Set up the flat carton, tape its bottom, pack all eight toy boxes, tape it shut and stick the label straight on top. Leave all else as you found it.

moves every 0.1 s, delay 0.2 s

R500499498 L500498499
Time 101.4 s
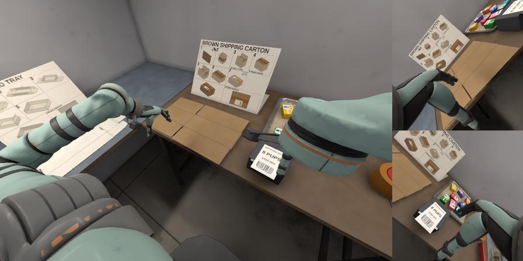C546 R548578297500600500564500577081t513490603i518589604m503590605e589506239 L459599350500600500435500424080t513510603i518411604m503411605e384568291 E540540

hold
R498502499499499502500
R494507500498497506500e502507503
R489512500496496510500e505511504
R483516499495495514500e508516505
R477519498494494519500e510520505
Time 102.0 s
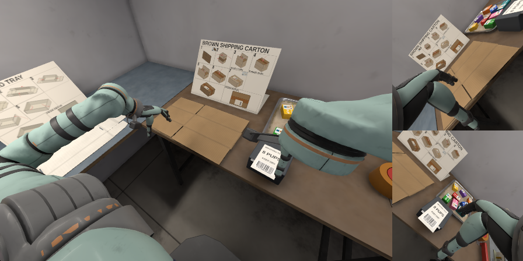C546 R545581298494600497562506578081t513490603i518589604m503590605e591508240 L459598350500600500435500424080t513510603i518411604m503411605e384568291 E540540

R469520497493495525500e513528506
R460516495493498533500e516534505
R450507492492502543500e519540502
R441490490489509554500e520549500
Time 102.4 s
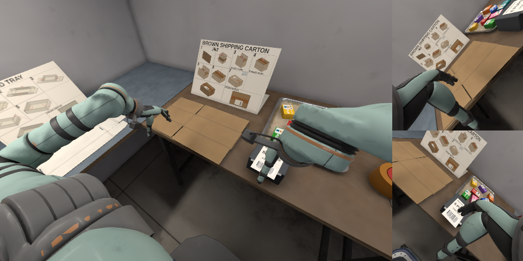C546 R532589297463592486550532580081t513490603i518589604m503590605e596519243 L459598350500600500435500424080t513510603i518411604m503411605e384567291 E540540

R440468493483517564500e521557496
R452444501477524572500e520564491
R477425514472529578500e519571484
R514419528467533581500e515575477
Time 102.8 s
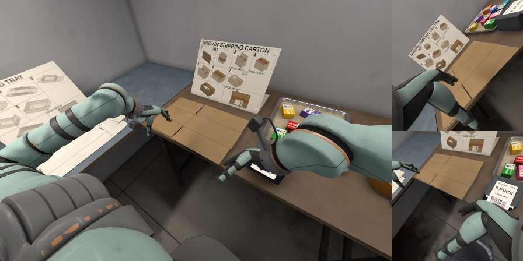C546 R505580295405530487515576563081t513490603i518589604m503590605e604542242 L459599350500600500435500424080t513510603i518411604m503411605e384568290 E540540

R555426541463534583500e510575471
R591446547460534585500e505571468
R617473546459534585500e500562467
R629499537462531584500e497550469
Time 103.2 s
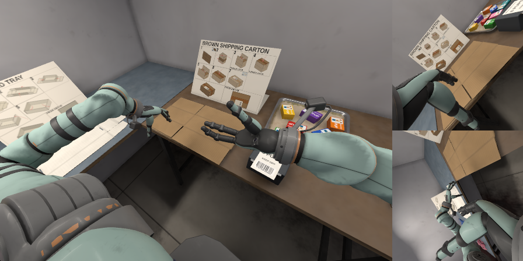C546 R518544311444431545438571532081t513490603i518589604m503590605e609570230 L459599350500600500435500424080t513510603i518411604m503411605e384568291 E540540

R630522524465529583500e495538472
R621539508470527582500e496529476
R606550493476527579500e496523480
R588556481480527575500e496519483
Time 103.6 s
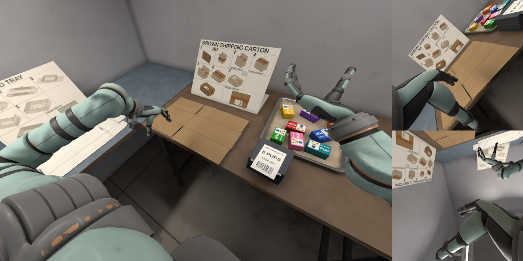C546 R577548326552471580415488551081t513490603i518589604m503590605e609586217 L458599350500600500435500424080t513510603i518411604m503411605e384568291 E540540

R570557472483527569500e497515484
R554555465486527563500e497512485
R540550461488527557500e498511485
R527543459489525550500e498509486
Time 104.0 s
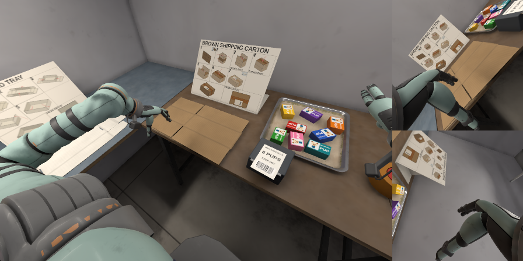C546 R613576316561561551485446583081t513490603i518589604m503590605e607592209 L458598350500600500435500424080t513510603i518411604m503411605e384568291 E540540

R518536460489523543500e498508488
R512528464490520536500e498506490
R508522468492517529500
R505516473493514523500
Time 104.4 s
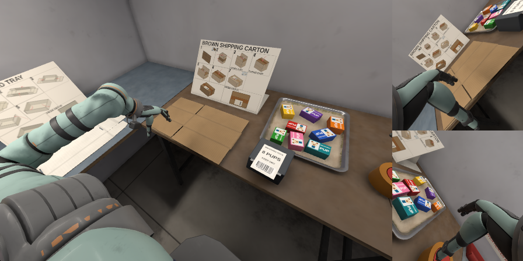C546 R622596299515596525548471583081t513490603i518589604m503590605e606596203 L458598350500600500435500424080t513510603i518411604m503411605e384568291 E540540

R503511478494511518500
R502507484496508513500e499502497
R501503490497505507500e499502500
R500500495498502503500
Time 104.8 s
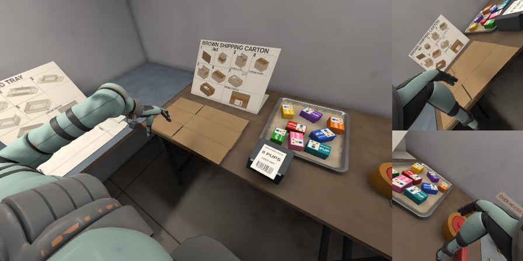C546 R623603288487598516568497573081t513490603i518589604m503590605e606598199 L458598351500600500435500424080t513510603i518411604m503411605e384568291 E540540

hold
hold
hold
hold
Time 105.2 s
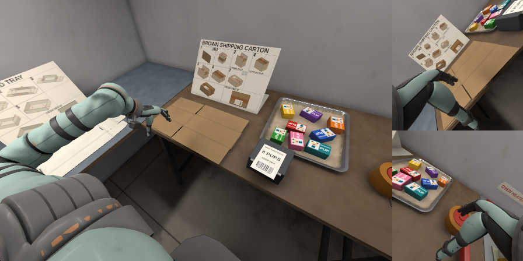C546 R623603286483598514570502571081t513490603i518589604m503590605e606598199 L458598350500600500435500424080t513510603i518411604m503411605e384568291 E540540

hold
R500497498
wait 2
L524500502501499501500t500499500i500501500m500501500
L549502507t500494501i500506501m500507500
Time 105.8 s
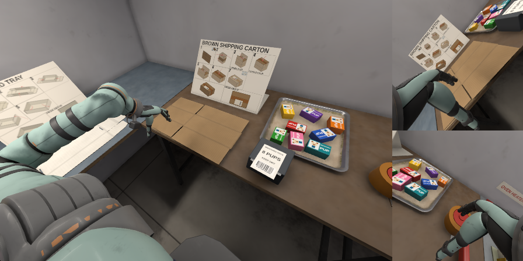C546 R623603286483598514570502571081t513490603i518589604m503590605e606597199 L458598350500600500435500424080t513510603i518411604m503411605e384568291 E540540

L558503509502499501500t500489501i500512501m500512500e531467557
Re500499501 L557502508502498501500t500485501i500514501m500512500e537463555
Re500499500 L550501507502498501500t500487500i500512500m500512500e538472547
L542499507502498500500t500495500i500502500m500502500e535504536
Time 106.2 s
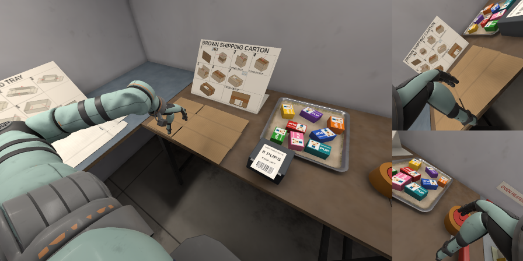C546 R623603286483598514570502571081t513490603i518589604m503590605e606597199 L481601354497600501437499422066t513500605i518422606m504421605e396554313 E540540

L542500507502498500500t500499500i500499500m500501500e540534533
L549501508502499500500t500498500i500502500m500504500e550544533
L556502509502499501500t501483499i500511500m500506500e559540531
L559502508502499501500t500499500i500499500m500501500e563533525
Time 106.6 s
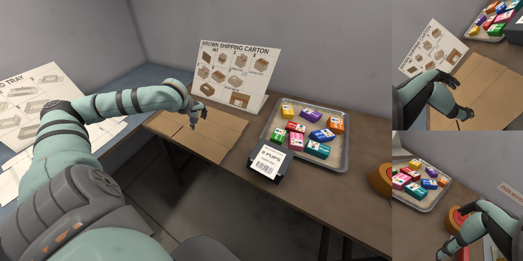C546 R623603286483598514570502571081t513490603i518589604m503590605e606597199 L501602358495600503440500420056t513495605i518426606m504425605e415563328 E540540

L559501507503499501500t500498500i500501500m500501500e564527519
L558501507503499501500t499506500i500497500
L548501506502499501500
L526499502
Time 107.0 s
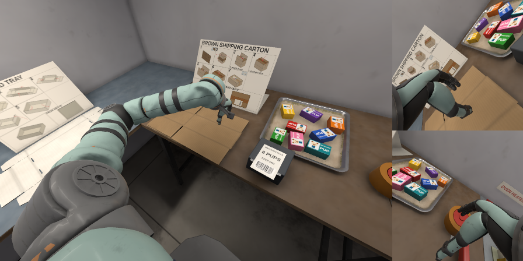C546 R623603286483598514570502571081t513490603i518589604m503590605e606597199 L526603361492600506441500419048t513490605i518429606m504428605e442574337 E540540

hold
L499498499501500499500
hold
R500497499e501496499 L500497499
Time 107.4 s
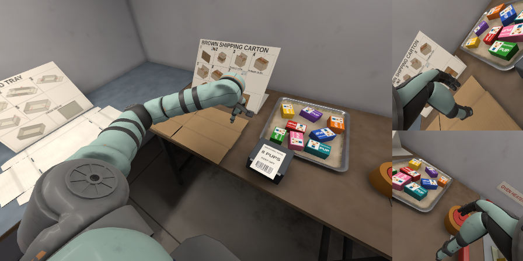C546 R623603286483598514570502571081t513490603i518589604m503590605e606597199 L532604362491599507442500419050t512492604i518429606m504429605e449575337 E540540

R500489499501500500500e506482494 L500489499e501491498
R499480498e509466490 L499480499501500499500e500480497
R498474498e509458490 L499474498e500475496
R499472498e508457492 L498472498e502474496
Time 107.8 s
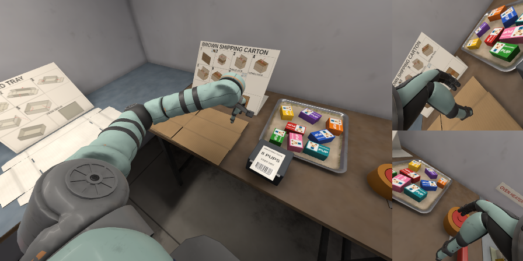C546 R624602287483597515570501571081t513490603i518589604m503590605e609593197 L534603364492599507442501419050t512492604i518429606m504429605e449574338 E540540

R500477499e505462494 L499477499e502477496
R500481500e503466495 L500481500e503480495
R500487500e501470495 L501487500e503484494
Re501478496 L500495500499500500500e502491495
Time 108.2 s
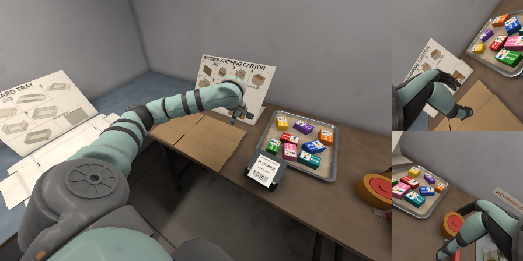C544 R628603291483597515570501571081t513490603i518589604m503590605e616586198 L537603368492599508442502419050t512492604i518429606m504429605e454574341 E540540

hold
hold
hold
R500498500500500500500
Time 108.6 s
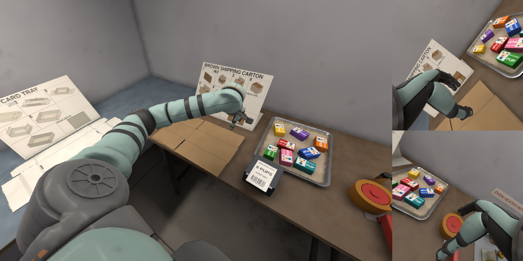C543 R629606292483597515570502571081t513490603i518589604m503590605e617585198 L539607369492599507442501419050t512492604i518429606m504429605e455576341 E540540

hold
B500504500
B499513501
L498499500500500500500 B498523502
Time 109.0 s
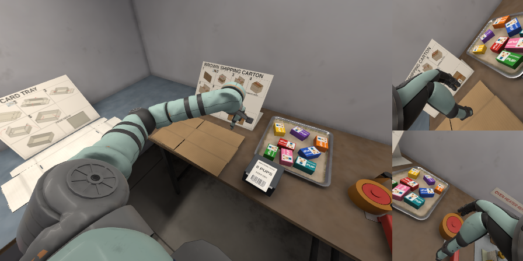C543 R629606292483597515570502571081t513490603i518589604m503590605e616585198 L538606369492599507442501419050t512492604i518429606m504429605e454576341 E540540

B498532502
B498540503
B497548504
B496554504
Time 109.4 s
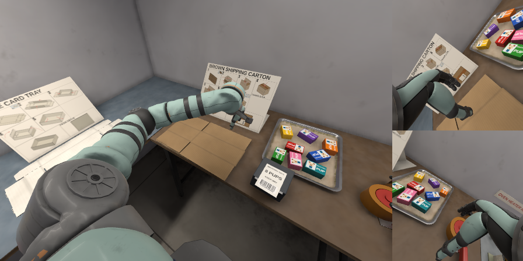C543 R628606293483597515570502571081t513490603i518589604m503590605e616585199 L538606370492599507442501419050t512492604i518429606m504429605e454576341 E540540

B496560504
R498497499 B496564505
B495566505
B495567505
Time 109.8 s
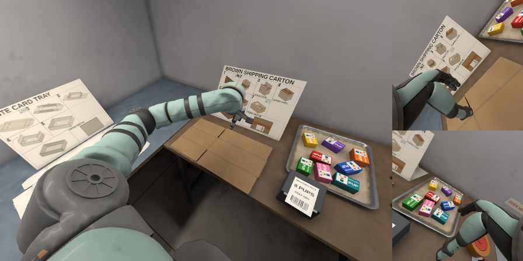C543 R629606292483597515570502571081t513490603i518589604m503590605e616585198 L538606369492599507442501419050t512492604i518429606m504429605e454576341 E540540

B496567505
B496565505
B496562505
B496557504
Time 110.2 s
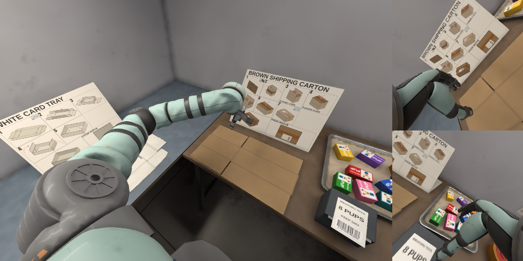C544 R629606292483597515570502571081t513490603i518589604m503590605e617585197 L539607369492599507441501419050t512492604i518429606m504429605e455576340 E540540

B496552504
B497545503
B498536503
B498527502
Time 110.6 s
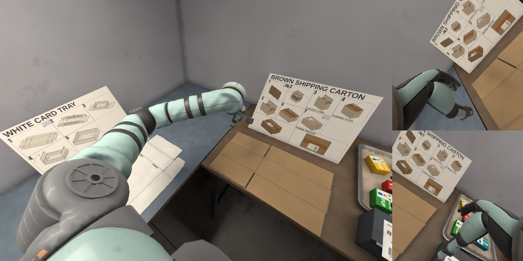C544 R629605292483598515570502571081t513490603i518589604m503590605e618585197 L539607369492600507441501419050t512492604i518429606m504429605e456576340 E540540

B498517501
B499508501
hold
hold
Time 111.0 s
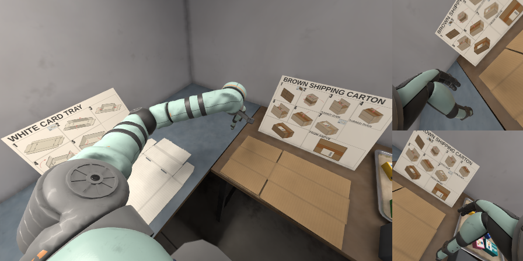C544 R630605292483597515570502571081t513490603i518589604m503590605e618585196 L539607368492599507441501419050t512492604i518429606m504429605e456576340 E540540

hold
hold
hold
E495501
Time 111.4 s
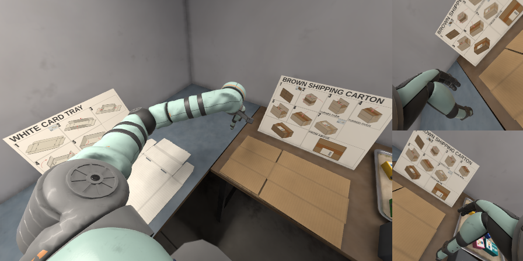C543 R629606292483597515570502571081t513490603i518589604m503590605e617585198 L539606369492599507442501419050t512492604i518429606m504429605e454576341 E540540

E474504
E442509
E411515
E392518
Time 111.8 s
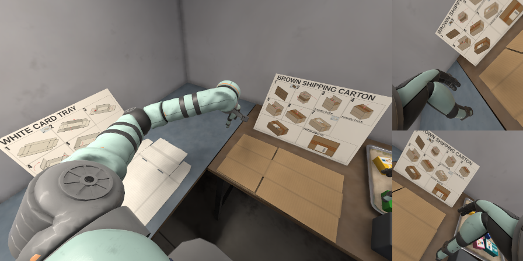C545 R622605304482597513563502578081t513490603i518589604m503590605e619584209 L525606372492599506450501414050t512492604i518429606m504429605e444575336 E534541

E392518
E411514
E444509
hold
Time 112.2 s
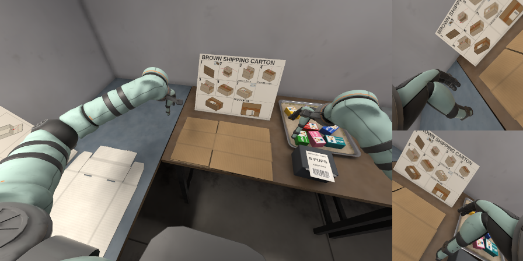C550 R577603350478597504523502597081t513490603i518589604m503590605e616582263 L460604369490599502492501400050t512492604i518429606m504429605e403573301 E508545

hold
hold
hold
hold
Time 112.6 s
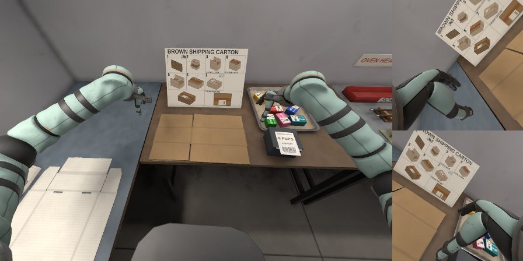C551 R565603357477597502514502599081t513490603i518589604m503590605e612582274 L447604365490599501502501400050t512492604i518429606m504429605e397573292 E503546

hold
R500520499t500502501i500498501m500497500 L500524499
R500541499t500508501i500492501m500492500 L500549500
R500545499t500511501i500488501m500488500 L499556500
R500542499t500512500i500488500m500488500 L499552499
R500538498500501500500t500512500i500489500m500488500 L500547498
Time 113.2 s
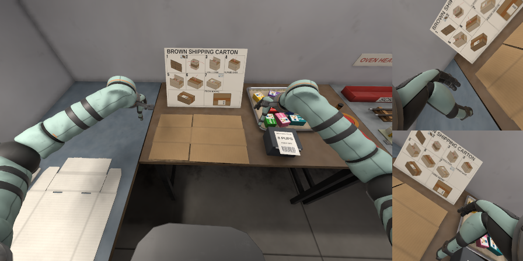C551 R565615357477597501514502599078t513494604i518584606m503585605e610589271 L447618365490599500502500400050t512492604i518429606m504429605e398581289 E503546

R500532498t500510501i500495501m500497500 L500540498
R500518498t500503500i500499500m500499500 L499523499
Rt500503500i500499500m500499500 L500507499
Rt501517498i500489499m500493499
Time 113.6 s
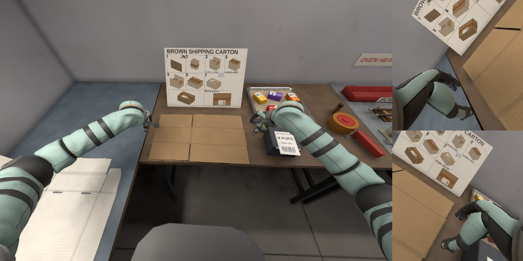C551 R565631357477597501515502599053t513507605i518572606m503574605e608595268 L447637365490599500502500400050t512492604i518429606m504429605e401588286 E503546

Rt500501500i500500499m500498500
Rt500507500i500495500m500496500 L499499499500501500500
Rt499492500i500504500m500501500
R499498499
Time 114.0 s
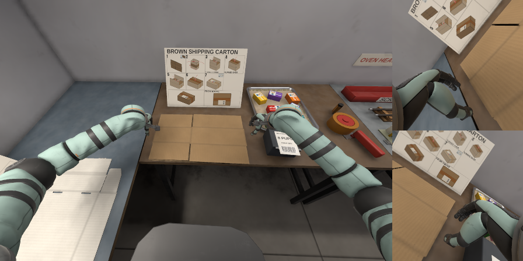C551 R565631357477597501515502599042t513515604i518568605m504570605e608595268 L447638365490599501501501400050t512492604i518429606m504429605e401589286 E503546

Rm500501500 L500498499
R499498500
hold
hold
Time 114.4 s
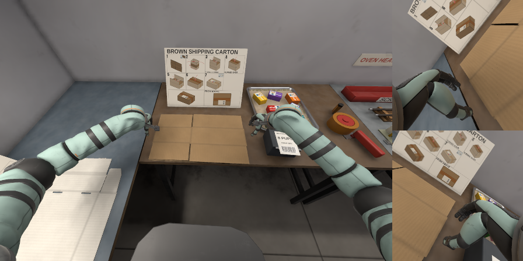C551 R565631357477597501515502599049t512509604i518570605m504571605e608595268 L447638365490599501501501400050t512492604i518429606m504429605e401589286 E503546

hold
L501498499e505508498
Le514525490
Le523536485
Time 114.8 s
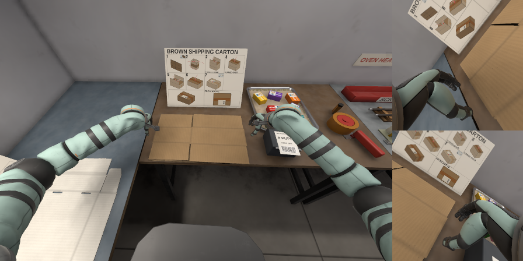C551 R565631357477597501515502599049t512509604i518570605m504571605e607595268 L447638365490599501501501400050t512492604i518429606m504429605e402590286 E503546

Le530537484
Le536535484
Le540531486
L500499499e543527488
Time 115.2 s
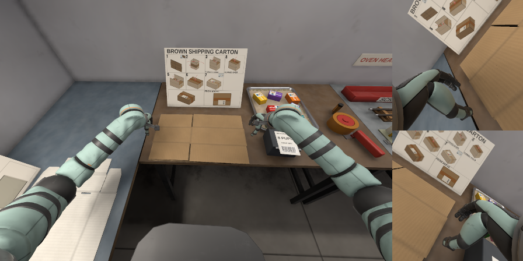C551 R565631357477597501515502599049t512509604i518570605m504571605e607595268 L447638365490600500500500400050t512492604i518429606m504429605e413605278 E503546

Le547522490
L500499499e549516491
Le540509494
L500499498
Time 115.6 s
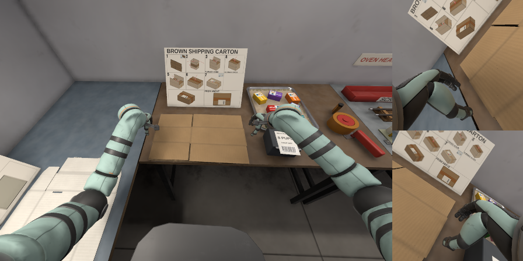C551 R565631357477597501515502599049t512509604i518570605m504571605e607595268 L447638365491600500500500400050t512492604i518429606m504429605e433615273 E503546

hold
hold
hold
Re489512497
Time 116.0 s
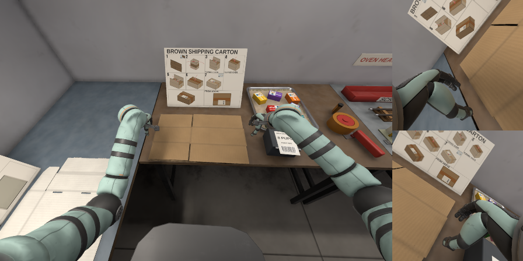C551 R565631357477597501515502599049t512509604i518570605m504571605e607595268 L447638365490599501501501400050t512492604i518429606m504429605e437616272 E503546

Re476527494
Re467532493
Re462530494
Re458526495
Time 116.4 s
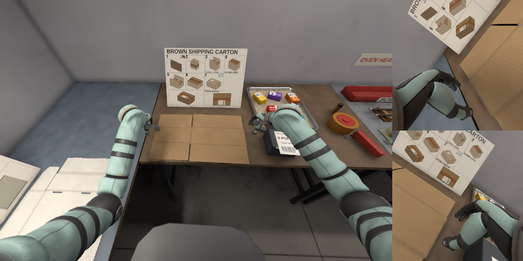C551 R565631357477597501515502599049t512509604i518570605m504571605e599604266 L447638365490599501501501400050t512492604i518429606m504429605e437616272 E503546

R499499499501500499500e455522497
Re454517499
R499499498500500499500e467509501
hold
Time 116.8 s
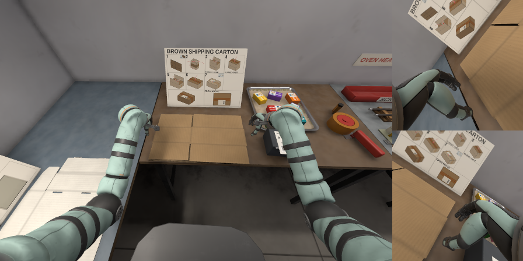C551 R565631357477597502514501599049t512509604i518570605m504571605e580614264 L447638365490599501501501400050t512492604i518429606m504429605e437616272 E503546

hold
hold
R500507500 L501507500e495500500
R501516500 L501516500500499500500e488499499
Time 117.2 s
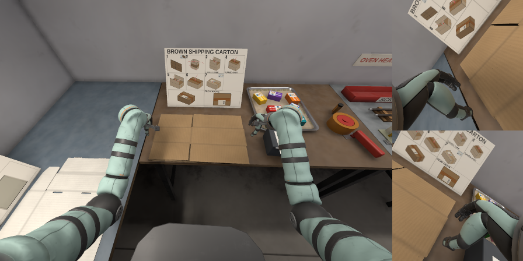C551 R565631357478597502514502599049t512509604i518570605m504571605e577614264 L447638365490599501501501400050t512492604i518429606m504429605e437616272 E503546

R501519499 L500517500e484498500
R501517499 L500514500e484498500
R500509499 L500512499e490499500
R500502499 L500508499
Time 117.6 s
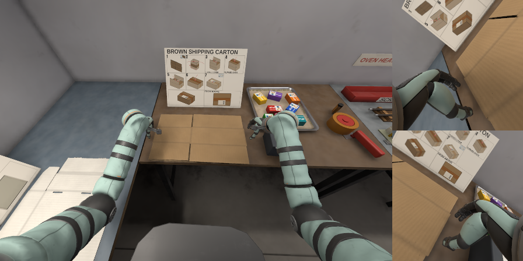C551 R566639357478597502514502599050t512509604i518570605m504571605e577615262 L447645365489599500502501400050t512492604i518429606m504429605e432615272 E503546

L500504499
L500503499500500500500
hold
Lt501501500i501501500
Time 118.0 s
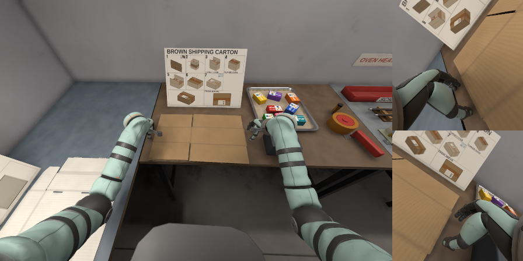C551 R566640358478597502514502599050t512509604i518570605m504571605e577616263 L447647366490599501502501400050t512491604i517429606m504429605e430615273 E503546

hold
Li501500499
R500502500
R500509500 L500501499
R500513500 Lt502500501
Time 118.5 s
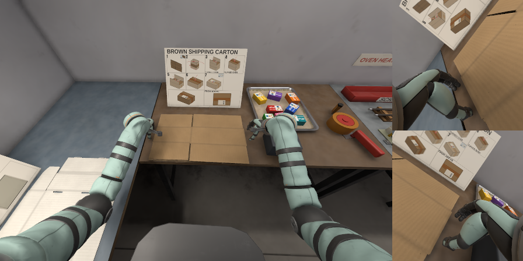C551 R566640358478597502514502599050t512509604i518570605m504571605e577616263 L447647366490599501502501400050t512492604i518429605m504429605e431615273 E503546

R499512499
R498508499 Li500500501
R496503499
R492499500499500494500 L502501498
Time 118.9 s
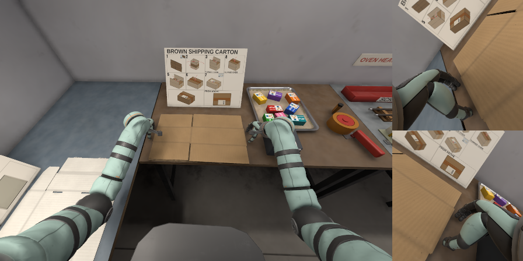C551 R565646357478597502514502599050t512509604i518570605m504571605e577616261 L447647366489599500502501400050t512492605i518429605m504429605e431615273 E503546

R488498500499500484500e496497507 L506501498t503500500
R488497500499500484500e500496507 L507501499t502501500i500501500
R490497500e499497505 Lt502495500i500505500m500503500
R492497500500500501500t501499500 Lt502489499i500508499m500504499
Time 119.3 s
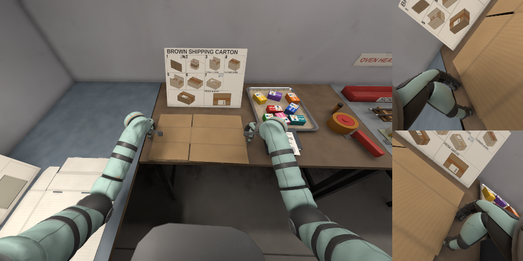C551 R562646358492600501515501599050t512509604i518570605m503571605e576615263 L449647366489599501502501400050t511492605i518429605m504429605e432615273 E503546

R493496500501500505500 Lt503486498i500509499m500505499
R493494500501500507500i502500500 Lt503489499i501507500m500502500
R492493500500500508500t505499500 L502500499500500498500t503495500i502504500
R492492500500499507500t506499501 L502500499500501497500t503501500i502501500m500498500
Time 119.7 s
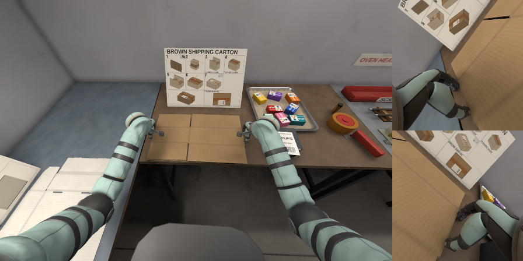C551 R560645358492600501515500599050t509509604i516571605m503571605e575615263 L449647366489599501502501400040t510485604i516432605m504433605e431615273 E503546

R492491500501499505500t507498501 L503500499500501497500t503504501i502500500m500498500
R491489500t508498501i504499500 L503500499500501496500m500498500
R491486499500499501500 L504500499500501495500t504504501i503500501
R491483499500499499500t510498500i505499500e499497507 L504500498500501494500t504505500m500499500
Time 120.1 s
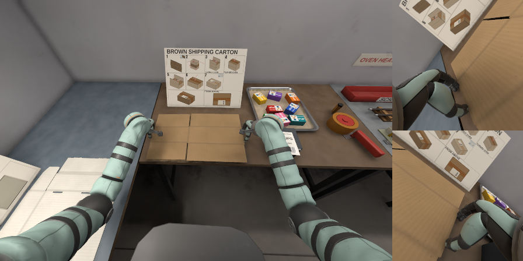C551 R559642358485599501516501599050t508508604i515571605m503571605e575615264 L448647366492600501502501400040t509485604i515432605m504432605e431616272 E503546

R490481500500499496500i505499501e504494509 L503500498500501493500i503500500m500499500
R489480500500499494500t511499500i506499501e503492511 L503500499499501492500i503500500
R488478500500499493500t511499500i505499501e497493512 L503500499499501491500m500499500
R487476500499499492500t511499500i505499500 L502499499500501490500t505505501
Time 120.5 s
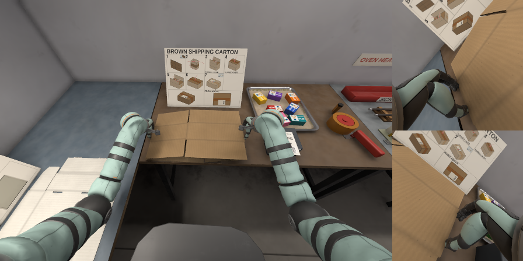C551 R558635358490599501516501599050t510508604i516571605m503571605e576613267 L448647366500600501503501400042t508486604i515431605m504431605e430615272 E503546

R485474500499499490500t511499500 L502498499500501489500
R487479500499499492500i504499500e494492514 L503498499499501490500
R491490500 Li503499500
L504499499500501498500
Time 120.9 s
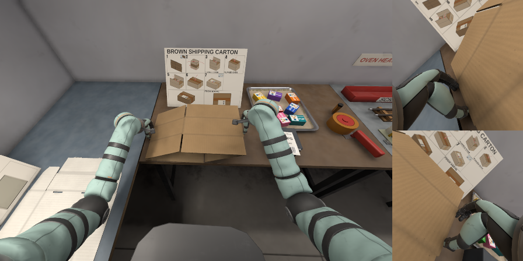C551 R555625358504600500516499599051t512507604i519570605m503571605e574610272 L448647366514599500502499400044t508487604i515431605m504431604e428616271 E503546

R497500499
Ri502500500 L505499499
R492494499500499498500t508501500i501500500e499495505 L504499499500501497500
R484484500499499493500e496489514 L503498499500501493500
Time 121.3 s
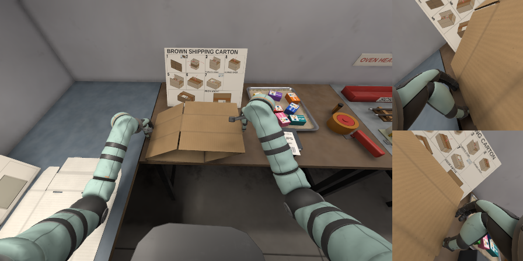C551 R554624358506600500516499599051t514507604i519570605m503571605e574610273 L447647366516599499502499400044t509488604i515431605m504431604e428616271 E503546

R475477501499500490500e490485521 L503498499499501491500
R470475501499500488500t508501501i501501500e486482524 L502498499499501490500
R465476501499499487500e482478525 L502498500500501489500
R462479501499499487500i501501500e478476525 L502498500500501489500
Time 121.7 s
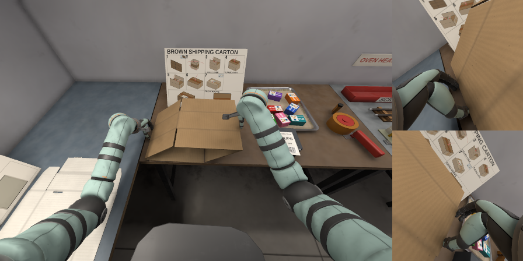C551 R548616359518598499515498599051t513507604i519570605m503571605e571604281 L447646366525597498502498400045t509488604i515430605m503430605e426615271 E503546

R459483501499500488500e472476522 L502499499499500489500
R457488501498500489500t506500500i501500500e464479517 L503499500499500489500
R458494502499500491500t503507500i500495500m500497500e463482512 L503499500500501490500
R461499502499500494500t503515498i500489499m500495499 L503499500500501492500
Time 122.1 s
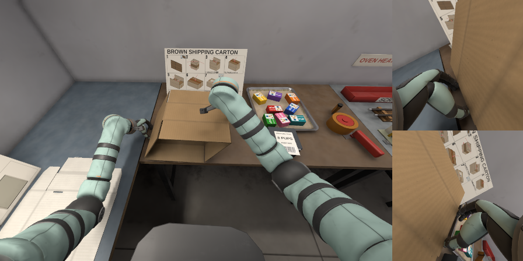C551 R533606360537593498515496599050t511508605i517571605m503571605e559594291 L447646366540592498502497400045t509488604i515430605m504430605e425615271 E503546

R479498500500499500500t501519497i499487499m500493499
R504499498501499509500t501512498i500494500m500497500 L503499499500500500500
R523502497501500518500t500501500i500501501m500500501 L504499498500500504500
R531508497501500525500t500493501i501506501m500503501e547514492 L505499498500501507500
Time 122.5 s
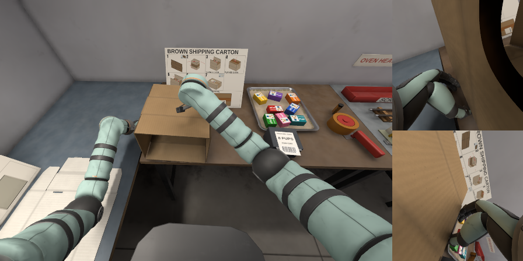C551 R521605361542591497514497599029t513522603i517560604m504565604e554592291 L448646366548588497501497400046t512490604i517431605m504432604e426615270 E503546

R530513497502500529500t499491501i501506500m500503500e554515488 L504499499500501509500
R526518497502500532500t500491501i501505500m500503500e549519479 L504499499500500511500
R521520498501500534500t500493501i500504500 L502499499500500511500
R516520498501500533500 L500499499501500511500
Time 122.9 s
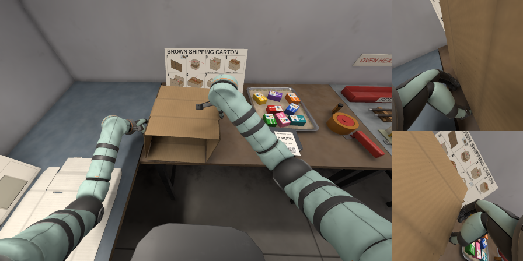C551 R531610360504600500515499599037t513517604i518565605m504568605e573599284 L448646366538593498501497400047t512490604i517430605m504431604e426615270 E503546

R511519498502501531500t500497500i500502500m500501500 L498499499501500511500
R506516499502501528500t500498500 L497500499500500510500t500501500i500499500
R503510499502500520500t500498500i500501500 L497499499500500507500m500499501
R501504499501500509500t500498500i500501500m500501500 Lt500501500
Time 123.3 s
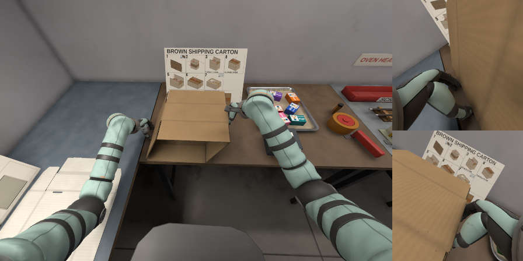C551 R536619359457590503514504599045t513512605i518568605m503569605e582608272 L447646365521598499502499400048t513491604i518430605m504430605e426615271 E503546

Lt500501500
hold
Lm499499500
hold
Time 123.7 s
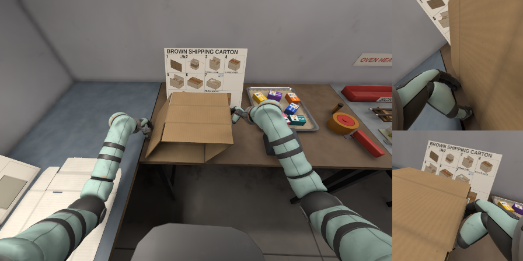C551 R536621359446584504513505599048t512510604i518569605m503570605e583609270 L446646365517598499501499400049t512492604i518429605m503430605e427615271 E503546

hold
R499499499
Lm500499500
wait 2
L489487485502503503500t500495500i500505500m500505500
L478475472505507506500
L479473468507512509500t500495500i500505500m500505500
L486477468509516512500t500496500i500505500m500505500
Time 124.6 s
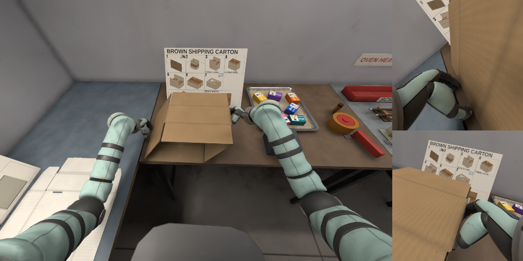C551 R536621359446584503513505599048t512510604i518569605m503570605e583609269 L443643361514599501498501400046t513490604i518431605m503431605e422617265 E503546

L493481470512519514500t500494500i500504500m500502500
L497484472513521516500t502478495i500514497m500507498
L497485472513522517500t500499500i500501500m500501500
L497485471513522517500
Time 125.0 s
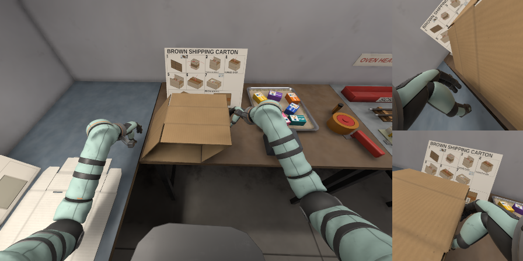C551 R536621359446584504513505599048t512510604i518569605m503570605e583609270 L437634349497599516472515405034t513484604i517437605m503436605e411617252 E503546

L497486471514522517500
L497486471514522517500
L497486471514522517500
L497486472514523517500
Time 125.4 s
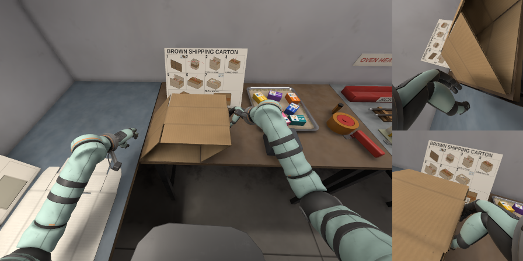C551 R536621360446584504513505599048t512510604i518569605m503570605e583609270 L435628338481590540439521424032t513483604i518438605m503438605e399613238 E503546

L498487474514523517500e471473471
L500490476514522517500
L505493480514522517500
L511495484514522517500
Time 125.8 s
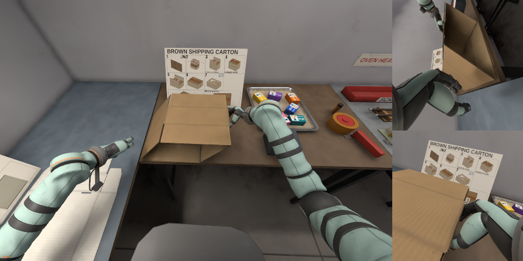C551 R536621360446584504513504599048t512510604i518569605m503570605e583609270 L433622327478573565413515453034t513484604i518438605m503437605e386601225 E503546

L517498489514522517500
L521502494514522517500
L525504498513522516500
L528505500513522516500
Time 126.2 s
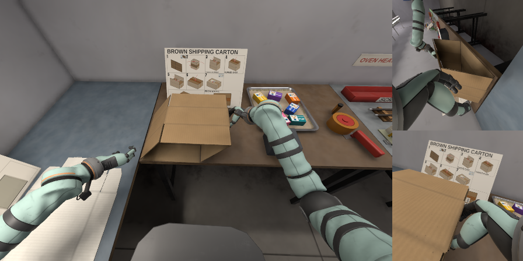C551 R536621360446584504514504599048t512510604i518569605m503570605e583609270 L439620322487551585401497486034t513484604i518438605m503437605e379592225 E503546

L528506501514522517500
L528506501514522517500
L529505502514522517500
L527505502512520516500
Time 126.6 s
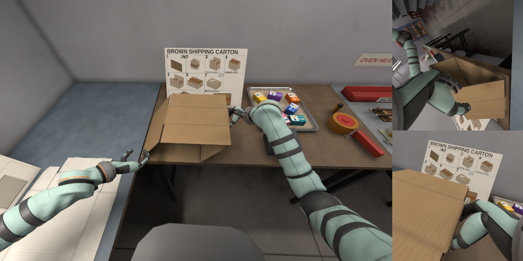C551 R536621360446584504514504599048t512510604i518569605m503570605e583609270 L451622322507530595405472516034t513484604i518438605m503437605e376588237 E503546

L516503501507513510500
hold
hold
hold
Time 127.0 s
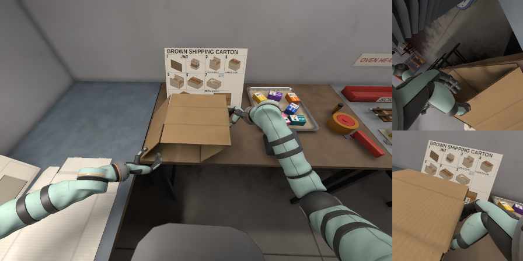C551 R536621360446584504514505599048t512510604i518569605m503570605e583609270 L461624323525519595418451531034t513484604i518438605m503437605e376585246 E503546

hold
L501498499
L501497499
L501497498
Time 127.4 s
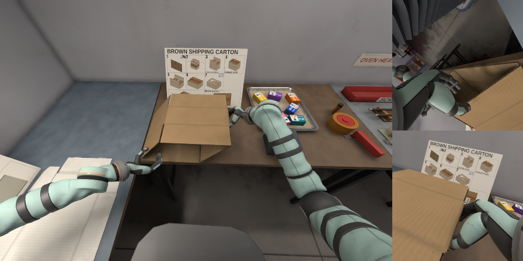C551 R536621360446584504514504599048t512510604i518569605m503570605e583609270 L461624323525519595418452531034t513484604i518438605m503437605e376585247 E503546

hold
hold
hold
L497502507501500507500t500495500i500505500m500505500e503502507
L494505515501500513500
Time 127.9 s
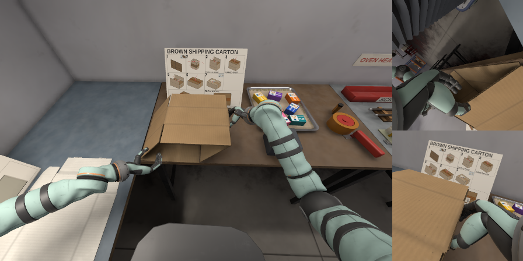C551 R536621360446584504514504599048t512510604i518569605m503570605e583609270 L461624323525519595418452531034t513484604i518438605m503437605e376585246 E503546

L496503520500500510500t500495500m500505500
L499500521t500496500i500505500m500505500
L501499517t500496500i500505500m500505500
L501498512t500496500m500505500
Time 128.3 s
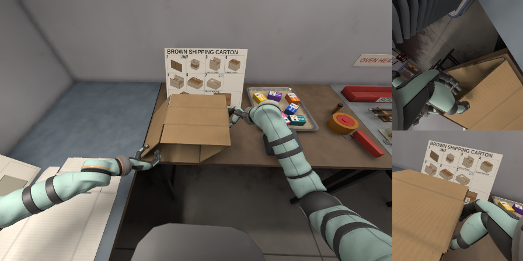C551 R536621360446584504514504599048t512510604i518569605m503570605e583609270 L459626330522521595425441531024t513479604i518442605m503442605e377584254 E503546

L501498506t500496500i500505500m500505500
Lt500496500i500505500m500505500
Lt500495500i500505500m500505500
Lt500495500i500505500m500505500
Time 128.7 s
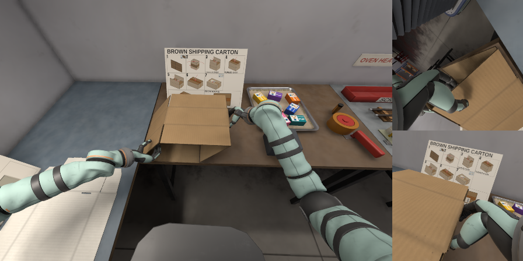C551 R536621360446584504514504599048t512510604i518569605m503570605e583609270 L460626335522521595425441531014t513475605i518448605m503448605e378584257 E503546

Lt500495500i500505500m500505500
Lt500495500i500505500m500506500
Lt500495500i500505500
L500499499500500499500t500494498i500505499m500503499
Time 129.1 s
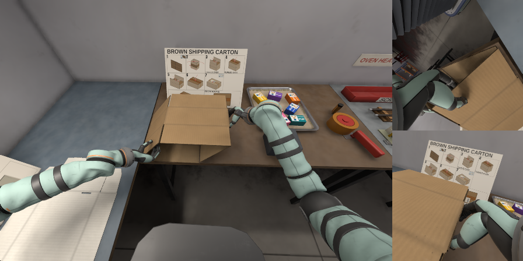C551 R536621360446584504514504599048t512510604i518569605m503570605e583609270 L460626335522522595425441531003t513470605i518454606m503454606e378584257 E503546

L500499499500500494500t502479490i499513493m501507495
R504498498 L500498499500500489500t505467480i498521487m501511492
R524494491501500500500 L500498499500500485500t506464477i498522486m501513492
R543490483502500499500t500498500i500501500 L500499499499500483500i498523486m501515491
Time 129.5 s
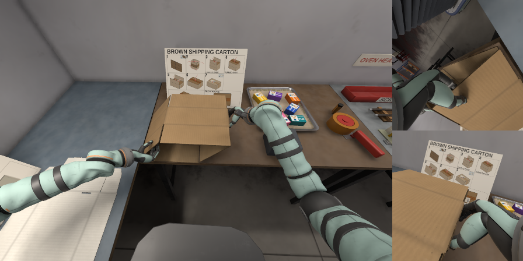C551 R536621360446584504513504599048t512510604i518569605m503570605e584609270 L459626335524520595421446531000t513467604i518457605m504456605e377584256 E503546

R542490478507499496500 L501499498499500484500t506467479
R531493475512498494500 L501498498500500487500m501517490
R518496473516498491500 L500498499500500492500t508467479
R507497471519498489500
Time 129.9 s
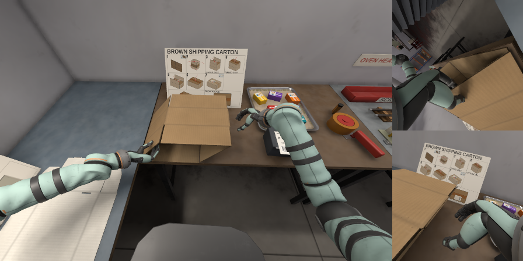C551 R551618352450586510513496599049t512508604i518570605m503570605e595611258 L459626335528516595411467531000t510466603i517458604m502454606e376582256 E503546

R499499469522497487500
R495500468525497486500 Lt510467479i498521487
R493501468526497486500 L500499499
R492501467525497486500
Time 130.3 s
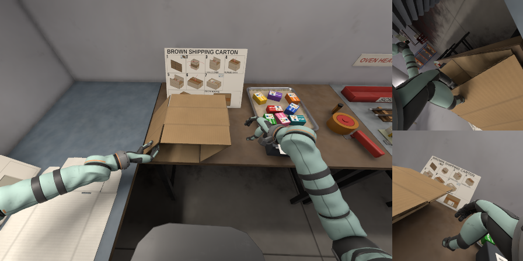C551 R554618340465587535506465593050t512508604i518570605m503570605e595618238 L459626335528515595410471532000t510466603i517458604m503453606e377582257 E503546

R492501467526497485500
R493502468526496485500
R492503469526496486500 Li498521488m501518489
R492503470526497486500
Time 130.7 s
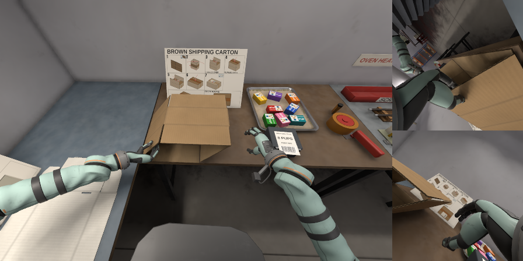C551 R551618328481574565490433573050t512508604i518570605m503570605e590620214 L459626335528515595410471532000t510466603i518458604m503453606e377582257 E503546

R489505474526497485500
R487507480526496485500
R484508486526496486500
R481510491526497486500 Lt511467479m501519488
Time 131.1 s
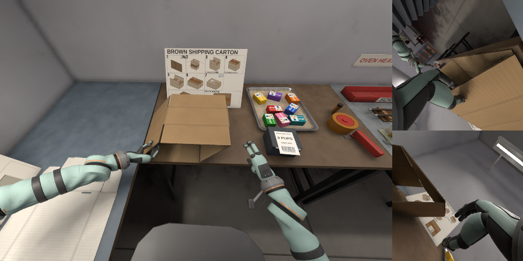C551 R547619317491547588469415543050t512508604i518570605m503570605e577620198 L459626335528515595410471532000t510466603i517458605m504453606e377582257 E503546

R479512497526497486500
R477513501526496485500e489509522
R476513502526496485500e506509530
R476513503525496486500e516508537
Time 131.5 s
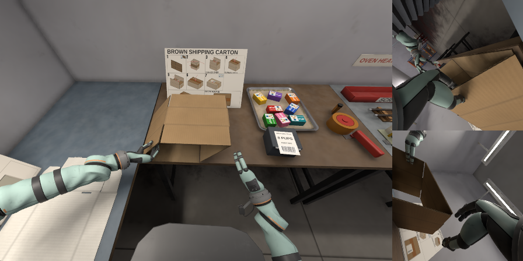C551 R539623314494512599448415507050t512508604i518570605m503570605e566622201 L459626335528515595410471532000t511466603i517458605m504454606e377582257 E503546

R477513504525496486500e520506543
R480512504524497486500e516505542
R488507502515498491500e508502527
hold
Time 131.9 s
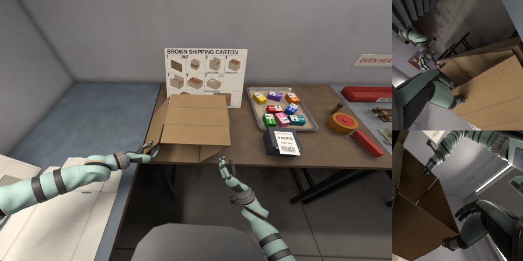C551 R528628316487476596431432474050t512508604i518570605m503570605e572625218 L459626335528515595410471532000t511466603i517458605m504454606e377582257 E503546

hold
Lt512466479i498520488
hold
hold
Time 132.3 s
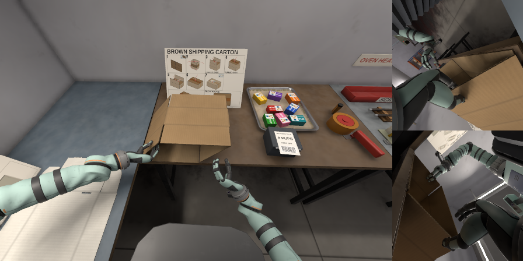C551 R526629316484468594428439467050t512508604i518570605m503570605e573625220 L459626335528515595410471532000t511466603i517458605m504454606e377582257 E503546

R501499500
R502499500
hold
hold
hold
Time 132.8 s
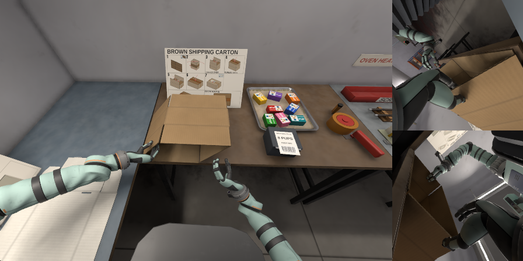C551 R526629316484469594428439467050t512508604i518570605m503570605e573625220 L459626335528515595410471532000t511466604i518459605m504453606e377582257 E503546

R497495504490506498500t500505500i500495500m500495500e501499488
R494492508480511497500e498498476 Lt512466478m501520487
R493491511476512497500t500505500i500495500m500495500e490499477
R495492515477511497500t500505500i500495500m500495500e485500486
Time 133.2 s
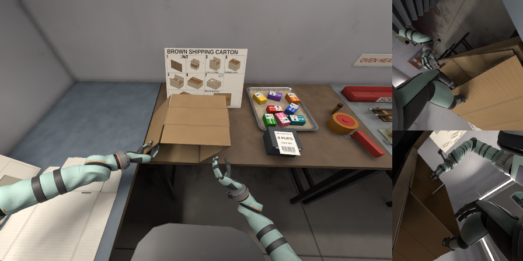C551 R525628318492483598425437483044t512511605i518567605m503567605e573625215 L459626335528515595410471532000t511466604i518459605m504454606e377582257 E503546

R498494519485507498500t500504500i500495500m500495500
R501497521t500504500i500495500m500495500
R502498518t500504500i500495500m500495500
R502499512t500504500i500495500m500495500
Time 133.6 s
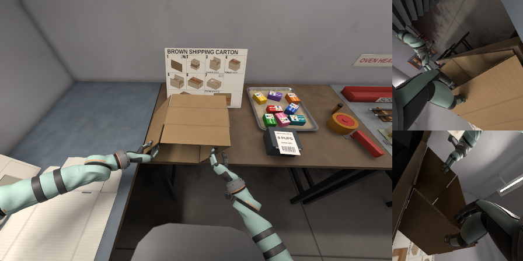C551 R524627327502505600422437505034t513515605i518561605m504561605e569625216 L459626335528515595410471532000t511466604i518459605m504454606e377582257 E503546

R501498506t500504500i500495500m500495500
Rt500504500i500495500m500495500
Rt500505500i500495500m500495500 Lt513466478m501520486
R501499499t500505500i500495500m500495500
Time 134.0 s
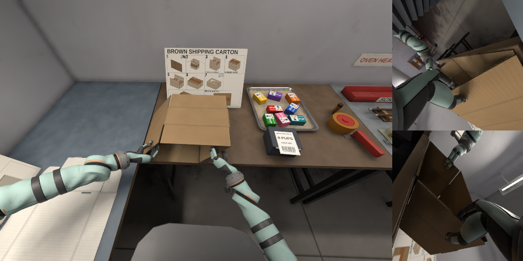C551 R524627331502505600422437505024t513520605i518556605m504556605e569626219 L459626335528515595410471532000t512466604i518459605m504454606e377582257 E503546

Rt500505500i500495500m500495500
Rt500505500i500495500m500495500
Rt500505500i500495500m500495500
Rt500505500i500495500m500495500
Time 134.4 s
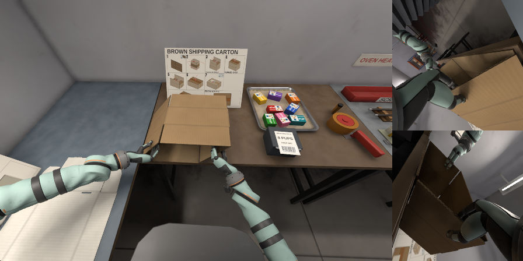C551 R524627331502505600422437505012t513525605i518550605m504550605e569626219 L459626335528515595410471532000t512466604i518459605m504454606e377582257 E503546

Rt500505500i500494500m500495500
Rt500505500i500495500m500495500
Rt500505500m500499500
Rt500502499m500499499
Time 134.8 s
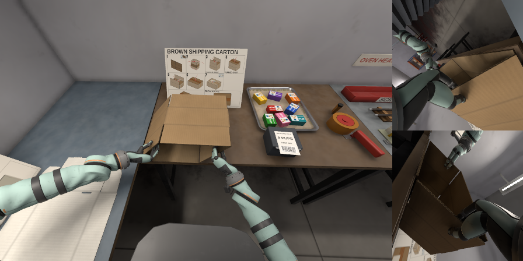C551 R524627331502505600422437505002t513530605i518545606m504545606e569626219 L459626335528515595410471532000t512466604i518459605m504454606e377582257 E503546

Rt501515494i499489495m500495497
R500498500500500499500t504528485i498480489m501489494 L500497499
R494494500499500491500t505536477i497474484m501486492 L494493499
R487489499499500483500 L487490500t514466478m501521486
R483488499499500481500t505535478 L484489500
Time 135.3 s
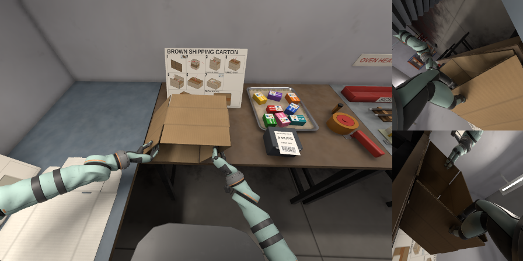C551 R524626331503506600421440505000t513533604i518543605m505543605e570626219 L459625335528515595410471532000t512466604i518458605m504454606e376580257 E503546

R482489500499500480500 L482490500500500499500
R482490501499500480500 L482491500500500495500
R483492500499500481500 L483493500500500491500
R489495499499500488500 L489496500
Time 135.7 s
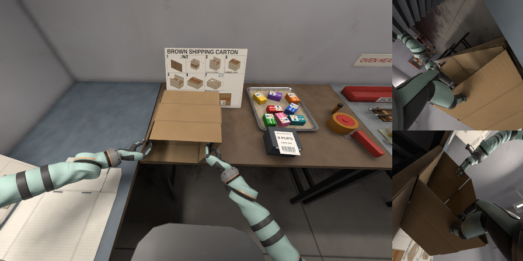C551 R516622331505506600406466507000t513533604i518543605m504543605e575625225 L451621336529514595409472532000t515467604i518458605m504456605e372570257 E503546

L496498499500500498500
L500499499t510466478m501517488
hold
R500498500500499499500 L500499499500500498500
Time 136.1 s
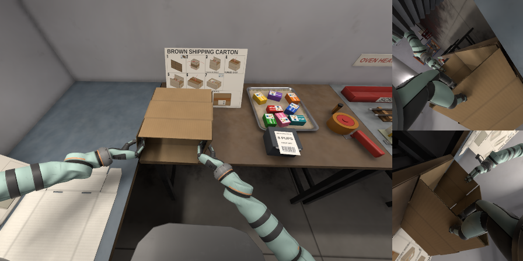C551 R512621331506507600402480507000t513533604i518543605m503543605e577625228 L447620336529512595408479532000t515467604i518457605m504457605e372568257 E503546

R492497500500499491500 L492498500499500489500e501499503
R484497500499500483500 L484498500499500481500e500499501
R480498501499500480500 L480499500499500478500e502505502
R481495501498500481500 L481498500498500480500
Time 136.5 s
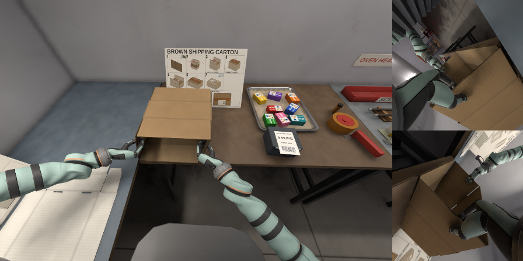C551 R510620332506507600401489507000t513533604i518543605m503542605e578624234 L445620336531510595406489532000t515467604i518457605m504457605e372567258 E503546

R490480502492500489500 L490482502492500488500
R500464504485500497500 L500465503486500496500t509466478
R505458504483499500500 L506457503484499499500
R507458504483499501500 L508458503484499500500
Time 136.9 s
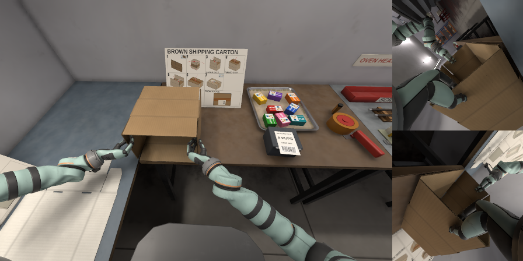C551 R504615333508514599401510507000t513533604i518543605m503542605e581620249 L439615337532512594406513531000t515467604i518458605m504456605e371561257 E503546

R509459506482500502500e492486537 L509460504483500500500
R510461508482500501500e490483537 L510462505483500499500
R511464509483499501500e492479537 L512465506483500500500
R512466509483499501500 L513467507483500500500
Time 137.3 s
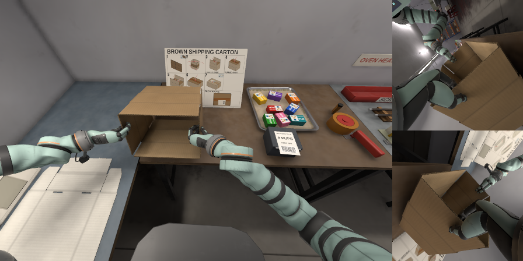C551 R507599335507539592401510503000t513533604i518543605m503542605e579613266 L442598339531536588405519525000t515467604i518457605m504456605e370544258 E503546

R514470510482500501500 L514470508483500499500
R516472511482500501500 L516472508483500499500
R516474511483500501500 L516474509483499500500t508466479
R515477512483499501500 L515476510483499500500
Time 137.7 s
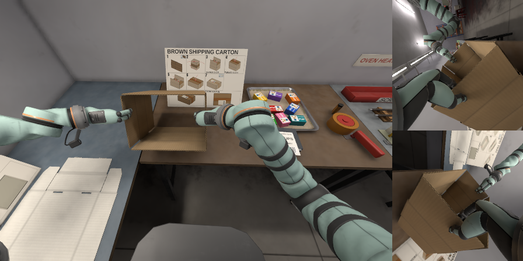C551 R512586339505562578400509499000t513533604i518543605m503543605e579601281 L447587342530558576405524519000t515467604i518457605m503456605e373533262 E503546

R515481513483499501500 L515480511483499500500
R515484513483499501500e506471518 L515483511483498500500
R515487514483500501500e504474515 L515486512483498500500
R514491514483500501500 L515489512483499500500
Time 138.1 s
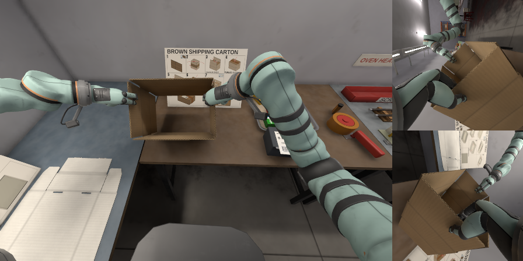C551 R518578344503580560400508496000t513533604i518543605m503543605e583587291 L453579346528576559404527512000t515467604i518457605m503456605e380524271 E503546

R514494515484499500500 L514493513483499500500
R513497515484499500500 L513497514484498499500
R511501515484500500500 L511500514484498499500
R509503516484500500500 L510503514483499500500e527496528
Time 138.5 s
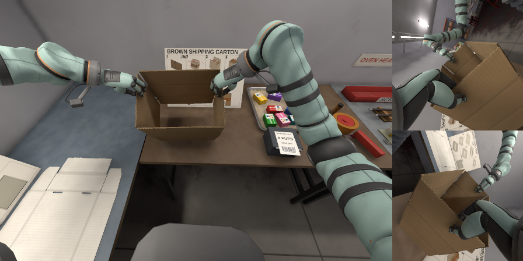C551 R524576351502593537400505493000t513533604i518543605m503543605e584576296 L459576352527589537404528503000t515467604i518457605m503456605e389519282 E503546

R508502517484500500500 L508503515484499500500
R507502517484500500500 L507502516484499500500
R505505517484500500500 L505505516484499500500
R503508515485500500500 L503507515485498500500t507466479
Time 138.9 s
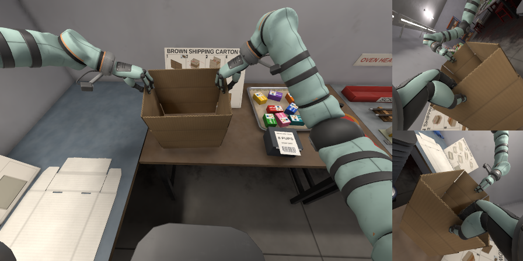C551 R528578357501599511400502492000t513533604i518543605m503543605e579565301 L463578358527595513404527494000t515467604i518457605m503456605e400518293 E503546

R501506508491500500500 L502505509491499500500
hold
L501498498500499500500
hold
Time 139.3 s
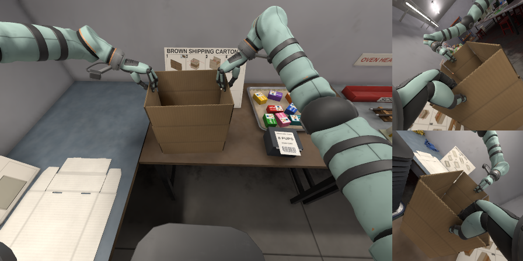C551 R529581362500600493400500491000t513533604i518543605m503542605e572558303 L464581362526596496404526489000t514467604i518457605m503456605e407521298 E503546

hold
hold
hold
R500498498
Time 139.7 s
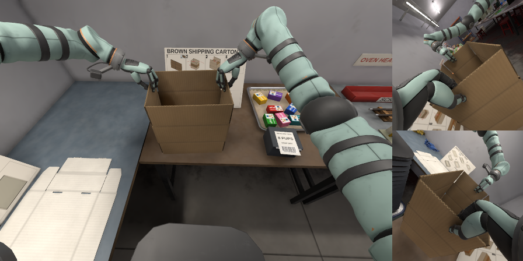C551 R529581363501600494400500491000t513533604i518543605m503542605e572558304 L464581363526596496404526489000t514467604i518457605m503456605e407522299 E503546

L500498498
hold
R501498497
hold
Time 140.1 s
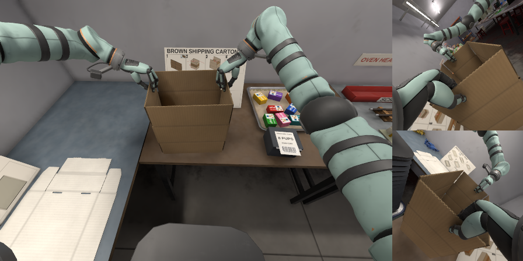C551 R529581362501600494400500491000t513533604i518543605m503543605e572558304 L464581363526596496404526489000t514467604i518457605m503456605e407521299 E503546

R501501495499498501500 L501499501499498500500
R500504490498496501500 L501501505498496501500
R498504483498494501500 L501500511498494501500
R496501475498492501500t504534478m501489493 L502498517499492501500
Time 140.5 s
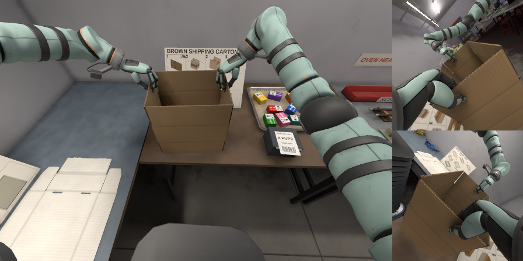C551 R529581361500600493401499489000t513533604i518543605m503542605e572560303 L464581363526596496404525487000t514467604i518458605m503456605e408522300 E503546

R493499470499490501500 L505497520500490500500
R490498467500489500500 L508498522500488500500
R486498467499489500500i497474484m501490494 L510498522500488500500
R483498468499489500500 L513498521501488500500
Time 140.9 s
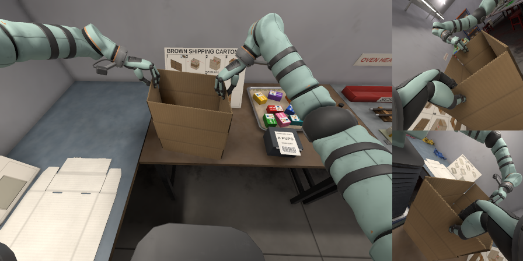C551 R526583351501600492403499477000t514533604i518543605m503541604e577566301 L465582372526597497406524475000t513466604i518458605m503455605e413524303 E503546

R480498469499488501500 L516499519501488500500
R477499471499488501500e489506500 L519498517501487500500
R477499475499488500500t502534479i497473483m500492495e484505501 L520498514501487500500
R478498479499489500500 L519498511501488500500i498518489m501521485
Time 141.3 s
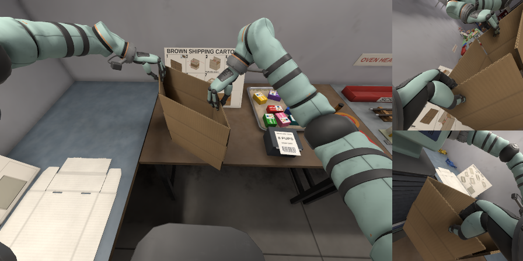C551 R518582338502600492408499461000t515533604i518544606m505540604e576569300 L471582381525597501412524459000t511467604i518459604m503454606e420525306 E503546

R483498484499492500500t499534479i497471482m500497498 L514498506501491500500t513466479i498516491m501523485
Rm500500501 L507497502t515466478i499513492m501524484
R504499501500500501500 L498498497500501500500
R514499509500505501500t495533480i497471483m500496498 L489498493500506500500t518465478i499511493
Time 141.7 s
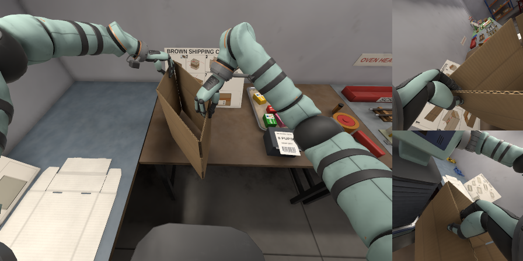C551 R510583330504600491414499449000t519534604i517544606m504535601e572570301 L478582386525597505418524447000t506467603i517463603m504452606e424524307 E503546

R521498516500509500500 L484499488500509500500
R524498521500511499500 L482498484500510500500
R523499524500512500500i497472483m500493495 L482498481500512500500
R522499527500514500500t495534479 L483499478500514500500
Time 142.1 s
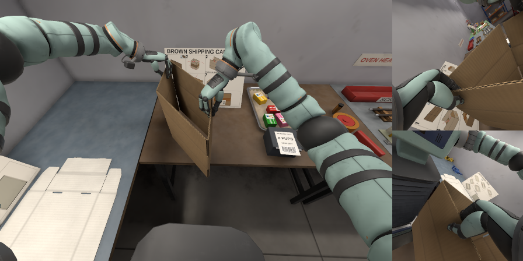C551 R516583336502600491410498457000t519534604i518544606m505537603e576569300 L473582383525597503414524456000t508467603i517461603m504452606e419525306 E503546

R520500529500516499500 L486500476499516500500
R517500531500518499500 L491500475499518500500t516465477i499516491
R515501530501518500500t496533479m501491493 L494500475500517500500
R511502529501516500500 L497502475499516500500
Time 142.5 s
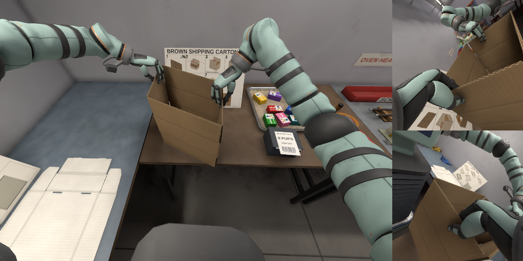C551 R525583349500599490402498479000t516533604i518543606m503539603e577567301 L466582374525597498406524476000t511467604i517459604m503454605e414526304 E503546

R508504524501513499500i497474484m502487491 L499504478499514500500t513465478i499519489m502519486
R505505517501511499500t499534480i497476486 L501505483500510500500
R502503510501507500500e492501501 L501503488500506500500t509466479i499521488m501516488
R501500504501503500500t502534480i497478487m501483489 L501500494499503500500
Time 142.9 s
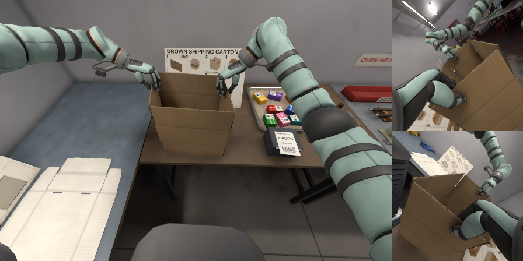C551 R530585361498599490400498500000t511532604i518541605m504543604e575564302 L465584365524597492403524497000t516466604i517457605m503458604e412526303 E503546

hold
Rt504534480i497480488 Lt505468480i499523487
L500498498500500500500
hold
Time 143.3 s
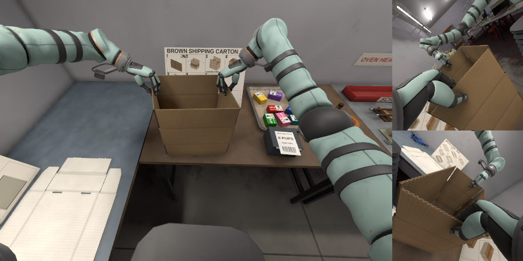C551 R530586363498600490400498505000t509532604i518540605m504543604e574564302 L465585363524597490403524501000t518466604i517456605m504459603e412526303 E503546

Rt505534480m501482488
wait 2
R501498497 L501499498t504468480m501514490
hold
Rt506534480i497481489m502481487
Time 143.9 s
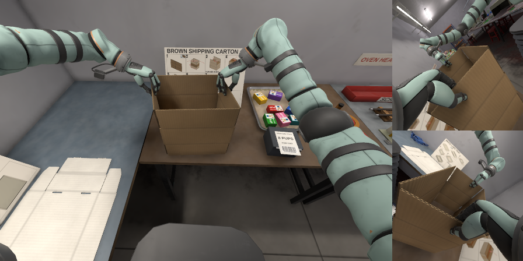C551 R530586363498600491400498505000t510532604i518540605m503543604e574565302 L465585363524597490403524501000t518466604i517456605m504459603e412527303 E503546

hold
Lt503468480
hold
Rt504527487i498485492m502485490 Lt502475487i499518491m501511493
Rt501510497i499495498m501495497 Lt501491497i500506498m500504498
Rt500499500i500501500m500501500 Lt500501500i500499500m500499500
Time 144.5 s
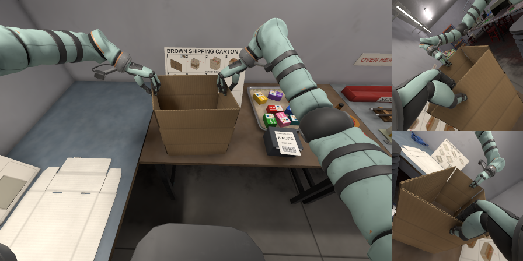C551 R530586363498600491400498504000t510532604i518540605m503543604e574565302 L465585363524597490403524501000t517466604i517456605m503459603e412527303 E503546

Rt500499500i500501500
Rt500499499i500501499m500502500 Lt501501499i499498499m500499499
Rt500499500i500502500m500502500 Lt501501499i500498499m500498499
Rt500495500i501508500m500506500 Lt500505500i500493500m500494500
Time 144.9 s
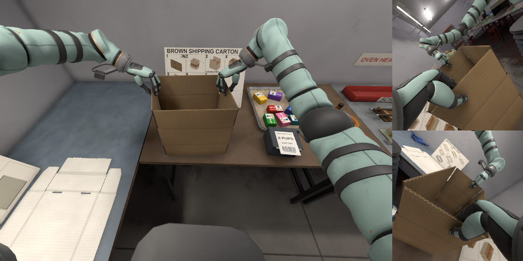C551 R530586363498600491400498505002t510529604i518542605m503545605e574565302 L465585363524597490403524501001t516468604i517454606m503456604e412527303 E503546

Rt501489500i500516500m500511501 Lt498512500i500488500m500487500
Rt502485500i500519500m500515501 Lt497513500i500487500m500485501
Rt502487500i500517500m500516500 Lt497509500m500489501
Rm500511500
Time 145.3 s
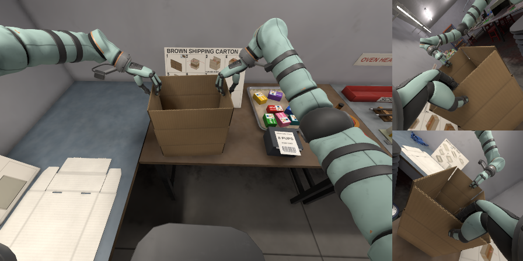C551 R530586363498600491400498505017t511523604i518552605m503553605e574565302 L465585363524597490403524501016t516475604i517446605m503448604e412526303 E503546

Ri500505500 Lt498501501
Li501500501
hold
hold
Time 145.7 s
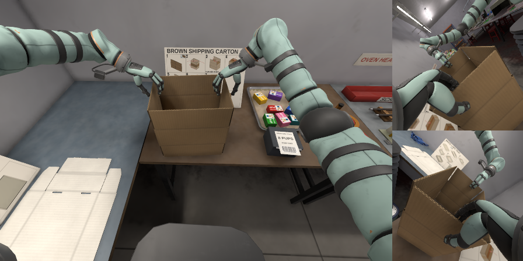C551 R530586363498600491400498505041t512512604i518566605m503566605e574565302 L465585363524597490403524501030t513482605i517439605m503440605e412526303 E503546

hold
R501496498
R501485498
R500473498
R500464498
R500461498
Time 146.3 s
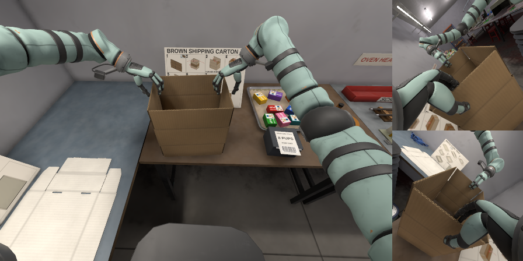C551 R530582362498600491400498505041t512512604i518566605m503566605e574561303 L465585363524597490403524501029t513482605i518440606m503440605e412526303 E503546

R501474498
hold
hold
hold
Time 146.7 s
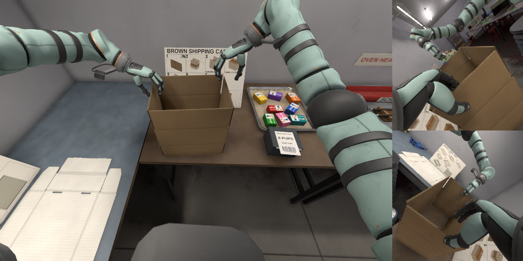C551 R530569363498600491400498505041t512512604i518566605m503566605e573554304 L465585363524597490403524501029t513482605i518440606m503440605e412527303 E503546

hold
R500498498 Li500499500
Lt500506501i500492500m500497501
Lt500522500i500475497m500483500
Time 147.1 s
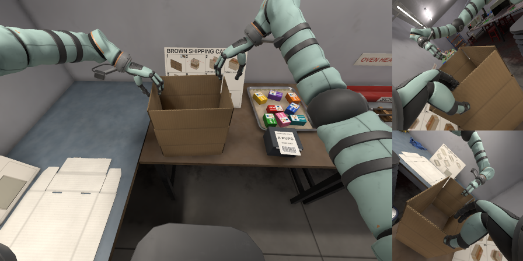C551 R530570363498600491400498505041t512512604i518566605m503566605e573554304 L465585363524597490403524501029t513482605i518440606m503440605e412526303 E503546

Lt499537494i500463491m500470497
Lt499539488i500459485m500458489
Lt500531484i500472486m501464486
Lt498517488
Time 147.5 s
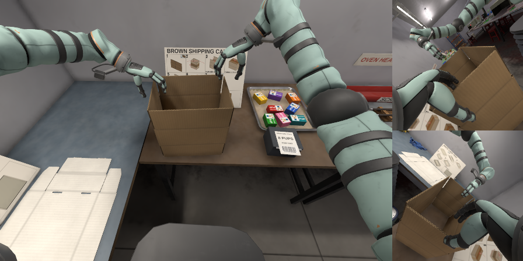C551 R530569363498600491400498505041t512512604i518566605m503566605e573554304 L465585363524597490403524501080t512513602i518405599m503412603e412526303 E503546

Lt501508493
Lt501503496
L500498498m500499499
R501497498 L500497498t501501499
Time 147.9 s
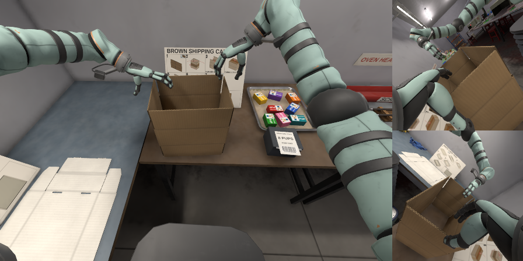C551 R530569363498600491400498505041t512512604i518566605m503566605e573554304 L465585363524597490403524501080t512531590i518391590m504390591e412526303 E503546

R501497498501500500500e499503502 L501497498e503501502
Re500507504 Le502504502
Re501508506 Le499508502
Re501507506 Le498508501
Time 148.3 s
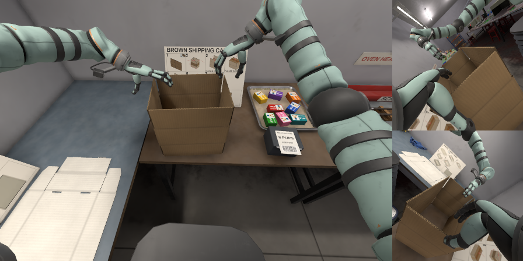C551 R530567362498600491400498505041t512512604i518566605m503566605e574553304 L465582362524597490403524501080t513531589i518390590m504389591e412524302 E503546

Re501508507 Le498509501
Re501508507 Le498510501
R500498497e500508506 L500497498500501500500e498510502
Re499506505 L501498498e500509502
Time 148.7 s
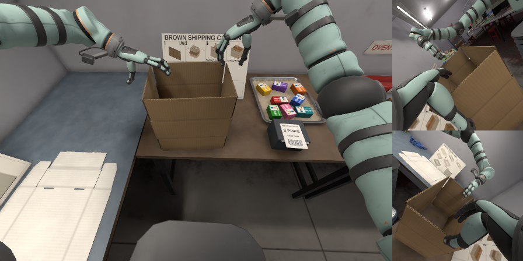C553 R530557357498600491400498505041t512512604i518566605m503566605e575548302 L464573357524597491403524501080t513531589i518390590m504389591e409518297 E503546

R501498498e499504504 Le501507502
R501500498 L500500498
hold
L501498498
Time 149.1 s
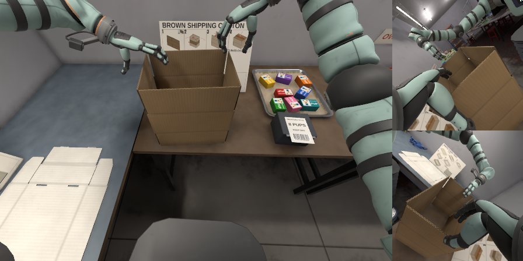C555 R529552354498600491400498505041t512512604i518566605m503566605e575545301 L464568354524597490403524502080t513531589i518390590m504389591e408515294 E503546

hold
hold
hold
R501499498 L500499498
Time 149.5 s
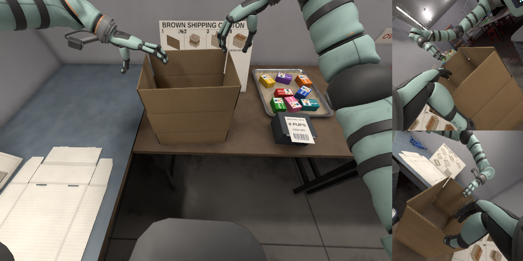C555 R529552355498600491400498505041t512512604i518566605m503566605e575545301 L464568355524597490403524502080t513531589i518390590m504389591e408515295 E503546

R500499494 L500499495 B503500500
R500499490 L500499491 B507500500
R501499490 L500499489 B510500500
R501500490 L500500489 B512500500
R500500488 L500499489 B512500500
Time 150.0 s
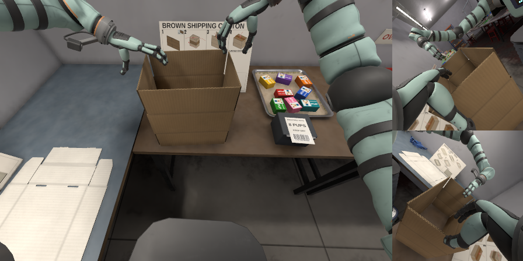C554 R529552352498600492400498505041t512512604i518566605m503566605e578547302 L464568353524597490403524502080t513531589i518390590m504389591e406514294 E503546

R500499488 L501498489 B510500500
R500497490 L500498490 B508500500
R500497493 L500497492
hold
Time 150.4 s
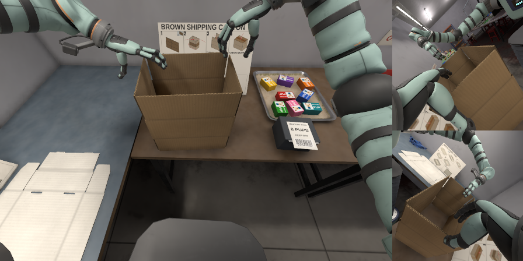C555 R529552347498600492400498505041t512512604i518566605m503566605e581549299 L464568348524597490403524502080t513531589i518390590m504389591e403512289 E503546

R501499497
hold
hold
hold
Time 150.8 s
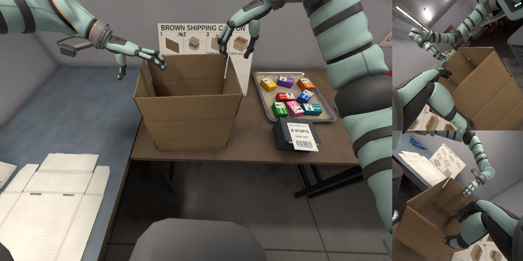C555 R529552347498600492400498505041t512512604i518566605m503566605e582549299 L463568347524597490403524502080t513531589i518390590m504389591e403512290 E503546

hold
hold
R502498498499502501500
R507499500495511505500
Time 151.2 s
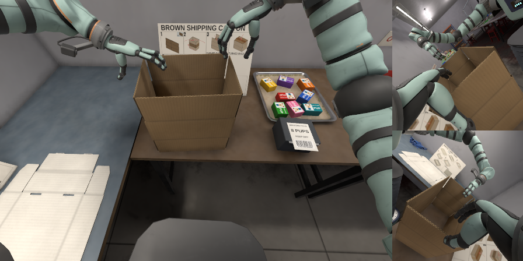C555 R529552347498600491400498505041t512512604i518566605m503566605e582549299 L463568347524597490403524502080t513531589i518390590m504389591e403512290 E503546

R513500502491521509500
R516500503489525511500
R517500503488526511500
R516500502488526511500
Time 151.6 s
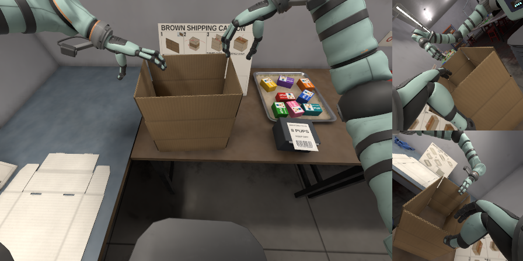C555 R532552348486598484404491527041t512512604i518566605m503566605e589554297 L464568347524597490403524502080t513531589i518390590m504389591e403512290 E503546

R515501502489526511500
R515501502489525511500e517519487
R515501501488525511500e516519486 L501499497500500501500
R513503501488526511500 L507499492499499504500
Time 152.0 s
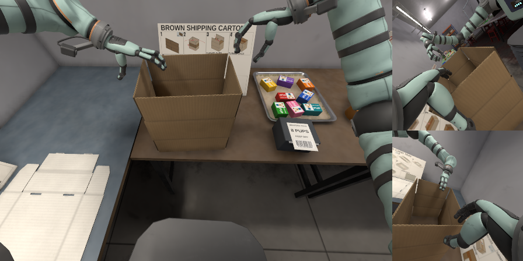C555 R538553349462590478425484564041t512512604i518566605m503566605e598562290 L463568347524597490403524502080t513531589i518390590m504389591e403512290 E503546

R510506501489526511500 L513498487499498507500
R507509501489525511500 L516498484498498509500
R502512500489525511500 L516498484498499510500
R496516500490523509500 L516499485498499509500
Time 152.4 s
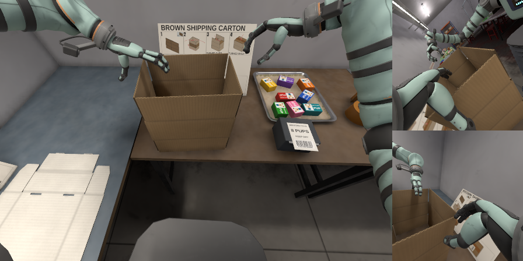C555 R542555350439578483458487590041t512512604i518566605m503566605e606569283 L467568344517598489401517500080t513531589i518390590m504389591e405508288 E503546

R490517500491519508500e500519491 L516499486498499508500
R483515499494514506500 L517500489499499507500
R479513499496509504500 L518499492499499505500
R482507498498505502500 L516499495t499500500
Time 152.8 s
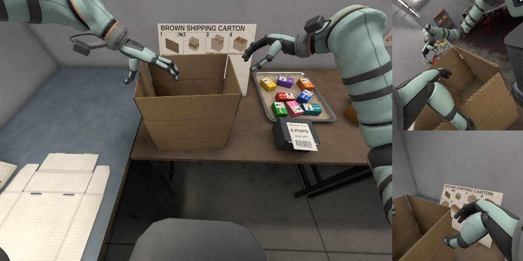C555 R539562352425566495491498600041t512512604i518566605m503566605e607577279 L474568338503599487400503498080t513531589i518390590m504389591e410502289 E503546

R486502498 L514499498
R484500498 L514499499
R482501498 L515499499
R481503498 L516500500
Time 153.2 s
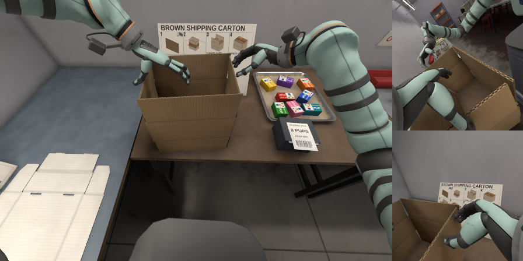C555 R532565352423564498497500600042t512512604i518566605m503566605e604578280 L480568336500599486400500497080t513532589i518390590m504389591e415501290 E503546

R480506498 L518502500
R480510498t502501500 L519504499t499499500
R481513498 L519506499
R485514498 L518508500
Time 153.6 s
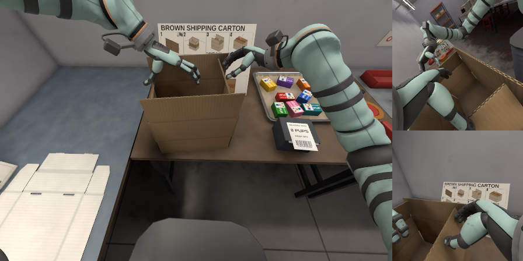C555 R524567351423564498497500600042t511511604i518566605m503566605e600580282 L488569336500599486400500497080t513532589i518390590m504389591e420501293 E503546

R488515499 L517510500
R491516499e490513498 L513511499
R494515499e492513497 L508511500
R497512499 L504513500
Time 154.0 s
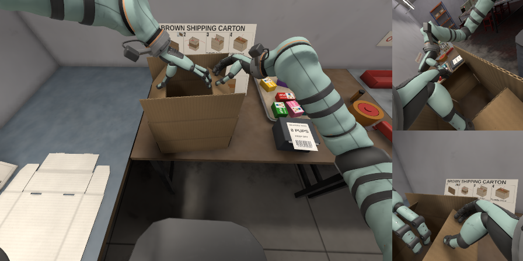C555 R518573351423564498497499600041t513512604i518566605m504565605e596585282 L495573337500599486400500497080t512531589i518390590m504389591e425503296 E503546

R499509499m500502501 L502517499t501500500
Rt499500500m499502501 L501518499
R502501500500499500500 L500517500
R510497502502495504500 L499514499
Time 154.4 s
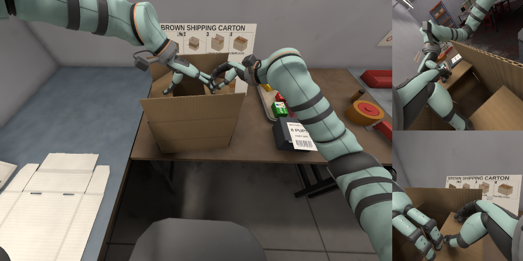C555 R517578351423564498497499600041t513513604i518566605m504565605e595587281 L497580337500599486400500497080t512531588i518390590m504389591e427506299 E503546

R519493503505491508500 L498511499t501500501
R523490504507489510500 L498508499
R522490504508489511500m500499499 L499505499t500500501
R521492505508489511500 Lt499499501m499502502
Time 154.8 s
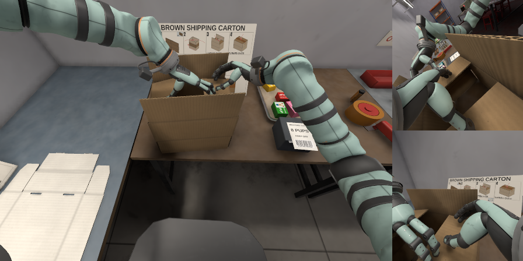C555 R522576352419558494488494599042t512513604i518566605m503567606e598589278 L497585337500599486400500497080t514531588i518390590m504388590e427509300 E503546

R519493506507489510500
R518494507507489510500
R518496507508489510500 Lm499503502
R515497508508488510500 Lt499499501
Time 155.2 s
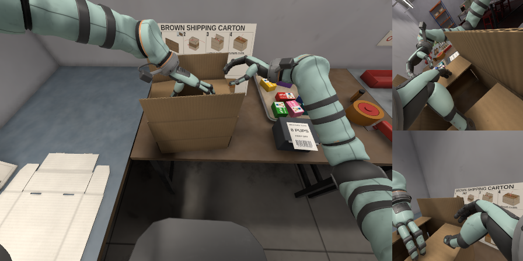C555 R531573354413546485473479594041t512512604i518566605m503566605e596591277 L497585337500599486400500497080t514531589i518390590m504388590e427509300 E503546

R512497511508488510500 Lm498503502
R505499515507489511500
R498502518507489510500 Lt498499501
R495504519507490509500
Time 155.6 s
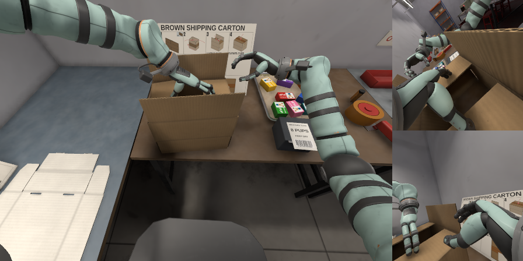C555 R537572359410534474462463585041t512512604i518566605m503566605e589588283 L497585337500599486400500497080t513531589i518390590m504388590e427509300 E503546

R494504519507491509500 Lm499503502
R494502511505494506500 Lm499504502
hold
R499498498 Lt499500500
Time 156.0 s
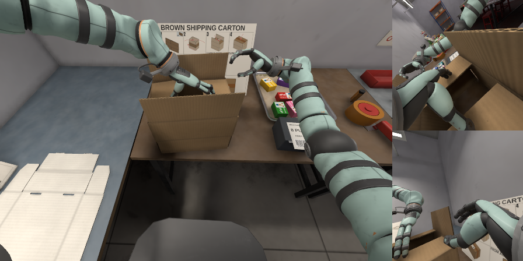C555 R536573366410524463456448573041t512512604i518566605m503566605e577574295 L497585337500599486400500497080t513531589i518390590m503388590e427509300 E503546

hold
hold
R499499497 L498501497m499504503 B502500500
R499499493 L498501494 B505500500
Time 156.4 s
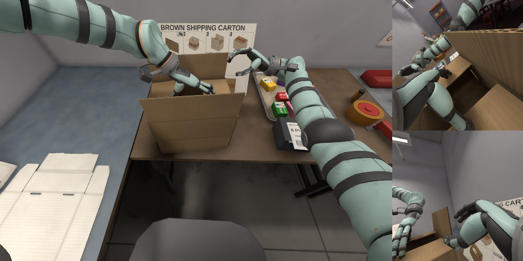C555 R535573367410524463456448573041t512512604i518566605m503566605e577574295 L497585337500599486400500497080t512531589i518390590m503389590e426509300 E503546

R499499491 L498502492m500505503 B508500500
R499499489 L498502490 B510500500
R499499487 L497502488 B512500500
R499499487 L497501487t500499501 B512500500
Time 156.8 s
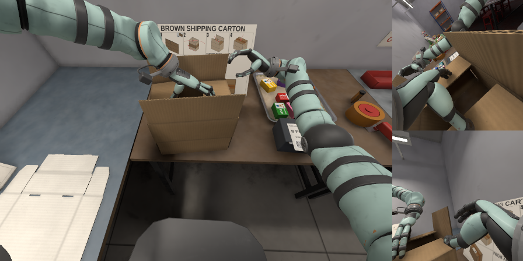C555 R535573364410525463456448573041t512512604i518566605m503566605e579580292 L497585334501599486400500497080t512531589i518390590m503389591e426508300 E503546

R499499488 L498501488m500504502 B511500500
R499499489 L498501489m500504502 B510500500
R499498492 L498501492 B507500500
R499498496 L498501496
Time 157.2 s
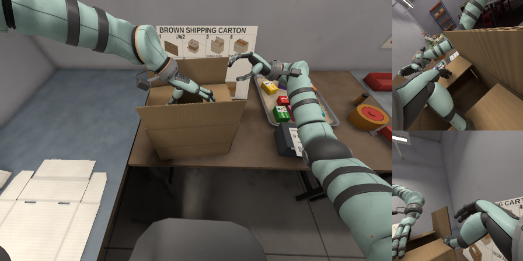C555 R535573359410525463456448573041t512512604i518566605m503566605e582587287 L497585329500599486400500497080t513531589i518390590m504390591e424506297 E503546

L498500497
hold
Lt499500501
hold
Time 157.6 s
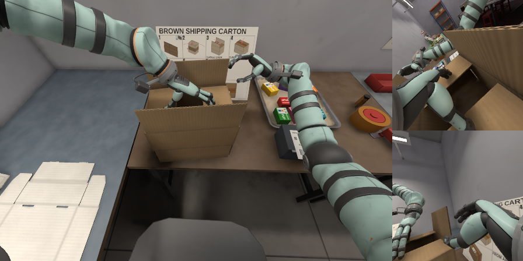C555 R535573358410524463456448573041t512512604i518566605m503566605e582588286 L497585328500599486400500497080t513531589i518390590m503390591e423505297 E503546

hold
hold
Lt497499500
hold
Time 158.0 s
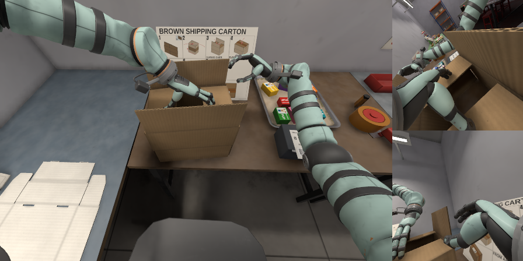C555 R535573358410524463456448573041t512512604i518566605m503566605e582587287 L497585328500599486400500497080t513531589i518390590m504390591e424505297 E503546

Lm499503501
R498498499 L499499499t499500500
R493498501502498500500 Lm499502501
R486498502504496500500
R481497501507497500500
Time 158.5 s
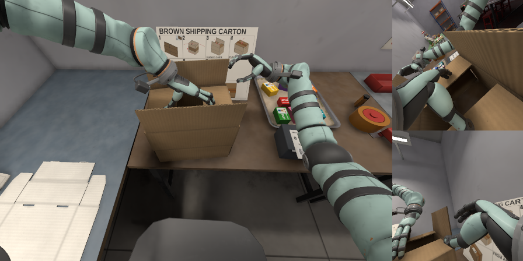C555 R534573358410524463456447573041t512512604i518566605m503566605e581587288 L497585328500599486400500497080t512531589i518390590m503390591e424505297 E503546

R480497498510499500500 Lm500502502
R483496497512500501500 Lm500502502
R486496497515500502500 Lt500499500
R491495497517500501500
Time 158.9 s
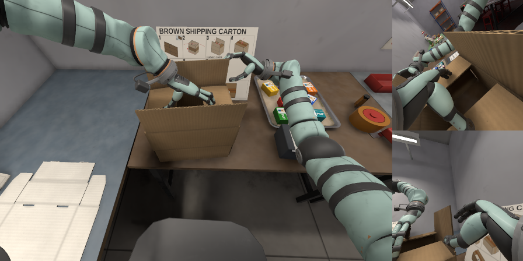C555 R527573359412529463453439564041t512512604i518566605m503566605e576585290 L497585328500599486400500497080t512531589i518390590m503390591e424505297 E503546

R494495497517500501500 Lm500501501
R497496498518500502500
R500496498518500502500 Lt500500501
R500496496518500501500 Lt501500501
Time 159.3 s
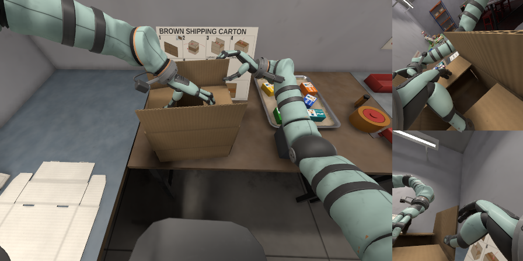C555 R523572358411536471454424546041t512512604i518566605m503566605e572585291 L497585328501599486400500497080t513531588i518390590m503390591e424505297 E503546

R500497494518500501500 Lt500500501
R501498492518500502500 Lt500499501
R501499490518500502500
R500499490518500501500
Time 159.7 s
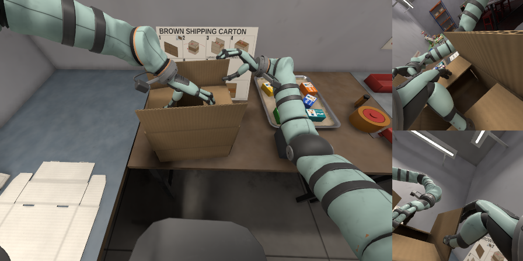C555 R523571357410541482456413523042t514511604i518566605m503566605e571586290 L497585328500599486400500497080t513531589i518390590m503390591e424505297 E503546

R500500489518500501500t498502500
R500501489519499501500t497502500 Lm500501500
R500501490519499501500 Lt498500501m499501500
R500502490518499502500t496501500i502498501
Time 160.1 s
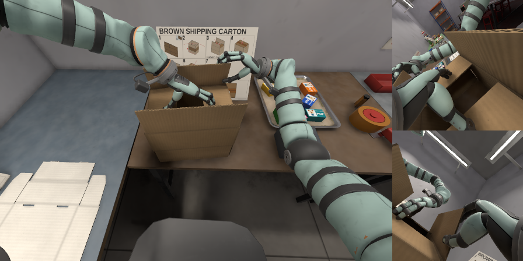C555 R523572354410542494458409499042t515512604i516568605m503566605e571589288 L497585328500599486400500497080t514531589i518390590m504390591e424505297 E503546

R500503490519499502500t495502500i502497501 L499498499
R499504490519499501500t494501500 L502483496500499500500t496499500
R498505490519499501500 L505466492500497500500t495499500m498500501
R499505491517500501500t493500500i503495500 L507456486500498500500t500500499m499499500
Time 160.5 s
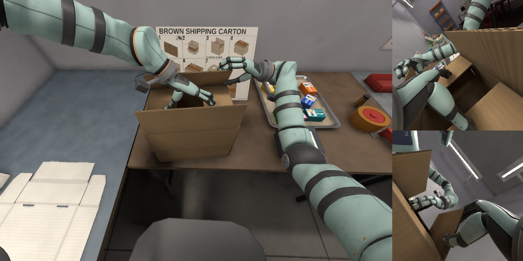C555 R524573351409540505460412474042t516513605i516569606m503566605e570592287 L497584327500599486400500497080t513531590i518390590m504390591e424503295 E503546

R500504492515500500500i503494500 L508453481500501500500m500499500
R499503495510499500500t492500499 L509460474500502500500
R499501498i503494500 L510470470500503500500
Rt492501499 L507483479
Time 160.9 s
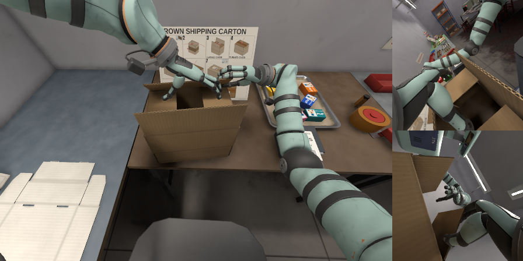C555 R524575348408537514461420455042t515513605i517568606m503566605e569594285 L500566321501599487400500496080t512531589i518390590m503389591e423492287 E503546

Rt492501499i503494499 L502494492
Ri503494499 L500498498
Rt491501499
hold
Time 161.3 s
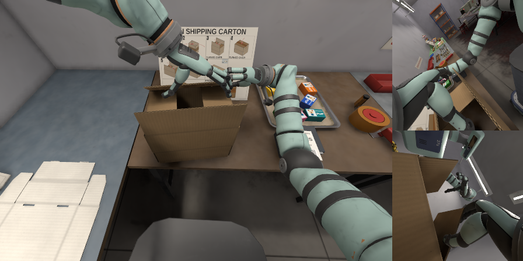C555 R524575348408536514461420454042t514512605i518567606m503566605e569594286 L503560314500599487400500498080t512531589i518390590m503389591e423489284 E503546

hold
Rt491502499i501494500
L501500495
L504502481500501500500
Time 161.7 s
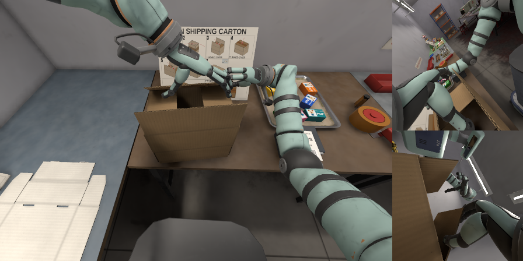C555 R524575348408537514461420454042t514512605i518566605m503566605e569594285 L503560314500599486400500498080t512531589i518390590m503389591e423489284 E503546

Ri501494499 L507505470500502500500
L506513476500502500500
L503519490
Rt491503499 L500514505
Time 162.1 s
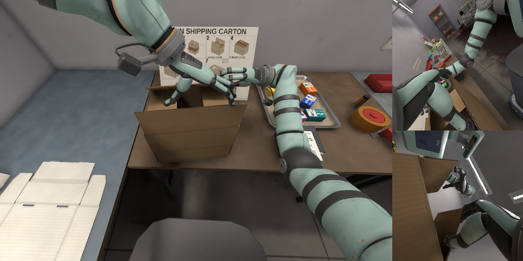C555 R524575348408537514461420454042t513512605i518566605m503566605e569594285 L505562306500599487400500500080t512531589i518390590m503389591e424488282 E503546

L499505515
Rt492504499 L498501519
L498501520
Ri502496500 L498503519
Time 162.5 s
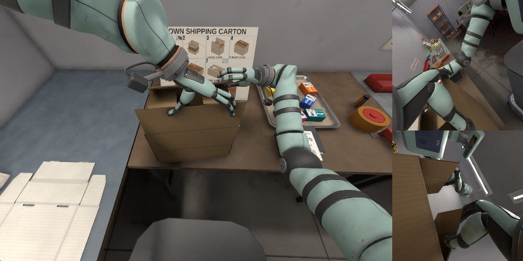C555 R524575348408537514461420454042t512511605i518565605m503566605e569594285 L505567309500599486400500500080t514531589i518390590m503389591e425491286 E503546

R500498498501500498500t494506499 L498505518t497500500
R503496499498503493500i502498500 L498507518
R506494499495506487500t496508498i502499500 L498510518t495500501m497500500
R508494497494507484500 L498512516
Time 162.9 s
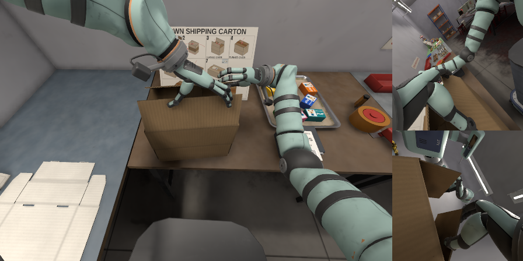C555 R524575348409539515459421455042t510510604i518563605m503566605e570594285 L504569317500599486400500500080t516532588i518390590m506389591e426495290 E503546

R509495496495506482500t496508499i502501501 L499513513
R509495496495506482500t497506499 L499509508t497499500m495503502
R509495496495506482500t497505500 L499504503t499499500m495505502
R508496495495505482500 Lm494506503
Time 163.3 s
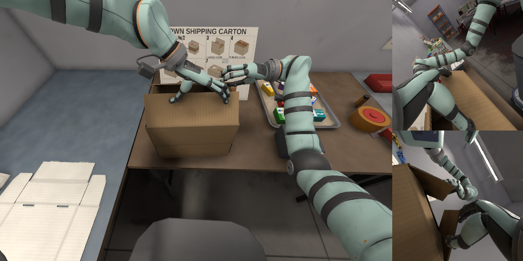C555 R528575348423561519437429469040t511514604i518566606m503566605e577593284 L504574323500599486400501501080t511532589i518390590m507386589e427499294 E503546

R507498495493504483500i501497499 L499502501t498499499m494507503
R505503494491503484500t503497501i501496499 L499507503t499500500m493507504
R503508494490502485500t504495501 L499511505t501500500m493508504
R501512494490502487500i501494499 L498515505t502500500m493508505
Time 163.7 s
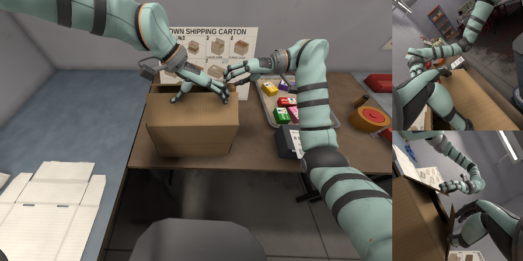C554 R531574347442580517419445481037t508518604i518569606m503566605e584588286 L504575324501599487400501501080t510531589i518390590m506386588e427501295 E503546

R500515495490501489500t502497500i500492499e502496502 L498517504t503500500m494509505
R500515496489500492500i500491499 L499516502m495510506
R500512498489500495500i500491499 L499513501
R500509498492500497500i499491499 L499509499m498510505
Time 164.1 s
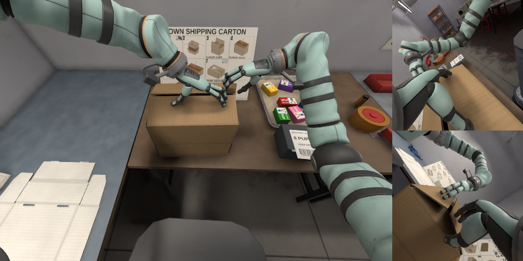C555 R532580344457590504410457491042t512513605i519569605m503566605e586586286 L504581326501599487400501501080t512531589i518390590m501386589e428504298 E503546

R500506499495500499500i499491499 L499506499m499510505
R500503499m501500501
Ri499495500
Ri500497500 Lm500508504
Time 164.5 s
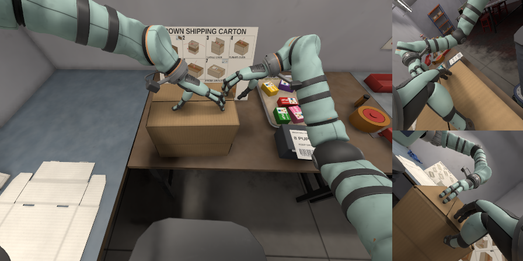C555 R532584343459591494409459495040t512512604i518564605m503567605e586585287 L504584326501599487400501501080t513531589i518390590m500390591e428506298 E503546

Lm501507504
R500498500i500499500 L498498497
R503490504 L498487490m502507504
R507480507i499500501m500499500 L498475484
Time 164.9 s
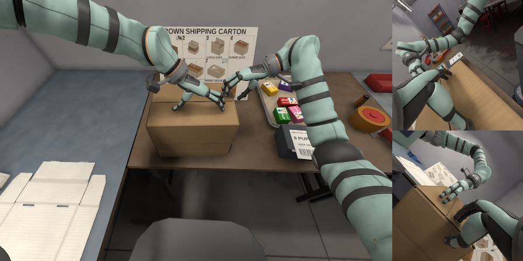C555 R532584343459591494409459495040t512513604i518563605m504567605e586585287 L504584326501599487400501500080t513531589i518390590m500391591e428505298 E503546

R512475507i499500501 L495469483m503503502
R517472504 L490466485m503501501
R524470502i500499500 L485462488m502499499
R525472500 L483464491m501495497
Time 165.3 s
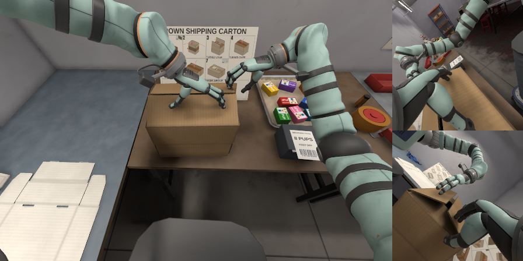C555 R537575346459591494409459495040t512513604i517565606m504566606e589577290 L502574321501599487400501500080t513531589i518390590m503396594e424496291 E503546

R515482498i500502500 L489478494m500494497
L496492497
R500499500
Lm499499499
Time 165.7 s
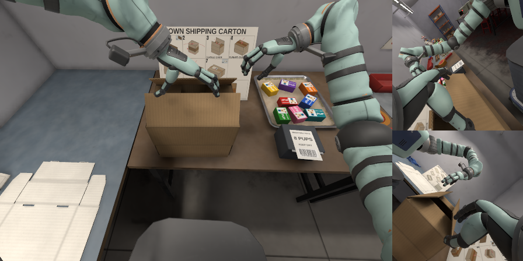C555 R545566346459591494409459495040t512512604i517565606m504566606e594571290 L497563318500599487400500500080t513531589i518390590m504391592e419492285 E503546

hold
hold
hold
R499499498
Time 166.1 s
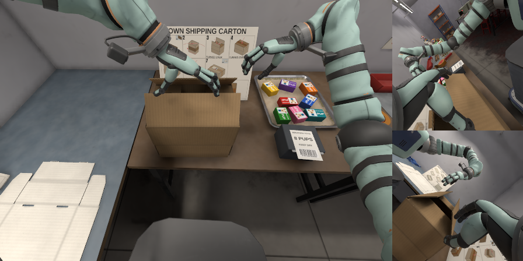C555 R545567346459591494409459495041t512512604i517566606m504566606e594571290 L497563318500599486400500500080t513531589i518390590m503389591e419492285 E503546

hold
hold
R499498499
Lt500500501i500501501
Lt501496505i500506506m500504504
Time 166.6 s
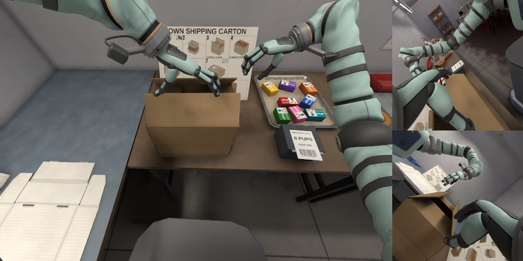C555 R544567346459591494409459495041t512512604i517566606m504566606e593571290 L497563318500599486400500500080t513531589i518390590m503389591e419492285 E503546

Lt502490510i500513511m500510509
Lt500483512i500515511m500514511
Lt501484509i500516509m500514509
Lt499488505m500513507
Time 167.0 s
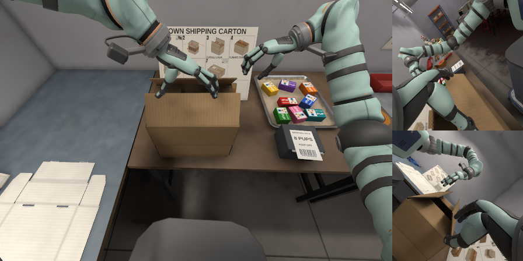C555 R544567346460591494409459495041t512512604i517566606m504566606e593571290 L497562318500599486400500500080t514522598i518400599m503397598e419492285 E503546

hold
Lt499497501
Lt499497501i500502501m500503501
R506501492497508500500 L506490508501495494500t499493501i500511501m500507500
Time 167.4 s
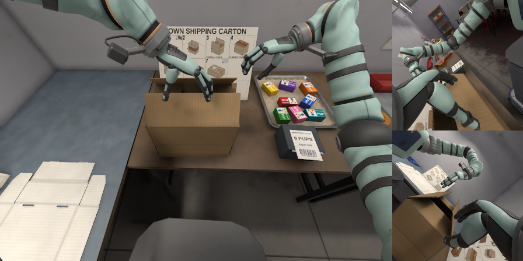C555 R544567346459591494409459495041t512513604i517566606m504566606e593571290 L497563318500599486400500500080t513510603i518410604m503410605e419492285 E503546

R516505481492520499500e522524476 L517478522502487485500t500487501i500516501m500512500
R523508474489527499500e530529466 L522470530502481479500t500485501i500514501m500512500
R525508473488528500500e532525462 L519468532502479477500t500488500i500511500m500512500
R524508473488528500500e530520461 L514468534501478478500t500496500i500506500m500511500
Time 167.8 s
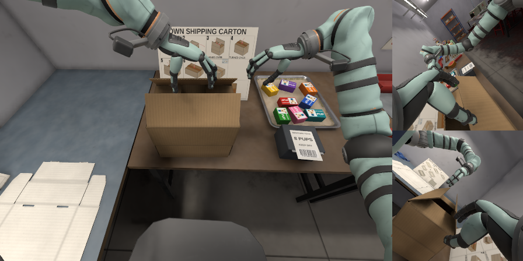C555 R550569340459591496411461523041t512512604i517566606m504566606e602579280 L503555327520597489403519484064t513499605i518425605m503420605e417495286 E503546

R523509474488528500500 L509467536501477478500t500495500i500504500m500505500
R523509474487528500500 L503467538500476479500m500505500
R523508473487528500500 L497468538499476480500t500489500i500506500m500502500
R523508473488529500500e523502457 L490469538499476480500t500499500i500501500
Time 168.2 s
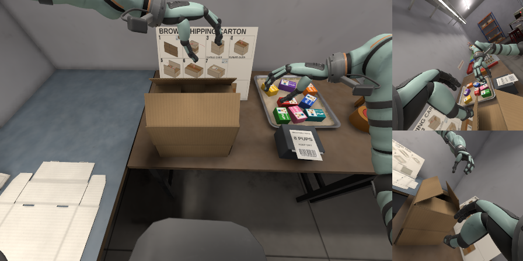C555 R561573328457590498431469565041t512512604i517566606m504566606e615586262 L509541343551586502424546454049t513492605i518431605m503429605e413499288 E503546

R523509473488528499500e520499459 L484470538498475481500t500492499i500505499m500503499
R523509474488528499500e519493459 L478472538497474482500t500503500i500497500m500501500
R523508474488528500500e518488460 L474476538496474482500
R522508474488528500500e516485462 L469479536495474483500
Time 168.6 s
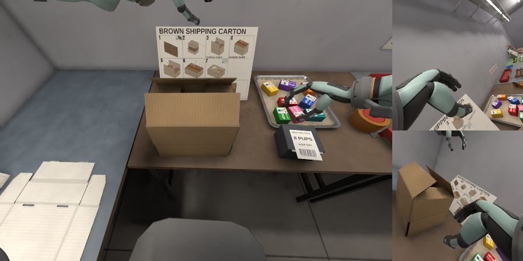C555 R571578317457590501466483593041t512512604i517566606m504566606e625585242 L504528361569569521461560430039t513486604i518435605m503432605e409502288 E503546

R522508474487528499500e515482464 L464483534494474484500i500499500m500499500
R516505480491521499500 L460486530493474485500
R507502491496509499500 L456490528491474486500
L452495525490474486500
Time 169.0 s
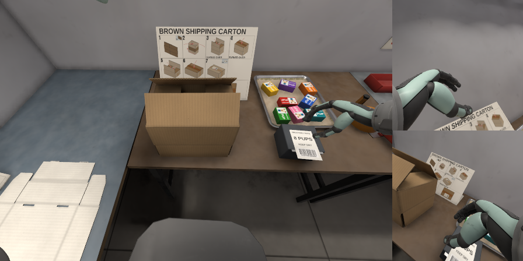C555 R580582307458591503505499600041t512512604i517566606m504566606e631579226 L489520378572555542506556417046t513490605i518431605m503431605e408502287 E503546

L450499522490474487500e495502498
L448503518488474488500e494504498
L447507513486474488500e497499497
R499498498 L446510507486475489500e499495495
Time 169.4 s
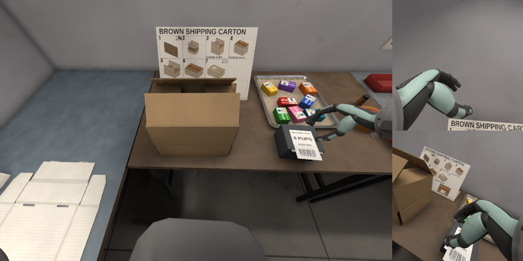C555 R581582307458591503507500600041t512512604i517566606m504566606e631578226 L468520389563551559547536419046t513490605i518431605m503431605e405502285 E503546

L447513502485476490500
L447517497483476490500
L448519493481476490500
L449522487480477491500
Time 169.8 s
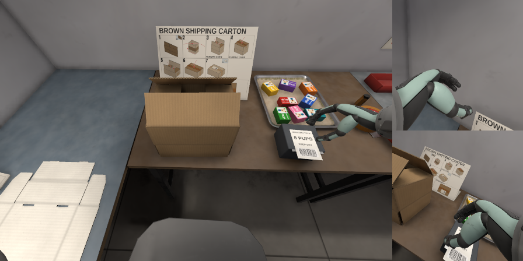C555 R581581306458591503506500600041t512512604i517566606m504566606e631578226 L444526391548556567577509437046t513490605i518431605m503431605e403501283 E503546

L451523481479479492500
L453522476477481492500e495499495
L455522470476482492500e495499495
L457521464475484493500e493501494
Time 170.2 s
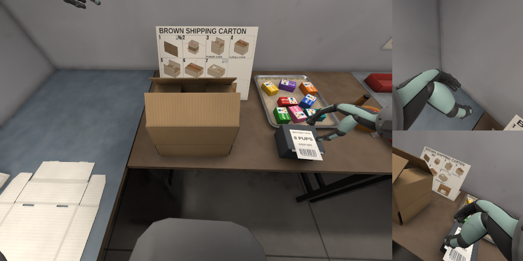C555 R581582306458591503506500600041t512512604i517566606m504566606e631578226 L422537384536571560592482466046t513490605i518431605m503431605e400501280 E503546

L459520460473487493500
L460517457473490493500e488508494
L460514454473493493500e486511494
L460510452473497494500e486512493
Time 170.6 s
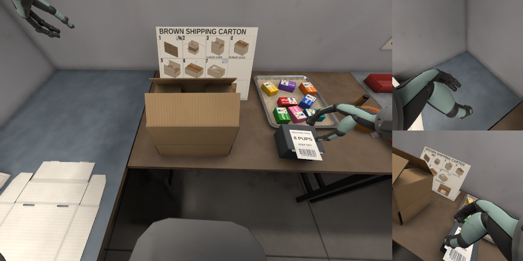C555 R581582307458591503506500600041t512512604i517566606m504566606e631578226 L404547367535586537593464495046t513490605i518431605m503431605e395503276 E503546

L460506451474501494500
L470503463481502495500
L487500483
hold
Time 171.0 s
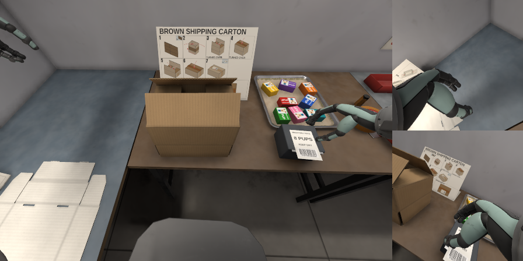C555 R581582307458591503506500600041t512512604i517566606m504566606e631578226 L388551348542590507590457510046t513490605i518431605m503431605e389507272 E503546

hold
hold
hold
hold
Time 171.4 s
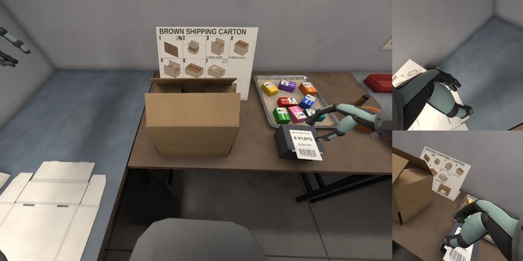C555 R581582307458591503506500600041t512512604i517566606m504566606e631578226 L388551347542591505590458511046t513490605i518431605m503431605e389507272 E503546

L499499498
L499499498
hold
hold
hold
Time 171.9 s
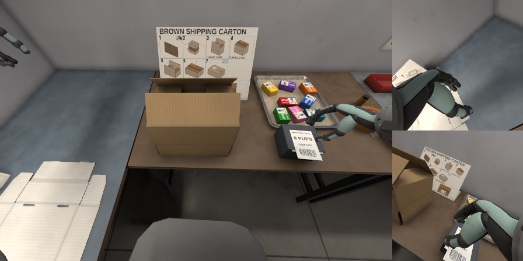C555 R581582307458591503506500600041t512512604i517566606m504566606e631578226 L387551347542591505590458511046t513490605i518431605m503431605e389507272 E503546

B500498500
B500494500
B499490500
B499486500
B499482500
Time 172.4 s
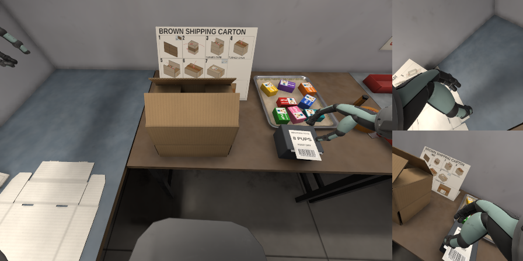C555 R581582307459591503506500600041t512512604i517566606m504566606e632578226 L387551347542590505590457511046t513490605i518431605m503431605e390507271 E503546

B498478500
B498474500
B498470500
B498467500
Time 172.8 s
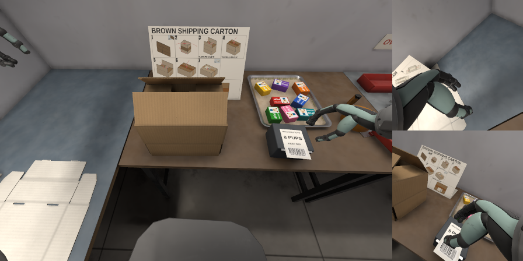C555 R581582307459591503506500600041t512512604i517566606m504566606e632578226 L387551347542590505590457511046t513490605i518431605m503431605e389507272 E503546

B498464500
B497460500
B497456500
B497453500
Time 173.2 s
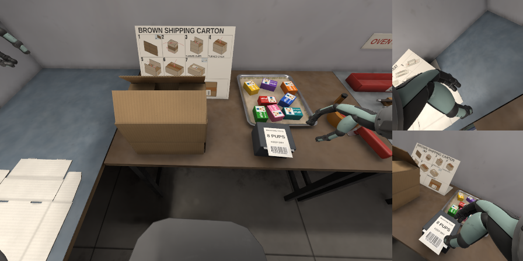C555 R581582307459591503506500600041t512512604i517566606m504566606e632578226 L387551347542590505590457511046t513490605i518431605m503431605e389507271 E503546

B497451501
B496448501
B496445500
B496442500
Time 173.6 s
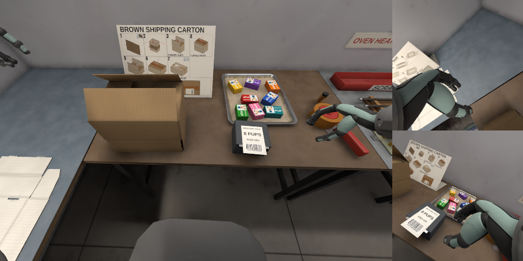C555 R581582307458591503506500600041t512512604i517566606m504566606e631578226 L387551347542591505590457511046t513490605i518431605m503431605e389507272 E503546

B496439500
B496437500
B496435500
B495433500
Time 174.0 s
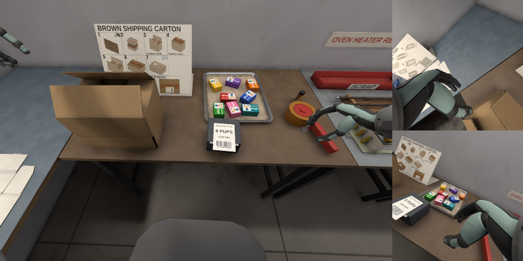C555 R581582307459591503506500600041t512512604i517566606m504566606e632578226 L387551347542590505590457511046t513490605i518431605m503431605e389507272 E503546

B495432500
B495430500
B495429500
B495428501
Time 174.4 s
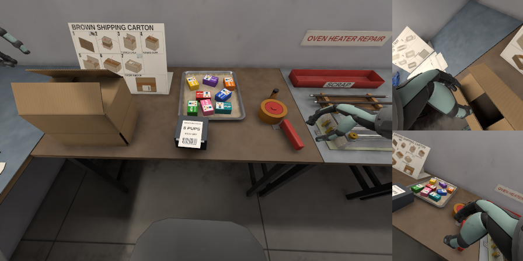C555 R581582307459591503506500600041t512512604i517566606m504566606e632578226 L387551347542590505590457511046t513490605i518431605m503431605e389507272 E503546

B495427501
B495426500
B495425500
B495425500
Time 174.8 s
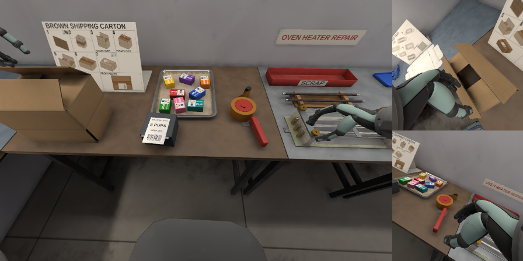C555 R581582307458591503506500600041t512512604i517566606m504566606e631578226 L387551347542591505590457511046t513490605i518431605m503431605e389507272 E503546

B495425500
B495426500
B495426500
B495427501
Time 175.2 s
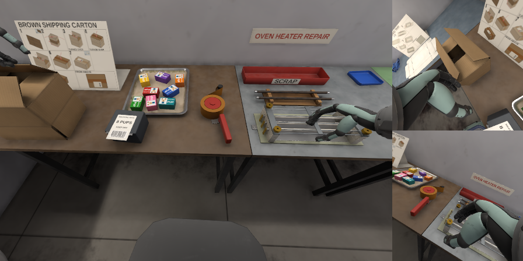C555 R581582307458591503506500600041t512512604i517566606m504566606e631578226 L387551347542591505590458511046t513490605i518431605m503431605e389507272 E503546

B495428501
B495428500
B496430500
B496431500
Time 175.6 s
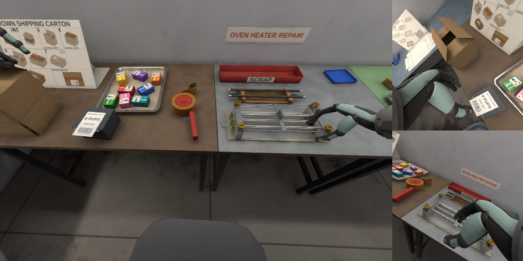C555 R581582307458591503506500600041t512512604i517566606m504566606e631578226 L387551347542591505590458511046t513490605i518431605m503431605e389507272 E503546

B495433500
B495435500
B496437500
B496439500
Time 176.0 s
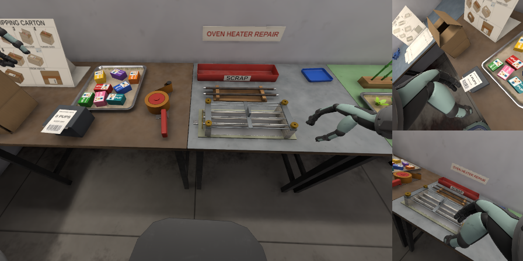C555 R581582307458591503506500600041t512512604i517566606m504566606e631578226 L387551347542591505590458511046t513490605i518431605m503431605e388507272 E503546

B496441501
B496443501
B497446500
B497450500
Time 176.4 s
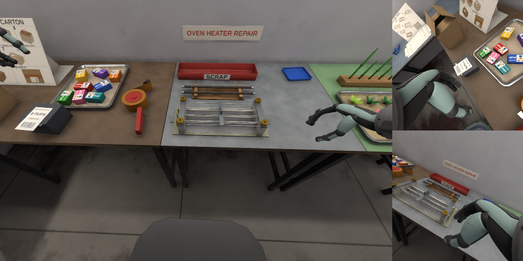C555 R581582307458591503506500600041t512512604i517566606m504566606e631578226 L387551347542591505590458511046t513490605i518431605m503431605e389507272 E503546

B497453500
B497456500
B497459500
B497463500
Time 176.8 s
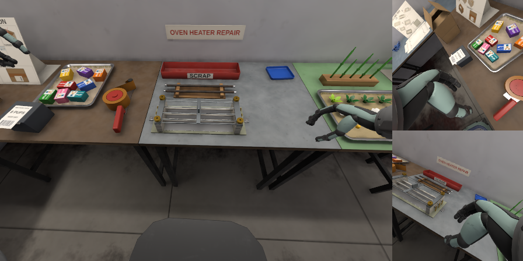C555 R581582307458591503506500600041t512512604i517566606m504566606e631578226 L387551347542591505590458511046t513490605i518431605m503431605e388507272 E503546

B497466500
B498469500
B498473500
B499478500
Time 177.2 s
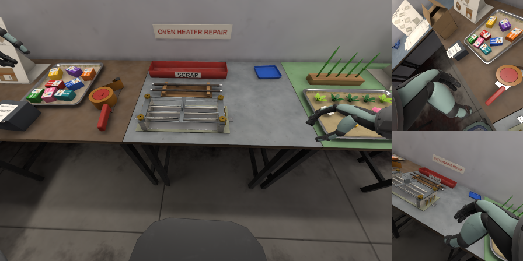C554 R581582307458591503506500600041t512512604i517566606m504566606e631578226 L387551347542591505590458511046t513490605i518431605m503431605e388507272 E503546

B499481500
B499485500
B499489500
B499493500
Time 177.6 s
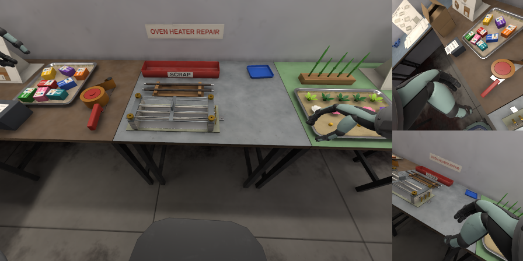C555 R581582307458591503506500600041t512512604i517566606m504566606e631578226 L387551347542591505590458511046t513490605i518431605m503431605e388507272 E503546

hold
hold
hold
hold
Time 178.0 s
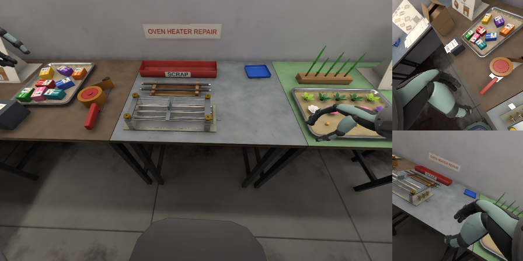C554 R581582307458591503506500600041t512512604i517566606m504566606e631578226 L387551347542591505590458511046t513490605i518431605m503431605e388507272 E503546

hold
hold
E505498
E526489
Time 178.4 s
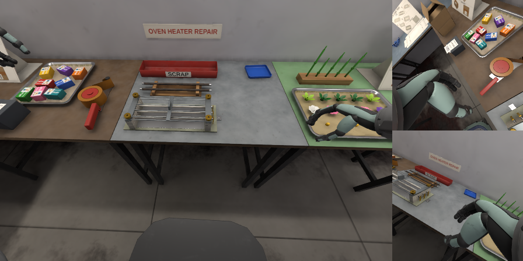C555 R581582307458591503506500600041t512512604i517566606m504566606e631578226 L387551347542591505590458511046t513490605i518431605m503431605e389507272 E503546

E558476
E590462
E613453
E620450
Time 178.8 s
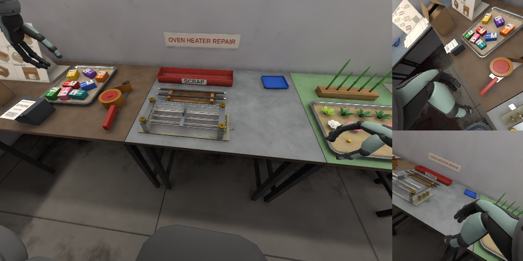C549 R595584288460591511526500597041t512512604i517566606m504566606e628580199 L413553366542591497590458493046t513490605i518431605m503431605e399509292 E515541

E609455
E581466
hold
hold
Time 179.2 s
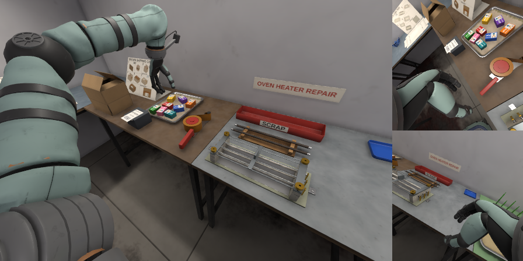C536 R611589237469591528567500574041t512512604i517566606m504566606e600585142 L485558389536591478577458452046t513490605i518431605m503431605e439514329 E542530

hold
hold
hold
hold
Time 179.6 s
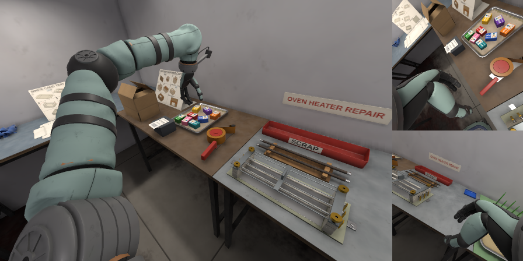C534 R612590229471591530572500569041t512512604i517566606m504566606e594586135 L496559390535591475574458447046t513490605i518431605m503431605e447515333 E546528

hold
L506523505
L512548511
L515557513e517524515
L515557513500499500500
L514556512
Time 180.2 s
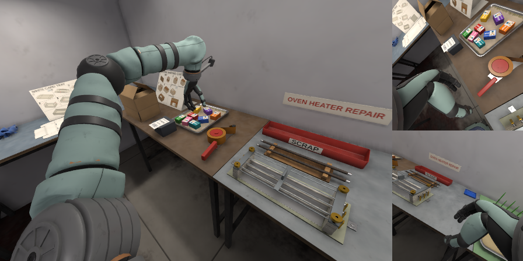C534 R612590229471591530572500569041t512512604i517566606m504566606e594586136 L500572393534591475574458447046t513490605i518431605m503431605e452521338 E546528

L513555511
L512554509
L510552508
L507548506
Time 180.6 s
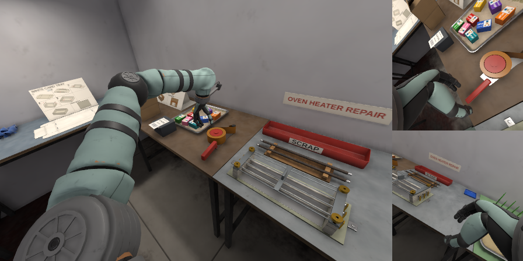C534 R612589229471591530572500569041t512512604i517566606m504566606e594586135 L506597398534591475574458448046t513490605i518431605m503431605e461532342 E546528

L504542504
L502525501
L500508499
L499499499501499500500
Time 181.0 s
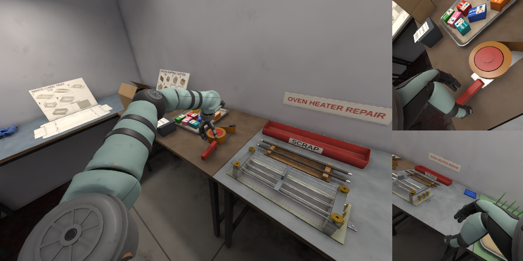C534 R611589229471591530572500569041t512512604i517566606m504566606e594586135 L509618401534591475574458448046t513490605i518431605m503431605e467543344 E546528

hold
hold
hold
hold
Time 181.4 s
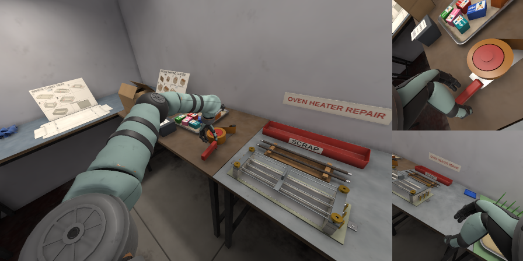C534 R612589229471591530572500569041t512512604i517566606m504566606e594586135 L509618401534591476575458448046t513490605i518431605m503431605e467543344 E546528

hold
L500498498
hold
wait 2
L499512500
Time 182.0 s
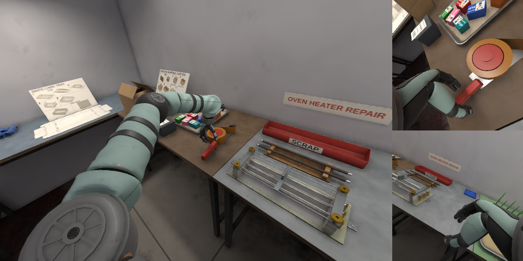C534 R611589229471591530572500569041t512512604i517566606m504566606e594586135 L510618401534591476575458448046t513490605i518431605m503431605e467543344 E546528

L499524500500500499500
L500526500
L499523500
L499520500
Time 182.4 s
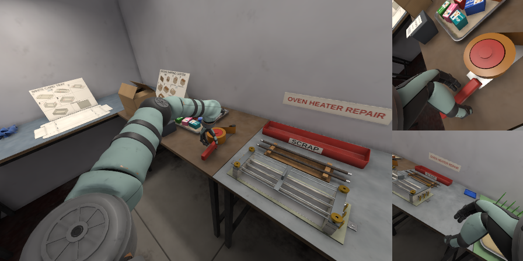C534 R612589229471591530572500569041t512512604i517566606m504566606e594586135 L510627401535590475574457449046t513490605i518431605m503431605e469548344 E546528

L499516499501500500500
L499509498
hold
hold
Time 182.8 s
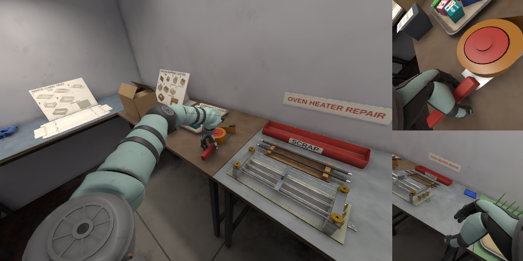C534 R611589229471591530572500569041t512512604i517566606m504566606e594586135 L510634401535591476574458448046t513490605i518432605m503431605e470553344 E546528

hold
L500500499t500497500i500503500m500503500
L500502499t500495500i500505500m500505500
L500503499i500505500
L500504499t500495500i500505500m500505500
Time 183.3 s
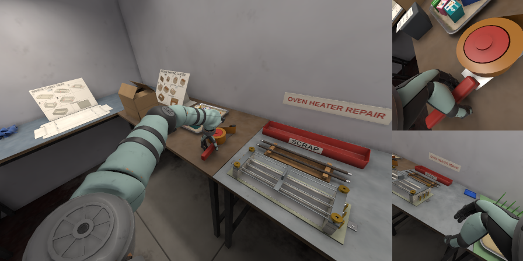C534 R612590229471591530572500569041t512512604i517566606m504566606e594586136 L510635401535591476574458448041t513488605i518434605m503433605e471553345 E546528

L500504499t500495500i500504500m500505500
L500504499i500504500m500504500
L501504498t500495500i500503501m500504501
L501504498t500495500i500503501m500504501
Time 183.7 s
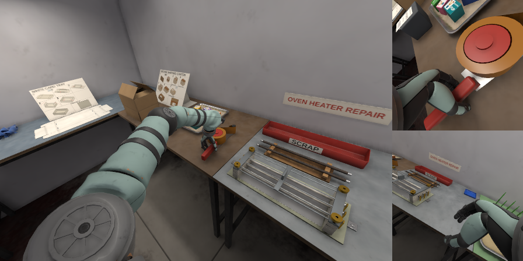C534 R612590229471591530572500569041t512512604i517566606m504566606e594586136 L509636402535591477575458448029t513482605i518441605m503440605e471554345 E546528

L501504498t500495500i500502501m500503501
Lt500499500i500503501m500504501
L501504498i500498500m500504500
L501503498m500505500
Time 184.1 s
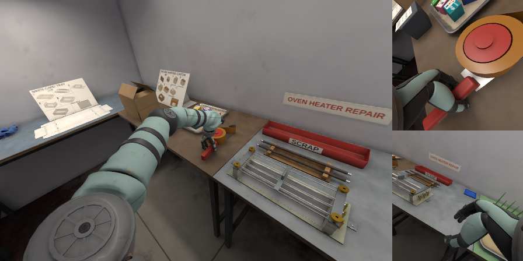C534 R612590229471591530572500569041t512512604i517566606m504566606e594586136 L509636402535591477575458448021t513479605i518446605m504445605e472555345 E546528

L502500498498500500500m500505500
L502495499497500501500m500505500
L501492499496501502500t500491498i500502500m500502499
L500490500496500502500t502476492i499512496m500506496
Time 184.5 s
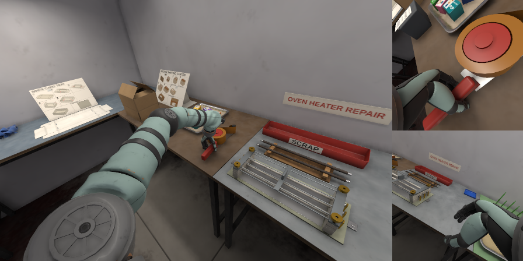C534 R612589229471591530572500569041t512512604i517566606m504566606e594586135 L510636401534591475575458449020t513480605i518444605m503449606e473555344 E546528

L500489499497500502500t504464484i499521492m501511494
L500489499497500501500t504467483i499522490m501513492
L499492500498500501500t503475487i500521491m500511495
Lt503482489i499516493m500505498
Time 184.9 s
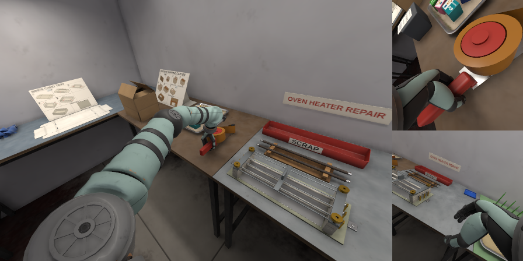C534 R611589229471591530572500569041t512512604i517566606m504566606e594586135 L510632402531590470576457451000t514459598i517453602m504458601e475556343 E546528

Lm500504499
Lt504481488i499518491m501504499
Lt501493496i497512495m500506493
Lt497520503i497515491m500512489
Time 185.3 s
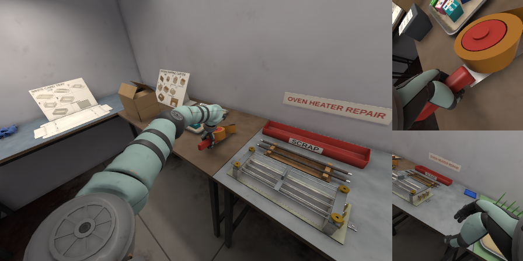C534 R611589229471591530572500569041t512512604i517566606m504566606e594586135 L510632402530590469577458452000t514457598i520454603m504461600e476557343 E546528

Lt496526504m500514486
Lt496531504i500514492m502513486
Lt496518502i500509495m504511485
Lt498506500i500506496m502507487
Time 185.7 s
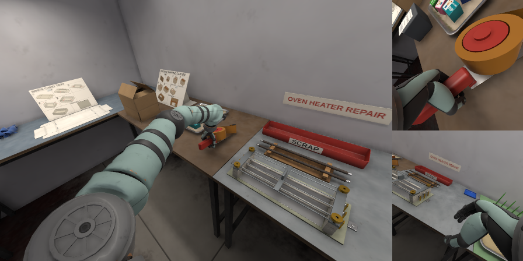C534 R611589229471591530572500569041t512512604i517566606m504566606e594586135 L510632402530590469576458451000t512479602i517466596m504475587e476556343 E546528

Lt500496499i501506495m500505488
Lt502491499i501505495m497502490
Lt503488499i501505495m495499494
Lt503487498i501506494m495496497
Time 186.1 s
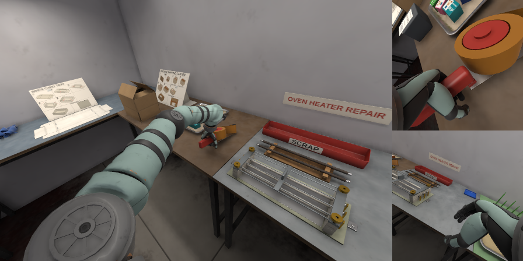C534 R611589229471591530572500569041t512512604i517566606m504566606e594586135 L510632402530590469576458451000t511484602i517472591m506481574e476556343 E546528

L499498498t502489499i502506494m497494500
Lt499491497i502507492m499494500
Lt496495497i503507491
hold
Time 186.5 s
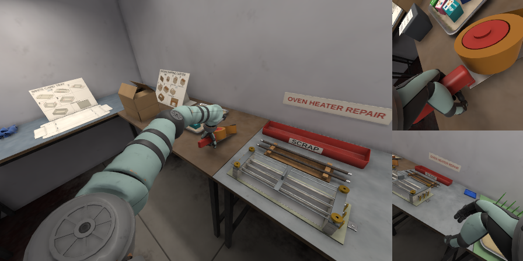C534 R611589229471591530572500569041t512512604i517566606m504566606e594586135 L510632402530590469576458451000t512476602i518474589m501476572e476556343 E546528

Lt489507500
Lt487506498i501504496
L499497498t489503498i501504497
Lt495497497m500499499
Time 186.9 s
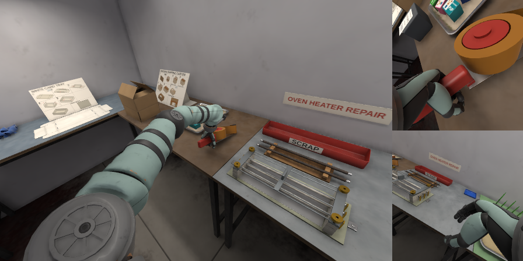C534 R611589229471591530572500569041t512512604i517566606m504566606e594586135 L510632401530590469577458452000t502477600i519476584m501475573e476556343 E546528

Lt499496497i501503498
Lm500499498
hold
Lt495497499i498499497m504500492
Lt495494497
Lt495493495i498499497
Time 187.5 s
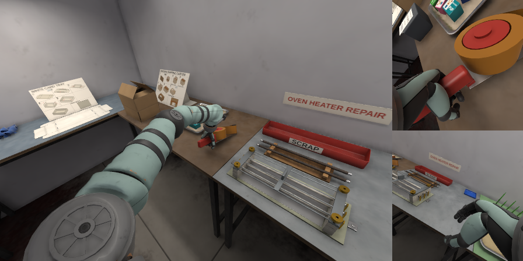C534 R611589229471591530572500569041t512512604i517566606m504566606e594586135 L510632401530590469577458452000t498475596i519476585m501475572e476556343 E546528

L499497499t497497497i499500498
Lt501500498i499500498
Lt506501501
Lt508501502i499499499
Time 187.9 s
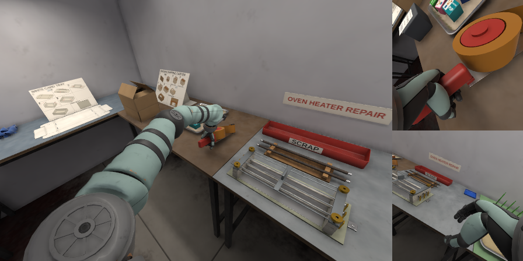C534 R611589229471591530572500569041t512512604i517566606m504566606e594586135 L510632401530590469576458451000t492469592i517474582m505475570e476556343 E546528

hold
hold
Lt496503502
Lt494503501i499499499
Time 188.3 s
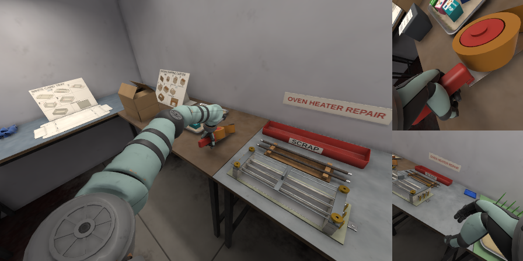C534 R611589229471591530572500569041t512512604i517566606m504566606e594586135 L510632401530590469576457451000t499471594i516473581m505475570e476556343 E546528

Lt493502499i499499498
Lt496498497
L499497499502500503500i499499498
L498495501504501507500t502498499i499498499
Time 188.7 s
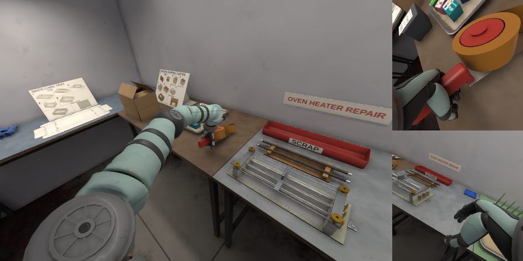C534 R611589229471591530572500569041t512512604i517566606m504566606e594586135 L510632401530590469576457451000t493473594i515472579m505475570e476556343 E546528

L498493501506501510500e515496498
L497493501506501512500
L497493501506501512500
L497494501506501512500t503503504
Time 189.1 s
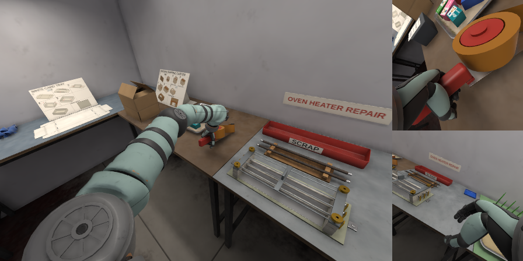C534 R611590229471591530572500569041t512512604i517566606m504566606e594586135 L509630402518595474580471448000t494471593i514470578m505475570e480555342 E546528

L498493501506502512500t505502503
L497493501506502512500t507502502
L498495500504501510500t506500500
L499497500502500505500t504499499
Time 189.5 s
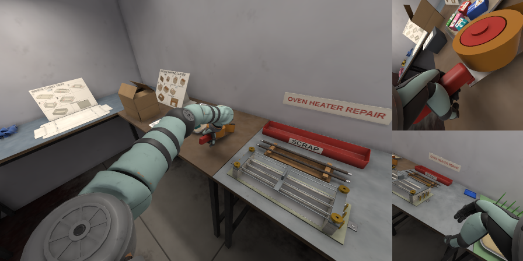C534 R611590229471591530572500569041t512512604i517566606m504566606e594586135 L507628404500598482582490444000t499473595i514470578m505475570e485555341 E546528

Lt500498498
Lt497497498
hold
L499497498501500501500
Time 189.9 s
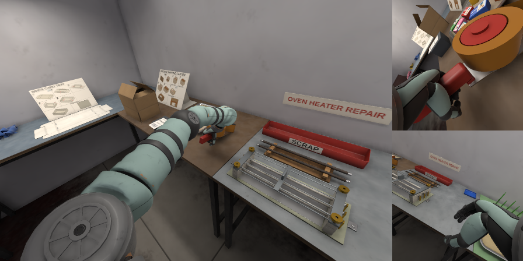C534 R611590229471591530572500569041t512512604i517566606m504566606e594586135 L507628404496599484582494443000t501472594i514470578m505475570e487556340 E546528

L499497498t494502502i501503496m500498495
Lt493502500i502504490m500499492
Lt492502499m500499493
Lt496499498i502503490
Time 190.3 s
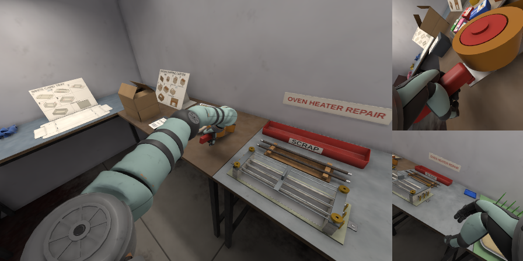C534 R611590229471591530572500569041t512512604i517566606m504566606e594586135 L507628404495599484582495443000t495472595i515472576m505475570e487556340 E546528

L499497499501499500500t501498498i503504488
Lt505499501i503505487
Lt508500501i502505487
hold
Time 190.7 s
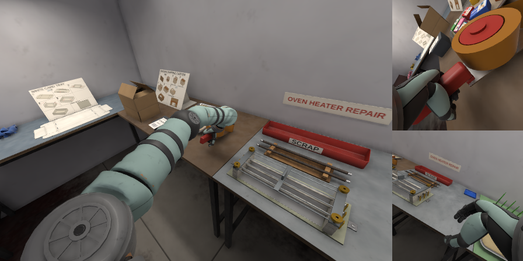C534 R611590229471591530572500569041t512512604i517566606m504566606e594586135 L507628404495599484583495444000t493471593i517474572m505476568e487556340 E546528

hold
hold
Lt498493503i498498495
Lt498492503
hold
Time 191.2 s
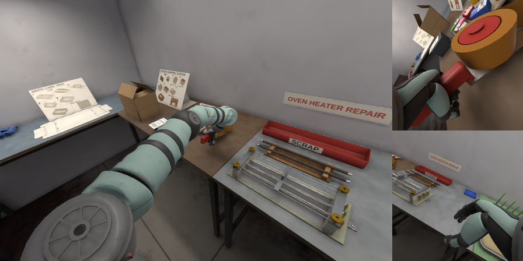C534 R611589229471591530572500569041t512512604i517566606m504566606e594586135 L507628404495599484583495444000t499472594i518476571m505476568e487556340 E546528

Lm499499494
Lt502495500i499500494
hold
Li499500494
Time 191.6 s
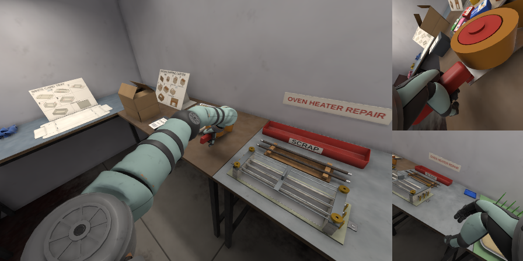C534 R611590229471591530572500569041t512512604i517566606m504566606e594586135 L507628404495599484583495444000t496470598i516473573m505474569e487556340 E546528

hold
hold
hold
L498498498
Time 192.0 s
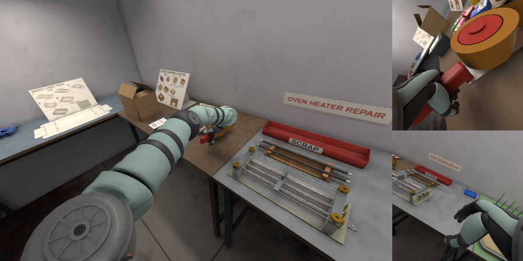C534 R611590229471591530572500569041t512512604i517566606m504566606e594586135 L507628404496599484583495444000t496470598i515472573m504474569e487556340 E546528

hold
hold
hold
L499482499
L499466499
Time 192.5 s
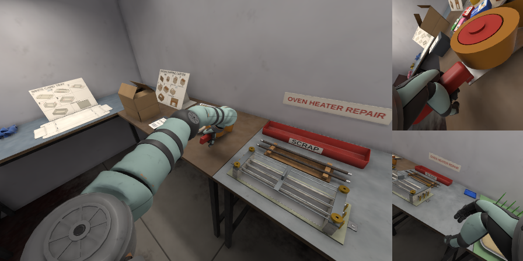C534 R611590229471591530572500569041t512512604i517566606m504566606e594586135 L507628404496599485583495444000t497470598i515472573m504474569e487556340 E546528

L498460498
L498459498
L499459499
L500459499
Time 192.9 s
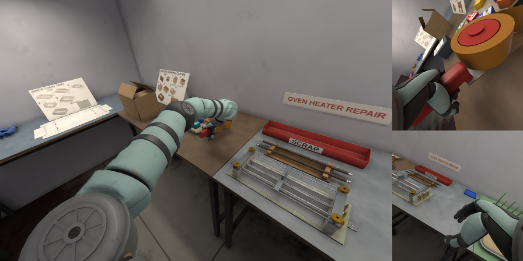C534 R611589229471591530572500569041t512512604i517566606m504566606e594586135 L507616404495599484583495444000t497469598i515471574m504474569e483545341 E546528

L499460499
L499463499
L499476498i499501494
L500490498
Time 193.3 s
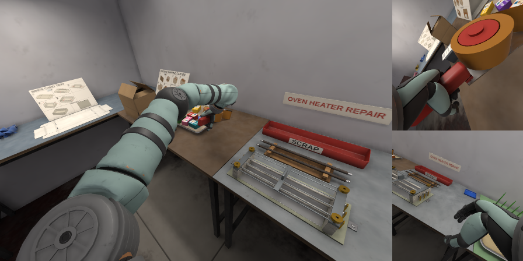C534 R611590229471591530572500569041t512512604i517566606m504566606e594586135 L507599404495599484583495444000t497469598i515471574m504474569e481537340 E546528

hold
hold
L499497499
hold
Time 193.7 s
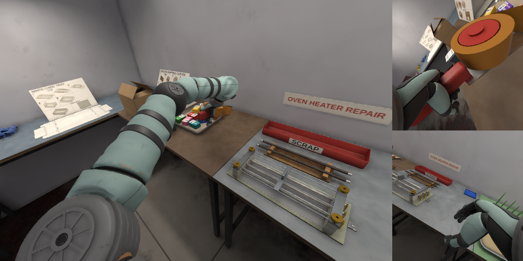C534 R611590229471591530572500569041t512512604i517566606m504566606e594586135 L507596404495599484583495444000t497469598i515471574m504474569e481536340 E546528

L499507499
L500525499
L500537499
L499539500
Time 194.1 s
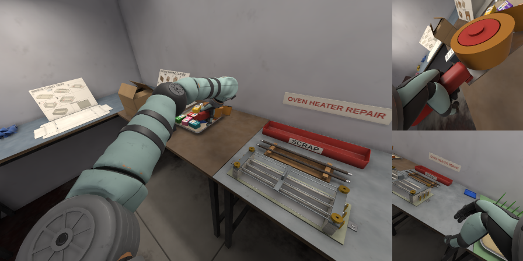C534 R611589229471591530572500569041t512512604i517566606m504566606e594586135 L507599404495599484583495444000t497469598i515471574m504474569e482539341 E546528

L499537500
L499533499
L499528498
L500523499
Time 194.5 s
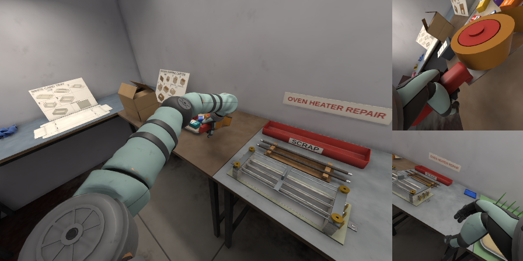C534 R611589229471591530572500569041t512512604i517566606m504566606e594586135 L507617404495598483583495444000t497469598i515471574m504474569e484550341 E546528

L500514499
L500504499
hold
L499498499
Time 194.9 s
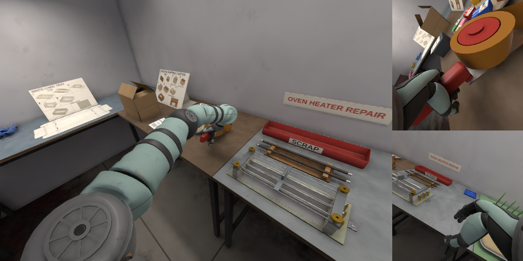C534 R611590229471591530572500569041t512512604i517566606m504566606e594586135 L507627404495599484583495444000t497469598i515471574m504474569e486556341 E546528

hold
hold
Lt499505500i500500506m500499508
Lt497510500i501500506m500497510
Lt496513500i501499506m500494512
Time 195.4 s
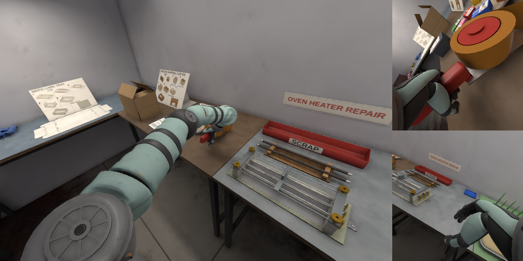C534 R611590229471591530572500569041t512512604i517566606m504566606e594586135 L507627404496599485583495444000t497470598i515471575m504474570e486556341 E546528

Lt496511500i501498506m500492513
L499499498500501500500t499503500i501498506m500497508
L499499499t502495500i500499505m500502501
Lt503492500i500500504m500505496
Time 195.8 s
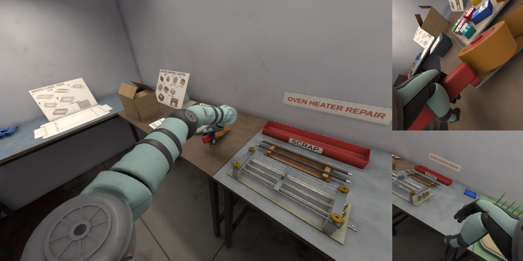C534 R611590229471591530572500569041t512512604i517566606m504566606e594586135 L507627404495599485582495443002t493483598i516469584m504467585e485556341 E546528

Lt502493500i499501503m500505495
Lt501496500i499502502
Lt501495500i499503500m500502497
Lt501494500i499504497m500502497
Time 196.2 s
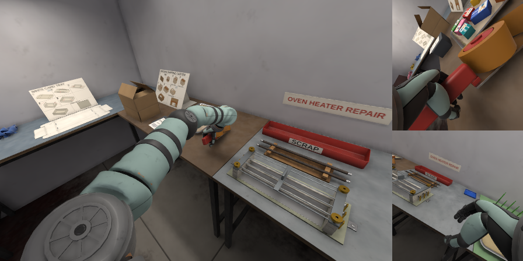C534 R611590229471591530572500569041t512512604i517566606m504566606e594586135 L507627404495599485582495443000t495475599i516469590m504472581e486556341 E546528

Lt501494500i500503494m500502496
Li501505492m500501492
Li500505492m500505488
Lt501496499i500508488m500505486
Li500508486m500503489
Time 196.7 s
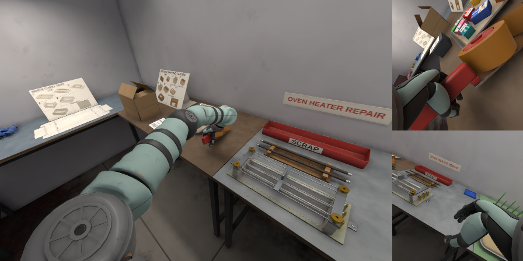C534 R611590229471591530572500569041t512512604i517566606m504566606e594586135 L507627404495599485582495443000t495473599i516471585m504473577e486556341 E546528

Li499508486m500501491
Li499505487m500500492
Lm500499493
Lm500500492
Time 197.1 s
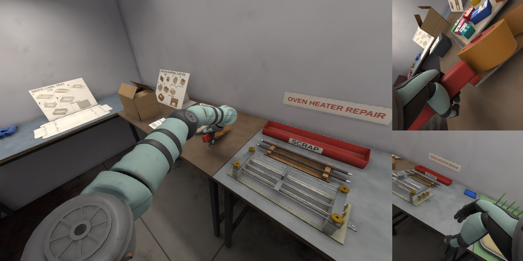C534 R611590229471591530572500569041t512512604i517566606m504566606e594586135 L507627404495599485582495443000t495473599i516478574m504475569e486556341 E546528

Lt501495500i499503494m500500491
L499497498500500499500m501501489
Lt500495499
hold
hold
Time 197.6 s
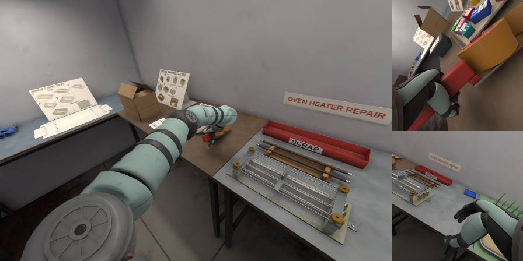C534 R611590229471591530572500569041t512512604i517566606m504566606e594586135 L507627404495599484582495444000t495473599i515478571m505475567e485556341 E546528

hold
hold
L500497499
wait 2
L499497499
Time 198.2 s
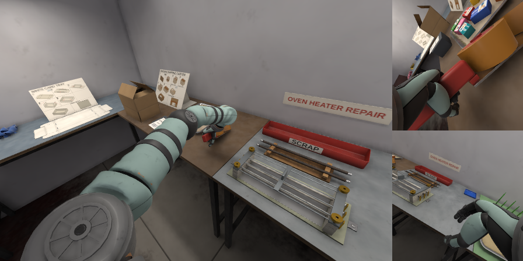C534 R611590229471591530572500569041t512512604i517566606m504566606e594586135 L507627404495599484582494444000t495472598i515478570m505475567e486556341 E546528

hold
Lt499497501i501496498m500497495
Lt502487501i501496499m500498494
hold
Li500499498
Lt503488498i500499497
hold
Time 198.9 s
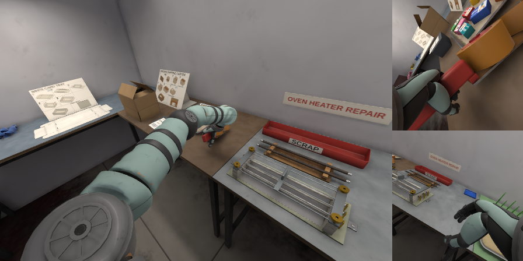C534 R611590229471591530572500569041t512512604i517566606m504566606e594586135 L507627404496599484582494443000t494472601i516473572m505472569e486556341 E546528

Li500499497
hold
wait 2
L499482499
L499467499
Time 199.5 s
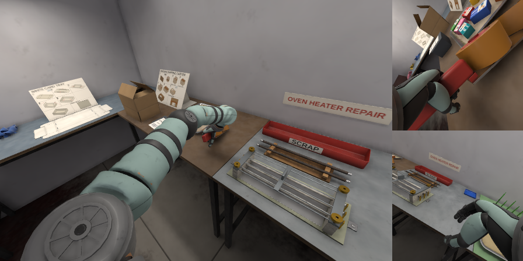C534 R611590229471591530572500569041t512512604i517566606m504566606e594586135 L507627404496599484582494443000t495471601i516471571m505471569e486556341 E546528

L499461499
L499459498
L499460498
L499461499e499480498
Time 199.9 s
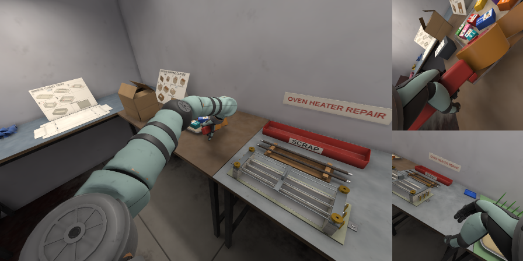C534 R611589229471591530572500569041t512512604i517566606m504566606e594586135 L507613404496599483582494443000t496471601i516471572m505471569e482546341 E546528

L500462500e501483497
L500464499e502485498
L499477498e501491499
L499490499e502498499
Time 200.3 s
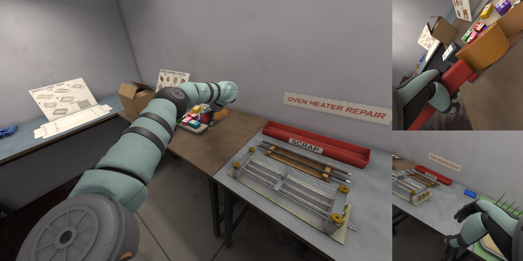C534 R611590229471591530572500569041t512512604i517566606m504566606e594586135 L507597404496598483582494443000t496471601i516471572m505471569e481537341 E546528

Le503501499
hold
R499496502501500501500t500498500i500502499m500502499 L503497497501502500500
R496483520508501505500t500492500i500508499m500508499 L522492490499512500500
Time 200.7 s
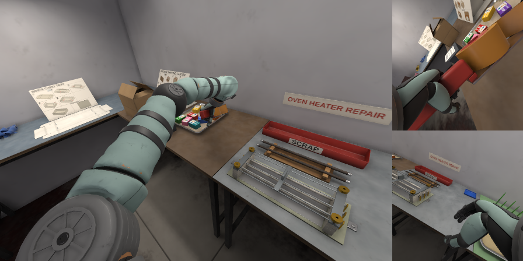C534 R612590229471591530572500569041t512512604i517566606m504566606e594586135 L507596404496598483582494443000t496471601i516471572m505471569e481537340 E546528

R492470540515502510500t500487500i500513500m500513500e522500531 L542487483496524499500
R487469551516502511500t501483500i500517500m500517500e525503541 L551486479495530499500
R482473554516502511500t501483499i500516499m500517500e522508547 L552485478495530500500
R476478555515502510500e517513551 L550484477495530500500
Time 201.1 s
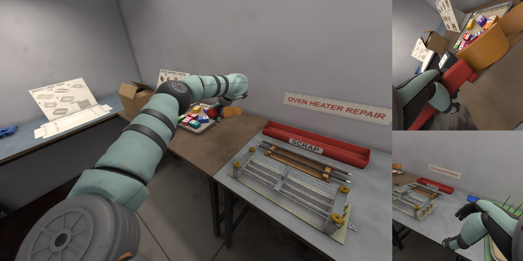C534 R608580245462581545574497567065t512501605i517578606m504578605e602585146 L522592398490597479561489422000t496471601i517470572m505471569e485534339 E546528

R471484556513502508500e512517556 L548484474495530499500
R467488556512502507500e505520560 L547484472495530499500
R464492556512501507500e497523563 L546483471496530500500
R463495556511501507500e490524564 L545483470497530500500
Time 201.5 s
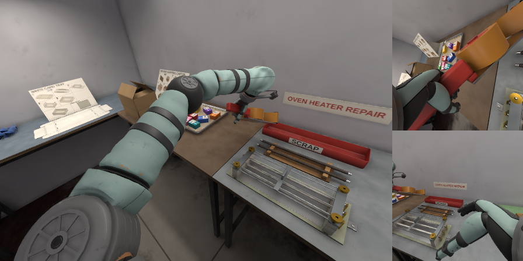C534 R597573270454565560576495565081t513490603i517589604m504589605e608591169 L544587386477595477520482404000t496471601i516470572m505471569e494532334 E546528

R463497556510501506500e483523563 L544484468498530499500
R462499556509502505500e476521561 L543483466498531499500
R461500555509502505500 L541482465498531499500
R460500555509501505500 L539482464499530499500
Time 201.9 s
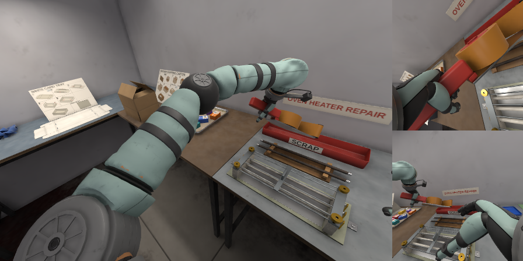C534 R581572296449552569578493563081t513490603i517589604m504589605e602600196 L563580373466593486475477406000t496471601i516470572m505471569e502530329 E546528

R462501551508501505500 L538482463500530499500
R476500531 L537482462501531499500
R491499509502501501500 L536482461502531498500
L535481458502530498500e515495485
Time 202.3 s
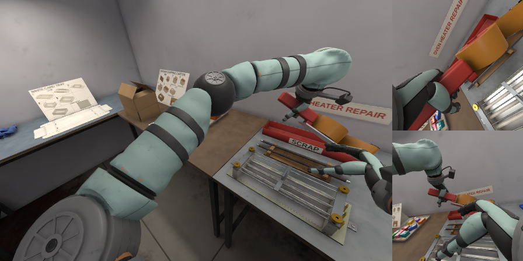C534 R568572316447541574579492561081t513490603i517589604m504589605e590604215 L580574357462592503435475428000t496471601i516470572m505471569e509529323 E546528

R499498498 L534481457503530498500
L532481458504530497500
L530482458504530497500
L528481458505530497500
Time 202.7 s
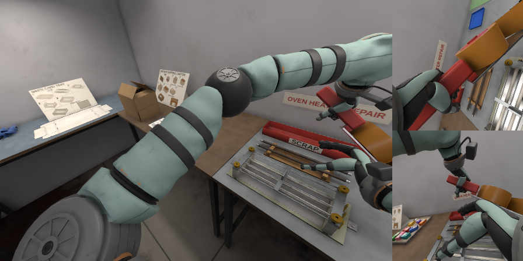C534 R567572317447541575579492561081t513490603i517589604m504589605e589605216 L596567340469592525409479464000t496471601i516470572m505471569e514527317 E546528

L527481457505530496500
L526481456506530495500
L524480456507529494500e508498488
L522480456508528494500e507497487
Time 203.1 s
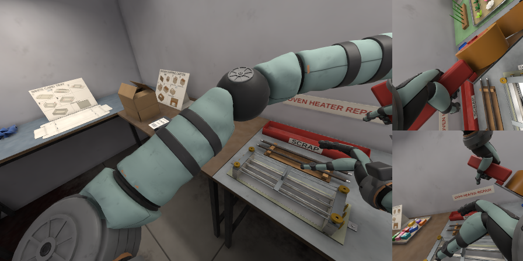C534 R567572317447541575579492561081t513490603i517589604m504589605e589605216 L609559322488589544402484507000t496471601i516470572m505471569e519526310 E546528

L520479456509528493500e507499489
L518480457510528492500e507500491
L517478457510527491500e505499491
L515478457511526490500
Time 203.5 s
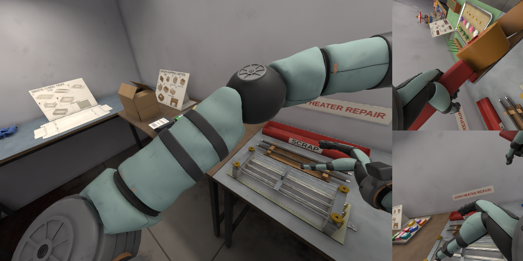C534 R567572317447541575579492561081t513490603i517589604m504589605e589605216 L620551303518580557412488545000t496471601i516471572m505471569e522524305 E546528

L513477457511526489500
L511477458512525488500
L509477460513523486500
L507476462514522485500i500500497
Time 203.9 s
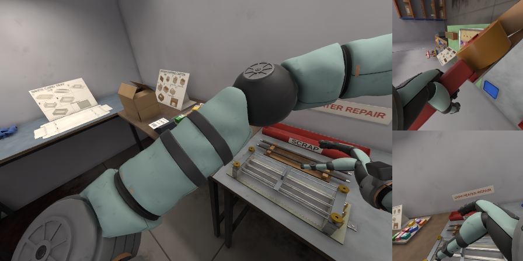C534 R567572317447541575579492561081t513490603i517589604m504589605e589605216 L628541284553563557434489574000t496470601i516471572m505471569e524523302 E546528

L506475463515521484500i500499498
L504474465515520483500i500498498
L502476469514518484500i500497498
L499484481509511490500
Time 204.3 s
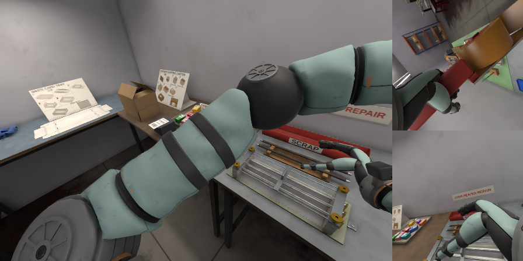C534 R568572317447541575579492561081t513490603i517589604m504589605e589605216 L633530268582534546457482589000t496470601i516470571m505471569e524524301 E546528

L498494494
hold
L497498500499500500500
hold
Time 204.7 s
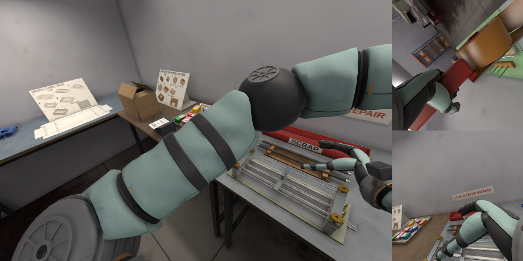C534 R568572317447541575579492561081t513490603i517589604m504589605e589605216 L633526263589522540464478591000t496470601i516468572m505471569e525525300 E546528

L497498500499500500500
L498498500
L498498500499500501500
hold
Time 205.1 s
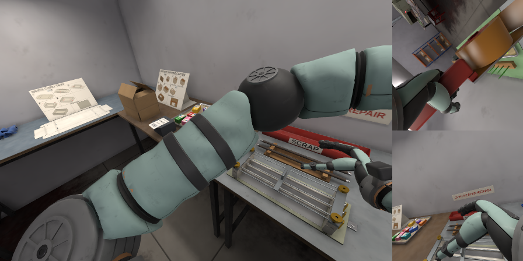C534 R568572317447541575579492561081t513490603i517589604m504589605e589605216 L633526263589522540464479591000t496470601i516468572m505471569e525525301 E546528

L497497499
R498494499e495499501 L497493498e501499499
R498486499e486496502 L496485498e502500497
R497478499e480490502 L495477498e502498495
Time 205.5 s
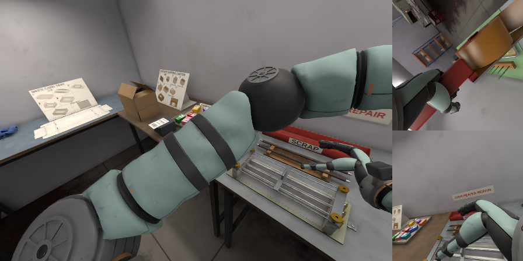C534 R568572317447541575579492561081t513490603i517589604m504589605e588605216 L633526263589523540464479591000t496470601i516468572m505471569e525525300 E546528

R497476499501500499500e479485501 L496475498e502496492
R498478499e480484500 L497478500e502495491
R499484500e482487500 L499485501e502498493
R500494501499500501500e484495501 L501493502e503505495
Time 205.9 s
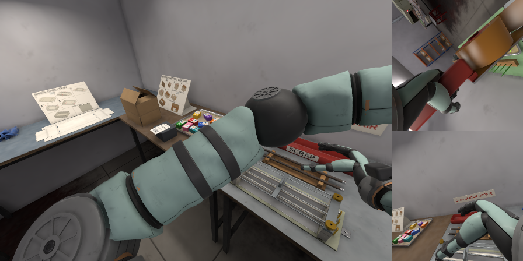C532 R571572320447540575579490561081t513490603i517589604m504589605e584609221 L637526265589523540465479591000t496470601i516468572m505471569e530532301 E546528

Re490501502 L501499502e503508497
R499500501 Le502505498
hold
hold
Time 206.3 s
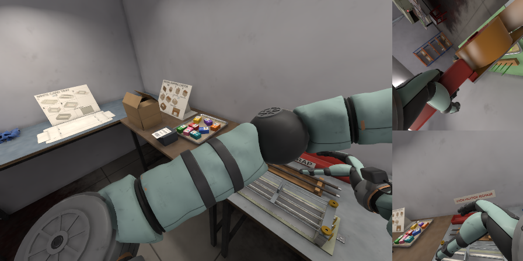C532 R573574321447540574579492561081t513490603i517589604m504589605e580612222 L639529267589523540464479591000t496470601i516468572m505471569e532537301 E546528

hold
hold
hold
hold
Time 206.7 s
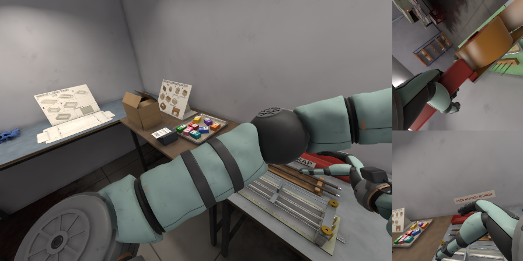C532 R573574321447540575579492561081t513490603i517589604m504589605e580612222 L639528267589523540464479591000t496470601i516468572m505471569e532537301 E546528

B500502500
B501506500
B501510501
B501514501
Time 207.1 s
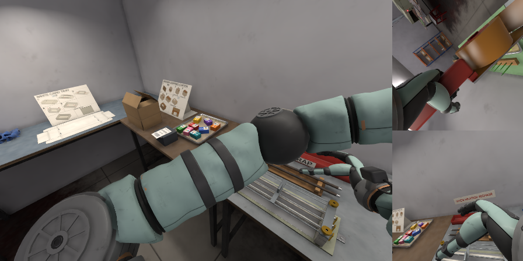C532 R573574322447540575579492561081t513490603i517589604m504589605e579612223 L639528267589523540464479591000t496470601i516468572m505471569e531537301 E546528

L495497502 B502518501
B503522501
B503526501
B504530502
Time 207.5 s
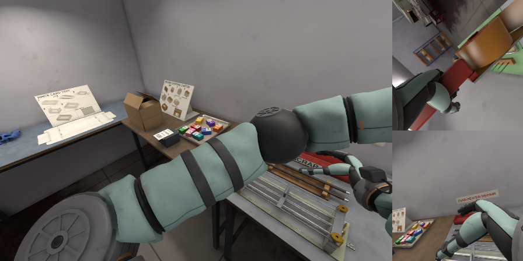C532 R573574322447540575579492561081t513490603i517589604m504589605e580611223 L638528267589523540464479591000t496470601i516468572m505471569e531537301 E546528

B504534502
B504538502
B505541502
B505545503
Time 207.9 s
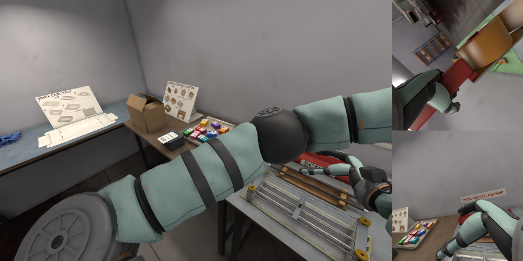C532 R573574322447540575579492561081t513490603i517589604m504589605e579611223 L638528267589523540464479591000t496470601i516468572m505471569e531537301 E546528

B505548503
B506551503
R498498500 B506554503
B506556503
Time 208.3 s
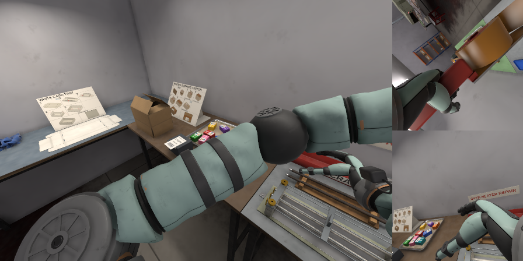C532 R573574322447540575579492561081t513490603i517589604m504589605e580612223 L638528267589523540464479591000t496470601i516468572m505471569e531537301 E546528

B507559503
B507562503
B507564504
B507565504
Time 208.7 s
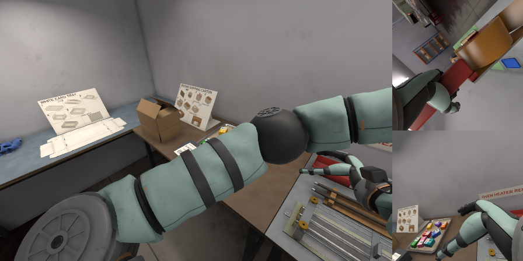C532 R573574322447540575579492561081t513490603i517589604m504589605e579611223 L638528267589523540464479591000t496470601i516468572m505471569e531537301 E546528

B508567504
B508569504
B508571504
B508572504
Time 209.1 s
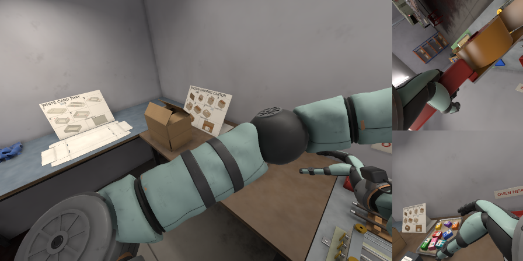C532 R573574321447540575579492561081t513490603i517589604m504589605e580611222 L638528267589523540464479591000t496470601i516468572m505471569e531537301 E546528

B508573504
B508574504
B509574504
B509574504
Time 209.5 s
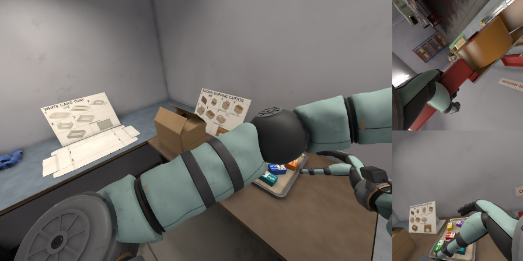C532 R573574321447540575579492561081t513490603i517589604m504589605e580611222 L638528267589523540464479591000t496470601i516468572m505471569e532537301 E546528

B508574504
B508574504
B508573504
B508572504
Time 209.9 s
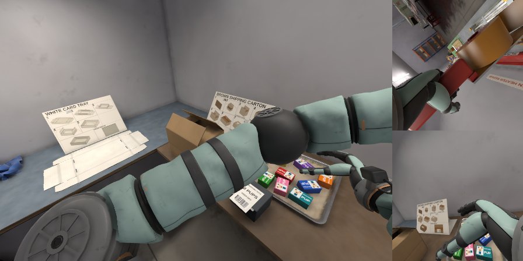C532 R573574321447540575579492561081t513490603i517589604m504589605e580611222 L638528267589523540464479591000t496470601i516468572m505471569e531537301 E546528

B508571504
B508571504
B508570504
B508567503
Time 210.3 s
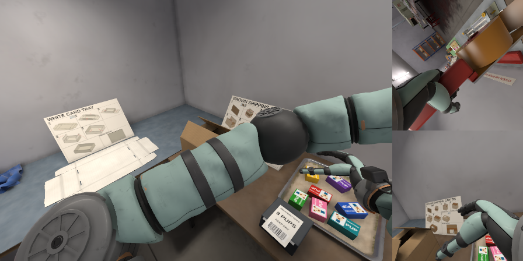C532 R573574321447540575579492561081t513490603i517589604m504589605e580611222 L639528267589523540464479591000t496470601i516468572m505471569e531537301 E546528

B507565503
B507563504
B507561504
B507559503
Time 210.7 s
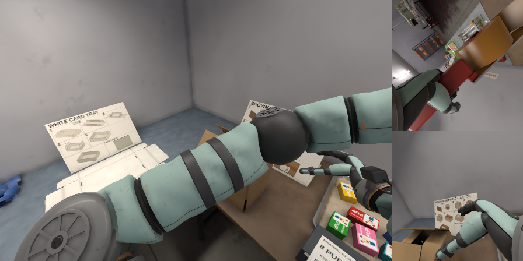C532 R573574321447540575579492561081t513490603i517589604m504589605e580611222 L638528267589523540464479591000t496470601i516468572m505471569e532537300 E546528

B506557503
B506553503
B506550503
B506548502
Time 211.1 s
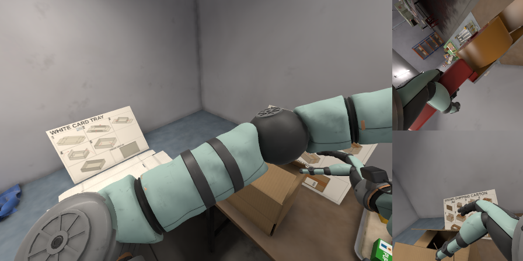C532 R573574321447541575579492561081t513490603i517589604m504589605e580611222 L639528267589523540464480591000t496470601i516468572m505471569e532537300 E546528

B505544502
B504540502
B504537502
B504534502
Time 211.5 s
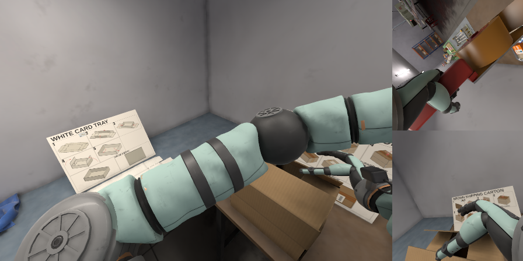C532 R573574321447541575579492561081t513490603i517589604m504589605e580611221 L639528267589523540464480591000t496470601i516468572m505471569e532537300 E546528

B503530502
B503525502
B503521501
B502518501
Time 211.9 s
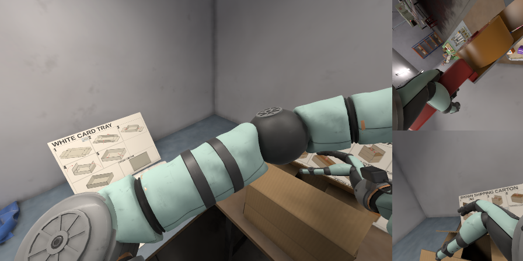C532 R573574321447541575579492561081t513490603i517589604m504589605e580611221 L639528267589523540464480591000t496470601i516468572m505471569e532537300 E546528

B501514501
B501509500
B501505500
hold
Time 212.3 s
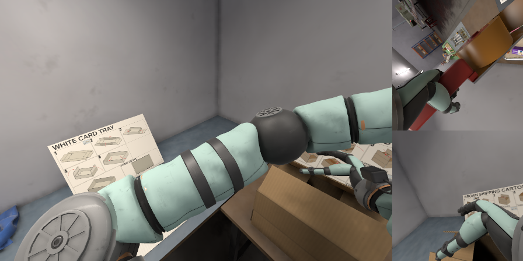C532 R573574321447541575579492561081t513490603i517589604m504589605e580611221 L639528267589523540464480591000t496470601i516468572m505471569e532537300 E546528

hold
hold
hold
hold
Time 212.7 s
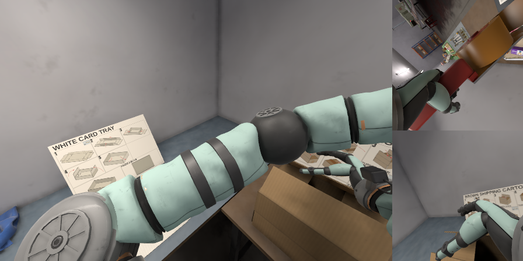C532 R573574321447540575579492561081t513490603i517589604m504589605e580611222 L638528267589523540464479591000t496470601i516468572m505471569e531537301 E546528

hold
hold
hold
E499500
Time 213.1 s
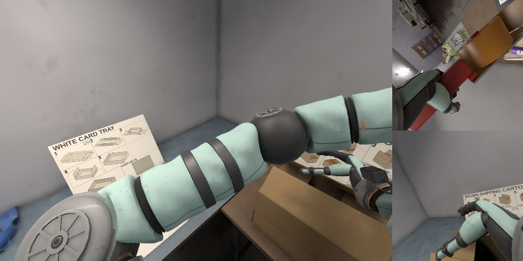C532 R573574321447540575579492561081t513490603i517589604m504589605e580611222 L639528267589523540464479591000t496470601i516468572m505471569e532537301 E546528

E484505
E456514
E422524
E393533
E379538
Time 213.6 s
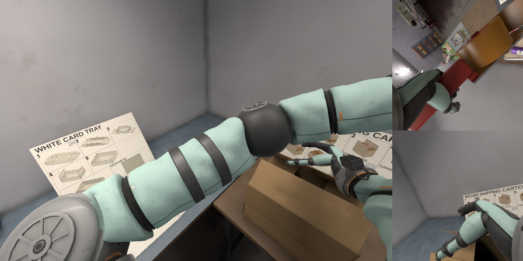C535 R558572332436540566569492572081t513490603i517589604m504589605e580610235 L631527288582523553451479585000t496470601i516468572m505471569e520536305 E537531

E381537
E400531
E433521
hold
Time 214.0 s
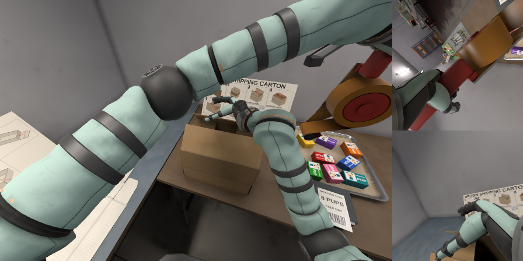C545 R500568347412540527525492596081t513490603i517589604m504589605e566606273 L585523344546523586416479550000t496470601i516468572m505471569e480532305 E508540

hold
hold
hold
hold
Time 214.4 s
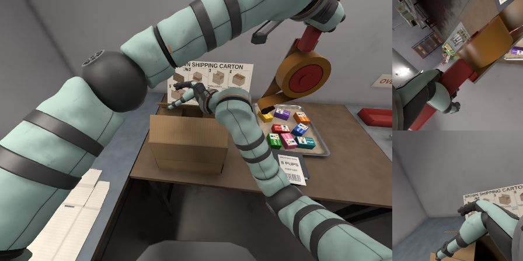C548 R485568347410540516514492599081t513490603i517589604m504589605e560605281 L570522354535523591411479540000t496470601i516468572m505471569e471531303 E501542

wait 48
R497517500500504500500e512503496
R496536501500508500500e521507492
R497540500500509500500e518508490
R498536499500510499500e511508490
R498531497500512499500e505507491
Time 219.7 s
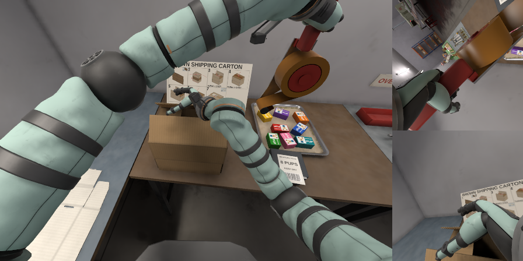C548 R485578348411540523521492597081t513490603i517589604m504589605e566608278 L570522354535523591411479540000t496470601i516468572m505471569e471531303 E501542

R498528496500513500500t499500500e501507492
R498525497500513500500m499499501e497507492
R497522498500512500500t497501500m497499501e493506492
R498514499t496501500m497499501e494504495
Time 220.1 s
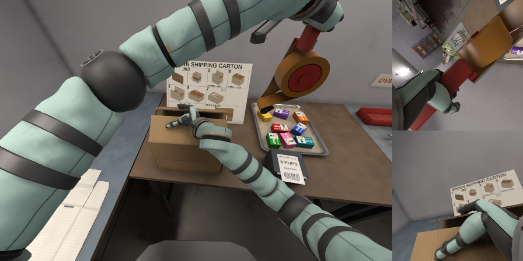C548 R484591348417540538538491592081t515489603i517589604m506591605e567611274 L570522354535523591411479540000t496470601i516468572m505471569e471531303 E501542

R499506500499503499500t494502500e497501499
Rt492501500i500501500m496499500
Rt491502500
Rt490502500m495499500
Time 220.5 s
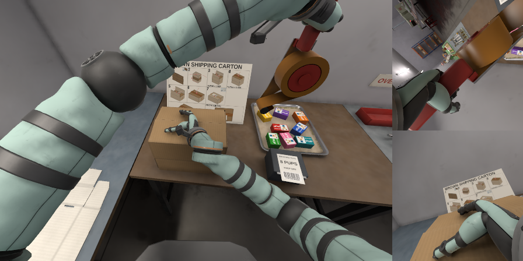C548 R484595348420540545546491588081t518488603i518589604m507590606e566612273 L570522355535523591411479540000t496470601i516468572m505471569e471531304 E501542

Rt489503500
Rt489503500m494499500
R499503500t489503500 L499492501501499495500
R499505500t488503500m493499500 L499481506505496484500
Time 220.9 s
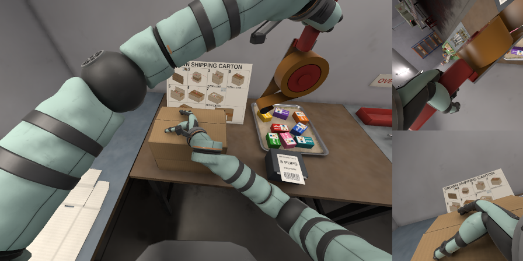C548 R484595348420540545546491588081t516489603i518589604m507590605e566612273 L570522355535523591411479540000t496470601i516468572m505471569e471531303 E501542

R499506500 L499474507508496476500
Rt488502499m493499500 L500471502510499473500
Rt488502499m492499500 L500471494512503474500
Rt488502499 L500474487513508476500
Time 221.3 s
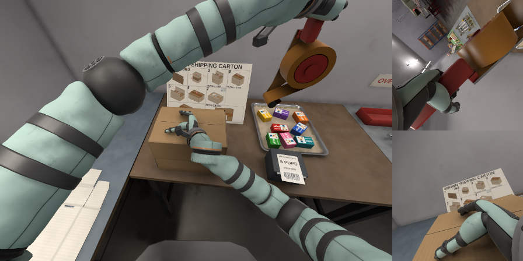C548 R484596348420540545546491588081t515490604i517589604m505590605e566612273 L570514357535506593406500535000t496470601i516468571m505471569e469538305 E501542

Rt488502499 L500479480513512479500i500498498
Rt488502499m493498500 L502486473513516484500t502490499
L503496468513518490500i501497498
Rt488502498 L503508466513519497500
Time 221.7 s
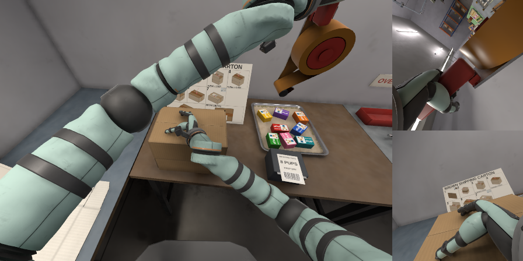C548 R484596348420540546546491588081t514490603i517589604m504590605e566612273 L571503350545477586416523550000t495468601i516468571m505470568e469550306 E501542

L503521470510518505500t503489499i500497498
Rt488501498 L501534478506514513500t503488499
Rt486502498 L498543489502507519500
Rt488501498 L494548501498500522500
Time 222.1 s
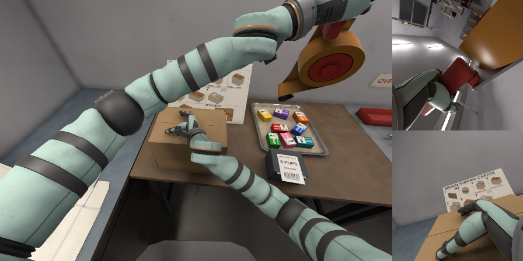C548 R484596348420540546546491588081t513490603i517589604m503590605e566612273 L573509336565464567433513573000t494470602i517465571m505469569e460547309 E501542

L489549512494493522500
Rt490501499 L484545521491487521500
Rt491501499 L480540525490483518500
Rt492500499 L477536525490482515500
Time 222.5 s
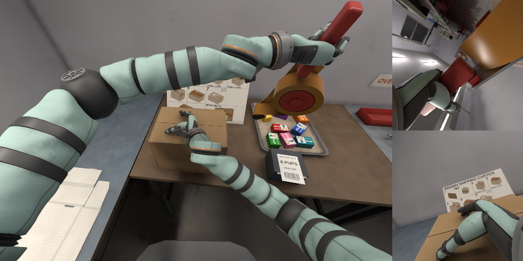C548 R484596348421540546547491588081t513490603i517589604m503590605e566612273 L570531338570488570429495570000t494472603i517464572m505468570e451537309 E501542

Rt493500499 L476531522491483511500
Rt494500499 L476527519492485507500
Rt495500499 L478525514494489505500e489517502
Rt496500499m494498501 L480525508497494502500e487524502
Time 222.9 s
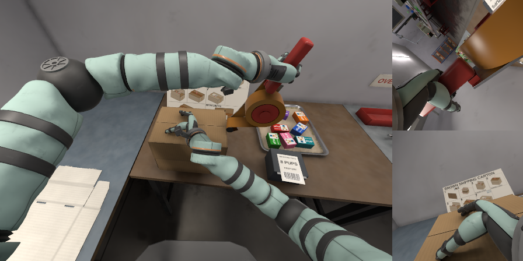C548 R484596348420540546546491588081t513490603i517589604m503590605e566612273 L560547349550510586415489551000t494472603i517464572m505468570e446538310 E501542

Rt497500499 L485519503e488520501
Rt496500499 L493508501499499499500e493511500
Rt498500499 L499502500e499505500
R501503501t497500499 Le500504500
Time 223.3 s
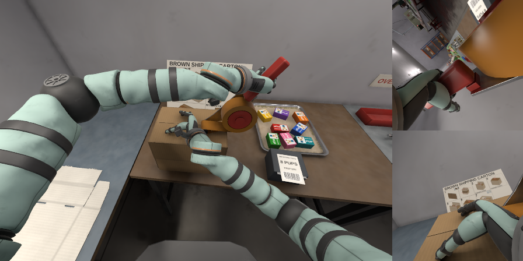C547 R484596348421540546546490588081t514490603i517589604m503590605e566612273 L552557353543515589411487545000t492472603i516465572m505468570e442545310 E501542

Rt495501499
Rt496501500m494498500 L504496500
Rt497501500 L512490501t506486498
Rt496502500 L520485501
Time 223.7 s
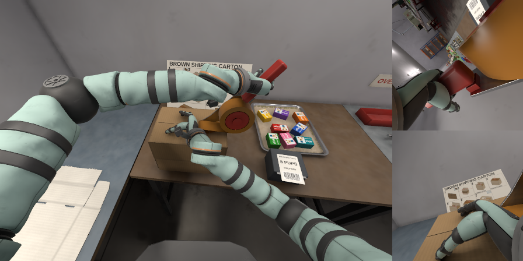C547 R484596348421540546546490588081t514489602i517589604m503589606e566612273 L552558353542515589411487544000t492472603i516465572m505468570e442544310 E501542

Rt497502500 L524483502
Rt495502500 L526483502500500499500t504487498
Rt496502500 L529484501t502488498
Rt499502500 L532485500
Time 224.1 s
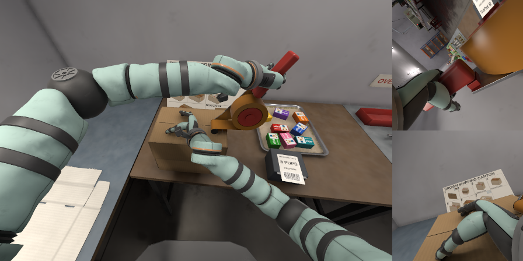C547 R484596348421540546546490588081t514489602i517589604m503589605e566612273 L561552354543515589411488544000t495471603i517464572m505468570e453538309 E501542

Rm494499500 L535487499
Rt499503501 L538490498
Rt499504501 L541495497t502487498
Rt495504501 L533498496
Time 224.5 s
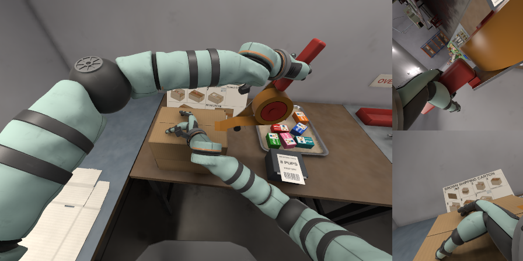C548 R484596348421540546546490588081t515490602i517589604m504589605e566612273 L576547354543515589411489544000t494472603i517464572m505468570e470533304 E501542

L516498496
Lm500504492
Rt495503500 Lt503486498i500499497m500503492
Lm500502493
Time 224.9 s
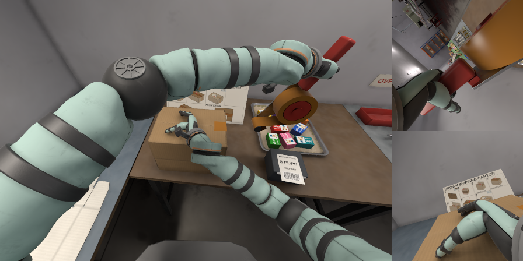C547 R484596348420540546546490588081t515492603i517589604m504589606e566612273 L587547353543514589411489544000t492474603i517464572m505468570e480532299 E501542

Rm494499499 Lt503487498i500498497
Rt496503500
Rt495503500 L497500499t502490499
R500503500t497503500
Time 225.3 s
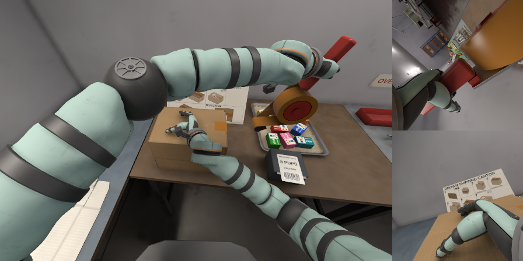C547 R484596348420540546546491588081t515492603i517589604m504590605e566612273 L587546354543514589411489544000t493472603i517462573m505467570e480532299 E501542

Rt495503500
L498499498
Rm493499501
hold
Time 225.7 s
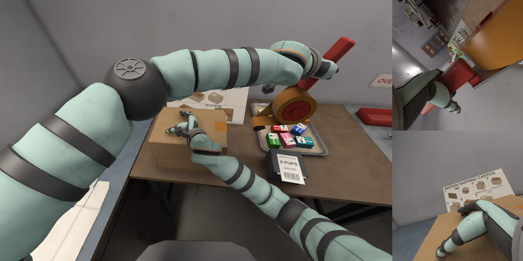C548 R484596348420540545546491588081t515492602i517589604m504590604e566612273 L587547354543514589411489544000t492475604i517462573m505466570e480532299 E501542

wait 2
Rt496502500
Rt499502500m493498500
Rt495502500
hold
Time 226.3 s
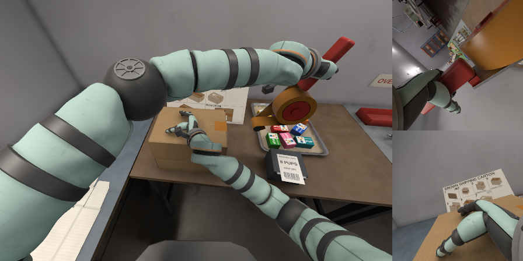C547 R484596348420540546546490588081t515492602i517589604m504590605e566612273 L587547354543514589411489544000t493475604i517462573m505466570e479532300 E501542

Rt496502500
Rt495502500
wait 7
Rm493498500
hold
hold
hold
hold
L484511495501500499500
L469520492503500496500
Rt495502500 L464519495504500494500
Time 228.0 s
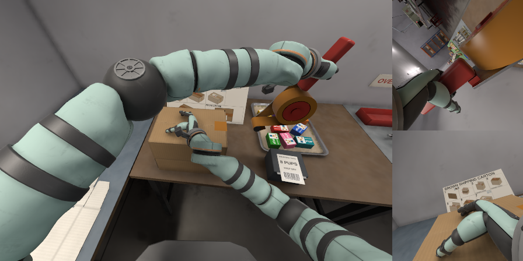C547 R484596348420540546546490588081t515492602i517589604m503590605e566612273 L584549353543513589411488544000t493474604i517462573m505466570e475536302 E501542

Rt496502500 L468518497503500495500
Rt495502500 L473518498502500497500
Rt497502500 L478516499501500498500
Rt495502500 L486509500
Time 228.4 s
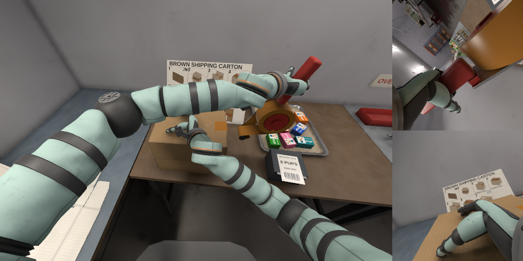C548 R484596348420540546546490588081t515493603i517589604m503590605e566612273 L571558351543506590410493544000t493474603i517462573m505466570e460555308 E501542

hold
L499499500499500500500
Rt496501500
hold
Rt499501500
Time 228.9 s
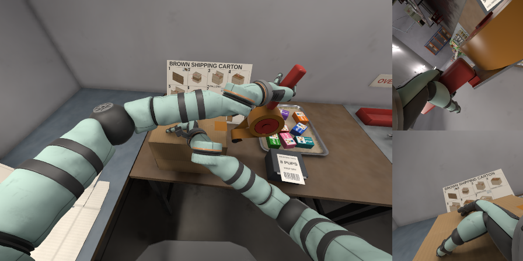C547 R484596348420540546546490588081t515493603i517589604m503590605e566612273 L567561352543505590410494544000t493474603i517462573m505466570e456559308 E501542

hold
Rt495502500m494498500 L497498499
L488498500500500501500
L480498502499500503500
L479497502498499508500
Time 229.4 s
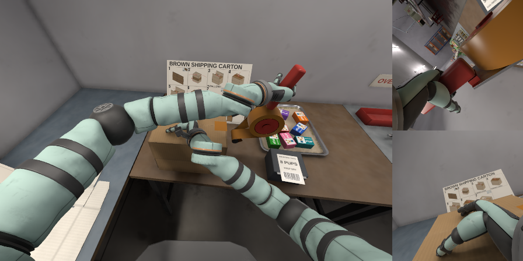C547 R484596348420540546546490588081t515493603i517589604m503590605e566612273 L566561351543505590410494544000t493474603i517462573m505466570e454559309 E501542

L482496501498498512500
Rt498501500 L484495501497497514500
Rt495501499 L484495502497497514500
L484495502497497515500
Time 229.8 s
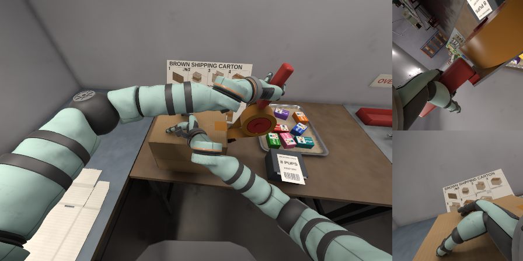C548 R484596348420540546546490588081t515493603i517589604m503590605e566612273 L558560353541511591411484542000t493474604i517461573m505466570e448546310 E501542

L483495501496497515500
Rt495502500 L483495501496497515500
L483496501497497516500
L483496501497497516500
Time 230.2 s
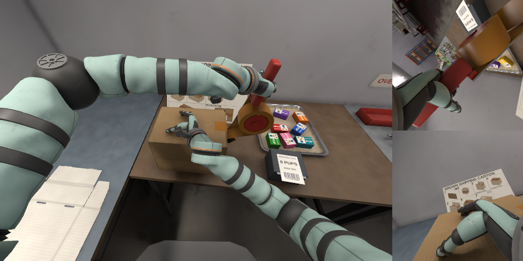C547 R484596348420540546546490588081t515492602i517589604m503590605e566612273 L551559354533522592414468539000t495475604i518460574m505467571e447528308 E501542

L484496501497497515500t498487497i499503494
hold
L495499498
L496500498499501505500
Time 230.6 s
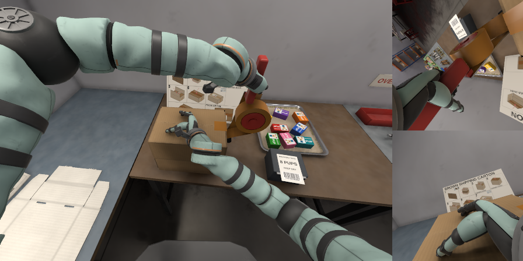C547 R484596348420540546546490588081t515493603i517589604m503590605e566612273 L545558355524529593418455535001t500476606i518458576m505467571e448517304 E501542

Rm494497501
hold
hold
hold
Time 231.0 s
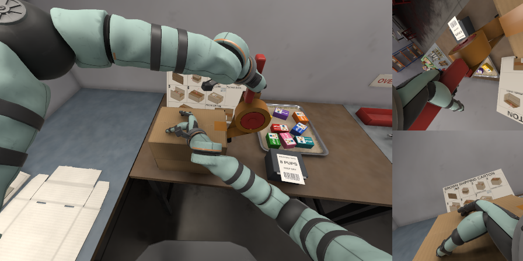C547 R484596348421540546546490588081t515493603i517589604m503590605e566612273 L545558355523530593418455535000t500475605i518458576m505468571e448517304 E501542

Rm494498500
Rt496502500
Rt499501500
hold
Rt495502500
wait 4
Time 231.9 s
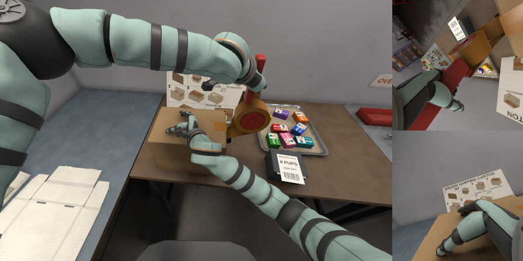C547 R484596348420540546546490588081t515493603i517589604m504589606e566612273 L545558355523530592418455535000t500475605i518458576m505468571e448517304 E501542

hold
Rm493499500
hold
hold
Rm493500500
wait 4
Rm493500499
L496496498500501504500
L492489498501500503500
L490484498501499502500
L489483498501499502500
L489483498501499501500
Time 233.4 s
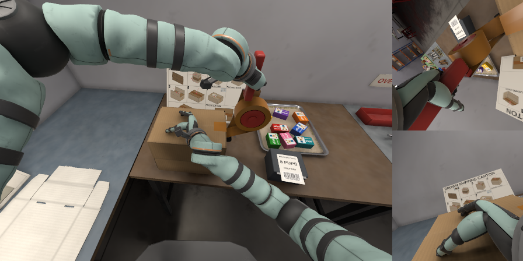C548 R484596348420540546546490588081t515493603i517589604m504589605e566612273 L543554355522529593417456533000t500475605i518458576m505468571e446515303 E501542

L488484498501499501500
Rm493500500 L486486499501499499500
L484490500500500494500
L482494500500501491500
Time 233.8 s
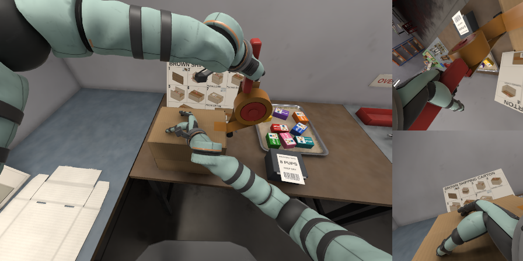C547 R484596348420540545546490588081t515493603i517589604m504589605e566612273 L538547355521527594413461530000t500475606i518458576m505468571e440513303 E501542

L481495500500501490500
Rt496501500 L481496501500501490500
Rt495501500 L482497501500501490500
Rm493500500 L482498501500501490500
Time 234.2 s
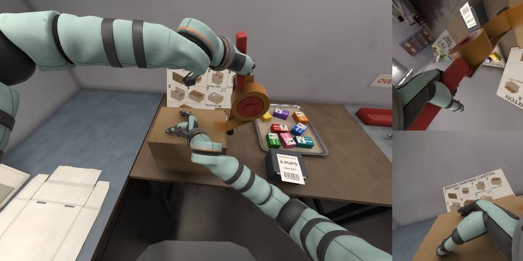C547 R484596348420540546546490588081t515493603i517589604m503590605e566612273 L531545355525523594407478530000t499475605i518459576m505468571e429522305 E501542

L482498501500501490500
Rt496500499 L482499501500501490500
Rt499500499 L483499501500501490500t497487497
Rt495501499 L483499502500501491500
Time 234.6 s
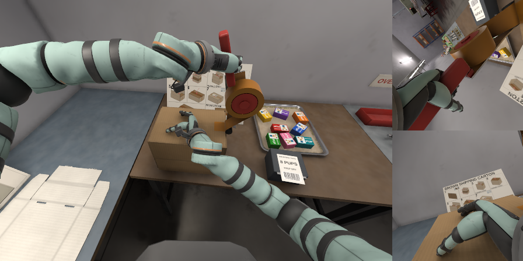C547 R484596348420540546546490588081t515494603i517589604m503590605e566612273 L524544356530519594405495531000t498475605i518459575m505468571e419533305 E501542

L483500501499500493500
Rt495501500m493500500 L483501501499500494500
L483502501500500494500
Rt495501500 L482502501500500496500
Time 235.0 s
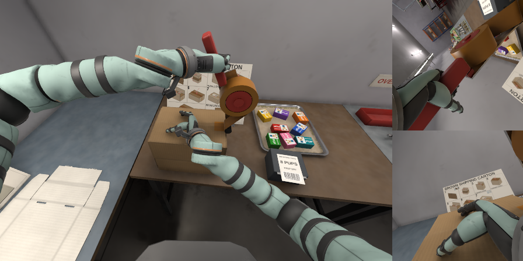C547 R484596348420540546546490588081t515494603i517589604m503590605e566612273 L517544357532516593405508531001t497477605i518459575m505467571e411543303 E501542

Rt496500500 L481503502499501498500
Rt499500500 L480503502499501499500
Rt495500499 L480504502499500500500
Rt496500499 L480505502500500500500
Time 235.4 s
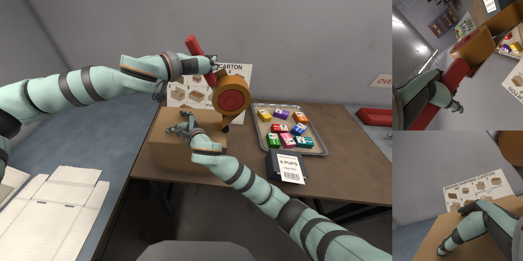C547 R484596348421540546546490588081t515494603i517589604m503590605e567612273 L508545358533515593406515531001t497477605i518459575m505467571e404547300 E501542

Rt495500499 L478505502500500499500
R501500497t496500500e501500501 L477504503500500498500
R501493489t495501500e501500501 L476504503500500498500
R503489474499497500500t497500500m494499500e506504494 L482504502
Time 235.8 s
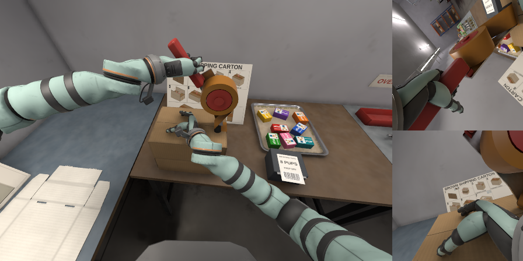C547 R484596347421540546546490588081t514494603i517589604m503591605e567612273 L499547359534514593407519531001t497477605i518459575m505467571e397549295 E501542

R508490458499492500500t500498501m496498501e517508486 L492502500501500501500
R515492450499485500500t501496501m504499500e536503486
R523494450500477500500t501496500m506500500e558490491
R521496463500479500500t499498500e555484496
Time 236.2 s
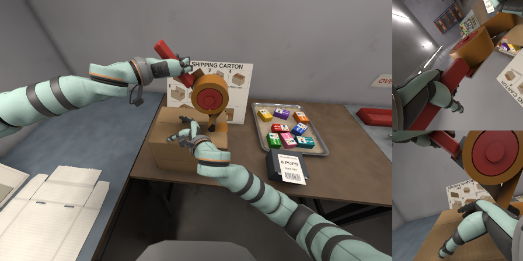C548 R488592331416541536535491593081t511492603i517589604m497590606e576614268 L494548359535514593408522531001t498477605i518459575m505467571e394551291 E501542

R511498483499489501500t501498500m503500500
Rm502500500
R499499499m501500500
hold
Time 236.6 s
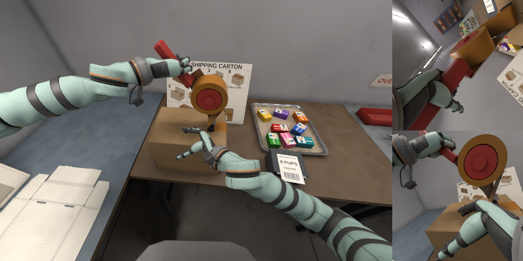C548 R492592321410540519517492598081t512489603i517589604m503590605e589610267 L493547359534514593407522531001t498477605i518459575m505467571e393550291 E501542

R513497495500495500500 L495501499
R535495489500487500500 L483502500501500501500
R553494487500483500500e578445490 L475502501501500500500
R562492491500483500500e581424483 L473502501501500500500
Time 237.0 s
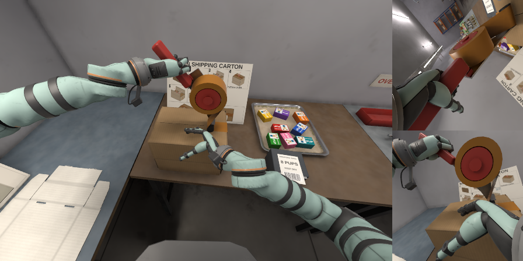C548 R499591318409541511508492599081t513489603i517588604m503590605e601605265 L490548359535514593408523531001t498477605i518459575m505467571e391550289 E501542

R561493500499487498500e565414483 L472503502501500500500
R555497511498493495500e544415489 L470503502500500500500
R545503527497501490500e521433501 L469504503500499500500
R534511543495510484500e502463514 L468504503501500499500
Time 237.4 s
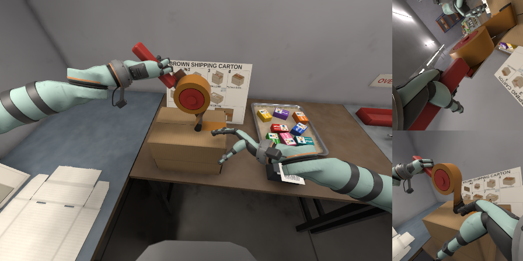C547 R524590317411544493489493599081t513489603i517588604m503590605e628571258 L477549361535513593409526531001t498477605i518459575m505467571e383550282 E501542

R524517549494514481500e491488523 L468503503501500499500
R517519547495515482500e485502527 L467503503
R507519536497512486500 L466503502501500501500
R496518520498507491500 L466502502500500500500
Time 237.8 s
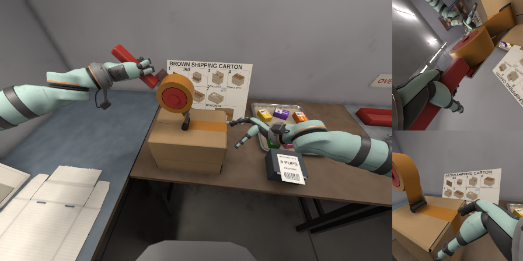C548 R537598337424564503506502600081t513489603i517588604m503590605e626562266 L463550362535512593410529531001t498477605i518459575m505467571e379549274 E501542

R492514507 L466502502
R495506501 L466502502501499501500
R499500499501501499500 L469502502501499500500
L474501502501500501500
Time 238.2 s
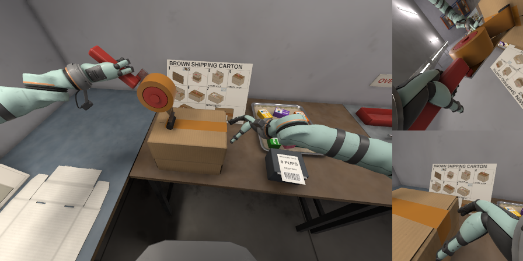C548 R535605343429570506513504599081t513489603i517588604m503590605e622567271 L448551363536511593410532530001t498477605i518459575m505467571e375546267 E501542

R500499500 L477500501
L480501501
L482501501501500499500
L484500501501499493500
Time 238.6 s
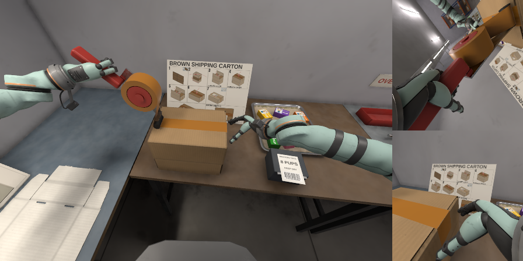C548 R535604343430571507513503599081t513489603i517588604m503590605e622567271 L438551364536511593411533531001t498477605i518459575m505467571e374544265 E501542

L486500501502499486500
L488500500503499481500
L489501499502499478500i500500497
L489502500501499477500t502489499
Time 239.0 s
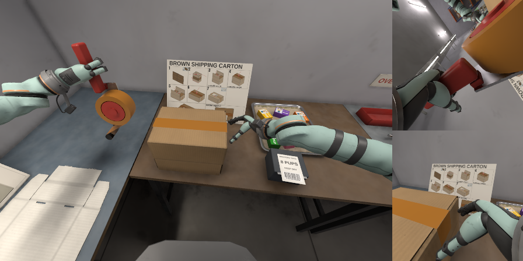C548 R536604343430571507513503599081t513489603i517588604m503590605e622567271 L431552365537502593419549531000t493474604i517462573m504466571e373551263 E501542

R501499498 L488506499501499479500
L487510499501499480500i500499497
R499499499 L486511501501498478500
R496499499 L484509502502498476500
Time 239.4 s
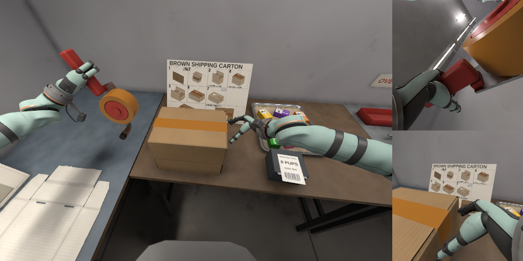C548 R535604343430571507513503599081t513489603i517588604m503590605e622567271 L425555365534489593438572531000t494474604i517462573m504466571e374563263 E501542

R494498499 L484508501502498476500
R493498499 L486508500502498477500
R495499499500500500500 L488509500501498478500
R498499499 L490511500500498480500
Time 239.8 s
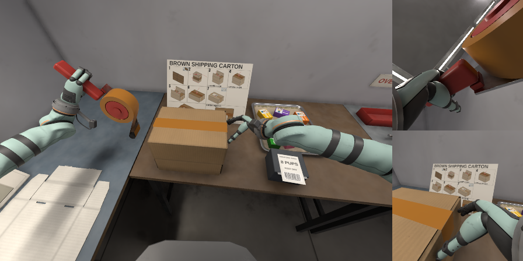C548 R533604343430571507513503599081t513489603i517589604m503590605e621568273 L418560366526476594465588532000t493474604i517461573m504466571e378576264 E501542

Ri501501500 L493507499500499485500
L498502499
hold
L501497499500499498500
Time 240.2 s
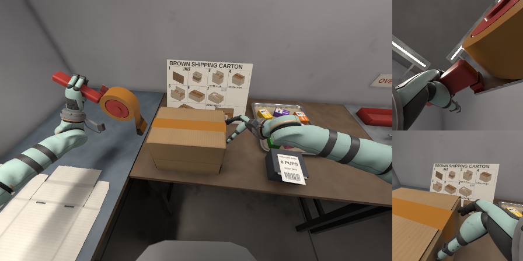C548 R532605343430571507513503599081t513489603i518589604m503590605e620569273 L414564367519472594483593532000t493473604i517461573m504466571e382584264 E501542

hold
L501498499499500498500
hold
hold
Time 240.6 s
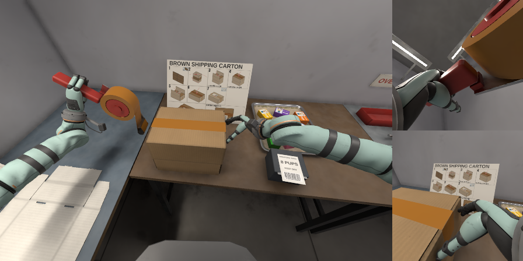C548 R532605343430571507513503599081t513489603i518589604m503590605e620569273 L414564367518471594484593532000t493473604i517461573m504466571e382584264 E501542

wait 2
R501498499 L502495499
L503495499
hold
L501497498499500498500
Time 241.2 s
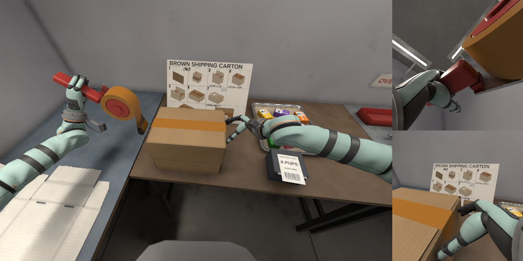C548 R532604343430571507513503599081t513489603i518589604m503590605e620568273 L414563367518471594484593532000t493473604i517461573m504466571e382584264 E501542

hold
hold
R500499498 L500501500500500495500
R499499496500501500500 L498506501499500489500e508509505
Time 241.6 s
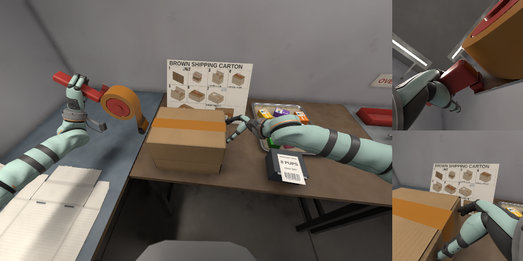C548 R532604343430571507513503599081t513489603i518589604m503590605e620569273 L415563367518472594484594531000t493473604i517461573m504466571e382584264 E501542

R498499496 L500508500498500487500
Ri500499500 L505507498499500490500
R500498498 L508504498499499491500
Ri499499500 L507500498499499488500
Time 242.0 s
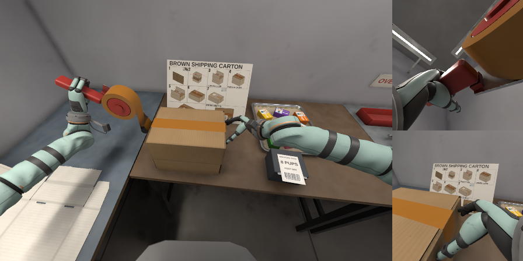C548 R532605343430571508514503599081t513489603i518590604m503590605e620569273 L414567367514470594497595530000t493473604i517461573m504466571e385589265 E501542

L504499498500499489500
hold
Ri501499501 L502498499
Rt502500501i502499501 Lt504490499
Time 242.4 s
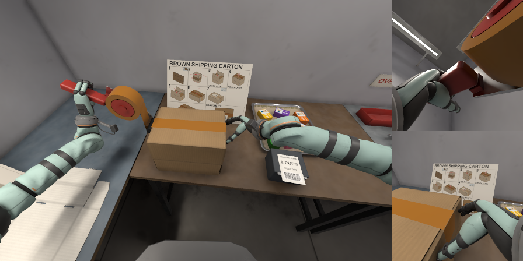C548 R532604343430571508515503599081t511489603i516590604m503590605e620569273 L416568367510469594507595531000t492473603i517461573m504466571e388592265 E501542

Rt503500500
Ri503499500
Rt503501500 Lt503492500
Ri503499500 L502493499
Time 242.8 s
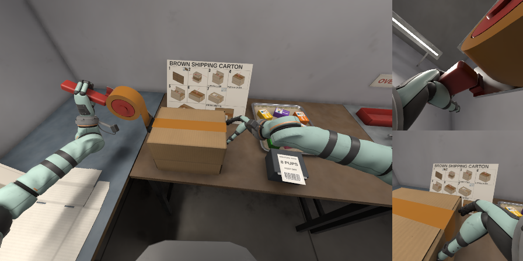C548 R532605343430571508515503599081t511489603i516589604m503590605e620569273 L416568367510468594507595531000t493471603i517461573m504466571e388592265 E501542

Rt503501501 L502487499
L501487498
Rt503501501i503502499 L501492498
L502500499
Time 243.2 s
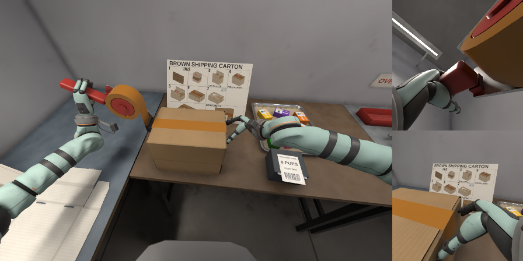C548 R532605343430571508515503599081t512489603i517587605m503590605e620569273 L416565367510469594506595531000t492474603i517461573m504466571e387591265 E501542

L502507499
Ri503503499 L502511499
L502513499
Rt503502501i503503499 L502514499
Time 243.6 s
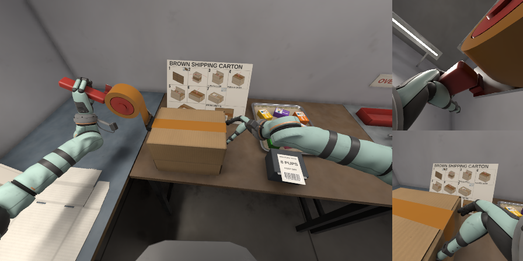C548 R532605343430571508515503599081t512489603i518587605m503590605e620569273 L416567367511468594506595531000t493474603i517461573m504466571e388593265 E501542

L502514499
L496509499
Rt504501500 L487501500
R506495498i502502499 L476491501
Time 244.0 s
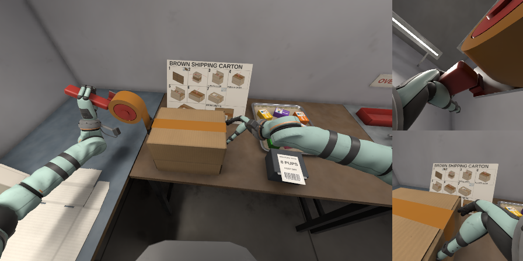C548 R532605343430571508514503599081t513489603i518589604m503590605e620569273 L416574367511468594506595531000t493474603i517461573m504466571e390595265 E501542

R519489497i500502499 L466479502e487482501
R527485496t498499500i498501500 L462472502
R529484495t497499500 L462470502
R522488496t497499500 L472477501
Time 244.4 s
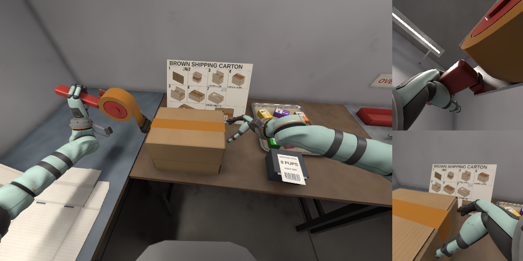C548 R537602342430571508514503599081t516491603i520588605m503590605e624564269 L404569368510468594508595531000t493474604i517461573m504466571e385588265 E501542

L488488500t502490499
R502498500 L497496500
hold
hold
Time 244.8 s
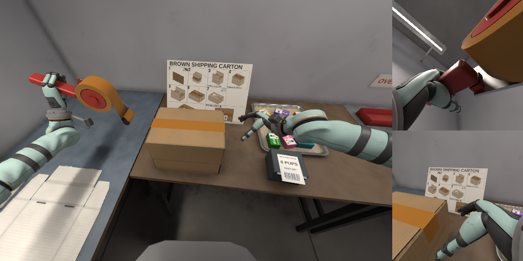C548 R544599341430571508514503599081t513489603i518589604m503590605e627559266 L394562370510468594508595531000t493474604i517461573m504466571e382584265 E501542

hold
hold
R501498498
L501498498
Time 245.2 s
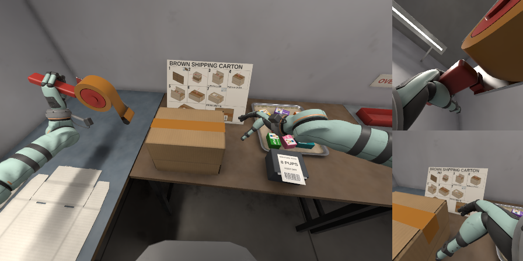C548 R544598341430571508514503599081t513489603i518590604m503590605e627559265 L394562369509468594508595531000t493474604i517461573m504466571e382584265 E501542

hold
R500499498
hold
R500496500503499500500t500503501i499493501m500497500 L499494499500502496500
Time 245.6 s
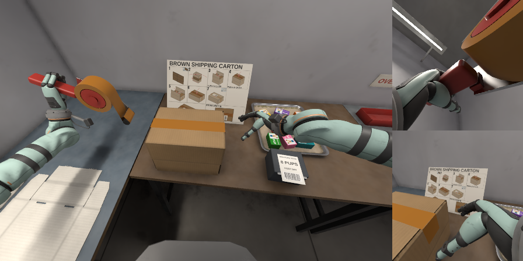C548 R544598341430571508514503599081t513489603i518590604m503590605e627559265 L394562369509468594508595531000t493474604i517461573m504466571e382584265 E501542

R498489506512494497500t500505501i499492501m500495500 L494480498502507486500
R495483512522489494500i500492501 L488467496504512476500
R494481513526487492500t499504501i500494500m500495500 L486464495505515473500
R495481512527488492500t499506500i500495500m500495500 L485465495506515473500
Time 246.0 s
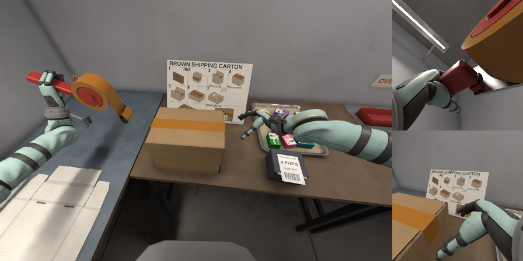C548 R543596344432572512508491599079t513493604i517582605m503586605e627560266 L392557369512465593523592532000t493474604i517461573m504466571e382582265 E501542

R495481512527489492500i500495500m500495500 L485465495507514472500e499491506
R495482511527489491500t500504500i500495500m500495500 L484466494508514472500
R496482509527490491500t500504500i500495500m500495500 L484469494509515473500
R497483507527490490500t500505500i500495500m500495500 L483471494510514474500
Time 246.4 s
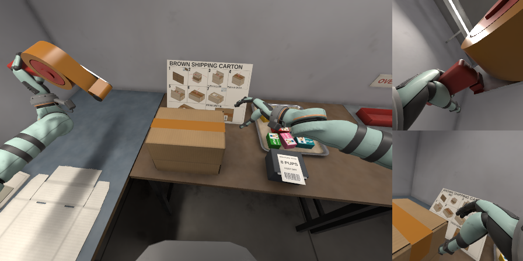C548 R541588350438573530486453587067t512499605i518576605m503581605e625564267 L385542367516450585564571530000t493474604i517461573m504466571e381579267 E501542

R498483506527491489500i500495500m500495500 L483474493510514474500
R498484505527492489500t500504500i500495500m500495500 L483476493511514474500
R498485504527493489500t500504500i500495500m500495500 L482478493512513474500
R498487503527493489500t500504500i500495500m500495500 L482481493513513475500
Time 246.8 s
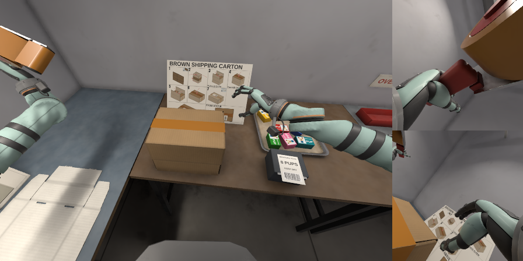C548 R540581355444567550464427558056t513504605i518570605m503575605e624568268 L377531364511432572591537521000t493474604i517461573m504466571e381577269 E501542

R499488502527494489500t500504500i500495500m500495500 L483484493514512475500e503496508
R500488501527494488500t500504500i500495500m500495500 L483486493514512475500
R500489500527495488500t500504500i500495500m500495500 L483489493514511476500
R500491499527495488500t500504500i500495500m500495500 L484491493515511477500
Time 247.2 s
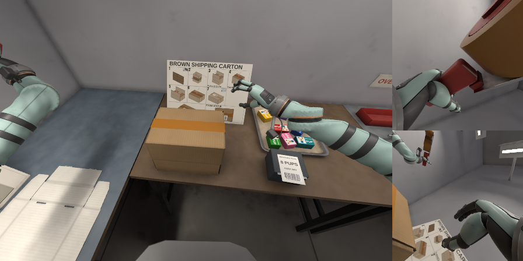C548 R539575357449552569445419521047t513508605i518564605m504569605e622573268 L368523361495416554600498505000t494474604i517461573m504466571e382576271 E501542

R500493498527496487500t500504500i500495500m500495500 L484494493516510477500i500499497
R501494498527496487500t500505500i500495500m500495500 L484497493517509477500i500498497
R501496497527496487500t500505500i500495500m500495500 L486501493517509477500i500497497
R501497496527496487500t500505500i500495500m500495500 L487504494517508477500
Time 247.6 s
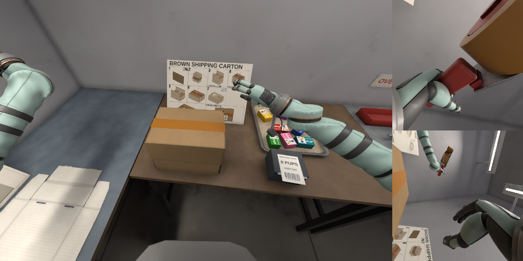C548 R538571358452530583429431484036t513512605i518558605m504563605e620579268 L359521358472410534592465483000t494474604i517461573m505466571e385577275 E501542

R502499496527497487500t500505500i500495500m500495500 L488506494518507477500e507502508
R502501496526497487500t500505500i500495500m500495500 L489508495519507478500t501489498e506502507
R502502495526497487500t500505500i500495500m500495500 L490511496519506478500e508504507
R503505495527497486500t500505500i500495500m500495500 L491513495519505478500e509505507
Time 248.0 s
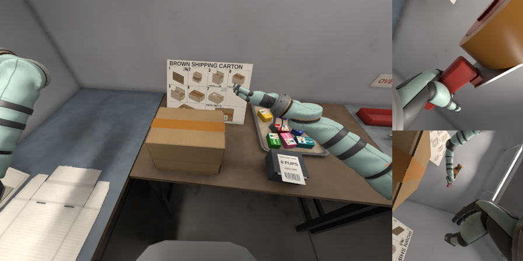C548 R539570357451505587419460457025t513518605i518553605m504557605e618583268 L352525355444418514572444458000t494474604i517459573m505466571e388578278 E501542

R504507494527496486500t500506500i500495500m500495500 L493515496519504478500e510506507
R504509494526496486500t500506500i500494500m500495500 L495518497519503478500e511506507
R504511494526496486500t500506500i500494500m500495500 L497520498520502478500e512507507
R504514493526495485500t500506500m500495500 L498521498520501478500e511506506
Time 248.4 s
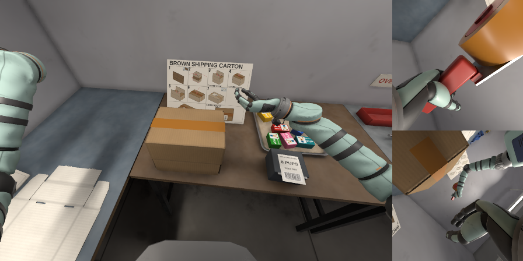C548 R539572354445481581417498444013t513524605i518547606m504551605e616586267 L347533354420440497547440435000t495472604i518458574m505466571e392581280 E501542

R506517492526495485500t500506500m500495500 L499523499520501478500
R507519492525494485500t500506500m500494500 L501525499520500478500
R508522491525493485500t500506500 L503527500520499478500
R509525490525493484500t500506500 L505527501520498477500
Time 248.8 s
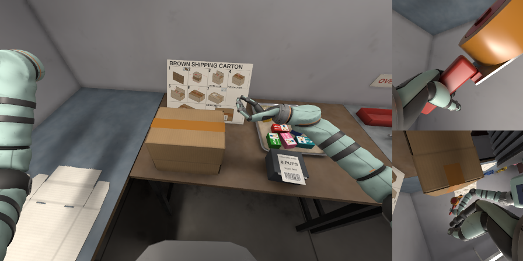C548 R541580351433466566426539445001t513530605i518542605m504545606e616587267 L346546353405473485527452417000t495472604i518458574m505466571e397585283 E501542

R510530489524491484500t501511496i499493497m500496498 L507527501520497477500
R512533487523489484500t502517493i499489495m500495497 L508528502520497477500e512509503
R514536485522488484500t501508497i500494498m500497499 L510529503520496477500e512509502
R516539483522487484500i500495498m500499499 L511529503519495476500
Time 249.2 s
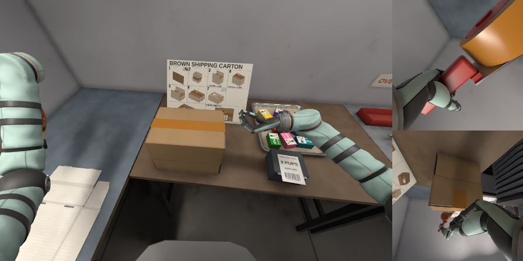C548 R544592346417464543446573458000t512535605i517542605m503541605e617586266 L347560354403513479516472405000t495472604i518458574m505466571e403589284 E501542

R518543480521485484500t501502499i500497499m501500500 L512529504519495476500
R517542480517485486500t500501499i500498499 L514528504519494476500
R511524487510491492500 L515528504518493475500
Rm500499500 L515528505518493475500e515509501
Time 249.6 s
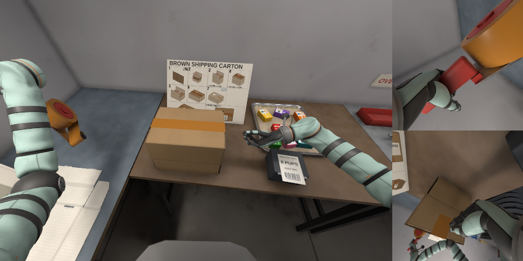C548 R551611338404476514473593476000t512535605i518541605m504541605e618585265 L352576356416551482518495402000t495471604i518458574m505466571e410594285 E501542

Rt501504499 L516526505518492475500e516508501
L517525505517491474500e518507502
R500498499 L518525505516491474500e518507502
Ri500501500 L518525505515491474500e518507501
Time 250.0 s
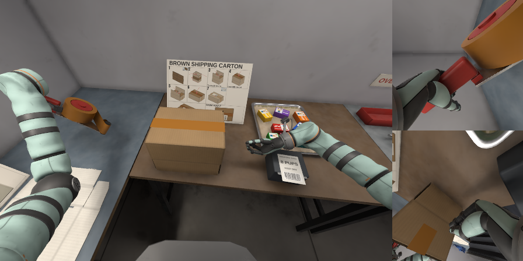C548 R553616336402480507479596480000t512533604i518540605m504541605e618585265 L360590359442581492531512406000t494471604i518458574m505466571e417598286 E501542

Rt500503498 L517525505514492475500e518507499
L516528505513492478500e518509498
L513535503510493482500e521511496
Rt501505499 L509537501508495486500e524508499
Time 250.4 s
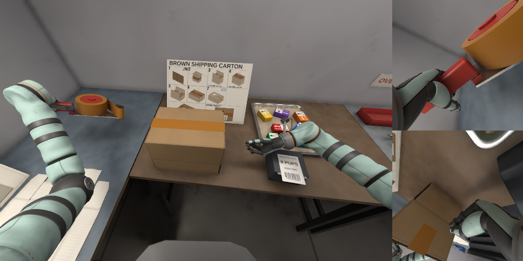C548 R553616336402480507479596480000t512533604i518540605m504540605e618585265 L369603362476597506548517414000t494471604i518458574m505466571e424602286 E501542

L505521500505498492500e518503500
L502505499
L500497499
Rt500504499
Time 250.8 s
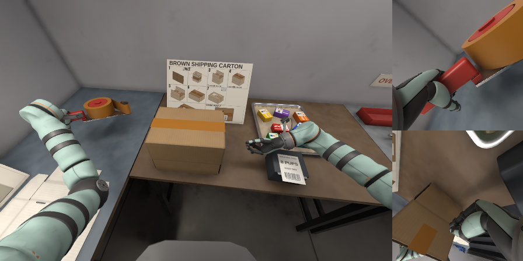C548 R553616336402480507479596480000t512533604i518540605m504540605e618585265 L373616363491599513556516419000t494472604i518458574m505466571e431604285 E501542

hold
L500496499502500499500
Rt500503498
R499499499 L499497500
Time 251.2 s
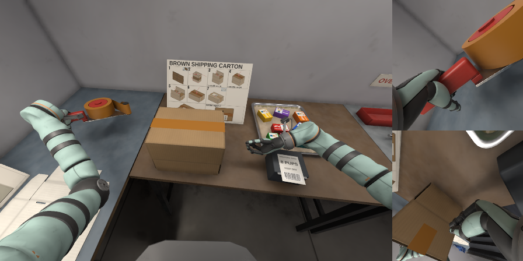C548 R553616336402480507479596480000t512533604i518540605m504540605e618585265 L372616364491599513556516419000t494472604i518458574m505466571e431604285 E501542

hold
R500498499t500504499
hold
hold
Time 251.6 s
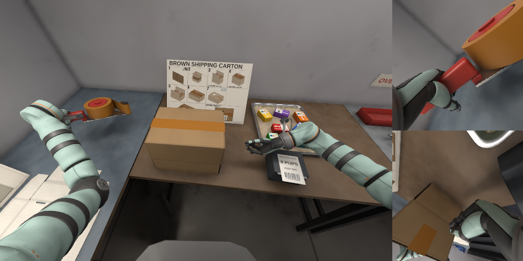C548 R552616336402480507479596480000t511533604i518540605m504540605e618585265 L372616364491599514556517419000t494472604i518458574m505466571e431603285 E501542

L500511496502501499500
L500533494502502499500
L500542494501502499500
L499536496501502499500e501509489
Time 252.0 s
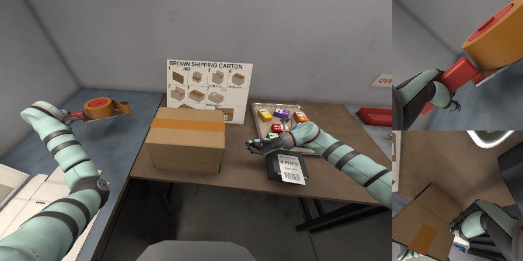C548 R552616336402480507479596480000t511533604i518540605m504540605e618585265 L372621363491598515555518418000t494471604i518458574m505466571e432606283 E501542

L500528497e499506492
L501521497e500504495
L501517498
L500514499
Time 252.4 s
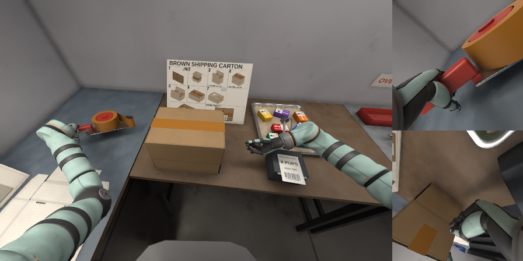C548 R552616336402480507479596480000t511533604i518540605m504540605e618585265 L372637362491598515553517417000t494472604i518458575m505466571e433609279 E501542

L500509499
hold
hold
L500498499500500500500i500500497m500503494
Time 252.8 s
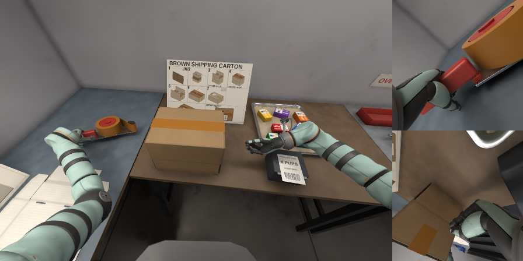C548 R552616336402480507479596480000t511533604i518540605m504540605e618585265 L372644362491598515553517417000t494472604i518458575m505466571e433610279 E501542

Lt500496499i500500498m500502496
Lt500501500i500499500m500501500
Lm500499500
Lt500501500i500499500
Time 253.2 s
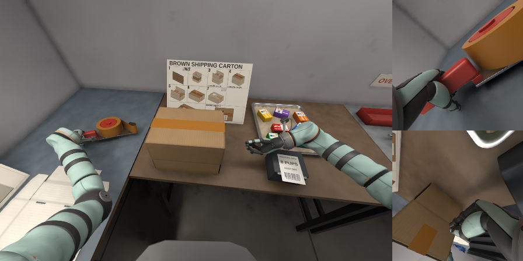C548 R552616336402480507479596480000t511533604i518540605m504540605e618585266 L372644362490598514553517417000t494472603i518458575m504466571e433610279 E501542

Lt500503500i501499500m500498500
Lt501504499i501498503m500498504
Lt509512500i503485521m499482523
Lt514520499i499466527m499469528
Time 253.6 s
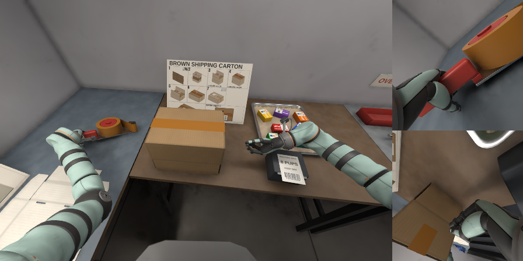C548 R552616336402480507479596480000t511533604i518540605m504540605e618585266 L372644362490599514553517417000t494474603i518458577m504465573e433609279 E501542

L501498498501500500500t515520499i494452520m499459526
Lt515523498i495462506m500459513
Ri501501500 L500499499t515526497i498486500m500460502
Lt513526497i501499500m500482500
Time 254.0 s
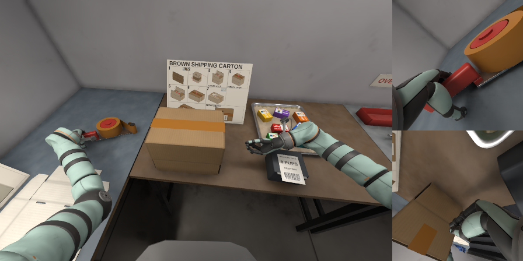C548 R552616336402480507479596480000t511533604i518540605m504540605e618585266 L372643362490598515553518417053t508490603i518418606m503432604e433610279 E501542

Lt507525494m500496499
Lt504517495i501500500m500505500
Lt503507497m500504500
Lt502500500
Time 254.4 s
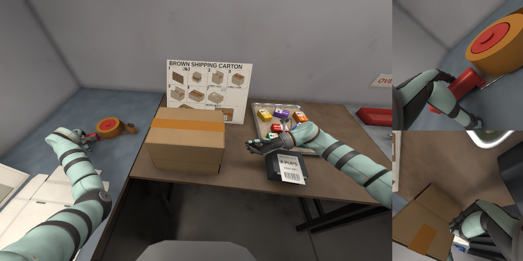C548 R552616336402480507479596480000t511533604i519540605m504540605e618585266 L372643362490598515553518417080t521520599i517411604m503408605e433610279 E501542

Lt500498500
L500497499t498495502i500498499
L500489499t498492503
L500479499t492491504
L500473499t492493503
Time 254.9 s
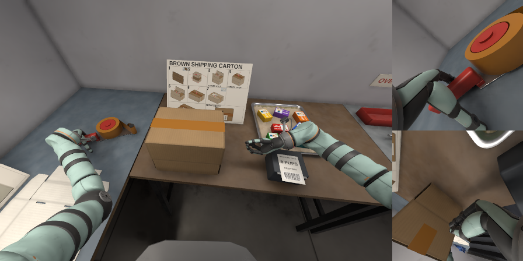C548 R552616336402480507479596480000t511533604i519540605m504540605e618585266 L372643362490598515553518417080t522519599i518413605m503410605e433610279 E501542

L500469499t494495502
L499465499t497497501e494494505
L499465499
L500478499t499500500
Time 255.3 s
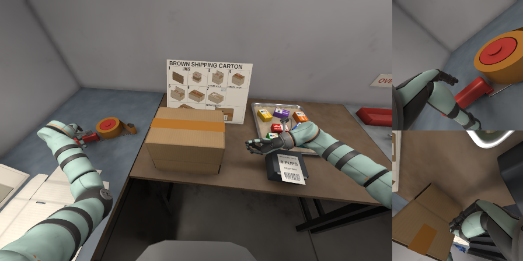C548 R552616336402480507479596480000t511533604i519540605m504540605e618585266 L372631362490598515553518417080t514511603i518414605m503410605e432608281 E501542

hold
Ri500501500 L500498499
hold
hold
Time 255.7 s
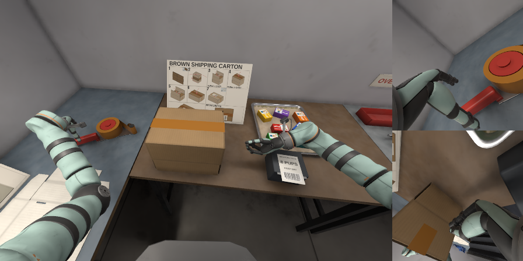C548 R552616336402480507479596480000t511533604i519540605m504540605e618585266 L372624362490598515553518417080t513511603i518414605m503410605e431607282 E501542

hold
hold
L500500499
hold
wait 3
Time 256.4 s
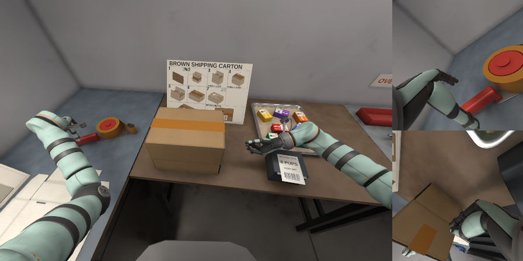C548 R552616336402480507479596480000t511533604i519540605m504540605e618585266 L372624362490598515553518417080t513511603i518414605m503410605e432607282 E501542

hold
L499498499
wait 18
L490494490491502510500t499495501i500501500m500502500
L479489482483505519500t499490501i500505500m500505500
L475487479480505522500i500504500m500506500
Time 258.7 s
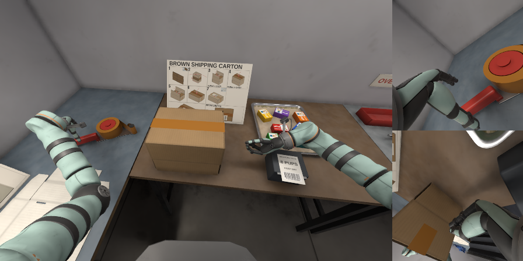C548 R552616336402480507479596480000t511533604i519540605m504540605e618585266 L371624362488598513552517417080t513510603i518413605m503410605e430607282 E501542

L475486478479504523500t500492500i500501499m500506500
L476484478478504522500t500493500m500506500e482499495
L478482479478504521500t500493500i500497498m500505500
L479480478478504521500t500493500i500493498m500505500
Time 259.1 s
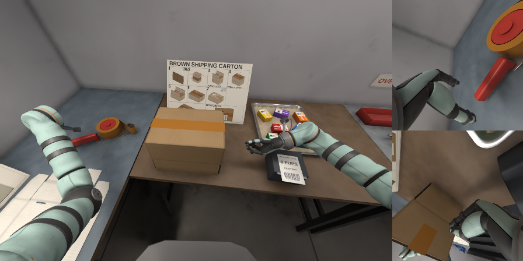C548 R552616336402480507479596480000t511533604i519540605m504540605e618585266 L359618352455588486542507409068t513500604i518420607m504417605e423607280 E501542

L480477478477503520500t500494500i500492498m500505500
L482474478476501520500t500494500m500505500
L484471479476500519500t500495500m500505500
L486469479475500518500t500495500m500505500
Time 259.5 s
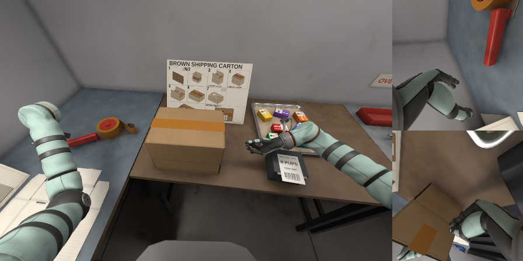C548 R552616336402480507479596480000t511533604i519540605m504540605e618585266 L349608342430561463538487408060t513492604i517416606m504423605e417606278 E501542

L487468479475499518500t500496500m500505500
L490466480475497518500t500497500m500505500e489495498
L493463480474496517500t500497500m500505500e489495499
L496462481474495516500t500497500m500505500
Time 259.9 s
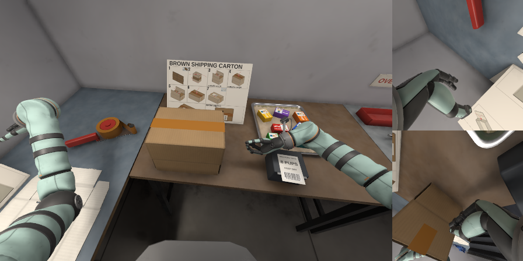C548 R552616336402480507479596480000t511533604i519540605m504540605e618585266 L342594333418521447545466417054t513487604i518413605m504429605e413604277 E501542

L499461482474494516500m500505500
L502460483474492516500t500498500m500505500
Ri500502500 L505460484474491515500t500498500m500505500
L508460485475489514500t500498500m500505500
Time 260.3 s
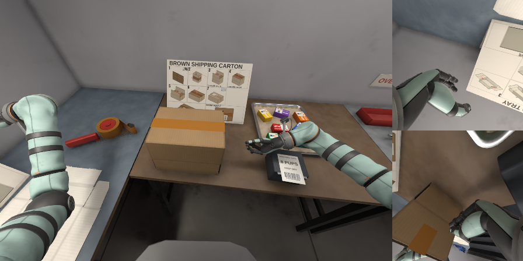C548 R552616336402480507479596480000t511533604i519540605m504540605e618585266 L341575325423478441561450439048t513484604i518413605m504435605e410603277 E501542

L512460487475488514500m500505500
L515461489475486514500t500498500m500505500
L518461490476485514500m500505500
L521462491477484513500t500498500m500505500
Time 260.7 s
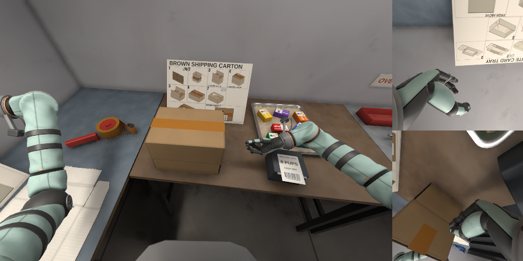C548 R552616336402480507479596480000t511533604i518540605m504540605e618585266 L346557319441440445580448471043t513483604i518413605m504441605e409602278 E501542

L524464492478482513500m500505500
L528466494479481513500t500498500m500505500
L530467496480479513500m500505500
L532470497482478512500t500498500m500505500
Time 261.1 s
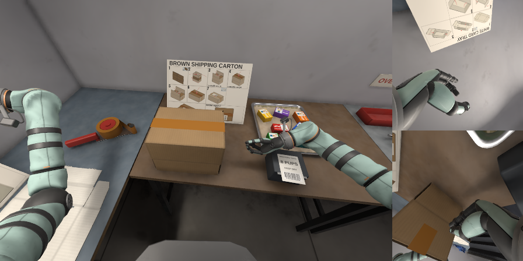C548 R552616336402480507479596480000t511533604i518540605m504540605e618585266 L357540316468414459592462509038t513481604i518413605m504447605e410602278 E501542

L531474498485479511500t500498500m500505500
L520484499491487508500m500505500
L507494499497495504500t500498500m500505500
Lt500498500m500505500
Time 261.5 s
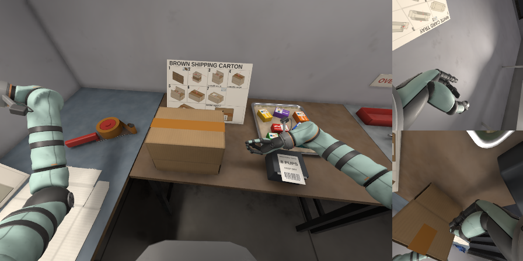C548 R552616336402480507479596480000t511533604i518540605m504540605e618585266 L371528316493403476588483544034t513479604i518413605m504452605e410601279 E501542

L499499499500500500500t500498500
Lt500498500
Lt500497500
hold
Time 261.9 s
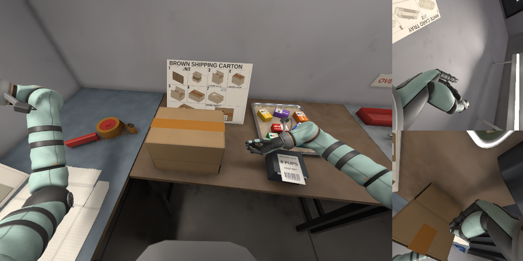C548 R552616336402480507479596480000t511533604i518540605m504540605e618585266 L371527316496403478588486546028t513476604i518413605m504458605e410601279 E501542

L502498499499499500500
L515491499495491504500t500498500
L530483500490481510500t500498500
L538482502489475512500t500498500
L541485504490473512500t500498500
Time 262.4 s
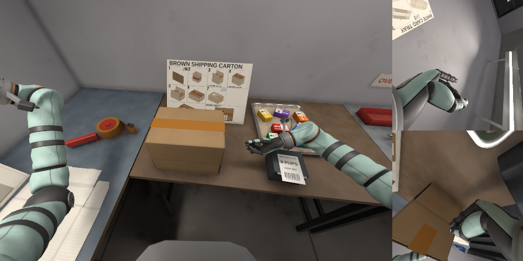C548 R552616336402480507479596480000t511533604i518540605m504540605e618585266 L378524316505401486581495559025t513474604i518413605m504458605e410601279 E501542

L542489505492472513500t500498500
L542492506494472514500t500498500
L542496507497472514500t500498500
L542500507499472514500t500498500
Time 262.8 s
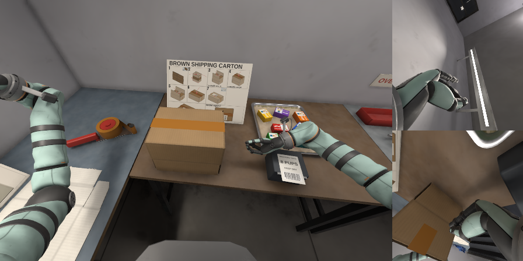C548 R552616336402480507479596480000t511533604i518540605m504540605e618585266 L397519319525403504549517586023t513471604i518413605m504458605e411601279 E501542

Rt500503498 L542504508501472515500t500498500
L541508509503472516500t500498500
L539512509505473516500t500498500
Rt500503499 L538515509507474516500t500498500
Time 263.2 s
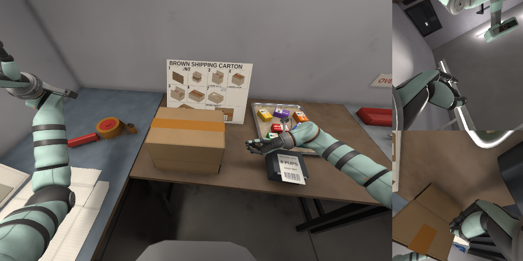C548 R552616336402480507479596480000t511533604i518540605m504540605e618585266 L416521324540410517505521598021t513469604i518413605m504458605e410601279 E501542

L536518509509475517500t500498500
L534522510511476518500t500498500
L531526509513478518500t500498500
L529528509515480519500t500498500
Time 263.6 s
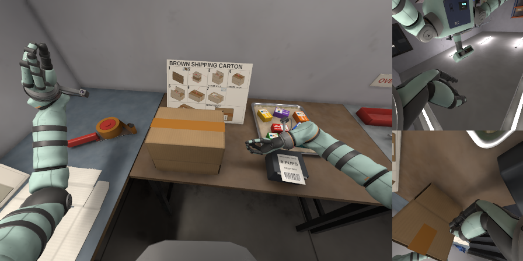C548 R552616336402480507479596480000t511533603i518540605m504540605e618585266 L433530328553418523465504594019t513467604i518413605m504458605e408601278 E501542

L526530509517481520500t500497500
L522533508518483520500
L519536507518485521500t500495498i500505502m500503499
Rt500504499 L516537507519487522500t499500500i500501500m500501500
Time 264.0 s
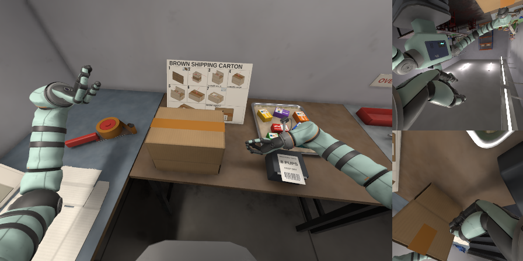C548 R552616336402480507479596480000t511533603i518540605m504540605e618585266 L445545333567429521444470577017t513465604i518413605m504458605e403599276 E501542

L512539507520490522500t499499500i500504500
L509541506521492522500i500503500
Ri500501500 L505541505521494523500i500505500
L503541504521496523500t500499500i500505500
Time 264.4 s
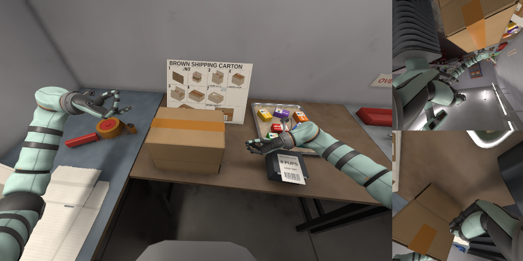C548 R552616336402480507479596480000t511533604i518540605m504540605e618585266 L451563336584447514449432552013t513464604i517417605m504458606e396596273 E501542

L500541503521497524500
L498539502520499523500i500504500
L498525501512500515500i500504500
L500508500504500506500i500504500
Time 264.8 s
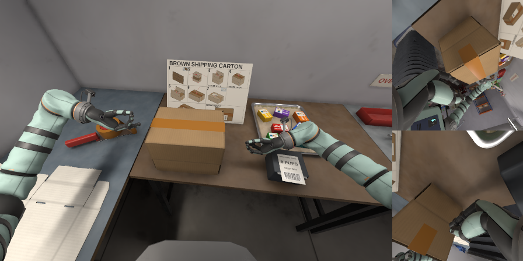C548 R552616336402480507479596480000t511533604i518540605m504540605e618585266 L452583337597475504475406524011t513464605i517423605m504458606e390591270 E501542

Li500504500
Li500504500
Li500504500
Li500504500
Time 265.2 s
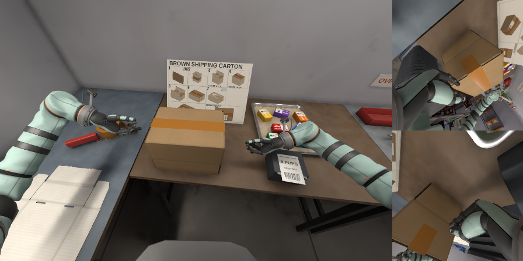C548 R552616336402480507479596480000t511533604i518540605m504540605e618585266 L452585338598480503480404520008t513464605i517428605m504458606e389590270 E501542

Li500504500
Li500505500
Li500505500
Li500505500 B503506496
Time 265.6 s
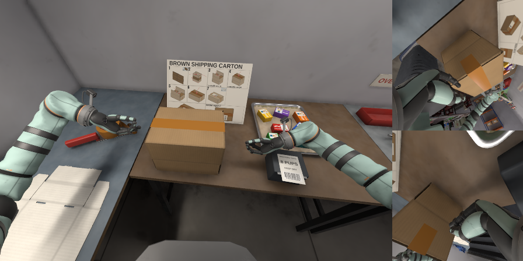C548 R552616336402480507479596480000t511533604i518540605m504540605e618585266 L452585338598480504480404521006t513464605i517432605m504458606e389590270 E501542

Li500505500 B509518488
Li500505500 B515530479
Li500506500 B518537474
Li500506500 B518537475
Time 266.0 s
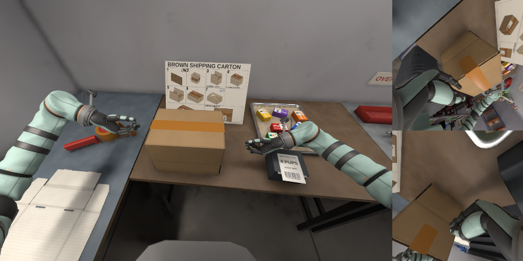C547 R551616337402479507478596481000t511533604i518540605m504540605e615585268 L451585338598481504480404520003t513464605i517439606m504458606e387590272 E501542

R499498499 Li500506500 B514528481
L504496496i500506500 B507513491
Li500506500
L510494494i500506500
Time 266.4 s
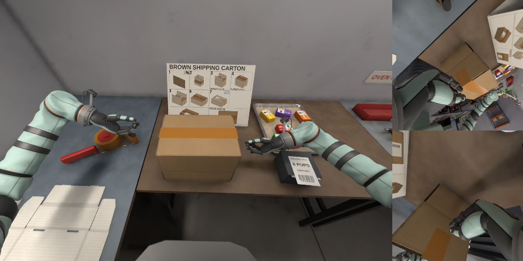C548 R554615335402481508480596480000t511533604i518540605m504540605e622584264 L453586337598479504479405521000t513464605i517445606m504458606e393590268 E501542

Li500506500
Li500506500
Li500506500
Lt500495499i500506499m500501499
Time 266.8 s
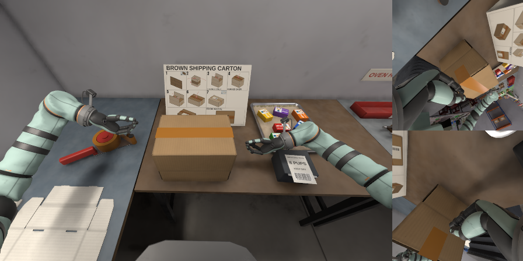C548 R552616336402479507478596481000t511533604i518540605m504540605e617585267 L452585338598480504480404520000t513464605i517452606m504458606e388590271 E501542

Lt501482492i499512494m500506496
Lt501488496i500507497m500504498
Lt500495498i500502498m500501499
Lt501498499i501502499
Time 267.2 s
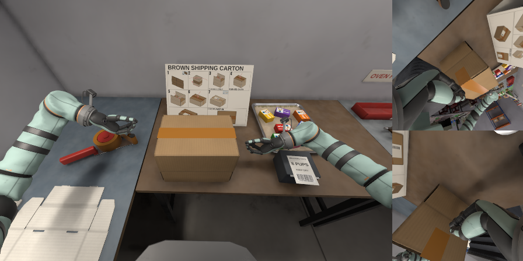C548 R552616336402480507479596480000t511533604i518540605m504540605e618585266 L452585338598480504480404521000t512461604i517455605m503460605e389590270 E501542

Lt500498499i500502499
L500501499m500501500
L503517499
L507536498
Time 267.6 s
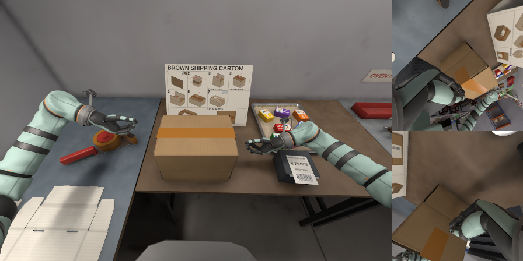C548 R552616336402480507479596480000t511533604i518540605m504540605e618585266 L452586338598480504480404521000t513462604i518454605m503459605e389590270 E501542

L509545498
R498499499t501504499 L509547498
R488507499 L509547498500499501500
R477515498 L510546498e515518496
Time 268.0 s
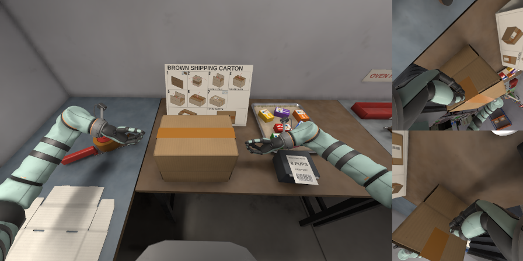C548 R552616336402480508479596480000t511534604i518540605m504540605e618585266 L456604337598480503479404521000t513462604i518454605m503459605e393596267 E501542

R475511498 L512534498
R480504498 L515519499
R484500498 L517507499t500496499i500503499
R487498498 L517500498
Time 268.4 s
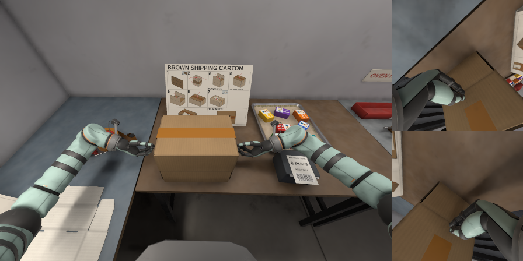C548 R543620336402480507479596480000t512534604i518541605m504541605e614589267 L461620337598480504480404521000t513462604i518454605m503459605e398603266 E501542

R490498499 L514498499
R492498499 L510498499
R494498499 L506498499
Lt500496498
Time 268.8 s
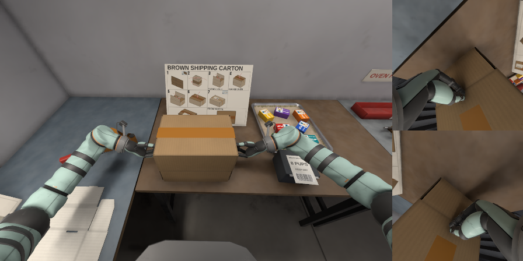C548 R539621336402480508479596481000t511533604i518539604m504540605e612590268 L466621337598481504480404521000t512463605i518457604m503459605e400604267 E501542

R495497499500499500500 Li500499501
Rt500504499i501503501 Lt501496498
hold
R495496498499500501500i501504501 L504496499500500499500
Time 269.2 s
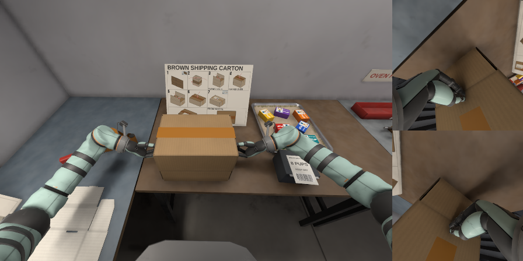C548 R539621336402480507479596480000t511533604i518538604m504539604e612590269 L467621337598481504480404521000t512464604i518458604m503460605e400604267 E501542

R495487499492501502500i501504501 L504487499493499498500
R495477499485502504500 L504477499484498496500t500496499i500497501
R495477499481502504500i501505501 L504477500480498495500
R496482500479503504500t500504498 L505482500480497495500t500496498i501497501
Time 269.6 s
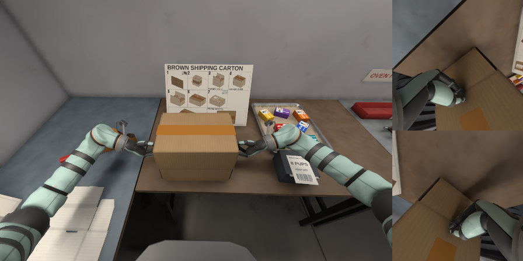C548 R538616336403479512476592470000t511532604i518537604m504539604e613588269 L466616337597479509477408531000t512465604i518458604m503460605e400603268 E501542

R496486500479503505500 L505486500480496496500
R496488499480504505500 L504488499479497496500e508503504
R495491499480504504500 L504490499480497496500
R496493499480504504500 L504492500480496496500
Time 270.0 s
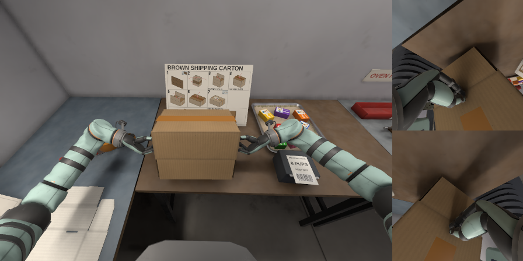C548 R538611337405478524468577445000t511532604i518537604m504539604e613587270 L467611338595478521470423556000t512465604i518459604m503460604e401603269 E501542

R496492499480504504500 L504492500480496496500i501496501
R496491499480503504500t500504499 L504491500480497496500t500496498
R496491499479503503500i502506502 L504491500479497497500
R496491499479503503500 L504491500479498497500t500497499
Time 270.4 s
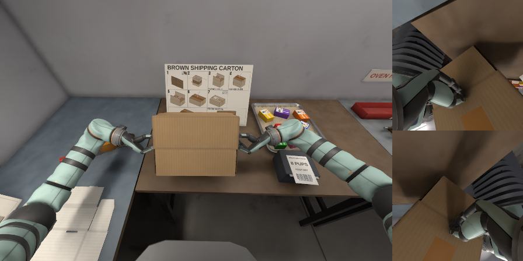C548 R538608337408482536460555427000t511531604i518537604m504538604e613587270 L467609339593482533463445575000t512465604i518459603m503461604e403604269 E501542

R496492499480502502500 L503491500480499498500i500495502
R497493499480500501500 L503492500480500499500
R497493500479500501500 L503493500479500499500
R497494500479500501500 L503493500479500500500
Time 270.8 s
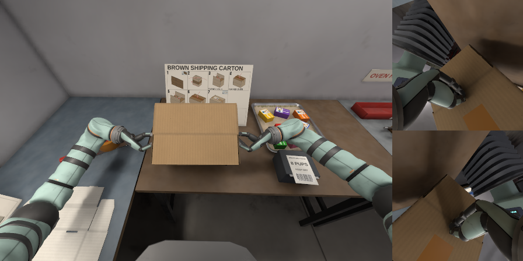C548 R538606337410492543456529415000t511531604i518537604m504538604e613586271 L467606339592492539460471587000t512466604i518458603m503461604e404604271 E501542

R496494499480500501500 L503494500480500500500i501496502e508500507
R496495499480500501500 L503495500480501500500e509501507
R497497500479499501500 L504497500479501500500e508499508
R497498500479499501500 L504498500479500500500i501495502
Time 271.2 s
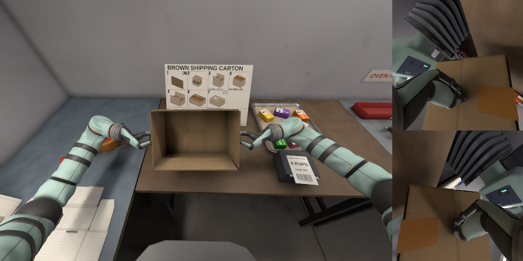C548 R538605338411505545455501410000t511531604i518537604m504538604e612585273 L467605339592505540460499592000t512466604i518459604m503461604e406604273 E501542

R496498499480500500500 L503498500479500500500
R496499499480500500500 L503499500479501500500
R497500499479500501500 L503499500480501500500
R497501499479500501500 L503501500480500500500
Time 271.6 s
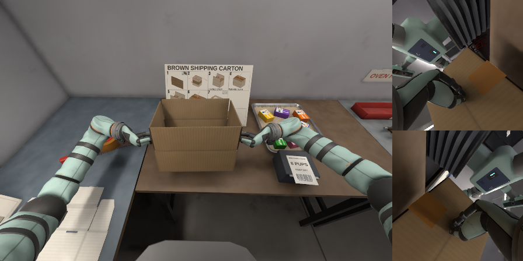C548 R538606338410518541456473415000t511531604i518537604m504538604e611585274 L467606340592518536461528588000t512466604i518459604m503461604e408603274 E501542

R497501499479501499500 L503502500479499501500
R496501499480502498500 L503502499479498502500
R496502498480503498500 L503502498480498504500
R497504498479503497500 L504503499480498504500i501494502
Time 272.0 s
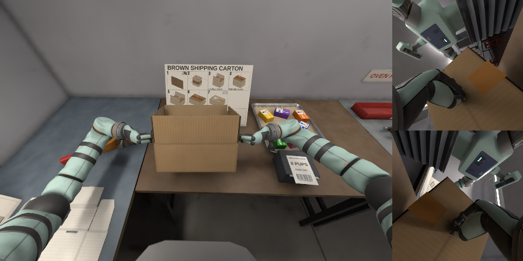C548 R538608338411530535454448428000t511531604i518537604m504538604e610585275 L467608340591530530458552574000t512466604i518459604m503461604e409604275 E501542

R497505499479503496500t500503499 L504504499480498504500t499497499e507504500
R496505499480503496500i502506501m499503501 L503505499480497504500
R496505499480502497500i502506501 L503505499480497505500t499497498
R496505499480502496500 L504505499480498505500
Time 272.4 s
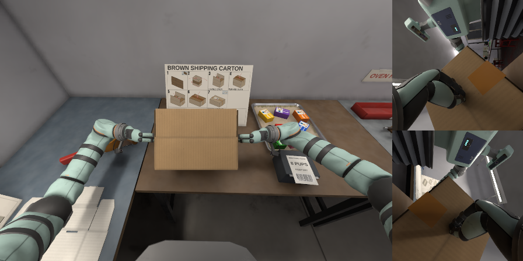C548 R538611337415545528447431450000t511531604i518537604m504538603e611585274 L467611340587545522451569554000t512466604i518459603m503461604e410606274 E501542

R496505499479502496500 L504505499480499505500
R496504498479502496500i501506501 L504504499480499505500
R496505498480501496500i501506501 L503505499480499505500t499497499
R496506499480500496500t500503498i501506501 L503506499480499505500
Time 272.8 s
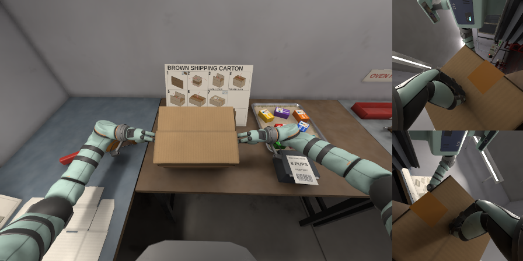C548 R538614337418556515442422475000t511531604i519537604m504537602e612583275 L467614339582556508444577530000t512466603i518459603m504463603e410606274 E501542

R496508499479500495500 L504508499480500506500
R496511499479499495500i501505501 L504511499480501506500t499497499
R496517499480499496500 L503517499480501505500m499496502
R495521499481499496500i501505501 L503521500481501505500t500497499i501495502
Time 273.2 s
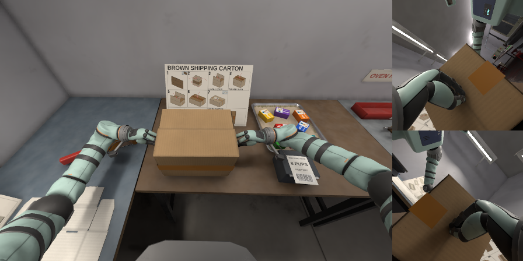C548 R538618336422563496437422499000t511531603i518538604m504536602e610582278 L467618339577563490437578506000t512466603i518458604m504464603e411604276 E501542

R496515498487499497500i501505501 L503514499487501504500t500498499m499495502
R497506498m499506503 L503506498i501496501
R502498499i501504501 L498498499e502501501
R509492499 L491492499t499498499i500497501
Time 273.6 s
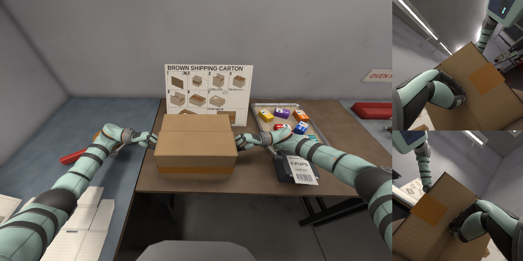C548 R538624336424563484435425513000t511531603i518539604m504536602e606584280 L467624339574564478434575492000t513466603i519457604m503463603e412603279 E501542

R515486498i501503500 L485485499500500500500i500500501
R517482498t501507498i500500499m500499500 L483482499t500487494i499508497m501503498
R510487498t503520490i499490494m501494496 L489487499t499507501i499499500m500499500
R503494498t504526486i498486491m501491495 Lt499507502i499501501m500499501
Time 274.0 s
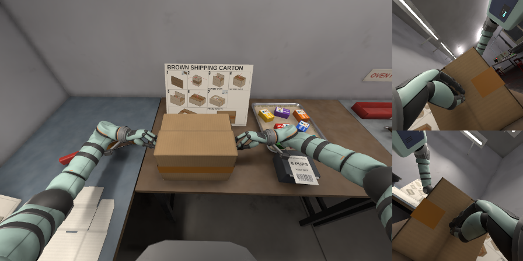C548 R544619335425564484434426513000t511533602i519539604m503541605e610580278 L461619339574564478433574492000t512463602i519455605m503459605e409602277 E501542

Rt503517492i500491495m501494497 L499498499
Rt503507497i504498498m500497498 Li500503500
R500500499t503498500i504505502m499499499 L500500498t500501501i500503499
R496507498500499499500t502496501i505506502m500501500 L504507495t501499500
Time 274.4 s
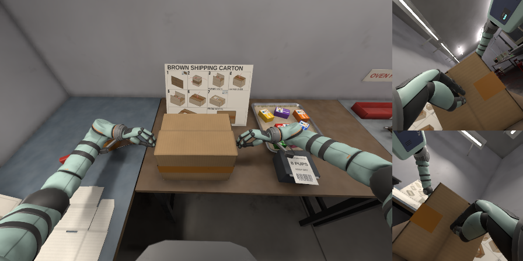C548 R545618335425563484435426513000t508537601i515537603m503542605e611579278 L460618339574564478433574492000t511470604i518456606m503458606e408601278 E501542

R491515496500498498500i502504502m501500500 L509514492500499501500t502494497i499506497m501503498
R487511497 L512511494t503480490i498515492m501508495
R486503498t500490502i500503501m500501500 L513503497t505469482i497523487m501512493
R488499499t499493502i499501501m500500501 L512499498t504475486i498518490m501509495
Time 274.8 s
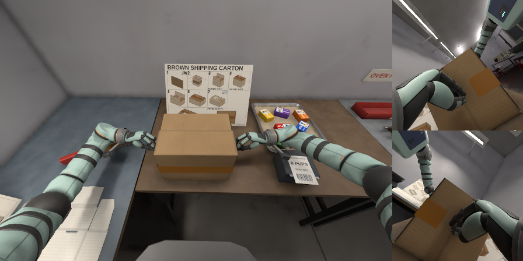C548 R542623335426565482433427512000t510534601i520543605m503542605e608582280 L464623337573564478433574492000t512466602i518461604m503460604e410604276 E501542

R491498499t500494502 L510498498t504485492i499512494m501505497
R493499499t501498501i499499500 L507499498t502493496i500505497m500501499
R495500498t501500501m500504502 Lt501500499i501499500m499497501
Rt502502500 Lt500505501i501497502m499494503
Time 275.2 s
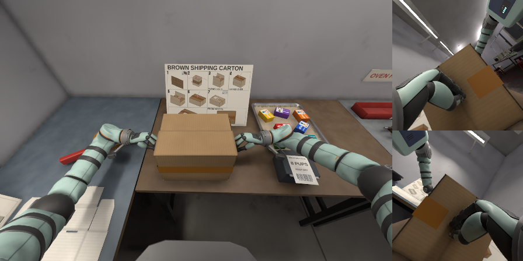C548 R538623335426565482433427512000t510526604i518540605m504537603e607582280 L467623337574564479433574491000t512465601i518462604m504464602e411605276 E501542

Rt502507498i499497499m500503501 Lt499505501
R496499498501499500500t504521491i498487494m500498499 L504499499501501500500t499504501i500498501m499493503
R497491498507500504500t505532482i497479487m500494496 L504491498506500496500
R498482497513502508500 L503481497512498492500
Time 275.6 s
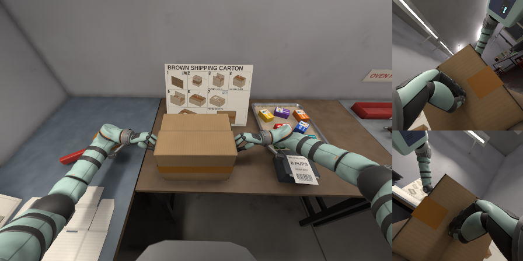C548 R538623335426565483433426512000t512530603i517538604m504535601e607582280 L467623337574564479433574492000t512468602i519461604m504465602e411605276 E501542

R499481496516502510500t503521490i499487492m500500499 L502481496516498490500
R499485495517501511500t502513494i500493496m499503501 L502486496517499488500i500498501
R499490497517501512500t500505498i501498499m499505503 L501490497516500488500i500498501m499495503
R498492498517500512500t500496500i502503501m499507504 L501493499516500488500i500498501
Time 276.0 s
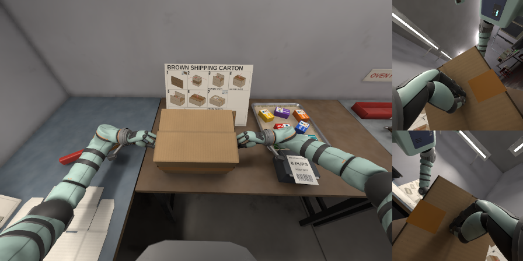C548 R538616335417556498444417496000t512533602i516537603m504534601e610584276 L467616336583556494445583507000t512469602i518461604m503462603e411607272 E501542

R497493498517500510500t500496501i504505502m499506504 L501494499517501490500m499497502
R498494498517499507500 L501494498517501492500t501500500e507500504
R498495497517499504500 L502494498517501495500i501497501m500497501
R497495497517500502500t501511496i500497499m499500500 L502496498517501498500
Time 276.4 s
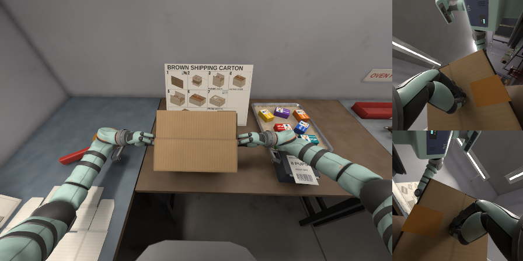C548 R538614335410543511456414474000t511528602i518537603m503538603e608588274 L467613336590542505458586528000t511470602i518463604m503462604e413608272 E501542

R497497498517500500500t504526488i498488493m500495497 L502497498518501499500t501499500i501497501m500498501
R498498499518500499500t505532481i498483489m501493495 L502498499518500499500
R498499499518500500500t504524487i498488492m501496497 L502499500517500500500i500497501
R498500498517500500500t503513494i500493496m500499500 L502500499517500500500
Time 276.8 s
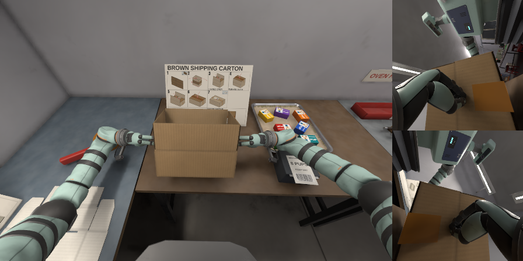C548 R538613335410538522456423453000t510535600i517535602m503536602e608589274 L467613337591537516460577550000t511470602i518463603m503461603e412607273 E501542

R498501498517501497500t502504498i501499500m499500501 L501501499518500501500
R498502498518502495500t501497500i502504502m498503502 L501502499518499504500
R497503498518502494500t501492502i504507504m499505503 L502504499518498505500
R498504498518502494500t500492502m499506503 L502505498518498505500t501498500i500498501
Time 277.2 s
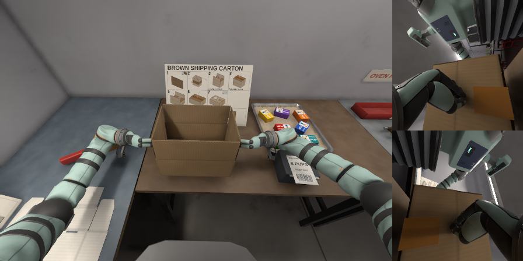C548 R538614335412534533453440436000t511534600i518537603m503537603e610589273 L467614337590534526458560568000t511471602i518463603m503462603e410606273 E501542

R498506499517501494500 L502506499518499505500
R497507500517501494500 L502507500518499506500
R497508500518500494500t501511496i500496498m500501500 L502509500517500505500m500497502
R498510499518499494500t504526488i498487492m500496497 L502511500517502504500e501501500
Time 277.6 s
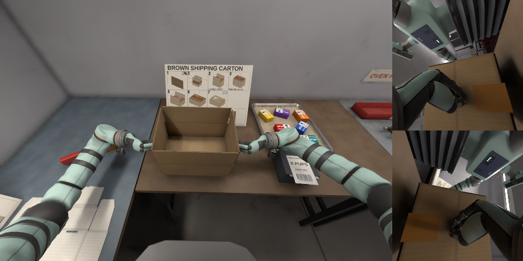C548 R538617335416532543447463424000t510527602i519539604m503538603e612588271 L467617338587532537452537580000t511470603i517462604m504463603e407606271 E501542

R498516500517498494500t505533482i497481488m501493496 L502516500517503504500t501498500
R498521501516497495500t504522488i498487492m501497498 L502520500517503504500
R498514500510497497500t503512494i500492496m500499500 L501514500511502503500t501498500
Rt502504498i502499500m499501501
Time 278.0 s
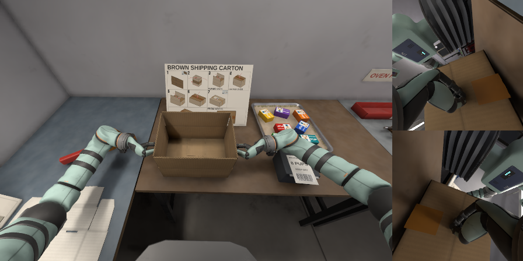C548 R538624336417527549447488416000t510536599i517534602m503537602e611590271 L467624338587527542454513588000t512470603i517462604m504463603e407606271 E501542

R502493499501500499500t501496501i503504503m499503503 L497497500
R508484499t500491502i504507503m499506503 L492491500
R511475499m500504502 L489485499t500498500i500501500
R509471498t500498501i500501501m501501500 L489482499t502486495i499509496m500503498
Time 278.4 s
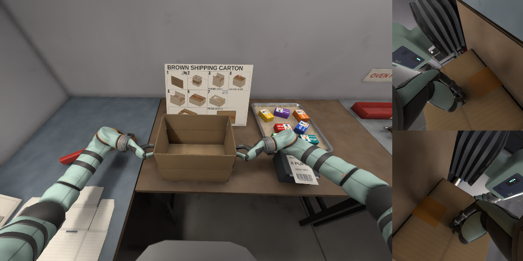C548 R540622336417526549448491415000t511533600i520539604m502540605e612588270 L465624339587527542455510589000t512469603i518460605m504460605e406605271 E501542

R505479498t502517493i497488494m501494496 L489479499t504474487i498518491m501508495
Rt505531484i496479488m501489493 L490478499t505469482i497521487m501510493
Rt500492503i501505502m500502501 L493485499t504478489i498515492m501507496
Rt502492504i504508503 Lt503488494i500508496m502504498
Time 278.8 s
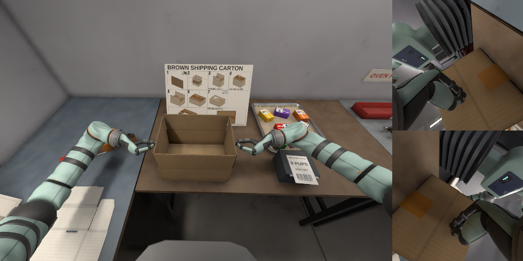C548 R542614336417527549448491415000t509535599i515536603m503539604e616584270 L460616339587527542454509588000t510462601i517465603m502461604e402602271 E501542

Rt502493504 Lt502496498i501501499m500502499
Rt501498502 Lt501504500i503496501m498500500
R502496499t501500501i500505501m500507500 L499497499t502505501i504495502m498500500
R516483503498503498500t501495501i500513501m500513500 L485484496t501505501
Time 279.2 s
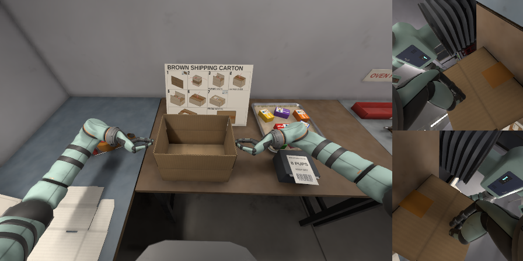C548 R542614336417526549448491415002t511528603i519543606m503542605e615584269 L460614339587527542454510589000t510463601i518464603m503459605e401602271 E501542

R532469508495506496500t501489500i500517500m501516500 L470470492t500504501
R541467513491509494500t501484500i500520499m501517500 L461469485e478487489
R544473518488513492500t501482500i499520499m500519500 L458474479t501489496i499508497m501504498
R545480522485516490500t501482500i499518499m500518500 L456479475t504476488i497517491m502509494
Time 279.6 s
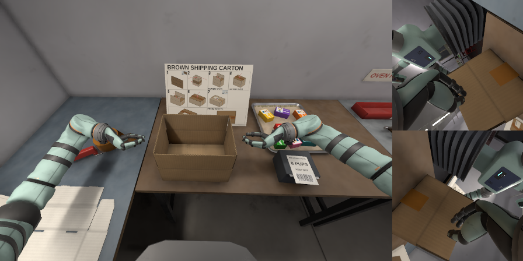C548 R555605339423535553440488421025t512520604i519558606m503558605e621576267 L448605336587527542454509588000t510467602i520459605m502459605e394598267 E501542

R546485524484518488500 L454483473t505469481i496521487m502512492
R547489521483519487500t500494500 L453484471t504478488i497513493m502509495
R547492517483520487500 L453485470t503488493i500508496m502507496
R546496512483520487500 L454485470t501497499i502501500m502505498e479478476
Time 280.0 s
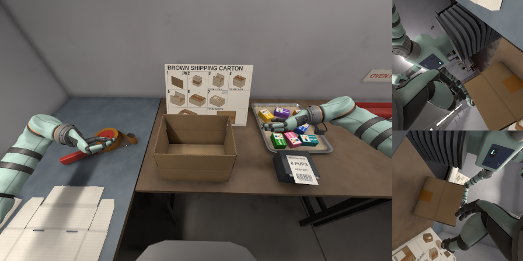C548 R576599349446560559419483443059t513503604i518575605m503575605e625564268 L428597325586527542454509588000t510458598i517467601m502459605e382591256 E501542

R546500506482520487500 L456485471t500504502i503497502m502502499e482477478
R547505500482520487500 L472490481t500509504i504493503m502501500
R547508495482520487500 L490496493t498508503i501494502
R546513489482519487500
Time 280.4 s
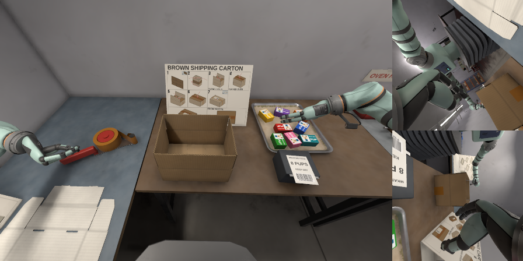C548 R598600353477583550404489475060t512503604i518576605m503576605e627556268 L411592314587527542454509588000t512460600i520464603m503459605e374582246 E501542

R546517484483519487500 Lt497507501i501497501
R546519479483519487500
R545521475482519487500 Li502496501
R544523473482519487500 L500498498
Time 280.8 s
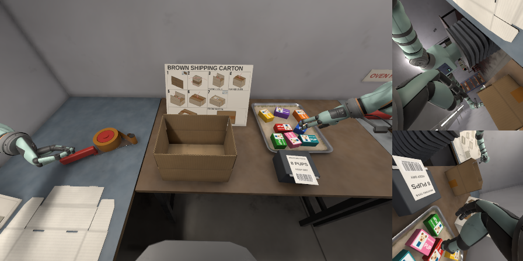C548 R619608345506596529400505505060t512503604i518576605m503576605e628551264 L410592314587527542454510588000t511463600i519463604m503459606e374581246 E501542

R542524473484518488500 Lm500501499
R527515481490511492500
R509504492
Lt499501501i501497501
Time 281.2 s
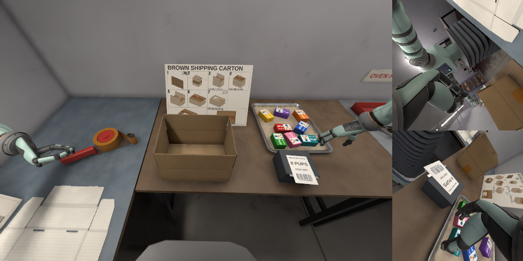C548 R636618334525597503406523526060t512503604i518576605m503576605e629551262 L410592314587527542454510589000t509466601i520462604m503459605e374581246 E501542

hold
Li500498501
hold
Lt499500500i499499500 B502498502
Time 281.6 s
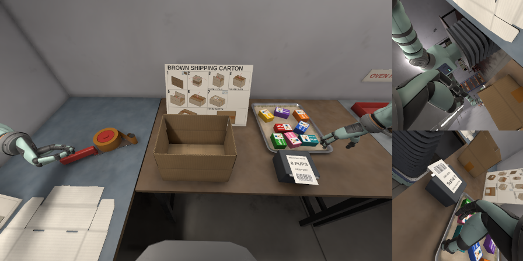C548 R637618334526597502407524526060t512503604i518576605m503576605e629551262 L410592314587527542454510589000t509467601i520462604m503459605e374581246 E501542

Lt499495499i499502499m500503499 B507491506
Lt501482492i497512494m501507496 B514481513
Lt501486494i498509496m501506497 B521471521
Lt500496498i499503499m501503498 B527463527
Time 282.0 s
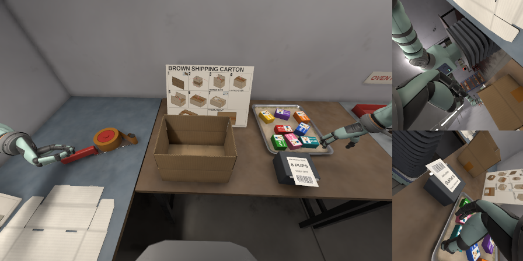C547 R638617335526596503407524526060t512503604i518576605m503576605e631551264 L411593315587526542455510589000t509464601i518463604m503459605e376582248 E501542

R504503502 Lt500504501i502496502m500501499 B533457532
Lt501504501i503496502 B536453535
B537451536
B536452535
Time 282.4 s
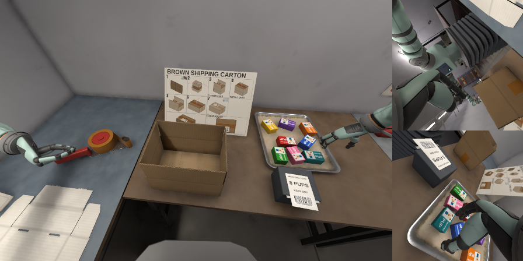C548 R637618334525597503406524526060t512503604i518576605m503576605e629551263 L410592314587527542454510588000t508465601i518463604m504457606e374581247 E501542

B534455533
B530460529
B524468523
B517478516
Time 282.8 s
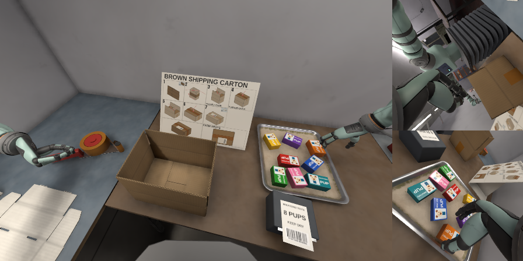C548 R636619334525597502406524526060t512503604i518576605m503576605e628551262 L410592314587527542454510588000t509466601i518461605m504458605e373581246 E501542

Lm500502499 B509488509
Li499501500
Lt499500501
hold
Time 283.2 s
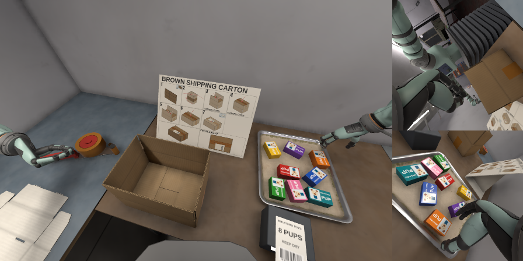C548 R636618333525597502406524526060t512503604i518576605m503576605e628550261 L409592313587527542454510588000t509466601i518461604m504458605e372581245 E501542

hold
hold
hold
hold
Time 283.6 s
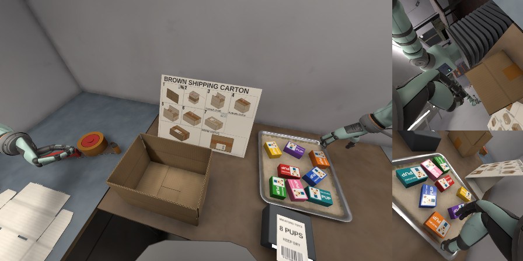C548 R637618334525597503406524526060t512503604i518576605m503576605e629551263 L410592314587527542454510589000t508466602i517461604m504458605e374581247 E501542

hold
hold
hold
E492502
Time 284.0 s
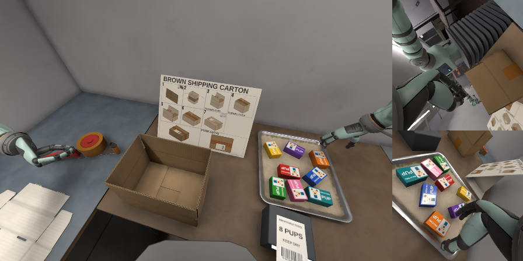C548 R637618334526597503406524526060t512503604i518576605m503576605e629551262 L410592314587526542454510589000t508466602i517461604m504458605e374581246 E501542

E468509
E435518
E406526
E391530
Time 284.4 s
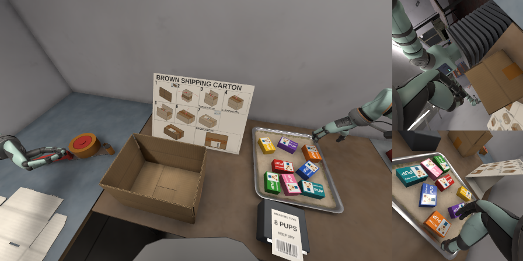C549 R624617349525597505404524515060t512503604i518576605m503576605e624550277 L401592303581527552445510583000t508466602i517461604m504458605e373581232 E494544

E396529
E421522
E454513
hold
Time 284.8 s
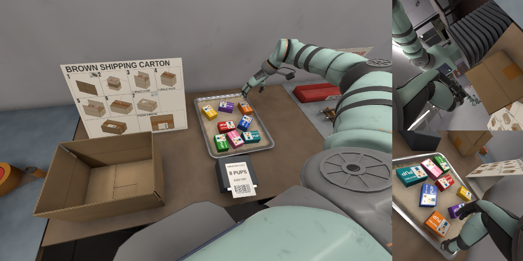C556 R561615391520597516407524473060t512503604i518576605m503576605e592548327 L379589255552527581415510551000t508466602i517461604m504458605e383579179 E469551

hold
hold
hold
hold
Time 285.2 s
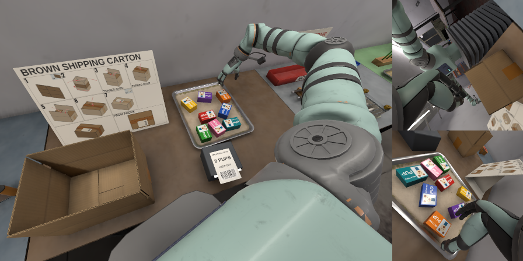C556 R549615396519597517409524466060t512503604i518576605m503576605e585548333 L377589247546527585411510545000t508466602i517461604m504458605e387578171 E465552

hold
R500477499
R500455499
R500447498
R501447498
R501448499
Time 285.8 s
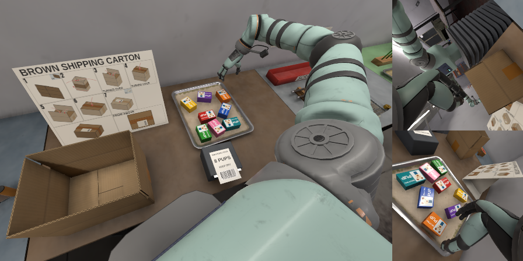C556 R549603396519597517409524466060t512503604i518576605m503576605e587541332 L377589247546527585411510545000t508466602i517461604m504458605e387578170 E465552

R500449499
R500449499
R500452499
R501469499
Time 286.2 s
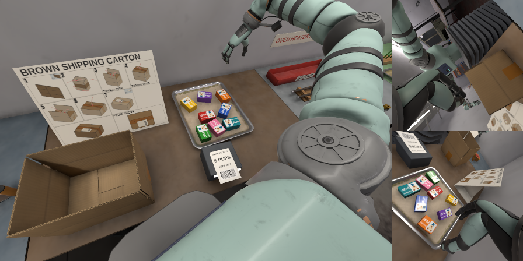C556 R549580396519597517409524466060t512503604i518576605m503576605e586532331 L377589247546527585411510545000t508466602i517461604m504458605e387578171 E465552

hold
hold
hold
R500499499
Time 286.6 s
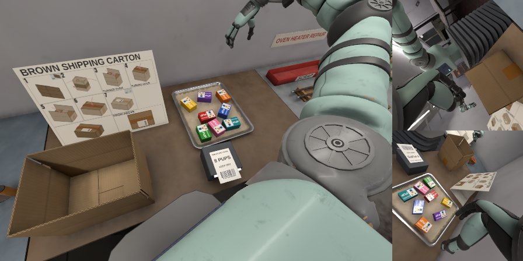C556 R549570396519597517409524466060t512503604i518576605m503576605e585530331 L377589247546526585411510545000t508466602i517461604m504458605e387578171 E465552

hold
hold
R499499499501498501500
R497500501504495503500
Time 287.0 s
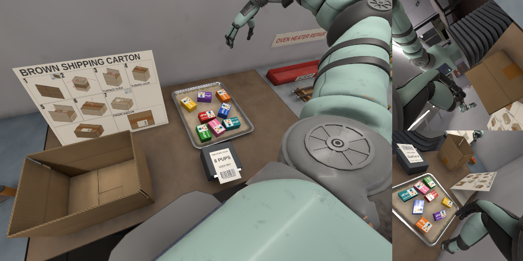C556 R549570396519597517409524466060t512503604i518576605m503576605e585530331 L377589247546527585411510545000t508466602i517461604m504458605e387578171 E465552

R494501503507493505500
R490500504509490507500e502497498
R486500505511488509500e503498497
R483499505514487511500e506500496
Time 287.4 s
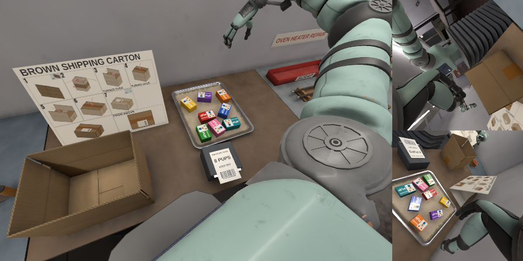C556 R546571397510596528412521459060t512503604i518576605m503576605e586530330 L377589247546527585411510545000t508466602i517461604m504458605e387578171 E465552

R480498506517485513500e507500495
R477496507520485515500e507498495
R475493508522487517500e508498494
R475489508524490518500e510500493
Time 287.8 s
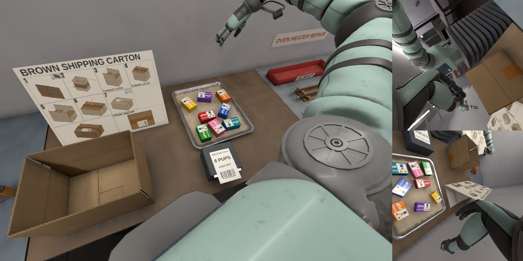C556 R536570402485585550419518445060t512503604i518576605m503576605e589529329 L377589247546527585411510545000t508466602i517461604m504458605e387578171 E465552

R477487508526493518500e511500492
R481485510528497517500e511498491
R488484511528503515500e512500491
R497486512526509512500e512499490
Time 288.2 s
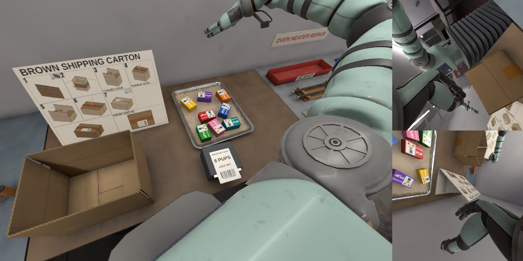C556 R524564407460554574420520443060t512503604i518576605m503576605e593528325 L377589247546527585411510545000t508466602i517461604m504458605e387578171 E465552

R508490513524514508500e511497490
R520495514522520503500e512497488
R532500514518526498500e510497490
R541504513512530493500e508497491
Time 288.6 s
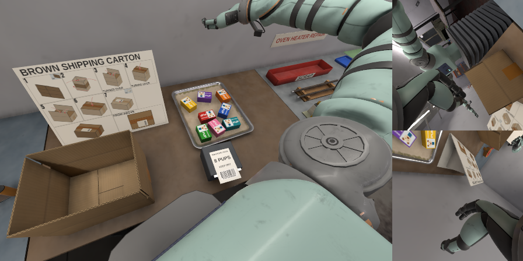C556 R527559414473518595409527469060t512503604i518576605m503576605e599527320 L377589247546527585411510545000t508466602i517461604m504458605e387578171 E465552

R547509510505531488500e506497493
R551516502497530484500e505497494
R552521493489527483500e504496494
R551524485482524486500
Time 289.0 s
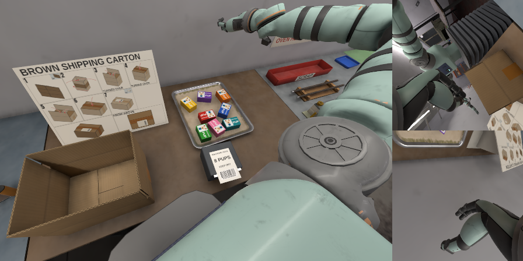C556 R548564418519510598411544513060t512503604i518576605m503576605e602526317 L377589247546527585411510545000t508466602i517461604m504458605e387578171 E465552

R546522479477522492500
R539520474474519498500
R531518470473515501500
R522516466472511503500
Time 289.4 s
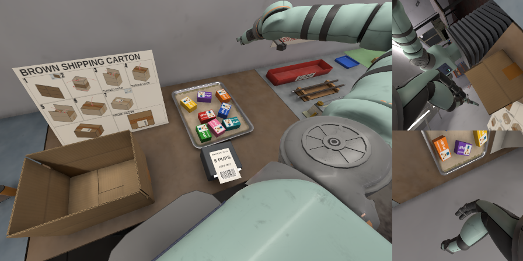C556 R569575409550534579424561522060t512503604i518576605m503576605e604524313 L377589247546527585411510545000t508466602i517461604m504458605e387578171 E465552

R514513463472508505500
R507508462473504507500
R501504463474501509500
R497501465477498510500
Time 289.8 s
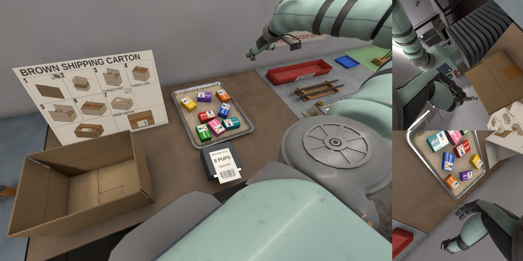C556 R576582393555565553422562506060t512503604i518576605m503576605e606523310 L377589247546527585411510545000t508466602i517461604m504458605e387578171 E465552

R493497467479496511500
R492494470481495511500
R491492474484494511500
R491490478487494511500
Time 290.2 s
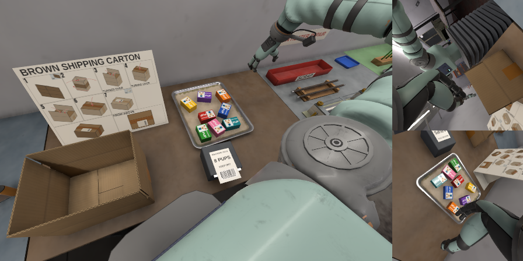C556 R573582378541585532414548483060t512503604i518576605m503576605e608522307 L377589247546527585411510545000t508466602i517461604m504458605e387578171 E465552

R492490481489495510500
R493491484491496509500
R494492488494496507500
R496494492496497505500
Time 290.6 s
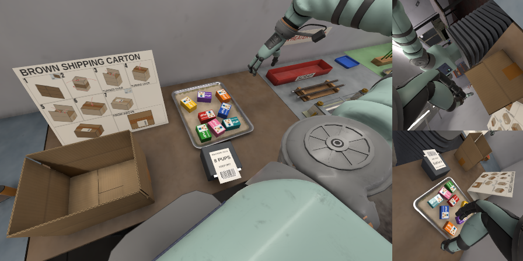C556 R568579369525595520410530470060t512503604i518576605m503576605e608521305 L377589247546527585411510545000t508466602i517461604m504458605e387578171 E465552

R498496495497498504500
R499497497
hold
hold
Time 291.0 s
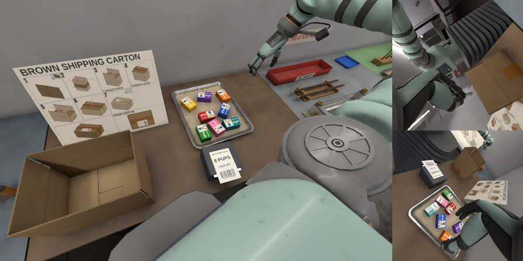C556 R567578366519597517409524465060t512503604i518576605m503576605e609521305 L377589247546527585411510545000t508466602i517461604m504458605e387578171 E465552

R486496518505494495500
R470495537509487492500
R462500543509487493500
R462507540508489495500
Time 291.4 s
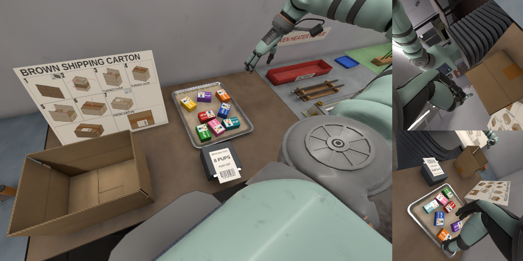C556 R560577375523594525415531459060t512503604i518576605m503576605e603523314 L377589247546527585411509545000t508466602i517461604m504458605e387578172 E465552

R468516534506492498500
R475525529
R484534522500501503500
R491542516498503504500
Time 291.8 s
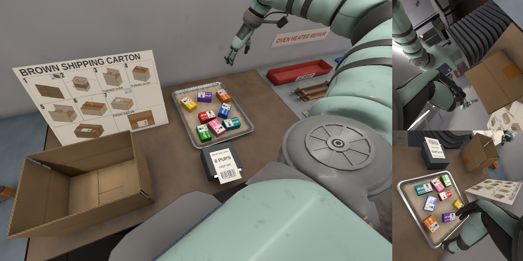C556 R547584391523591533421538451060t512503604i518576605m503576605e590529328 L377589247546527585411510545000t508466602i517461604m504458605e387578171 E465552

R499548509496506504500
R505550503494507505500
R508549499494507504500
R509547497495506503500
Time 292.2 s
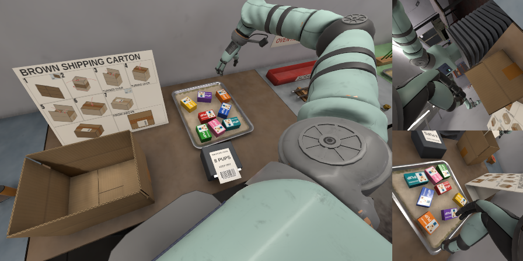C556 R545605395519595524415529455060t512503604i518576605m503576605e584540333 L377589247546527585411510545000t508466602i517461604m504458605e387578171 E465552

R507543497497503501500
R504538498499501500500e493527502
R502522498e497519500
R500506499
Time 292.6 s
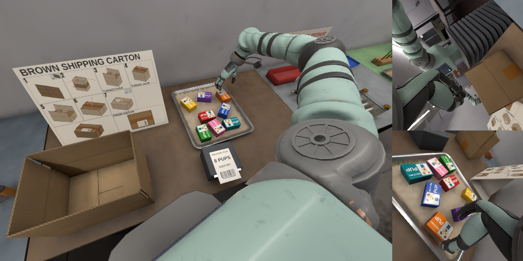C556 R548625394518597518412524458060t512503604i518576605m503576605e581551335 L377589247546527585411510545000t508466602i517461604m504458605e387578171 E465552

hold
hold
R500506499
R499515499501501501500
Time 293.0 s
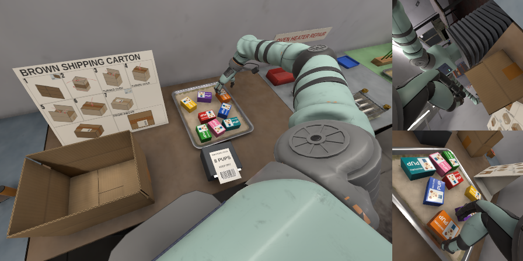C556 R548627394518597518412524459060t512503604i518576605m503576605e581553335 L377589247546527585411510545000t508466602i517461604m504458605e387578171 E465552

R500519499
R500518499e495517500
R501514499
R501509499
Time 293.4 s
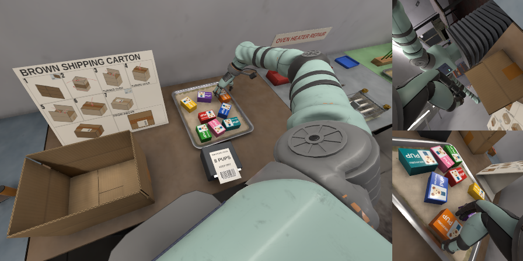C556 R547635394518597518412524459060t512503604i518576605m503576605e580559335 L377589247546527585411510545000t508466602i517461604m504458605e387578171 E465552

R500503499
R500500499
hold
hold
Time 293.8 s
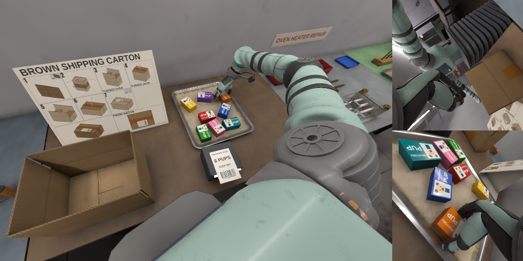C556 R547638394518597519412524459060t512503604i518576605m503576605e579561335 L377589247546527585411510545000t508466602i517461604m504458605e387578171 E465552

Rt500505500i500497500m500497500
Rt500510500i500491500m500492500
Rt500512500i500488500m500488500
Rt500506500i500490500m500490500
Rt500499500i500501500m500498500
Rt501515499i499492499m500497499
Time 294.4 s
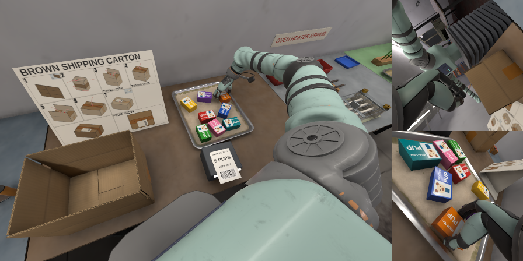C556 R547638394518597519412524460044t512510604i518567605m503567606e579561335 L377589247546527585411510545000t508466602i517461604m504458605e387578171 E465552

Rt503531493i499483497m500493498
Rt504541486i499474493m501487496
hold
Rt504539485i500472492m501484495
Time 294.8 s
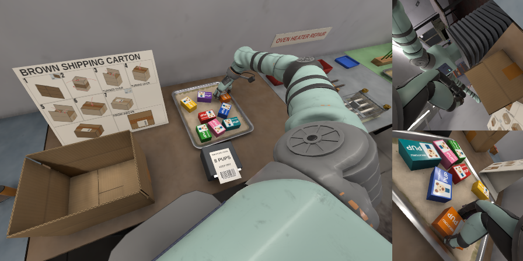C556 R547637394518597519412524460041t513514604i517567605m503567605e579561335 L377589247546527585411510545000t508466602i517461604m504458605e387578171 E465552

Rt503538486
Rt503535488i499474493m500485496
R500496499t502530491i498478495m500487497
R499482497t502524494i498482497m499490498
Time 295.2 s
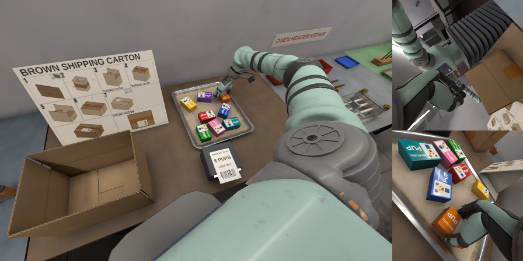C556 R547637394518597519412524460040t513514605i519566605m504567605e579561335 L377589247546527585411510545000t508466602i517461604m504458605e387578171 E465552

R496466495t501519496i500486498m500492499
R489459487t501516497i500488498m500493499
R479460478t501515497i500489498
R468463469499501500500t501517497i500487498m500492498
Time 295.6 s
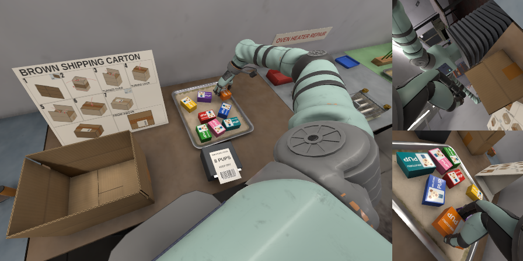C556 R544626392518596519412524460041t512513605i518567606m503567606e584553333 L377589247546527585411510545000t508466602i517461604m504458605e387578170 E465552

R460466461t502524494i500483496m500490497
R455468456499502500500t503533489i499477494m500487496e504479497
R452470453t503537487i499475493m500486496e498480500
R451470452499501501500t504538486
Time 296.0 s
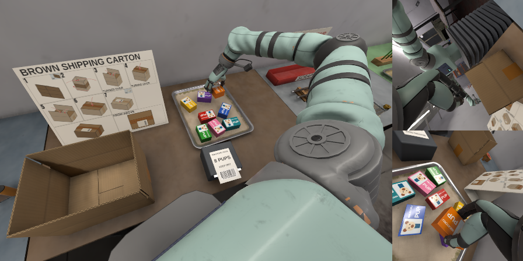C556 R528611376519596519411525462041t512513604i518566605m503566605e589542331 L377589247546527585411510545000t508466602i517461604m504458605e387578171 E465552

R451470452499501501500t503536487
R451470452499502501500t503534489i499477494m501487497
R451470452t502529492i499480496m501489498
R451470451499501500500t502525494i499483497m500491498
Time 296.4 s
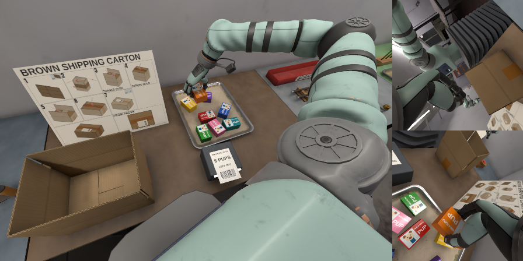C556 R506599356519596519410525464040t512514604i518566605m503567605e584537333 L377589247546527585411510545000t508466602i517461604m504458605e387578171 E465552

R451472451499501500500t502520496i500486498m500492499
R451475451499501501500t501517496i500488498m500493498
R450480451499501501500t501516497i500489498e448488511
R450486451500502501500t501518496i500487498m500492498e443490508
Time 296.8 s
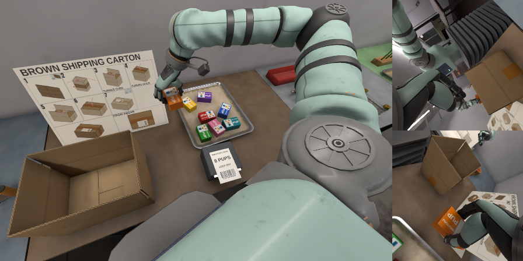C556 R484587335520596518410525465041t512513604i518566605m503567606e568534339 L377589247546527585411510545000t508466602i517461604m504458605e387578171 E465552

R449491450t502527494i499482497m500490498e436493503
R448495449499501501500t503534490i499477495m500487497
R449499449499502501500t504537487i499475493m500486496
R450502450t504536488
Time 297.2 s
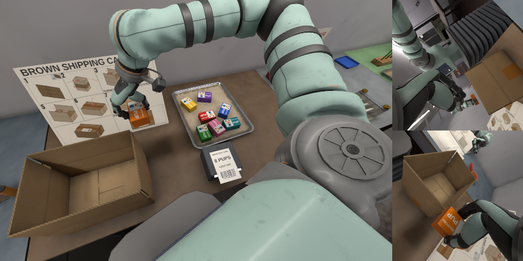C556 R460584314520596517409525467041t512513604i518566606m503567605e541530341 L377590247546527585411510545000t508466602i517461604m504458605e388578171 E465552

R453505453500501501500t503534489i500477494m501487497
R461515461500501501500t503532490i500479495m501488497
R470529470t502528492i499481496m501490498
R482546482t502524494i499484497m500491498
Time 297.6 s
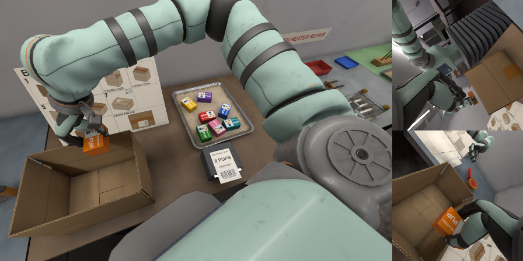C556 R440588295521596517408526469040t512513604i519566605m504566605e514530334 L377590247546526585411510545000t508466602i517461604m504458605e388578171 E465552

R492558492t502521495i499486497m500492498
R498564498t502519496i500488497m500493498
R501565500t502518497i499488498
R502558500t502520496i499487498
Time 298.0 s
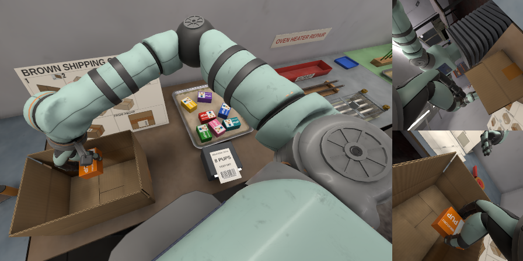C556 R434611289521596516408525469041t512513604i518566605m504567605e506546330 L377590247546527585411510545000t508466602i517461604m504458605e388578171 E465552

R502549500t503526494i499483497m500490498
R502538501t503531491i499480495m500489497
R502527501t503534489i500477494m500487497
R502514501t503534489
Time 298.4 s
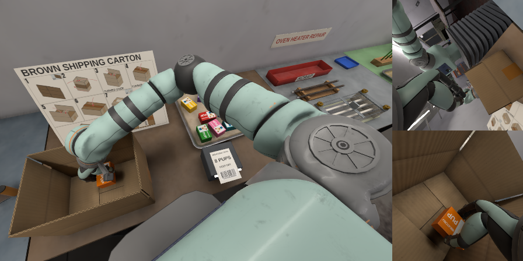C556 R434633289521597516408525469041t512513604i518566605m503567605e505561328 L377590247546526585411510545000t508466602i517461604m504458605e388578171 E465552

R502504500
Rt503532490i499478495m500488497
Rt503530491i498480495m500489497
Rt503526493i498483496m500490497
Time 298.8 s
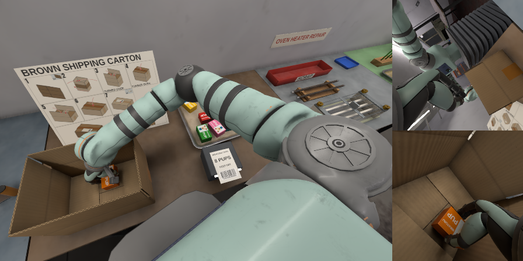C556 R434637289520597516408524469040t512513604i519566605m503567605e505564327 L377590247546526585411510545000t508466602i517461604m504458605e388578171 E465552

Rt503524494i499484497m500491498
R502499501t502522495i500485497m500492498
R502499502t502521496i500486498
R502499501500501500500t501521496
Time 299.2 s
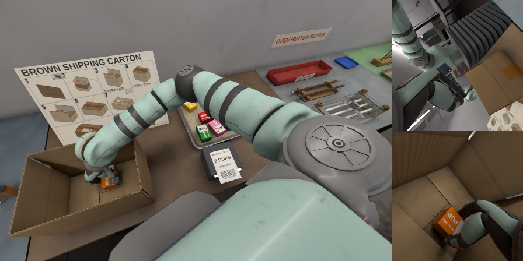C556 R434637289520597516408524469041t513513604i518566605m503566605e505564327 L377590247546526585411510545000t508466602i517461604m504458605e388578171 E465552

hold
Rt502524494i500485497
Rt502528493i500482496m501490498
R501498500t501514498i500491499m500495499
Rt500499500i499500500m499500500
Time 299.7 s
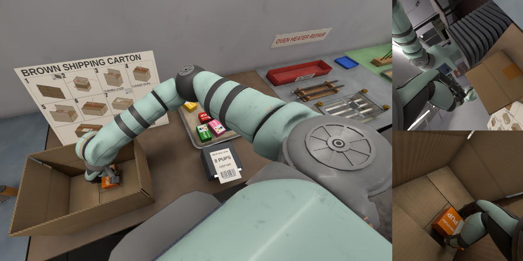C556 R434637290520597516408524470041t513513604i518566605m503566605e506564327 L377590247546526585411510545000t508466602i517461604m504458605e388578171 E465552

R501496500t500499500i499501500m499501500
R501492500t500499500i500502500m500502500
R502479500t500499500i500502500m500502500
R502459499t500498500i500503500m500503500
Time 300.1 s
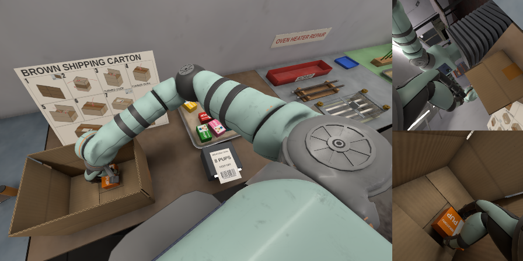C556 R434636290520597516408524470045t512510604i518568605m503568605e506563327 L377590247546526585411510545000t508466602i517461604m504458605e388578171 E465552

R501443499t500492500i500508500m500508500
R501433499i500507500m501507500
R504431501
R509433505500501500500t500498500
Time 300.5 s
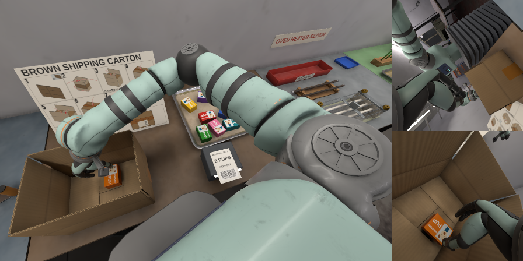C556 R434614290520597516408524470057t512505605i518574606m503574606e506548331 L377590247546526585411510545000t508466602i517461604m504458605e388578171 E465552

R519443512500503500500
R532457522500505499500
R544472532499508499500
R554487539499510499500
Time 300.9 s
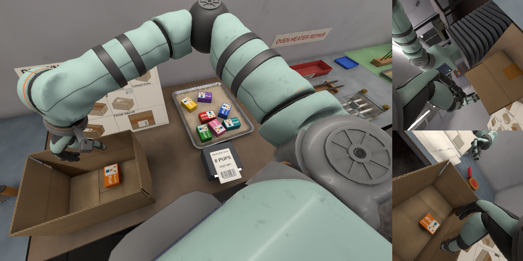C556 R442590295520597516406524474061t512503605i518576605m504576605e517531335 L377590247546526585411510545000t508466602i517461604m504458605e388578171 E465552

R561495544500511499500
R564499546500512499500
R564502546500512499500
R563506545500512499500
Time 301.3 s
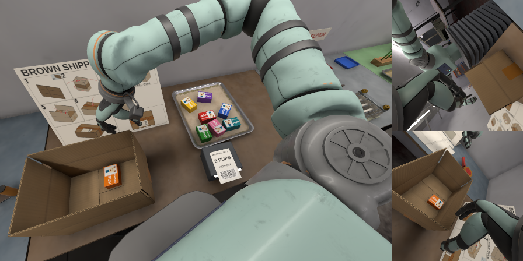C556 R467587313521597512403523490061t512503605i518576605m504576605e547527341 L377590247546526585411510545000t508466602i517461604m504458605e388578171 E465552

R562511545500512498500
R561517545500512498500
R561521545500512499500
R561523545500512499500
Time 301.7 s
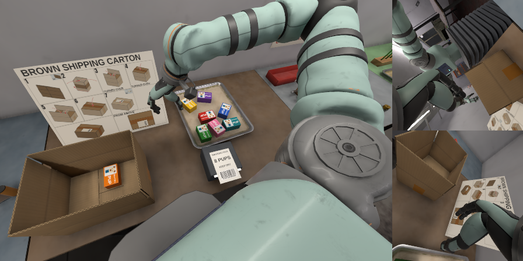C556 R494592333524597508403523507061t512503605i518576605m504576605e578529335 L377589247546526585411510545000t508466602i517461604m504458605e387578171 E465552

R561523544500512499500
R561523544500512500500
R559524543501512500500
R557524541501512499500
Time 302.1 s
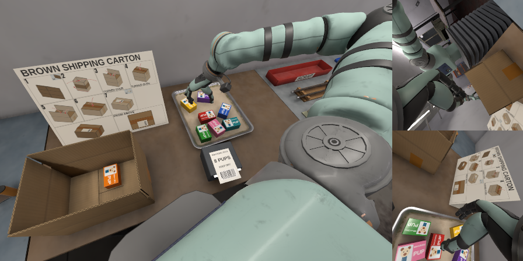C556 R520602352525597502406523524061t512503605i518576605m504576605e596529323 L377589247546526585411510545000t508466602i517461604m504458605e387578171 E465552

R550526536500511499500
R540529529501508499500
R527533520501505500500
R515537510501503500500
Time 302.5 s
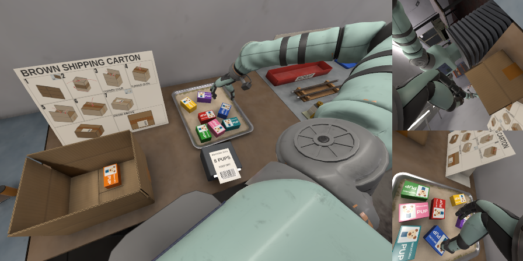C556 R542615368525597498411524539061t512503605i518576605m504576605e601531319 L377589247546527585411510545000t508466602i517461604m504458605e387578171 E465552

R507530504e492512510
R501514500e494504506
R499502499
hold
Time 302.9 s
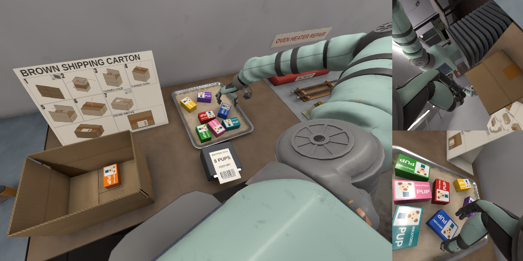C556 R547627370525597498412524541061t512503605i518576605m504576605e598534322 L377589247546527585411510545000t508466602i517461604m504458605e387578171 E465552

hold
hold
hold
R499499499
hold
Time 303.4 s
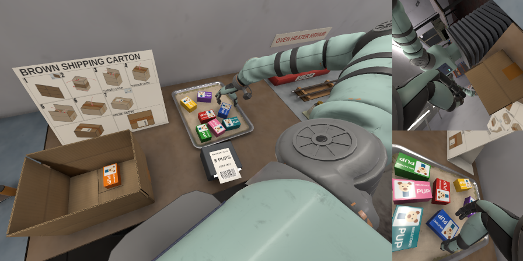C556 R547626370525597499412524541061t512503605i518576605m504576605e598534323 L377589247546527585411510545000t508466602i517461604m504458605e387578171 E465552

hold
hold
R500507499500501500500
R500516499
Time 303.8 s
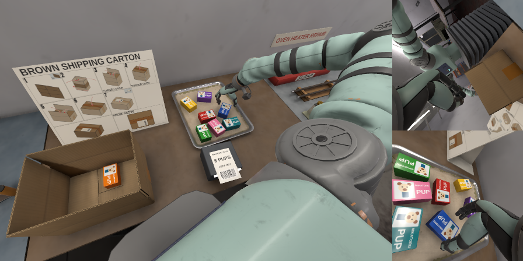C556 R546626370525597498412524541061t512503605i518576605m504576605e598534323 L377589247546527585411510545000t508466602i517461604m504458605e387578171 E465552

R501520499
R501519499
R501514499
R500509499500500500500
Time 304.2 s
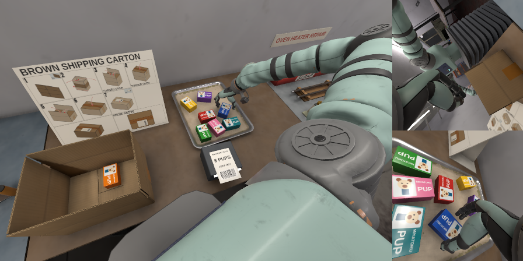C556 R546634370526597498412524542061t512503605i518576605m504576605e596539325 L377589247546527585411510545000t508466602i517461604m504458605e387578171 E465552

R501504499
hold
hold
hold
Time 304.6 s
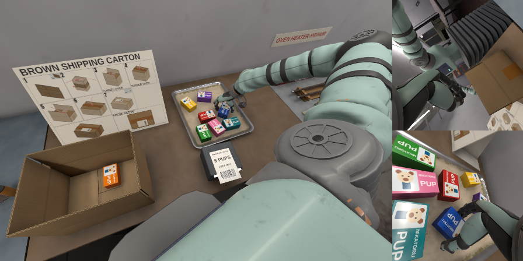C556 R546638370526597498412524542061t512503605i518576605m504576605e596540326 L377589247546527585411510545000t508466602i517461604m504458605e387578171 E465552

hold
Rt500505500i500495500m500495500
Rt500511500i500489500m500489500
Rt500512500i500489500m500488500
Rt500503500i500499500m500499500
Rt501516498i500491499m500496499
Rt503530492i499482496m500491497
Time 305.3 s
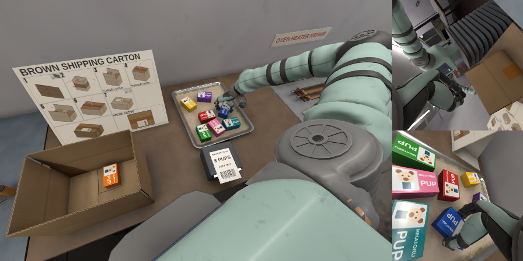C556 R546637370526597498412524542045t512510605i518567606m504567606e596540326 L377589247546527585411510545000t508466602i517461604m504458605e387578171 E465552

Rt504539487i499474493m500486496
hold
Rt503538486i500471492m500483496
Ri500472492
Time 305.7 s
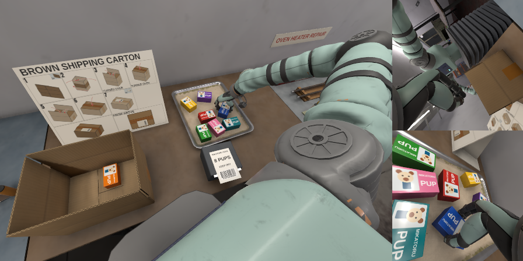C556 R546637370525597498412524542040t513514604i517567605m503567605e596540326 L377589247546527585411510545000t508466602i517461604m504458605e387578171 E465552

Rt503535488i500474493m501485496
Rt503531490i499478495m501487497
R499490499t502525493i499482496m500490498
R497473497t501521495i499486497m500492498
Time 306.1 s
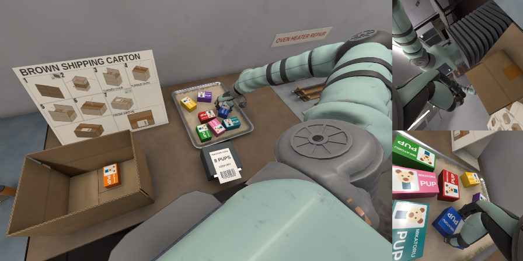C556 R546637370525597498412524542040t513514605i518566605m504567605e596540326 L377589247546527585411510545000t508466602i517461604m504458605e387578171 E465552

R492462492500498500500t501518497i499488498m500493499
R482458486500496500500t501516497i500489498
R471459479499494500500t501518497i500487498
R460462471499492500500t502523495i500485497m500491498
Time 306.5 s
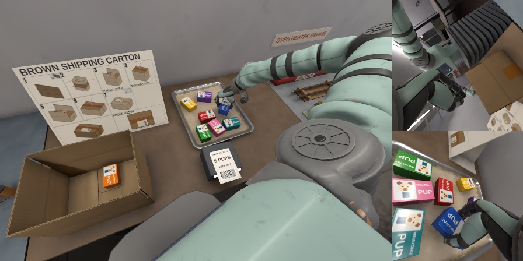C556 R543626368525597499412524540042t512512605i517566605m504567605e598533322 L377589247546527585411510545000t508466602i517461604m504458605e387578171 E465552

R452464466499490500500t502531492i499480496m500488497
R447465463500489500500t503536488i499477494m500486496
R446465461500489500500t503537488i499476494
R446465461499489500500m500485496e471496520
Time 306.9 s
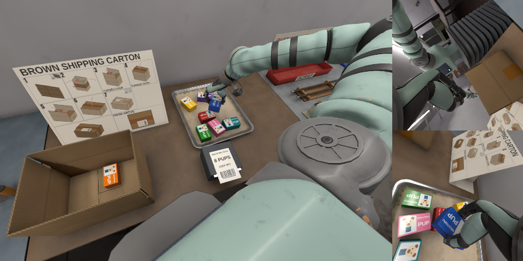C556 R525610356526597502407524529041t512513604i518566605m504566605e595531324 L377589247546527585411510545000t508466602i517461604m504458605e387578171 E465552

R446466461499489500500t503535489m500486496e464493522
R446466461499488500500t503532491i500479495m500487497
R446469461499489501500t503528493i500482496m501489497
R446473461500489501500t502524495i500485497m501491498
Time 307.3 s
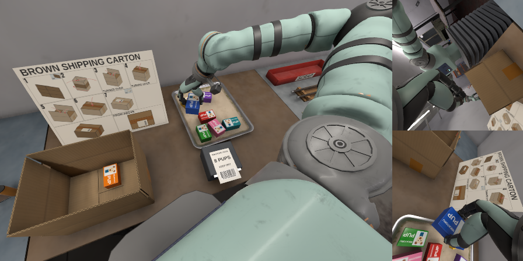C556 R500595340526596506404525513040t512513605i517565605m503566605e580528334 L377589247546527585411510545000t508466602i517461604m504458605e387578171 E465552

R445479460500490501500t502520496i500487498m500492498
R444485459500491501500t501519496i500488498
R443491458500491500500t501518496m500493498
R442496458499491501500t502523495i500486497m500491498
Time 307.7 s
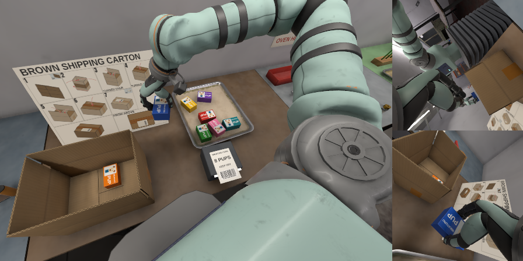C556 R475585323524597510403525497041t512512605i518565605m504566605e553525340 L377589247546527585411510545000t508466602i517461604m504458605e387578171 E465552

R441498458499491501500t502529492i499481496m500489497
R441499458500492501500t503535489i499477494m500487496
R442500459500492502500t503536488m500486496
R444501460500492502500
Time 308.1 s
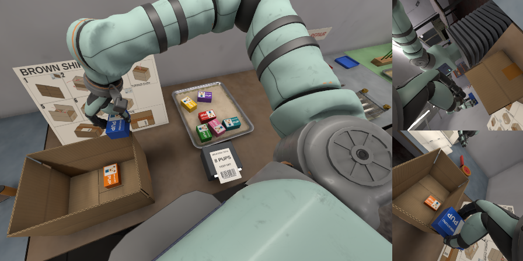C556 R449583305524596513405526484041t512512604i518565605m503566605e522525336 L377589247546527585411510545000t508466602i517461604m504458605e388578171 E465552

R450509464500493502500t503534490m501487497
R459521471500494502500t503531491i500480495m501488497
R472536480500496502500t502527493i500482496m501489497
R484551489499497502500t502523495i500485497m500491498
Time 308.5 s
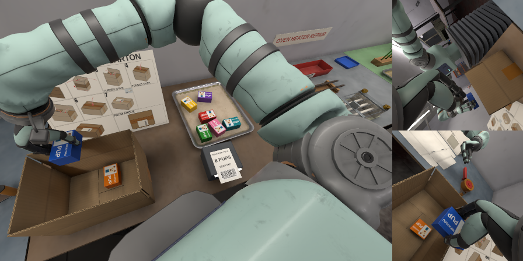C556 R425587288522596516407526473040t512513604i517565605m503566605e499531323 L378589247546526585411510545000t508466602i517461604m504458605e388578171 E465552

R493561497t501520496i500487498m500492498e490540493
R499566500500500502500t501518497i500488498
R502562501t501518497i499489498m500493498
R502554502t502521496i499487498m500492498
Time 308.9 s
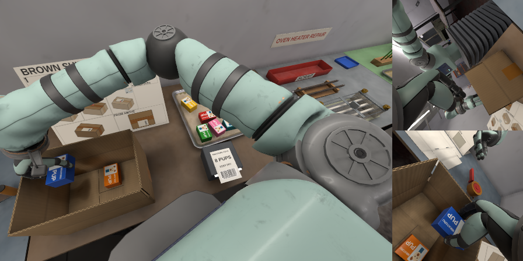C556 R418610284521596516408525469041t512512604i518565605m504566605e493547319 L378589247546527585411510545000t508466602i517461604m504458605e388578171 E465552

R502543502t502527494i499483497m500490498
R502533501t503533490i500479495m500488497
R502521501t504536489i500477494m500487497
R502509501t503535489i499478494
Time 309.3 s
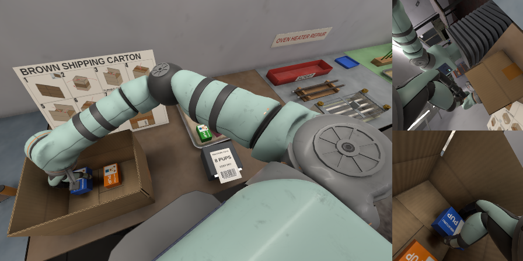C556 R418632283521597516408525470041t512512604i518565605m504566605e492560316 L378589247546526585411510545000t508466602i517461604m504458605e388578171 E465552

R502501501t503533490
Rt503530492i499480495m500488497
Rt503527493i500483496m500490497
Rt502524495i500485497m500491498
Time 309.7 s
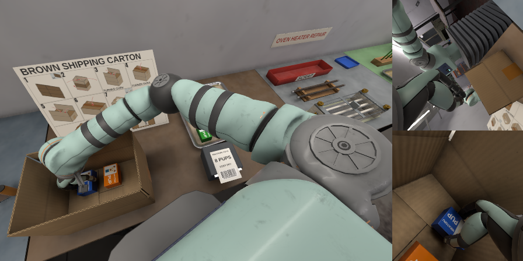C556 R418636284520597516408524470040t512513604i517565605m503566606e492562315 L378589247546526585411510545000t508466602i517461604m504458605e388578171 E465552

Rt502521496i499487498m500492498
R503498501t501519496i499488498
Rt501519497i500489498m501493498
Rt501520496i500487498
Rt502525494i500484496m501491497
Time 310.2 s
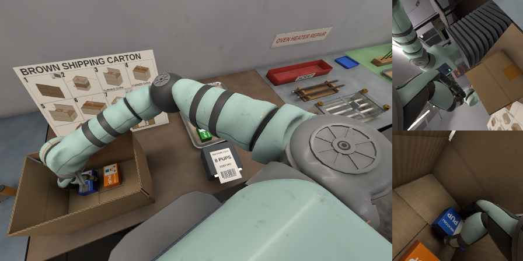C556 R418636284520597516408524470041t512512604i517565605m503566605e493562316 L378589247546526585411510545000t508466602i517461604m504458605e388578171 E465552

Rt502530492i499481496m500489497
Rt502524495i500485497m500491498
Rt500508500i500495500m500497500
R501497500t500499500i500501500m500501500
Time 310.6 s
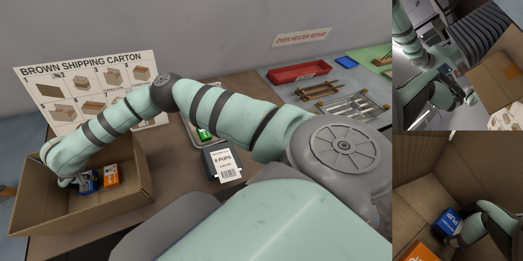C556 R418636284520597516408524470041t512512604i517565605m504566605e493562316 L378589247546526585411510545000t508466602i517461604m504458605e388578171 E465552

R501493500t500499500i500502500m500502500
R502487499t500499500i500502500m500502500
R502468499t500498500i500502500m500502500
R501447500t500495500i500505500m500505500
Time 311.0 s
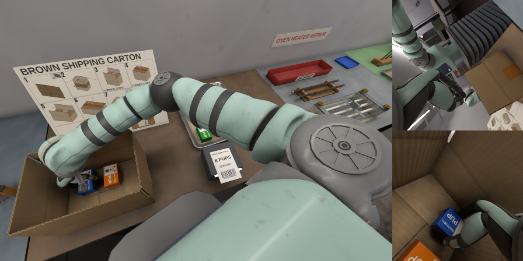C556 R418633284520597516408524470046t512510605i518568606m504568606e493561317 L378589247546526585411510545000t508466602i517461604m504458605e388578171 E465552

R501433500t501492500i500508500m500508500
R503428501t501494500m500506500e501453505
R509431506500499499500
R517438513499499499500
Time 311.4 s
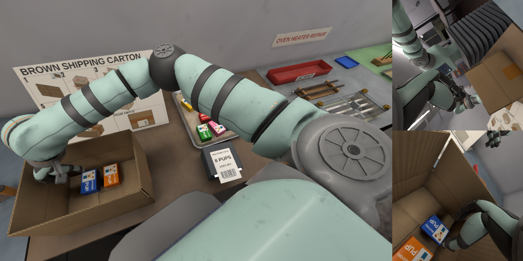C556 R418607284520597516408524470059t513503605i518574606m504575606e494543320 L378589247546526585411510545000t508466602i517461604m504458605e388578171 E465552

R530454524498498499500t500501500
R542469535498497498500t500501500
R552484545497496498500
R559494551497496497500
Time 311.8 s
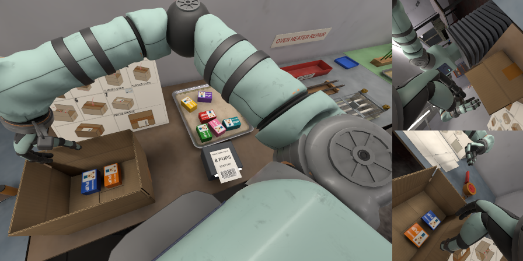C556 R430587294520597515409524467060t513503605i518576606m504575606e508531330 L378589247546526585411510545000t508466602i517461604m504458605e388578171 E465552

R563498553497496497500
R563499553497496497500
R562501554496495497500
R560504554496495496500
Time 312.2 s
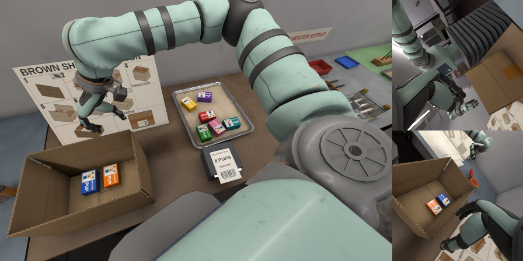C556 R456586316521597512412524460060t513503605i518576606m504575606e537534341 L377589247546526585411510545000t508466602i517461604m504458605e388578170 E465552

R555511556496494496500
R550518559496493496500
R544526562495492496500
R539532563494491495500
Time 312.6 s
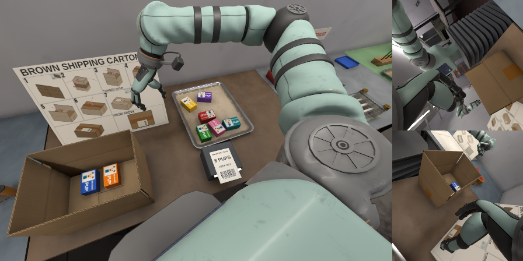C556 R480591341524597508417525450060t513503605i518576606m504575606e560539342 L377589247546526585411510545000t508466602i517461604m504458605e387578171 E465552

R536536562494491495500
R533537558495492496500
R528539549497493497500
R522541538498494497500
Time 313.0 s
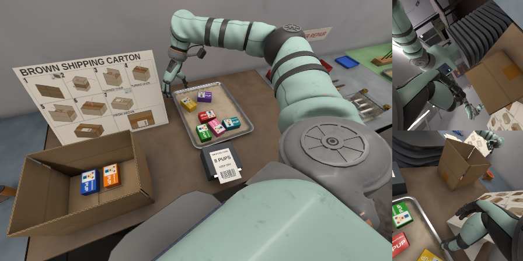C556 R496606367529596501425523438060t513503605i518576606m504575606e558549342 L377589247546527585411510545000t508466602i517461604m504458605e387578170 E465552

R515543523499496498500e472524498
R509540511
R505525505
hold
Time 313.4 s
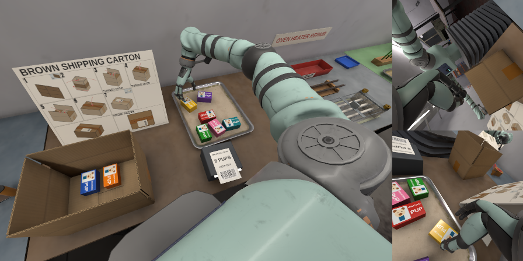C556 R503624378531595499430522433060t513503605i518576606m504575606e548559341 L377589247546527585411510545000t508466602i517461604m504458605e388578170 E465552

hold
hold
R501499499
hold
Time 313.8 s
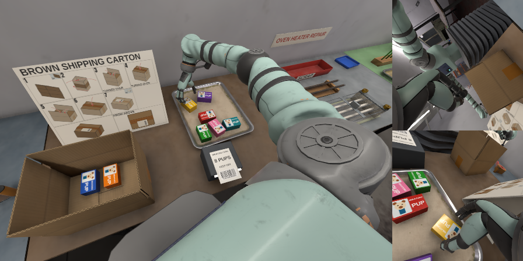C556 R503626379531595501430523433060t513503605i518576606m504575606e547561341 L377589247546526585411510545000t508466602i517461604m504458605e388578170 E465552

R500499499
hold
R501499499
hold
hold
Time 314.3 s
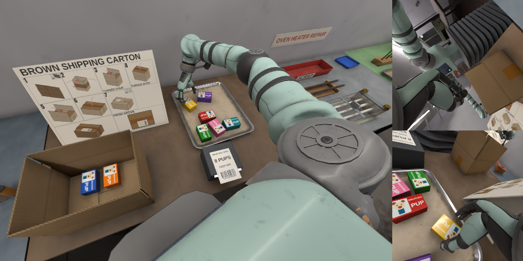C556 R503626379531595501430524433060t513503605i518576606m504575606e547561341 L377589247546526585411510545000t508466602i517461604m504458605e388578170 E465552

R501508499
R500516499500499500500
R500519499
R501519499
R501515499
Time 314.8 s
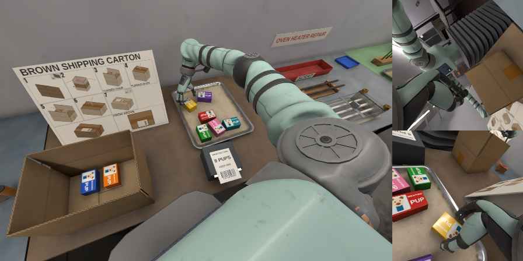C556 R503633379531595500430523432060t513503605i518576606m504575606e543565340 L377589247546527585411510545000t508466602i517461604m504458605e388578170 E465552

R501509499
R501504498
R501503498500500499500m499503500
hold
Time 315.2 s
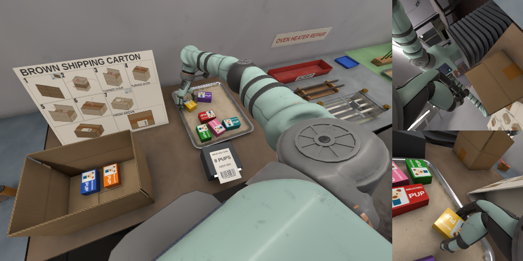C556 R503637379531595501430523432058t513503605i518576606m504572605e541568340 L377589247546526585411510545000t508466602i517461604m504458605e387578171 E465552

Rm498506500
Rt500502500i500498500m499498500
Rt500507500i500493500m499495500
Rt500511500i500489500
Rt500511500i500489500m499495500
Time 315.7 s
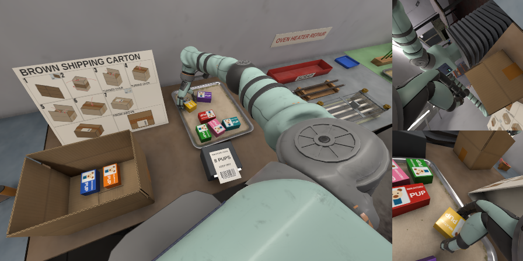C556 R503638379531595500431523432056t513504605i518575606m504571605e540568339 L377589247546526585411510545000t508466602i517461604m504458605e387578171 E465552

Rt500499500i500496500m500495500
Rt500506499i500497499m500497499
Rt501522496i499487498m500493498
Rt503538489i499478495m500489497
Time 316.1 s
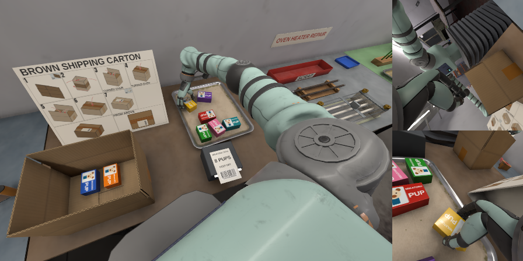C556 R503638379532595500431524432045t513509605i518567606m503566606e541568339 L377589247546526585411510545000t508466602i517461604m504458605e388578170 E465552

Rt503540487i499476493m500487496
Rt504540486i500473492m500484496
Ri500472492
Rt503537487i500474493
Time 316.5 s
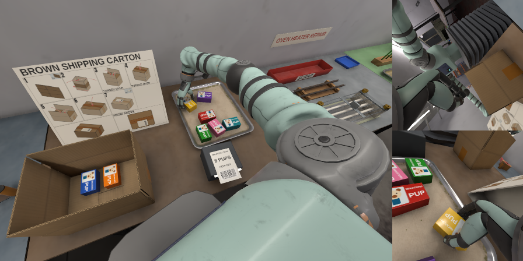C556 R503638379532595500431524432040t513513604i517566605m503566605e541568339 L377589247546526585411510545000t508466602i517461604m504458605e388578170 E465552

R501496499t503533490i499478494m501486496
R500480497t502527493i498483496m501489497
R498463494500501500500t502521496i498487498m500492498
R494454485500502500500t501516497i499490498m500493498e524472507
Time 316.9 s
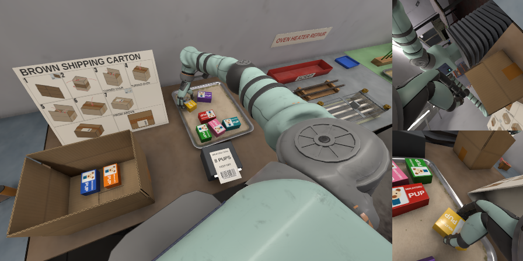C556 R502636378532595500431524432040t513512605i519565605m504565605e543566340 L377589247546526585411510545000t508466602i517461604m504458605e388578170 E465552

R489452475500504500500t501513498i500492499m500494499e525469505
R484451463499506500500t500512498e523470503
R478451454499507500500t501518497i500488498m500492498
R475451449499507500500t502528493i499482496m500489497
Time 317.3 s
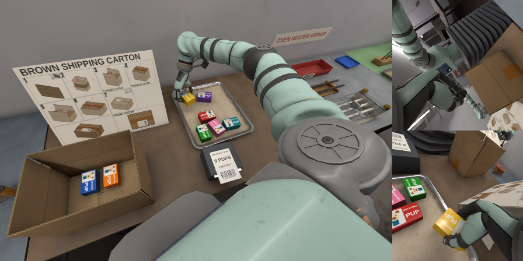C556 R498617371532595501428525436042t513511604i518565605m504565605e555553342 L377589247546526585411510545000t508466602i517461604m504458605e387578170 E465552

R474452447498507500500t503537489i499476494m500486496
R473455445498508500500t503538488i499476493
R472459444498508501500m501486496
R470467442499507501500t503535489i500478494
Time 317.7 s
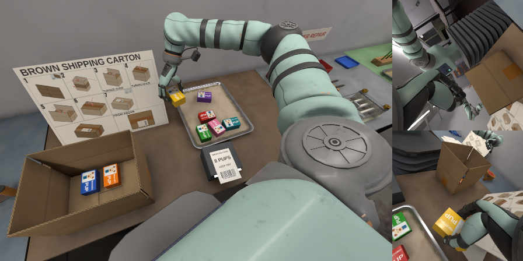C556 R486597349532595497421525444040t513512604i517565605m503565605e558541342 L377589247546526585411510545000t508466602i517461604m504458605e387578171 E465552

R468476439499506500500t502531491i500480495m501488497e475484500
R466485436499506500500t501526493i500483496m500490497e466486499
R464493435499505500500t501522495i500486497m500491498e458490497
R463497434499505501500t501519497i500488498m500492498
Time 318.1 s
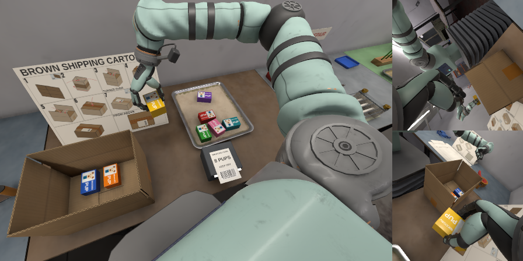C556 R472585323531595494416525452040t513512605i517565605m504565605e547534342 L377589247546526585411510545000t508466602i517461604m504458605e387578171 E465552

R463498433499505501500t501518497i500489498
R464500434499504501500t501517497i500490498m500493498
R466503437499504501500t501518497
R471513445499504501500t501525495i499485497m500491498
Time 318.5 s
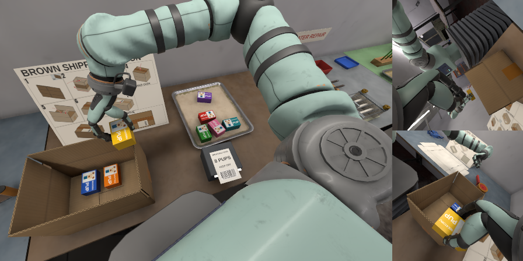C556 R455584295531595492413525458041t513511604i518565605m504565605e525530338 L377590247546526585411510545000t508466602i517461604m504458605e388578171 E465552

R478526457499503501500t502533491i499480495m500487496
R486542472t503536489i499477494m500486496
R493556484500502502500
R498565493
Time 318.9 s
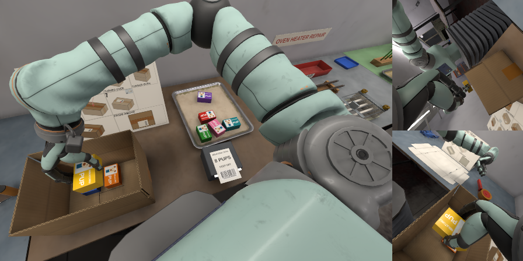C556 R443593274531594489411525461040t513512604i518565605m503565605e508535331 L377590247546526585411510545000t508466602i517461604m504458605e388578171 E465552

R500567497t503532491i500479495m500487496
R501560499t502529493i500482496m500488497
R502551499t502525494i500484497m501490497
R502540499t502521496i499487498m501491498
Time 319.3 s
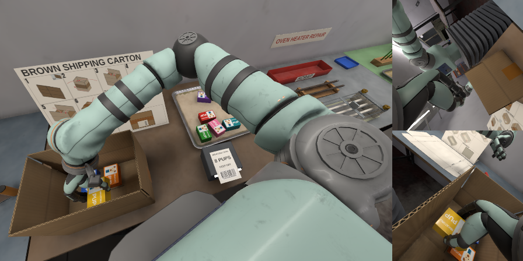C556 R441621271530595489410524463040t513512604i518565605m503565605e504554328 L377590247546527585411510545000t508466602i517461604m504458605e388578171 E465552

R502529500t501518497i499489498m500492498
R501515500t501517497i499489498
Rm500492498
R502499500500500500500t501522496i500486498m501491498
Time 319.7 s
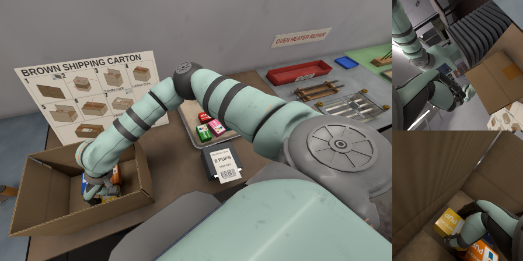C556 R441637271530595489410524463041t513511605i517565605m503565605e504564326 L377590247546526585411510545000t508466602i517461604m504458605e388578171 E465552

Rt502528493i500482496m501489497
Rt502532491i500480495m500487496
Ri499480495
hold
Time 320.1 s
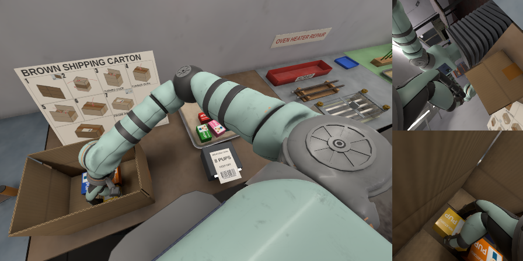C556 R441638271530595489410524463041t513512604i518565605m504565605e504564326 L377590247546526585411510545000t508466602i517461604m504458605e388578171 E465552

Rt502530492
Rt502528493i500482496m501489497
Rt502526494i500484496m501490497
Rt502523495i500486497
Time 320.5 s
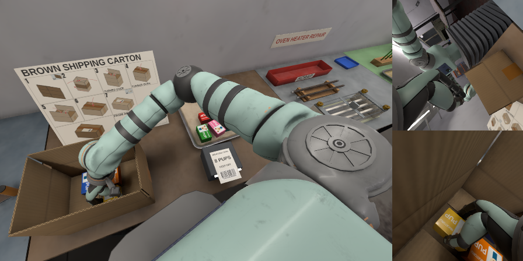C556 R441638271530595489410524463040t513512604i517565605m503565605e504564326 L377590247546526585411510545000t508466602i517461604m504458605e388578171 E465552

Rt501521496i500487498m500491498
hold
Rt500511499i500494499m500496499
R501497500t500501500i500499500m500499500
Rt500499500i500501500m500501500
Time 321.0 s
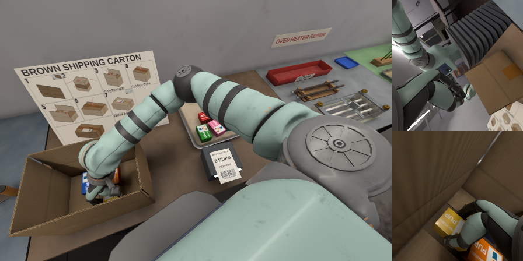C556 R441638271530595489410524463041t513512604i518565606m503565605e504564326 L377590247546526585411510545000t508466602i517461604m504458605e388578171 E465552

Rt500499500i500502500m500502500
Rt500499500i500502500m500502500
Rt500498500i500502500m500503500
Rt500493500i500508500m500507500
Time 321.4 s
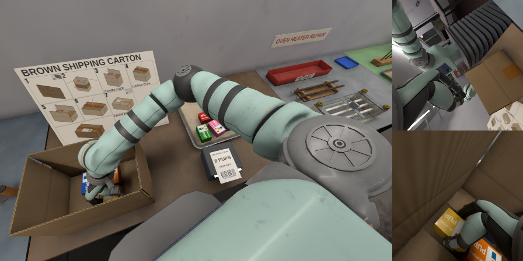C556 R441637271530595489410524463046t513509605i518567606m503567606e504564326 L377590247546526585411510545000t508466602i517461604m504458605e388578171 E465552

Ri500508500m500508500
hold
Rt500499500
R502497500
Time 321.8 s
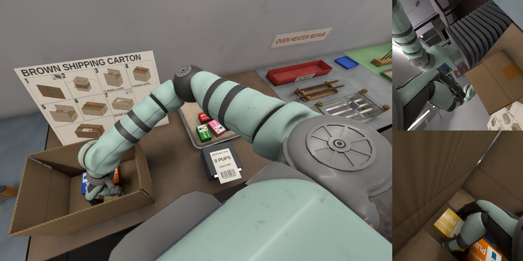C556 R441637271530595489410524463058t513503605i518574606m503574606e504564326 L377590247546526585411510545000t508466602i517461604m504458605e388578171 E465552

R502493500
R501479499
R501460499
R501444500
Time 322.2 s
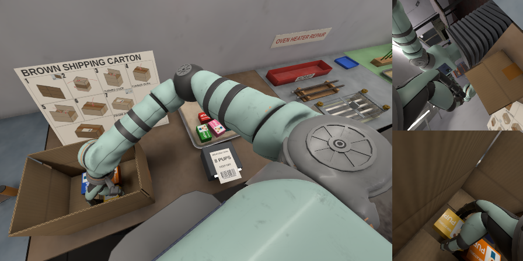C556 R441635271530595489410524463060t513503605i518576606m503576606e504561327 L377590247546526585411510545000t508466602i517461604m504458605e388578171 E465552

R501435500
R503431502500501500500
R506433507500503499500
R512442516500506499500
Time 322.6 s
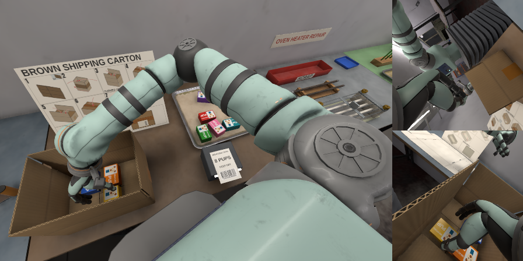C556 R441610272529595489410523463060t513503605i518576606m503576606e506542330 L377590247546526585411510545000t508466602i517461604m504458605e388578171 E465552

R520456528499511500500
R529471543499516500500
R537485555500521499500e559482519
R542494562500524499500e565488515
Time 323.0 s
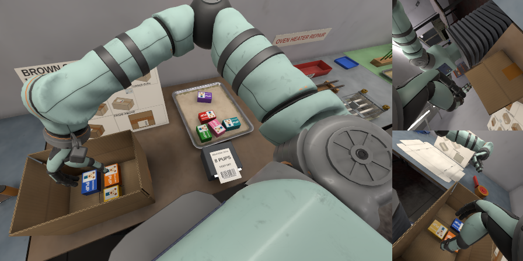C556 R448589281527595485406523475060t513503605i518576606m503576606e521528337 L377590247546526585411510545000t508466602i517461604m504458605e388578171 E465552

R543498564500525499500e568495510
R544499564500525499500e566497503
R543501563500525499500e562497497
R542503562500526499500e555501493
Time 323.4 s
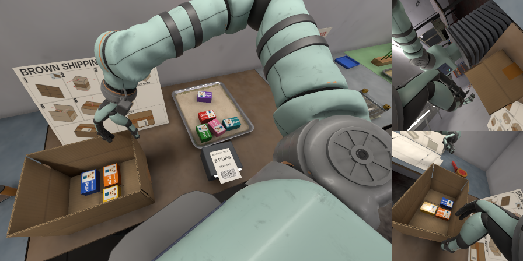C556 R465586307520595476403523510060t513503605i518576606m503576606e551524340 L377589247546526585411510545000t508466602i517461604m504458605e388578171 E465552

R541506560500526499500e548504491
R539511557501526499500e539504490
R537515553501526499500e531503490
R535518550500527499500
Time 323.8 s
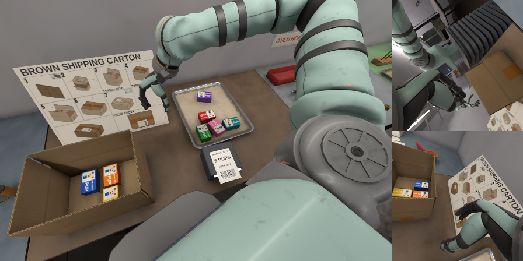C556 R482589333510595469414524546060t513503605i518576606m503576606e573525336 L377590247546526585411510545000t508466602i517461604m504458605e387578171 E465552

R534519549501527499500
R534519548501527499500
R535519548501527500500
R535520548501527500500
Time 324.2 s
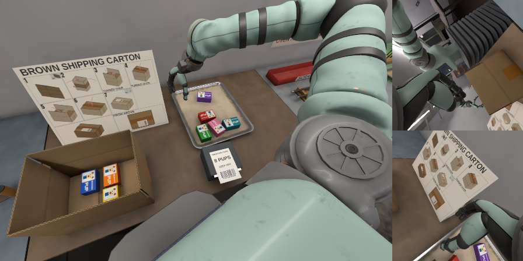C556 R497596355498595468439524575060t513503605i518576606m503576606e582527333 L377589247546526585411510545000t508466602i517461604m504458605e387578171 E465552

R534520548501527499500
R533520547501526499500
R532520545501525500500
R528523539501523500500
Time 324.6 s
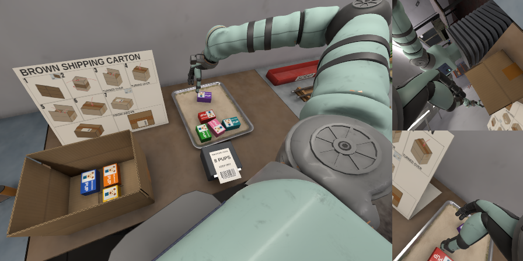C556 R511605375486595471474525593060t513503605i518576606m503576606e584531332 L377589247546527585411510545000t508466602i517461604m504458605e387578171 E465552

R523527531501518499500
R516532521501513499500e487513508
R510536512502508499500
R505529505
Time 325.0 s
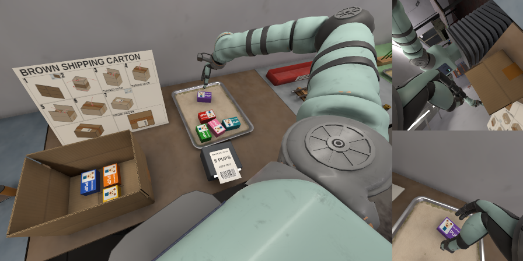C556 R521616391478595476503525597060t513503605i518576606m503576606e580536335 L377589247546527585411510545000t508466602i517461604m504458605e387578171 E465552

R503515501501501500500
hold
hold
hold
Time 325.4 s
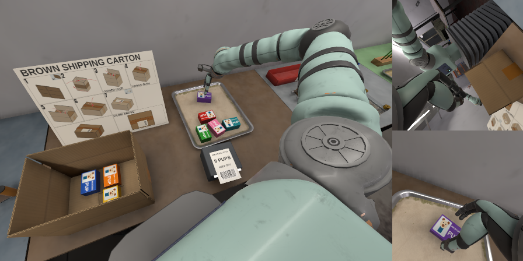C556 R523627393477595478507524597060t513503605i518576606m503576606e578541336 L377589247546527585411510545000t508466602i517461604m504458605e387578171 E465552

R500508498500497500500
R500517498500494500500
R500519499
R500519499
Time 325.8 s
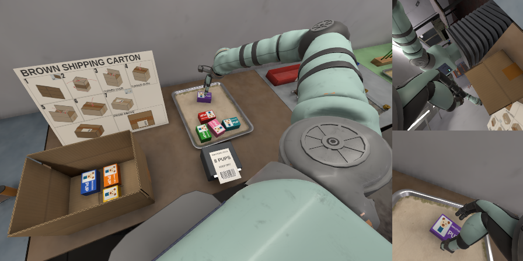C556 R523629393478595477504524597060t513503605i518576606m503576606e577543337 L377589247546527585411510545000t508466602i517461604m504458605e387578171 E465552

R501515499
R501509499501500501500
hold
R500500499
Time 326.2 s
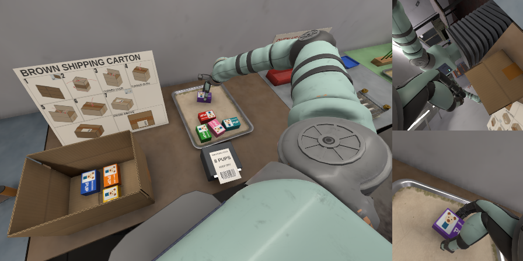C556 R523637393478595477502524597060t513503605i518576606m503576606e576547338 L377589247546527585411510545000t508466602i517461604m504458605e387578171 E465552

hold
hold
hold
hold
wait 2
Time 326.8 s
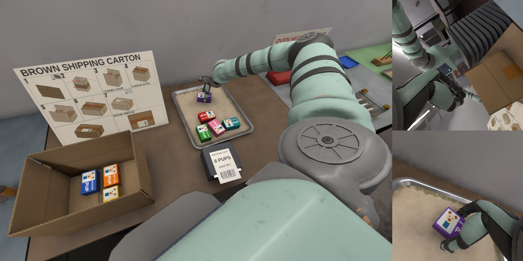C556 R523638393478595478502523597060t513503605i518576606m503576606e576547338 L377589247546527585411510545000t508466602i517461604m504458605e387578171 E465552

hold
Rt500505500i500496500m500495500
Rt500510500i500490500m500489500
Rt500511500i500489500m500488500
Rt500500499i500501500m500499500
Rt500511499i500495499m500497499
Rt502527494i500485497m500493497
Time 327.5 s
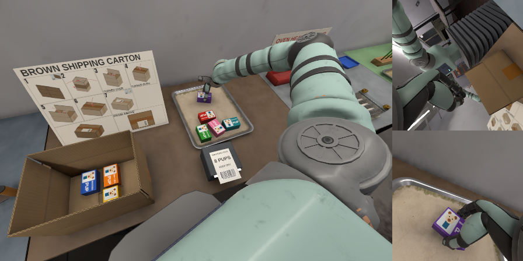C556 R523638393478595478502523597046t513509605i518568606m503567606e576547338 L377589247546527585411510545000t508466602i517461604m504458605e387578171 E465552

Rt503539488i499474494m500486496
hold
Rt504538486i499473493m501483496
hold
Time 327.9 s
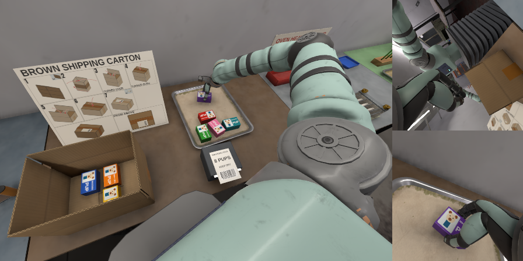C556 R523638393478595478502523597040t513514604i517567605m503567605e576547338 L377589247546527585411510545000t508466602i517461604m504458605e387578171 E465552

Rt504536487i500474493
Rt503533489i500477494m500485496
R500489497500499500500t502528492i500481496m500488497
R498473496t501523494i499484497m500490498
R495462491500496500500t501519496i499487498m500491498
R489458483500490500500t501517496i499488498
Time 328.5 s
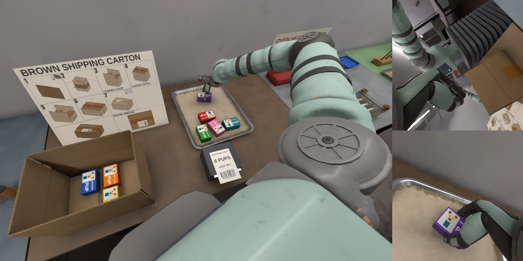C556 R522635392478595478501523597040t513513604i518566605m503566605e577544337 L377589247546527585411510545000t508466602i517461604m504458605e387578171 E465552

R481460474499485500500t501517497i500489498m500492498
R474463466499480500500t501520496i500487498m501491498e504481496 Le499500501
R469466459500476500500t502528493i500482496m501488497e502482496
R466467455499473500500t503533491i499479496m501487497
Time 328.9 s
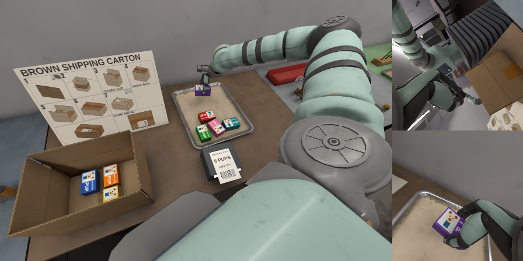C556 R516618384482595474485523596042t513512604i518566605m503566605e582535334 L377589247546526585411510545000t508466602i517461604m504458605e387578171 E465552

R466467453499472500500t503535489i499478495m500486497
R465468452499472500500
R465468452499472500500t503533490
R465468453499473500500t502530491i500480495m500488496
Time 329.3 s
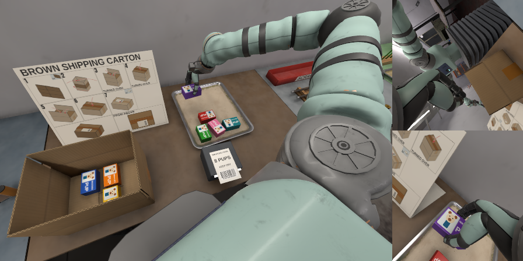C556 R501604365494595470449523583040t513513604i517566605m503566606e581530334 L377589247546526585411510545000t508466602i517461604m504458605e387578171 E465552

R464469452499473500500t502527493i500483496m500489497
R464471451499473500500t501524494i500485497m500490497e471490508
R463475449499474500500t501521496i499487498m501491498e465489508
R461481446499476500500t501520496i500488498m501492498
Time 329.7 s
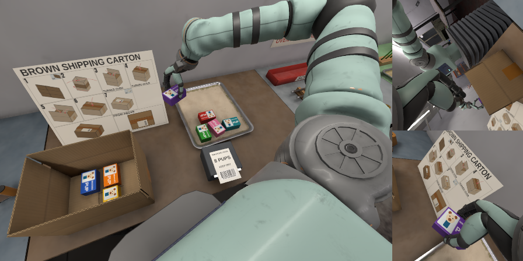C556 R486591344507595470420523556040t513513604i518566605m503566606e572525336 L377589247546527585411510545000t508466602i517461604m504458605e387578171 E465552

R458488444499478500500t501519496
R456493442499479501500t501520496
R456497440499480501500t501524495i499486498m500490498
R456498440500480501500t502528493i499483496m500489497
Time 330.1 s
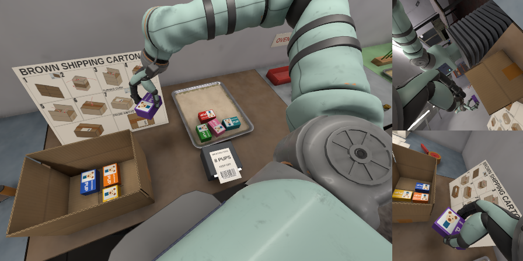C556 R468584321518595474406524524041t513512604i518566605m504566606e551523340 L377589247546527585411510545000t508466602i517461604m504458605e387578171 E465552

R455499440500481501500t502530492i499482496m500488497
R455499439499481501500
R457500440499481501500
R458501441499482501500
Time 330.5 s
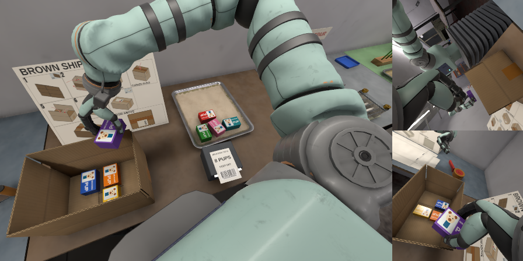C556 R448583296525595481403524495041t513513604i518566605m504566606e522524336 L377589247546527585411510545000t508466602i517461604m504458605e388578170 E465552

R462508447500484501500t502528493m500489497
R469520457500486501500
R478535470499490502500t502527493i499484496e468529477
R488551482499495502500t502526494i499484497m500490497
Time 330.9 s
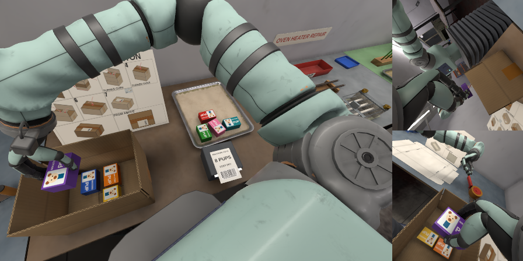C556 R430587272530595488408525470041t513513604i518566605m503566606e498531323 L378589247546526585411510545000t508466602i517461604m504458605e388578171 E465552

R495561491500498502500t502525494i500485497
R499566497
R501562500500500501500
R502554500t502526494i499484497
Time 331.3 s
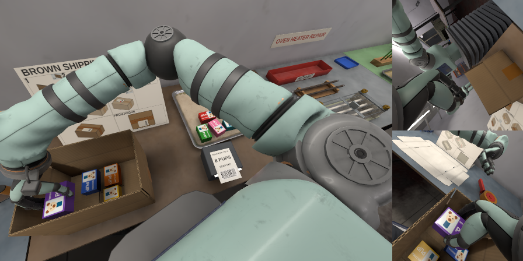C556 R425610266530595490411524462041t513513604i518566605m503566605e492548318 L378589247546527585411510545000t508466602i517461604m504458605e388578171 E465552

R502543500
R502533500
R501521500
R501508500
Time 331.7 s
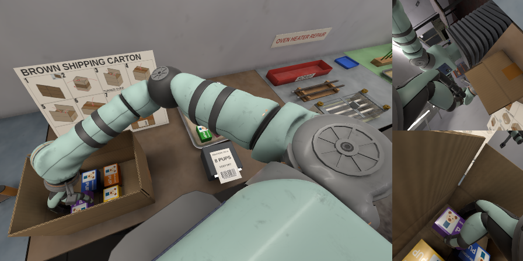C556 R425632266530595489411524462041t513513604i517566605m503566605e492562315 L378589247546526585411510545000t508466602i517461604m504458605e388578171 E465552

hold
hold
hold
hold
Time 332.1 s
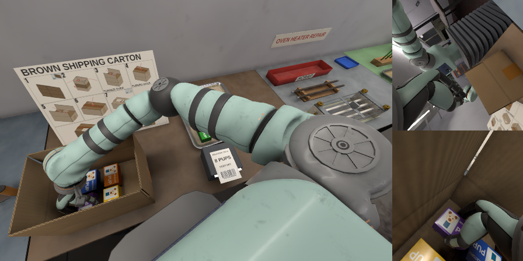C556 R425637266530595489410524463041t513513604i517566605m503566605e492564315 L378589247546526585411510545000t508466602i517461604m504458605e388578171 E465552

R502499500
hold
R502498500
hold
hold
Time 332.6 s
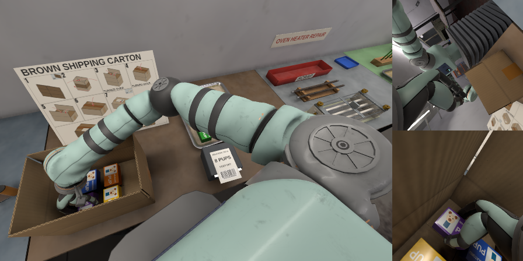C556 R425637266530595489410524463041t513513604i517566605m503566605e492564315 L378589247546526585411510545000t508466602i517461604m504458605e388578171 E465552

Rt502520496i500488498m500492498
Rt500507500i500496500m500497500
Rt500499500i500501500m500501500
R501498500t500499500i500501500
Rt500499500i500502500m500502500
Rt500499500i500502500m500502500
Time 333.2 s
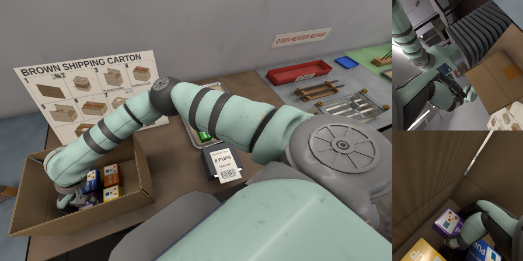C556 R425637266530595489410524463044t513510605i517567605m503567606e492564315 L378589247546526585411510545000t508466602i517461604m504458605e388578171 E465552

Rt500494500i500506500m500506500
Rt500492500i500509500m500509500
Rt500494500i500506500m501506500
hold
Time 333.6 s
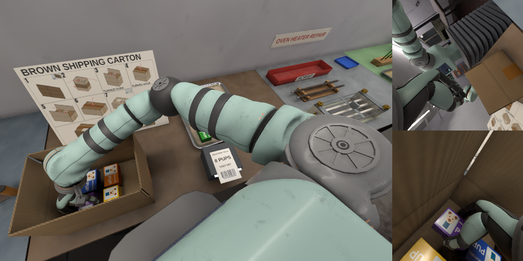C556 R425636266530595489410524463052t513507605i517571606m503571606e492564315 L378589247546526585411510545000t508466602i517461604m504458605e388578171 E465552

R502498500
R502494500
R501487499
R501469499e498478505
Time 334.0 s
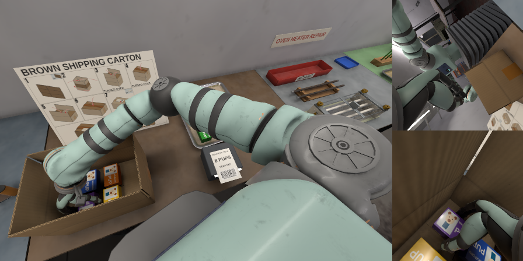C556 R425636266530595489410524463061t513503605i517576606m504576606e492563315 L378589247546526585411510545000t508466602i517461604m504458605e388578171 E465552

R502451500e498465508
R502438500
R502431500
R507431504
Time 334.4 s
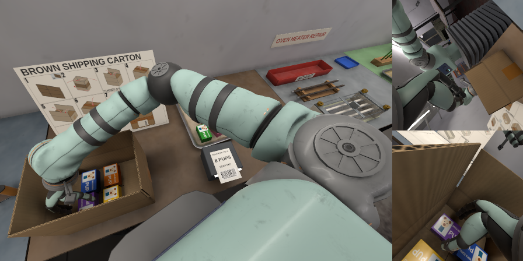C556 R425620266529595490410523463061t513503605i517576606m504576606e492549318 L378589247546526585411510545000t508466602i517461604m504458605e388578171 E465552

R515437509
R526451518501499500500
R537466528502499500500
R549480538502499500500
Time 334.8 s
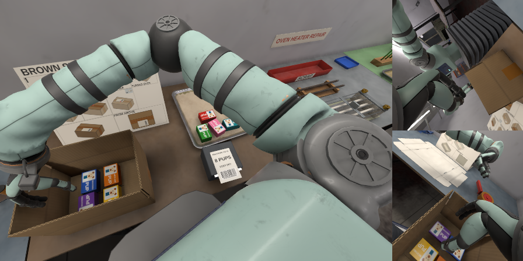C556 R429593269529595490410523463061t513503605i517576605m504576606e500533325 L378589247546526585411510545000t508466602i517461604m504458605e388578171 E465552

R558492544502499500500
R562497547503499500500
R563499547503499500500e569496521
R563500547503499500500
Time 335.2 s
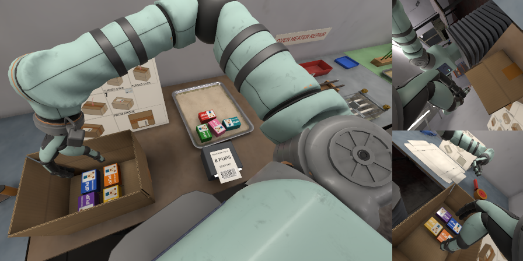C556 R451586286527596494410523463061t513503605i517576605m504576606e525529338 L378589247546526585411510545000t508466602i517461604m504458605e388578171 E465552

R562501546504499500500
R561507546504499500500
R559514545505499500500
R557524543506498501500
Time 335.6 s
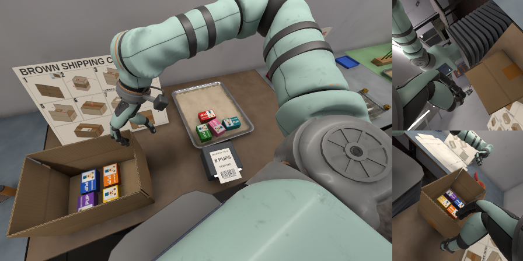C556 R477587306524597499410522463061t513503605i517576606m504576606e559529341 L377589247546526585411510545000t508466602i517461604m504458605e388578171 E465552

R555532541507498501500
R553538539507498501500
R549541536507498502500
R541542529507499502500
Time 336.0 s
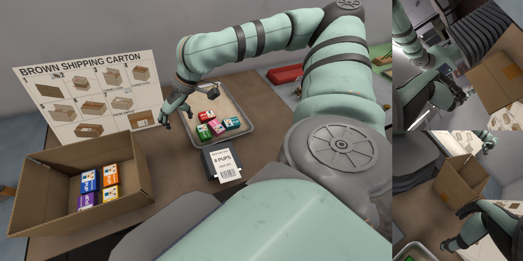C556 R501599324522597508410523463061t513503605i517576606m504576606e585534332 L377589247546526585411510545000t508466602i517461604m504458605e387578171 E465552

R531542522506499501500
R519541514
R510538506e495515505
R504523502501500500500
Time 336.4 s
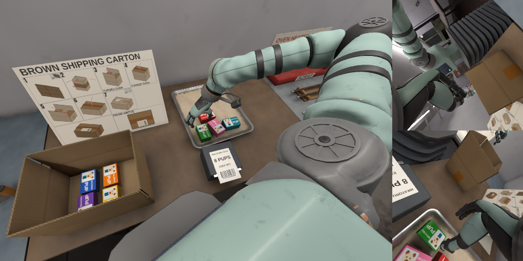C556 R517618336519597516410524463061t513502605i517576606m504576606e592539328 L377589247546527585411510545000t508466602i517461604m504458605e387578171 E465552

R502506500
hold
hold
hold
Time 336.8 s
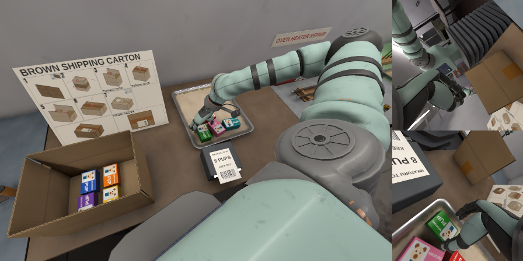C556 R518627337519597517410524463061t513503605i517576606m504576606e592541329 L377589247546527585411510545000t508466602i517461604m504458605e387578171 E465552

hold
R500499500
R499499499
R500499499
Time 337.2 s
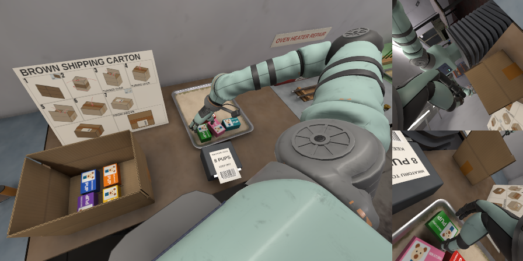C556 R518627337519597517410524463061t513503605i517576606m504576606e591541329 L377589247546527585411510545000t508466602i517461604m504458605e387578171 E465552

hold
hold
hold
R503507496500503500500
R505516493500506500500
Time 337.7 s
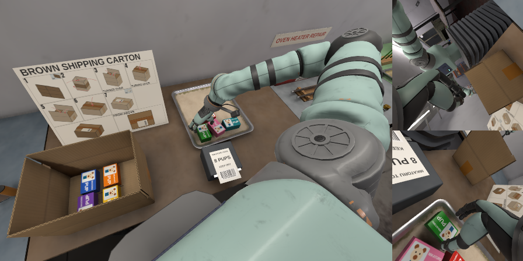C556 R518627337519597517410524463061t513503605i517576605m504576606e591541329 L377589247546527585411510545000t508466602i517461604m504458605e387578171 E465552

R504520495500505500500
R502519498
R501515499
R500509499
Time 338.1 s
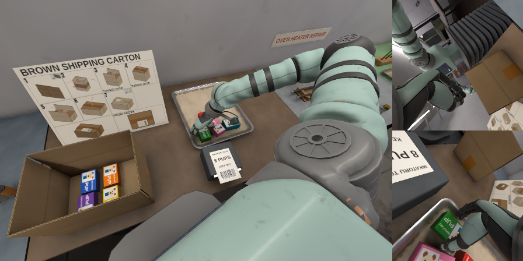C556 R519635335520597516408524469061t513503605i517576606m504576606e591546330 L377589247546527585411510545000t508466602i517461604m504458605e387578171 E465552

R500504499
hold
Rm500504500
hold
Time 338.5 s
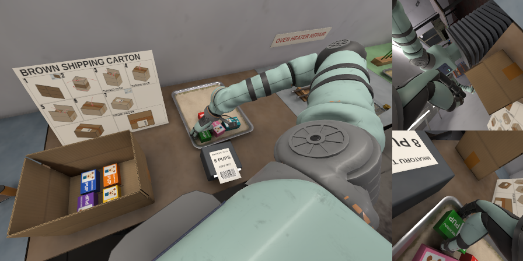C556 R519638335520597516408524469059t513502605i517576605m504573606e590547330 L377589247546527585411510545000t508466602i517461604m504458605e387578171 E465552

Rt500502500i500498500m500498500
Rt500508500i500492500m500492500
Rt500511500i500489500m500495500
Rt500511500i500489500m500495500
Rt500499500i500496500
Rt500505499i500496499m500496499
Rt501522496i500487498m500492498
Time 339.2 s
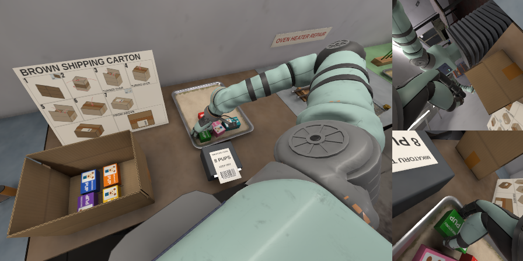C556 R519638335520597516408524469045t513510605i517567606m504567606e590548330 L377589247546526585411510545000t508466602i517461604m504458605e387578171 E465552

Rt503538489i500478494m500488496
Rt504540487i500476493m500487496
Rt504540486i499473492m500483495
Ri499473492
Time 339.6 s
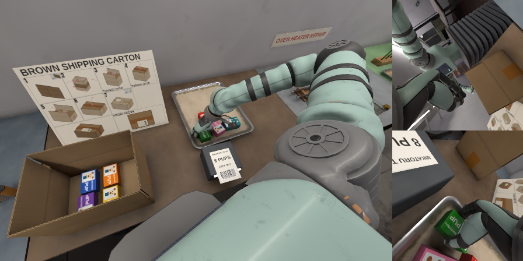C556 R519638335520597516408524469041t513512604i518565605m504566605e590547330 L377589247546527585411510545000t508466602i517461604m504458605e387578171 E465552

Rt504537487i499474492
R501496499t503533490i500478494m500486496
R499480498t502527493i499482496m500489498
R496462497t502522495i499485497m500491498
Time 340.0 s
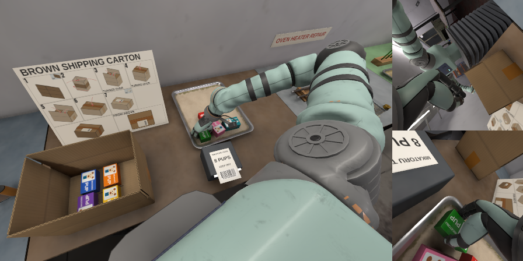C556 R519638335520597516408524469040t513512604i518565605m503565605e590547330 L377589247546527585411510545000t508466602i517461604m504458605e387578171 E465552

R488452492t501518497i499488498m501492499
R479449486t501515498i500490499m501493499
R469447481t501514498i500491499
R461446476t501518497i500489498m500492498
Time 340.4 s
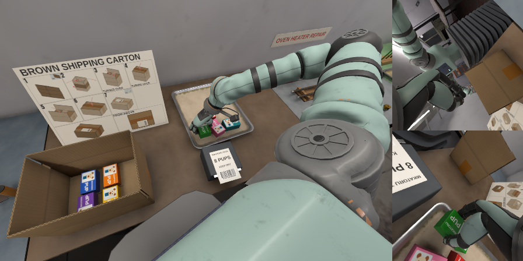C556 R515621333520597516408524469041t513511604i517565605m504565606e591539329 L377589247546526585411510545000t508466602i517461604m504458605e387578171 E465552

R456447473t502525495i499485497m500490497e465485517 Le500501501
R454449472t502532492i499480495m500488496
R451455470t503534490i499479494m500487496
R448463467t503534490i500478494m500486496
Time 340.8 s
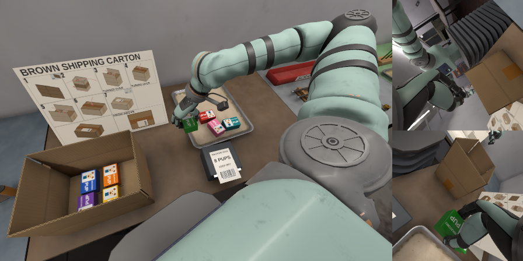C556 R497598323520597516408524469041t513511604i517565605m504565606e577532336 L377589247546527585411510545000t508466602i517461604m504458605e387578171 E465552

R444475465m500487496
R441485464t502532491i500479495
R438493462t502529493i499481496m500488497
R438498461t501525494i499484496m500490497
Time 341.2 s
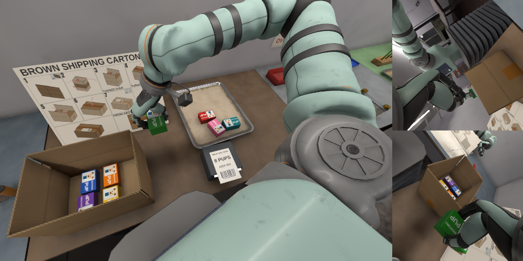C556 R473585309521596516408525469040t513512605i518564605m503565605e546527341 L377589247546527585411510545000t508466602i517461604m504458605e387578171 E465552

R442505464500501502500t501522496i500486498m501491498
R448513468t501519497i500488498m501492498
R461527476500500502500t500518497i500489498
R474542484t500517497m500493498
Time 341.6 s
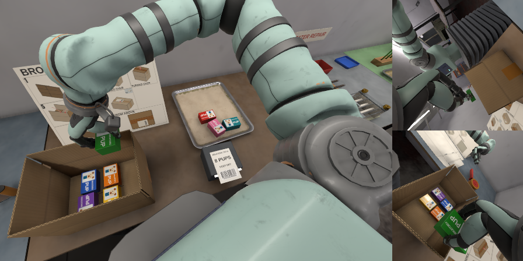C556 R446585293522596516408526470041t513511605i517565605m503565606e515527334 L377589247546526585411510545000t508466602i517461604m504458605e388578171 E465552

R486555492t501520497i500488498m500492498
R495563498t502527494i500484496m500490497
R500560500t502531492i500481495m500488497
R502552501t502532491i500480495
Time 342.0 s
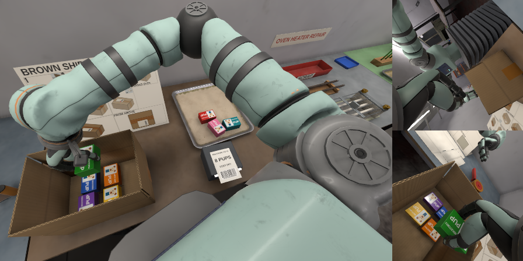C556 R435605287521596516408525470041t513511605i517565605m504565606e505543330 L378589247546526585411510545000t508466602i517461604m504458605e388578171 E465552

R503541501
R503530501t502531492
R502517501t502529493i499482496
R502505500t502526494i499484496m500489497
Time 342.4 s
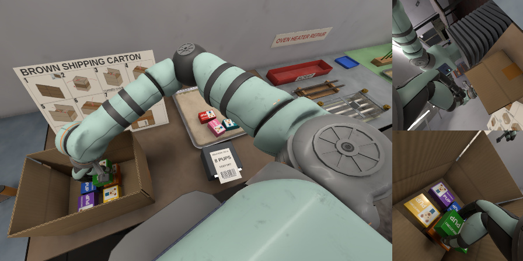C556 R435626287521597516408525469040t512512604i518564605m504565606e505556328 L378589247546526585411510545000t508466602i517461604m504458605e388578171 E465552

Rt502523495i499486497m500490497
Rt502520497i499488498m500491498
Rt502518497i500489498m500492498
Ri500489498
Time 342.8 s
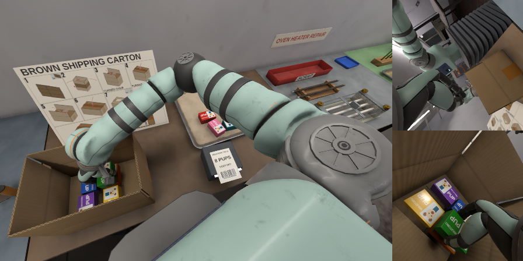C556 R435629287520597516408524469041t512511605i518564605m503565606e505557328 L377589247546526585411510545000t508466602i517461604m504458605e388578171 E465552

R502499500
Rt501524495i499486497m501491497
Rt502528493i499483496m501489497
R502498500t502530492i500481495
Rt502531491m500488496
Rt502531492m500488497
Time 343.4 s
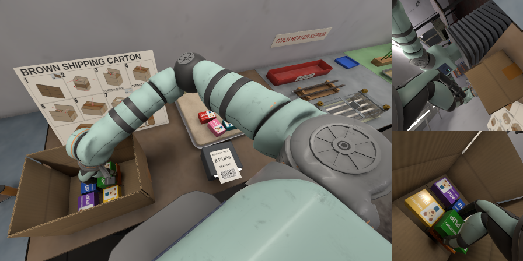C556 R435629287520597516408524469041t513511604i517564605m504564606e505557328 L377589247546526585411510545000t508466602i517461604m504458605e388578171 E465552

Rt501516498i499490499m500494499
R501498500t500499500i499500500m500499500
R501496500i499501500m500501500
R501492499t500499500i500501500m500502500
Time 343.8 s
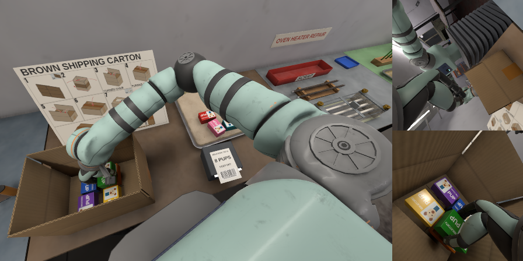C556 R436629287520597516408524469041t513511605i518565606m504565606e505557328 L377589247546526585411510545000t508466602i517461604m504458605e388578171 E465552

R502478499t500499500i500502500m500502500
R502458500t500498500i500503500m500503500
R502443500t500493500i500509500m500508500
R503434501t500494500m500508500
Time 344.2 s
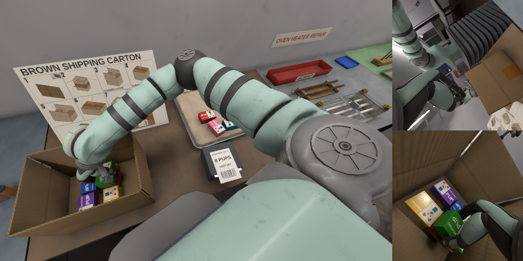C556 R436622287520597516408524470046t513508605i517567606m504567606e505550330 L378589247546526585411510545000t508466602i517461604m504458605e388578171 E465552

R510436504
R520444511500499500500t500499500m500503499
R534458520500498499500
R549474528500497499500
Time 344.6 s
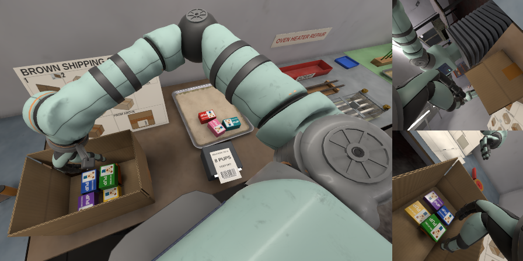C556 R438596289519597516408523469060t513503605i517575606m504575606e512532333 L378589247546526585411510545000t508466602i517461604m504458605e388578171 E465552

R559487535500497499500
R565495540499497499500
R568500541499496499500
R568505540500496499500
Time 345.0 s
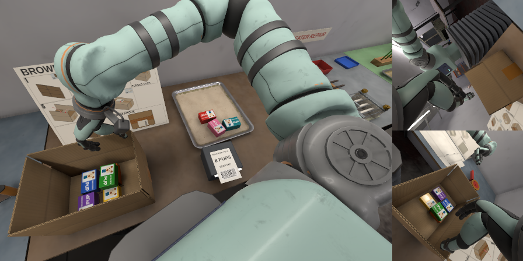C556 R460586301518597517409523465060t513503605i517576606m504576605e540528341 L378589247546526585411510545000t508466602i517461604m504458605e388578171 E465552

R567511539500496498500
R566518538500496498500
R564525538500495499500
R563530538500495499500
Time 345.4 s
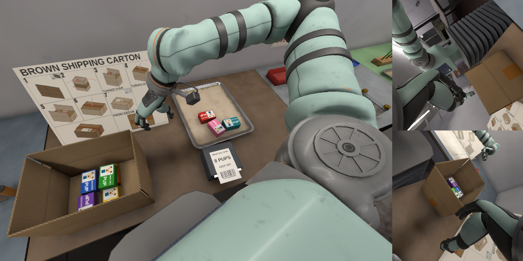C556 R489590318517597518411523460060t513503605i517576606m504576605e575532337 L377589247546526585411510545000t508466602i517461604m504458605e387578171 E465552

R562533537501495499500
R560534536501495499500
R553535531500496499500
R543536525500497499500
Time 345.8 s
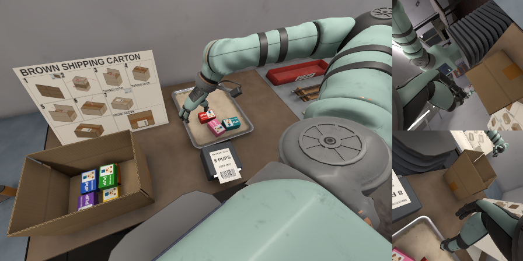C556 R515604334515597520415523453060t513503605i517576606m504576605e596532324 L377589247546526585411510545000t508466602i517461604m504458605e387578171 E465552

R530538517501498499500
R517540510e495514507
R508531504e495512507
R503513500e496505504
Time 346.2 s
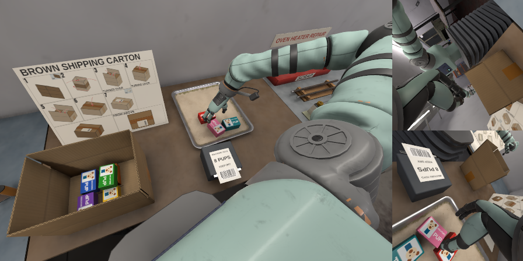C556 R532621344515597520417523449060t513503605i517576606m504576605e598536323 L377589247546527585411510545000t508466602i517461604m504458605e387578171 E465552

Re499501501
R501498499
R501499499500499500500
hold
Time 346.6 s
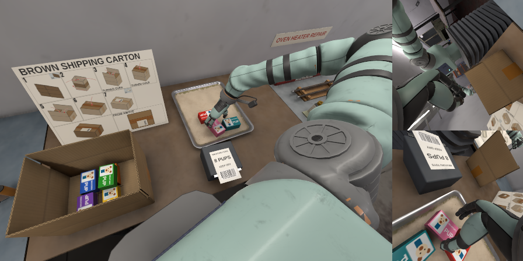C557 R533626344516597520417524449060t513503605i517576606m504576605e598537323 L377589247546527585411510545000t508466602i517461604m504458605e387578171 E465552

hold
R499507499
R498515499
R499519499
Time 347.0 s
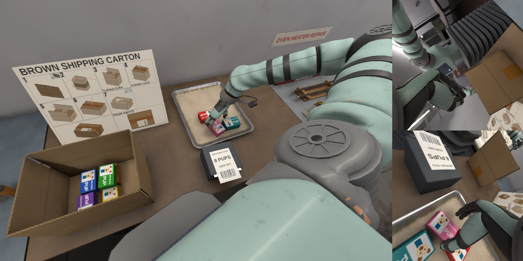C556 R533627345515597520418524449060t513503605i517576606m504576605e597538324 L377589247546527585411510545000t508466602i517461604m504458605e387578171 E465552

R501519499
R501515499
R501509499
R501504499
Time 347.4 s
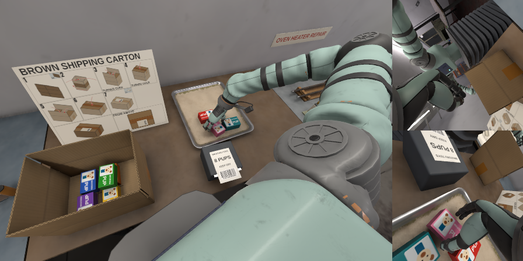C556 R533635344515597520418524449060t513503605i517576606m504576605e595543326 L377589247546527585411510545000t508466602i517461604m504458605e387578171 E465552

hold
hold
hold
Rt500505500i500496500m500494500
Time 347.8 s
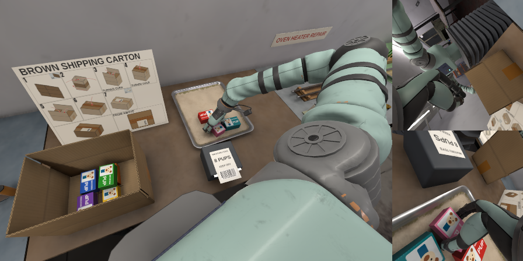C556 R533637344515597520418524449060t513503605i517576606m504576605e595544327 L377589247546527585411510545000t508466602i517461604m504458605e387578171 E465552

Rt500511500i500490500m500489500
Rt500511500i500489500m500488500
Rt499500500i500501500m499500500
Rt500510499i500496499m500498499
Rt501526494i500486497m500493498
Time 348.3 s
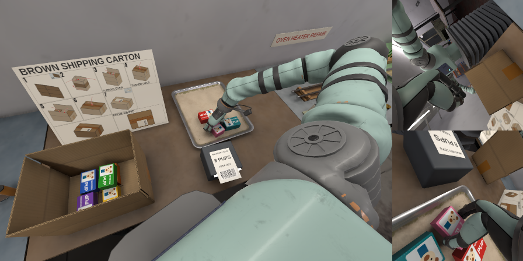C556 R533637344515597520418524449046t513509605i517568606m504567605e595543327 L377589247546527585411510545000t508466602i517461604m504458605e387578171 E465552

Rt503539487i500475494m500486497
hold
Rt504538486i499473493m500482496
Ri499472492
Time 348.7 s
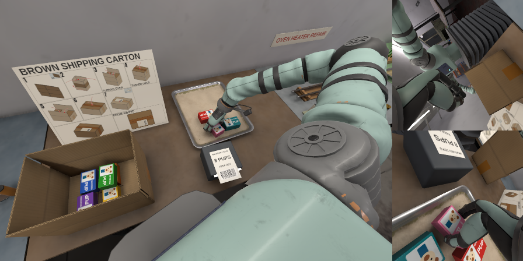C556 R533637344515597520418524449040t513515604i518567605m503568605e595543327 L377589247546527585411510545000t508466602i517461604m504458605e387578171 E465552

Rt504536487i499473493
Rt503532490i500478495m501485496
R499489499t502526493i500482497m501489498
R498472498t501521495i500486498m500491498
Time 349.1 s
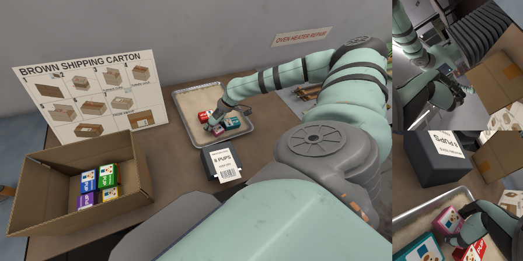C556 R533637344515597520418524449040t513514605i517566605m503566605e595543327 L377589247546526585411510545000t508466602i517461604m504458605e387578171 E465552

R491459494500501500500t500516497i499489499m500492499
R482454489500502500500t500514498i499491499m500493499
R471454483500502500500i500490498m500492498
R460455478499503500500t501520496i500487498m500491498
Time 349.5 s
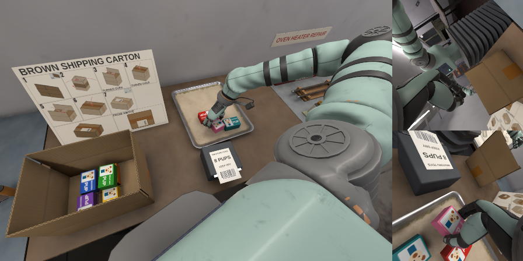C556 R528622342516597521417524450042t513512605i517567606m503567606e597536324 L377589247546527585411510545000t508466602i517461604m504458605e387578171 E465552

R453456474499504500500t502528493i500482497m500488497
R450456472499505500500t503535489i499479495m500487496e470493519
R448456471499505500500t503537488i499477494m501486496
R447457470500504500500t503535488i499478494
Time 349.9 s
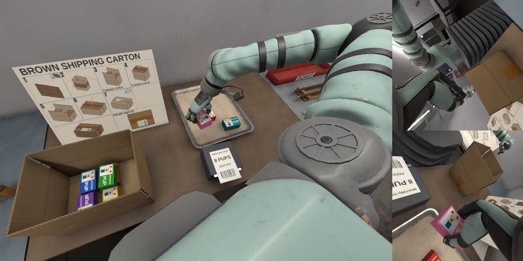C556 R508603332517597519414524455041t513512605i518565606m503566605e589533330 L377589247546527585411510545000t508466602i517461604m504458605e387578171 E465552

R446463469500504500500t502533490i500479495
R444470468499505501500t502530492i500481496m500488497
R442478467499504501500t501526493i500484496m500489497
R440486465500503501500t501522495i500487497m500491497
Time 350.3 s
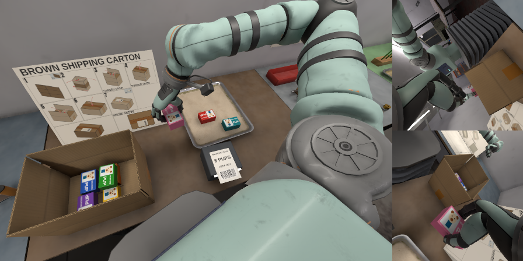C556 R484587319519596518411525461040t513513605i517565605m504566605e565529339 L377589247546527585411510545000t508466602i517461604m504458605e387578171 E465552

R438493464500503501500t500518497i500490498m500493498
R436497464500503501500t500516497i500491499
R436499464499503502500t500518496i500489498m500492498
R437500464500503502500t501523495i500486498m500490498
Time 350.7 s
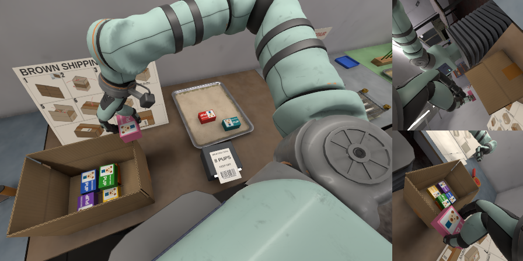C556 R456583304521596518410526465041t513512605i518566605m503566605e532526339 L377589247546527585411510545000t508466602i517461604m504458605e388578171 E465552

R440503466500503502500t502530492i499481496m500488497
R445509469t503536488i499477494m500485496
R455521475500502502500t503537488i499477494
R468535483500502502500i500476494m501485496e468523477
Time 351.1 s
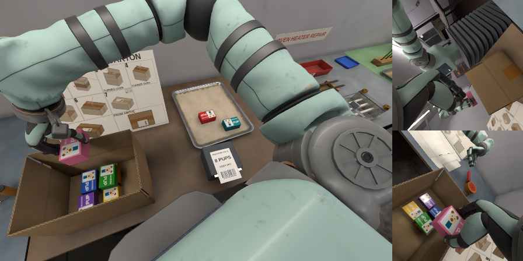C556 R429585289521596517409526468040t513513604i517566605m503566605e504528327 L378589247546526585411510545000t508466602i517461604m504458605e388578171 E465552

R481548491t503535489i500477494
R492559497t502531490i500480495m501487496
R499561500t502527493i499484497m500489497
R502554501t501523495i499486498m500490498
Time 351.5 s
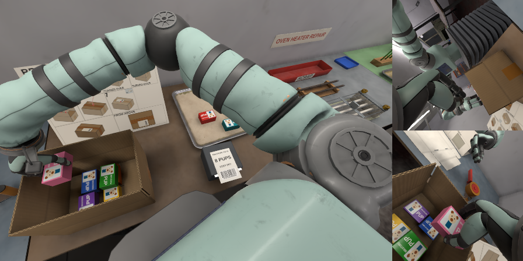C556 R418606284521596516408525470040t513513605i518565605m504566605e493540320 L378589247546526585411510545000t508466602i517461604m504458605e388578171 E465552

R502544501t501520496i500488498m500491498
R502534501t501519497i500489498
R502521501t501517497m500492498
R502509500t501519497m500491498
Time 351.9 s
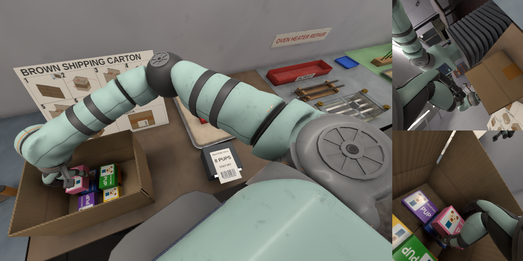C556 R418626284520597516408525470041t513512605i518566605m503566606e492554317 L378589247546526585411510545000t508466602i517461604m504458605e388578171 E465552

Rt501524495i499487498m500490498
Rt502531492i499482496m500488497
Rt503533490i500480495m501487496
Rt501517497i500490498m500493498
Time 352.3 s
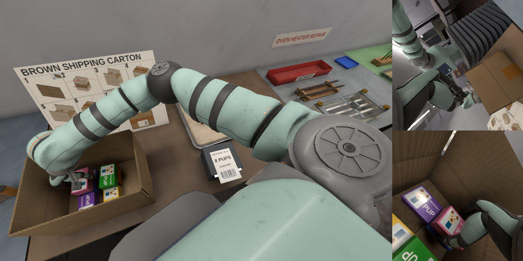C556 R418628284520597516408524470041t513512605i517565605m503566606e492556317 L378589247546526585411510545000t508466602i517461604m504458605e388578171 E465552

R502497500t500499500i501500500m501500500
R502495500t500498500i500501500m500501500
R501492500t500498500i500502500m500502500
R501479500t500499500i500502500m500502500
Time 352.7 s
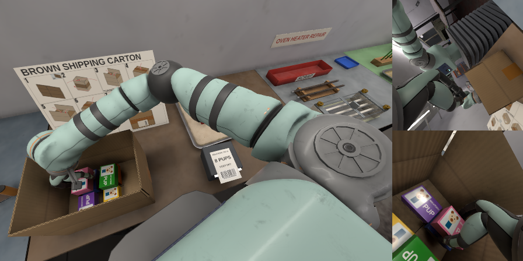C556 R418628284520597516408524470044t513510605i518567605m504567606e492555317 L378589247546526585411510545000t508466602i517461604m504458605e388578171 E465552

R501459500t500498500i500503500m500503500
R502443500500501500500t500493500i500508500m500508500
R504434501
R511437506499502500500e510458508
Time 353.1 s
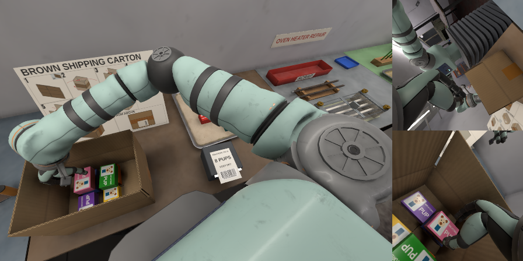C556 R418612284520597516408524470050t513507605i518570605m504570606e493545320 L378589247546526585411510545000t508466602i517461604m504458605e388578171 E465552

R520445514498505500500t500498500
R533459524498509500500
R546475534498513500500
R556487542497515500500
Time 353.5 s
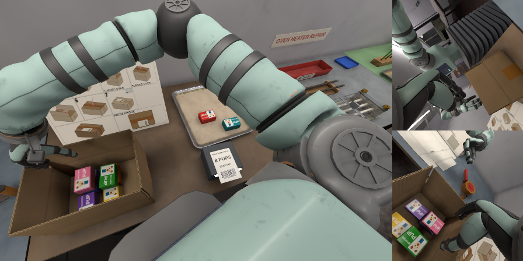C556 R426589290520597513405522477061t513503605i518575605m504576606e503529327 L378589247546526585411510545000t508466602i517461604m504458605e388578171 E465552

R562495547496517501500
R565498548496518501500
R565499548496518500500
R564501547496518500500
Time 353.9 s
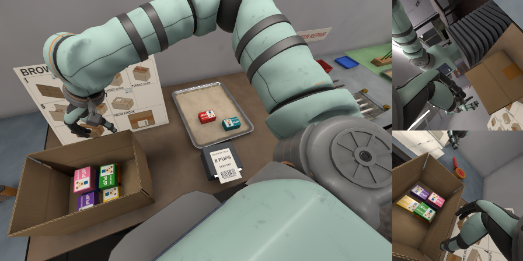C556 R452586309519598503402519500061t513502605i518576605m504576606e533524339 L377589247546526585411510545000t508466602i517461604m504458605e388578171 E465552

R562504546496519500500
R559508543496521500500
R555513540495523500500
R551519538495524501500
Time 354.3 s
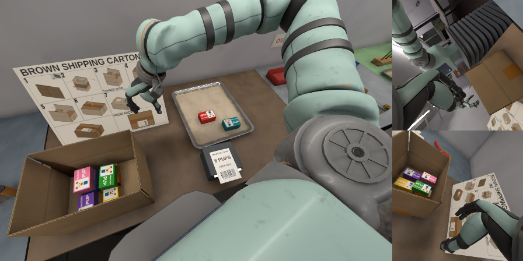C556 R478588328516598492405517527061t513502605i518576605m504576606e565525339 L377589247546526585411510545000t508466602i517461604m504458605e387578171 E465552

R548524536495526501500
R546525534495527501500
R545526532495526502500
R543526531495526502500
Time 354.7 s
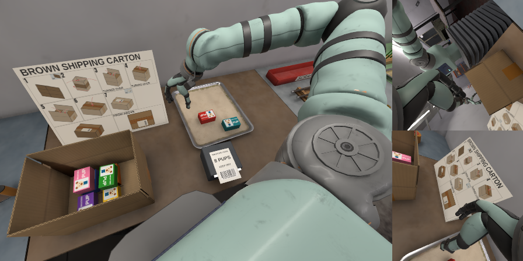C556 R499598343508597479422519560061t513502605i518576605m504576606e585529331 L377589247546526585411510545000t508466602i517461604m504458605e387578171 E465552

R542527530496525502500
R538529526496522501500
R530531521497518501500
R521534515498513501500e499509503
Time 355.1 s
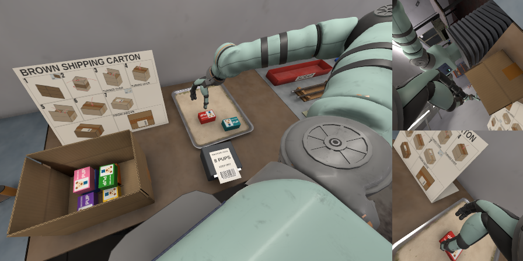C556 R516610356495596471448522582061t513502605i518576605m504576606e594531326 L377589247546526585411510545000t508466602i517461604m504458605e387578171 E465552

R512538508499507500500e491513509
R505530503500503500500
R502513500
hold
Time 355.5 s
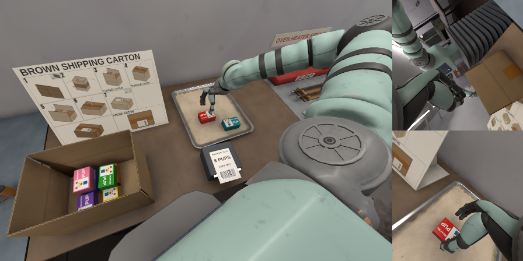C556 R522625360490595469459524588061t513502605i518576605m504576606e592536328 L377589247546527585411510545000t508466602i517461604m504458605e387578171 E465552

hold
hold
hold
hold
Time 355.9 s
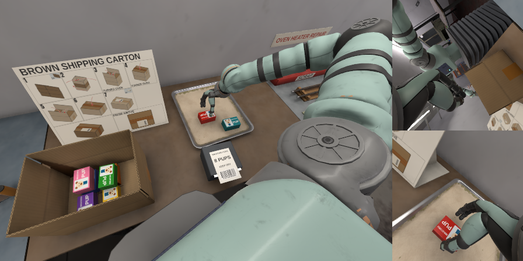C556 R523626360490595470459524588061t513502605i518576605m504576606e592536328 L377589247546526585411510545000t508466602i517461604m504458605e387578171 E465552

R499499500
hold
hold
hold
R505507499501502500500
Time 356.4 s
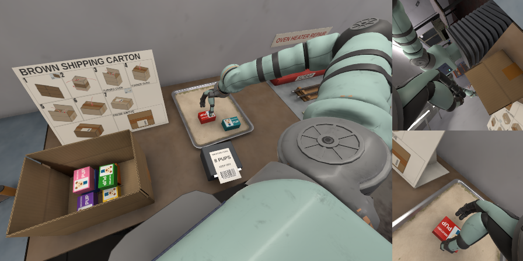C556 R522626360490595470459524588061t513502605i518576605m504576606e592536328 L377589247546527585411510545000t508466602i517461604m504458605e387578171 E465552

R509517500501503500500
R507520500500502500500
R503519500
R501515500
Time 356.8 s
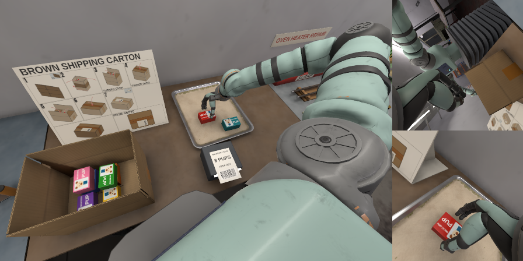C556 R524632360489595470461524589061t513502605i518576605m504576606e591539329 L377589247546527585411510545000t508466602i517461604m504458605e387578171 E465552

R501509499
R501503499
hold
hold
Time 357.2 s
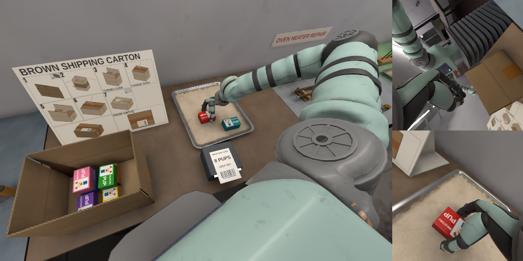C556 R525637360489595470462524589061t513502605i518576605m504576606e590542330 L377589247546527585411510545000t508466602i517461604m504458605e387578171 E465552

hold
R500499500t500505500i500494500m500495500
Rt500510500i500489500m500489500
Rt500511500i500488500m500488500
Rt500510500i500495500m500495500
Rt500499500i500499500
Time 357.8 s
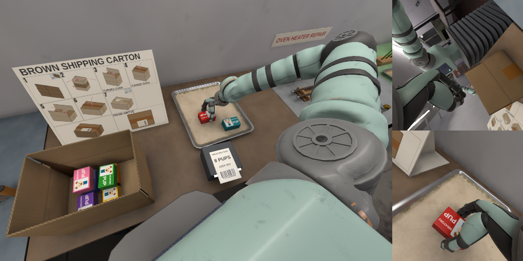C556 R524637360490595470462524589048t513508605i518568605m504569606e590542330 L377589247546527585411510545000t508466602i517461604m504458605e387578171 E465552

Rt501514498i500491498m500495498
R501499499t502529493i499480496m500489497
Rt503540487i499474493m500486496
Rm500486496
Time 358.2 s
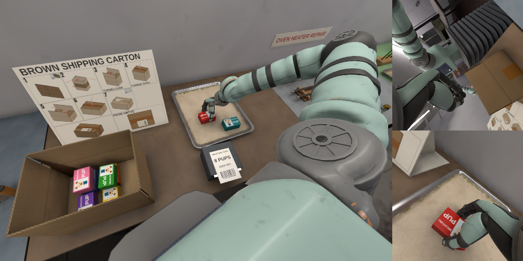C556 R524637360490595470462524589043t513511605i518566605m504567605e590542330 L377589247546527585411510545000t508466602i517461604m504458605e387578171 E465552

Rt504539486i499472492m500483496
hold
Rt503535488i500475493m501485496
R500490499t502529492i500479495m501488497
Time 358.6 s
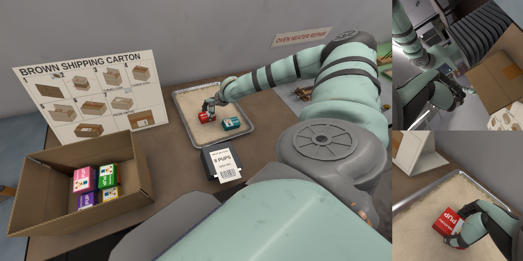C556 R524637360489595471462523589040t513513605i517565605m503565605e590542330 L377589247546526585411510545000t508466602i517461604m504458605e387578171 E465552

R499473497500499500500t501522495i500484497m501491498
R494460492500495500500t501516497i500488498m500493498
R487456484500491500500t500512499i500491499m500494499
R478456476500486500500t500511499i500492499m500495499
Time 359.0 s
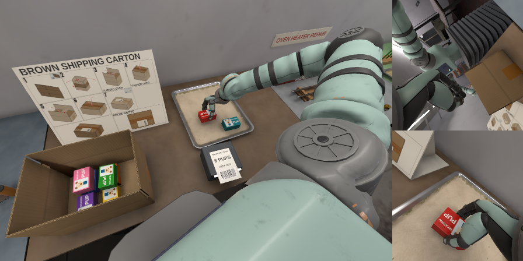C557 R524630359490595471460523589041t513512604i517565605m503565606e593537327 L377589247546527585411510545000t508466602i517461604m504458605e387578170 E465552

R470457468499480500500t500515498i500491498m500494498
R464459462499476500500t501523496i500486497m500492498
R461460458499474500500t503533491i499480495m500488497e483489509
R460459456499472500500t504539487i499476493m501486496
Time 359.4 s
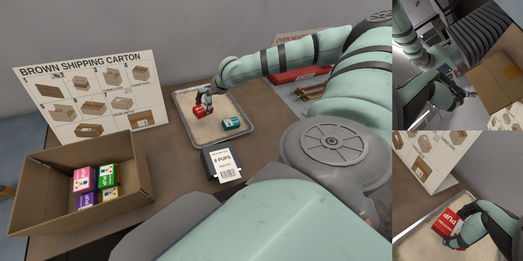C556 R513612348498595469440523577042t512510605i518564605m503565606e592531327 L377589247546526585411510545000t508466602i517461604m504458605e387578171 E465552

R459459456499472500500
R459462455499473500500t504536488
R458465453499474501500t503533490i499478494m500487496
R456472451499475501500t502528493i499481496m500489497
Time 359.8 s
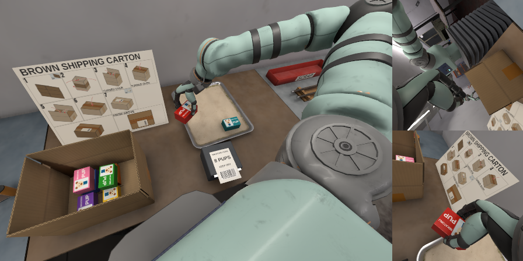C556 R496595330511595471415524547040t512512604i518564605m504565606e580526333 L377589247546527585411510545000t508466602i517461604m504458605e387578171 E465552

R455480450500476500500t502522496i499485497m500491498e439492515
R453487448500477500500t501518497i500488498m500492498e433493511
R451493445499478501500t501514498i500490498m500494498
R451497444499479501500t501512499i500492499m500494499
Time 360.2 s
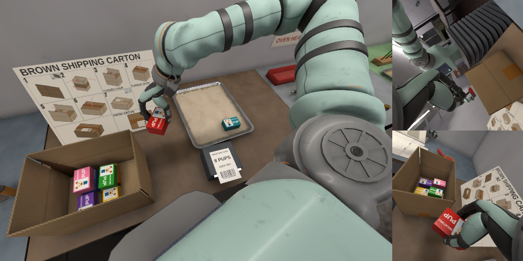C556 R476585310521595477404524512041t513511605i517564605m504565606e555523340 L377589247546527585411510545000t508466602i517461604m504458605e387578171 E465552

R451498444499479501500t501515498i500490499
R454503447499481501500t502524495i500486497m500491498
R459511452499483501500t503534490i499479494m500488496
R468523462500487502500t503536489i499478493m500487496
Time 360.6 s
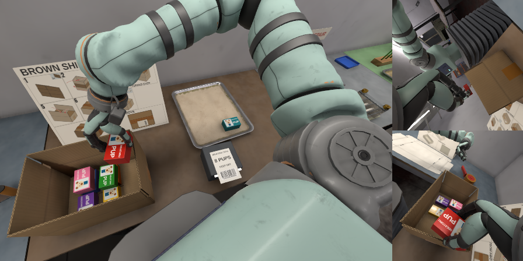C556 R455584286528595484405525481042t512510605i518564606m503565606e523525336 L377589247546527585411510545000t508466602i517461604m504458605e388578171 E465552

R478538473500491502500t503534490i499478494
R488550484499494501500t503532491i500479494
R496559494t502529493i500481495m501489497
R500560499500500502500t502525495i500484497m501491498
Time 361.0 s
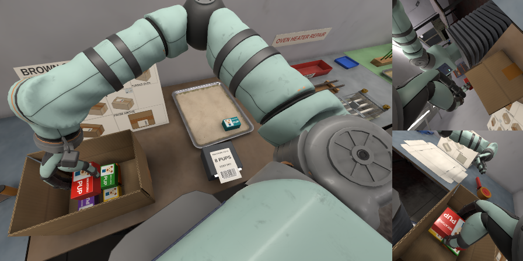C556 R442597272531595489410525464040t513512604i517564605m503564605e506538330 L378589247546526585411510545000t508466602i517461604m504458605e388578171 E465552

R501553500t501521496i499487497m500492498
R501542499t501517497i499489498m500493498
R501532499t501515498i499490498m500494498
R502521500
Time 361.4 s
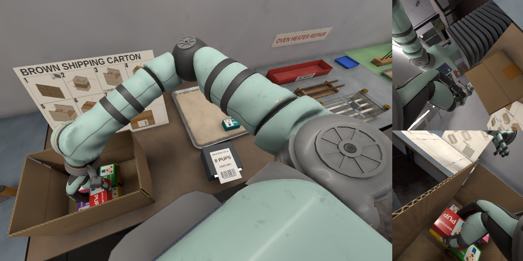C556 R441622271530595489410524463041t513511605i518564605m503565606e504554328 L378589247546527585411510545000t508466602i517461604m504458605e388578171 E465552

Rt501522496i500487498m500492499
Rt502531492i500482496m500490498
R501500499t503535490i500480495m500489497
R501500499t503534491
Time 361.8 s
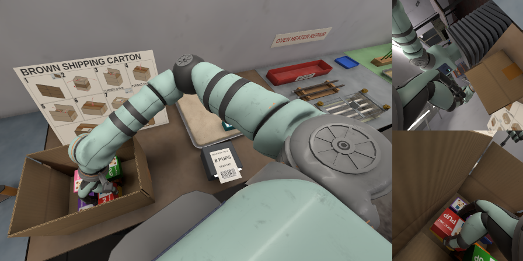C556 R441629272529595489410524463041t513510604i518563605m503564605e504558328 L377589247546526585411510545000t508466602i517461604m504458605e388578171 E465552

R502496499t501517497i499490498m500494498
R502491500t500499500i499500500m500500501
R501481500t500499500i500501500m500501500
R501469499t500498500i500502500m500502500
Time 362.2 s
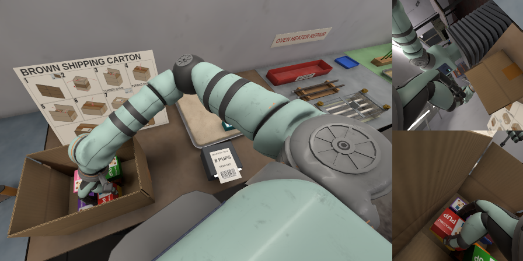C556 R441628271529595489410524463041t513511604i518563605m503564605e504557328 L377589247546526585411510545000t508466602i517461604m504458605e388578171 E465552

R501459499t500499500i500502500m500502500
R501450500t500498500i500503500m500503500
R503445501t500493500i500509500m500509500
R506443503500502499500t500494500i500509500m500509499
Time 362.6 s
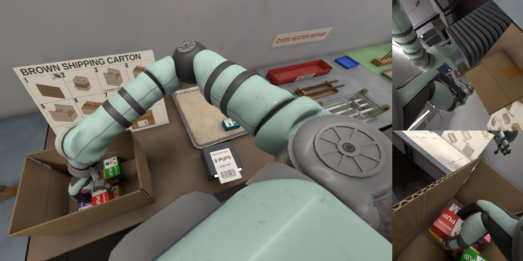C556 R441614271529595489410523463046t513508604i518566605m503566606e505545330 L378589247546526585411510545000t508466602i517461604m504458605e388578171 E465552

R511447509500504499500t500496500
R518454516499507500500
R526463524499511500500t500501500
R534473532500515499500t500501500
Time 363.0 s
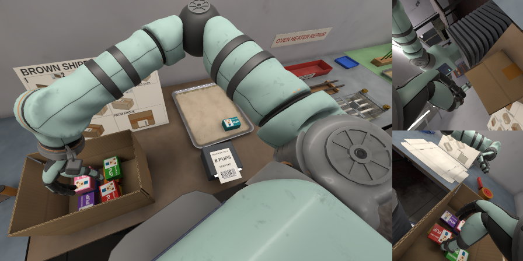C556 R444591274529595488408524467060t512502605i518575605m503575605e513529333 L378589247546526585411510545000t508466602i517461604m504458605e388578171 E465552

R541482539500517499500
R546489543500519499500
R548493546500521499500
R548496546500521499500e570492501
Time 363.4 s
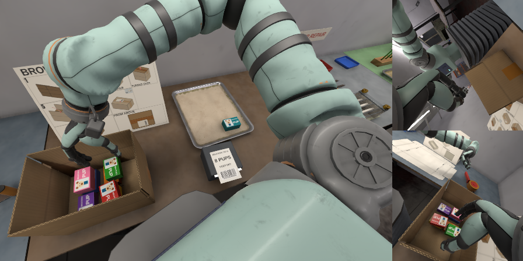C556 R459581289525595482403523489060t512503605i518575605m503576605e537521339 L377589247546526585411510545000t508466602i517461604m504458605e388578171 E465552

R549499546500521499500
R549501546500521499500
R549505546500521499500
R548508546500521499500
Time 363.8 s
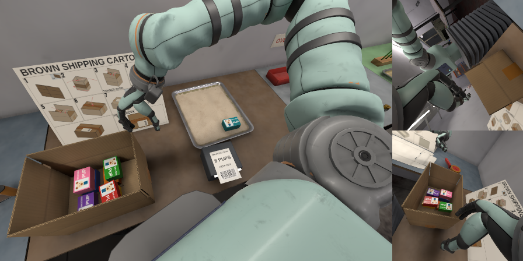C556 R479580308517595474405523520060t512503605i518575605m503576605e568520336 L377589247546526585411510545000t508466602i517461604m504458605e387578171 E465552

R548510545500521499500
R548513545500521499500
R548516545501521499500
R548518544501520499500
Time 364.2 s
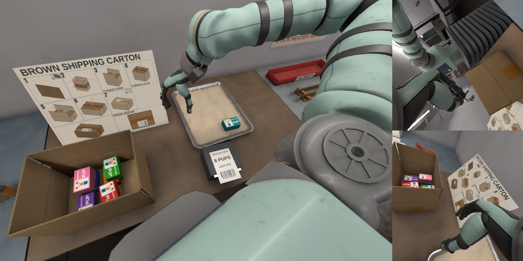C556 R500583327508595469416523549060t512503605i518575605m503576605e591523325 L377589247546526585411510545000t508466602i517461604m504458605e387578171 E465552

R547521543500520499500
R546523543501520499500
R547525543501520499500
R547526542501520499500
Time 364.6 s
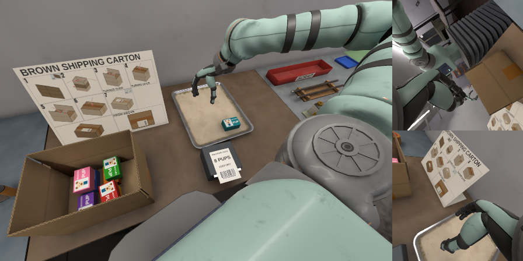C556 R519592346499595468434523572060t512503605i518575605m503576605e602524316 L377589247546526585411510545000t508466602i517461604m504458605e387578171 E465552

R546526541501520499500
R546527541501519499500
R536522532501515499500
R518510515501508499500
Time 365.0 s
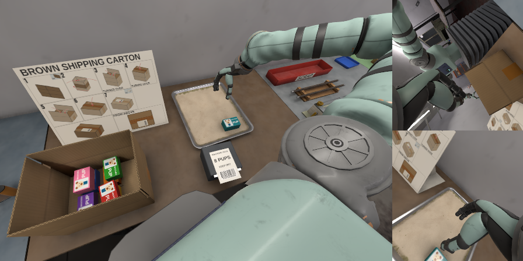C556 R538603364490595470458524588060t512503605i518575605m503576605e604525314 L377589247546527585411510545000t508466602i517461604m504458605e387578171 E465552

R506502503
hold
hold
hold
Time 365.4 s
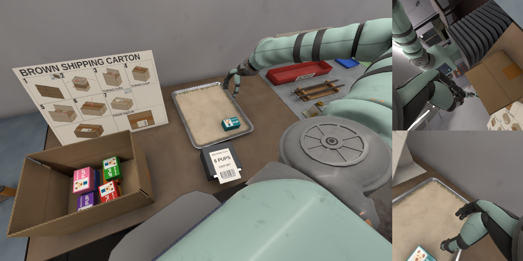C556 R545608370487595471468524592060t512503605i518575605m503576605e604526314 L377589247546527585411510545000t508466602i517461604m504458605e387578171 E465552

hold
hold
R501499499
R501499499
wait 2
B496501500
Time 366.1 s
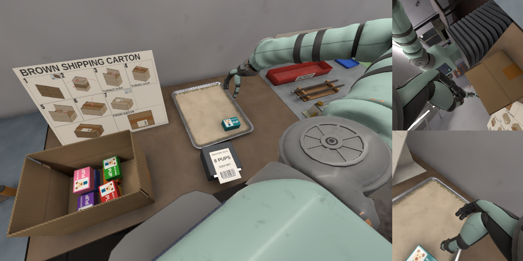C556 R545608370488595471468524592060t512503605i518575605m503576605e604526314 L377589247546527585411510545000t508466602i517461604m504458605e387578171 E465552

B484503501
B469506502
B460509502
B459509502
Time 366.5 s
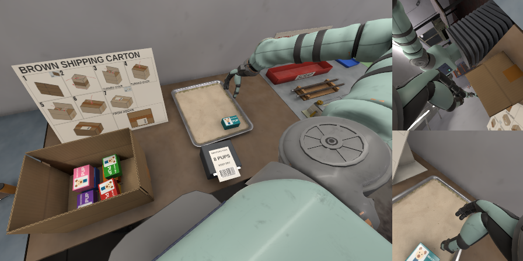C557 R546609369488595471468524592060t512503605i518575605m503576605e606525310 L378589246546527585411510545000t508466602i517461604m504458605e389578167 E465552

B467507502
B482504501
hold
hold
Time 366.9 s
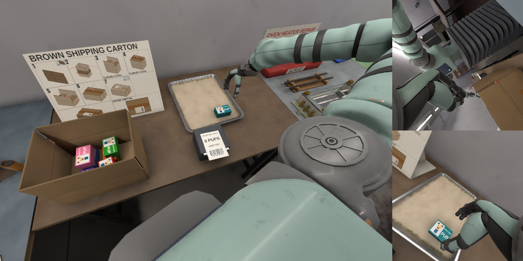C556 R545607372487595473468522592060t512503605i518575605m503576605e602527319 L376589248546526585411509545000t508466602i517461604m504458605e385579175 E465552

hold
hold
hold
hold
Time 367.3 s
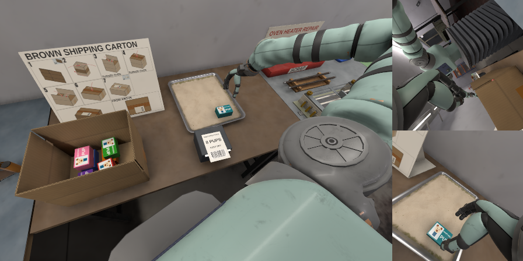C557 R546608370488595471468524592060t512503605i518575605m503576605e605526313 L377589247546527585411510545000t508466602i517461604m504458605e388578169 E465552

hold
hold
hold
R501518500
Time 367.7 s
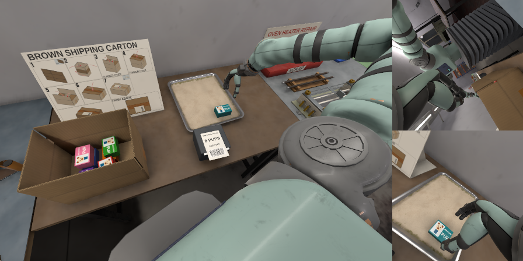C556 R545608371488595471468524592060t512503605i518575605m503576605e604526315 L377589247546527585411510545000t508466602i517461604m504458605e387578171 E465552

R501536499
R501540500500501500500
R501536500
R500522500
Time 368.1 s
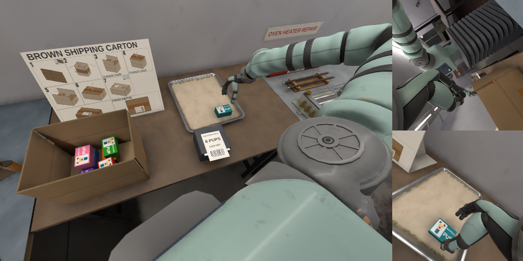C556 R545621371488595471468524592060t512503605i518575605m503576605e601531320 L377589247546527585411510545000t508466602i517461604m504458605e387578171 E465552

hold
R501499499
hold
hold
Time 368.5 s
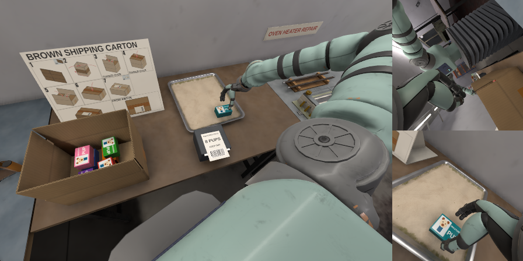C556 R545627371488595471468524592060t512503605i518575605m503576605e599533321 L377589247546527585411510545000t508466602i517461604m504458605e387578171 E465552

hold
R500507501500499501500
R500516501
R501519501
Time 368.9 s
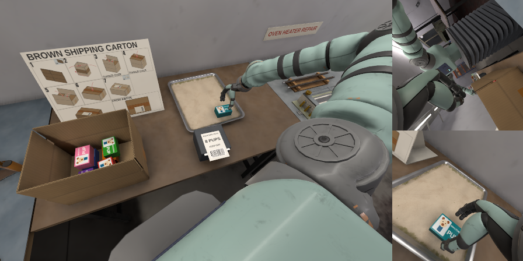C556 R545628371487595471468524592060t512503605i518575605m503576605e599534322 L377589247546527585411510545000t508466602i517461604m504458605e387578171 E465552

R501519500501500500500
R501515499
R501509499
hold
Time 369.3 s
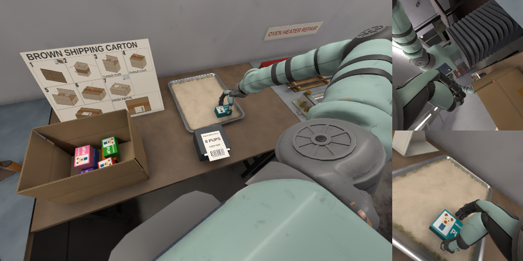C556 R545636371487595471467523592060t512503605i518575605m503576605e596538325 L377589247546527585411510545000t508466602i517461604m504458605e387578171 E465552

R501500499
hold
hold
R500498500
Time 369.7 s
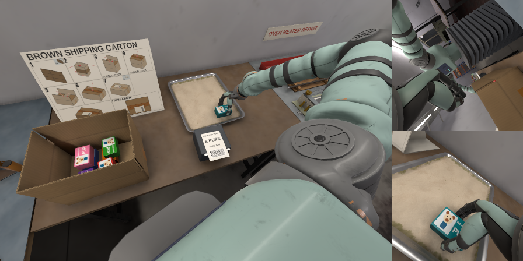C556 R545638371487595471467523592060t512503605i518575605m503576605e596539325 L377589247546527585411510545000t508466602i517461604m504458605e387578171 E465552

hold
Rt500505500i500495500m500494500
Rt500511500i500489500m500489500
Rt500512500i500488500m500488500
Rt500504500i500498500m500499500
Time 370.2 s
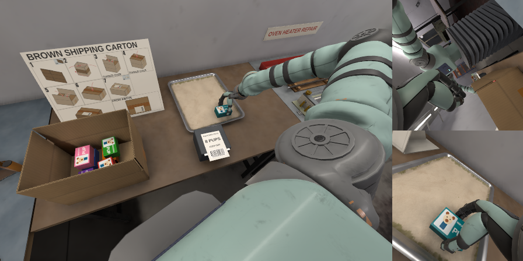C556 R545638371487595471467523592056t513505605i518573605m503573605e596539325 L377589247546527585411510545000t508466602i517461604m504458605e387578171 E465552

Rt501516498i500491499m500496499
Rt503531492i500482496m500492498
Rt504539487i499475494m501487497
Ri499475493
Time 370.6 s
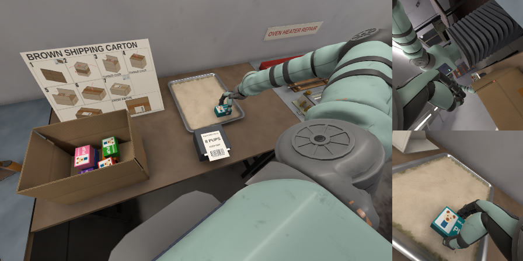C556 R545638371487595471467523592043t513512605i518567605m503568605e596539325 L377589247546527585411510545000t508466602i517461604m504458605e387578171 E465552

Rt504538486i499472492m501483496
hold
Rt503535488i500474493m500484496
Rt502531491i500478495m500487497
R499490498500499500500t501526493i500482496m500490498
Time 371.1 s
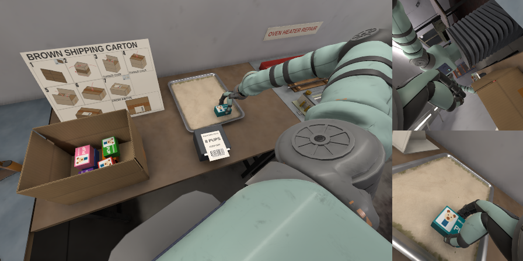C556 R545638371487595472467523592040t513514605i517566605m504566605e596539325 L377589247546527585411510545000t508466602i517461604m504458605e387578171 E465552

R497473496500498500500t501521495i499486497m500492498
R490460492500496500500t501516497i499489498m500493499
R480456485500492500500t501514498i499490499m500494499
R468458477499486500500t501517497i499488498m500492498
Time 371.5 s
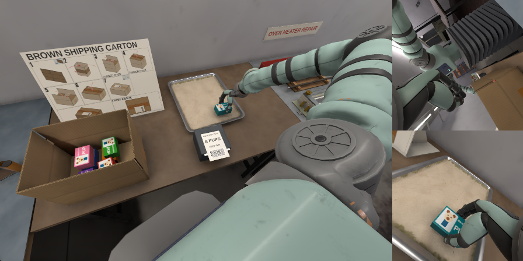C556 R544630370488595472466523591041t513513604i518566605m504567605e599534322 L377589247546527585411510545000t508466602i517461604m504458605e387578171 E465552

R457460470499481500500t502524495i499484497m500490498
R449462466499478500500t503532491i499479495m500488497
R444464462500476500500t503537488i500476493m500486496e485494512
R443465460500475501500e477495517
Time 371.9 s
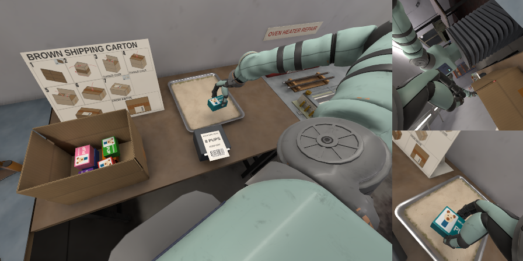C556 R529613360495595470446523581041t513512604i517566605m503566605e598530322 L377589247546527585411510545000t508466602i517461604m504458605e387578171 E465552

R443464460499475501500i500476493m501486496
R443464460499475500500t503534489i499478494
R442465459499475500500t503531491i499480495m501488497
R442468459499476501500t502527493i499483496m500489497
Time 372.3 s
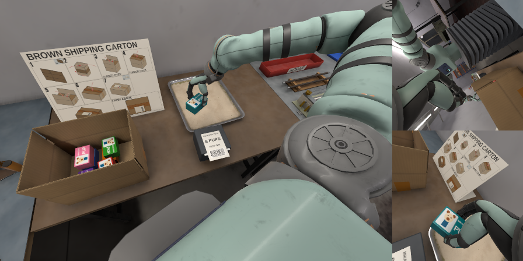C556 R504598344507595470420523556040t512513605i518565605m503566605e587528330 L377589247546527585411510545000t508466602i517461604m504458605e387578171 E465552

R442474459499478501500t502524495i500485497m500490498
R441481458500479500500t502521496i500487498m500491498e434496517
R440488457500480500500t502519496i500488498m500492498e429496511
R438493456499481501500e426500504
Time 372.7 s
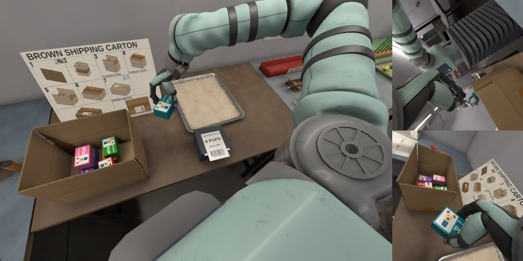C556 R478586327517595474406524525041t512512605i518565605m503566605e562526339 L377589247546527585411510545000t508466602i517461604m504458605e387578171 E465552

R438497456499481501500t502521496i499487498
R439498456500482502500t502528493i499482496m500489497
R439499456500482502500t502533491i499479495m500487497
R441502458500483501500t502534490i500478495
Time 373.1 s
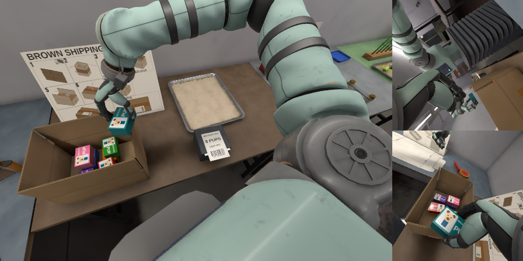C556 R451583308525595480403525495041t513512604i518566605m503566605e529527339 L377589247546527585411510545000t508466602i517461604m504458605e388578171 E465552

R445507461500484502500
R455519467500487502500t502532491i500479495
R467533476500491502500t502530492i499481496m501489497
R480547486500494502500t502527493i499483496m501490497
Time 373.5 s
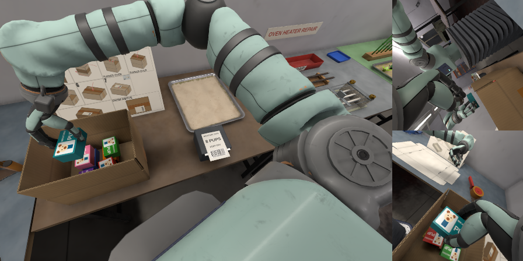C556 R426586291529595487408524471040t512512605i518565605m503566605e502535326 L378589247546526585411510545000t508466602i517461604m504458605e388578171 E465552

R491559495t502525495i499485497m501491498e488538488
R498562499t502523495i500486497
R501556501501500501500t502522496i500487498m500492498
R502545501t502521496
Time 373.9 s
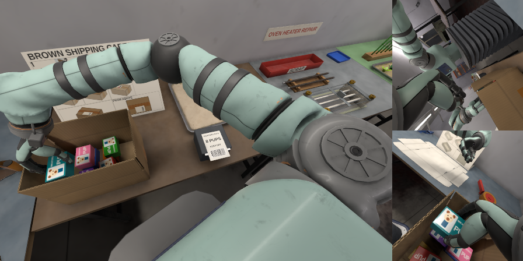C556 R417608286530595489410524463041t512512605i517565605m504566605e494551320 L378589247546526585411510545000t508466602i517461604m504458605e388578171 E465552

R502534501
R502522501t502523495i499486497m500491498
R502509500t502527493i499483496m500490497
Rt502530492i499481496m500489497
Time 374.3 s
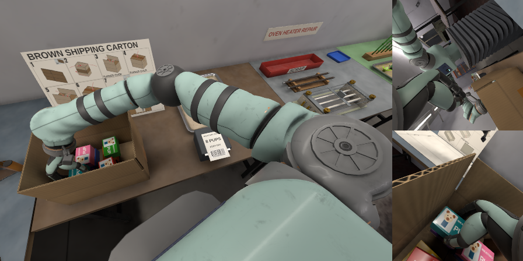C556 R417627286530595489410524463041t513512605i518565606m503566605e494561317 L378589247546526585411510545000t508466602i517461604m504458605e388578171 E465552

Rt502531491i500480495
Rm501488497
R501499500t502530492
Rt501523495i500486497m500491498 L501497500498499500500
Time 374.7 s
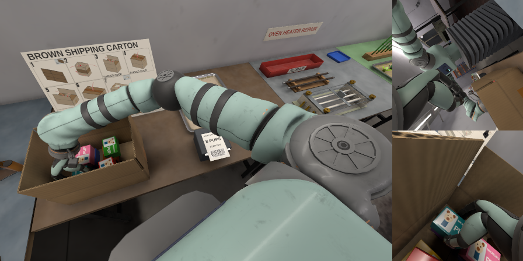C556 R417628286529595489410524463040t513513604i517565605m503566605e494561317 L378589247546526585411510545000t508466602i517461604m504458605e388578171 E465552

R502498500t500508499i499495499m500497499 L499490502489494500500
R502497500t500499500i499501500m499500500 L497483505480489500500
R502493500t500499500i500501500m500501500 L497480508477487500500
R502487500t500499500i500502500m500502500 L500481511476487499500
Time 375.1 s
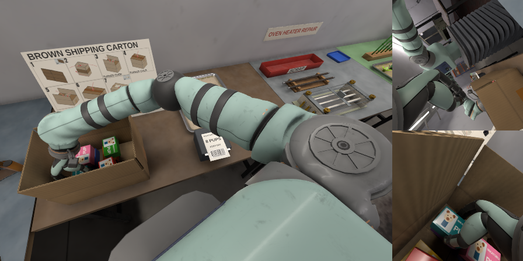C556 R417628286529595489410524463042t513512605i518566605m503566605e494561317 L377587248541536584409514538000t508466602i517461604m504458605e388577170 E465552

R501471500t500499500i500502500m500503500 L503483514476487499500
R501455499t500495500i500505500m500506500e500471507 L506485516475487499500
R502445499t500492500i500508500m500508500e501464507 L511487519475486499500
R503440500t500494500m500506500 L516489522476486500500e492496519
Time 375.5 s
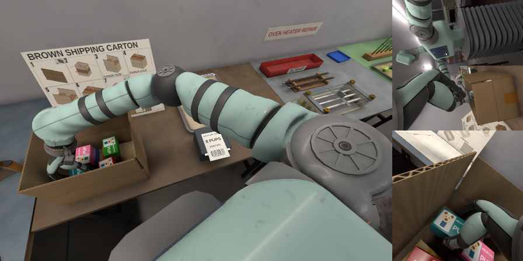C556 R417619286529595489410524464047t513509605i517568605m503569606e494554320 L376581253525566571404524512000t508466602i517461604m504458605e385573173 E465552

R505442504498503501500 L521491527476487500500
R509449509497506502500 L526495531476487499500
R515459516495510503500 L532498535476486499500
R519468522493515504500 L536500538476486499500
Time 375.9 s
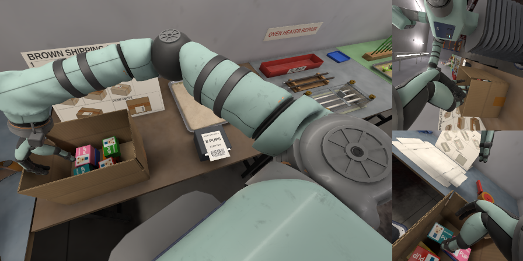C556 R418595287527595487408522466060t513503605i518575605m503576606e498539325 L382579263513588545404523483000t508466602i517461604m504458605e381570183 E465552

R525479530491519506500 L539502540476487499500e495500551
R530488536489522507500 L542504542477487499500e499501557
R532494539488525508500 L544505543477487500500e503499560
R533497539488526508500 L542505540479489500500
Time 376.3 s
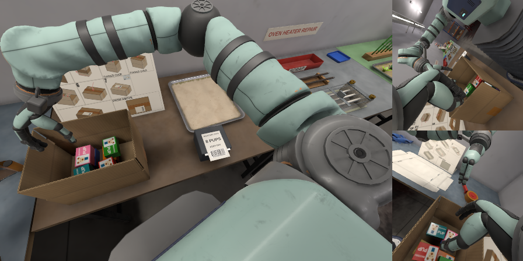C556 R427583298514595472401511488060t513503605i518576605m503576606e518535336 L398580279508599512411512457000t508466602i517461604m504458605e379569204 E465552

R534497539488526508500 L527503524488493500500
R534497538488526508500 L510500507
R533498536488526508500
R533498537488526508500
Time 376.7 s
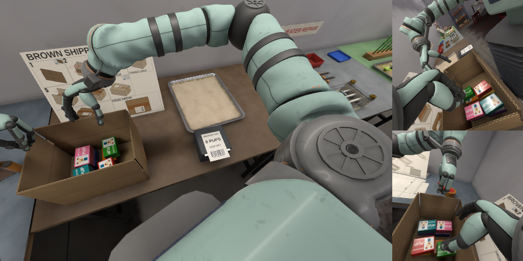C557 R440582314486588454404499527060t513503605i518576605m503576606e544536341 L411582291507599488417499444000t508466602i517461604m504458605e380568219 E465552

R533498538488526508500
R533499538488526508500
R533499538488526508500
R530498534489524508500
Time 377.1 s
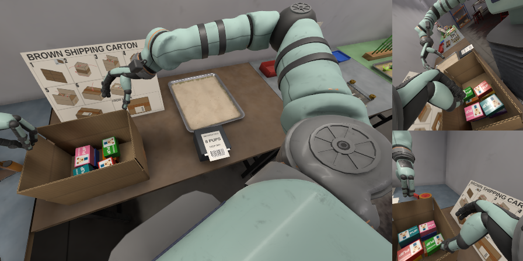C556 R454581331456575451423496563060t513503605i518576605m503576606e567537340 L411582291507599489417500444000t508466602i517461604m504458605e381569219 E465552

R519498520493515505500
hold
R499499499500501500500
hold
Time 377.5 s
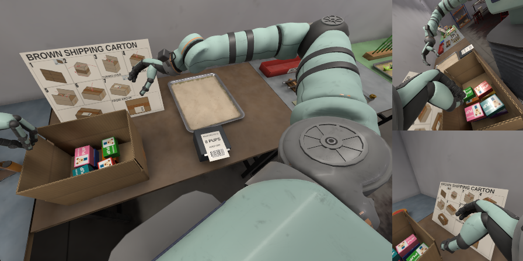C556 R463580343436564457443499582060t513503605i518576605m503576606e577540336 L411582291507599489417500444000t508466602i517461604m504458605e380569219 E465552

hold
hold
hold
R501498498
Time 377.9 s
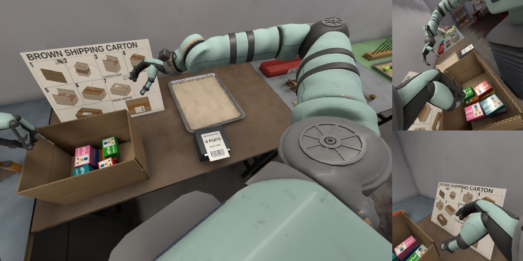C556 R463580343436564457444499583060t513503605i518576605m503576606e577540337 L411582291507599489417500444000t508466602i517461604m504458605e381569219 E465552

R500498497
L501498499
hold
hold
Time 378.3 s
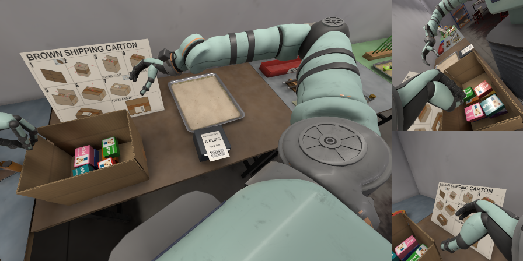C556 R463580343436564457444499583060t513503605i518576605m503576606e577540337 L411582291507599489417500444000t508466602i517461604m504458605e380569219 E465552

hold
B498504496
B495514485
L499499496500500499500 B491528471
B487541459
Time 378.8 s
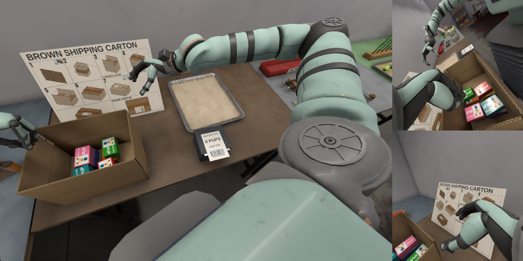C557 R463580342436564457444499583060t513503605i518576605m503576606e577540334 L411582291507599488417499444000t508466602i517461604m504458605e379568218 E465552

B484549450
B484552447
B485550449
B486543456
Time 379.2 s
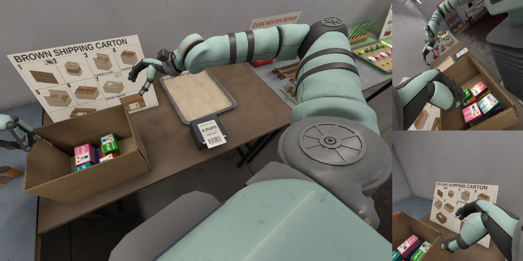C556 R463580342436564457444499583060t513503605i518576605m503576606e577540333 L411582290508599489417500444000t508466602i517461604m504458605e378569219 E465552

B490531468
R504500503 B495517483
hold
hold
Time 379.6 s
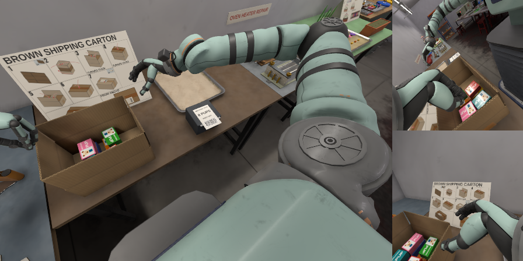C556 R463580344436564457444499583060t513503605i518576605m503576606e578540338 L411582292509599489417501444000t508466602i517461604m504458605e382569222 E465552

hold
hold
L499498496
hold
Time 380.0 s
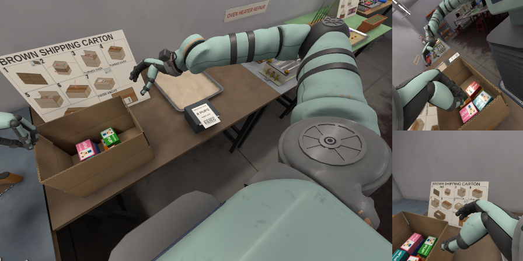C557 R463580343436564457444499583060t513503605i518576605m503576606e577540336 L411582291508599488417500444000t508466602i517461604m504458605e380569218 E465552

hold
hold
hold
hold
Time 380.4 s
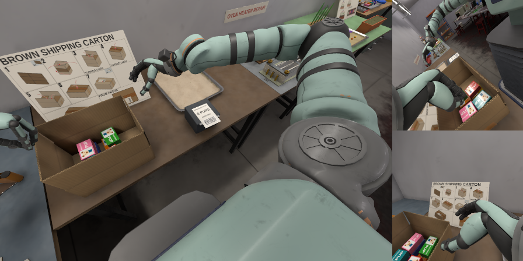C556 R463580343436564457444499583060t513503605i518576605m503576606e577540337 L411582291508599488417500444000t508466602i517461604m504458605e381569220 E465552

E510499
E535497
E568494
E599491
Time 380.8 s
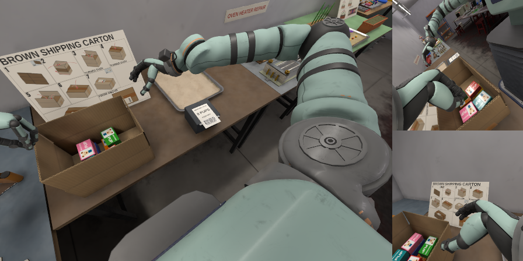C556 R466580344435564459446499584060t513503605i518576605m503576606e580540335 L413582293508599488416500446000t508466602i517461604m504458605e380569222 E466552

E618489
E620489
E605490
E574493
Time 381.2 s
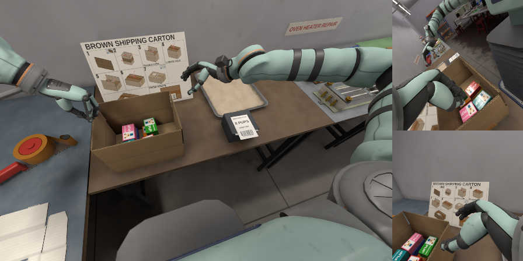C555 R515581348424564488484499599060t513503605i518576605m503576606e615540293 L446583323502599486401500485000t508466602i517461604m504458605e387569271 E490550

hold
hold
hold
hold
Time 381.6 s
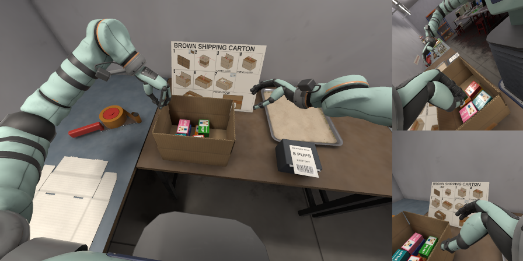C554 R551581337424564512516499599060t513503605i518576605m503576606e629541255 L477583335498599486401500516000t508466602i517461604m504458605e406570304 E508548

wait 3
Lt499502500i501496501
Lt499515503i502480504m499490502
Lt499539501i504453500m499465502
Lt499553493i501440489m499442493
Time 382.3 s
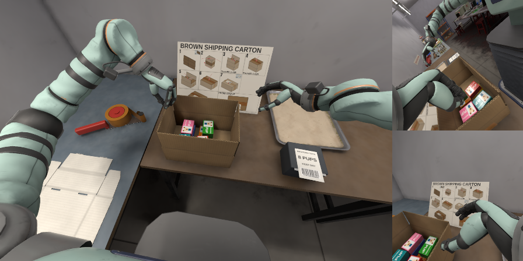C553 R552581337424564513517499599060t513503605i518576605m503576606e630541253 L478583336498599486401500517000t508467602i518460605m504458605e406570305 E509548

Lt501549487i500450484m501443485
Lt503531487i497472486m501464485
Lt504517490
Lt504508494i499494495m500493495
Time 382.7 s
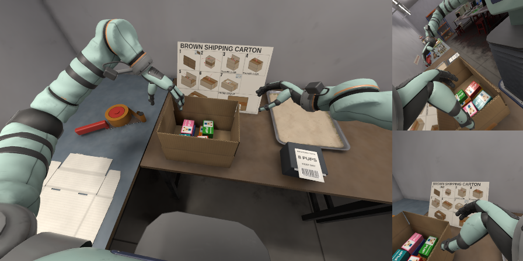C553 R552581337424564513517499599060t513503605i518576605m503576606e630541253 L478583336498599486401500517080t507520597i520399597m503401599e406570305 E509548

Lm500496497
hold
Lt499500499
Rt500505500i500495500m500495500 L503508499t498500499
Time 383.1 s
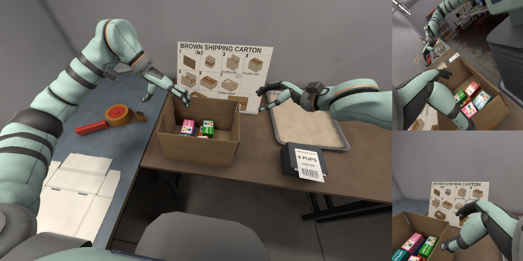C553 R552581337424564513517499599060t513503605i518576605m503576606e630541253 L478583336498599486401500517080t512531590i518391590m503390592e406570305 E509548

Rt500510500i500490500 L509524498t499500500
R497511500t500504500i500496500m500495500 L513533498t502500500
R491533501t500504500i500496500m500495500 L512532498
R486543502t500499500m500499500 L510528498
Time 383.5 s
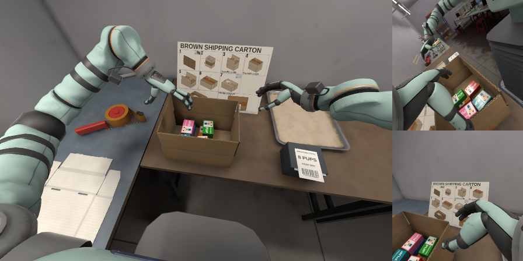C553 R552582337424564513517499599050t513508605i518569605m503572606e629543254 L481590335498599486401500517080t510531589i518390590m503389591e408575304 E509548

R483539503500501500500t500510499i500493499m500497499 L508524498501500500500
R483526502t500501500i500498500m500497500 L508517497
R485511501t500507499i500495499m500496499 L509506497
R486502501t500499500i500501500m500498500 L511500497
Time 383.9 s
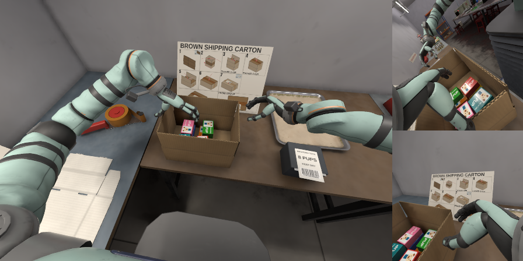C553 R545599338424564513517500599042t513513604i518565605m503568605e626559259 L485603335497599486401500517080t513531589i518390590m503389591e411580303 E509548

R485500501t500499500i500501500 L514499496
R483501502 L517500496
R480504502i501502500 L518501496
R480508501i501502501 L519502496
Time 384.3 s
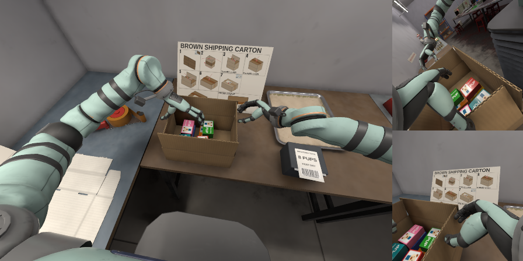C553 R539601340424564514517500598040t513513604i517565605m503566605e623564263 L491604334497599486401500517080t513531589i518390590m503389591e415582304 E509548

R481512501 L519504496
R483514502i500500501 L518507496
R486515501500500499500i500499500 L517509497
R490516500e490511506 L514511497
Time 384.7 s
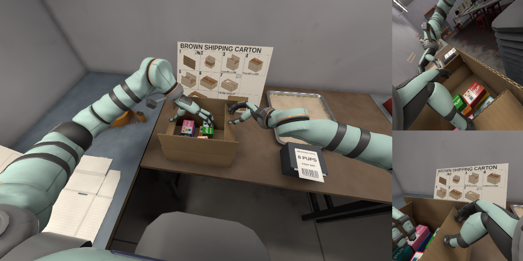C553 R531605341424564513517500599041t514513604i518567606m503566605e618571267 L499606333497599486401500517080t513531589i518390590m503389591e421583306 E509548

R493516500 L510511497t499499500
R495515500t499500500 L508514498
R497513499m499501502 L507518499m500483494
R500508499 L503519500t499500500m500495498e504512494
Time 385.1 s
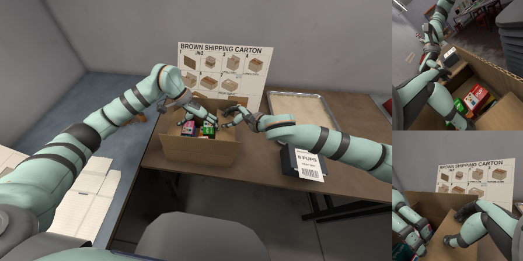C553 R528611342425565514517499598041t513512604i518566606m504566604e615575269 L504610332498599487401500517080t513531589i518390590m503398594e425586306 E509548

L500518499t499500500
R505498499501497502500 L498515499m500501500
R514494499505493505500 L498512499
R522490500508490508500 L499509499m500502501
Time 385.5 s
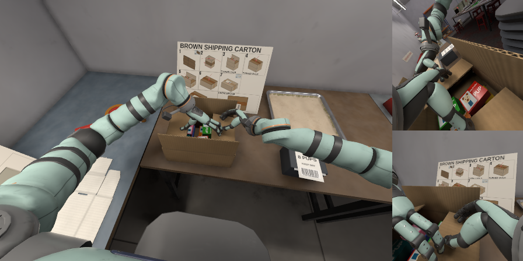C553 R527614342424564513516499599041t512512604i518566606m504566605e615576267 L505618332497599487401499517080t513531588i518390590m503388591e425590304 E509548

R524490500509489509500 L499506499m500503502
R523491501510489509500m500500499 L499504499
R521492502510488509500 Lm500503502
R520493503510488509500
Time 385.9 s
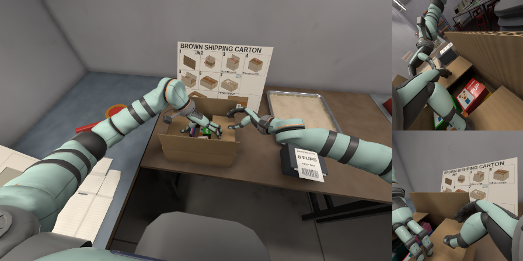C553 R536610342416554508502488599042t512512604i518566606m503567606e621569264 L505621332498599487401500517080t513531588i518390590m504388590e425591303 E509548

R519494503509489509500 Lt499499501
R517495504509489509500 Lm499503502
R515496506509488509500 Lm499504503
R511499510509488509500
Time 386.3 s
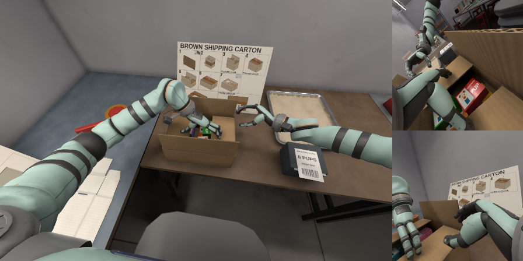C553 R545608343409542500488473595042t512512604i518566606m503566605e621564266 L505621332498599487401500517080t513531588i518390590m504388590e425591303 E509548

R504501515509489509500
R499503519510489509500 Lt499499502
R497504522510489509500
R497502516507492506500
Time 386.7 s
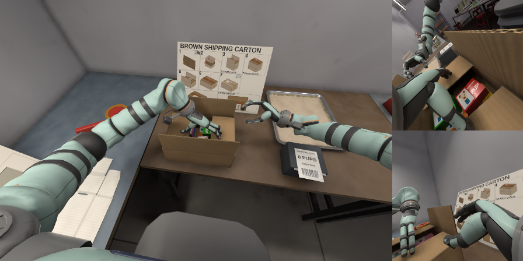C553 R549608348405530489476457587042t512512604i518566606m503566605e610571275 L505621332498599487401500517080t513531588i518390590m503389590e425591303 E509548

R497500506503497503500 Lm500504503
hold
R500498499500500500500 Lt499500500m499505503
R500498499
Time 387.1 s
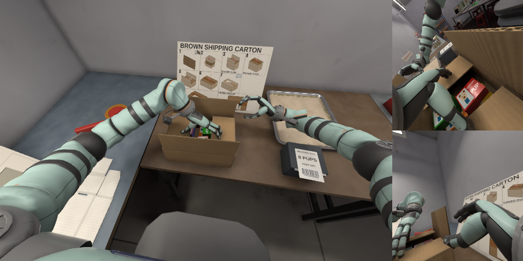C553 R548609353405524481471448580042t512512604i518566606m503566605e599576281 L505621331498599487401500517080t513531590i518390590m504388590e425591302 E509548

hold
Lm500505503
R499498499
R499498500
Lm500506503
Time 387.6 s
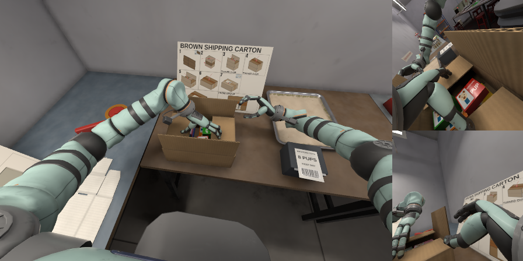C553 R548609353405525481471448580042t512512604i518566606m503566605e599576282 L505621331498599487401500517080t513531589i518390590m503389591e425591303 E509548

R498498499 Lt499500500
hold
Lm500506502
R498498499
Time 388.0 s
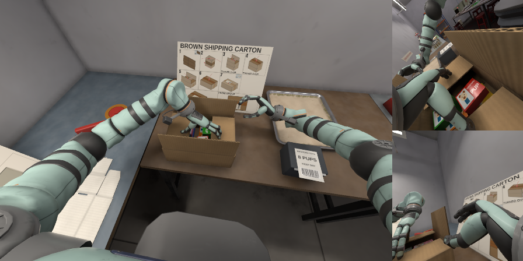C553 R548609354405525481471448580042t512512604i518566606m503566605e599576282 L505621331498599487401500517080t513531589i518390590m503389591e425591302 E509548

R489498502502498500500
R480497504504496500500 Lt499499500m500504502
R477496503507497499500
R478496502510499498500 Lm500503502
R482496500513500498500
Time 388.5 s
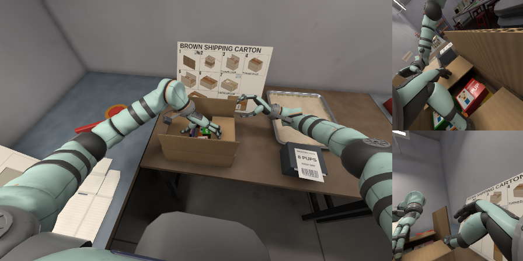C553 R543609355406526479468445577042t512512604i518566606m503566605e592577285 L505621331498599487401500517080t513531589i518390590m504391591e425591302 E509548

R486496499515500498500 Lt500499500
R491495499517500498500 Lt501500500m499503502
R495495498518500498500 Lm499502502
R498495498518500498500
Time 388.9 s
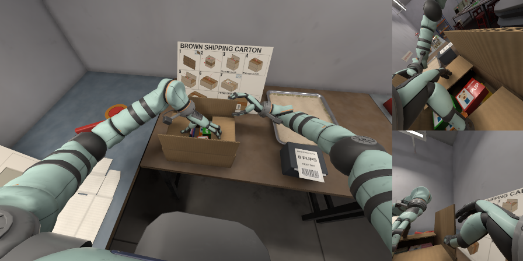C553 R536608356407532484465431563042t512512604i518566606m503566605e589578286 L505621331498599487401500517080t513531588i518390590m504391591e425591302 E509548

R499496497518500498500 Lt501500501
R499496496518500498500
R499497494518500498500 Lm500501502
R499498492518500498500t499502500 Lt500500501m500501501
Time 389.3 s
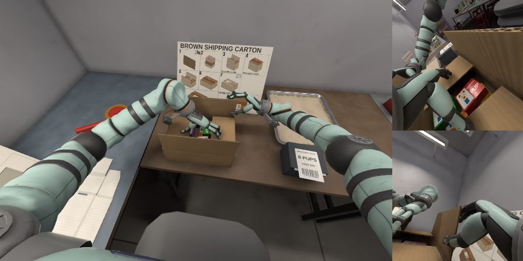C553 R535607356408539494463417542043t513511604i518566606m503566605e589578286 L505621331498599487401500517080t513531588i518390590m503391591e425591303 E509548

R499498490518500498500t498502500
R498499489518500498500t497502500 Lt499499501
R498499489518500497500 Lt498499500
R498500489518499497500t496502499i501498499 Lm499500500
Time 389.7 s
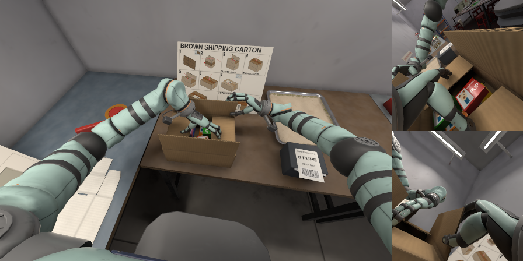C553 R535607353409542506460410519043t515512605i517567606m503566605e593579284 L505621331498599487401500517080t514532589i518390590m503390592e425591302 E509548

R498501489519499498500
R498502489519499498500t497504499m500499500 Lm499500500
R498502489518499497500t498509499i501494500m500497500 L499497498t500500501
R499503490518499497500t499513499i501491500m500496500 L499482494500498500500
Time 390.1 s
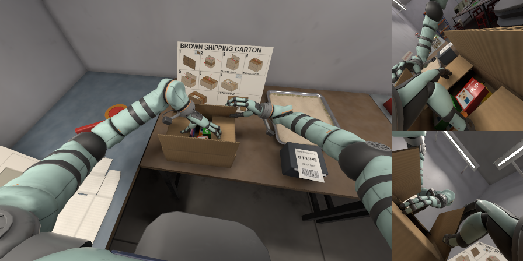C553 R534608350411542518457410494042t515513604i516568605m503566605e596579282 L505621331498599487401500517080t513531589i518390590m504390591e425591302 E509548

R499503490519499498500t499510499i501492500 L499464489500497500500
R498503491517499498500t497505500i502492500m500499500 L501455484t500500499m500499500
R498503492514499498500t497501500i502493500m500501500 L503454479
R499502495509500498500t496499500i503494500m500502500 L503460472499502500500
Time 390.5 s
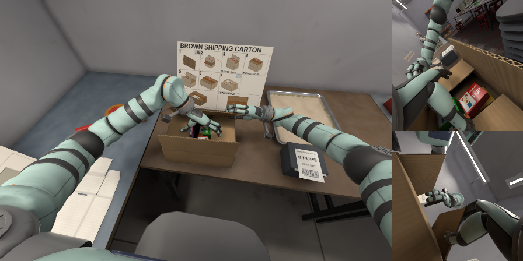C554 R534609347412539529454416470035t517518604i515569605m503563605e598581280 L505611328498599487401500514080t513531590i518390590m503390591e423587304 E509548

Rt496499500i502495500 L503469468499503500500
Rt496499500i502496500 L502482479
Rt496498500m500501500 L500494493499501500500
hold
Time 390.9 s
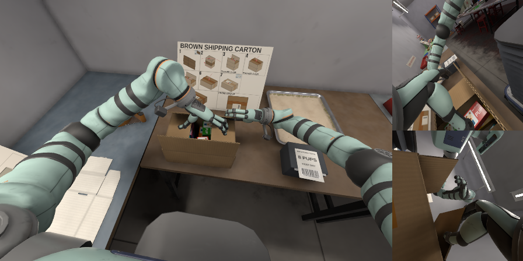C553 R534610346413537533452421462038t517516604i516568605m503564605e599581279 L506596317498599487401500516080t513531588i518390590m503389591e423583307 E509548

hold
Rt496498500i502497500
hold
hold
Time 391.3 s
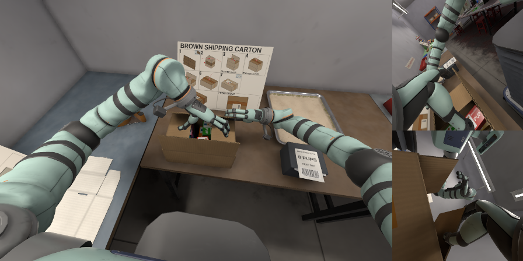C553 R534610346413537533452421462039t516515604i516569605m503565605e599581279 L506595316498599486401500517080t513531588i518390590m503389591e423583307 E509548

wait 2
L501501482500501500500
L501505467500502500500e500514491
L501513473500502500500
L501519487
L501514503
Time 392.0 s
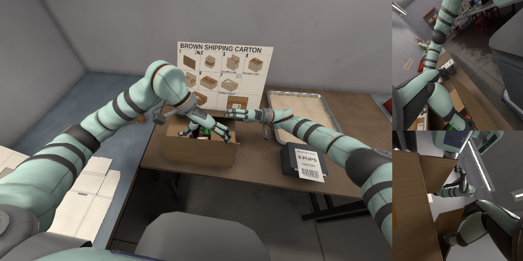C553 R534610346413537532452421462039t516515604i516569605m503565605e598581279 L507598308497599486402500519080t513531588i518390590m503389591e423588304 E509548

L501506514
L502501519
L502500520t501500501
L502502520
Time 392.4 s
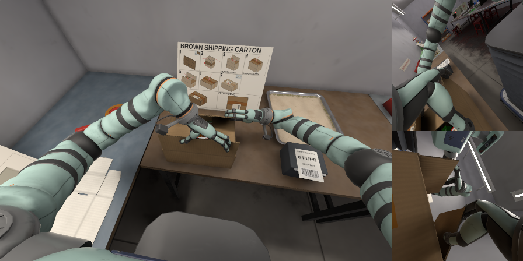C553 R534611346413537533452421462040t516515604i516569605m503565605e598581279 L507603311497599486402500520080t513531588i518390590m504389591e424589303 E509548

R500499498500500499500 L502504520501500500500m498500499
R503498498496502494500 L502507519t497500500
R506496498491505489500 L502509518m496501500
R508495496490507486500 L502511517t496500500m496501500
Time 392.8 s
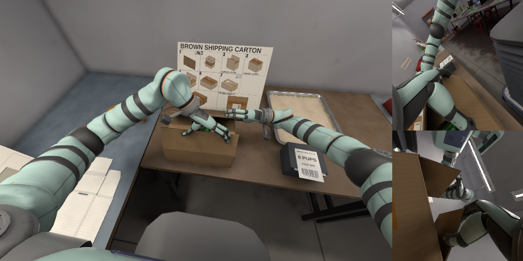C553 R534611346414538533451421464040t515514604i516567605m503565605e601580279 L509605319497599486402500521080t516531589i518390590m507389591e426587305 E509548

R509495495491507484500e525473493 L501512515t497500500i499500500
R509496495491506483500e520471496 L501509509m495502501
R508497495491506484500t499502500i502495500e516470498 L500504504m494502502
R507498495490506485500t500499500i501496500m500501500e511470500 Lm493502502
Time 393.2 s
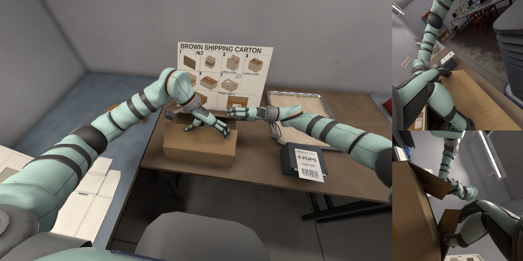C553 R537610345428560534432430480041t513514604i516569605m503565605e611569275 L509610326497599486402500521080t513531589i518390590m508388589e427587306 E509548

R507499495489505485500 L500502502m493503502
R504503494488503486500i502494500 L500505503t498500499m492503502
R502508492486502487500 L500510504m492504502
R501512493486502489500i502492499 L500514505m492504502
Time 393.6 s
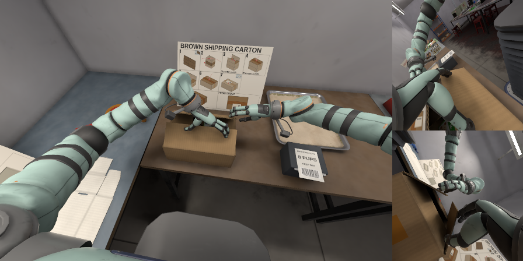C553 R541610343446579529417445496043t513513604i516571605m503566605e615557276 L510611326498599487402501521080t512531589i518390590m507388590e428588306 E509548

R500515495487502491500i502490499 L500516505t501500500m492504502
R500515497488501494500 L500516503m493505503
R500513498488500497500i501490499 L500514502t502500501
R500510499490500498500i501490499 L500510501
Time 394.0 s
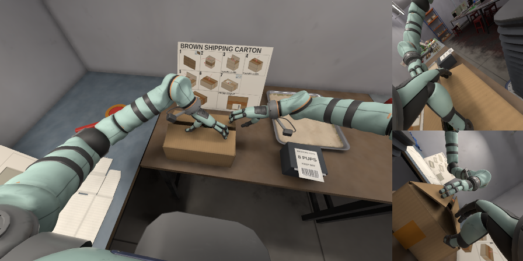C553 R541616340458590513410457508043t513513604i518570605m503566605e611552280 L510617328498599486402501521080t511531588i518390590m503388590e428590304 E509548

R501507499494500499500i501490499 L500506500t501500500
Ri500491499 Lm497505503
hold
Ri499494500 L499501499m498505503
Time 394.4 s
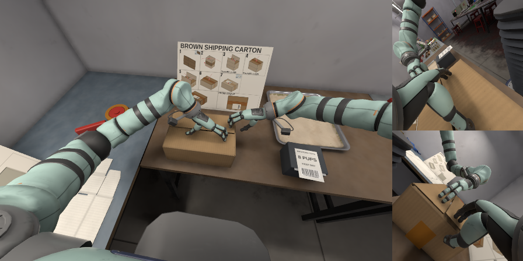C553 R541619339459591503410459512040t513513604i519564605m503567605e609553282 L510620328498599487402501521080t513531589i518390590m500389590e428591303 E509548

Ri499495500
R501499500i499496500 L499499498m499505503
R504491504 L498488492
R509481507i499497500 L496476486
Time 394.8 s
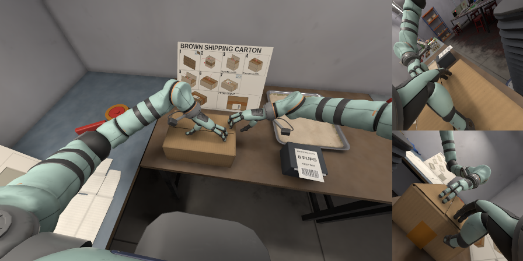C553 R541619339459591503410459512040t513513604i518564605m503566605e609553282 L510620328498599487402501520080t513531589i518390590m499389590e428591303 E509548

R513475505 L492470485m503504503
R517473501i500498500 L487466487m504503502
R523470498i500499500 L483462491m504502501
R525471495i500502500 L481463494m503499499
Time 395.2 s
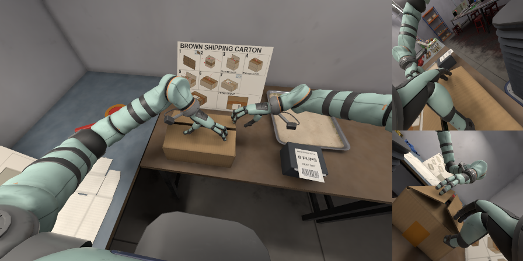C554 R546611341459591503409459512039t513513604i517563605m503566605e611546280 L507610323498599487402500520080t513531589i518390590m500392593e423587304 E509548

R516481496i500504500 L487476496m502496498e494492502
R505493498499500500500i500504500 Le500499501
hold
Lm500499499
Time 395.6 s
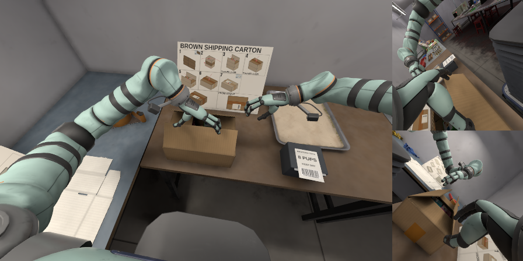C553 R554602340460591503409460513040t513513604i518564605m503566605e615542276 L501598322497599487402500520080t513531589i518390590m503391592e420583306 E509548

hold
Lt500498503i500502503m500501501
R500498498 Lt500493507i500507507m500506505
Lt500487511i500515512m500513510
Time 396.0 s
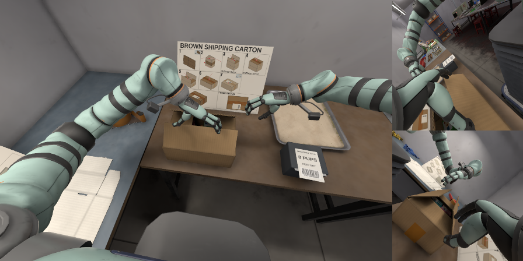C554 R554602340460591502409460513041t513513604i518566605m503566605e615541276 L501598321497599487402500520080t513531589i518390590m504390591e420583305 E509548

Lt501484511i500517511m500515511
Lt500485508i500515508
Lm500507504
Lt500495502m500507503
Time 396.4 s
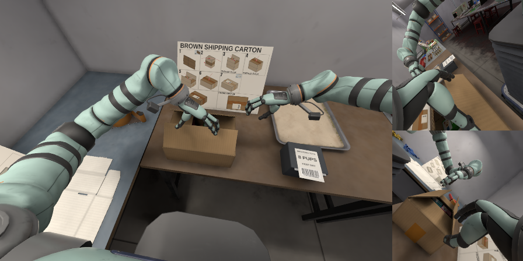C553 R554602340460591502409460513041t513513604i518566605m503566605e615541276 L501598322497599487402500520080t513518600i517405602m504402601e420583306 E509548

Lt501498501
L499496499
L499484499t499500500
L500471499t499500500
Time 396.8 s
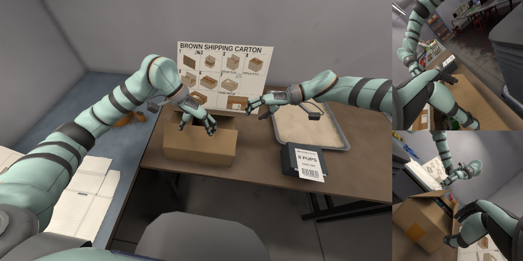C554 R554602340460591502409460513041t513513604i518566605m503566605e615541276 L501598321497599487402500520080t514511603i517414605m504410605e420583306 E509548

L500466499
L499468499
L499479499
hold
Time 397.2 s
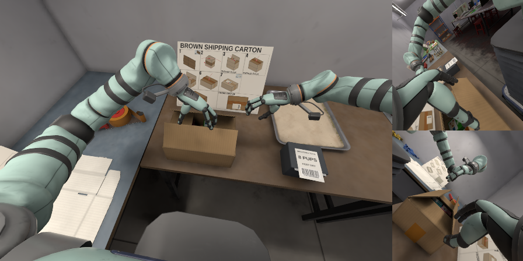C554 R554602340460591502409460513041t513513604i518566605m503566605e615541276 L501586321497599487402500520080t513511603i517414605m504411605e421576310 E509548

hold
hold
hold
L500498498500501498500
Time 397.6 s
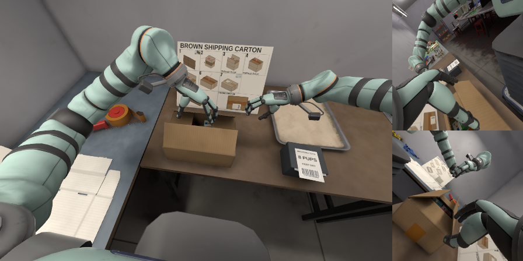C554 R554602340460591502409460513041t513513604i518566605m503566605e615541276 L501583322497599487402500520080t513511603i517414605m504411605e421575310 E509548

L500497497499502496500
L500497496499504494500e496501498
L500496496499506491500e493500497
L500493495499506488500e491501496
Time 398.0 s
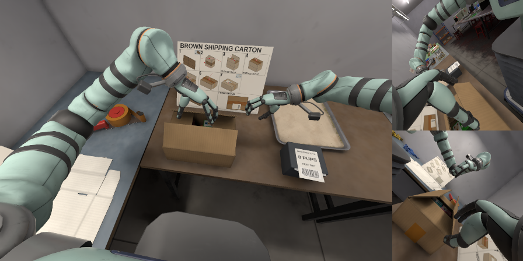C554 R554602340460591502409460513041t513513604i518566605m503566605e614541276 L501582321502599486403505523080t513511603i517414605m504411605e420575309 E509548

L501491494498506485500e490502495
L501488494498507482500e489503494
L501485495498506480500e487503493
L501481496497504477500e485502492
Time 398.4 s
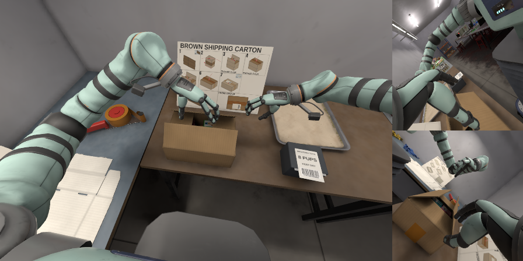C553 R554602340460591502409460513041t513513604i518566605m503566605e615541276 L503579319522596482409527532080t513511603i517414605m504411605e416576307 E509548

L500476498496501474500e483503490
L499471502496498472500e483503488
L496468507496495470500e482502487
L492465514495490469500e480502486
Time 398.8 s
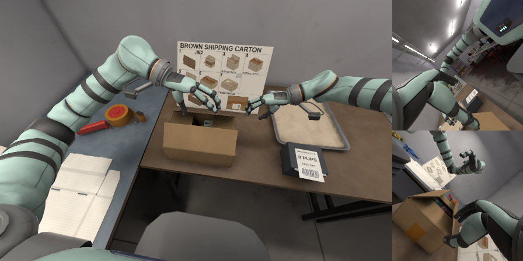C553 R554602340460591502409460513041t513513604i518566605m503566605e615541276 L504568318555580477427560532080t513511603i517414605m504411605e408577303 E509548

L488464522493484470500e480502485
L483465531491479472500e480501484
L477470539490475475500e481500484
L470477547488471480500e481499483
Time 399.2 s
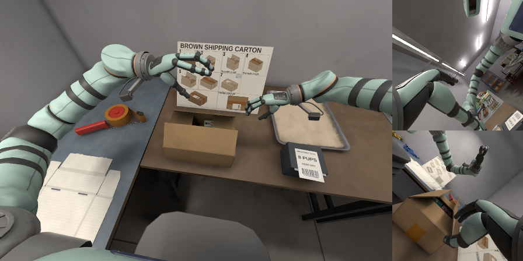C553 R554602340460591502409460513041t513513604i518566605m503566605e615541276 L500552329588546487455589511080t513511603i517414605m504411605e399577297 E509548

L464487552486468485500e481498482
L458500554483466490500e482496482
L453514553480465496500e482495481
L450528549476466502500e483494482
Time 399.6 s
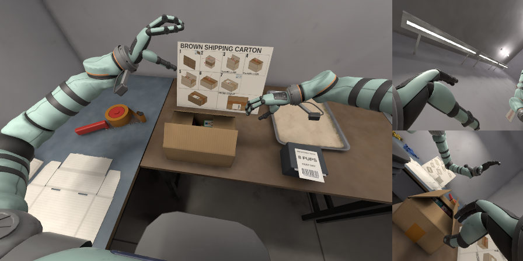C553 R554602340460591502409460513041t513513604i518566605m503566605e615542276 L485546353594526523480595475080t513511603i517414605m504411605e390574289 E509548

L443542547471466507500
L435550544467466511500e489495487
R500498499 L428548538466466512500e493496491
L425541527468468512500e496498495
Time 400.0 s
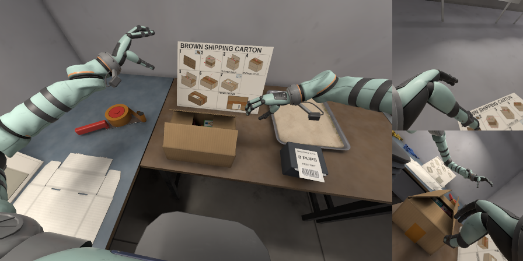C553 R554602340460591502409460513041t513513604i518566605m503566605e615541276 L460564376571550550496574432080t513511603i517414605m504411605e383571282 E509548

L425535515469472511500e498499498
L429532502469476510500e499499499
L435527490469480510500e499497499
L443523480470484509500e499497500
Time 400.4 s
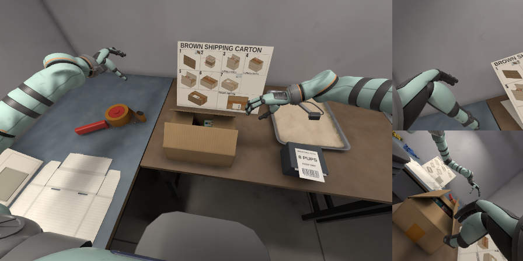C554 R554602340460591502409460513041t513513604i518566605m503566605e615541276 L427582384540582541520535409080t513511603i517414605m504411605e381569279 E509548

L450520473471488507500e499497500
L457515470473491506500e499496500
L463510469475494506500e500497501
L469506468477497505500e500498501
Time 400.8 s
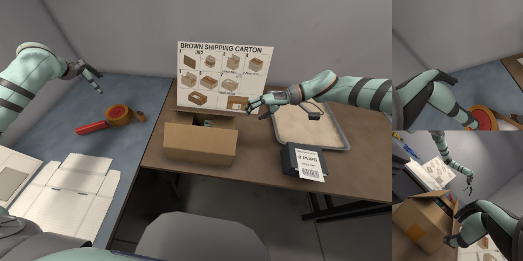C553 R554602340460591502409460513041t513513604i518566605m503566605e615541276 L403592373526596508535498406080t513511603i517414605m504411605e379568278 E509548

L474503470480499504500e500497502
L477500472482501503500e501498502
L481498475485502502500e501499502
L484498478487502502500e501499503
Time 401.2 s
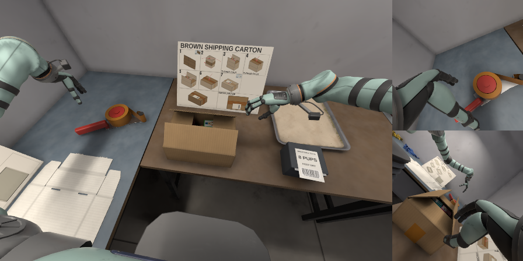C553 R554602340460591502409460513041t513513604i518566605m503566605e615542276 L391595359520596479537473411080t513511603i517414605m504411605e379567277 E509548

L487497482490502502500e501499504
L491497487492502501500e501498502
L494497490494501501500e501498503
L496497494
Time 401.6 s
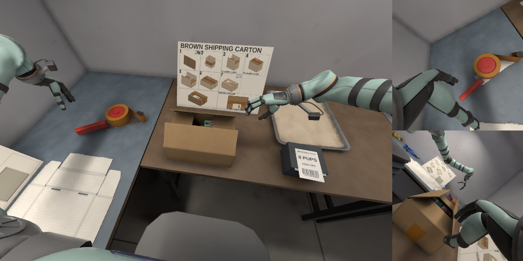C553 R554602340460591502409460513041t513513604i518566605m503566605e615541276 L385594351517592464535460415080t513511603i517414605m504411605e378566276 E509548

L499498497
hold
hold
hold
hold
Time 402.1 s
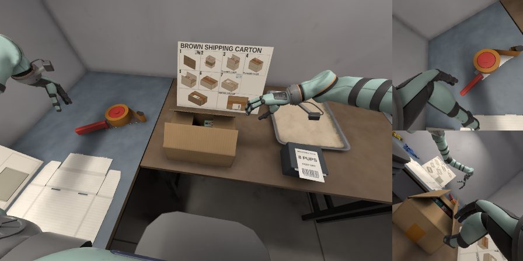C553 R554602340460591502409460513041t513513604i518566605m503566605e615541276 L384594350517591461535458416080t513511603i517414605m504411605e378566276 E509548

hold
L501497498
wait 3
R487485499494509506500t500495500i500505500m500505500 L503520509t500491501i500504500m500505500
R473471499487517511500t500489500i500511500m500510500 L505541519t500485501i500509500m500511500
R468468499485520513500t500484500i500516500m500515500 L504547520500501500500t500485501i500510500m500512500
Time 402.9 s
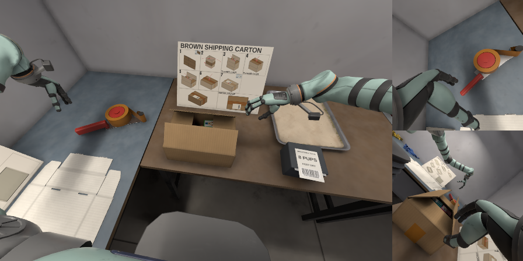C553 R553601340459591502410459516041t513513604i518566605m503566605e615541276 L384595350516591461535458416080t513510603i517414605m504411605e380568278 E509548

R467470498486520514500t500482499i500515500m500517500 L503546516t500488500m500512500
R467473497486520514500t500486498i500511499m500515500 L503543509t500495500i501507499m500512500
R467477497485520513500t500491499i500508499 L503537504t500495500i501503500m500505500
R468481496485520513500 L502522501i500504500m500505500
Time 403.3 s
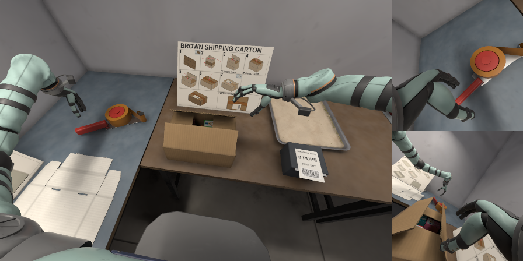C554 R538588340442581498429450550076t513495604i518583606m503583605e617538273 L385616358517590460534457417057t513494605i517425606m504424605e387578283 E509548

R468485497486520514500 Lt500496500m500501500
R467491497486521514500 L501499499500500501500t500485498i499510499m500505499
R467496497485521514500 Lt500499500i500500499m500501500
R467501496485520513500 Li500501500
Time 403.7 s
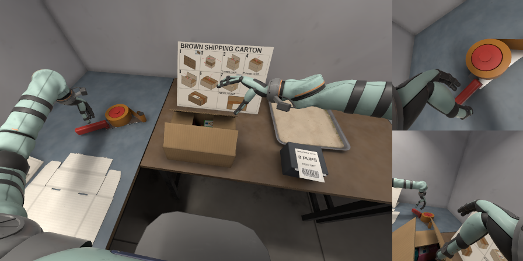C553 R523581340426568501459454578081t513489603i518589604m503590605e617544274 L386624359517590461535457416047t513490605i518429606m504430605e389581283 E509548

R467505496486520513500
R467508496486521513500
R466511496486521514500
R466514496486521514500e455561502
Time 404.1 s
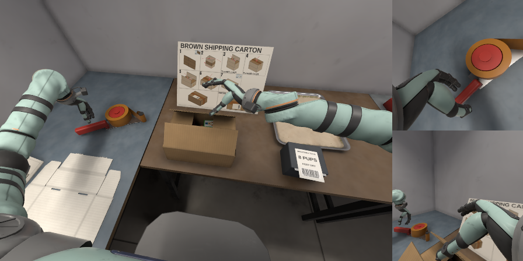C553 R508582339416554512493469595081t513489603i518589604m503590605e609569277 L386624359516590460535457417045t513489605i517431605m504431605e389581283 E509548

R469514497487520513500
R481508497492513508500
R494502498
hold
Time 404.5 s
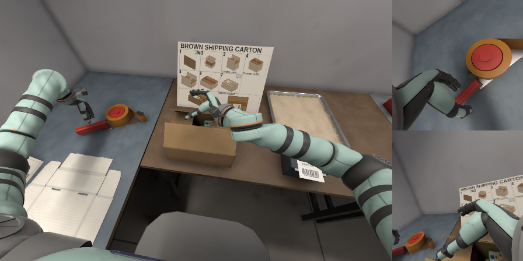C553 R494587339413541526525491596081t513489603i518589604m503590605e593590277 L386624359516590460535457417045t513489605i517432605m504431605e389581283 E509548

hold
hold
hold
R500499498
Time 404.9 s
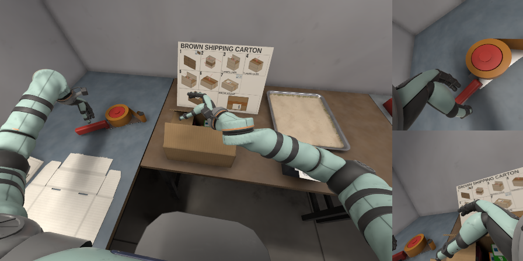C553 R494587339413540528527491596081t513489603i518589604m503590605e592590277 L386624359516590460535457417045t513489605i517432605m504431605e389581283 E509548

R501500498
hold
hold
R501498499
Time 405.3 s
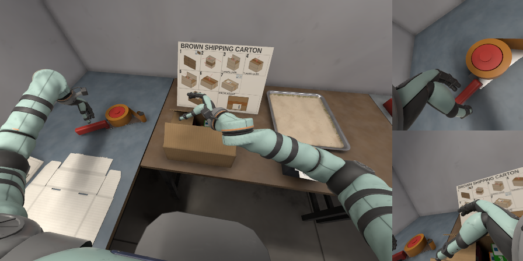C553 R494588339413540528527491596081t513489603i518589604m503590605e592591277 L386624359516590460535457417045t513489605i517432605m504431605e389581283 E509548

hold
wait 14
L500511500
L499523501501501500500
L499525501
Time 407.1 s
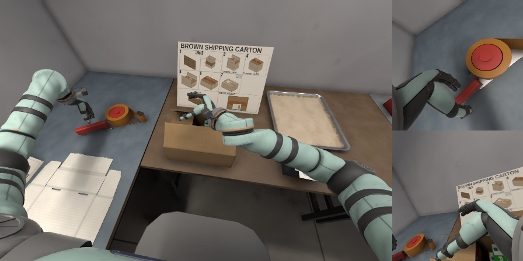C553 R494588339413540528527491596081t513489603i518589604m503590605e592591277 L386625360516590461535457416045t513489605i517432605m504431605e389582284 E509548

L499522500501501500500
L500519499
L501516498
L501508499
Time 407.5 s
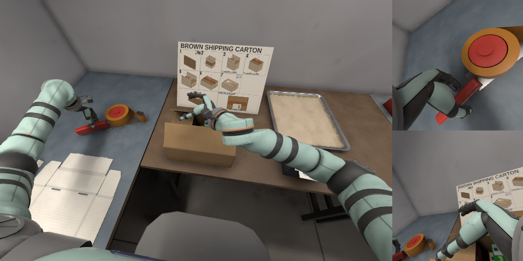C553 R494588339413540528527491596081t513489603i518589604m503590605e592591277 L385636360516591461533458416045t513489605i517432605m504431605e392585284 E509548

hold
L501498499
hold
hold
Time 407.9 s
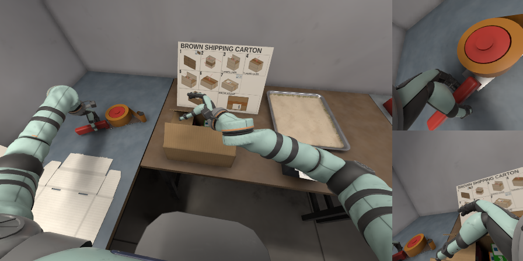C553 R494588339413540528527491596081t513489603i518589604m503590605e592591277 L385640360516591461533458416045t513489605i517432605m504431605e393586284 E509548

hold
Li501499500
L501499499t500496500i500504500m500504500
L501500499t500495500i500505500m500505500
L501502498i500505500
L501502498t500496500i500505500m500505500
L501502498t500496500i500505500m500505500
L501503498t500496500i500505500m500505500
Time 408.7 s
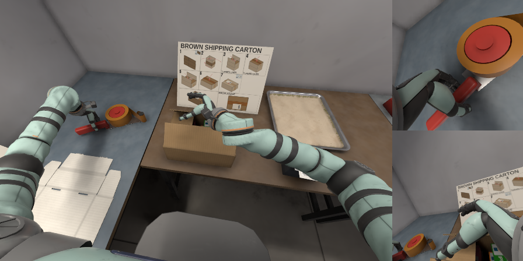C553 R494588339413540528527491596081t513489603i518589604m503590605e592591277 L385640361516591462533458415036t513485605i518437605m504436605e393586284 E509548

L501503498t500496500i500504500m500505500
L501503498t499500500i500504501m500504501
L501503498i500503501m500504501
Li500503501m500504501
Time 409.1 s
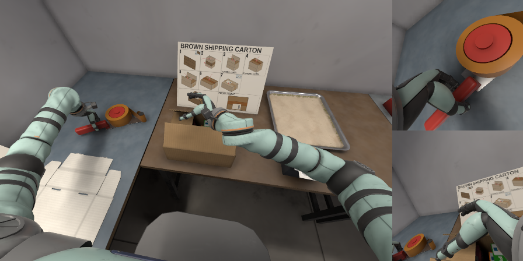C553 R494588339413540528527491596081t513489603i518589604m503590605e592591277 L385641361516591462533459415025t513482605i518445605m504443605e393587284 E509548

L501503497i500499500m500504500
Lm499505500
L501501497499501501500m499505500
L501497497498501502500m500505500
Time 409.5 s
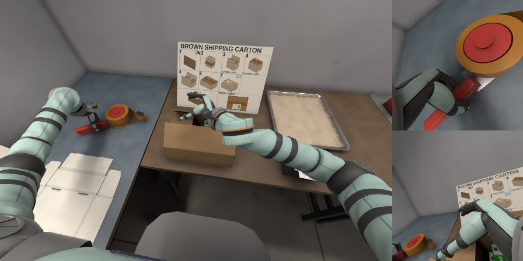C553 R493588339413540528527491596081t513489603i518589604m503590605e592591277 L385642361516591462533459415022t512484605i517449605m504448605e393587284 E509548

L502493498498500503500m500503500
L502490499498500504500t501485497i500506498m501504498
L502488499499500504500t503471491i499516494m501508495
L502488499499500504500t505461482i499523489m501513492
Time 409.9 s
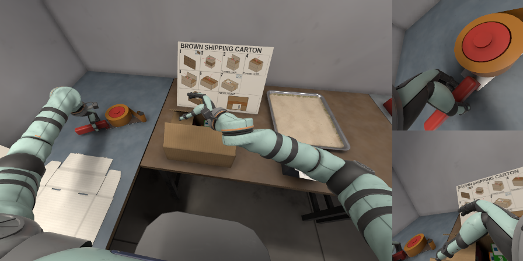C553 R494588339413540528527491596081t513489603i518589604m503590605e592591277 L385641360512591460534458416022t512483605i517446605m503451606e393586284 E509548

L502490499t504470485i499521489m500512492
L501493499499500501500t502480490i500518491m500508497
L501496499t503481490i499516493
hold
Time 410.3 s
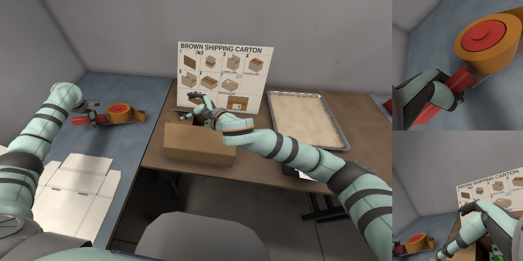C553 R494588339413540528527491596081t513489603i518589604m503590605e592591277 L385637360508591458536458417000t514461598i518456602m504462599e393585285 E509548

Lt504479487i499519491m500505498
Lt503478487i499520490m500506498
Lt503477486
Lt503480488i499518492m500503498
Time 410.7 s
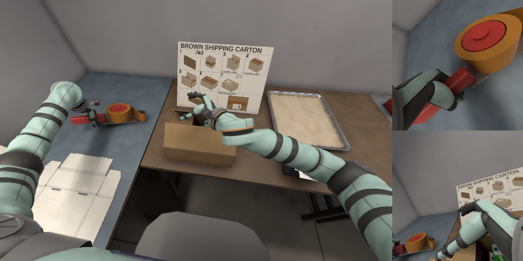C553 R494588339413540528527491596081t513489603i518589604m503590605e592591277 L386637360508590458536458417000t514461599i517455603m504464600e393585285 E509548

Lt499507500i499510494m501504494
Lt497524503
Lt496529503m500503495
Lt497523503i500508496
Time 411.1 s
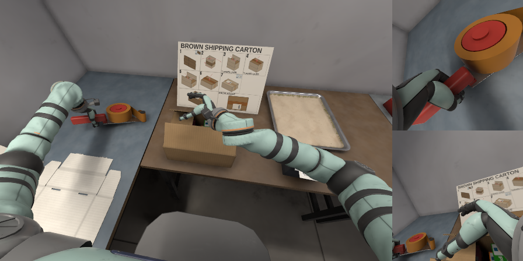C553 R494588339413540528527491596081t513489603i518589604m503590605e592591277 L386637360508590458536458417000t514465600i517457603m504467598e393585285 E509548

Lt497511501i500505497
Lt499500499i500505496m500501498
Lt500496500i499505496
Lt500496500i499505495m500501499
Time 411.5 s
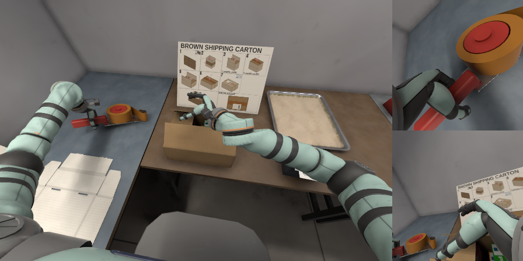C553 R494588339413540528527491596081t513489603i518589604m503590605e592591277 L386637360508590458536458417009t510489603i517465598m504469594e393585285 E509548

Lt501496500i499505495
Lt502494500i499506495
Lt502493499i499506495
Lt502493499i499506494
Lt502495499
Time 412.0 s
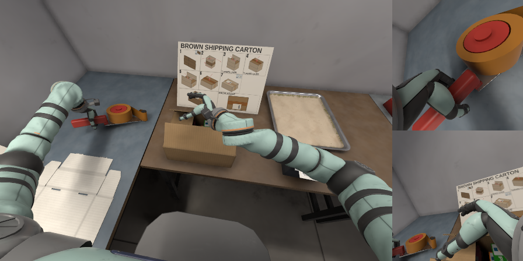C553 R494588339413540528527491596081t513489603i518589604m503590605e592591277 L386637360508590458536458417001t511483603i517468594m504470593e393585285 E509548

Lt502498500i499506493
Lt501501501i499506494
Lt500505501i500503494m500501494
Lt499506501i499505493m500507489
Lt499507501i499507491m500508488
Lt499506501i499510488m500510485
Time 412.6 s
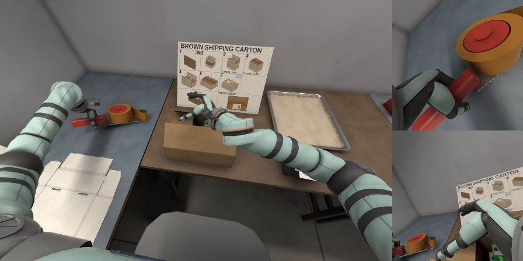C553 R494588339413540528527491596081t513489603i518589604m503590605e592591277 L386637360508590458536458417002t513484603i516469590m504471590e393585285 E509548

Lt499503501i499511486m501509485
Lt500497501i499510486m501509485
Lt501487499i499510485m501508484
Lt501475496
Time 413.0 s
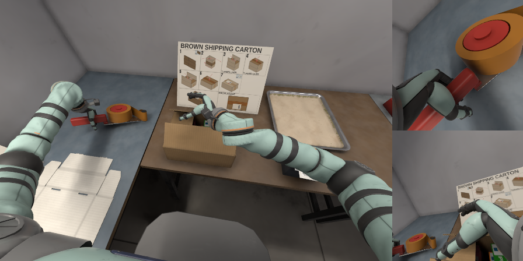C553 R494588339413540528527491596081t513489603i518589604m503590605e592591277 L386637360508590458536458417008t512495604i516473586m504475585e393585285 E509548

hold
hold
Lt500489498
Lt499494499i499511484
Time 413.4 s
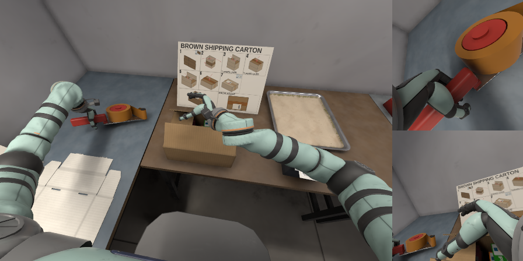C553 R494588339413540528527491596081t513489603i518589604m503590605e592591277 L386637360508590458537458417000t513480602i516472586m505475585e393585285 E509548

Lt499496500
L501497499502500501500
L501495501506501504500t499497501
L501494501509502506500e496507489
L501493501511502507500
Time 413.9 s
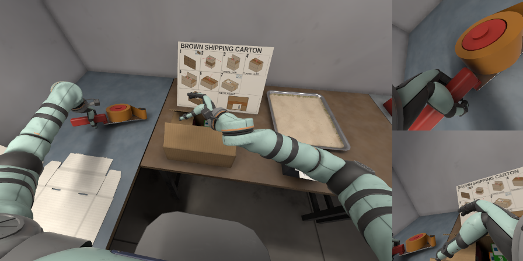C553 R494588339413540528527491596081t513489603i518589604m503590605e592591277 L385637361507592461537461416000t513479601i516472586m505475585e392586283 E509548

L501493502511501506500
L501493502511501506500
L500494501511502506500t500495500
L500494501511502507500t499493499i500504493
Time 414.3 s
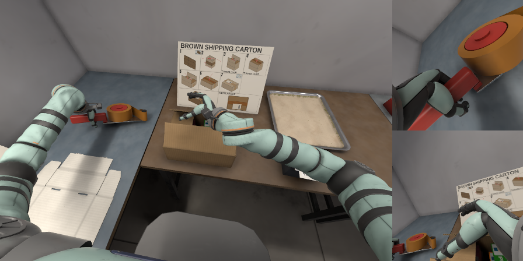C553 R494588339413540528527491596081t513489603i518589604m503590605e592591277 L385635363496597476538479410000t513480602i516479577m505480576e389588277 E509548

L501495501509501505500i500504492
L501496500i500505490
Li500505490
L501497499500500500500i500505490
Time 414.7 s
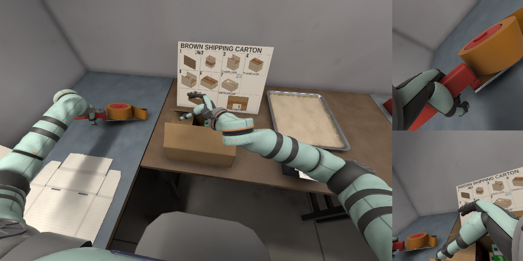C553 R494588339413540528527491596081t513489603i518589604m503590605e592591277 L385634364488599490537495407000t512480602i516480575m505480575e388590273 E509548

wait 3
Li500502494m500500497
Li500494501m500497496
hold
Lt499495499m500498495
Lt500498500i500498499m500499494
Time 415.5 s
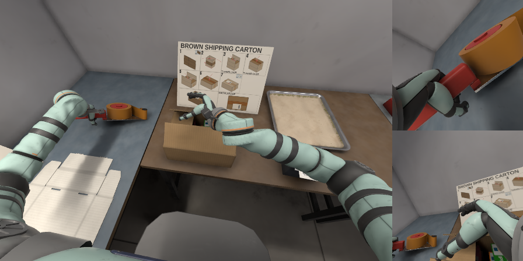C553 R494588339413540528527491596081t513489603i518589604m503590605e592591277 L385634364488599490537495407000t512478602i516477574m505478573e388590273 E509548

Li500498498m500499493
Lt500498500i500497500m500499493
hold
hold
Li500498500m500499493
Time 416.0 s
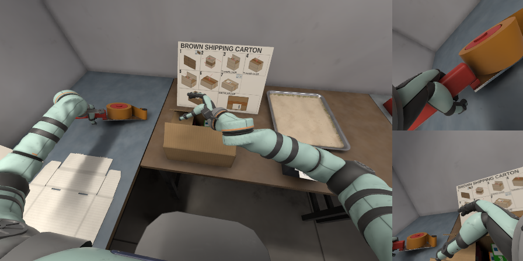C553 R494588339413540528527491596081t513489603i518589604m503590605e592591277 L385634364488599490537495407000t512475602i516473574m505475569e388590273 E509548

Li500498500
hold
Li500498500
Li500497499
Li501497499
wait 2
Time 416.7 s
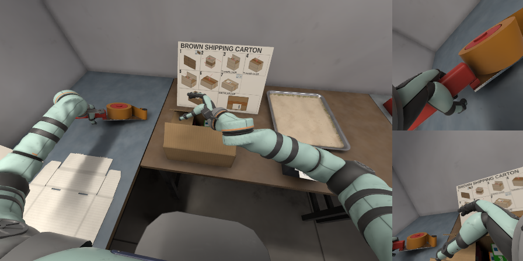C553 R494588339413540528527491596081t513489603i518589604m503590605e592591277 L385634364488599490537495407000t512474602i516468574m505475568e388590273 E509548

Li500498499
Li500497499
hold
Li501497499
Li501498498
hold
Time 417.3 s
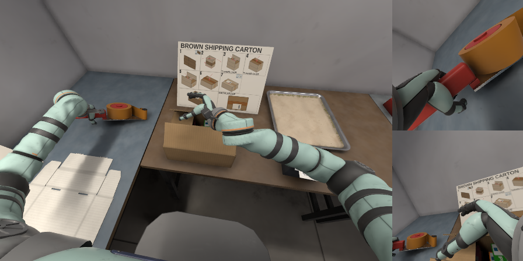C553 R494588339413540528527491596081t513489603i518589604m503590605e592591277 L385634364488599490537495407000t512474602i517465575m505475568e388590273 E509548

hold
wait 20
Lt495502502i499506498m500497496
Lt496491501i499505489m500499493
Lt497490500
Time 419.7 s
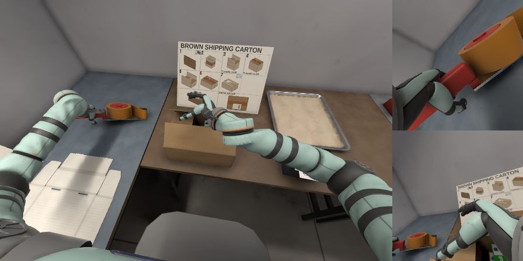C553 R494588339413540528527491596081t513489603i518589604m503590605e592591277 L385634364488599489537495407000t511474602i517465575m505475568e388589273 E509548

Lt500489499
hold
Lt502489498i500502492
hold
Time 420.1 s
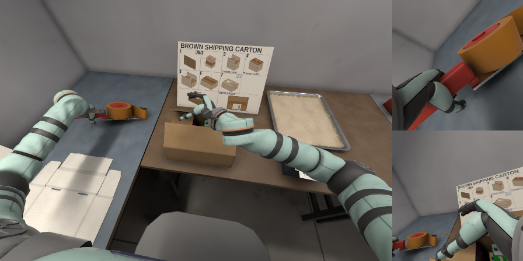C553 R494588339413540528527491596081t513489603i518589604m503590605e592591277 L385634364488599489537495407000t509473604i517467572m505474568e388589273 E509548

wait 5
L501481499
L501466499
L501460499
L501458499
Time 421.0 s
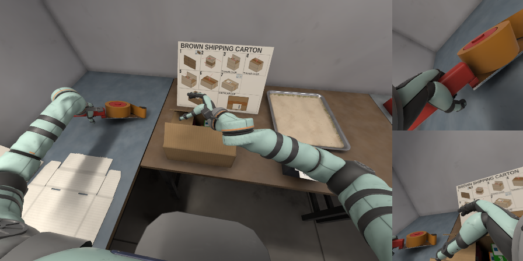C554 R494588339413540528527491596081t513489603i518589604m503590605e592591277 L385627364487599489537495407000t510472604i517467572m505474568e386587273 E509548

L501458499
L501459499
L501460498
L501462498
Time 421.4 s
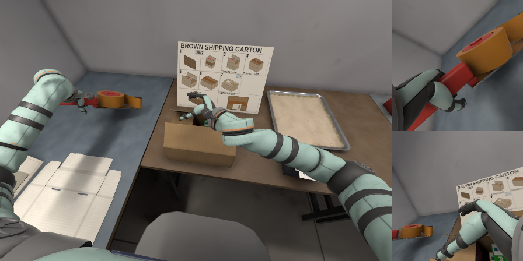C553 R494588339413540528527491596081t513489603i518589604m503590605e592591277 L385611364487599489537495407000t510472604i517467572m505474568e384581275 E509548

L501476499
L501489499
hold
hold
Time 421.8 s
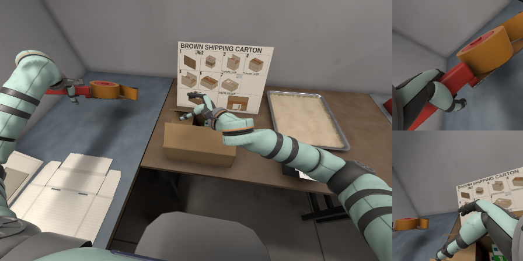C553 R494588339413540528527491596081t513489603i518589604m503590605e592591277 L385601364487599489537495407000t510472604i517467572m505474568e383576277 E509548

L501497499502500499500
hold
hold
hold
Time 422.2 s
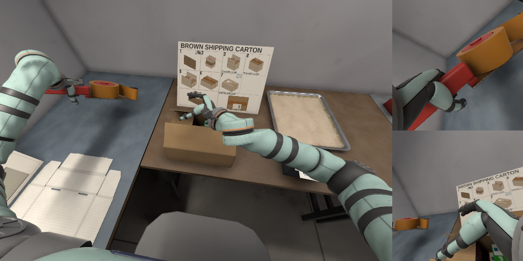C554 R494588339413540528527491596081t513489603i518589604m503590605e592591277 L385601364487599490537495407000t510472604i517467572m505474568e383577277 E509548

hold
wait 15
R501518498500501500500
R501536498500502500500
R502539498500505500500e492524482
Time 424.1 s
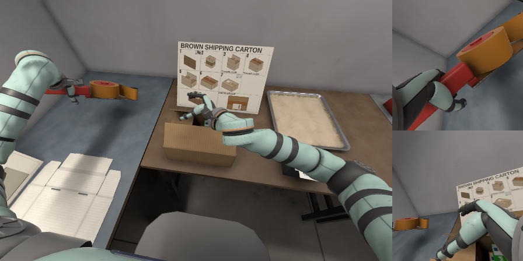C554 R494591339413541528527491596081t513489603i518589604m503590605e592593275 L385601364487599490537495407000t510472604i517467572m505474568e383577277 E509548

R501536497500508500500e487524482 L502496498
R500531497500510500500
R500528497500512500500m500499500
R500526497500513500500
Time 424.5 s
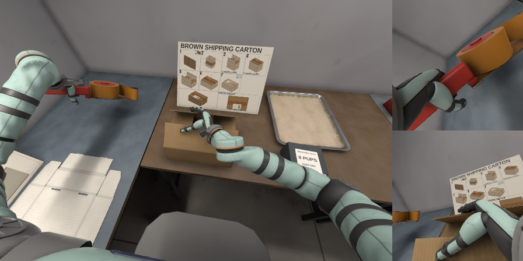C553 R494607339416540537537492592081t514489603i518589604m504591605e587604267 L385601364487599490537495407000t510472604i517467572m505474568e383577277 E509548

R500522498500513500500t497501500
R501514499t495502500
R502506500499503500500t493502500
R502503500t492502500m496499501e499500502
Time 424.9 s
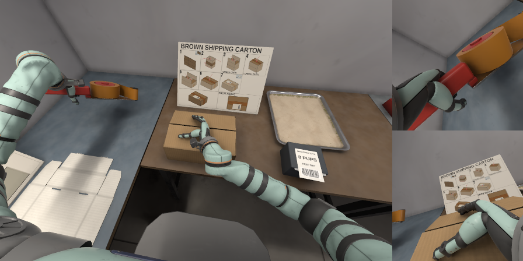C553 R494616339423540550551491586081t518488603i518589604m507590605e578613260 L385601364487599490537495407000t510472604i517467572m505474568e383577278 E509548

Rt491502500
Rt490503500m495499500
Rt489503500m494499500
Rt488503500
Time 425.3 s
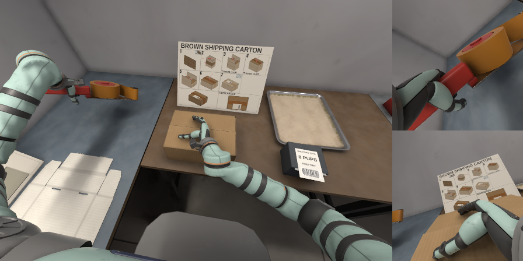C553 R494616339423540550552492585081t517488603i518589604m507589605e578612260 L385601364487599490537495407000t510472604i517467572m505474568e383577278 E509548

Rm493499500
R502503500t488504499 L515485497504506501500
R502505500t488504499m493499500 L538468494509515505500
R502505500t488505499m492499500 L552458492512520508500
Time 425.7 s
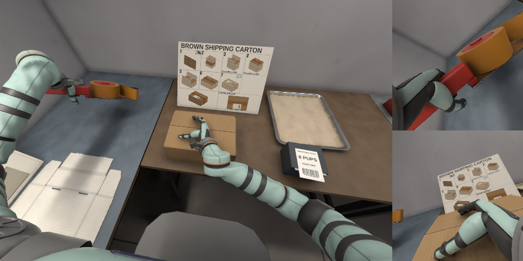C553 R494616339423540550552492585081t515489603i518589604m506589605e578612260 L387599364486599492534498406000t510472604i517467573m505474568e383576277 E509548

R503504500t490505500 L556456490512521509500
Rt488505500m492499501 L556457490512522509500
Rt492504500 L555457491512522509500e504495510
Rt487505499 L556458491512522508500
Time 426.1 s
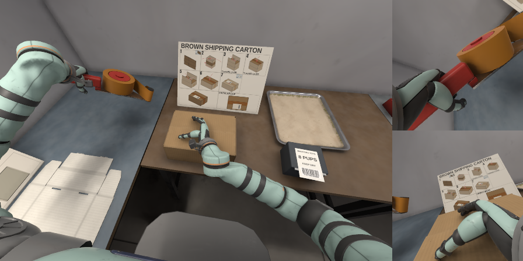C553 R493616339423539551552492585081t515490603i518589604m504590605e578613260 L410582361472595516502518402000t510472604i517467572m505473568e381573277 E509548

Rt492504499 L557460491512523508500
Rt490505499 L557461491513524509500
Rt495504500 L557463491513524509500
Rt493504500 L558465491513524509500e518496524
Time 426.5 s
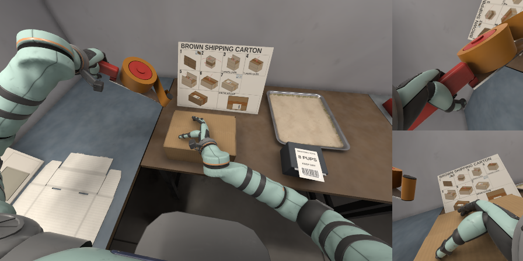C553 R493616339423539551552491585081t515490602i518589604m504590606e578613260 L434565358468584544465533412000t510472604i517468572m505473568e384570285 E509548

Rt495504500m492499499 L559466490513524509500e521497526
L560468490513525509500e523496526
L560471491513526510500e525495526
L560473491514526510500e526495524
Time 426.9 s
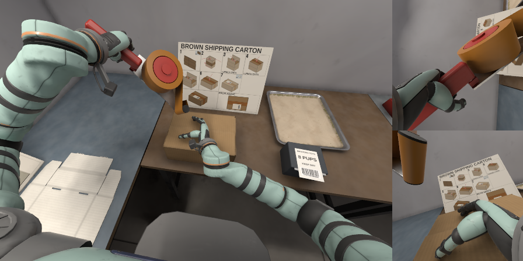C553 R493616339423539550551491585081t516490602i518589604m504590605e578613260 L459550354476568569432539438000t509472604i517468572m505473568e393568296 E509548

L561475490514526510500e529496524
L561477490513526510500e531495523
L562479491513527510500e532495521
L562481492514527510500e531493518
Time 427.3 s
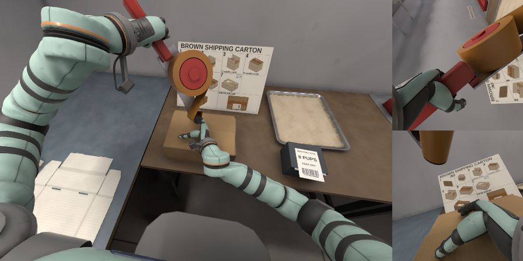C553 R493616339423539550551491585081t516490602i518589604m504590605e578612260 L485540350496549587409534477000t509472604i517468571m505473568e406565306 E509548

Rm491499500 L562484492514527511500e532491517
L561486491513526511500e535490516
L560489492512524510500e536489515
L560494492510520509500e539489513
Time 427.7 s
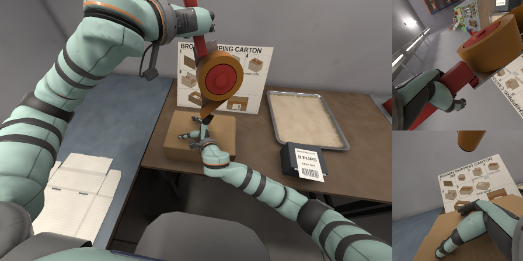C553 R493616339423539550551491585081t516490602i518589604m504590605e578613260 L512533347524532592403517519000t509472604i517468571m505473568e420561314 E509548

L559500492508516508500e542490511
L558506492505512507500e544492508
L557511491503508507500e547495505
L556514491502504506500e549497502
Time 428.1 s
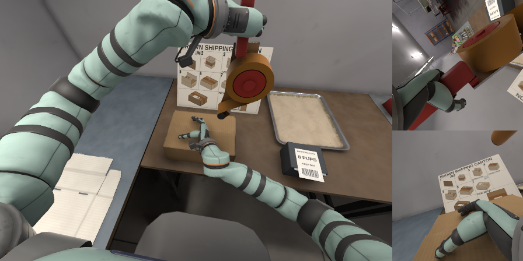C553 R493616339423539550551491585081t516490602i518589604m503590605e578613260 L538533343542524587410500543000t509472604i517468571m505473568e438557319 E509548

L556517490501502505500e550498498
L555519490500501505500e550497495
L554519490500500505500e550497491
L540514492500500504500e538499491
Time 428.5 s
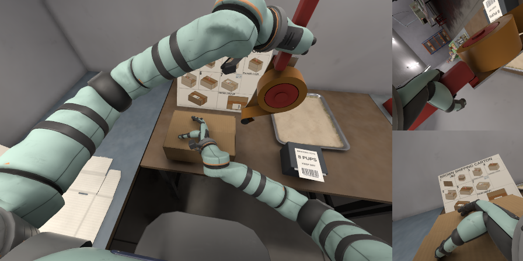C553 R493616339423539550551491586081t516490602i518589604m503589605e577613260 L562540339543526586412491547000t510472604i517468571m505473568e459556318 E509548

L518505496
L503501499
hold
hold
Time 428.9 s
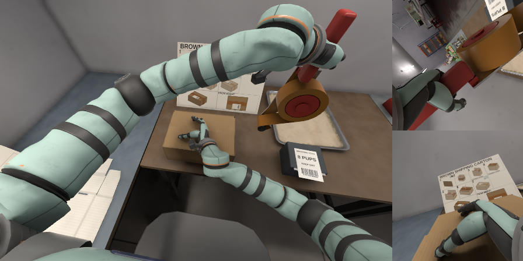C553 R493616339423539550551491585081t517491602i518589604m503589605e577613260 L573545337542526587412488546000t510471604i517468571m505473568e468556316 E509548

L500498500499500501500
L500498500498500501500
hold
hold
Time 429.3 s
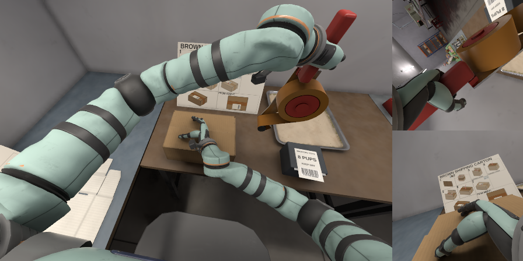C553 R493616339423539550551491586081t517491602i518589604m503589605e577613260 L573545337542527586412488547000t510471604i517468571m505473568e468556316 E509548

hold
hold
hold
hold
hold
Rm492500499
hold
hold
hold
hold
hold
Rm492500500
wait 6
L495520501501498498500
Rm492500500 L491541502503496495500
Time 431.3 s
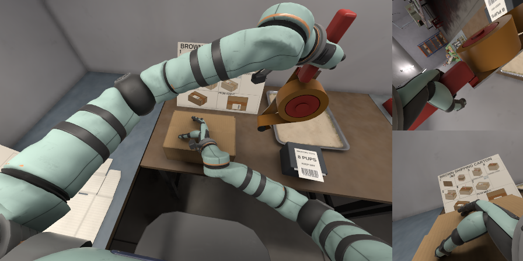C553 R493616339423539550551491585081t517491602i518589604m503590605e577613260 L573545337542528586412488547000t510471604i517468571m505473568e468555316 E509548

L489546502503496494500
L488542502502497495500
L488538502502498496500
L487534502502498497500
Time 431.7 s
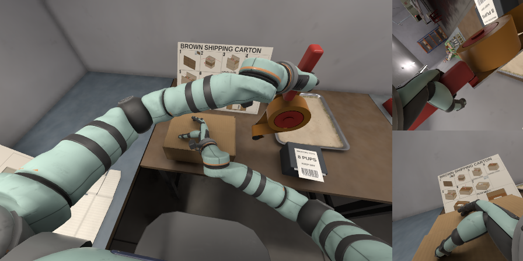C553 R493616339423539550551491585081t517491602i518589604m503590605e577613260 L568563339539521590409493541000t510471604i517468571m505473568e462574312 E509548

L486529502501499498500
L486523502500500498500
L491512501
hold
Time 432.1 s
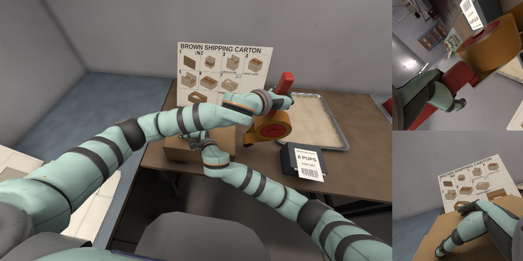C553 R493616339423539550551491585081t517491602i518589604m503590605e577613260 L562577340539517591408496540000t510471604i517468571m505473568e454586308 E509548

L500499500499499500500
hold
hold
hold
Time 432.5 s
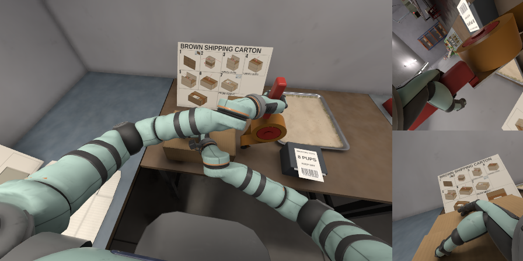C553 R493616339423539550551491585081t517491602i518589604m503590605e577613260 L561578340538517591408496539000t510471604i517468571m505473568e454587308 E509548

hold
L500498500
L500499501
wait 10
Rm492500499
hold
hold
hold
hold
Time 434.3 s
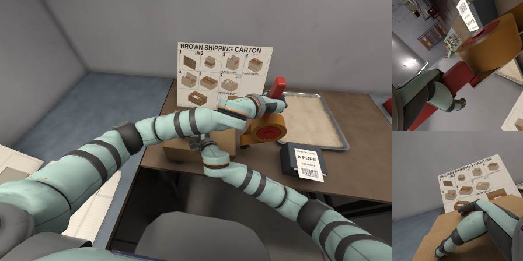C553 R493616339423539550551491586081t517491602i518589604m503590605e577613260 L561578340538517591408496539000t510471604i517468571m505473568e454587308 E509548

Rm492500500
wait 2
L490499501
L482500503499500501500
L483501503499500506500
L490500501499500511500
L495500501500499515500
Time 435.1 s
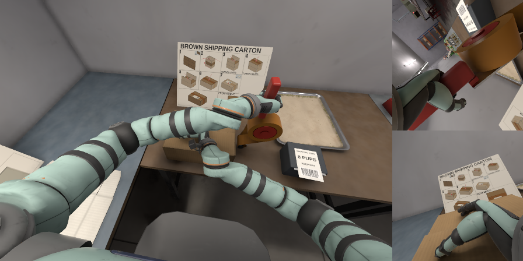C553 R493616339423539550551491585081t517491602i518589604m503590605e577613260 L557579341538518591408495539000t510471604i517468571m505473568e449585309 E509548

L497500501500499517500
L497500501500499518500
L497499500499499519500
L497499500499499519500
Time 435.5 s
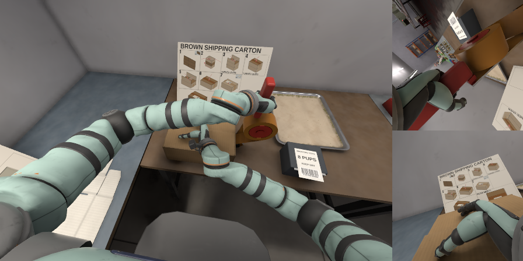C553 R493616339423539550551491585081t517491602i518589604m503590605e577613260 L554580342532524591411475538000t512471604i517467572m505473568e450576314 E509548

L498499500500499518500
L498499500500499512500
L498499500499500506500t496493498
Lt495493498
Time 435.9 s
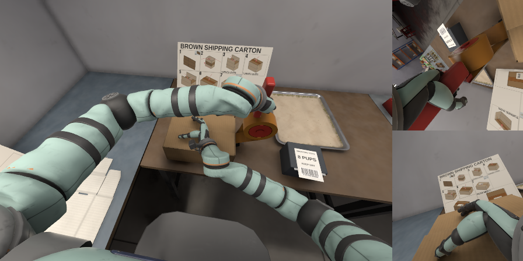C553 R493616339423539550551491585081t517491602i518589604m503590605e577613260 L553580342524530592419454536000t514470604i517466573m505473568e454567316 E509548

Lt494494498
hold
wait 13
L497500499498500508500
Rm492501500 L495500499497500512500
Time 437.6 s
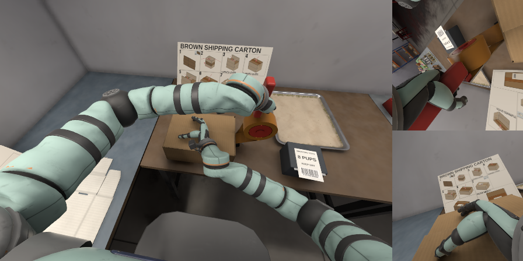C553 R493616339423539550551491585081t517491602i518589604m503590605e577613260 L553580342524531592420453537000t514470603i517466573m505473568e454566317 E509548

L495499500498500510500
hold
L497499500
hold
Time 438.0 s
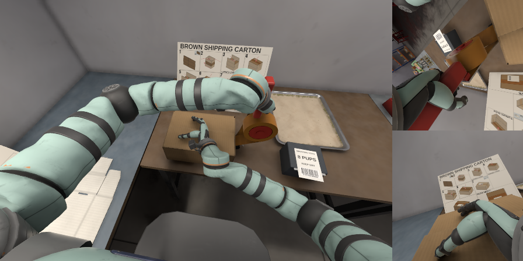C553 R493616339423539550551491585081t517491602i518589604m503589606e577613260 L552581341521535591423448537000t516470603i518465573m505473568e455563317 E509548

hold
hold
hold
hold
Rm492501499
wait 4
L495492501499500504500
L493484501
L493480501499501503500
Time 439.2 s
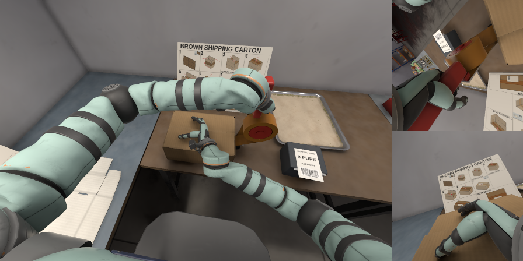C553 R493616339423539550551491585081t517491602i518589604m503590605e577613260 L552581341521535591423448537000t516470603i518465573m505473568e455563317 E509548

L493480501499501502500
L490482501499501500500
L487484502499501497500
L485488503499501493500
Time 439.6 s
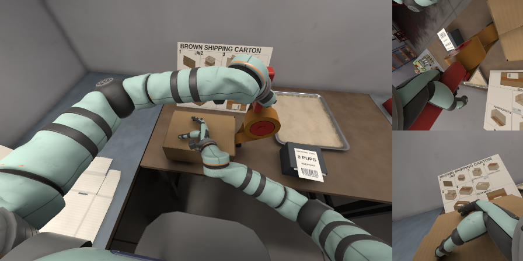C553 R493616339423539550551491585081t517491602i518589604m503590605e577613260 L550573342522536591422451538000t516470603i518465573m505473568e452559318 E509548

L482492504499501489500
L481493503499501488500
L481494503499501488500
L482496503499501489500
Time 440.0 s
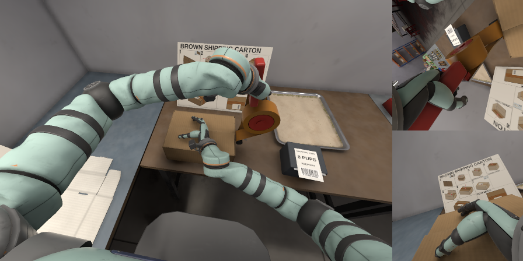C553 R493616339423539550551491585081t517491602i518589604m503590605e577613260 L544568343528533590415466539000t515470603i517466573m505473568e442565318 E509548

L482497503499500489500
L482497503499500489500
L483497503499501489500
L483498503499501491500
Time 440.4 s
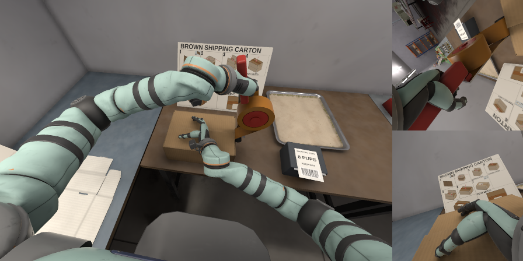C553 R493616339423539550551491586081t517491602i518589604m503590605e578613260 L536567344534529589410484540000t513470603i517466572m504473568e432573314 E509548

L483499503499500492500
L483500502499500493500
L482501502499500494500
Rt494503500 L482502503499500496500e482507490
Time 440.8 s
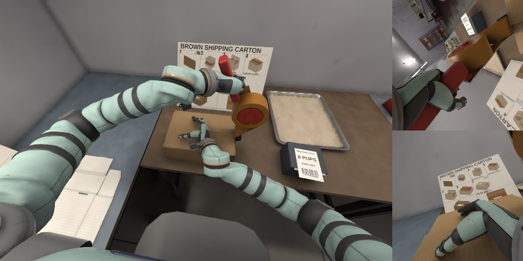C553 R493616339423539550551491585081t516491602i518589604m503590605e578613260 L529566345539525589409499540000t512470603i517466572m504473568e423579309 E509548

L481502503
Rt497502500 L481503503499500500500
Rt500501500 L480504504
Rt497502500 L479504504499500500500
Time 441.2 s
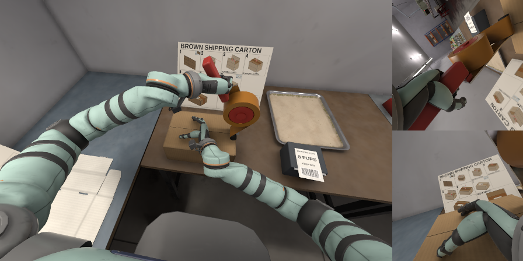C553 R493616339423540550551491585081t514493602i518589604m503590605e578613260 L521567347540524588409505541000t512470603i517467572m504473568e414580305 E509548

R502502500t496502500 L478504504499500499500
R502497493498501500500t497502500 L477504504499500498500
R502491483t496501500 L477504504500500498500
R503490466499498500500t499499500m495498500e511506484 L486502501
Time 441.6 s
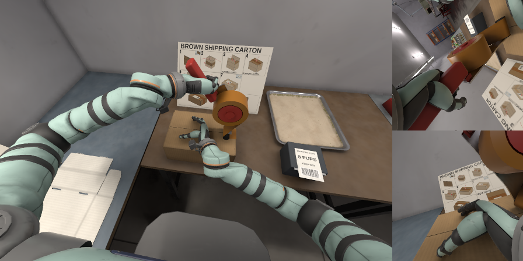C553 R493616339423540551551491585081t514493603i518589604m503591605e578613259 L511569348541524588409509540000t512470603i517466572m504473568e404578300 E509548

R507491450499494500500t502496501e523504478 L496500499
R517493445499488500500t503496501m504499501e540497476
R527494449500484500500m506499501e555485480 L500500499
R540494461499484498500t499499500m506499500e567468487 L489502502500500501500
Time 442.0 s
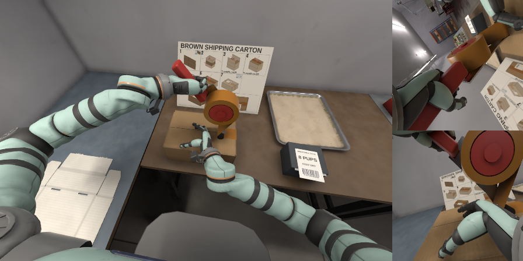C553 R496613322421541545546492588081t512492603i518589604m496590605e588614249 L506570349542523588409512540000t513470603i517466572m504473568e400577297 E509548

R546494475498485496500t499499500e568455493 L478502504500500500500
R530494488499490497500m502500500 L483501502
R510496496 L493501500
R501498499
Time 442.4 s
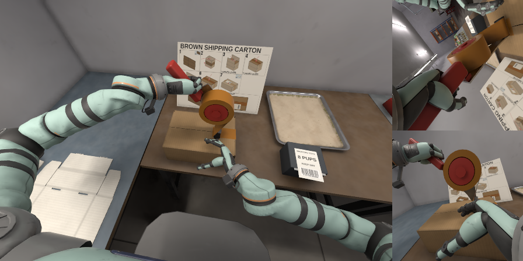C553 R511611306415545527526492596081t513489603i518589604m503589605e611601245 L499570350542523588409513540000t513470603i517466572m504473568e394574294 E509548

hold
R501499499
hold
R515497498500497498500 L494501500501500501500
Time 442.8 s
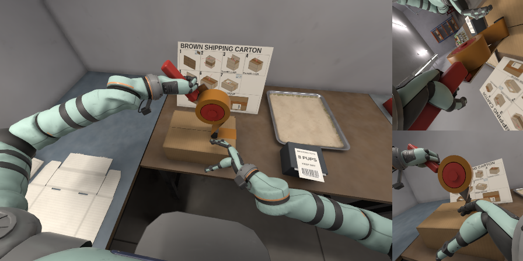C553 R512611306414545525524491597081t513489603i518589604m503590605e612600245 L499570350542523588410514540000t513470603i517466572m504473568e394574294 E509548

R541494496499492496500 L481502503
R554495500497490493500e548432492 L472502504500500500500
R552500510496492492500e535432500 L470503504500500499500
R544507526495497491500 L469504504
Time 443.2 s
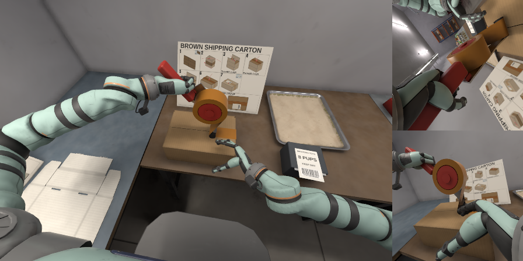C553 R524610305415549518516492598081t513489603i518589604m503590605e626583242 L494570351543522587410515540000t513470603i517466572m504473568e388568290 E509548

R534513542493503489500 L468503505500500500500
R526517548493506488500 L466502506500500500500
R520519545493506489500 L464502506500499500500
R510519533495505492500 L464502505500500500500
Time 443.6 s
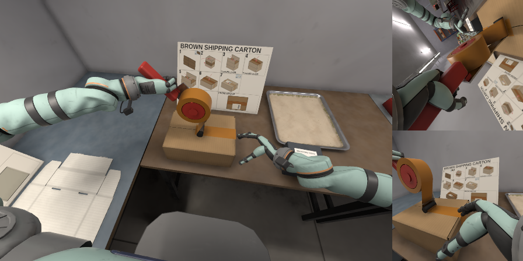C553 R542615318423562512514499599081t513489603i518589604m503590605e629566251 L480571354544522587410519540000t513470603i517466572m504473568e380549284 E509548

R497518518498503495500 L465502504500500500500
R492513507e490509513 L465502504
R495506501e495503507 L466502504501500501500
Re498501503 L470502504501500501500
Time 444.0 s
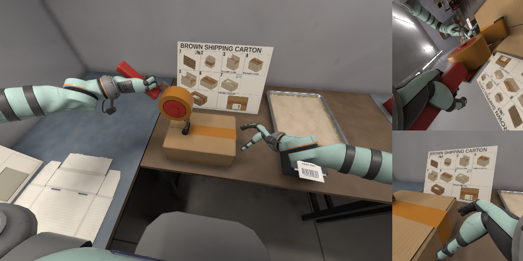C553 R545624330430570511520504598081t513489603i518589604m503590605e624567259 L464572356544521587411522540000t513470603i517466572m504473568e377539277 E509548

L475502504
L479501503500500501500
L481500503500500499500
L484499502501500494500
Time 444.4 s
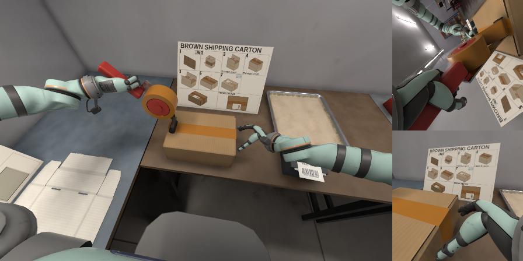C553 R544625331430570512520503598081t513489603i518589604m503590605e624567260 L452573358545520587411524540000t513470603i517466572m504473568e376537274 E509548

L487498501501499486500
L489496500501499480500t499494499
L492496500500499476500t501493499i500500495
L493498500500499475500
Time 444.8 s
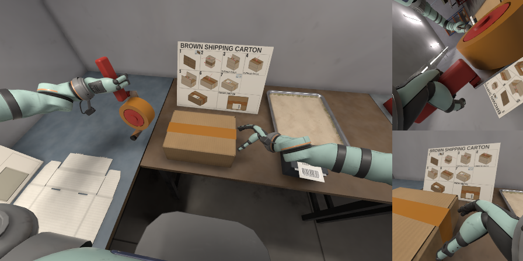C554 R544625331430570512520503598081t513489603i518589604m503590605e624567260 L445572359547513587416537540000t509471603i517468570m504473568e375540273 E509548

L492500500500498476500t501492498
L489504500499498477500
L486508501499499477500t501492498e506527511
R499498499 L485510501500499478500
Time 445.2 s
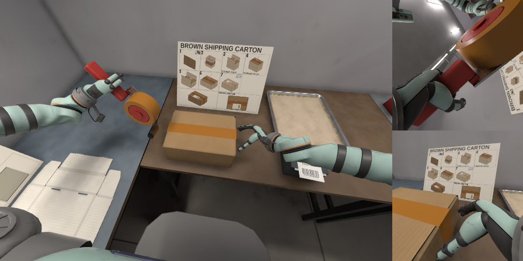C553 R544625331430570512520503598081t513489603i518589604m503590605e624567260 L441573360547496588433564538000t510471603i517468570m504472568e376550276 E509548

R496498500 L487510502500497479500
R494499500 L488509502500496479500
R494499500 L488508501501495480500
R495499499 L488508500500496480500
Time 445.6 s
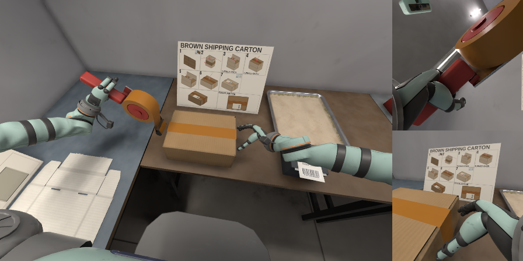C554 R543625331430570512520503598081t513489603i518589604m503590605e623567261 L434577361541482589456582537000t510470603i517468569m504472568e378561279 E509548

R498498499500500500500 L490508500500497481500
L491508501499498482500
R500499499 L492508501499498482500
L495506500499499486500
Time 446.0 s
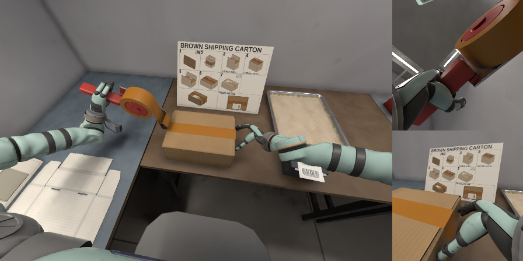C554 R541625331430571512520503598081t512489603i517589604m503590605e623568261 L428581362530471591478591536000t510470603i517468569m504472568e382572279 E509548

Rt501501500 L499502499499500493500
L501498498499500497500
hold
Rt503500501 L501497499499500498500
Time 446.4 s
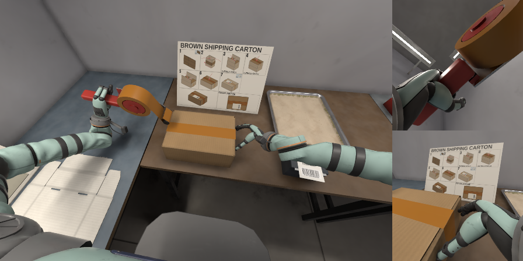C554 R541625331430571512520503598081t512489603i517589604m503590605e623568261 L426584362525468591491593535000t510470603i517468569m504472568e384577279 E509548

Ri501500500
hold
hold
Rt501501500
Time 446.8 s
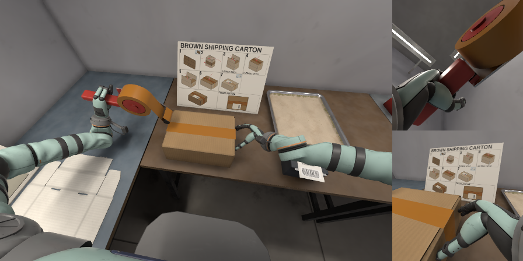C554 R541625331430571512520503598081t513489603i518589604m503590605e623568261 L426584362525468592492593535000t510470603i517468569m504472568e384577279 E509548

L501497498
hold
hold
L500497498499500498500
hold
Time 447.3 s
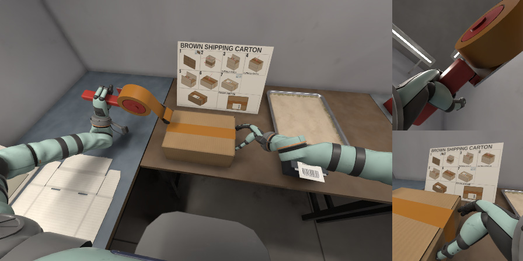C554 R541625331430571512520503598081t513489603i518589604m503590605e623568261 L426584362525468592492593535000t510470603i517468569m504472568e383577279 E509548

hold
Ri500500499
Rt501501500
Ri499499500
Rt501502500i500500501
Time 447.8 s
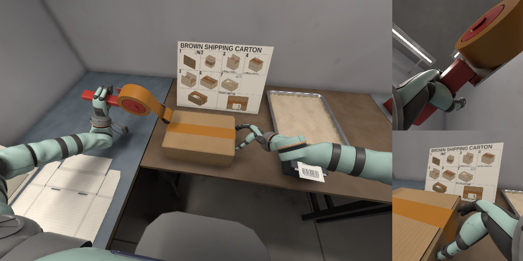C554 R541625331430571512520503598081t513489603i518589604m503590605e623568261 L426584362524468592493594534000t510470603i517468569m504472568e383576279 E509548

Ri500500501
Rt501502501
Rt501503501
Rt501504501
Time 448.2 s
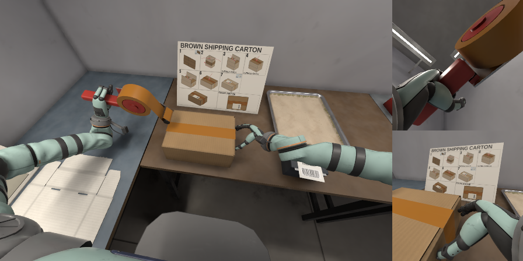C554 R541625331430571512520503598081t513491603i518589604m503590605e623568262 L426584362524468592493594534000t510470603i517468569m504472568e383576279 E509548

hold
Rt502503500
Rt502503500
hold
Rt502501500
Rt502499499
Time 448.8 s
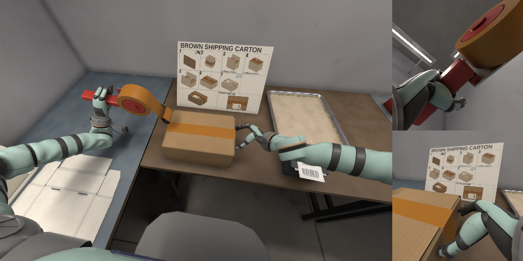C554 R541625331430571512520503598081t513494603i518589604m503590605e623568261 L426584362524468592493594534000t510470603i517468569m504472568e383576279 E509548

hold
hold
Rt502500500
hold
hold
hold
hold
hold
hold
hold
hold
hold
hold
hold
hold
hold
hold
hold
hold
hold
Rt503500500
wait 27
Rt502500500
hold
hold
hold
hold
hold
hold
hold
hold
hold
hold
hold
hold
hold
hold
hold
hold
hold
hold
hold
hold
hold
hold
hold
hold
R498498498 L490498501
R497498498 L479498502e499495502
R497499499 L476497503e499494502
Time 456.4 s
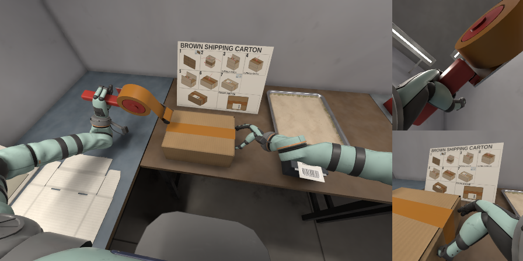C554 R540625331430570512520503598081t514493602i518589604m503590605e622568262 L424584362524468592493594534000t510470603i517468569m504472568e383576279 E509548

R499499499t501501500 L479498502499499501500e498495500
L493500501497499507500e497493500
L509501499495499512500e495490499
L517502498495498515500e494486498
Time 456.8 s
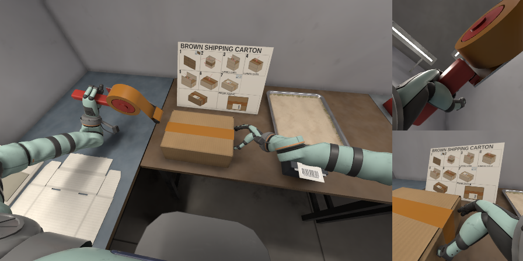C553 R540625331430571512520504598081t515493602i518589604m503590605e622569262 L417585364526471592487593533000t510470603i517468569m504472568e382573279 E509548

L519503497494498517500
Rt500500501 L519503497494499515500
Rt498497502 L518503497495500510500
Rt498496501 L513502497497500500500
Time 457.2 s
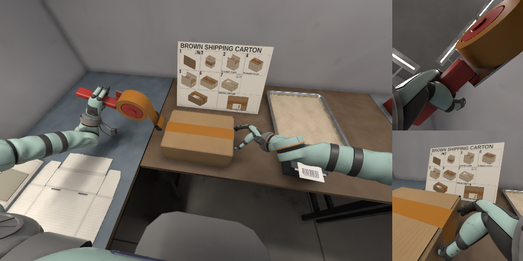C553 R540625331430571512520503598081t515494602i518589604m503590605e622569262 L424587363529484594464589526000t510470603i517468569m504472568e379567278 E509548

L508500497499500490500
L504499498499499484500
L502498498499499481500
R499499499500500500500 L503496498499498478500
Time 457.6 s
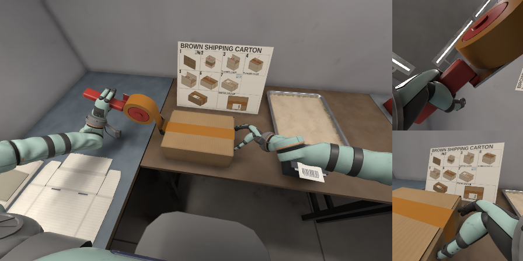C553 R540625331430571512520503598081t512490603i517589604m503590605e623569262 L428589363527484595471592524000t509471603i517468569m504472568e381570278 E509548

R499499499i501500500 L503496498499498478500t504491498
Ri501500500 L501497498499499486500t503494499
Rt501500500 L501498499499499494500
L500498499
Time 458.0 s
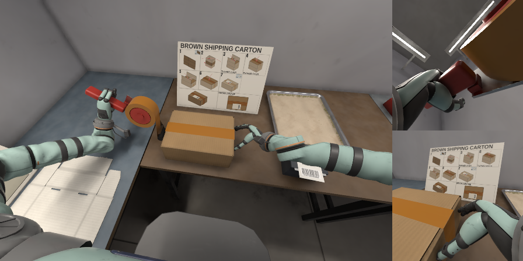C553 R540625331430571512520504598081t512490603i518589604m503590605e622569262 L428588363521478595494597523000t509469602i517469570m505472568e383577278 E509548

hold
hold
hold
Ri501502499
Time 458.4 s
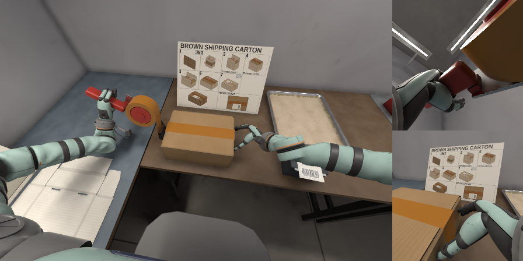C553 R540625331430571512520504598081t512490603i518588604m503590605e622569262 L428588363520478596495597523000t509469603i517469570m505472568e383577278 E509548

hold
Rt501500500
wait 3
Ri500503499
hold
Ri500503499
Rt501500499
Rt501501499
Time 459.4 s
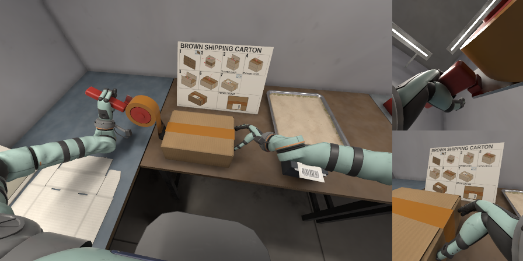C553 R540625331430571512520504598081t513490603i518590604m503590605e622569262 L428588363520478596494597523000t509469603i517469570m505472568e383577278 E509548

hold
Rt503502501 L501497499499500496500
Rt502504501i501500500 L501498498498500492500
Rt502505502i501499500 L502498498498500489500e504504504
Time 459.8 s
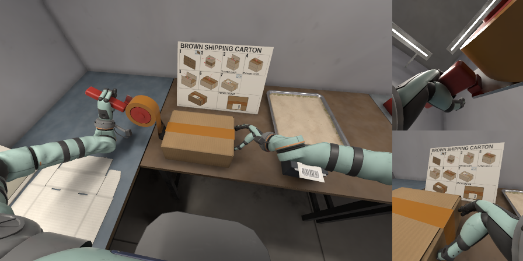C553 R540625331430571512520504598081t513490602i518591604m503590605e622569262 L428588363520478596496597523000t509469603i517469570m505472568e383577279 E509548

Ri500499501 L502497499498500487500
L502497499497500489500
Rt503504501i500498501 L503497498498499492500
hold
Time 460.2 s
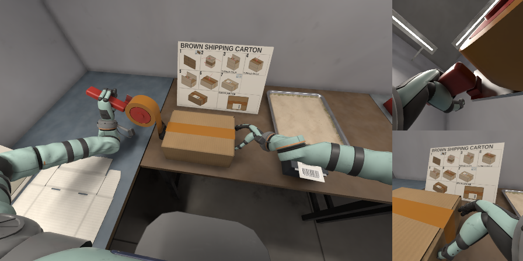C554 R540625331430571511520504598081t511491603i517590604m503590605e623568262 L428588363518478596508597521000t507470603i517469570m504471569e384578279 E509548

Rt504503501
Lt506494499
Rt505503500
Ri501498501
Rt506503501
Rt506502501
hold
Ri502498501
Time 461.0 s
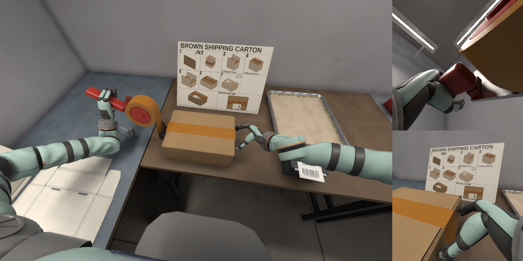C553 R541625331430571511520503598081t511491603i517589604m503590605e623568262 L428588363518478596508597521000t507470602i517469570m504471569e384578279 E509548

R498499498t507502501
Rt507502500
hold
Rt507503501
hold
Rt508503501
hold
Ri501497501
hold
L496497499
Rt509502501 L487497501
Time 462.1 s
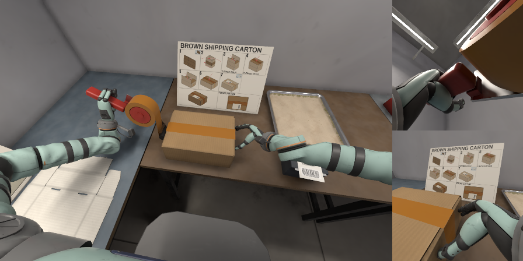C554 R541625331430571512520503598081t512492603i518590604m503590605e623568262 L428588363518478596508597521000t507470602i517469570m504471569e384578279 E509548

L487495500503499495500
L493493498508500497500
Rt503501500i499502500 L501494497509500498500
Rt501501499 L506496497507499497500t502495499
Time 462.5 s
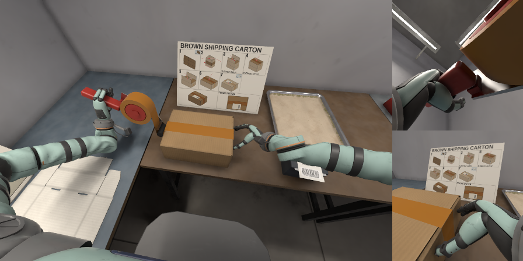C553 R540625331430571512520503598081t518493604i519587605m503590605e622568262 L423587363518471594510596527000t510469602i517469570m505472569e385579279 E509548

Rt500501499 L508497497504499493500
Rt499501500 L508498497501499488500
Rt499503501 L506499498500499488500
Rt500502500i501502499 L505498498499499492500
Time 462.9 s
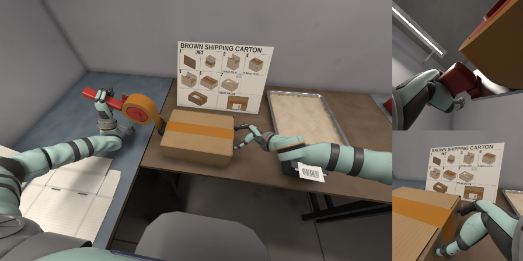C554 R540625331430571511520504598081t516492603i517587605m503590605e623568262 L425586362515463592516592535000t508470602i517469570m504471569e388584280 E509548

Ri502502499
Ri502502499
L503498499
Ri503503499
hold
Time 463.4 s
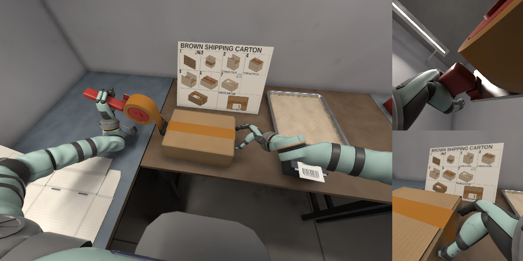C553 R541625331430571512520504598081t513493602i516588604m503590605e623568262 L425587362515462591517592535000t507470602i517469570m504471569e389585280 E509548

hold
Ri504503499
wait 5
Ri504503499
hold
hold
hold
Ri504501500
L503494499
L503490499
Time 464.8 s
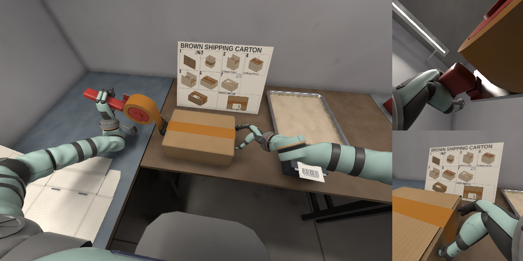C553 R541625331430571512520504598081t513494602i518591604m503590605e623568262 L425587362515462591517592535000t507470602i517469570m504471569e389585280 E509548

Ri503500500 L503490499
L503495499
Ri503499500 L503502498
L503508498
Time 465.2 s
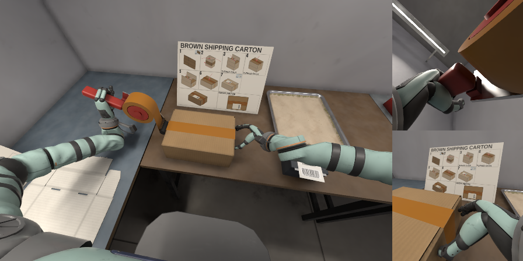C553 R541625331430571512520504598081t513494602i518591604m503590605e623568262 L425585362515462591517592535000t507470602i517469570m504471569e388584280 E509548

Ri503498501 L504512499
L504514499e512512504
L503514498
Ri503498501 L502512498
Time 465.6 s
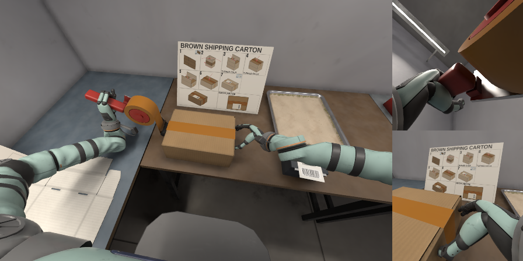C553 R541625331430571512520504598081t513494602i518591604m503590605e623568262 L425590362515462591517592535000t507470602i517469570m504471569e391587280 E509548

Ri503498501 L495505500
Ri503497501 L486495502
R504496498i502497501 L479481502
R517489496t501499501 L475468502
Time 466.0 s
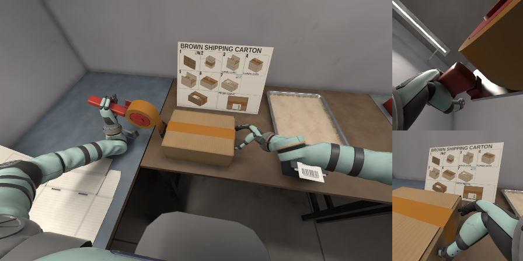C553 R540625331430571512520504598081t514494602i519590604m503590605e622569262 L422593363514462591518592535000t509470602i517469570m504472569e391589280 E509548

R526485494t498497501i498500500 L474459502
R528484493t497496501i498502500 L475457503t502495499e482466499
R522488495 L482466502e488473501
R511494498i499501500 L492483501
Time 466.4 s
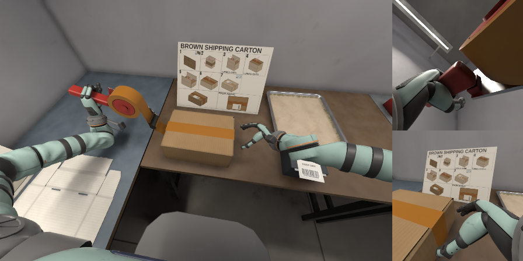C553 R550620329430571512520503598081t514491603i519588605m503590605e628561256 L411578365513462592521592535000t510469602i517469570m505472569e383576279 E509548

L499495500
hold
hold
Le501508497
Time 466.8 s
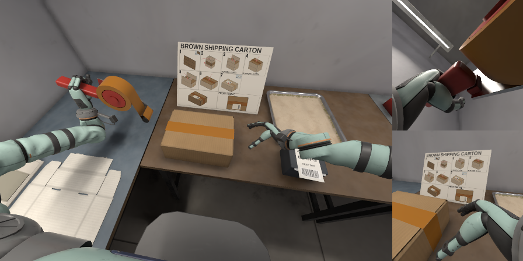C553 R552619329430571512520504598081t513490603i518589604m503590605e629559255 L409575365513462592521592535000t510469602i517469570m505472569e382573279 E509548

Le502522487
Le504532481
Le508536480
Le513539480
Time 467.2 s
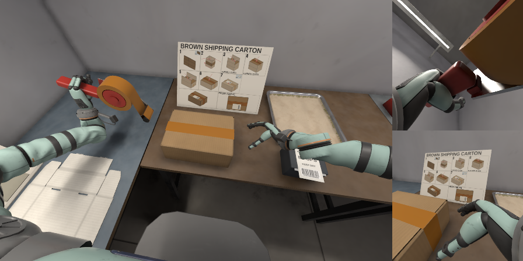C553 R552619329430571512520504598081t513490603i518589604m503590605e628559255 L409574365512462592521591535000t510469602i517469570m505472569e382581274 E509548

Le519540482
L500497498e524539484
Le529538487
Le533536491
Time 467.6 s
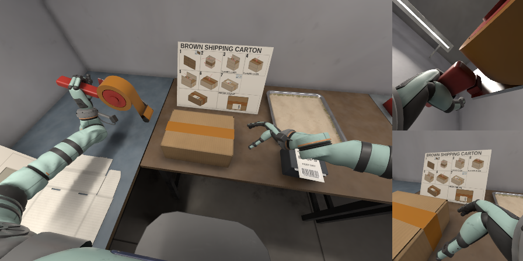C553 R552619329430571512520504598081t513490603i518589604m503590605e629559255 L409574365512462592521592535000t510469602i517469570m505472569e390598265 E509548

Le536533495
Le539528499
Le540524502
Le541520505
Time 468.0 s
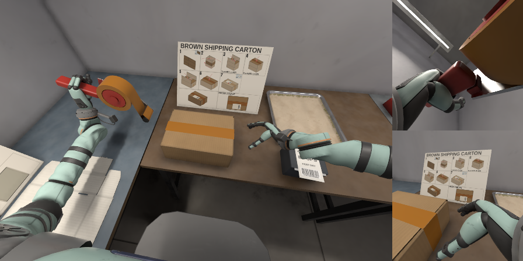C553 R552619329430571512520504598081t513490603i518589604m503590605e628559255 L409574365513463592520592535000t510469602i517469570m505472569e405612261 E509548

Le541516508
Le540511511
L500498499e529506509
Le524505508
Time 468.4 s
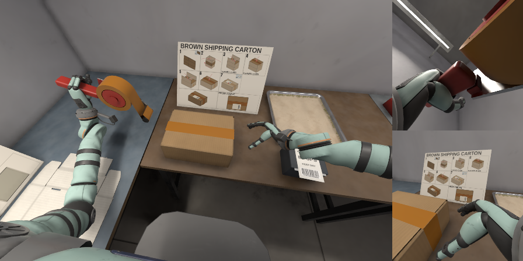C553 R552619329430571512520504598081t513490603i518589604m503590605e628559255 L409574365512463592521592535000t510469602i517469570m505472569e419618263 E509548

hold
hold
hold
hold
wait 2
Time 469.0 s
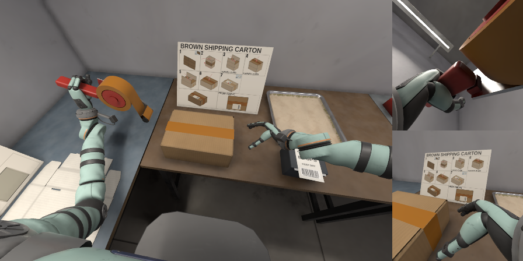C553 R552619329430571512520504598081t513490603i518589604m503590605e628559255 L409574365513462592521591535000t510469602i517469570m505472569e424619264 E509548

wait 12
R500477499 L498491514489504492500
R500455499 L495484529478508486500
R500447499 L494483531474509483500
R499451498 L494486528473508481500
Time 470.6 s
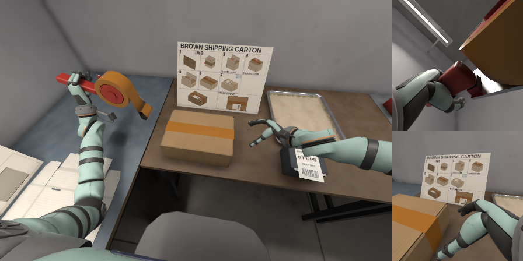C553 R552610329430571512520503598081t513490603i518589604m503590605e629552255 L408572372515475596530593519000t510469602i517469570m505472569e422618266 E509548

R499469498 L495490525473507480500
R500489499 L496494522474506480500
L497498518474504480500
R501499499 L497501515473503480500
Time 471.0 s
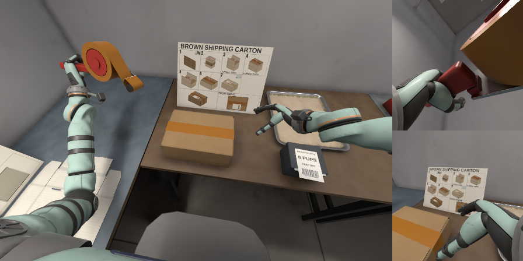C553 R552596329430571512520504598081t513490603i518589604m503590605e630541254 L406570384525507597554582480000t510469602i517469570m504472569e417614271 E509548

L497504510473501480500e499490519
L497507506473499480500
L497511502473497481500
L498515498473496482500
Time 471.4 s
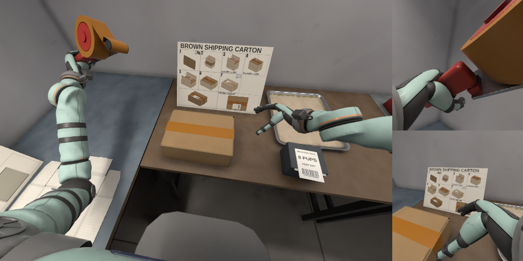C553 R552596329430571512520504598081t513490603i518589604m503590605e630541253 L405574390533535587573550452000t510469602i517469570m504472568e417610278 E509548

L498519493473494483500
L496522489473492484500
L495525484472490486500
L493526479472489489500
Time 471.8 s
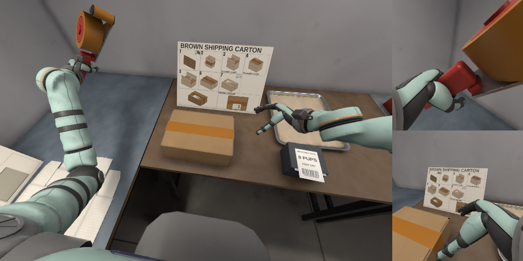C553 R552596329430571512520504598081t513490603i518589604m503590605e630541253 L403584387539558572585509447000t510469602i517469570m504472568e423607286 E509548

L492528475472487491500
L490529472473485494500t500497499
L487530468473484498500
L484530465474484502500
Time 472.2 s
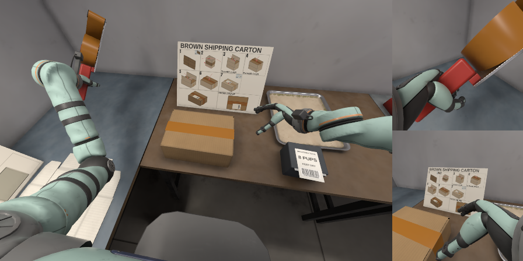C553 R552596329430571512520504598081t513490603i518589604m503590605e630541253 L399598376536578551592479468000t511468602i517468571m505473567e430604292 E509548

L481527463475484506500
L477525462476484510500
L474522463478484514500
L472519464480485518500
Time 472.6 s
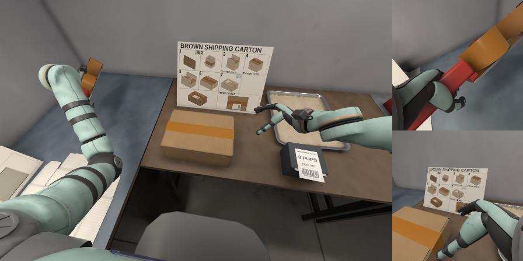C553 R552596329430571512520504598081t513490603i518589604m503590605e630541253 L390613360521595525598479500000t511469602i517468572m505473567e434605292 E509548

L469515467482487522500e481511481
L470510472484490523500
L481504482491494515500
L494499493498498506500
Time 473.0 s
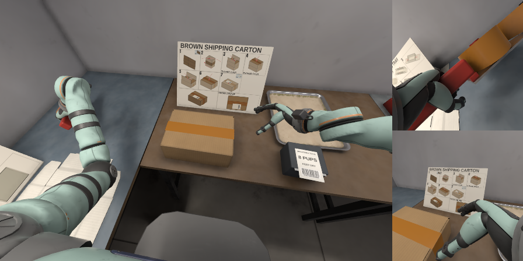C554 R552596329430571512520504598081t513490603i518589604m503590605e630541253 L376621345489599497597511521000t511469602i517468572m505473567e428608286 E509548

hold
L501497499502500502500
hold
L500497499502500502500
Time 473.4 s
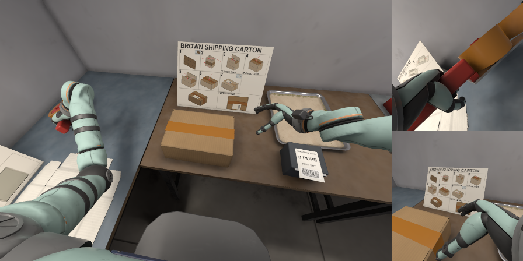C553 R552596329430571512520504598081t513490603i518589604m503590605e630541253 L374621344484599495596517523000t511469602i517468571m505473567e427609285 E509548

hold
L500496499502500501500
hold
L501497499
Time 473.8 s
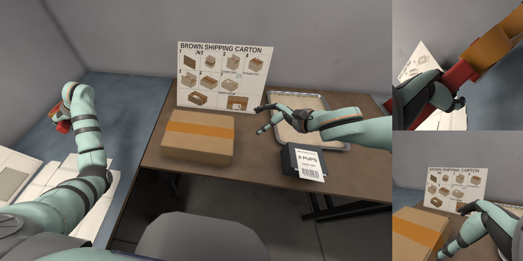C553 R552596329430571512520504598081t513490603i518589604m503590605e630541253 L374621344483598496596517523000t511469602i517468571m505473567e427609285 E509548

R500497499 L501495499502500501500e504498501
R500491498e500499499 L501489499e514491505
R500483498e500497495 L501482499e520481507
R501476498e500493494 L501475498e521473507
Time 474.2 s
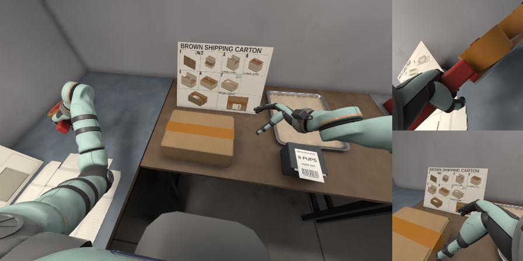C553 R552596329430571512520504598081t513490603i518589604m503590605e630542253 L375621345483599496596517523000t511469602i517468572m505473567e430609286 E509548

R501472497e499490494 L501470498e520469508
R500473498e499489495 L501471498e516470507
R500477499e498489497 L501476499e512472504
R500479499e498488497 L500478500e510473503
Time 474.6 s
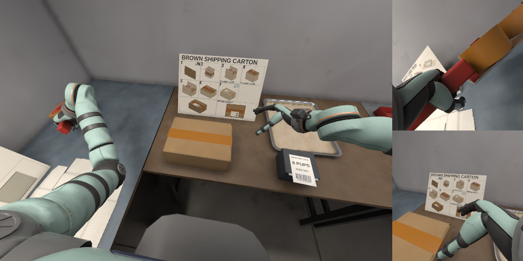C551 R553595333430571512520503598081t513490603i518589604m503590605e631548255 L375620349484599496596517523000t511469602i517468571m505473567e439606294 E509548

R500479499e498488497 L500477499e509473503
R500480499e498490498 L501478499e509473502
R501480499e498490498 L501478499e509472502
R501482499e498491497 L501479498e509472502
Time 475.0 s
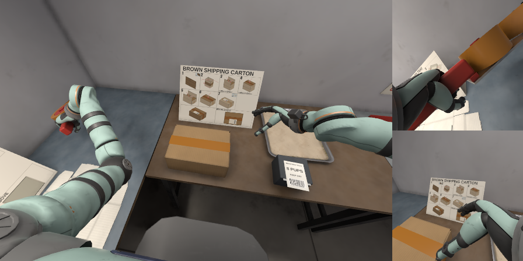C550 R553596337430571512520504598081t513490603i518589604m503590605e631552256 L376621352483599496596517523000t511469602i517468571m505473567e444604298 E509548

R500486498e497495498 L501484499e509474502
Re498503498 Le508484502
R500499499
hold
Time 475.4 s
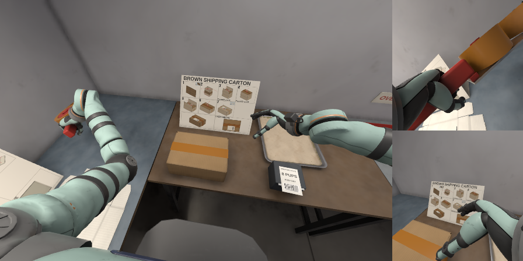C549 R554599339430571512520504598081t513490603i518589604m503590605e630559257 L376624354483599496596517523000t511469602i517468571m505473567e448602301 E509548

hold
hold
hold
hold
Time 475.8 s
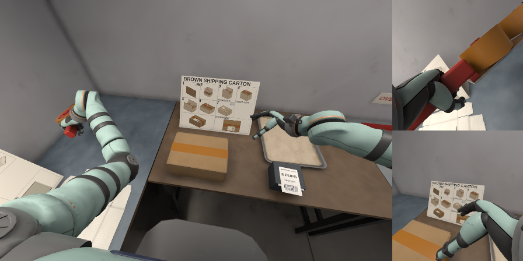C549 R554599339430571512520504598081t513490603i518589604m503590605e630559256 L376624354483598496596517523000t511469602i517468571m505473567e448602301 E509548

hold
hold
B500499500
B500496500
B500492500
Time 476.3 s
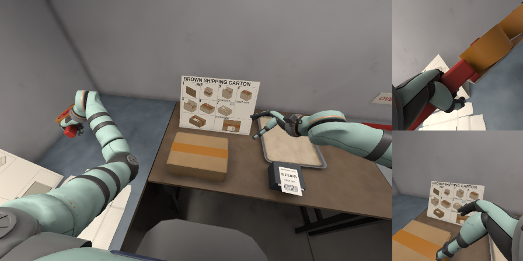C549 R554599339430571512520504598081t513490603i518589604m503590605e630559257 L376624354483598496596517523000t511469602i517468571m505473567e448602301 E509548

B500488500
B501484500
B501481500
B501477500
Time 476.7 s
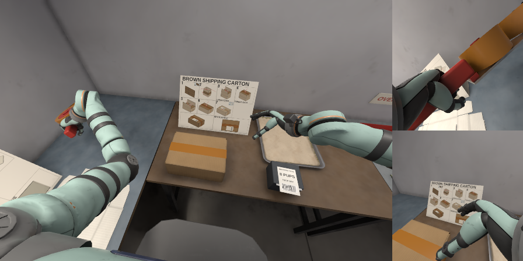C549 R554599339431571512520503598081t513490603i518589604m503590605e632559256 L377624354483599496596517523000t511469602i517468571m505473567e450602301 E509548

B501473500
L501496498 B501470500
B501466500
B501463500
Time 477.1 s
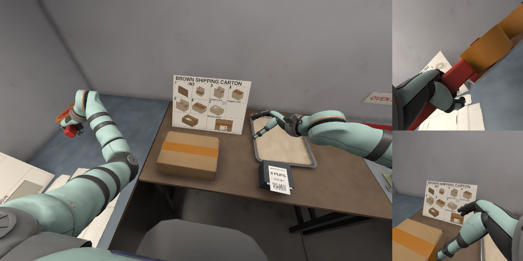C549 R554599339430571512520504598081t513490603i518589604m503590605e633559256 L376624354483599496596517523000t511469602i517468571m505473567e450602300 E509548

B501460500
B501456500
B502453500
B502450500
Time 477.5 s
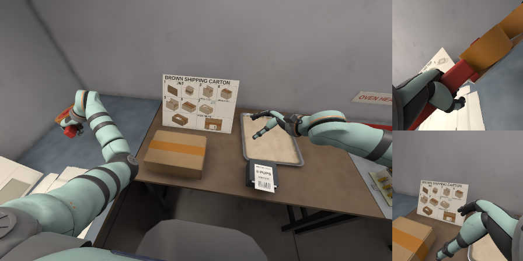C549 R554599339430571512520504598081t513490603i518589604m503590605e633559256 L376624354483599496596517523000t511469602i517468571m505473567e451602300 E509548

B502448500
B502445500
B502442499
B502440499
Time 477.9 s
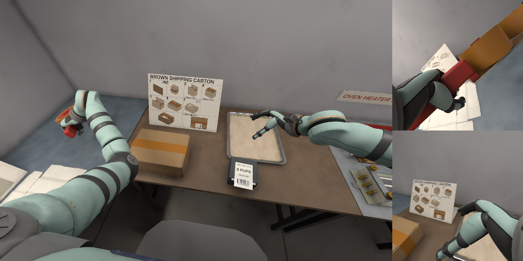C549 R554599339430571512520504598081t513490603i518589604m503590605e634559256 L376624354483599496596517523000t511469602i517468571m505473567e451602300 E509548

B502438500
B502436500
B502434500
B502432500
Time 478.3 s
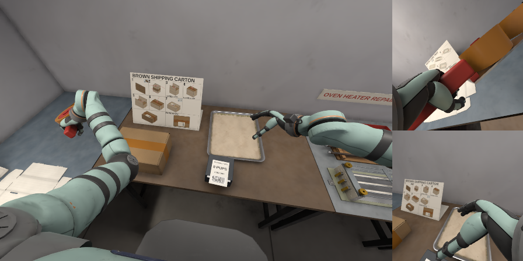C549 R554599339430571512520504598081t513490603i518589604m503590605e634559256 L376624354483599496596517523000t511469602i517468571m505473567e452602300 E509548

B502430500
B502429500
B503428500
B503427500
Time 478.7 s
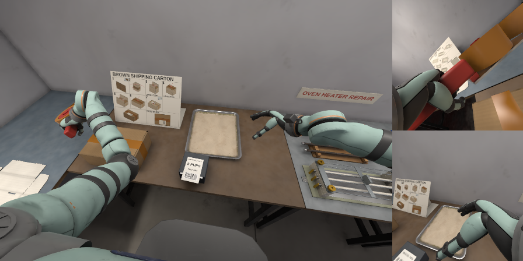C549 R554599339430571512520504598081t513490603i518589604m503590605e635559256 L376624354483599496596517523000t511469602i517468571m505473567e452602300 E509548

B502426500
B502426500
B503425500
B503426500
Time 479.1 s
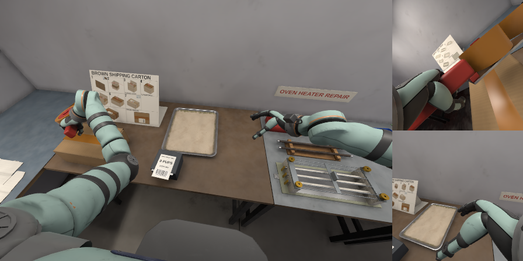C549 R554599339430571512520504598081t513490603i518589604m503590605e634559256 L376624354483598496596517523000t511469602i517468571m505473567e452602300 E509548

B502426499
B502425499
B503425500
B503427500
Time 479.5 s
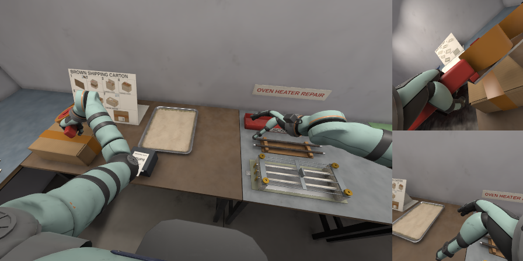C549 R554599339430571512520504598081t513490603i518589604m503590605e634559256 L376624354483598496596517523000t511469602i517468571m505473567e452602300 E509548

B502427500
B502428500
B502429500
B502430500
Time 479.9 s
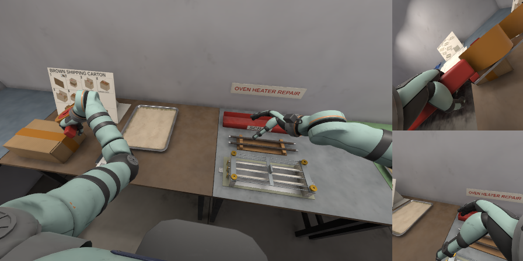C549 R554599339430571512520504598081t513490603i518589604m503590605e634559256 L376624354483598496596517523000t511469602i517468571m505473567e452602300 E509548

B502432500
B503434500
B503436500
B502438500
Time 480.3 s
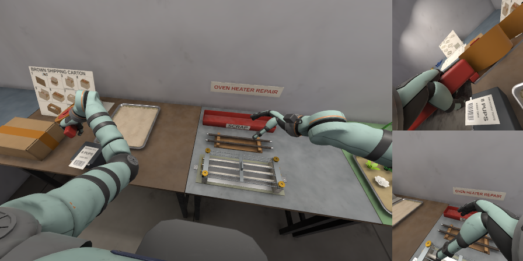C549 R554599339430571512520504598081t513490603i518589604m503590605e633559256 L376624354483598496596517523000t511469602i517468571m505473567e451602301 E509548

B502440500
B502442500
B501444500
B501447500
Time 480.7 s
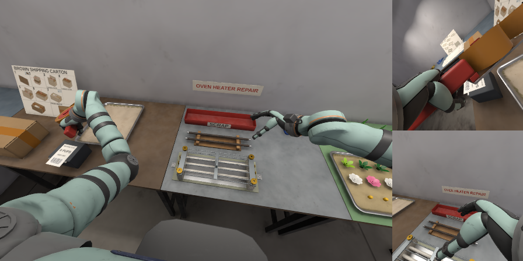C549 R554599339430571512520504598081t513490603i518589604m503590605e633559256 L376624354483598496596517523000t511469602i517468571m505473567e451602300 E509548

B502450500
B502454499
B501457499
B501459500
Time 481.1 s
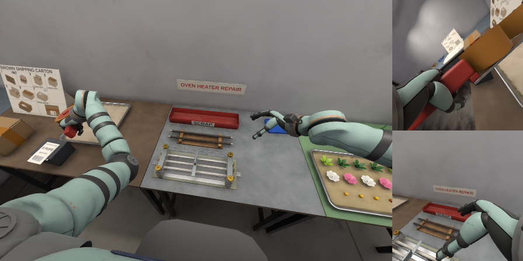C549 R554599339430571512520503598081t513490603i518589604m503590605e632559257 L376624354483598496596517523000t511469602i517468571m505473567e450602301 E509548

B502462500
B502466500
B501470500
B500473500
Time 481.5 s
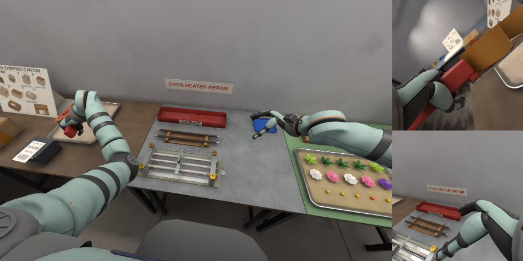C549 R554599339430571512520503598081t513490603i518589604m503590605e631559257 L376624354483598496596517523000t511469602i517468571m505473567e449602301 E509548

B501477500
B501480500
B500484500
B500488500
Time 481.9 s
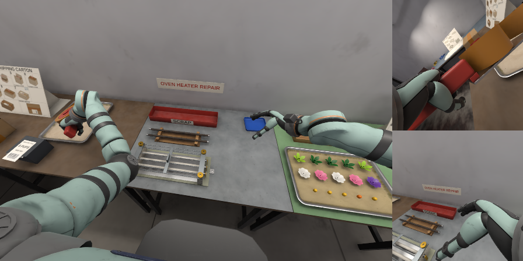C549 R554599339430571512520503598081t513490603i518589604m503590605e631559257 L376624354483598496596517523000t511469602i517468571m505473567e448602301 E509548

B501492500
B500495500
hold
hold
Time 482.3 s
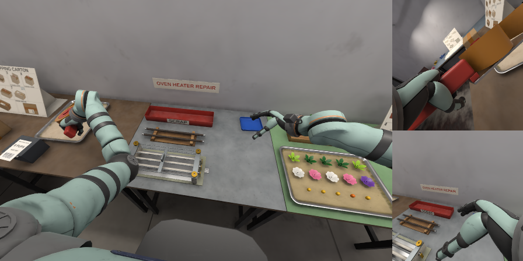C549 R554599339430571512520503598081t513490603i518589604m503590605e630559257 L376624354483598496596518523000t511469602i517468571m505473567e447602301 E509548

hold
hold
hold
hold
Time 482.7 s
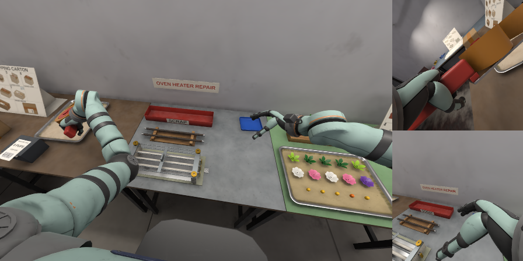C549 R554599339430571512520503598081t513490603i518589604m503590605e630559257 L376624354483599496596517523000t511469602i517468571m505473567e448602301 E509548

hold
hold
E502500
E517499
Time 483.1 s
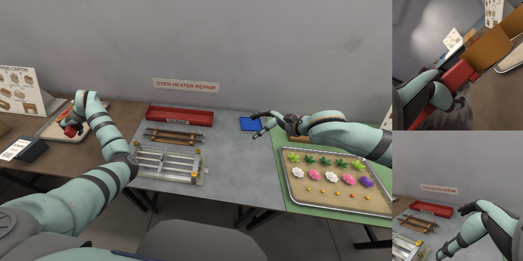C549 R554599339430571512520504598081t513490603i518589604m503590605e630559257 L376624354483598496596517523000t511469602i517468571m505473567e448602301 E509548

E545496
E579493
E609490
E630489
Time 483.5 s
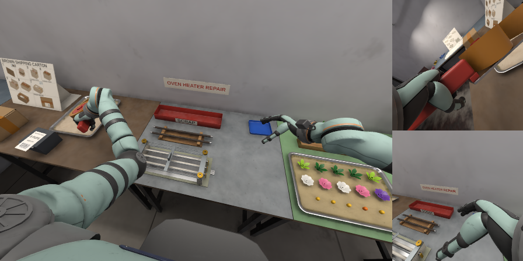C548 R571599329433571523536504593081t513490603i518589604m503590605e633559236 L398624372483598499598517507000t511469602i517468571m505473567e460602308 E518547

E638488
E631489
E611490
E579493
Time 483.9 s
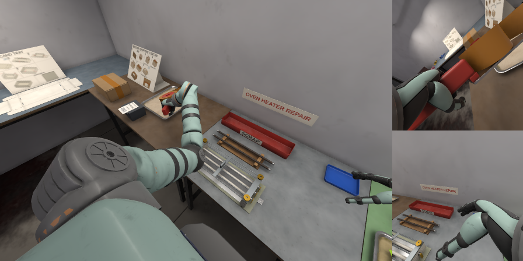C545 R614601275456571555581504559081t513490603i518589604m503590605e615560163 L492626405485598509586517453000t511469602i517468571m505473567e509604317 E551544

hold
hold
hold
hold
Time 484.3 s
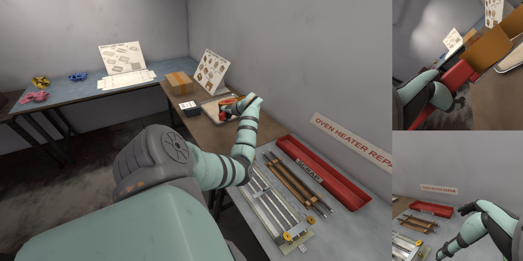C543 R622601243473571565593504535081t513490603i518589604m503590605e593561134 L539626401488598512571517432000t511469602i517468571m505473567e533604312 E567543

hold
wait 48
L500522497501505499500
L502547495501511499500
L502556494502513500500
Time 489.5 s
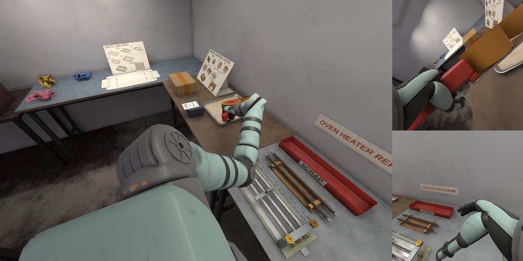C543 R622601242473571565594504535081t513490603i518589604m503590605e593561134 L540627401488598513570517430000t511469602i517468571m505473567e532606311 E567543

L501554495502512499500
L501548495501510499500
L501541496501509499500
L501534497502507498500
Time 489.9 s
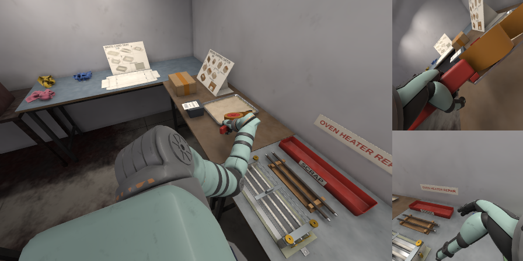C543 R622601242473571565594504535081t513490603i518589604m503590605e593561134 L542652399490598514556518419000t511469602i517468571m505473567e522614308 E567543

L500527497502504498500
L499520498
L499515499501501499500
L500513499
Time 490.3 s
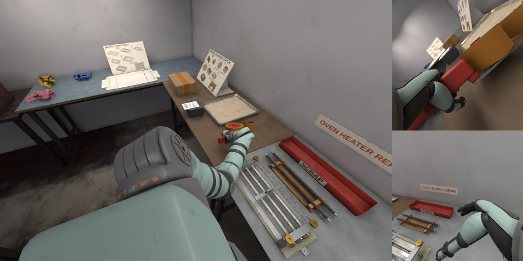C543 R622601242473571565594504535081t513490603i518589604m503590605e593561134 L542667398491598515550518415000t511469602i517468571m505473567e518616309 E567543

L500511499
L499507499
hold
hold
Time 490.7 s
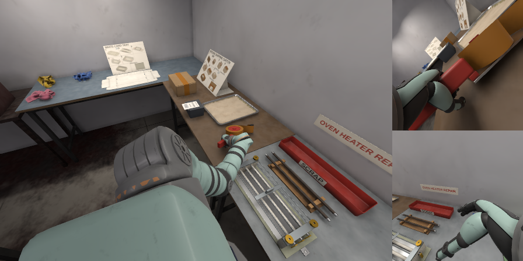C543 R622601242473571565594503535081t513490603i518589604m503590605e593561134 L542673398491598516549518415000t511469602i517468571m505473567e517616311 E567543

hold
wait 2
L499499500498501500500t500498499i500501497m500501496
Lt500499500i500500499m500500499
Lt500501500i500499500m500499500
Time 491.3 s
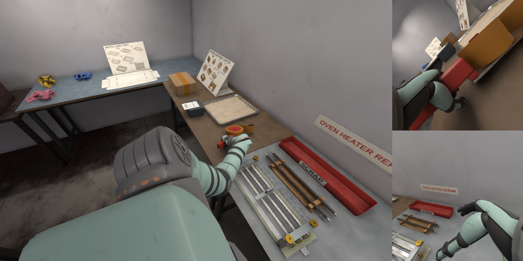C543 R622601242473571565594503535081t513490603i518589604m503590605e593561134 L542674398491598516549518415000t511469602i517468571m505473567e517616311 E567543

Lt500502500i500499500m500499500
Lt500502501m500499500
Lt500503500i500499499m500499499
Lt500511502i501491518m500489517
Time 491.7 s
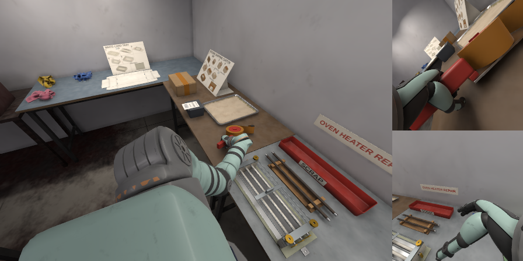C543 R622601242473571565594504535081t513490603i518589604m503590605e593561134 L542674398491598515549518414000t511470602i517466573m505472570e517616311 E567543

Lt501519502i501468530m499467530
Lt500524502i501449528m496444531
L499499499t499528501i502447511m498437516
Lt501531498i499471501m504441496
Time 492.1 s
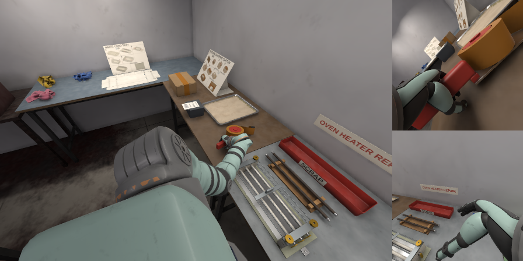C543 R622601242473571565594503535081t513490603i518589604m503590605e593561134 L542674399491598515549517414016t511481604i518450598m503455593e517616311 E567543

Lt504531494m503481498
Lt501526491m501505501
Lt502518492i500502501m499515505
Lm499510503
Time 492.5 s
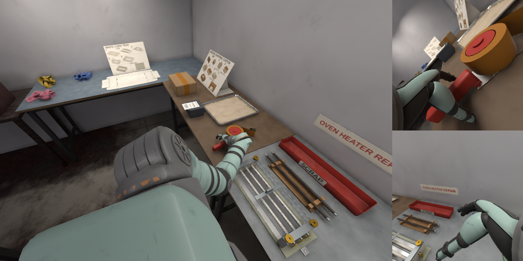C543 R622601243473571565594503535081t513490603i518589604m503590605e593561135 L542673399492599515549517414080t513511603i518410604m505396601e517616311 E567543

Lt499504497
Lt498500500
Lt501495503
L499493500t500490506i500499500
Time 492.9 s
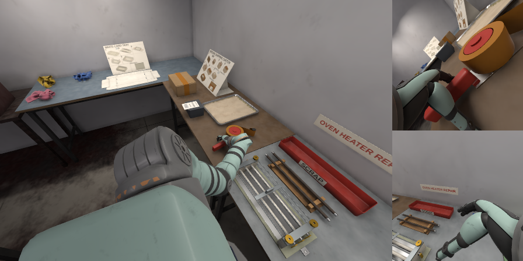C543 R622601242473571565594504535081t513490603i518589604m503590605e593561134 L542674398491599515549517414080t513524596i518411604m503410605e517616311 E567543

L499484500t499488506
L500476499t499491504
L500471499
L499467500
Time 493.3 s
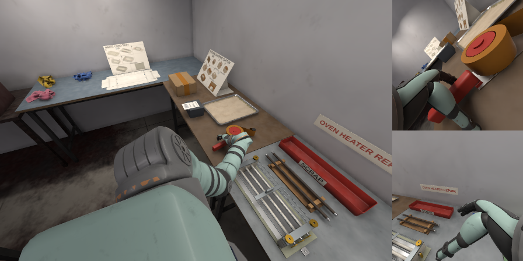C543 R622601242473571565594504535081t513490603i518589604m503590605e593561134 L542669398492599515549517414080t512514602i518412604m503410605e518617309 E567543

L499464500e505499496
L499471499e504499498
L499486500
hold
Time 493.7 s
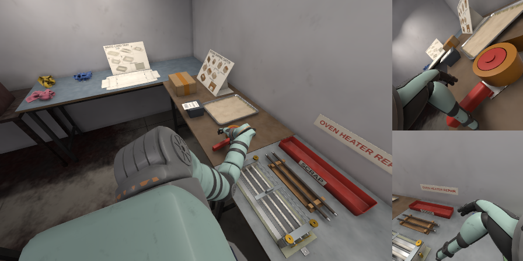C543 R622601242473571565594504535081t513490603i518589604m503590605e593561134 L542655398492599515549517414080t512511603i518412605m503410605e520616306 E567543

hold
hold
hold
hold
L499499500
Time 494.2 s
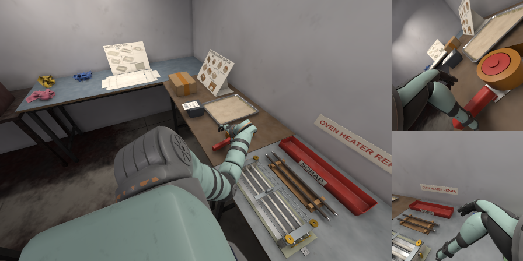C543 R622601242473571565594503535081t513490603i518589604m503590605e593561134 L542654399491599515549517414080t512511603i518412605m503410605e520616307 E567543

hold
L499499500
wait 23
R499498500500500499500
R500498500501499497500
R500497500501497493500
R501497499501495489500
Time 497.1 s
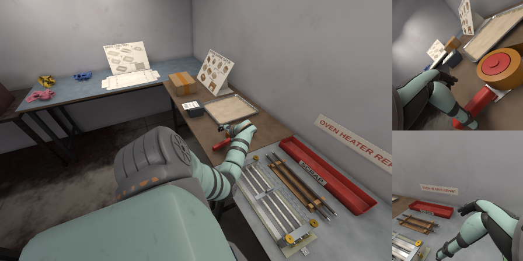C543 R622601243474571566593501536081t513490603i518589604m503590605e593561134 L542654399491599515549517414080t512511603i518412605m503410605e520616307 E567543

R502496499502494484500
R502494499503492480500
R501493498503491476500
R501493497502490471500
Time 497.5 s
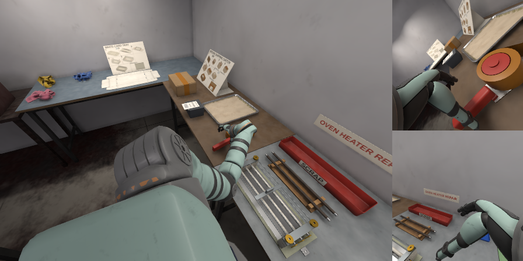C543 R624600242485574565587479544081t513490603i518589604m503590605e591564132 L542654399491599515549517414080t512511603i518412605m503410605e520616307 E567543

R499493496501488467500
R497492494500487463500
R494493492499487460500
R491495490497486457500
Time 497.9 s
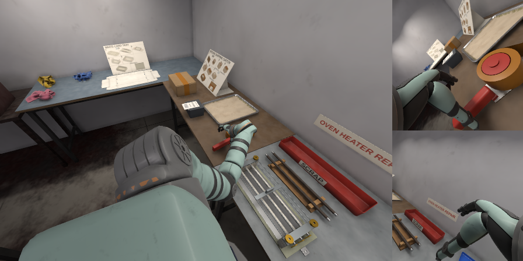C543 R625597240511575565558442557081t513490603i518589604m503590605e586571128 L542654399491599515549517414080t512511603i518412605m503410605e520616307 E567543

R488498488494486454500
R485502486491486452500
R483506484489485451500
R483511482486485451500e477512486
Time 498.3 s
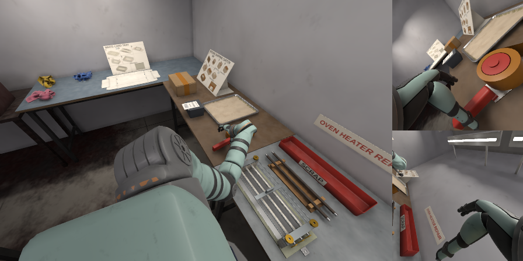C543 R621596235545562564497429571081t513490603i518589604m503590605e578578123 L542654399491599515549517414080t512511603i518412605m503410605e520616307 E567543

R483517479483486451500e475512486
R484522476479487452500e474510486
R485526474477486453500e474507486
R488529471474486456500e474505487
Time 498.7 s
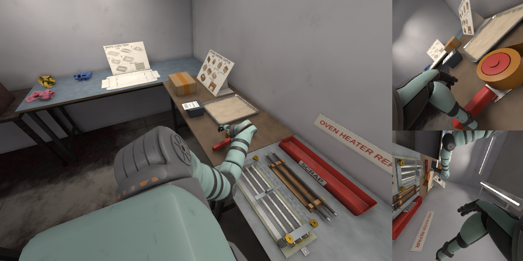C543 R615602226568535564441475577081t513490603i518589604m503590605e566583116 L542654399491599515549517414080t512511603i518412605m503410605e520616307 E567543

R491531468472487459500e474503487
R494531464471488462500e475500488
R497530462470488465500e477498489
R500527460470489469500e478497490
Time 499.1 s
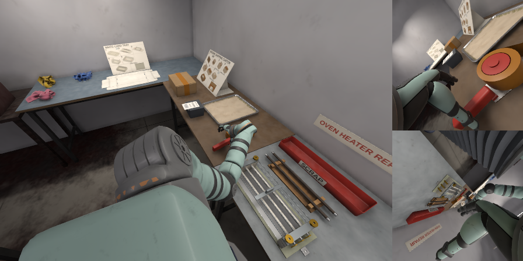C543 R611616212571517568433547558081t513490603i518589604m503590605e555585111 L543654399491599515549517414080t512511603i518412605m503410605e520616307 E567543

R501523460470491473500e479497491
R502520461471492477500e481497492
R503516462474493481500e483497494
R503511465477494484500e485497495
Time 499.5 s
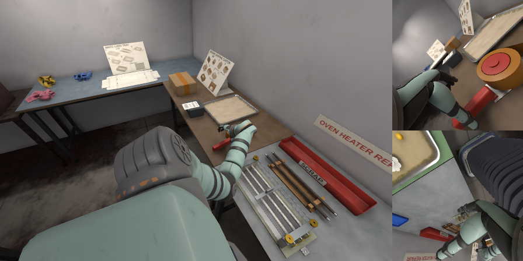C543 R611627195567520572456588517081t513490603i518589604m503590605e545583107 L543654399491599515549517414080t512511603i518412605m503410605e520616307 E567543

R502507470480496487500e488496496
R501505477483497491500e491498497
R501502483488498494500e493499498
R501501489493499496500e495500499
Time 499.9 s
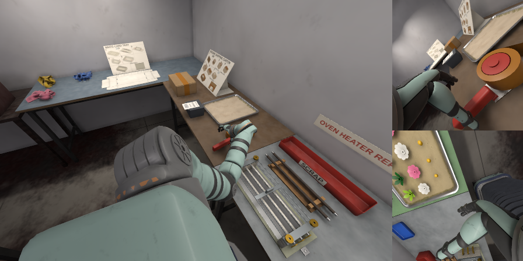C543 R612632182566529570475595485081t513490603i518589604m503590605e540581105 L543654399491599515549517414080t512511603i518412605m503410605e520616307 E567543

R500499495496500498500
hold
hold
hold
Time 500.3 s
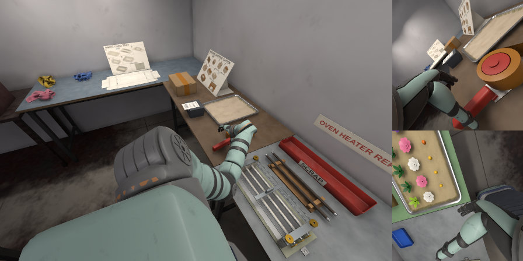C543 R613632179566531568478595477081t513490603i518589604m503590605e538581105 L543654399491599515549517414080t512511603i518412605m503410605e520616307 E567543

R499499500
R499498500
hold
R499498501
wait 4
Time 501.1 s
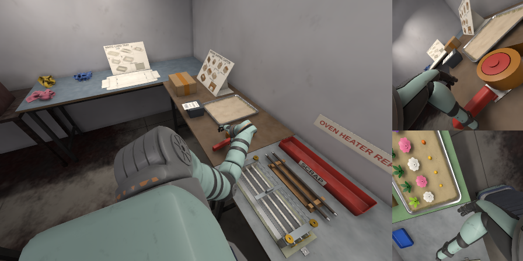C543 R613632179566531568478595478081t513490603i518589604m503590605e539581105 L543654399491599515549517414080t512511603i518412605m503410605e520616307 E567543

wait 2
L517481506503507493500t500495501i500505501m500506500
L536463511506515487500t500490501i500511501m500511500
L543457508507518486500t500488501i500511500m500513500
L544457502507520487500t500487500i500507499m500512500
L544459495506522487500t500488500i500507499m500512500
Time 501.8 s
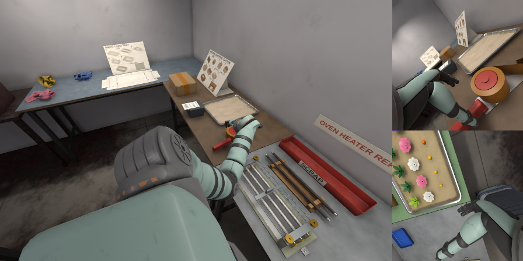C543 R613632179566531568478595478081t513490603i518589604m503590605e539581105 L556642402509597521535517408069t513502604i518422606m503419605e522615308 E567543

L544461488505523488500t500488500i500511500m500512500e501500499
L544464481504524489500t500494500i500512500m500511500e497502501
L543467474503525490500t500495500i500505500m500505500e488505508
L540471467503526492500t500496500i500504500m500503500e478507516
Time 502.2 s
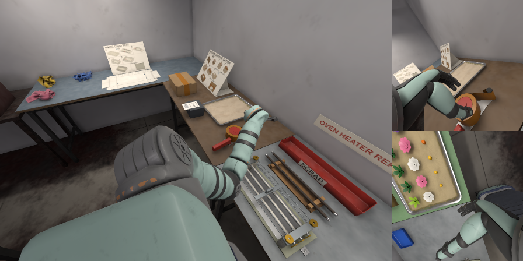C543 R613632179566531568478595478081t513490603i518589604m503590605e539581105 L577625397533592521506520402043t513489604i518433605m503433605e523614308 E567543

L537476460502527493500e472506521
L533482454500528495500i500503500e474503521
L528487448499528497500t501486498i499510498m500506499e484502511
L523492444498528498500t500497500i500502500m500501500e491504500
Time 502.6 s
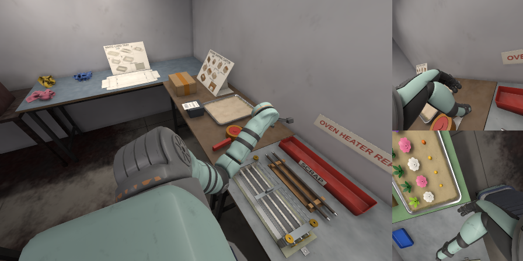C543 R613632179566531568478595478081t513490603i518589604m503590605e539581105 L594614379547588508470525408036t513486604i518437605m503436605e513617315 E567543

L518496442497527498500t500501500i500498500
L512499440496527500500
L507502439495526501500e490504501
L501506440494525502500m500499500e485503506
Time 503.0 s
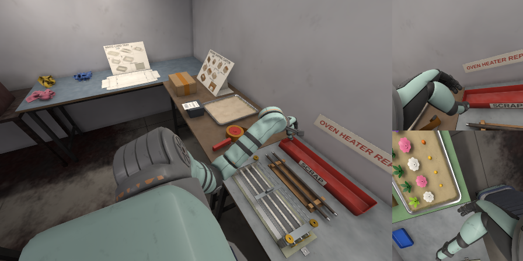C543 R613632179566531568478595478081t513490603i518589604m503590605e539581105 L602613353547587487437523426032t513483604i518438605m503438605e510619313 E567543

L495509440494525503500
L490510440493525504500
L488511444493523505500
L492506466495514503500
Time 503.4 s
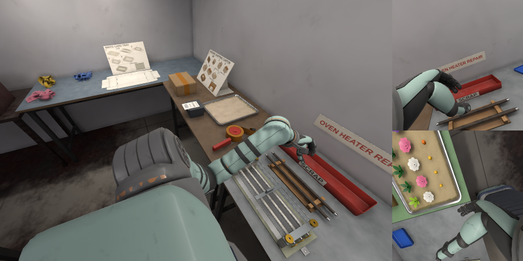C543 R613632179566531568478595478081t513490603i518589604m503590605e539581105 L601617326534587465413515452035t513484604i518437605m503437605e505621313 E567543

L496502489
L498500499
hold
hold
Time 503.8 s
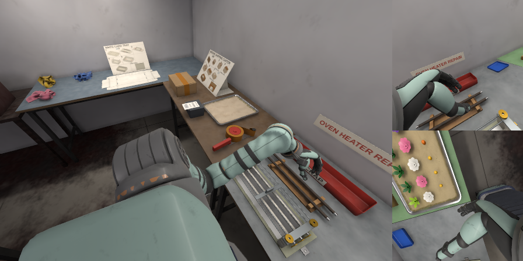C543 R613632179566531568478595478081t513490603i518589604m503590605e539581105 L598618317527586458408511463035t513484604i518437605m503437605e503621312 E567543

hold
hold
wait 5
B500502500
B500505500
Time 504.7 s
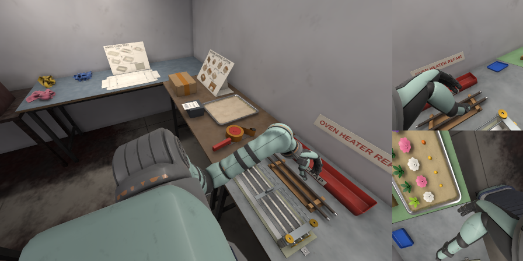C543 R613632179566531568478595478081t513490603i518589604m503590605e539581105 L598618317527586457408511463035t513484604i518437605m503437605e504621312 E567543

B499509500
L498499503 B499513500
B499516500
B498520500
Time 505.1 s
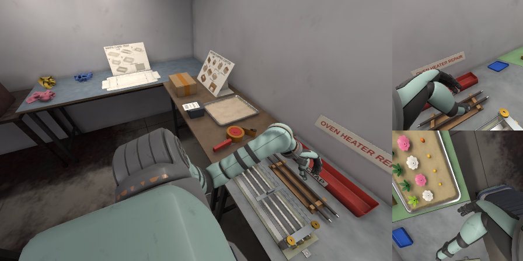C543 R613632179566531568478595478081t513490603i518589604m503590605e538581106 L598618317527586457408511463035t513484604i518437605m503437605e503621314 E567543

B497524500
B498527500
B498530501
B497534501
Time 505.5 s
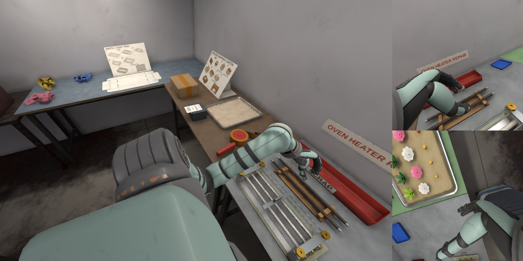C543 R613632179566531568478595478081t513490603i518589604m503590605e539581106 L598618317527586457408511463035t513484604i518437605m503437605e503621313 E567543

B496537500
B496540500
B497543500
B496547500
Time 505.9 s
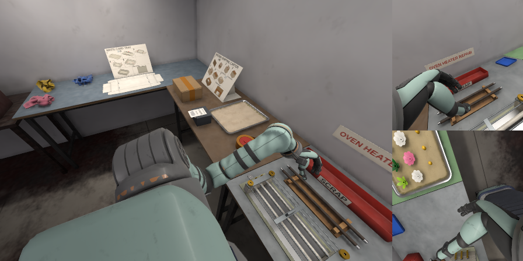C543 R613632179566531568478595478081t513490603i518589604m503590605e538581105 L598618317527586457408511463035t513484604i518437605m503437605e503621313 E567543

B496550501
B496552501
B495554500
B495557500
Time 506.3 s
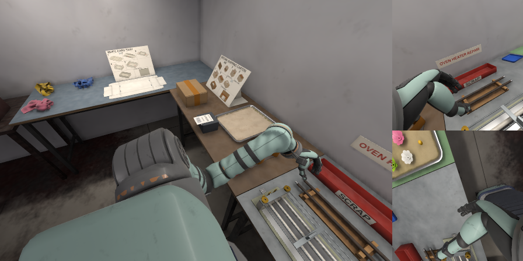C543 R613632179566531568478595478081t513490603i518589604m503590605e539581105 L598618317527586457408511463035t513484604i518437605m503437605e503621313 E567543

B495559501
B495562501
B494564500
B494565500
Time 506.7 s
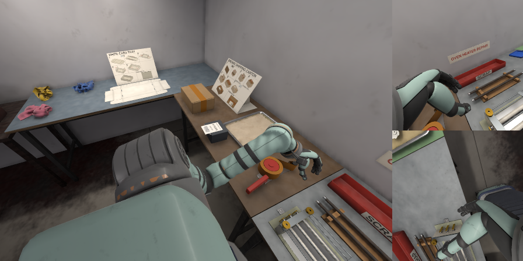C543 R613632179566531568478595478081t513490603i518589604m503590605e539581106 L598618317527586457408511463035t513484604i518437605m503437605e503621313 E567543

B494567501
B494569501
B494570500
B494572500
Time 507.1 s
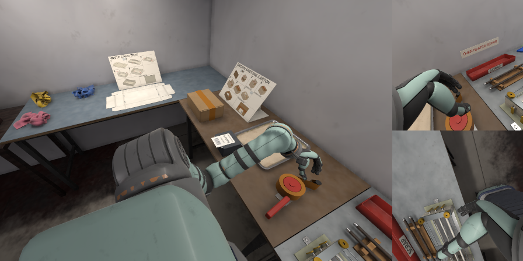C543 R613632179566531568478595478081t513490603i518589604m503590605e539581105 L598618317527586457408511463035t513484604i518437605m503437605e503621313 E567543

B494573501
B494573501
B494574500
B493575500
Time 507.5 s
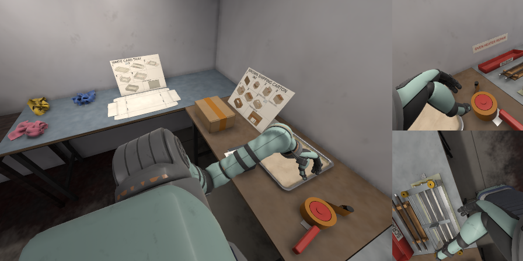C543 R613632179566531568478595478081t513490603i518589604m503590605e539581105 L598618317527586457408511463035t513484604i518437605m503437605e504621312 E567543

B493575501
B494575501
B494575501
B493575500
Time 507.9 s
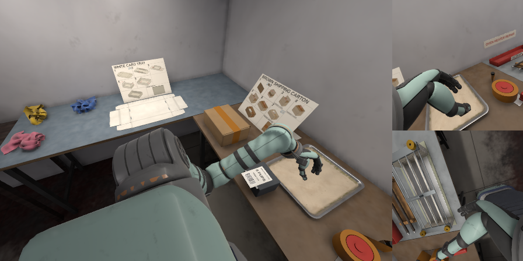C543 R613632179566531568478595478081t513490603i518589604m503590605e539581105 L598618317527586457408511463035t513484604i518437605m503437605e504621313 E567543

B494574500
B494573501
B494572501
B494572500
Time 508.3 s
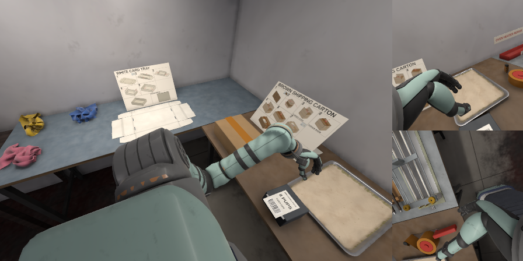C543 R613632179566531568478595478081t513490603i518589604m503590605e539581105 L598618317527586457408511463035t513484604i518437605m503437605e504621312 E567543

B494571500
B494569501
B494567501
B494566501
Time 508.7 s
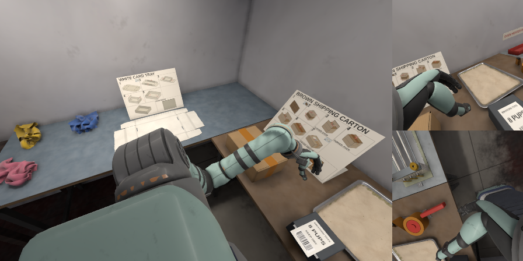C543 R613632179566531568478595478081t513490603i518589604m503590605e539581105 L598618317527586457408511463035t513484604i518437605m503437605e504621312 E567543

B494564500
B495562500
B495560501
B495558501
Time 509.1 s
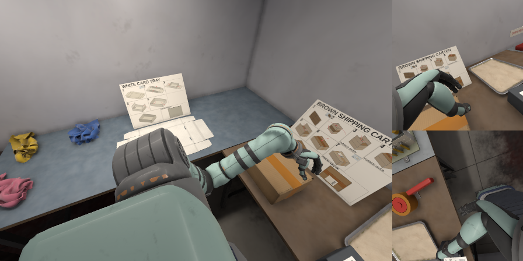C543 R613632179566531568478595478081t513490603i518589604m503590605e539581105 L598618317527586457408511463035t513484604i518437605m503437605e504621312 E567543

B495555500
B495552500
B496549500
B496547500
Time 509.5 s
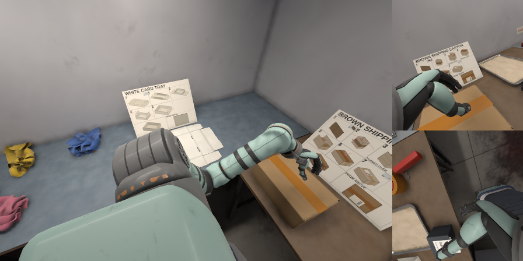C543 R613632179566531568478595477081t513490603i518589604m503590605e539581104 L598619317527586457408511463035t513484604i518437605m503437605e504621312 E567543

B496544501
B497541501
B497538500
B497534500
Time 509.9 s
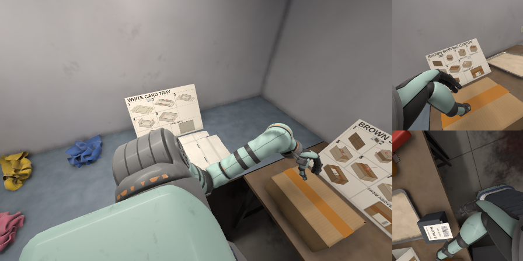C543 R613632179566531568478595478081t513490603i518589604m503590605e539581105 L598618317527586457408511463035t513484604i518437605m503437605e504621312 E567543

B497531500
B497528500
B498524500
B499520500
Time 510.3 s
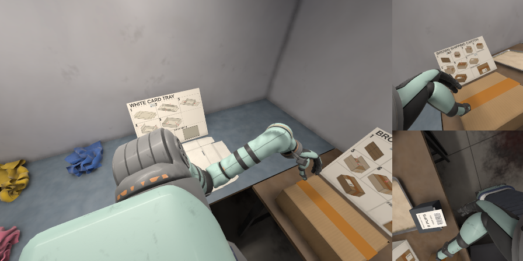C543 R613632179566531568478595477081t513490603i518589604m503590605e539581104 L598619317527586457408511463035t513484604i518437605m503437605e504621312 E567543

B499517500
B499514501
B499510501
B499506500
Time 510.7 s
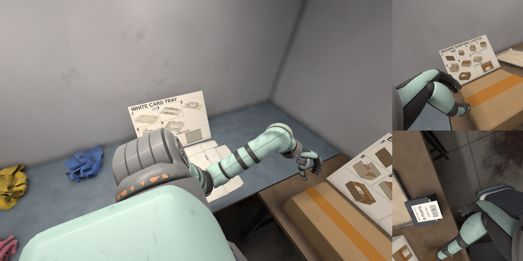C543 R613632179566531568478595477081t513490603i518589604m503590605e539581104 L598619317527586457408511463035t513484604i518437605m503437605e504621312 E567543

hold
hold
hold
hold
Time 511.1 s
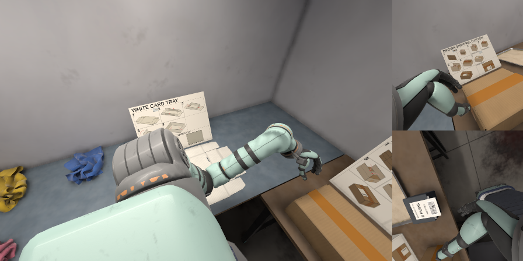C543 R613632179566531568478595478081t513490603i518589604m503590605e539581105 L598618317527586457408511463035t513484604i518437605m503437605e504621312 E567543

hold
hold
hold
hold
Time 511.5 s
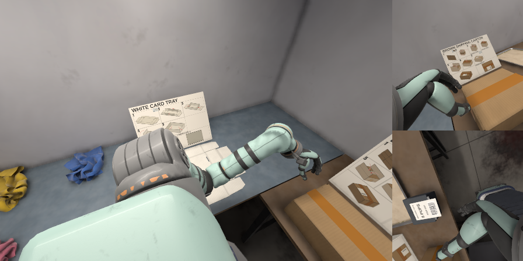C543 R613632179566531568478595478081t513490603i518589604m503590605e539581105 L598618317527586457408511463035t513484604i518437605m503437605e503621312 E567543

hold
E498500
E485502
E461505
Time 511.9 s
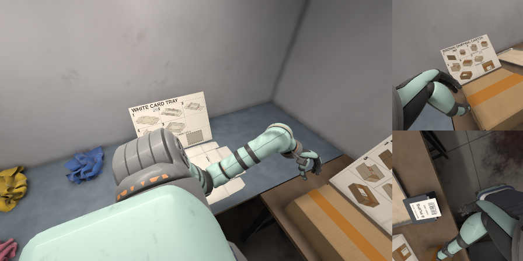C543 R613632179566531568478595478081t513490603i518589604m503590605e539581105 L598618317527586457408511463035t513484604i518437605m503437605e503621313 E567543

E430509
E400512
E375516
E356518
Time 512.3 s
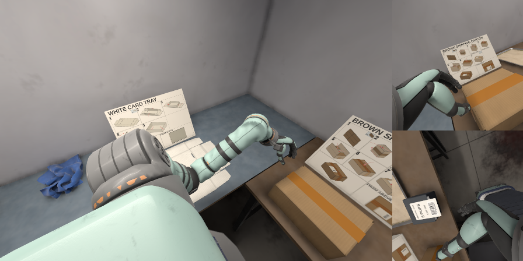C545 R622631209547531582484595473081t513490603i518589604m503590605e569580119 L573618339537586465420511441035t513484604i518437605m503437605e482621311 E552545

E345519
E342519
E348519
E362517
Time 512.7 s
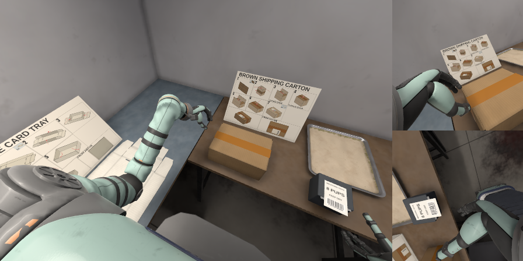C550 R609629287487531594504595469081t513490603i518589604m503590605e622579183 L491616361550586495473511404035t513484604i518437605m503437605e437619283 E515549

E384515
E412511
E445507
hold
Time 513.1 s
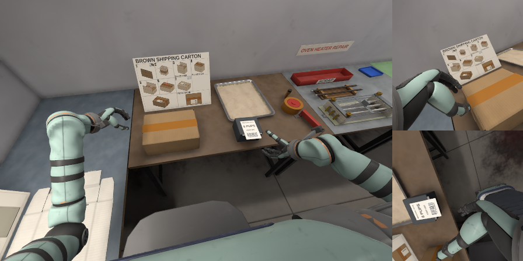C554 R564628336440531574520595476081t513490603i518589604m503590605e629577253 L425615337546586522526511404035t513484604i518437605m503437605e418617243 E484553

hold
hold
hold
hold
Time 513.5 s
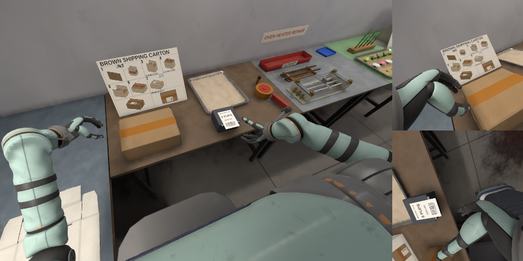C555 R554628341433531568522595478081t513490603i518589604m503590605e626577266 L415614330543586526535511407035t513484604i518437605m503437605e418617235 E478554

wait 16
R501520504500501500500t500509501i500493501m500496500
R503541510500502500500t500514501i500487501m500490500
R501545516t500515501i500486501m500488500
R499540518501501500500t500512500i500488500m500488500
R499524511t500512500i500488500m500488500
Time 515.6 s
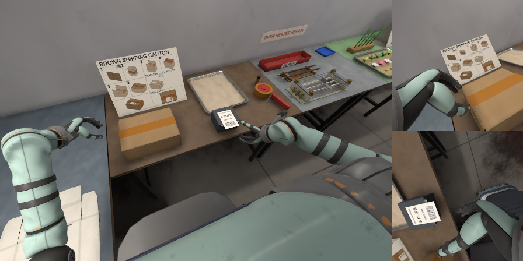C555 R554640345434531569521595477070t513499605i518580605m503583605e621586267 L415614330543586526535511407035t513484604i518437605m503437605e418617235 E478554

R499507503t500513500i500489500m500488500
Rt500506500i500490500m500488500
Rt500504500i500495500m500493500
Rt500503500i500496500m500495500
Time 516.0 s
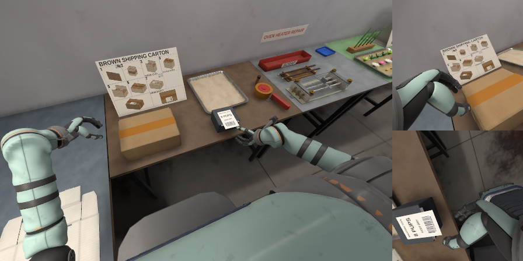C555 R554649349435531569521595478041t513514605i518566606m504569605e618590268 L415614330543586526535511407035t513484604i518437605m503437605e418617235 E478554

Rm500496500
Rt500504499i500496499m500498499
R498502506t501515496i499489497m500494498
R495507516500501500500t500501500i500501500m500499500
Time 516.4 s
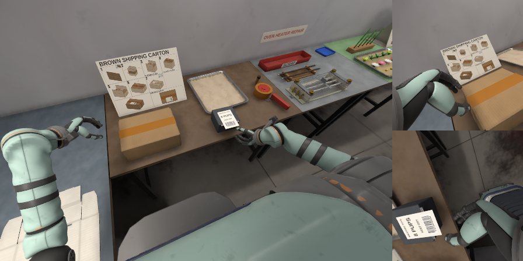C555 R554649349435531569521595478032t513517605i518561605m504562605e618590268 L415614330543586526535511407035t513484604i518437605m503437605e418617235 E478554

R493509521i500503501
R493508521
R494505519
R495501517
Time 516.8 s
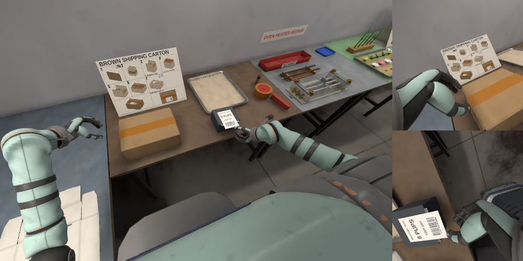C555 R552652357435531570521595478027t513520604i518559605m504560605e614595275 L415614330543586526535511407035t513484604i518437605m503437605e418617235 E478554

R496499511
R498499504
hold
hold
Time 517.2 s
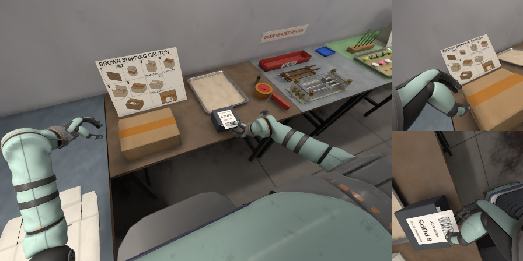C555 R550654363435531570521595478029t512519604i518560605m504560605e611596279 L415614330543586526535511407035t513484604i518437605m503437605e418617235 E478554

Rt500501500i500499500m500499500
Rt500505500i500494500m500495500
hold
Rt500505500i500494500m500495500
Rt500504500i500494500m500495500
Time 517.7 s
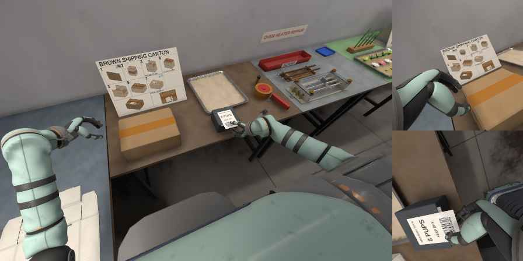C555 R550654363435531570521595477024t513521604i518557606m504558605e611596280 L415614330543586526535511407035t513484604i518437605m503437605e418617235 E478554

Rt500504500i500494500m500495500
Rt500504500i500494500m500495500
Rt500504500i500494500m500495500
Rt500504500i500494500m500495500
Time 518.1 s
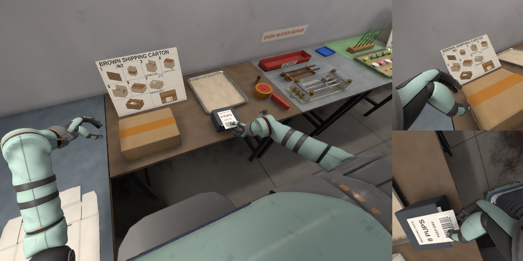C555 R550654363435531570521595477013t513526604i518550606m504552605e611596279 L415614330543586526535511407035t513484604i518437605m503437605e418617235 E478554

Rt500505500i500494500m500495500
Rt500505500i500495499m500495500
Rt500505500m500495500
Rt500503500m500498500
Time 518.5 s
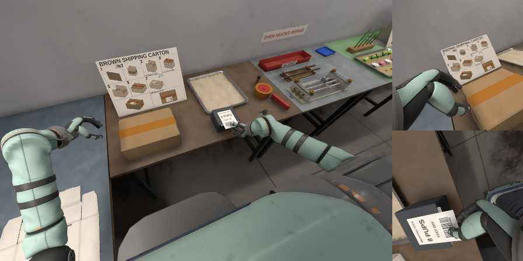C555 R550654363436531570521595477002t513531605i518544606m504546606e611596279 L415614330543586526535511407035t513484604i518437605m503437605e418617235 E478554

Rt501515494i499489495m500496497
Rt504528485i498480490m500492494
Rt506535477i496474485m501488492
Ri496475485m501489493
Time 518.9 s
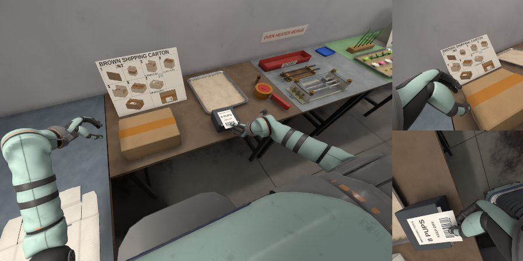C555 R550654363435531570521595478000t513534604i519542605m503543605e611596280 L415614330543586526535511407035t513484604i518437605m503437605e418617235 E478554

Rt505534478i497474484m502489493
hold
Rt505533479
hold
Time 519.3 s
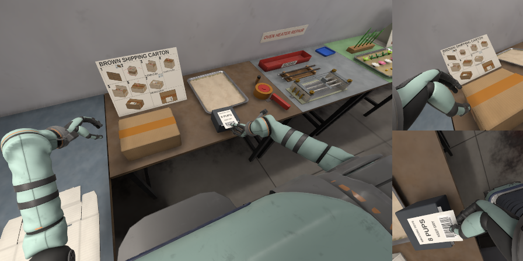C555 R550654363435531570521595478000t513535604i518542605m504542604e611596279 L415614330543586526535511407035t513484604i518437605m503437605e418617235 E478554

hold
R500498498
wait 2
R501496493
R504492485501500500500
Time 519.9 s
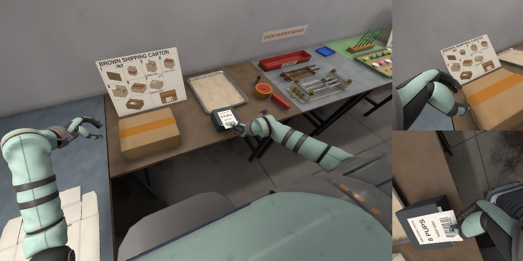C555 R550654363435531570521595477000t513535604i518542605m504542604e611596279 L415614330543586526535511407035t513484604i518437605m503437605e418617235 E478554

R506488480502500501500
R507484476502500502500
R506480476503499503500
R506476476503499503500
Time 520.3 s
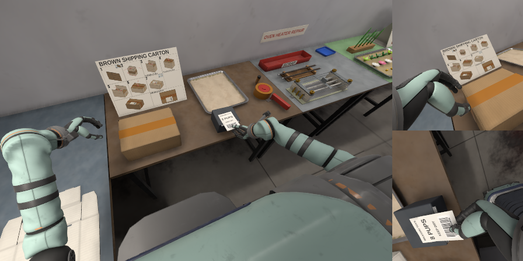C555 R552650357435529571520596479000t513535604i518541605m504542604e616593272 L415614329543586526535511407035t513484604i518437605m503437605e418617234 E478554

R501474478502497502500
R493473481502494501500
R483475486501489500500
R472478490500484499500
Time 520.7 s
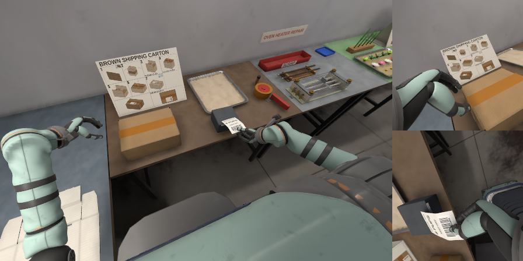C555 R553640347432525569518597482000t513535604i518541605m504542604e621586266 L415614330543586526535511407035t513484604i518437605m503437605e418617235 E478554

R460481497499479498500
R450485503498474497500
R444488506498471496500
R441489508497470495500
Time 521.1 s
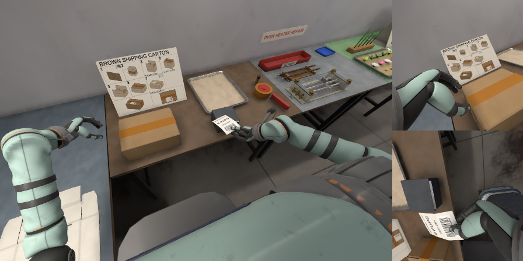C555 R538632344417527549524596487000t513535604i518541605m504542604e620581281 L415614330543586526535511407035t513484604i518437605m503437605e418617235 E478554

R439489508497469495500i497474484m500489495
R438489507497469495500
R438488507497469495500
R438488507498469495500m498488493
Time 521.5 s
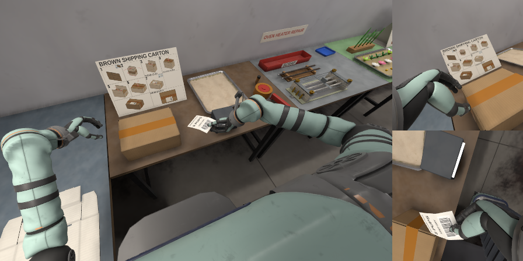C555 R513629346406534508534594496000t513535604i518541605m505543605e603582306 L415614330543586526535511407035t513484604i518437605m503437605e418617235 E478554

R438489507498470495500m497487492e428492544
R437489507498471495500e421487537
R439491506498472495500e416482528
R443494504499475495500
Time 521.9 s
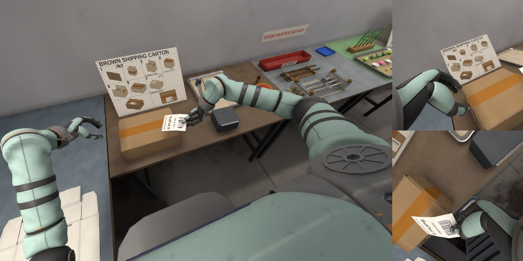C555 R486625349416540463540591510000t511535604i518540605m504543606e572578326 L415614329543586526535511407035t513484604i518437605m503437605e418617234 E478554

R449498501500480495500
R456503498501485495500t508533479
R471504497502491496500
R489502498
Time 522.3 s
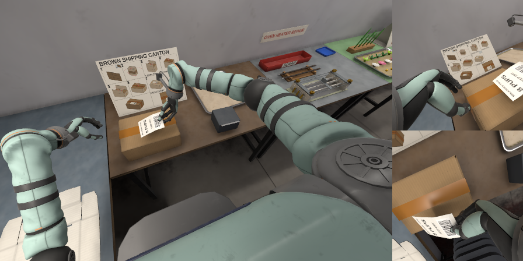C555 R463624349438544435541589521000t511535603i518540605m504543606e538570329 L416614329543586526535511407035t513484604i518437605m503437605e419617234 E478554

hold
hold
hold
hold
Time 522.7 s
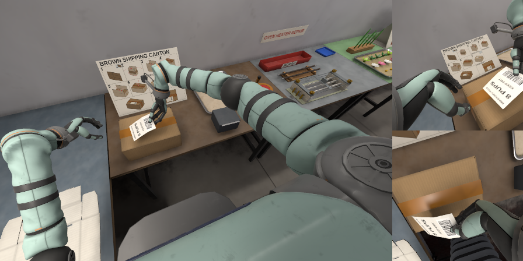C555 R457625349443547433542587525000t511535603i518540605m504543606e532569328 L416614329543586526535511407035t513484604i518437605m503437605e419617234 E478554

Rt509533479i497476485
R501499499
hold
hold
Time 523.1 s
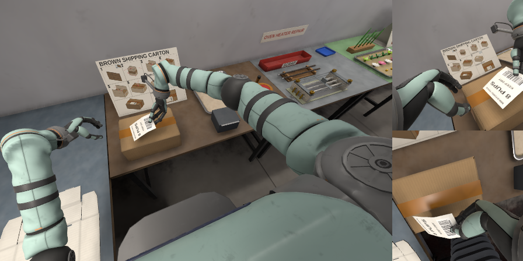C555 R457626349442547433542587525000t511535604i518540605m504543606e532569328 L416614329543586526535511407035t513484604i518437605m503437605e418617234 E478554

R503509498500503500500 L509473504
R504518497500506500500 L517451508500501500500
R505520499500506499500 L521461511
R507518501 L522483512
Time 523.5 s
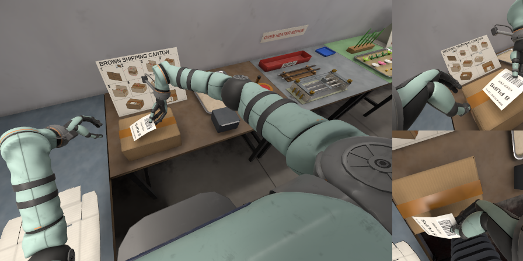C555 R458629349440547435543587523000t511535604i518540605m504543606e534572328 L418607331543586526535511407035t513484604i518437605m503437605e416614240 E478554

R508516501500501499500t510533479m500486491 L522504512500501500500
R507514500501501499500 L521523510e505504496
R506514500501500498500 L518540509e506509486
R505512500 L515552507e506509482
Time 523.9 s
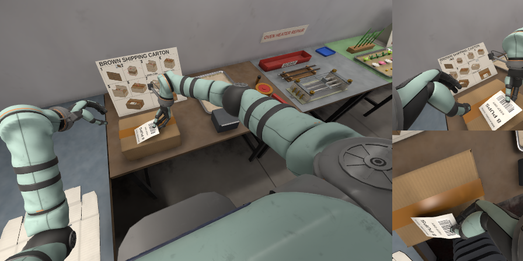C555 R460637350438548437545587521000t512535604i518540605m504543605e534576326 L427603336544586525534510406035t513484604i518437605m503437605e418614244 E478554

R503506500 L514553506501501500500e503507483
L514549505e506506488
L515542505e507505493
L515534505e500502497
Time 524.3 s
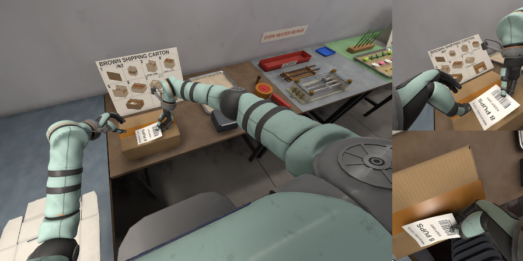C555 R462642350439549437547586522000t512535604i518540605m505543605e532577325 L434625340544586525533511406035t513484604i518437605m503437605e421617237 E478554

L513526504e500501499
L511521503
R501498498 L509516501
L506512500
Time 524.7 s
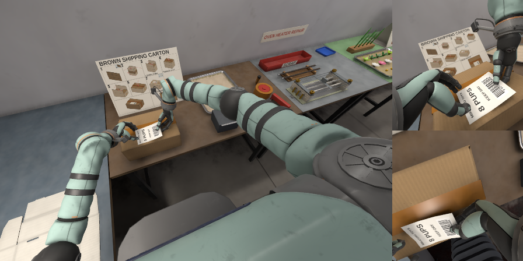C555 R462642350439549438547586522000t512535604i518540605m505543605e532577325 L440639342544586525533511406035t513484604i518437605m503437605e422618236 E478554

L503506500
hold
hold
hold
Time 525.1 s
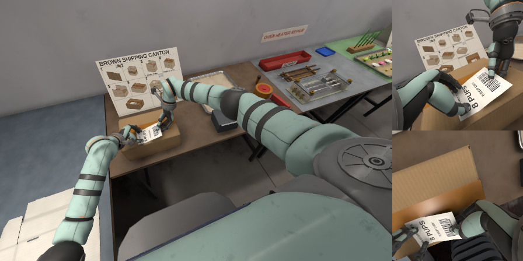C555 R462642351439549438547586522000t513535604i518541605m505542605e532577326 L442643343544586526533511406035t513484604i518437605m504436605e423618237 E478554

Rt505519492i498487494m500493496
Rt501500500i500499500m500499500 Lt499501501m500500501
Rt500499500i500501500m500501500
Rt500499500i499501500m500502500
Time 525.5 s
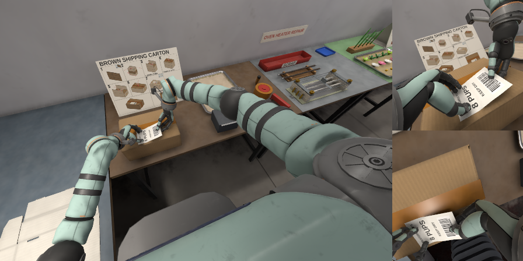C555 R462642351439549438547586522000t513534604i518541605m505543605e532577326 L442643343544586525533511406035t513484604i518437605m504437605e423618237 E478554

Rt500499500i500502500m500503500 Lt498501500m499500501
Rt500498500i500503500m500503500
Rt500493500i500510499m500507500 Lm499500501
Ri500512499m499506500 Lt498501500
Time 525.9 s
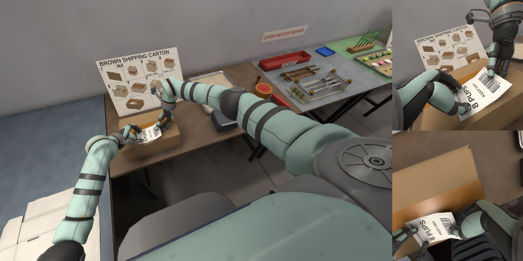C555 R462642351439549438547586522000t513532604i518543605m505545605e532577326 L442643343544586525533511406034t513484605i518437605m504437605e423618237 E478554

Rt500496500i500512499m499506500
Ri500505500m499506500
Ri500500501m499506500
hold
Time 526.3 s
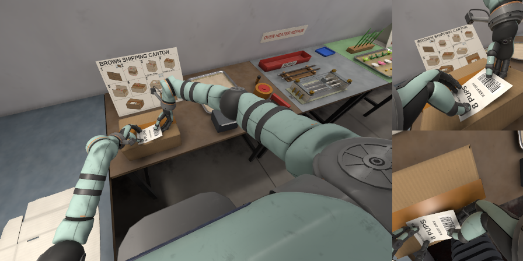C555 R462641351439549438547586522013t513526604i518553604m504549605e532577326 L442643343544586526533512406034t513484605i518437605m503437605e423618237 E478554

Ri500498501m498506501 Lt498502500
hold
Rm498507501
Rm499507501 Lt497502500
Lm500499500
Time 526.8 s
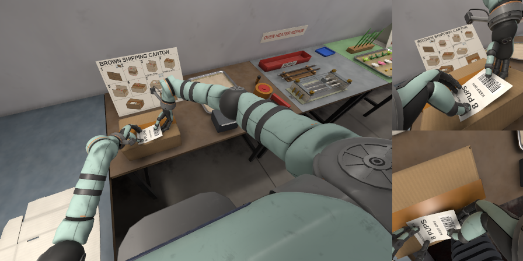C555 R461641351440550438547585522013t513526604i518552605m503551604e532576326 L442643343544586526533512406035t513485605i518437605m503437605e423618237 E478554

R505500501500501498500m499507502
R509497502501501495500m500507502
R514495504502500494500 L501503499499500500500
R518495506501500495500
R523496508500500497500m501500500
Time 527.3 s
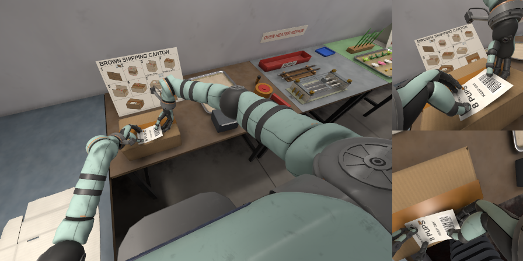C555 R464640351442553439551583523015t513526604i518552605m503555606e533575327 L442643343544586525533511406035t514484604i518437605m503437605e423618237 E478554

R529497510500498498500m501496499 Lt496502500
R536498512500497499500m500495499
R541500514500496500500m500496499
R539505512500495500500 Lt495503500m500501500
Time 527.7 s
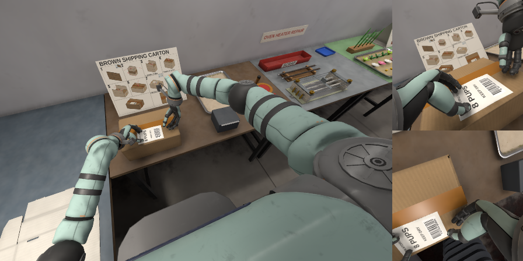C555 R475640355445557438555580525015t513526604i518552605m504555606e542573330 L442643343544586525533510406034t514484604i518437605m503436605e423618237 E478554

R529513509500496500500
R517521505500497500500
R506526501
R497523498 L499503499
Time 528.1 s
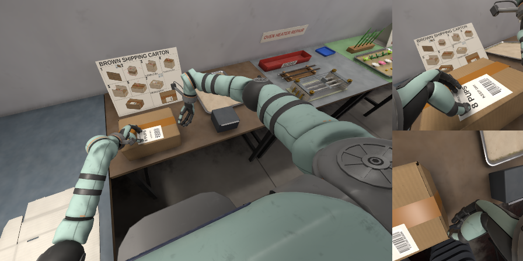C555 R489644360449556435553580528014t513526604i518552605m503553605e547575330 L442643343544586525533510406034t513484604i518437605m503437605e423618237 E478554

R492513496 Lt496504500
R492505496 L503503500m500499500e499499501
R496501498 L508503502e496497503
R499499499 L513503504e498498505
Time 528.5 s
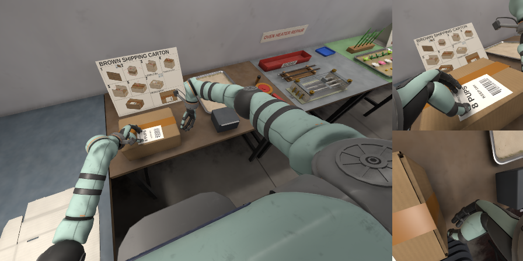C555 R488652359450556434553580528014t513526604i518552605m503553605e541578327 L442643343544586525533510406034t513484604i518437605m503437605e423618237 E478554

L516504505t499504501e502499506
L517504505e500498506
L517504505t500504501e501498506
L516504505t501504501e503498506
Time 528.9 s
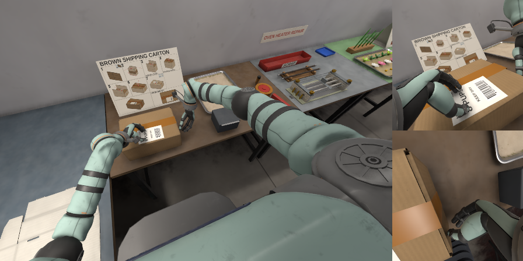C555 R488653359450557435553580529014t513526604i518552605m503553605e541578328 L447643345544586524533510406034t510484604i518437605m503436605e422617241 E478554

L516504505t502504501e501498507
L516504505e501498507
L516504505t501504501e503498507
L516503505e502497507
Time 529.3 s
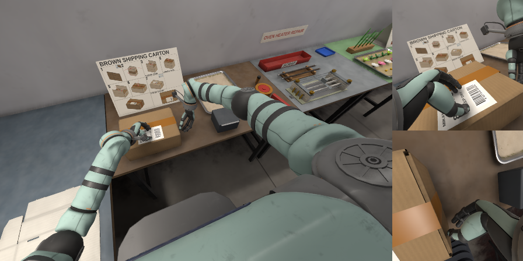C555 R488653359450557435553580529014t513526604i518552605m503553605e541579328 L453643347544586524533510406035t511484604i518437605m503436605e422615244 E478554

L516503504t500504501e502497507
L516503504e503498507
L516503505e502496509
L512503504e500496507
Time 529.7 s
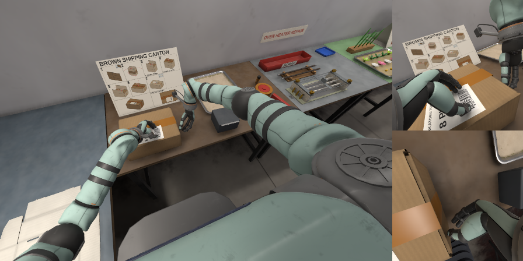C555 R488653359450557435553580528014t513526604i518552605m503553605e541578327 L459643349544586524533510406035t513484605i518437605m503436605e422614247 E478554

L506503501
Lt498503500
hold
hold
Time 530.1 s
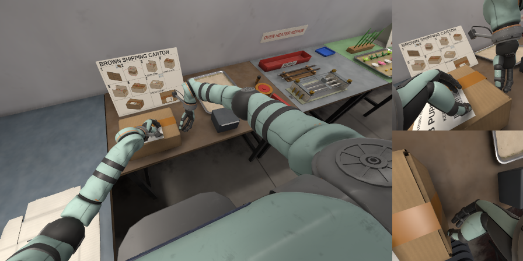C555 R488653359450557435553580528014t513526604i518552605m503553605e541578327 L463643350544586525533510406035t514485605i518437605m503436605e422613249 E478554

R512489501t500494500i500506500m500506500 L497493496t498510500i500494500m500494500
R523479503t500492500i500508500m500508500e534492508 L491482493t498513500i500493500m500493500
R528470500i500508500e541489509 L482473488t499508500
R529464497 L473472481t501501500
R530459494t500498500 L465472475t501497500
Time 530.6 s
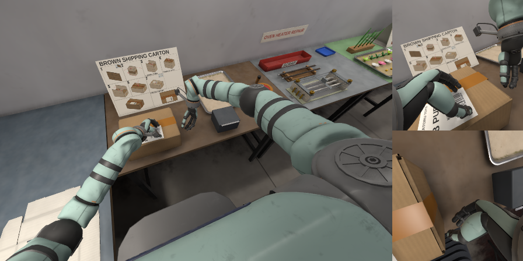C555 R494647359449557435553580529024t513521604i518558605m503558605e554575329 L460639348544586525533510406050t512494605i518432605m503431605e417612246 E478554

R528458492 L459474471i500499500
R518473494 L456477467
L454480464
L452484461e462481458
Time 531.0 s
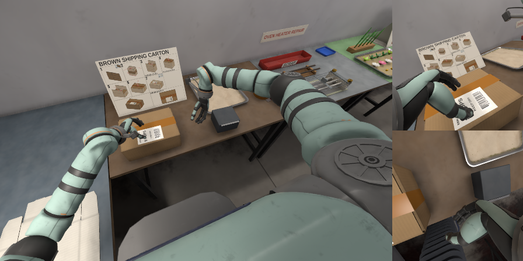C555 R506631358449557436553580529030t513518604i518561606m503561605e571566331 L443627337544586525533511406050t512493605i518430605m503430605e403610235 E478554

L452487457e463476453
L453489455
L456490457
L473493473
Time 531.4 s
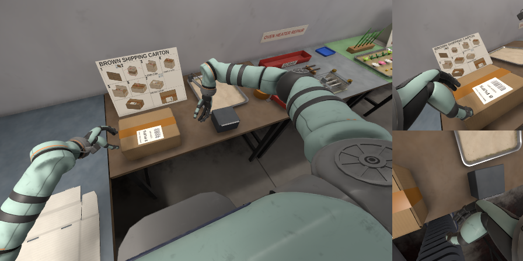C555 R507631358449557435553580528030t513518604i518561606m503561605e571566331 L423621320544586525533511406050t513492605i518429605m503430605e388600214 E478554

R501498499 L492497490
hold
hold
L500499500
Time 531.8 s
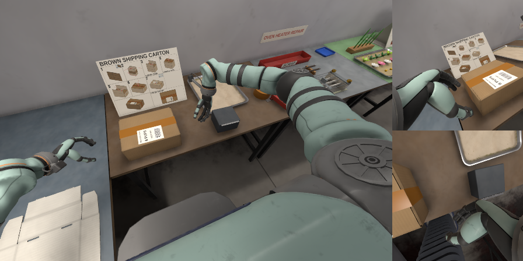C555 R507630358449557435553580528030t513518604i518561606m503561605e571566331 L413619312544586525533511406050t513492605i518429605m503430605e384595207 E478554

hold
R500498498
hold
hold
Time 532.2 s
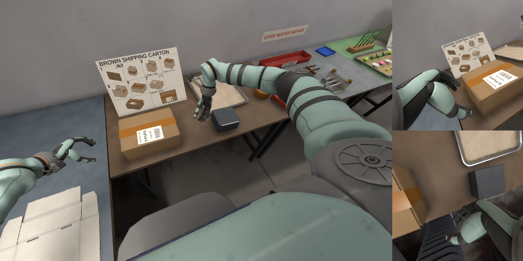C555 R507630358449557435553580528030t513518604i518561606m503561605e571566331 L413619311544586525533510406050t513492605i518429605m503430605e384595207 E478554

hold
hold
hold
hold
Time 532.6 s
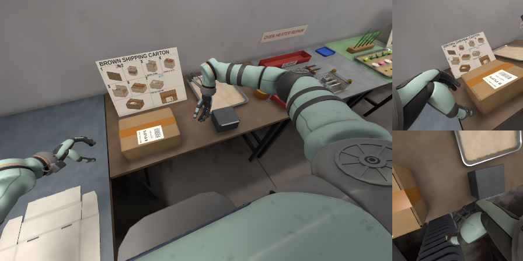C555 R507630358449557435553580528030t513518604i518561606m503561605e571566331 L413619311544586525533510406050t513492605i518429605m503430605e384595207 E478554

hold
hold
hold
hold
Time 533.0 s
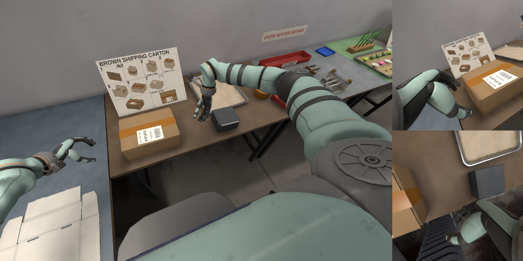C555 R507630358449557435553580528030t513518604i518561606m503561605e571566331 L413619311544586525533510406050t513492605i518429605m503430605e384595207 E478554

hold
hold
hold
hold
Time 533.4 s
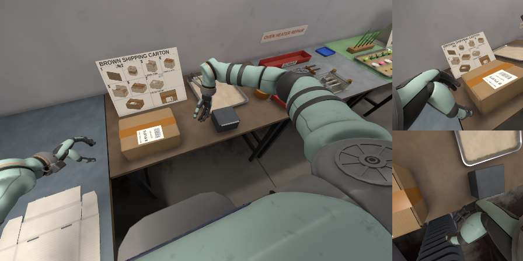C555 R507630358449557435553580528030t513518604i518561606m503561605e571566331 L413619311544586525533510406050t513492605i518429605m503430605e384595207 E478554

done
